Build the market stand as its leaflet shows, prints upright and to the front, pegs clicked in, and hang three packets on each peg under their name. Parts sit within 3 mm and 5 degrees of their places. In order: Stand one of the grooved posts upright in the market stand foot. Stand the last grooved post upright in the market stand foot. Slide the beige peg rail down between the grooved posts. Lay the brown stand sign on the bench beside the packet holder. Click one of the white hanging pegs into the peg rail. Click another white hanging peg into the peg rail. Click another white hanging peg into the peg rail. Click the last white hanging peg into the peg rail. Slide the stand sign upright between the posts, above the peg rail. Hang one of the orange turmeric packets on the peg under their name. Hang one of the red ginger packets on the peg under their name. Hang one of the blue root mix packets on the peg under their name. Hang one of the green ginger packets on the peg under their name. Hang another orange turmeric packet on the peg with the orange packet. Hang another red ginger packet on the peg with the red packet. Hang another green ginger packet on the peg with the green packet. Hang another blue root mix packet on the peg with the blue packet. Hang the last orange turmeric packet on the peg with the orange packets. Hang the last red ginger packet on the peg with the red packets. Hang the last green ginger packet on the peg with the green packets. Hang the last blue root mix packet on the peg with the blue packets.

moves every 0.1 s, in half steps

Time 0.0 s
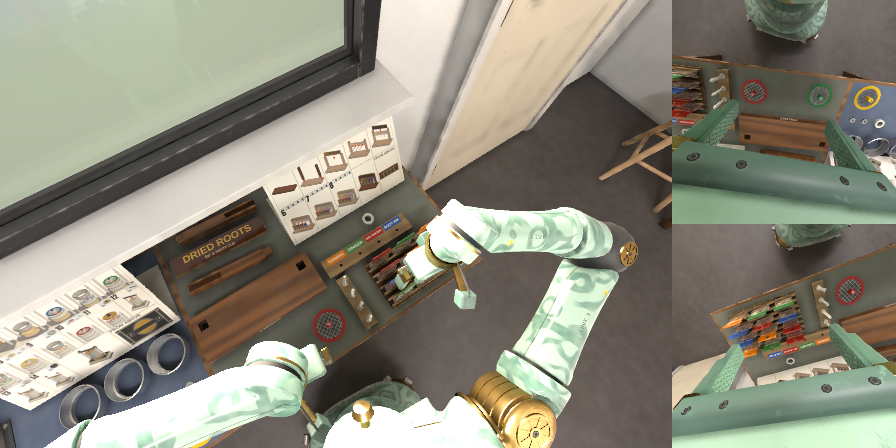C567 R544660292500600500411500454110e611632295 L481662246500600501410500455110e417601212

hold
B501499499
B503497498
R502500500 L502500500 B506493496
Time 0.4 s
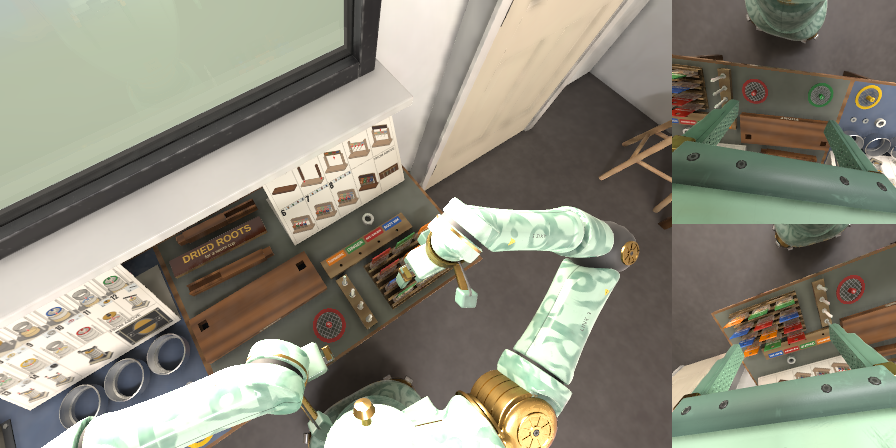C567 R544660293500600501411500455110e611632295 L482662247500600501410500456110e417601213

B509489494
B512486492
B515484490
B518481488
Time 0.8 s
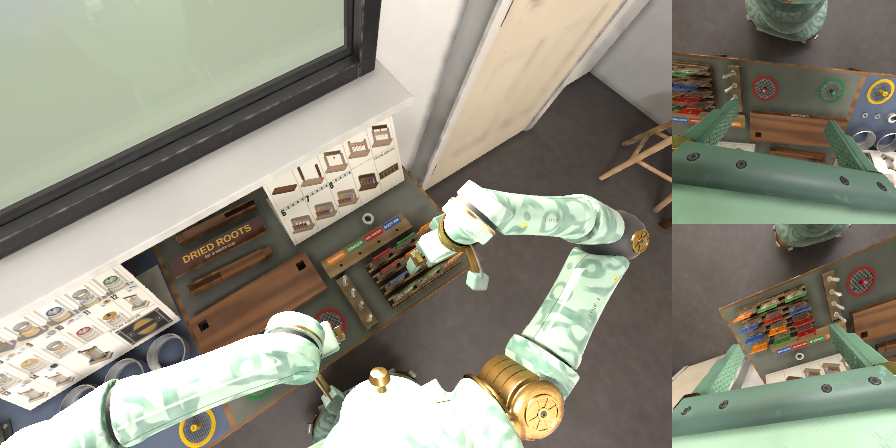C567 R551660300500600500410500457110e617632300 L487662256500600501409500458110e421601223

B520478486
B521476485
B522475485
B523475485
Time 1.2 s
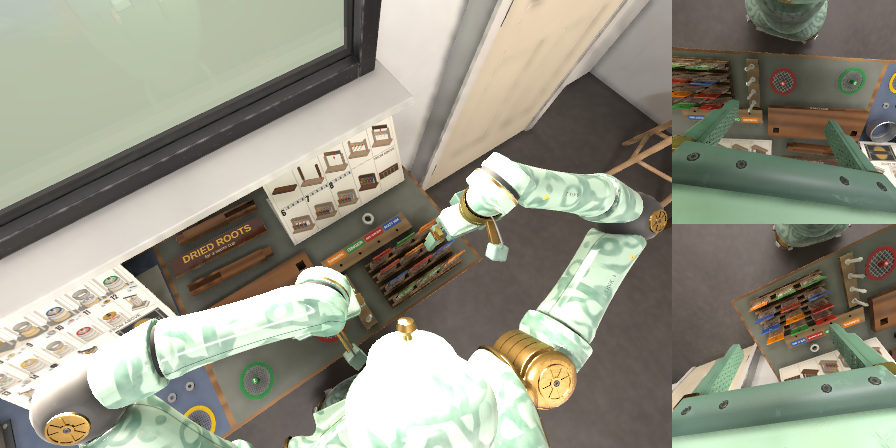C567 R562660312500600500408500461110e627632309 L496662271500600501407500462110e428601240

B523474484
B523474484
B523475485
B521476485
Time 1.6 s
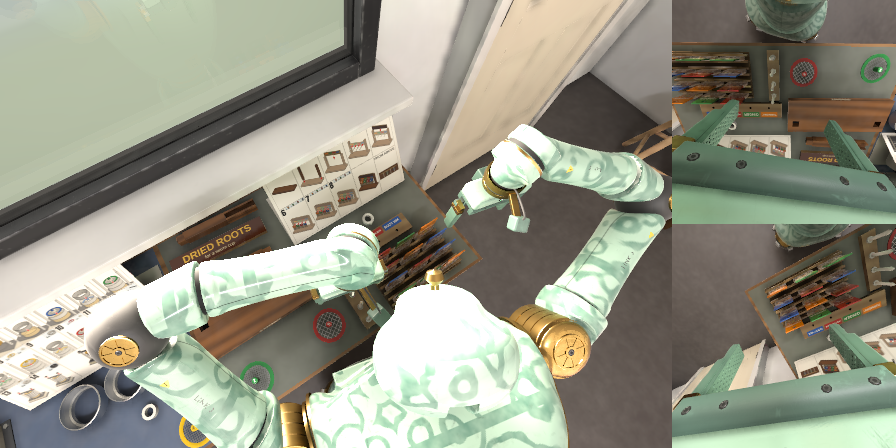C567 R574660325500600500406500466110e639632318 L506662287500600501406500467110e437601259

R498498498 B520477486
L500498498 B518479488
B516482489
B513485491
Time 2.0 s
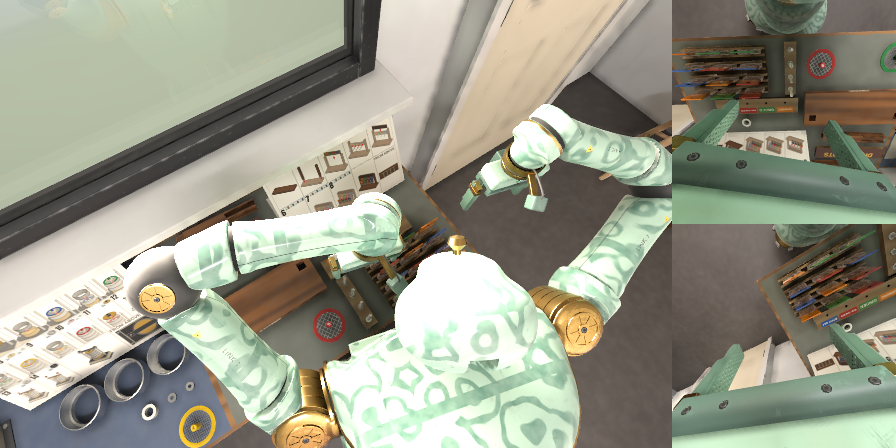C567 R583660333500600500405500469110e649632325 L515662298500600501405500470110e444601273

B511489493
B508492495
B504495497
hold
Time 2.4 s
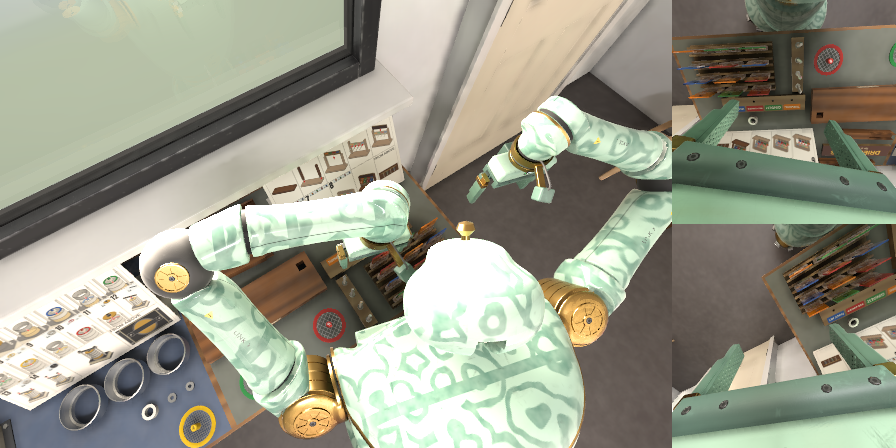C567 R587660337500600500405500470110e653632328 L518662302500600501404500471110e448601280

hold
hold
hold
hold
hold
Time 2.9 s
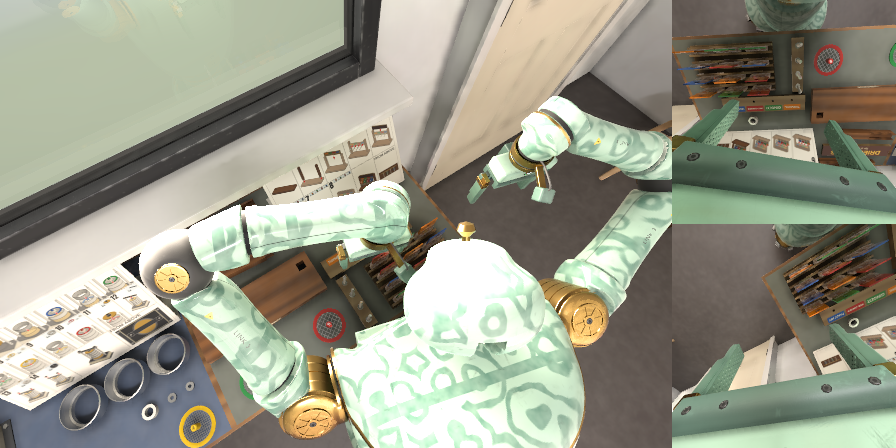C567 R587660337500600500405500470110e653632328 L518662302500600501404500471110e448601280

L486508502498504500478
L471520506496510499460
L449536513492518497464
L432546520490524497479
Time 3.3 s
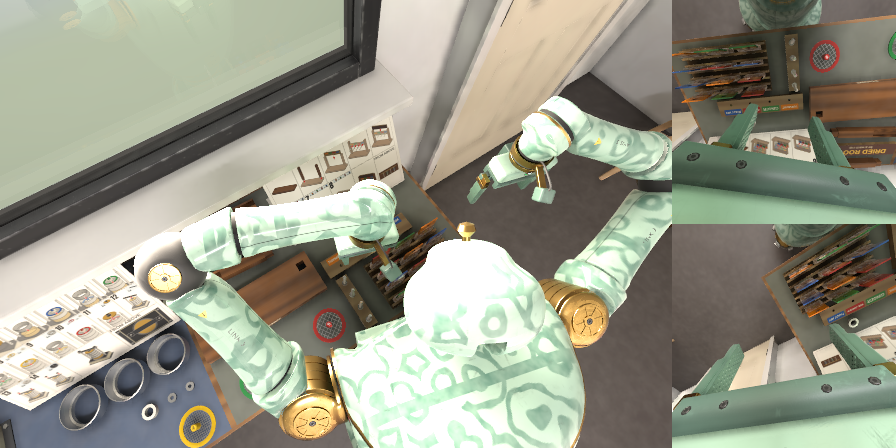C567 R587660336500600500405500470110e653632328 L511666304501600497402500478066e442607280

L420554521488526500500
L416558522488528500500
L420552519486530504500
L426546517487530510500
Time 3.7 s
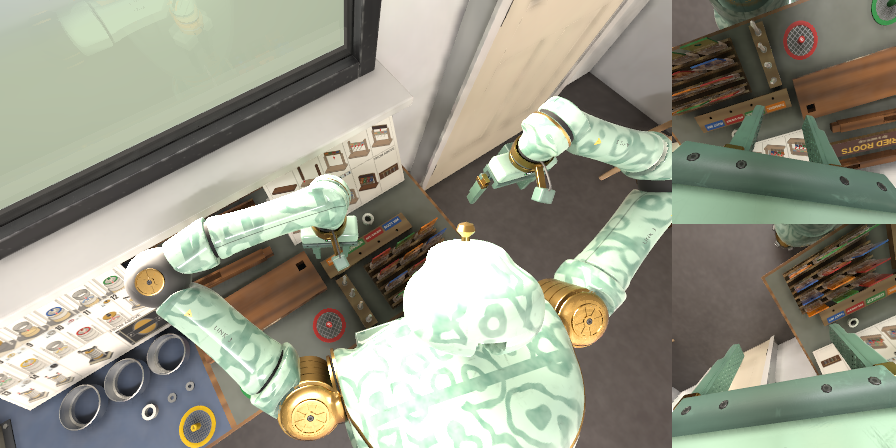C567 R586660336500600500405500470110e653632328 L494678308499599487400499499050e430621280

L433538515488530516500
L439532513487530520500
L443528512487528522500
L443528512487528524500
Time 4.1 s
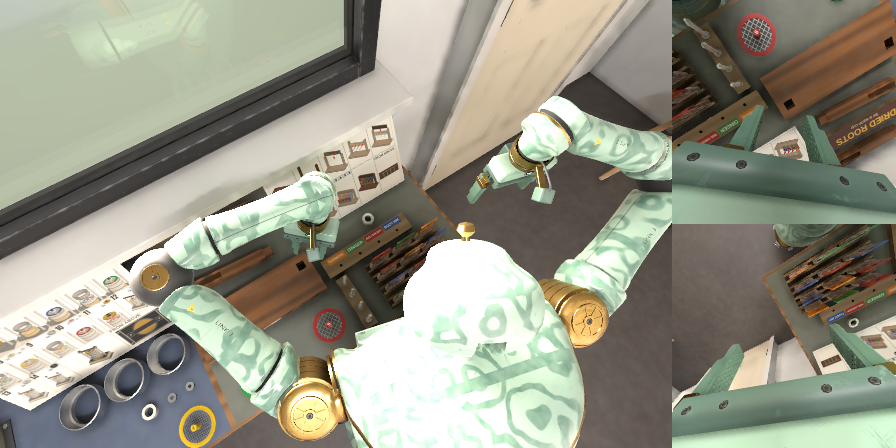C567 R587660336500600500405500470110e653632328 L480686312483596479403488521050e429626281

L443526512489530524500
L443526512489530522500
L443526512489530522500e502518512
L443526512489532520500e497522508
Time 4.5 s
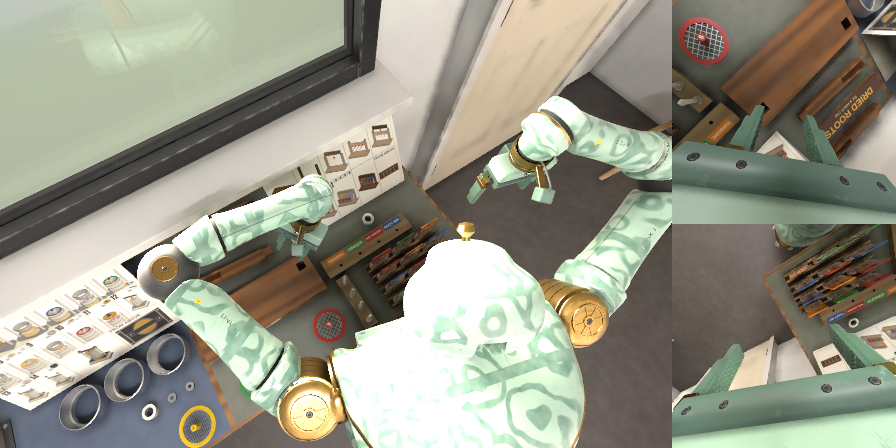C567 R587660336500600500405500470110e653632328 L469691314466591477411477540050e430629284

L445526512490534516500
L447526511491534511500e489518495
L447526511491536509500
L447524511491536507500
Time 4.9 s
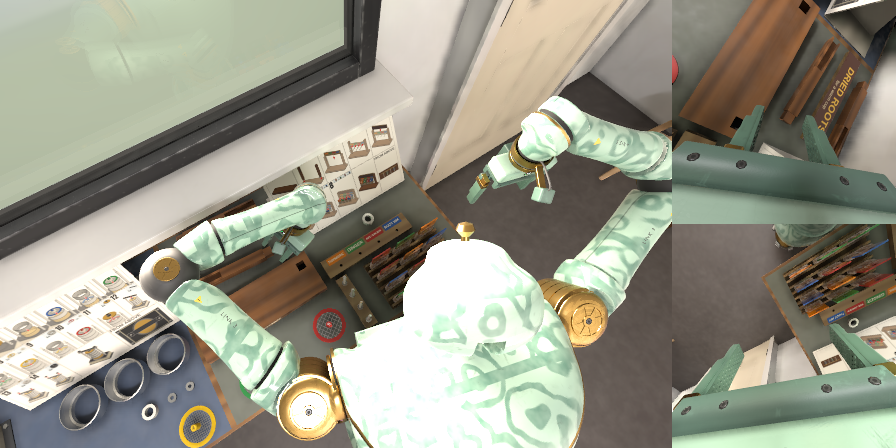C567 R587660336500600500405500470110e653632328 L456698317450584481429473565050e428634283

L447526511491536505500
L445528512493538505500
L441530512493536507500
L437530513491532511500
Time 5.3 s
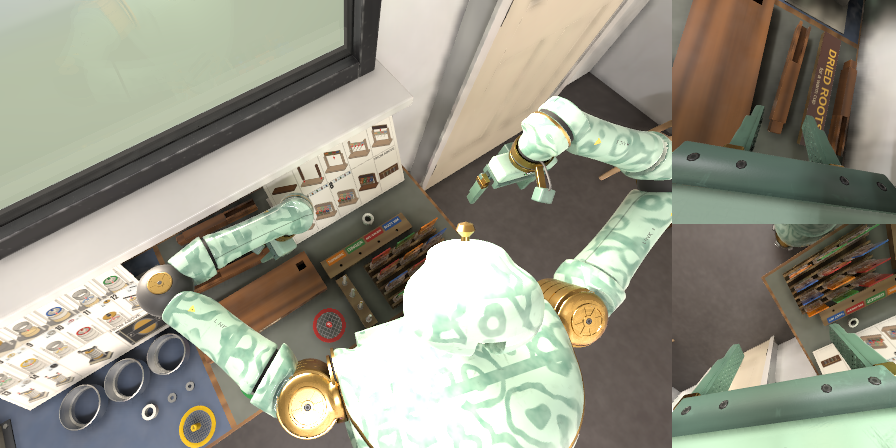C567 R587660336500600500405500470110e653632328 L445704320443582489448475582050e422644278

L425534513493526519500e483540476
L413538512493520525500
L407536513493510525500
L403534514493500521500
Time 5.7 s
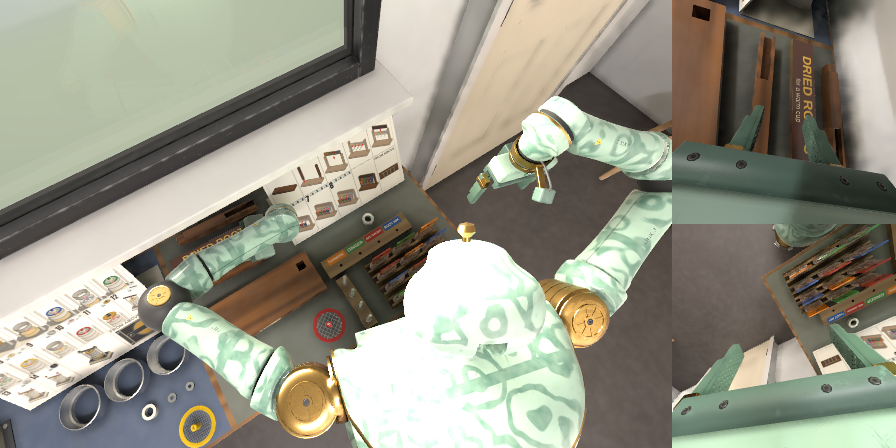C567 R587660336500600500405500470110e653632328 L426712323429570494467475591050e418653274

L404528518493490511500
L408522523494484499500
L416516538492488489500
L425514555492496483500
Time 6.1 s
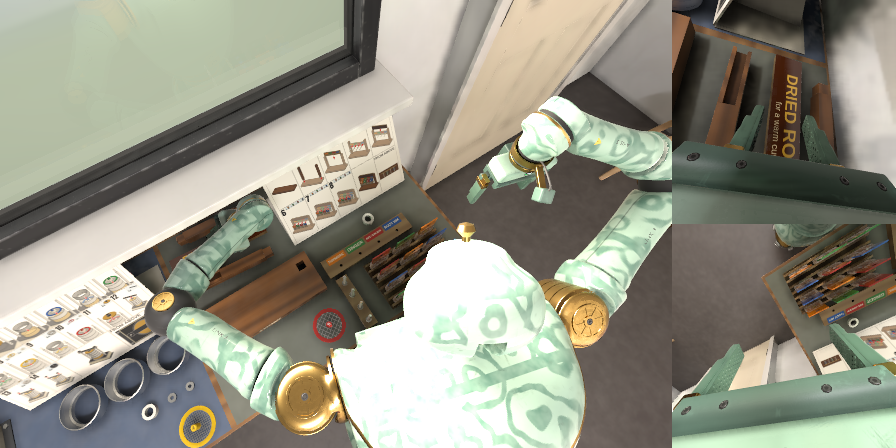C567 R587660336500600500405500470110e653632328 L406718328430569482459481589050e418660272

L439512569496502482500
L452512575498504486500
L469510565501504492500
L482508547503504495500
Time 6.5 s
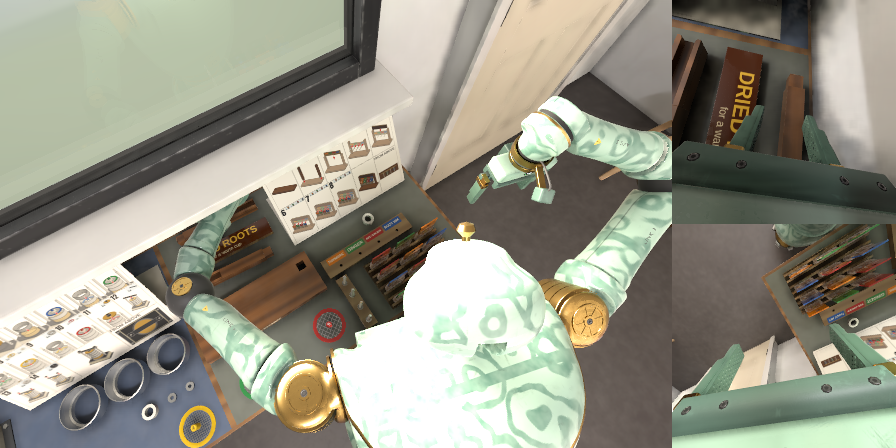C567 R587660337500600500405500470110e653632328 L395721342437575479459490590050e425664282

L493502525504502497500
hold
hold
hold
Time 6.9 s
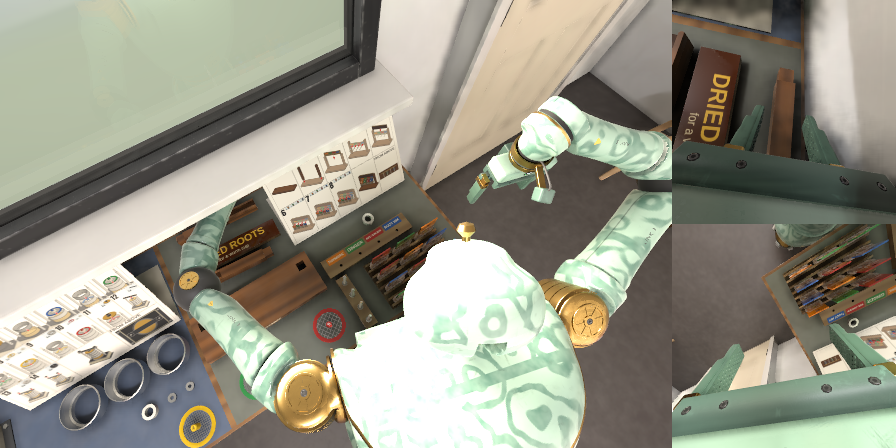C567 R587660336500600500405500470110e653632328 L394722345438576481459490591050e426665284

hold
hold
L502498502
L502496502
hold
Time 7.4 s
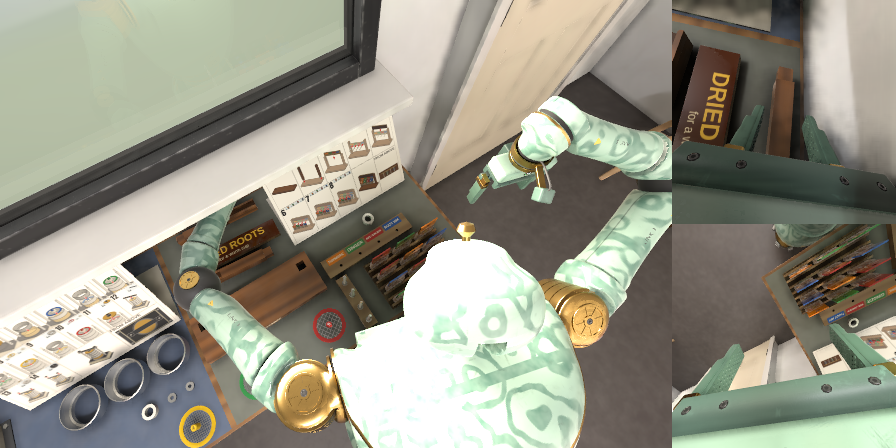C567 R587660336500600500405500470110e653632328 L394721346438576481459489591050e426665284

hold
hold
L496508499
L494516499
L492526499
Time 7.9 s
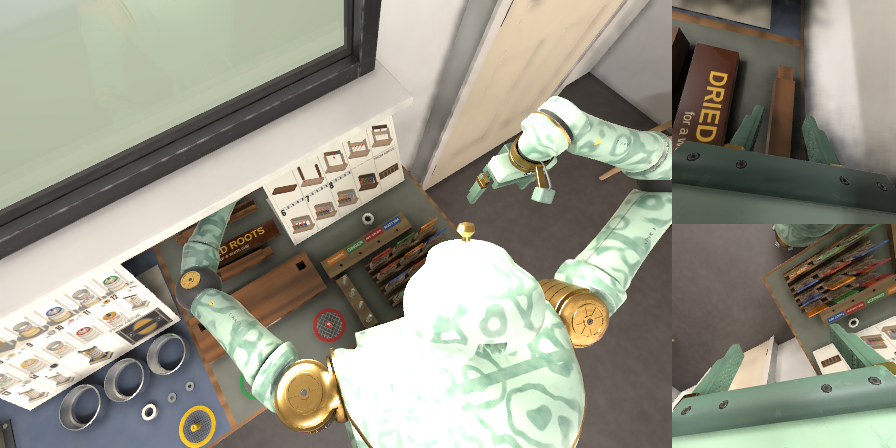C567 R587660336500600500405500470110e653632328 L394724346438576481459489591050e427666284

L492532499
L494534499502500498500
L494530499
L498520498
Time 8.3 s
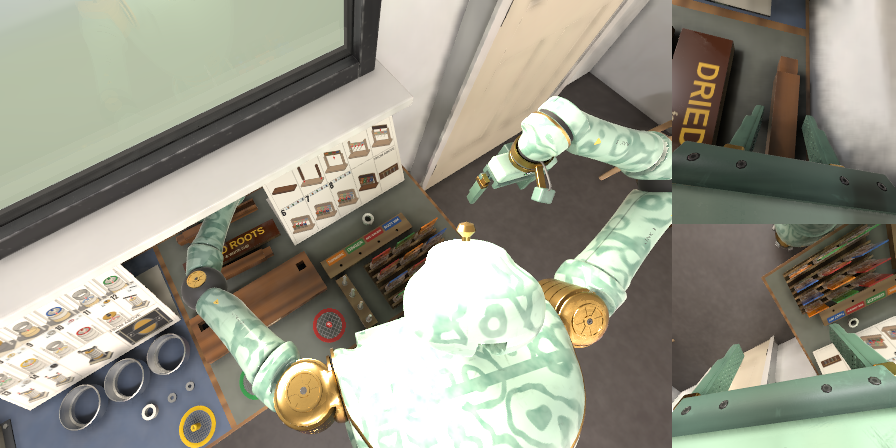C567 R586660336500600500405500470110e653632328 L392731345439577481459489590050e428669285

L500512498
hold
hold
L500498500500500500460
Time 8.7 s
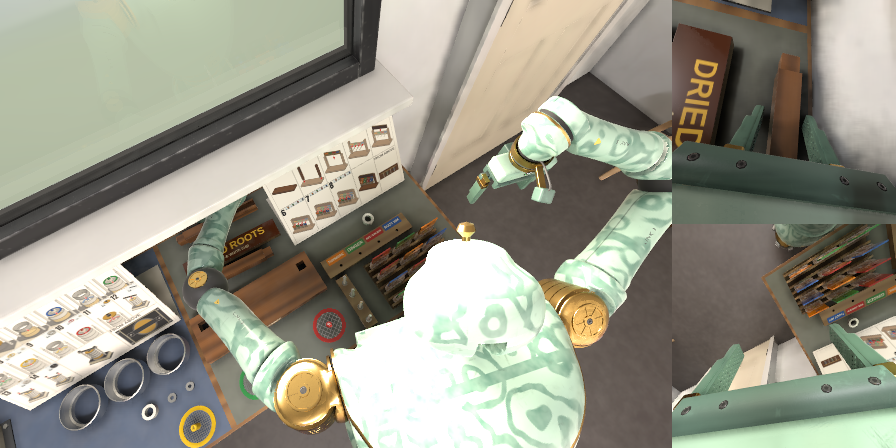C567 R587660336500600500405500470110e653632328 L392732345439577481459489591050e428670285

L500498500500500500460
L502500500500500500460
L502500498500500500471
hold
L500496498
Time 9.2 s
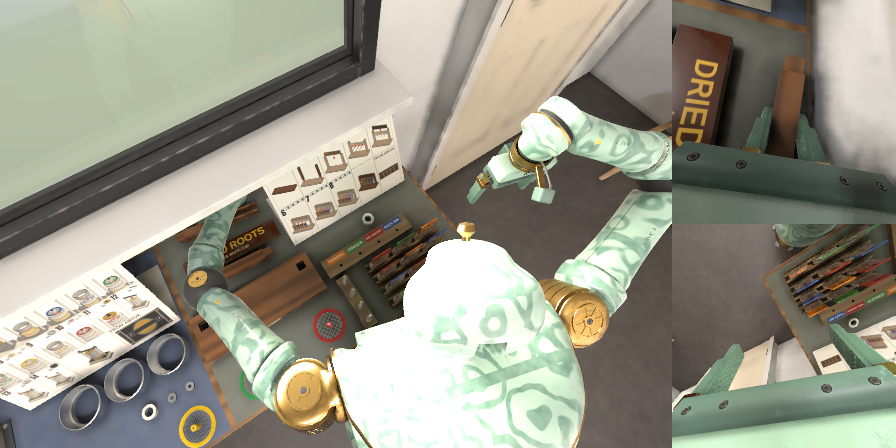C567 R587660336500600500405500470110e653632328 L392732345438576481459489591029e429670285

L500490498
L500478500
L502468500
L502464500
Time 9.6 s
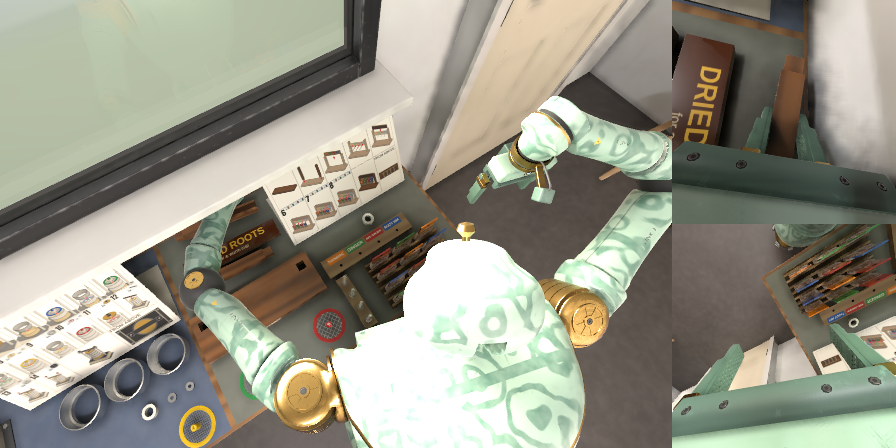C567 R587660336500600500405500470110e653632328 L392728345438577481459489591029e428668285

L500462498
L500468498
L500478500
L500488500
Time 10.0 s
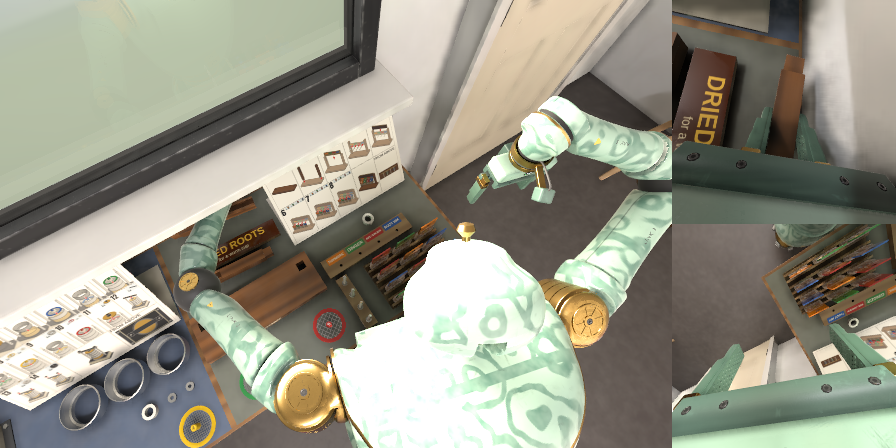C567 R587660336500600500405500470110e653632328 L392722345439577481459489591029e426666284

hold
hold
hold
L502496498505502503500
L504494497511504505500
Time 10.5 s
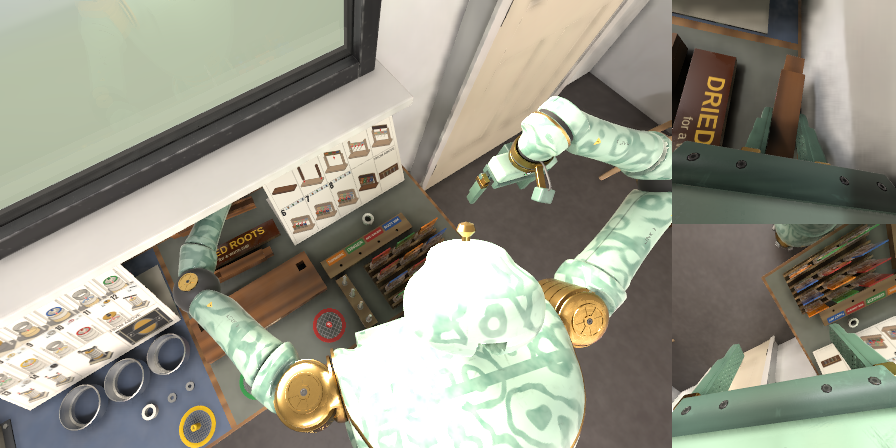C567 R587660337500600500405500470110e653632328 L392721345438576482460488591029e426666283

L505490495519504507500
L509488493526506511500
L511486490530508514500
L511484490532510514500
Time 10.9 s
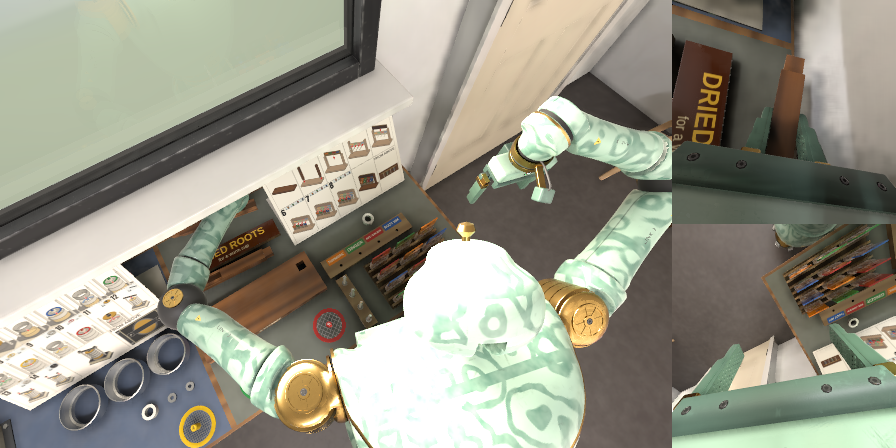C567 R586660336500600500405500470110e653632328 L394719344431572499466469588029e420665274

L511484490532510514500
L511484490532508516500
L511482492532508516500
L511482492532510516500
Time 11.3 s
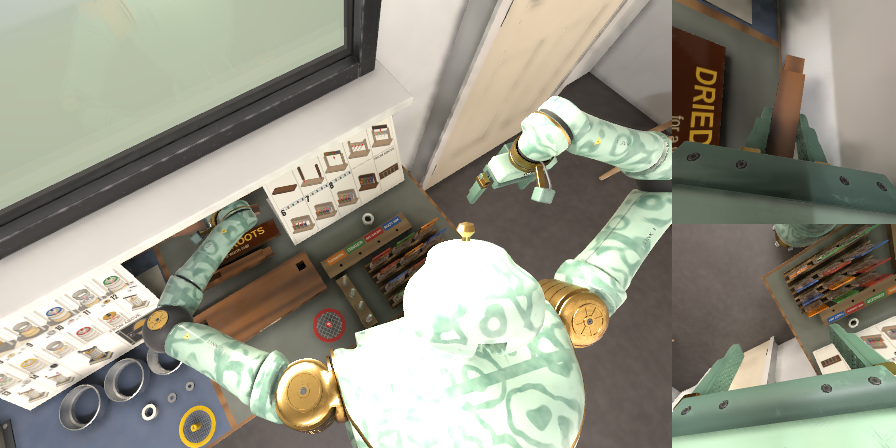C567 R587660336500600500405500470110e653632328 L396716343424562521476444580029e415665264

L511482490532510516500
L511482490532508516500
L511478490534508515500
L511480490532510514500
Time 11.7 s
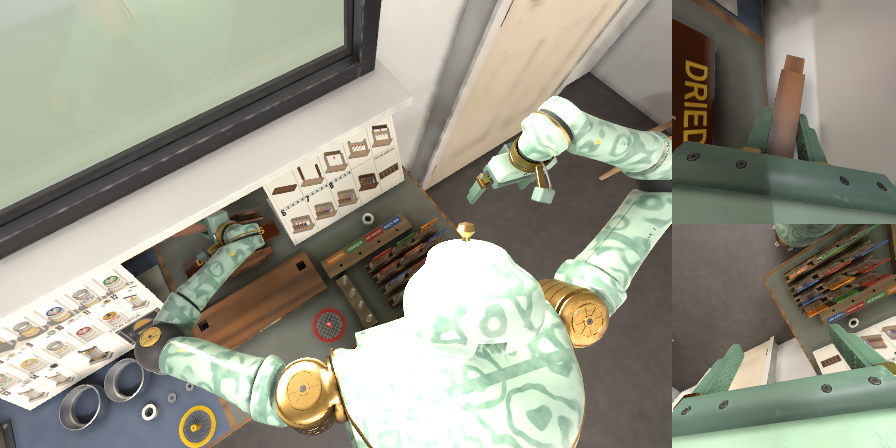C567 R587660336500600500405500470110e653632328 L398712341420545539489424564029e413666255

L511480490532510514500
L513480490532510512500e494500475
L516482488527512502500
L518482487521514491500
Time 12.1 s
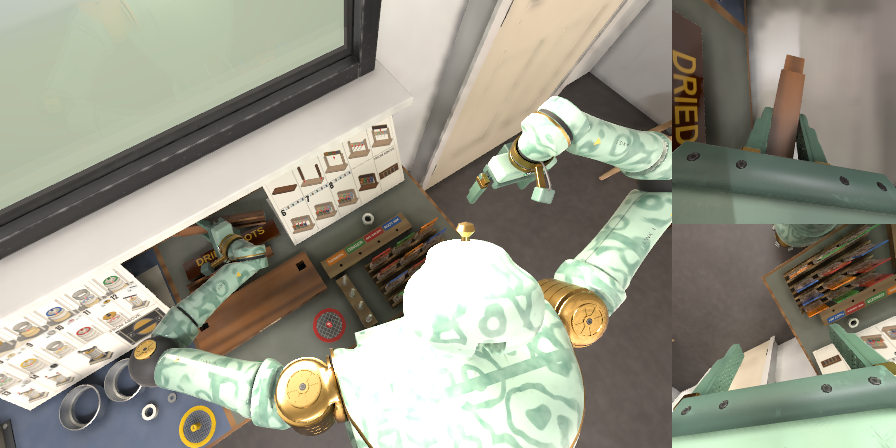C567 R586660337500600500405500470110e653632328 L401708339421529554499411546029e411666249

L520486487517516479500
L523488489514518474500
L525486488512518470500
L527486488510518470500
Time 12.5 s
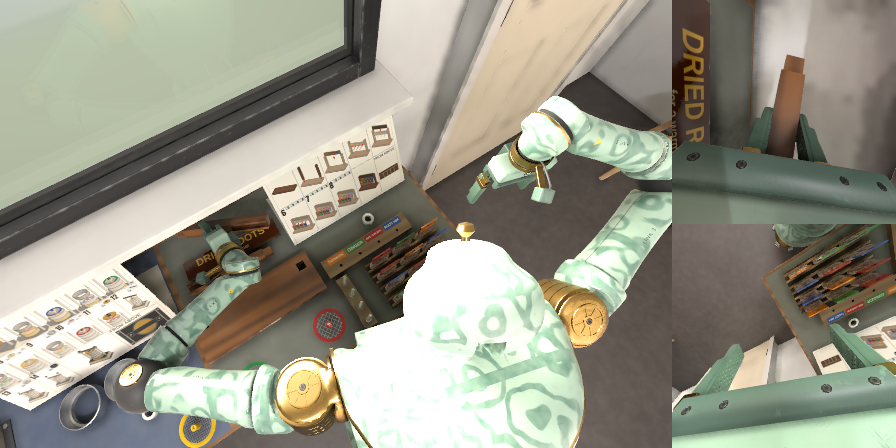C567 R586660336500600500405500470110e653632328 L405705336434535567488408537029e410662238

L526484486512520470500
L524484486512520468500
L524484486512520468500
L527486488510520468500
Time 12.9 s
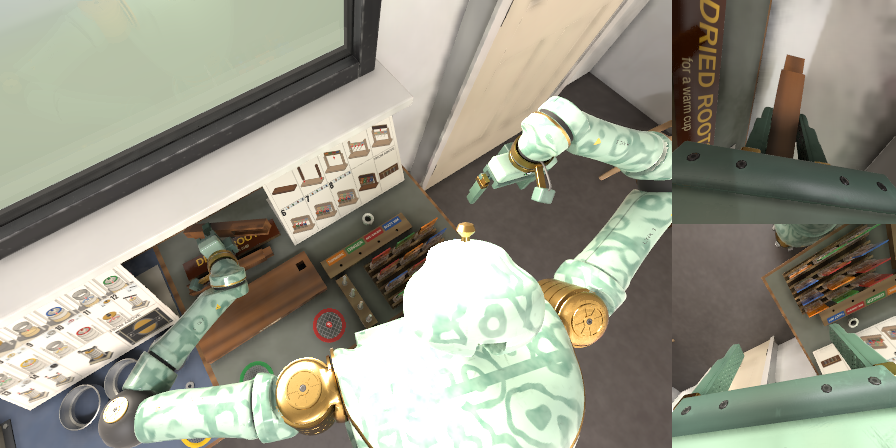C567 R586660336500600500405500470110e653632328 L411702334454542578472409532029e410658226

L531488488506518469500
L535488487502516469500
L541490488496514468500
L545492492491514467500
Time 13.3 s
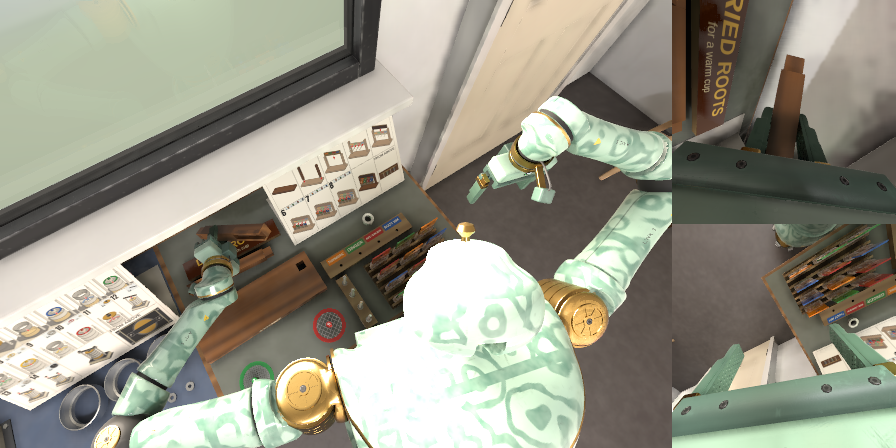C567 R587660336500600500405500470110e653632328 L418700331474549583456417535029e411655218

L547494491487514467500
L549494491485512468500
L551494491485512466500
L551494491485512466500
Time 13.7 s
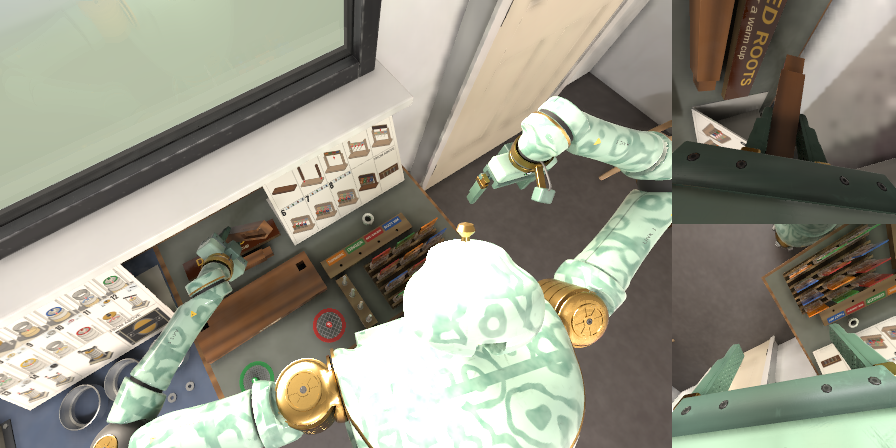C567 R587660336500600500405500470110e653632328 L429699329495561579441434548029e412654216

L549494489485512468500
L549494489483514468500
L551494489483514468500
L553492489485512468500
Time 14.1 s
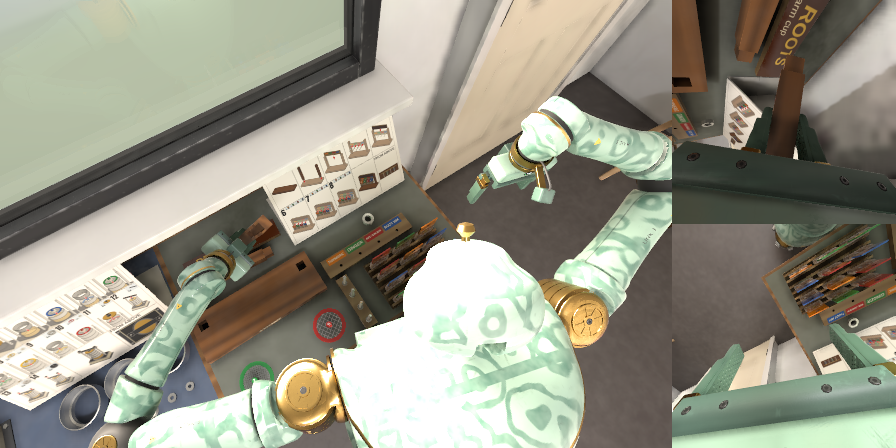C567 R586660336500600500405500470110e653632328 L439698327518568571433456560029e411653218

L556494484485514468500
L564496481483516468500
L573500476484520472500
L580504468484522474500
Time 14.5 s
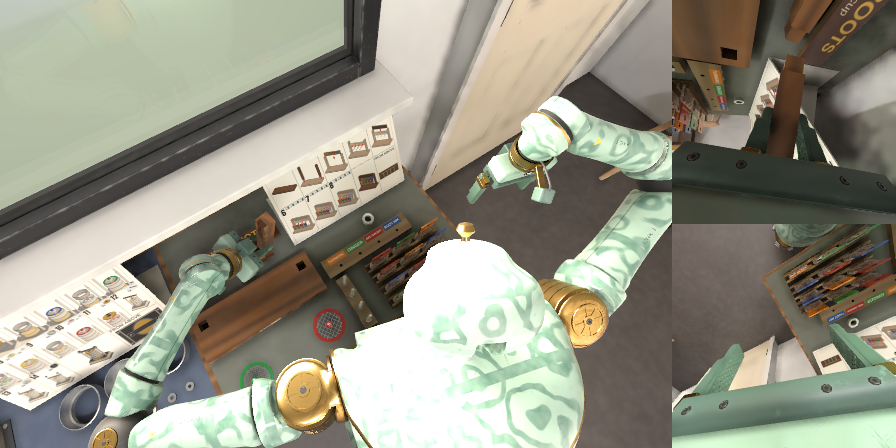C567 R586660336500600500405500470110e653632328 L451697324538569561432476569029e411654220

L584506466484524474500
L580508467484522476500
L565516473487518482500
L546522479492514487500
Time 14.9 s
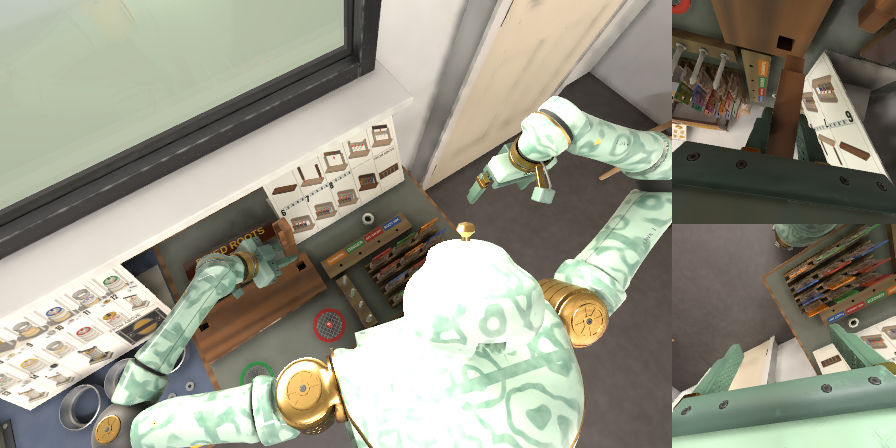C567 R587660336500600500405500470110e653632328 L468699317559567546442495581029e410656224

L525522488
L509518495498502498500
L502508498
hold
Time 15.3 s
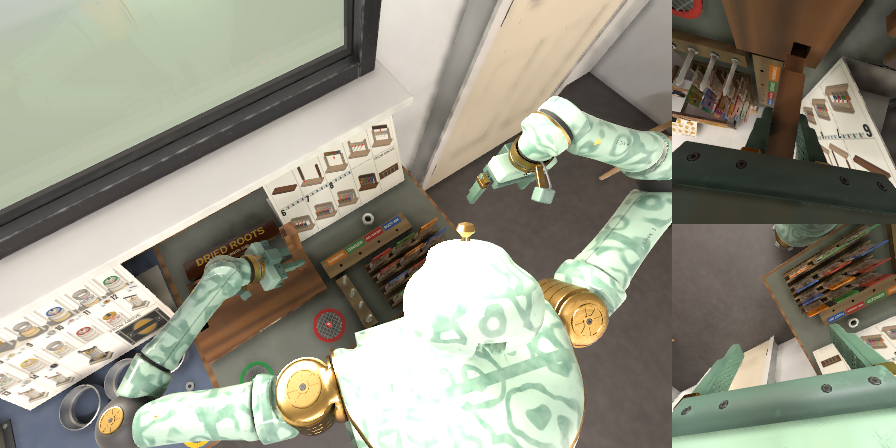C567 R587660336500600500405500470110e653632328 L472704315563565541446500584029e410657226

hold
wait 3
L498500498
hold
hold
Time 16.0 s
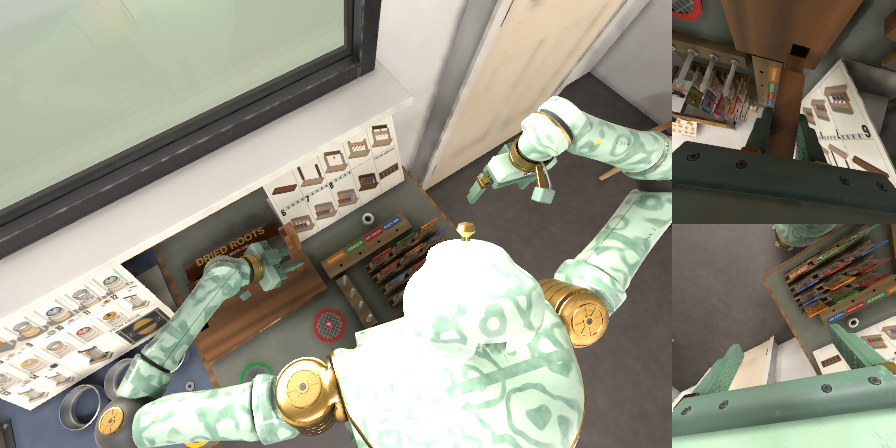C567 R587660336500600500405500470110e653632328 L472704315563565541445500584029e410657225

hold
L500504500
L498510502502500500500
L498514502
L498512502
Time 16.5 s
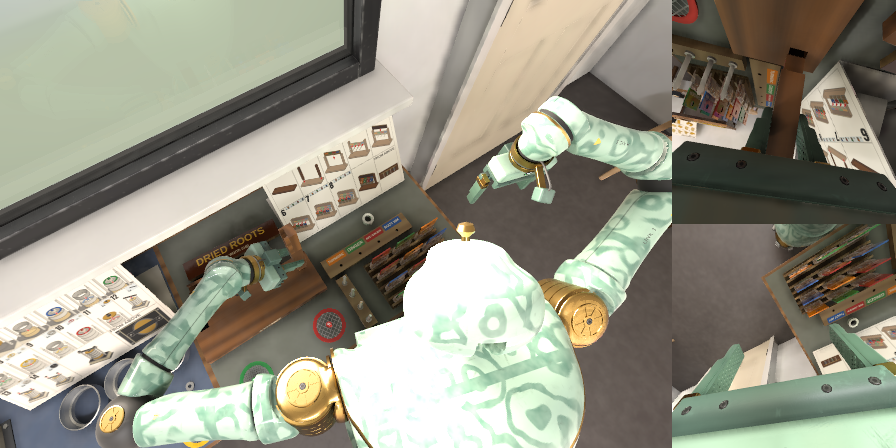C567 R587660336500600500405500470110e653632328 L472706316563565542445499584029e410657226

hold
L500500500
hold
hold
L500500500502502500500
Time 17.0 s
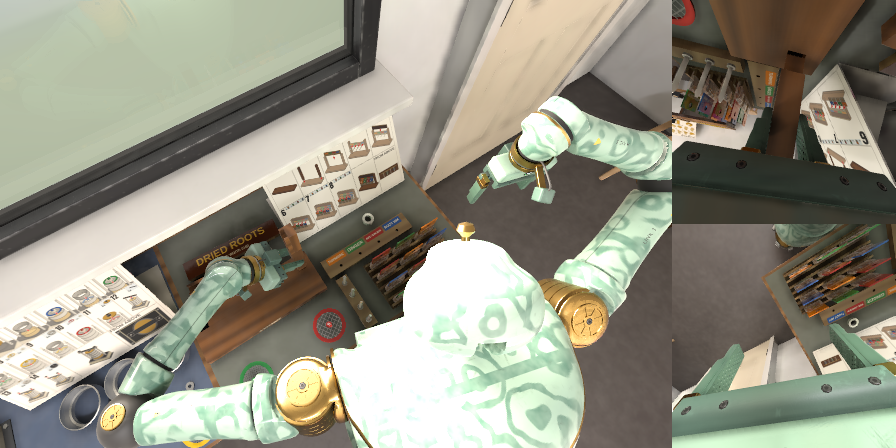C567 R587660336500600500405500470110e653632328 L471707316563565542446499584029e410658226

L500502500
L500506498
L500510498
L500512500
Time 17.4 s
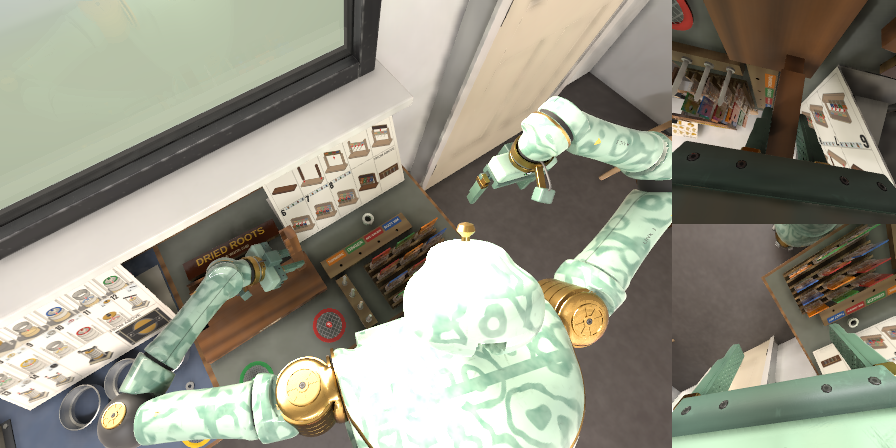C567 R587660336500600500405500470110e653632328 L471709316564565542446499584029e410658226

L500514500
L500516500
L500520498
L500518498
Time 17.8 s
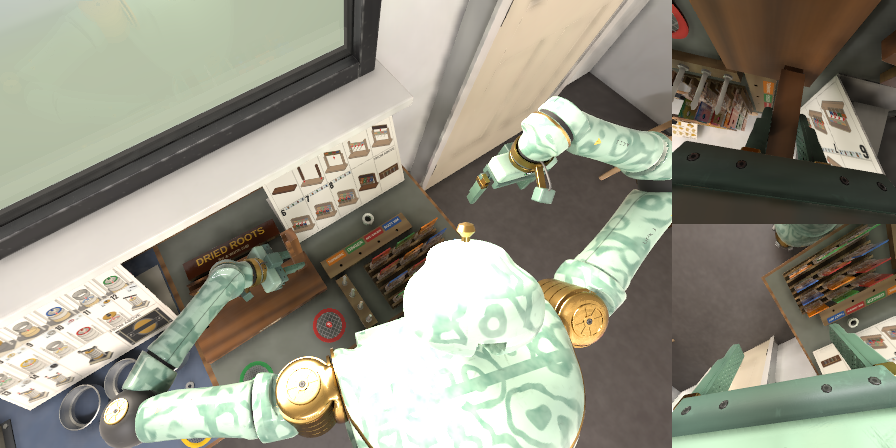C567 R587660336500600500405500470110e653632328 L471713316564565542446499584029e410659227

L500514500
L500508500
hold
L500502500
hold
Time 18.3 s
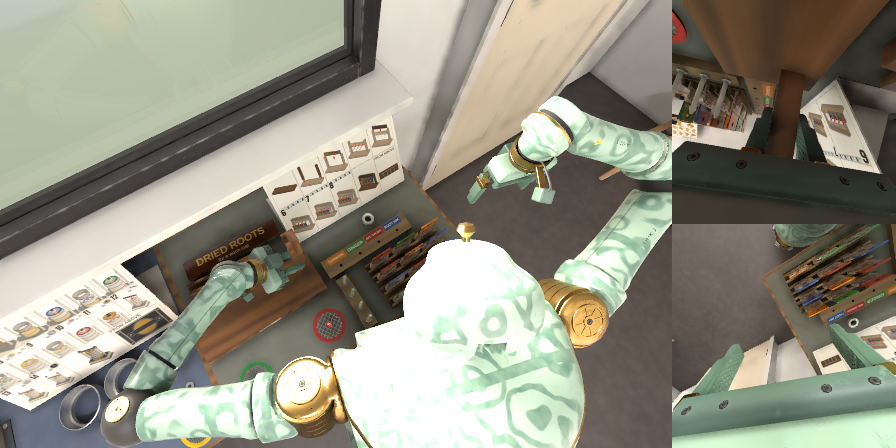C567 R587660336500600500405500470110e653632328 L471714316564564542446499584029e410659228

L500502500500500500523
hold
hold
hold
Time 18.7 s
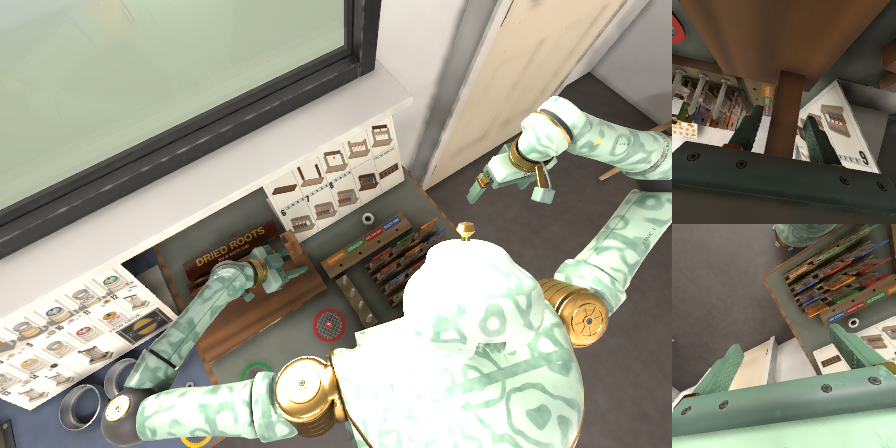C567 R587660336500600500405500470110e653632328 L471715316564564542446499584052e410660228

L500498498
L493492493
L484482488
L475472481
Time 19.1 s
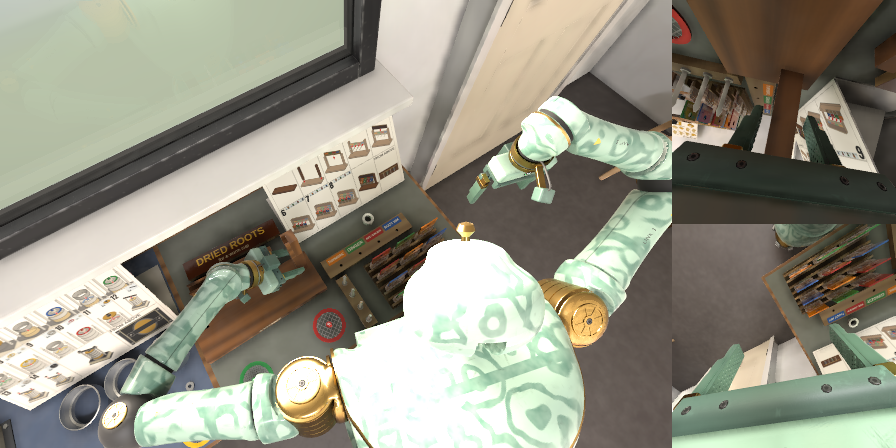C567 R587660336500600500405500470110e653632328 L469712315564564542446499584052e410658226

L471466478
L473470482
L480478487
L489488493
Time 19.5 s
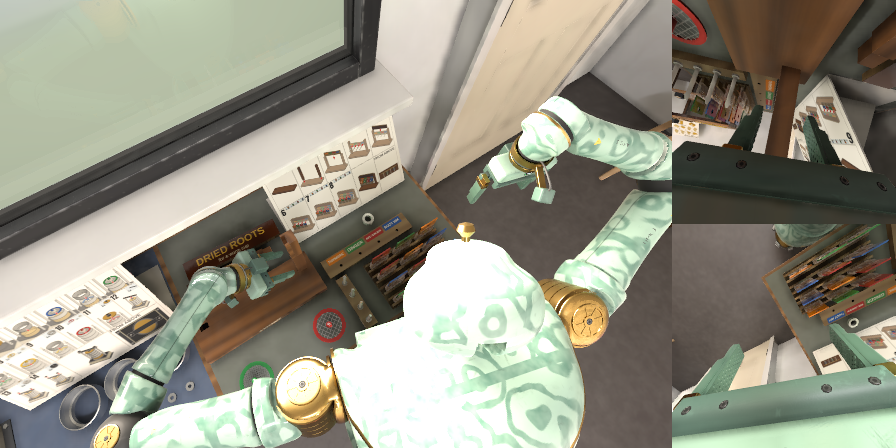C567 R587660336500600500405500470110e653632328 L464707311564564542446499584052e411655219

hold
hold
L490500497503498506500
L477502495506498511500
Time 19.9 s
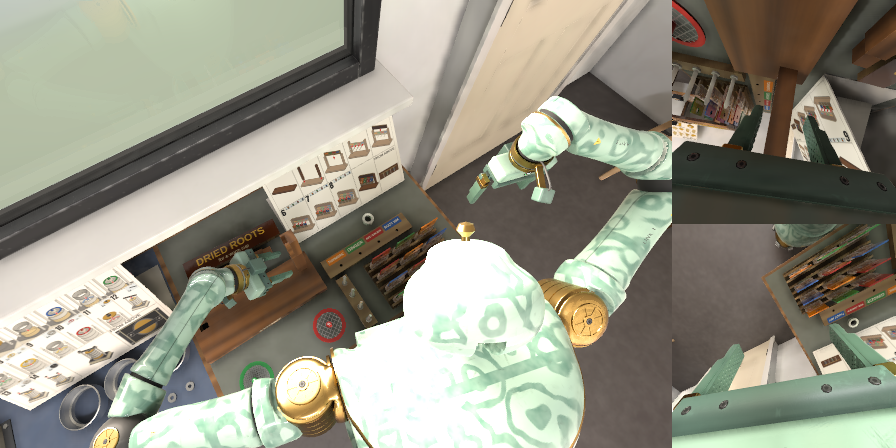C567 R587660336500600500405500470110e653632328 L462707311563565543446497584052e411654218

L461502493509498519500
L447502493514496526500
L436502493517494532500
L432502493517494534500
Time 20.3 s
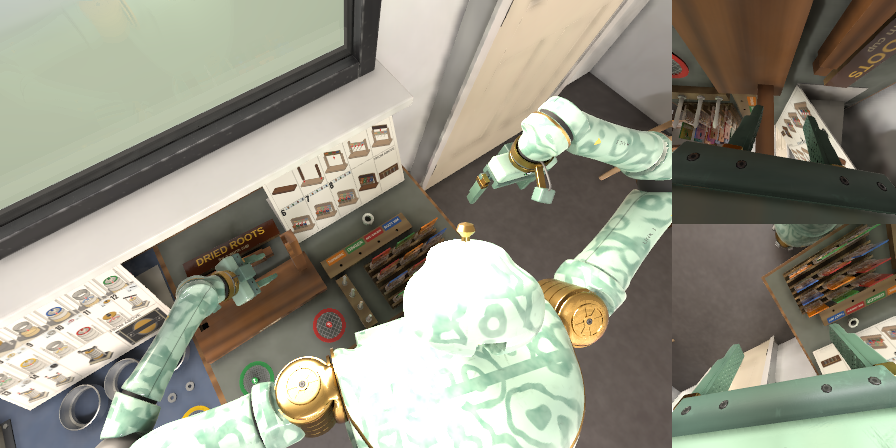C567 R587660336500600500405500470110e653632328 L452707310549571551446480581052e413651212

L430502494517494534500
L428502494515494534497
L430500492515494536500e515492466
L430500492517494536500
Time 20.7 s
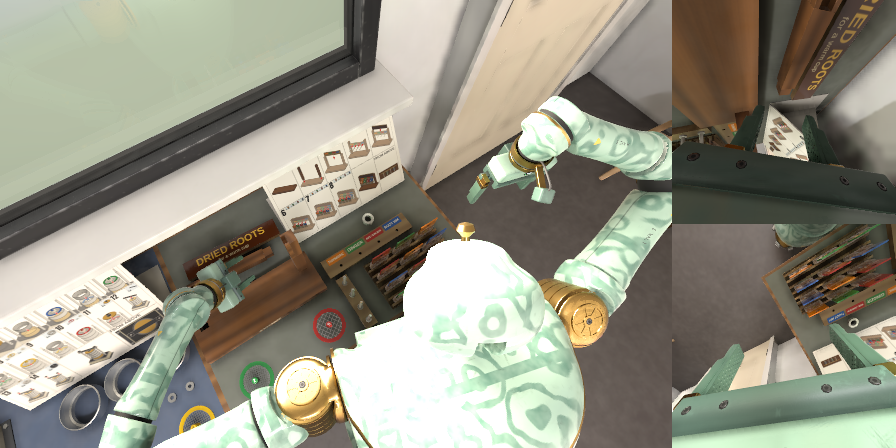C567 R587660336500600500405500470110e653632328 L434708308525574562452454574049e416648204

L430500492517494534500
L430500492517494534500
L430498492517494534500
L430496492517496534500
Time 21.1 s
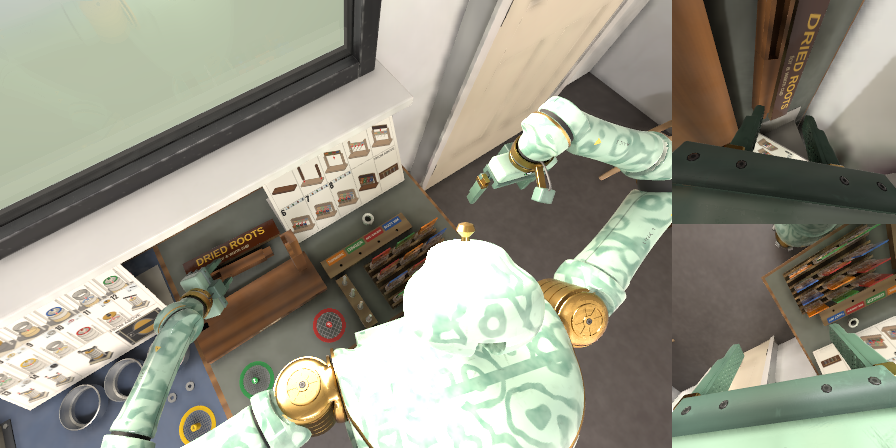C567 R587660336500600500405500470110e653632328 L421708307507570571462436567049e419646198

L434496491515498534500
L440498490513500535500
L454498492511506533500
L467498493509512533500
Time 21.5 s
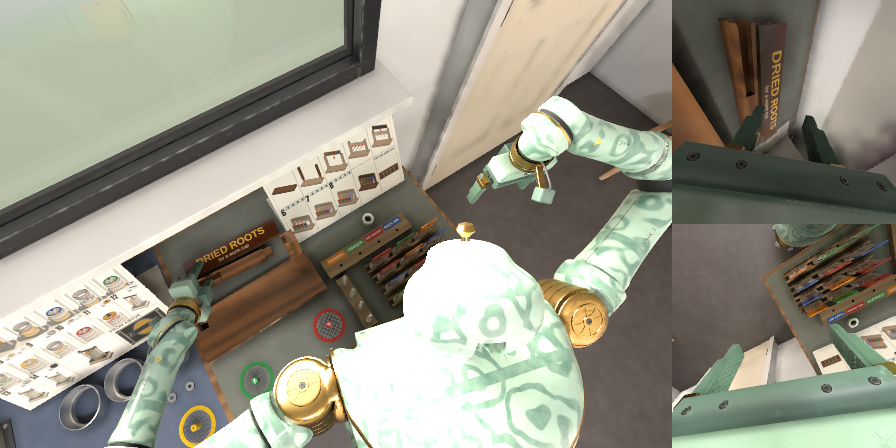C567 R587660336500600500405500470110e653632328 L408708305490562578484422560049e421645195

L477498493505516534500
L483498492502520532500
L483498492500520532500
L483498494500520532500
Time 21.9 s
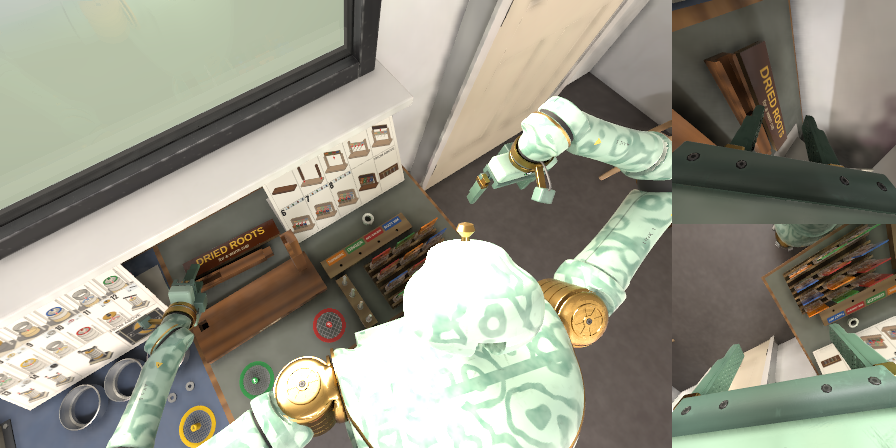C567 R587660336500600500405500470110e653632328 L404707304488558581509420559049e422644194

L483500494502520532500
L483500492502522532500
L485498492502522532500
L485498494500520532500
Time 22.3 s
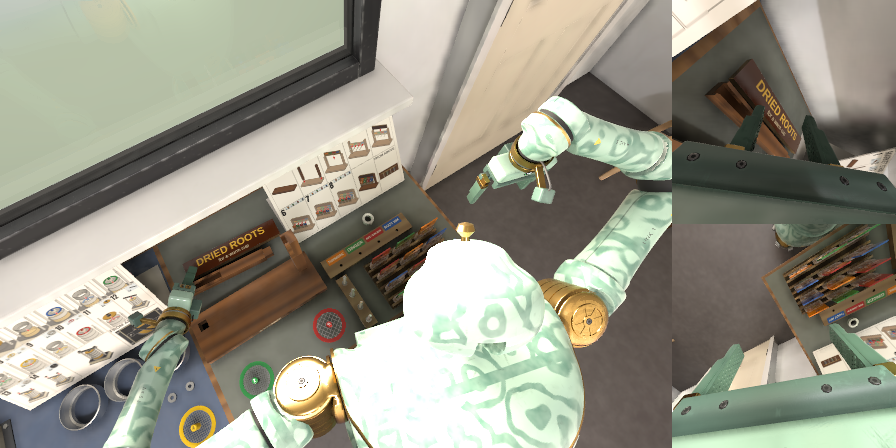C567 R587660336500600500405500470110e653632328 L400708303487553584540426553049e422642195

L485498494500520532500
L485498494502520532500
L489500493502522530500
L493502495500524528500
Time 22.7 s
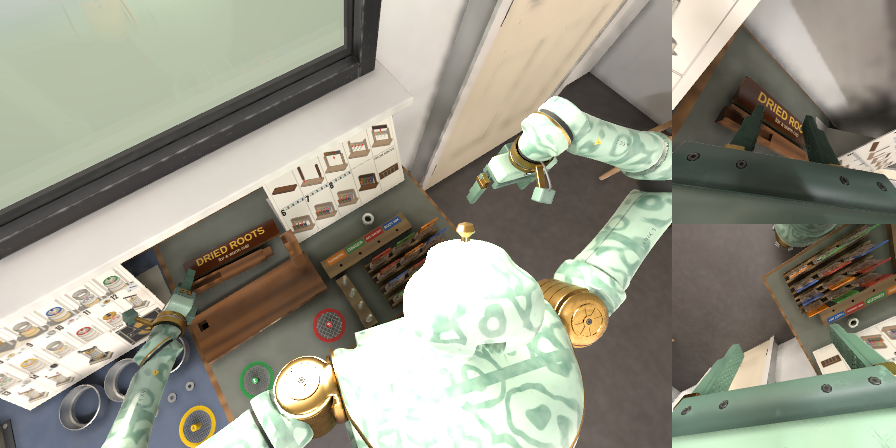C567 R587660336500600500405500470110e653632328 L398707302488550586562436546049e422641195

L504504497497528525500
L510504501497530521500
L516506500497532519500e488470532
L518508499495534519500
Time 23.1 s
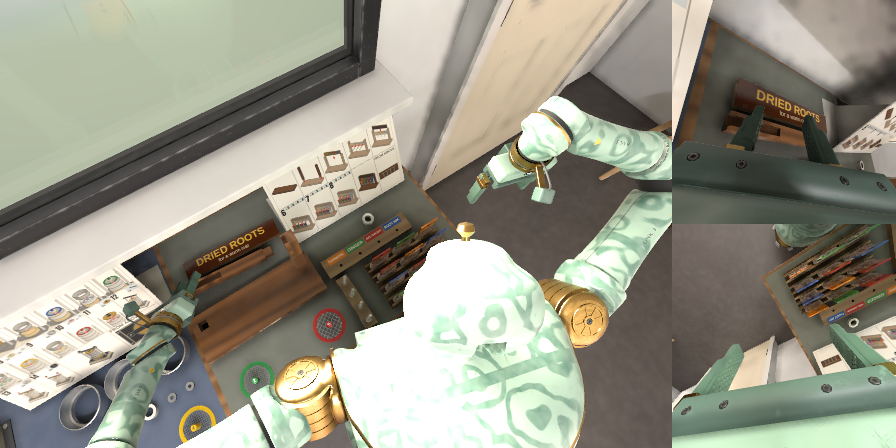C567 R587660336500600500405500470110e653632328 L399709301499550586580449531049e420636200

L518508499495534519500
L518508499494534517500
L520508499494534517500
L518510499495534519500
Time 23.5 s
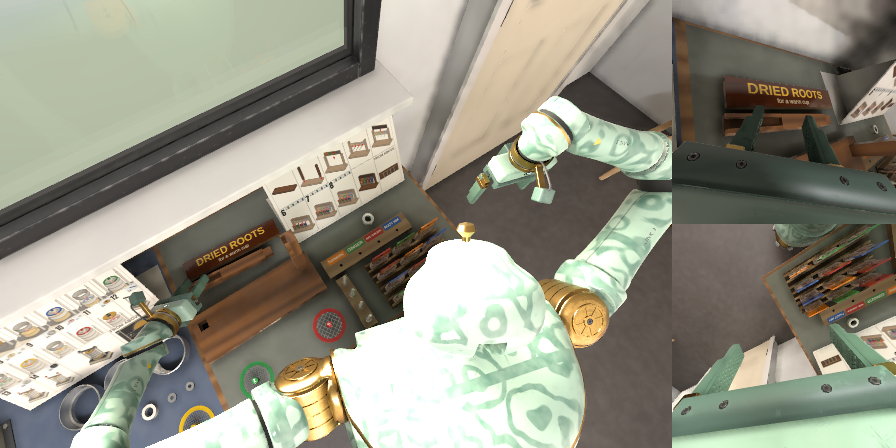C567 R587660336500600500405500470110e653632328 L403711301513555582592462511049e418632206

L518510499495534519500
L518508497494532517500
L518508497494532517500
L518508497495534519500
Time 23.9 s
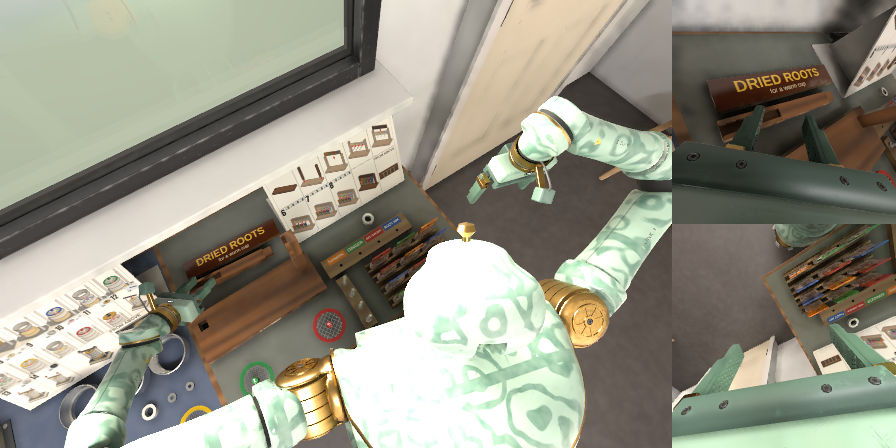C567 R587660336500600500405500470110e653632328 L408713301526562574596476486049e417631210

L518510501496534517500
L519508505498534514500
L524506513500536512500
L527506518502538512500
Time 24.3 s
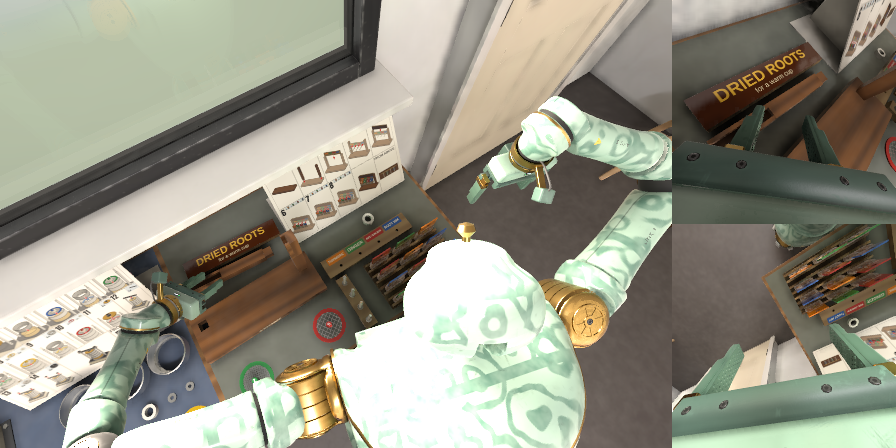C567 R587660336500600500405500470110e653632328 L412715303536566566592485464049e415633214

L527506522503536510500
L532504526505538507500
L532504526505538507500
L530504526505538507500
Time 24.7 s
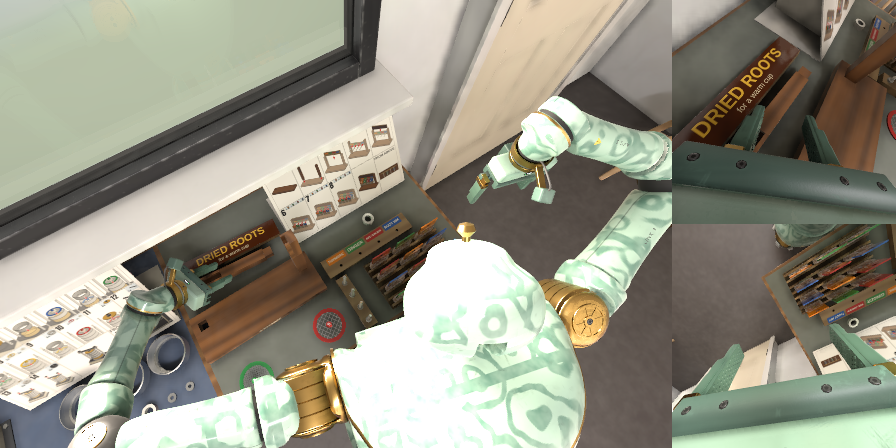C567 R587660336500600500405500470110e653632328 L419717309550567555577494437049e412641219

L532504526505538507500
L528504524505538507500
L521504521505536509500
L519506520503530510500
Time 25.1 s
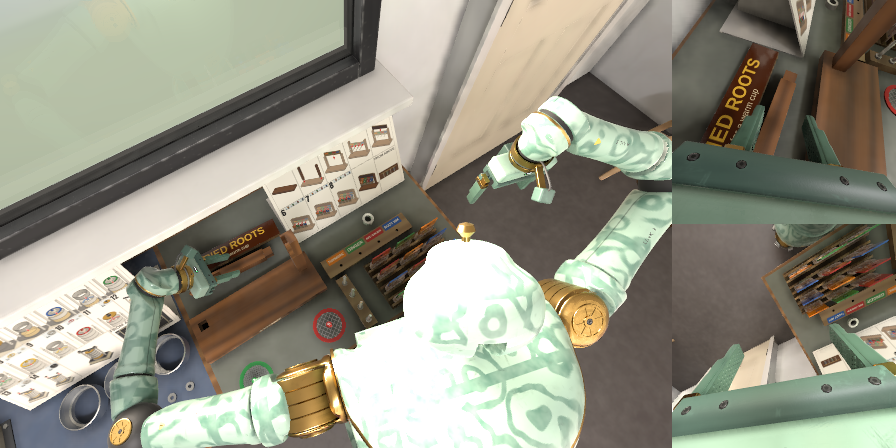C567 R586660336500600500405500470110e653632328 L424718314560568543558500419049e411664221

L519504518503524506500
L514502512503518504500
hold
hold
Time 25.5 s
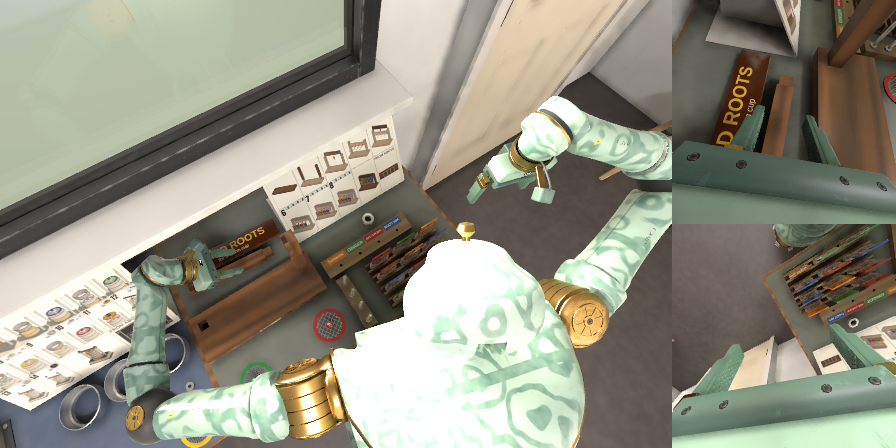C567 R586660336500600500405500470110e653632328 L427718316562569537549502413049e412673226

hold
hold
L502504502500500500497
L505512503500500502493
L507522505
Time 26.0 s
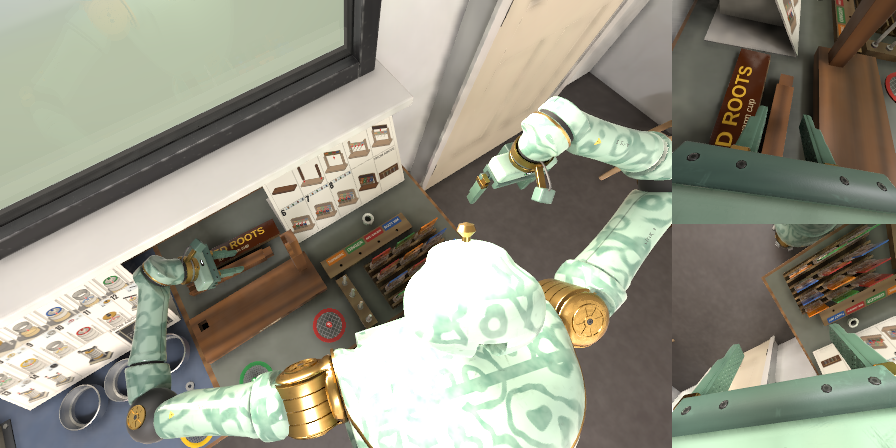C567 R587660336500600500405500470110e653632328 L427720316562569537549502413042e412673226

L507530509
L507536509
L509538509500498502500
L507534505
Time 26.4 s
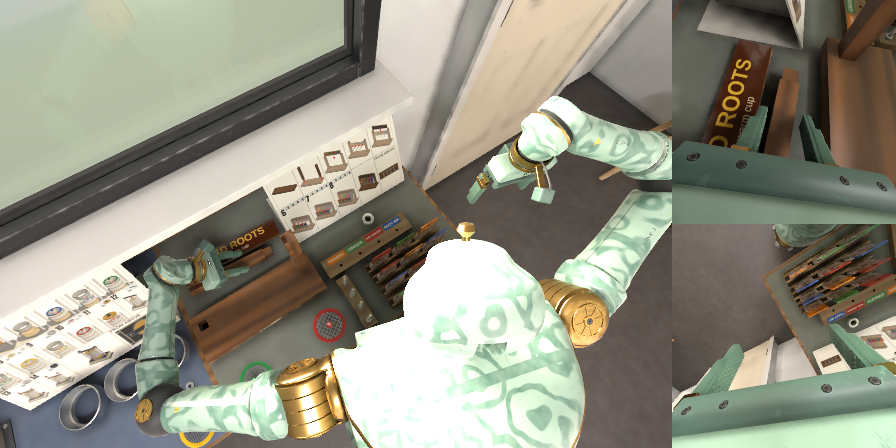C567 R586660336500600500405500470110e653632328 L429727318562570537549503413042e414678228

L505530503
L502522502
L500514500
hold
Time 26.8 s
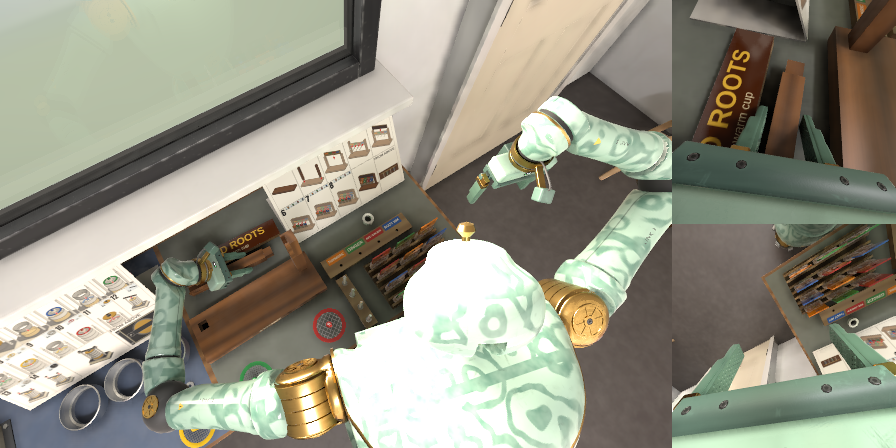C567 R586660336500600500405500470110e653632328 L430732319561570537550503413042e414681229

L500502500
L500500500500500500460
L500498500500500500460
L500498498500500500470
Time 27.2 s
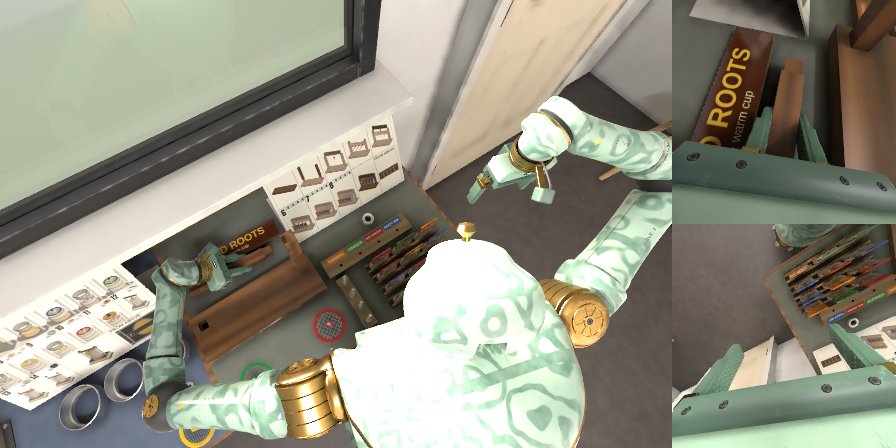C567 R587660336500600500405500470110e653632328 L430733319561570537550503413030e415681229

hold
hold
L500494500
L500486500
L502472500
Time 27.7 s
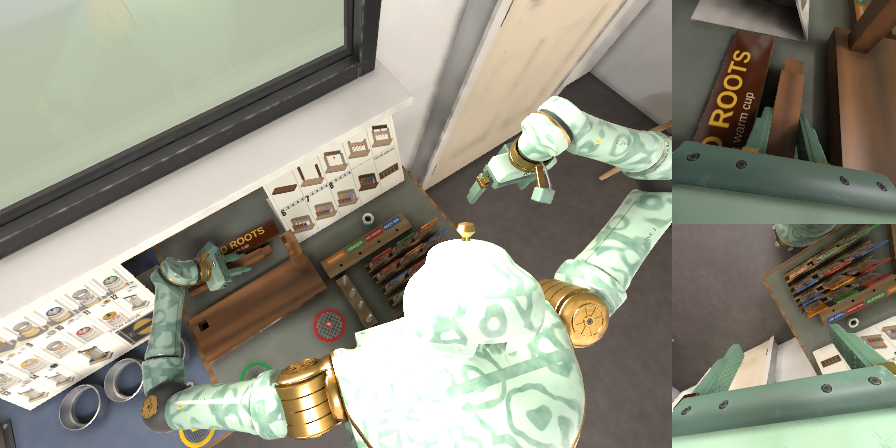C567 R586660336500600500405500470110e653632328 L430731319561570537550503413029e414681229

L502460498
L500452498
L500452498
L500460500
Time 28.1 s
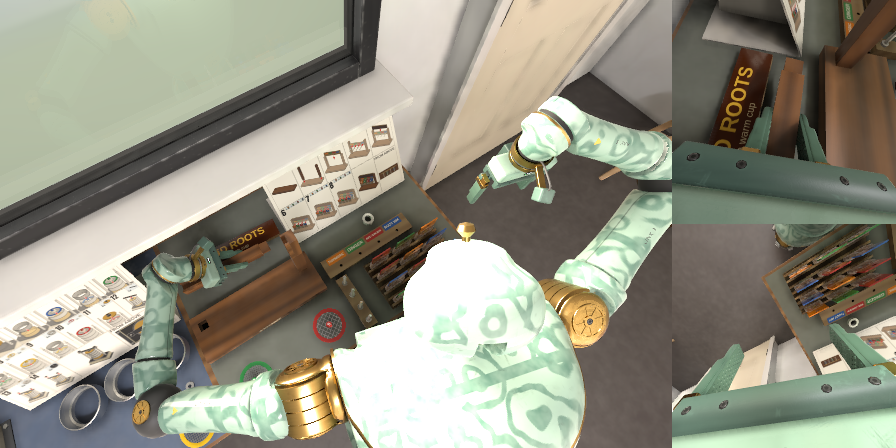C567 R586660336500600500405500470110e653632328 L429722319561570537550503413029e413676228

L502472500
L500486498
L500494498
hold
hold
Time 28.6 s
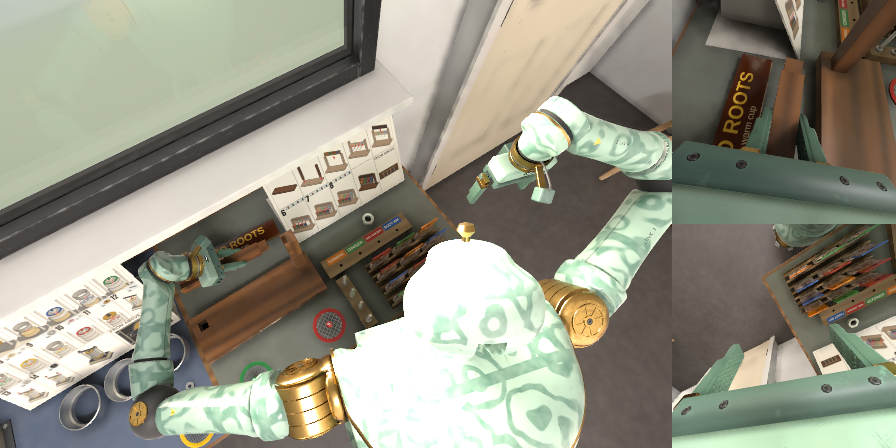C567 R586660336500600500405500470110e653632328 L429719319561570537550503413029e412674228

L512494488496500503500
L525490474490500503500
L540484454482500504500
L548478441479500507500
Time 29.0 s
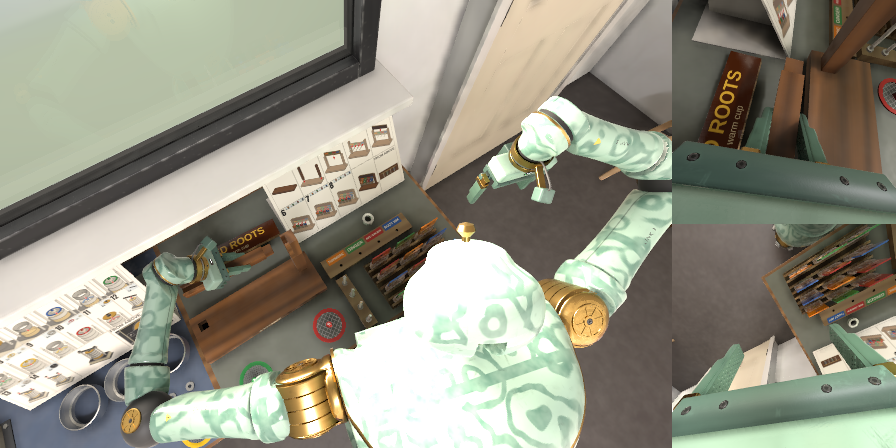C567 R586660336500600500405500470110e653632328 L433718315560572534550499413029e412669224

L544474437476500514500
L534472443474498518500
L516472455477494523500
L499472464480492529500
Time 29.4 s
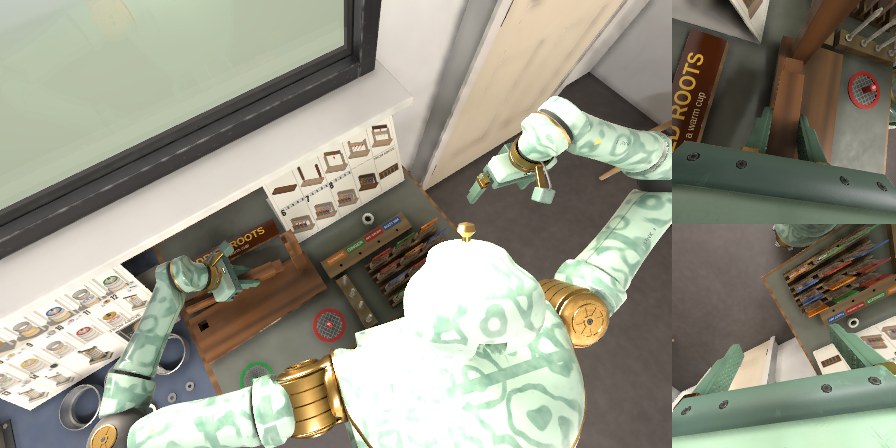C567 R587660336500600500405500470110e653632328 L441712302548585520553490416029e411651220

L492470469482492531500
L492472471482492533500e503470504
L492472471482494533500e501478506
L488472471482492531500e504468512
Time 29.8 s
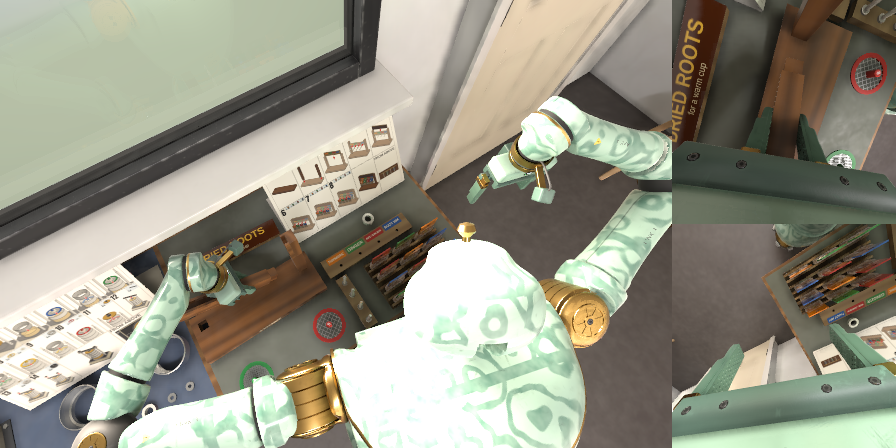C567 R587660336500600500405500470110e653631328 L440706296526596511560493421029e411644220

L484474472480492531500e504452518
L482476472480494531500
L478474473480494531500
L476474473480494531500
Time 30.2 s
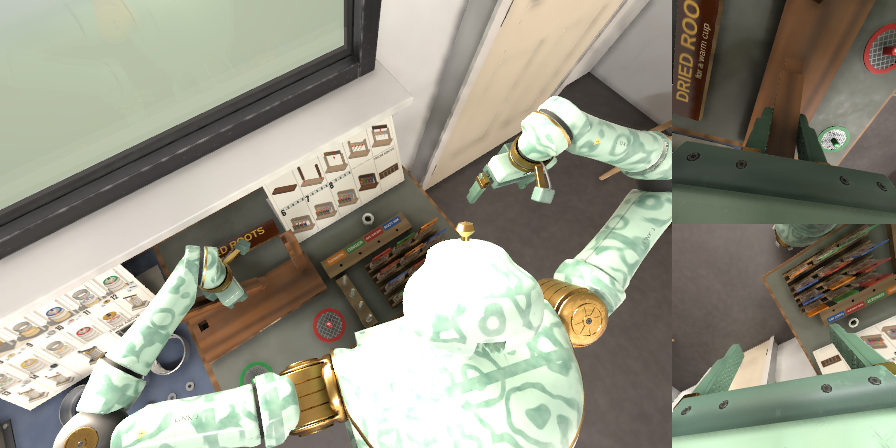C567 R586660336500600500405500470110e653632328 L435701290503600498566496425029e413631224

L474476475480494531500
L474476473480494531500
L472476474480494531500
L470478472480496531500
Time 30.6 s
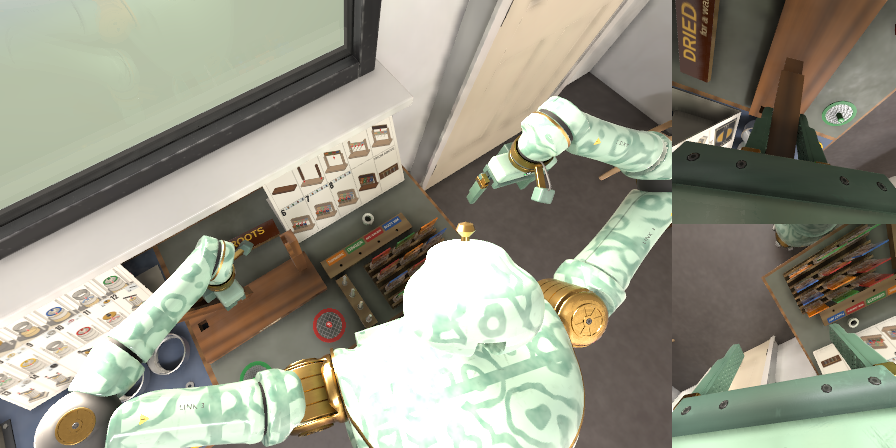C567 R587660336500600500405500470110e653632328 L430696285480597483570501428029e418617231

L462486471480502529500
L451496470480508527500
L443506472479512525500
L438512472477516523500
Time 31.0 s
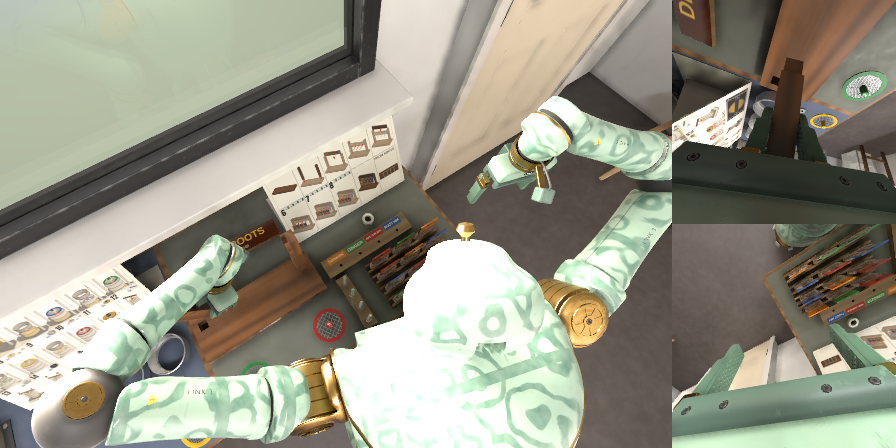C567 R587660336500600500405500470110e653632328 L420695279461587470566504425029e423609237

L436516473477518523500
L440518474479518521500e502498530
L453522478484514516500e496508527
L468526484490510512500e496512529
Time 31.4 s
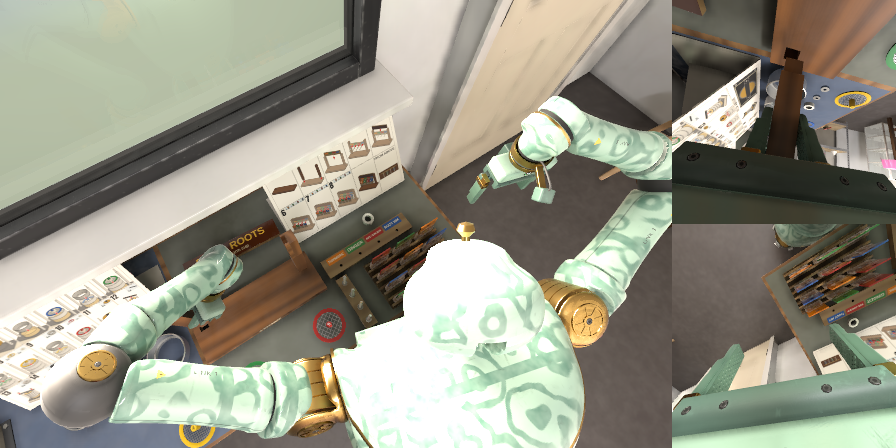C567 R587660336500600500405500470110e653632328 L408699274446576464557502418029e424608244

L483524492
L496518499
L500510500500500500500
hold
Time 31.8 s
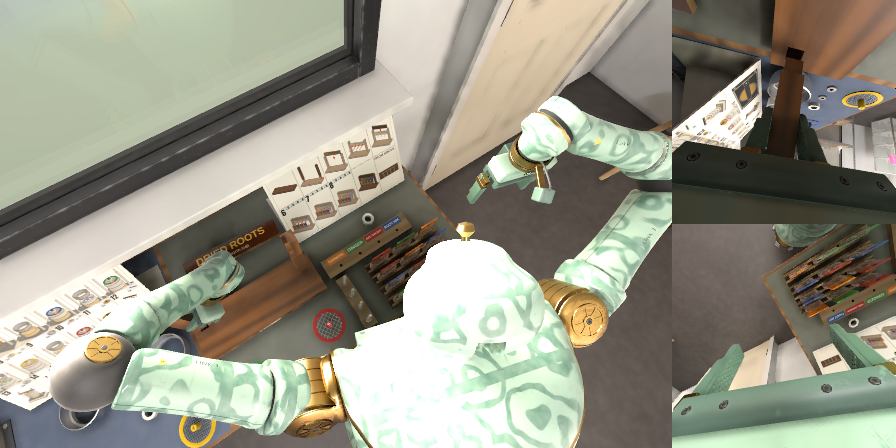C567 R587660336500600500405500470110e653632328 L405704273442572463554501416029e423610247

hold
hold
L500504498
L499512496502500500500
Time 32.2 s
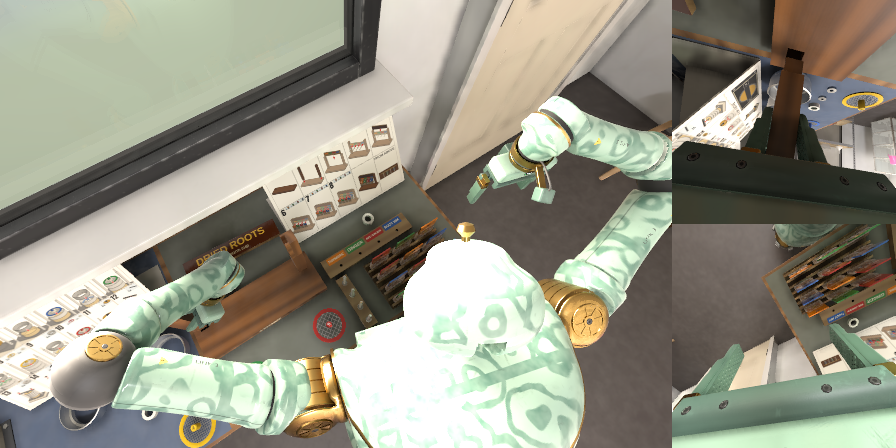C567 R587660336500600500405500470110e653632328 L405705273442572463555501416029e423611247

L499514496
L499512496
L500506498
L500502500
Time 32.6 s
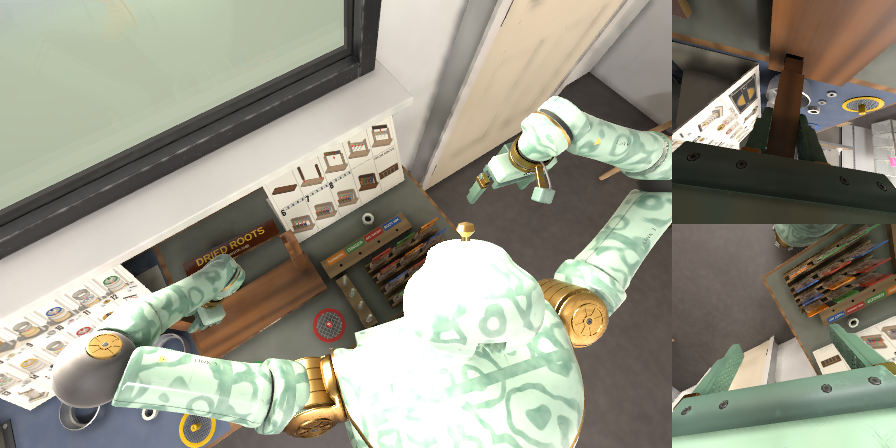C567 R586660336500600500405500470110e653632328 L405707272442572463555501416029e421612248

hold
hold
L500500500502500500500
L500502500
L500506500
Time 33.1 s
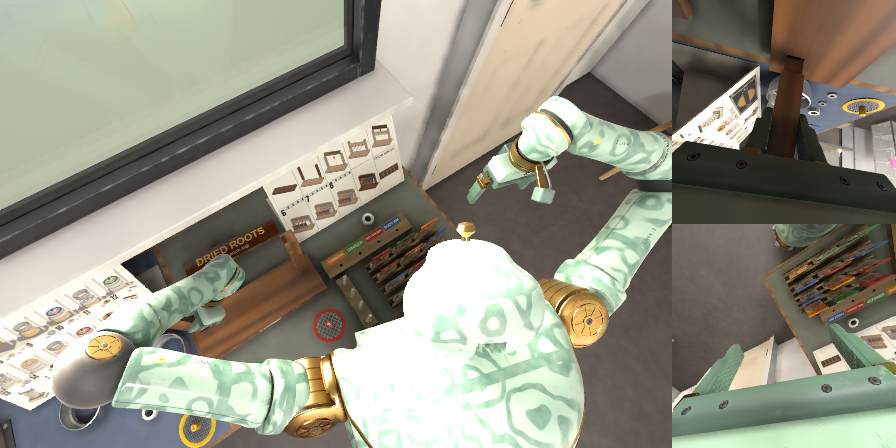C567 R587660336500600500405500470110e653632328 L404708273442573464555502416029e421613247

L502510500500502500500
L502512500
L500514500
L500518500502500498500
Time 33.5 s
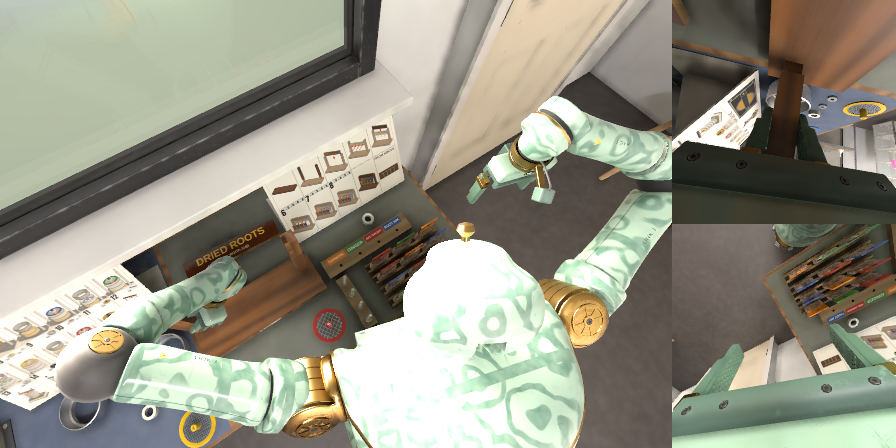C567 R586660336500600500405500470110e653632328 L404711273442573464554502416029e420615249

L500520500
L502518500
L502514502
L502508502
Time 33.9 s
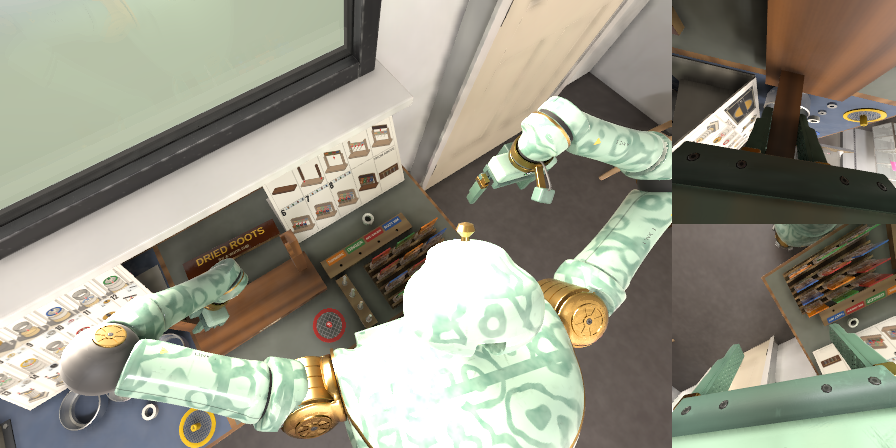C567 R586660336500600500405500470110e653632328 L404715273442573464554502416029e419618251

hold
L500502500
hold
L500502500502500498523
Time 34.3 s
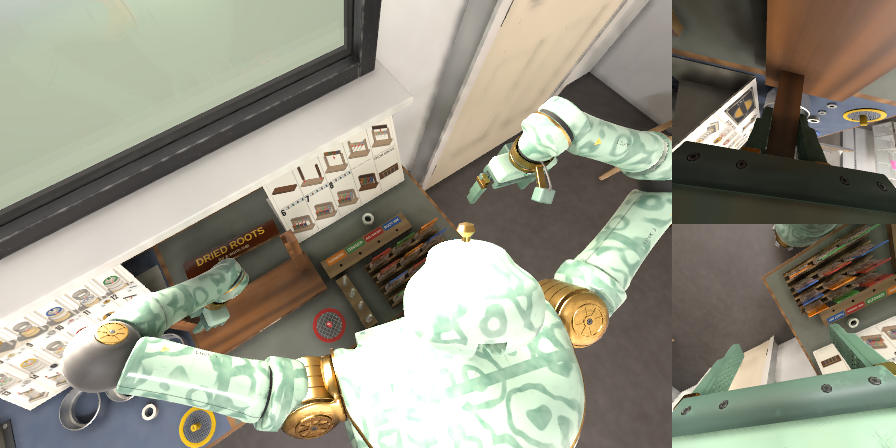C567 R587660336500600500405500470110e653632328 L405715273442573464554502416032e419618252

hold
hold
hold
L502498500
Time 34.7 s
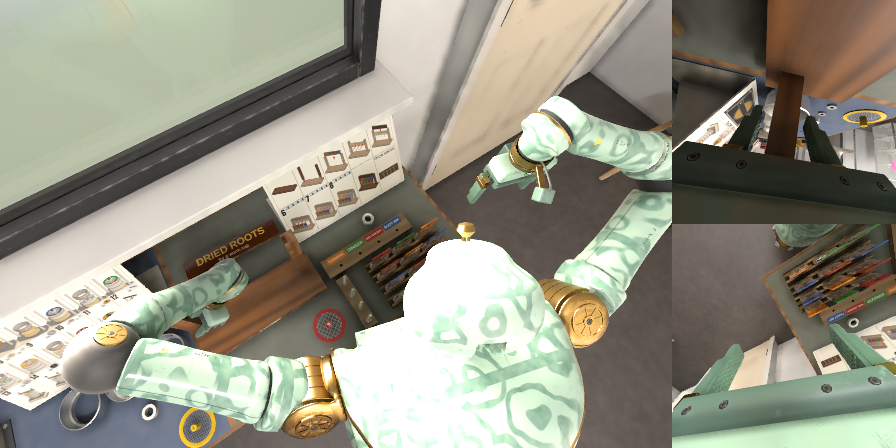C567 R587660336500600500405500470110e653632328 L405715273442573464554502416052e419618251

L506490503
L515480508
L524470513
L529464516
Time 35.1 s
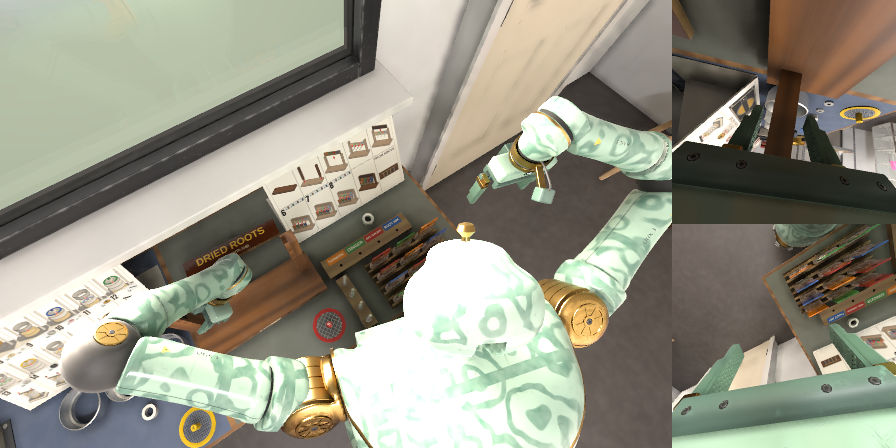C567 R587660336500600500405500470110e653632328 L408710275442573464554502416052e421615252

L526466514
L520474511
hold
L502496502
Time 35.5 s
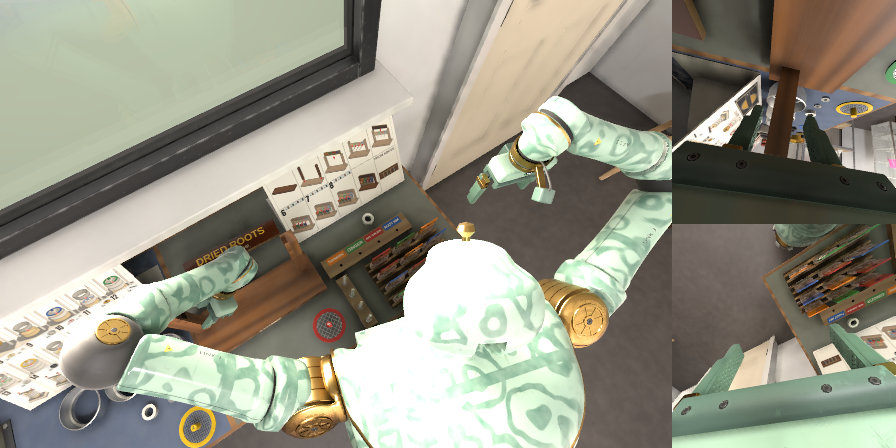C567 R587660336500600500405500470110e653632328 L412706277442573464554502416052e423612253

hold
hold
L506496499499500496504
L514492498500500488509
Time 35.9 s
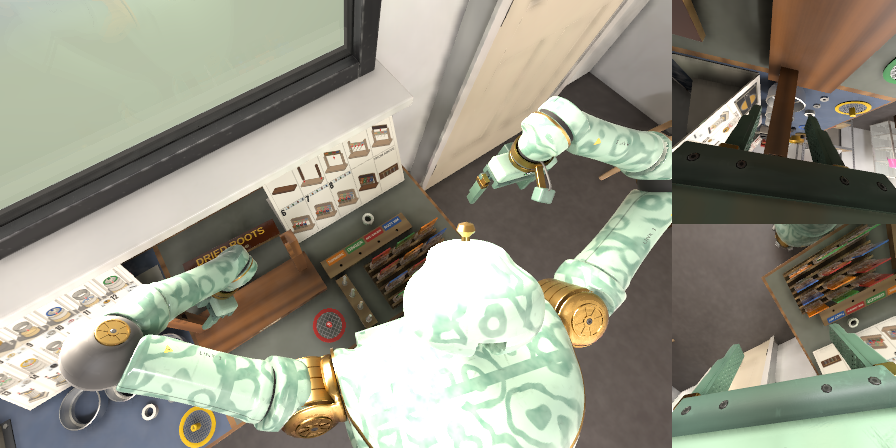C567 R587660336500600500405500470110e653632328 L413705277444575464554500416062e423612253

L522484499501500478500
L530478500500502470505e493498450
L535476501499502464500e493502449
L536474501499500462505e493504452
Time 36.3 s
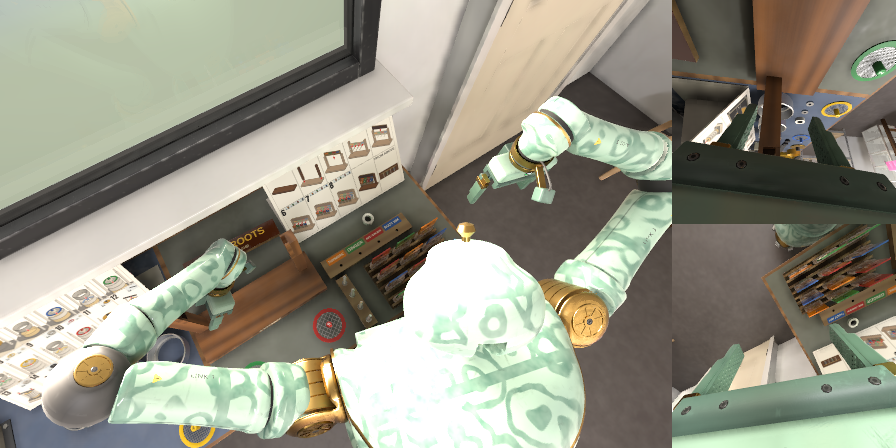C567 R587660336500600500405500470110e653632328 L419701278462586465551488415072e422611243

L538472501499500462500e496504458
L540470500499500462505e495508464
L538472501499500462500
L536470501499500462500
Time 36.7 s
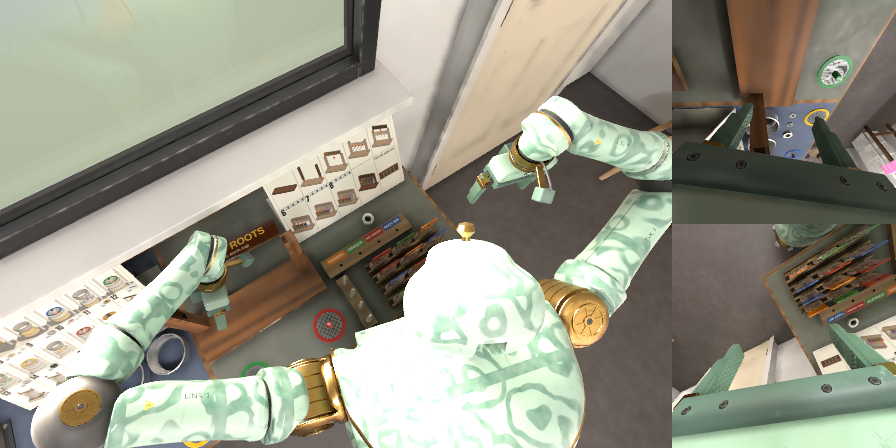C567 R587660336500600500405500470110e653632328 L427695278484592465546475415076e421612234

L528462498503502463500
L516452498509502466500
L503442494516502468500
L493436493520504469500
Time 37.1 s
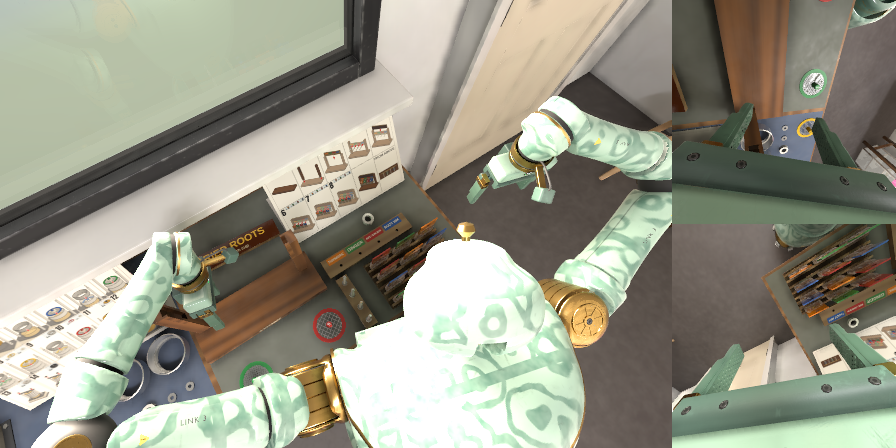C567 R587660336500600500405500470110e653632328 L430683277511596473535471411076e421614223

L495440497522504471500
L502450502522502471500
L519472509520502469500
L535492517518502467500
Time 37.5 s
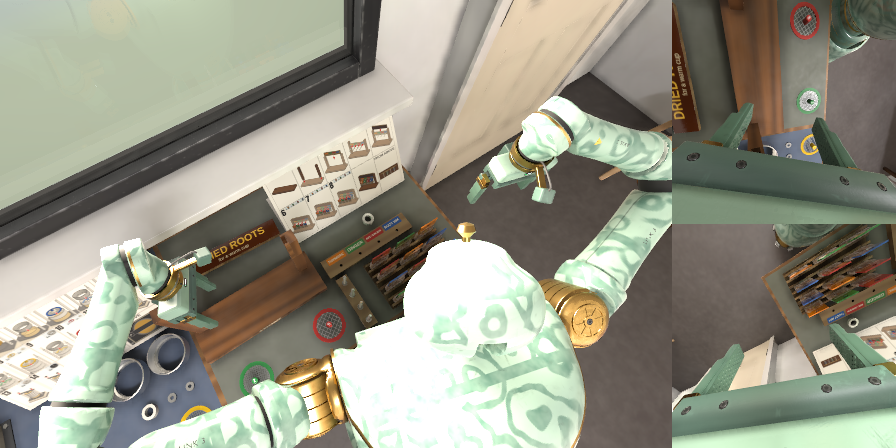C567 R587660336500600500405500470110e653632328 L432675279532594489527479406076e421619213

L545504522515502466500
L552508523515504466500
L552508523516504468500
L545506522514502470500
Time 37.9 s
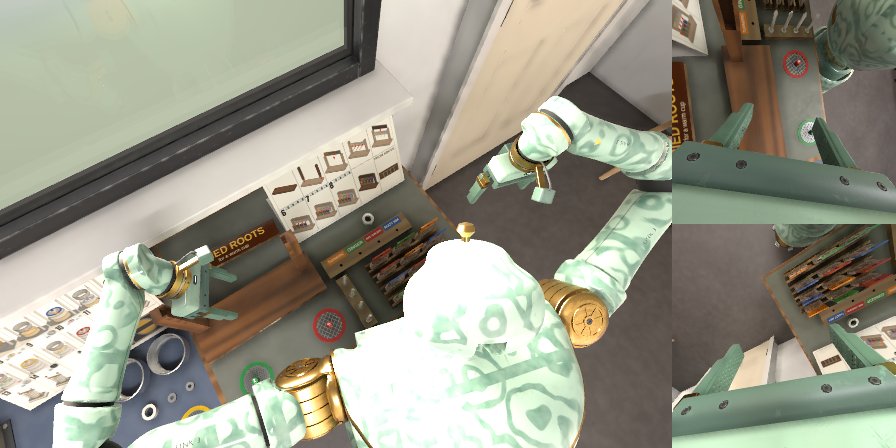C567 R587660336500600500405500470110e653632328 L443676284554584498520484403076e416630213

L535504517511500476500
L524504511508500485500
L513502504
L504500501502500498500
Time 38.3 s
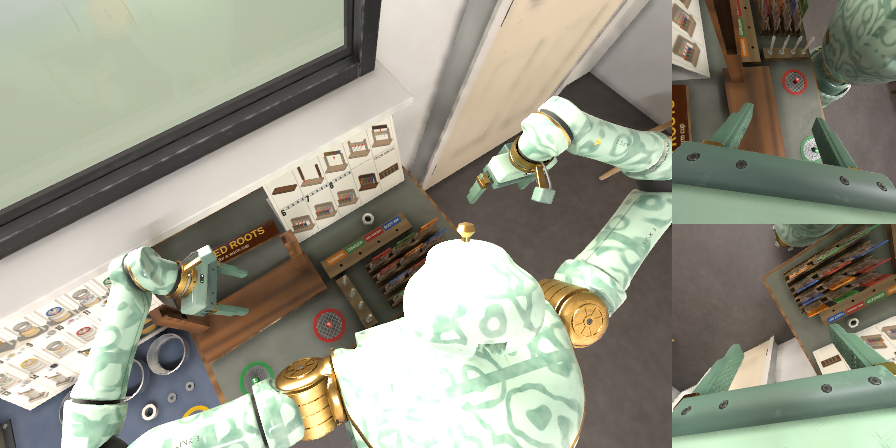C567 R587660336500600500405500470110e653632328 L447677286562579501518487403076e415635213

hold
hold
B500499501
B499492505
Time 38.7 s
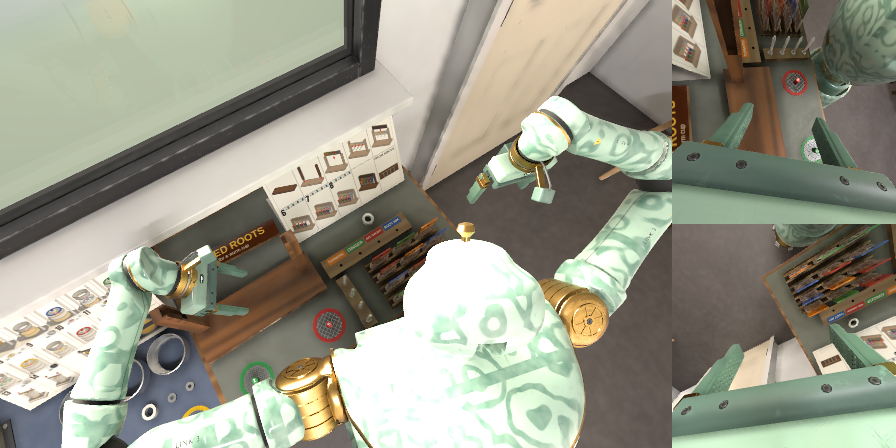C567 R586660337500600500405500470110e653632328 L447677286562578501518487403076e415635213

B497479512
B495467520
B494461524
B494462523
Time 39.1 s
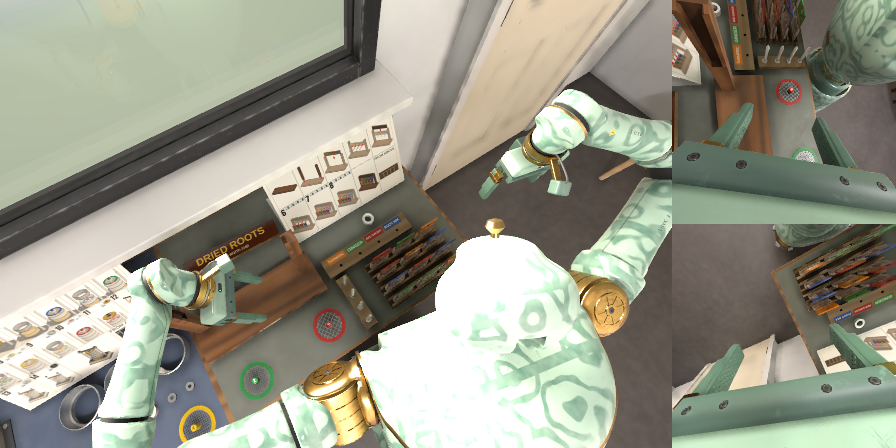C567 R594660341500600500407500464110e660632335 L458677282562578505524487404076e428635207

B496470518
L498500498 B498483510
hold
hold
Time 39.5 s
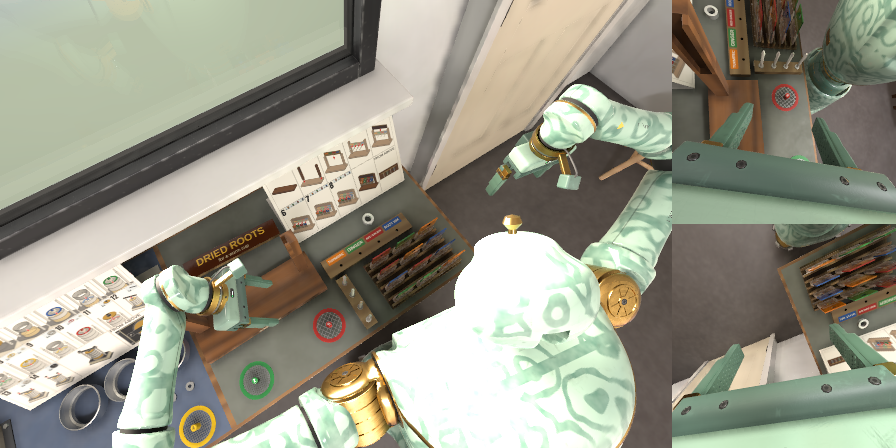C567 R597660343500600500408500462110e664632340 L462677280562578507527487404076e437635204

hold
hold
hold
hold
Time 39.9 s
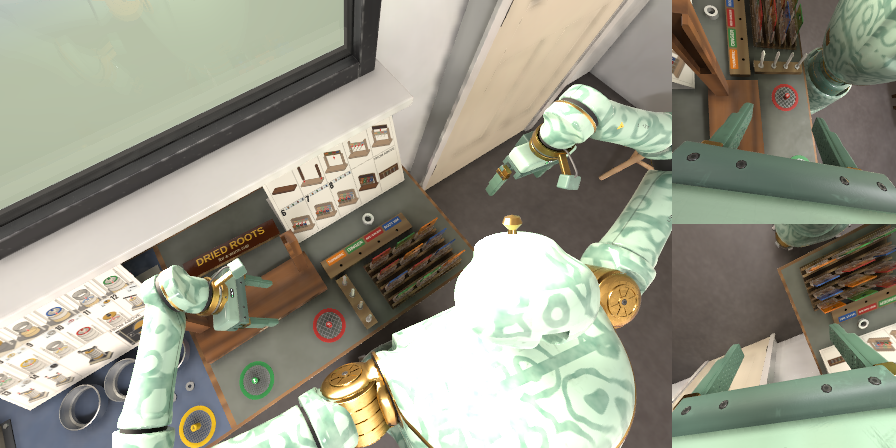C567 R597660343500600500408500462110e664632340 L463677280562578507527487404076e437635204

hold
hold
R486506502500504500488 L499512508
R468514504502510500475 L495528519498498500500
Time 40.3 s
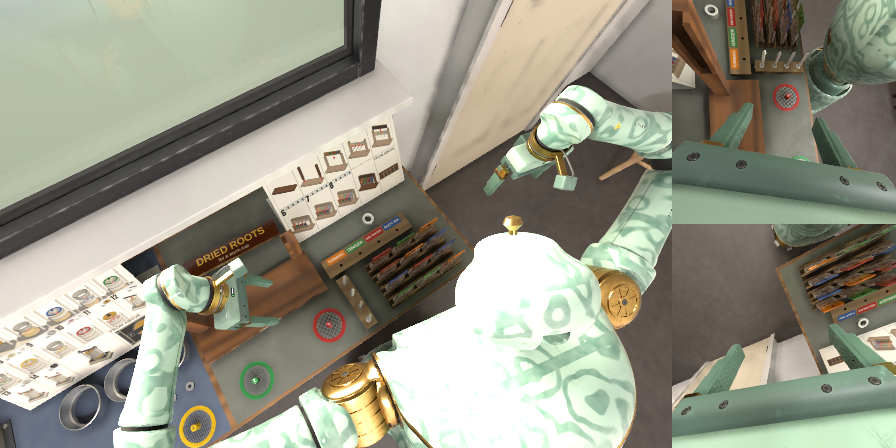C567 R595661343500600500407500464092e663632341 L462679282562578507527487405076e436636205

R443528508502520498500 L488552532498494498500
R425538511504526497491 L484570545498494498500
R411544513504530497500 L481580553498492498500e479652553
R403546514504532497500 L480586557498490498500e494638555
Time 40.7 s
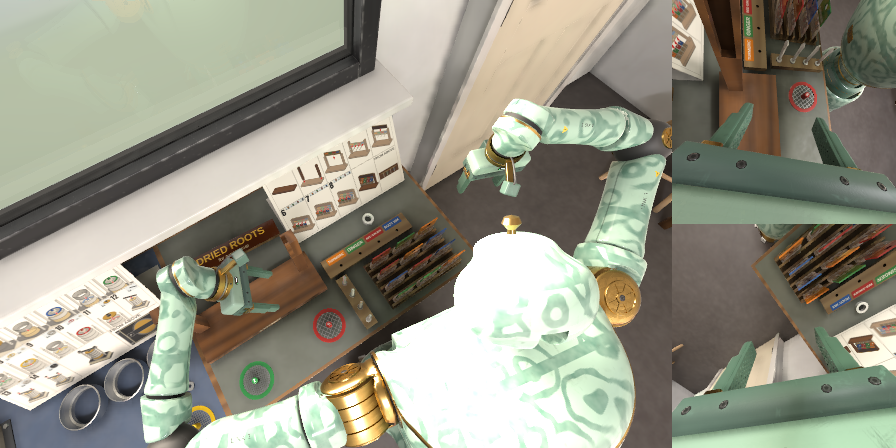C567 R578669345503600502402504483076e649633349 L459694291563577508532484407076e432658214

R403546512504534499500 L481586563498490500500e502602556
R403548512504534499500 L479582566502490502500
R403550512502534502500 L474574574509486505500
R402550510503534504500 L465568582513484508500
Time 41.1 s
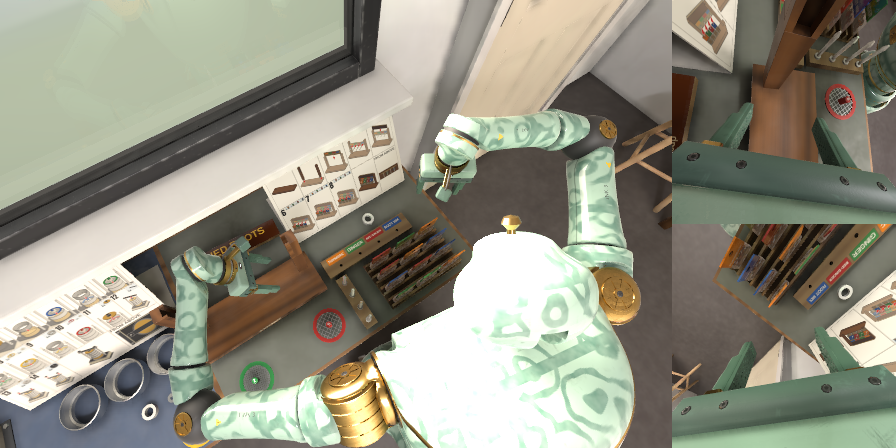C567 R557679348505600503400505508076e628638356 L454712306561577515540486409076e433676225

R404550509503534504500 L459558584516484510500
R404550507502534502500 L452550588518484512500
R405552499503534504500e411546496 L441538585516486510500
R406556489501536506500e414554492 L430526578511490507500
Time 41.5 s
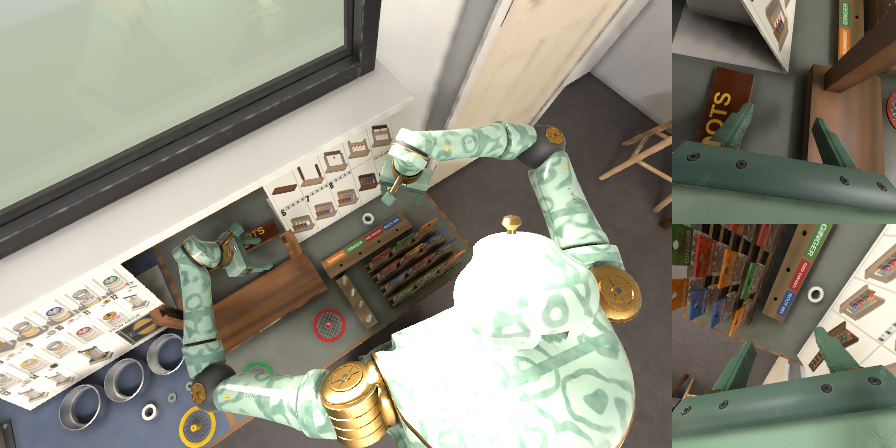C567 R537690349504600503406503533076e608646357 L443722324555578529549498413076e435685238

R410558480501538506500e419554485 L425514571
R414560476501538504500e422552479 L426506563
R420560465499538506500e432554475 L442500547503498504500
R429560453497536506500e440558472 L461498528
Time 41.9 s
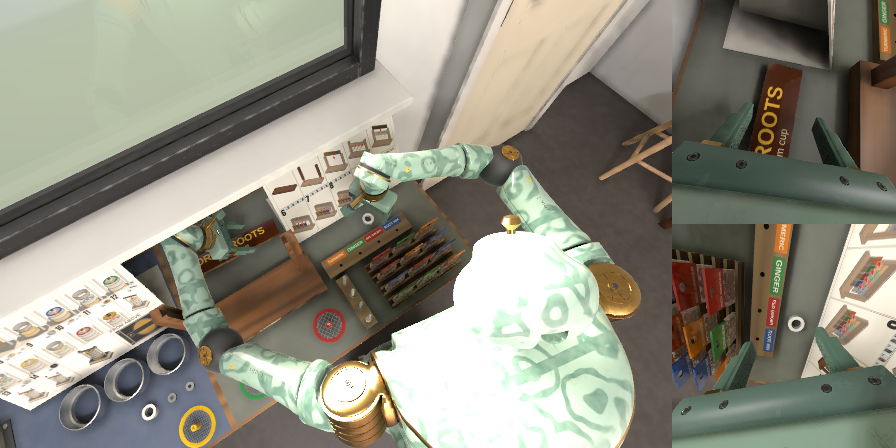C567 R519704343502600500419501558076e591657353 L430724336554578530550499413076e437682255

R441560442497536506500 L480496513
R452562432497538506500e460552471 L491496505
R460560429495536505500e466546472 L498498500
R464554434495532505500e470536476
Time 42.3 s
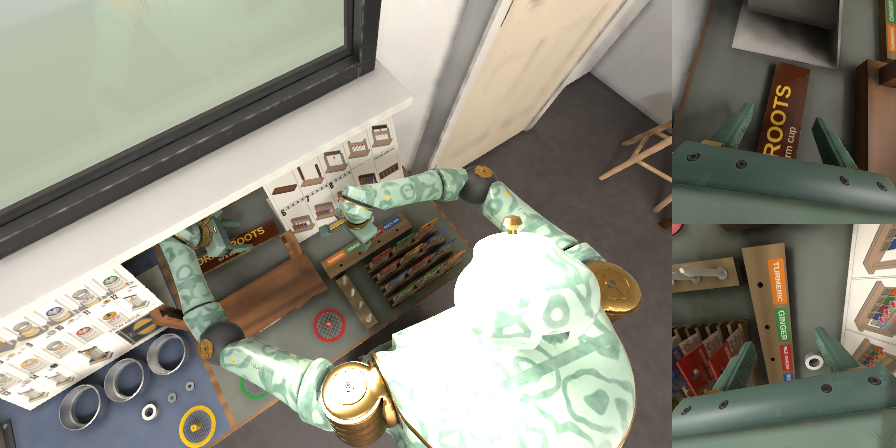C567 R509717329499600497437502578076e581668346 L429724337553579531550500414076e438681259

R475542449497524505500e479528481
R483528466499516504500
R494512483498508502500
hold
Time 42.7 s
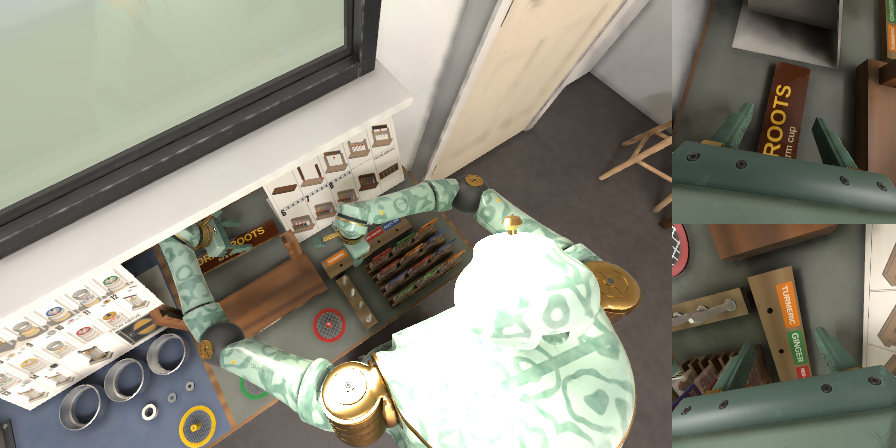C567 R505722323497600496445502584076e577673343 L428724337553579531550500414076e438681258

hold
hold
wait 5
R500508498 L502506500
R499518496 L504516499
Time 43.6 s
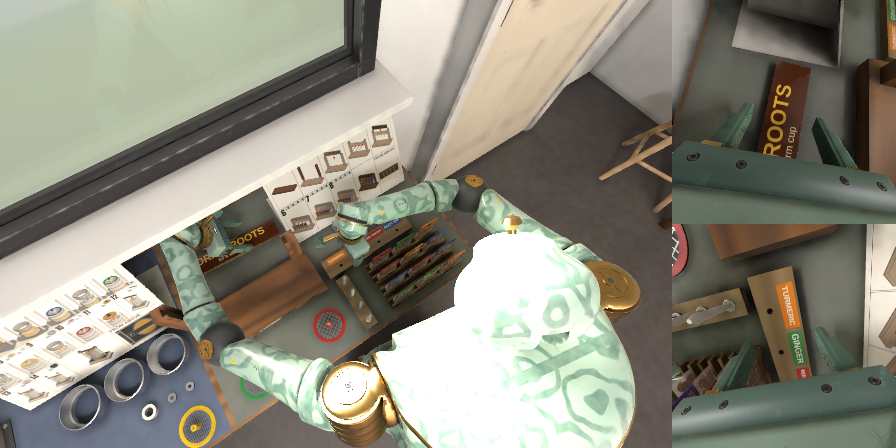C567 R505723323496600495445502584076e577673343 L429725337553579531550500414076e438681258

R497530494 L510526501
R497538494 L512530500
R497538494502500500500e495508495 L514528502
R499534496e497504496 L515524506
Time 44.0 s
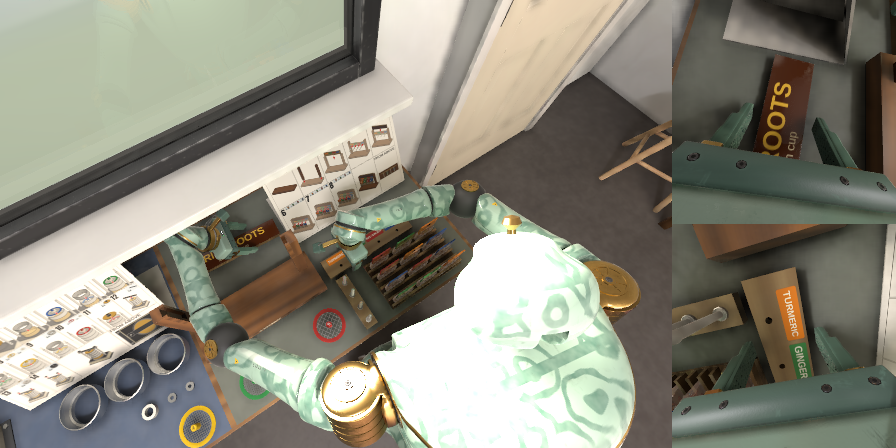C567 R505731322497600496445502584076e577676341 L431731338553579531550500414076e439684258

R500522498 L511516507
R502514498 L506510503
hold
R500500500500500500500
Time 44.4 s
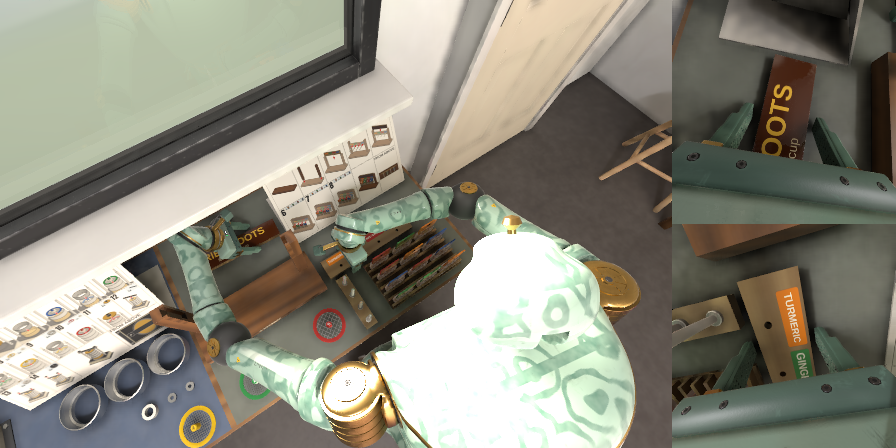C567 R505734322497600496445502584076e577678341 L432733339553579531550500414076e440685259

hold
R500498500500500500460 L502498500500502500460
R502500500500500500460 L502498500500502500460
R502500500500500500460 L500498500500500500460
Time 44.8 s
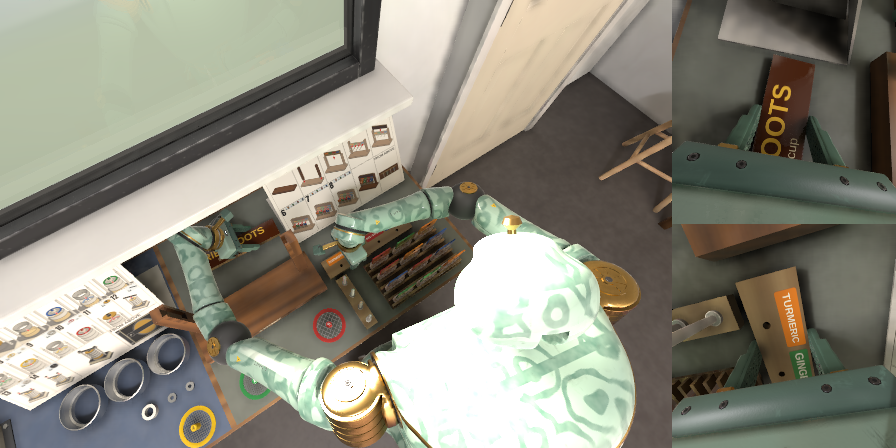C567 R504734322497600496445502584057e577678341 L433733339553579530550500413057e440685259

R502500500500500500490 L500498498500498500490
R502496500500500500490 L500494498500500500490
R500492500500500500490 L500488498500500500490
R500480498 L502476500
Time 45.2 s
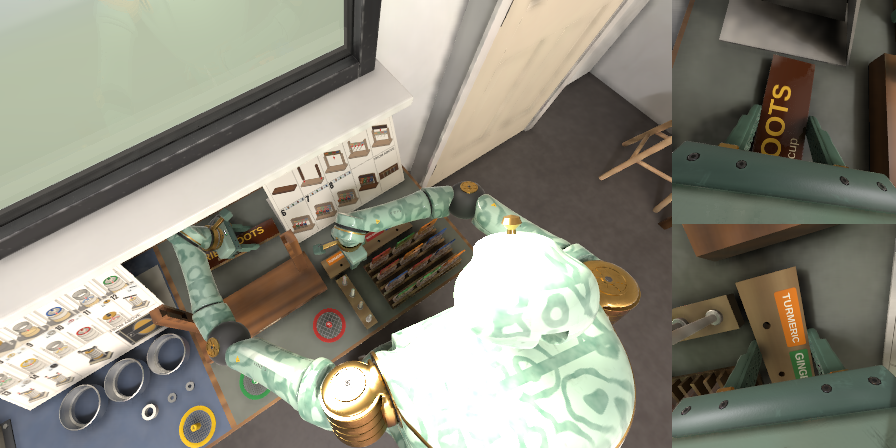C567 R504733322497600496445502584057e577677341 L432732339554579531550500413057e440685259

R502466498 L502460500
R502454498 L500454498
R500448500 L502462498
R500454500 L502476498
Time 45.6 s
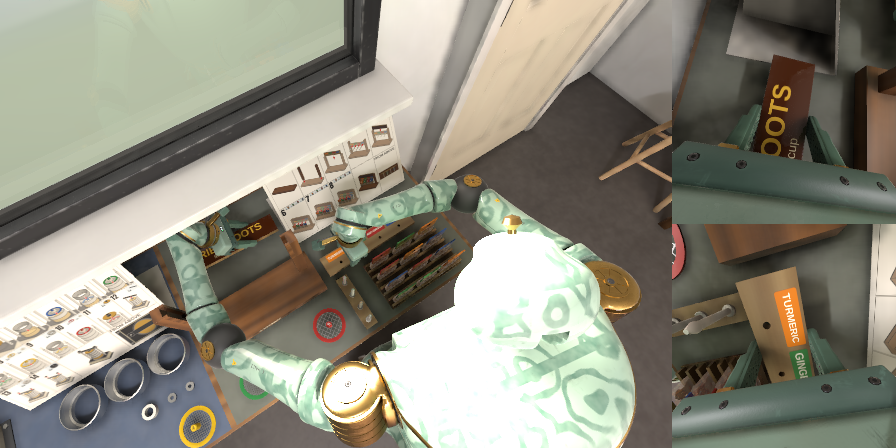C567 R504723322497600496445501584057e576672343 L433724339553579531550500413057e438682258

R502466498
R502478500 L500494500
hold
hold
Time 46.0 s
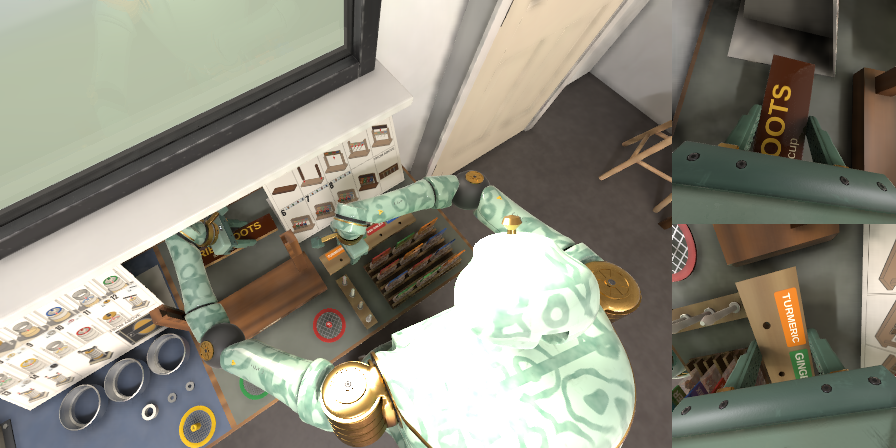C567 R505720322497600496445502584057e576669343 L432723339554579531550500413057e438681258

hold
R500498498
hold
L502498498
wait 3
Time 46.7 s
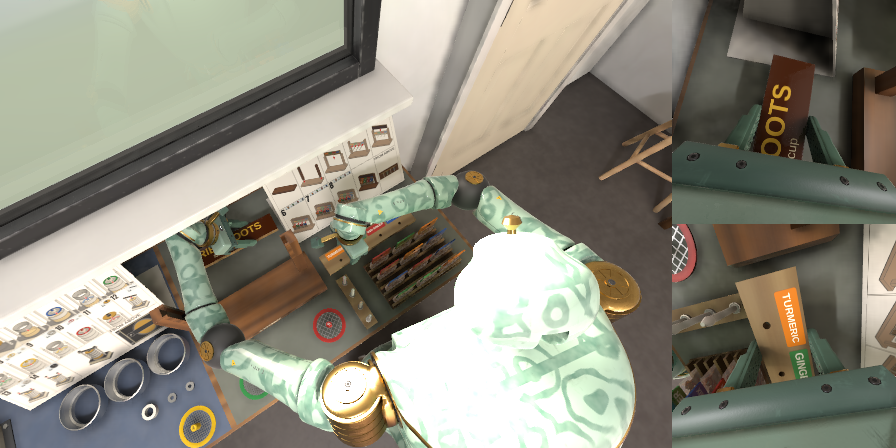C567 R504720322497600496445502584057e576669343 L433723339554579531550500413057e438682257

R513490508502500502500 L505498491505500503500
R529480518505500503500 L511498480511500509500
R547468532505500507500 L519498465518500514500e495532422
R563458544507500509500e577490542 L526498454524502515500
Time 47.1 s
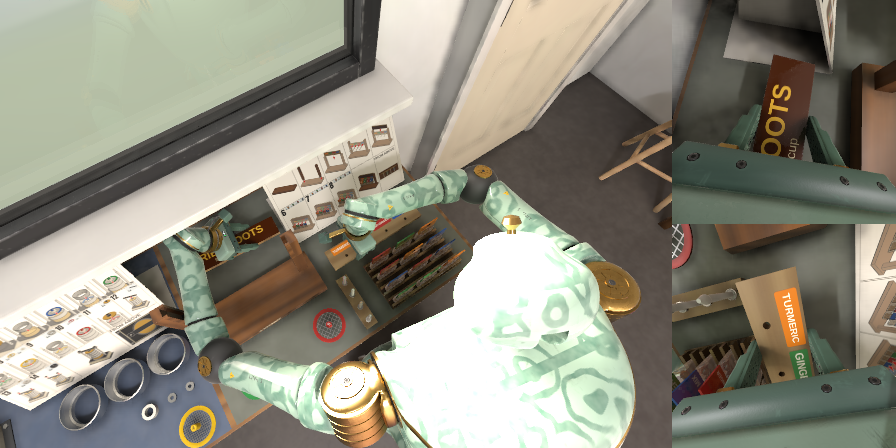C567 R510716326493600498445498584057e583667348 L434724335549579537550509414057e437685248

R576450554510500511500 L527494450527502516500
R580448555510498511500 L530482451527502516500
R580446555510498513500 L527462462522502513500
R582446555510498513500 L522444473516502510500
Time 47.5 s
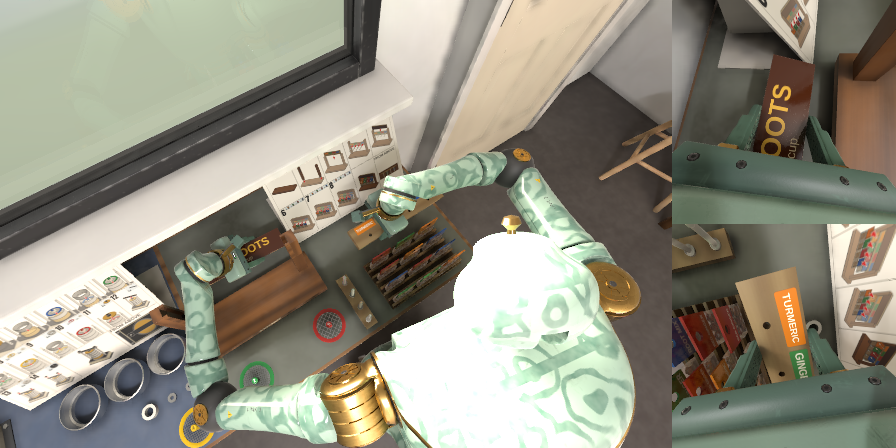C567 R526706337483598505445486583057e604663356 L439720325539576552547532418057e437687227

R584448553508496513500 L518428483509502507500
R588448550508494513500 L517416490507500505500
R590448548510494515500e618492493 L515410492506500503500
R589448546510492515500 L513408492506500503500
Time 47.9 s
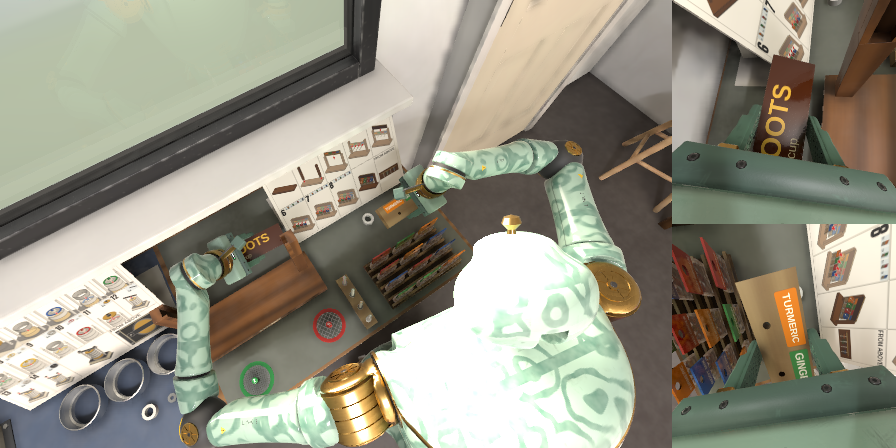C567 R545695348472595511444474579057e629660357 L443703322536574557546539420057e434680222

R589450542510492515500 L513410492507502505500e490472501
R591450542510492517500 L518412496507502505500
R594452537508494517500 L522412499509500507500
R596452535508494517500 L527414502513500508500
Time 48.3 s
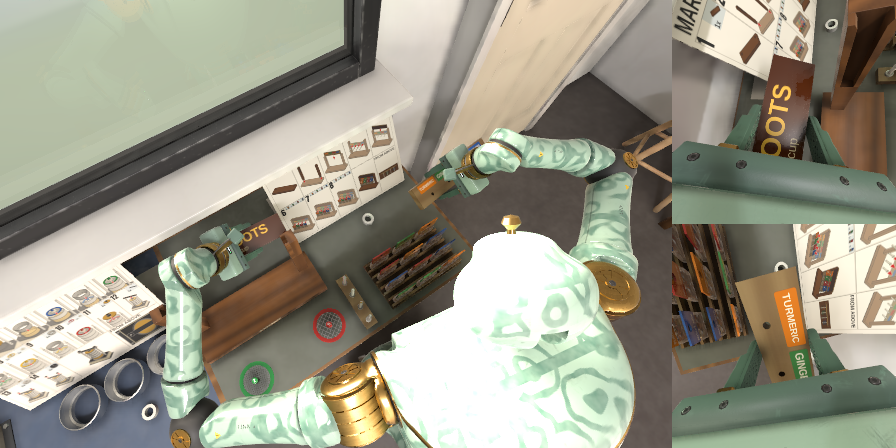C567 R564685357459590515444462574057e655659349 L446684322534572561544545422057e432674222

R595454531511494519500 L531416508516500510500
R595454529511494521500 L534416511518500510500
R598458525511496521500 L536414511511498509500
R602460520513498522500 L540414509505496503500
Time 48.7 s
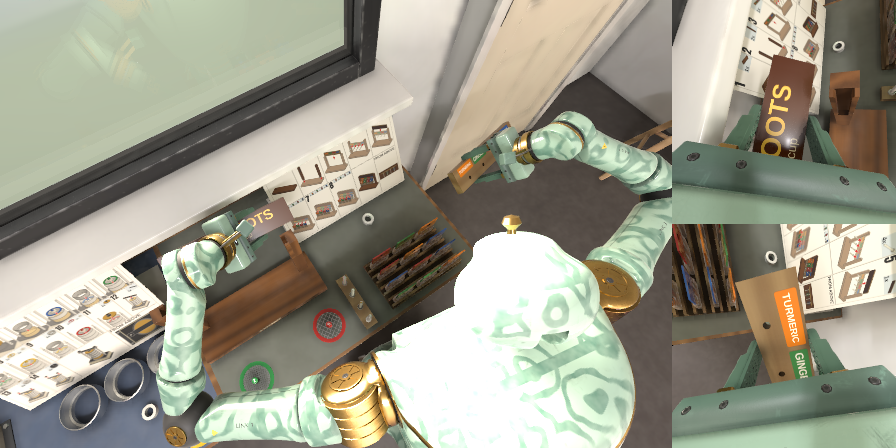C567 R584675363445581519448448568057e679656330 L454665324528567568541555428057e431669227

R605464512516500524500 L548426509495494497500
R604466506516502524500 L562444509488492490500
R602466504514504524500e547452360 L578472511486490488500
R594470505513504522500e528478385 L593496513486488488500
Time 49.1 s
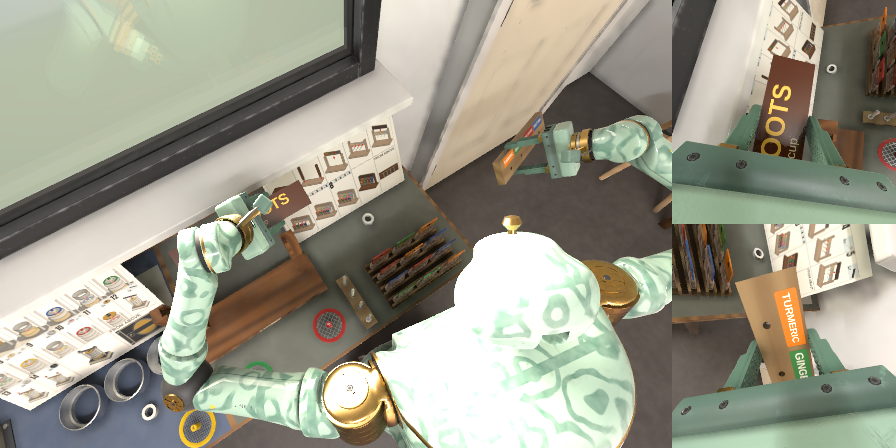C567 R606668365431567528459432561057e694645299 L467654326528571565549548427057e430665242

R573476504511502519500e515494419 L601512514488488490500
R546486500506502511500 L605518514488490490500
R522492499503502506500 L605520512488490490500
L607520511488490490500e535504592
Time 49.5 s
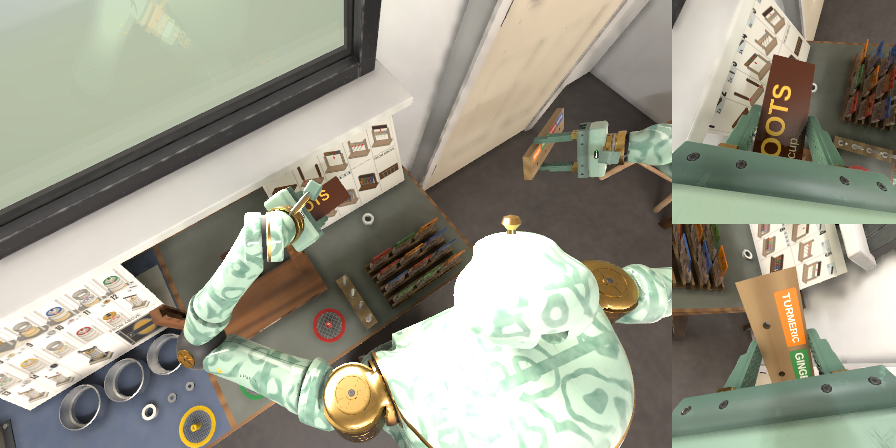C567 R617665365425558532468425558057e696644287 L490657329529574560559536428057e434665260

L607518513488490490500
L605520514488490490500
L597530515488492490500
L587542516490496489500
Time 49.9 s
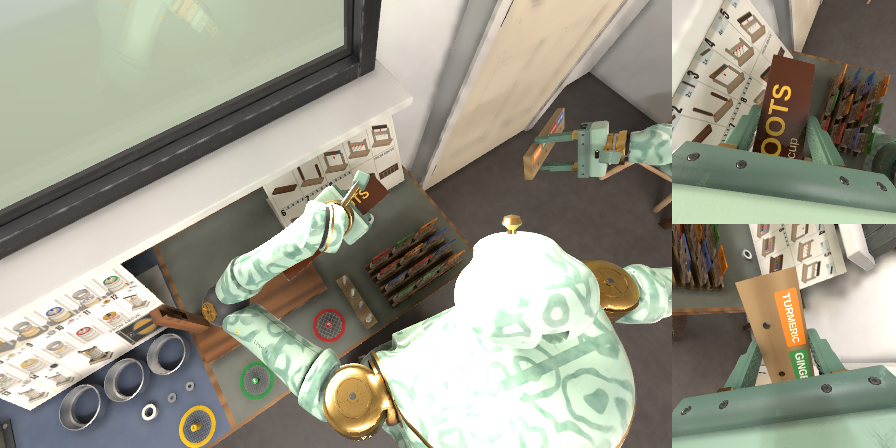C567 R617665365425558532468425558057e696644287 L512663332530577556567525430057e444666279

L570562522490502489500
L554580527491506491500e537568519
L544590528491510491500e535578505
L542594528491512491500
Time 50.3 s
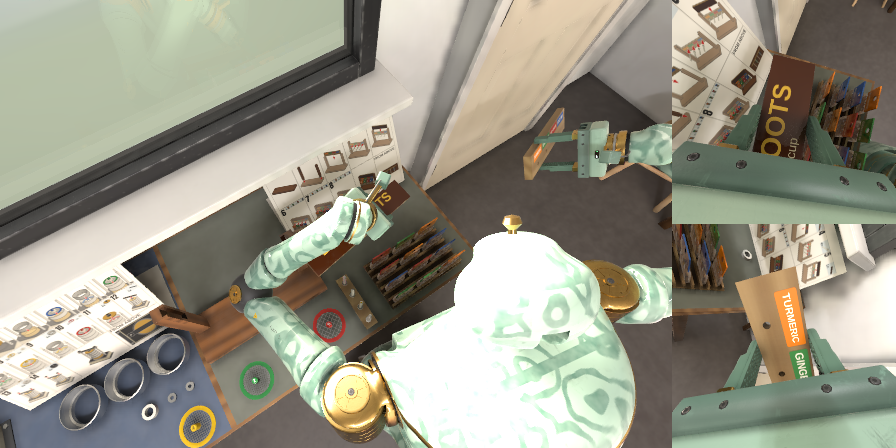C567 R617664365425558532468425558057e696644287 L524676337536579550566516427057e452678284

L540596529491510491500
L538598529491510491500
L538598529491510491500
L538598529491510491500
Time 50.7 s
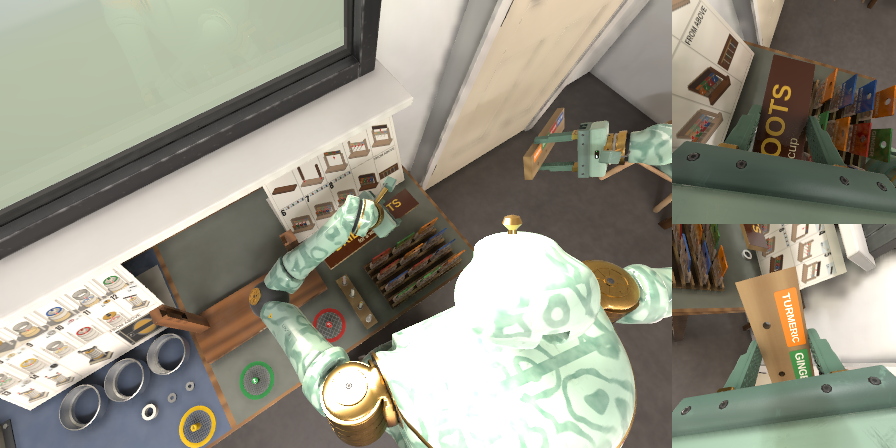C567 R617665365425558532468425558057e696644287 L535700345546579540560505420057e460692283

L534594529493510491500e541558488
L530592526493510493500
L521582517495506495500
L511570509497502496500
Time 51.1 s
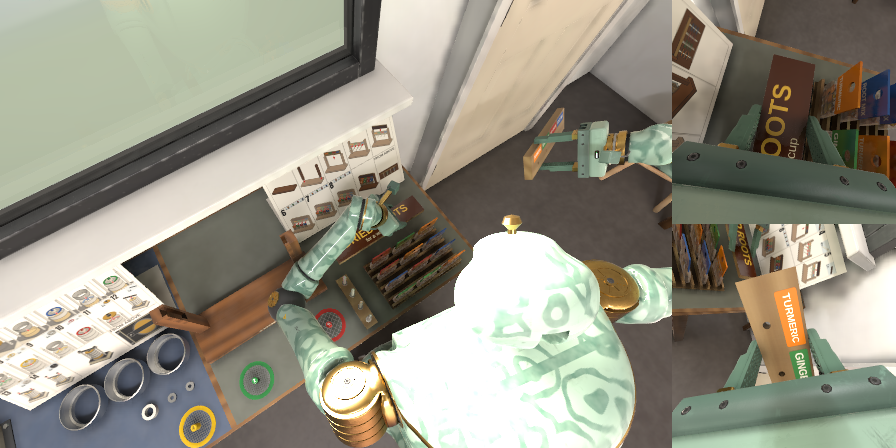C567 R617665365425558532468425558057e696644287 L542719350553579532555497416057e468702281

L503550504
L498532500
L498514498
L498504498
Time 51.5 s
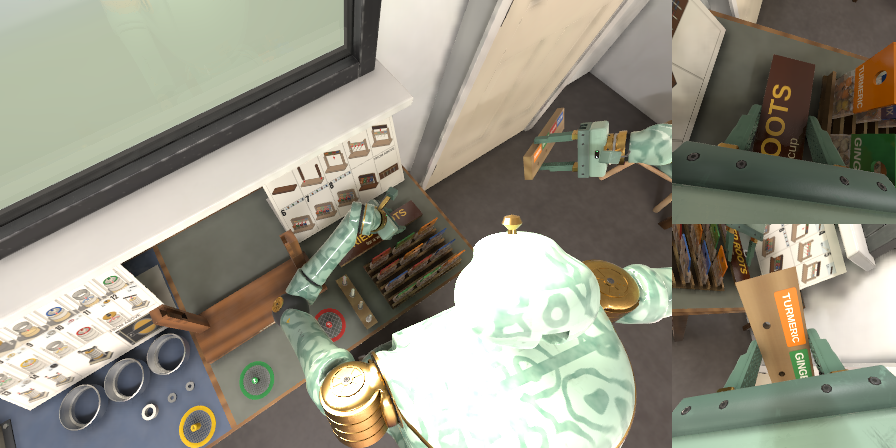C567 R617665365425558532468425558057e696644287 L543727351554578532554497416057e469705279

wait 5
L498498500
hold
hold
L500498498
hold
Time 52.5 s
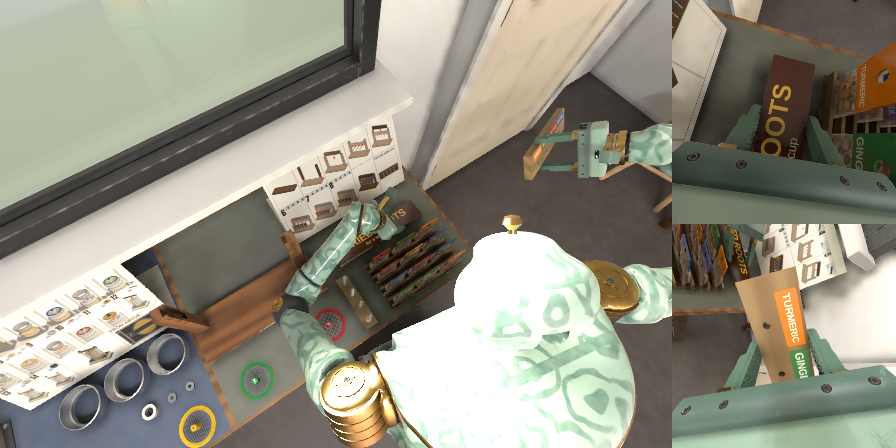C567 R617665365425558532468425558057e696644287 L542727351554578532555497416057e469705279

L500504498500502500500
L500514498
L500520498500502502500
L500520498
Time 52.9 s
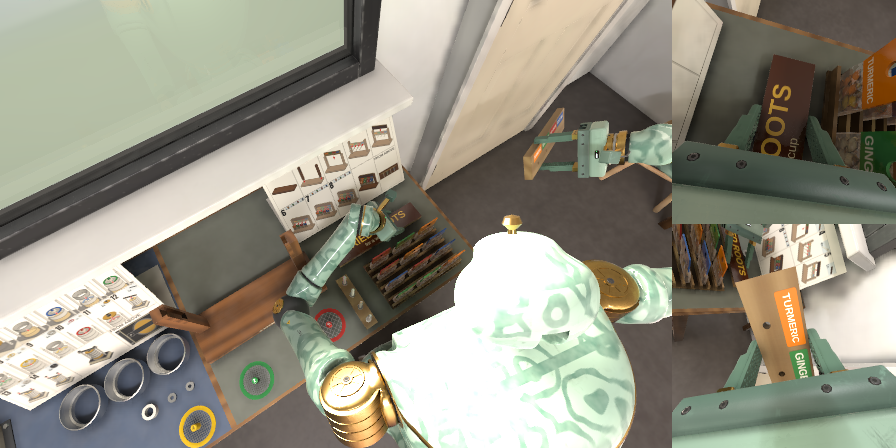C567 R617665365425558532468425558057e696644287 L542730351554578531553497416057e469706278

L500516498
L500512498
L500508500
hold
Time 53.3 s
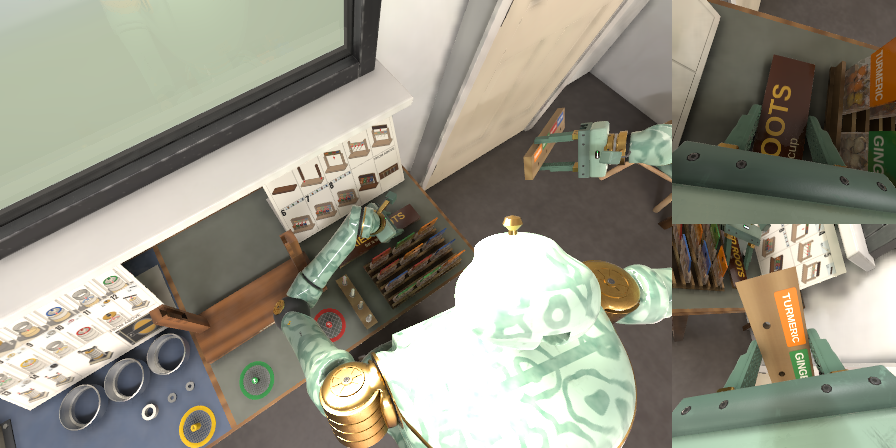C567 R617664365425558532468425558057e696644287 L542733351553579532553498415057e470707277

hold
L500506500498500498515
hold
L502500500
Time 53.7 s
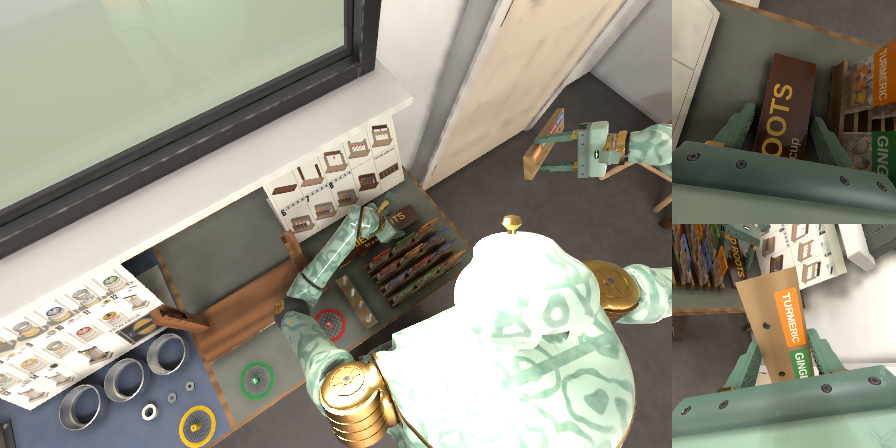C567 R617665365425558532468425558057e696644287 L542733351553579531553497415072e470707277

hold
R502498500 L502496500
L500484498
L500470498
L500450500e496486515
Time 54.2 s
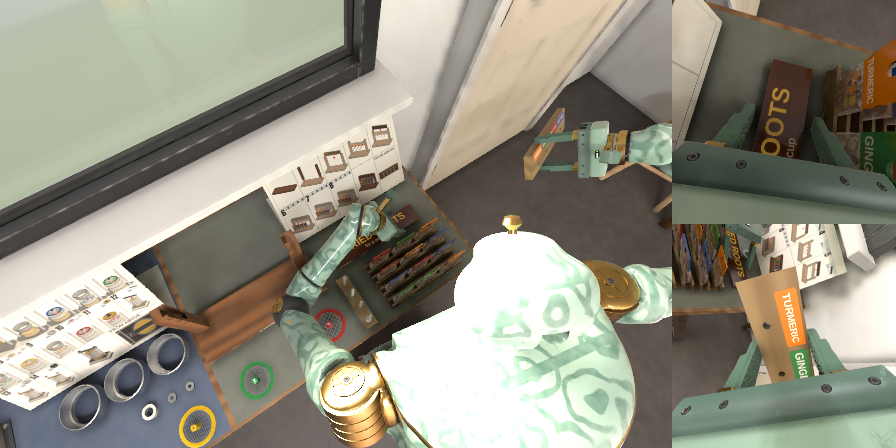C567 R617665365425558532468425558057e696644287 L542729351554579531553497416072e469706278

L500438500
L500444498
R500498498 L500460498
L500478500
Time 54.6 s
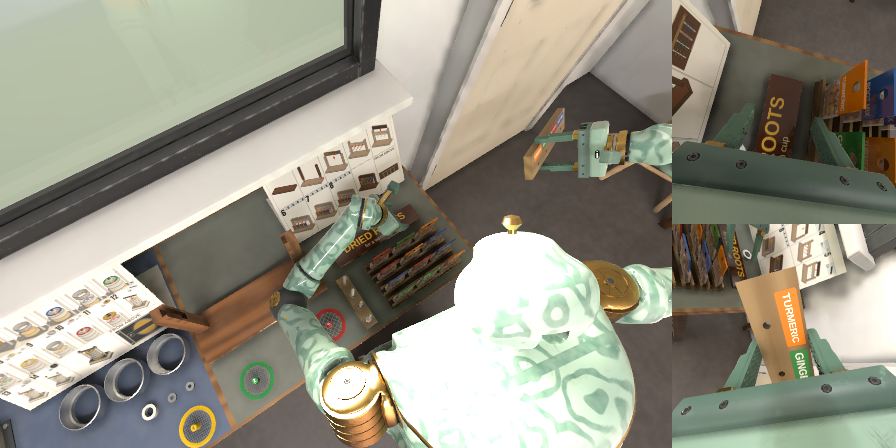C567 R617665365425558532468425558057e696644287 L542719351554579531553497416072e468702282

L500492500500500500500
hold
hold
L497484494502496498500
L491466491505492493500
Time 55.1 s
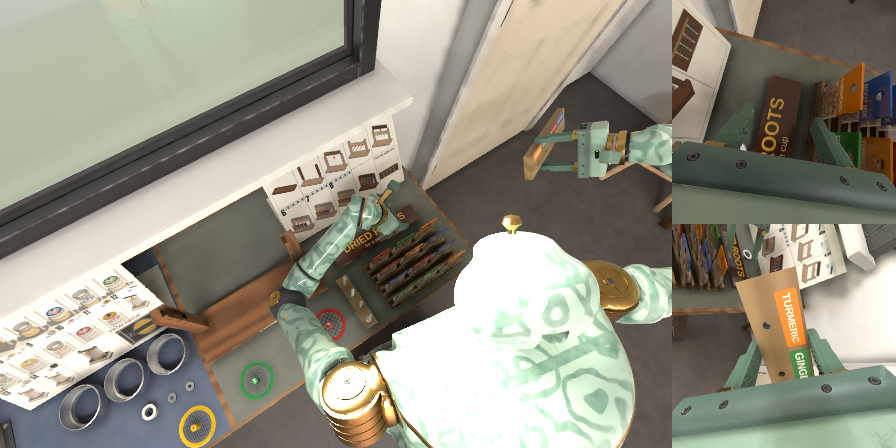C567 R617665365425558532468425558057e696644287 L542717350554578532554497416072e467701282

L482442486507486489500
L475422483508480485500
L473406480512476482500e479502479
L469400478513474480500e481500480
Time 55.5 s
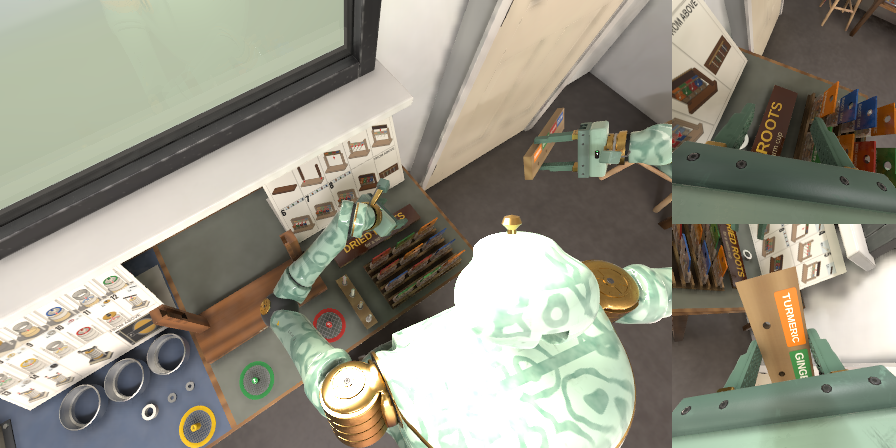C567 R617665365425558532468425558057e696644287 L537701347556570544565496424072e463701278

L468400476511476480500e480494487
L466400474509478481500e481486493
L467404466504488483500e477478497
L466410456498502486500e473468498
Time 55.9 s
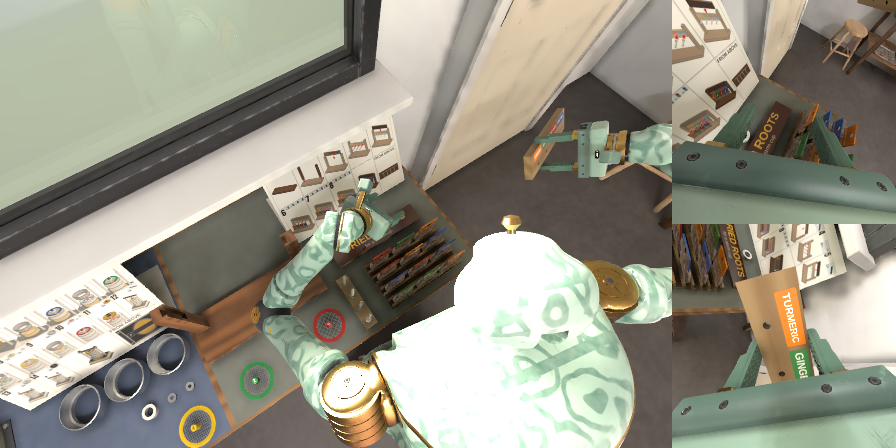C567 R617665365425558532468425558057e696644287 L531683342557559557575491434072e458698276

L462416445492514489500e469462498
L459422437489522491500
L458430431485528494500
L455436428483530496500
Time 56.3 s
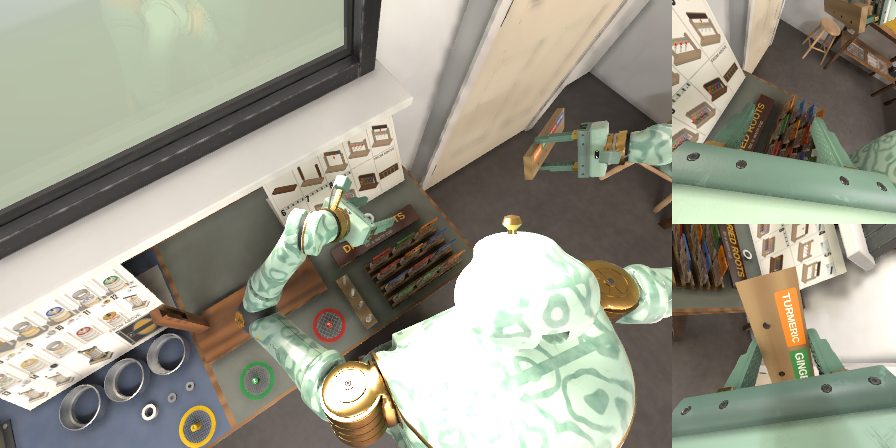C567 R617665365425558532468425558057e696644287 L521663328569558544564480426072e451689275

L451442422486532502500
L448448418487530506500e463448483
L444454419490524512500e462446475
L439458422496516517500e458442461
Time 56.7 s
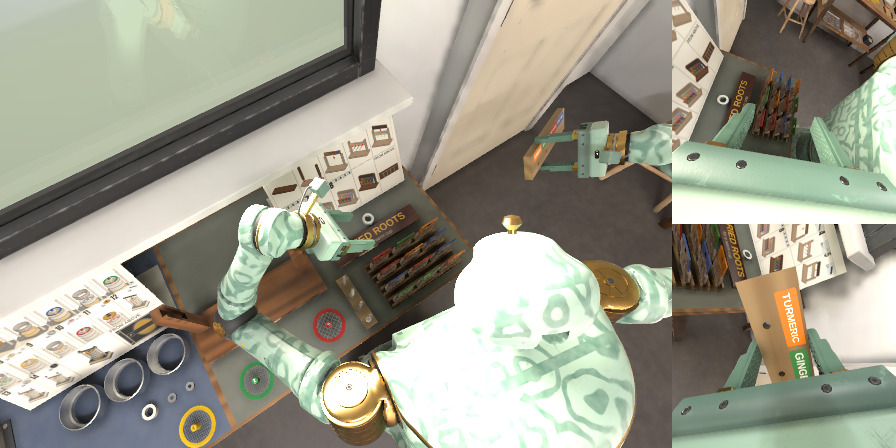C567 R617665365425558532468425558057e696644287 L510652311573564524549476416072e442678271

L435460422503506522500e454440446
L433464423507500523500e454440432
L433468429508498525500e459442425
L438470436507498523500
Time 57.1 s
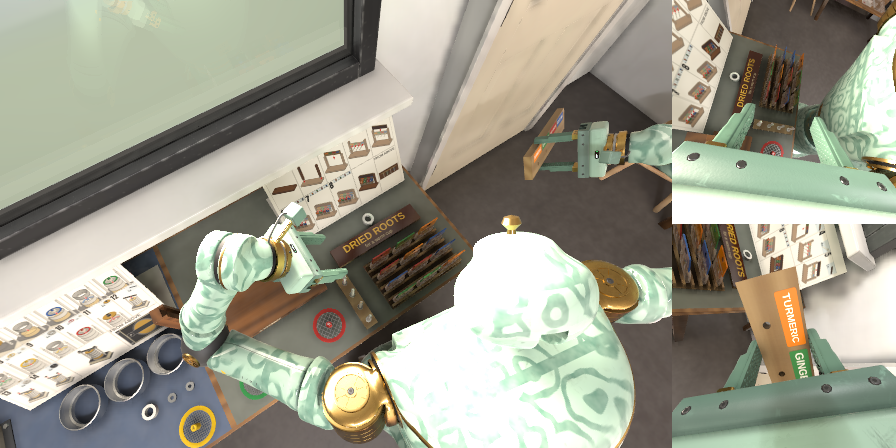C567 R617665365425558532468425558057e696644287 L495645296561574527552488415072e433666257

L455476450506498517500
L471484466504498512500
L484492484
L493496495500500502500
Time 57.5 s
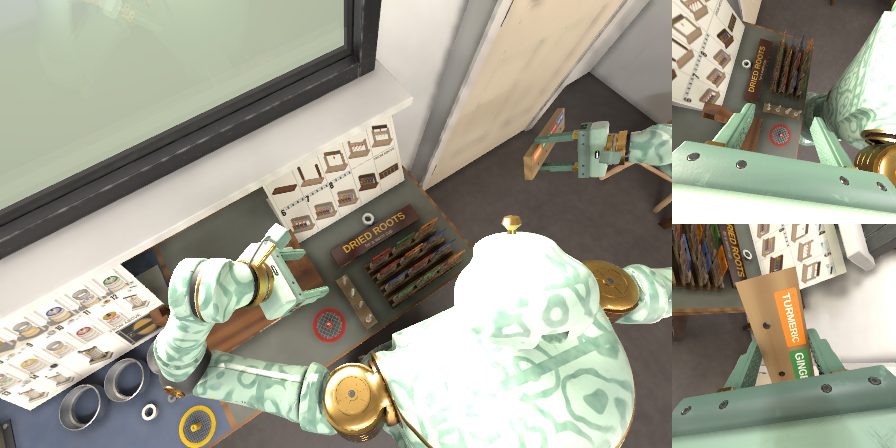C567 R617665365425558532468425558057e696644287 L488641288554578531554496416072e430660247

hold
hold
B499501500
B497504499
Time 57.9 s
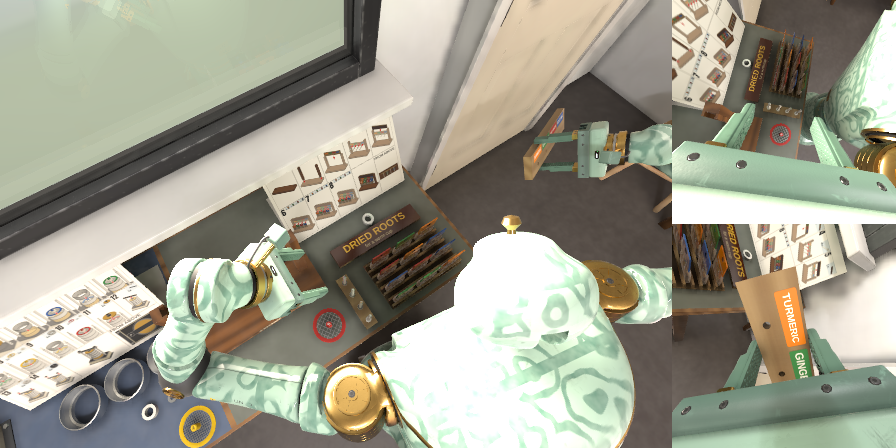C567 R617665365425558532468425558057e696644287 L488641288554579531554496416072e430660246

B494509497
B490515495
B486519494
B483524493
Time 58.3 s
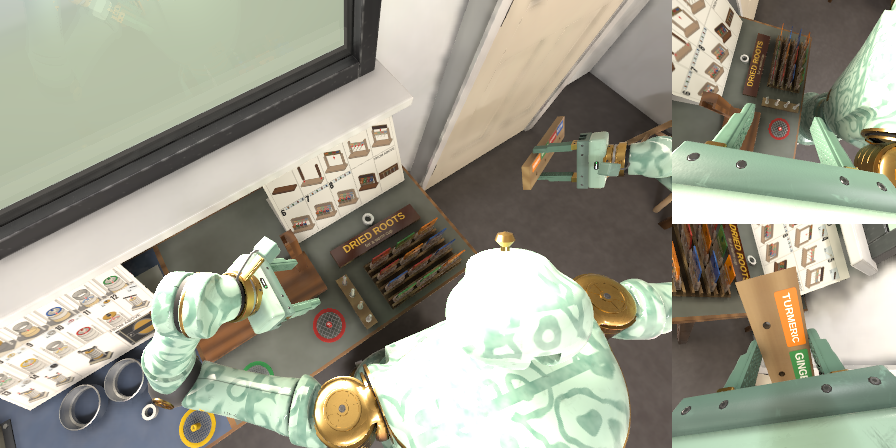C567 R615665357425558533469425559057e693644279 L484641282554578530552496415072e426660242

B481528491
B478532490
B476536489
B473540488
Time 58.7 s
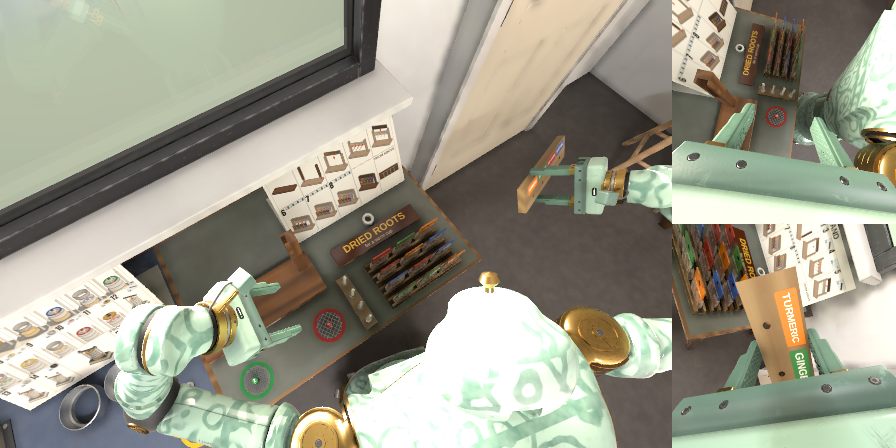C567 R609665342426558536471425560057e686644262 L476641270555579528550496413072e417660233

B471542487
B470544486
B469546486
L500500498 B468548486
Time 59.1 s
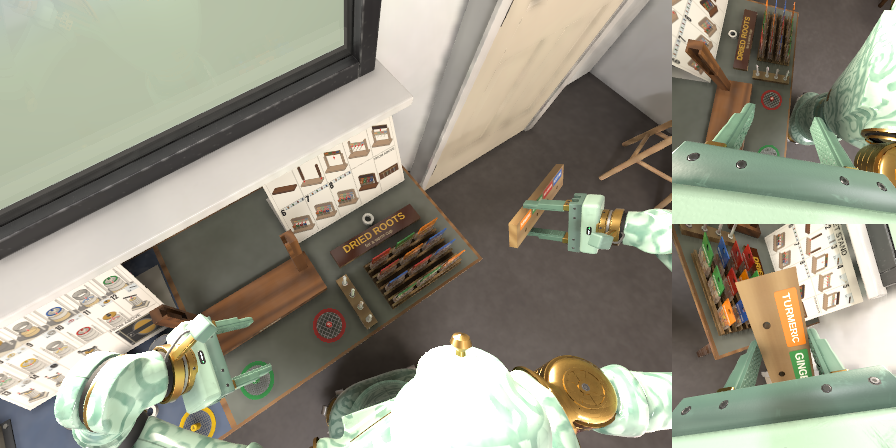C567 R600665321428558539473425561057e674644239 L465641255556579526546496411072e405660220

B467548485
B467548485
B468548485
B469547485
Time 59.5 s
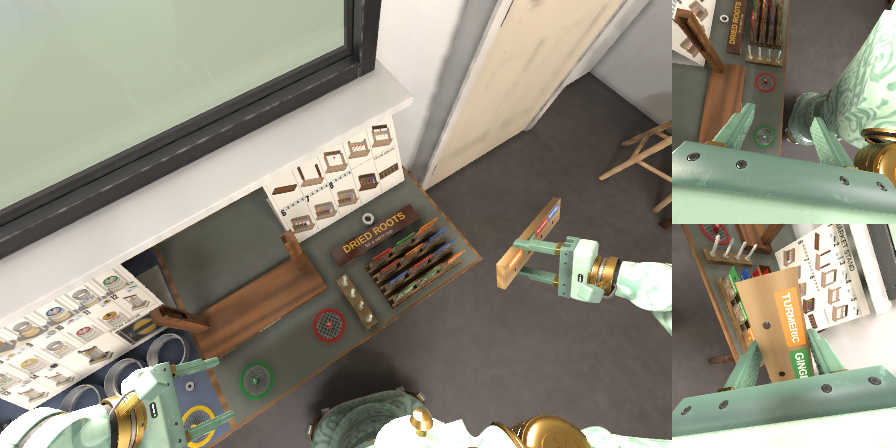C567 R591665299430558542476425562057e660644214 L452641239557578524542497409072e391660207

B469545486
B471543487
B473541488
B474538489
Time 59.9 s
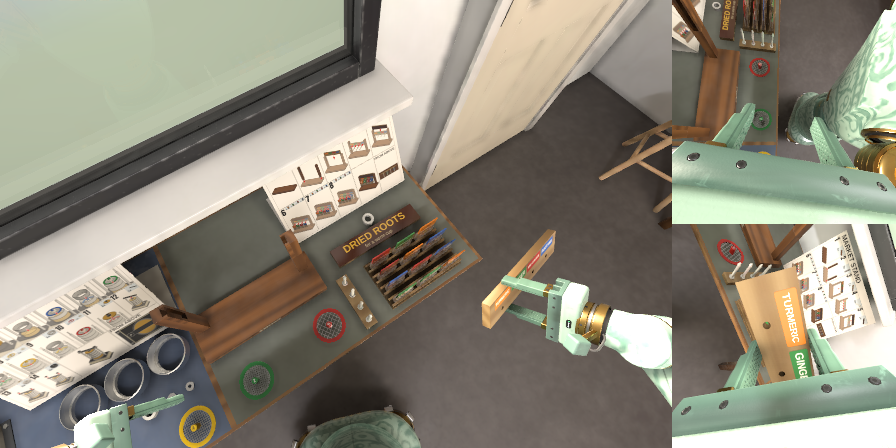C567 R581665280431558544478425563057e647644192 L440641226558578521539496408072e377660196

B476534490
B480530491
B483525492
B485521493
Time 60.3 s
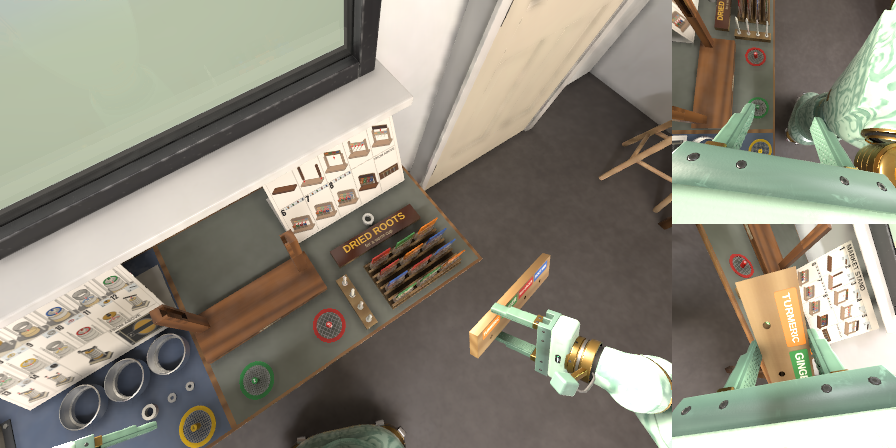C567 R574665268433558546480425564057e637644177 L432641217559578520536496407072e368660188

B488517495
B492511496
B496506498
hold
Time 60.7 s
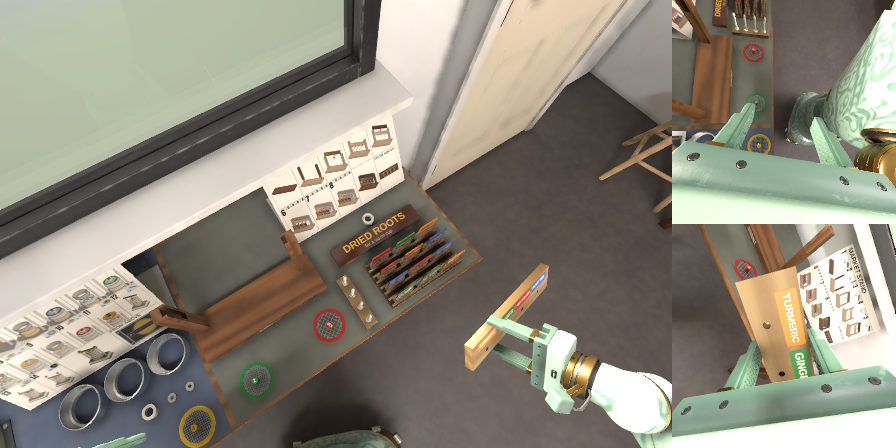C567 R572665263433558547480425564057e633644170 L429641214559578519535497406072e364660185

hold
hold
R484498502503496504500
R462500505505492509500
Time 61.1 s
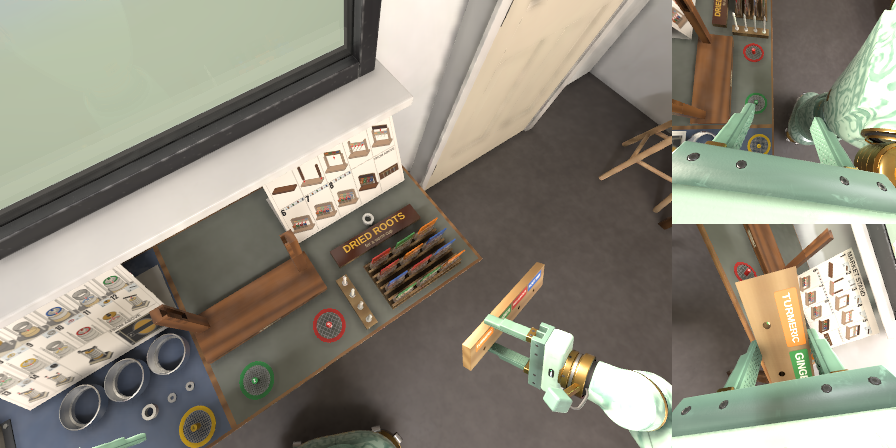C567 R569664264431556546481424563057e633644171 L429641214559578519535497406072e364660185

R433500511508488515500
R409500515511484521500
R396500519514480524500
R390500520514480528500
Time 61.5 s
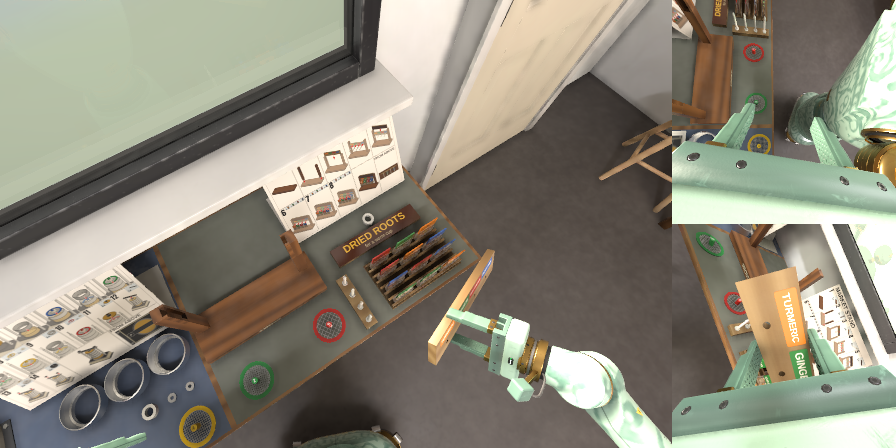C567 R552665267420543541484418555057e634648182 L429641214559578519535497406072e364660185

R388498520514480528500
R387496518514480528500
R390494520518484526500
R392490523519490524500
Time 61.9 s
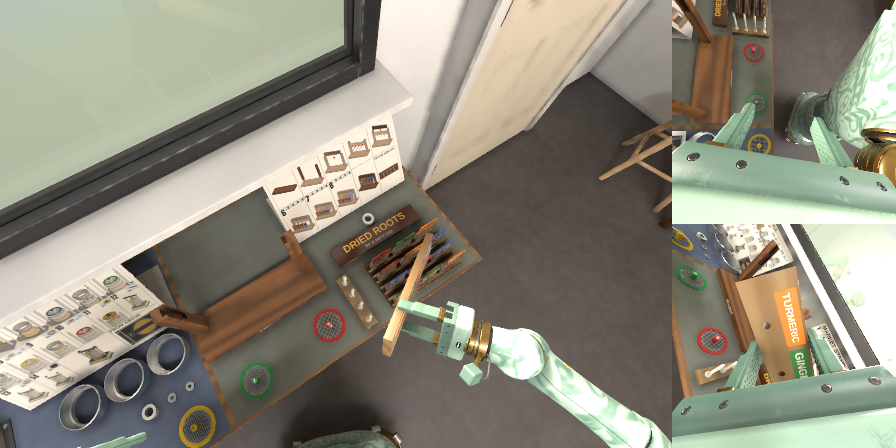C567 R526664272407519531496410543057e631654203 L429641214559579519535497406072e364660185

R393482527521496523500
R395474529525502521500
R395470531527506520500
R395470529527508520500
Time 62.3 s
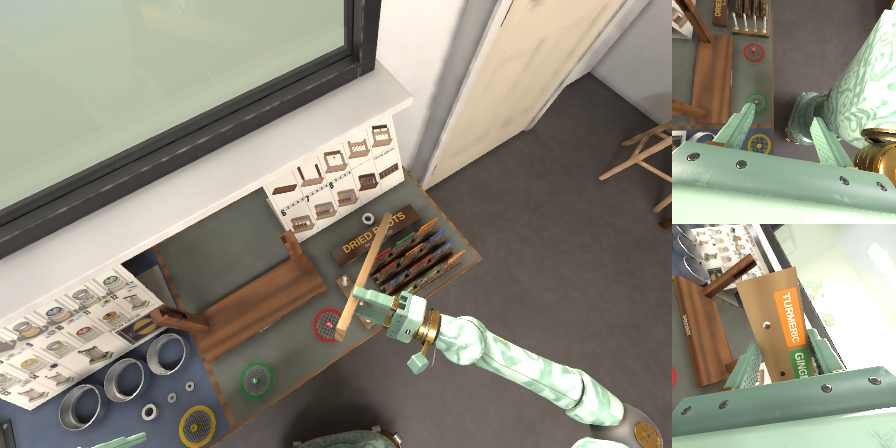C567 R503659279406499534511404526057e620662223 L429641214559579519535497406072e364660185

R397472527527510518500e423520588
R396474525526514514500e417514582
R396478519525518509500
R395484513525522503500
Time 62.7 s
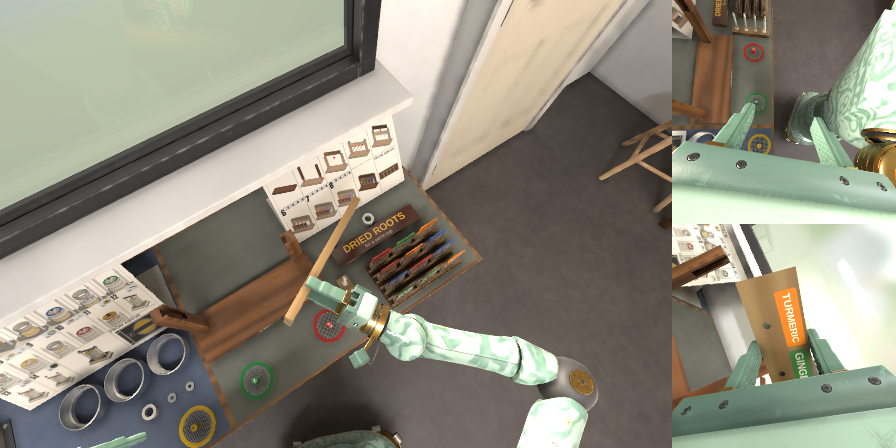C567 R480654284411483542521402506057e602665241 L429641214559579519535497406072e364660185

R394488507522526497500
R392492505520528495500
R391494503517530494500
R393494501513530492500
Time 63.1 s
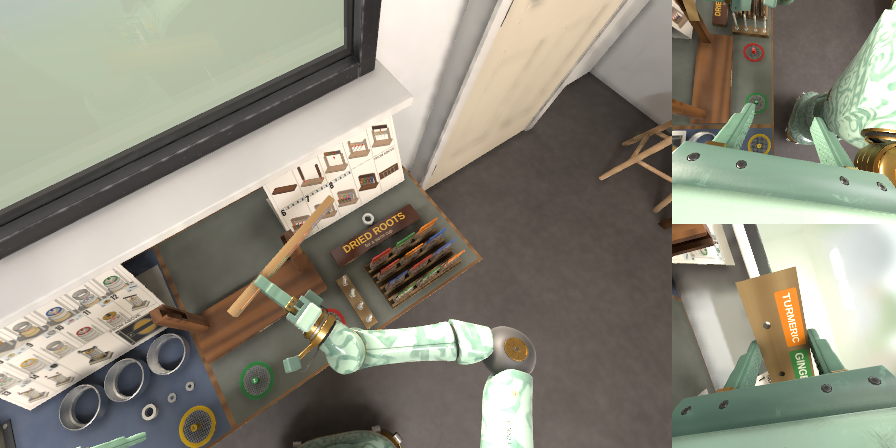C567 R457653285420480557517402489057e577661254 L429641214559579519535496406072e364660185

R395496499505528489500
R395498499494528489500e358474512
R396498496486528488500e356464498
R400502492482528486500e360454483
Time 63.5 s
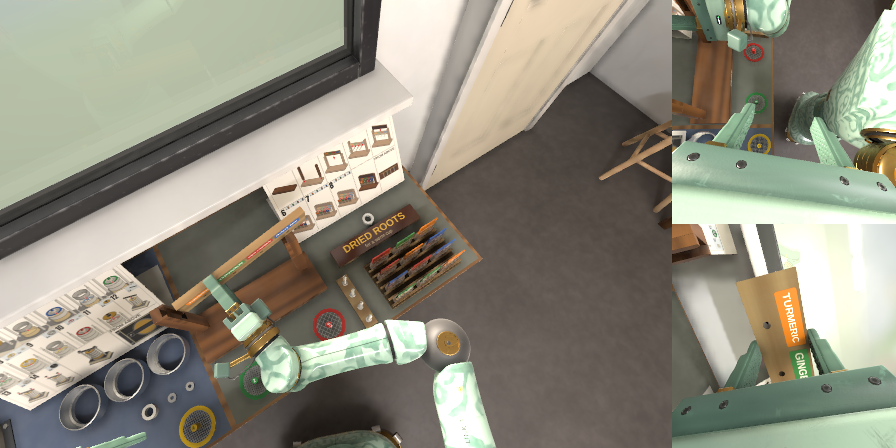C567 R435653286433490573507401492057e547657257 L429641214559579519535496406072e364660186

R416506492484524486500e381466474
R438512493488518490500e412488474
R465514495493510493500
R483512496495504497500
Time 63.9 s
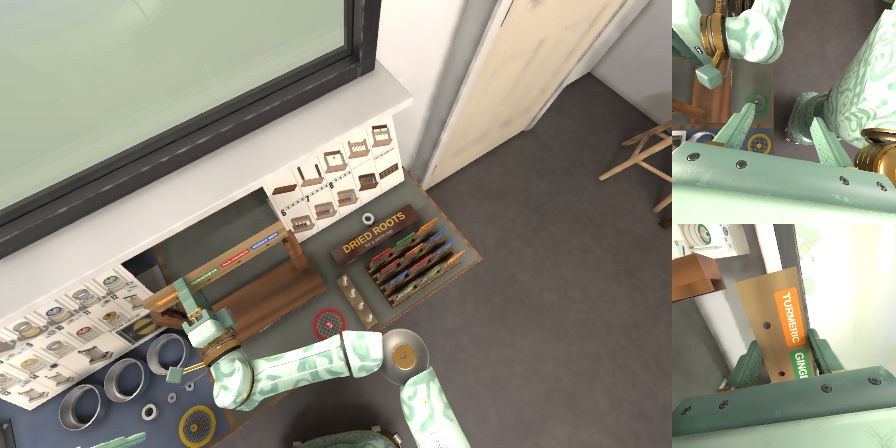C567 R423656284441500581500400500057e528653252 L429641214559579519535496406072e364660185

hold
R500500500
hold
hold
R499506496501502496500
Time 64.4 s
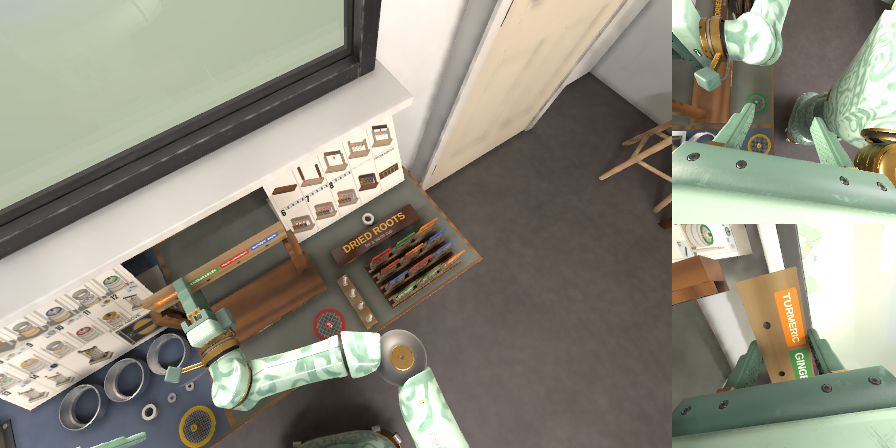C567 R423657285441501581500400501057e527653252 L429641214559578519535496406072e364660185

R497514494503502494500
R497518494
R497518496502500498500
R497514496
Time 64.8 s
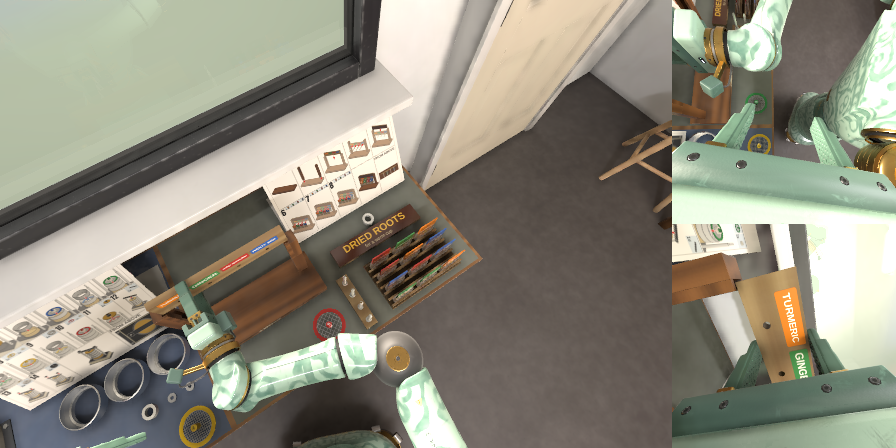C567 R422661284442502581497400500057e525655251 L429641214559578519535496406072e364660185

R497508496
R497502496
R497500496
hold
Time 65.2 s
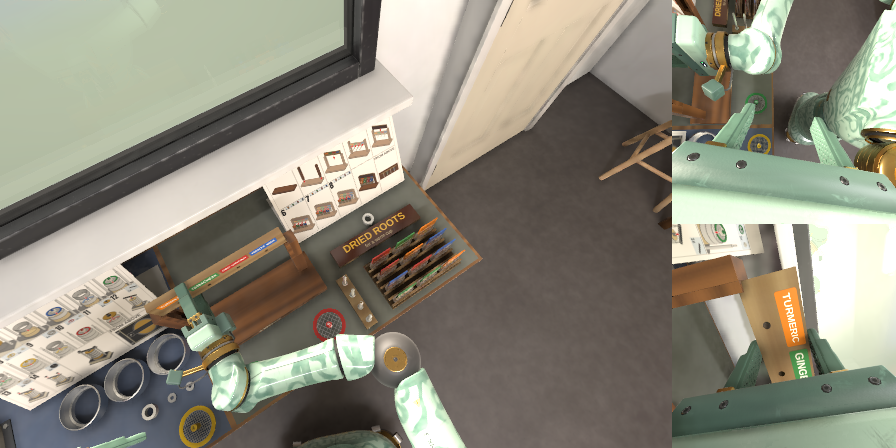C567 R421662283442502581497400500057e525656251 L429641214559578519535496406072e364660185

hold
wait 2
R500500498500498498500
R500506498
R500510498
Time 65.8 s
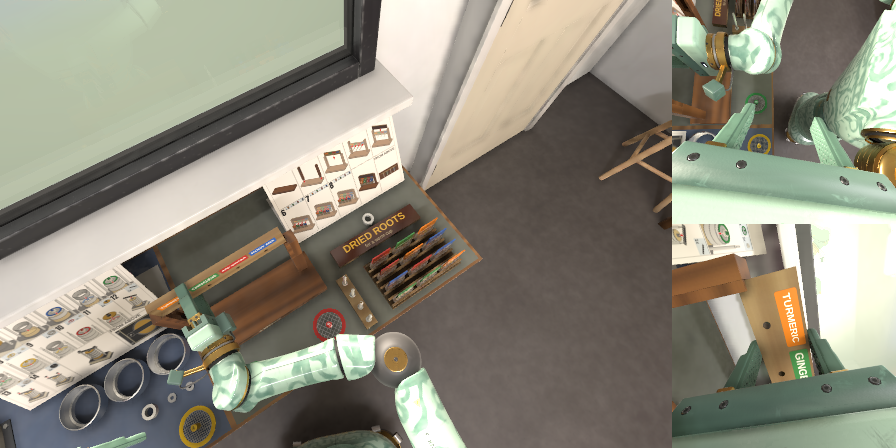C567 R421663283441502581496400500057e525656251 L429641214559578519535496406072e364660185

R502514500500500502500
R504520499498500502500
R504530499498500502500
R504538499498500502500
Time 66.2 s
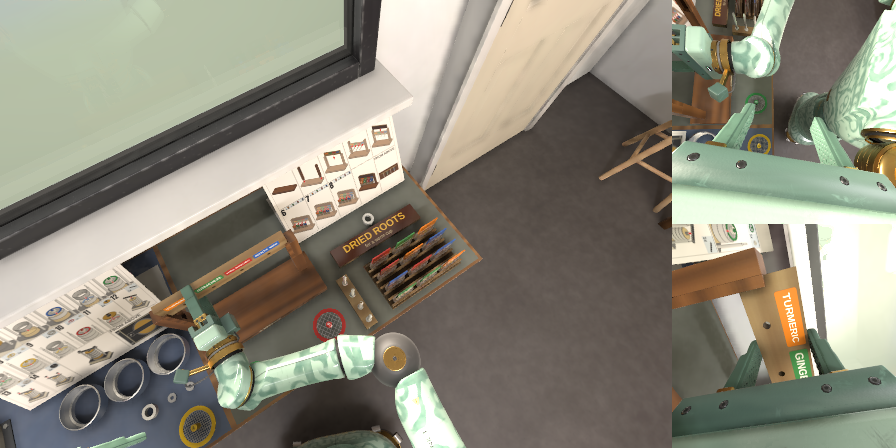C567 R422668284441502581498400501057e525659251 L429641214559578519535496406072e364660185

R502546500
R502554500
R500554498
R502550498
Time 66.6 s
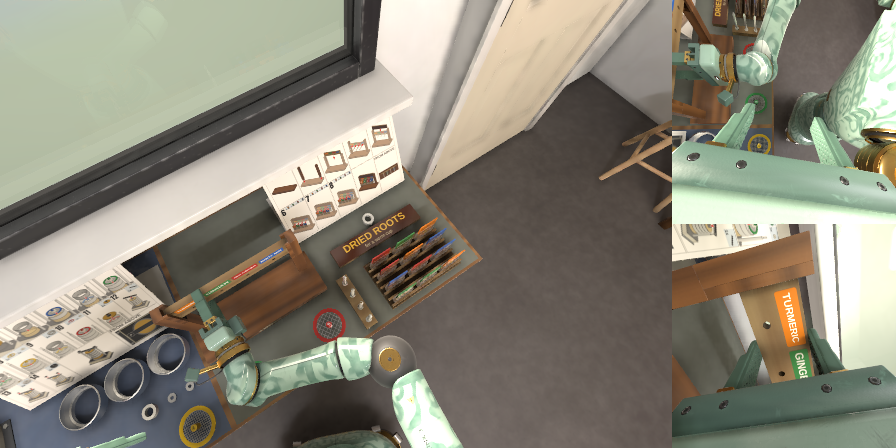C567 R422681284441502581498400502057e525665250 L429641214559578519535496406072e364660185

R501538496
R500526498
R500516498
R500510498
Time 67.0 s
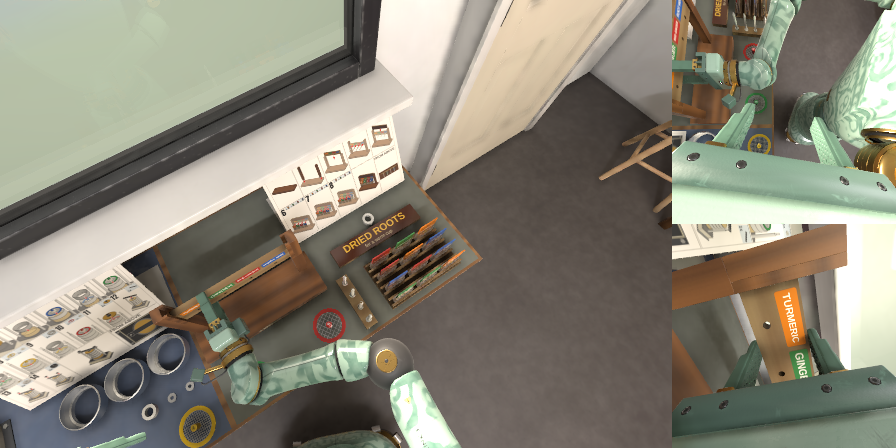C567 R422686284441502581498400502057e524669249 L429641214559578519535496406072e364660185

R500506498
hold
hold
R500502498500500500515
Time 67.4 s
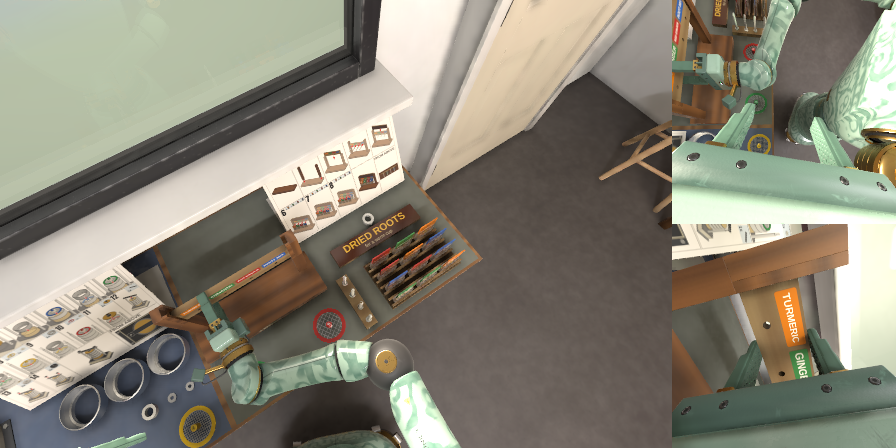C567 R422686284441502581499400502057e524669249 L429641214559578519535497406072e364660185

hold
hold
R502500500500500498500
R502498498
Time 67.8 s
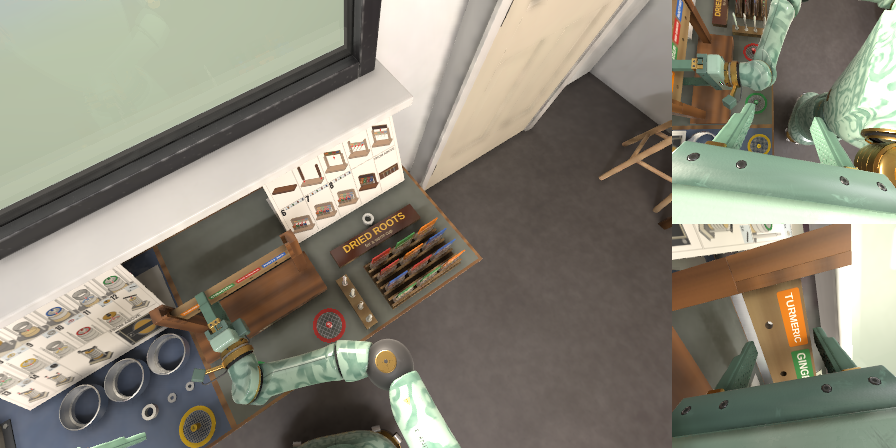C567 R422687284441502581499400502072e524670249 L429641214559578519535496406072e364660185

R505498493
R508498487
R517498477
R526498466
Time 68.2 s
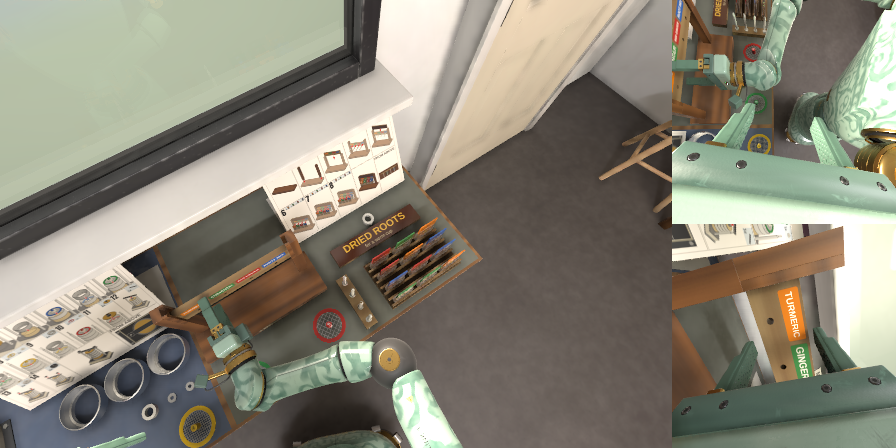C567 R425687280441502581499400502072e526670249 L429641214559578519535496406072e364660185

R529498460
R529496460
R524496468
R517498477
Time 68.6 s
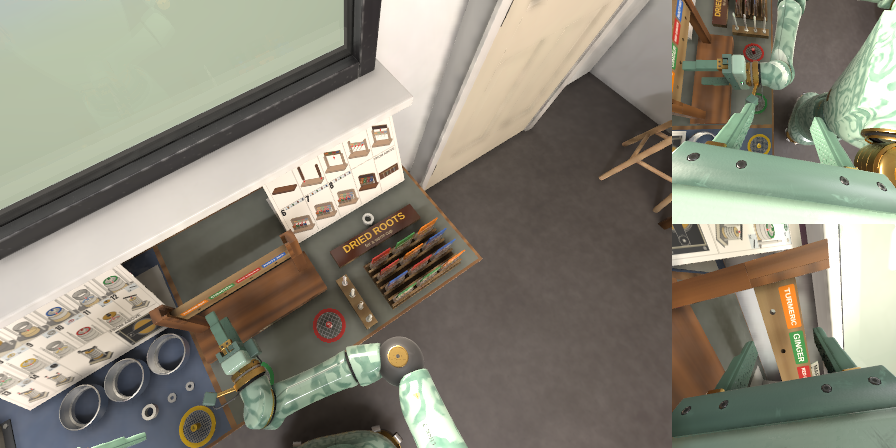C567 R430686273441502581499400502072e530674250 L429641214559578519535496406072e364660185

R510498488
hold
hold
R500500498
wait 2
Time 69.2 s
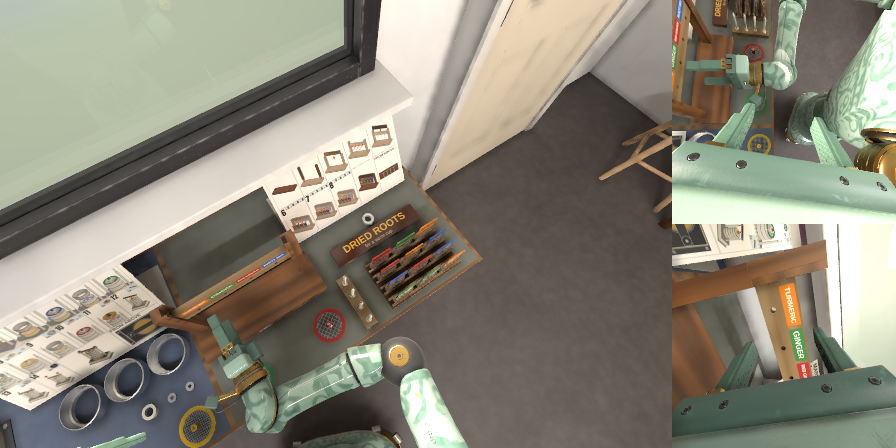C567 R431686271441502581499400502072e531675250 L429641214559578519535496406072e364660185

hold
R498500498
hold
hold
hold
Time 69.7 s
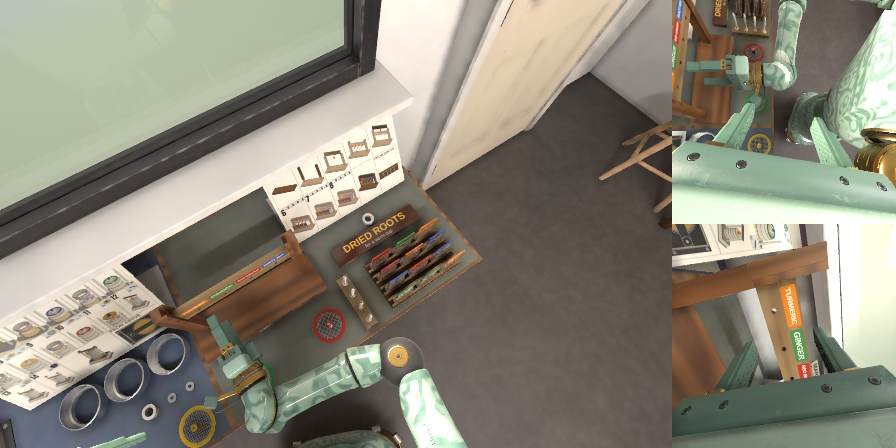C567 R430687271441502581499400502072e530675250 L429641214559578519535496406072e364660185

R508500501496502499484 L498504514500500500489
R519504503491506495469 L497508533500498500478
R531508508484512490500 L494516559502496500500
R540510511478516487485 L491520580502496500494
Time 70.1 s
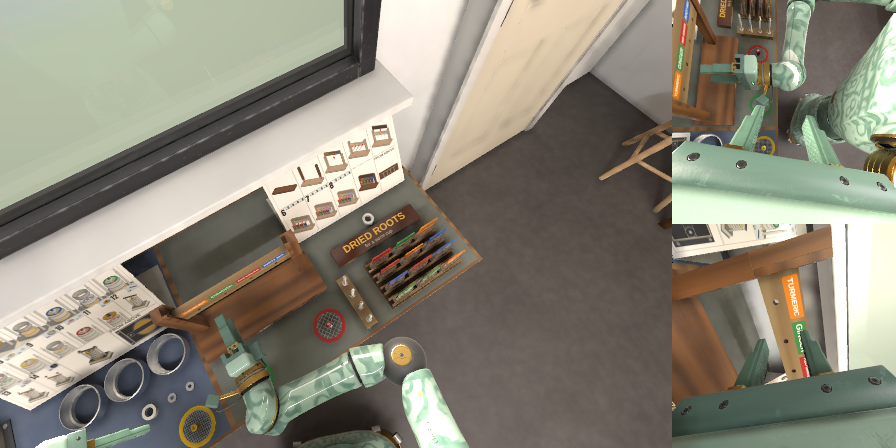C567 R434688272445510583495400508041e532676250 L428643221559578520537497407050e364661186

R546512514473518484500 L489524594502494500500
R550514513471518482500 L488526601504494499500
R553514515471520484500 L488530605504494499500e517512536
R551514515473520484500e510508501 L490530604504492499500e522512541
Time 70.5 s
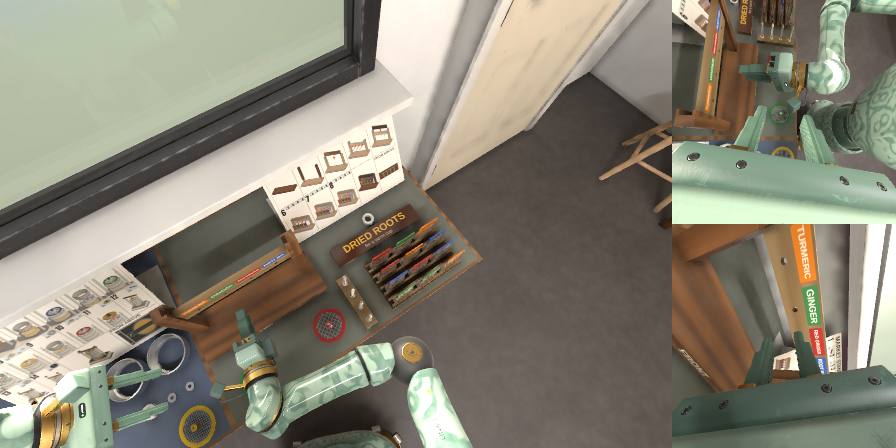C567 R445690275459533585486405530026e536679251 L426649243558578523540497408044e367662192

R551514517473518482500 L492530604504492499500e524510541
R553510519471518480497 L494530604506492501500e526506541
R553512519471518480500 L499534605506490501500e528508544
R551514519471518482500 L503536605504490501500e533508548
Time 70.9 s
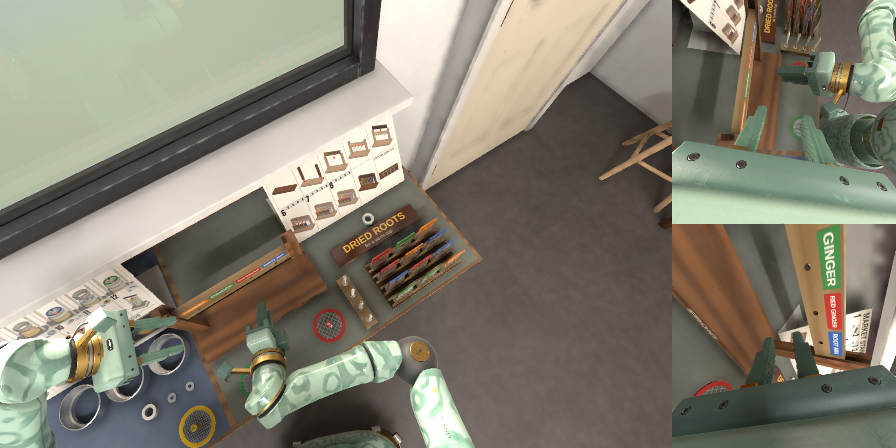C567 R456693279476555580478416550023e538679251 L425657265557577528545499411044e372664201

R551514521471518482500 L512538599504490501500e537510549
R551512519471518480500 L525538591504490501500e541512549
R553512519471516480500 L538540582502488502500e545516546
R553510519471516482500 L544538571502488502500
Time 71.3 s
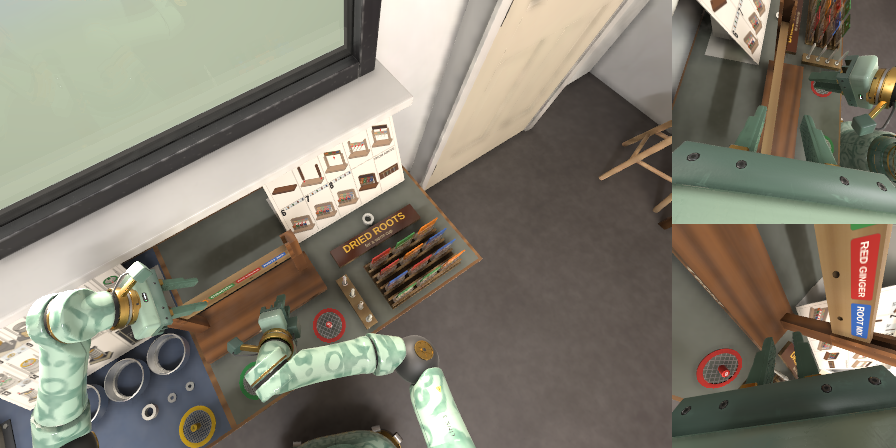C567 R467697284494573568475433570023e539679252 L430666285554578532551500414044e381666212

R553510519471516482500e510466513 L539530549502492502500
R553510517471514480500e513448518 L527520531502494502500
R553510517471514480500e512446516 L512508514
R555510517471514480500e510458511 L506500503
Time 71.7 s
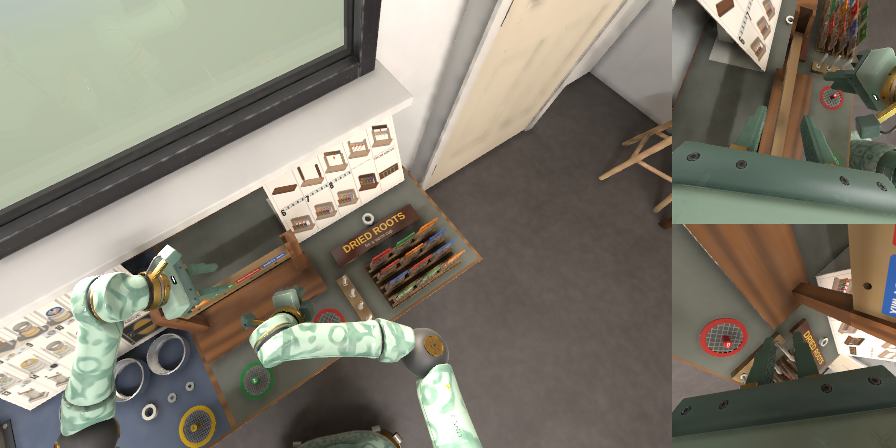C567 R478699288512585551475453585023e542670255 L436671293552578535555501416044e387668216

R555510515471514480500e507460507
R556510510471512478500e505452507
R558510510471510478500e505454507
R560510510473510478500e501470504
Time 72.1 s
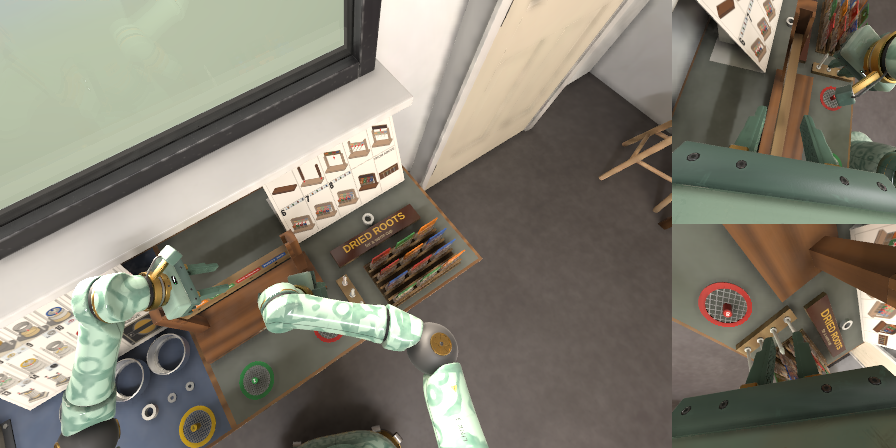C567 R490702291530591529478477595023e543661256 L436671293552578535555501416044e387668216

R558510510473510478500
R551508507475508479500
R539506505482506484500
R525502505488504490500
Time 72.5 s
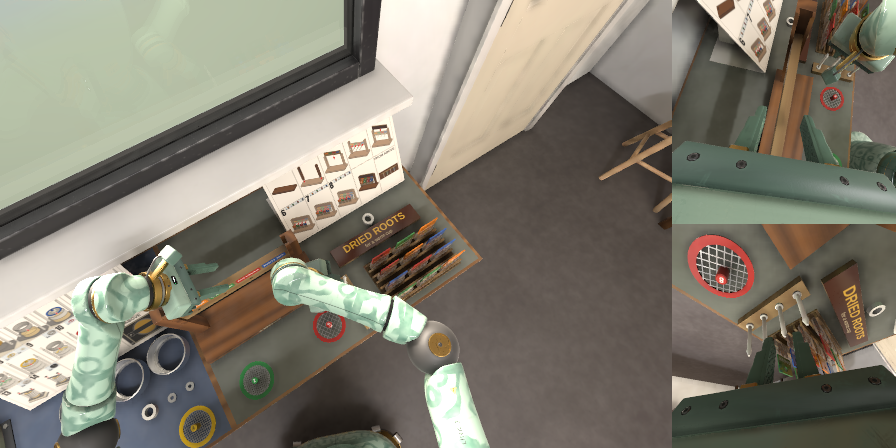C567 R501704293545589511482497598023e542657256 L436671293552578535555501416044e387668216

R512500502
hold
hold
R500498498
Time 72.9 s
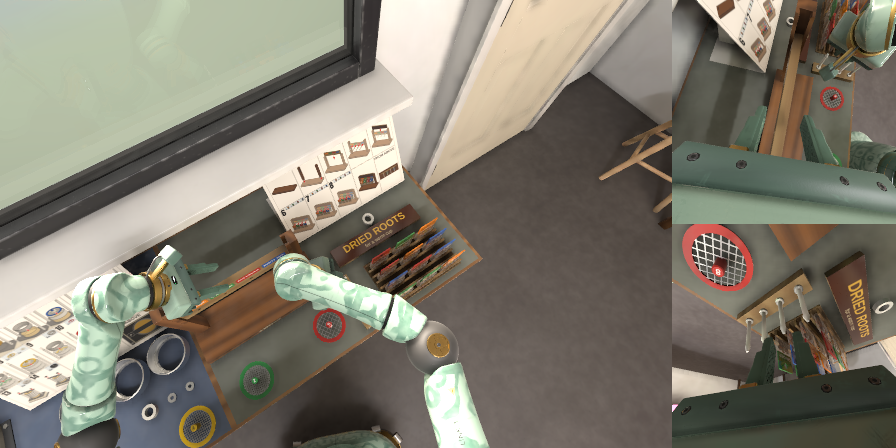C567 R503704293547588508483500598023e542657256 L436671293552578535555501416044e387668216

R500500498 L500500500500500500494
R502510498 L502508500
R506524499 L506518499500500498492
R510542501 L508532499498500498500
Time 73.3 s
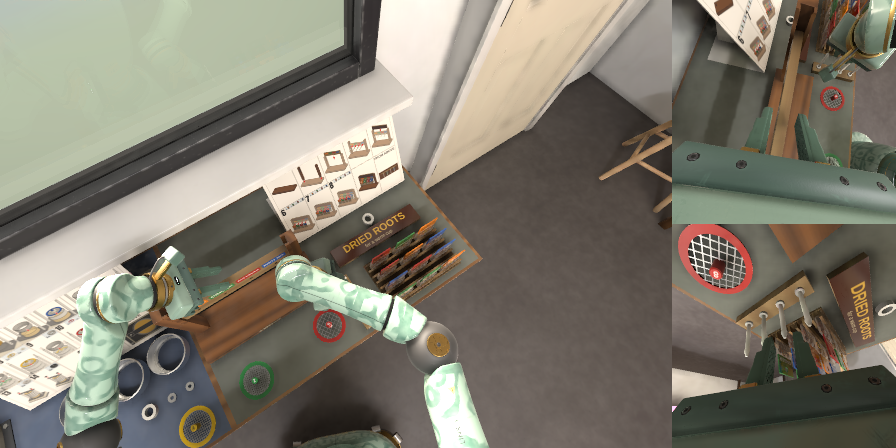C567 R503708293547588509483500598023e542659256 L437674293552578535555500416030e387670216

R512558500500498500500 L506542499
R514564500 L506544499
R516562500 L504540499
R518552499 L502528498
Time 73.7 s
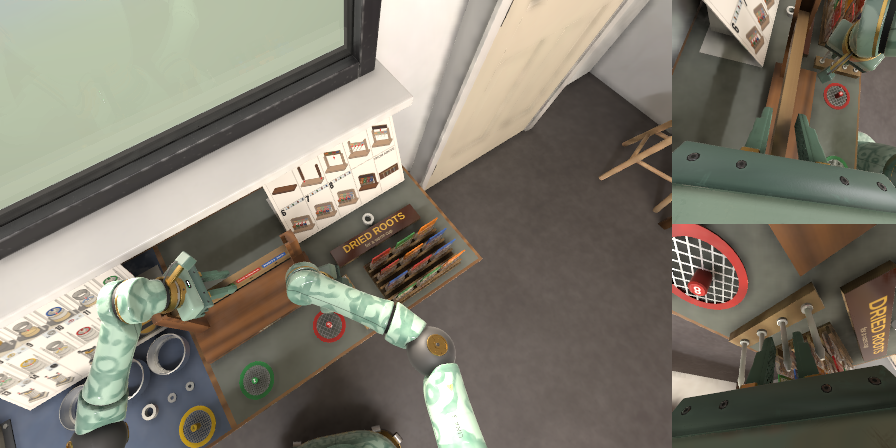C567 R506720294547588509482500598023e545670255 L437682293552578534555500416030e387675214

R516538500 L500516498500500500497
R512524500
R508514501
R504506499
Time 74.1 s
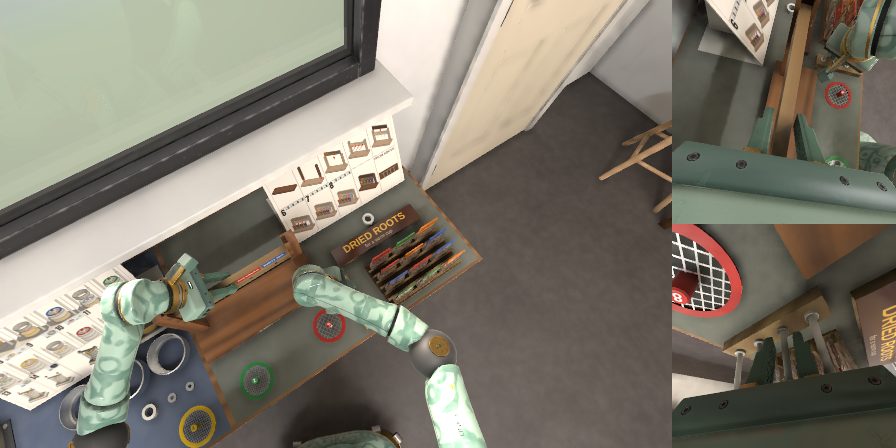C567 R509726294546588509482500598023e547675254 L437684293552578534555500416027e387676214

hold
hold
R500498500500500500477 L500498498500500500473
hold
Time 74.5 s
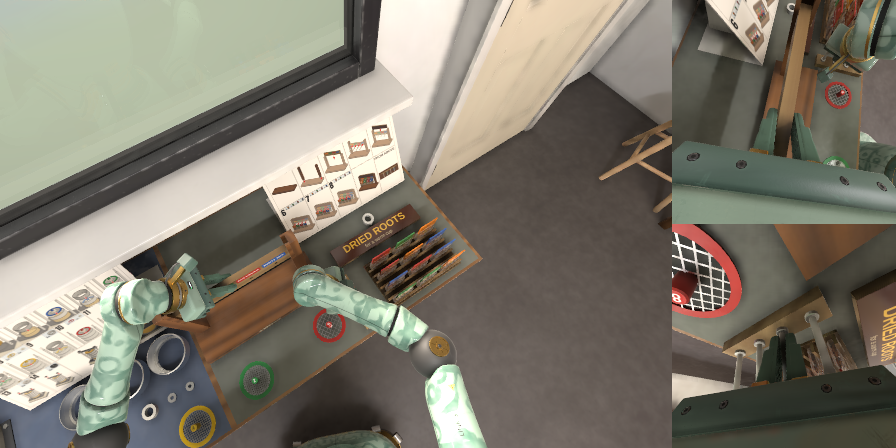C567 R509727294546588509482500598007e547675254 L437684293552578534555500416015e387676214

hold
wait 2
R500494498
R500488498
R500478498
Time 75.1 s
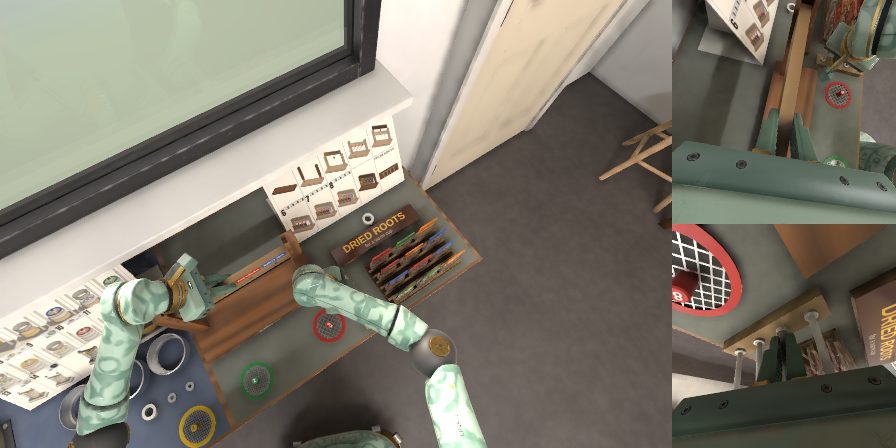C567 R509726294546588509482499598007e547674254 L437684293552578534555500416016e387676214

R500468498
R500458500
R500456500
R500462498
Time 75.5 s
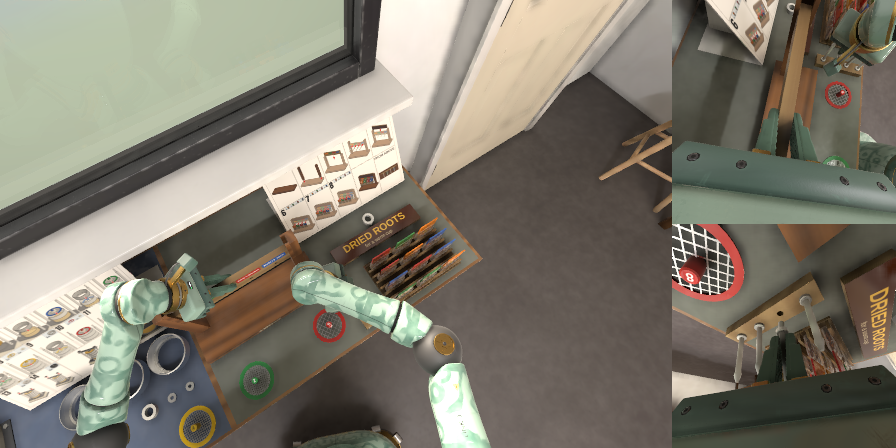C567 R509718294546588509482499598007e548668256 L437684293552578534555500416016e387676214

R502472498
R502484500
hold
R500498498
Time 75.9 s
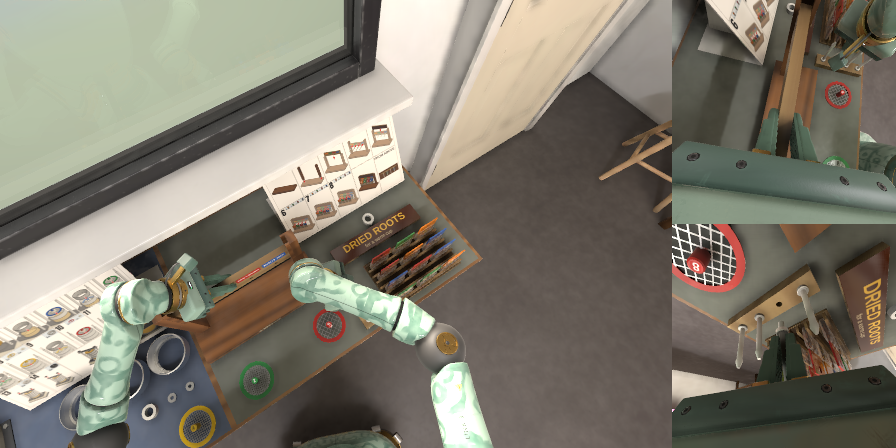C567 R509714294546588509482500598007e548665256 L437684293552578534555500416016e387676214

hold
R500498498
R491496493501504504500
R480494485501510508500
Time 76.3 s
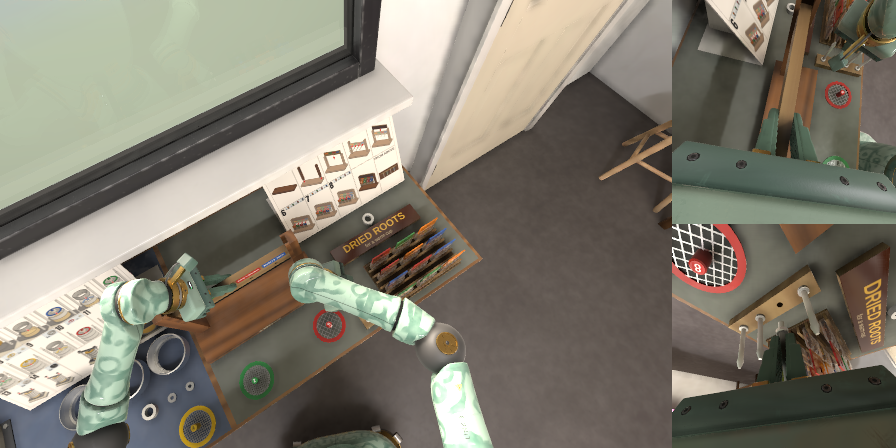C567 R508714293546589508483499599007e548665256 L437684293552578534555500416016e387676214

R464490473502516516500
R452488462503522522500
R443486455503526524500
R439484454504528526500
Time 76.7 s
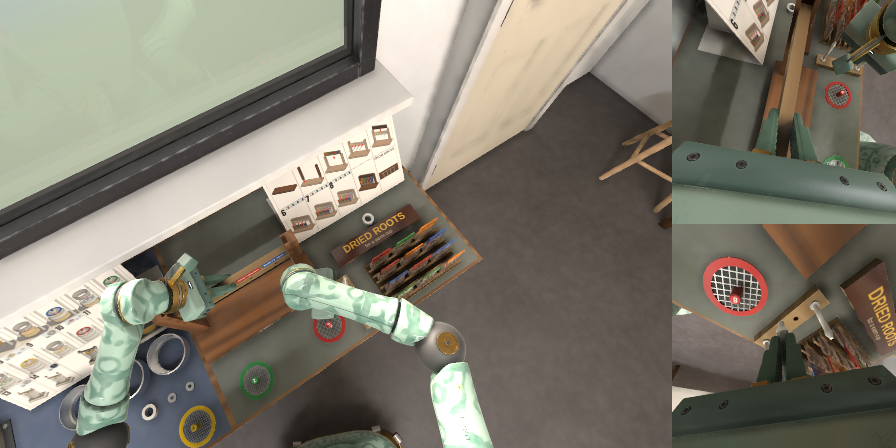C567 R500712287536593505496496600007e547662256 L437684293552578534555500416016e387676214

R440484458504528528500
R440484464506526527500
R441486470508524527500
R442488474508524529500
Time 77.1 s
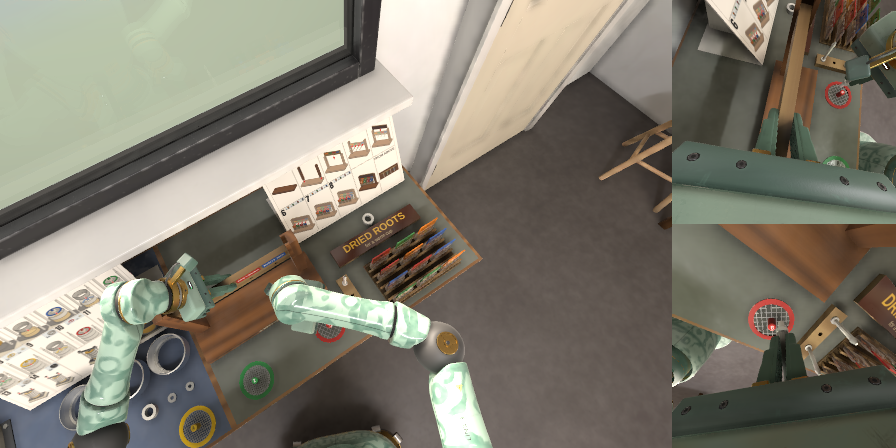C567 R485709278515599504519493598007e546662256 L437684293552578534555500416016e387676214

R444488478508524529500
R445486480510524529500
R443486480510524529500
R443486480510524531500e495526497
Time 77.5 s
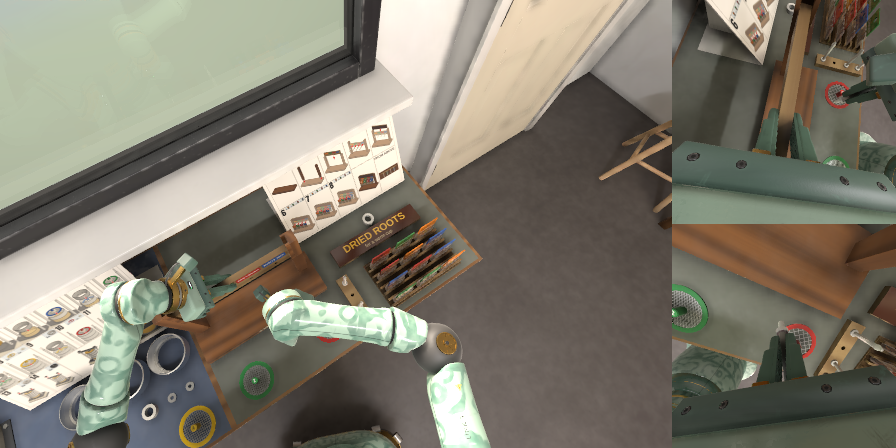C567 R475706274498600509536492593007e546665256 L437684293552578534555500416016e387676214

R445484482510522531500
R447486483510522529500
R447484485512522529500
R447484485512520531500
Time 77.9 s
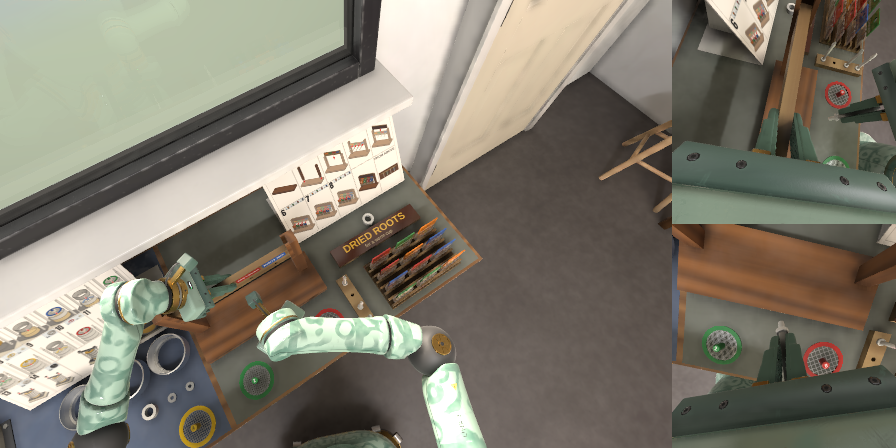C567 R461703271476595520554496584007e544670255 L437684293552578534555500416016e387676214

R448484487510520531500
R448486487510522531500
R448484487512522531500
R450482487512520531500
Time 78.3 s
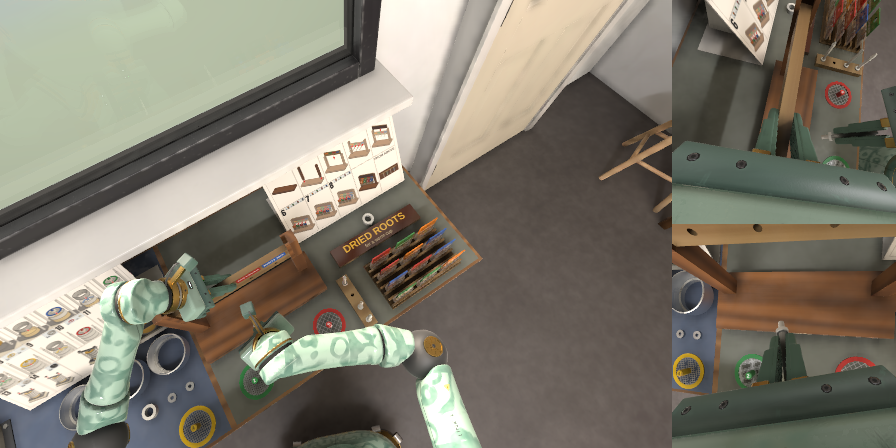C567 R450700268460586532567503574007e541674253 L437684293552578534555500416016e387676214

R452482489512520531500
R454484488512520531500
R454484488513520533500e477534483
R454482488513518533500e475534479
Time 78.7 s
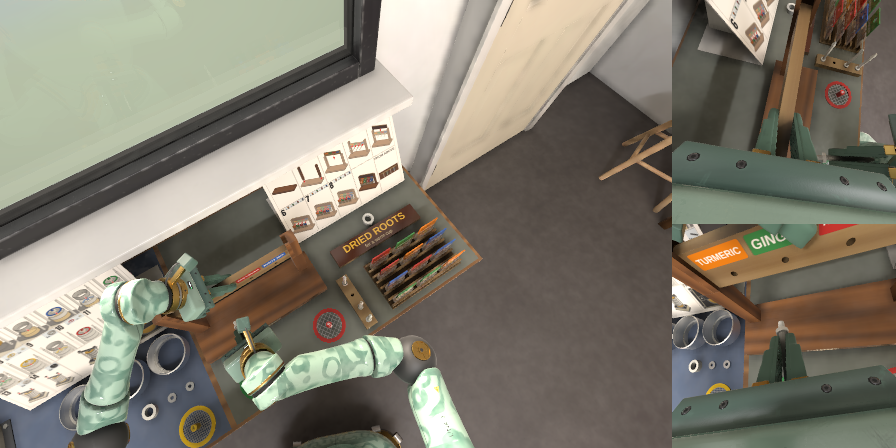C567 R439697266448572546576514564007e537680251 L437684293552578534555500416016e387676214

R456480490515518532500
R456480490514518530500
R458482492512518529500
R461484497510516527500
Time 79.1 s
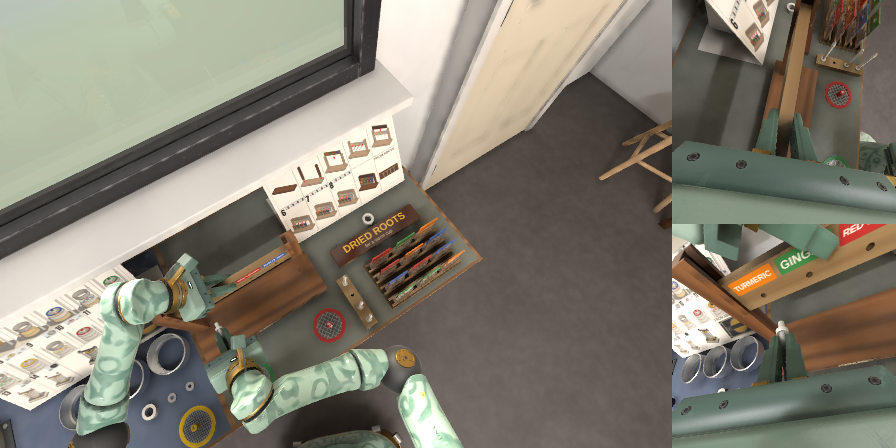C567 R430693264440554559579526555007e530685246 L437684293552578534555500416016e387676214

R465488509509512519500
R470492518506508511500
R478496519
R488498516
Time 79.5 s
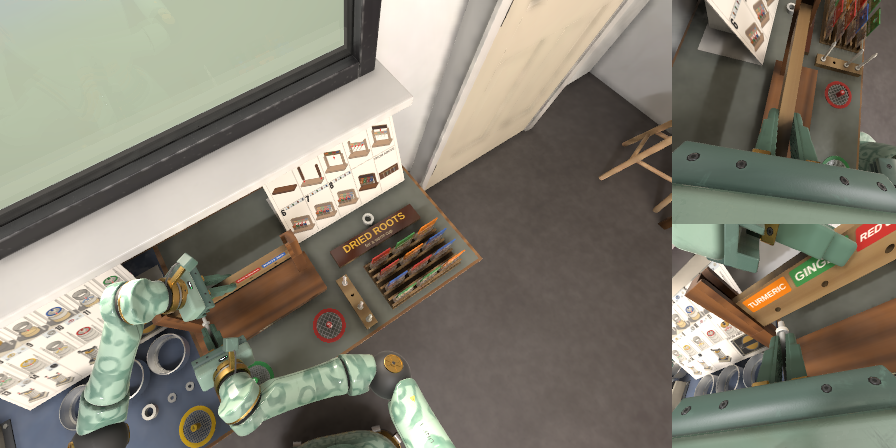C567 R423691267440546565580532551007e525685244 L437684293552578534555500416016e387676214

R495498509
hold
hold
R499496504
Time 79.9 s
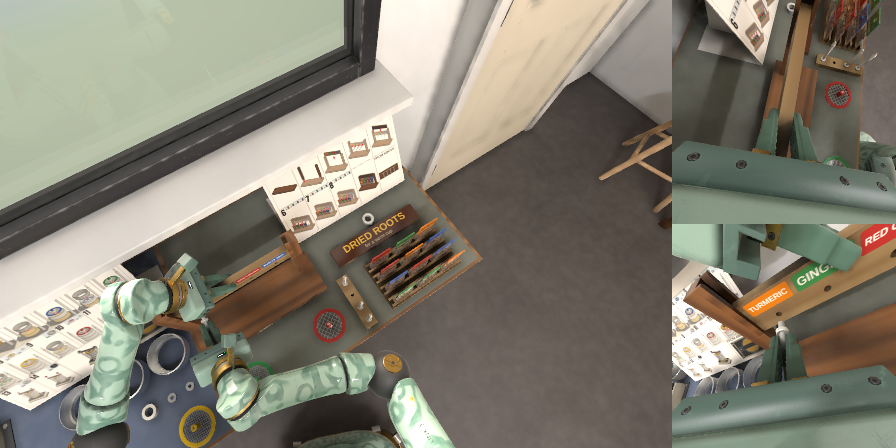C567 R422691268439546565580532551007e525685244 L437684293552578534555500416016e387676214

R497496508500498500500
R495494509
R495494509500498500500
hold
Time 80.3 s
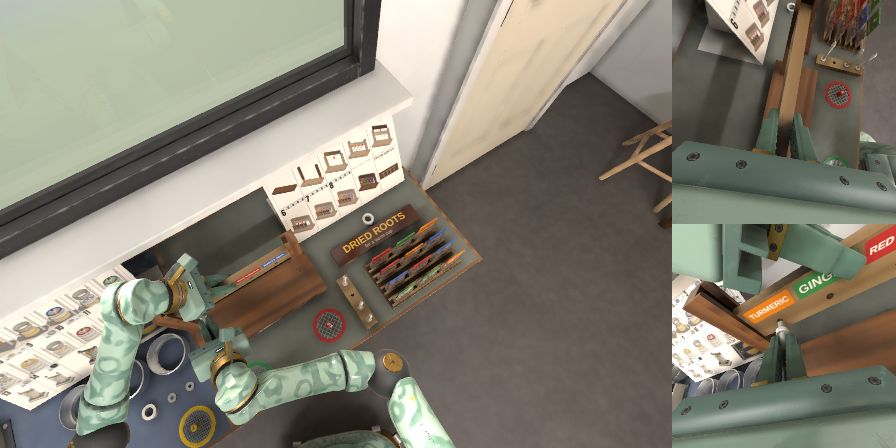C567 R421690271439546564579532552007e525683245 L437684293552578534555500416016e387676214

hold
hold
R498498500
R497500505498500500500
R495500507
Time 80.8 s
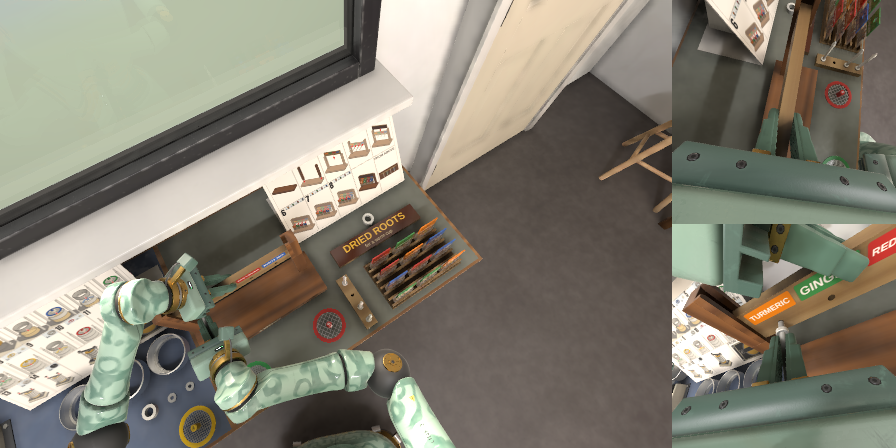C567 R421690271439546564579533552007e524683245 L437684293552578534555500416016e387676214

R493498509
R492500513
R490500516
R488500518
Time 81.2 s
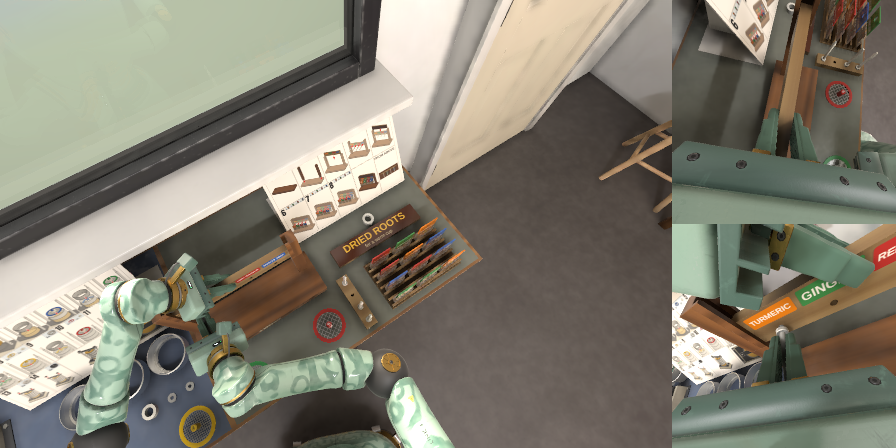C567 R419690273438546564579533552007e523681245 L437684293552578534554500416016e387676214

R488502518 L504500497
R489502520
R488502518
R490502518
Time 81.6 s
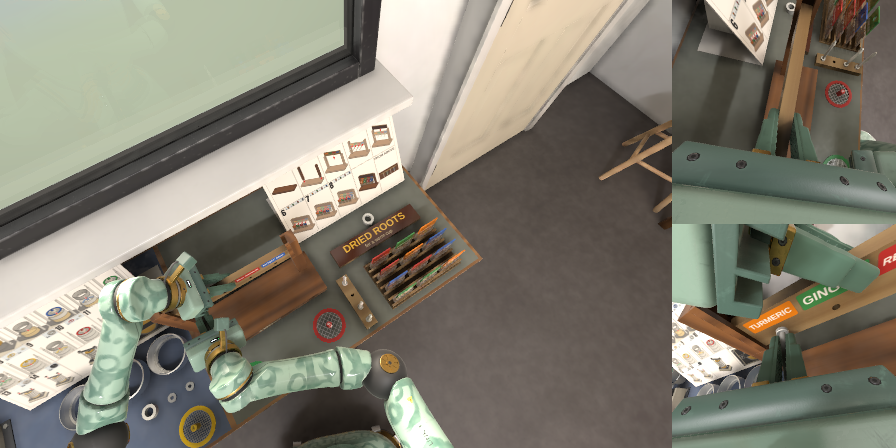C567 R418690275439547564579533552007e522680245 L437684294553578533554500416016e387676214

R492502515
R497502508500500498500
R502500502
R505500495498500498500
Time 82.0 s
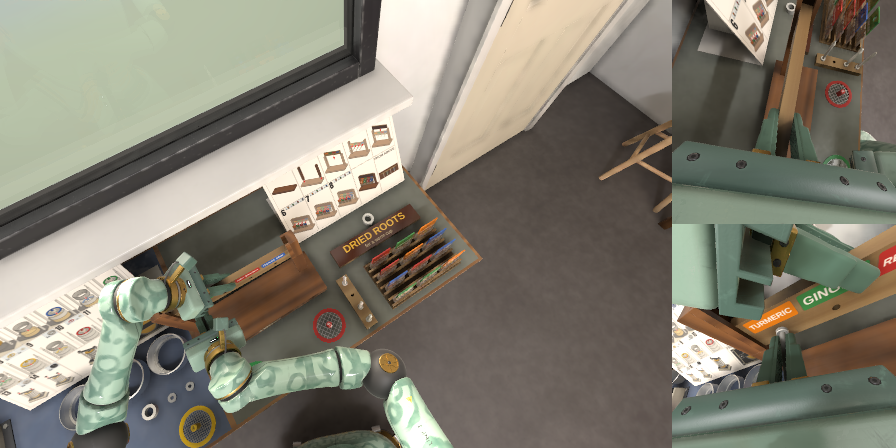C567 R418690275439547564579532552007e522680245 L437684293553578534554500416016e387676214

R507500491
R505498491
hold
hold
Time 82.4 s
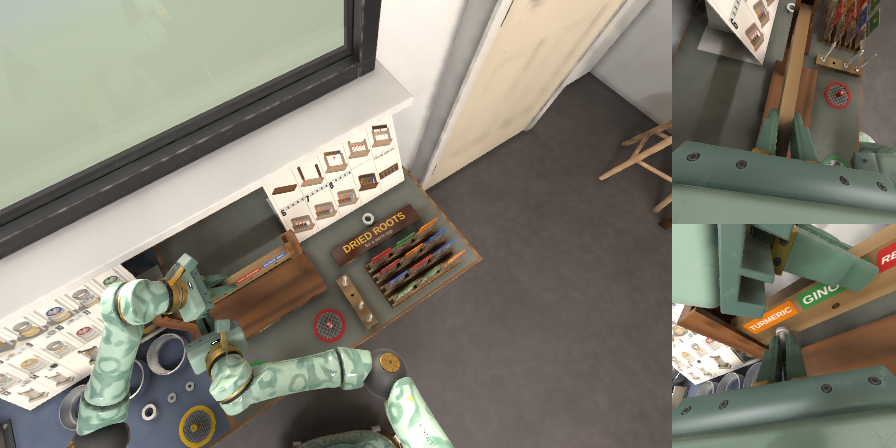C567 R419690274439548563579532551007e523681245 L437684293552578534555499417016e387676214

R501498496500498498517
hold
R502498498498500500500
hold
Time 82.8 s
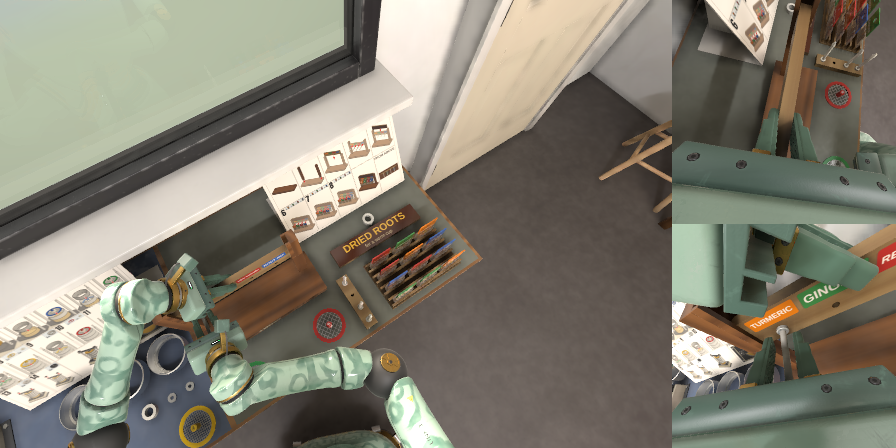C567 R419690273439549563579533552024e523681245 L437684293552578534555500416016e387676214

R502500498
R507496491
R516492482
R526486470
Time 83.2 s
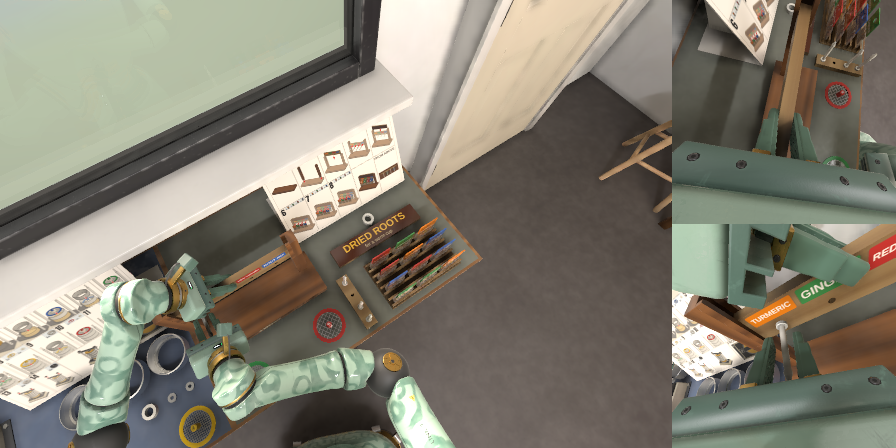C567 R422689271439549562579533552024e524681245 L437684293552578534555500416016e387676214

R533482459
R536480453
R536482453
R529486464
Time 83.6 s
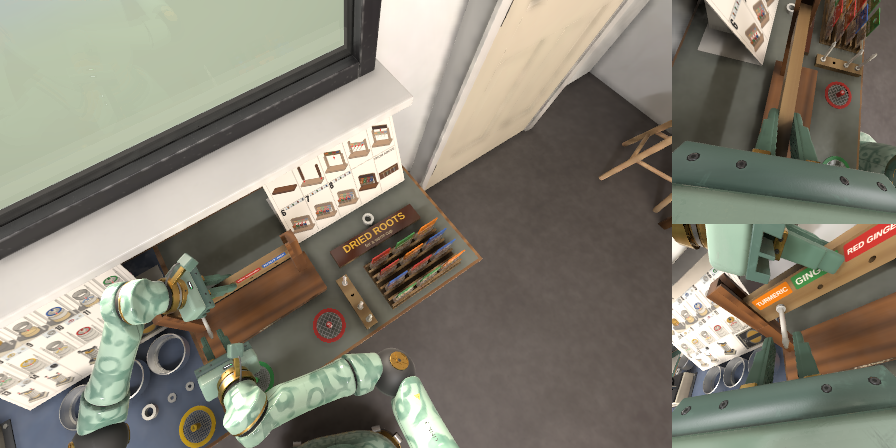C567 R429685261439549562579533552024e528684245 L437684293552578534555500416016e387676214

R519490477
R510494488
hold
hold
hold
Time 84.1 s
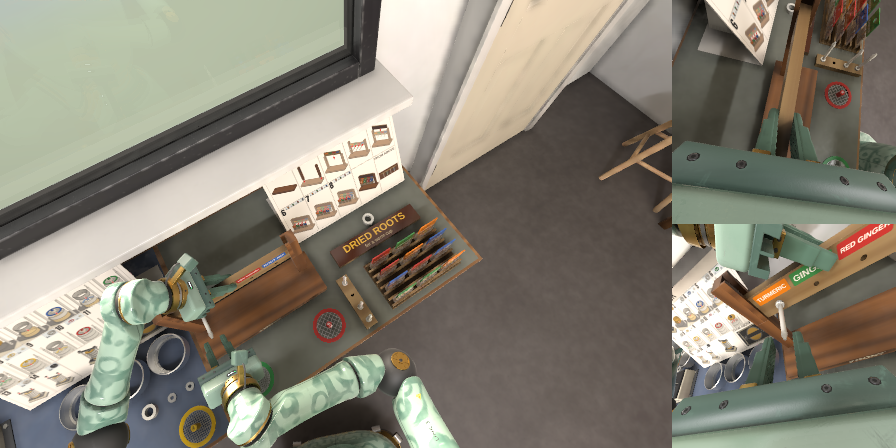C567 R431684259439549562579533552024e528686245 L437684293552578534555500416016e387676214

R508502501499498496500
R517504504497494490500
R532508510494488485500
R542512514491482479500
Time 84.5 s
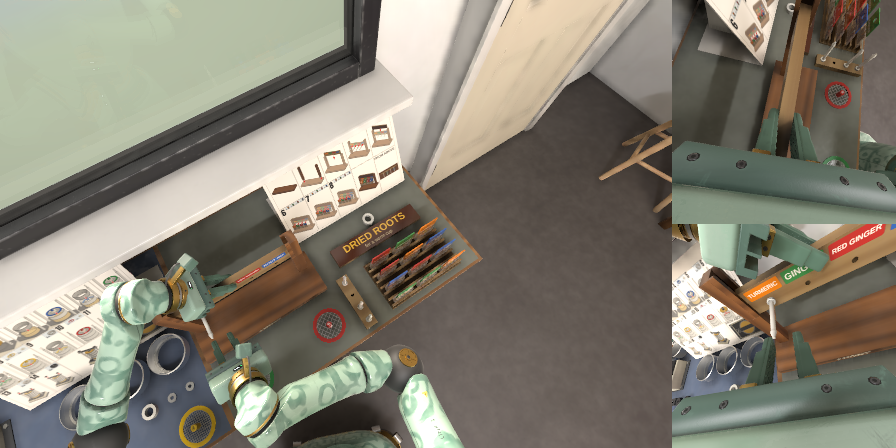C567 R436686261440556557578527556024e532684247 L437684293552578534555500416016e387676214

R551512517488480475500
R555514517486478474500
R559514518486478472500
R561514520486478472500
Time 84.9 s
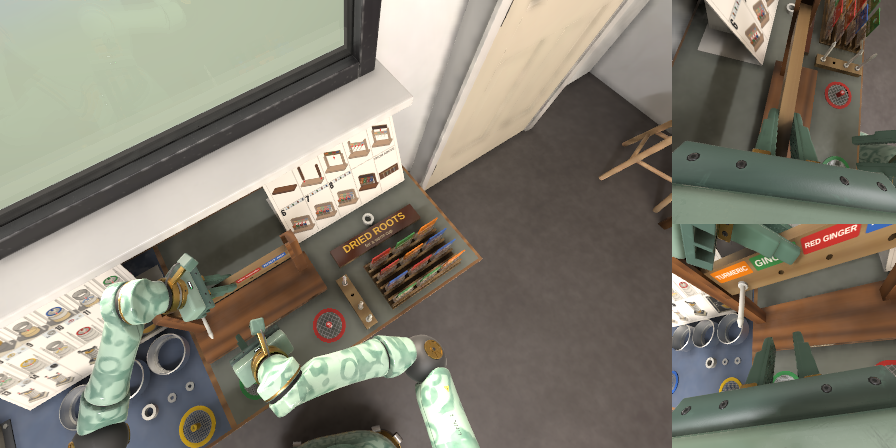C567 R448689265445572542573518566024e543680252 L437684293552578534555500416016e387676214

R564514521486480472500
R568516521484482470500
R570516521484484470500
R572514522484486470500
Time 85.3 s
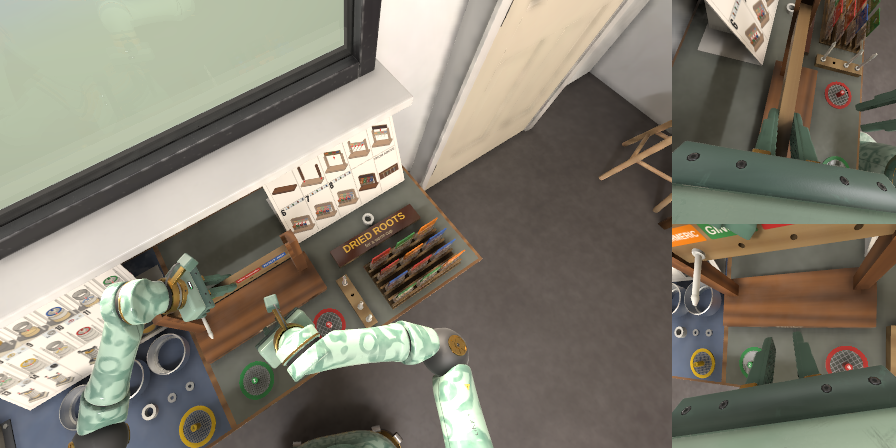C567 R463692269457586526567511573024e552674255 L437684293552578534555500416016e387676214

R574516524483486468500
R576516524483486468500
R576516524481488468500e521476505
R574518524481488468500
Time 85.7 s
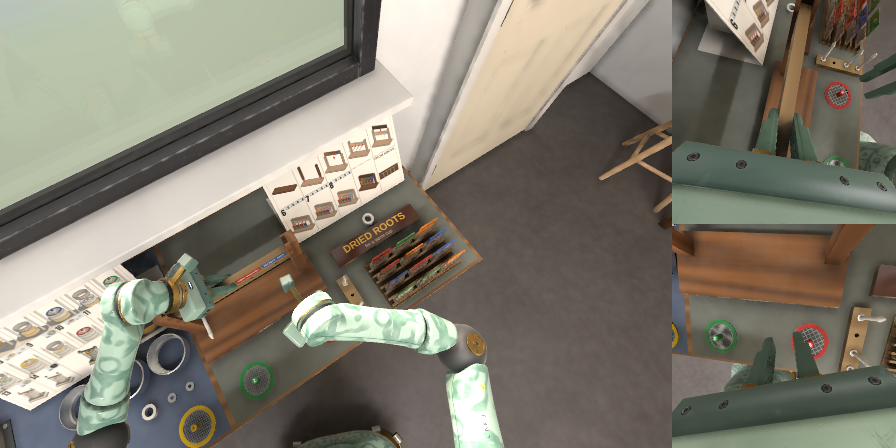C567 R479696275476597511561506579024e559668256 L437684293552578534555500416016e387676214

R574518526481490468500
R572516526483490468500
R568514525483492466500
R564512525481494466500
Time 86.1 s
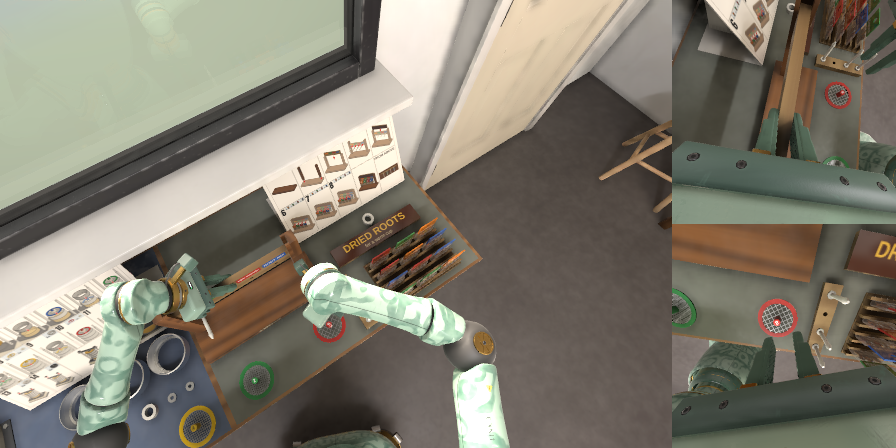C567 R494700280500600497557502582024e561662257 L437684293552578534555500416016e387676214

R558512524481496466500
R554512525481498468500
R550510523484498470500
R545508522486498472500
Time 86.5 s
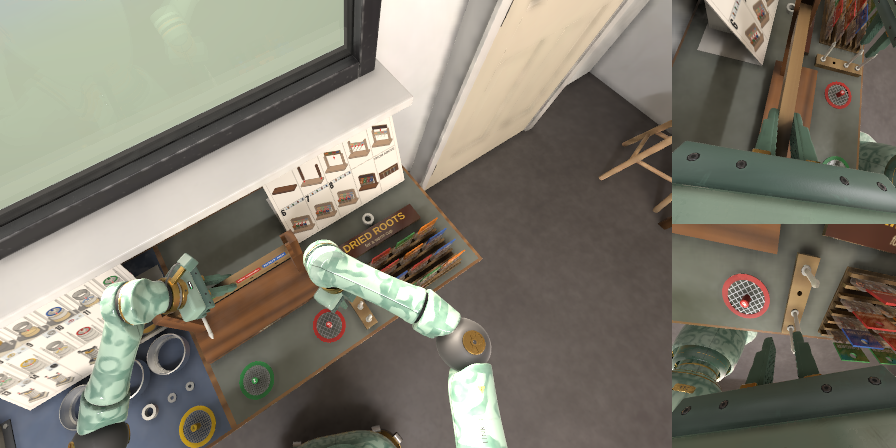C567 R505702286522596484555501583024e556656257 L437684293552578534555500416016e387676214

R534504515489498477500e472474500
R521502509494498485500e480478499
R511500505
R504498501500500498500
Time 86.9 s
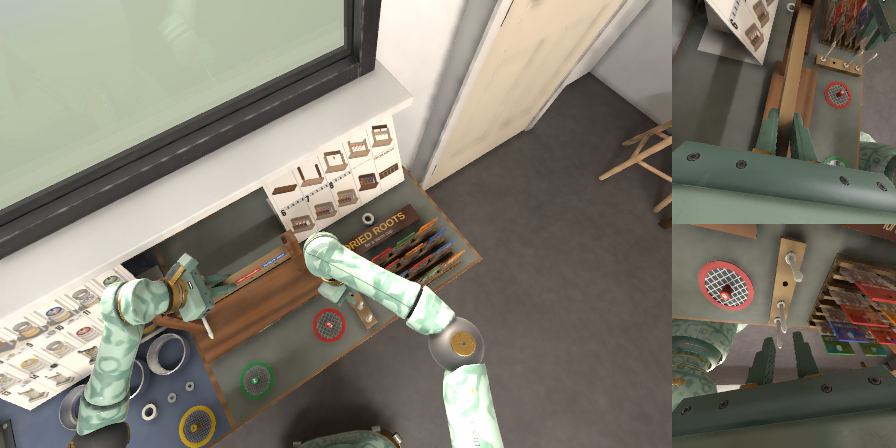C567 R509703288531593480555500584024e551652257 L437684293552578534555500416016e387676214

hold
hold
R501512496
R503526495
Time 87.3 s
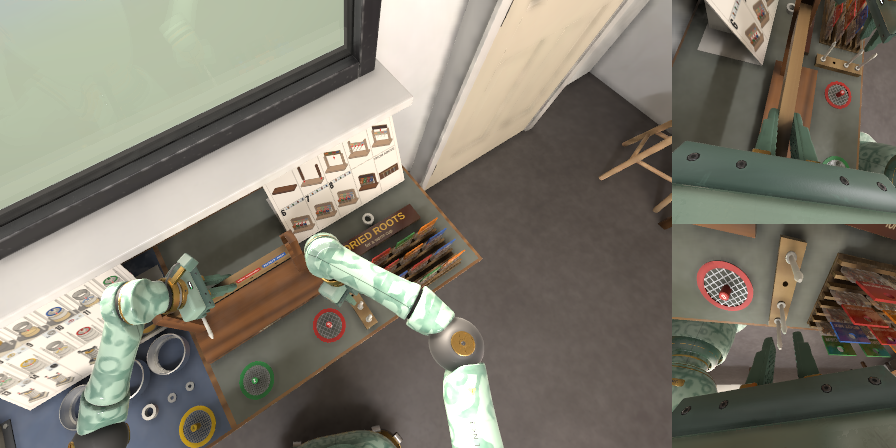C567 R510705287531593479555500583024e552652257 L437684293552578534555500416016e387676214

R507546493
R509560491
R511568490
R513566490
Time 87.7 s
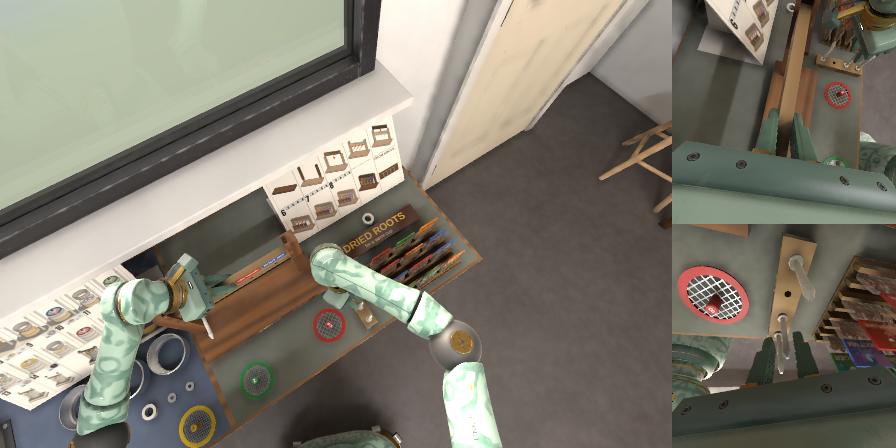C567 R512718286531593479555500583024e554661257 L437684293552578534555500416016e387676214

R513554490
R511542492
R509528493
R505516495
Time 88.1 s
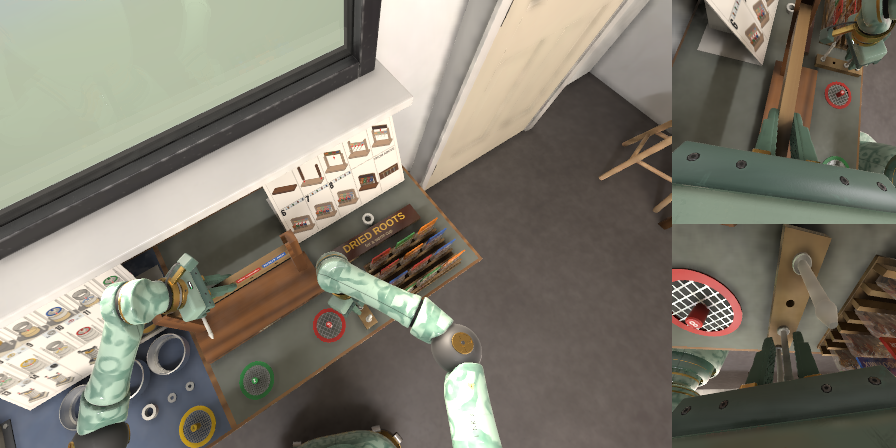C567 R514726285531593479555500584024e556668256 L437684293552578534555500416016e387676214

R504506497
hold
hold
R500498498500500500476
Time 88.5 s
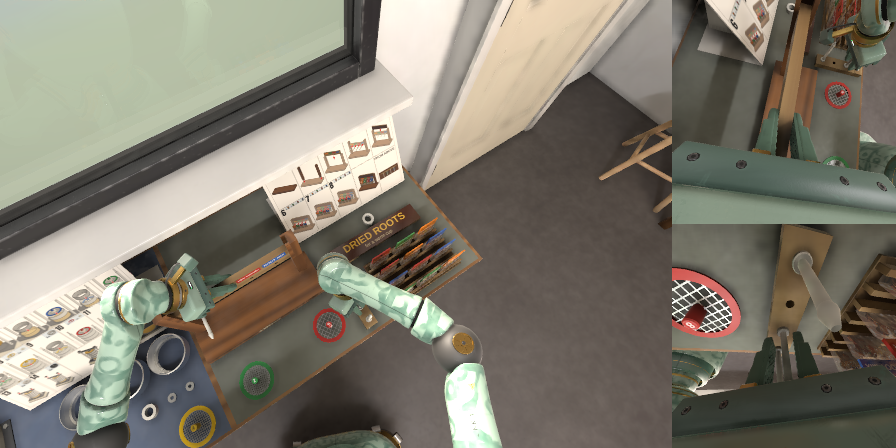C567 R514727285531593480555500584024e557669256 L437684293552578534555500416016e387676214

hold
hold
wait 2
R500494500
R500488500
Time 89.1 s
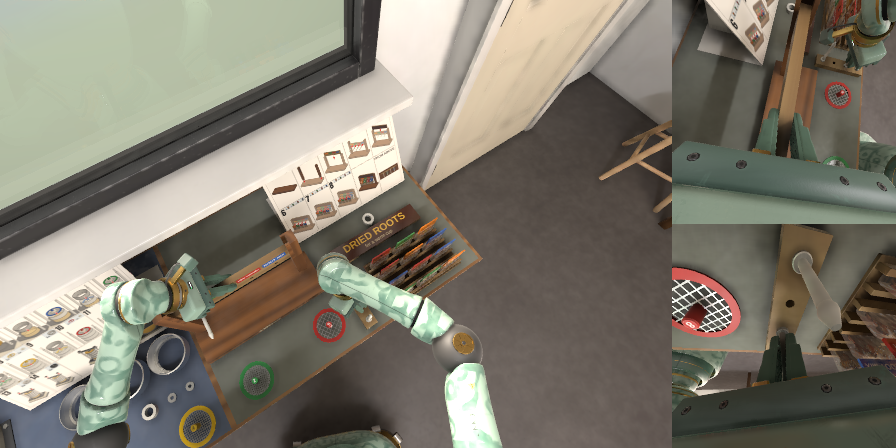C567 R514726285531593480555500584007e557669256 L437684293552578534555500416016e387676214

R500478500
R500468498
R500460498
R500456500
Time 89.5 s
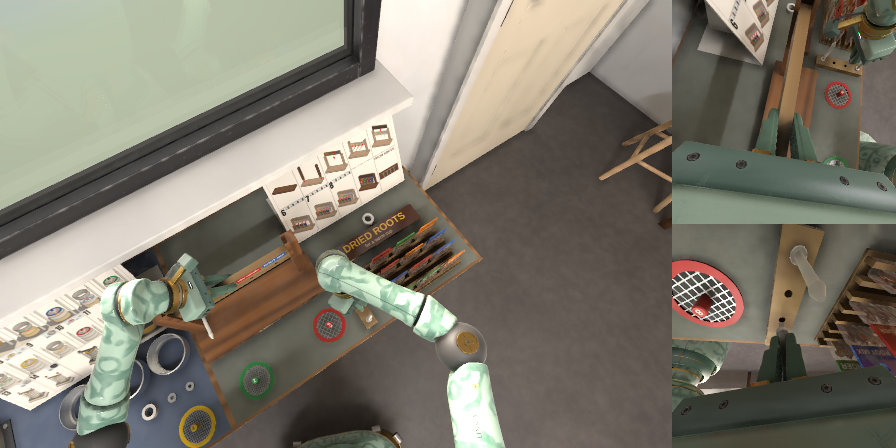C567 R514720284531593480555500584007e558664257 L437684293552578534555500416016e387676214

R500462500
R500472498
R502484500
hold
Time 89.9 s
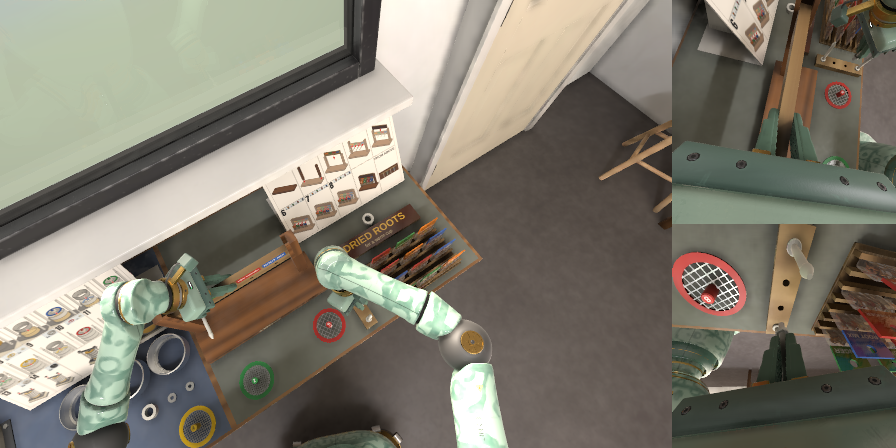C567 R514714284531593480555500584007e558660257 L437684293552578534555500416016e387676214

R500498500
hold
hold
hold
R492498497505500503500
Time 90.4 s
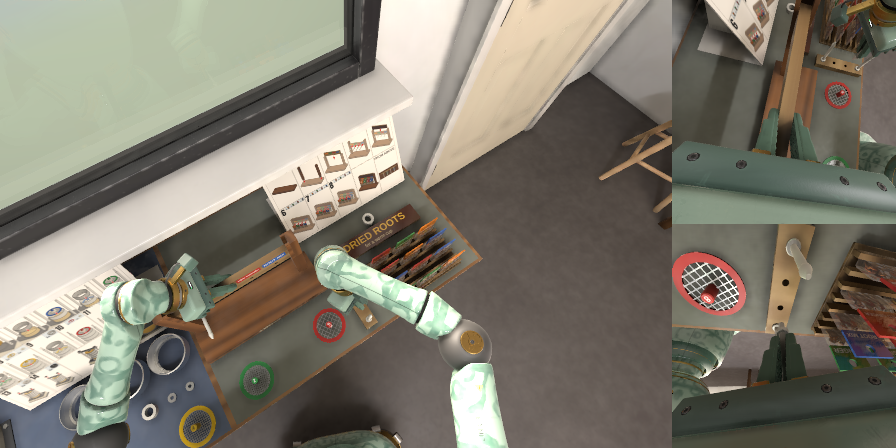C567 R514714285531593480555500584007e558660257 L437684293552578534555500416016e387676214

R479494495509500509500
R465492493516502514500
R452490491523504519500
R444486490527504522500
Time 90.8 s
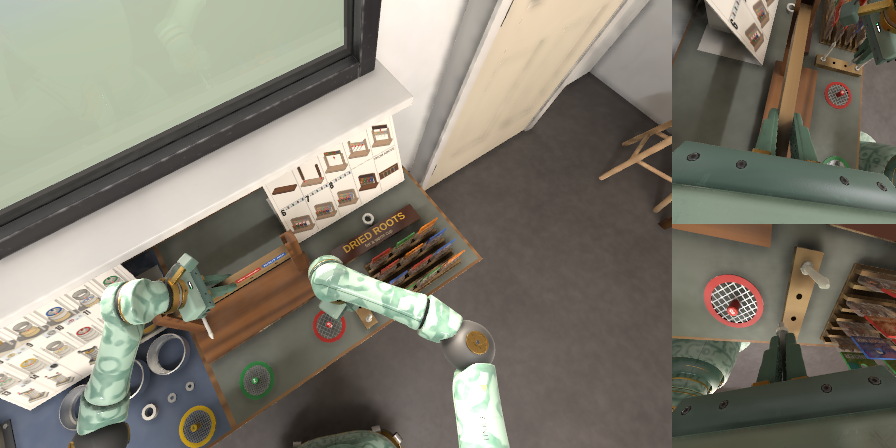C567 R507713283522597490556495583007e560661257 L437684293552578534555500416016e387676214

R440484490528504524500
R438482491528504524500
R438484489530504524500
R438482489530504524500
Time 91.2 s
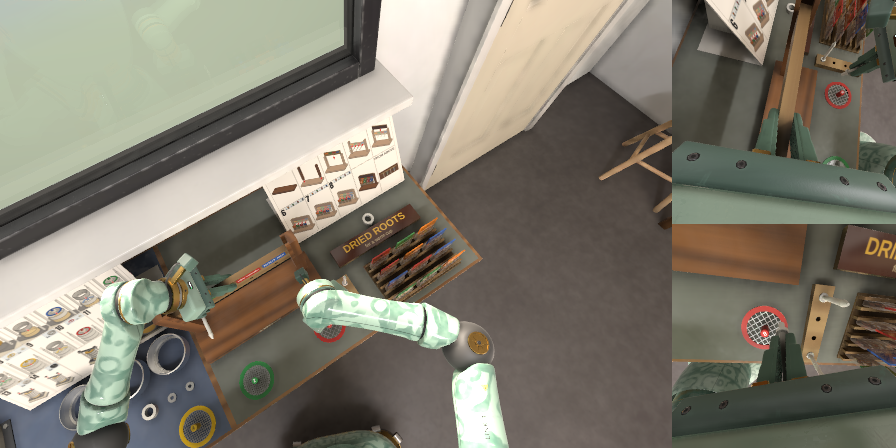C567 R492709281503599514561487578007e560664257 L437684293552578534555500416016e387676214

R440482490530504524500
R440482490530504524500
R440480490530504524500
R440480490530502524500
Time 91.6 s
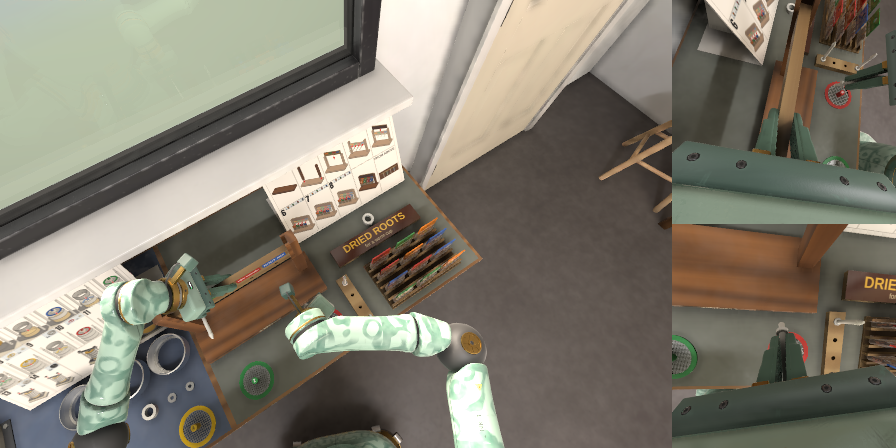C567 R479705279487593535566482573007e558667256 L437684293552578534555500416016e387676214

R440480490530502524500
R440478488530504524500
R442478488529504522500
R442478488530502524500
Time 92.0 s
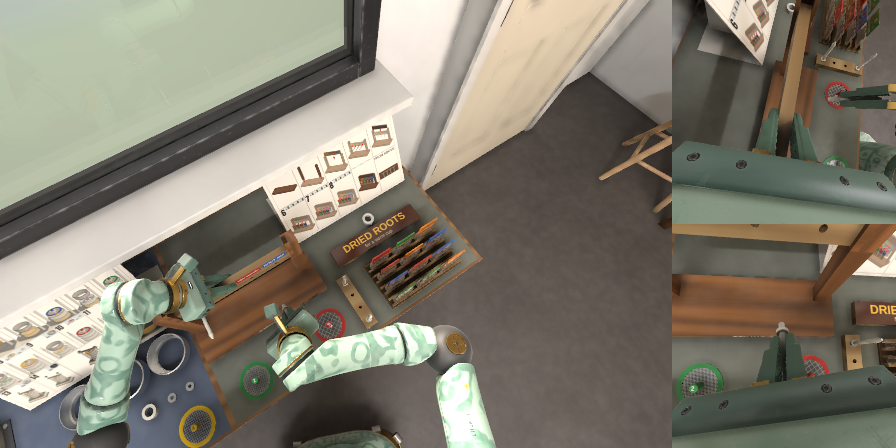C567 R466701277473579554571478567007e553670256 L437684293552578534555500416016e387676214

R442476490530504524500
R442476488530504524500
R441476486530502524500
R444476488530502524500
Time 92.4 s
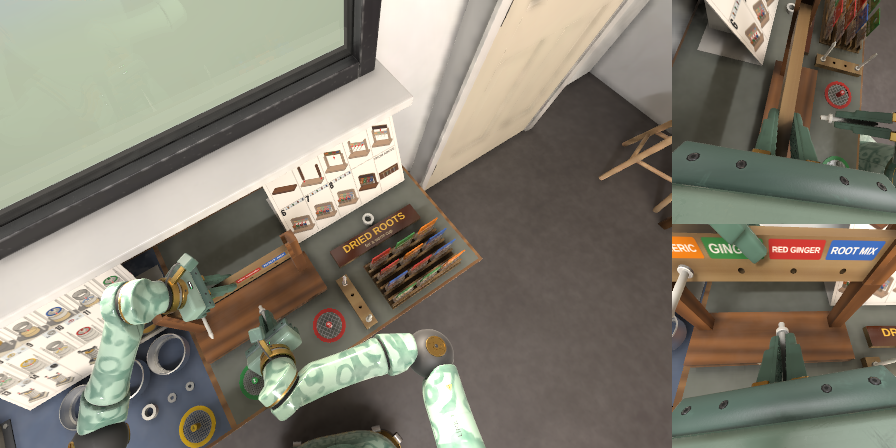C567 R453696275462560570576478561007e545674254 L437684293552578534555500416016e387676214

R444474488530504524500
R446476491527504522500
R449480497525502519500
R457486508518502514500
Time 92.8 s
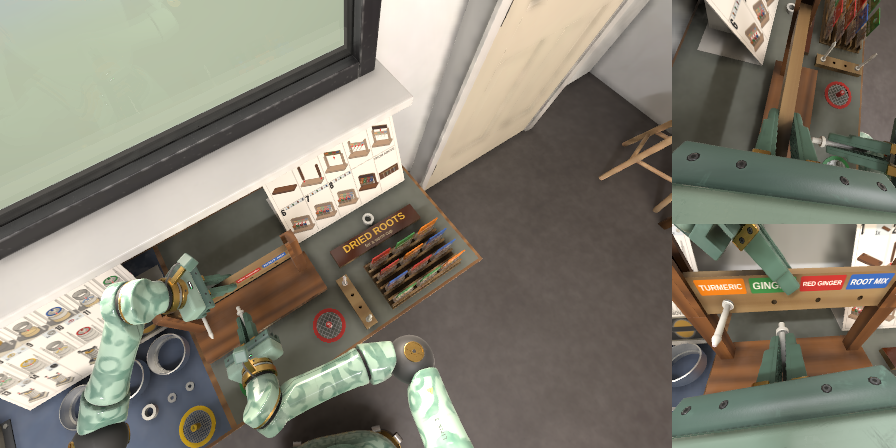C567 R442691274456540581581479554007e536676251 L437684293552578534555500416016e387676214

R466490519511502509500
R479494521
R488496516
hold
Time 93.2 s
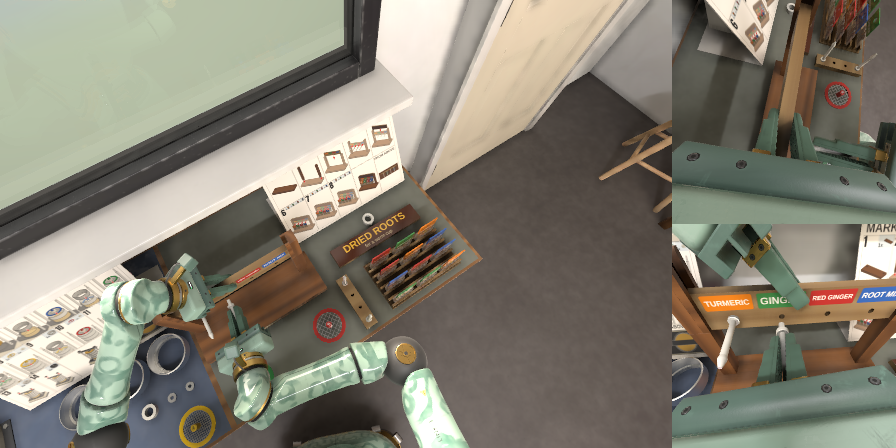C567 R437690278456536582582479553007e532675251 L437684293552578534555500416016e387676214

R500500502
hold
hold
R499498506498498498500
R495498511
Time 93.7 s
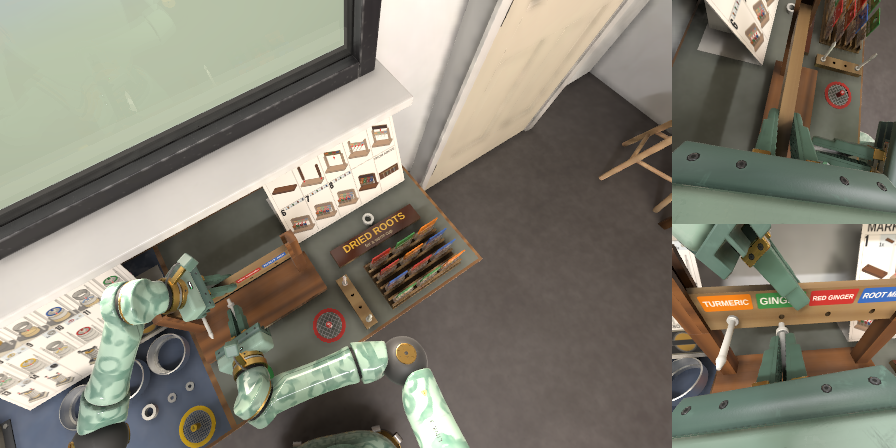C567 R437690278455536582582479554007e532674251 L437684293552578534555500416016e387676214

R494500513498500498500
R493500511498500498500
R497498506
hold
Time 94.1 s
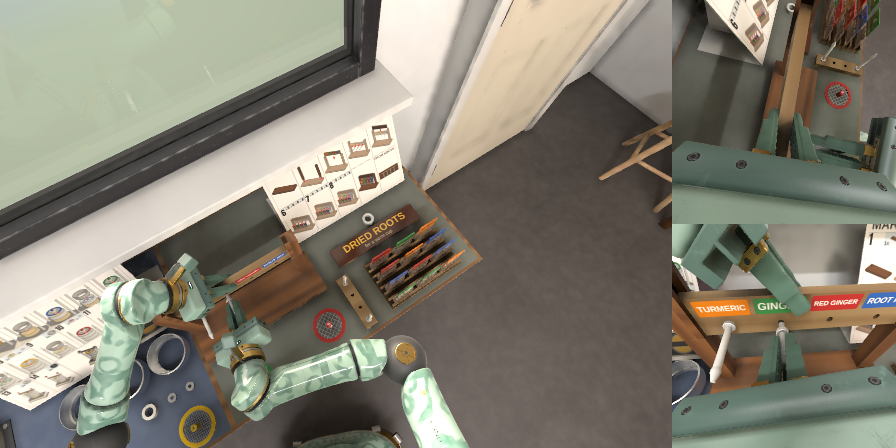C567 R436691281456538581581479554007e531673251 L437684293552578534555500416016e387676214

hold
hold
R498498502
R497498505
R495498507
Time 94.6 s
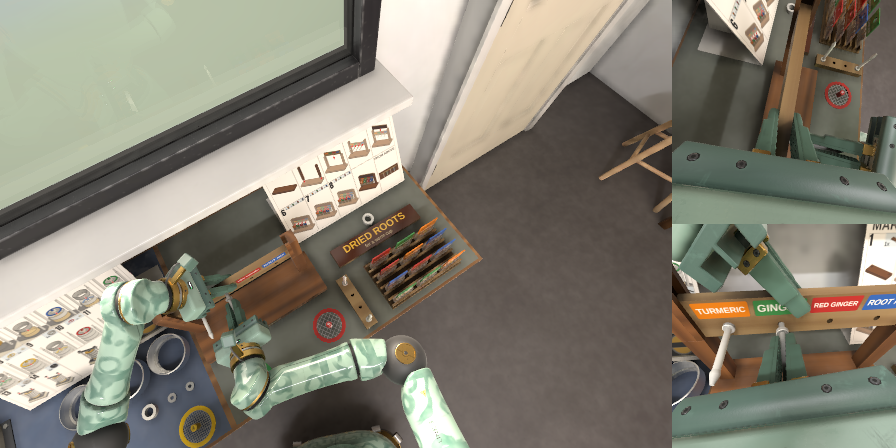C567 R436690281456538581581479554007e531673251 L437684293552578534555500416016e387676214

R495498509
R493500511
R492500513
R490500516
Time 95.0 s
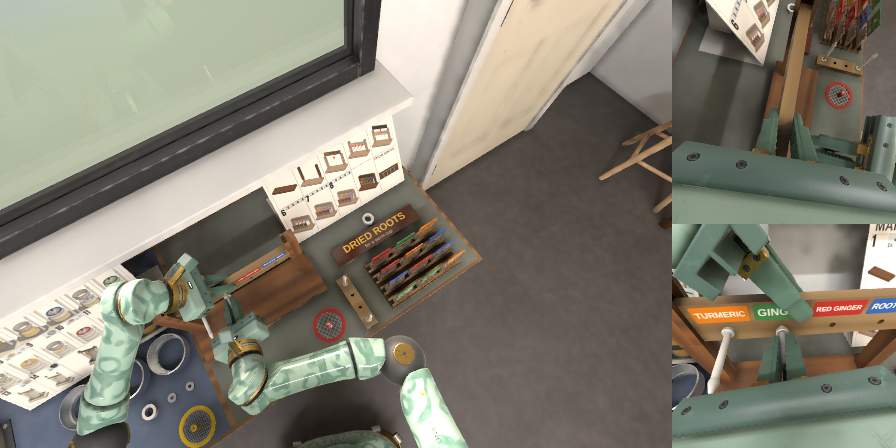C567 R434690283455538581581479554007e530672251 L437684293552578535555501416016e387676214

R490500518
R489500520
R490500518
hold
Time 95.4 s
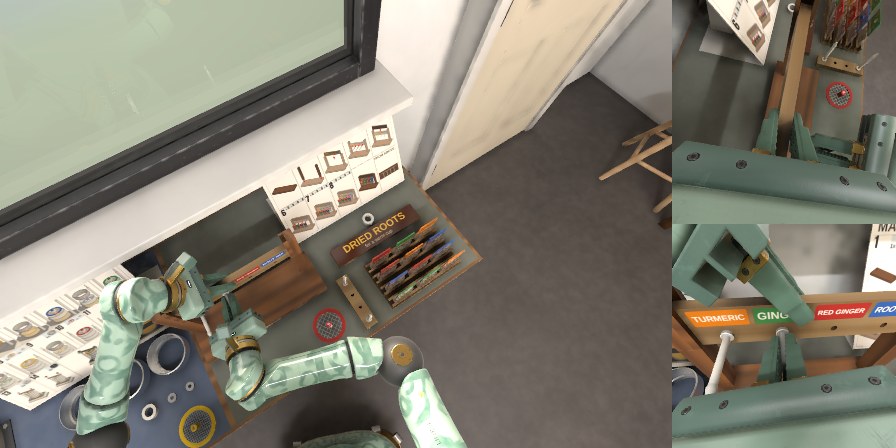C567 R433690285456538581581479554007e529671251 L437684294552578534555500416016e387676214

hold
R499500508498500500500
R502500502498500498500
R506500497498500498500
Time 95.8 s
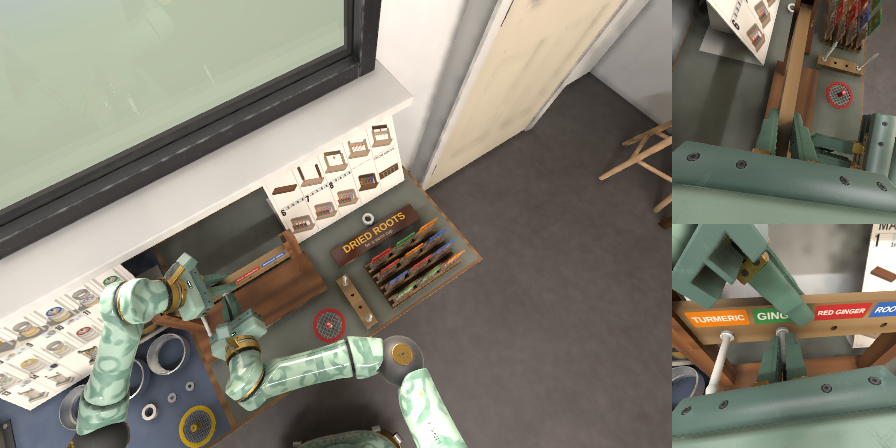C567 R433690284456539581581479555007e529671251 L437684294552578535555500416016e387676214

R507498493498500498500
R505498493
hold
hold
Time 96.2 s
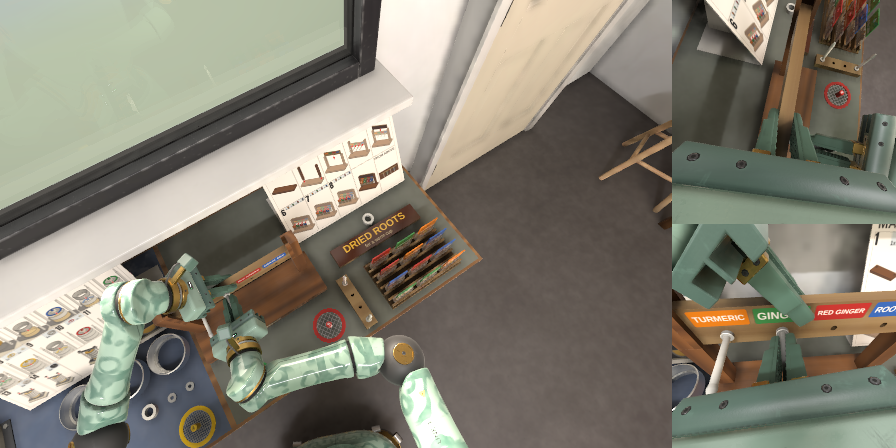C567 R434690284456540580581479555007e530671251 L438684293553578534555499416016e387676214

R502498498500500500517
hold
R502498498
hold
R502498498
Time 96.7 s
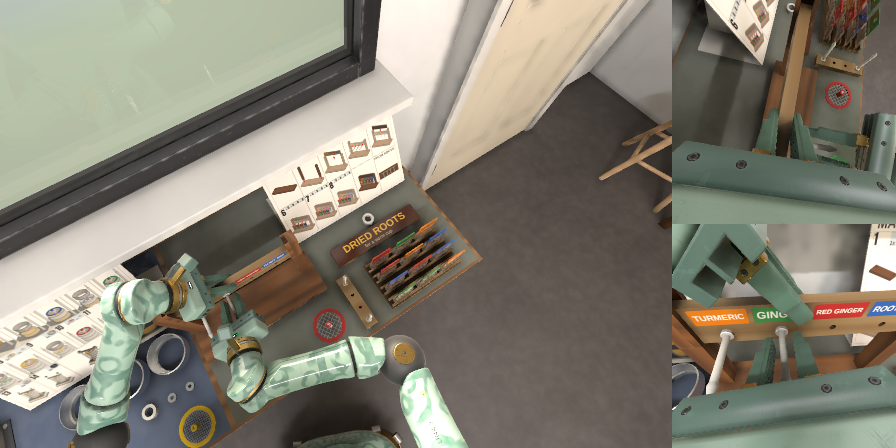C567 R434690283456540580581479555024e530671251 L437684293552578534555500416016e387676214

R507496489
R511494478
R519488465
R528486454
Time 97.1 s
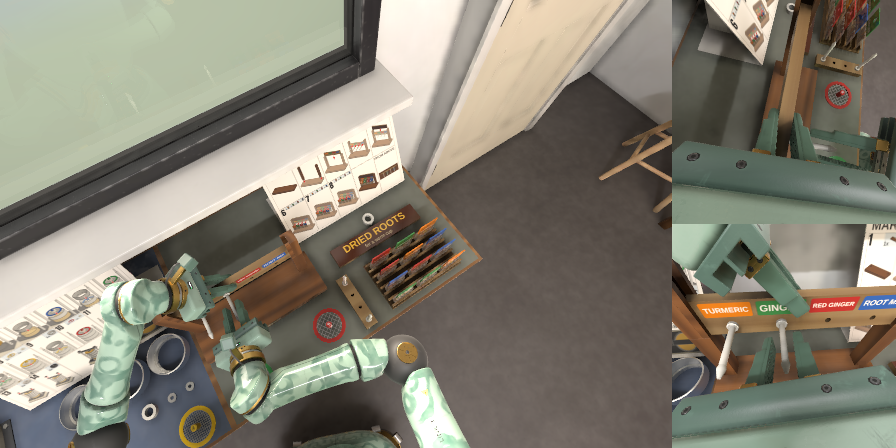C567 R438688278456540580581479555024e532672251 L437684293552578534555500416016e387676214

R533484445
R531484447
R524486458
R516492473
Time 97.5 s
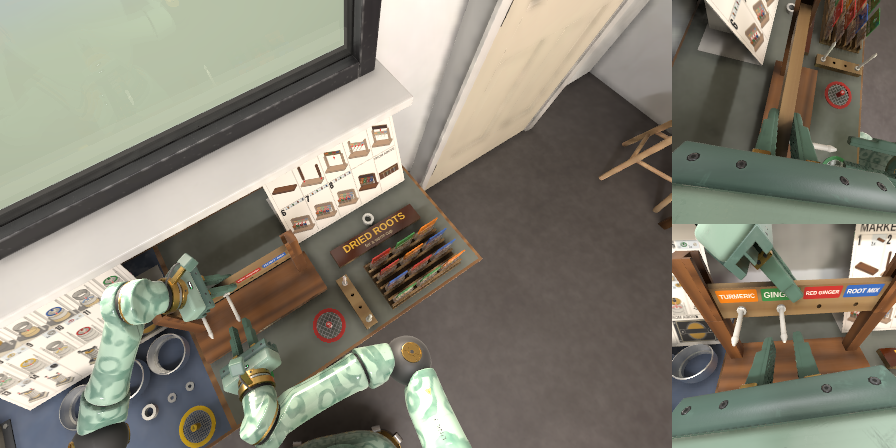C567 R444686268455540580581479555024e534676251 L437684293552578534555500416016e387676214

R508496487
hold
hold
hold
R508502497497500494500
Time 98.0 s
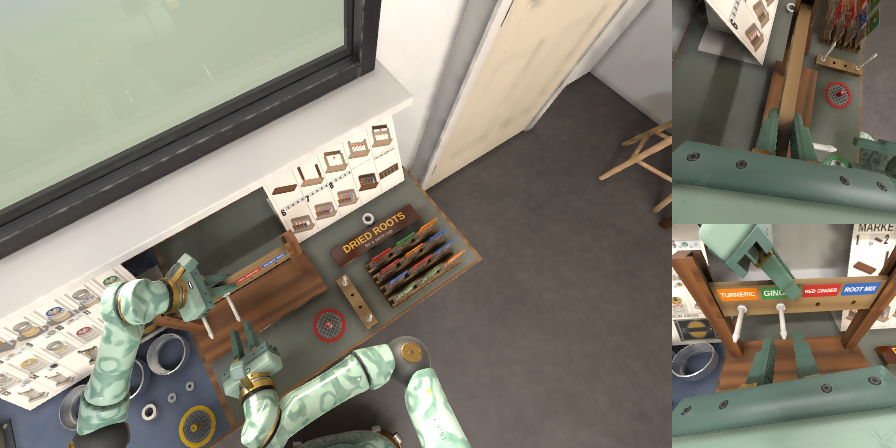C567 R444685267456540580581479555024e534677251 L437684293552578534555500416016e387676214

R517506494493496491500
R531512492490492483500
R543518490487490478500
R551520487484488474500
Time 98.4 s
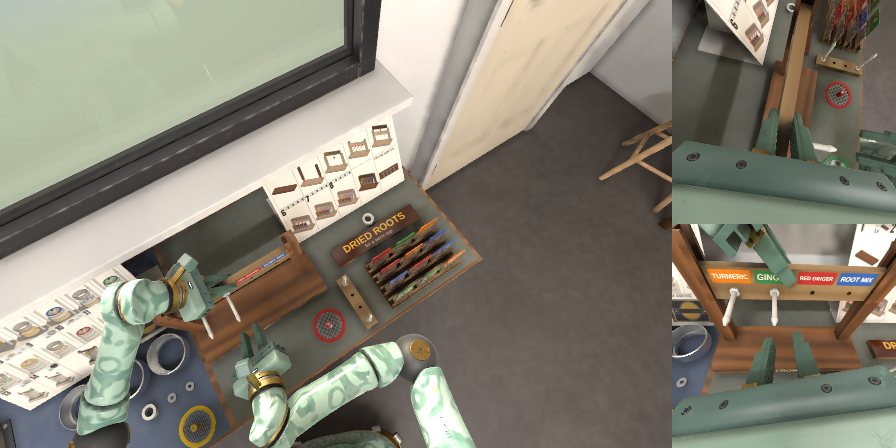C567 R450688266457551575575474560024e539676252 L437684293552578534555500416016e387676214

R555522486484488472500
R555520490484488470500
R554520494482486470500
R553518501482486470500
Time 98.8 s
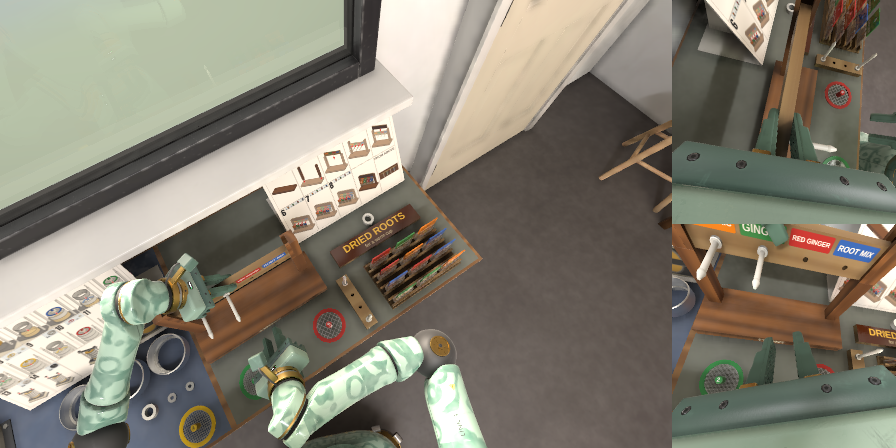C567 R462693264463568564563468571024e548674254 L437684293552578534555500416016e387676214

R553516505482486470500
R553516507482486470500
R554516509482486470500
R552514509482486470500
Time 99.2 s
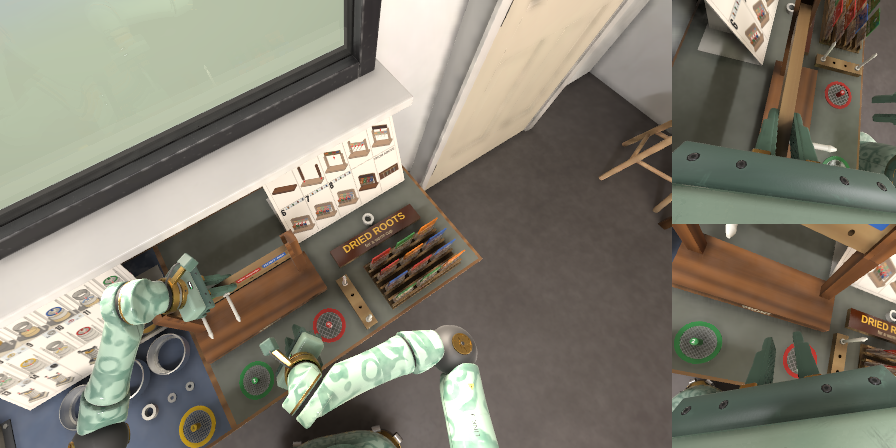C567 R473697265473582550547465581024e556670256 L437684293552578534555500416016e387676214

R552512511480486473500
R552512511480486473500
R552510513482486472500
R552508513482486470500
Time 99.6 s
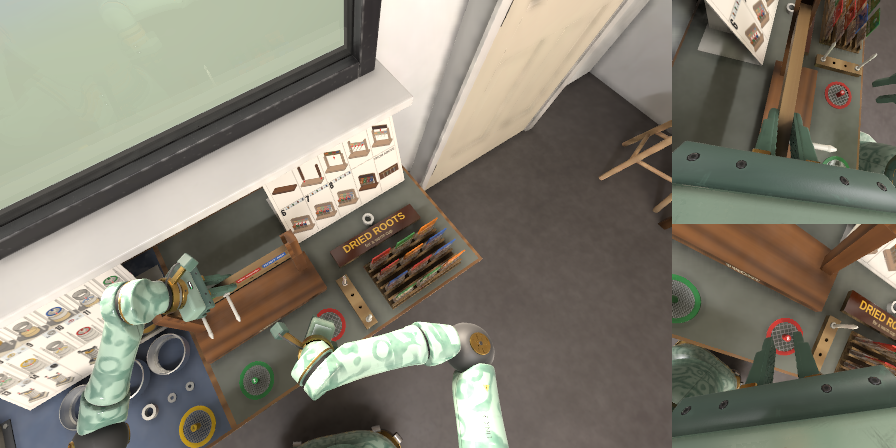C567 R483699267485591538533469589024e562665256 L437684293552578534555500416016e387676214

R553508515482486470500
R553508515482486472500
R553508515482486472500
R551506515482488470500
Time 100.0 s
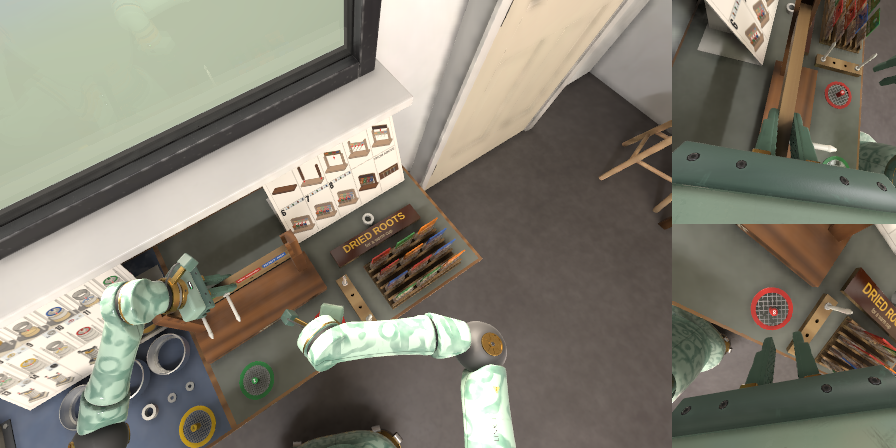C567 R496701271504597522515477596024e565661257 L437684293552578534555500416016e387676214

R551504515482488470500
R550504513480488473500
R548504513480490473500
R546502514482490472500
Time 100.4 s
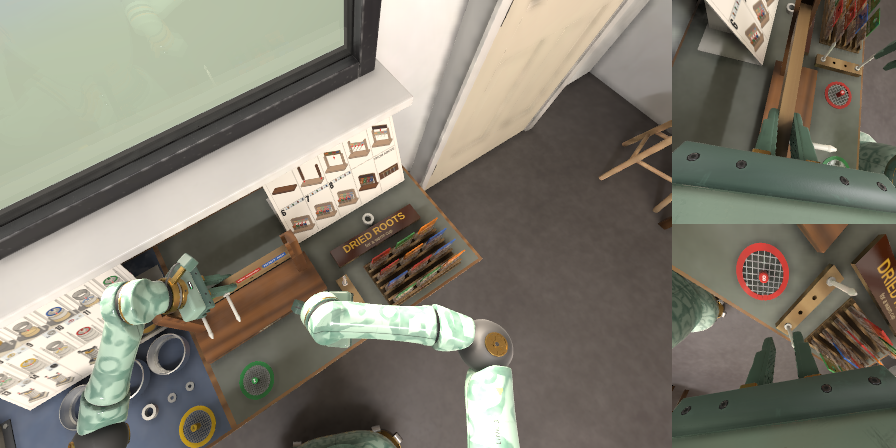C567 R507703274523597509503490599024e565655257 L437684293552578534555500416016e387676214

R542500512484490474500
R532500510487492482500e492474501
R521500505492496489500
R510498503497498494500
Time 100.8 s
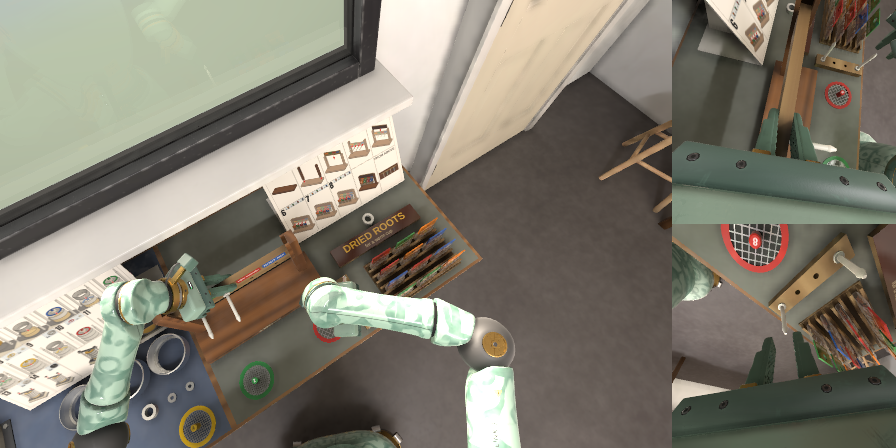C567 R514703276536593502496500600024e564651257 L437684293552578534555500416016e387676214

hold
hold
hold
R502512500
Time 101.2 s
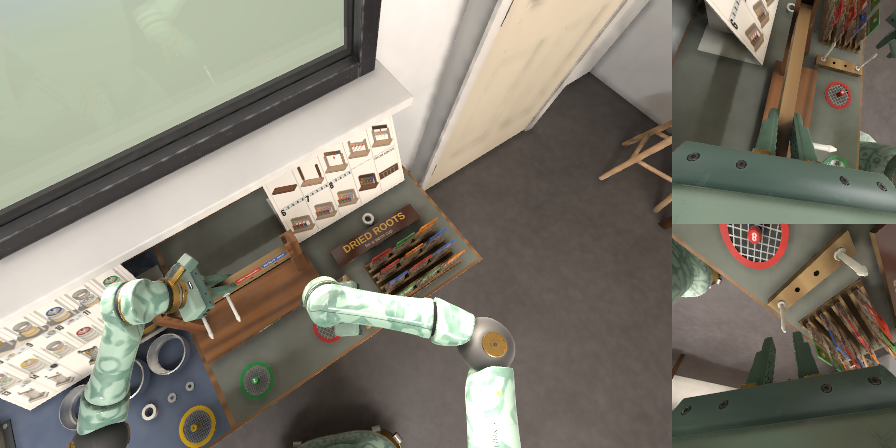C567 R514703277537593502496500600024e564650257 L437684293552578534555500416016e387676214

R506526499
R510546499
R512562498
R516568500
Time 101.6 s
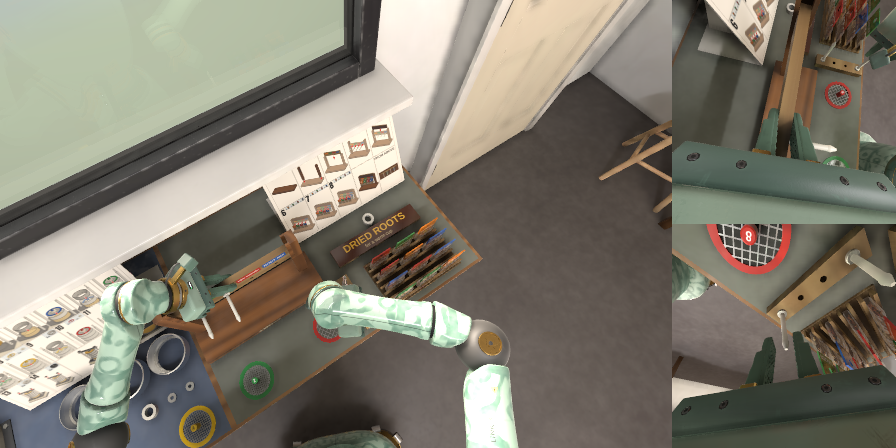C567 R516714277537593501496500600024e565658257 L437684293552578534555500416016e387676214

R516566500
R516556500502500500500
R514544498
R510528499
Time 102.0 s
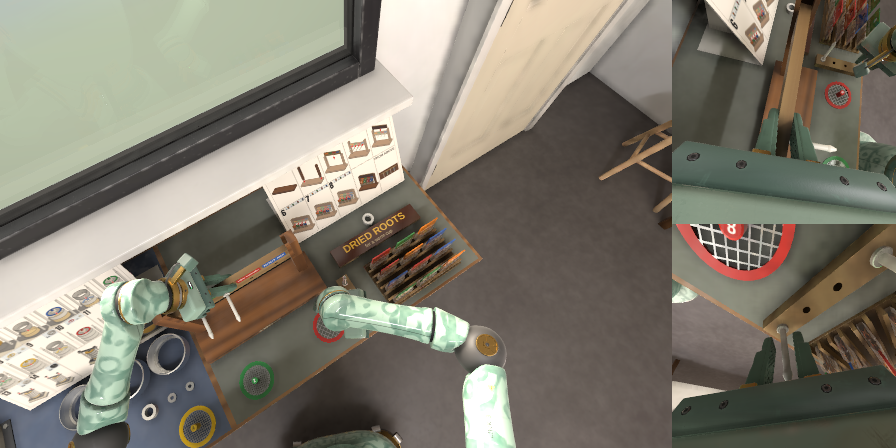C567 R519726277538593502496500600024e568668255 L437684293552578534555500416016e387676214

R508516499
R504506499
hold
hold
R500498498500500500476
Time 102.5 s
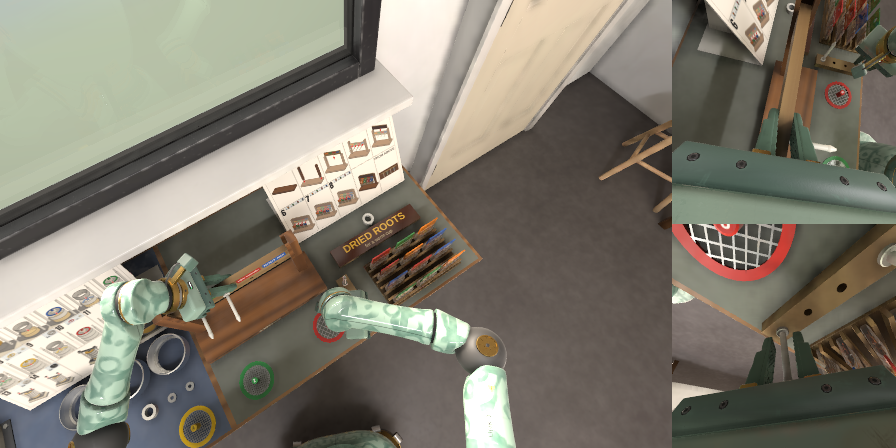C567 R520727277537593502496499600024e569670255 L437684293552578534555500416016e387676214

hold
hold
hold
hold
R500496500
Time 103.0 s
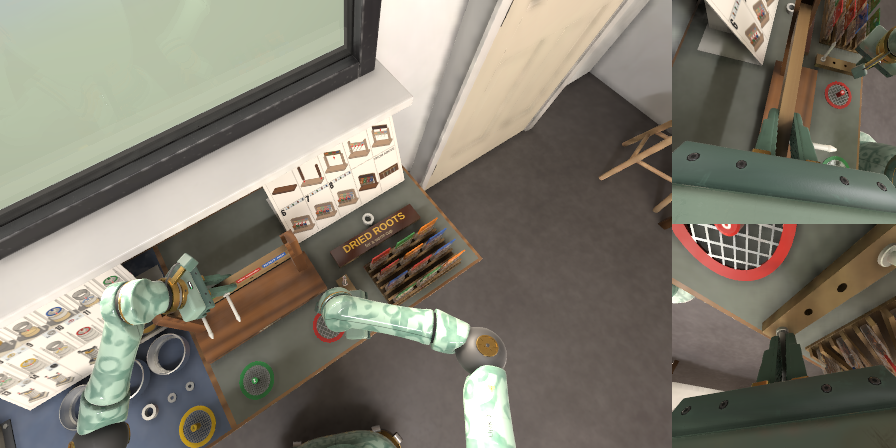C567 R520727277537593502496499600007e568670255 L437684293552578534555500416016e387676214

R500488500
R500476500
R500466500
R500460500
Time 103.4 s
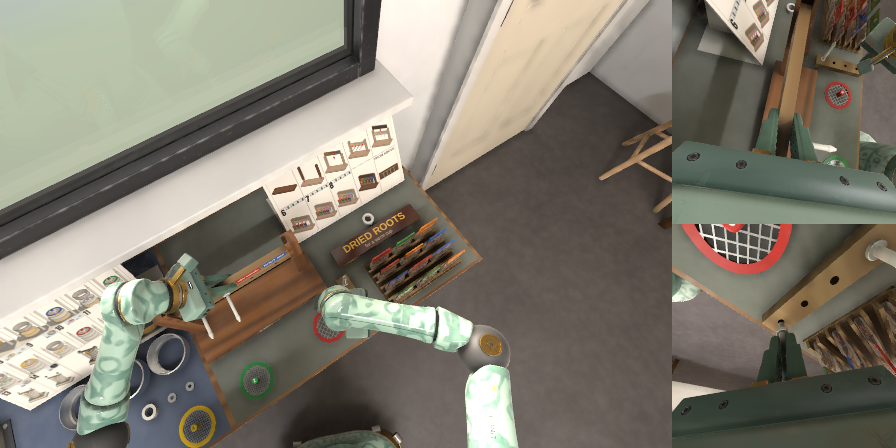C567 R520721277537593502496499600007e569666255 L437684293552578534555500416016e387676214

R500458498
R500464498
R500472500
R500484500
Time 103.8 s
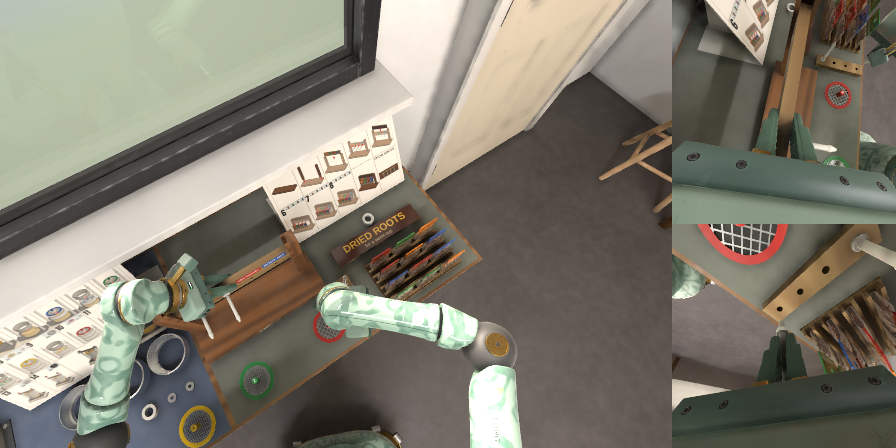C567 R520715277537593502496499600007e569660256 L437684293552578534555500416016e387676214

hold
hold
R492496501504498501500
R484494502511498505500
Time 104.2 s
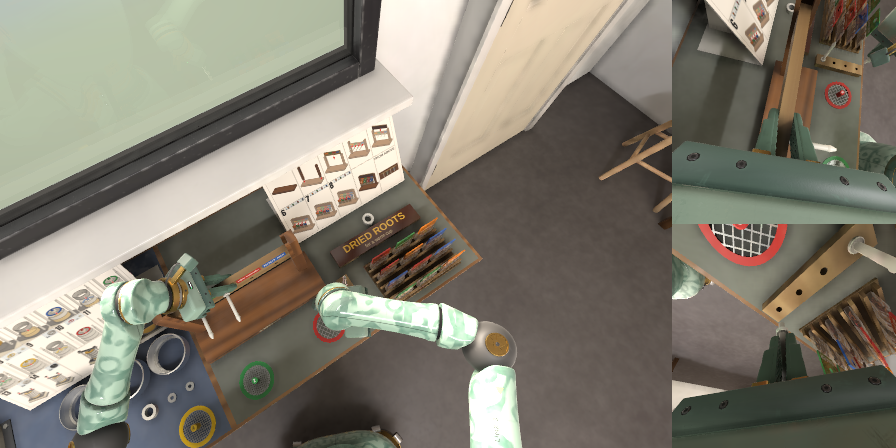C567 R519714277537593504495497600007e569660256 L437684293552578534555500416016e387676214

R470490502519498509500
R458488504526498514500
R452486505531496516500
R450484505533496518500e488520500
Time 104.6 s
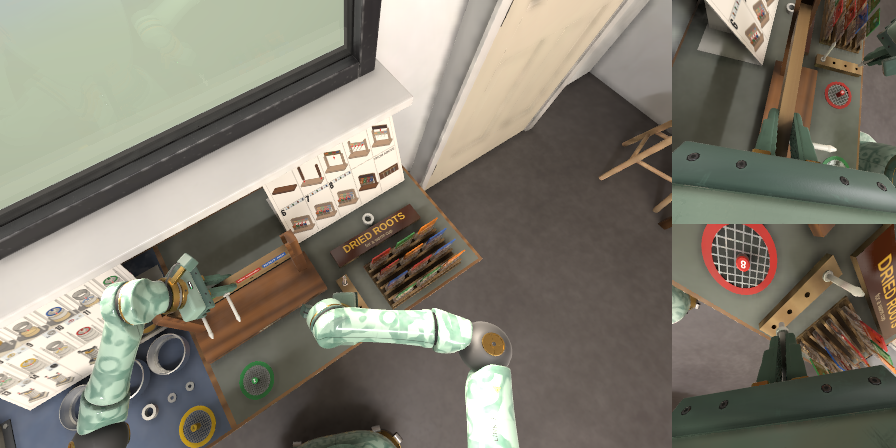C567 R510712278527593524494477597007e567661256 L437684293552578534555500416016e387676214

R448484503533496518500
R446482506535496517500
R446482506535496517500
R448480505533494518500
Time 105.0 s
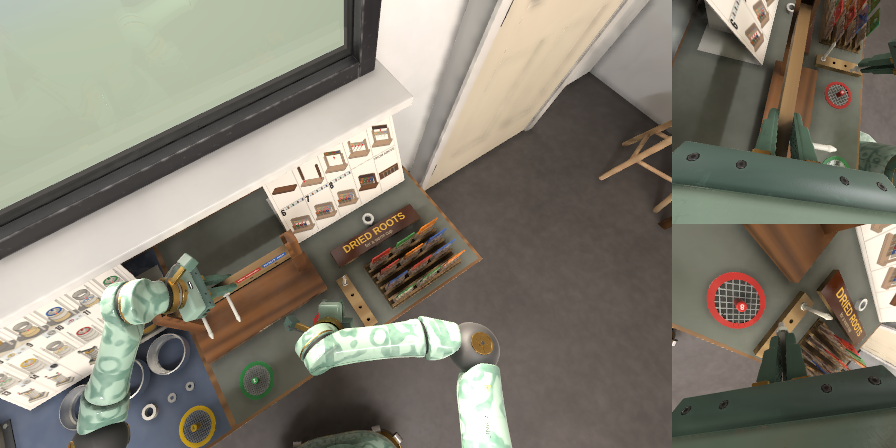C567 R500708279516588544496456590007e563665256 L437684293552578534555500416016e387676214

R448480505532494516500
R448480503535496517500
R448480503535496517500
R448478503535496517500
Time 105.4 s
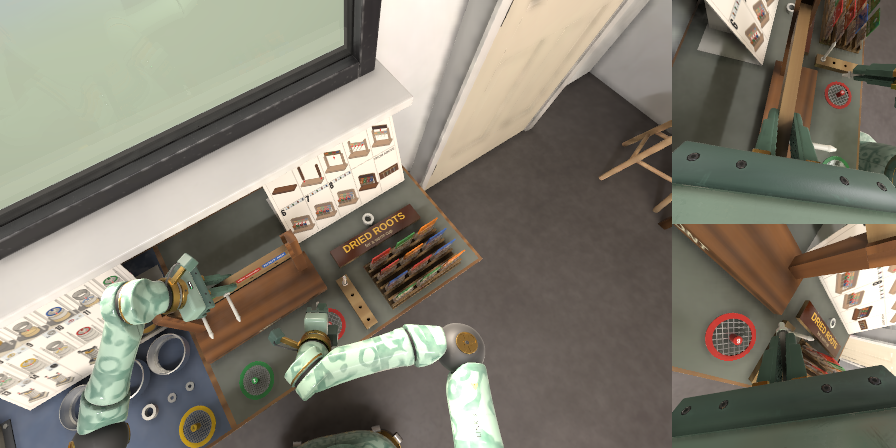C567 R488704281504576565500435576007e558667256 L437684293552578534555500416016e387676214

R448478503534494515500
R448478503532494516500e469522494
R448476503533496518500
R450476503535496517500
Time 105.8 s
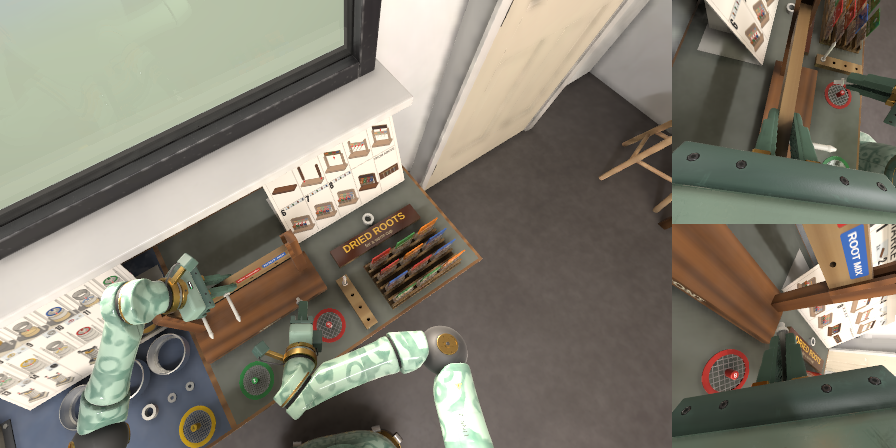C567 R476699282492555583508417555007e551671255 L437684293552578534555500416016e387676214

R450476501535494517500
R449474499535494517500
R449474499535494517500
R450474501532496516500
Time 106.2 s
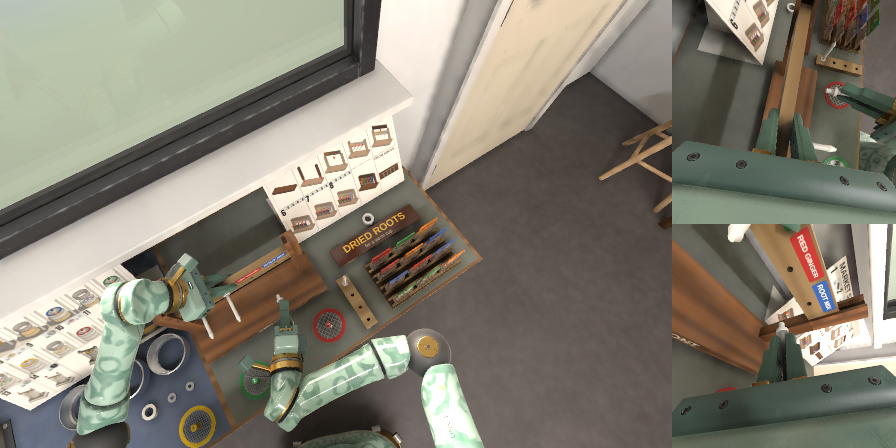C567 R465694282483530594518407533007e543672254 L437684293552578534555500416016e387676214

R452476503531496516500
R454480506528496514500
R462484515519496509500
R467490523511496505500
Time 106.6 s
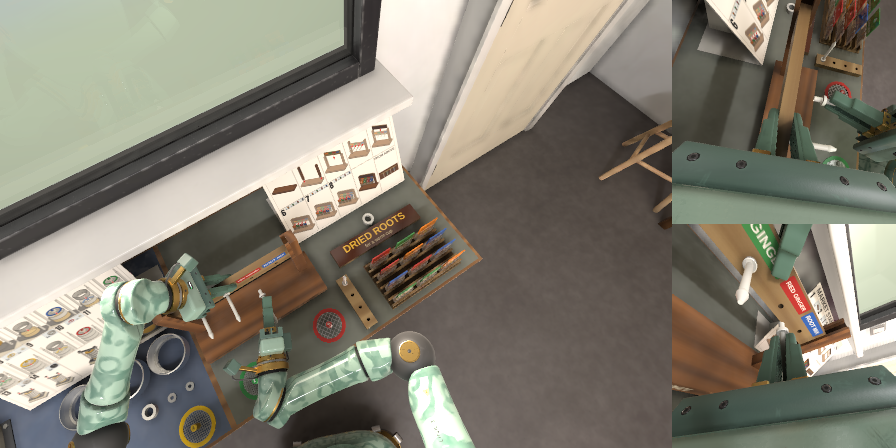C567 R455690285479512597525405517007e535671253 L437684293552578534555500416016e387676214

R479496521505498503500
R488498516
R495498509
R498498502
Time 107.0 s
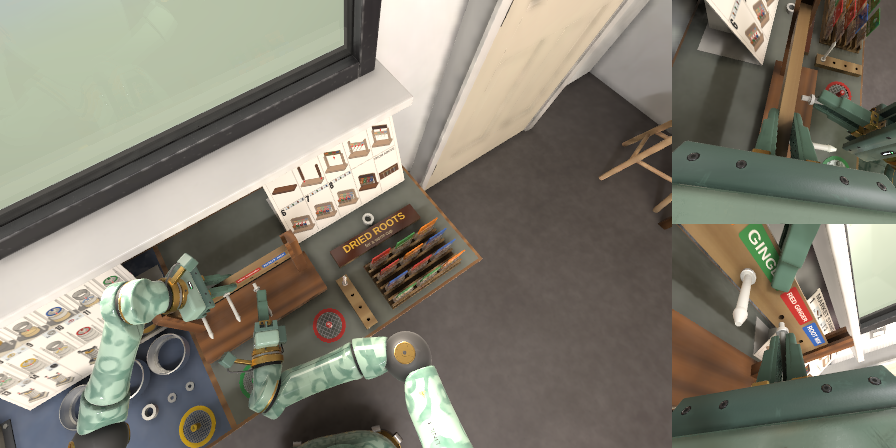C567 R453690288479511597526405516007e533669253 L437684293552578534555500416016e387676214

hold
hold
R499498504498500498500
R495498509495502497500
R493498511495502497500
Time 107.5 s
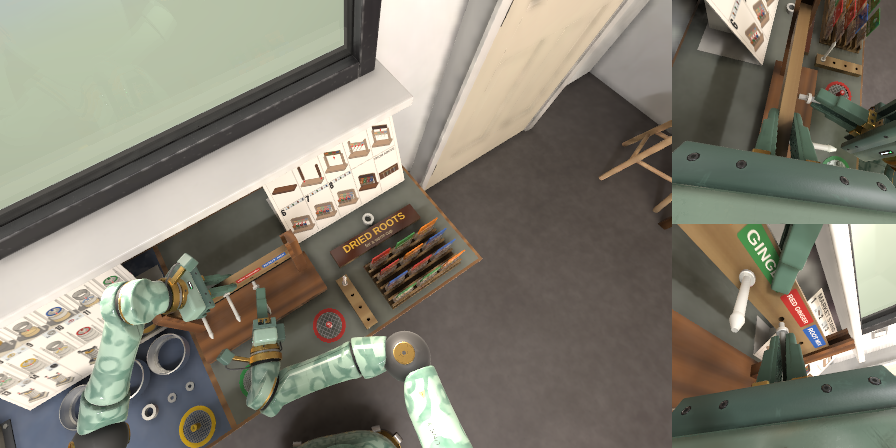C567 R452690289480513597525405518007e532668253 L437684293552578534555500416016e387676214

R495498511495500497500
hold
R500498502
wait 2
R498498500
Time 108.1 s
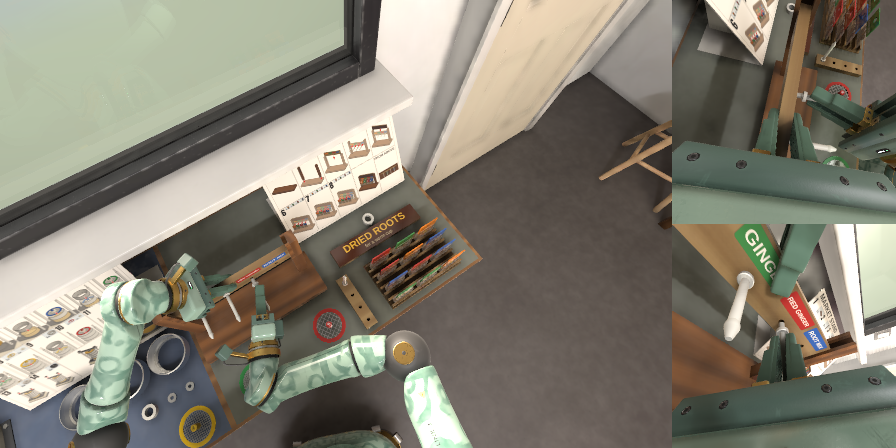C567 R451690291480515597524405520007e532667253 L437684293552578534555500416016e387676214

R496498503
R495498507
R493498509
R491498511
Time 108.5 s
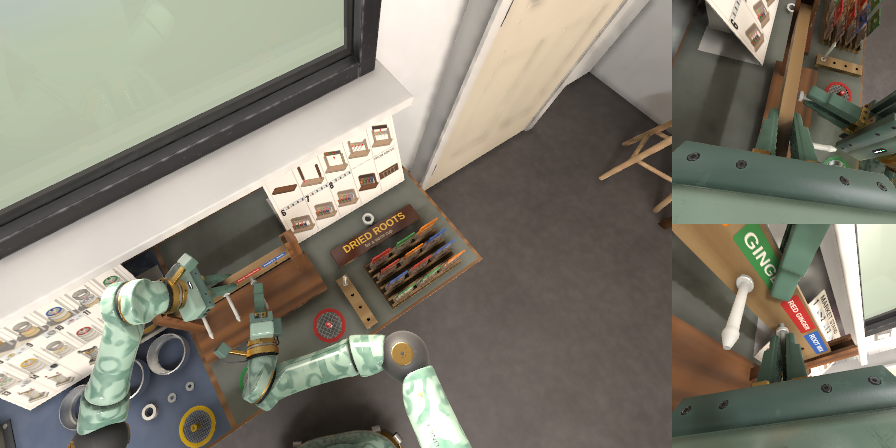C567 R450689292480515597524405520007e531666252 L437684293552578534555500417016e387676214

R492500513
R490500516
R490500516
R488500518
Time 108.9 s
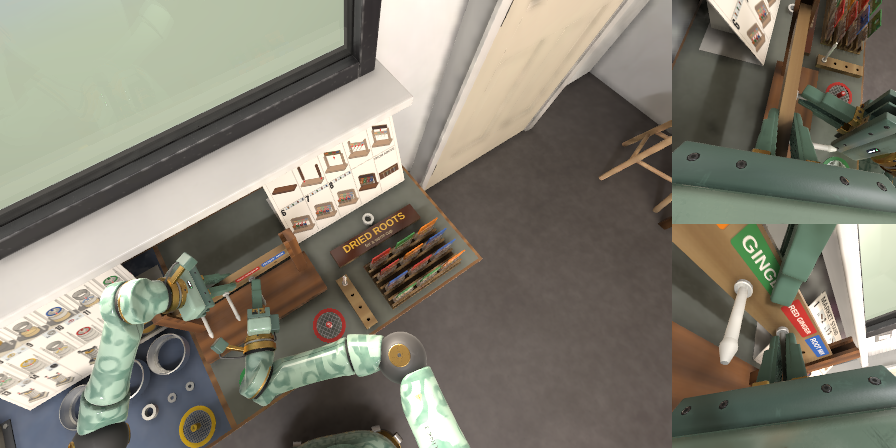C567 R449689294480515597524405519007e529665252 L437684294552578535556500417016e387676214

R490500518500500500500
hold
hold
R499500508498500500500
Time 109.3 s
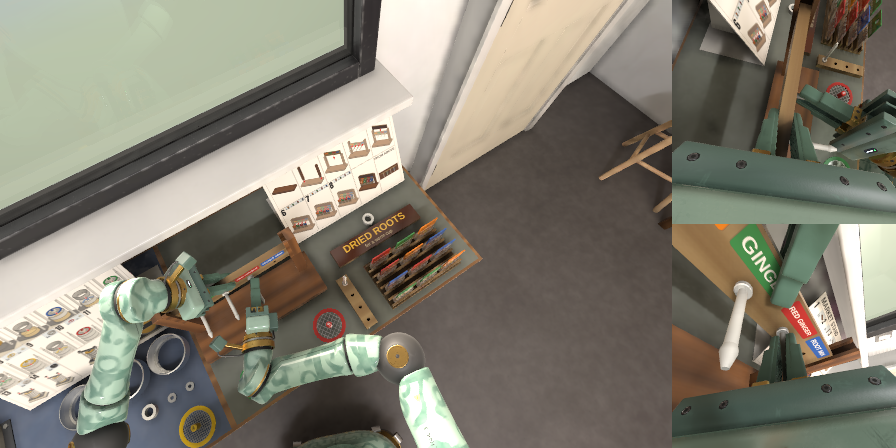C567 R448689295480515597524405519007e529665252 L437684294552578535556500417016e387676214

R502500502498500498500
R505498495498500498500
R507498491496500499500
R505498493
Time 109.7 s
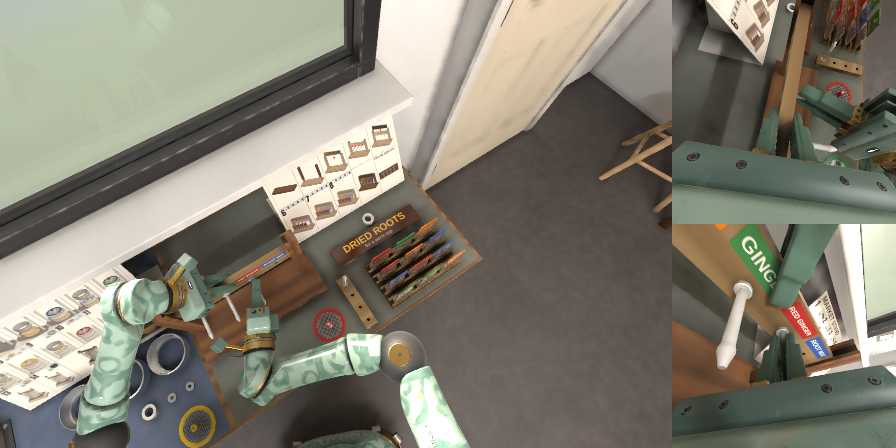C567 R449689294480517597523405521007e530665252 L437684293553578534555500416016e387676214

R503498495
hold
hold
R501498496500500498517
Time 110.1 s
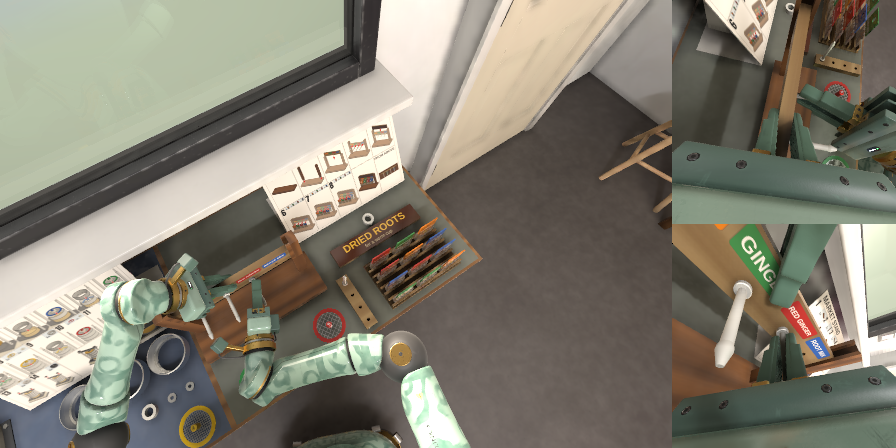C567 R449689294480517596523405522007e530665252 L438684293553578534554500416016e387676214

hold
R502498498
hold
R501498494
R506496483
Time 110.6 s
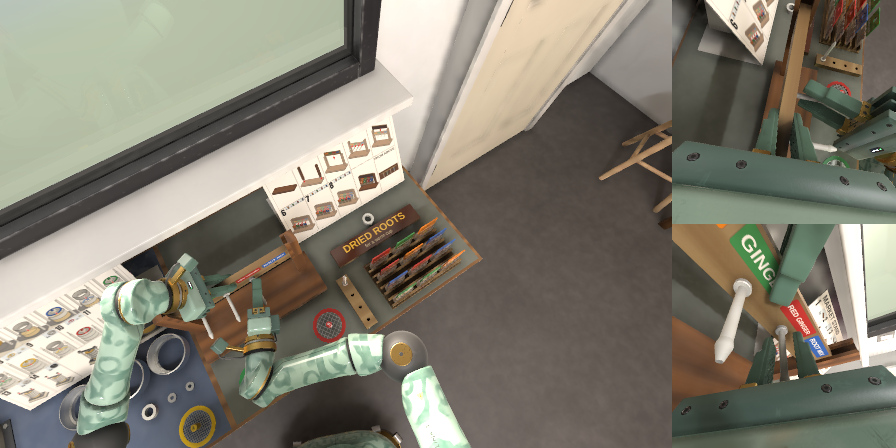C567 R450689293480518596522405522024e530665252 L437684293552578534555500416016e387676214

R512496468
R518494453
R522492444e510522499
R524490440e510528497
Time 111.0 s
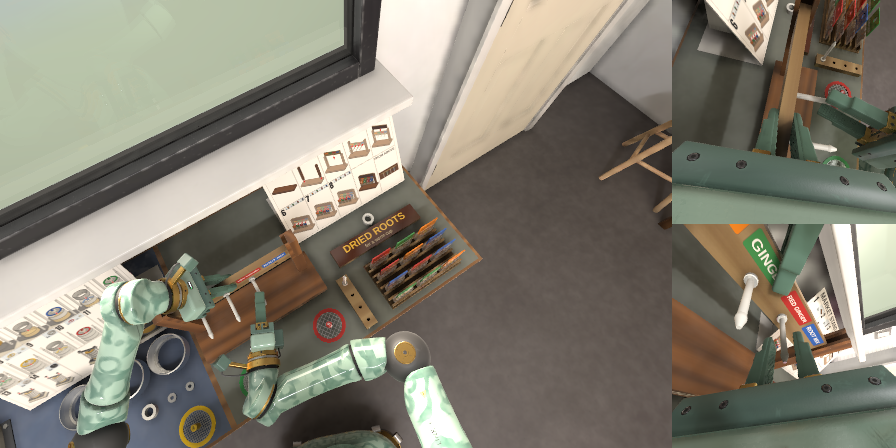C567 R453688284480518596522405522024e532669252 L437684293552578534555500416016e387676214

R521492447e505532493
R515496462
R509498479
R505498491
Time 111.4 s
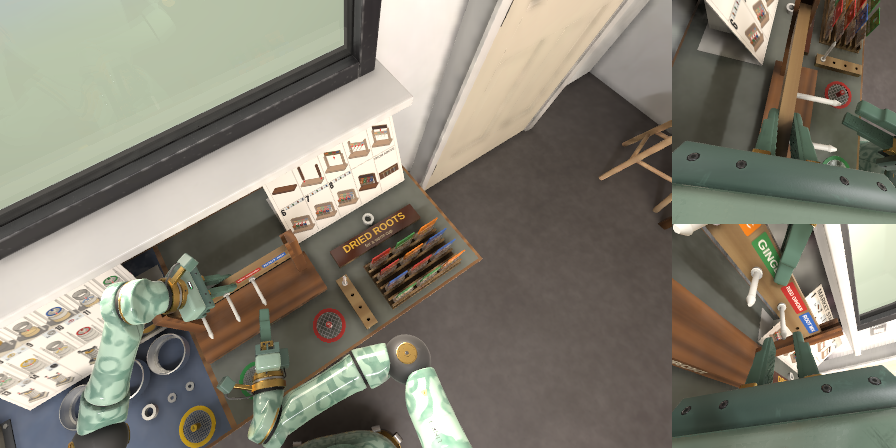C567 R456687275480518596522405522024e533674251 L437684293552578534555500416016e387676214

hold
hold
R502494500499502506500
R506490499493502511500
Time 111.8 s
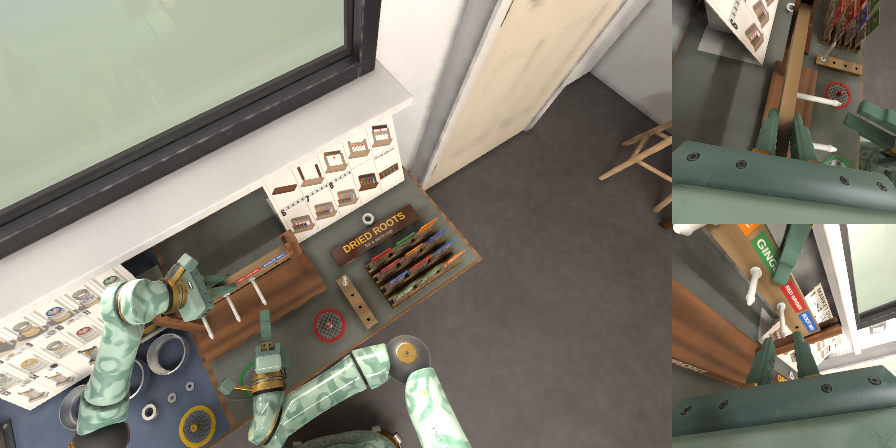C567 R457687275480518596524405522024e534675251 L437684293552578534555500416016e387676214

R510484503488502518500
R515478504485504524500
R516474502482504529500
R518472501480504531500
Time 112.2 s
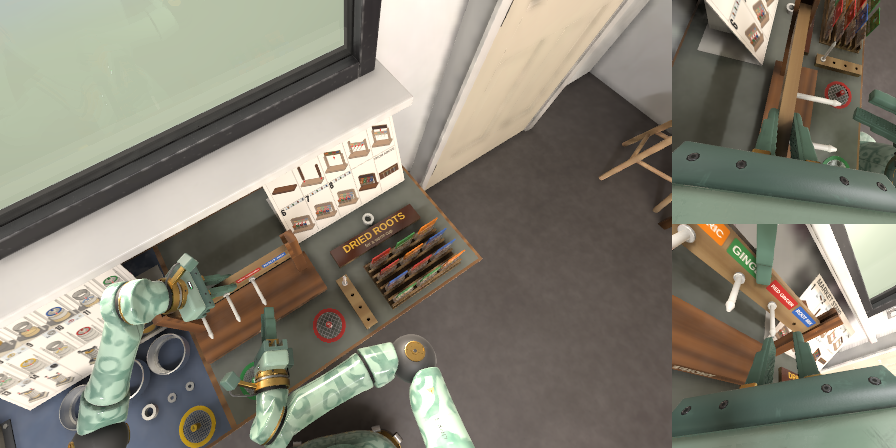C567 R459682276479525594540414532024e537676252 L437684293552578534555500416016e387676214

R519470503480506531500
R517472504480506531500
R517472504480504531500
R516472502480504531500
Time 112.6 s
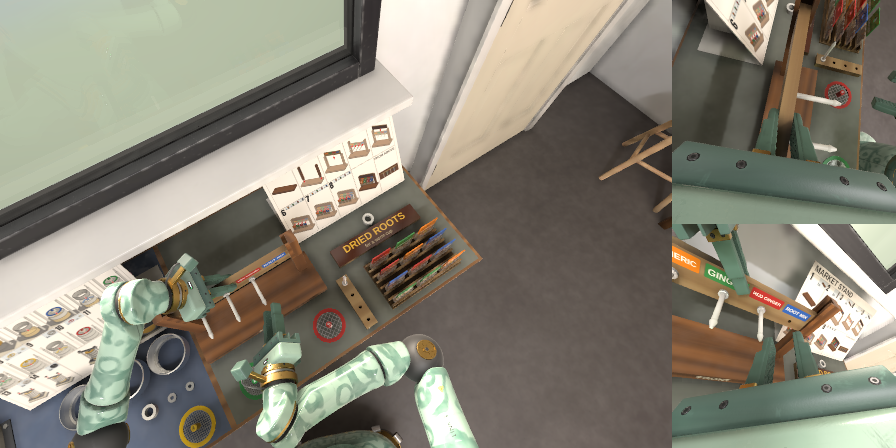C567 R463676276475534591559431542024e541679252 L437684293552578534555500416016e387676214

R518470501480506531500
R519470503480506531500e516502502
R517470504482504531500e516500502
R516470502482504531500e514506500
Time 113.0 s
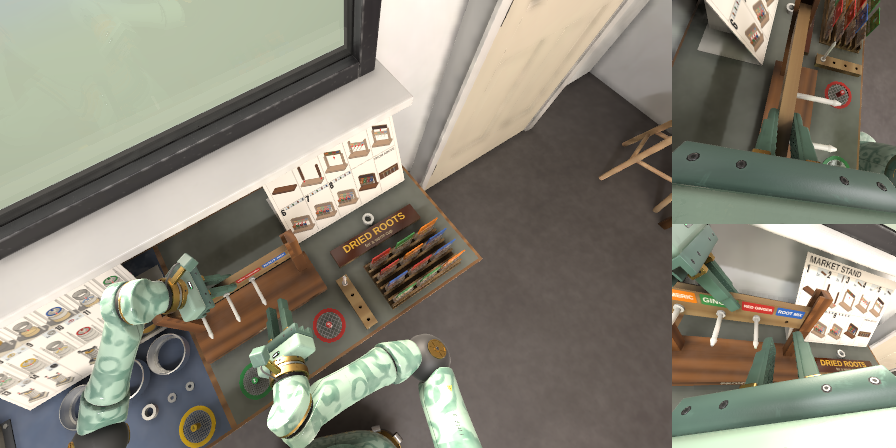C567 R467670277469541586574454549024e545680252 L437684293552578534555500416016e387676214

R516472502480506531500e512508498
R515472504480506531500e510506499
R512474502480506531500
R512480502480508529500
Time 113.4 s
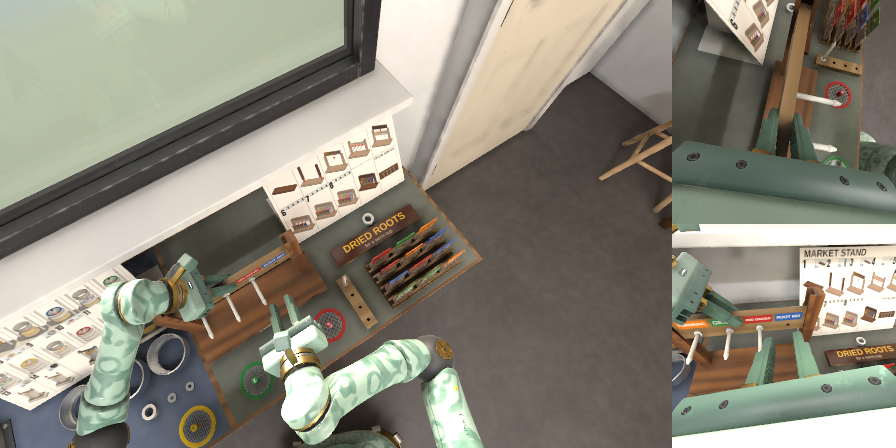C567 R470664278462545581584480551024e547681252 L437684293552578534555500416016e387676214

R510488503478512527500
R506494501477514525500
R502500502477516523500
R502502502477516523500
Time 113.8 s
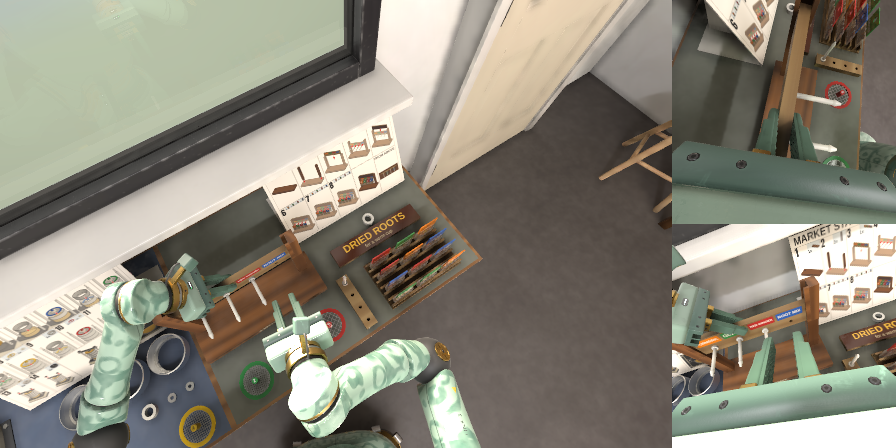C567 R471663278460551576590506543024e545684251 L437684293552578534555500416016e387676214

R502502502477516523500
R502502502477516523500
R502502502475516524500
R502502502475516524500
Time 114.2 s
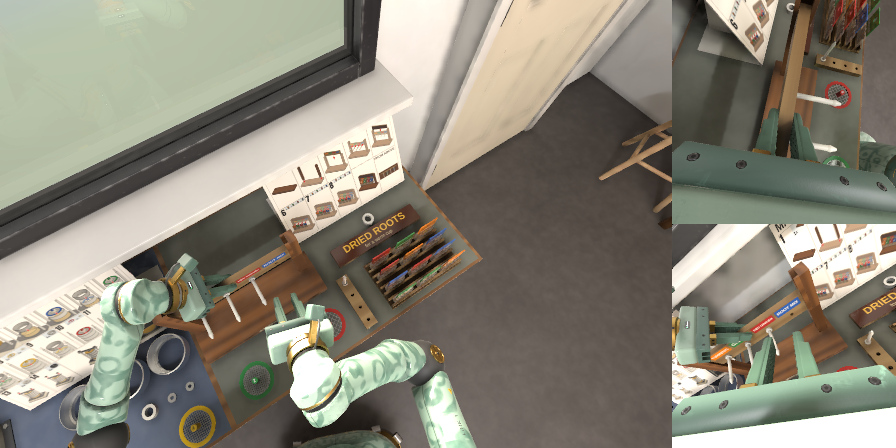C567 R472664279459557571591529529024e543686249 L437684293552578534555500416016e387676214

R502502502477516523500
R502502502477516523500
R502502502477516523500
R502500502475516524500
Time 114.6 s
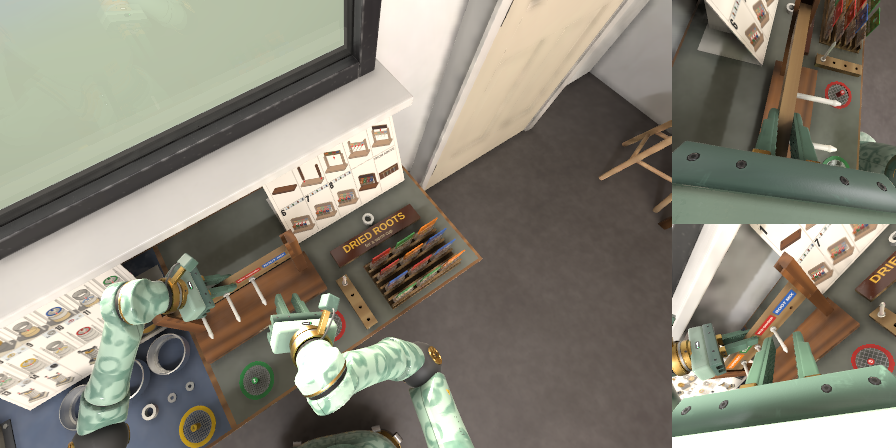C567 R472664280456562565587549512024e542687249 L437684293552578534555500416016e387676214

R503502504475516524500e506498503
R505504503477518521500e518490510
R508510503478520517500
R509514505476522514500
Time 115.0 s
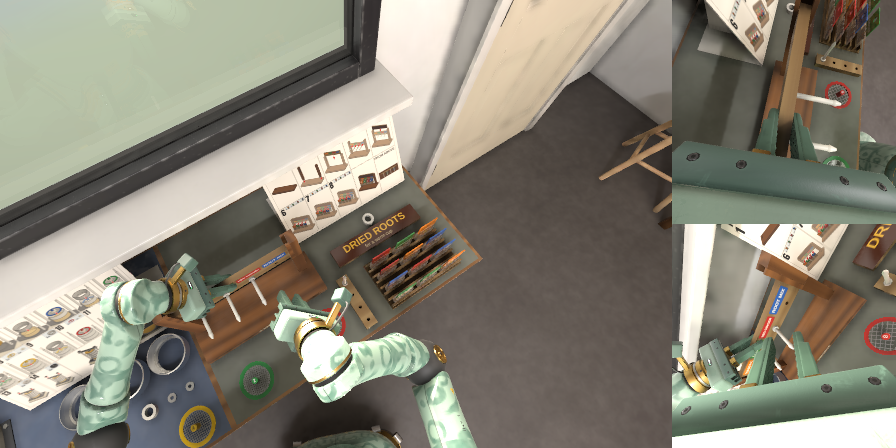C567 R473666281454566560578562490024e544686250 L437684293552578534555500416016e387676214

R511518507475524512500e515486508
R513520506475526512500e530474514
R515520504475526510500
R515520504475526510500
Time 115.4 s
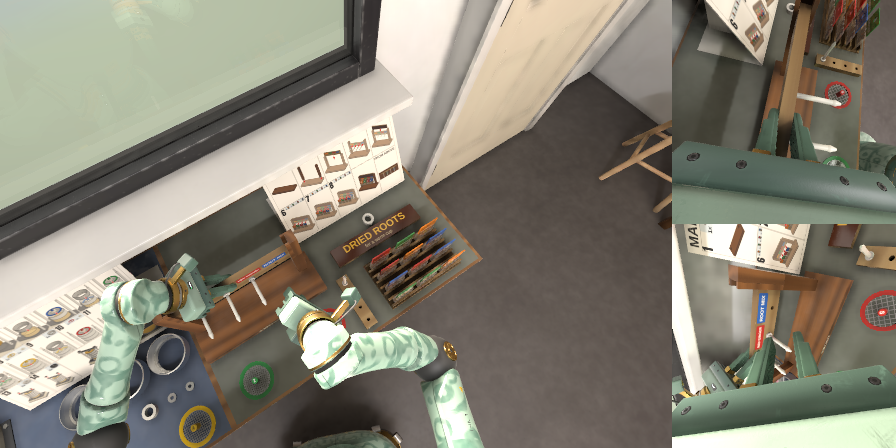C567 R476670282459573555568564464024e549682252 L437684293552578534555500416016e387676214

R513520504475526510500
R513520506475526510500
R511520507475526510500
R511520505475526510500
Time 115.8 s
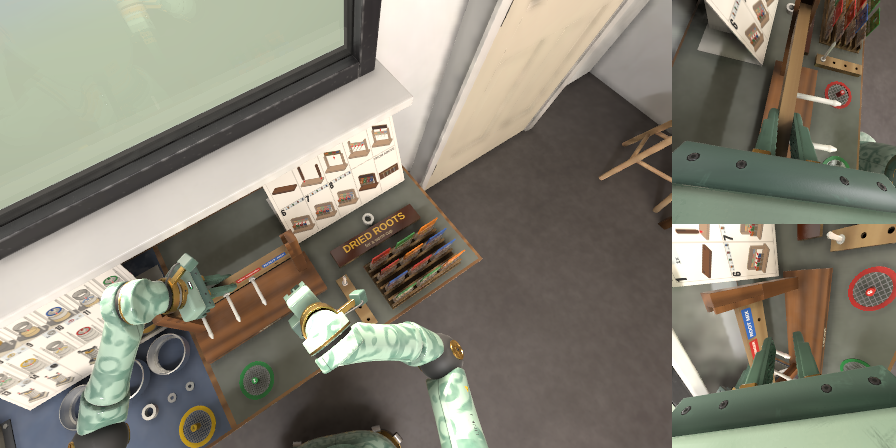C567 R478675284464580548554560441024e551680253 L437684293552578534555500416016e387676214

R513520504475526512500
R513520504475526512500
R515520506475526510500
R515522508475526510500
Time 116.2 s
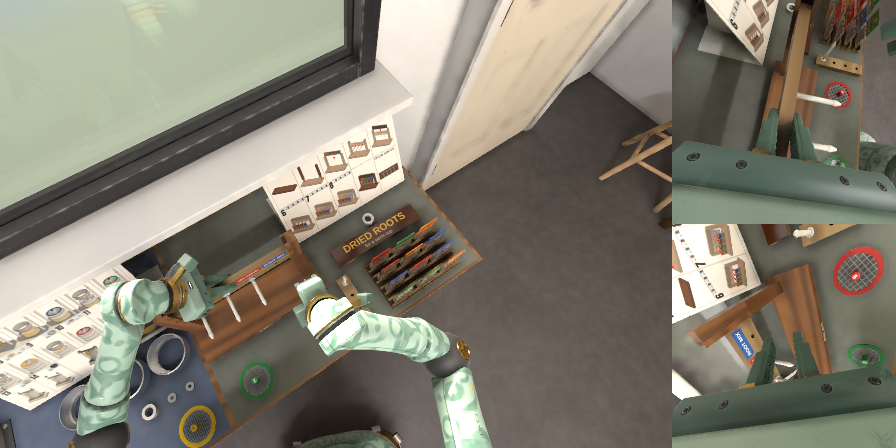C567 R481679285466585539536550421024e555679253 L437684293552578534555500416016e387676214

R521526509477526509500e516510496
R528528514479528509500e519516493
R535530519479530509500e523516495
R537532521479530509500
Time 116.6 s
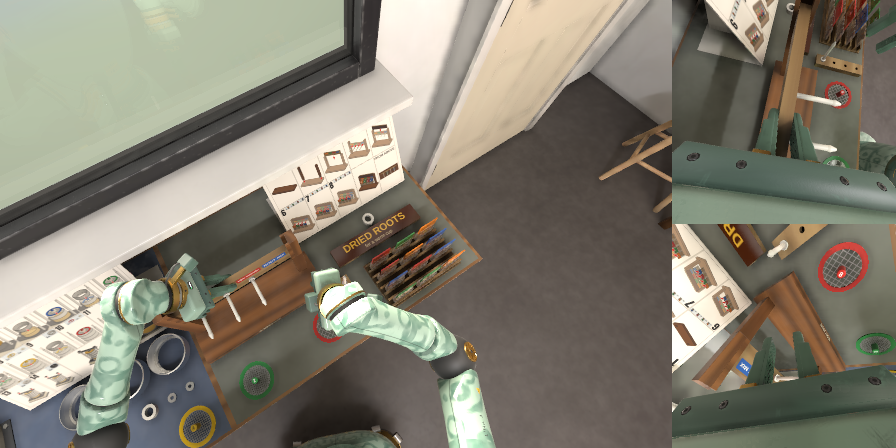C567 R487685288467589531514538408024e559682252 L437684293552578534555500416016e387676214

R539534521481530507500
R537532521481530507500
R537532521481530509500
R537532521481530509500
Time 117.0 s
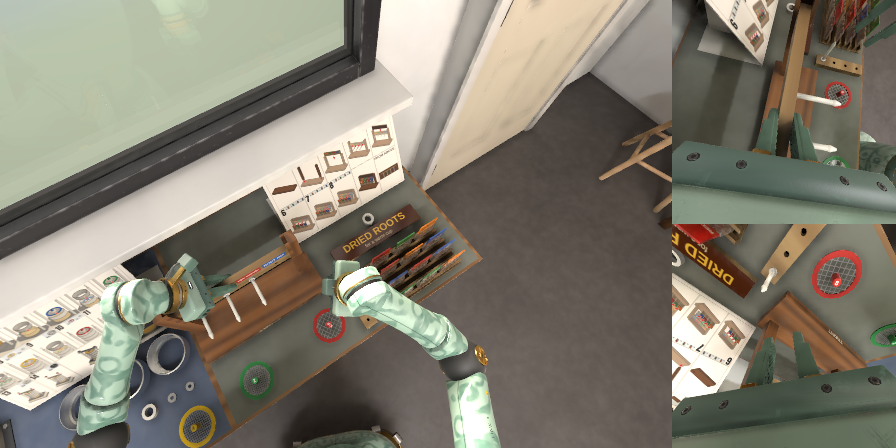C567 R495693293467591525491523403024e565685251 L437684293552578534555500416016e387676214

R539532521481532507500
R537532519481532507500
R535530519481528507500e515514490
R533528518483526506500
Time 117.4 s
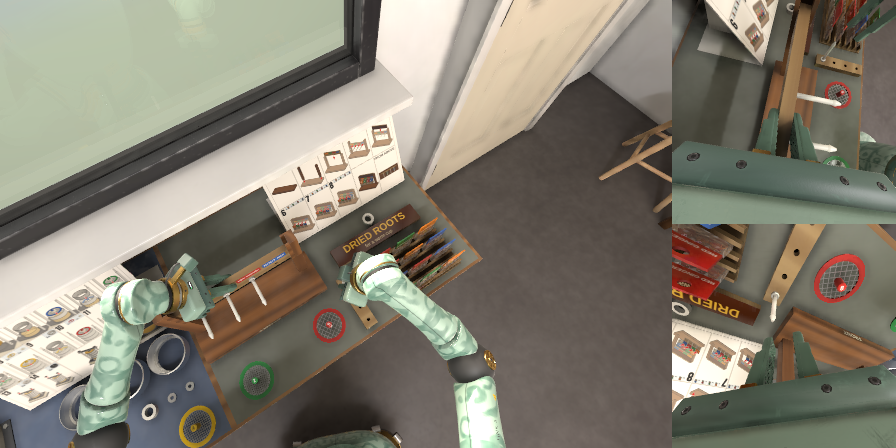C567 R502700298467593519468508406024e569687249 L437684293552578534555500416016e387676214

R524520513487520506500
R517512508492514503500
R508506503
hold
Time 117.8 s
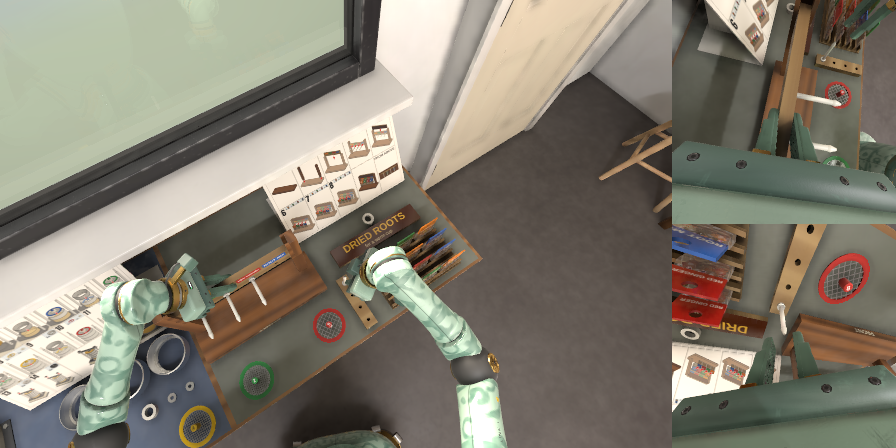C567 R506703300466593516458500409024e571688248 L437684293552578534555500416016e387676214

R500498500500500500500
hold
R500500498
R498510498
R494524501
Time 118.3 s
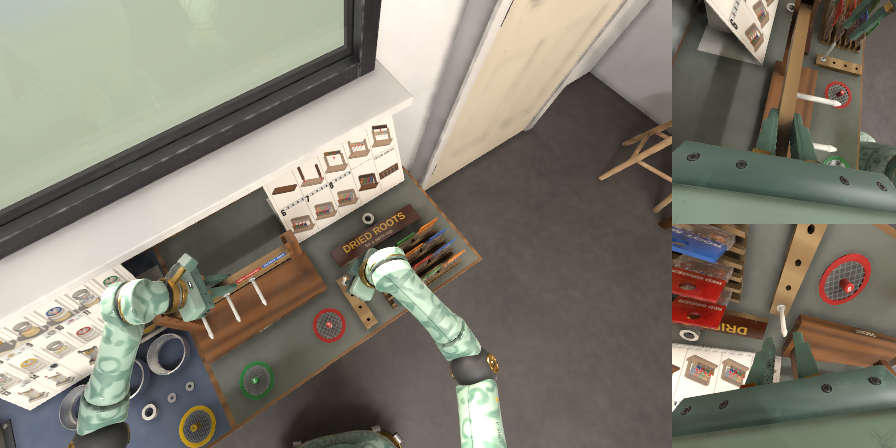C567 R506705300466593516458500409024e571689248 L437684293552578534555500416016e387676214

R490544503
R487558506502500502500
R485566506
R485564506e477538479
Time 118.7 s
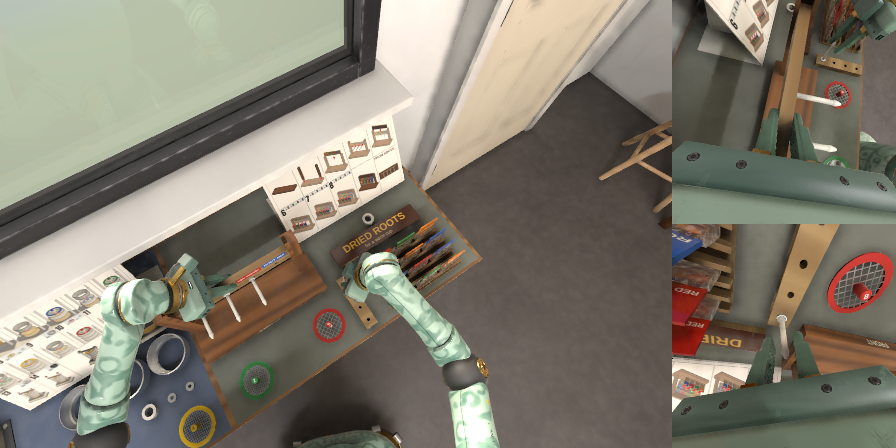C567 R503718302466593516458500409024e568695244 L437684293552578534555500416016e387676214

R487554506
R486542504
R490526503
R494516501
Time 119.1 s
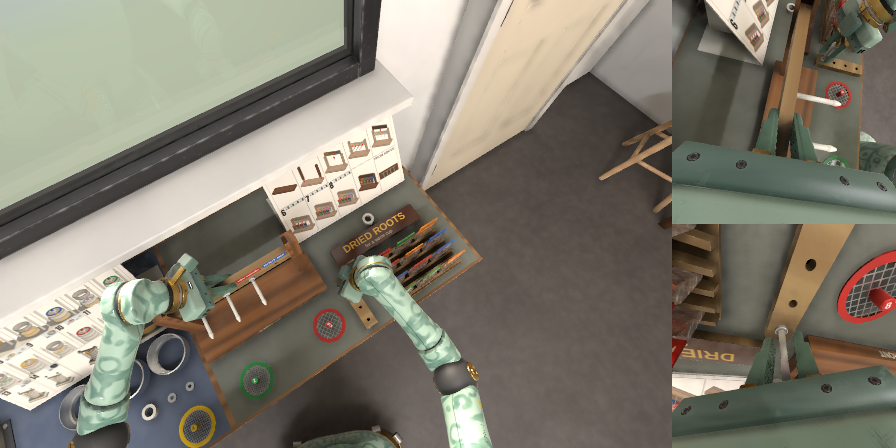C567 R500726303466592516458500409024e564700242 L437684293552578534555500416016e387676214

hold
hold
hold
R500500500500500500476
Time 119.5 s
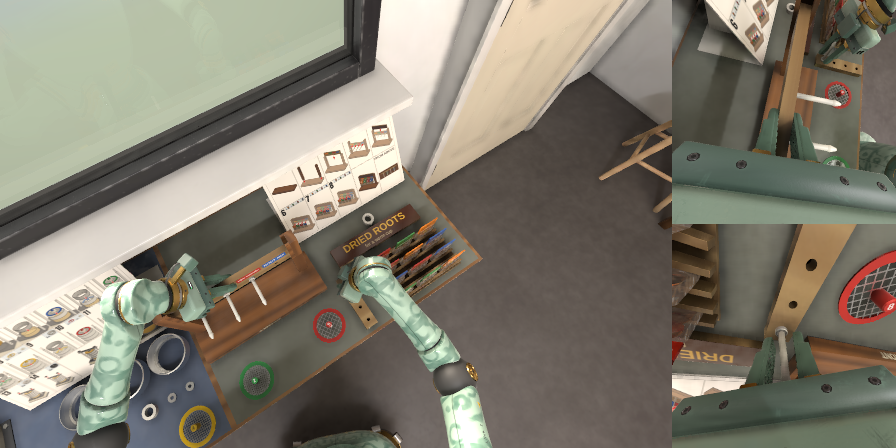C567 R500726303466592517458501409019e564700242 L437684293552578534555500416016e387676214

hold
hold
hold
R502496498
R502492498
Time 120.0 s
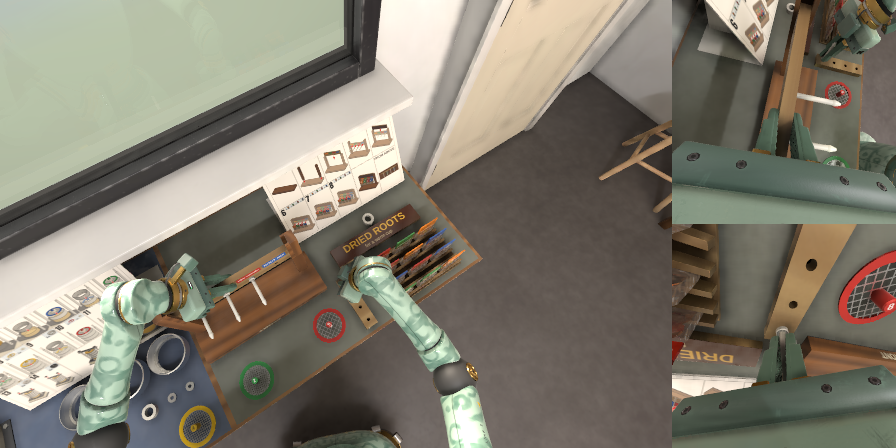C567 R500726303466592517458501409007e564700242 L437684293552578534555500416016e387676214

R500482500
R500470500
R500462498
R500458498
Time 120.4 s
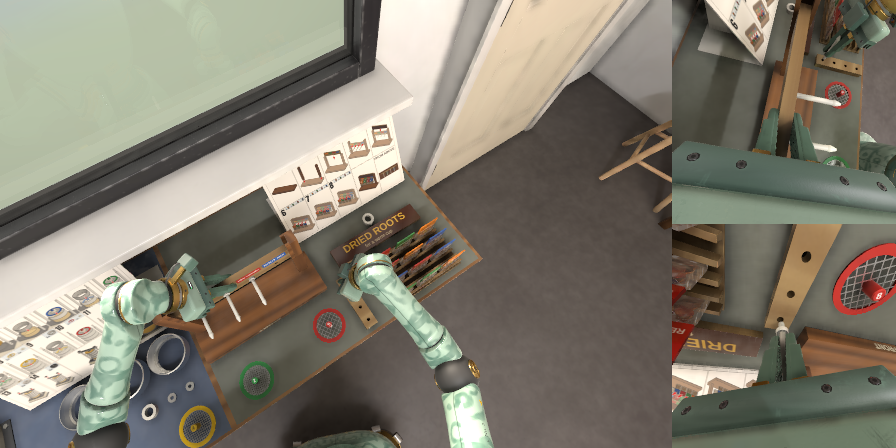C567 R500721303466592517458501409007e564698243 L437684293552578534555500416016e387676214

R500458500
R500466500
R500478498
hold
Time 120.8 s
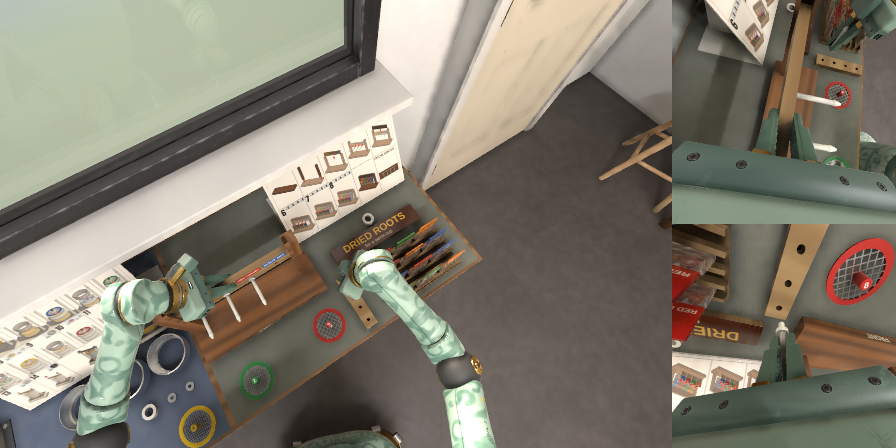C567 R500714303466592517458501409007e564694246 L437684293552578534555500416016e387676214

hold
hold
R496496499505498503500
R492492497511498507500
R485490496519498509500
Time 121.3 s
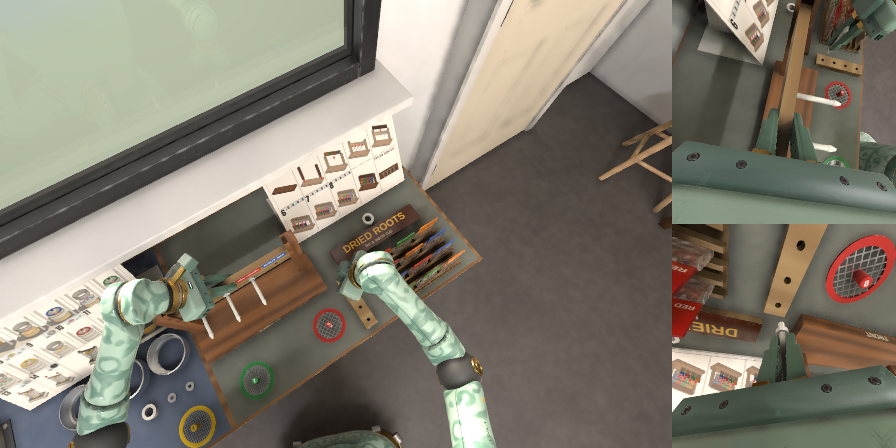C567 R500713303464592518458502409007e565695245 L437684293552578534555500416016e387676214

R479488495526498514500
R475484493531498516500
R473482492531498518500e503542465
R473480492533498518500e501544464
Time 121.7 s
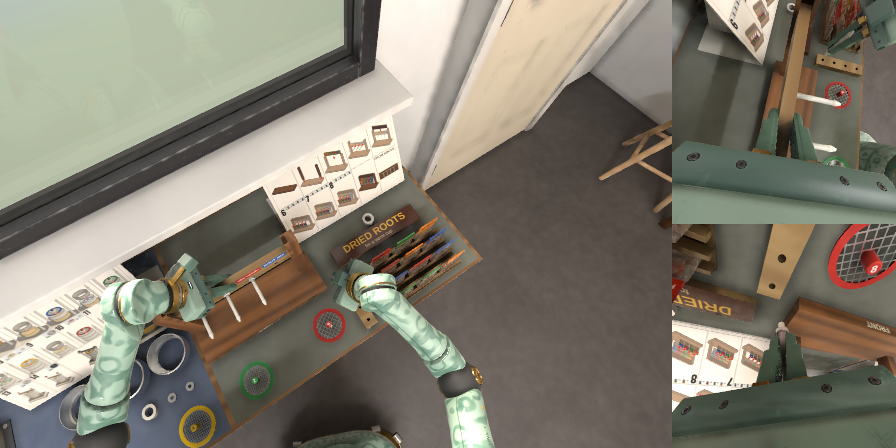C567 R494710301453580537459517411007e567703239 L437684293552578534555500416016e387676214

R473480492533498518500e503542463
R473480492533496520500e503538463
R473478492533496520500
R473478492533498518500
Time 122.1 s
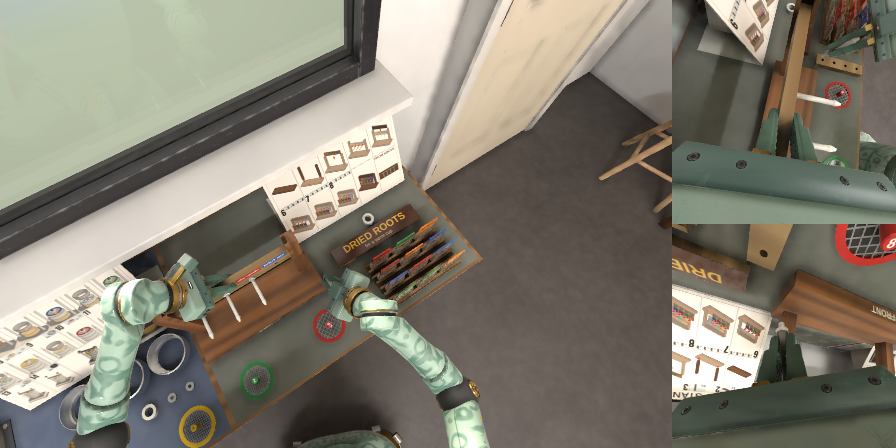C567 R488706300443562553457533416007e567711231 L437684293552578534555500416016e387676214

R473478492533498518500
R474478489533496520500
R474478489535496519500
R474478489535496517500
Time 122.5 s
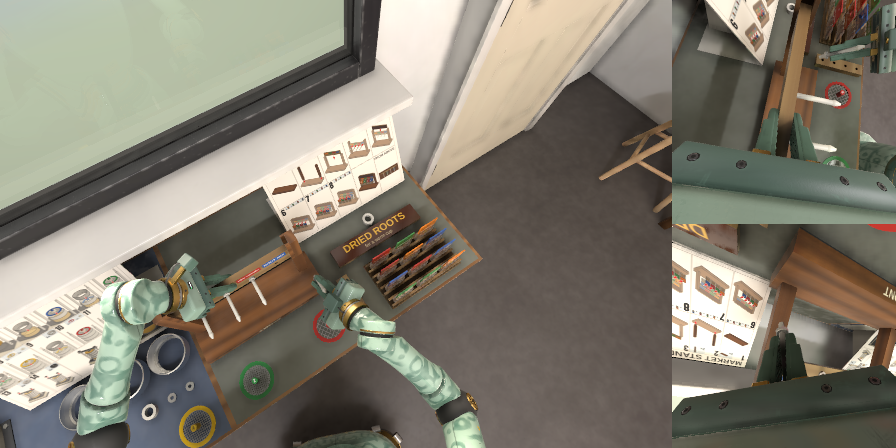C567 R483701298434539564454546425007e567717223 L437684293552578534555500416016e387676214

R474478488533498518500
R476478487533498520500
R476478487533496520500
R476478487533496518500
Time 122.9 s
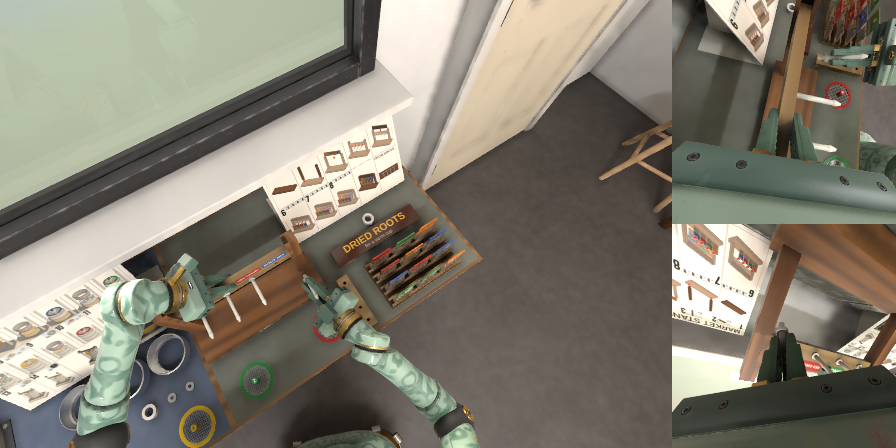C567 R477696296429514569448557436007e566722216 L437684293552578534555500416016e387676214

R474476486533496518500
R476478485533496520500
R476478485533498520500
R476480489529498516500
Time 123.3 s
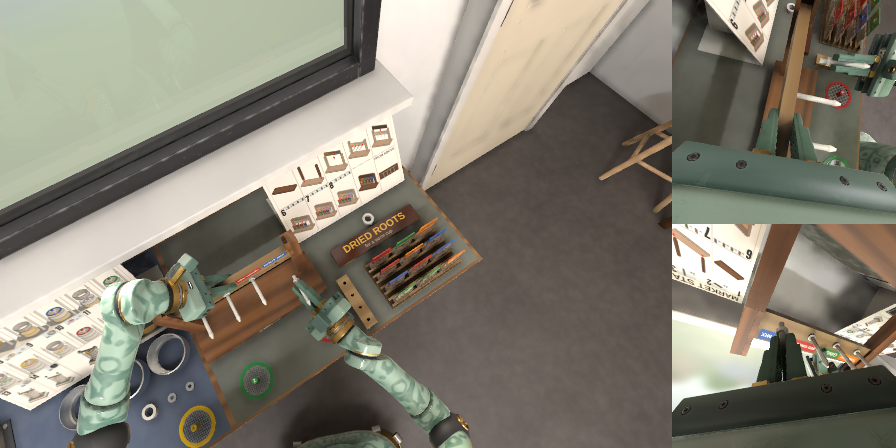C567 R472691293428487568441564450007e563725210 L437684293552578534555500416016e387676214

R475482493526498514500
R477486505520498511500
R478492517511498507500
R482496519
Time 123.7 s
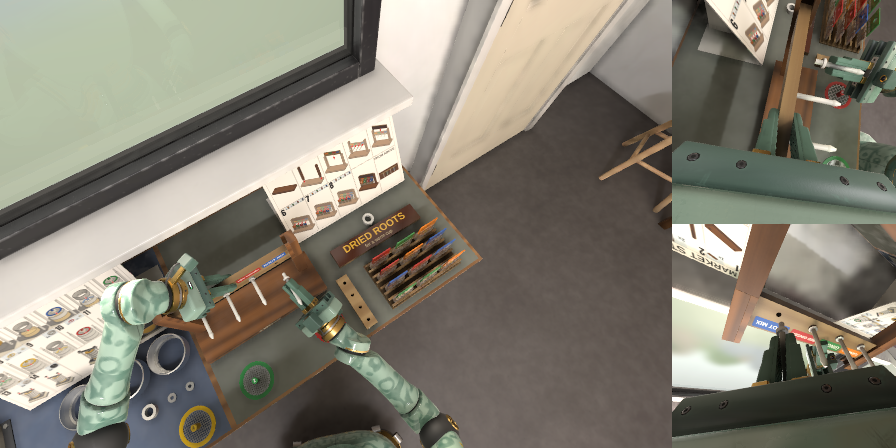C567 R467689294429471564437565459007e558725211 L437684293552578534555500416016e387676214

R488498516
R495498509500500500500
hold
hold
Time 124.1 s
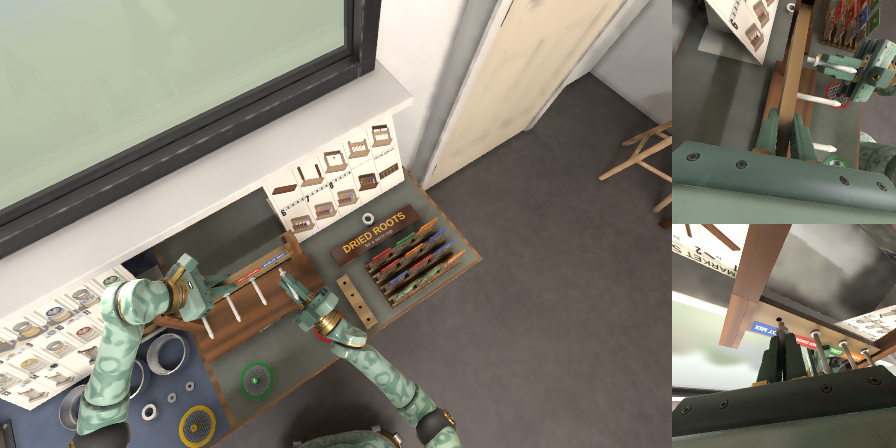C567 R465688296429471564437565459007e556724213 L437684293552578534555500416016e387676214

R497496505
R493494509
R491492509
R493490509
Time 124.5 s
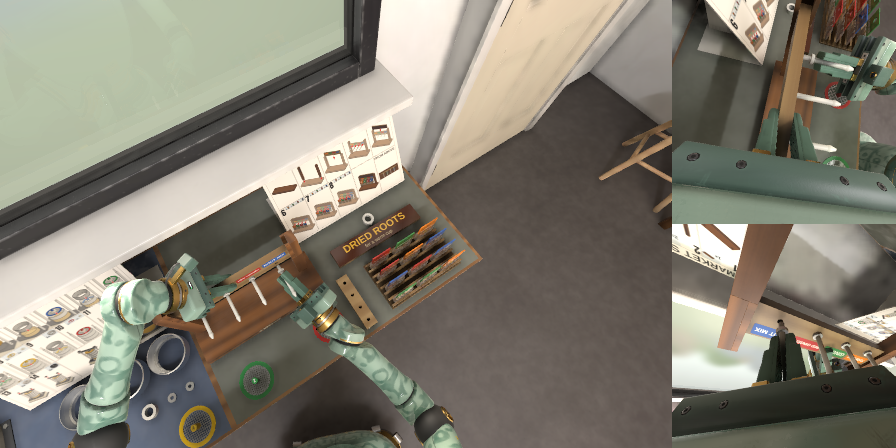C567 R464687298429471564437565459007e555723215 L437684293552578534555500416016e387676214

hold
R498498500498500500500
hold
hold
R500498502
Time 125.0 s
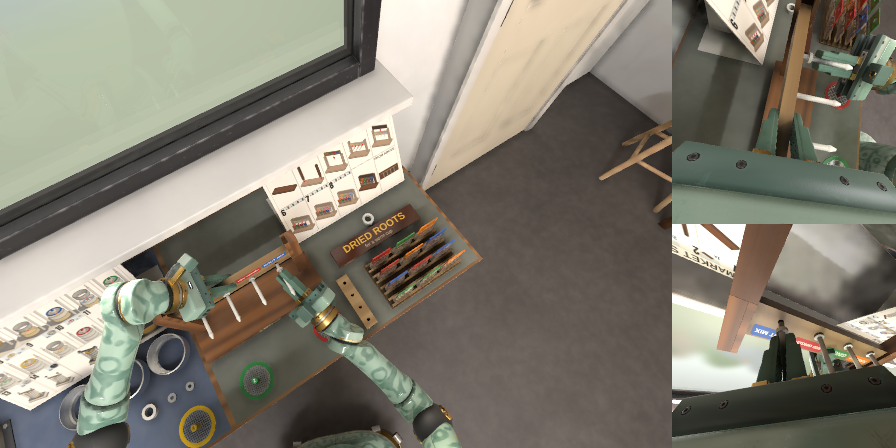C567 R464687299429471564437565458007e554723216 L437684293552578534555500416016e387676214

R499498506
R495498509502500498500
R493498509
R492498513500500500500
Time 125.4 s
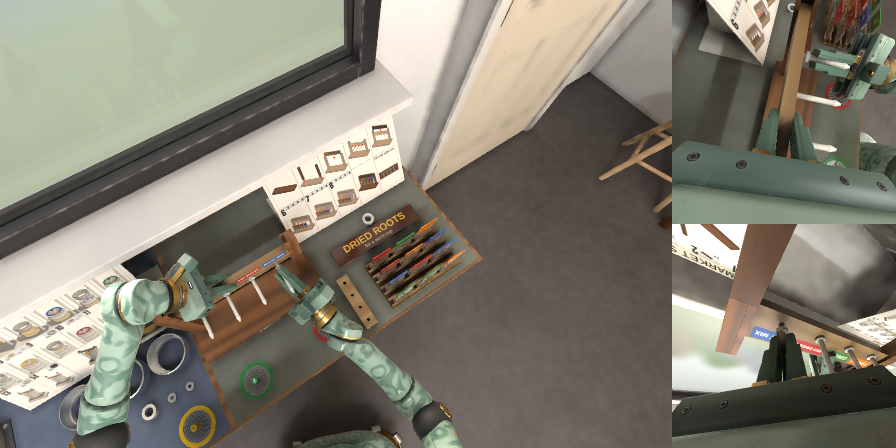C567 R463687300428472564437566458007e554722218 L437684293552578535555500417016e387676214

R490498516
R488498518
R488498518
R489498520
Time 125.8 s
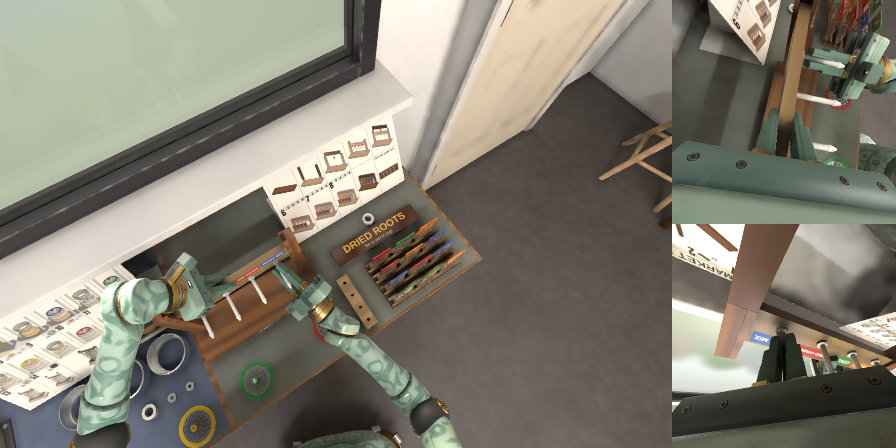C567 R461687303428471563437565458007e552720220 L437684294552578535556499417016e387676214

R488498518
hold
hold
R499498504498502498500
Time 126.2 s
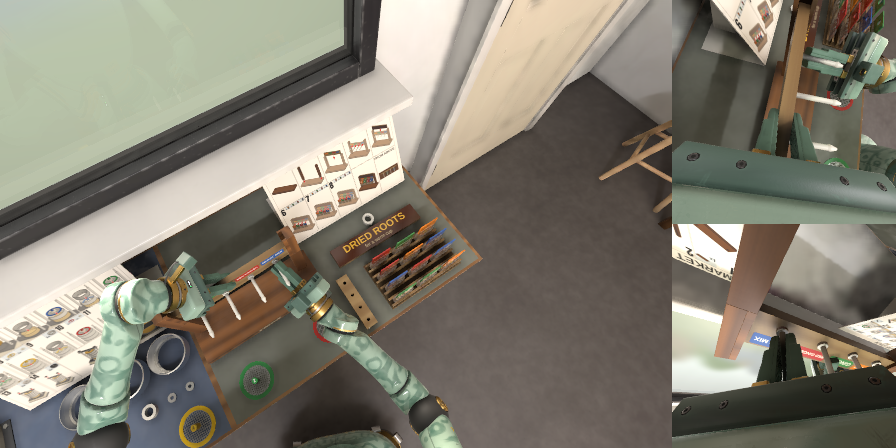C567 R460687304428471563437565458007e552720221 L437684294552578535557500418016e387676214

R504498497
R507498491498502498500
R510496486497502496500
R507496491498500498500
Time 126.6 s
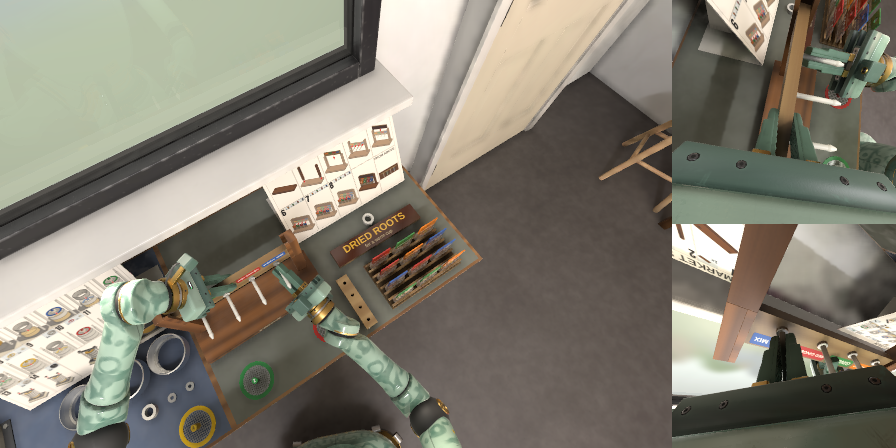C567 R461686302428474564438566457007e553721219 L437684293553578534555500416016e387676214

hold
hold
R503498495500500500517 L500498500498500500520
hold
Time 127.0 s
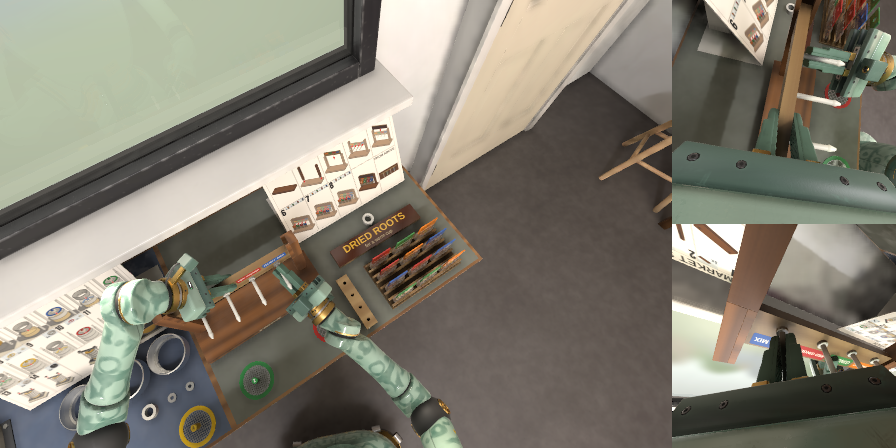C567 R461686302428474564438565456007e553721219 L437684293553578534554500416021e387676214

L500498498
hold
L500496498
R507500491 L497486496
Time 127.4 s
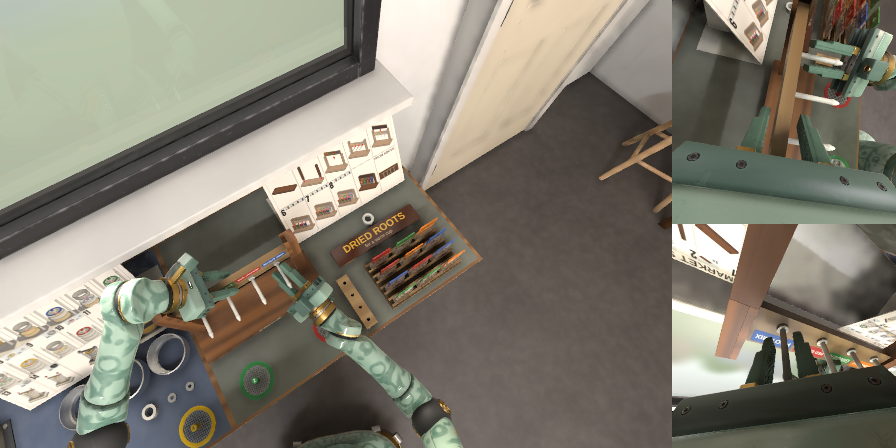C567 R462686302428474564438565457024e553721219 L437684293552578533554499416036e387676214

R516502482 L493472495
R528504468 L486456490
R538506456 L484446488e492474501
R544506451 L486450490e496478503
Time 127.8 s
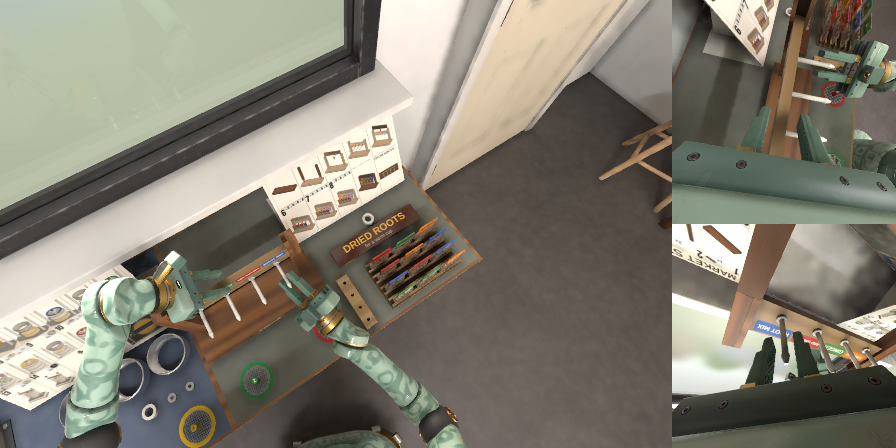C567 R467688295428475564438565456024e559724214 L435676291553578534554500416036e386671214

R542508454 L491462493
R531506463 L495480495
R521502475
R510500488
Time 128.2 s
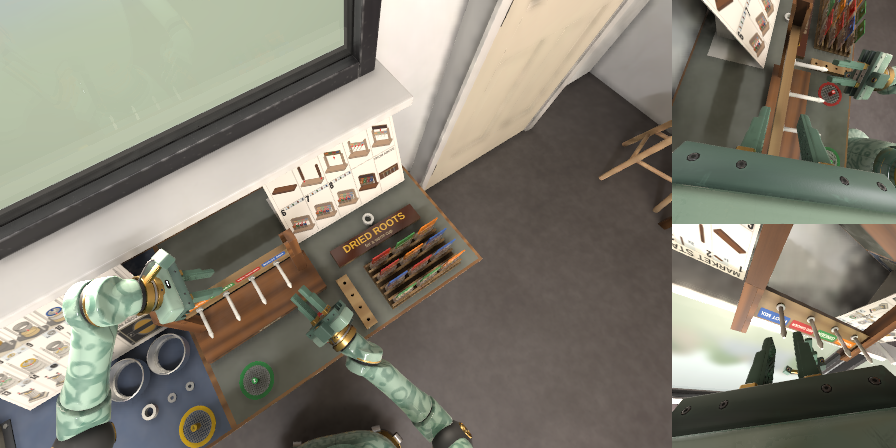C567 R474689288428475564438565456024e566726206 L433671290553578534554500416036e385669215

R503500495
hold
hold
R510498497499500496539 L502484500
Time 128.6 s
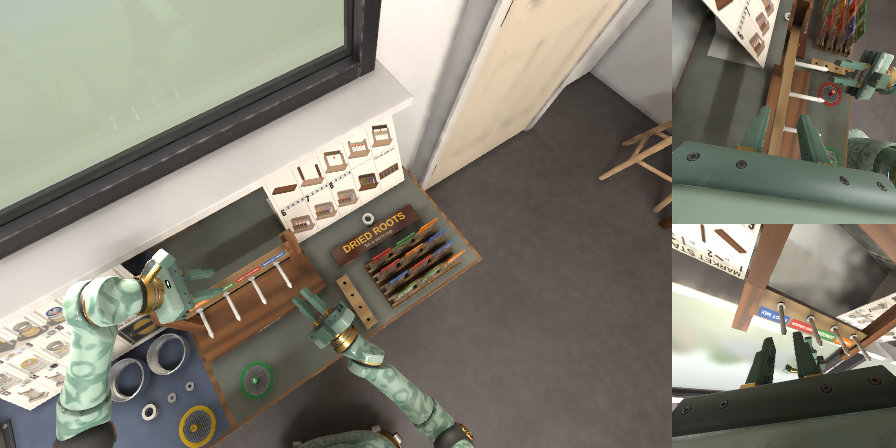C567 R475689287428474564438565456024e566726206 L433671290553578533554499416036e385669215

R521498493496500488540 L500466498
R537498489489498481540 L500438498
R549498487486496474513 L500418498
R556492498484496470500e585452545 L502402498
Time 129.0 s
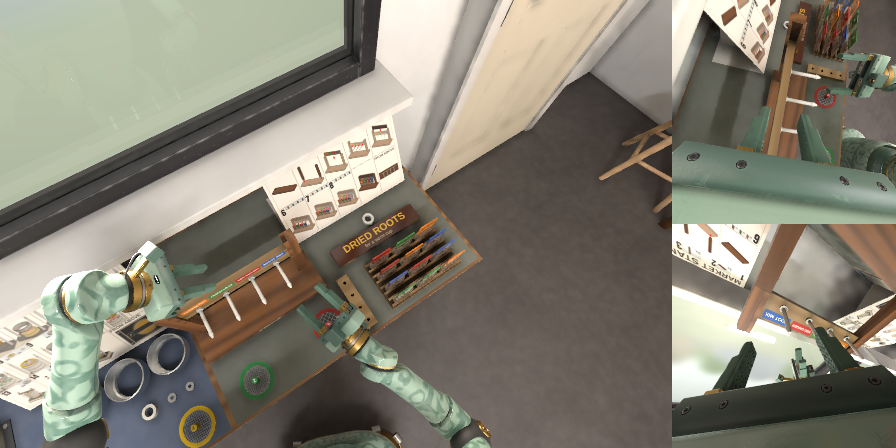C567 R482689285424488565448570451076e578722209 L433659290553578533554499416036e386660217

R556488512481494468500e583434559 L502396498
R554484525479494469500e581414571 L500394500
R555480531479494469500e577398574 L500394500
R556478537477494467500e566390567 L500400500
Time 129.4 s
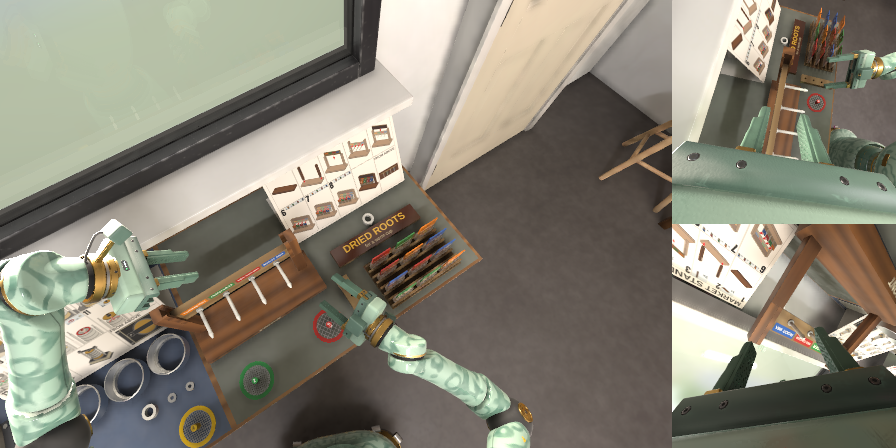C567 R493687289422516561467572439076e595705223 L433637290553578533554499416036e390642220

R556476541477492467500 L500408500
R556474541479492469500 L500430500
R556474541479494469500 L500454498
R554474541481494468500 L500478500
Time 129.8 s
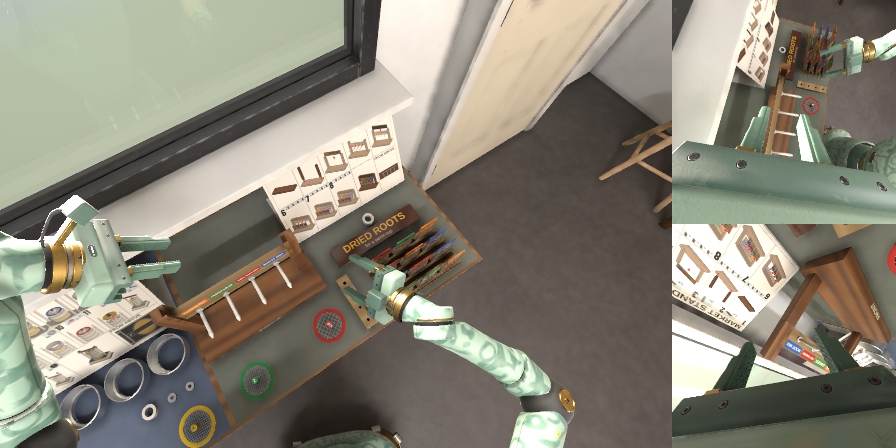C567 R506682298427543553487567427076e604683233 L434622290552579533554499416036e396629220

R549476535484494470500 L498492500
R538482527487494478500
R525486517492496485500
R511492507
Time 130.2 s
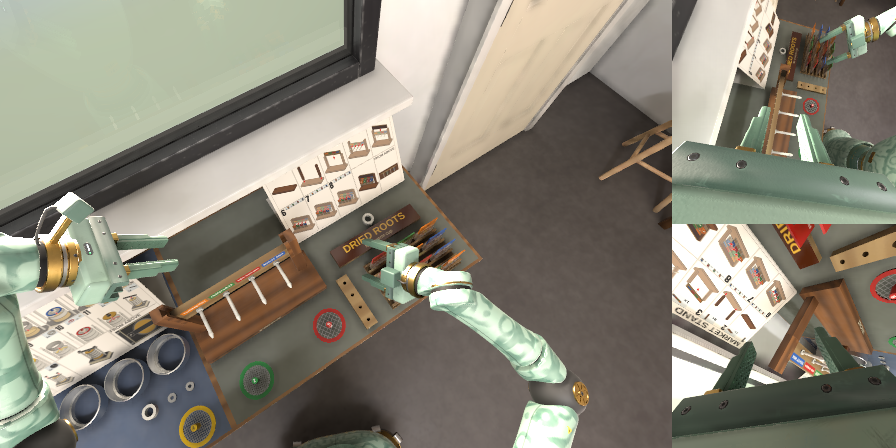C567 R514678304433559546500562421076e603673238 L433621291552578533554500416036e396628220

R502496502498500498500
hold
hold
hold
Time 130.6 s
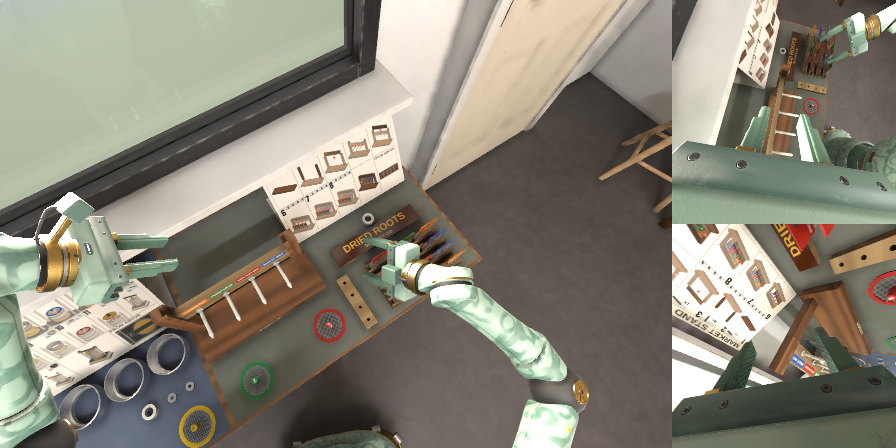C567 R514678305434561545502560420076e603673239 L433621291552578533554500416036e396628220

B501498502
B504495504
B507491508
B510488511
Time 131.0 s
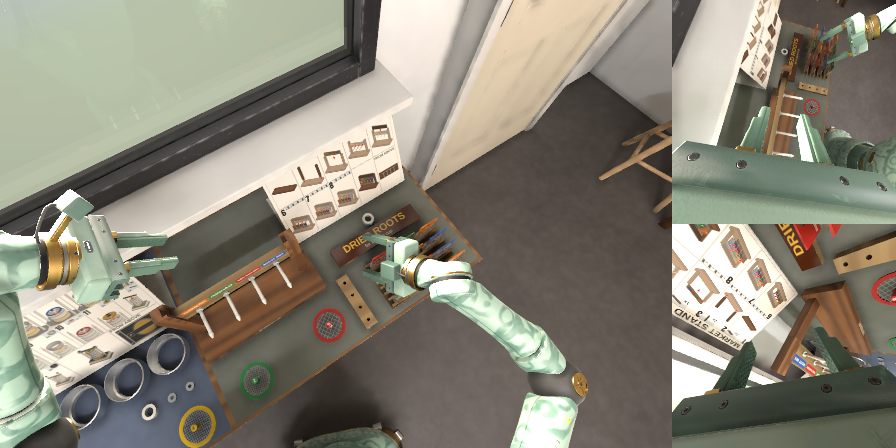C567 R514678308434561544503560420076e603673242 L433621292552578534556500417036e397628220

B513485513
B515482515
B516480518
B517479519
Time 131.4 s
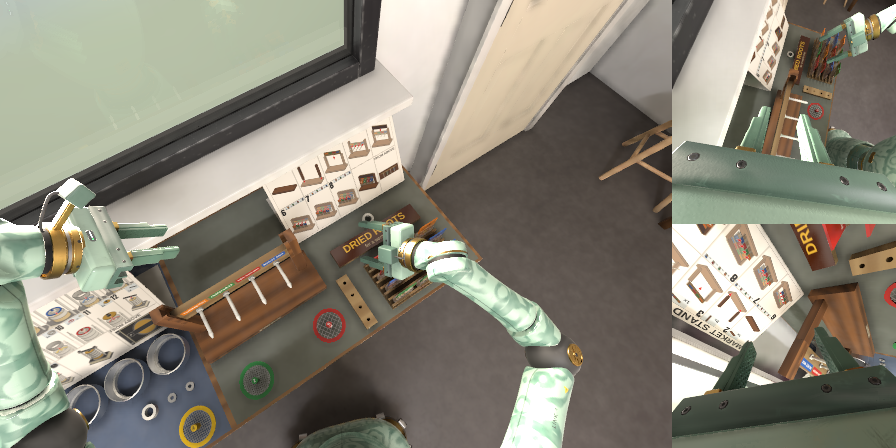C567 R512678316432561540507560421076e604673254 L432621296550578537559500420036e399628223

B518479519
B518479519
B517479518
B516480517
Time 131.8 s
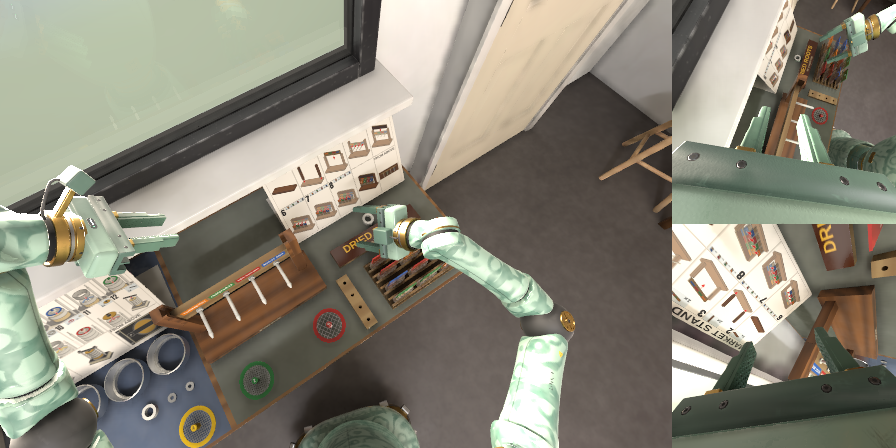C567 R509678326429561537511560421076e605673268 L431621301548578539564500423036e402628226

B514483515
B512486513
L499498496 B510489510
B507492507
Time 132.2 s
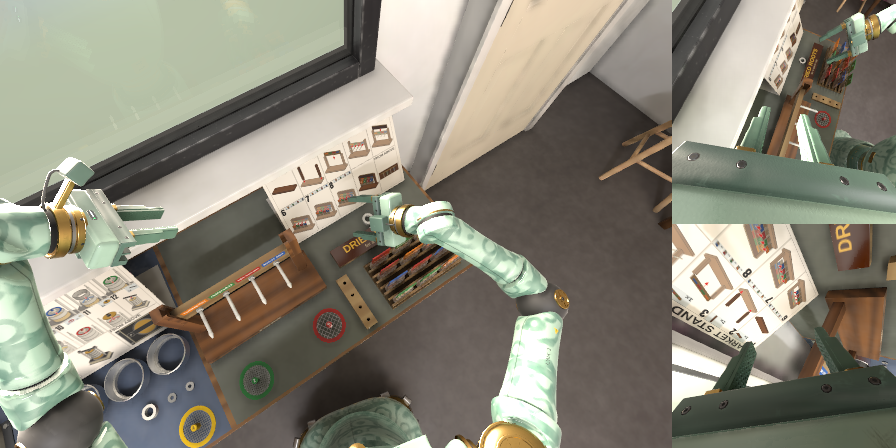C567 R507678332428561534514560422076e605673279 L430621304547578541566500425036e404628228

B503495503
hold
hold
hold
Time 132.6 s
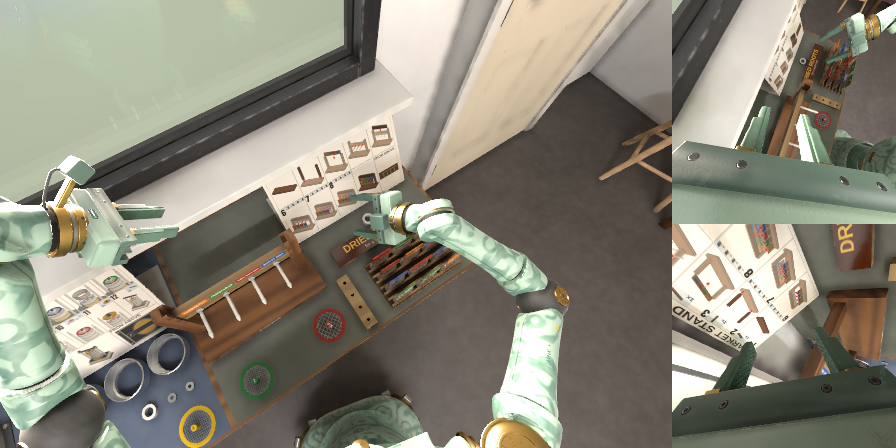C567 R508678332428561534514560422076e605673280 L430621305546578541567500425036e404628229

hold
hold
R502498498
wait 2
R502500500
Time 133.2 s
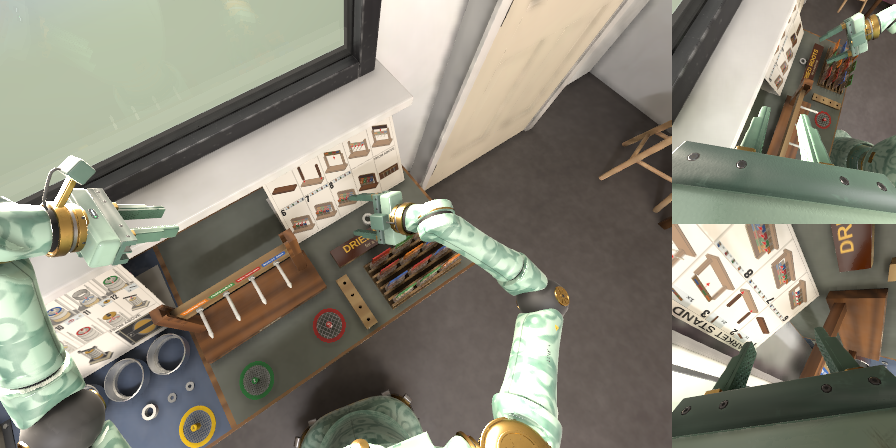C567 R508678332428561534514560422076e606673280 L430621305546578541567500425036e404628229

R505510509499500494500
R513524520496502488500
R523542537493502479500
R534558552490502471500
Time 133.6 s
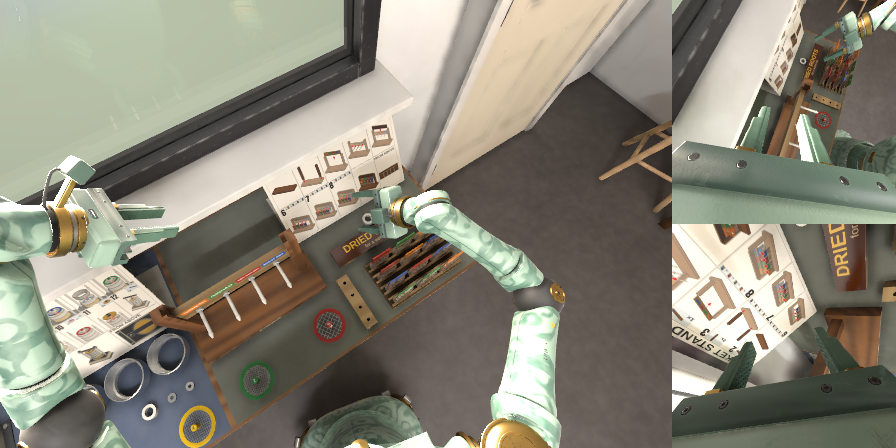C567 R511685338436570532520555419076e603672282 L430621305546578541567500425036e404628229

R540566555487500467500
R547568550487500463500
R555566543489498463500
R558566536489494463500
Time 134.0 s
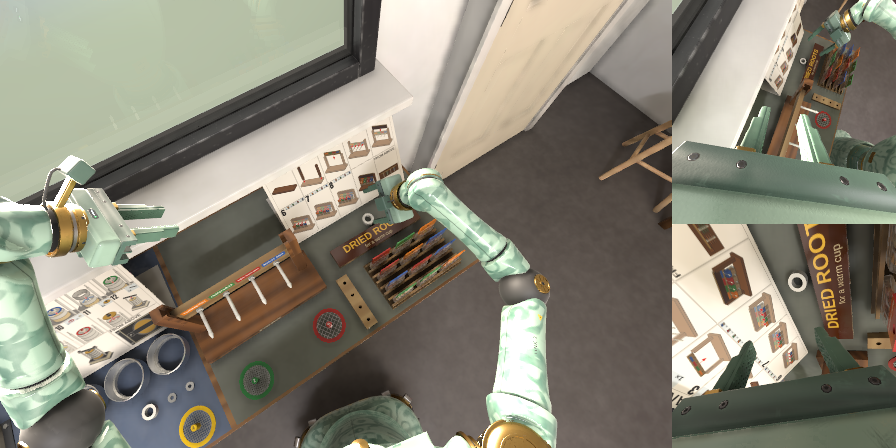C567 R522699349456586524534541415076e596670285 L430621305546578541567500426036e404628229

R561562530487492463500
R564558523487492463500
R569556517487492463500
R572554510485492466500
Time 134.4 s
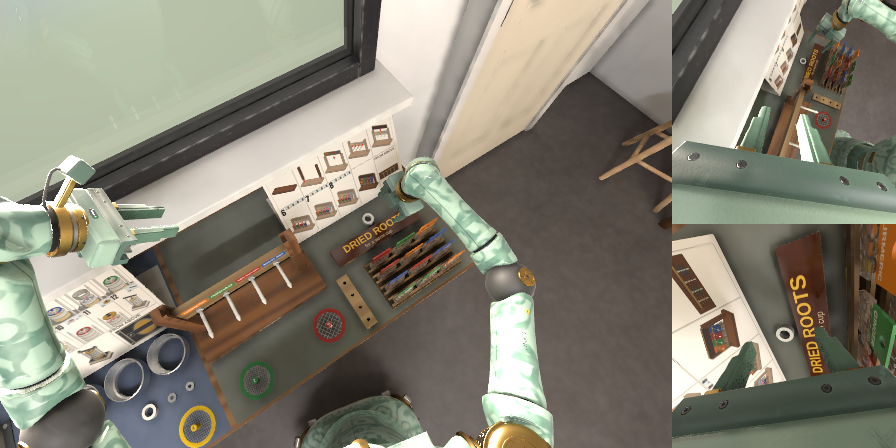C567 R535713354479597512548521415076e589669288 L430621305546578541567500426036e404628229

R571550504483492468500
R567544501486492470500
R554534498488494475500
R536522499494498483500
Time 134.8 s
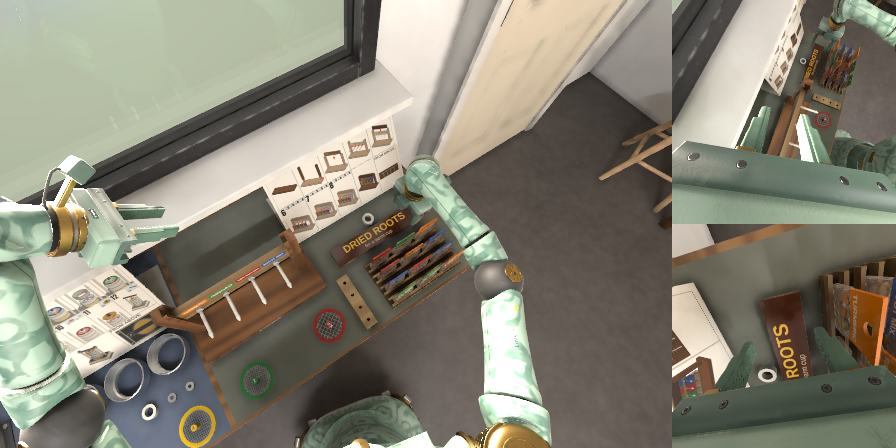C567 R548721355497600501554502416076e583669289 L430621305546578541567500425036e404628229

R518510499497500490500
hold
hold
hold
hold
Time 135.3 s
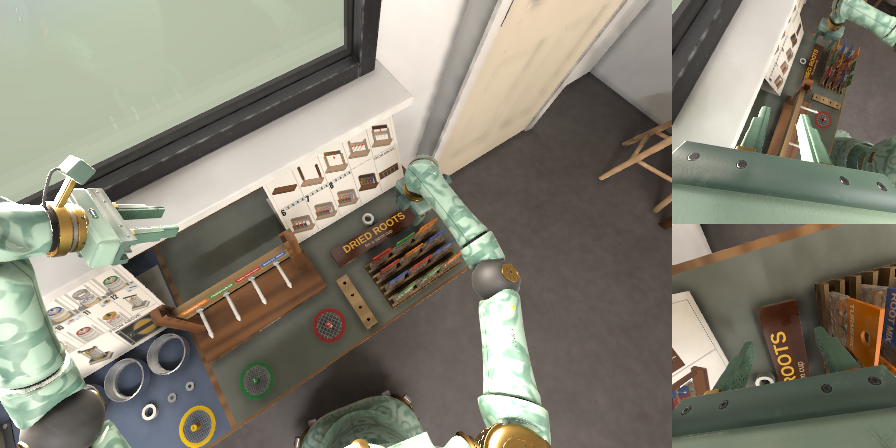C567 R549722355500600500554500416076e582669290 L430621305546578541567500425036e404628229

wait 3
R498506500
R496516499
R495528497
R496536499
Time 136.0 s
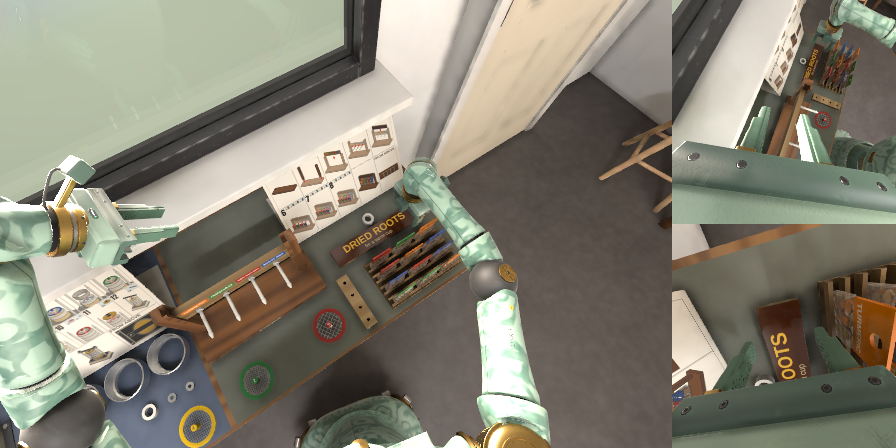C567 R549726355500600500554500416076e581671289 L430621305546578541567500425036e404628229

R496536499
R498530498
R500520498
R500512498
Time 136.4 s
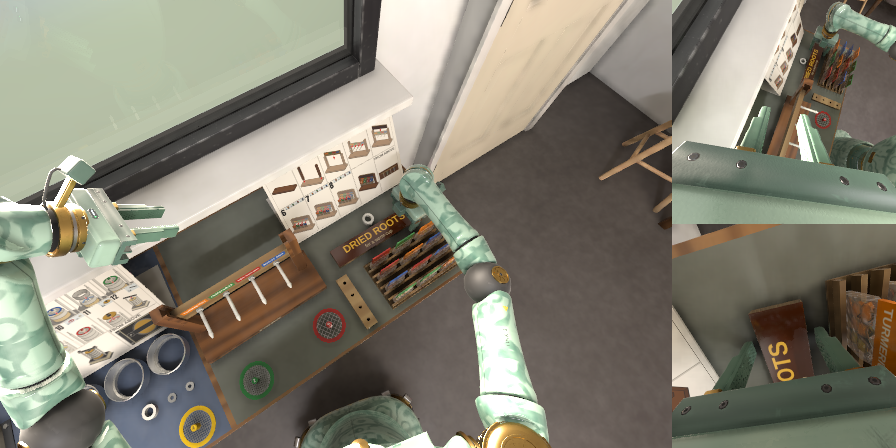C567 R548733355500600500554500416076e579674289 L430621305546578541567500425036e404628229

hold
hold
hold
R502498500500500500460
R502500500500500500460
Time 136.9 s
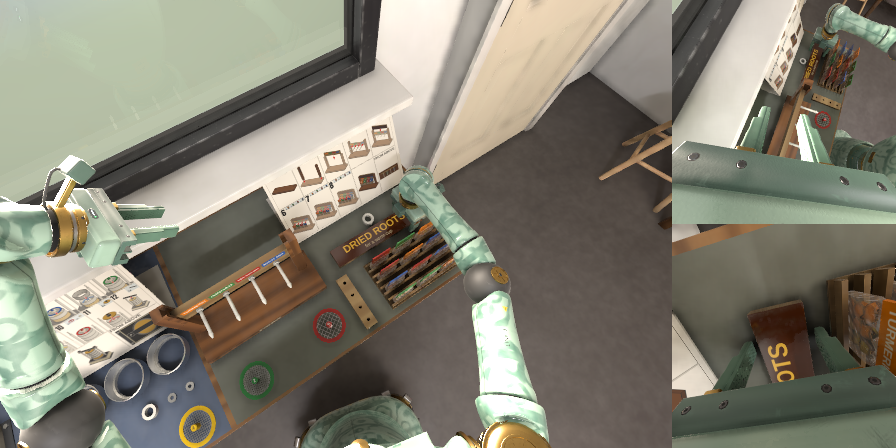C567 R548733355500600500554500416076e579674289 L430621305546578541567500425036e404628229

R500498500500500500460
R500498498500500500490
R500496498500500500490
R500490498500500500490
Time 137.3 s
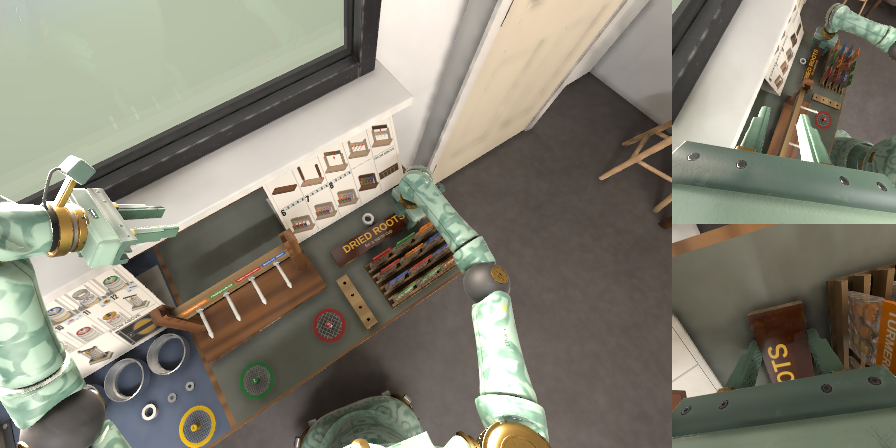C567 R548733355500600500554500416057e579674289 L430621305546578541567500425036e404628229

R500478500
R500466500
R500456500
R500448498
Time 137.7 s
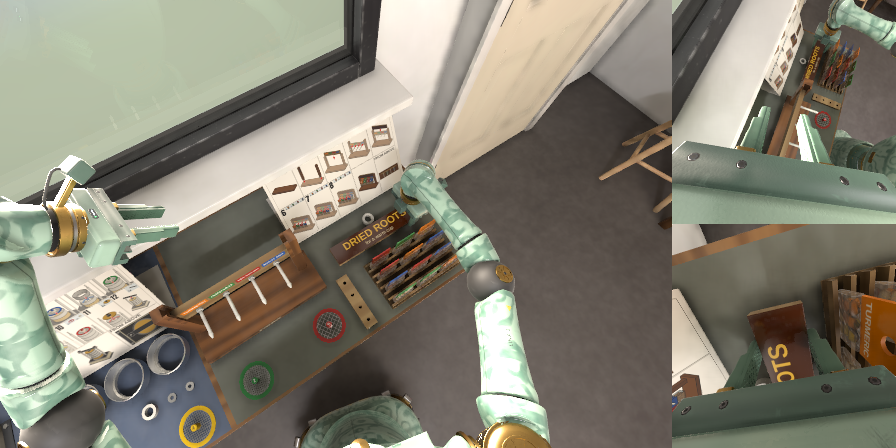C567 R548727355500600500554500416057e580671289 L430621305546578541567500425036e404628229

R500452498
R500464498
R500480498
hold
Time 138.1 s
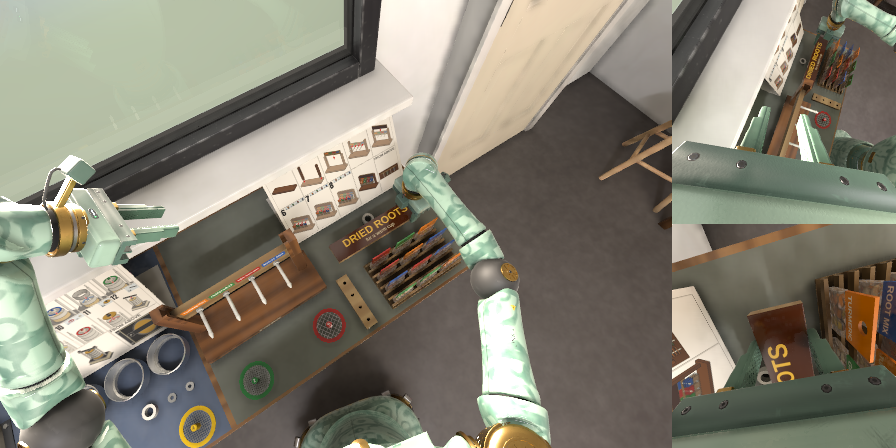C567 R548720355501600500554500416057e581668290 L430621305546578541567500425036e404628229

hold
hold
R493484495505498503500
R486466488509494507500
R477442479516492512500e555484490
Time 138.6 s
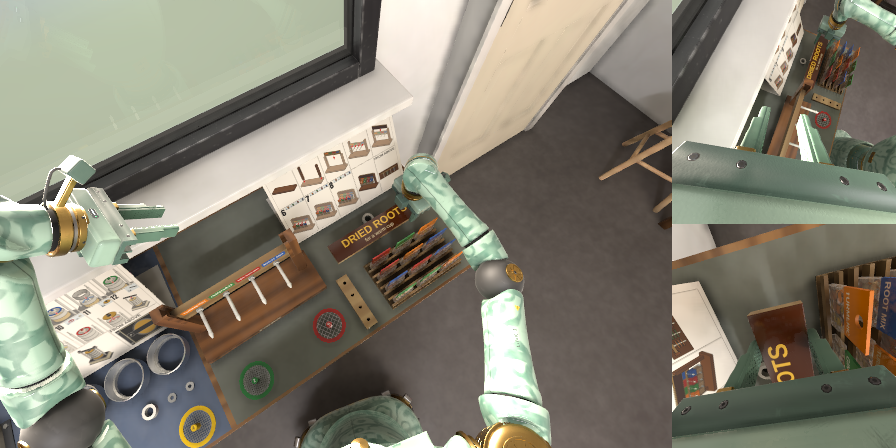C567 R546717354499600504556504417057e585668289 L430621305546578541567499425036e404628229

R468424472522488515500
R459410467525486519500
R457404466527486518500
R455404464527486518500
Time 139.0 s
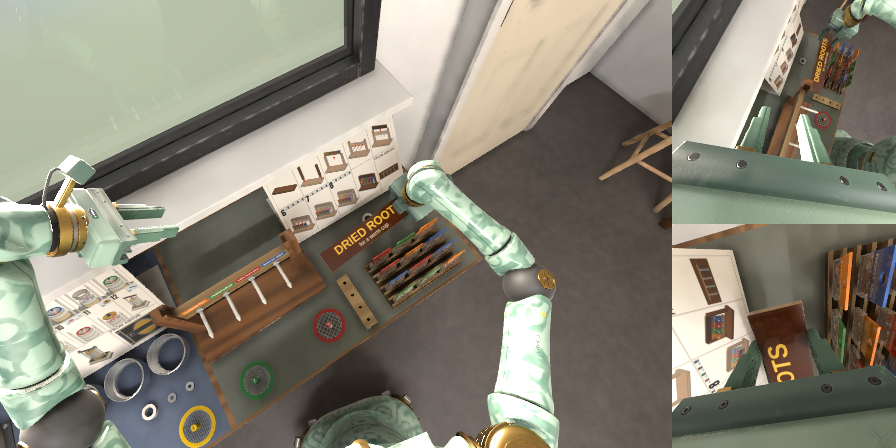C567 R539699347487597522561526425057e597664286 L430621305547578541567499425036e404628229

R452404462527488520500
R448406459527492522500
R443410455527496522500
R441412454527500522500
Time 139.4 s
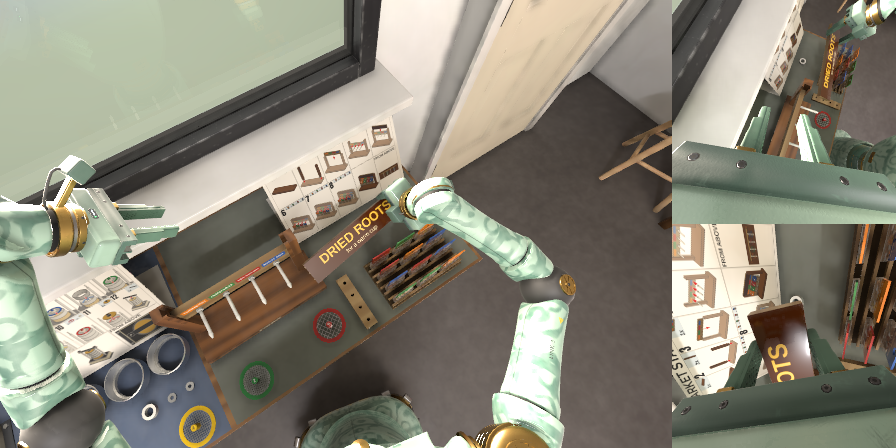C567 R528680338471587540560549437057e602660284 L430621305546578541567499425036e404628229

R439416452526502525500
R436424450526502525500
R433432451528502524500
R429440453528504524500
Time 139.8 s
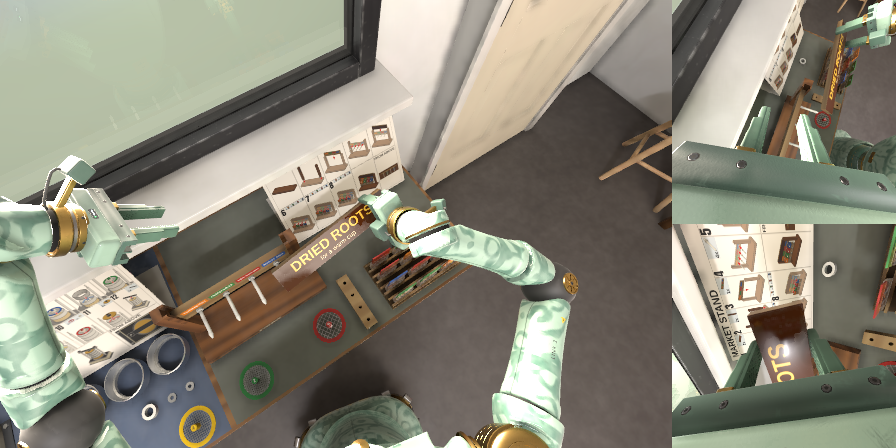C567 R516665329460573556550568446057e601658285 L430621305546578541567500425036e404628229

R425444456528504524500
R421452457528504524500
R419462459528504524500
R416474465530504524500
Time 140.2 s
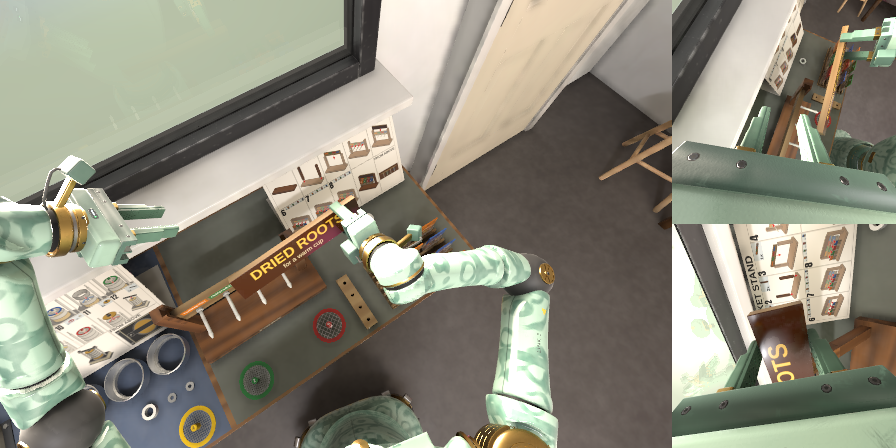C567 R498654319451549572532587463057e589657289 L430621305546579541567500425036e404628229

R411484470530502524500
R407492471528500524500
R407494473528500524500
R409496472530500524500
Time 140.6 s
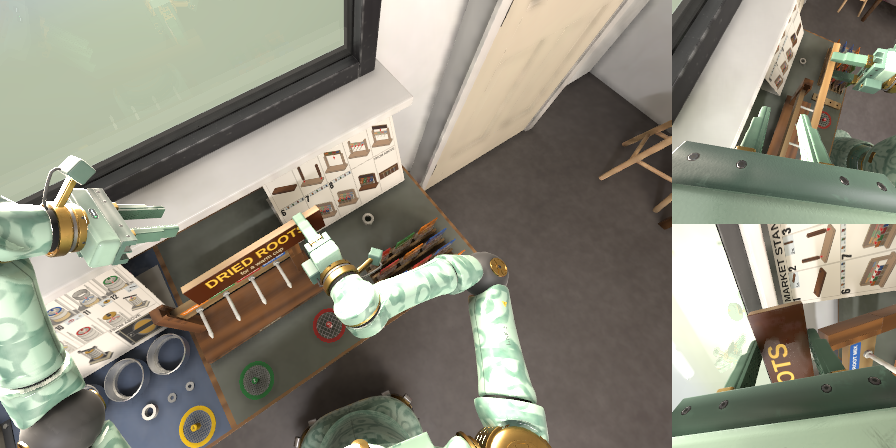C567 R478651313446524581515597482057e571665291 L430621305546579541567500425036e404628229

R413500472528500524500
R426506478523500521500
R445512483518500514500
R468514488513498508500
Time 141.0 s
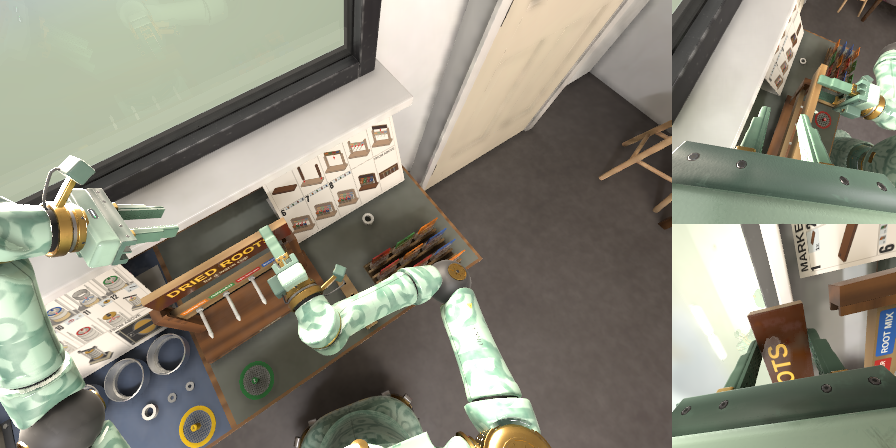C567 R462652309445501583500600499057e557672289 L430621305546578541567500425036e404628229

R487514494
R498508498
R500502500
hold
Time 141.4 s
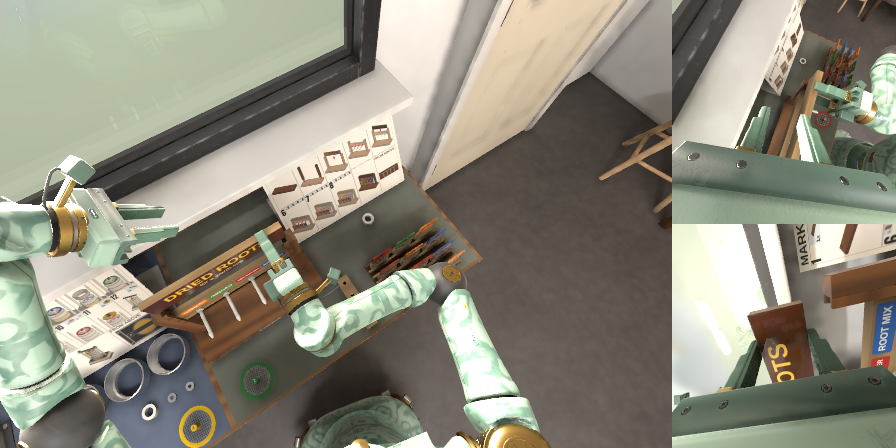C567 R460654308444498583499600502057e556673289 L430621305546578541567500425036e404628229

hold
R500506498498502502500e498498500
R498514498496502503500e498504498
R496520499496500503500
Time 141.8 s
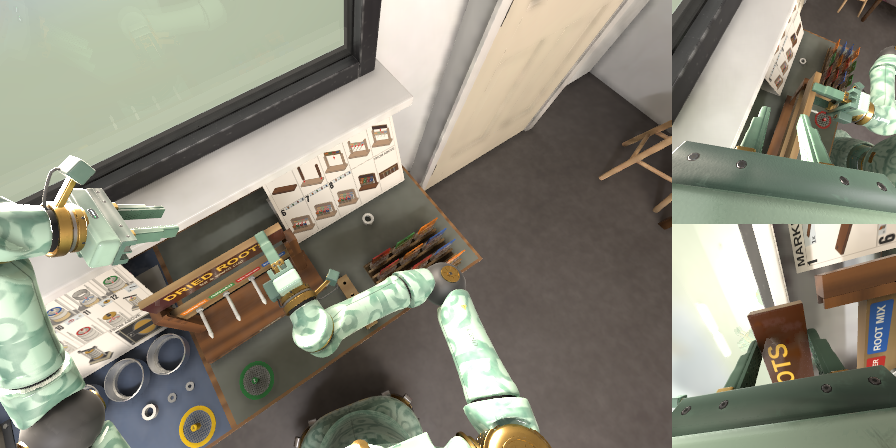C567 R459657308445499583498600500057e556673289 L430621305546578541567500425036e404628229

R496524499496500503500
R498522498496500503500
R500516498
R502512500
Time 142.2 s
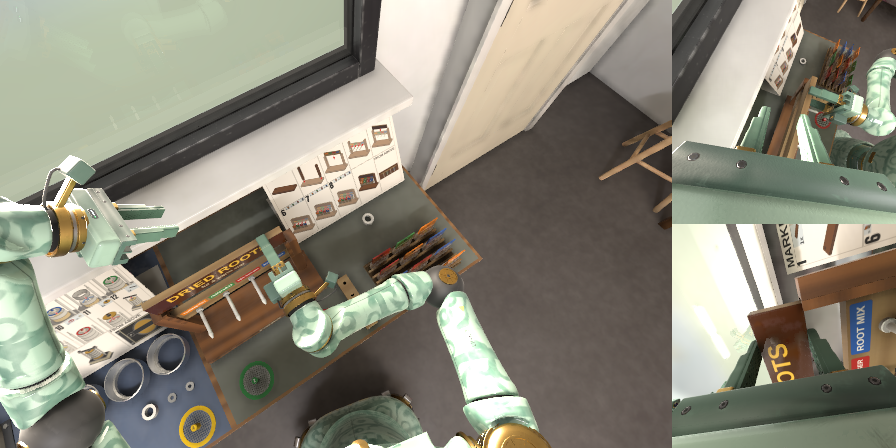C567 R459661308444500583497600498057e556676288 L430621305546578541567500425036e404628229

R504506501
R504502501
R504500501
hold
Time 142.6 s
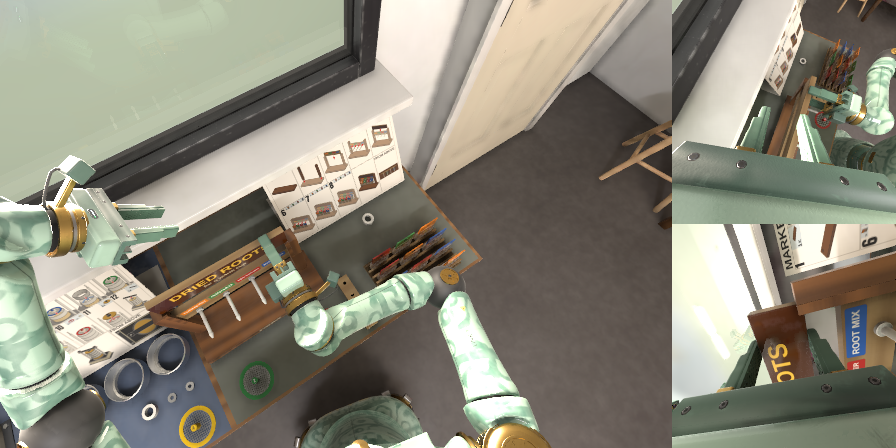C567 R459662309444500583497600498057e557677288 L430621305546578541567500425036e404628229

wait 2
R502498500
R504500499
R504504499
R502508498
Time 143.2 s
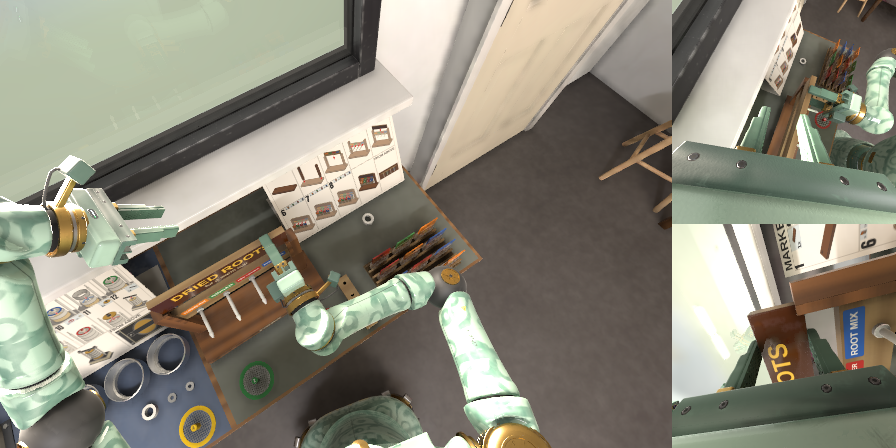C567 R460663309444500583497600498057e557677288 L430621305546578541567500425036e404628229

R500512498500498500500
R497516496502498498500
R497516496501500496500
R497514496502500498500
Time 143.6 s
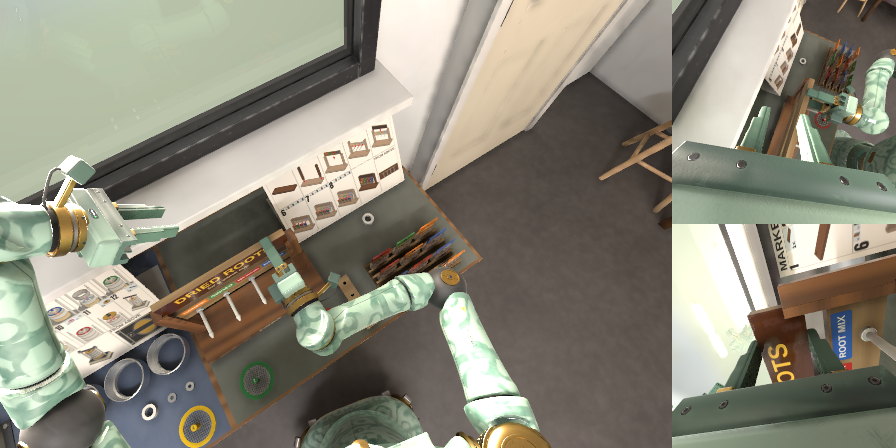C567 R459666309444501583500600499057e557678287 L430621305546578541567500425036e404628229

hold
R502502498500500500500
R502498498
hold
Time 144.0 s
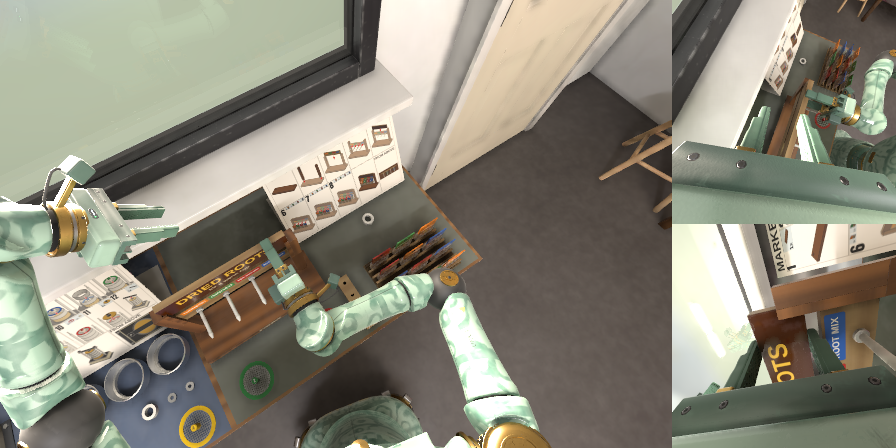C567 R459668309444501583500600499057e557679287 L430621305546578541567500425036e404628229

L502500498500500500508
L505510493498502502500
L509524489497504505500
L516546484493506509500
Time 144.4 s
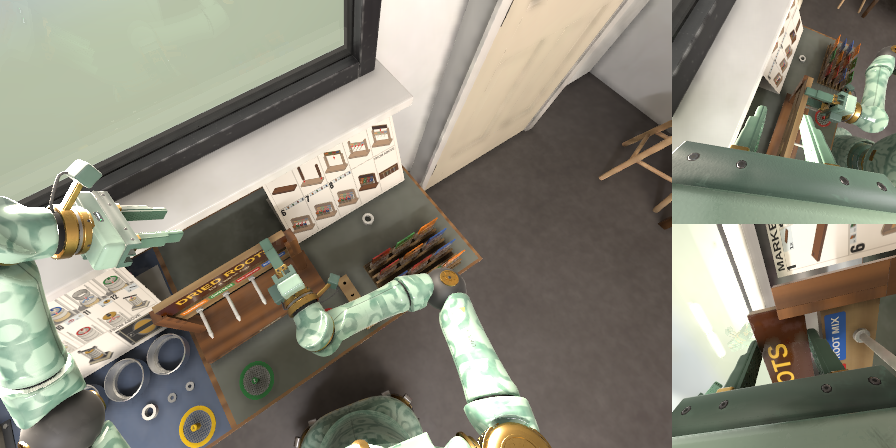C567 R459668309444501583500600499057e557679287 L431624304546580540566500425044e403630229

L521564477491508511500
L526580472488512514500
L526586470486514516500
L526580472488512514500
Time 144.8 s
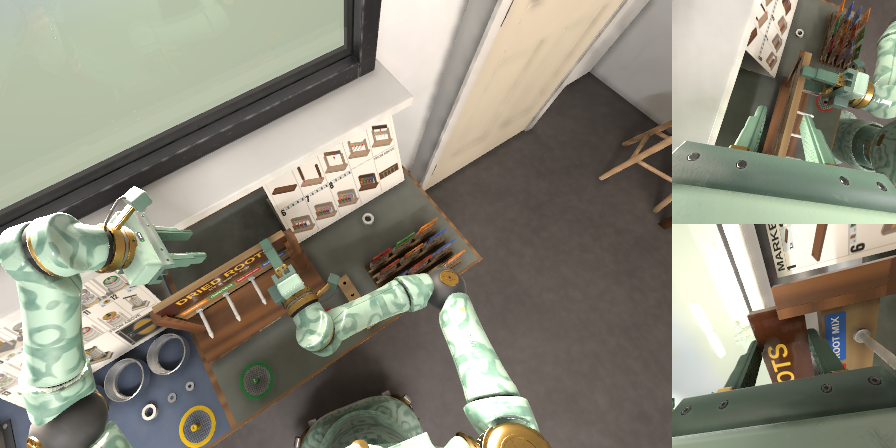C567 R459668309444501583500600499057e557679287 L436640299540587530560500420044e399638227

L523570475490510512500e492538501
L518552481491508509500
L512534486495506507500
L507516491
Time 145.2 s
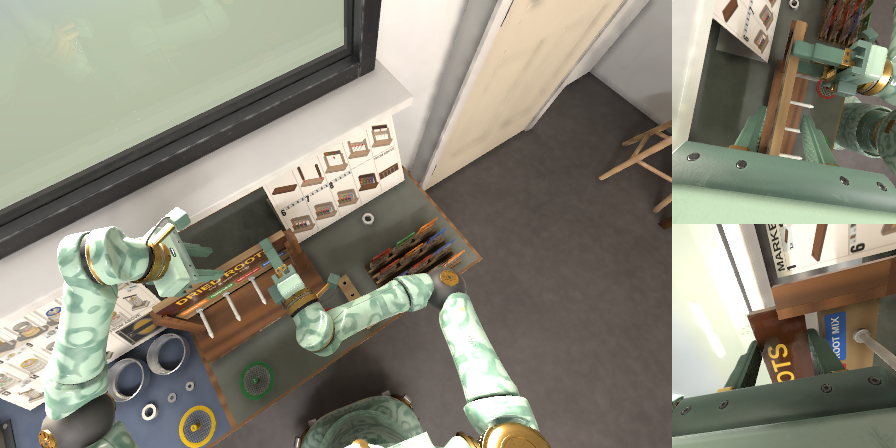C567 R459668309444501583500600499057e557679287 L440652295535591523555500416044e398644227

hold
L500498500498500500500
hold
L502498498
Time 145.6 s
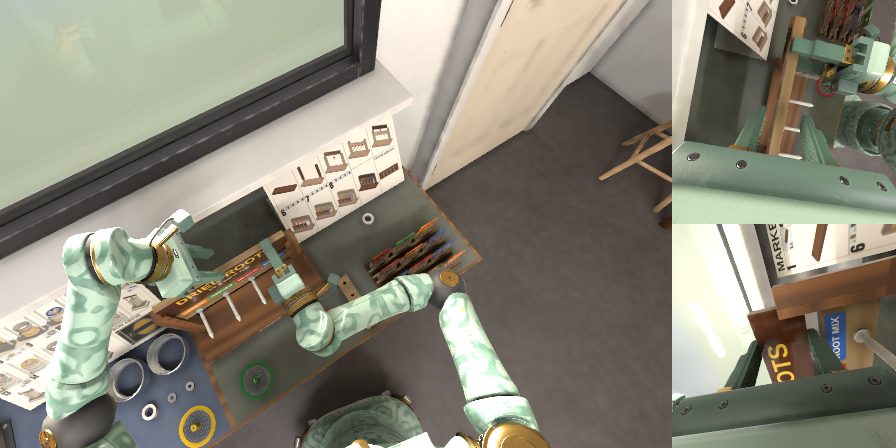C567 R459668309444501583500600499057e557679287 L440653295534591522555499416044e398644227

L502500498500500500495
L500508498
L500520500500500500492
L500532500
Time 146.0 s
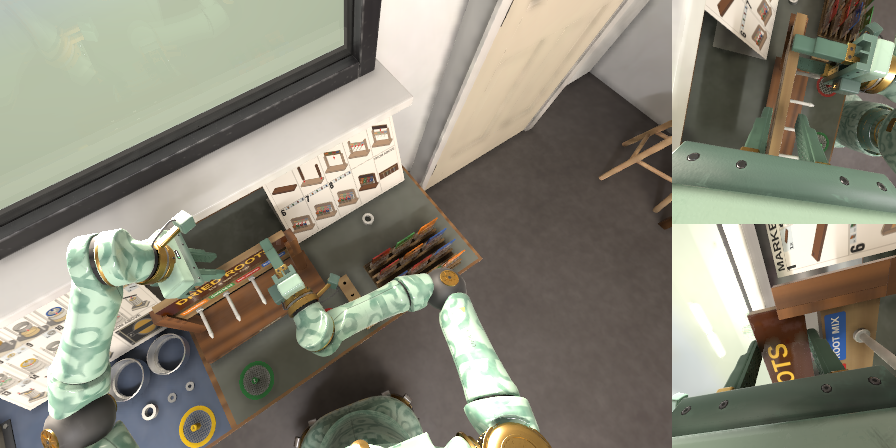C567 R459668309444501583500600499057e557679287 L440655295534591522555499416031e397646227

L502542498
L502544498
L502538498500498502500
L500526498
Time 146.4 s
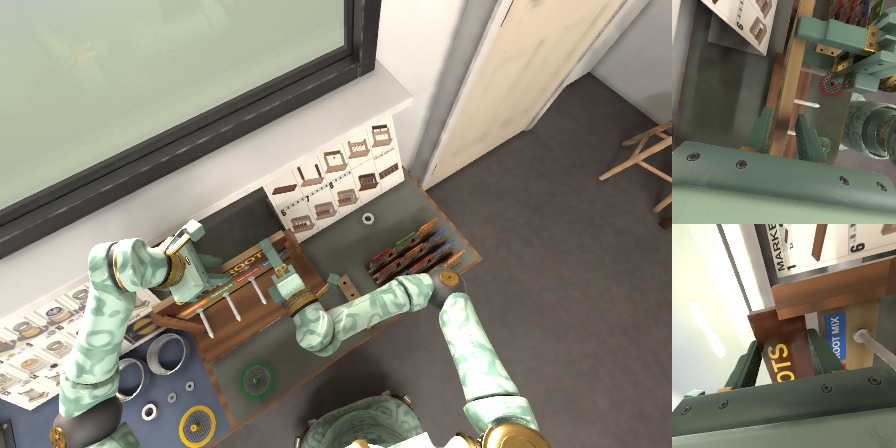C567 R459668309444501583500600499057e557679287 L440664295534592522555500417031e396652226

L500516500502500500497
hold
L502500498500500500500
hold
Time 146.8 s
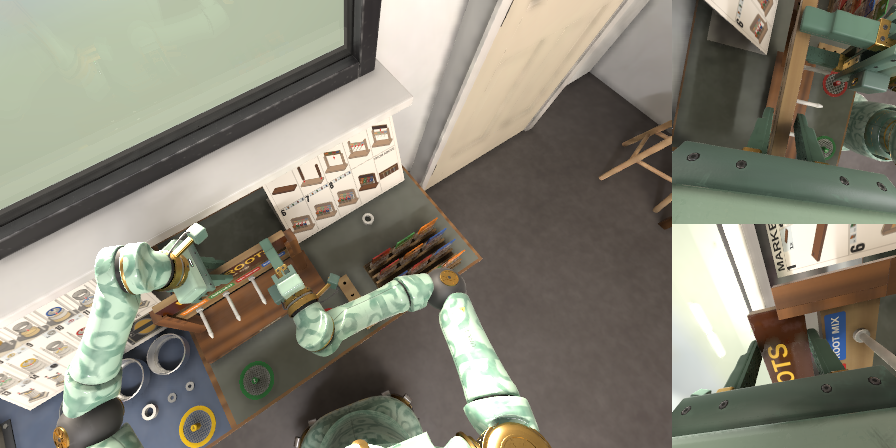C567 R459668309444501583500600499057e557679287 L440666295534591523555500417028e395654226

L502498498500500500472
hold
hold
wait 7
R500498498500500500510
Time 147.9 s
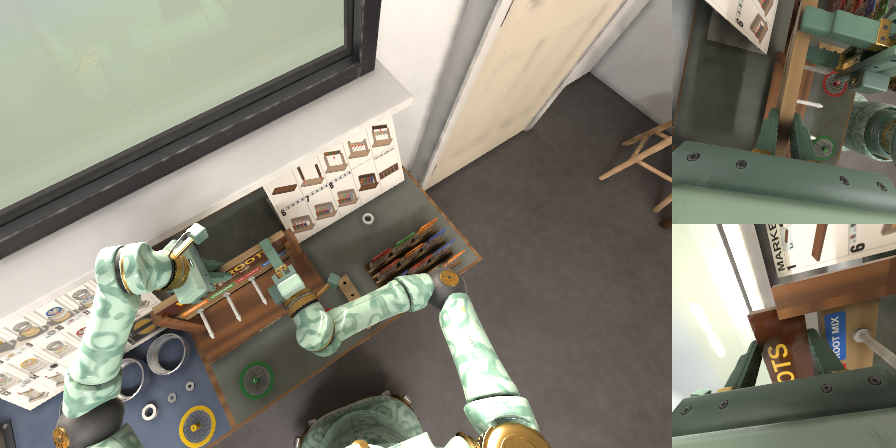C567 R459668309444501583500600499057e558679287 L440666295534591523555500417015e395654226

R500498498500500500509
hold
hold
R504498497
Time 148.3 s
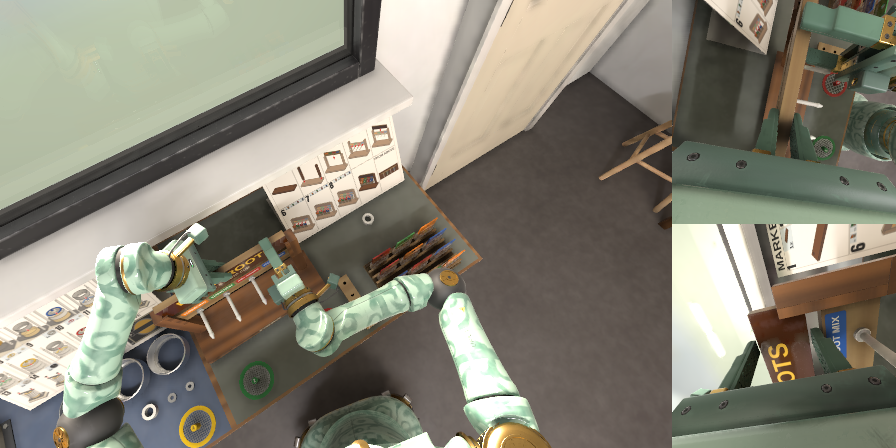C567 R459667308444501583500600499066e557679287 L440666295534591522555500417015e395654226

R507498491
R513498480e504504501
R520498469e506510499
R525498462e507518495
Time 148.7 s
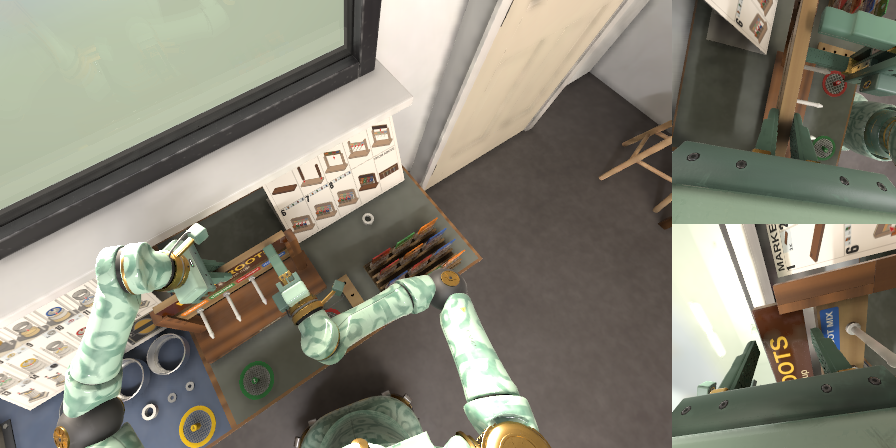C567 R463667304444501583501600499066e558680287 L440666295534591522555500417015e395654226

R528498458e507522491
R527498460e505522491
R520498471e501516494
R512500482
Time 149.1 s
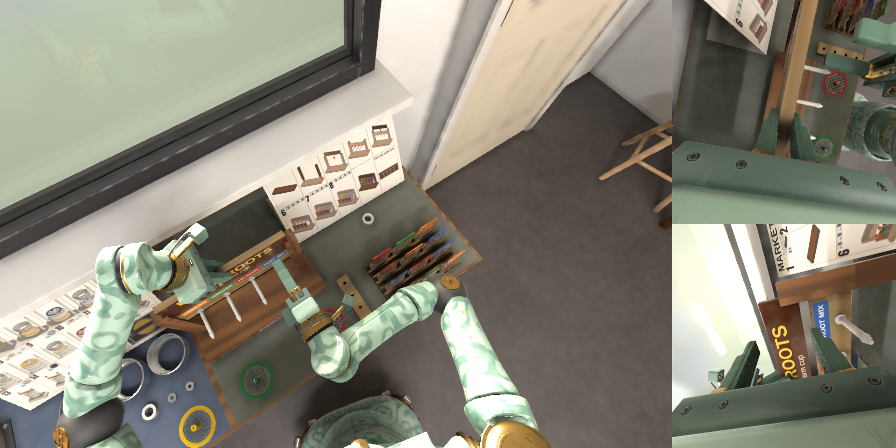C567 R467667297444501583501600499066e560684286 L440666295534591522555500417015e395654226

hold
hold
hold
L502502498
R502498498 L502508498
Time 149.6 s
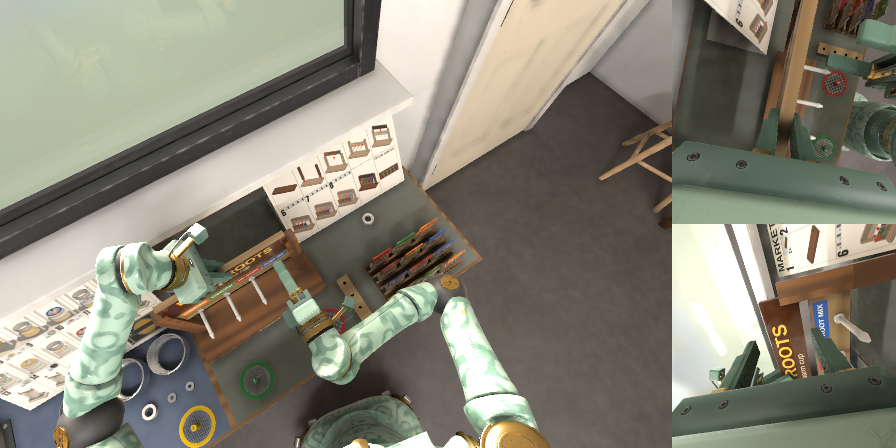C567 R468667296444501583500600499066e560685285 L440667295534591522555500417015e395655226

L502514498
L502516498
L500514500
L500508500
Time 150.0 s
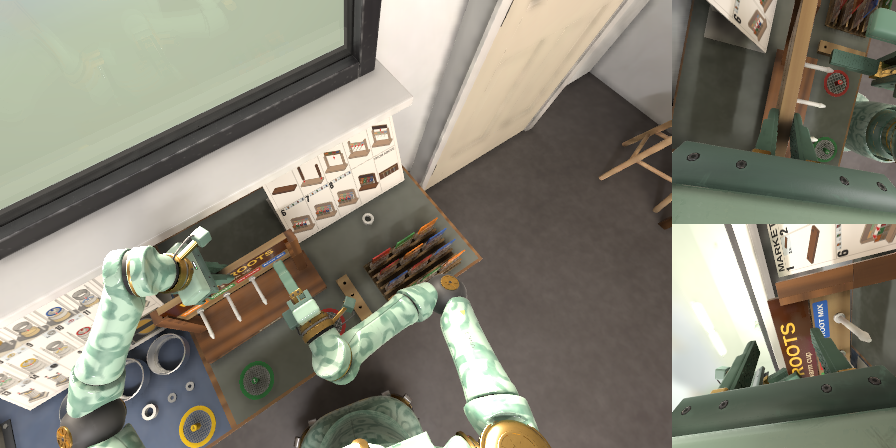C567 R468667296444501583500600499066e560685285 L440670295534591523555500417015e395657225

L502504498
hold
hold
hold
L500502500498500500520
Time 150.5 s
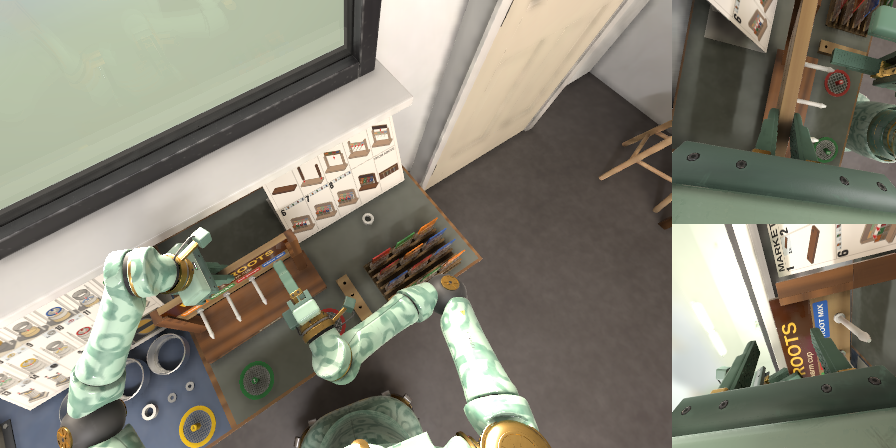C567 R468667296444501583500600499066e560685285 L440670295534591523555501417015e395657225

hold
L502502498
hold
hold
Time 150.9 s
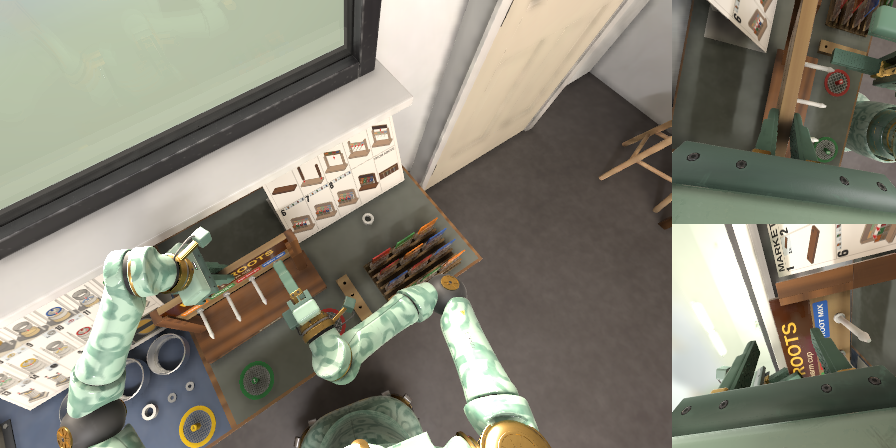C567 R468667296444501583500600499066e560685285 L440670295534591523555500417015e395657225

hold
hold
hold
L500492498
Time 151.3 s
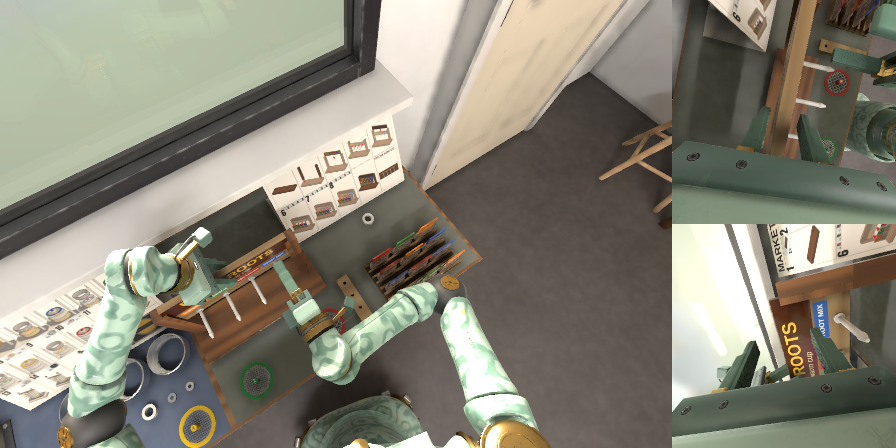C567 R468667296444501583500600499066e560685285 L440671295534592522555500417035e395657225

L497478496
L493460495
L491444493
L491442491e502466502
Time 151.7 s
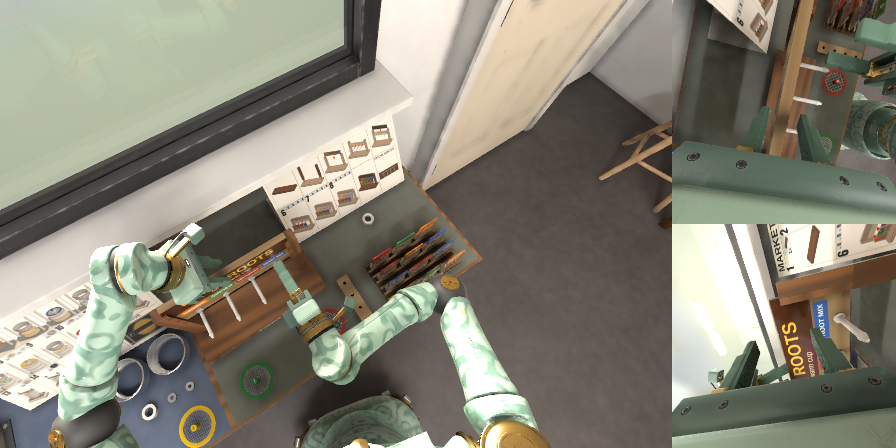C567 R468667296444501583500600499066e560685285 L439663294534592522555500417035e395652225

L493452493
L495470497
hold
hold
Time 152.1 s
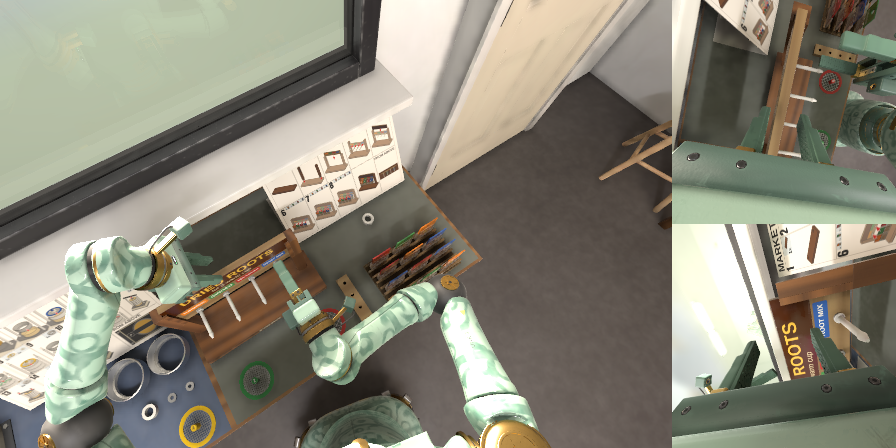C567 R468667296444501583500600499066e560685285 L437656293534592522555500417035e395647225

hold
hold
hold
B499496500
B497490501
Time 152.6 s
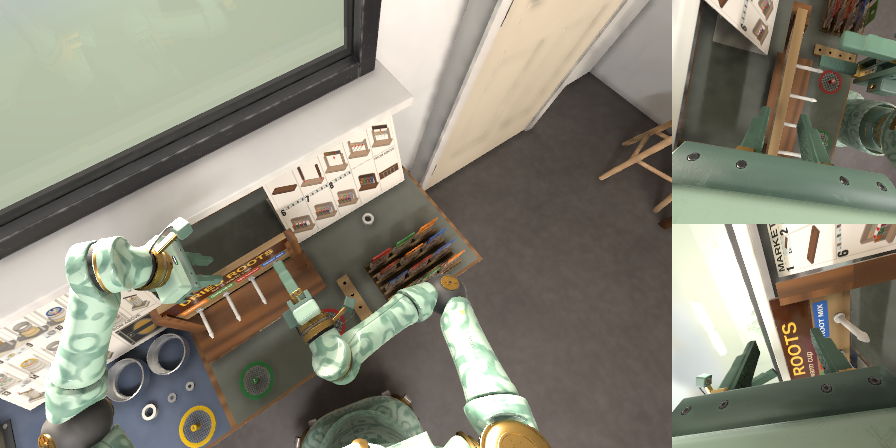C567 R468667296444501583501600499066e560685285 L438657293534591522555500417035e396647226

B494482503
B492475503
B490468504
B488462505
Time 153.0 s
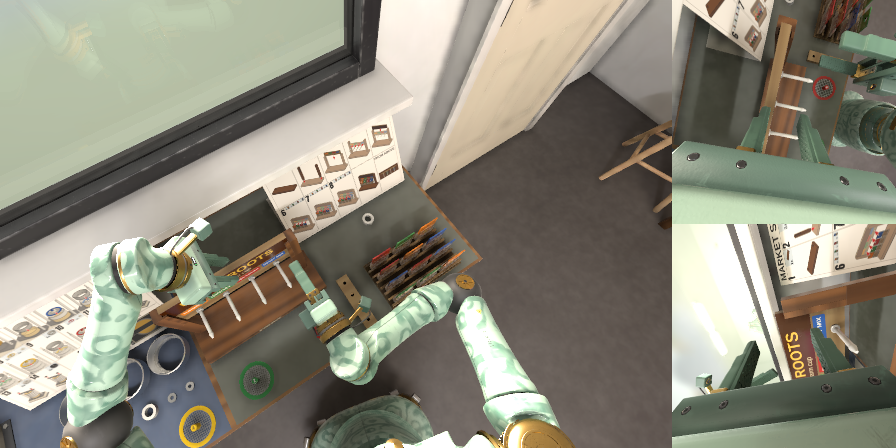C567 R478667296443501582501600499066e570685286 L447657293534591522556500417035e406648225

B486456505
B484451506
B483447507
B482443507
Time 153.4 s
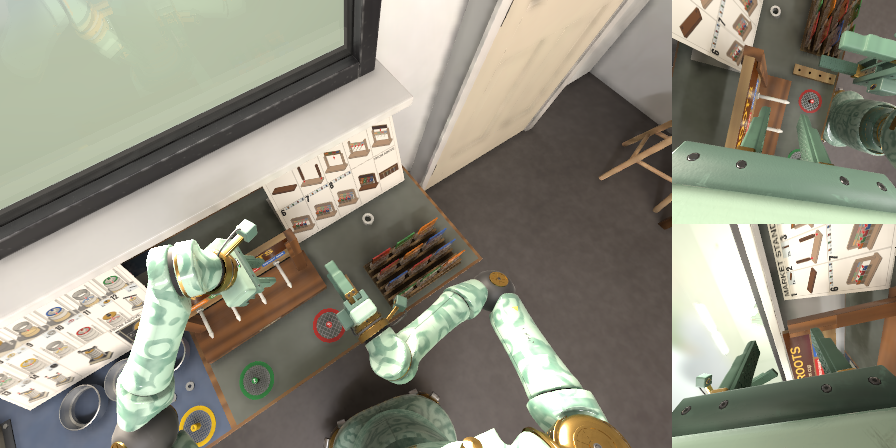C567 R497667296442501581501600499066e589685288 L467656292533592523557500418035e427648223

B481441507
B481440507
B481439507
B481439508
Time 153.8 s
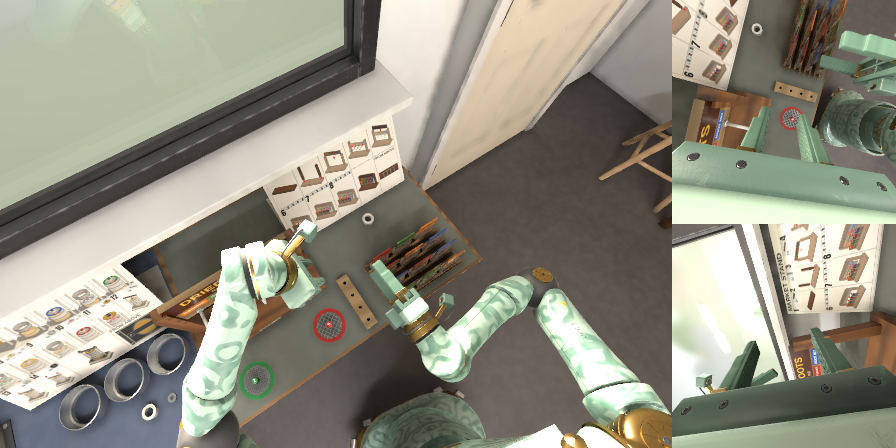C567 R521667296440501580501600499066e614685290 L491657292533592524559500419035e452648222

B481440508
B482443507
L500498498 B483447506
B485451506
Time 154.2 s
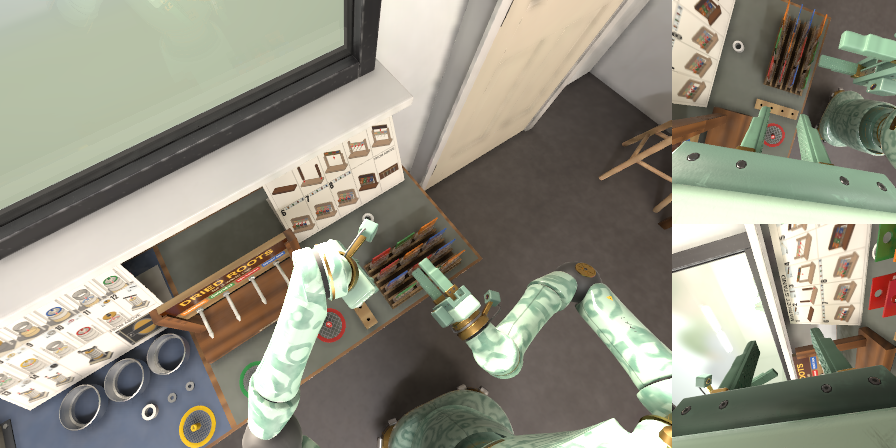C567 R544667297438501579500600499066e637685293 L514656292532592524561500421035e477647221

B486455506
B488461505
B489468504
B491474503
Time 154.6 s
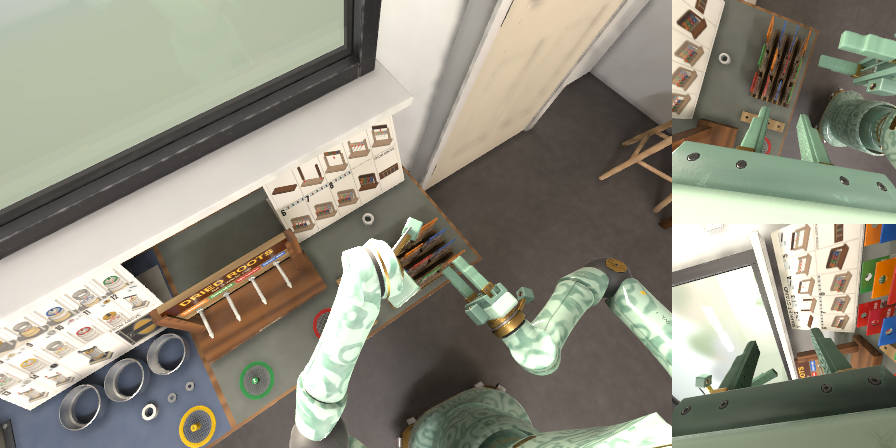C567 R560667298437501578500600499066e652685295 L530656292531592525562500422035e494647221

B494481502
B497489501
hold
hold
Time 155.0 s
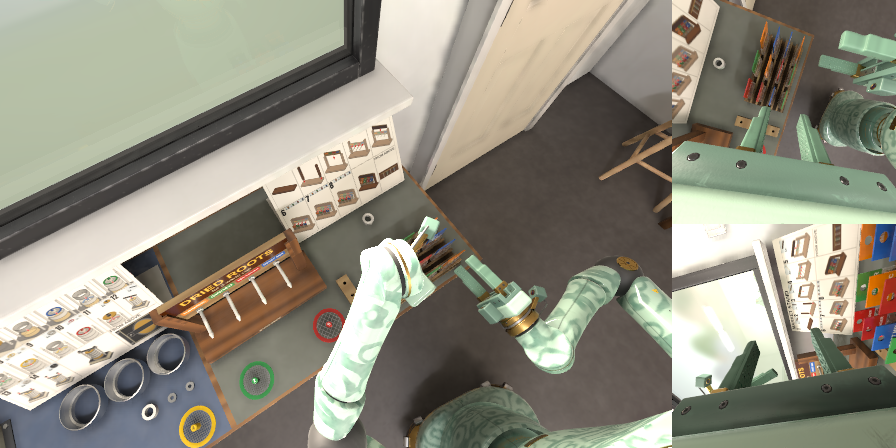C567 R565667298437501577500600499066e658685296 L535656293531592525562500422035e499647221

hold
hold
hold
hold
hold
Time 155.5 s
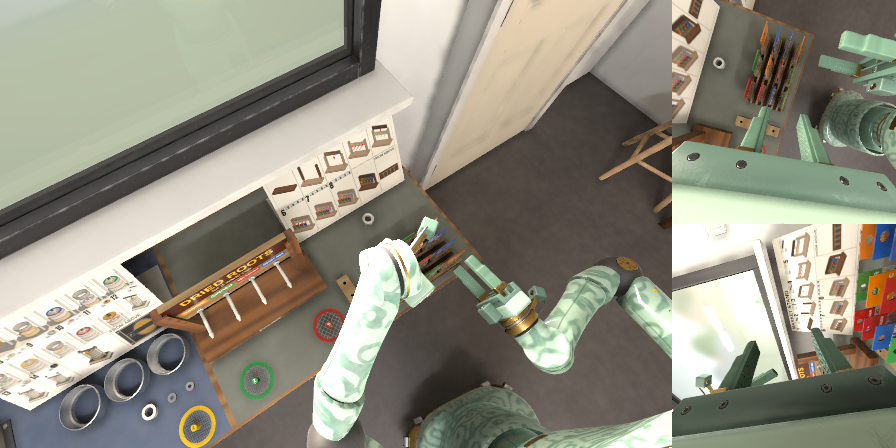C567 R565667298437501577501600499066e658685296 L535656293532592525562500422035e499647221

L504496499502502500500
L508494501504506499500
L514490502508510499500e497494494
L523486503514516498500e495490493
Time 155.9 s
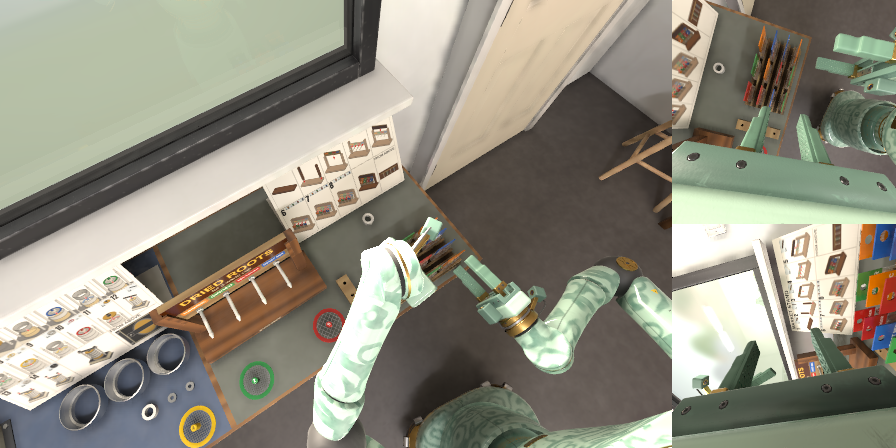C567 R565667298437501577501600499066e658685296 L537655293533591526559502419035e499647221

L533480503518522496500e497490494
L543474504521526493500e497488492
L551468503525528490500e494486489
L561464500528530486500e492486487
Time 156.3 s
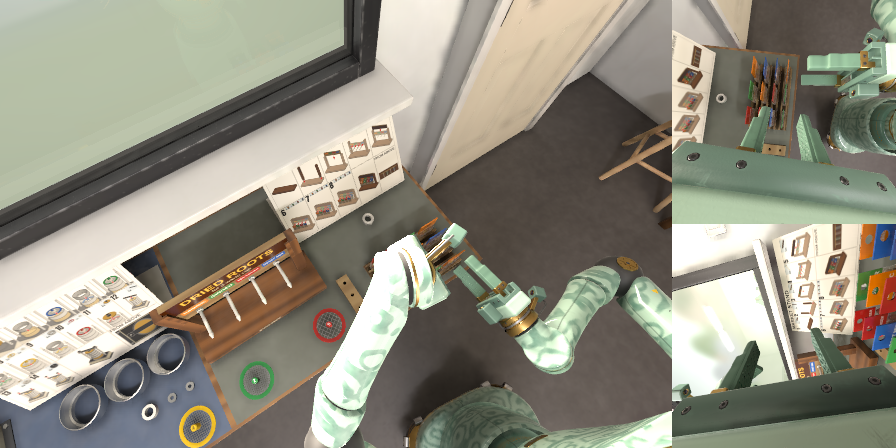C567 R565667298437501577500600499066e658685296 L544651294541586532546511412035e498644220

L570456496530532482500e492484483
L579448491533532477500e491482481
L589438483534530471500e491482481
L592430477531528465500e491486481
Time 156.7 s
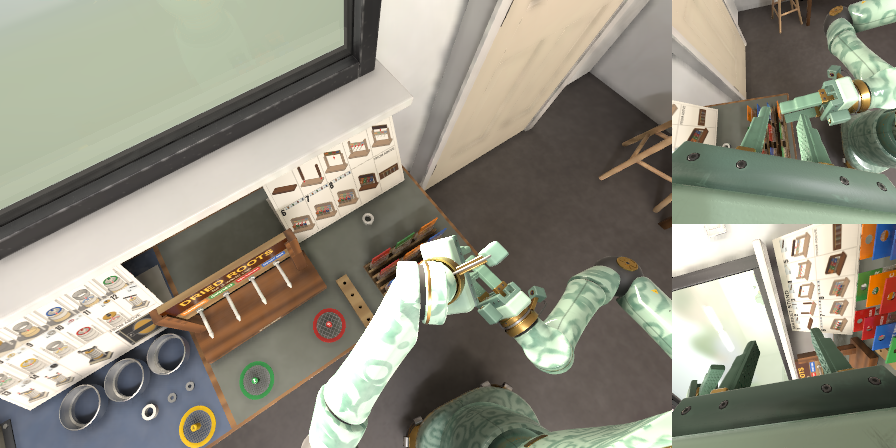C567 R565667298437501577500600499066e658685296 L562639292563567539526529408035e497640216

L589422471531526459500e494482483
L584414468528522456500e490482475
L578408465525514450500e490480473
L566404468520508445500e493482477
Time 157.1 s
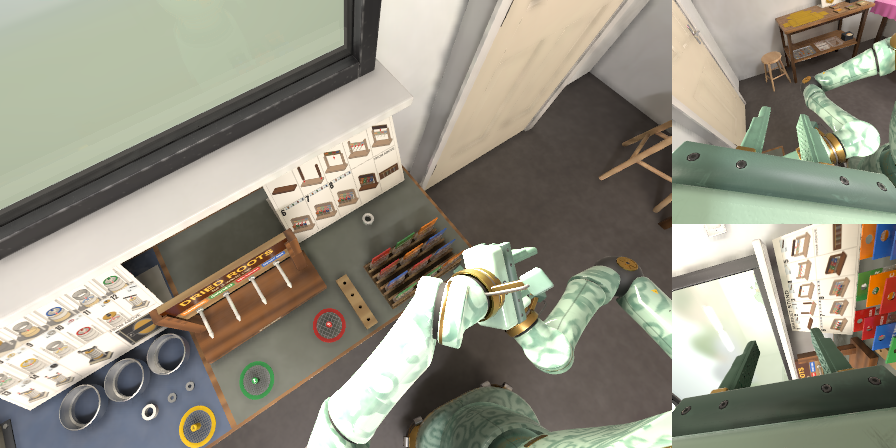C567 R565667298437501577500600499066e658685296 L580622286585536539523541412035e495635212

L549404475514500443500e492482475
L532408481508492442500e492482473
L513416492504486443500e492486475
L495428505498478446500e492488475
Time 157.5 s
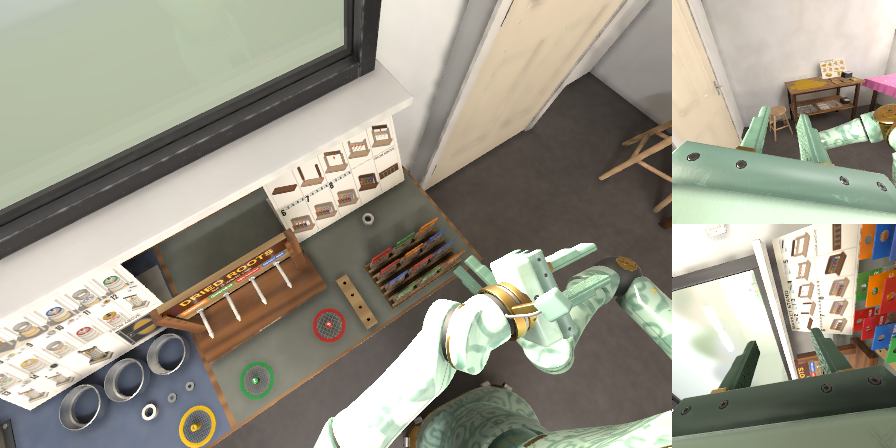C567 R565667298437501577501600499066e657685296 L588602282590497544542534416035e494631206

L480442517491472451500e493488477
L469460523486468456500
L458480528483464462500
L448500534479460469500e495492478
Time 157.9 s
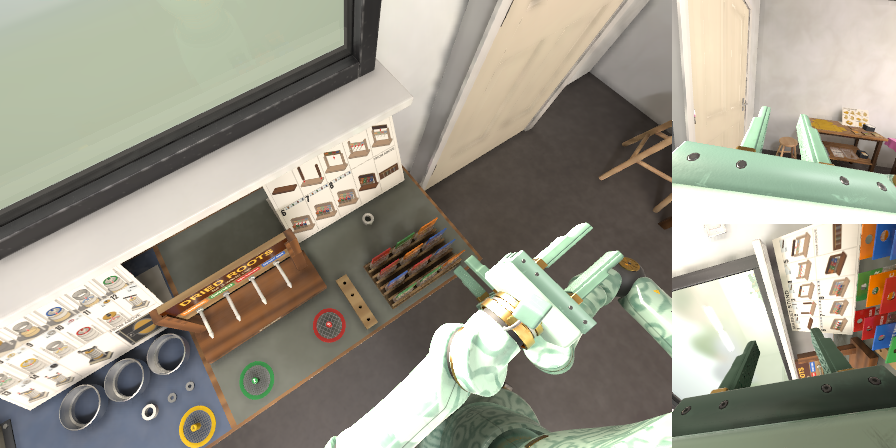C567 R565667298437501577500600499066e658684296 L581594287572475564568508427035e493628201

L446516532478460475500e495494478
L445532528475462481500e497492480
L446536522476464485500e499488480
L452540515476466489500e499488482
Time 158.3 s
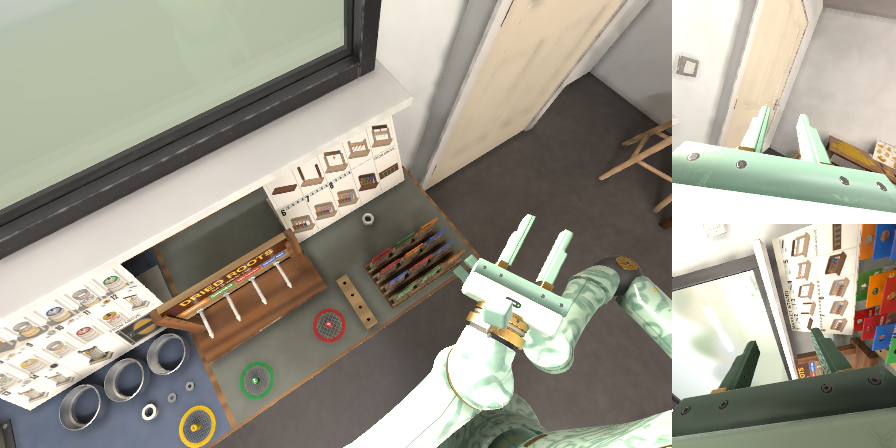C567 R565667298437501577500600499066e658685296 L569599293548479585585485449035e492627196

L457544510477470493500e498492484
L461540508479474497500e498494488
L468534502484480498500
L478528499486486500500
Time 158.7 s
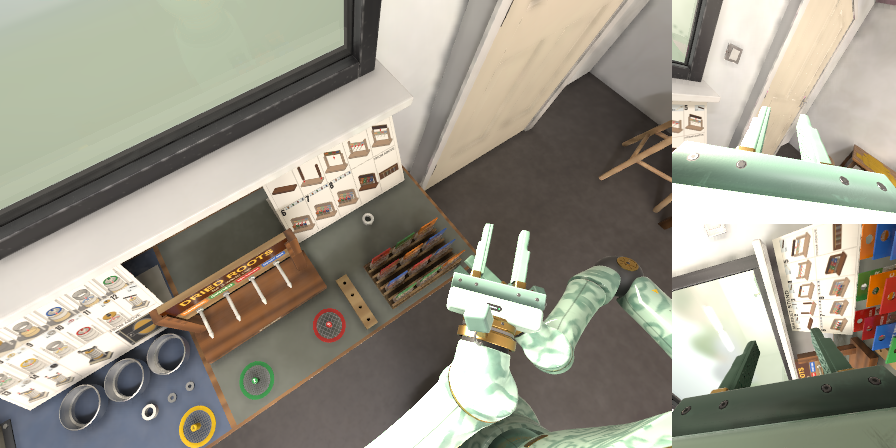C567 R565667298437501577500600499066e658684296 L561607295531489594591476467035e492626194

L486520498490490499500
L494510499
L500502498498498500500
hold
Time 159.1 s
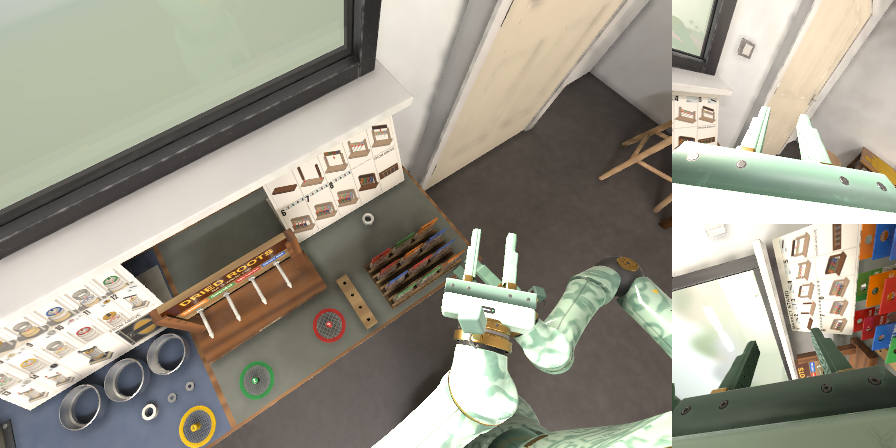C567 R565667298437501577501600499066e658685296 L558611295525495597593474474035e492625193

hold
hold
R505502505501498496500 L500498500
R510506513502496488500 L500500500500500500515
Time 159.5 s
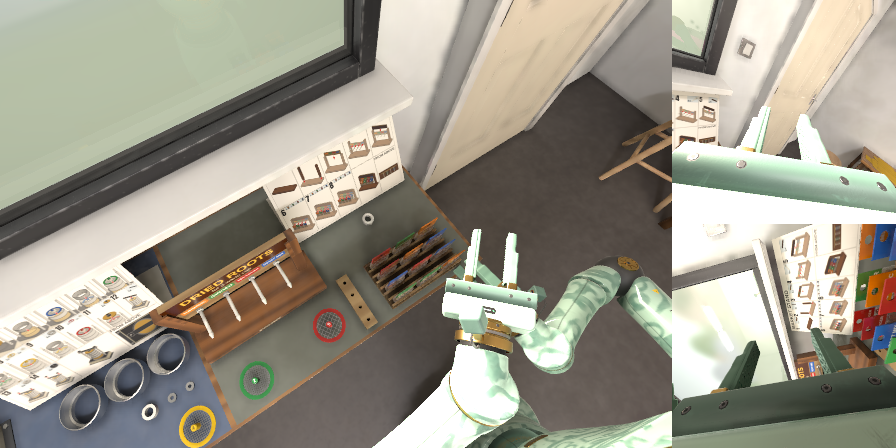C567 R565668299436501577502600500066e659684296 L558611295525495597593474475035e492625193

R519512522505494479500 L505512503496496501500
R524518529508490471500 L509528507492492501515
R529520534509490466500 L516552512486488502500
R532522538509490464500 L521572517480484503500
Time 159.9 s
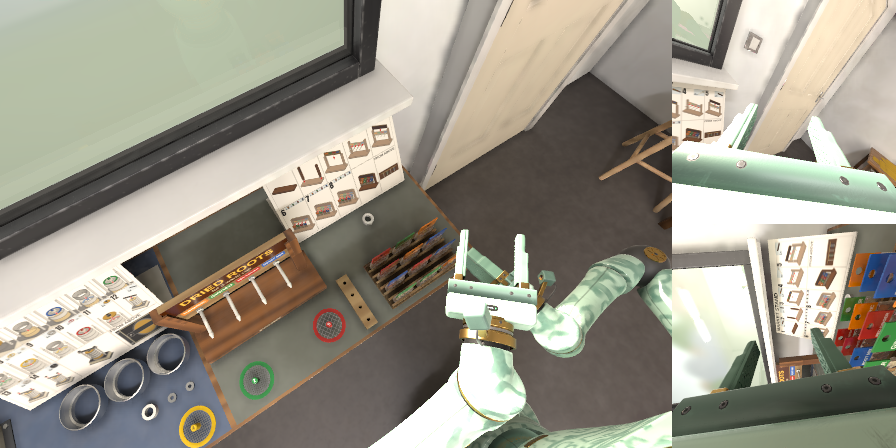C567 R570671305433510574521598506066e669676300 L560617297520501598595474481066e493624197

R532524538507488465500 L525586519476480503500
R534524538507488465500 L527594520472478504500
R538524537509488464500e559446506 L527598518472478504500
R540526537509488464500 L527598516472478504500
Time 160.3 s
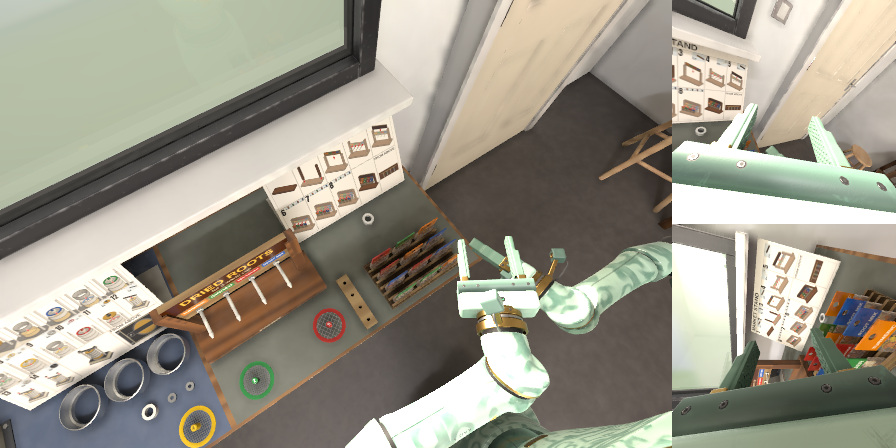C567 R577677313432523569545588515066e682666302 L566637301505520598597474500066e500621210

R542526537507488463500 L526596514472478504500
R542528537507488463500 L528596514470478504500e565486572
R543528536507488465500 L528598512470478504500e568490569
R545528536507488465500 L528596512472478504500e570498567
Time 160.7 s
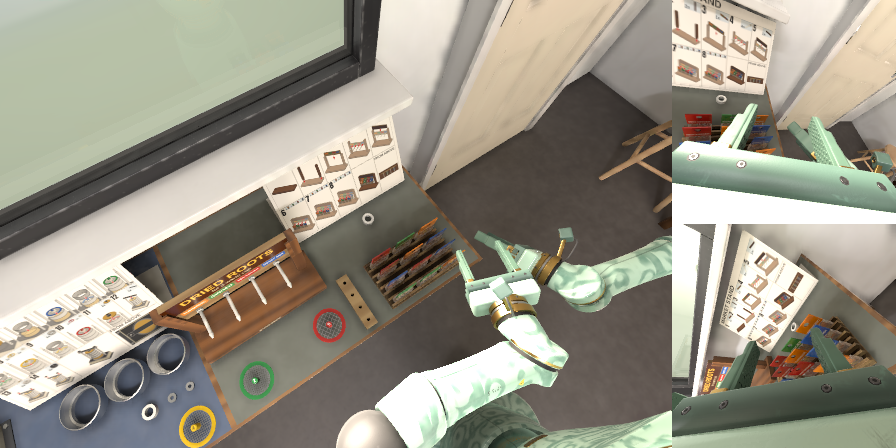C567 R586683321434537565565572525066e693658301 L572659305489540591595479521066e513619226

R545528534509488464500 L528596510472478504500
R545528532509488464500 L526594511472478504500
R545528532507488463500 L526594511472478504500
R545526532507486463500 L525594509472478504500
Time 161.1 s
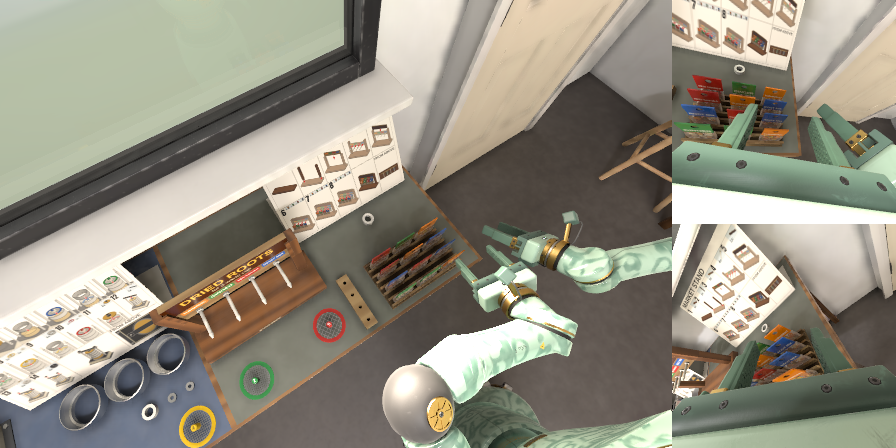C567 R596690329440551562579550535066e700652299 L578680308473557578591488540066e529622239

R545524532509486464500 L525586509474480504500
R545522530509488464500 L523576507476482503500
R542522528509488464500e509474493 L517556504482486503500
R542520526507488465500 L510536503490492501500
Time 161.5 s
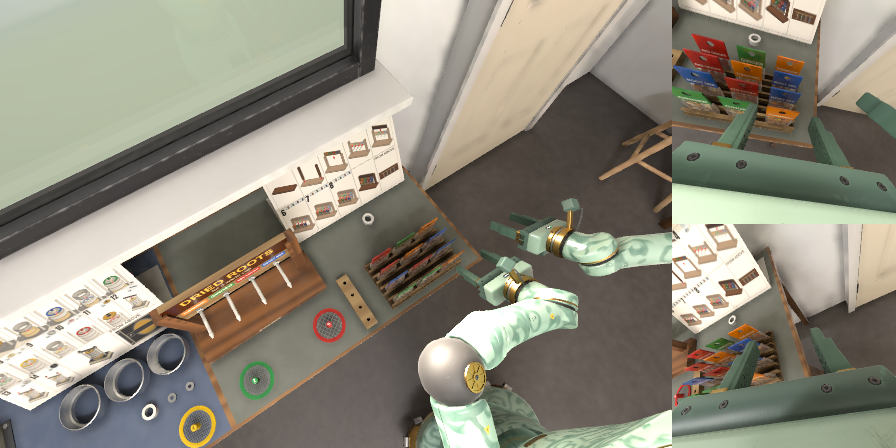C567 R605695336449561560585526546066e704648297 L582697310462568563585498553066e542629247

R540516525507488465500 L506516501496496501500
R538518523507490467500
R527512518507492475500
R518506512504496485500
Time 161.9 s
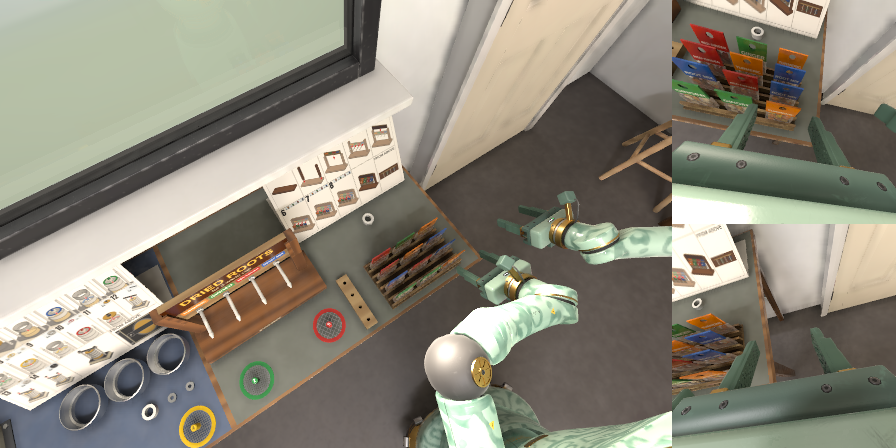C567 R612698340458568560585505553066e705644296 L583699310461569560584500555066e544631248

R509502505501498492500
L500498498
hold
hold
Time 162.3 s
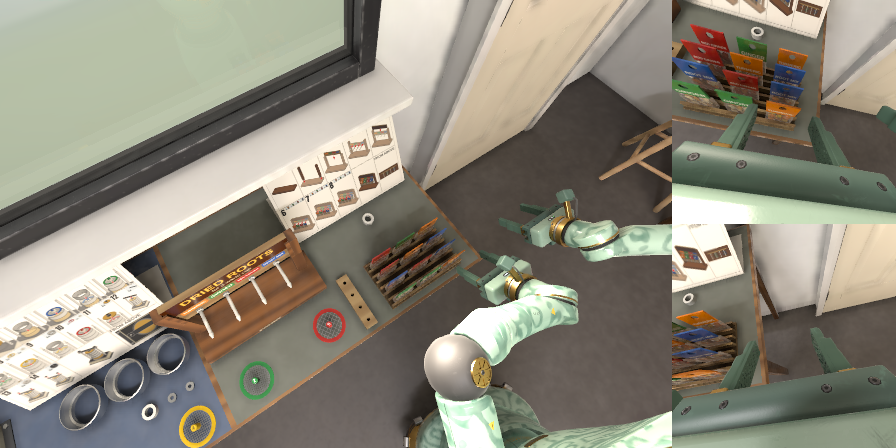C567 R614699342461570560584500554066e705644296 L583699310461569561584499555066e544631248

L497510505
L493524509500502500500
L492540515
L489548520
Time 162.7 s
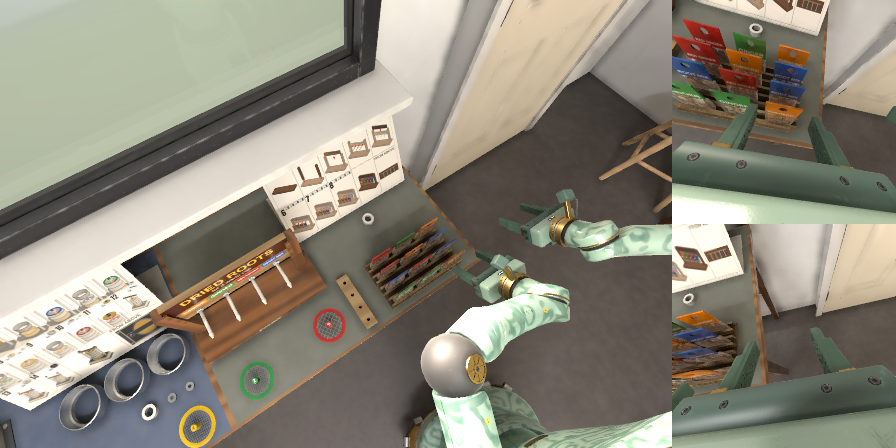C567 R614699342461570560584500554066e705644296 L582704312461569561584500554066e544635249

L489546520
L488536518
L492522513500502500500
L495512509
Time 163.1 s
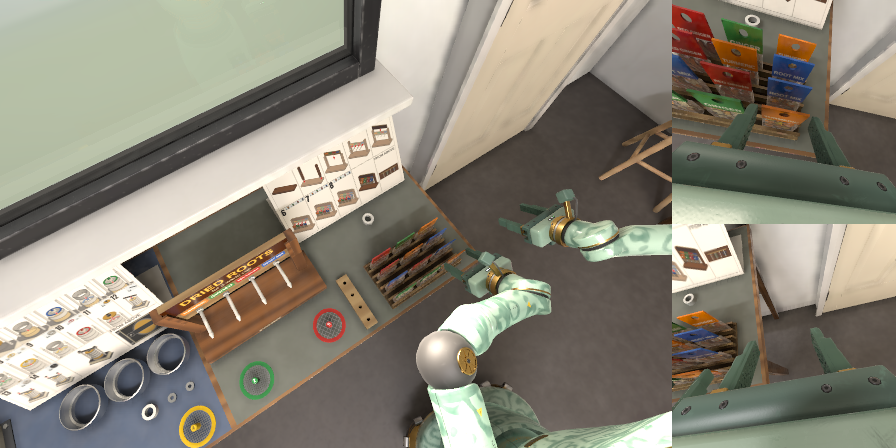C567 R614699342461570560584500554066e705644296 L579712316461569561584500554066e543642251

hold
R502500498 L500500500
hold
L500498500500500500487
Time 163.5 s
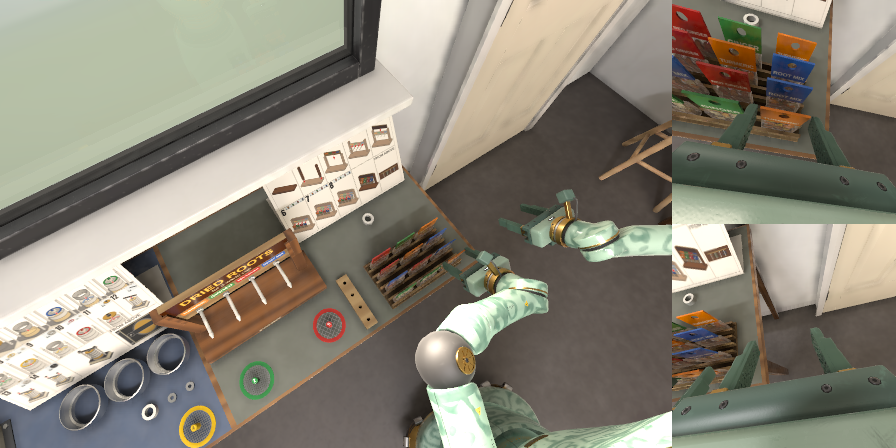C567 R614699341461570560584500554066e705644296 L579713317461569561584500554066e543642251

hold
hold
hold
L500494498
L500488498
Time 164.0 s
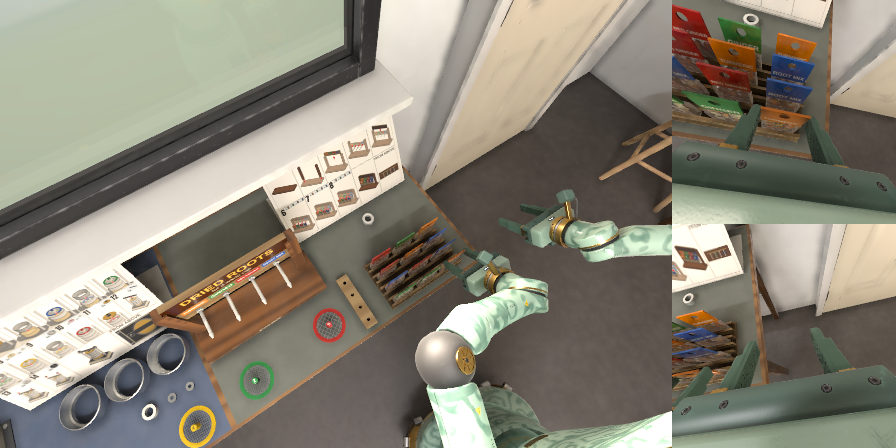C567 R614699341461570560584500554066e705644296 L579712317461569561584500554057e543642251

L500474498
L500458498
L500440498
L500422500
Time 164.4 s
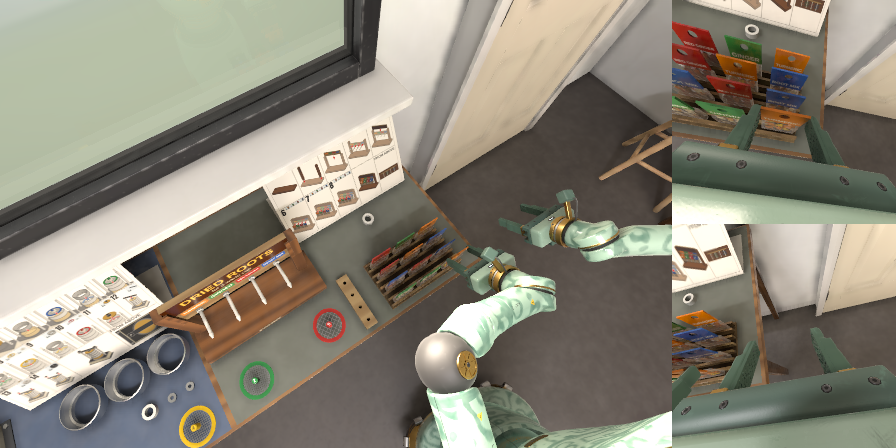C567 R614699341461570560584500554066e705644296 L579704316462569561584500554057e542637249

L500414500
L500416500
L500428500
L500448500
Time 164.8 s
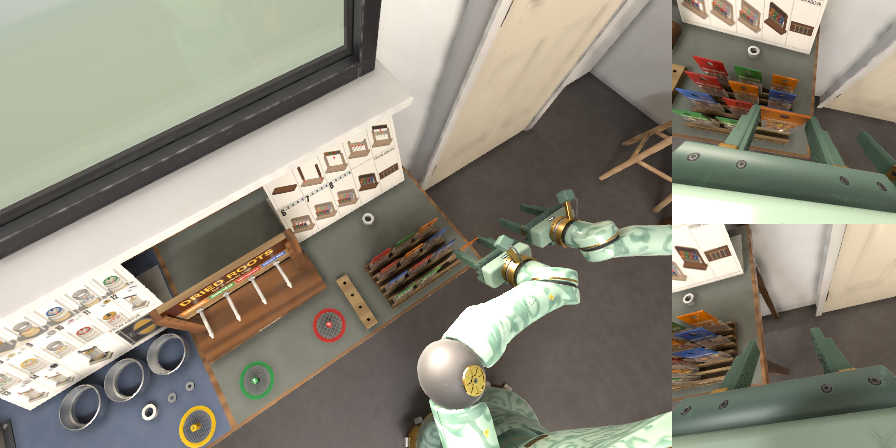C567 R614699341461570560584500554066e705644296 L579687317462570561584500554057e541627246

L500470498
L502488498
hold
L500498500
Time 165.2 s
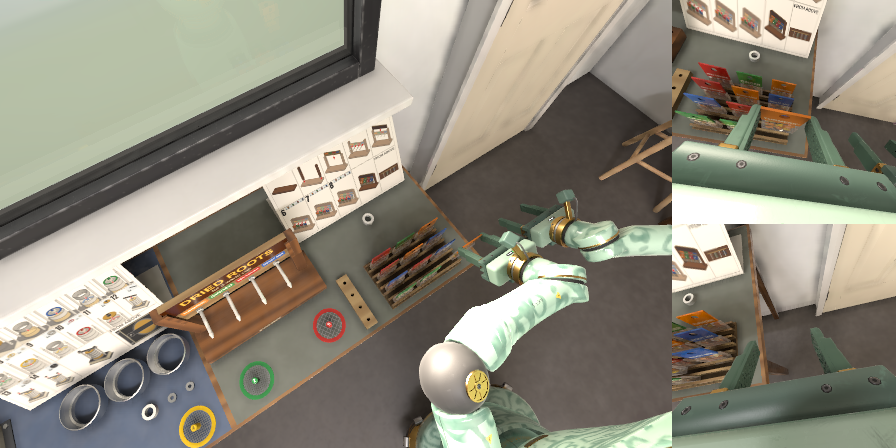C567 R614699341461570560584500554066e705644296 L579683316461570561584500554057e541625245

hold
R493498495 L493496495
R480498487 L480494485496500501500
R460498473 L458490472492500503500
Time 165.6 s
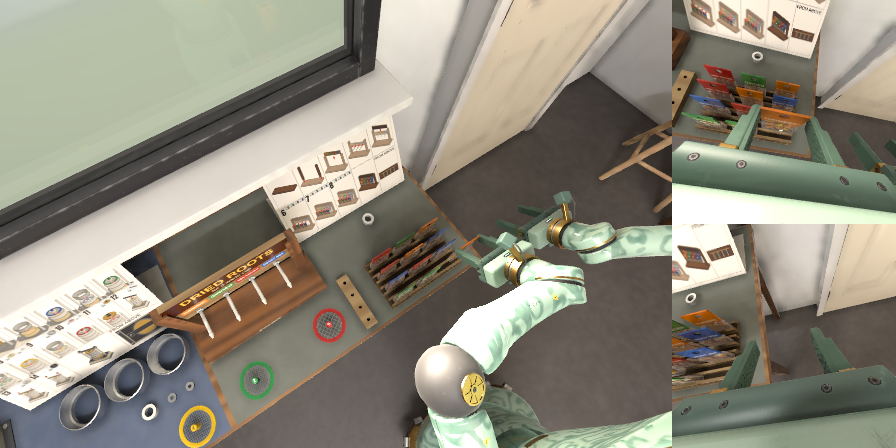C567 R611699340461570560584500554066e703644297 L576682315461570560585501553057e539624244

R438498458 L435488457488500504500
R422498446 L420488445486502504500
R413496440 L413488440488504504500
R410496438e401484516 L410494436494506501500
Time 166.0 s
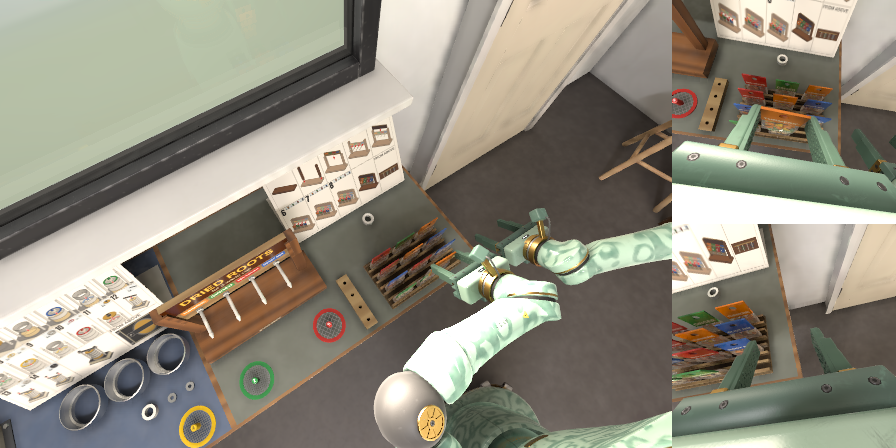C567 R594699328461570560584500554066e688643302 L559680303461574555586507551057e524621235

R409498440e398484510 L412498434498508498500
R409498440e395490503 L412502434502508498500
R409498440e392496495 L412506436506504497500
R413498440e397494488 L414510437508498497500
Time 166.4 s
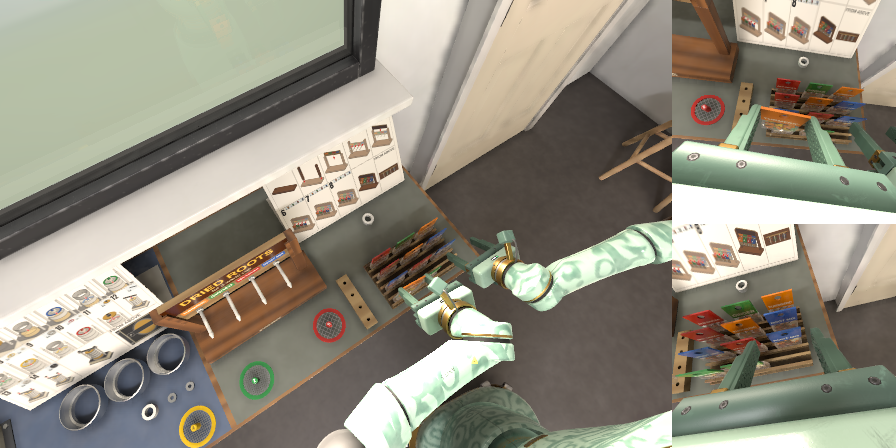C567 R575699316462570560584500554066e665640302 L539681290465573559588504547057e503624218

R417498443500500502500 L417512443510492497500
R433496455 L431510453510490497500
R453498466 L451508467506490499500
R473498480 L473504482504492501500
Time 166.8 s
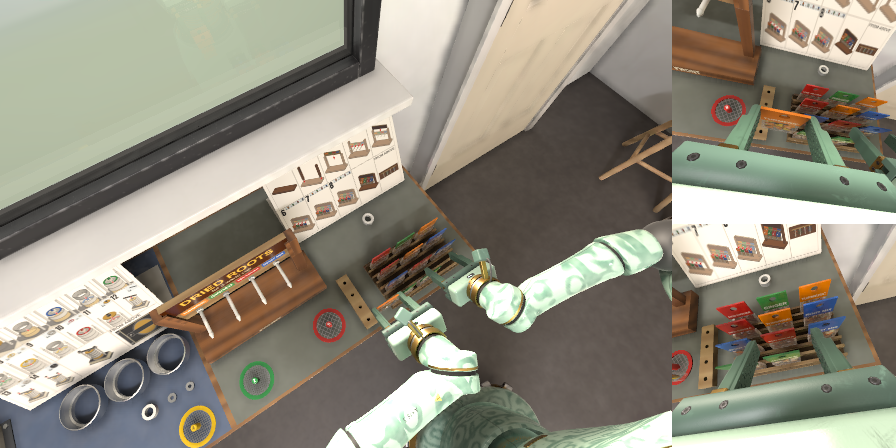C567 R562699307461570561584500554066e648640299 L526683281462570561585500553057e492631202

L489502491
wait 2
L502498500
hold
R500500500
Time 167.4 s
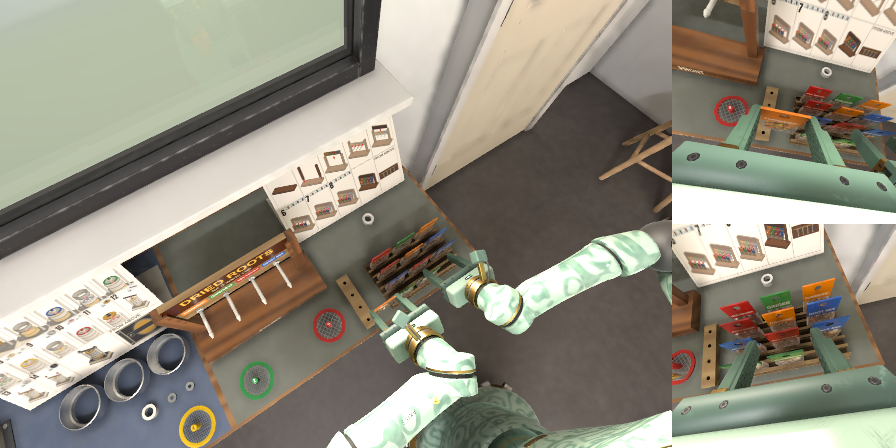C567 R561699307461569560584500554066e647640298 L525683281461569561584500554057e492631201

R496510503
R493522505
R487538510
R484550512500498500500
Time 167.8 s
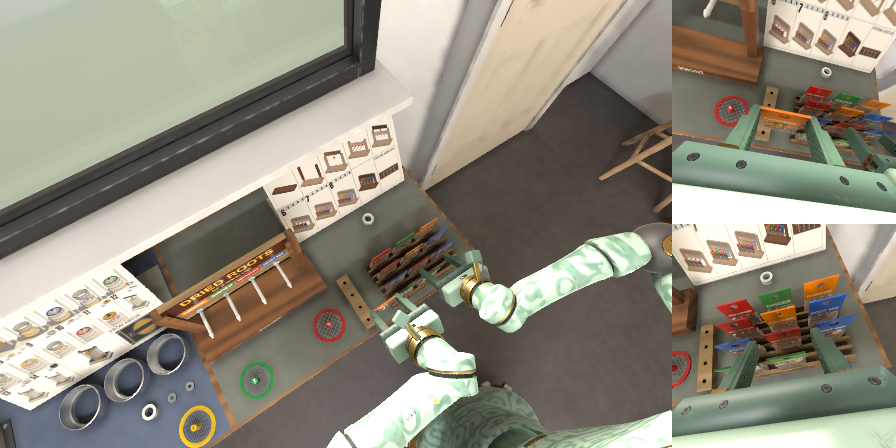C567 R559703308461570560584500554066e645643298 L525683281461569561584500554057e492631201

R482548515
R484538514
R490524512
R495512507
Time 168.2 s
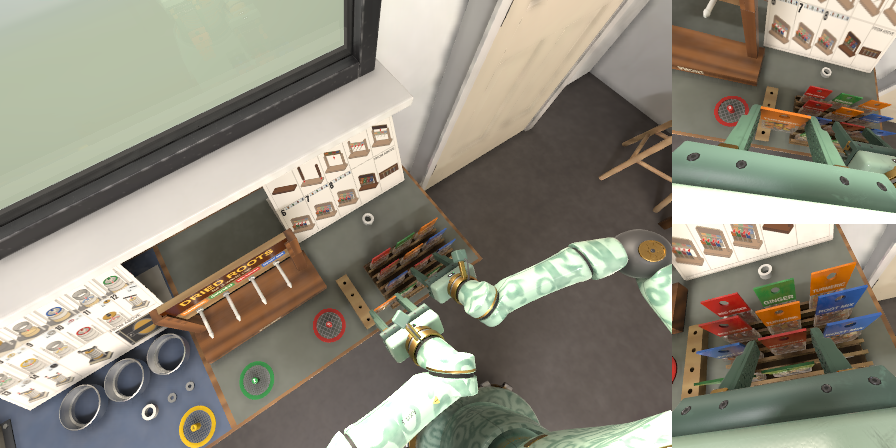C567 R556712312461570560584500555066e643650298 L525683281461569561584500554057e492631201

R499504504
R500500500
hold
R502498498500500500487
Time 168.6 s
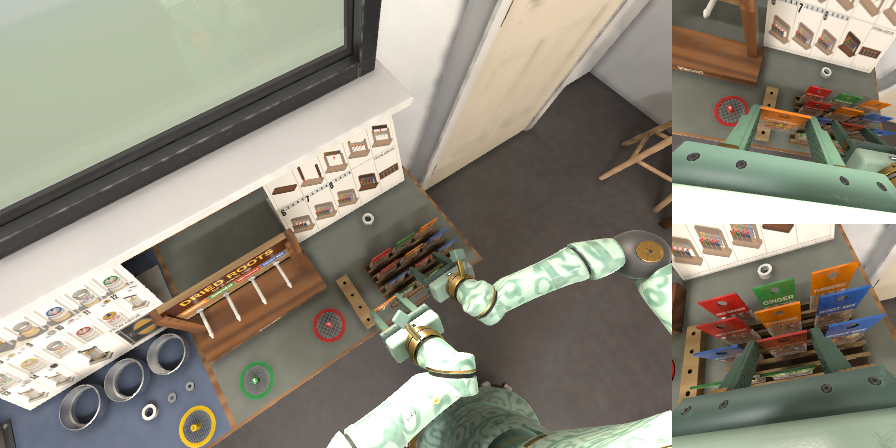C567 R555713312461570560584500555066e643651298 L525683281461569561584500554057e492631201

hold
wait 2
R500498500
R500492500500500500495
R500482500
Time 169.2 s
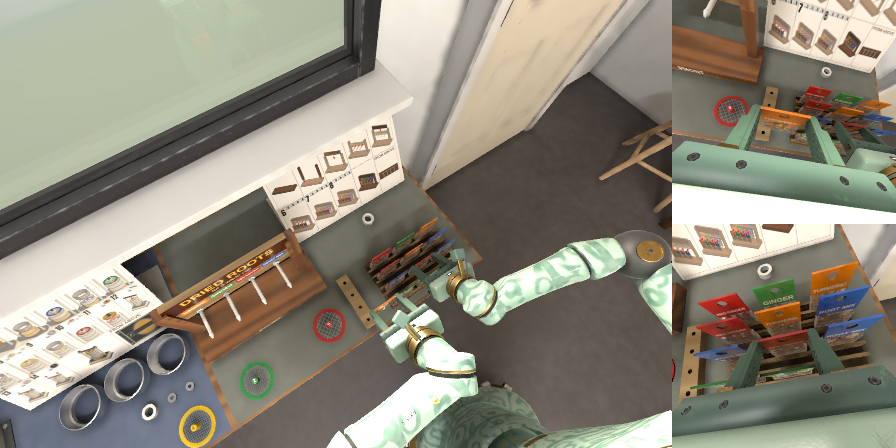C567 R555712312461570560584500555057e643650298 L525683281461569561584500554057e492631201

R500464498
R500448498
R500430500
R502418500
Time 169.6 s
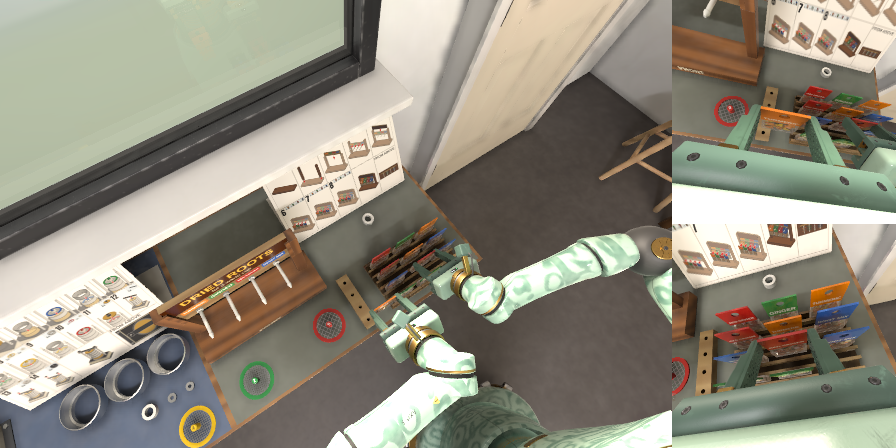C567 R555702312461569560584500555057e644644298 L525683281461569561584500554057e492631201

R502414500
R500420500
R498438500
R500458500
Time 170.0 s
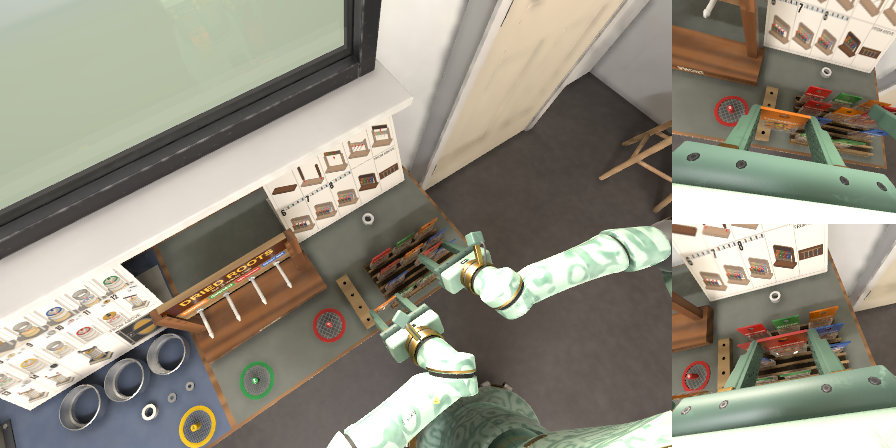C567 R555686312461570560584500555057e646635297 L525683281461569561584500554057e492631201

R502478500e503480495
hold
hold
hold
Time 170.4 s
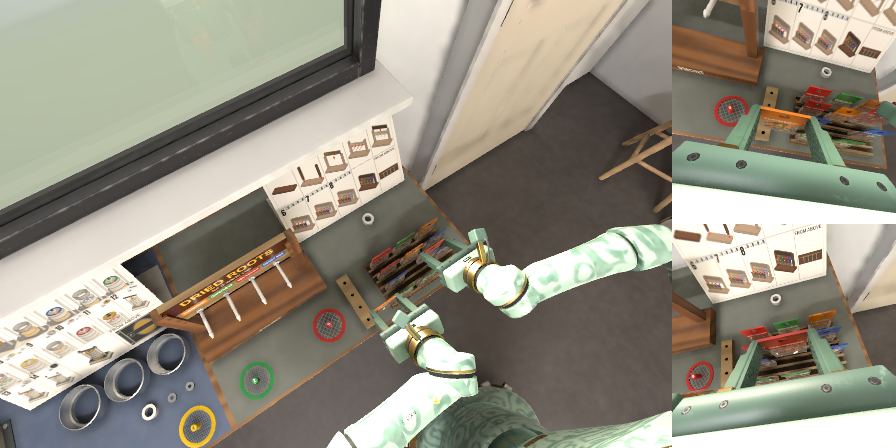C567 R556683312461570560584500555057e646632296 L525683281461569561584500554057e492631201

hold
hold
B501503501
B502511504
B505523508
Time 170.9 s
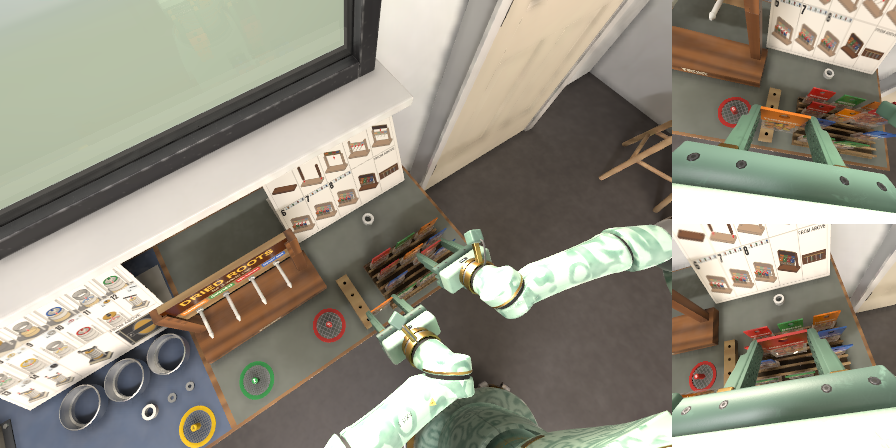C567 R552683311460570560583500555057e644632296 L521683279460569561584500554057e490631200

B507536513
B509546517
B511554519
B512560521
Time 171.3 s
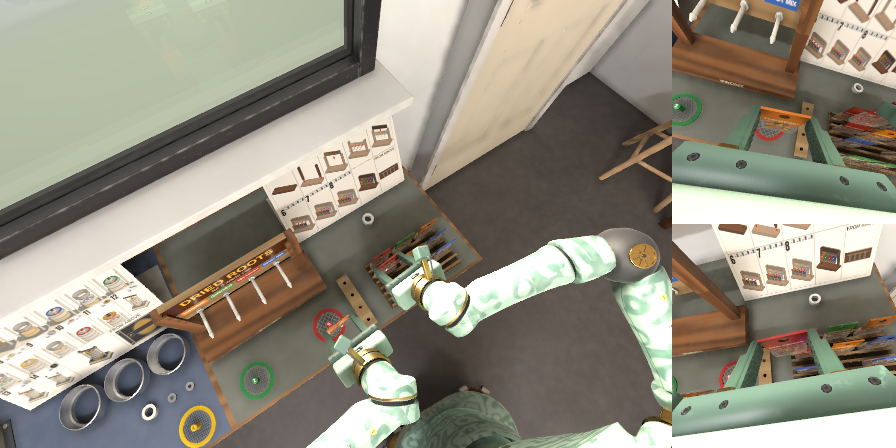C567 R524683302457570558580500560057e619632292 L495683268458569559581500559057e470631188

B512563523
B512563523
R500498498 B511560521
B510554519
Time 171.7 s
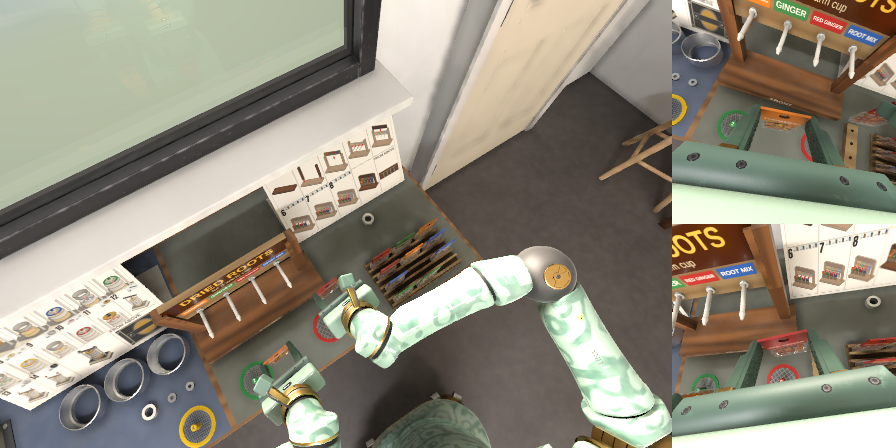C567 R493683289454570555577500564057e585632284 L466683254454569556577500563057e443631171

B509546516
B507536513
B505523509
B502510504
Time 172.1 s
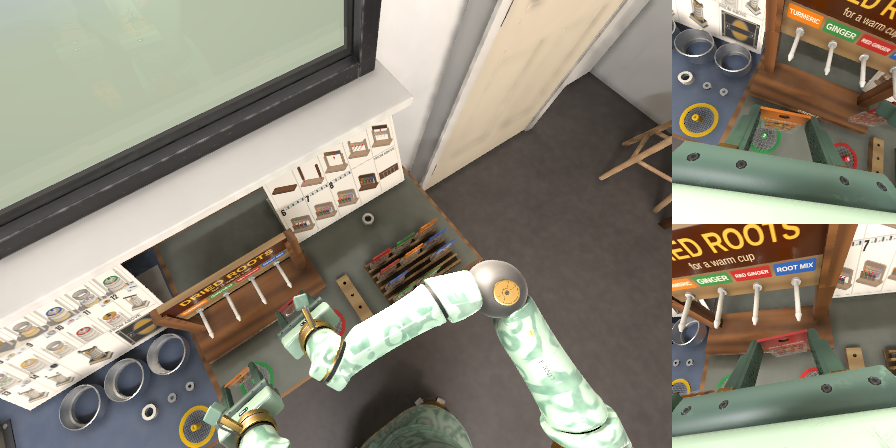C567 R471683279452570553574500567057e565632278 L446683243452569554575499566057e427631160

hold
hold
hold
hold
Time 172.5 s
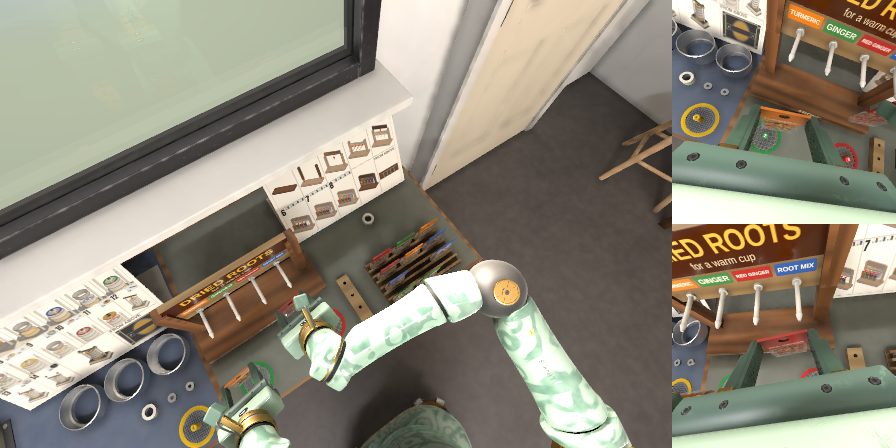C567 R472683279452570553574500567057e564632278 L447683244452569554575500566057e427631159

hold
hold
R491504491500504500500 L493502505500502500500
R480510485500510500500 L484508514500506500500
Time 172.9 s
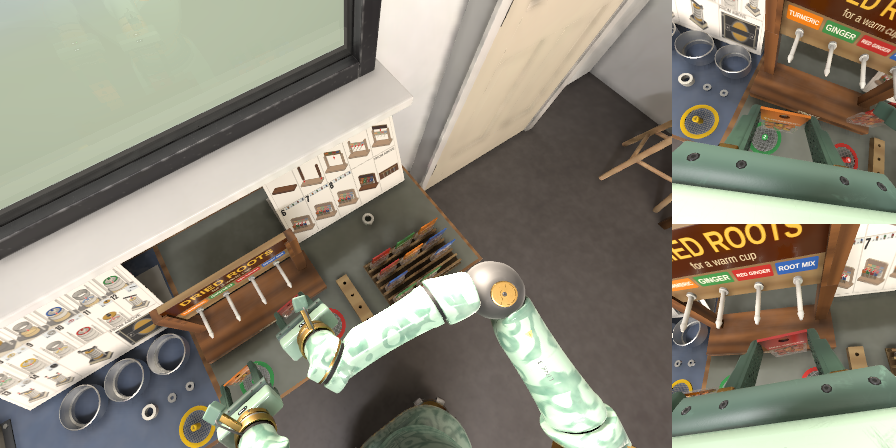C567 R471684278453570554575500566057e563632277 L446684245453569554576500566057e427632159

R465518479500516500500 L471514526500510500500
R456522476500518500500 L463518538500512500500
R461522479500516500500 L457522540500514500500
R474516486500510502500 L459520540502514500500
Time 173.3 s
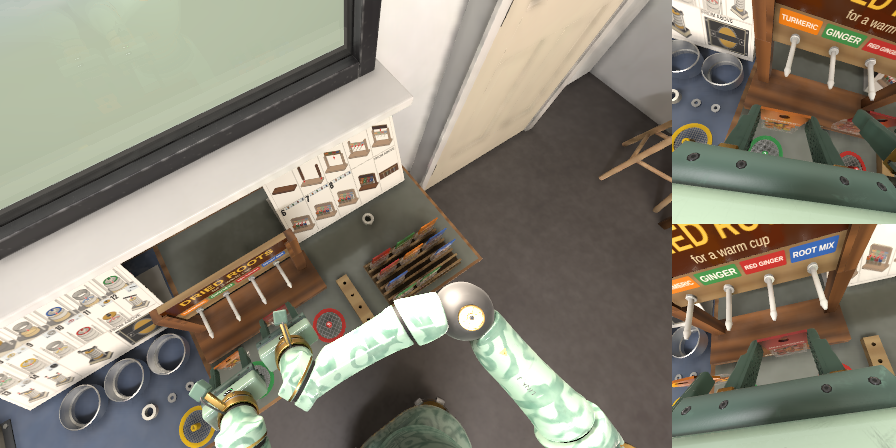C567 R462689274460570559583500556057e551635269 L438688253458570558581501559057e425637158

R487508492500506502500 L470514530502510500500
L480508519502508502500
L489504510
hold
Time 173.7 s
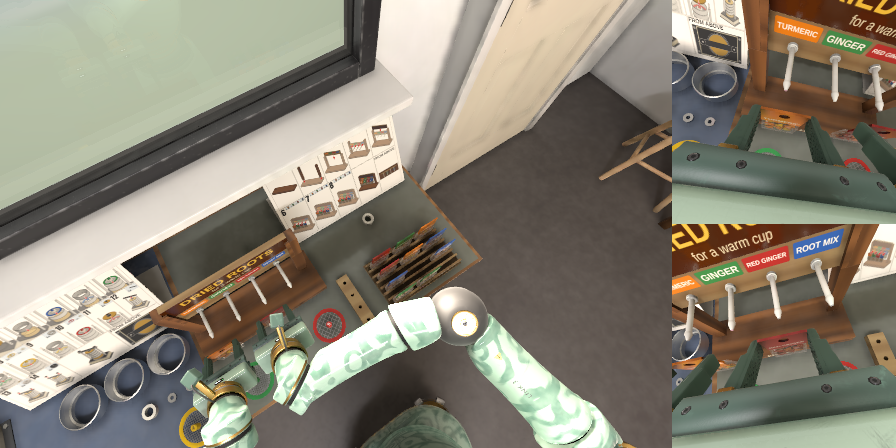C567 R461689274460570560584500555057e549636268 L434690256460569560584500555057e425640158

hold
L502498498
hold
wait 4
R493498511500498500500 L491496507
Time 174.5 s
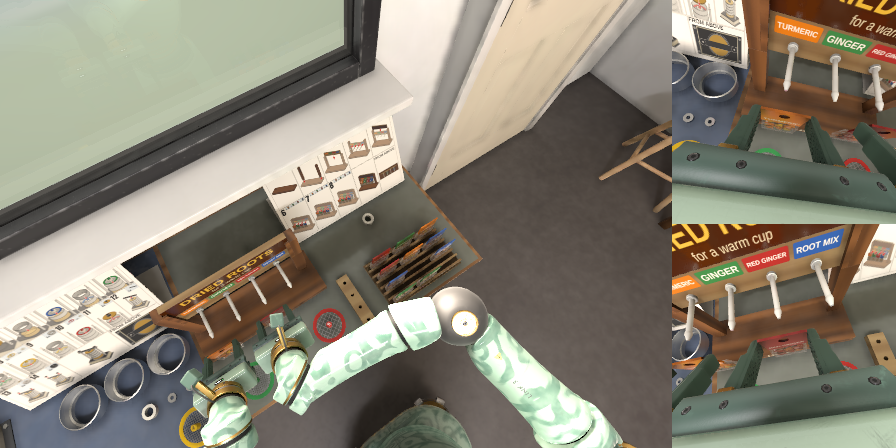C567 R461689274460570560584500555057e549636268 L434690256460569560584500555057e425641158

R485498524 L482494517
R478500531 L478496527
R476500534 L476498532
R475500536 L478498529500500500500
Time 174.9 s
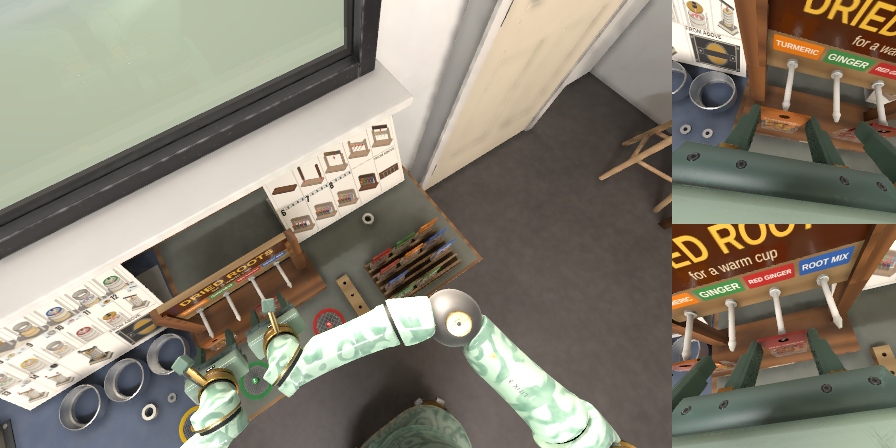C567 R456690281460570559583500555057e547639267 L429690263460570560584500555057e425641161

R475502540 L480496529
R472500542 L478498533
R472500542 L475500536e508496527
R478500531 L475500538
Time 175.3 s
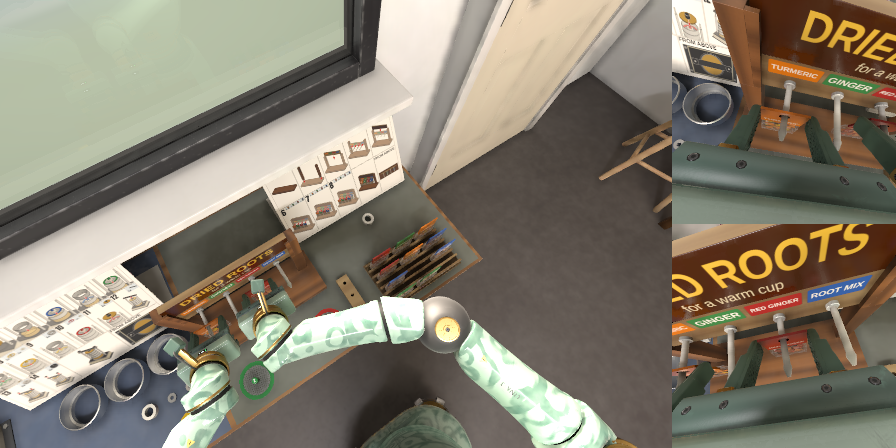C567 R450690290460570559583500555057e544643265 L423690270460570560584500555057e426641166

R489500520 L476498534
R495498509 L483498525
L490498514
L497498505
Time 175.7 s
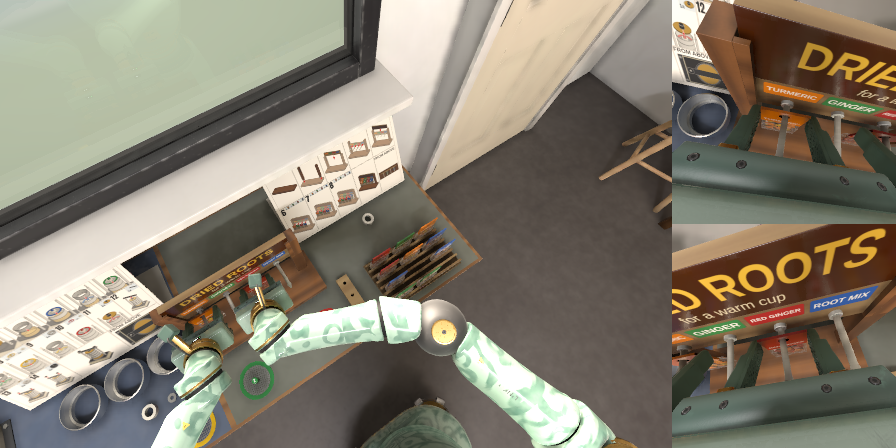C567 R449690292460570559583501556057e543645264 L420690275460570560584500555057e428641171

hold
hold
R502498500500500500510 L500498498500500500510
R502498500500500500507 L500498498500500500507
hold
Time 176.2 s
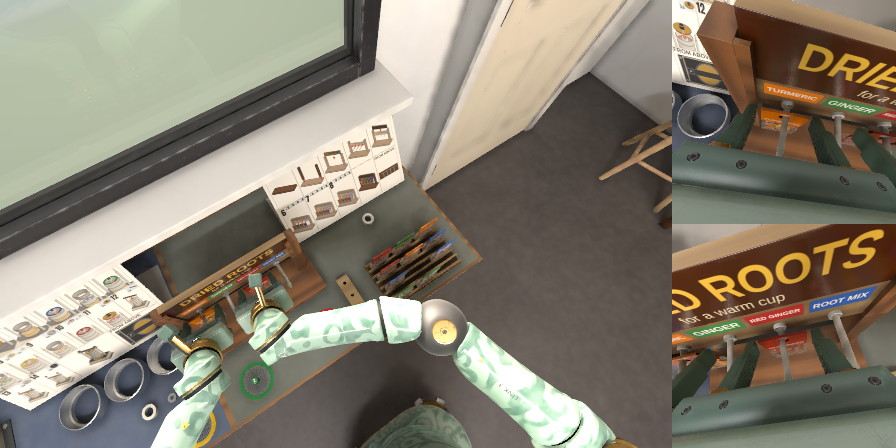C567 R449690292460570559583501556064e543645264 L420690275460570560584500555067e428641171

L502498500
R502498498
R503492494 L505492493
R508484485 L510484484
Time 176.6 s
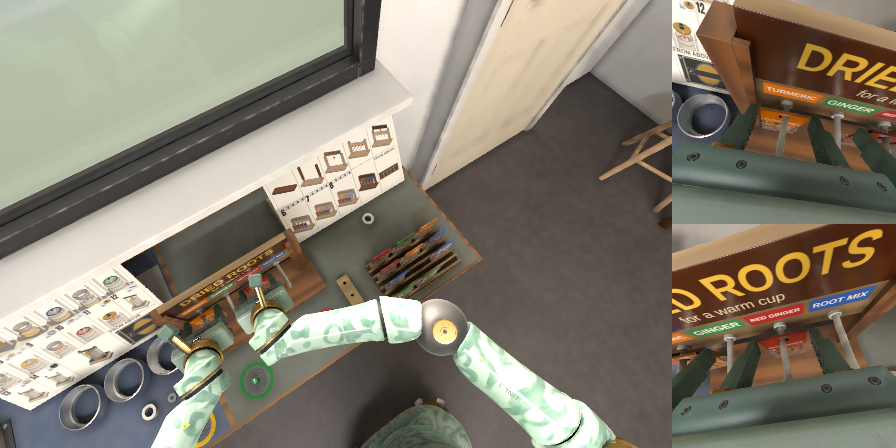C567 R449690292460570559583501556064e543644264 L420690275460570560584500555064e428641170

R518476471 L520476471
R529472460500500500503 L529472460500500500503
R537472446e522460513 L537474446
R538476442500500500500e521458509 L540478442
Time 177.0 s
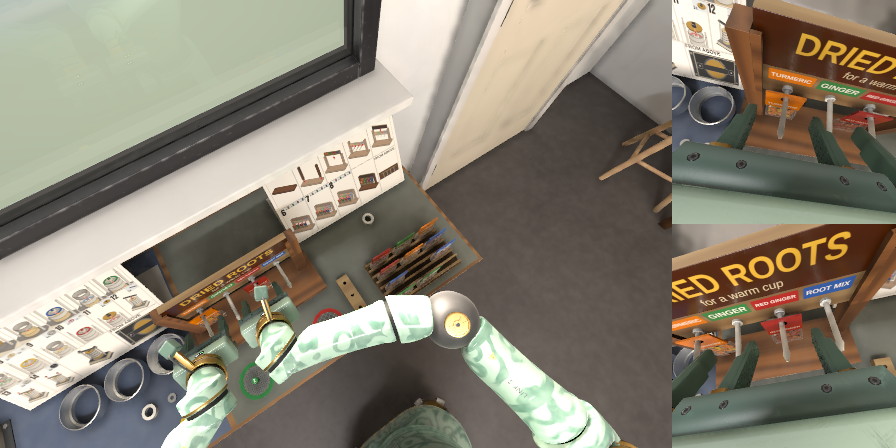C567 R455685283459569559583501556067e547638267 L426684266460569560584500555067e426638164

R533484451 L533484451
R523490464 L524490466
R512496482 L512496482
hold
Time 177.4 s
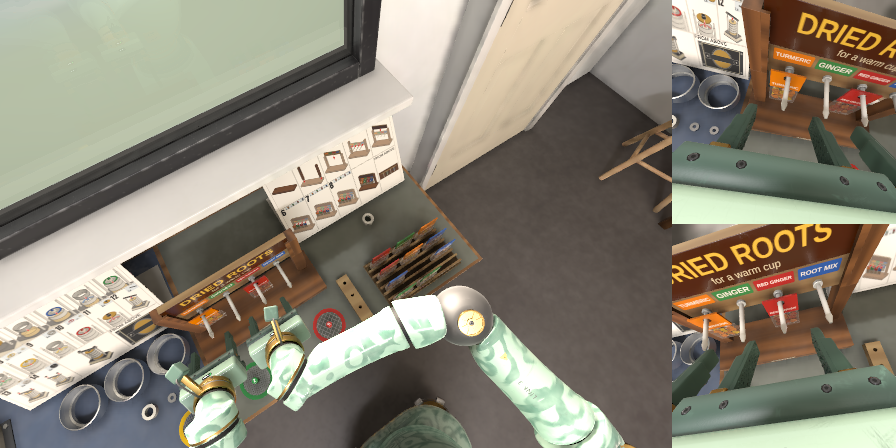C567 R460682276459569560583501556067e549633267 L431682259460569560584500555067e425637158

hold
R502498500
hold
B499494498
B496483495
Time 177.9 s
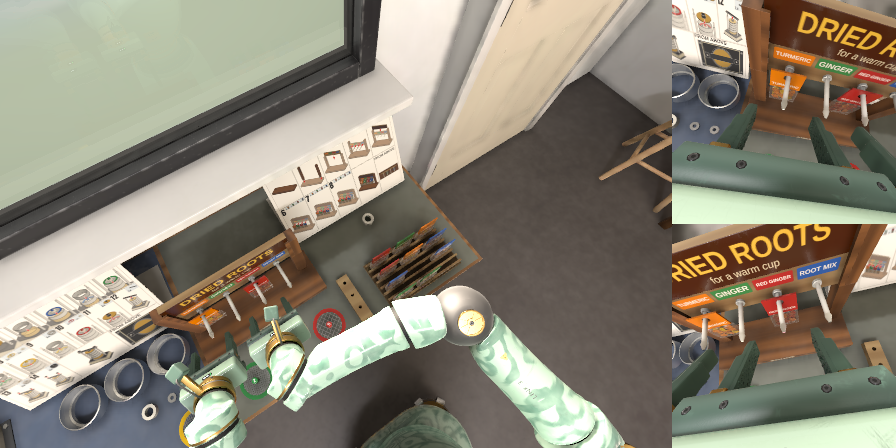C567 R460682276460570560583500556067e551633268 L431682259461569560584500555067e426637159

B494471491
B492461487
B489452484
B487446482
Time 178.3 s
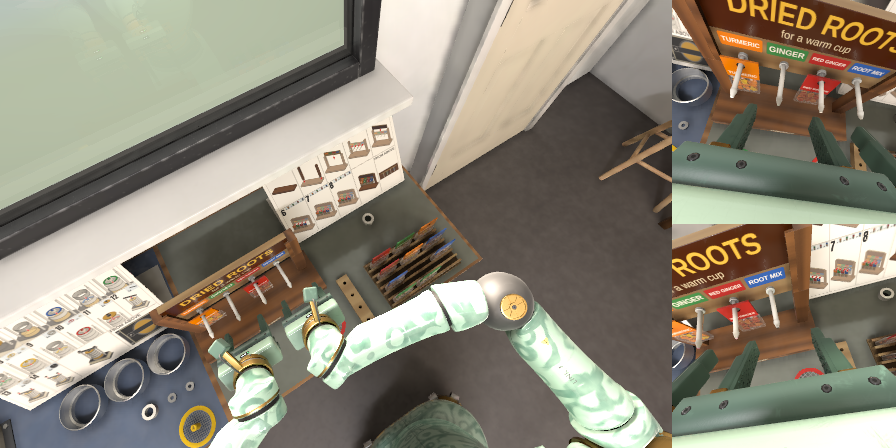C567 R481683286462570561585500552067e570633274 L451682270463570562586500551067e442637170

B487441480
B487440480
B487442481
B488446482
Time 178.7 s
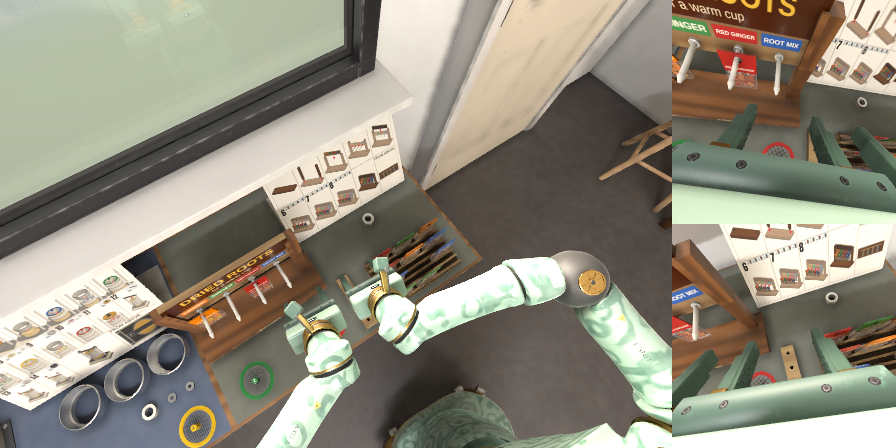C567 R509682299465570563588501548067e601633283 L479682284466570563588501547067e467637186

B489453484
B491462487
B494473491
B497485495
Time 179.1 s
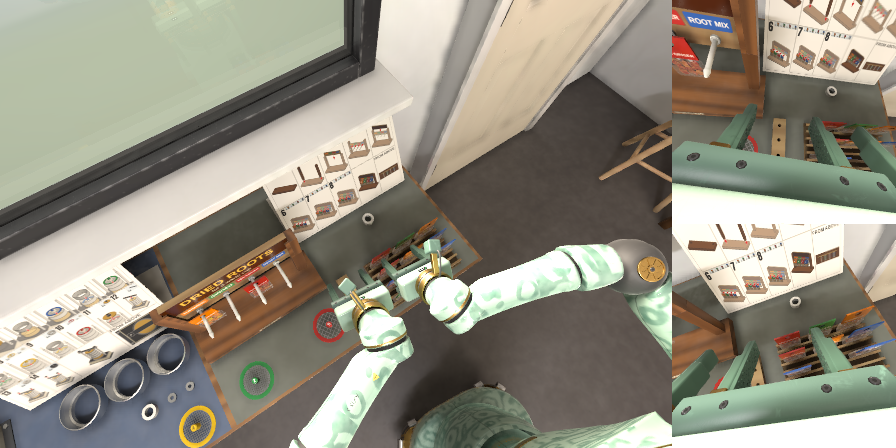C567 R535682308468570564590501544067e622633288 L504682295469569565590501543067e485637196

hold
hold
hold
hold
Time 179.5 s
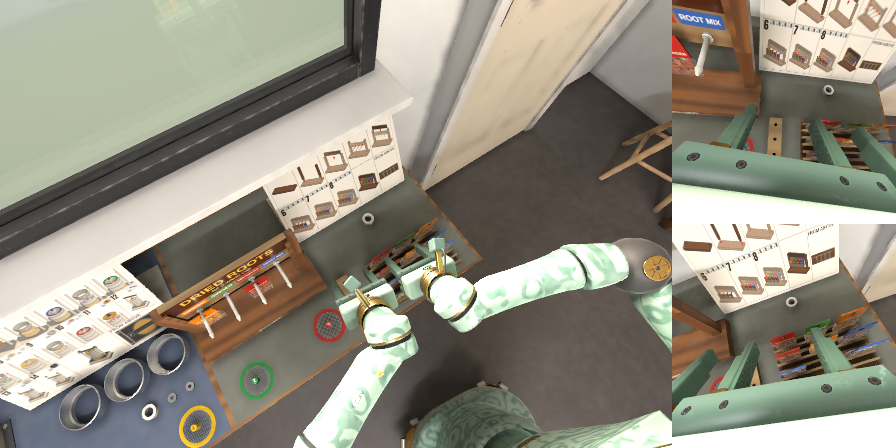C567 R536682308468570564590501544067e624633288 L505682296469569565590500543067e486637197

R514504502 L514502496
R527510504500498500500 L529510494500498500500
R548516507500496500500 L553518490500494500500
R564524511500494500500 L571524486500494500500
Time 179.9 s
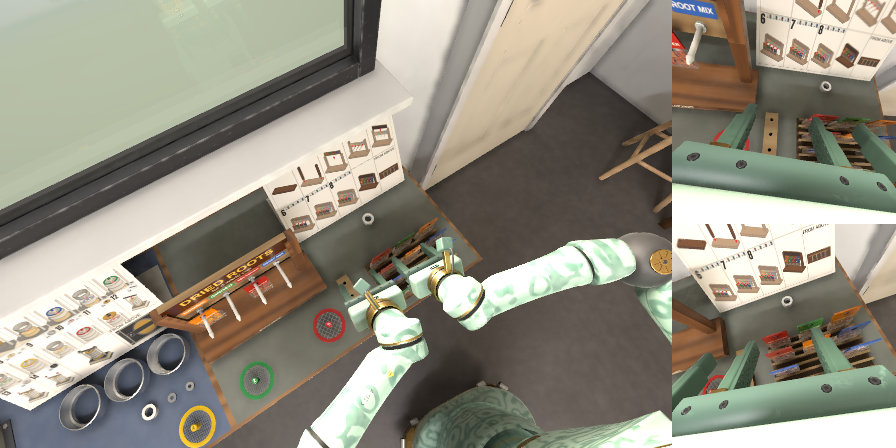C567 R542685310467570564589500545067e629633291 L512684295468569564590500544067e487636200

R579530515500492500500 L583530484500494500500
R585534516500492500500 L589532483500492500500
R589536518500492500500 L593532483498492500500
R587534516500492500500 L593534483498492500500
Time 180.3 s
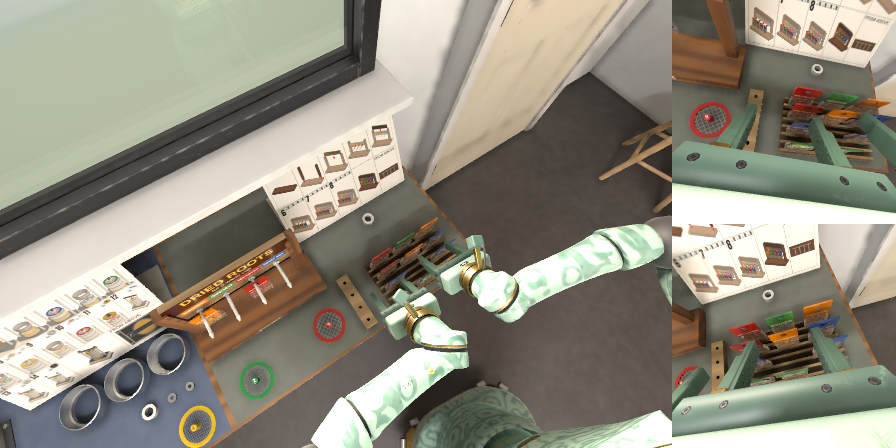C567 R560692313463569562586501550067e647636300 L530691291465569563587500549067e494635213

R583532515500494498500 L587532484500492500500
R573528514500494498500 L577528485500492500500
R554522511 L557520488
R535514507500498500500 L537514493500496500500
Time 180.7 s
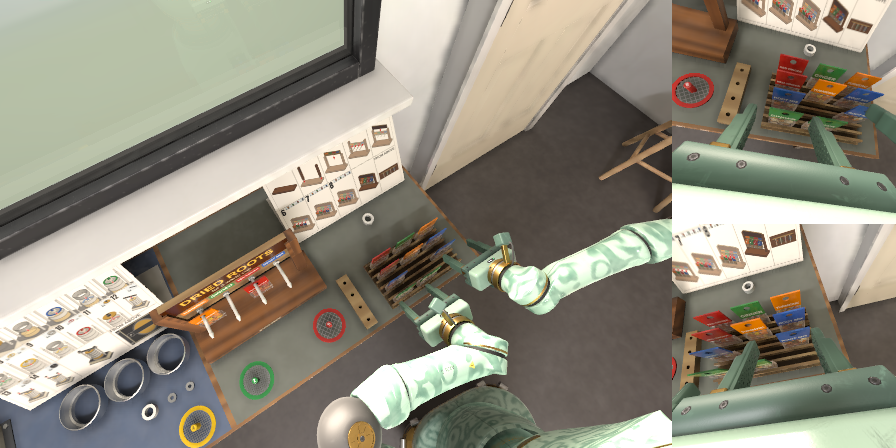C567 R575698316461569560584501554067e663640303 L547698288462569561585500553067e505634227

R516506502 L518506496
hold
hold
hold
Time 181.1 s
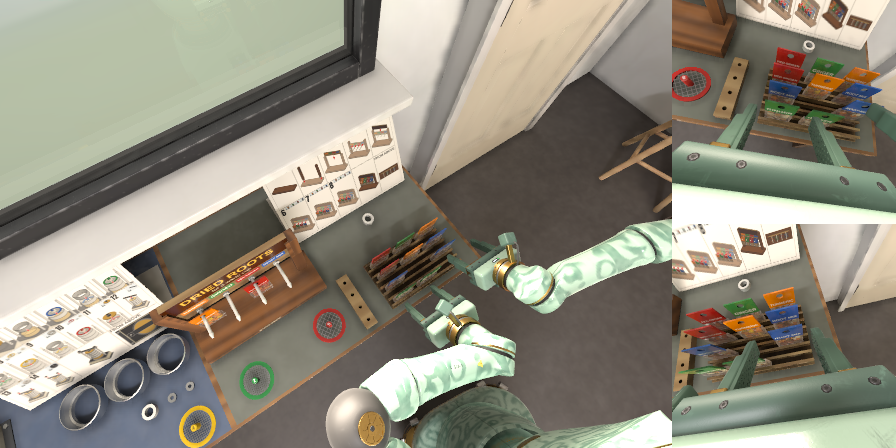C567 R577699316460569560584501555067e665640303 L549699288461569561584500554067e507634229

hold
hold
L502500500
hold
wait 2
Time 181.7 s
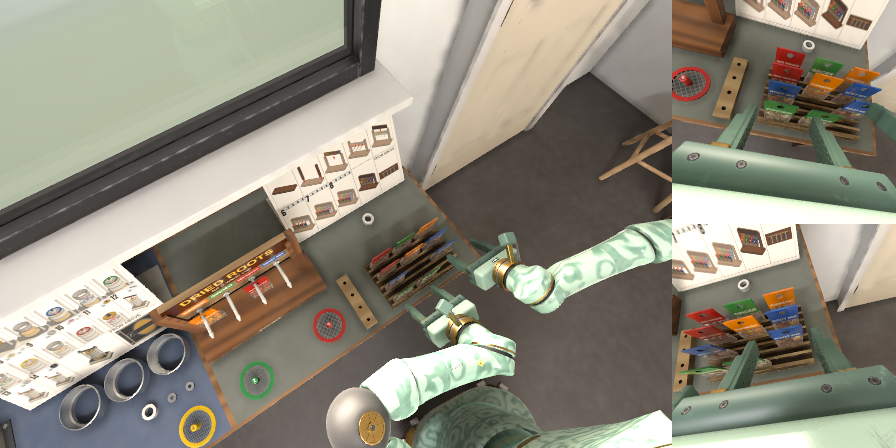C567 R577699316460569560584501554067e665640303 L549699288461569561584500554067e507634230

R496510503 L499510504
R493524509 L493522509
R490540516 L488538516
R487548520 L485548520
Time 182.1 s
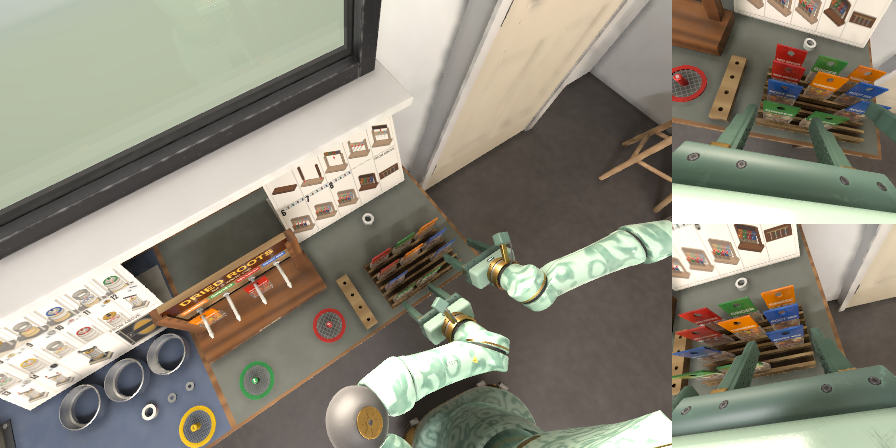C567 R576704319461569560584501554067e664644304 L548703290461569560584500554067e507638230

R487546520500498498500 L485548520
R488538518 L484538518e499526504
R492524513 L490522514
R495512509 L495510507
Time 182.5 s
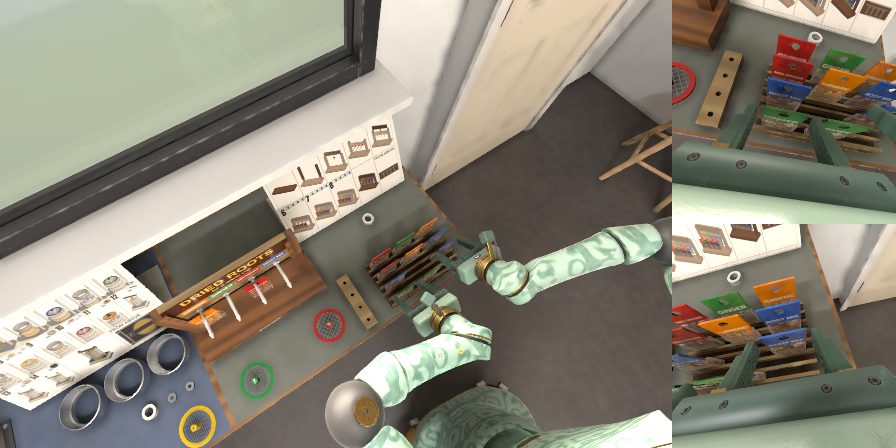C567 R573712323461570560583500555067e661650304 L545712294461569560584500554067e506644231

L498504502
hold
R500498498
R500498498500500502486 L500498498500500500486
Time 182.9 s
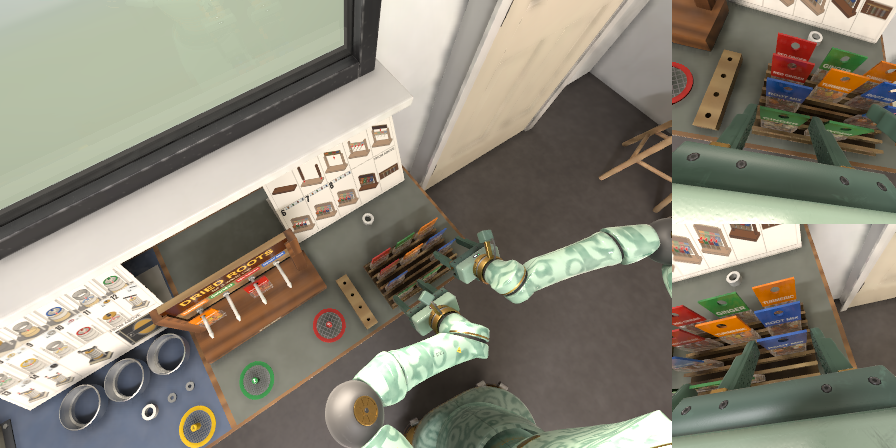C567 R573713323461570560583500555067e661650304 L544713295461569561584500554067e506644231

Re498494498
R500500500500500500500
R500500500 L502498500
R502498498500500500496 L502498500
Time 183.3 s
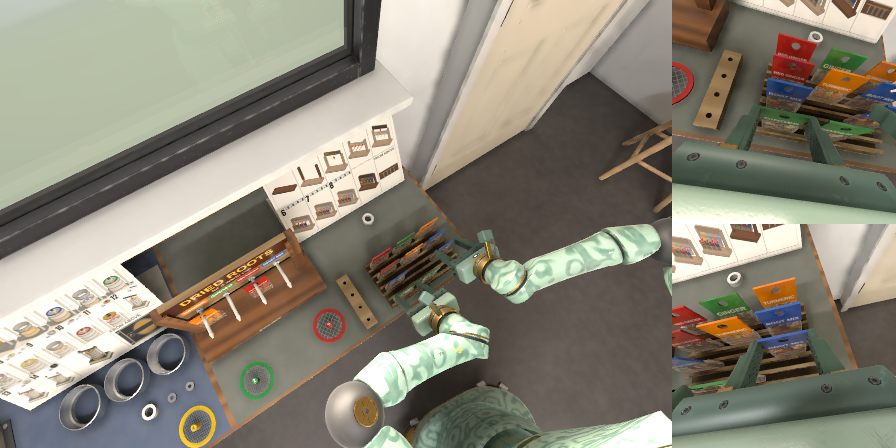C567 R572713323460570560583500555057e661649304 L544713295461569561584500554057e506644231

R502492498500500500505 L500492500502500500495
R500482500 L500482498
R500464500 L502464498
R500448500 L502448500
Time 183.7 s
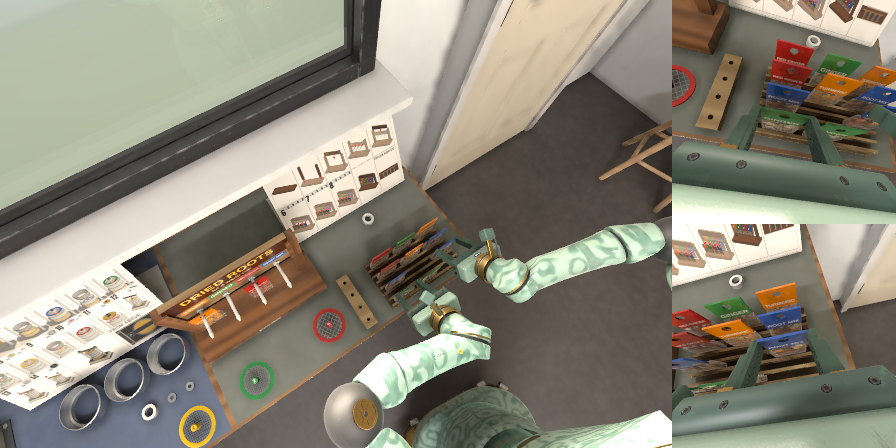C567 R572709323460570560583500555057e661647304 L544709295461569561584499554057e506642230

R500430500 L500430500
R500418500 L500420500
R502414500 L500416500
R500418500 L502420500
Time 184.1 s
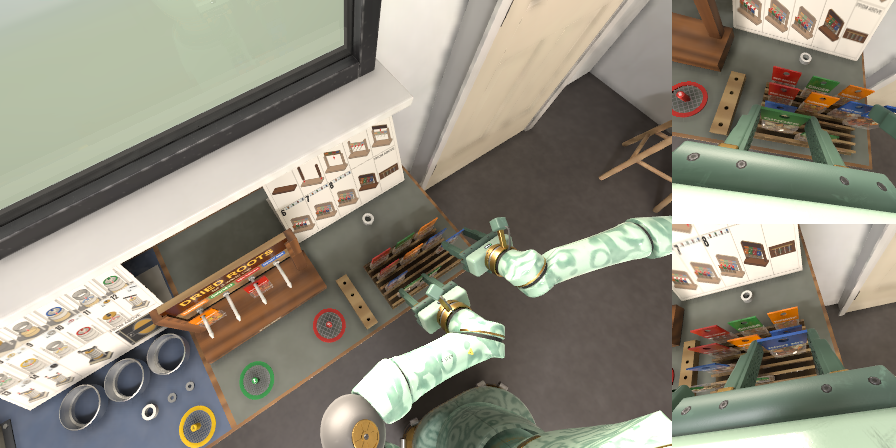C567 R573693323460570560583500555057e664637303 L544693295461569561584499554057e505632227

R500438498 L500438498
R500458498 L500458500
R500480500 L500480500
hold
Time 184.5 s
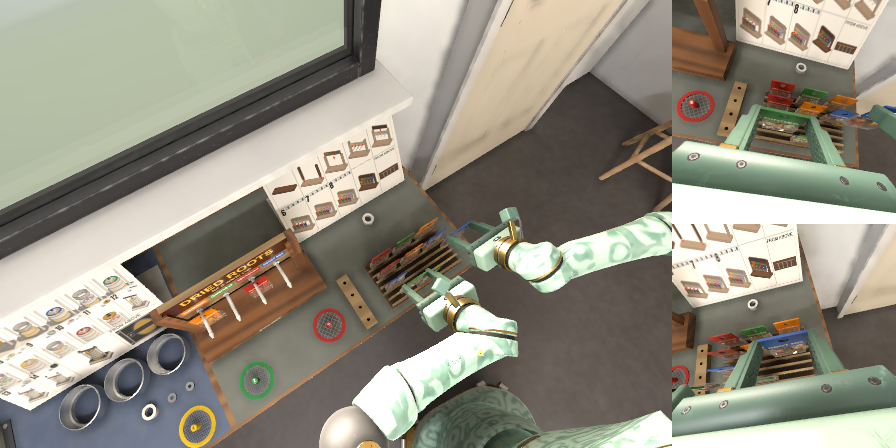C567 R573683323460570560583500555057e665632302 L544683295461569561584499554057e506626224

R500498500
L500498500
R500496498
R502486498
R502472498
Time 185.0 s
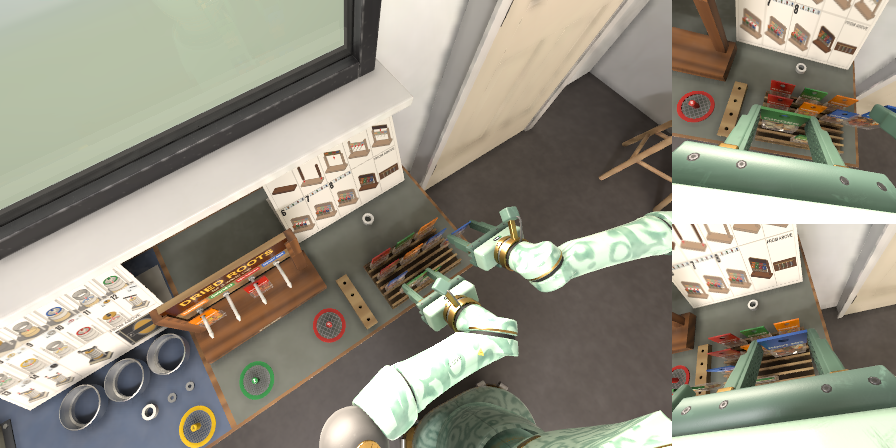C567 R573682323460570560583500555057e665631301 L544683295461569561584499554057e506626224

R502458500
R500450500
R500454500
R500466500
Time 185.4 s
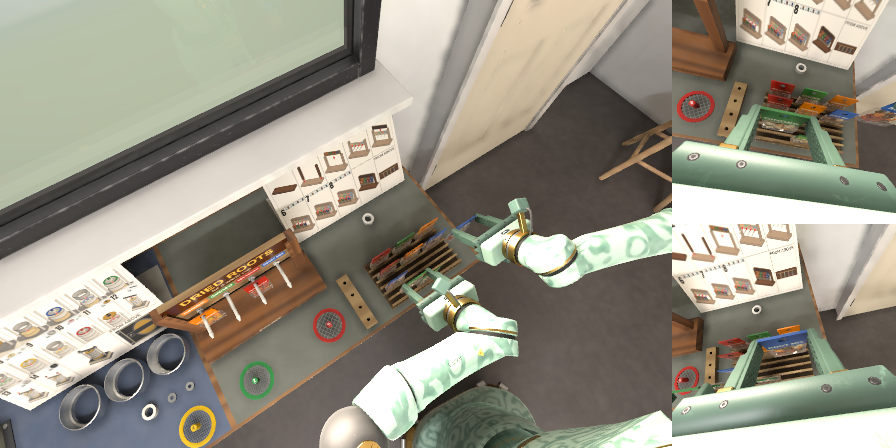C567 R573673323460570560583500555057e666627300 L544683295461569561584499554057e506626224

R500482500
R502494498
R502498498
hold
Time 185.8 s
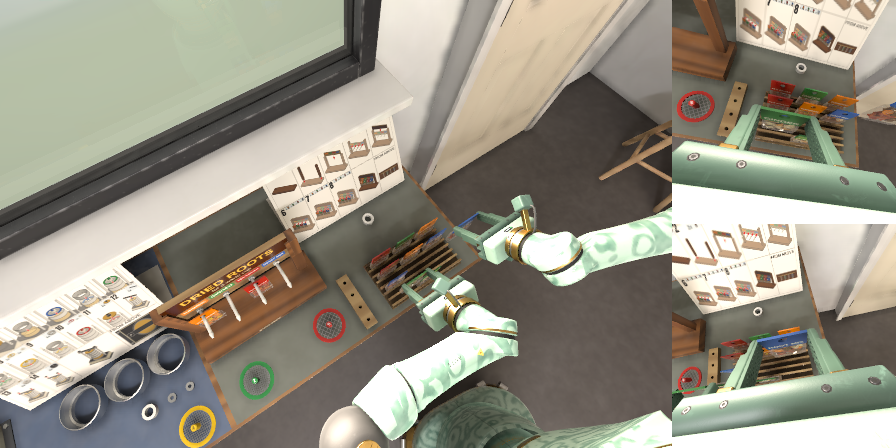C567 R573671323460570560583500555057e666626299 L544683295461569561584499554057e506626224

hold
B501506502
B504518505
L495500497500500500500 B506531509
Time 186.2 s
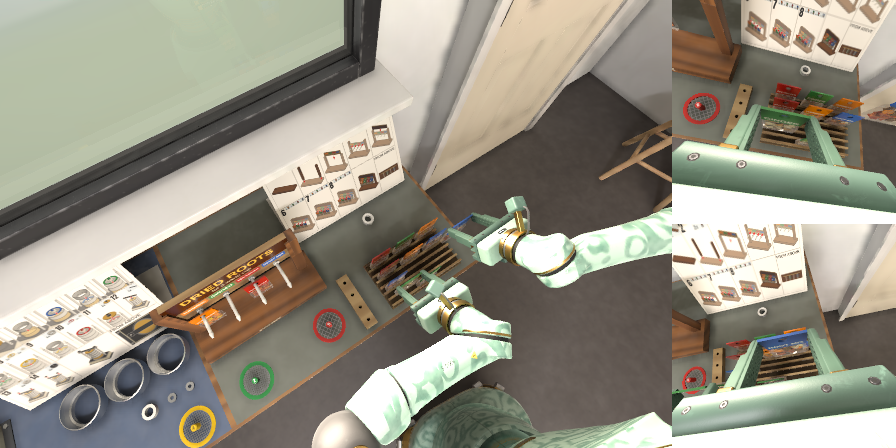C567 R567671322459569559583500556057e662626299 L539683293460569560583500555057e502626223

B508542513
B510550516
B512557517
B512561519
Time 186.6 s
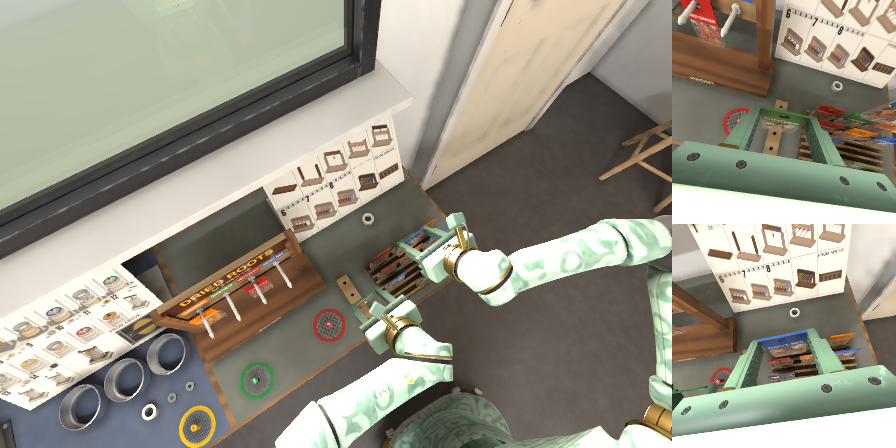C567 R537671313457570557580500560057e635626295 L510683283457569558581500559057e479626212

B512563519
B512561519
B511556517
B510549515
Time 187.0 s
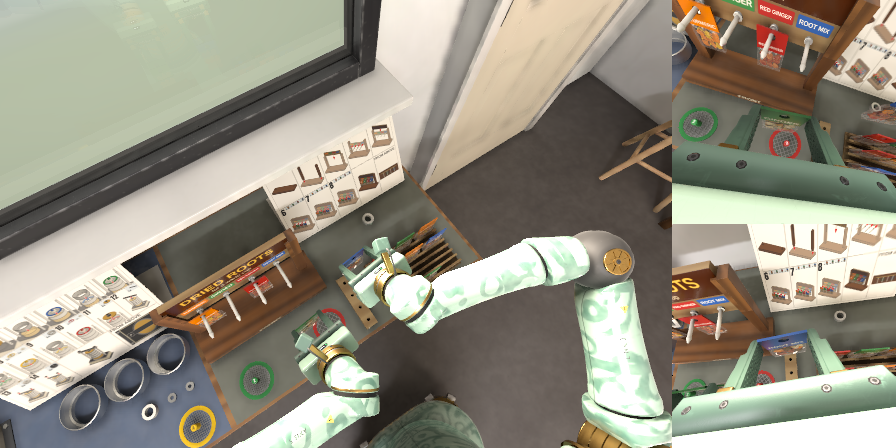C567 R508671302454570555577500564057e603626288 L482683271455569556578500563057e452626196

B508539512
B506528508
B503515504
R504498501
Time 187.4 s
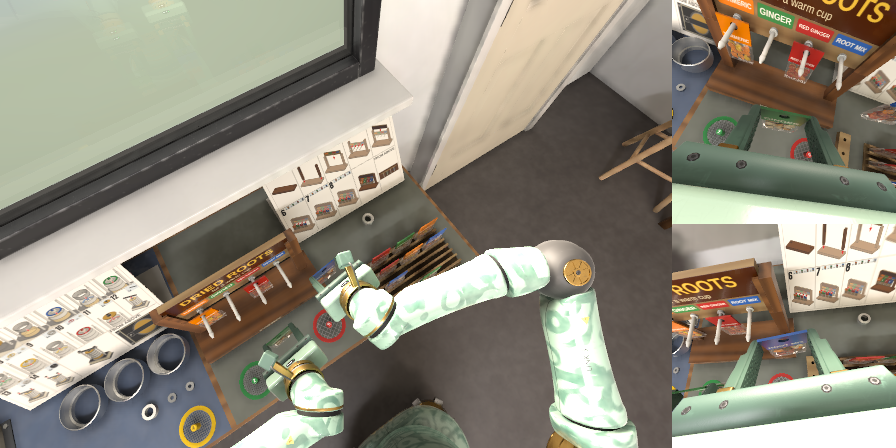C567 R492671295453570554575500566057e588626284 L467683264453569555576500565057e439626189

hold
hold
hold
R490508489498502498500 L488502498500502502500
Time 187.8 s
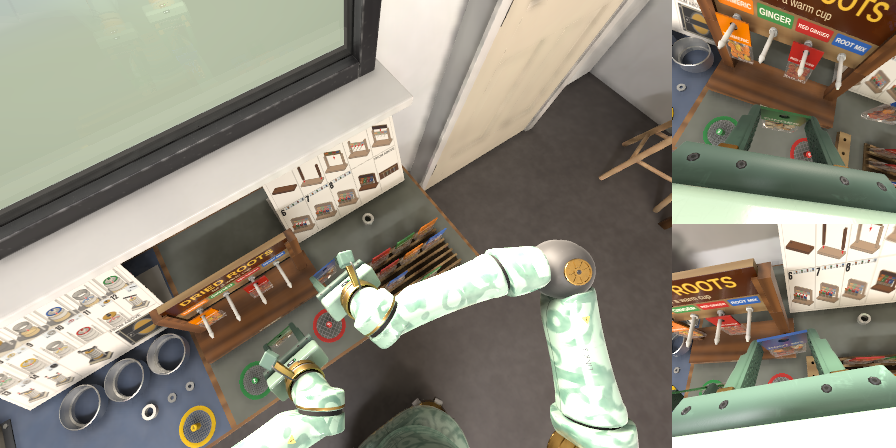C567 R492671296453570554575500566057e588626284 L467683264453569555576500565057e439626189

R481520480494506497500 L476506499502504502500
R465540467493512493500 L454514500502506502500
R453556456495514491500 L438518503502510502500
R447562453501512496500 L430520504500512500500
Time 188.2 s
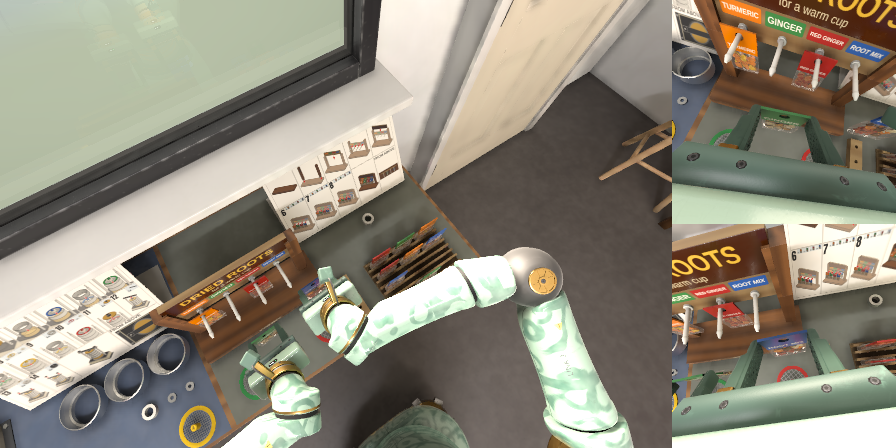C567 R484681288461574555581499559057e575626281 L457687264455568558580501560057e433631183

R448560459506510503500 L434518505500512498500
R458546472509506507500 L450514507500510498500
R469528482507502507500 L469510506498506498500
R485510492 L486504504498504500500
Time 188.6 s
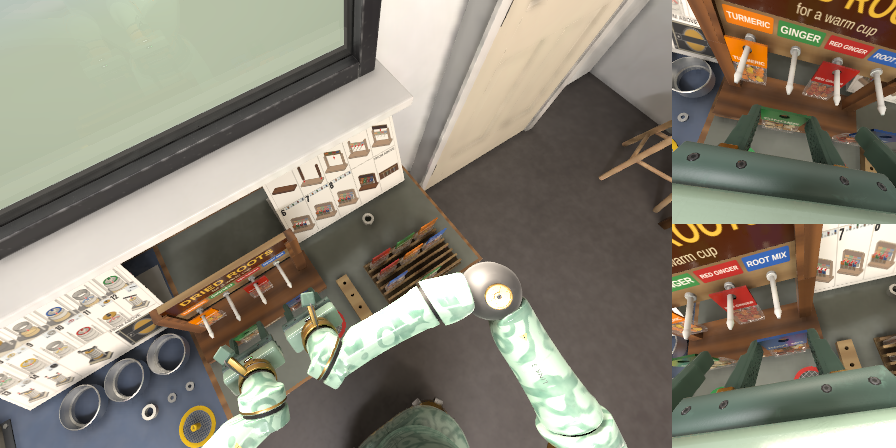C567 R475690283461570560583499556057e562631277 L447690266460570560583501555057e427638175

R497502496
hold
hold
R493496511 L493498509500498500500
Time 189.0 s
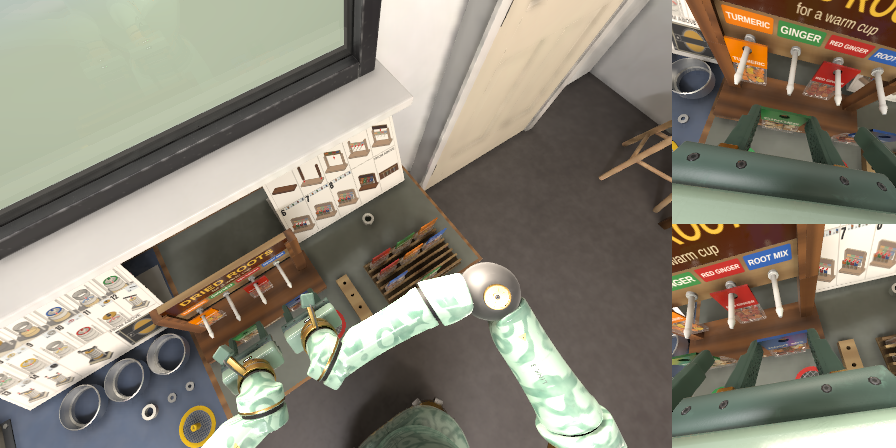C567 R475690283461570560583499556057e561632277 L446690266460569560584501555057e427638174

R487496524502498502500 L487496522
R484498531 L482496531
R480498533 L480498533
R478498533500500500500 L478498533
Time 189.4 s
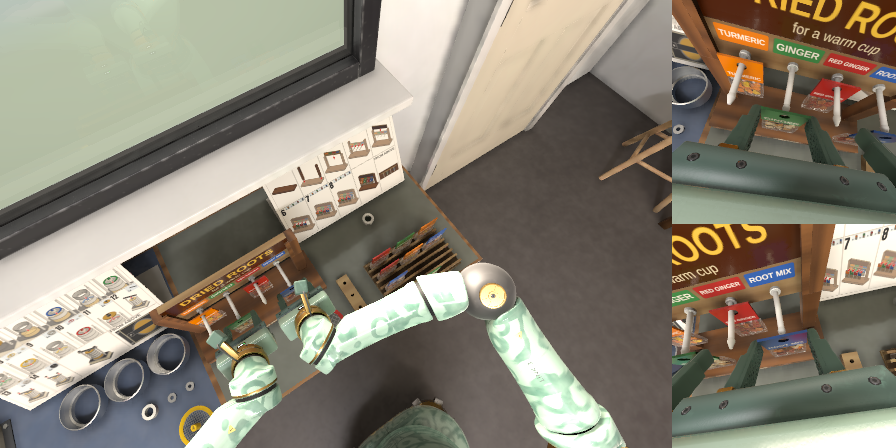C567 R471690290460569560583499556057e561634277 L442690273460570559583501556057e428639177

R476500534 L476498534
R475500536 L475498536
R475500538 L475500536
R482500529 L482500527
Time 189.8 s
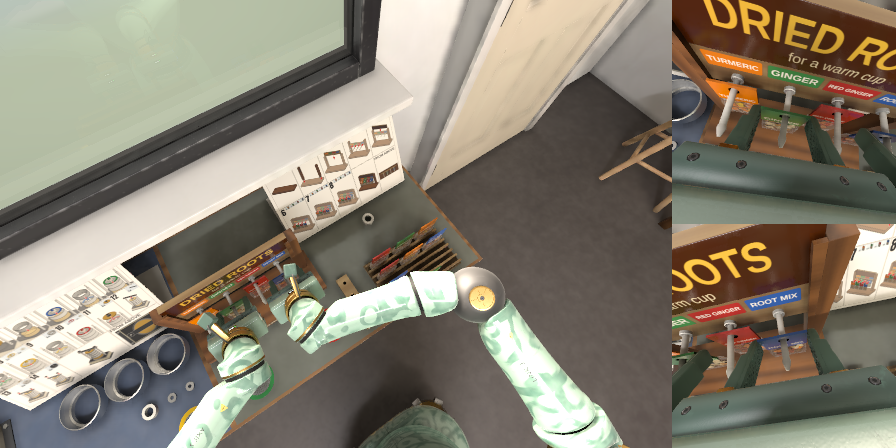C567 R465690298460569560583499556057e558638277 L437690281460570559583501556057e430640181

R490500516 L490498518
R497498505 L497496506
hold
hold
hold
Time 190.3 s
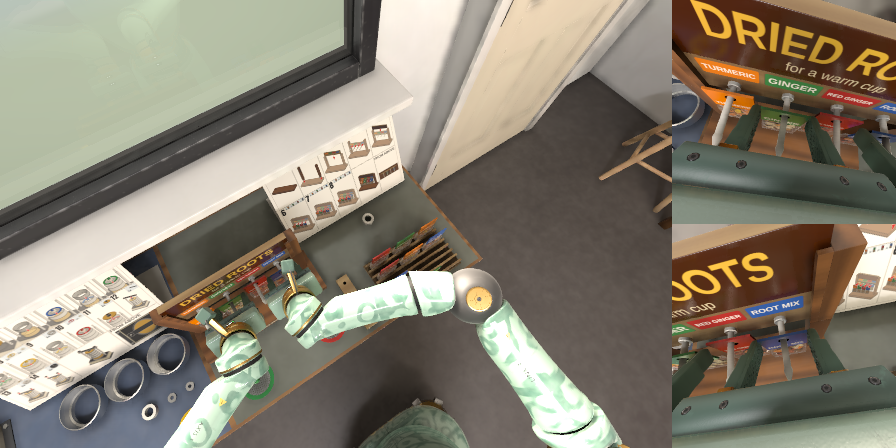C567 R464690299460569560583499556057e557639276 L436690282460570559583501555057e430641183

hold
hold
L500498498
hold
L500498498
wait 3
L502498500
hold
L504500499
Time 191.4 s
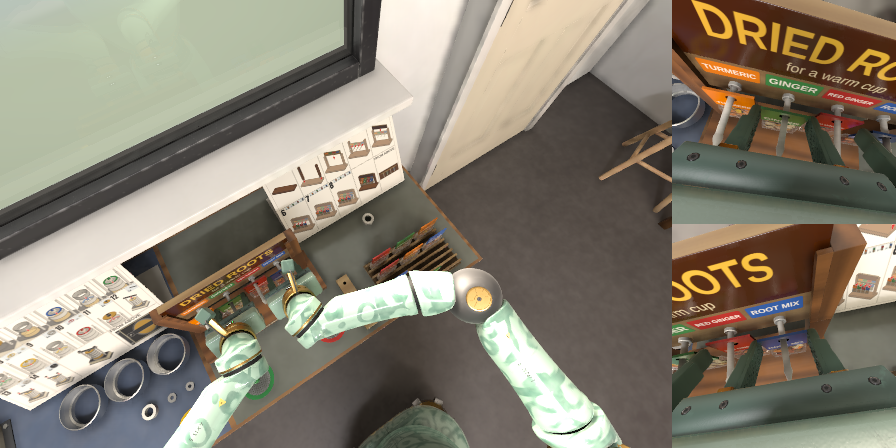C567 R464690299460569560583499556057e557639276 L436690282460570559583501556057e430641182

hold
R500498500500500500510 L502498500500500502510
R500498500500500500506 L500498500500500502506
hold
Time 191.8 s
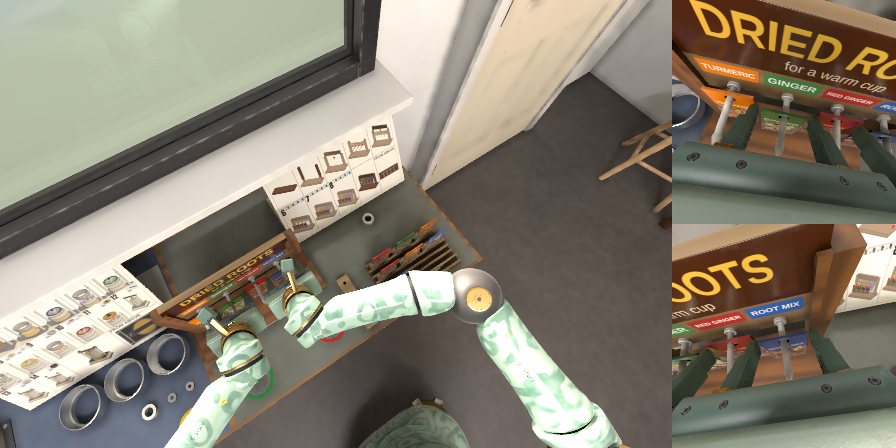C567 R464690300460569560583499556063e557639276 L436690282459569560583501555063e430641183

hold
R502498498 L502498498
R503498495 L503498495
R505498493 L505498493
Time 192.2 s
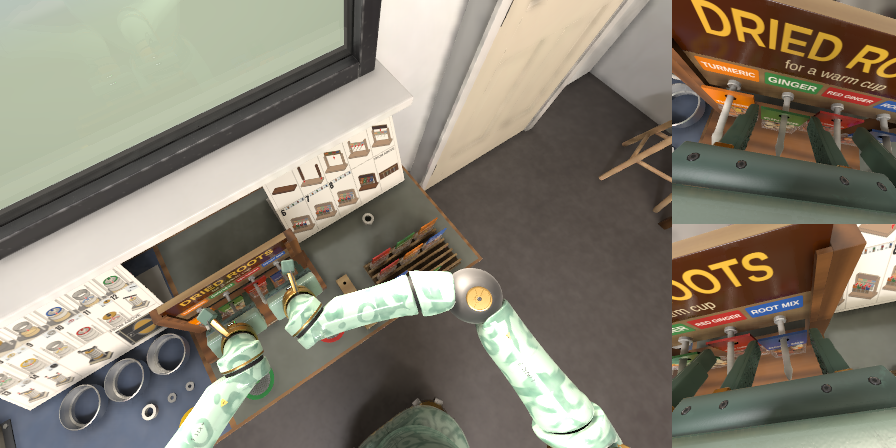C567 R465690299460569560583499556063e557639276 L436690282459569560583501555063e430641183

R507498491 L507498491
R507498489 L507498489
hold
R502500498
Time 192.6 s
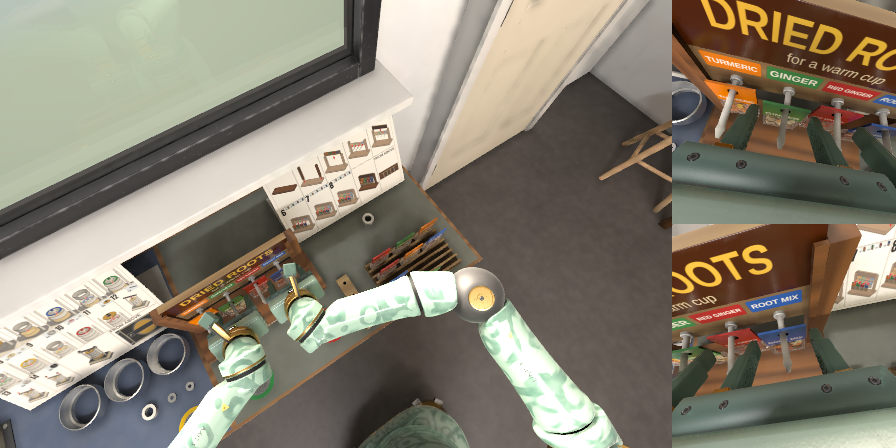C567 R466690298460569560583499556063e558638277 L437690280459569560583501556063e430641182

hold
R502500500500500500483 L502498500500500500483
R502498498
hold
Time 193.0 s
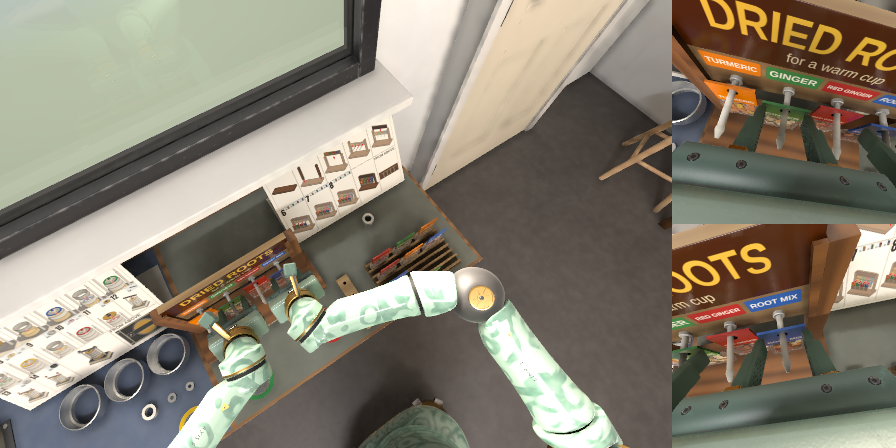C567 R466690298460569560583499556046e558638277 L437690280459569560583501556046e430641182

hold
R500498500 L500500500
R498498502 L498500502
R497498505 L497498505
R495498509 L495498509
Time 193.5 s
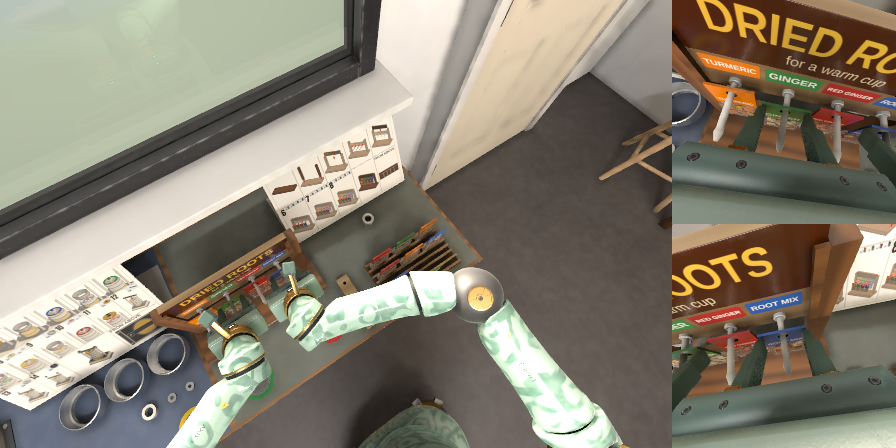C567 R465690298460569560583499556046e558639277 L437690281459569560583501555046e430641182

R493498509 L495498509e505494507
R495500507 L497498506
R499498504 L498498502
hold
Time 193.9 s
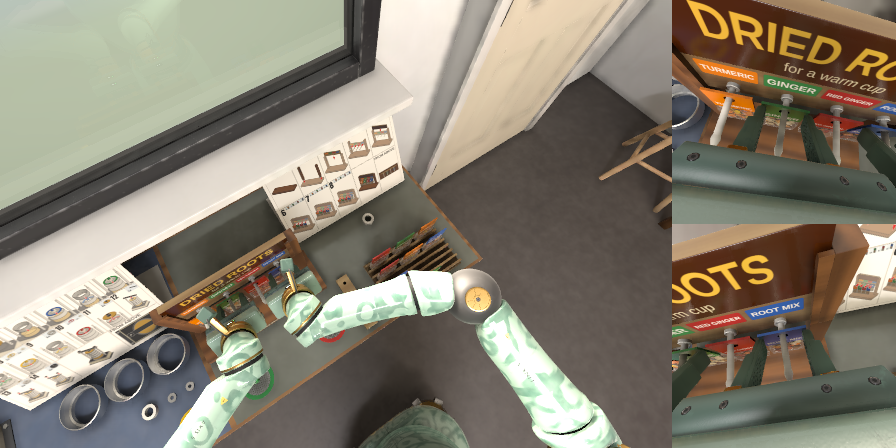C567 R464690300460569560583499556046e557639276 L436690283459569560583501556046e431640183

R502494498 L501494496
R507488491 L507488491
R515480478500500500512e508474499 L513480480500500500512
R523474464 L523474464
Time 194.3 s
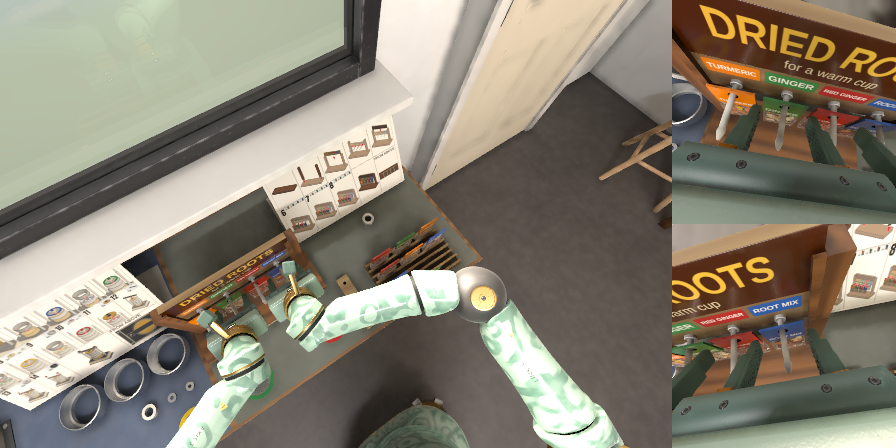C567 R465688298460569560583499556058e558637276 L437688281459569560583501555058e430639182

R531472451500500500509 L531472451500500500509
R538476442 L540478442
R537480446 L539482446
R528486458 L528488458
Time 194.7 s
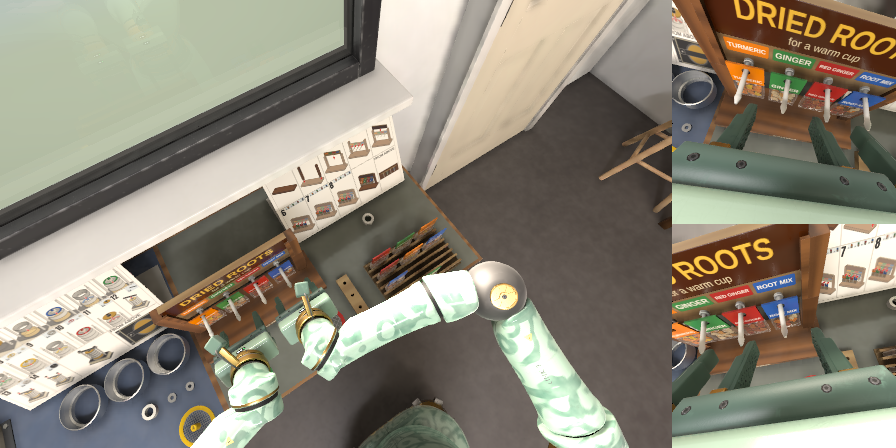C567 R473683287459569560582499557067e562630277 L445683270459569560583501555067e428635176

R517492475 L516492473
L509498489
R502498498
hold
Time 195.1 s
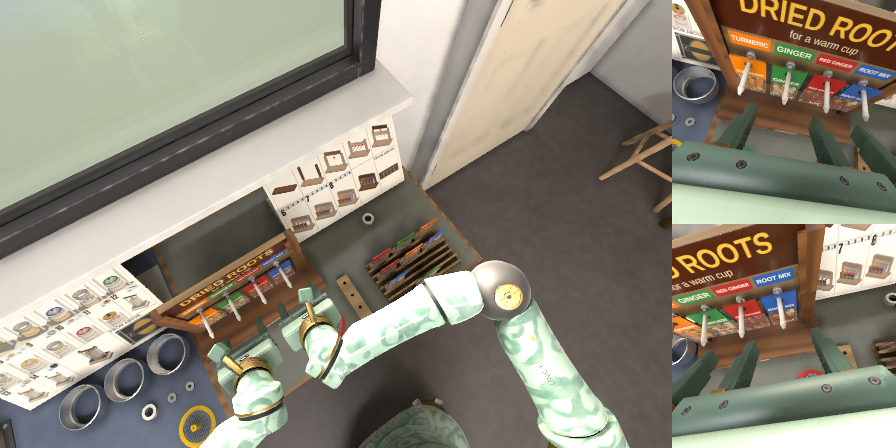C567 R475682284460569560583499556067e563628276 L447682267459569560583501555067e428634174

hold
hold
hold
B499495498
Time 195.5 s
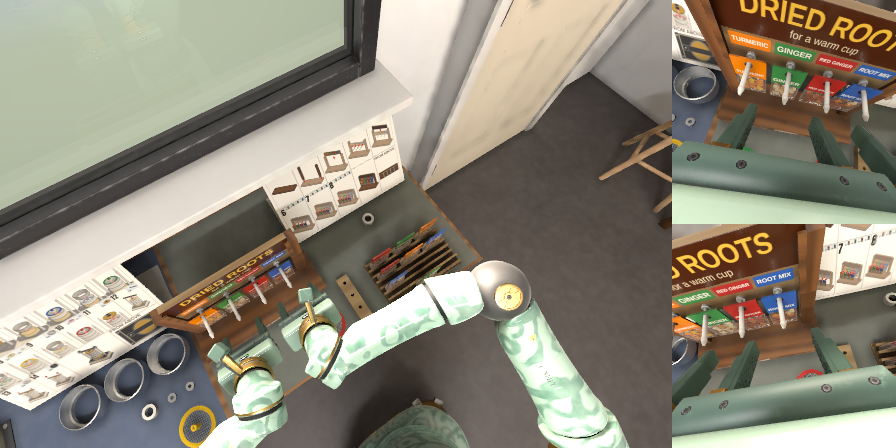C567 R475682284460569560583499556067e563628276 L447682267459569560583501555067e428634174

B497485495
L504496501500500500500 B494474492
R506498501 L506496501 B492464489
B490455486
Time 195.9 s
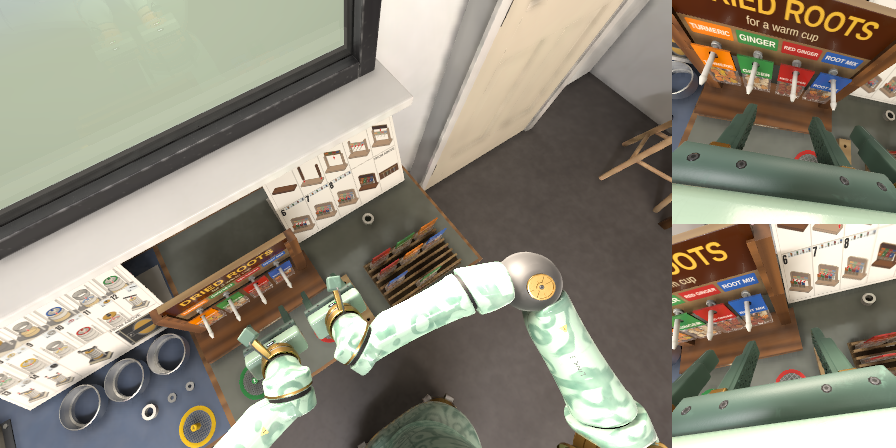C567 R491682291462569561584499554067e576628280 L462682274461569561585501553067e438634181

B489449484
B488444483
B487441482
B487441481
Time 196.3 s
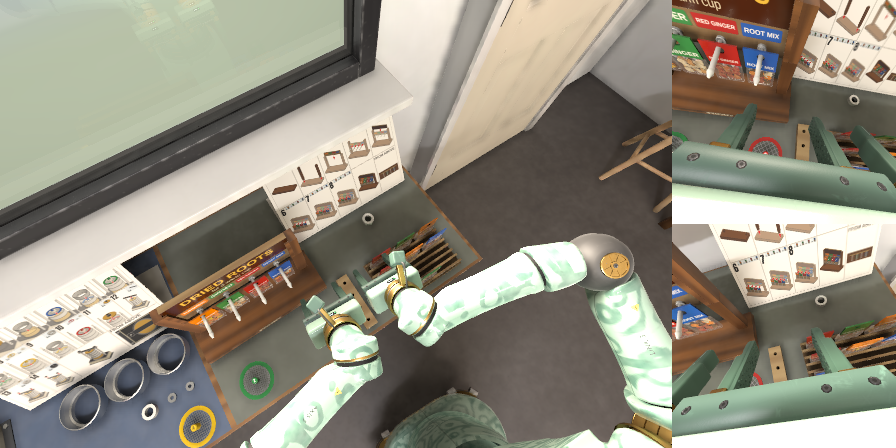C567 R522682303465569563587499550067e605628288 L492682288464569563587501549067e463634196

B487443482
B488446484
B490452485
B492461487
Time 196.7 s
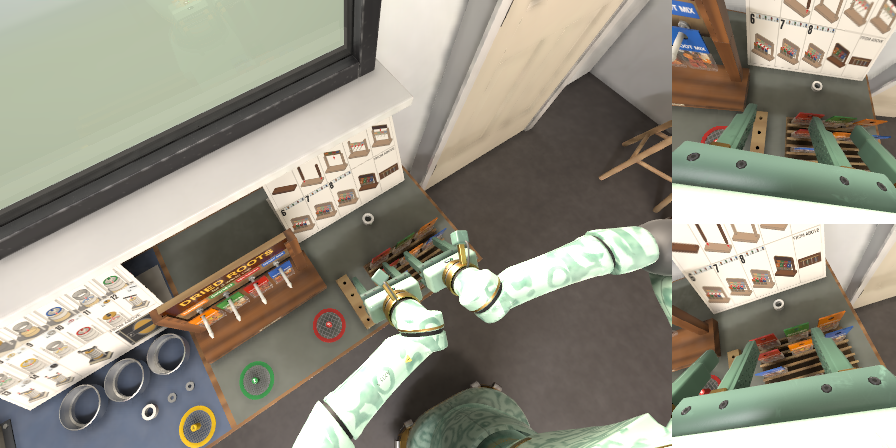C567 R547682312467569564589499546067e633628294 L518682299467569564589501545067e487634209

B494471491
B496481494
hold
hold
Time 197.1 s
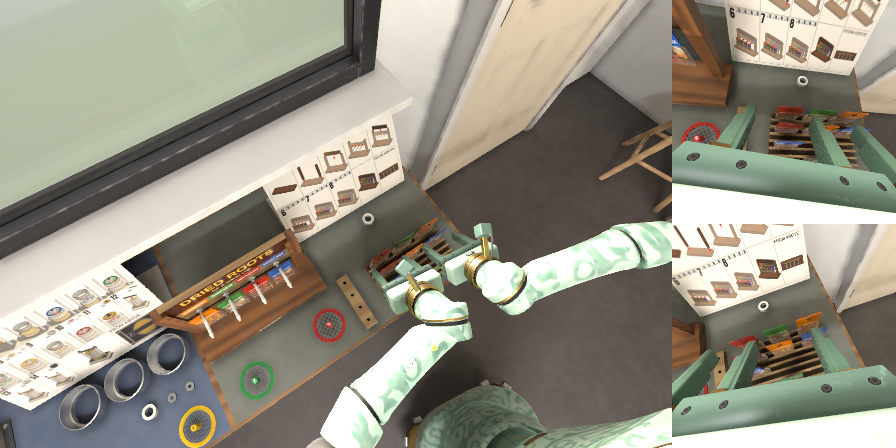C567 R559682316468569565590500544067e645628296 L529682303468569565590501543067e497634214

hold
hold
hold
hold
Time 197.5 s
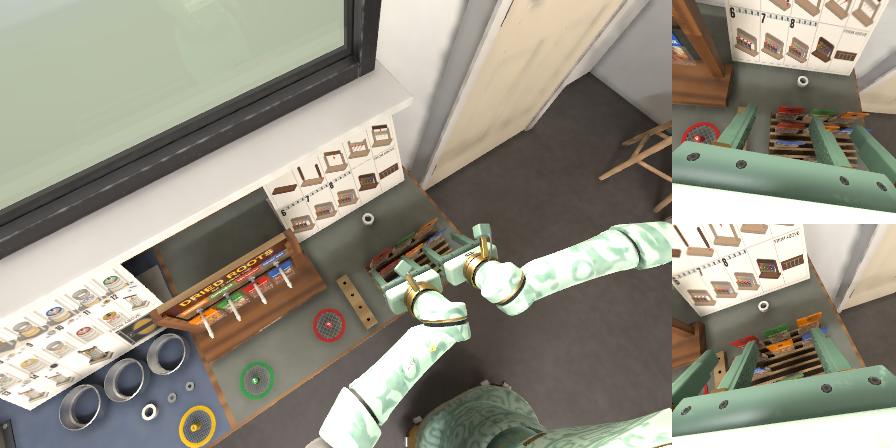C567 R559682316469569565590499544067e644628296 L528682303468569565590501543067e497634214

hold
R511502505 L511504505500498500500
R524508513500498502500 L523512509
R542516524503494504500 L543522518500494500500
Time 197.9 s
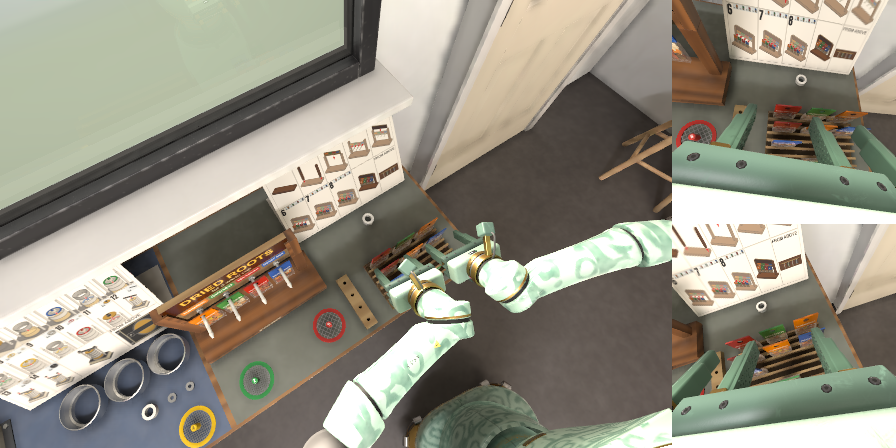C567 R562683318467569565589500545067e647628297 L531684304468569564590501544067e498634216

R556522537503492504500 L556532524500492500500
R567528543502492502500 L569538531500490500500
R573534546502490500500 L573542534500490500500
R575538548502490498500 L569540531500490500500
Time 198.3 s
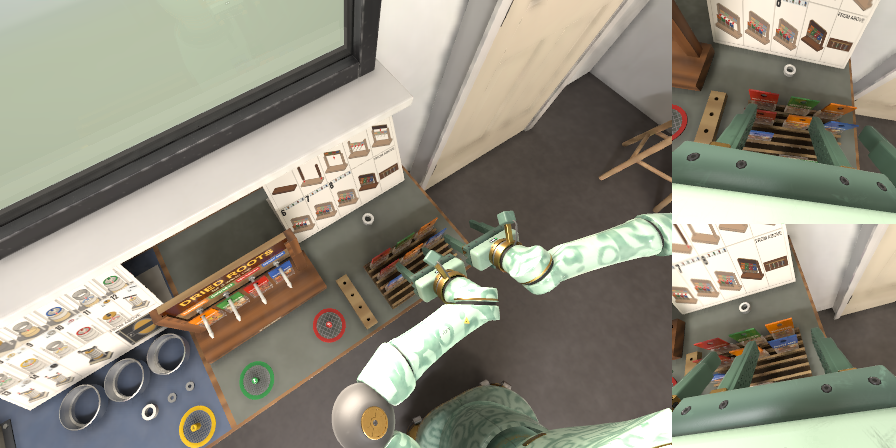C567 R576690327462567563586500551067e664634302 L546693311463570562586501551067e509636231

R573536548500492498500 L560536528502492500500
R565534545498494498500 L547526520502494500500
R558530540498496498500 L532516512
R545522530498498498500 L515508506
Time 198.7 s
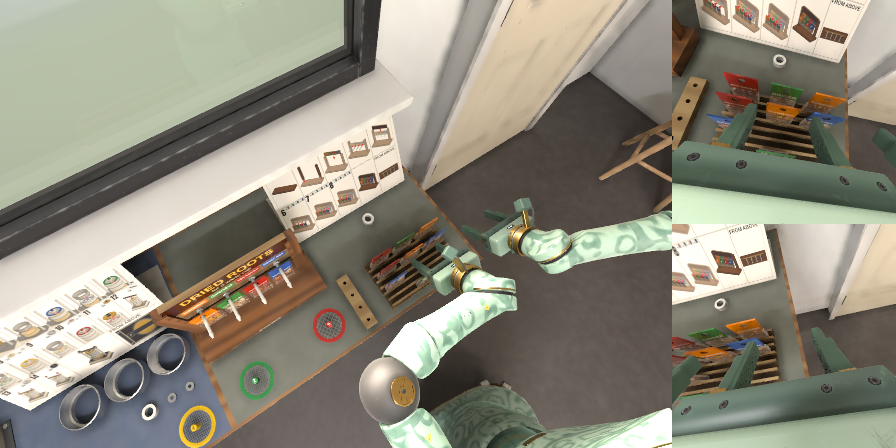C567 R589697337461569561584500555067e680641304 L555698315461569561584500554067e520639240

R529514520
R514506510498500500500
hold
hold
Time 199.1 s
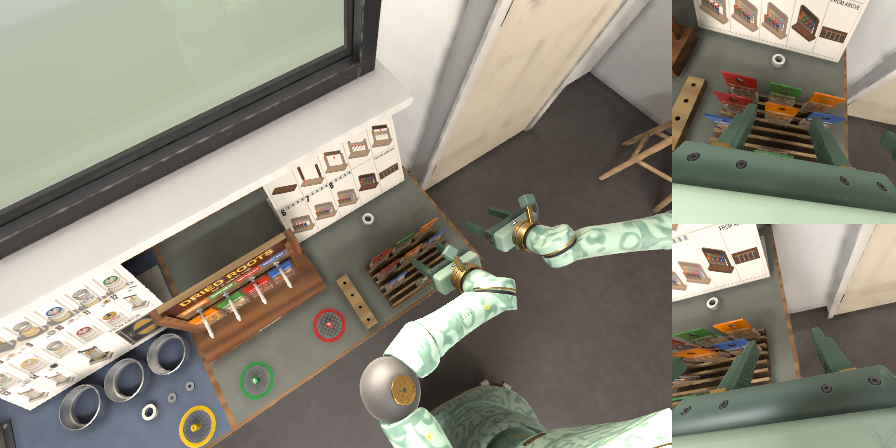C567 R592699339460570560584500555067e684642303 L555698315461569561584500554067e520639240

hold
hold
hold
L502498500
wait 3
L498510502
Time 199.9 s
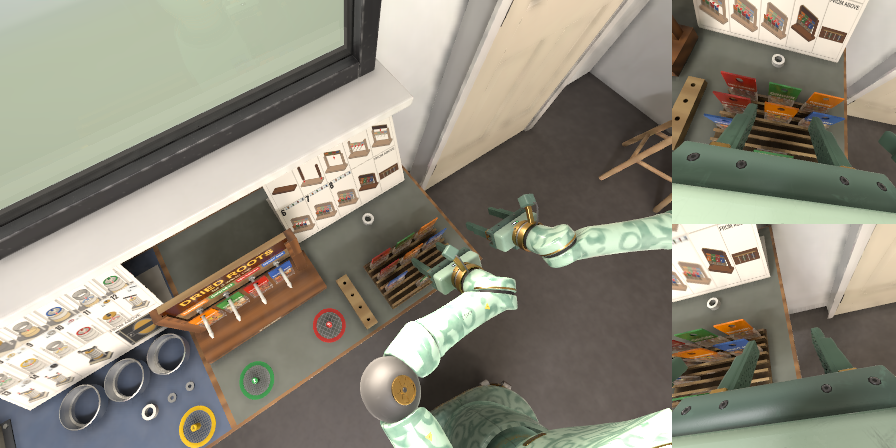C567 R592699339460569560584500555067e684642303 L555698315461569561584500554067e520639241

L495524507
L490540514
L486550518502498500500
L486548518
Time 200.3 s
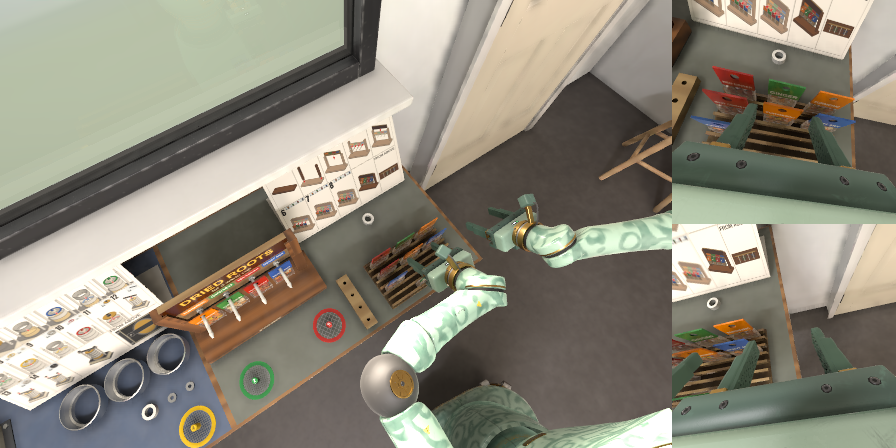C567 R592699339460569560584500555067e684642303 L554705318461569561584500554067e521645242

L488538518
L492524513
L493512507
L496502503
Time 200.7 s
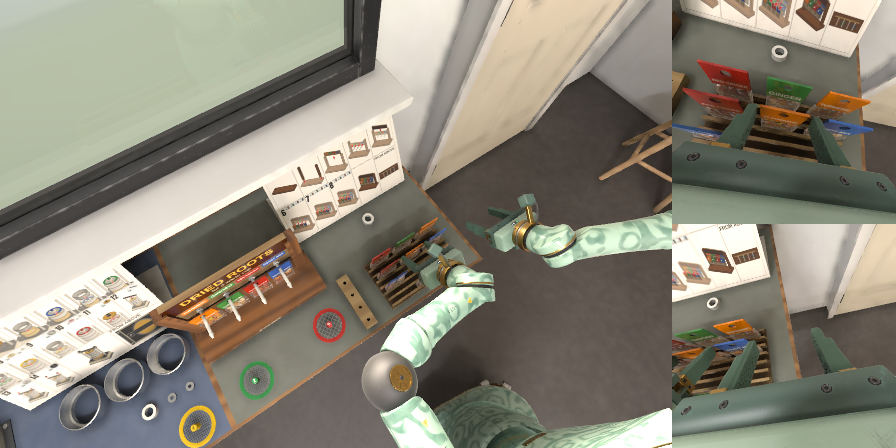C567 R592699339460570560584500555067e684642303 L552712321461569561584500555067e521650243

hold
hold
L500498498500500500486
hold
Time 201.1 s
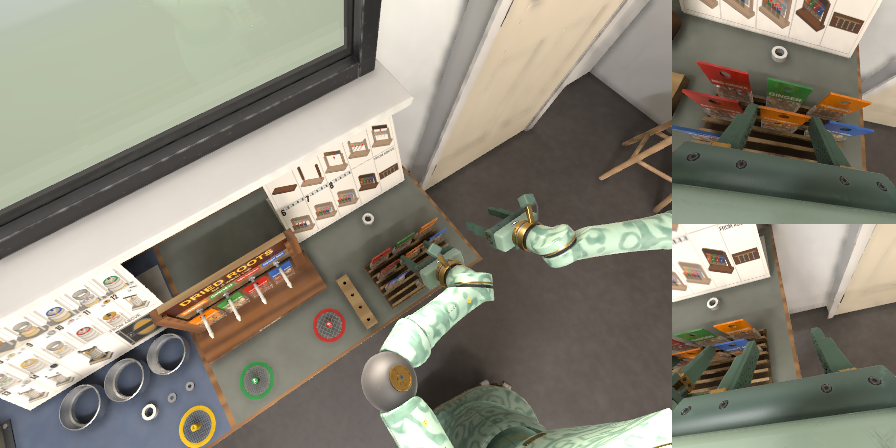C567 R592699339460569560584500555067e684642303 L551713322461569561584500555056e521650242

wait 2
L502498500500500500495
L502492500
L502482498
L500466498
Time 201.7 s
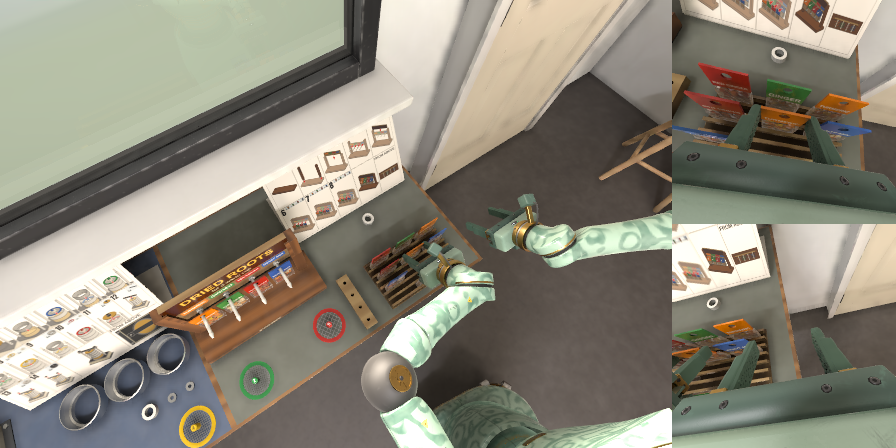C567 R592699339460570560584500555067e684642303 L551711322461569561584500555057e521649242

L500448500e497464494
L500430500e497452492
L502418498
L500416498
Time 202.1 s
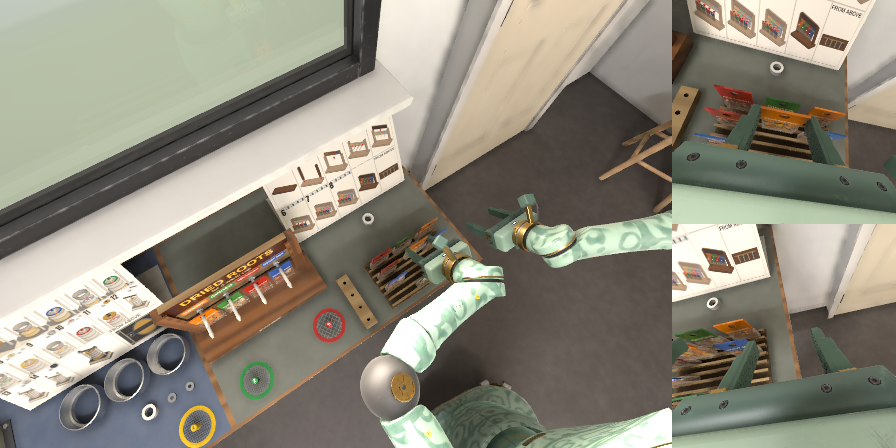C567 R592699339460570560584500555067e684642304 L551697321461569561584500554057e520640241

L500418500
L500438500
L500458500
L500480500
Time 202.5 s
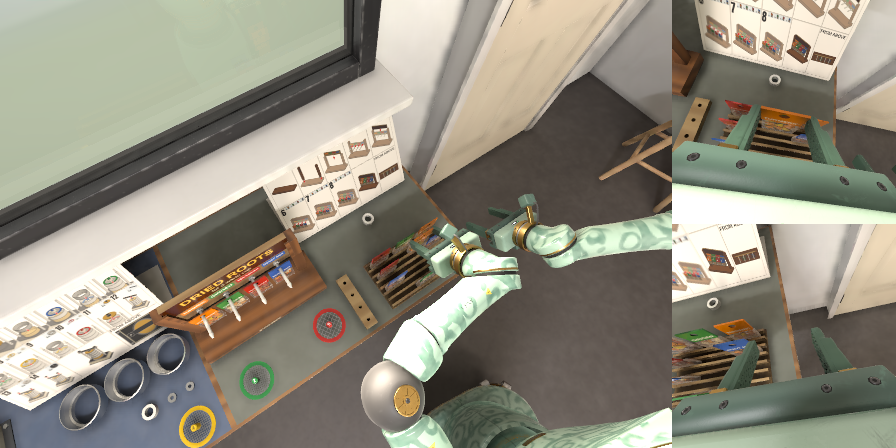C567 R592699339460569560584500555067e684642304 L551684321461569561584500555057e520633239

hold
hold
R486498490 L491492491500502500500
R469498478e466490503 L477488483500506500500
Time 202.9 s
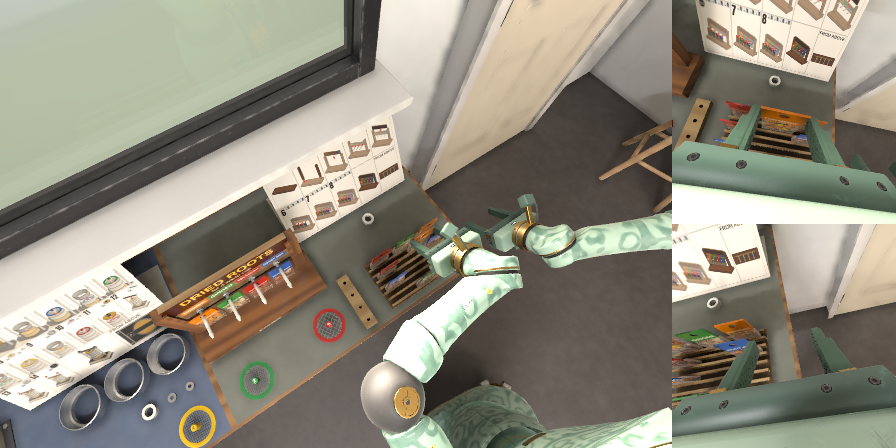C567 R591699338460569560584500555067e683642304 L551683321461569561584500554057e519632238

R444498461 L459482469498510500500
R426496450 L446480459498510502500
R415498439 L434482451498510502500
R410498436 L428488446496508503500
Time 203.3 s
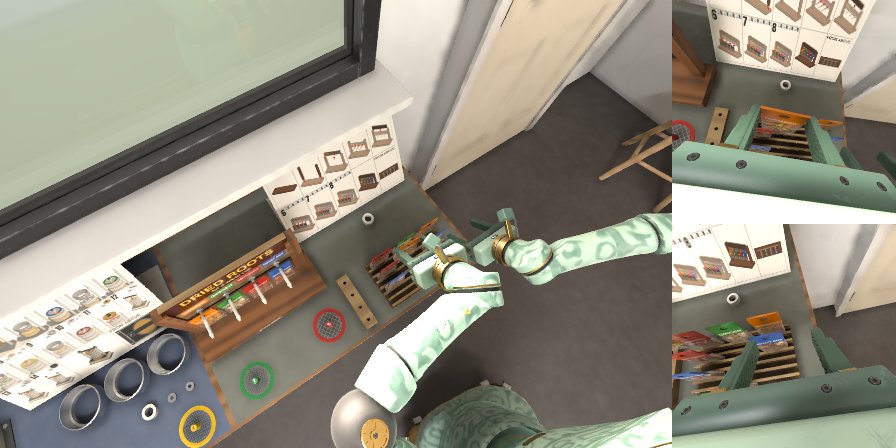C567 R576699328460570560584500555067e667640304 L539679313465569563588501548057e507632227

R408498436 L423496440
R408498436 L421504440496500503500
R408498434 L421508440498496500500e453508424
R408498436 L419510443498494500500
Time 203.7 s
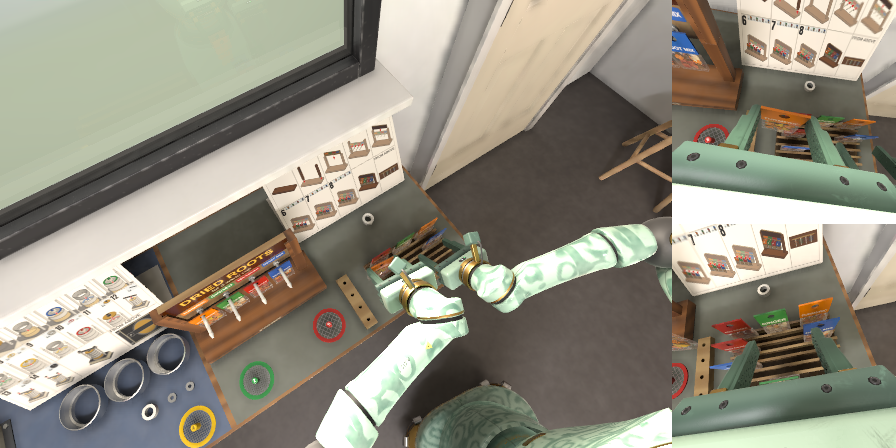C567 R556699315461570560584500555067e645640300 L522679301464570562588503547057e495634211

R412498438 L419512443500494500500
R421500442 L420514447502492498500
R439498456 L423510452504490497500
R462498471e460500473 L432506459504492497500
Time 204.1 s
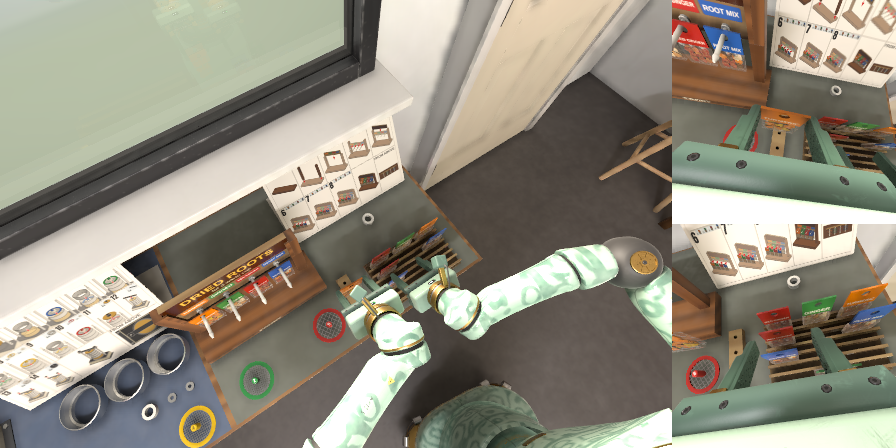C567 R540699303461570560584500555067e628642291 L504682290462569561586502552057e487639194

R482498486 L451504469502494498500
L467504480502496498500
L484502490
hold
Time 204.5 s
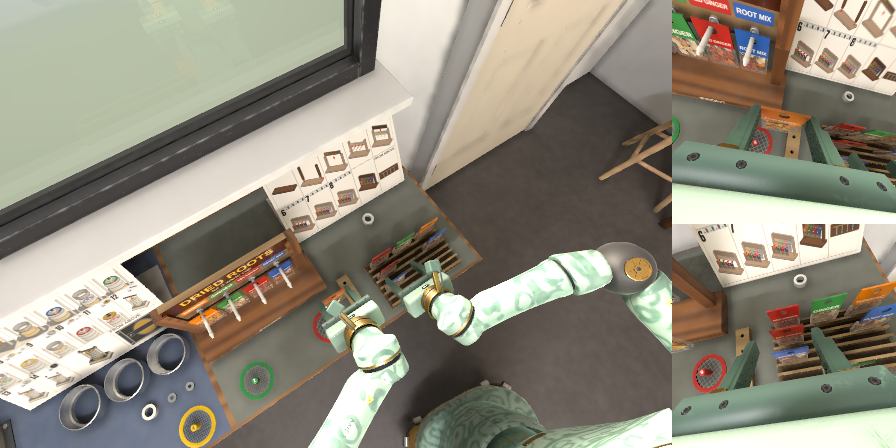C567 R537699302461570560584500555067e626642289 L496683285461569561584499554057e485642186

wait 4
R502498500
hold
hold
hold
R499510504
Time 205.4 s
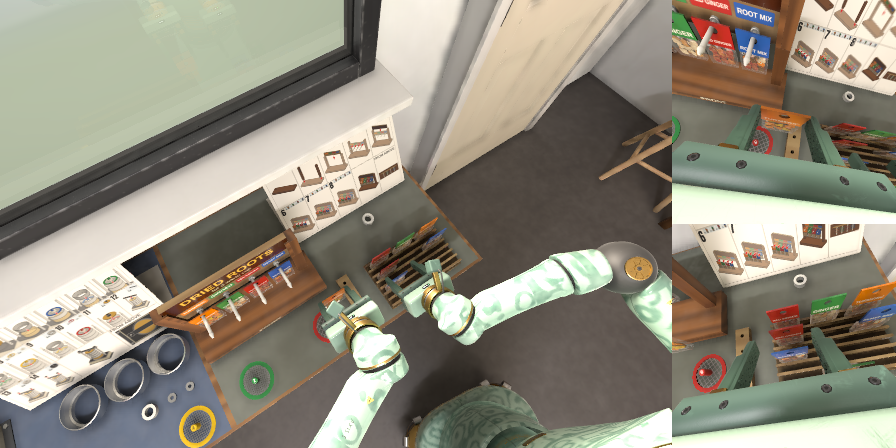C567 R537699302461570560584500555067e626642289 L496683285461569561584500554057e485642186

R495524509
R492540515
R489548522
R487546522
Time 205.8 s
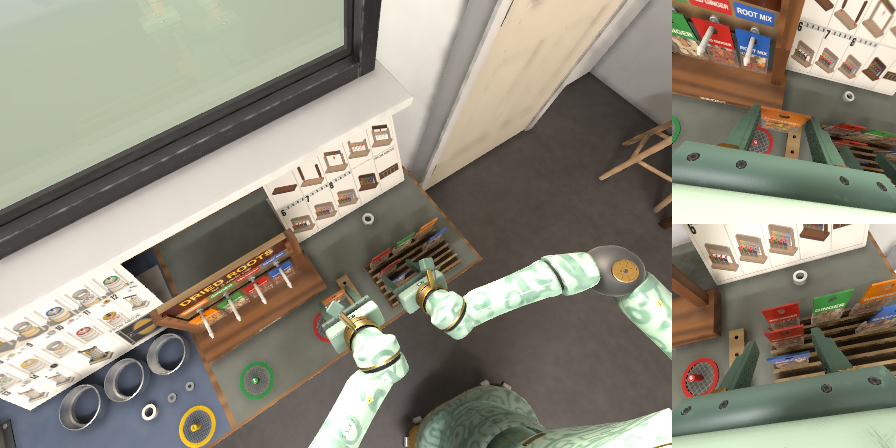C567 R535707305461570560584500555067e624648289 L496683285461569561584500554057e485642186

R487538520
R490524514500500502500
R495512509
hold
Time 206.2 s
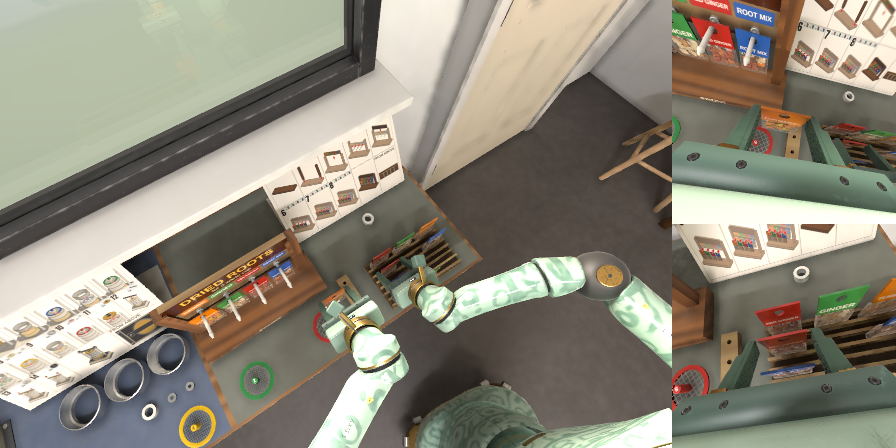C567 R533713309460569560584500555067e623653288 L496683285461569561584500554057e485642186

hold
R502500498500500500486
hold
hold
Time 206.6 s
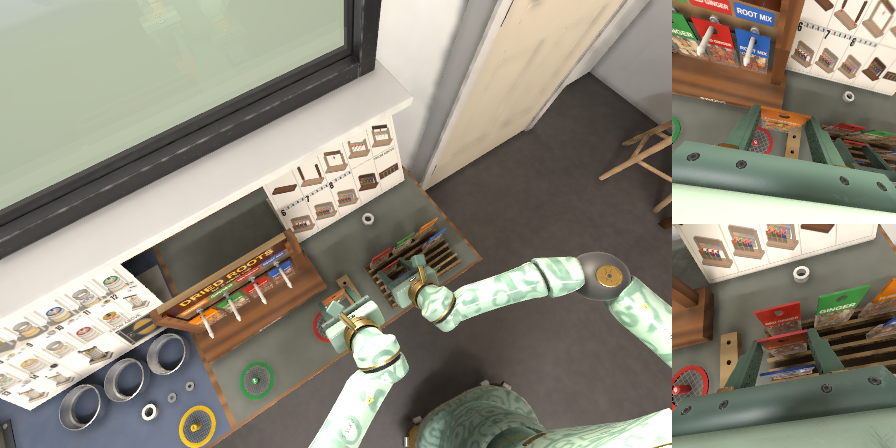C567 R533713309460569560584500555057e623653288 L496683285461569561584500554057e485642186

hold
R500498500500500500495
R500492500
R500482500
R502464498
R502448498
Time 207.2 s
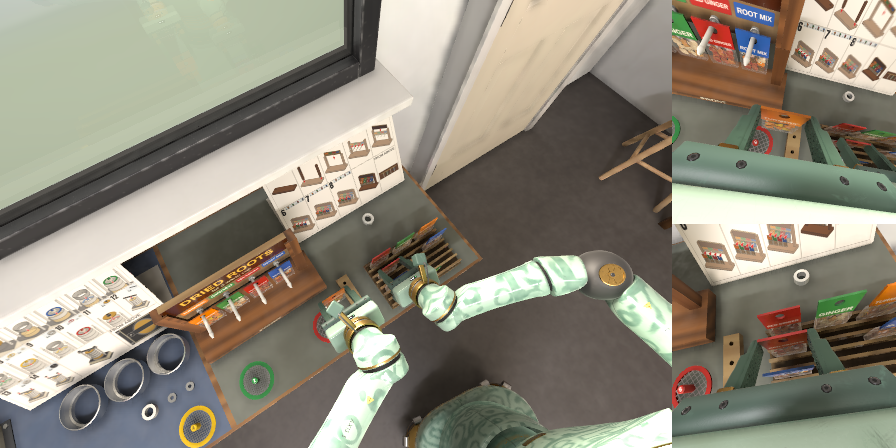C567 R533709309460569560584500555057e623651288 L496683285461569561584500554057e485642186

R500430500
R500418502e506450499
R500414500e508448497
R500418500e508456497
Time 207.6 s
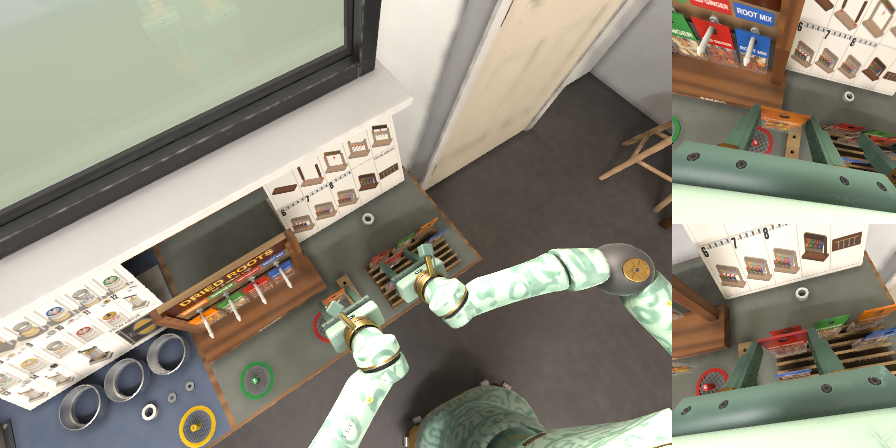C567 R533693309460569560584500555057e625641288 L496683285461569561584500554057e485642186

R500438500e508466497
R500460500
R500478500
hold
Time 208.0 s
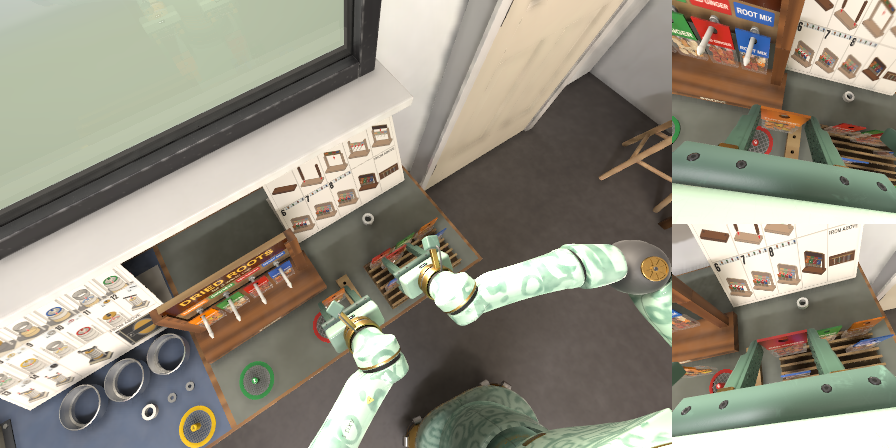C567 R533684309460569560584500555057e626636288 L496683285461569561584500554057e485642186

hold
hold
R507494491
R515488480500502500500
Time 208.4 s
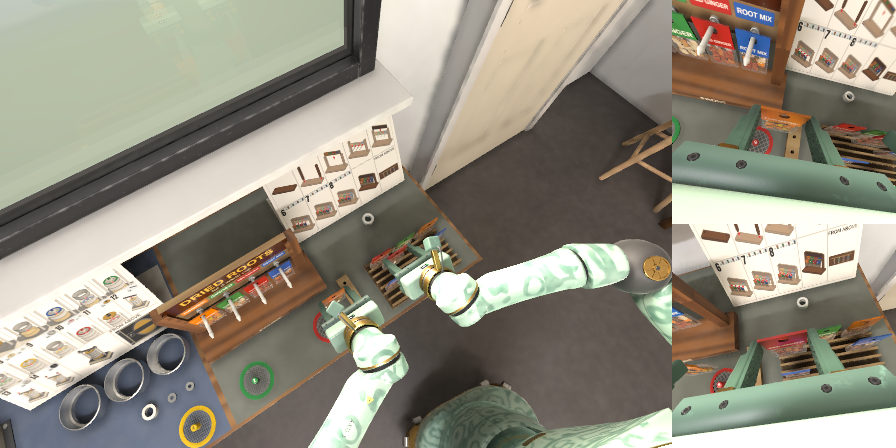C567 R534683308460569560584500555057e626635288 L496683285461569561584500554057e485642186

R524478468500504500500
R531470459500506500500
R536468453500508500500
R536468453500508498500
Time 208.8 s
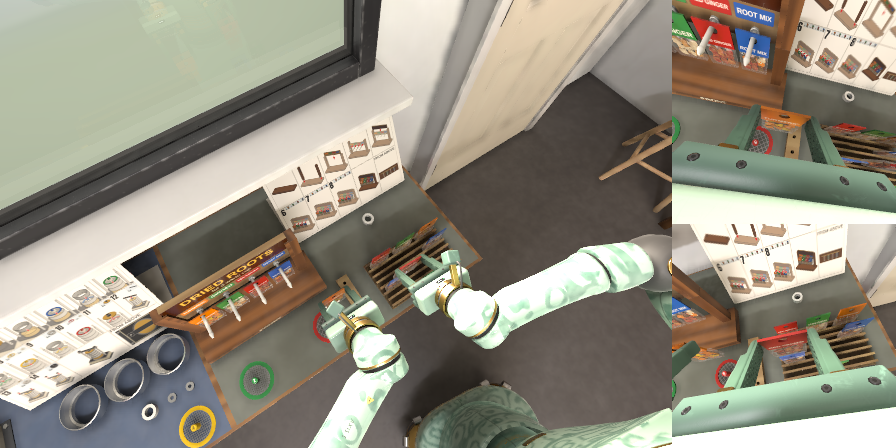C567 R541677299463569562586501551057e629629288 L496683285461569561584500554057e485642186

R527476464500506498500
R519484475
R510492488
hold
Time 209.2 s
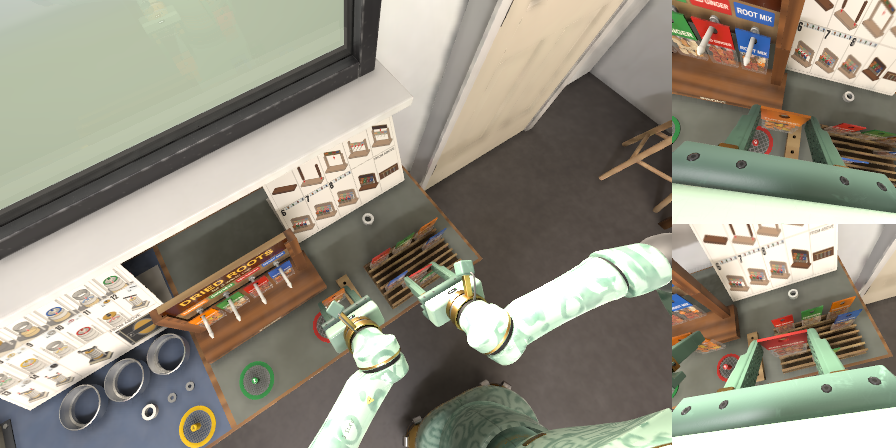C567 R544674295464569563587500549057e630624286 L496683285461569561584500554057e485642186

hold
hold
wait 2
B500502501
B502511504
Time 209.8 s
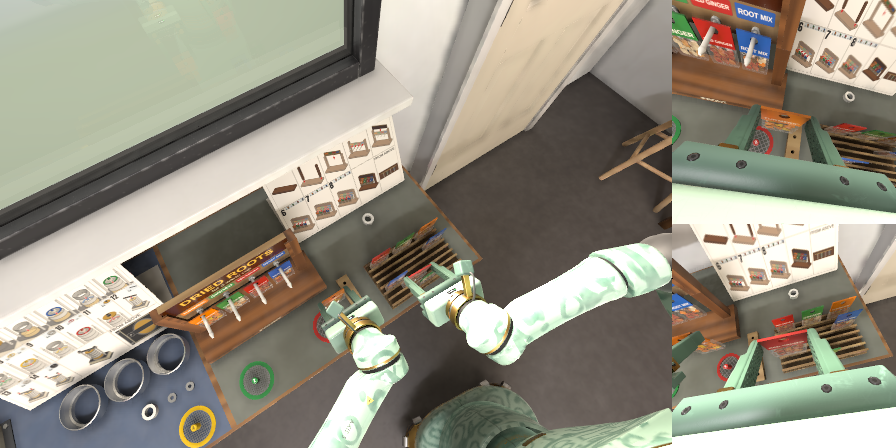C567 R543674294464569563587500550057e629624286 L496683284461569560584500555057e485642186

B505523508
B507535512
R495500497 B508545515
B510553518
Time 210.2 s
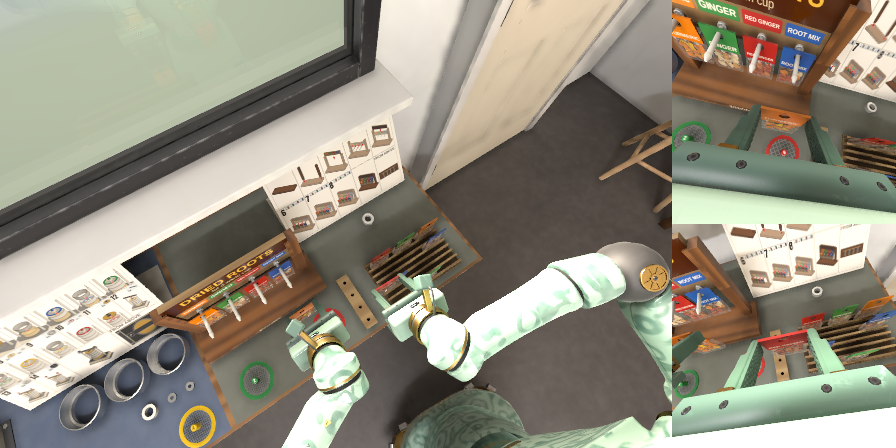C567 R526674288462569561585500552057e612624283 L478683277459569559582500557057e471642177

B511559520
B511562521
B511562521
B511559520
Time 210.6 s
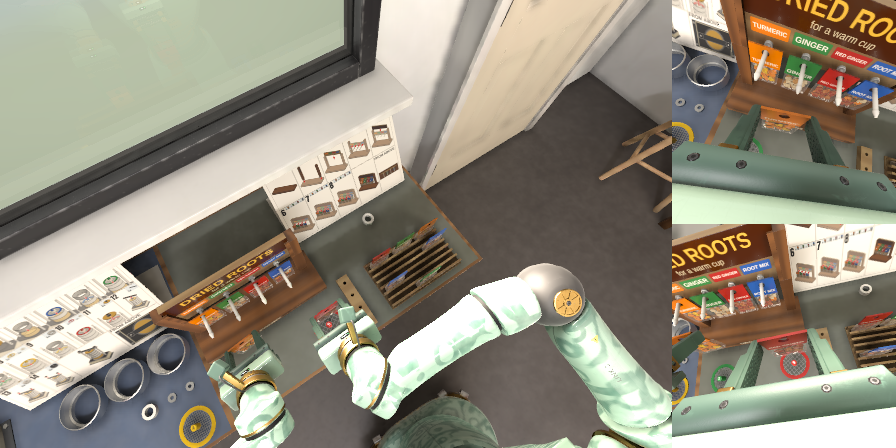C567 R489674272458569559581500558057e580624274 L443683258455569556578499563057e445642160

B510554519
B508546516
B506536512
B505524508
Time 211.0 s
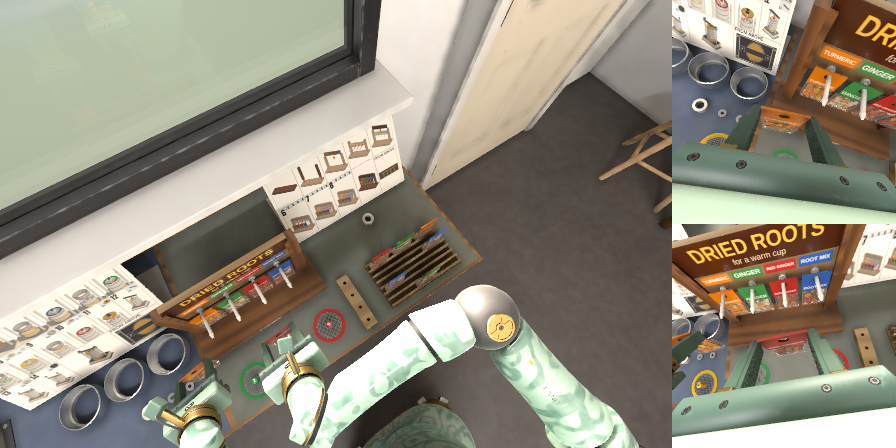C567 R467674261456569557579500561057e555624266 L421683245453569555575499566057e427642146

B503512504
hold
hold
hold
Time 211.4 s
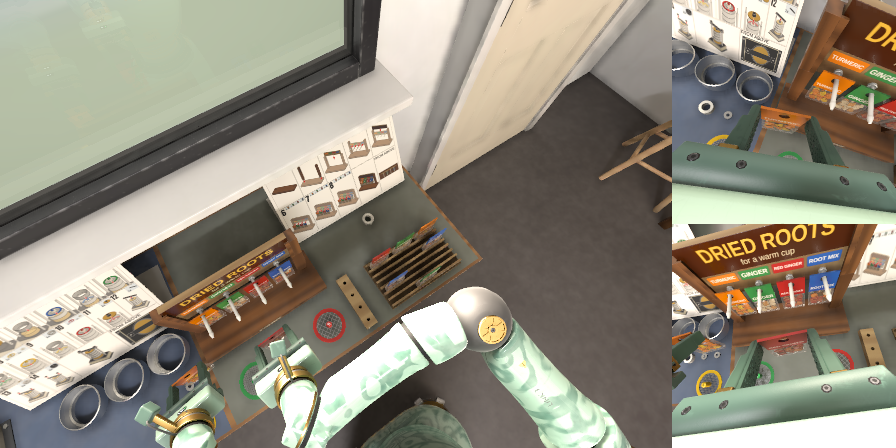C567 R465674260455569557579500562057e551624265 L420683244452569554575500566057e424642144

hold
hold
hold
hold
hold
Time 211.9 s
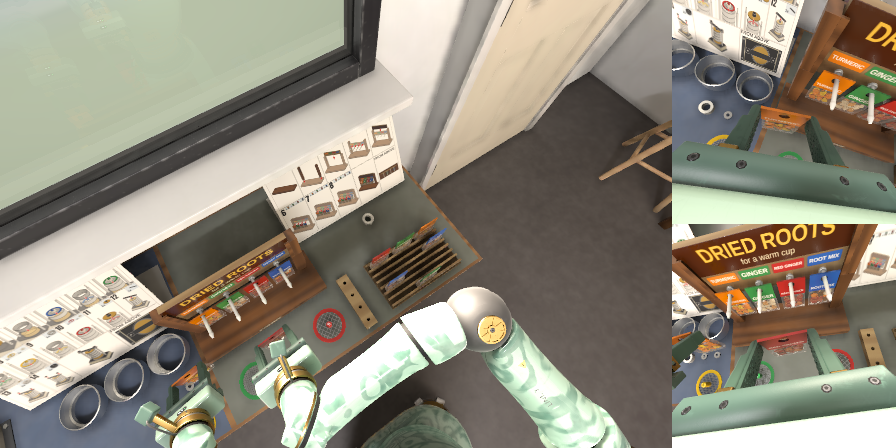C567 R465674260456569557579500562057e552624265 L420683244452569554575500566057e424642144

R499508506 L510500499500504500500
R496518515500502500500 L520500501502508498500
R492534527500506500500 L536506511500512498500
R489546538500508502500 L546514524498514498500
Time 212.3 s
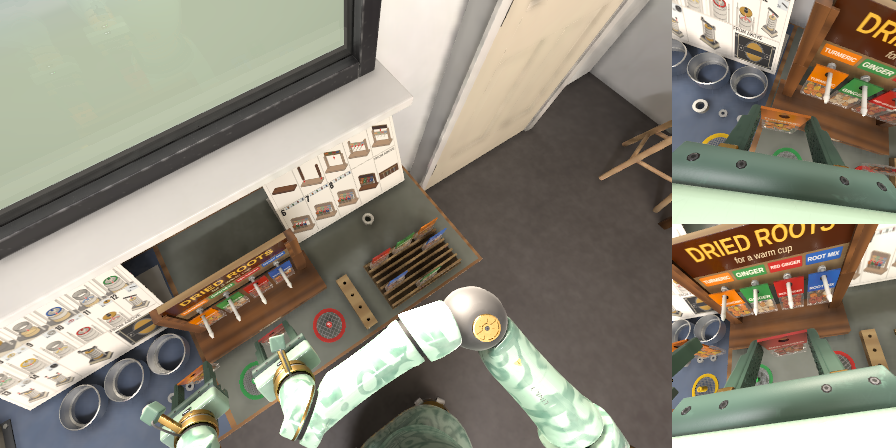C567 R464678264457570557580500560057e551627266 L424684245456570557578499562057e424642145

R490552542500506502500 L548522540498512500500
R490550542500506500500 L541524551500510502500
R492538531 L527518547501506504500
R495524519502504500500 L515512534503504504500
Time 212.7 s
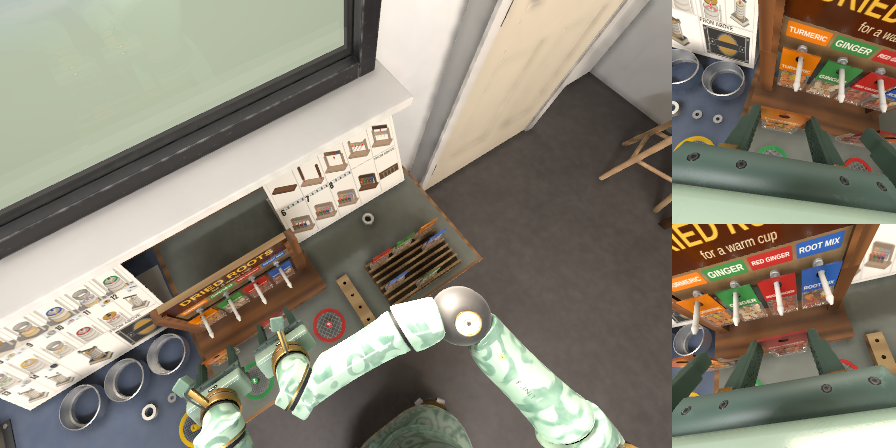C567 R462689272459570559582500557057e549635268 L432689254459570559582500557057e424643156

R499510508502502502500 L506504517
L503500504
hold
R500498500
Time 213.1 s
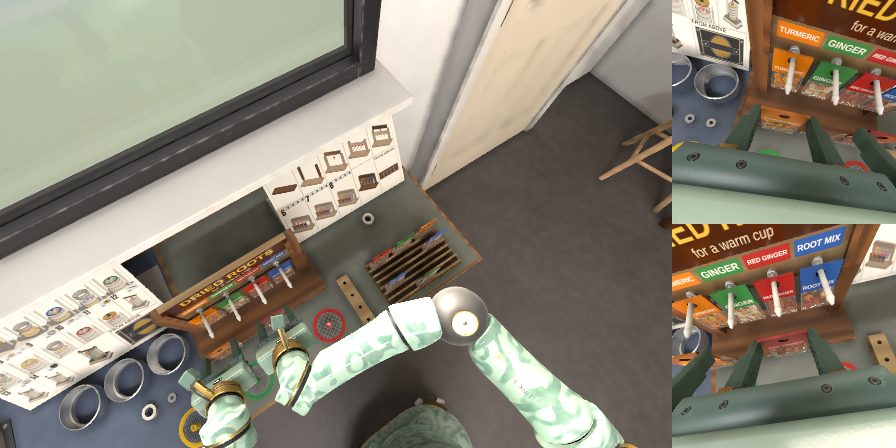C567 R461690273459569560583500556057e549636268 L433690257459569560583500556057e424643158

hold
hold
R500498498
R499498496 L500498498
R499498496
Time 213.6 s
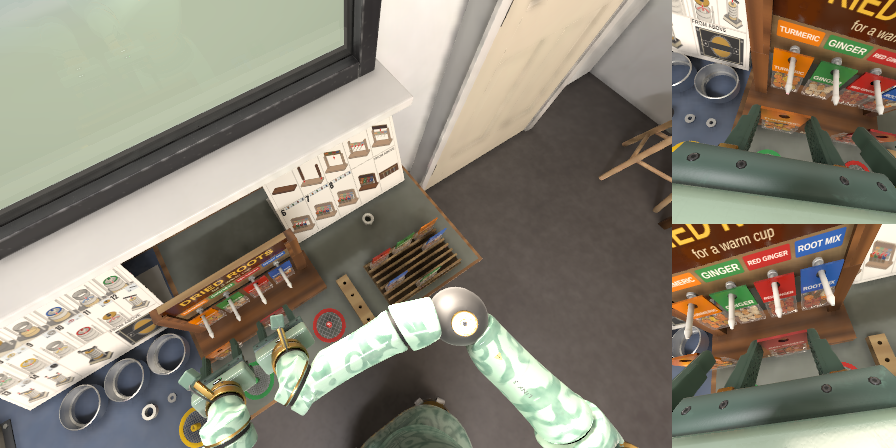C567 R461690273459569560583500556057e549636267 L433690256459569560583500556057e424643158

R500498498
hold
hold
R495498509 L493498509
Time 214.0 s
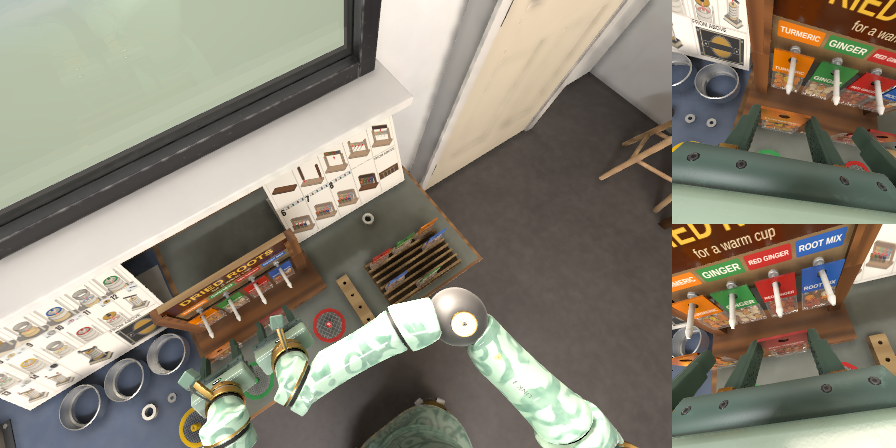C567 R461690274459569560583500556057e548636267 L433690257459569560583500556057e424643157

R489496522 L487498520500502502500
R484498531 L482500529
R480498533498500500500 L478498531
R480498531 L478496531
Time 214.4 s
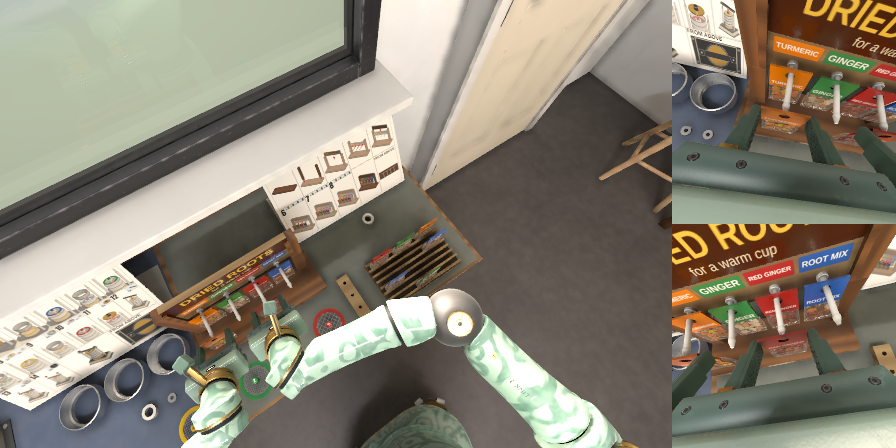C567 R457690280460570559583500556057e548639267 L428690263459569560583501555057e425644161

R480500531500500500500 L480498531
R478500533 L478498533e508494527
R478500533 L478498533
R485500524 L483498525
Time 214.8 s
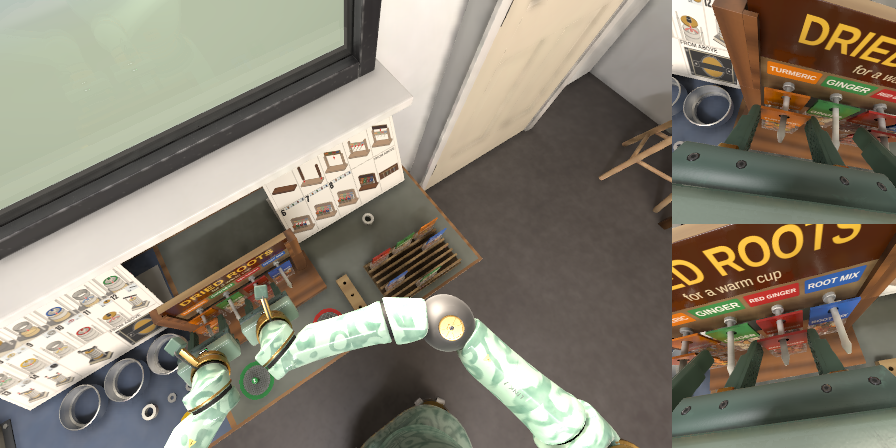C567 R453690287460570559583500556057e545642266 L424690270459569560583501555057e426643166

R492500513 L490500514
R497498506
L500498500
hold
hold
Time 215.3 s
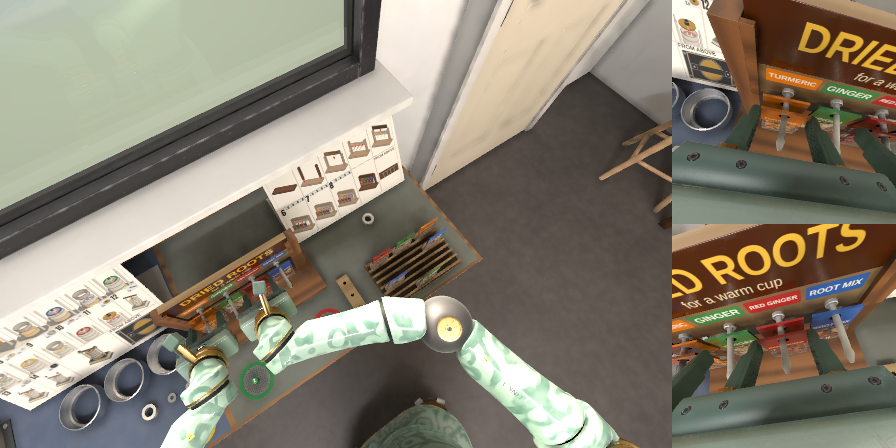C567 R451690289460570559583501556057e545643265 L423690271459569560583501555057e427644168

R500498498
hold
R500496498502500500500
R500496498
hold
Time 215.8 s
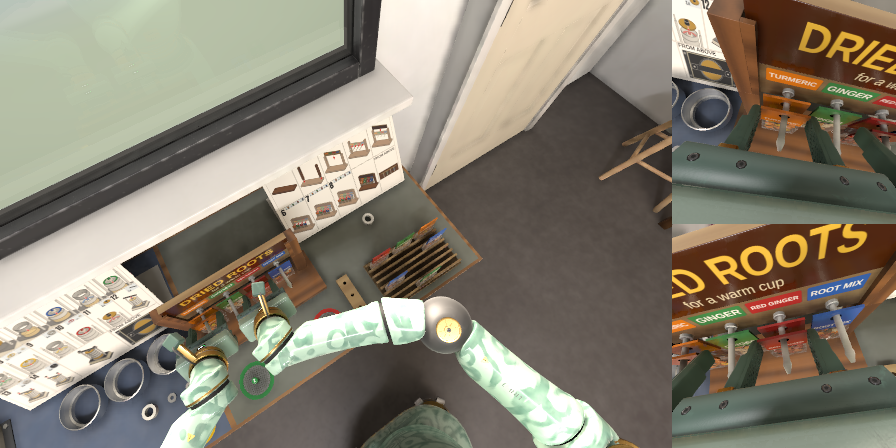C567 R451690288460569560583500556057e544643265 L423690271459569560583501555057e427644168

R500498498500500500510 L502498500500500500510
R500498500500500500507 L502498500500500500507
hold
hold
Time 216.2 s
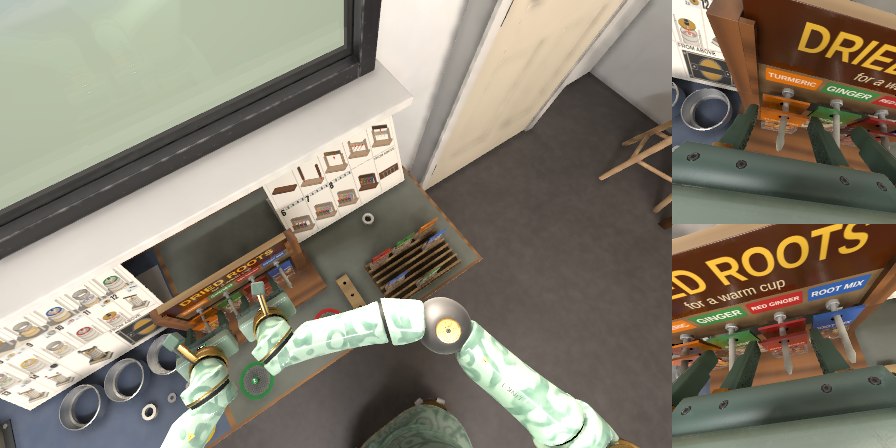C567 R451690288460569560583500556064e544643265 L423690272459569560583501555064e427643168

R504498497 L502496498
R509490489 L507488489
R515478478500500500503 L515480478500500500503
R526468458 L529472460
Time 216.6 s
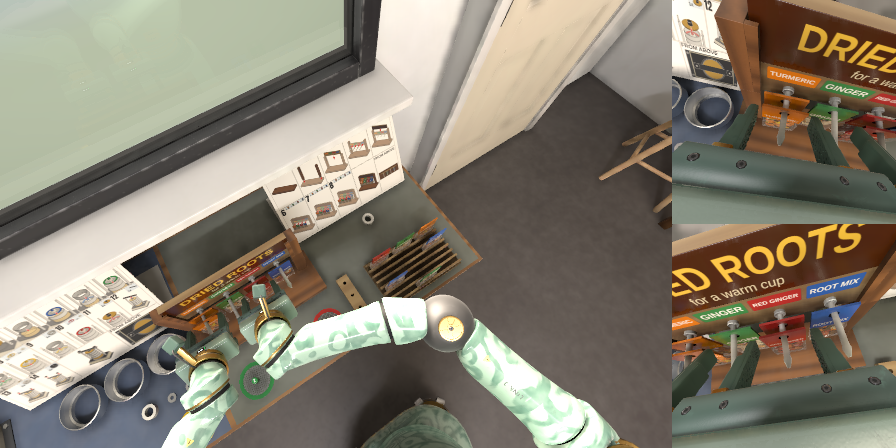C567 R452689287460569560583500556065e545641265 L424689270459569560583501555064e426642166

R538466442e521454509 L538466442
R538472442 L540472442
R532480457 L532482455
R517490475 L517492477
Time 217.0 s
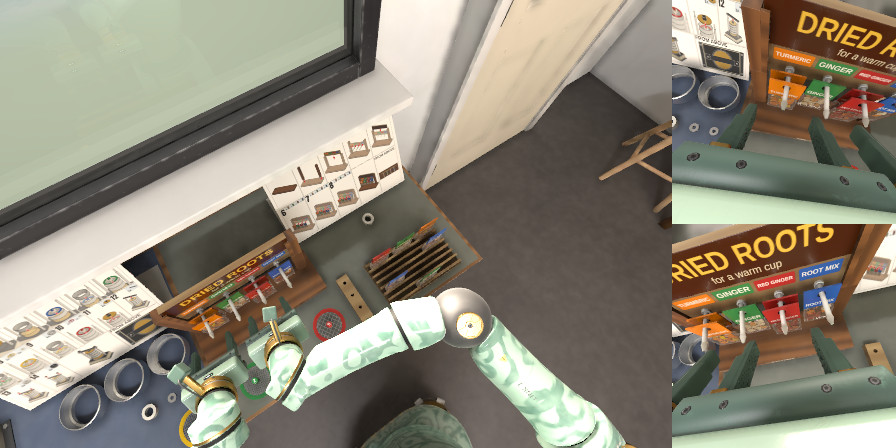C567 R460682275459569560583500556067e549633267 L432682258459568561583501555067e425640158

L507496491
hold
hold
hold
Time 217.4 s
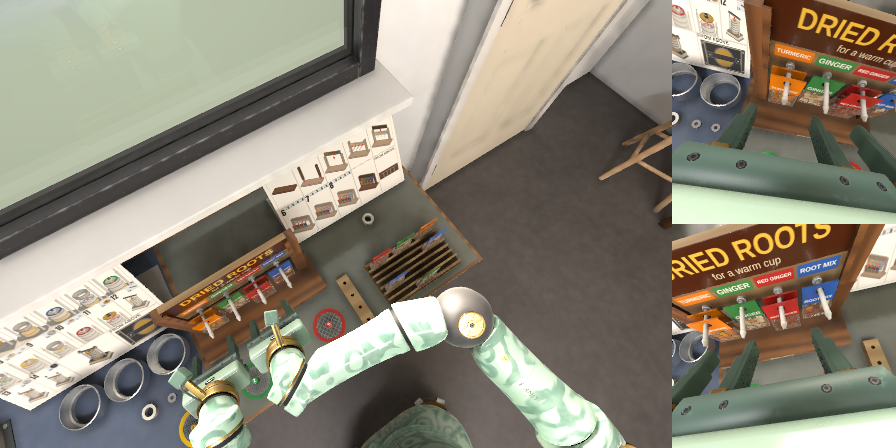C567 R460682274460569560583500556067e549632267 L432682257459569560583501555067e425640157

B499494498
B497483495
B494471491
R508498501500500502500 B492461487
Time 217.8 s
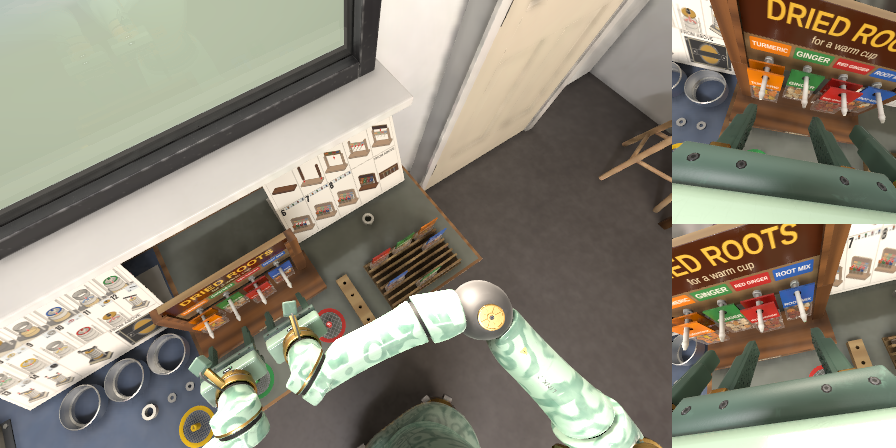C567 R471682280461569561584500554067e557632270 L443682263461569561585501553067e431640162

R504498499 B490452484
B488445483
B487441481
B487440480
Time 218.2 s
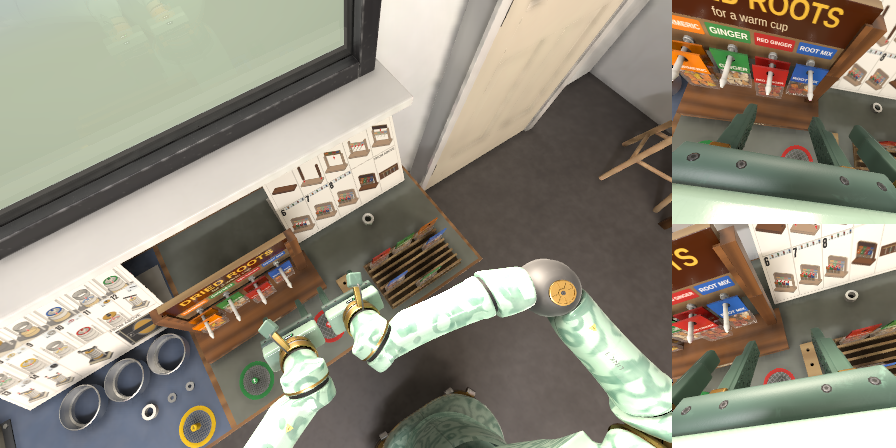C567 R501682294464569563587500549067e585632278 L472682279464569563587501549067e454640177

R502498500 B487440481
L500500500 B488444482
B490450484
B492458487
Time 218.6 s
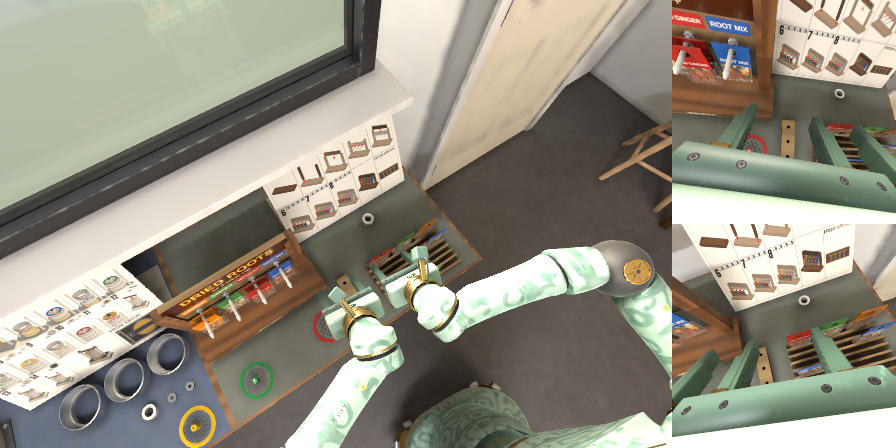C567 R531682306467569565589500545067e615632286 L501682292467569565590501544067e478640193

B494468490
B496480493
hold
hold
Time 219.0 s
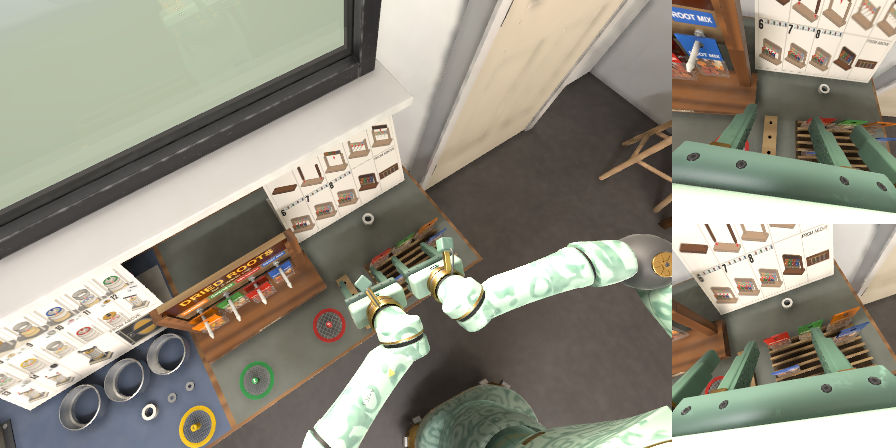C567 R540682309468569565590500544067e626632289 L509682296468569565590501543067e488640198

R500500498 L500500498
R517502504 L516502500
R534506511500498500500 L533506501500498500500
R555514520500496500500 L553514501500496500500
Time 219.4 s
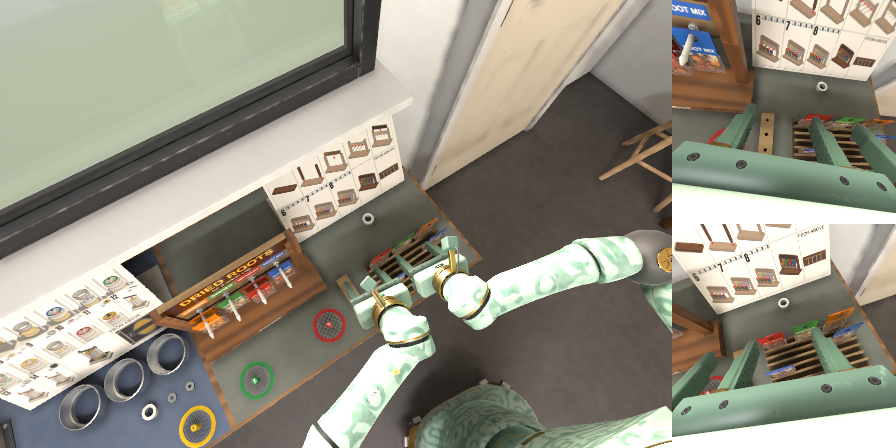C567 R544683310468569565590500545067e629632291 L514683296468569565590501544067e489639200

R577522528500494500500 L571520502500494500500
R592524534500494500500 L587522504500494500500
R596526537498494500500 L596524505500494500500
R598528537498494498500 L598526504500494500500
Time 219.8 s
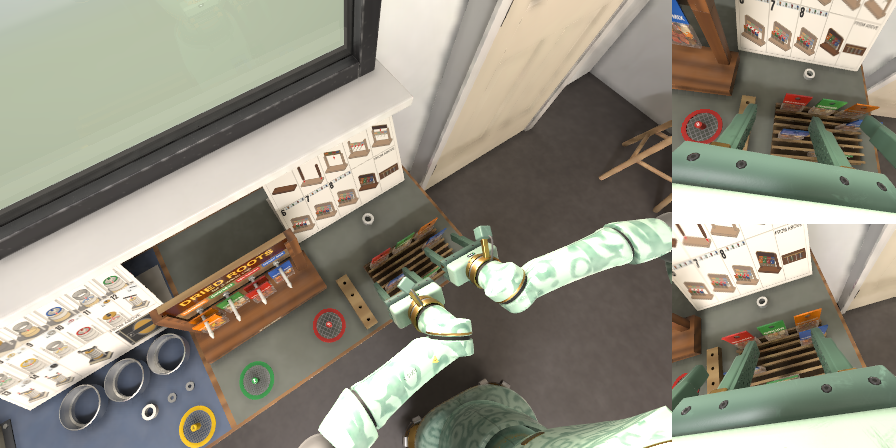C567 R563689318464569563587501549067e648634300 L533689297465568564588500548067e495638214

R598530537500494498500 L598528504498494498500
R598530537500494498500 L596528505498494498500
R598528537500494500500 L594528505500494500500
R594526535500496500500e603518502 L589526504500494500500e577490570
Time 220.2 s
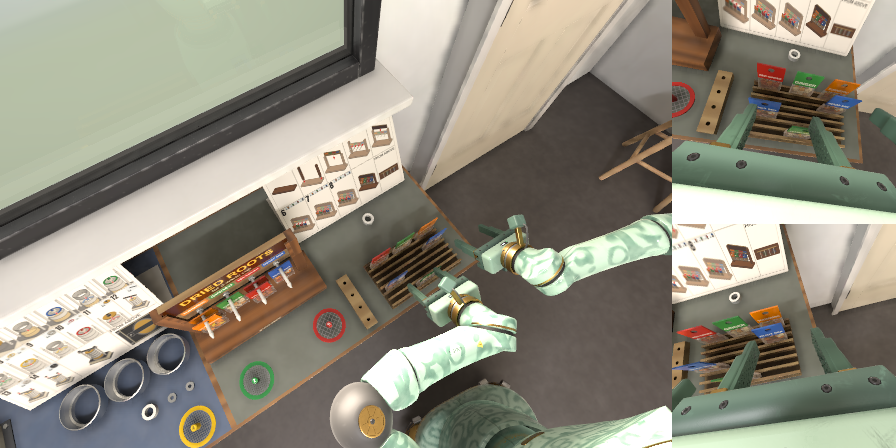C567 R584695326462569561585500553067e671639305 L553695298463569562586500552067e509637231

R585524532500496498500 L581522503500494500500
R564516523500496498500 L561514502500496500500
R542512514 L540510500500498498500
R519504507 L518506499
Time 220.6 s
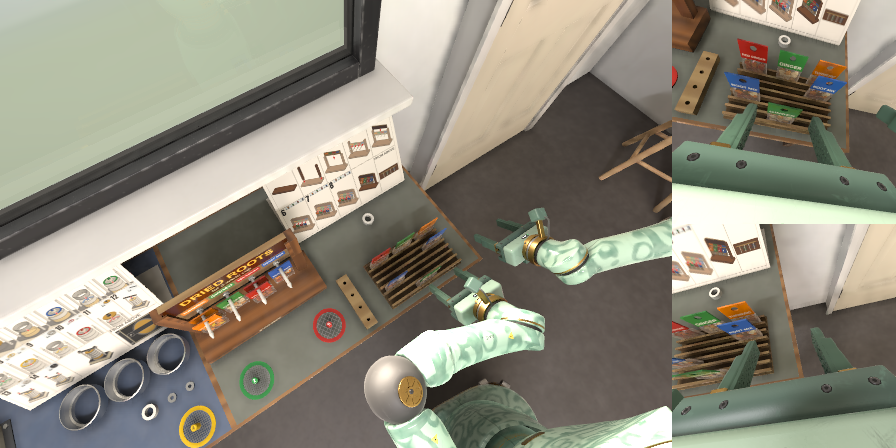C567 R596699330461570560584500555067e687642304 L565699299461569561584499554067e521636241

R505500503500500500500 L506500499
R500500500
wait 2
R500498498
R502498498
L502500500
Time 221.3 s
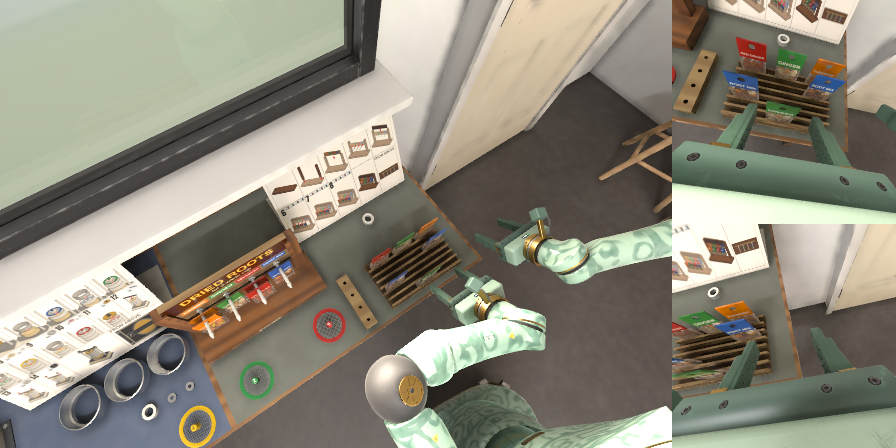C567 R597699330461570560584500555067e688642303 L565699299462569561584499554067e522636241

R502498500
hold
hold
hold
L499510504
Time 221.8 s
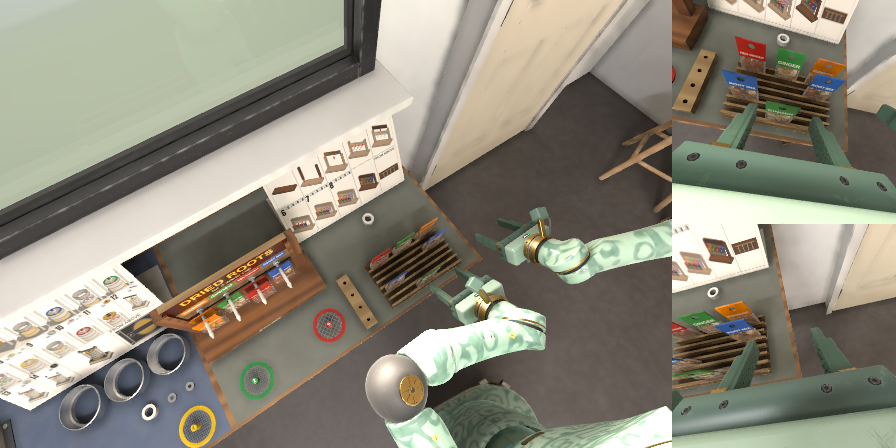C567 R597699331461570560584500555067e688642303 L566699299462570561584499554067e522636241

L495522509
L490538516500500502500
L487548520
L487548520
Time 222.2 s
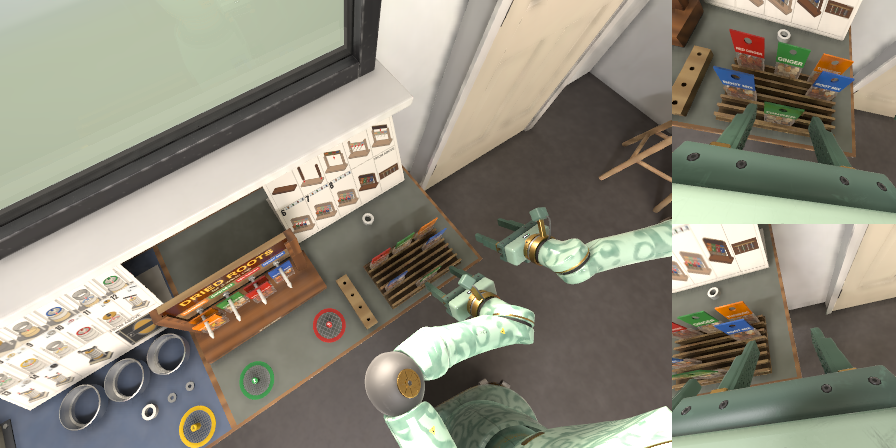C567 R597699331461570560584500555067e688642303 L564705302461569561584500554067e522642243

L488538518
L492524513
L495510509
L499502504
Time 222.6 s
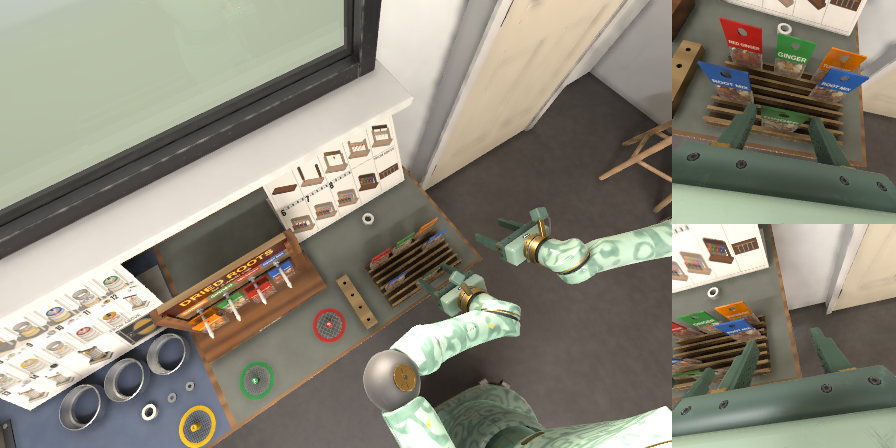C567 R597699331461570560584500555067e688642303 L562712305461569561584500554067e522647243

hold
hold
L500498498500500500486
hold
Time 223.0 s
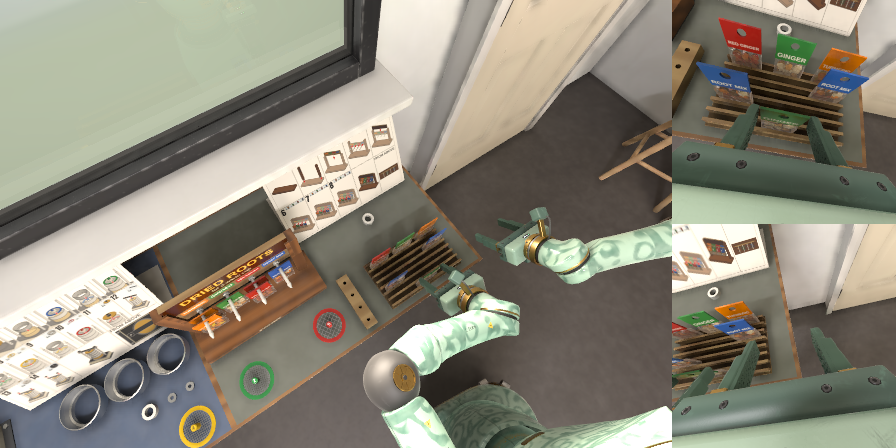C567 R597699331461570560584500555067e688642303 L562712306461569561584500554057e522647243

hold
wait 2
L500492500502500500495
L500482500
L500466498
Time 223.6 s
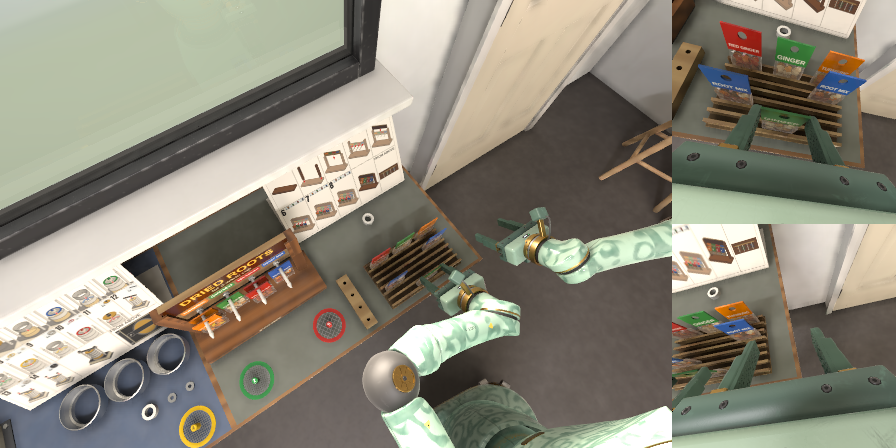C567 R597699331461570560584500555067e688642303 L561711306461569561584500554057e521646243

L502450498
L502432498
L500418500
L500414500
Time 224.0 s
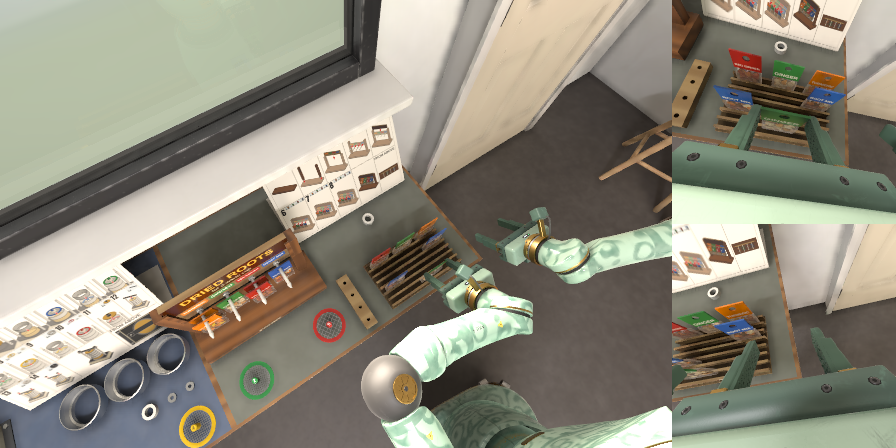C567 R597699331461570560584500555067e688642303 L562697306461569561584499554057e520637241

L500420498
L500438498
L500458500
L500480500
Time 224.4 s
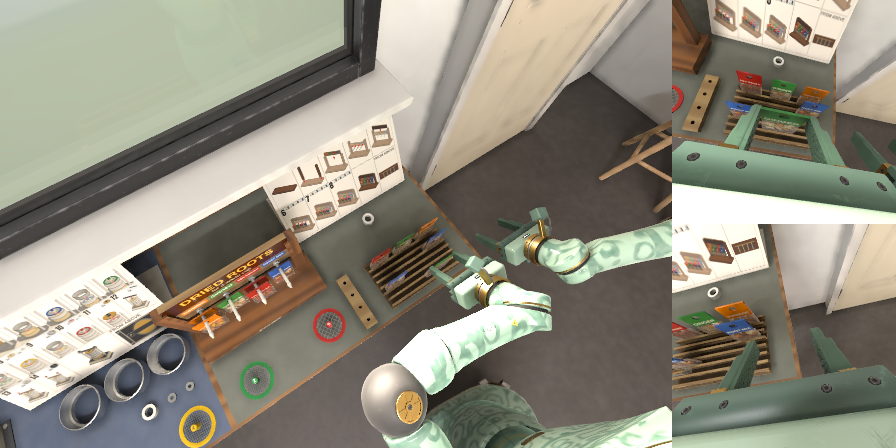C567 R597699331461570560584500555067e688642303 L561684305461569561584500554057e520629238

L500492500
hold
hold
R486498490 L487498492498498500500
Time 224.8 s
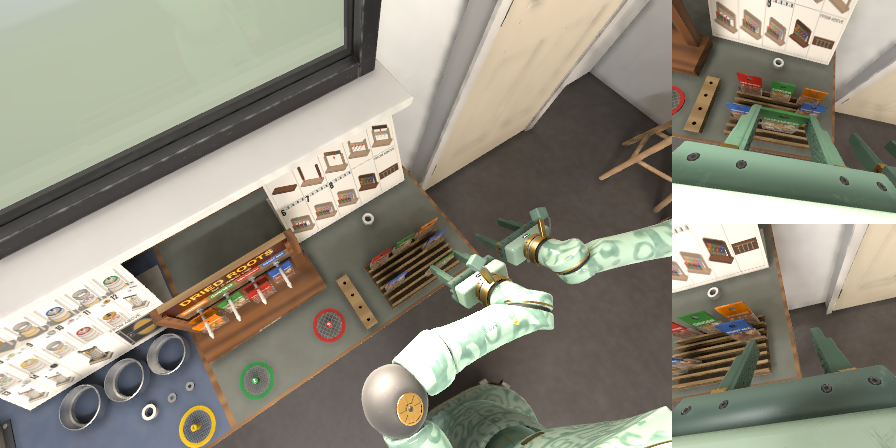C567 R597699331461570560584500555067e688642303 L561683306461569561584500554057e520629238

R471498478 L467496482
R446498461 L441494470498496500500
R426498450 L421494459496496501500
R413498442 L408496452
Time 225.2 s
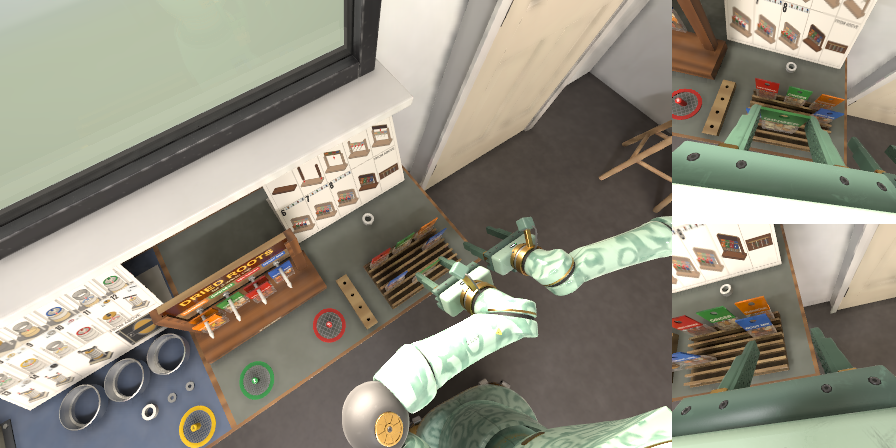C567 R586699323461570560584500555067e676641305 L550682300460570559583501556057e511628230

R408498436 L404498449498502498500
R408498434 L404500449499504496500
R408498436e392490479 L406500449501506494500
R408498436 L406502451503506495500
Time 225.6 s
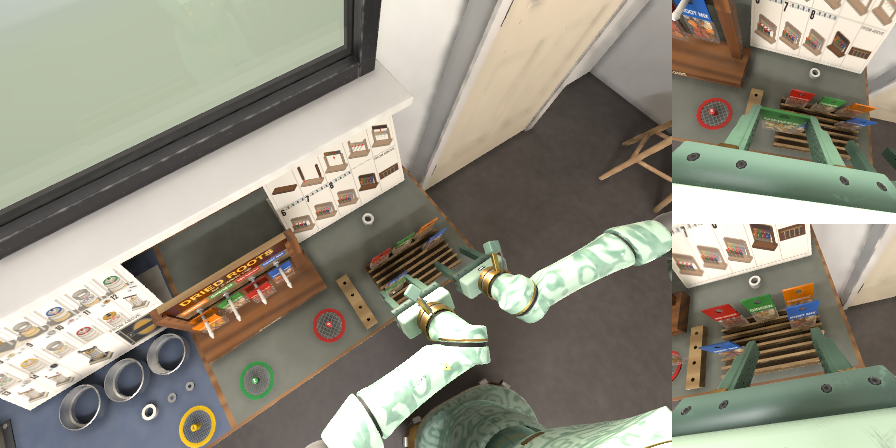C567 R566699310461570560584500554067e652640303 L529682290463571560585499553057e494634210

R408498436 L404502453504504497500
R415498439 L405504457502500502500
R421498444 L412504464503496504500
R440498458 L434502473503496506500
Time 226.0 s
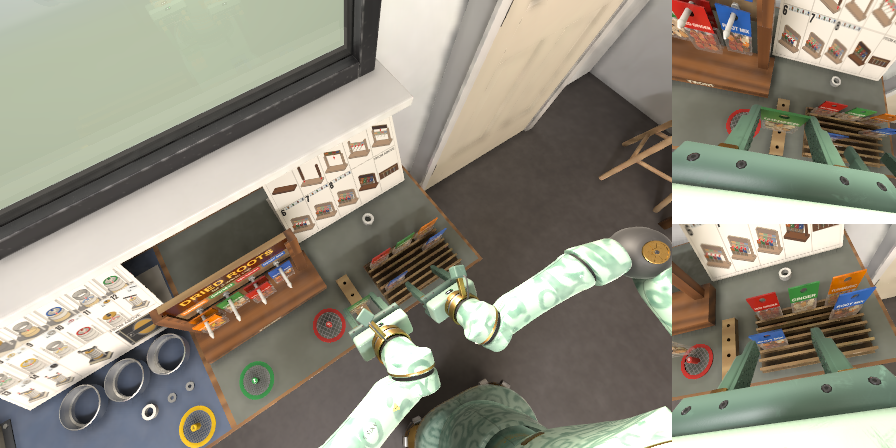C567 R548699298462570560584499554067e631640294 L508683281464570561585498553057e485642188

R462500473 L455500482501496504500
R484498486 L479498491
R495498495
R500498500
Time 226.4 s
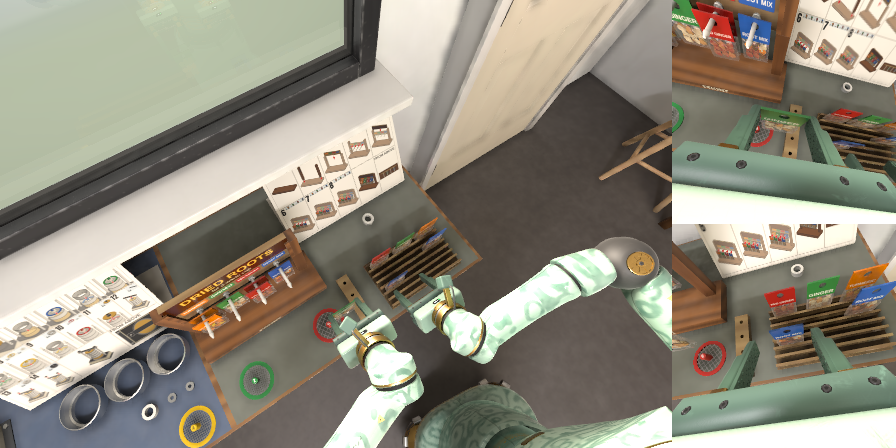C567 R542699294461570560584499555067e626641291 L502683278461569561584499554057e484644183

hold
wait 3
R502500502
hold
hold
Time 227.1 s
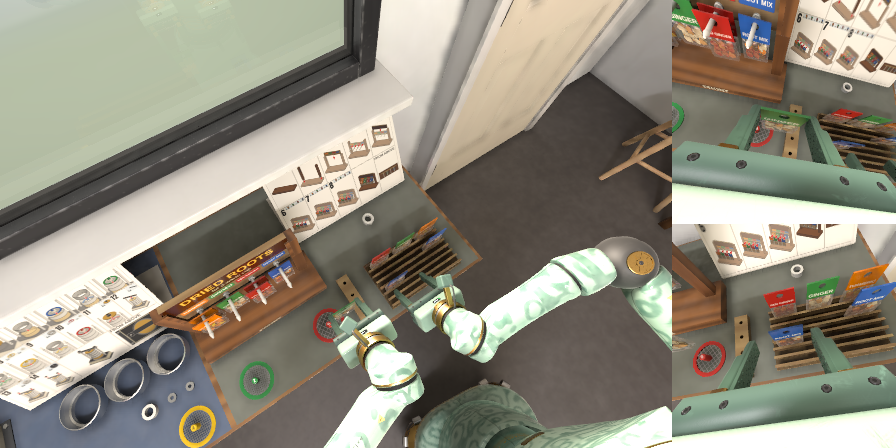C567 R542699294461570560584499555067e626641291 L502683278461569561584499554057e484644183

hold
R498508502
R495522509500500502500
R492538515
R489548520
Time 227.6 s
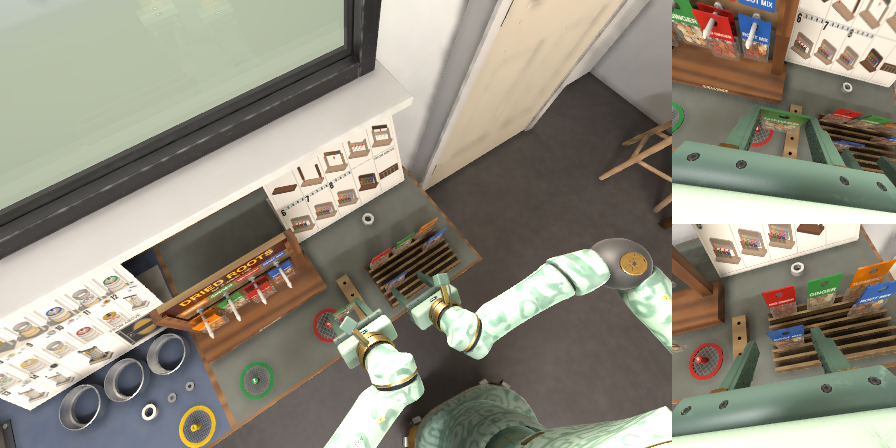C567 R541704296461570560584500555067e626645292 L502683278461569561584499554057e484644183

R487546522
R489538520
R492524513
R495512507
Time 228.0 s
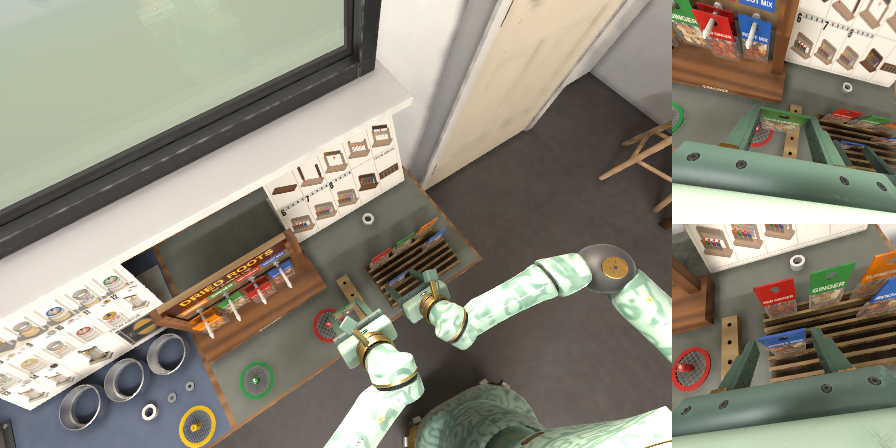C567 R539712301461570560584500554067e625651291 L502683278461569561584499554057e484644183

hold
hold
R500498500
R500498500500498500486
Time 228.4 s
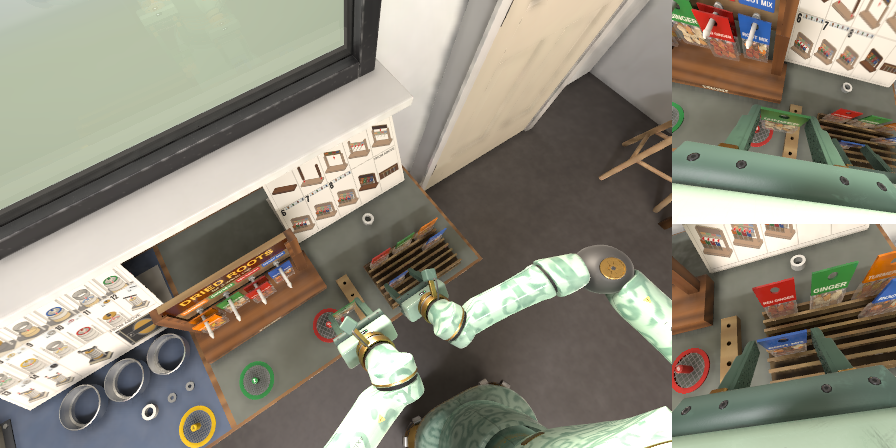C567 R538713301460569560584500555067e624652291 L502683278461569561584499554057e484644183

hold
hold
hold
R502494500500502502496
R502488500
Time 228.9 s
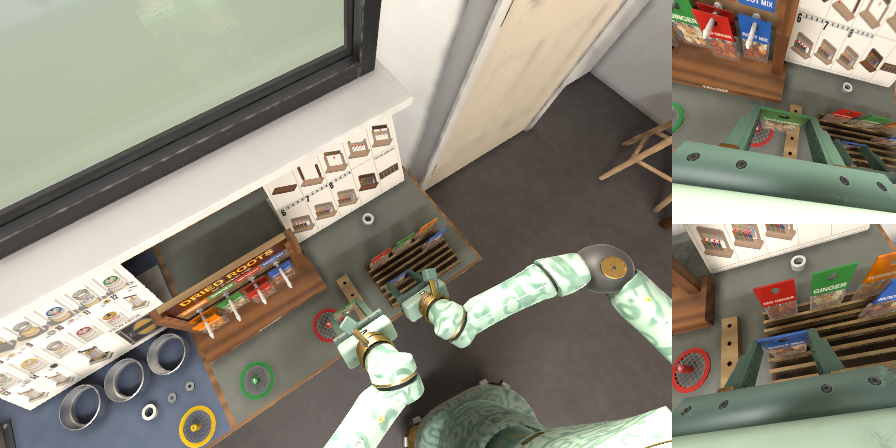C567 R538712301460569560584501555057e625652291 L502683278461569561584499554057e484644183

R500474498500500500500
R500458498
R500440500
R500422502
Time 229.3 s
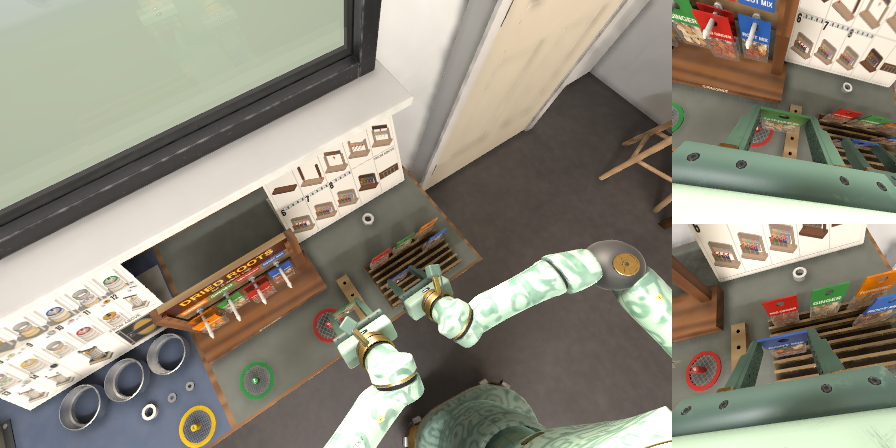C567 R538702301460569560583501555057e626647292 L502683278461569561584499554057e484644183

R500414500
R500416498
R500428498e505454493
R500448500
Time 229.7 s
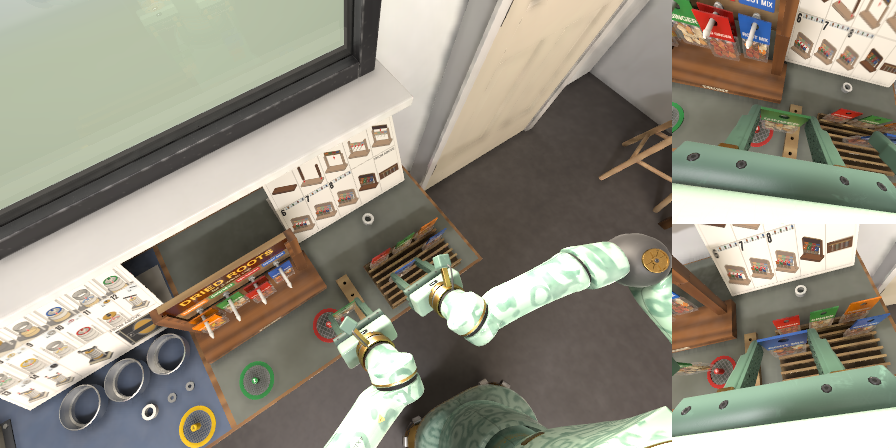C567 R538686301460569560583500555057e628637291 L502683278461569561584499554057e484644183

R500470500
R502488500
hold
hold
hold
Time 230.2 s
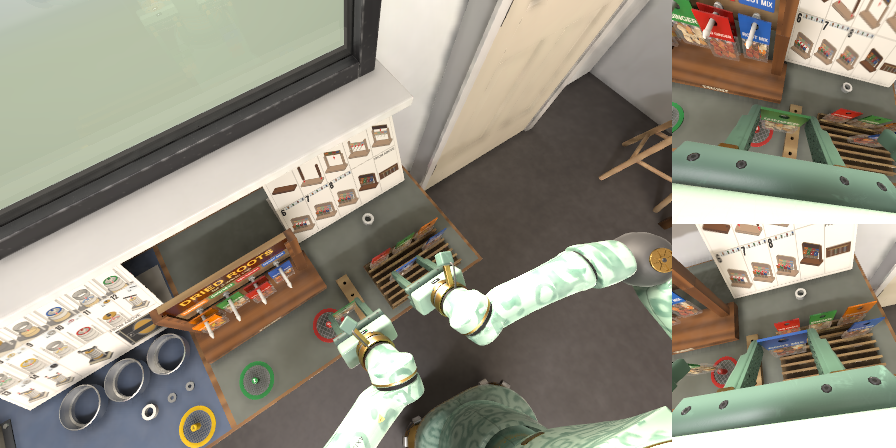C567 R538683301460569560584500555057e628634291 L502683278461569561584499554057e484644183

B501506502
B504518505
B507530509
B508541513
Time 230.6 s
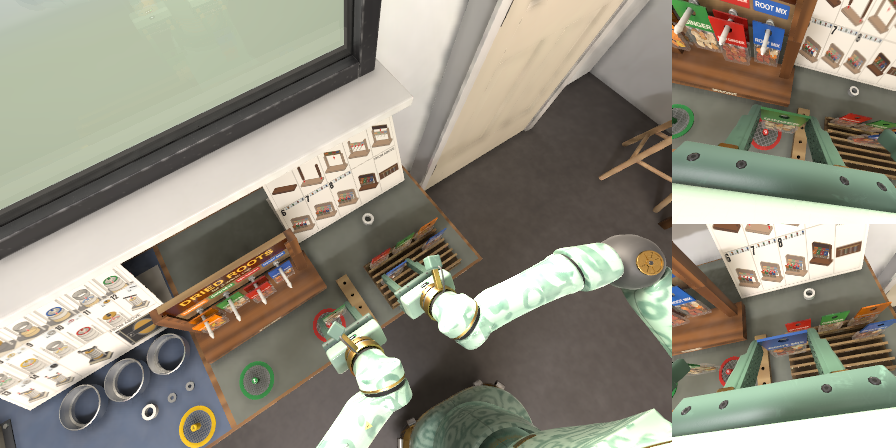C567 R532683299459569560583501556057e619634289 L496683276460569560583500555057e477644179

B510551516
B512558518
B512561519
B512562519
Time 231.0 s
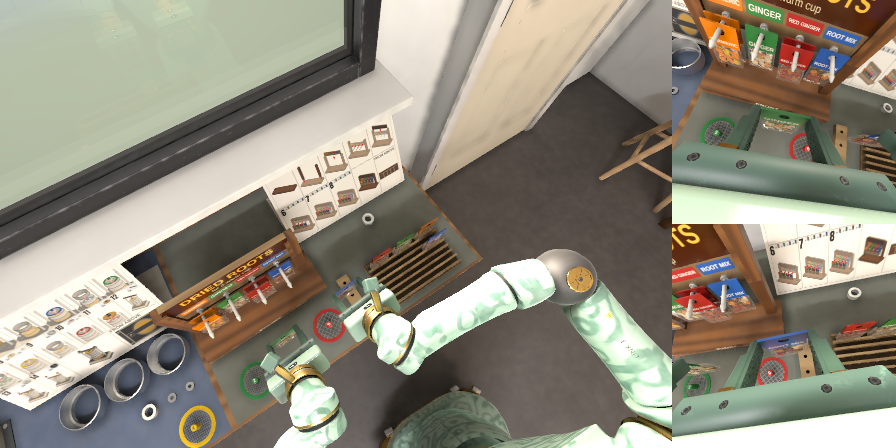C567 R503683288457569558580500560057e590634282 L469683263458569558581499559057e453644165

B512560518
B511555517
B510547515
B508537511
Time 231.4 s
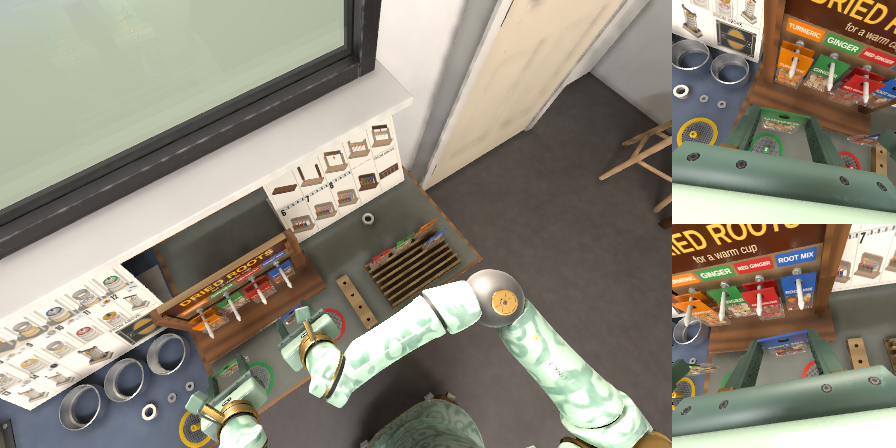C567 R473683275454569555577500564057e561634274 L440683248455569556578499563057e431644150

B505525507
B503512504
hold
hold
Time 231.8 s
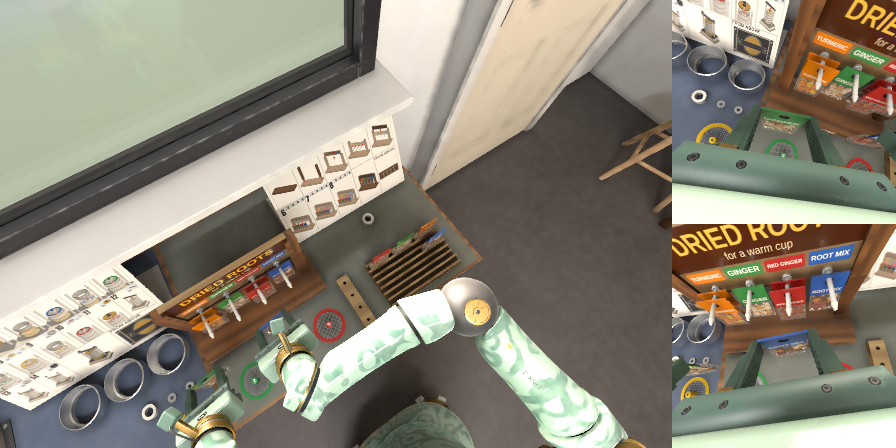C567 R462683270453569554576500565057e553634271 L429683242454569555576499565057e424644145

hold
hold
R509502507500502500500 L514500510500500498500
R520506515500504500500 L528504524500502498500
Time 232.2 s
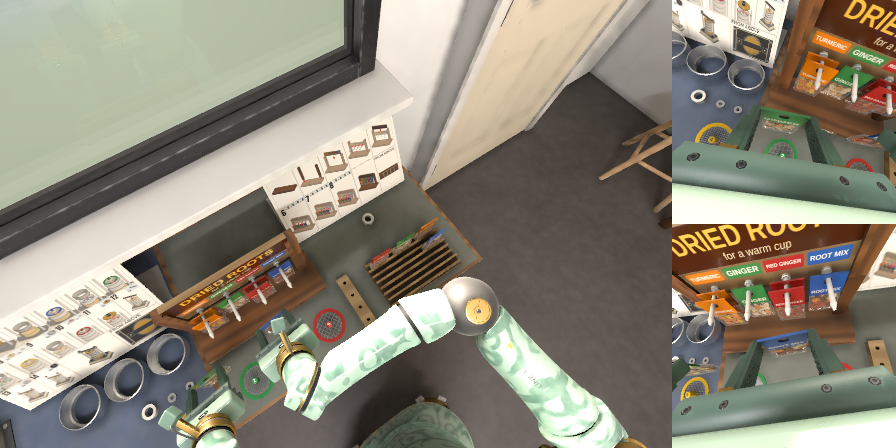C567 R463683270453569555576500565057e553634272 L430683243454569555576499565057e424643147

R532512528500508500500 L545510546498506500500
R540516537502510498500 L556514565498510502500
R542520543502512498500 L557518575500512502500
R540522543500512500500 L549520576501514504500
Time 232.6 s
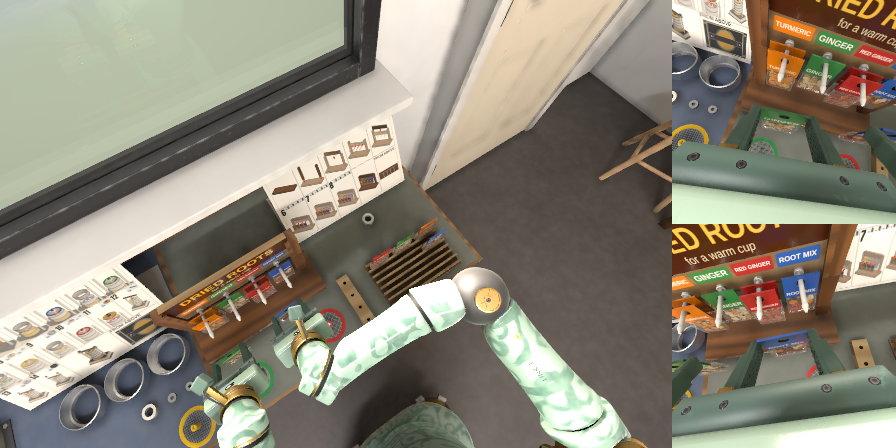C567 R471687278457569558580500560057e558635276 L441686256457570557580500560057e426643163

R529518534500508500500 L535518562500512502500
R519512522500506498500 L522512541502508502500
R509506509 L511506519
hold
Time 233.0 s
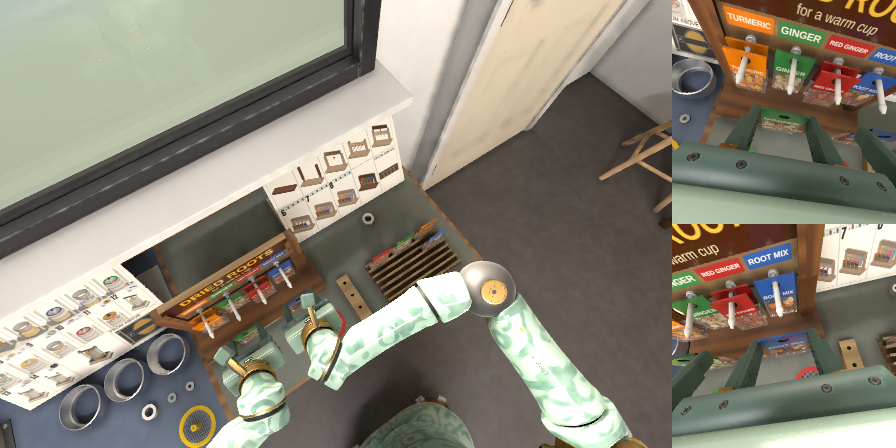C567 R475690283460570560583499556057e562636279 L447690266459569560584501555057e428644173

R500498500
L500498498
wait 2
R500498498 L500498498
R497498496 L498498498
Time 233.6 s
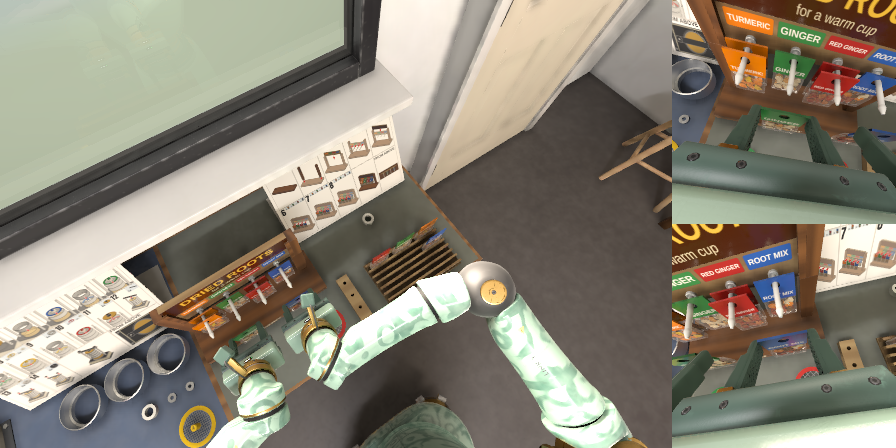C567 R475690283460570560583499556057e562636279 L447690266459569560584501555057e428644172

hold
hold
hold
R496498515502500502500 L493498511
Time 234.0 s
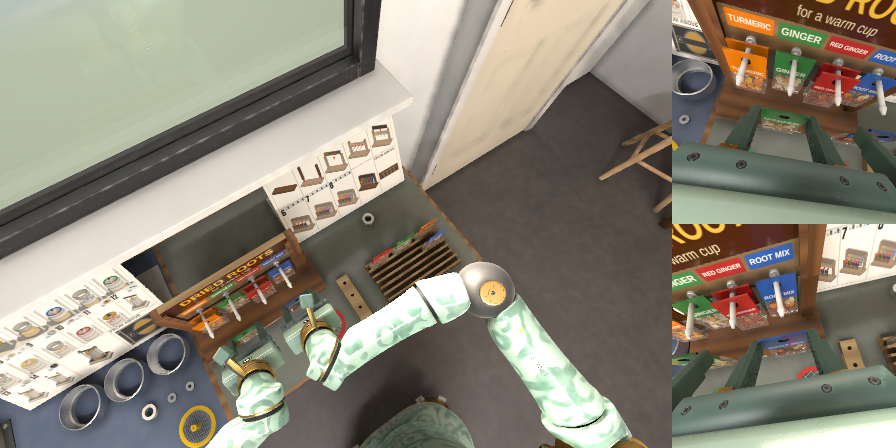C567 R475690283460569560583499556057e561636278 L446690266459569560584501555057e428644172

R490496528 L488498526
R485498534502498502500 L483498535
R481498535 L481498535e506496517
R477500536 L476498534
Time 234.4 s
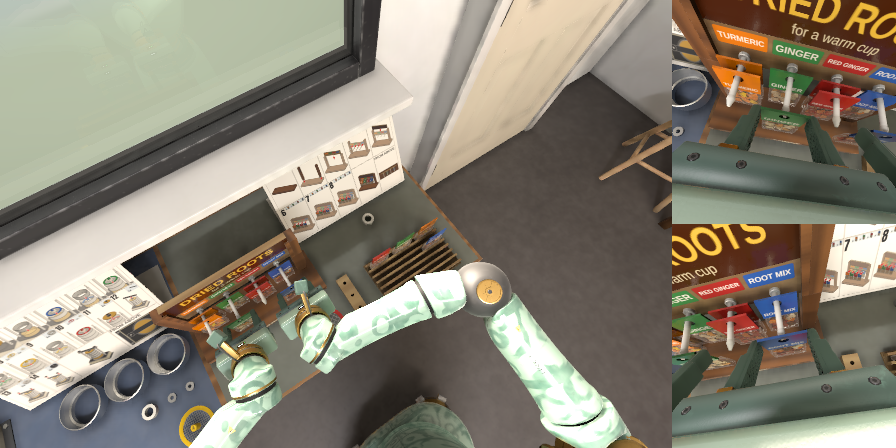C567 R471690291459568561583499556057e561639279 L442689273459569560583501555057e429644176

R476500534 L476498534
R482500527 L482500527
R488500518 L488498518
R495498507 L495498509
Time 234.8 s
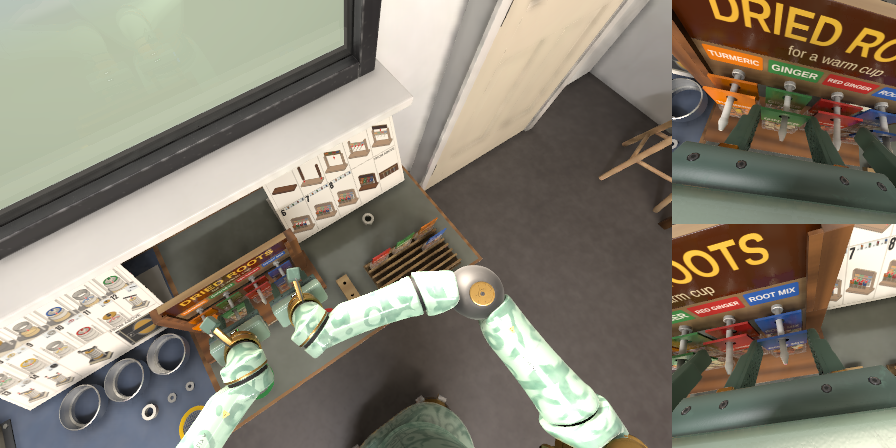C567 R467690296459568561583499557057e559641278 L438690278460569560584501555057e430645179

L500498502
hold
hold
R502498500500502500510 L500498498500500500510
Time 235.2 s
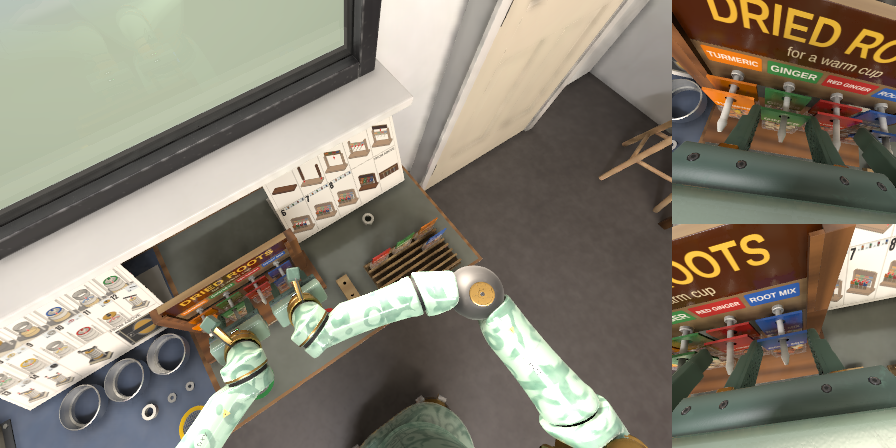C567 R467690296459568561582499557057e559641278 L438690279459569560584501555057e431645179

R500498500500502500506 L500498498500500498506
hold
hold
hold
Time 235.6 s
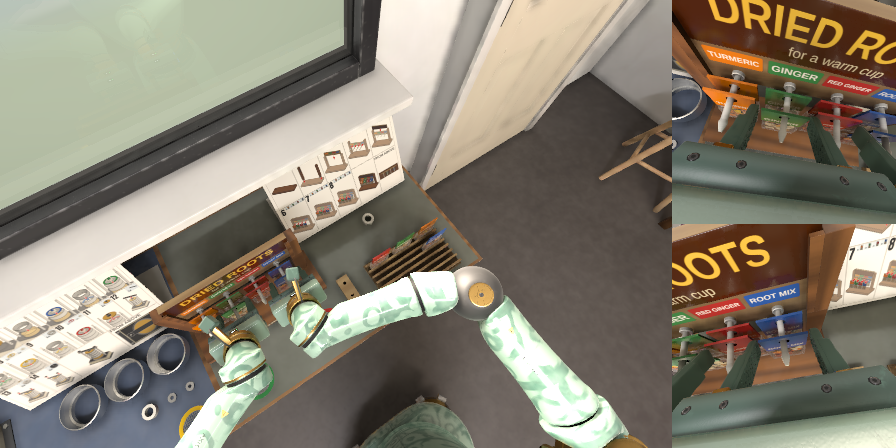C567 R467690296460568561583499556063e559641278 L438690279460569560584501555063e430645179

R505498495 L503498495
R507498491 L507498493
R507498491 L507498491
R505498491 L507498491
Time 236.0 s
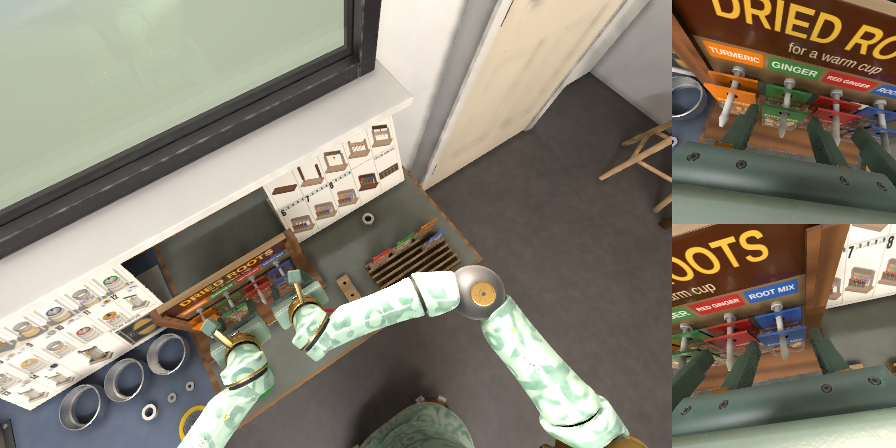C567 R468690295459568561583499556063e559641278 L439690277460569560584500555063e430645178

R503498494
hold
hold
R502498500500498500483 L502500498500500502483
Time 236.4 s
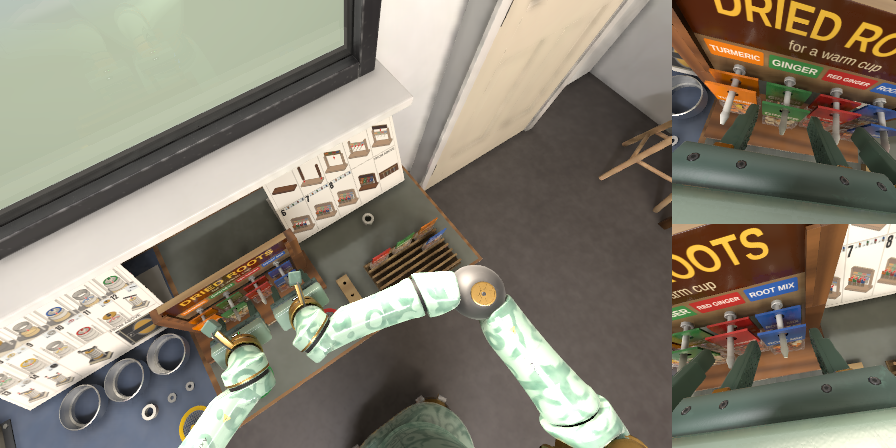C567 R468690294460568561583499556063e560641278 L440690277460569560584500555063e430645178

hold
hold
L500498500
hold
R500500500 L500498502
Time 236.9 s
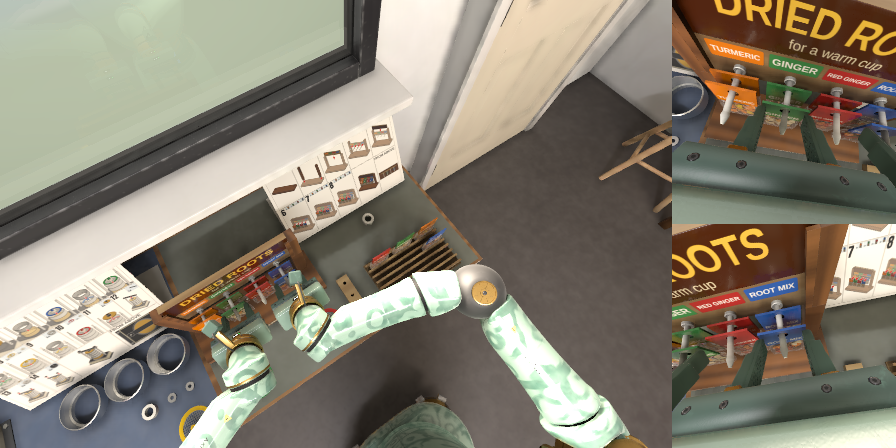C567 R468690294459568561582499557046e560641279 L440690277459569560583501555046e430645178

R499500504 L498498502
R495500507 L495498507
R493498509 L493498509
R495498507 L495498507
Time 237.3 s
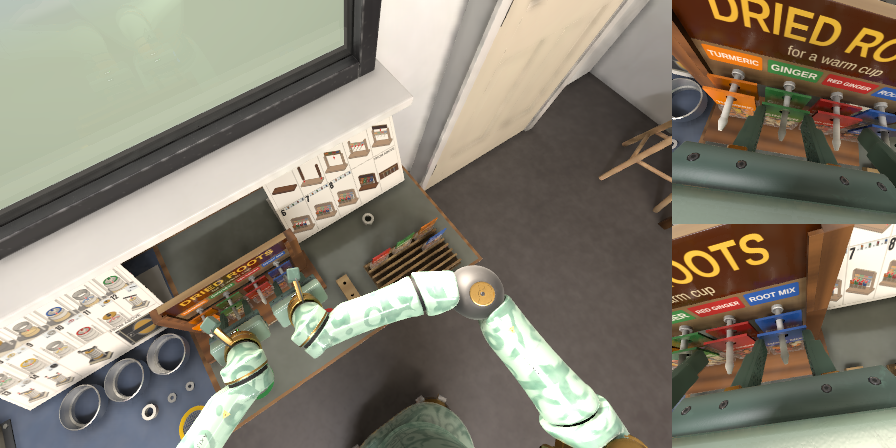C567 R467690296459568561582499557046e559641278 L438690279460569560583501555046e430645179

R497498505 L497498505
hold
R500496500500500500503 L502496498500500500503
R507488491 L507488489
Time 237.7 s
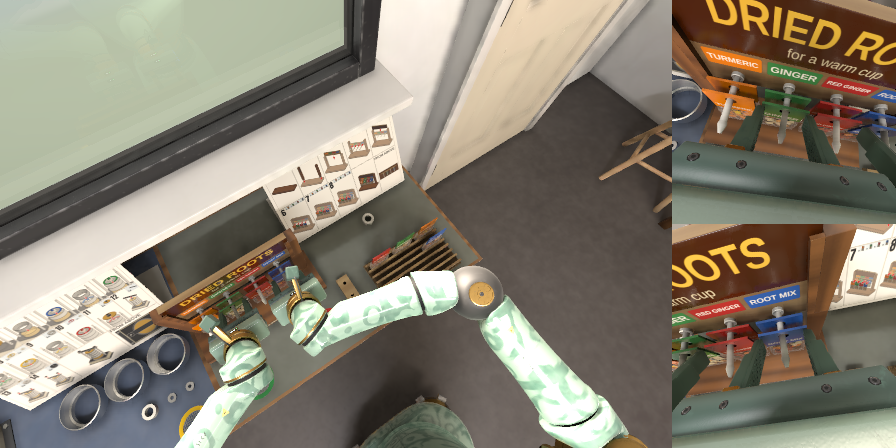C567 R467690296459568560582499557049e559642278 L438689279460569560584501555049e431645179

R515478478500500500518 L515480478500500500518
R528470458 L528470458
R538468442e516456500 L540468442
R539472444 L538472442
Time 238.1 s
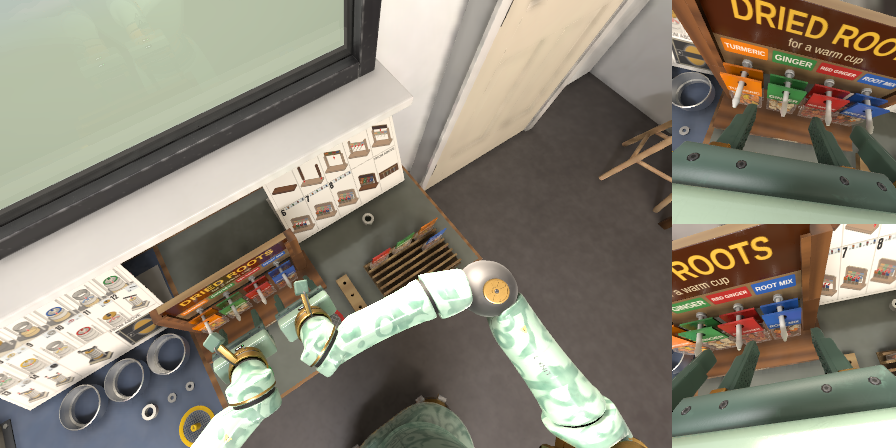C567 R473684287459568561582499557067e562635279 L445683269460569560584501555067e429642174

R532482455500502500500 L530482455
R517492475 L517494475
hold
R502498498
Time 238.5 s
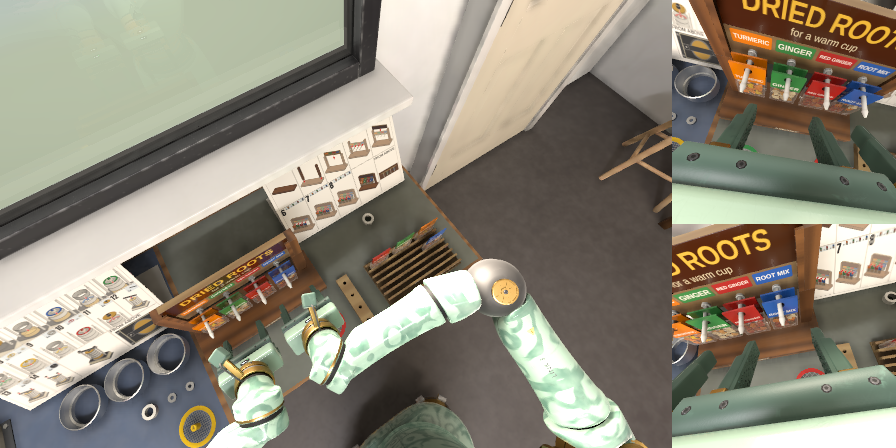C567 R476683283459568561583499556067e563631278 L447682265460569560584501555067e428640171

L502498500
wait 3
L502498500
hold
hold
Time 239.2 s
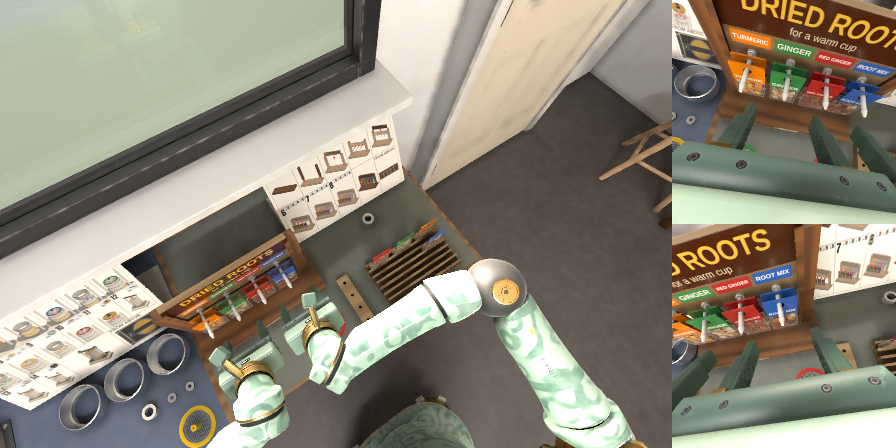C567 R476682282459568561583499556067e563631278 L448682265460569560584501555067e429640172

hold
B500498499
B498490497
B495478493
B492467489
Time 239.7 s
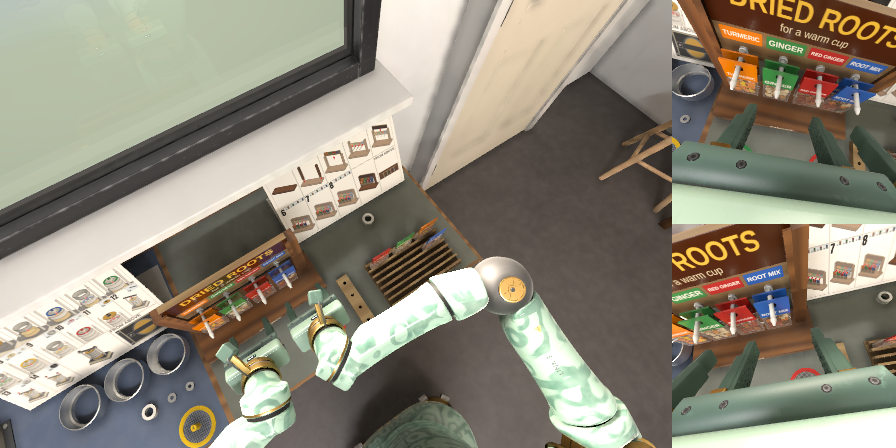C567 R481683285460568561583499555067e569631280 L453682268461569561584501554067e433640175

B490458486
B489450484
B488445482
B487442481
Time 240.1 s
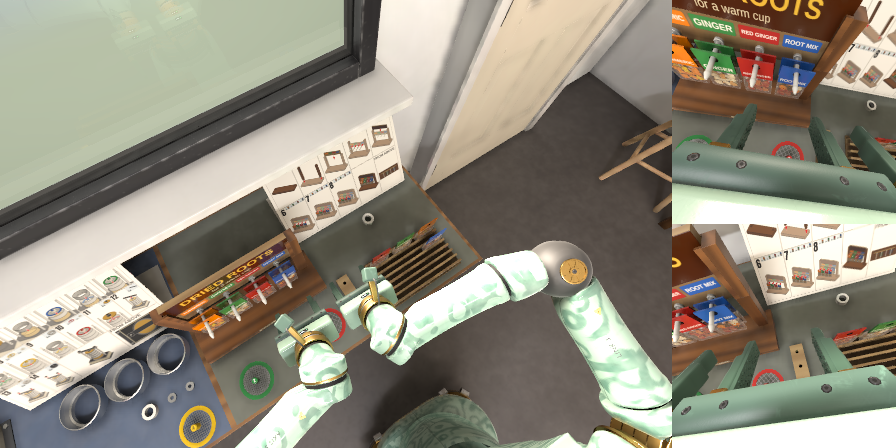C567 R508682296463568563586499551067e595631287 L478682281463569562587501550067e454640189

B487441481
B487444481
B488449483
B490456485
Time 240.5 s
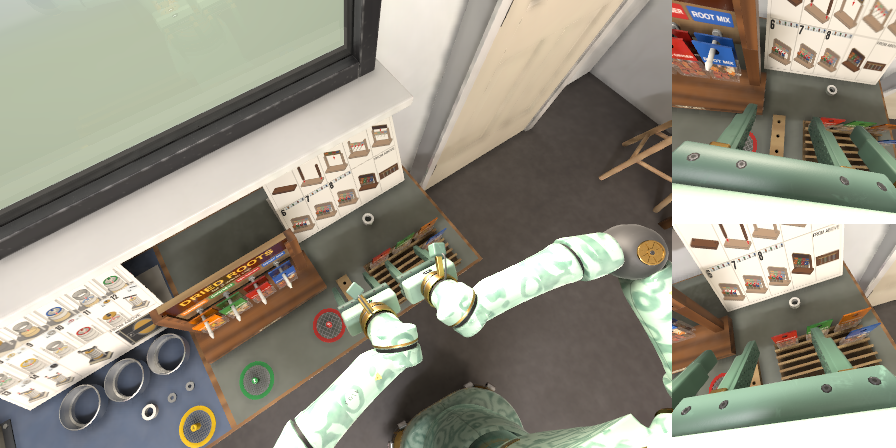C567 R539682308466568565589500546067e625631294 L509682294466569564589501545067e479640203

B492464488
B495475492
B497487496
hold
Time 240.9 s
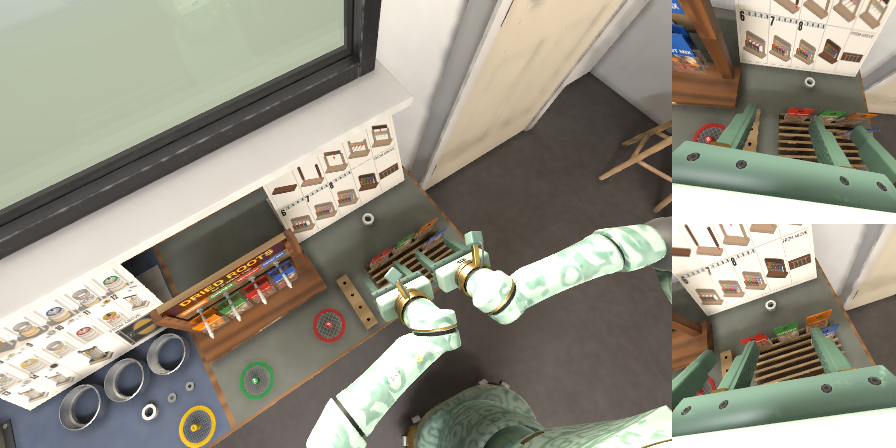C567 R554682313468568566590500544067e640631296 L524682299468569565590501543067e491640210

hold
hold
hold
hold
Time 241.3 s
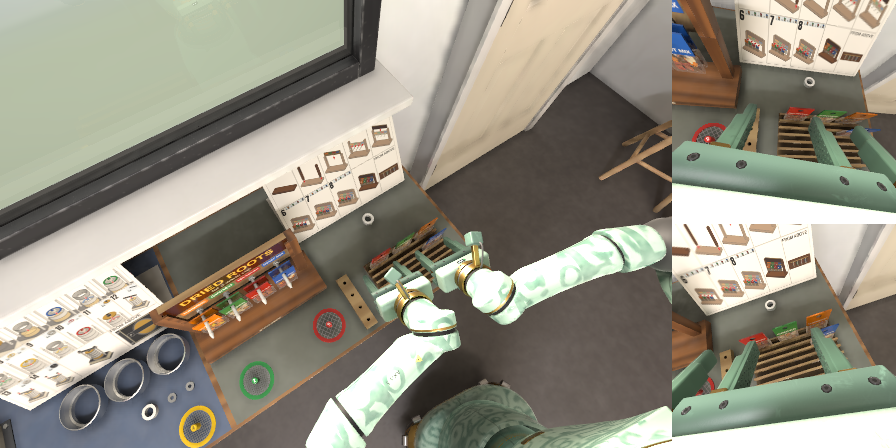C567 R554682313468568566590499544067e640631296 L523682299468569565590501543067e492640210

hold
R511502509 L511502507
R525506521500498500500 L525508519500498500500
R542512537500496500500 L543514534500496500500
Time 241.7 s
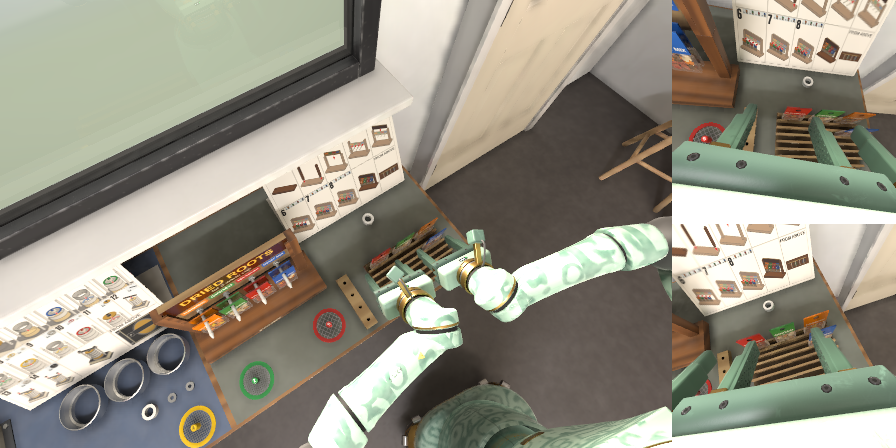C567 R556683314468568566590499545067e642632298 L526683301468569565590501543067e493640213

R556516551500496500500 L559518544500494500500
R567522559498496500500 L570524553500494500500
R574524564498496500500 L575526558500494500500
R574522566500494500500 L575526560502494500500
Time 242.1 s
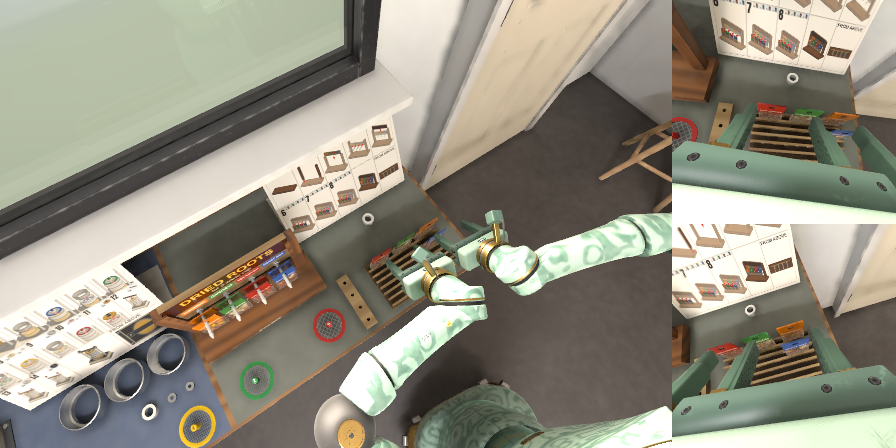C567 R570688327466569564588500547067e659637303 L540688312465570563588501547067e505641229

R574522566500494500500 L575526560502494500500
R574524566500496500500 L577528560500494500500
R576524566500496498500 L577528560500494500500
R576524566500494498500 L573524556502496500500
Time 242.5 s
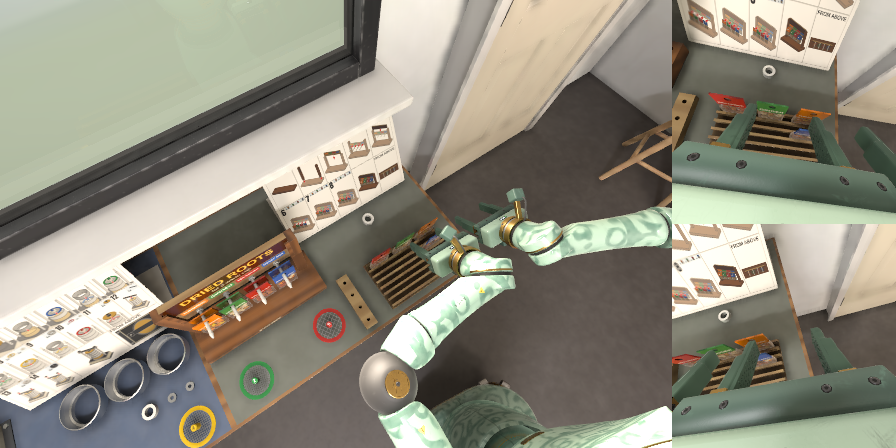C567 R583692340464569563586500550067e677643305 L554694324463570561586501551067e522645244

R574522564500494500500 L564520550502496500500
R569520561500496500500e559516492 L548514538
R562518556500496500500e549510489 L532510524502498500500e543508516
R546514540 L514504510
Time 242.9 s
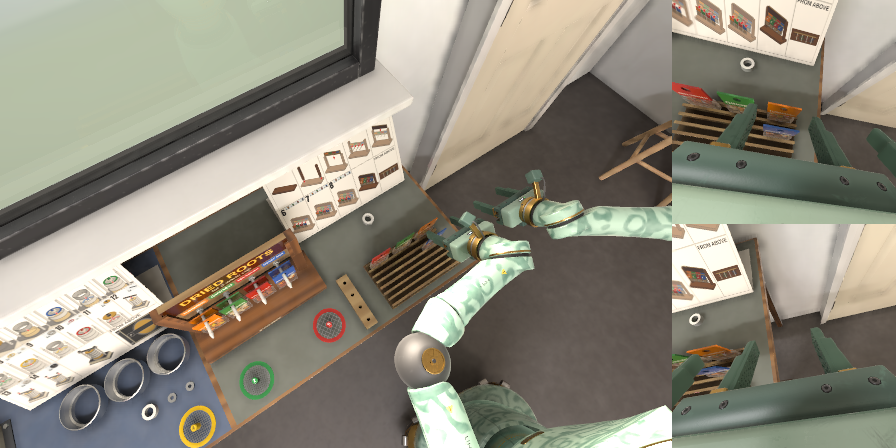C567 R600698355461569561584500554067e690647303 L567698334461570560584500554067e536649251

R530508526500498500500
R514504512
R505500503
hold
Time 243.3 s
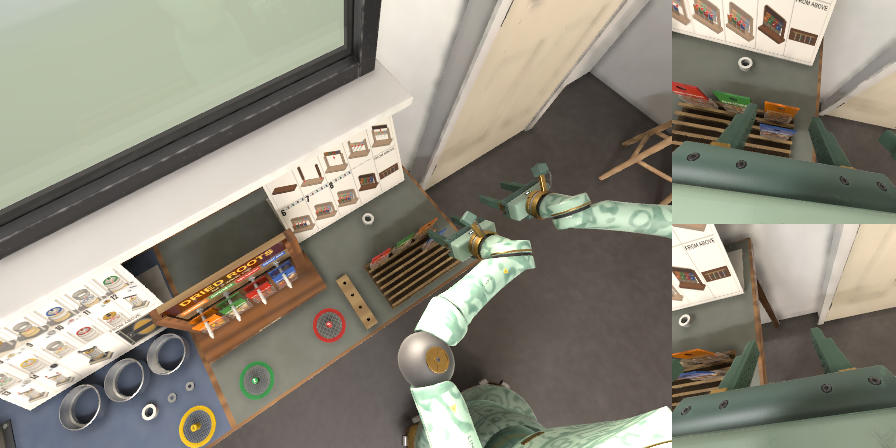C567 R604699359461569560583500555067e693648302 L568699334461569561584500554067e537648251

hold
L499510504
L495524509
L490540514
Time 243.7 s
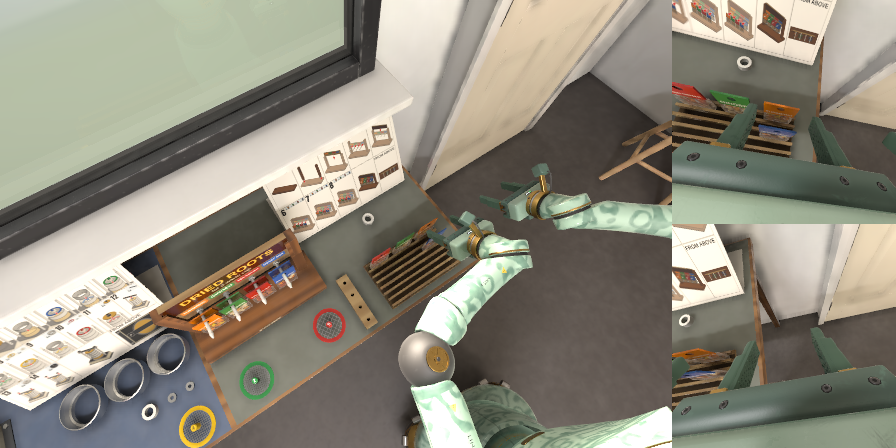C567 R604699358461569560583500555067e693648302 L567701335461569561584500554067e537650251

L486548518
L486546518
L486538518
L490524514
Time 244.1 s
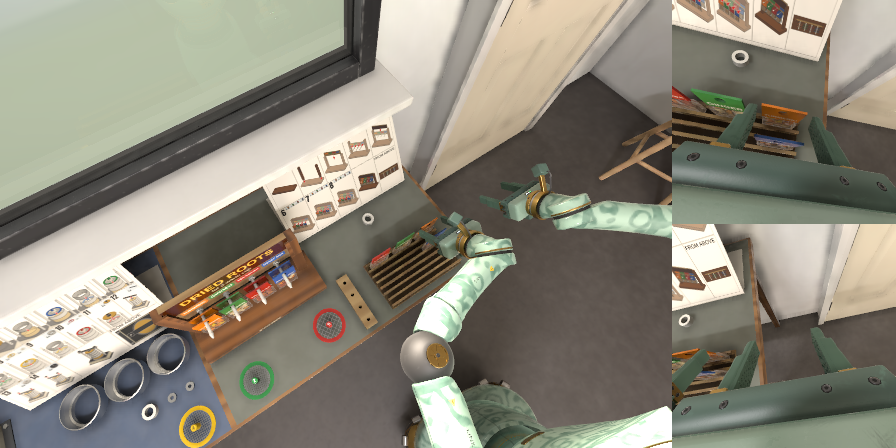C567 R604699358461569560584500555067e693648302 L564711339461569560584500554067e539657251

L495512507
L498502502
hold
hold
L500498500502500500486
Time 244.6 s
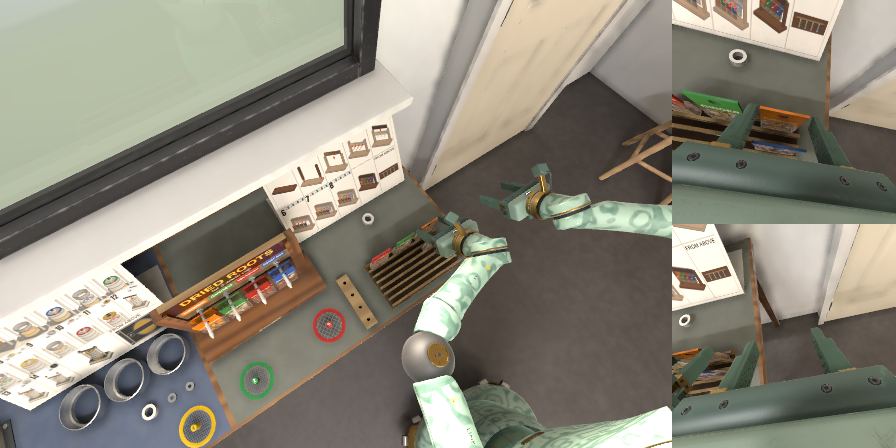C567 R604699358461569560583500555067e693648302 L563713340461569561584500554067e540658252

hold
L500498498500500500500
hold
hold
L500492500500500500495
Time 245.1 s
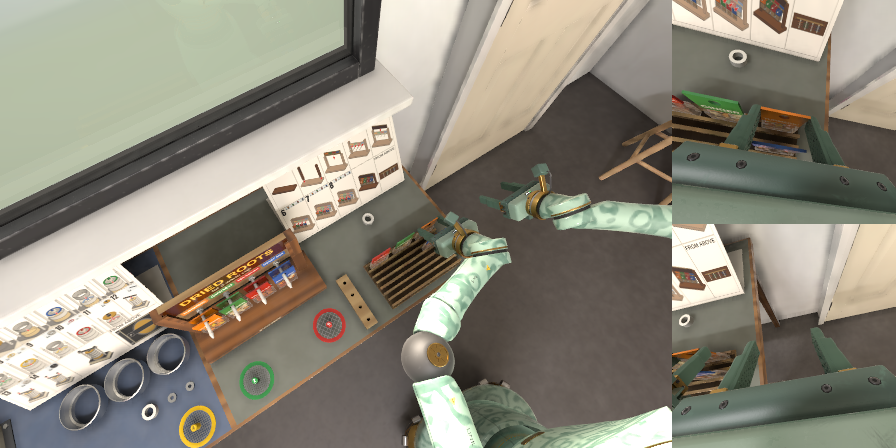C567 R604699358461569560583500555067e693648302 L563712340461569561584500554057e540658251

L500482500
L500464498
L502448498
L502432498
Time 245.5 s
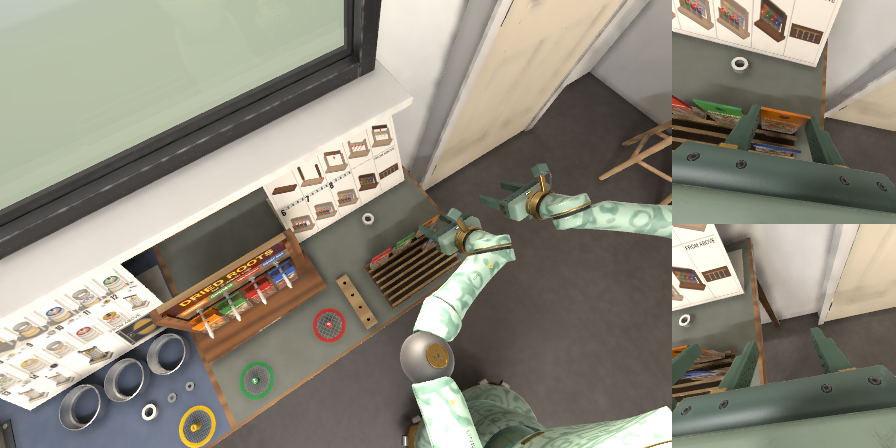C567 R604699358461569560583500555067e693648302 L563706340461569561584500554057e539655251

L500418500e496452499
L500414500e497446496
L500418500
L500436500
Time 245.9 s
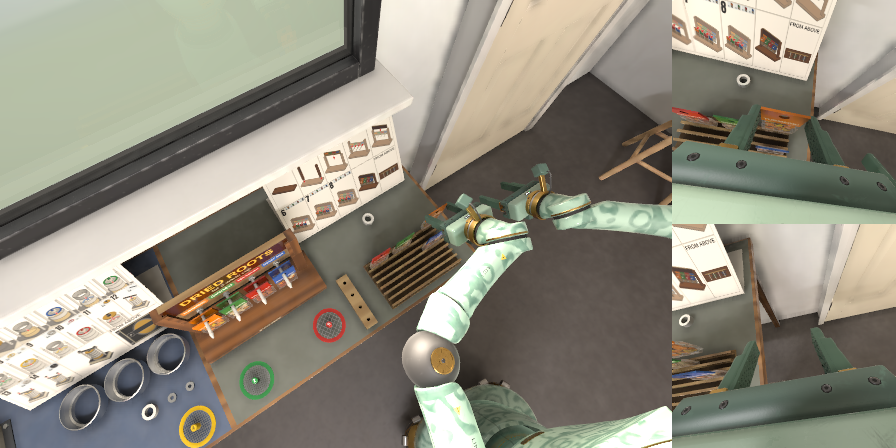C567 R604699358461569560583500555067e693648303 L563688340461569561584500554057e538644251

L500458498
L500480498
L500492500
L500498500
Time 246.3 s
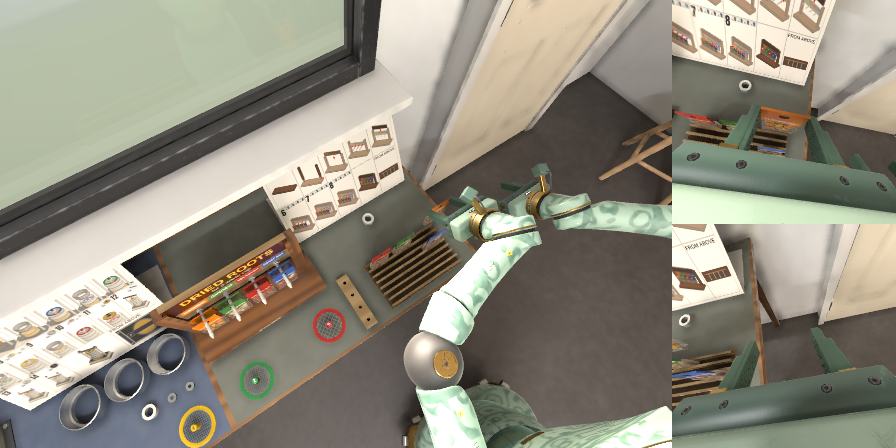C567 R604699358461569560584500555067e693648303 L563683340461569561584500554057e538642250

hold
hold
hold
R486498490 L488494490
R471498480 L473490480
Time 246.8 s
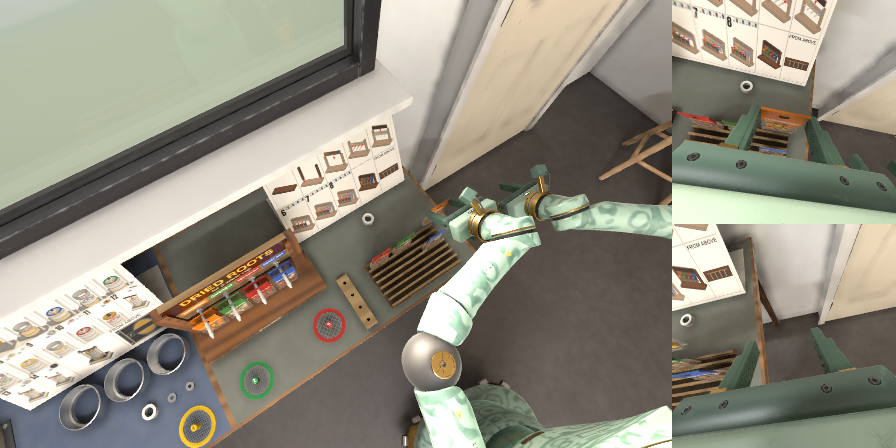C567 R602699357461569560583500555067e692648303 L562682339461569561584500554057e537641250

R449498465 L449482465
R431498451 L431476453
R417496443 L419474443
R413496440e421490509 L413478440
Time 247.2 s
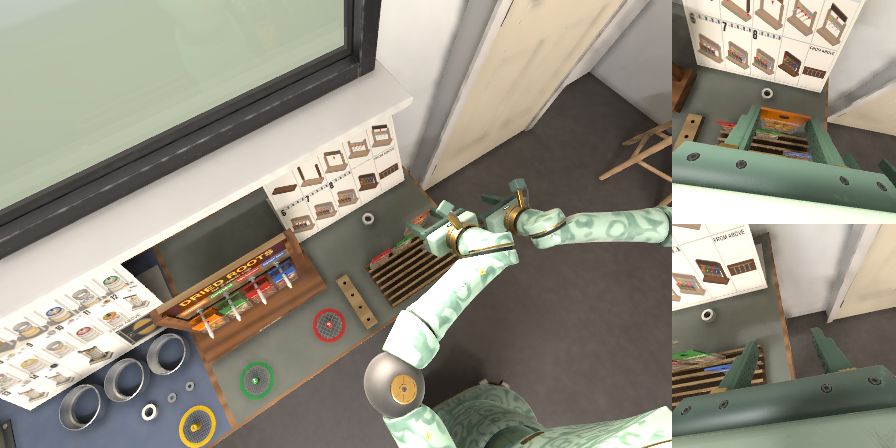C567 R587699347461570560584500555067e681647305 L547678329461569561584499554057e522638242

R410498438e412488504 L411486440
R410498438 L408494438
R410498438 L408502438
R410498438 L408506438
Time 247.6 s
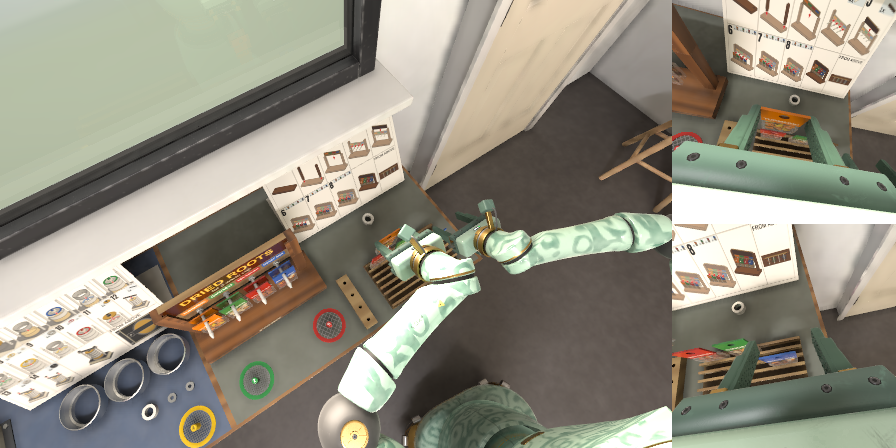C567 R570699336461570560584499555067e662646305 L529677318461569561584500554057e504638228

R410498438 L410510438
R410498438 L410510438
R410498438 L411512440e450514414
R412498438500500502500 L413514440e458516415
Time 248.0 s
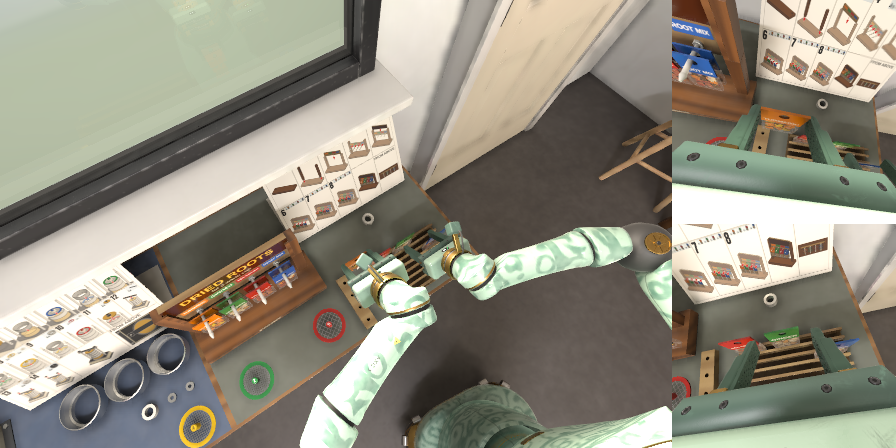C567 R550699323461570560584499555067e642647300 L509679305461569561584500554057e491642210

R417498441 L419514441e464518414
R424498446 L427512444
R444498459 L445510457
R464498473 L464506473
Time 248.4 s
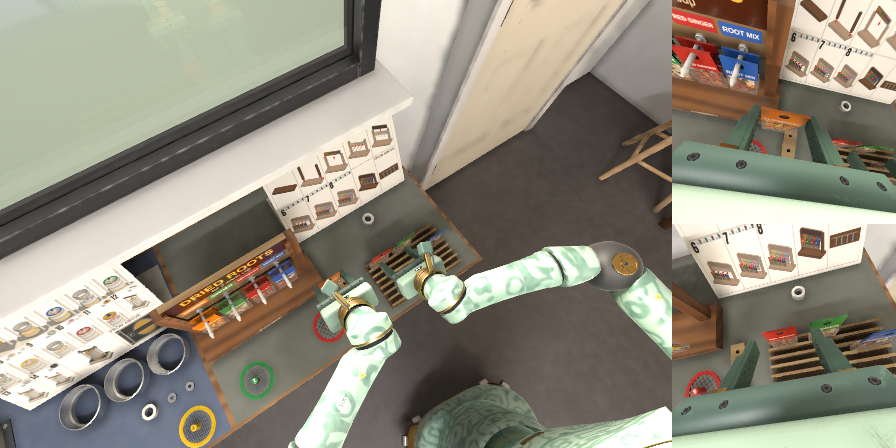C567 R533699311461570560584500555067e626648292 L493683294461569561584500554057e485645194

R484498488 L482502486
hold
R500498500
hold
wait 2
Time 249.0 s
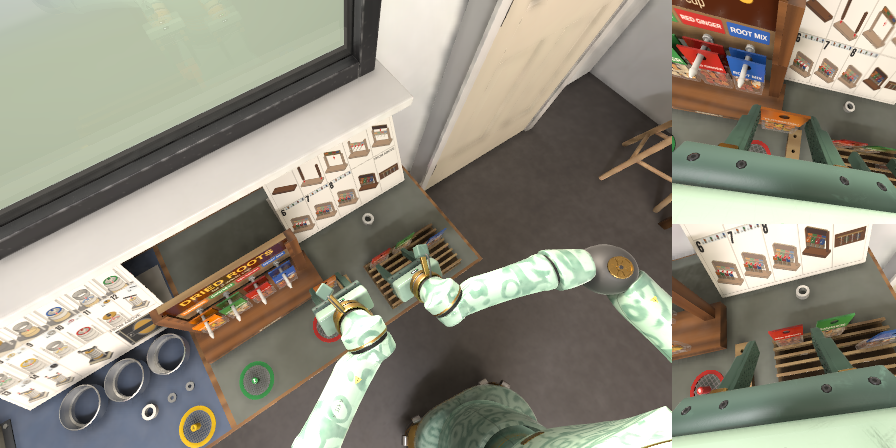C567 R532699310461569560584500555067e624649290 L491683292461569561584500554057e485646191

R504498499
R504498501
hold
hold
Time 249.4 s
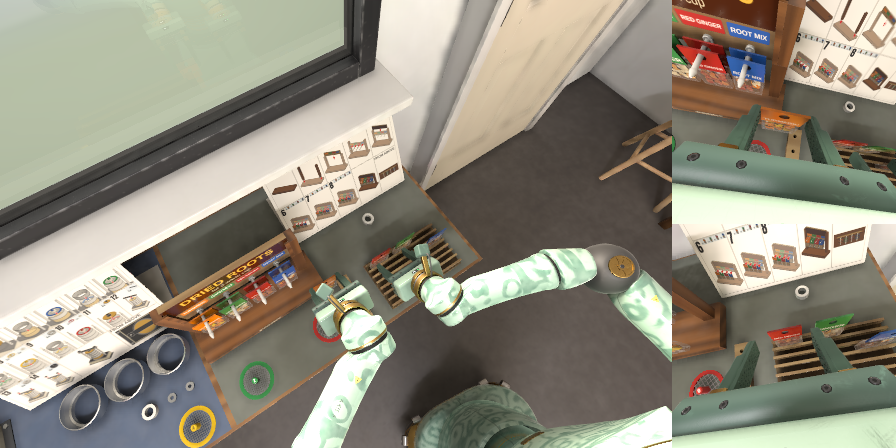C567 R532699310461569560584500555067e624648291 L491683293461569561584500554057e485646191

hold
R498510502
R495522507
R490538514
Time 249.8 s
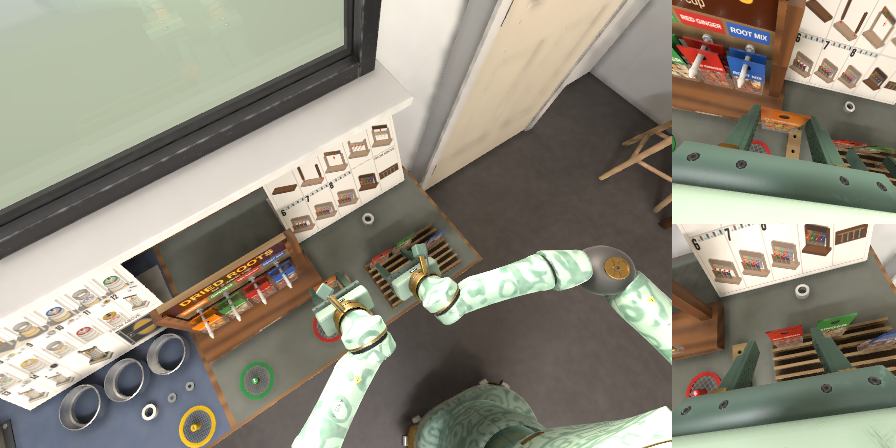C567 R531702312461569560584500555067e624650290 L491683293461569561584500554057e485646191

R486548518
R485548520
R486538518
R491524511
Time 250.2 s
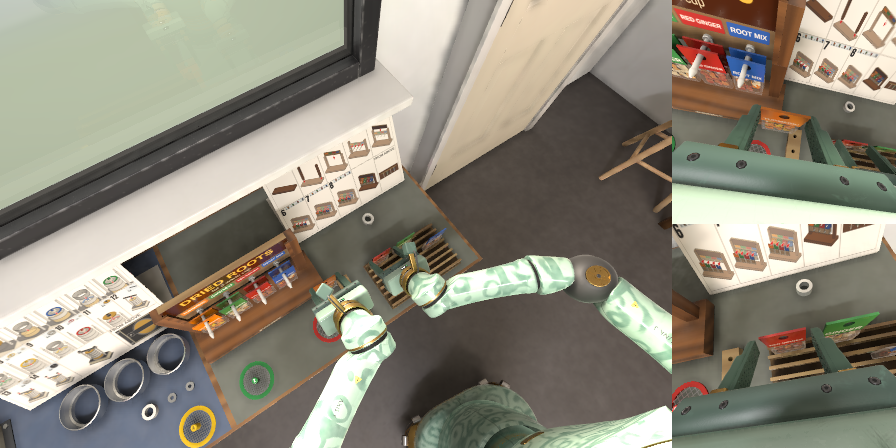C567 R528712316461570560584500555067e621657288 L491683293461569561584500554057e485646191

R495512507
hold
hold
hold
hold
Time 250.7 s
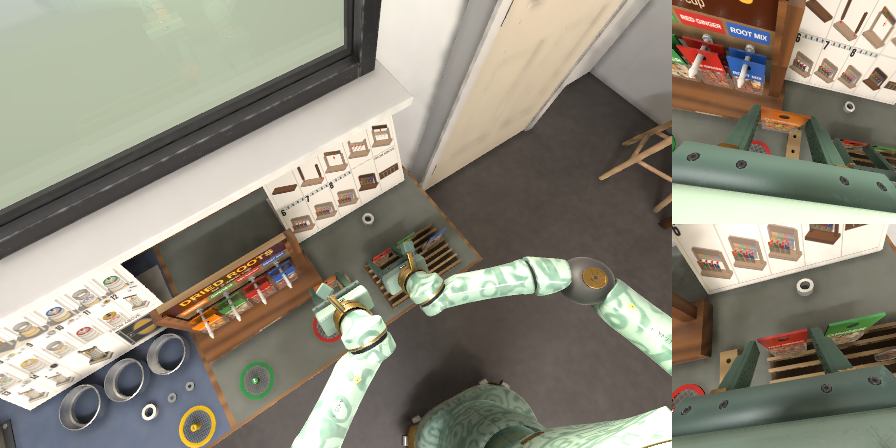C567 R528713317461569560584500555067e620659287 L491683293461569561584500554057e485646191

R500498500500500502486
hold
hold
hold
R502494500
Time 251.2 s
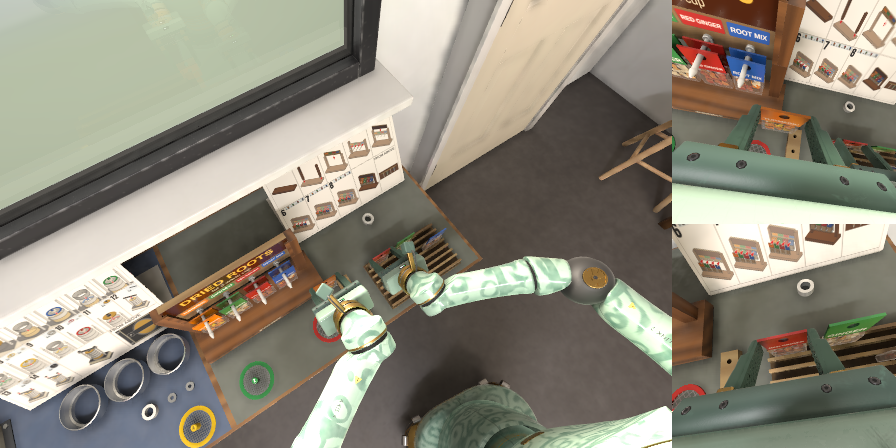C567 R528713317460569560584501555057e620659287 L491683293461569561584500554057e485646191

R502488500500500500495
R500474500e500478500
R500458498
R500440498
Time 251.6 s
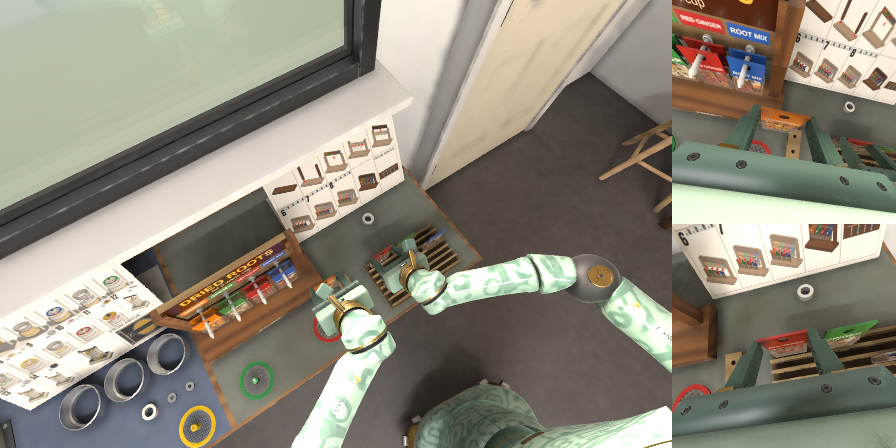C567 R528707317460569560584501555057e620655288 L491683293461569561584500554057e485646191

R502424500
R500414500
R500414500
R500428500
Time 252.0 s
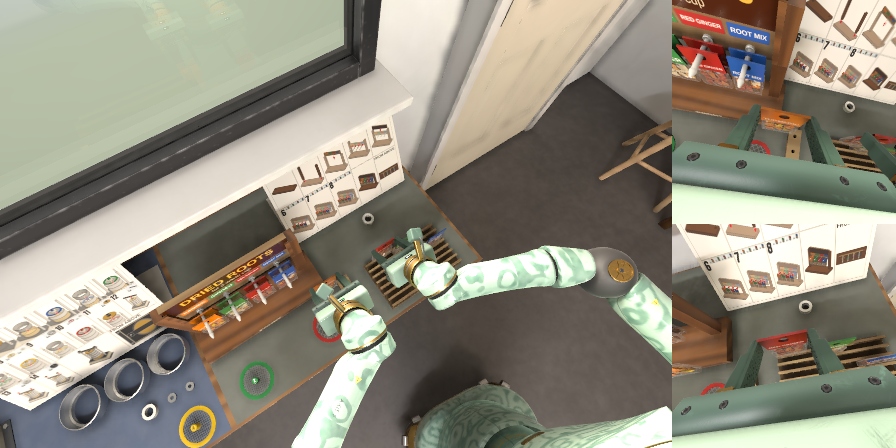C567 R528690317460569560583501555057e622646288 L491683293461569561584500554057e485646191

R500448500
R500468500
hold
hold
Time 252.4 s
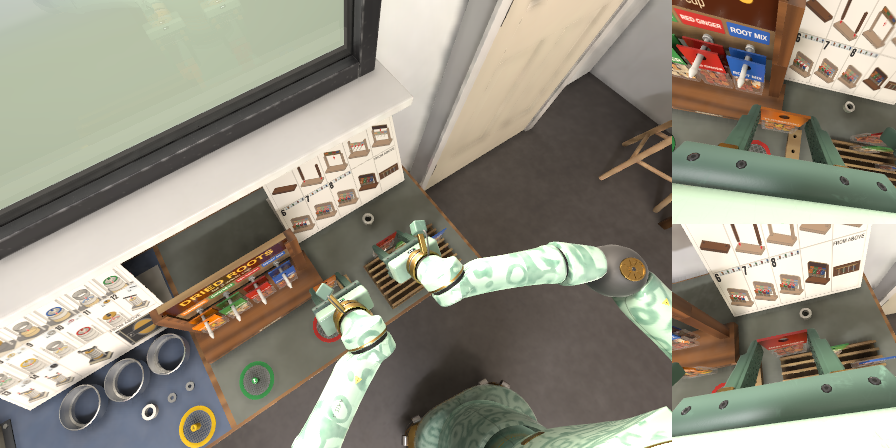C567 R528683317460569560584500555057e622642288 L491683293461569561584500554057e485646191

hold
R509500491500502500500 L511500490500502500500
R519504479500504500500 L522502483
R531506463500506500500e518482510 L534504471500504500500
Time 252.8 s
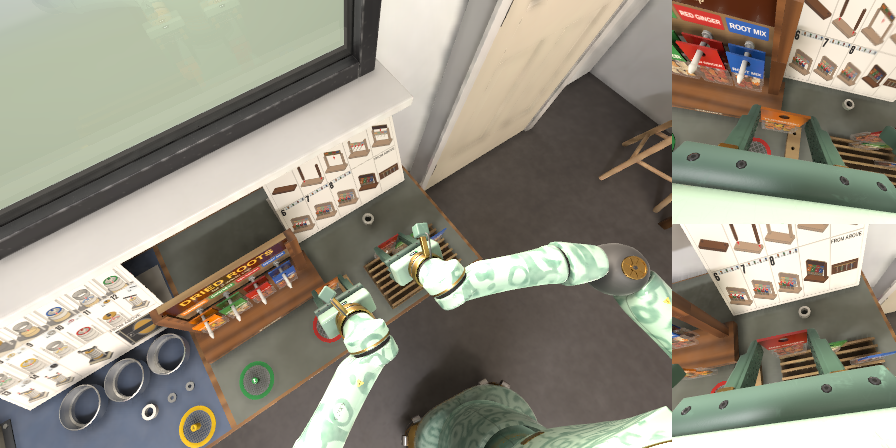C567 R529684315461569561584500554057e623642289 L493683291461569561585500553057e484646190

R542512452500508500500 L547508463500506500500
R552514440500510498500 L552510456500506500500
R558516435500510498500 L553510458500506500500
R554516438500510498500 L542508468
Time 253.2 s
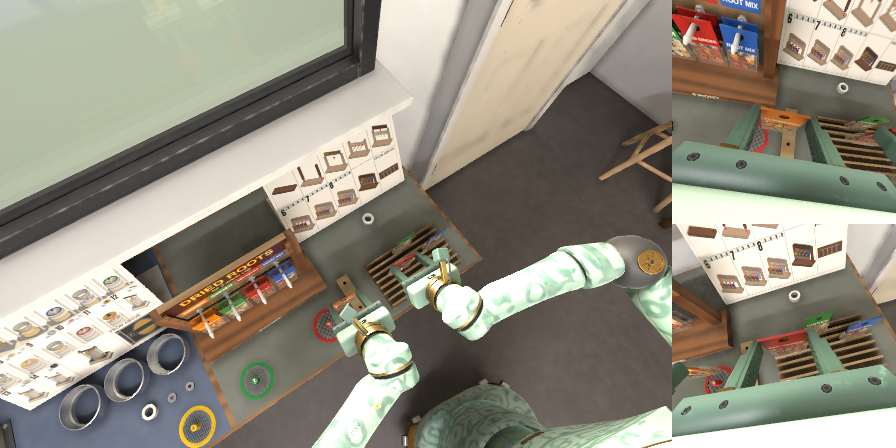C567 R538686305464569563587501549057e627637291 L502685284463568563586500550057e484647186

R549516447500510498500 L527504478498504500500
R537512458500508498500 L513502490
R524508472500506500500
R512504486
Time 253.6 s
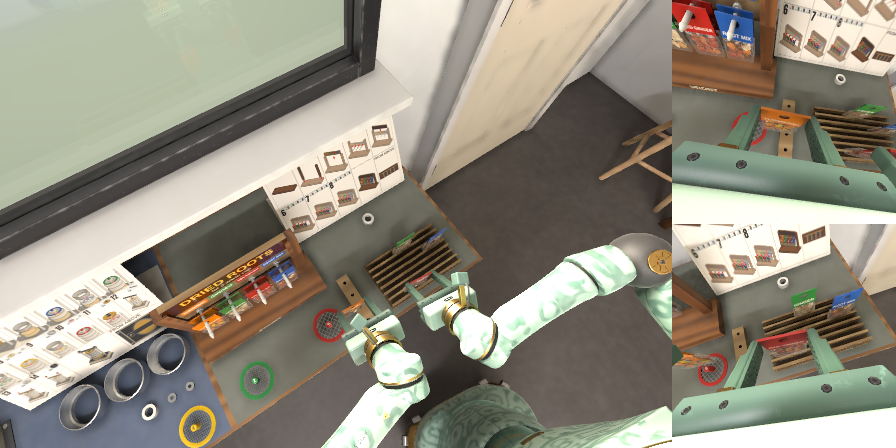C567 R548690294468569565590500544057e628634290 L507686280465569563588501548057e484647186

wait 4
R500498498
L502500500
R500498498
hold
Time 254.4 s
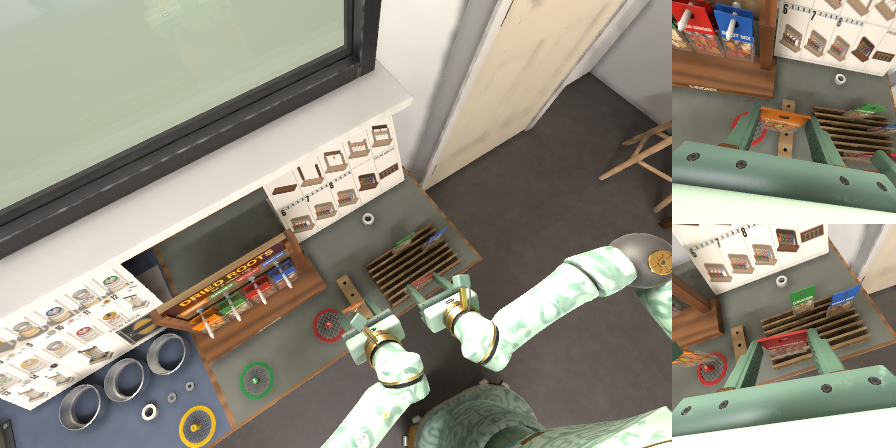C567 R548690294469569565590500543057e627634290 L507686280465569563588501548057e484647186

hold
B501502501
B502511503
B505524507
B507536511
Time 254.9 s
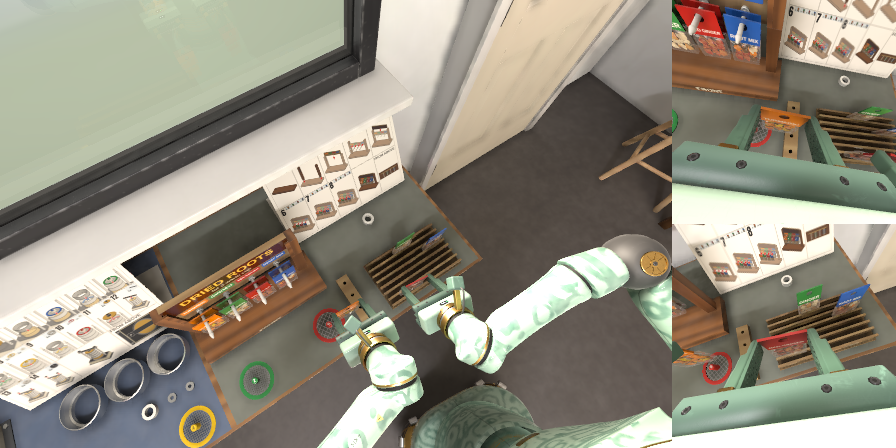C567 R543690292467569565590501544057e621634289 L502686278464569563587501549057e479647183

B509546515
B510554517
L500498498 B511560519
B512563520
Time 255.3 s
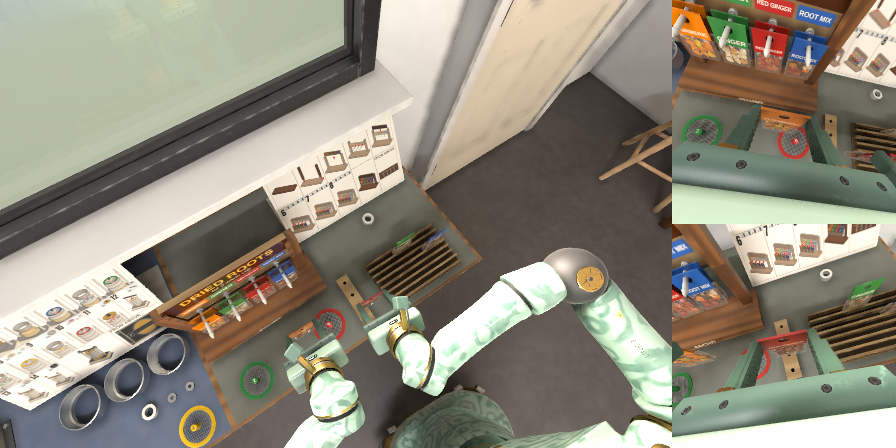C567 R514690281465569563587500549057e593634282 L474686265461569561585501553057e456647170

B512562519
B511558518
B510552517
B509544514
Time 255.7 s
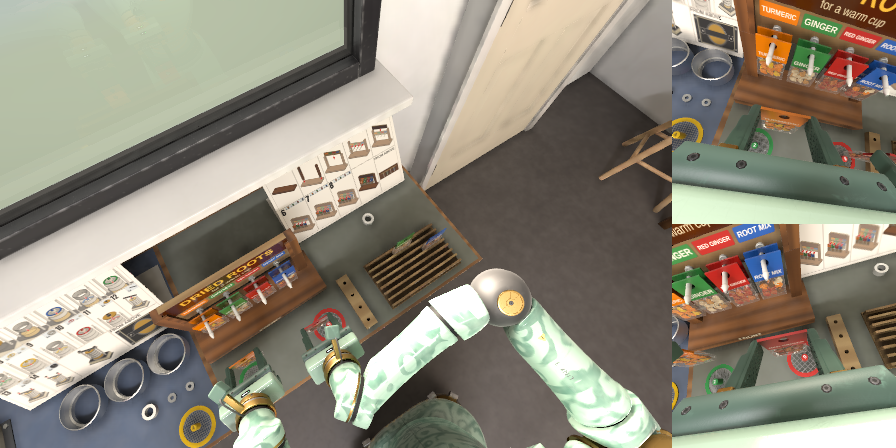C567 R484690268461569561585500553057e563634274 L444686250458569559582500558057e432647154

B507534510
B504521507
hold
hold
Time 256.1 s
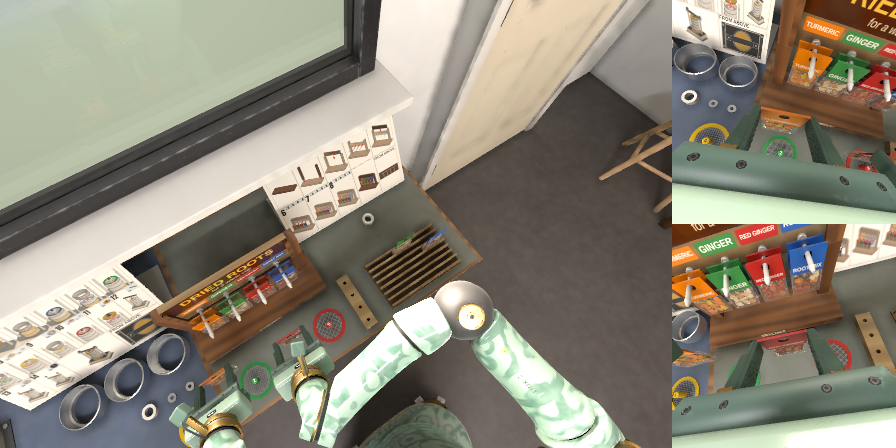C567 R472690262460569561584500555057e551634270 L433686243457569558580500560057e423647147

hold
hold
hold
hold
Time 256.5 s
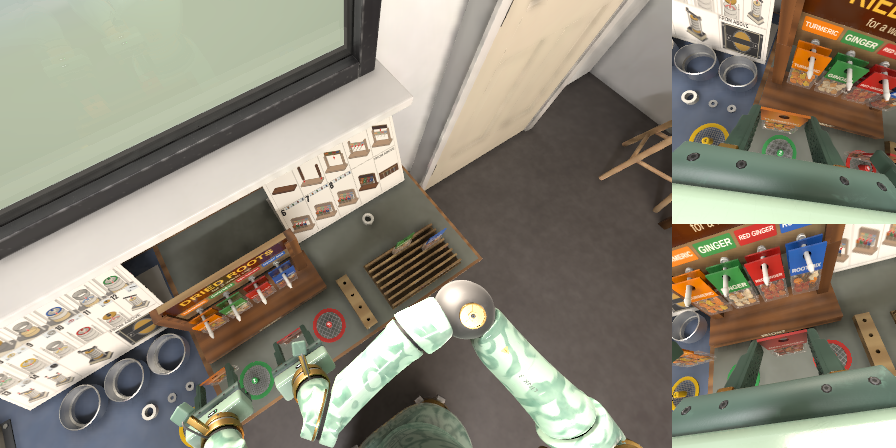C567 R472690263460569561583500555057e551634270 L433686243456569558580500560057e423647147

hold
hold
R498498500 L500500502
R491498509 L500502512500502500500
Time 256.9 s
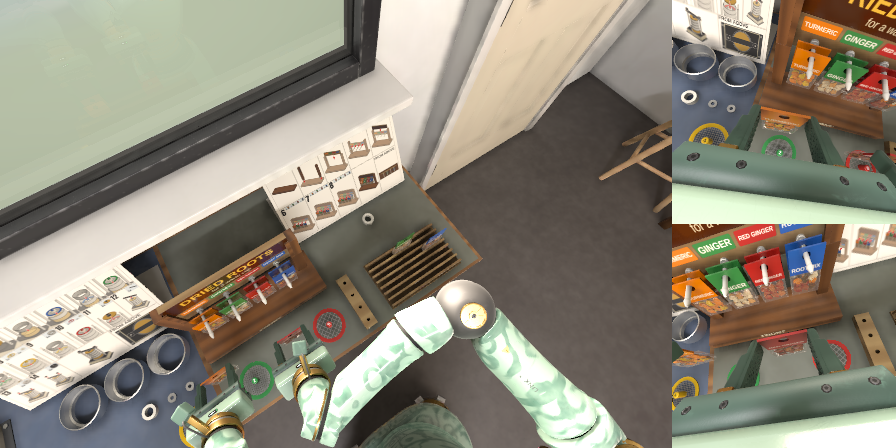C567 R472690263460569561583500555057e551634270 L433686244456569558580500560057e423647147

R481500521 L497506525500504500500
R467502535 L496510541500506500500
R460502544500498500500 L497510551502508502500
R463500540 L498508547502506502500
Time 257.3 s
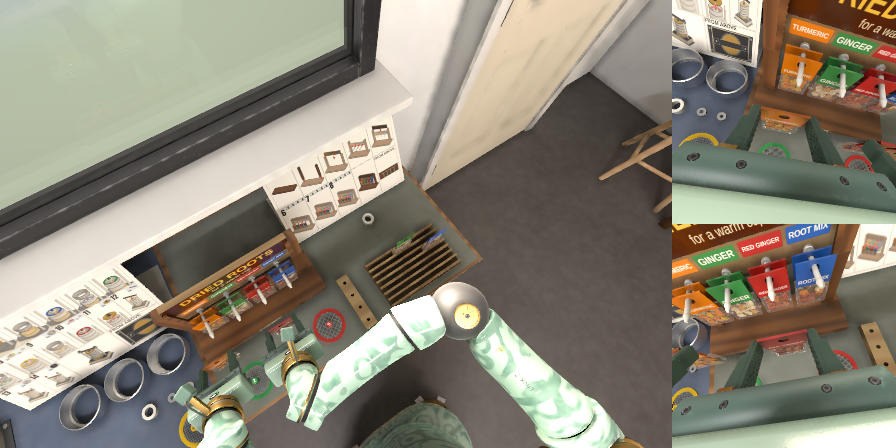C567 R465690270460569560583500555057e550638270 L433688252459569560583501556057e423648153

R474498528 L501506534
R486498512 L502502516500502500500
R496498503 L503500504
hold
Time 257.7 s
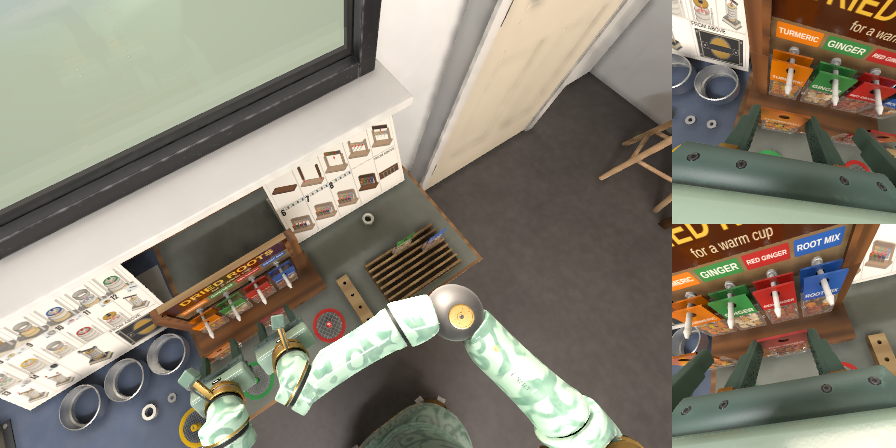C567 R461690274459569560583500556057e549640270 L433690257460569560584501555057e423649157

hold
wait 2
L500498498
L499498496
hold
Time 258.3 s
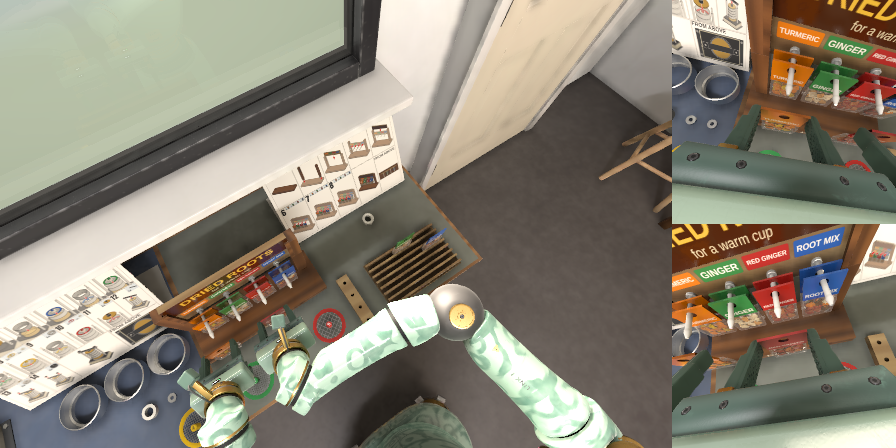C567 R462690274459569560583500556057e549640270 L433690256460569560583501555057e423649157

hold
hold
R493500509 L493500511
R485500520 L485500524
R480500529 L480500531
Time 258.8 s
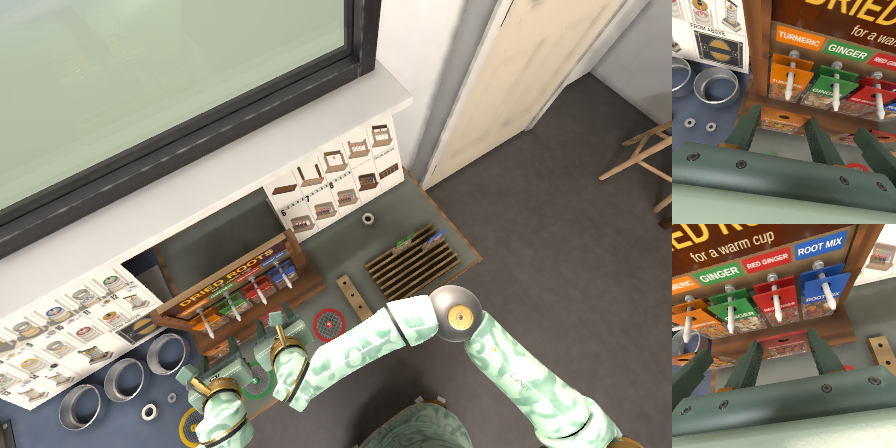C567 R460690276460569560583500556057e548641269 L431690259460569560584501555057e424649159

R478498533 L478500533502500502500
R478498533 L478498533
R480500529 L480498529
R485500520 L485498522
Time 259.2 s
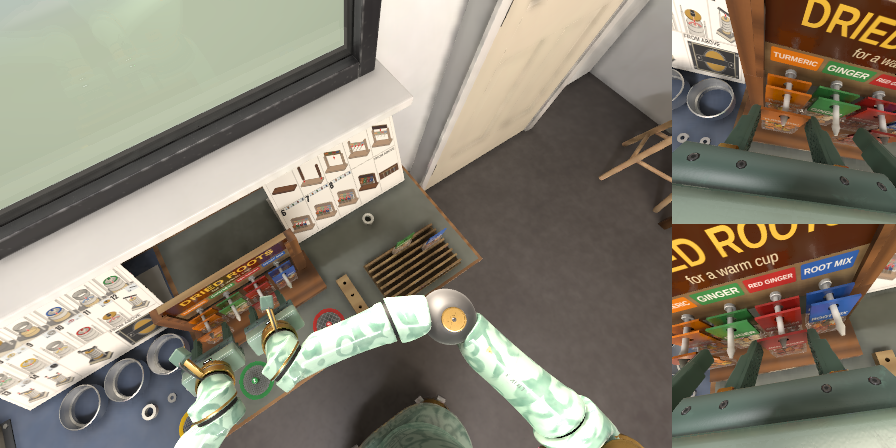C567 R455690283460569560583500556057e547644268 L426690266459568561584501555057e424650164

R492498513 L490498514
R497498506
hold
hold
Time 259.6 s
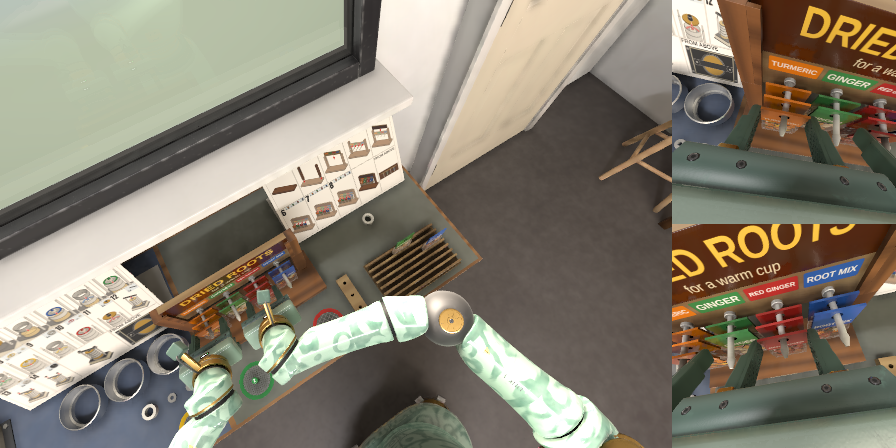C567 R454690285459569560583500556057e546645268 L425690268459568561584501555057e425650165

hold
R502498500500500500510 L500498500500500500510
R502498500500500500507 L500498500500500500507
hold
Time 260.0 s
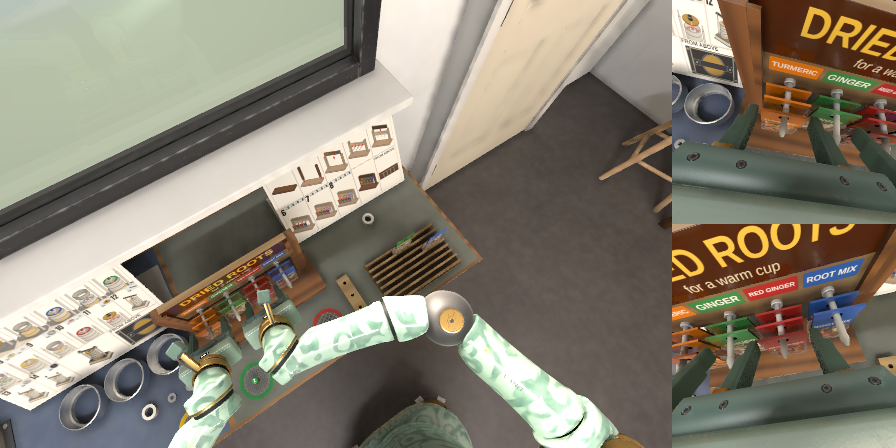C567 R454690285459569560583500556064e546645268 L425690268459568561584501555064e425650165

hold
R503494495 L505494495
R509486489 L510486488
R518474473500500500503 L518476473500500500503
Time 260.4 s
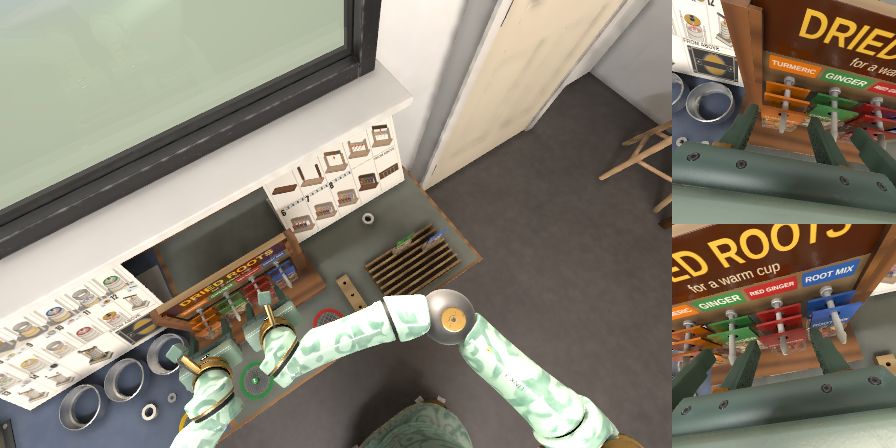C567 R455689283459569560583500556064e547644268 L426688266459568561584501555064e424649164

R528466456 L530468455
R533468449 L535468449e498476468
R530476455 L532476455
R520486469 L520486469
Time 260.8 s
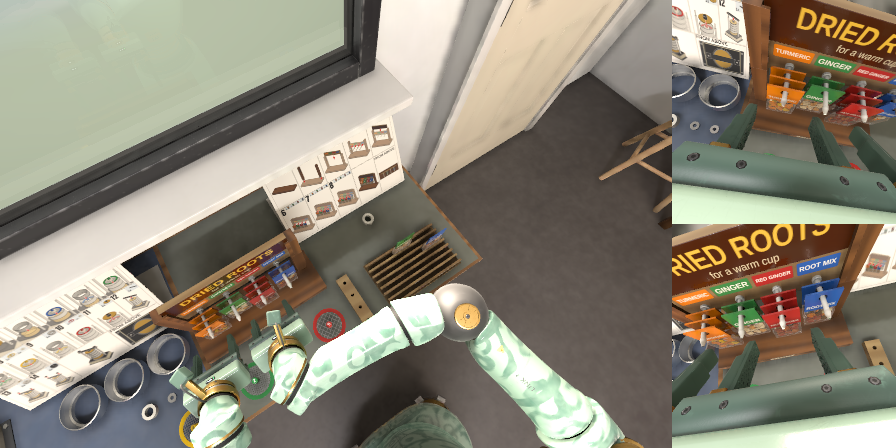C567 R461683274459569560583500556067e549637269 L433682257459568561584501555067e424645158

R510494484 L508496485
hold
hold
R500498500
B499497499
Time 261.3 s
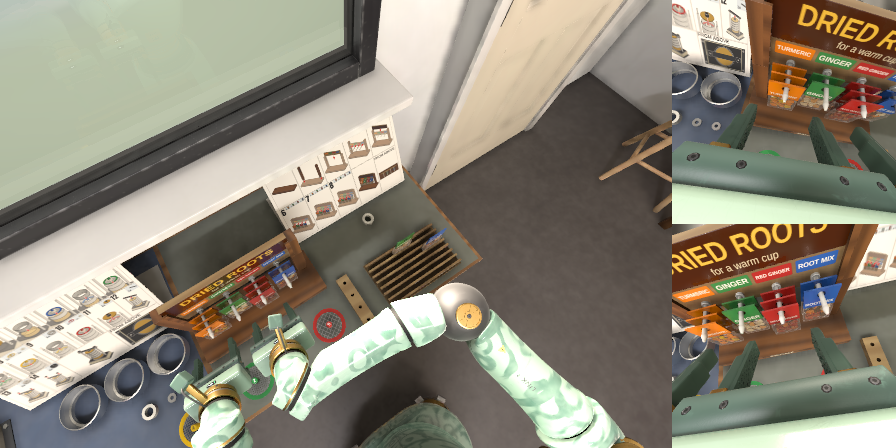C567 R462683273459569560583500556067e550636269 L433682256459568561584501555067e424645156

B498489497
B496478493
B493466489
B490456487
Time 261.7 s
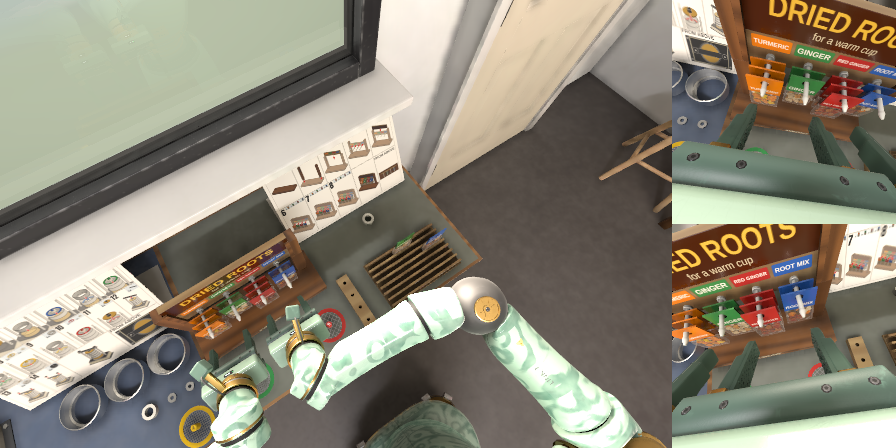C567 R472683278461569561584500554067e560636273 L443683262461568562585501553067e432645163

B489449485
B488443483
B487440481
B486440481
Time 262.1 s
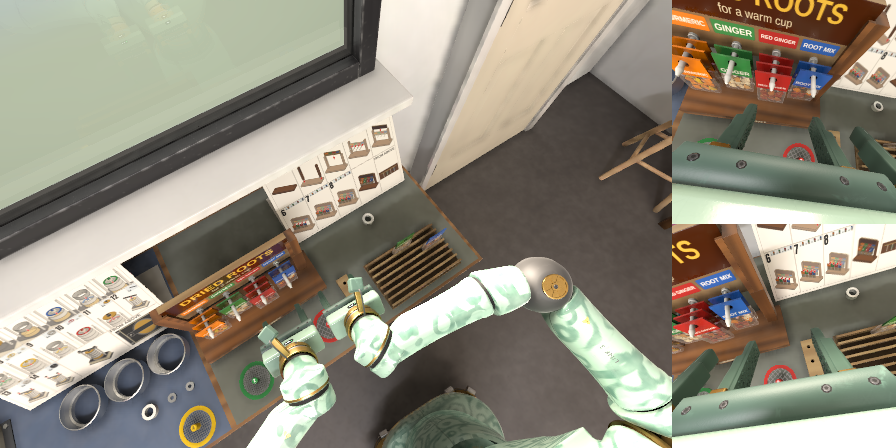C567 R502683291464569563587500550067e589636282 L472682277464568563587501549067e456645178

B487442482
B489447484
B490455486
B492465489
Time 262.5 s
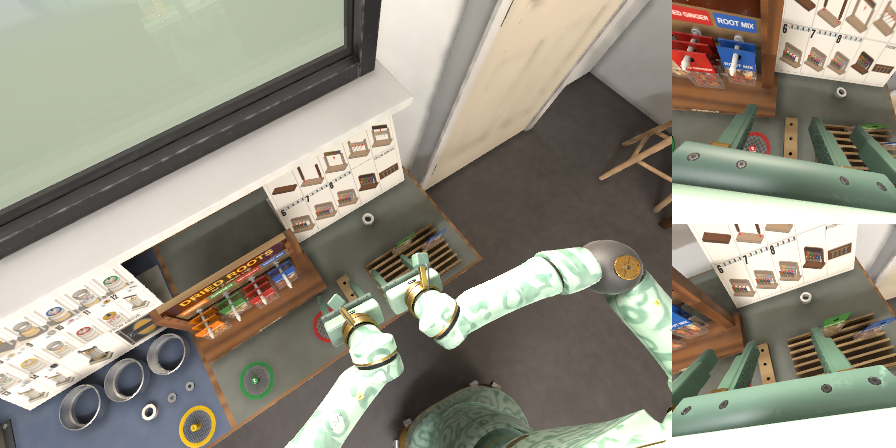C567 R528683301466569564589500546067e617636288 L497682288466568565589501545067e479645191

B495475493
B498487496
hold
hold
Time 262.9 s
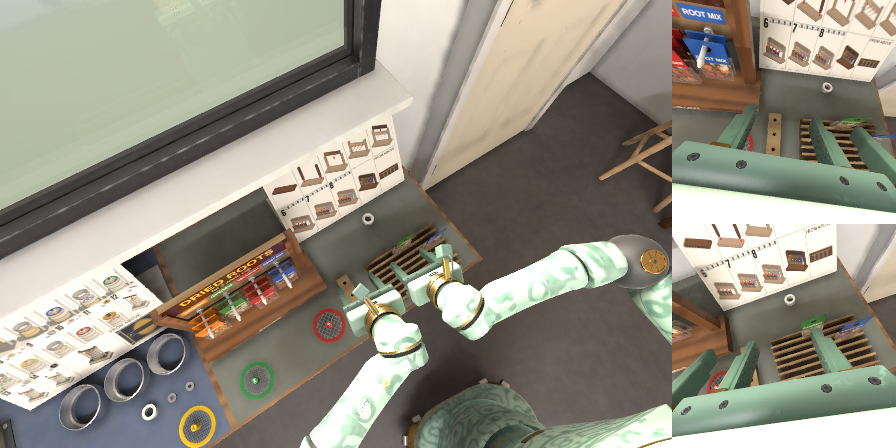C567 R539683306468569565590500544067e626636290 L508682293468568566590501543067e486645195

hold
hold
hold
hold
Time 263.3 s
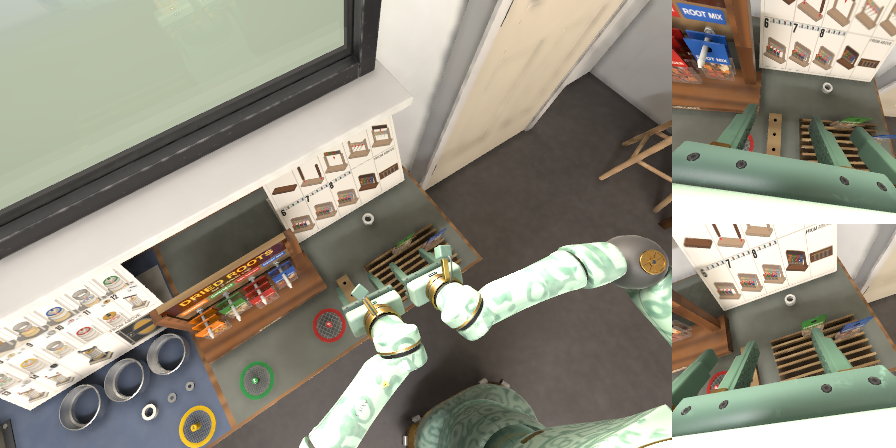C567 R539683305468569565590500544067e625636290 L508682292468568566590501543067e486645195

R513502506 L513504508
R531508518500498500500 L531510520500498500500
R555514535500496500500 L551518535500494500500
R573520544500496500500 L569524549500494500500
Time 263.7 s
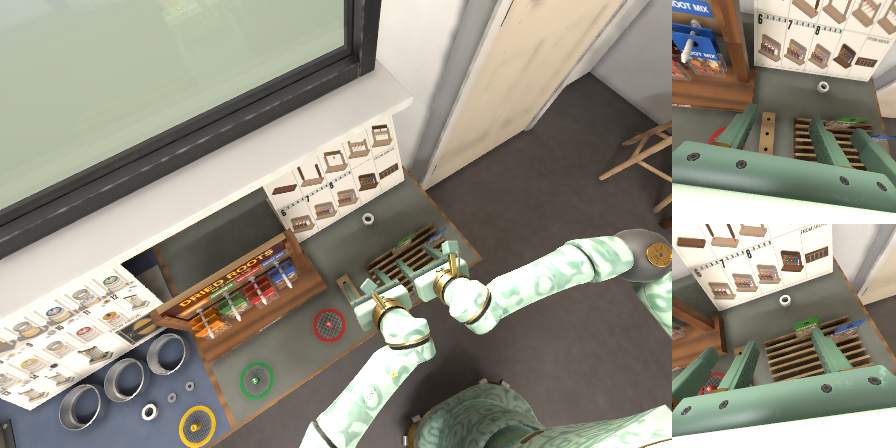C567 R545684309467569564589500546067e632637295 L514685297467568565589501545067e488645203

R586524551500494500500 L581530557498494500500
R590526554500494500500 L585532561498492498500
R591526556500494500500 L587532560500492498500
R591528556498496498500 L587530560500494500500
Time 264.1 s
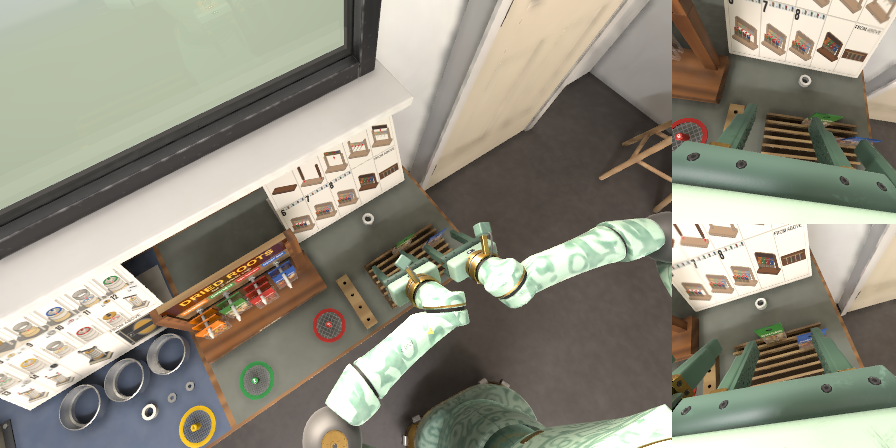C567 R563690321464569563587500550067e653641304 L532692310464570562587500550067e500647225

R593528556498496498500 L583528557500494500500
R591526556500494498500 L576528554502494500500e575510570
R586526553500494500500 L558520540502496500500
R579522547500496500500 L538512525500498500500
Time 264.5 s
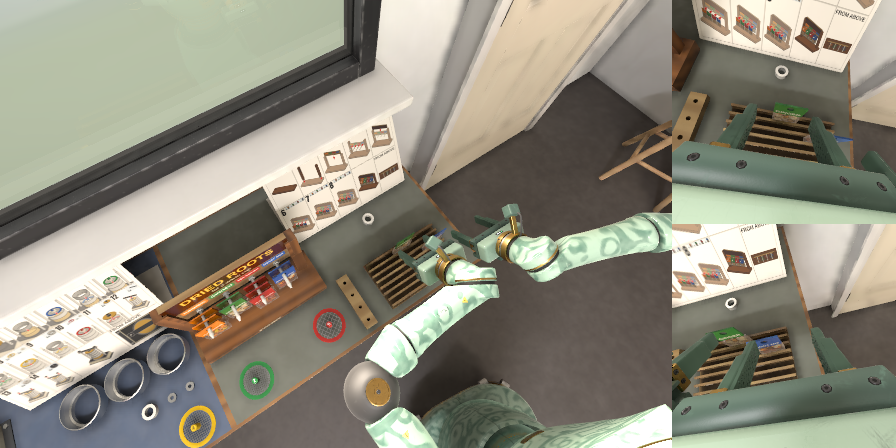C567 R583696333461569561585500553067e675646306 L548698321461570561584500554067e515649240

R560516536500496500500 L518504512500498500500
R540510523 L505500503
R519506509
R506500503
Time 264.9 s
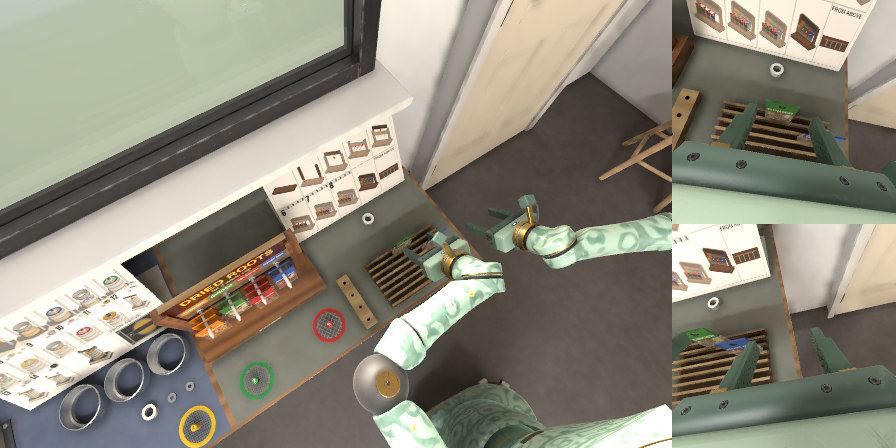C567 R592699338460569560584501555067e685649305 L550699322461570560584500555067e518649242

R500498500
hold
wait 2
L499510504
L493522509
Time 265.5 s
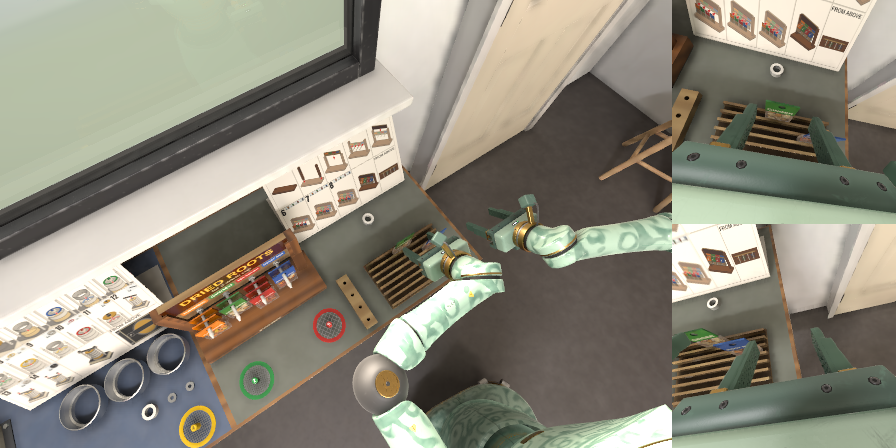C567 R592699338460569560584500555067e685649305 L550700323461570560584500555067e518650242

L490538516502500500500
L487548522
L485548522
L487538520
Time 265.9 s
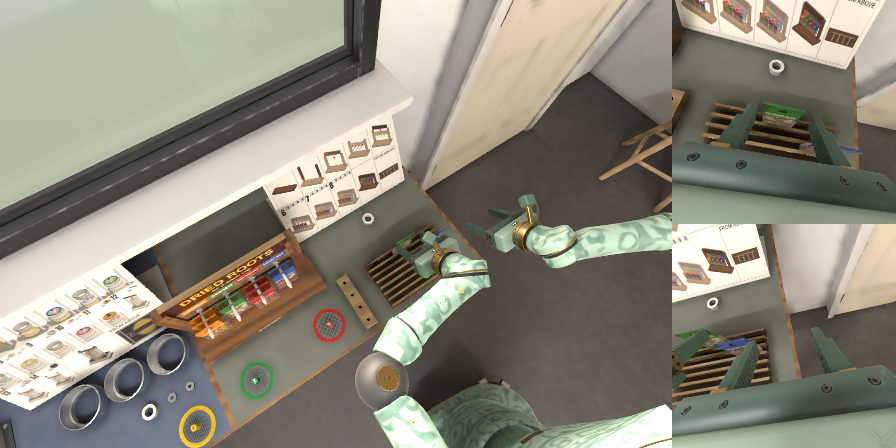C567 R592699339460569560584500555067e685649305 L547709327461569560584500555067e519656243

L492522513
L495510509
hold
L500500500
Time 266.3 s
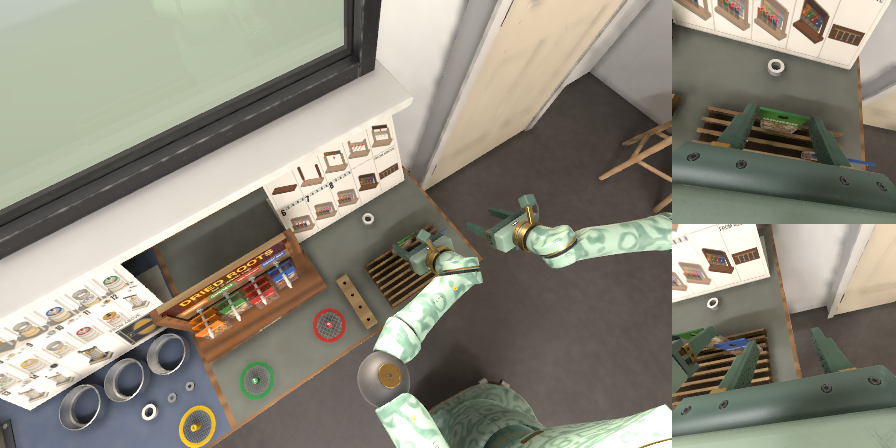C567 R592699338460569560584500555067e685649305 L546712330461569561584500555067e520659243

hold
L500500498500500500486
hold
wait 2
L500496498
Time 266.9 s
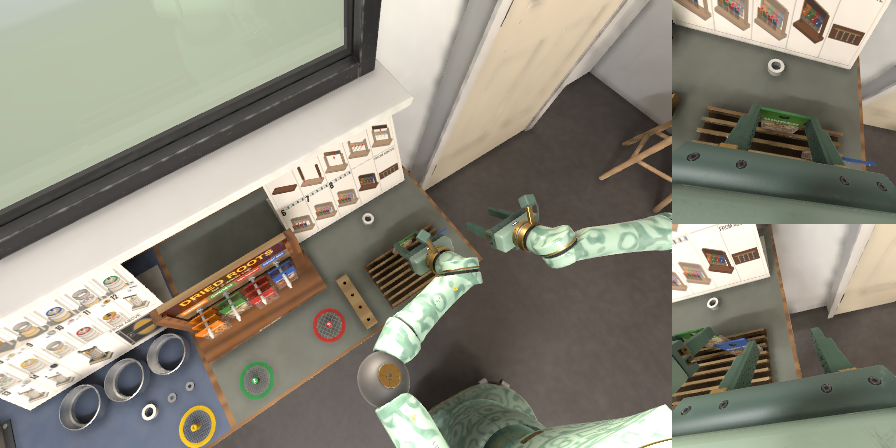C567 R592699338460569560584500555067e685649305 L546713330461569561584500555057e520659243

L500488498500500500495
L500474500
L502456500
L502438500
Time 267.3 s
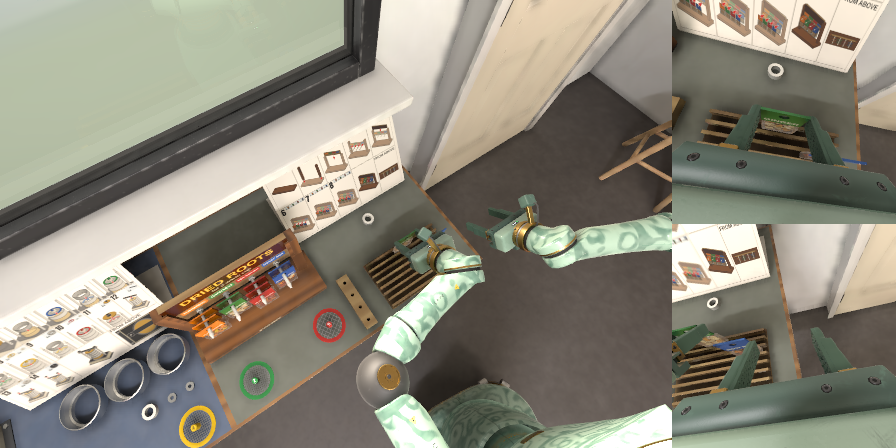C567 R592699339460569560584500555067e685649305 L546707330461569561584500554057e519656243

L500424500
L500414500
L500414498
L500428498e499456496
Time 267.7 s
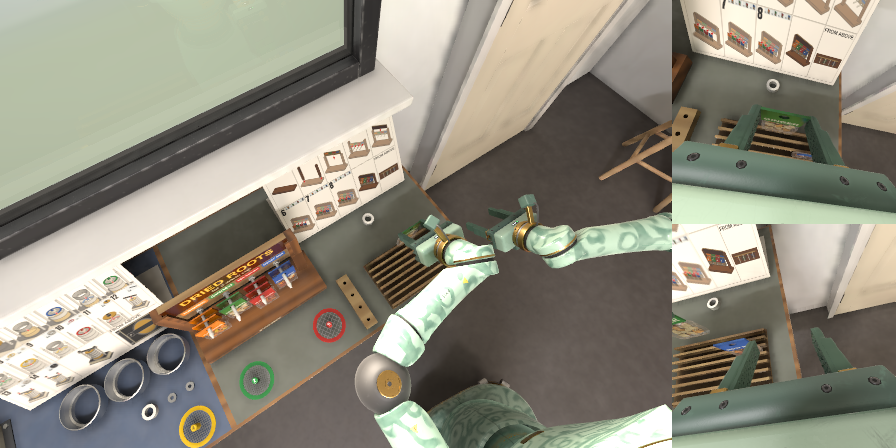C567 R592699338460569560584500555067e685649305 L546690329461569561584500554057e518647242

L500448500
L500470500
L502486500
hold
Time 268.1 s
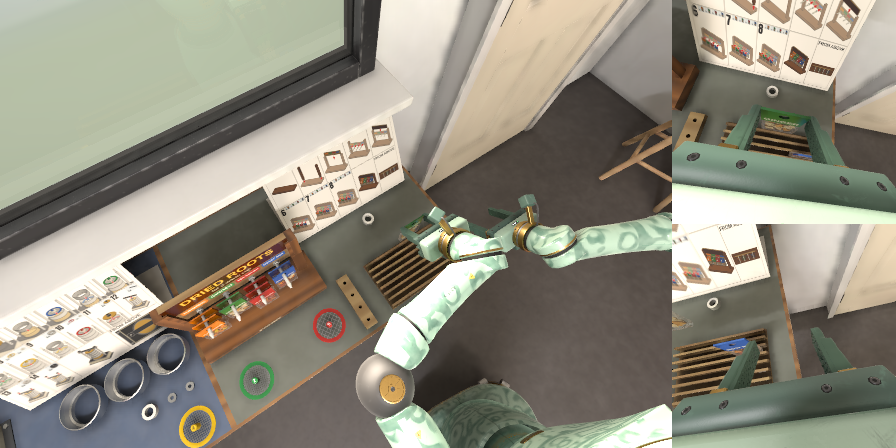C567 R592699338460569560584500555067e685649305 L546683330461569560584500554057e519642242

hold
hold
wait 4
R489498491e486492502 L489498491
R475498481 L475498481
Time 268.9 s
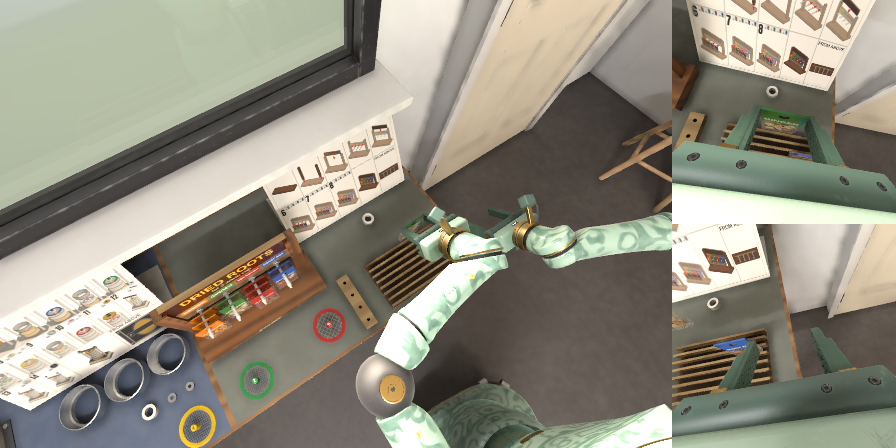C567 R592699338460569560584501555067e684648305 L546683329461569560584500554057e518642241

R455498468 L455498466
R438498458 L439498456
R431498451 L431500453
R433498453 L435500455
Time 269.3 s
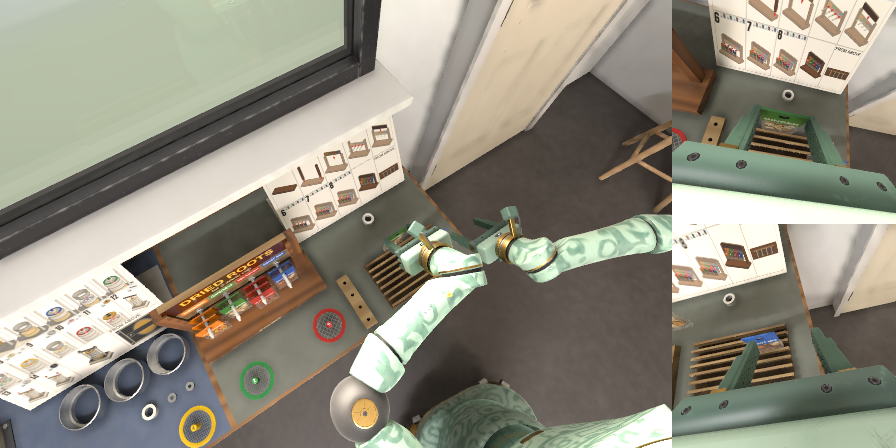C567 R581699331460569560584500555067e672648307 L535683322461569561584500554057e507643232

R449498465 L450500463
R466498476 L466498474
R486498488 L484498488
R497498494
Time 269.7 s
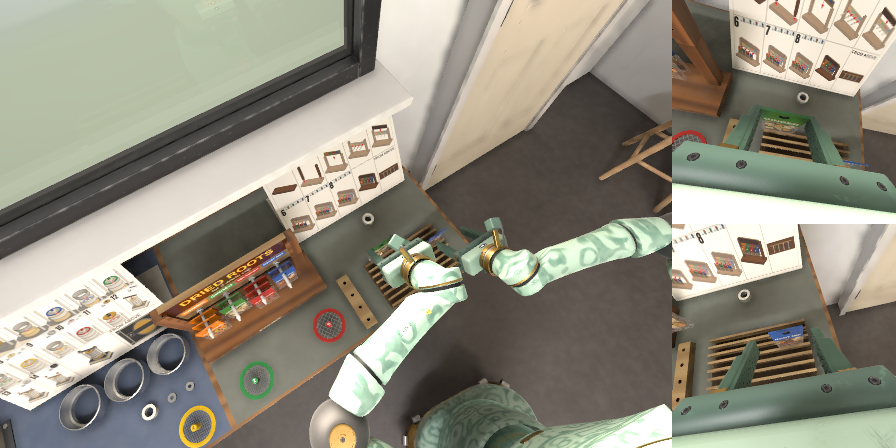C567 R571699325461569560584500555067e663647306 L525683316461569561584500554057e500643225

hold
hold
R497510505
R495524509
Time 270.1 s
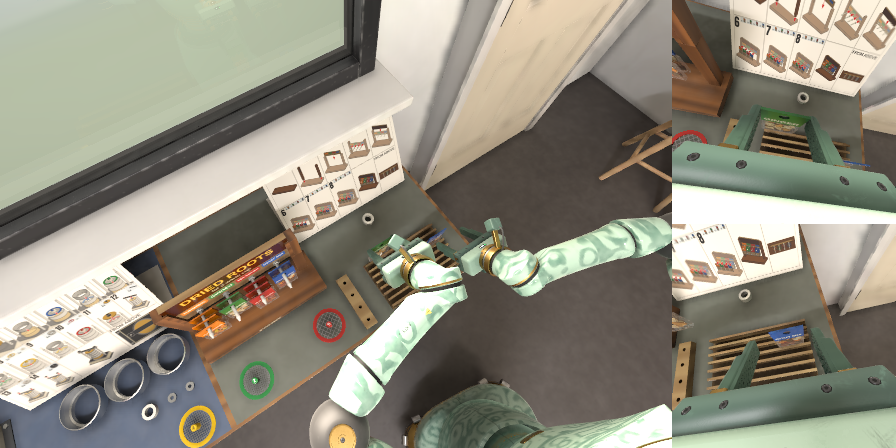C567 R571699325460569560584500555067e662648306 L525683316461569561584500555057e501643225

R492540515500500498500 L500500500
R489548520
R487548520
R488538518500498500500
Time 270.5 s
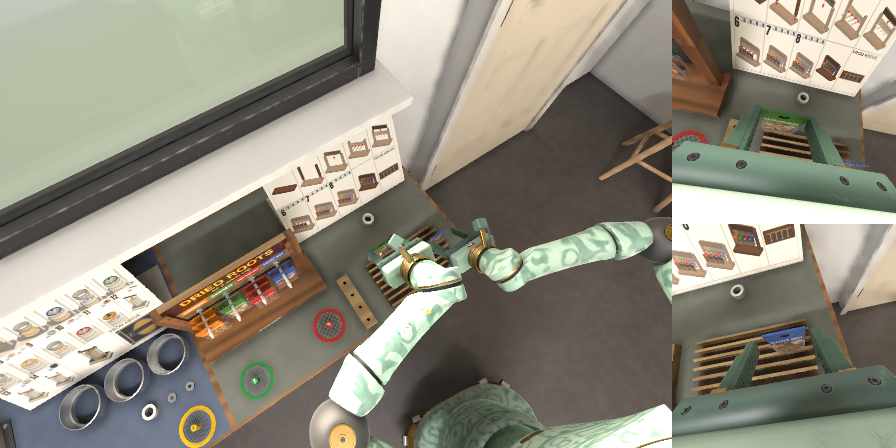C567 R568709329461570560584500555067e660654306 L525683316461569560584500555057e501643225

R492524513
R495512507
hold
R500498500
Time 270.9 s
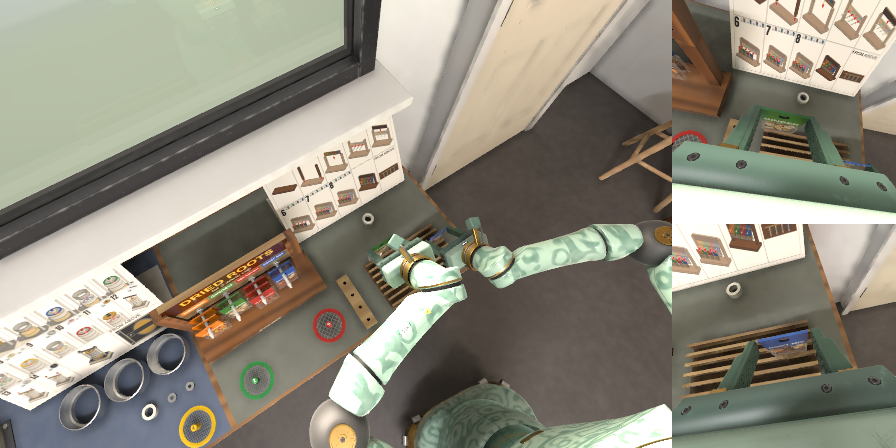C567 R567713331461570560583500555067e658657306 L525683316461569561584500555057e501643225

R500498500500500500486
hold
hold
hold
R502498498500500500495
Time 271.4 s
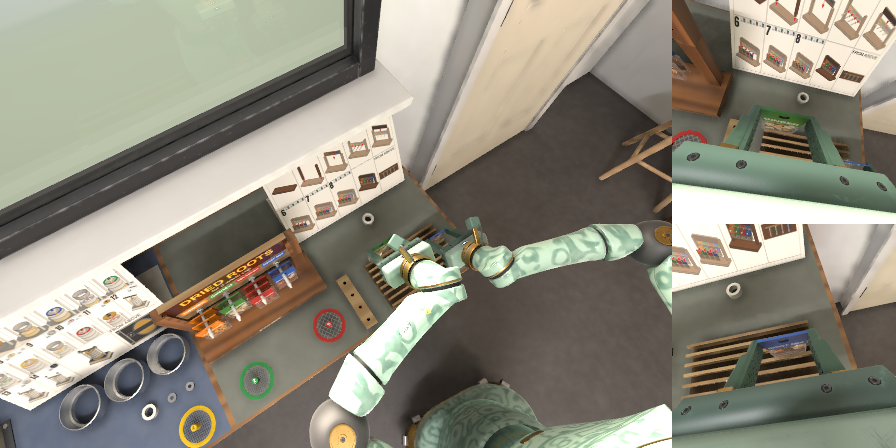C567 R567713331461570560583500555057e658657306 L525683316461569561584500555057e501643225

R502492498
R500482500
R500464500
R500448500
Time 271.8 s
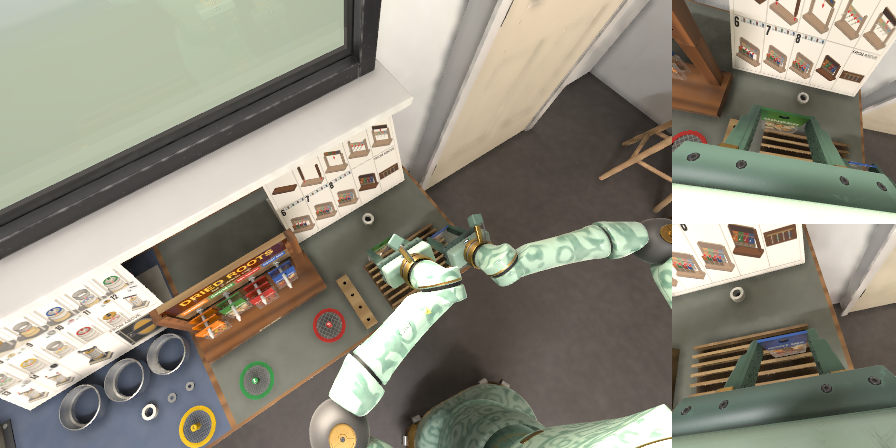C567 R567707331461570559583500555057e659654306 L525683316461569561584500555057e501643225

R500432500e504454499
R500418500
R500414498
R500420498
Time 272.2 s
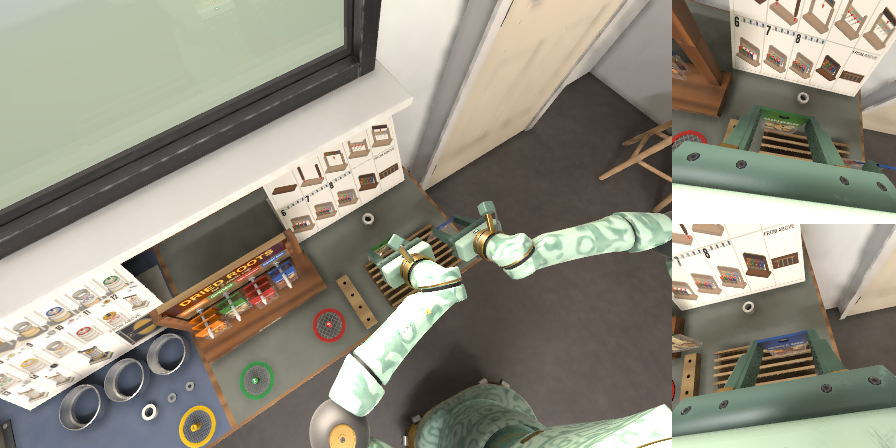C567 R567691331461570560583499555057e660644306 L525683316461569561584500555057e501643225

R500438500
R500458500
R502478500
hold
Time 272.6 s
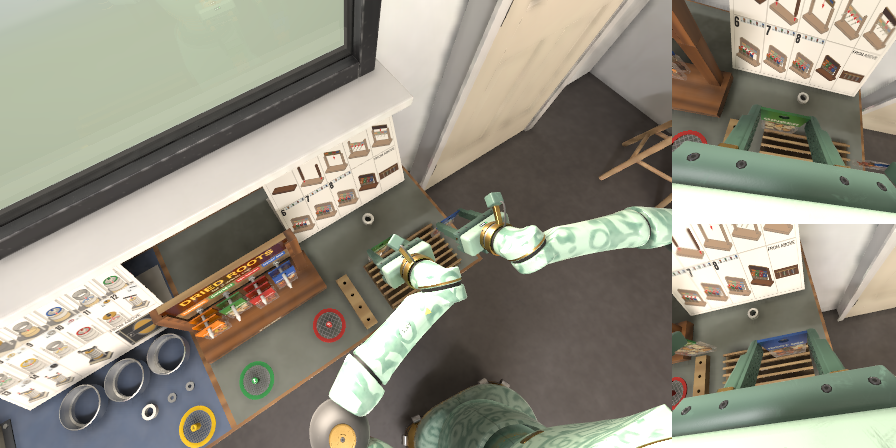C567 R567683331461570560583499555057e660639305 L525683316461569561584500555057e501643225

hold
hold
L504502483500502500500
L509506464500504500500
R500498498 L514510439500508500500
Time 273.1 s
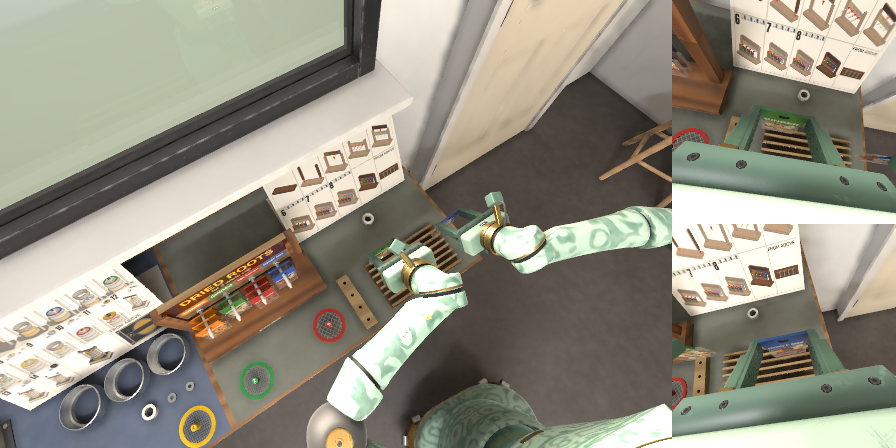C567 R567683331461570560583499555057e660639305 L526684312462569561585500553057e499644223

L519516421500510500500
L522520412498512500500
L522522414498512500500e473500451
L519516433498510500500
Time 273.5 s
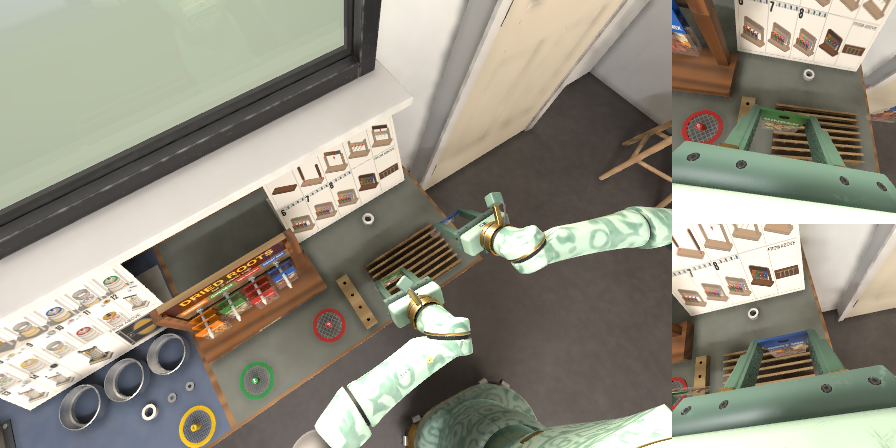C567 R567683331461570560583499555057e660639305 L530688295467569565589500546057e492645213

L514510454498506500500
L507506477
L501502492
hold
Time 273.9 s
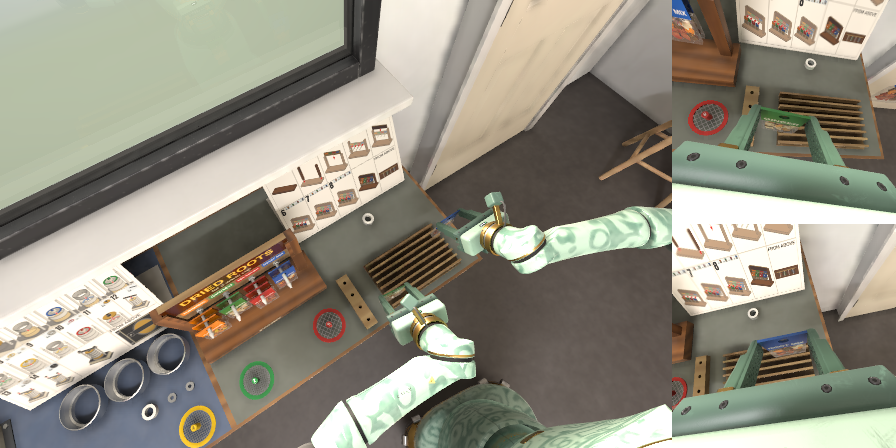C567 R567683331461570560583499555057e660639305 L532689289468569565590501543057e491645210

hold
hold
B501506502
B503517505
R495498497500500500500 B505530509
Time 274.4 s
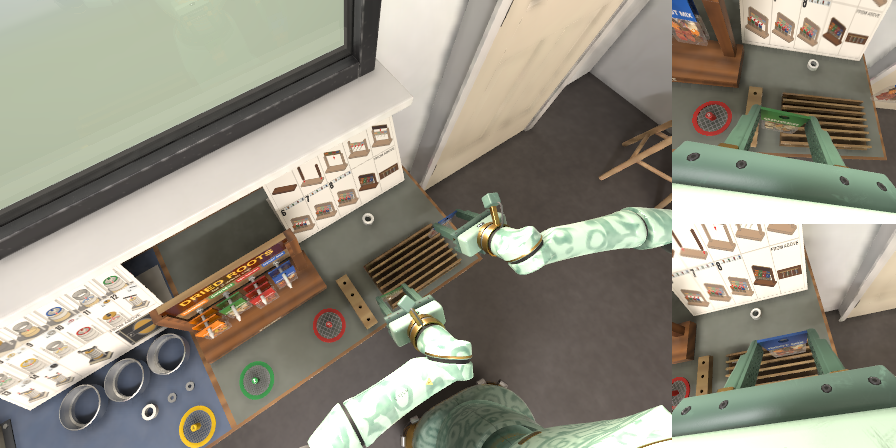C567 R563683330460570559583500556057e656639304 L528689288468569565590501544057e487645208

B507541513
B509550516
B510557518
B511562519
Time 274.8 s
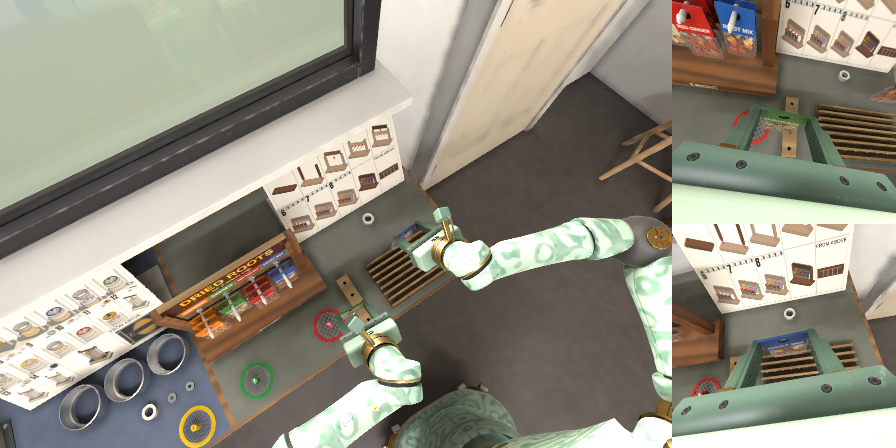C567 R536683321458570557580500560057e630639299 L502689277465569563588501548057e466645195

B511564520
B511562520
B510558518
B509552516
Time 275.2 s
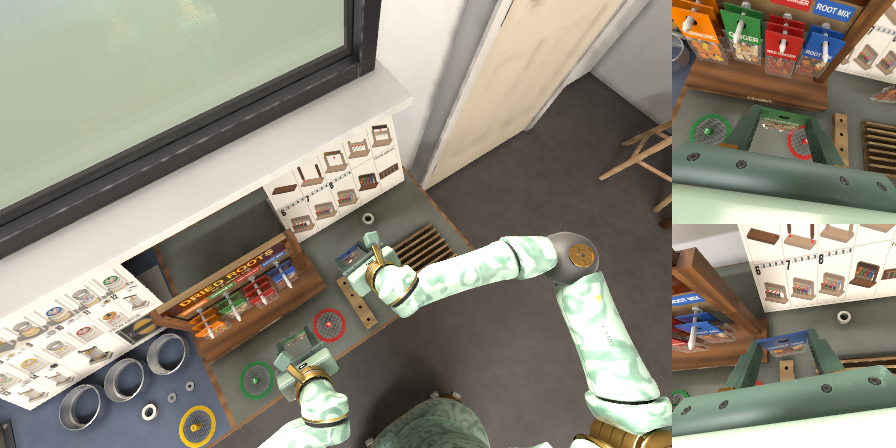C567 R501683308455570555577500564057e597639292 L470690262462569561585500553057e439645178

B508544514
B506533511
R504500501 B503521506
hold
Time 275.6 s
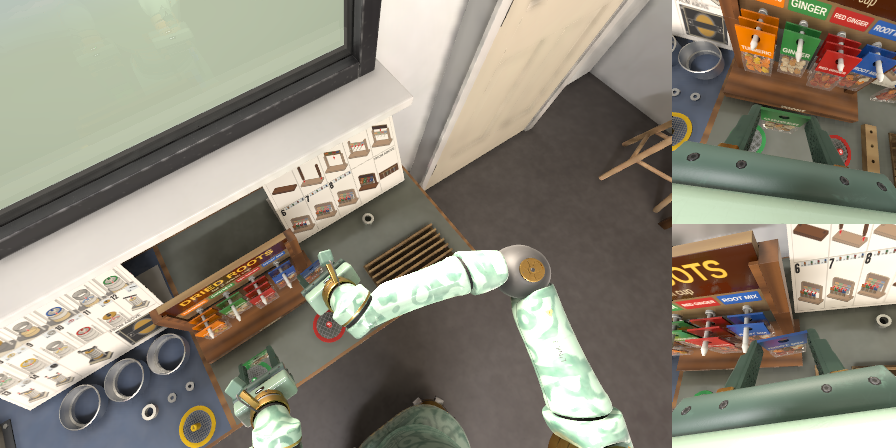C567 R482683299453570553575499566057e579639287 L453690253460569560583500555057e424645168

hold
hold
hold
hold
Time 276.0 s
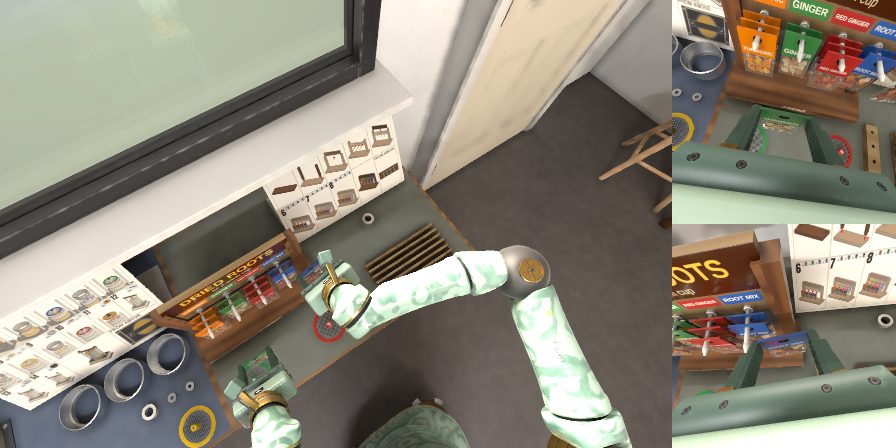C567 R482683299453570553575500566057e579639286 L453689253459569560583501556057e424645168

hold
R502500498 L500498502
R506502487498504498500 L496498513
R512506472495510497500 L489498526
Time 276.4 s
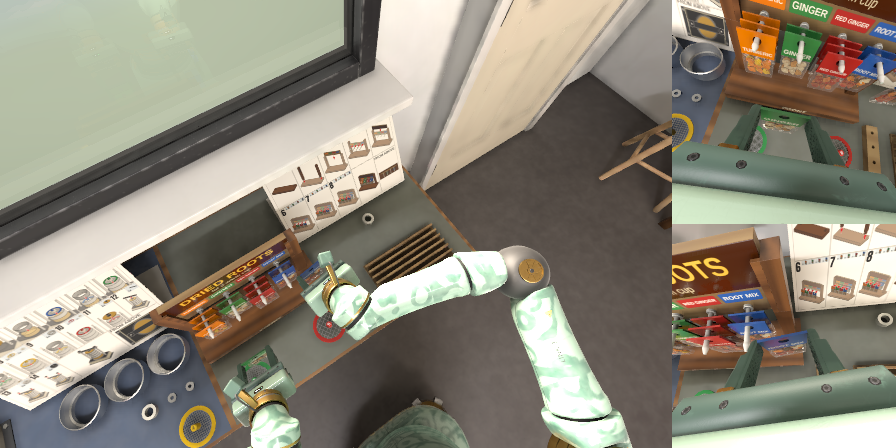C567 R483684299453570553575500566057e579639286 L453689253459569560583501556057e424645169

R509514452494514497500 L480498543
R501520437494518497500 L473498554
R481522440498516498500 L475500550
R463518451504510499500 L481500535502502502500
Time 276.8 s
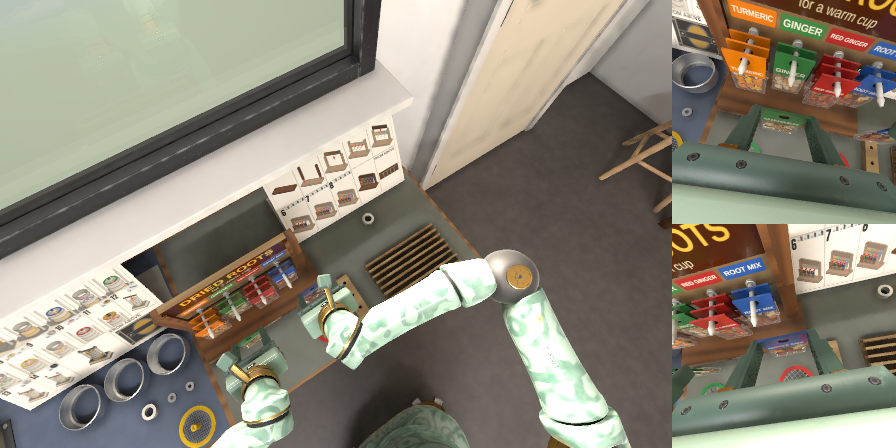C567 R483688287461573556582501557057e571637283 L448690264459570559583501556057e426646173

R460514471508502501500 L490498518
R466508487508498503500
R481502497
R494500499502500502500
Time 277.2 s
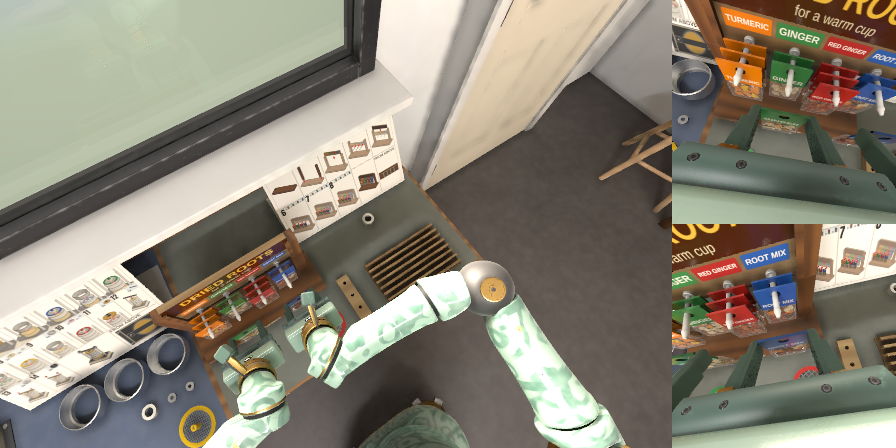C567 R475690284461570559583499556057e562638279 L447690266460569560583501555057e426647174

hold
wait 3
L500498498
hold
L500498498
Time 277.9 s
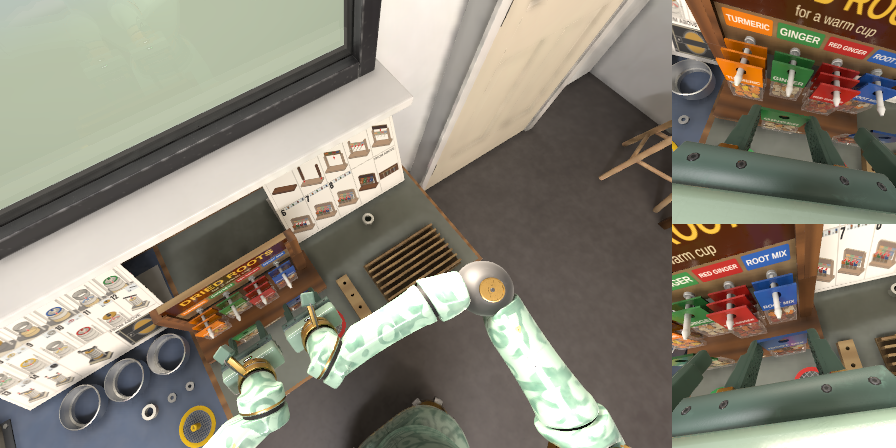C567 R475690283461570560583499556057e562638279 L447690266460569560583501555057e426647174

hold
hold
R495498509 L495500509
R488498518 L488500518
R483498525 L484500527502498498500
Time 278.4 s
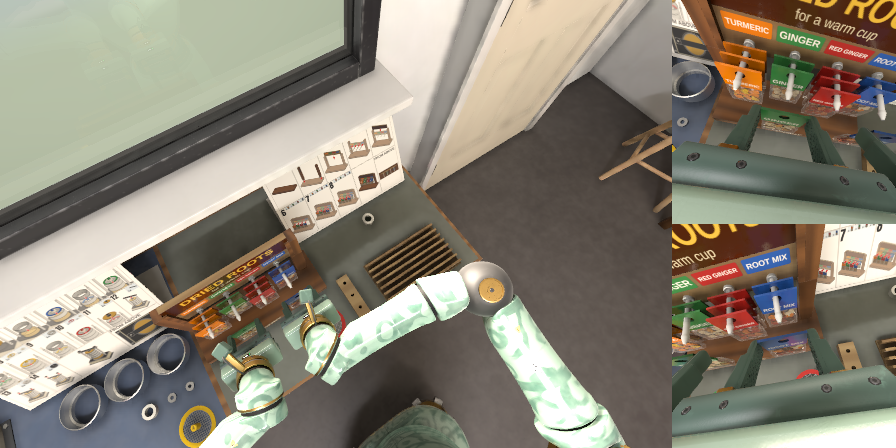C567 R474690286461570560583499556057e562639279 L445690268459569560583501555057e426647175

R480498529 L482500529
R482498527502498502500 L484500527
R487500520 L487500522
R492498513 L490498516
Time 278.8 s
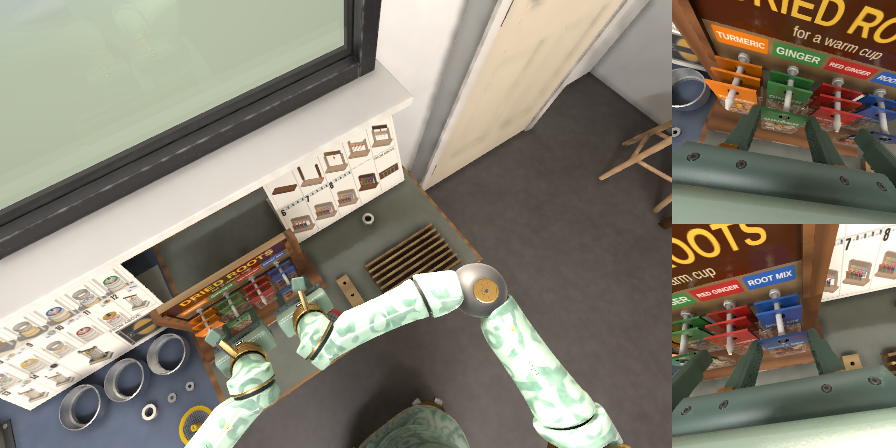C567 R470690291460570560583499556057e560641279 L442690274460569560583500556057e427648177

R493498509500500500500 L493498509
R497498505
L500498500
hold
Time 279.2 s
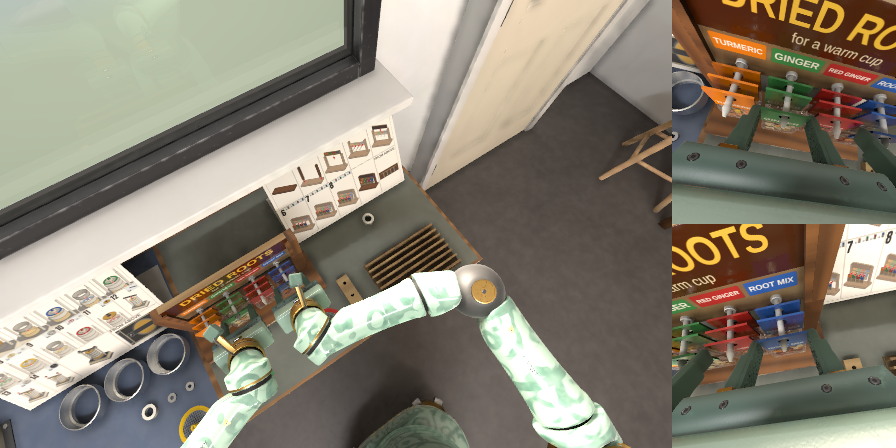C567 R469690293460570560583499556057e560642279 L441690275460569560583500556057e428649178

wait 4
R500498498
hold
hold
hold
R500500500500500500510 L500498500500500500510
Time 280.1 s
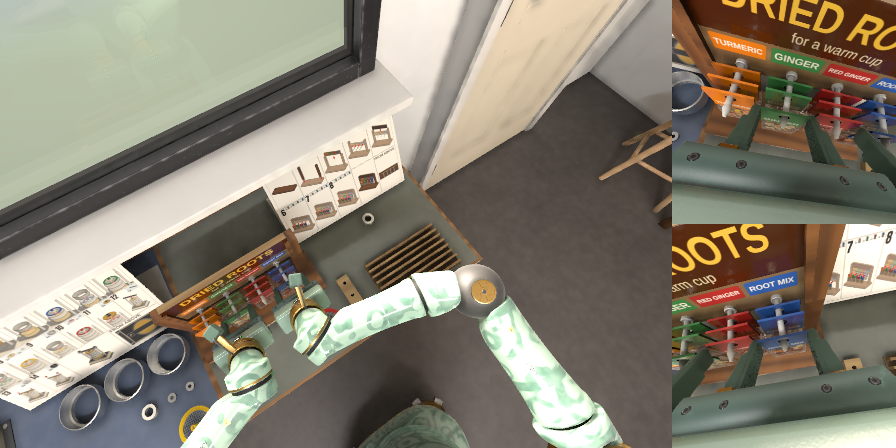C567 R469690292460570560583499556057e560641279 L441690275460569560583500556057e428648178

R500500500500500500506 L500498500500500500506
hold
R502498498 L502498498
R503498495 L503498495
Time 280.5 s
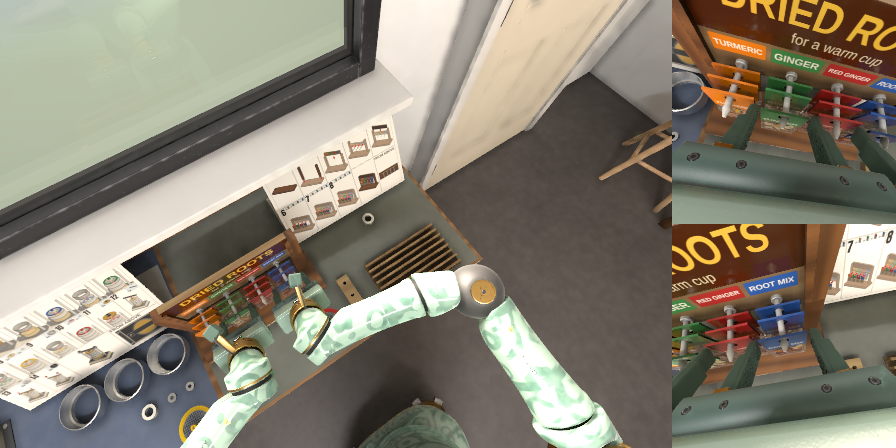C567 R469690292460570560583499556063e560642279 L441690275460569560583500556063e428648178

R505498493 L505498493
R507498491 L507500491
R507498491 L507500491
R505498493 L505498493
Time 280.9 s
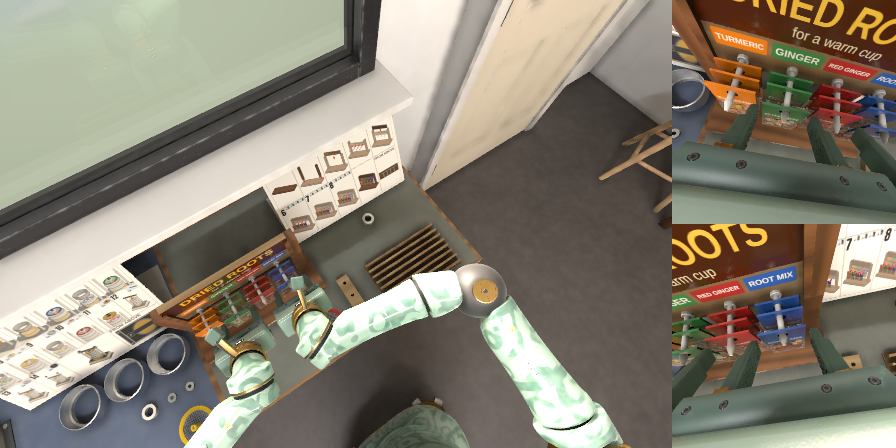C567 R470690291460570560583499556063e560641279 L442690274460569560583500556063e427648177

L503498495
hold
hold
R500498498500500500483 L500498500500500500483
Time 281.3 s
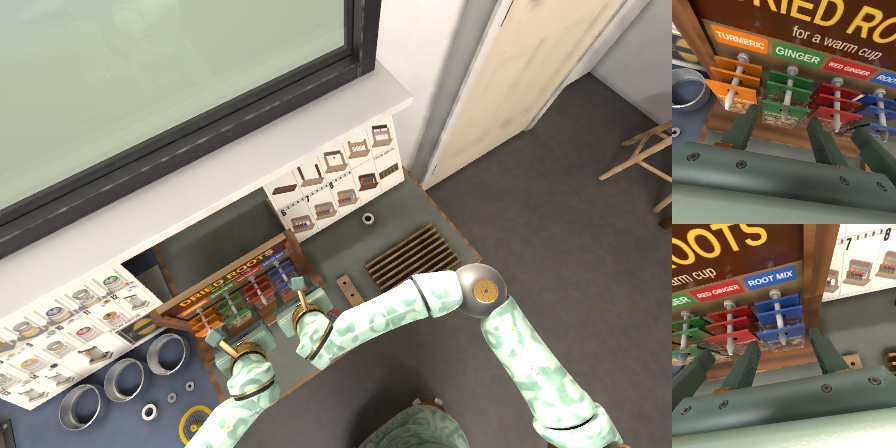C567 R470690291460570560583499556063e560641279 L442690273460569560583500556061e427648177

hold
hold
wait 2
R500498502 L500498500
R499498504 L498498502
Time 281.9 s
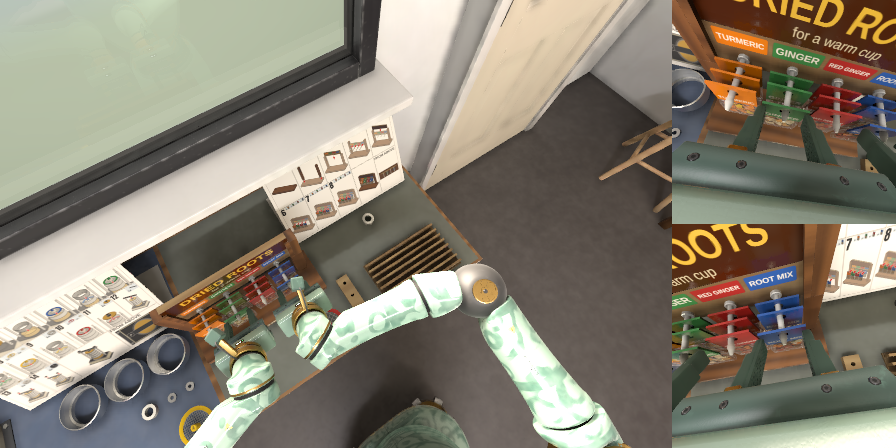C567 R470690291460570560583499556046e560641279 L442690274460569560583500556046e427648177

R497500506 L495500507
R495500507 L495500509
R495498507 L495498509
R497498506
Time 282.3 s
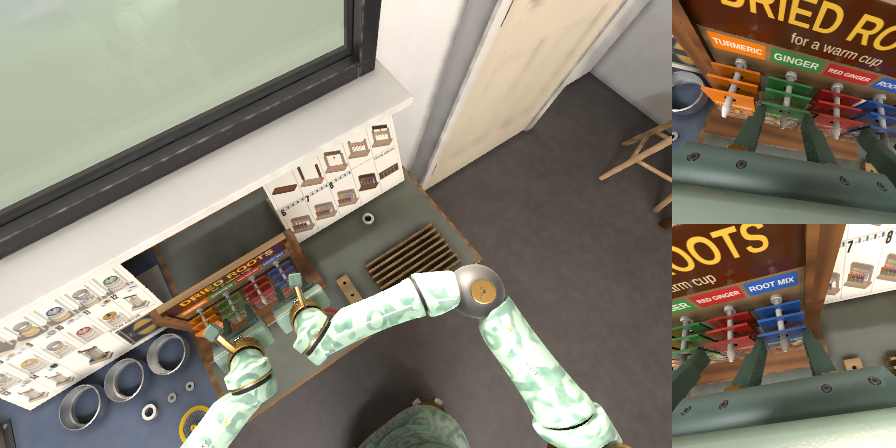C567 R469690293460570560583499556046e560642279 L441690276460569560583500556046e428649178

L498498500
R500498498500500500503 L500498498500500502503
R505490491 L505490491
R512480482500500500518 L514480482500500500518
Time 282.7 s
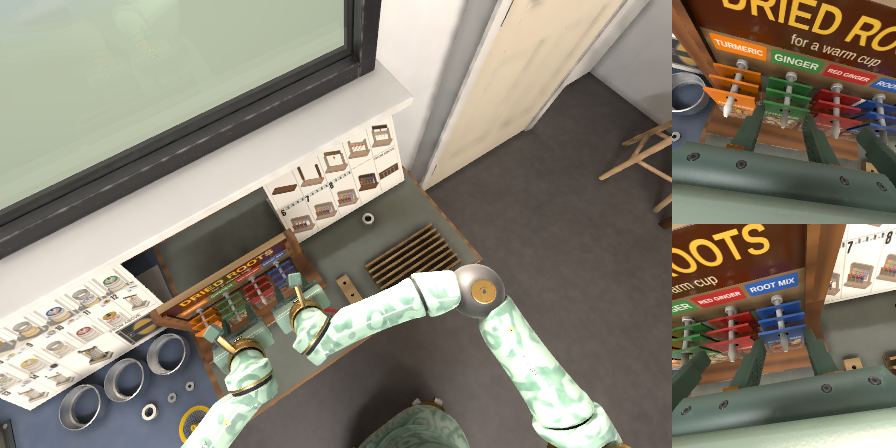C567 R469689292461570560583499556063e560641279 L441689275459569560583500556063e428648178

R525470464 L525470464
R533466451 L533468451
R531470451 L533472451
R525480460500500500500e510468497 L527480462
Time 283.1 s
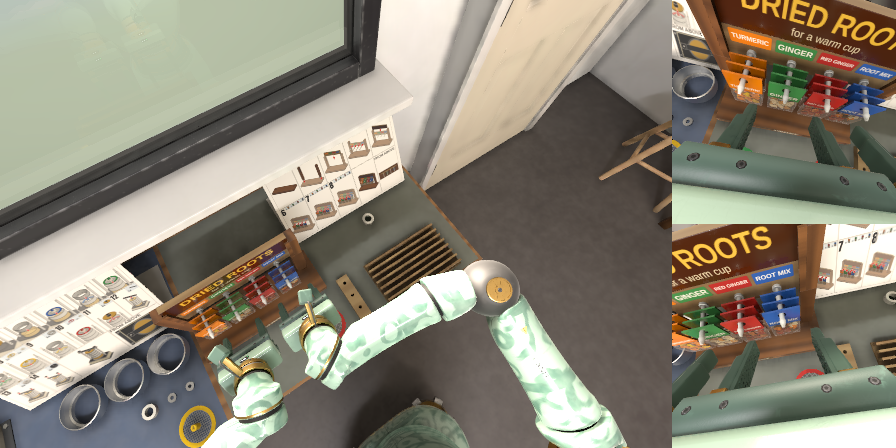C567 R475683284460570560583499556067e563635279 L447683266460569561583500556067e426644174

R513490480 L513490478
R505496493 L505498491
hold
hold
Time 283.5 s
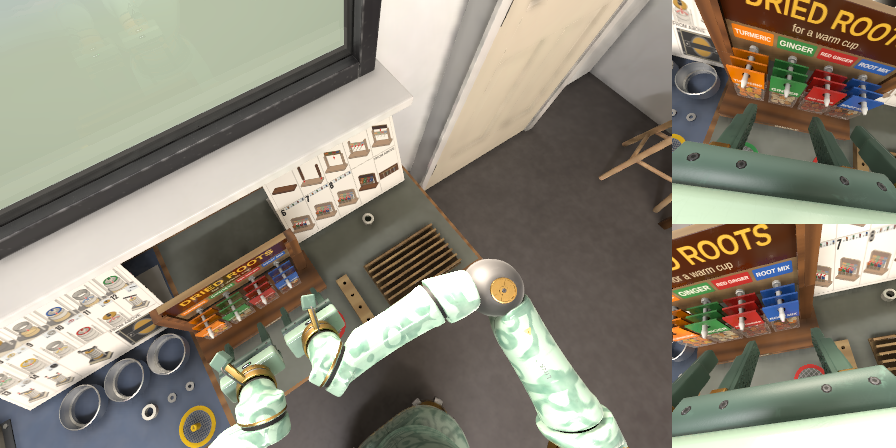C567 R477682281460570560583499556067e563633278 L448682264459569560583500556067e426643173

R509494493500500500506 L505494489500500500506
R520490485500500500512 L507488477500500500512
R533482475 L511482460e494480475
R544476466 L515478447
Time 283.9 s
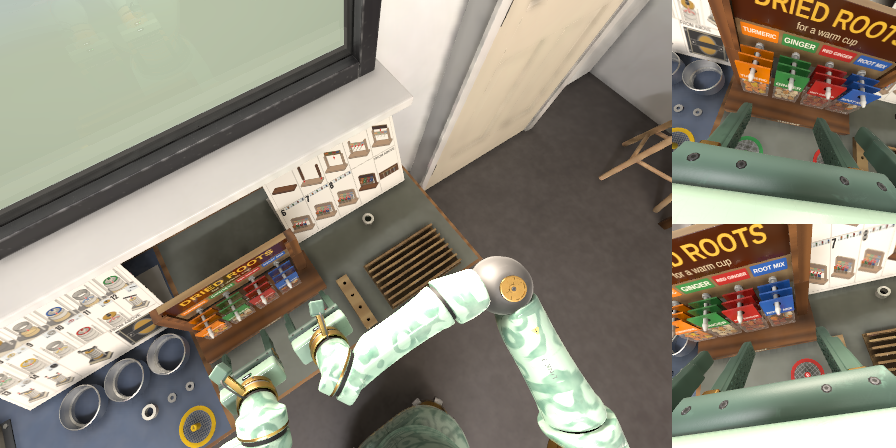C567 R482680277460570560583499556079e565630279 L450680258459569560583500556079e425641169

R549474463 L516476439
R548474465 L514476441
R537480473 L512482454
R525486480 L508488469
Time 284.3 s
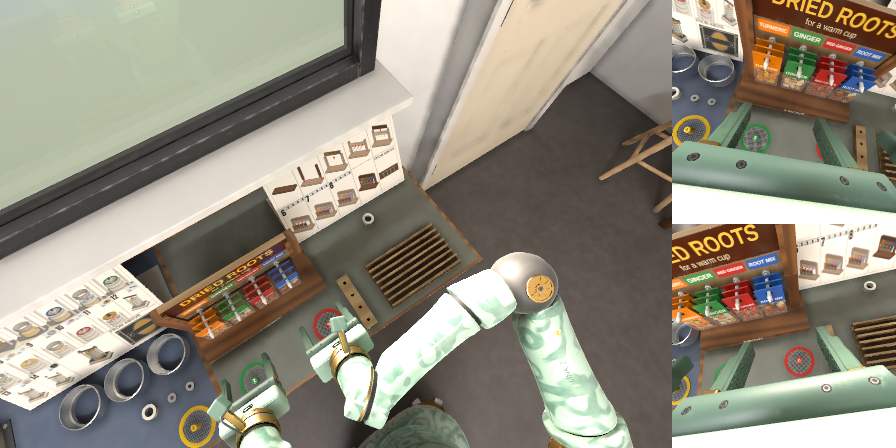C567 R491675271460569560583499556079e570623278 L453675247460568561583500556079e424637162

R513494490 L504494485
hold
R502500500
hold
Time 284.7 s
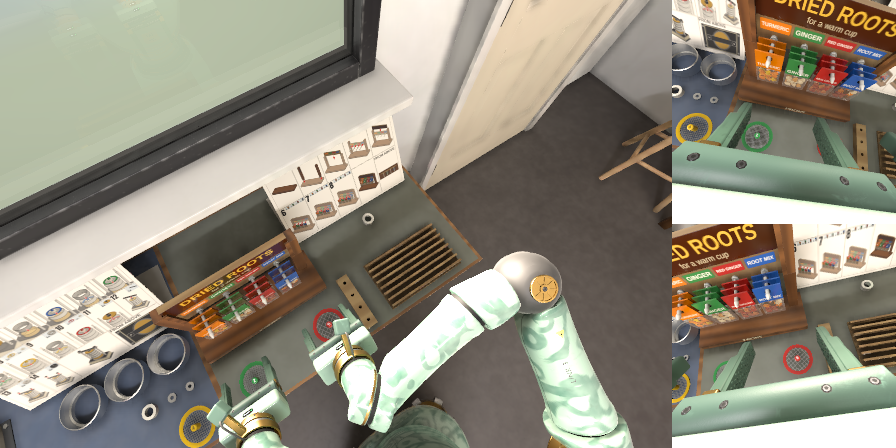C567 R492675270460570560583499556079e571622278 L453675246460569560583500556079e424637161

hold
hold
hold
hold
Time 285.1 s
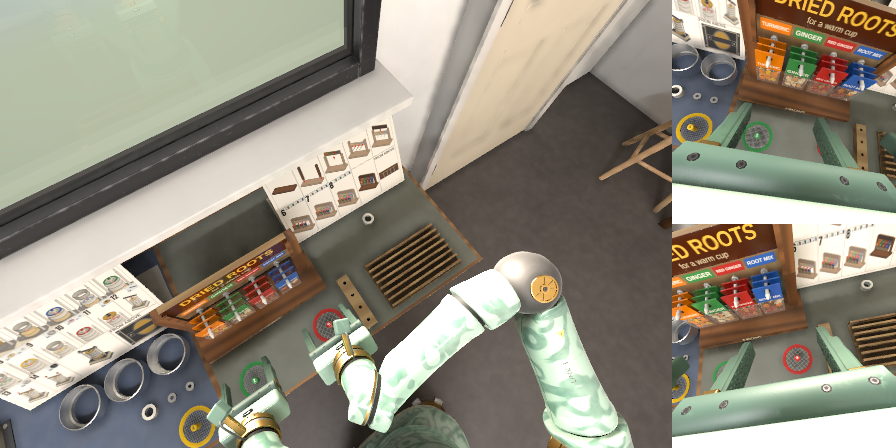C567 R492675270461570560583499556079e571622278 L453675246459569560583500556079e424637161

hold
hold
hold
hold
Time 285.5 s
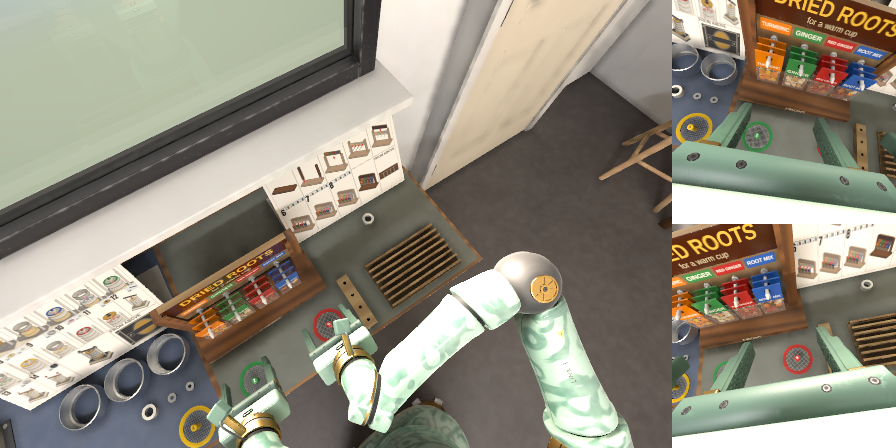C567 R492675270461570560583499556079e571622278 L453675246459569560583500556079e424637161

done
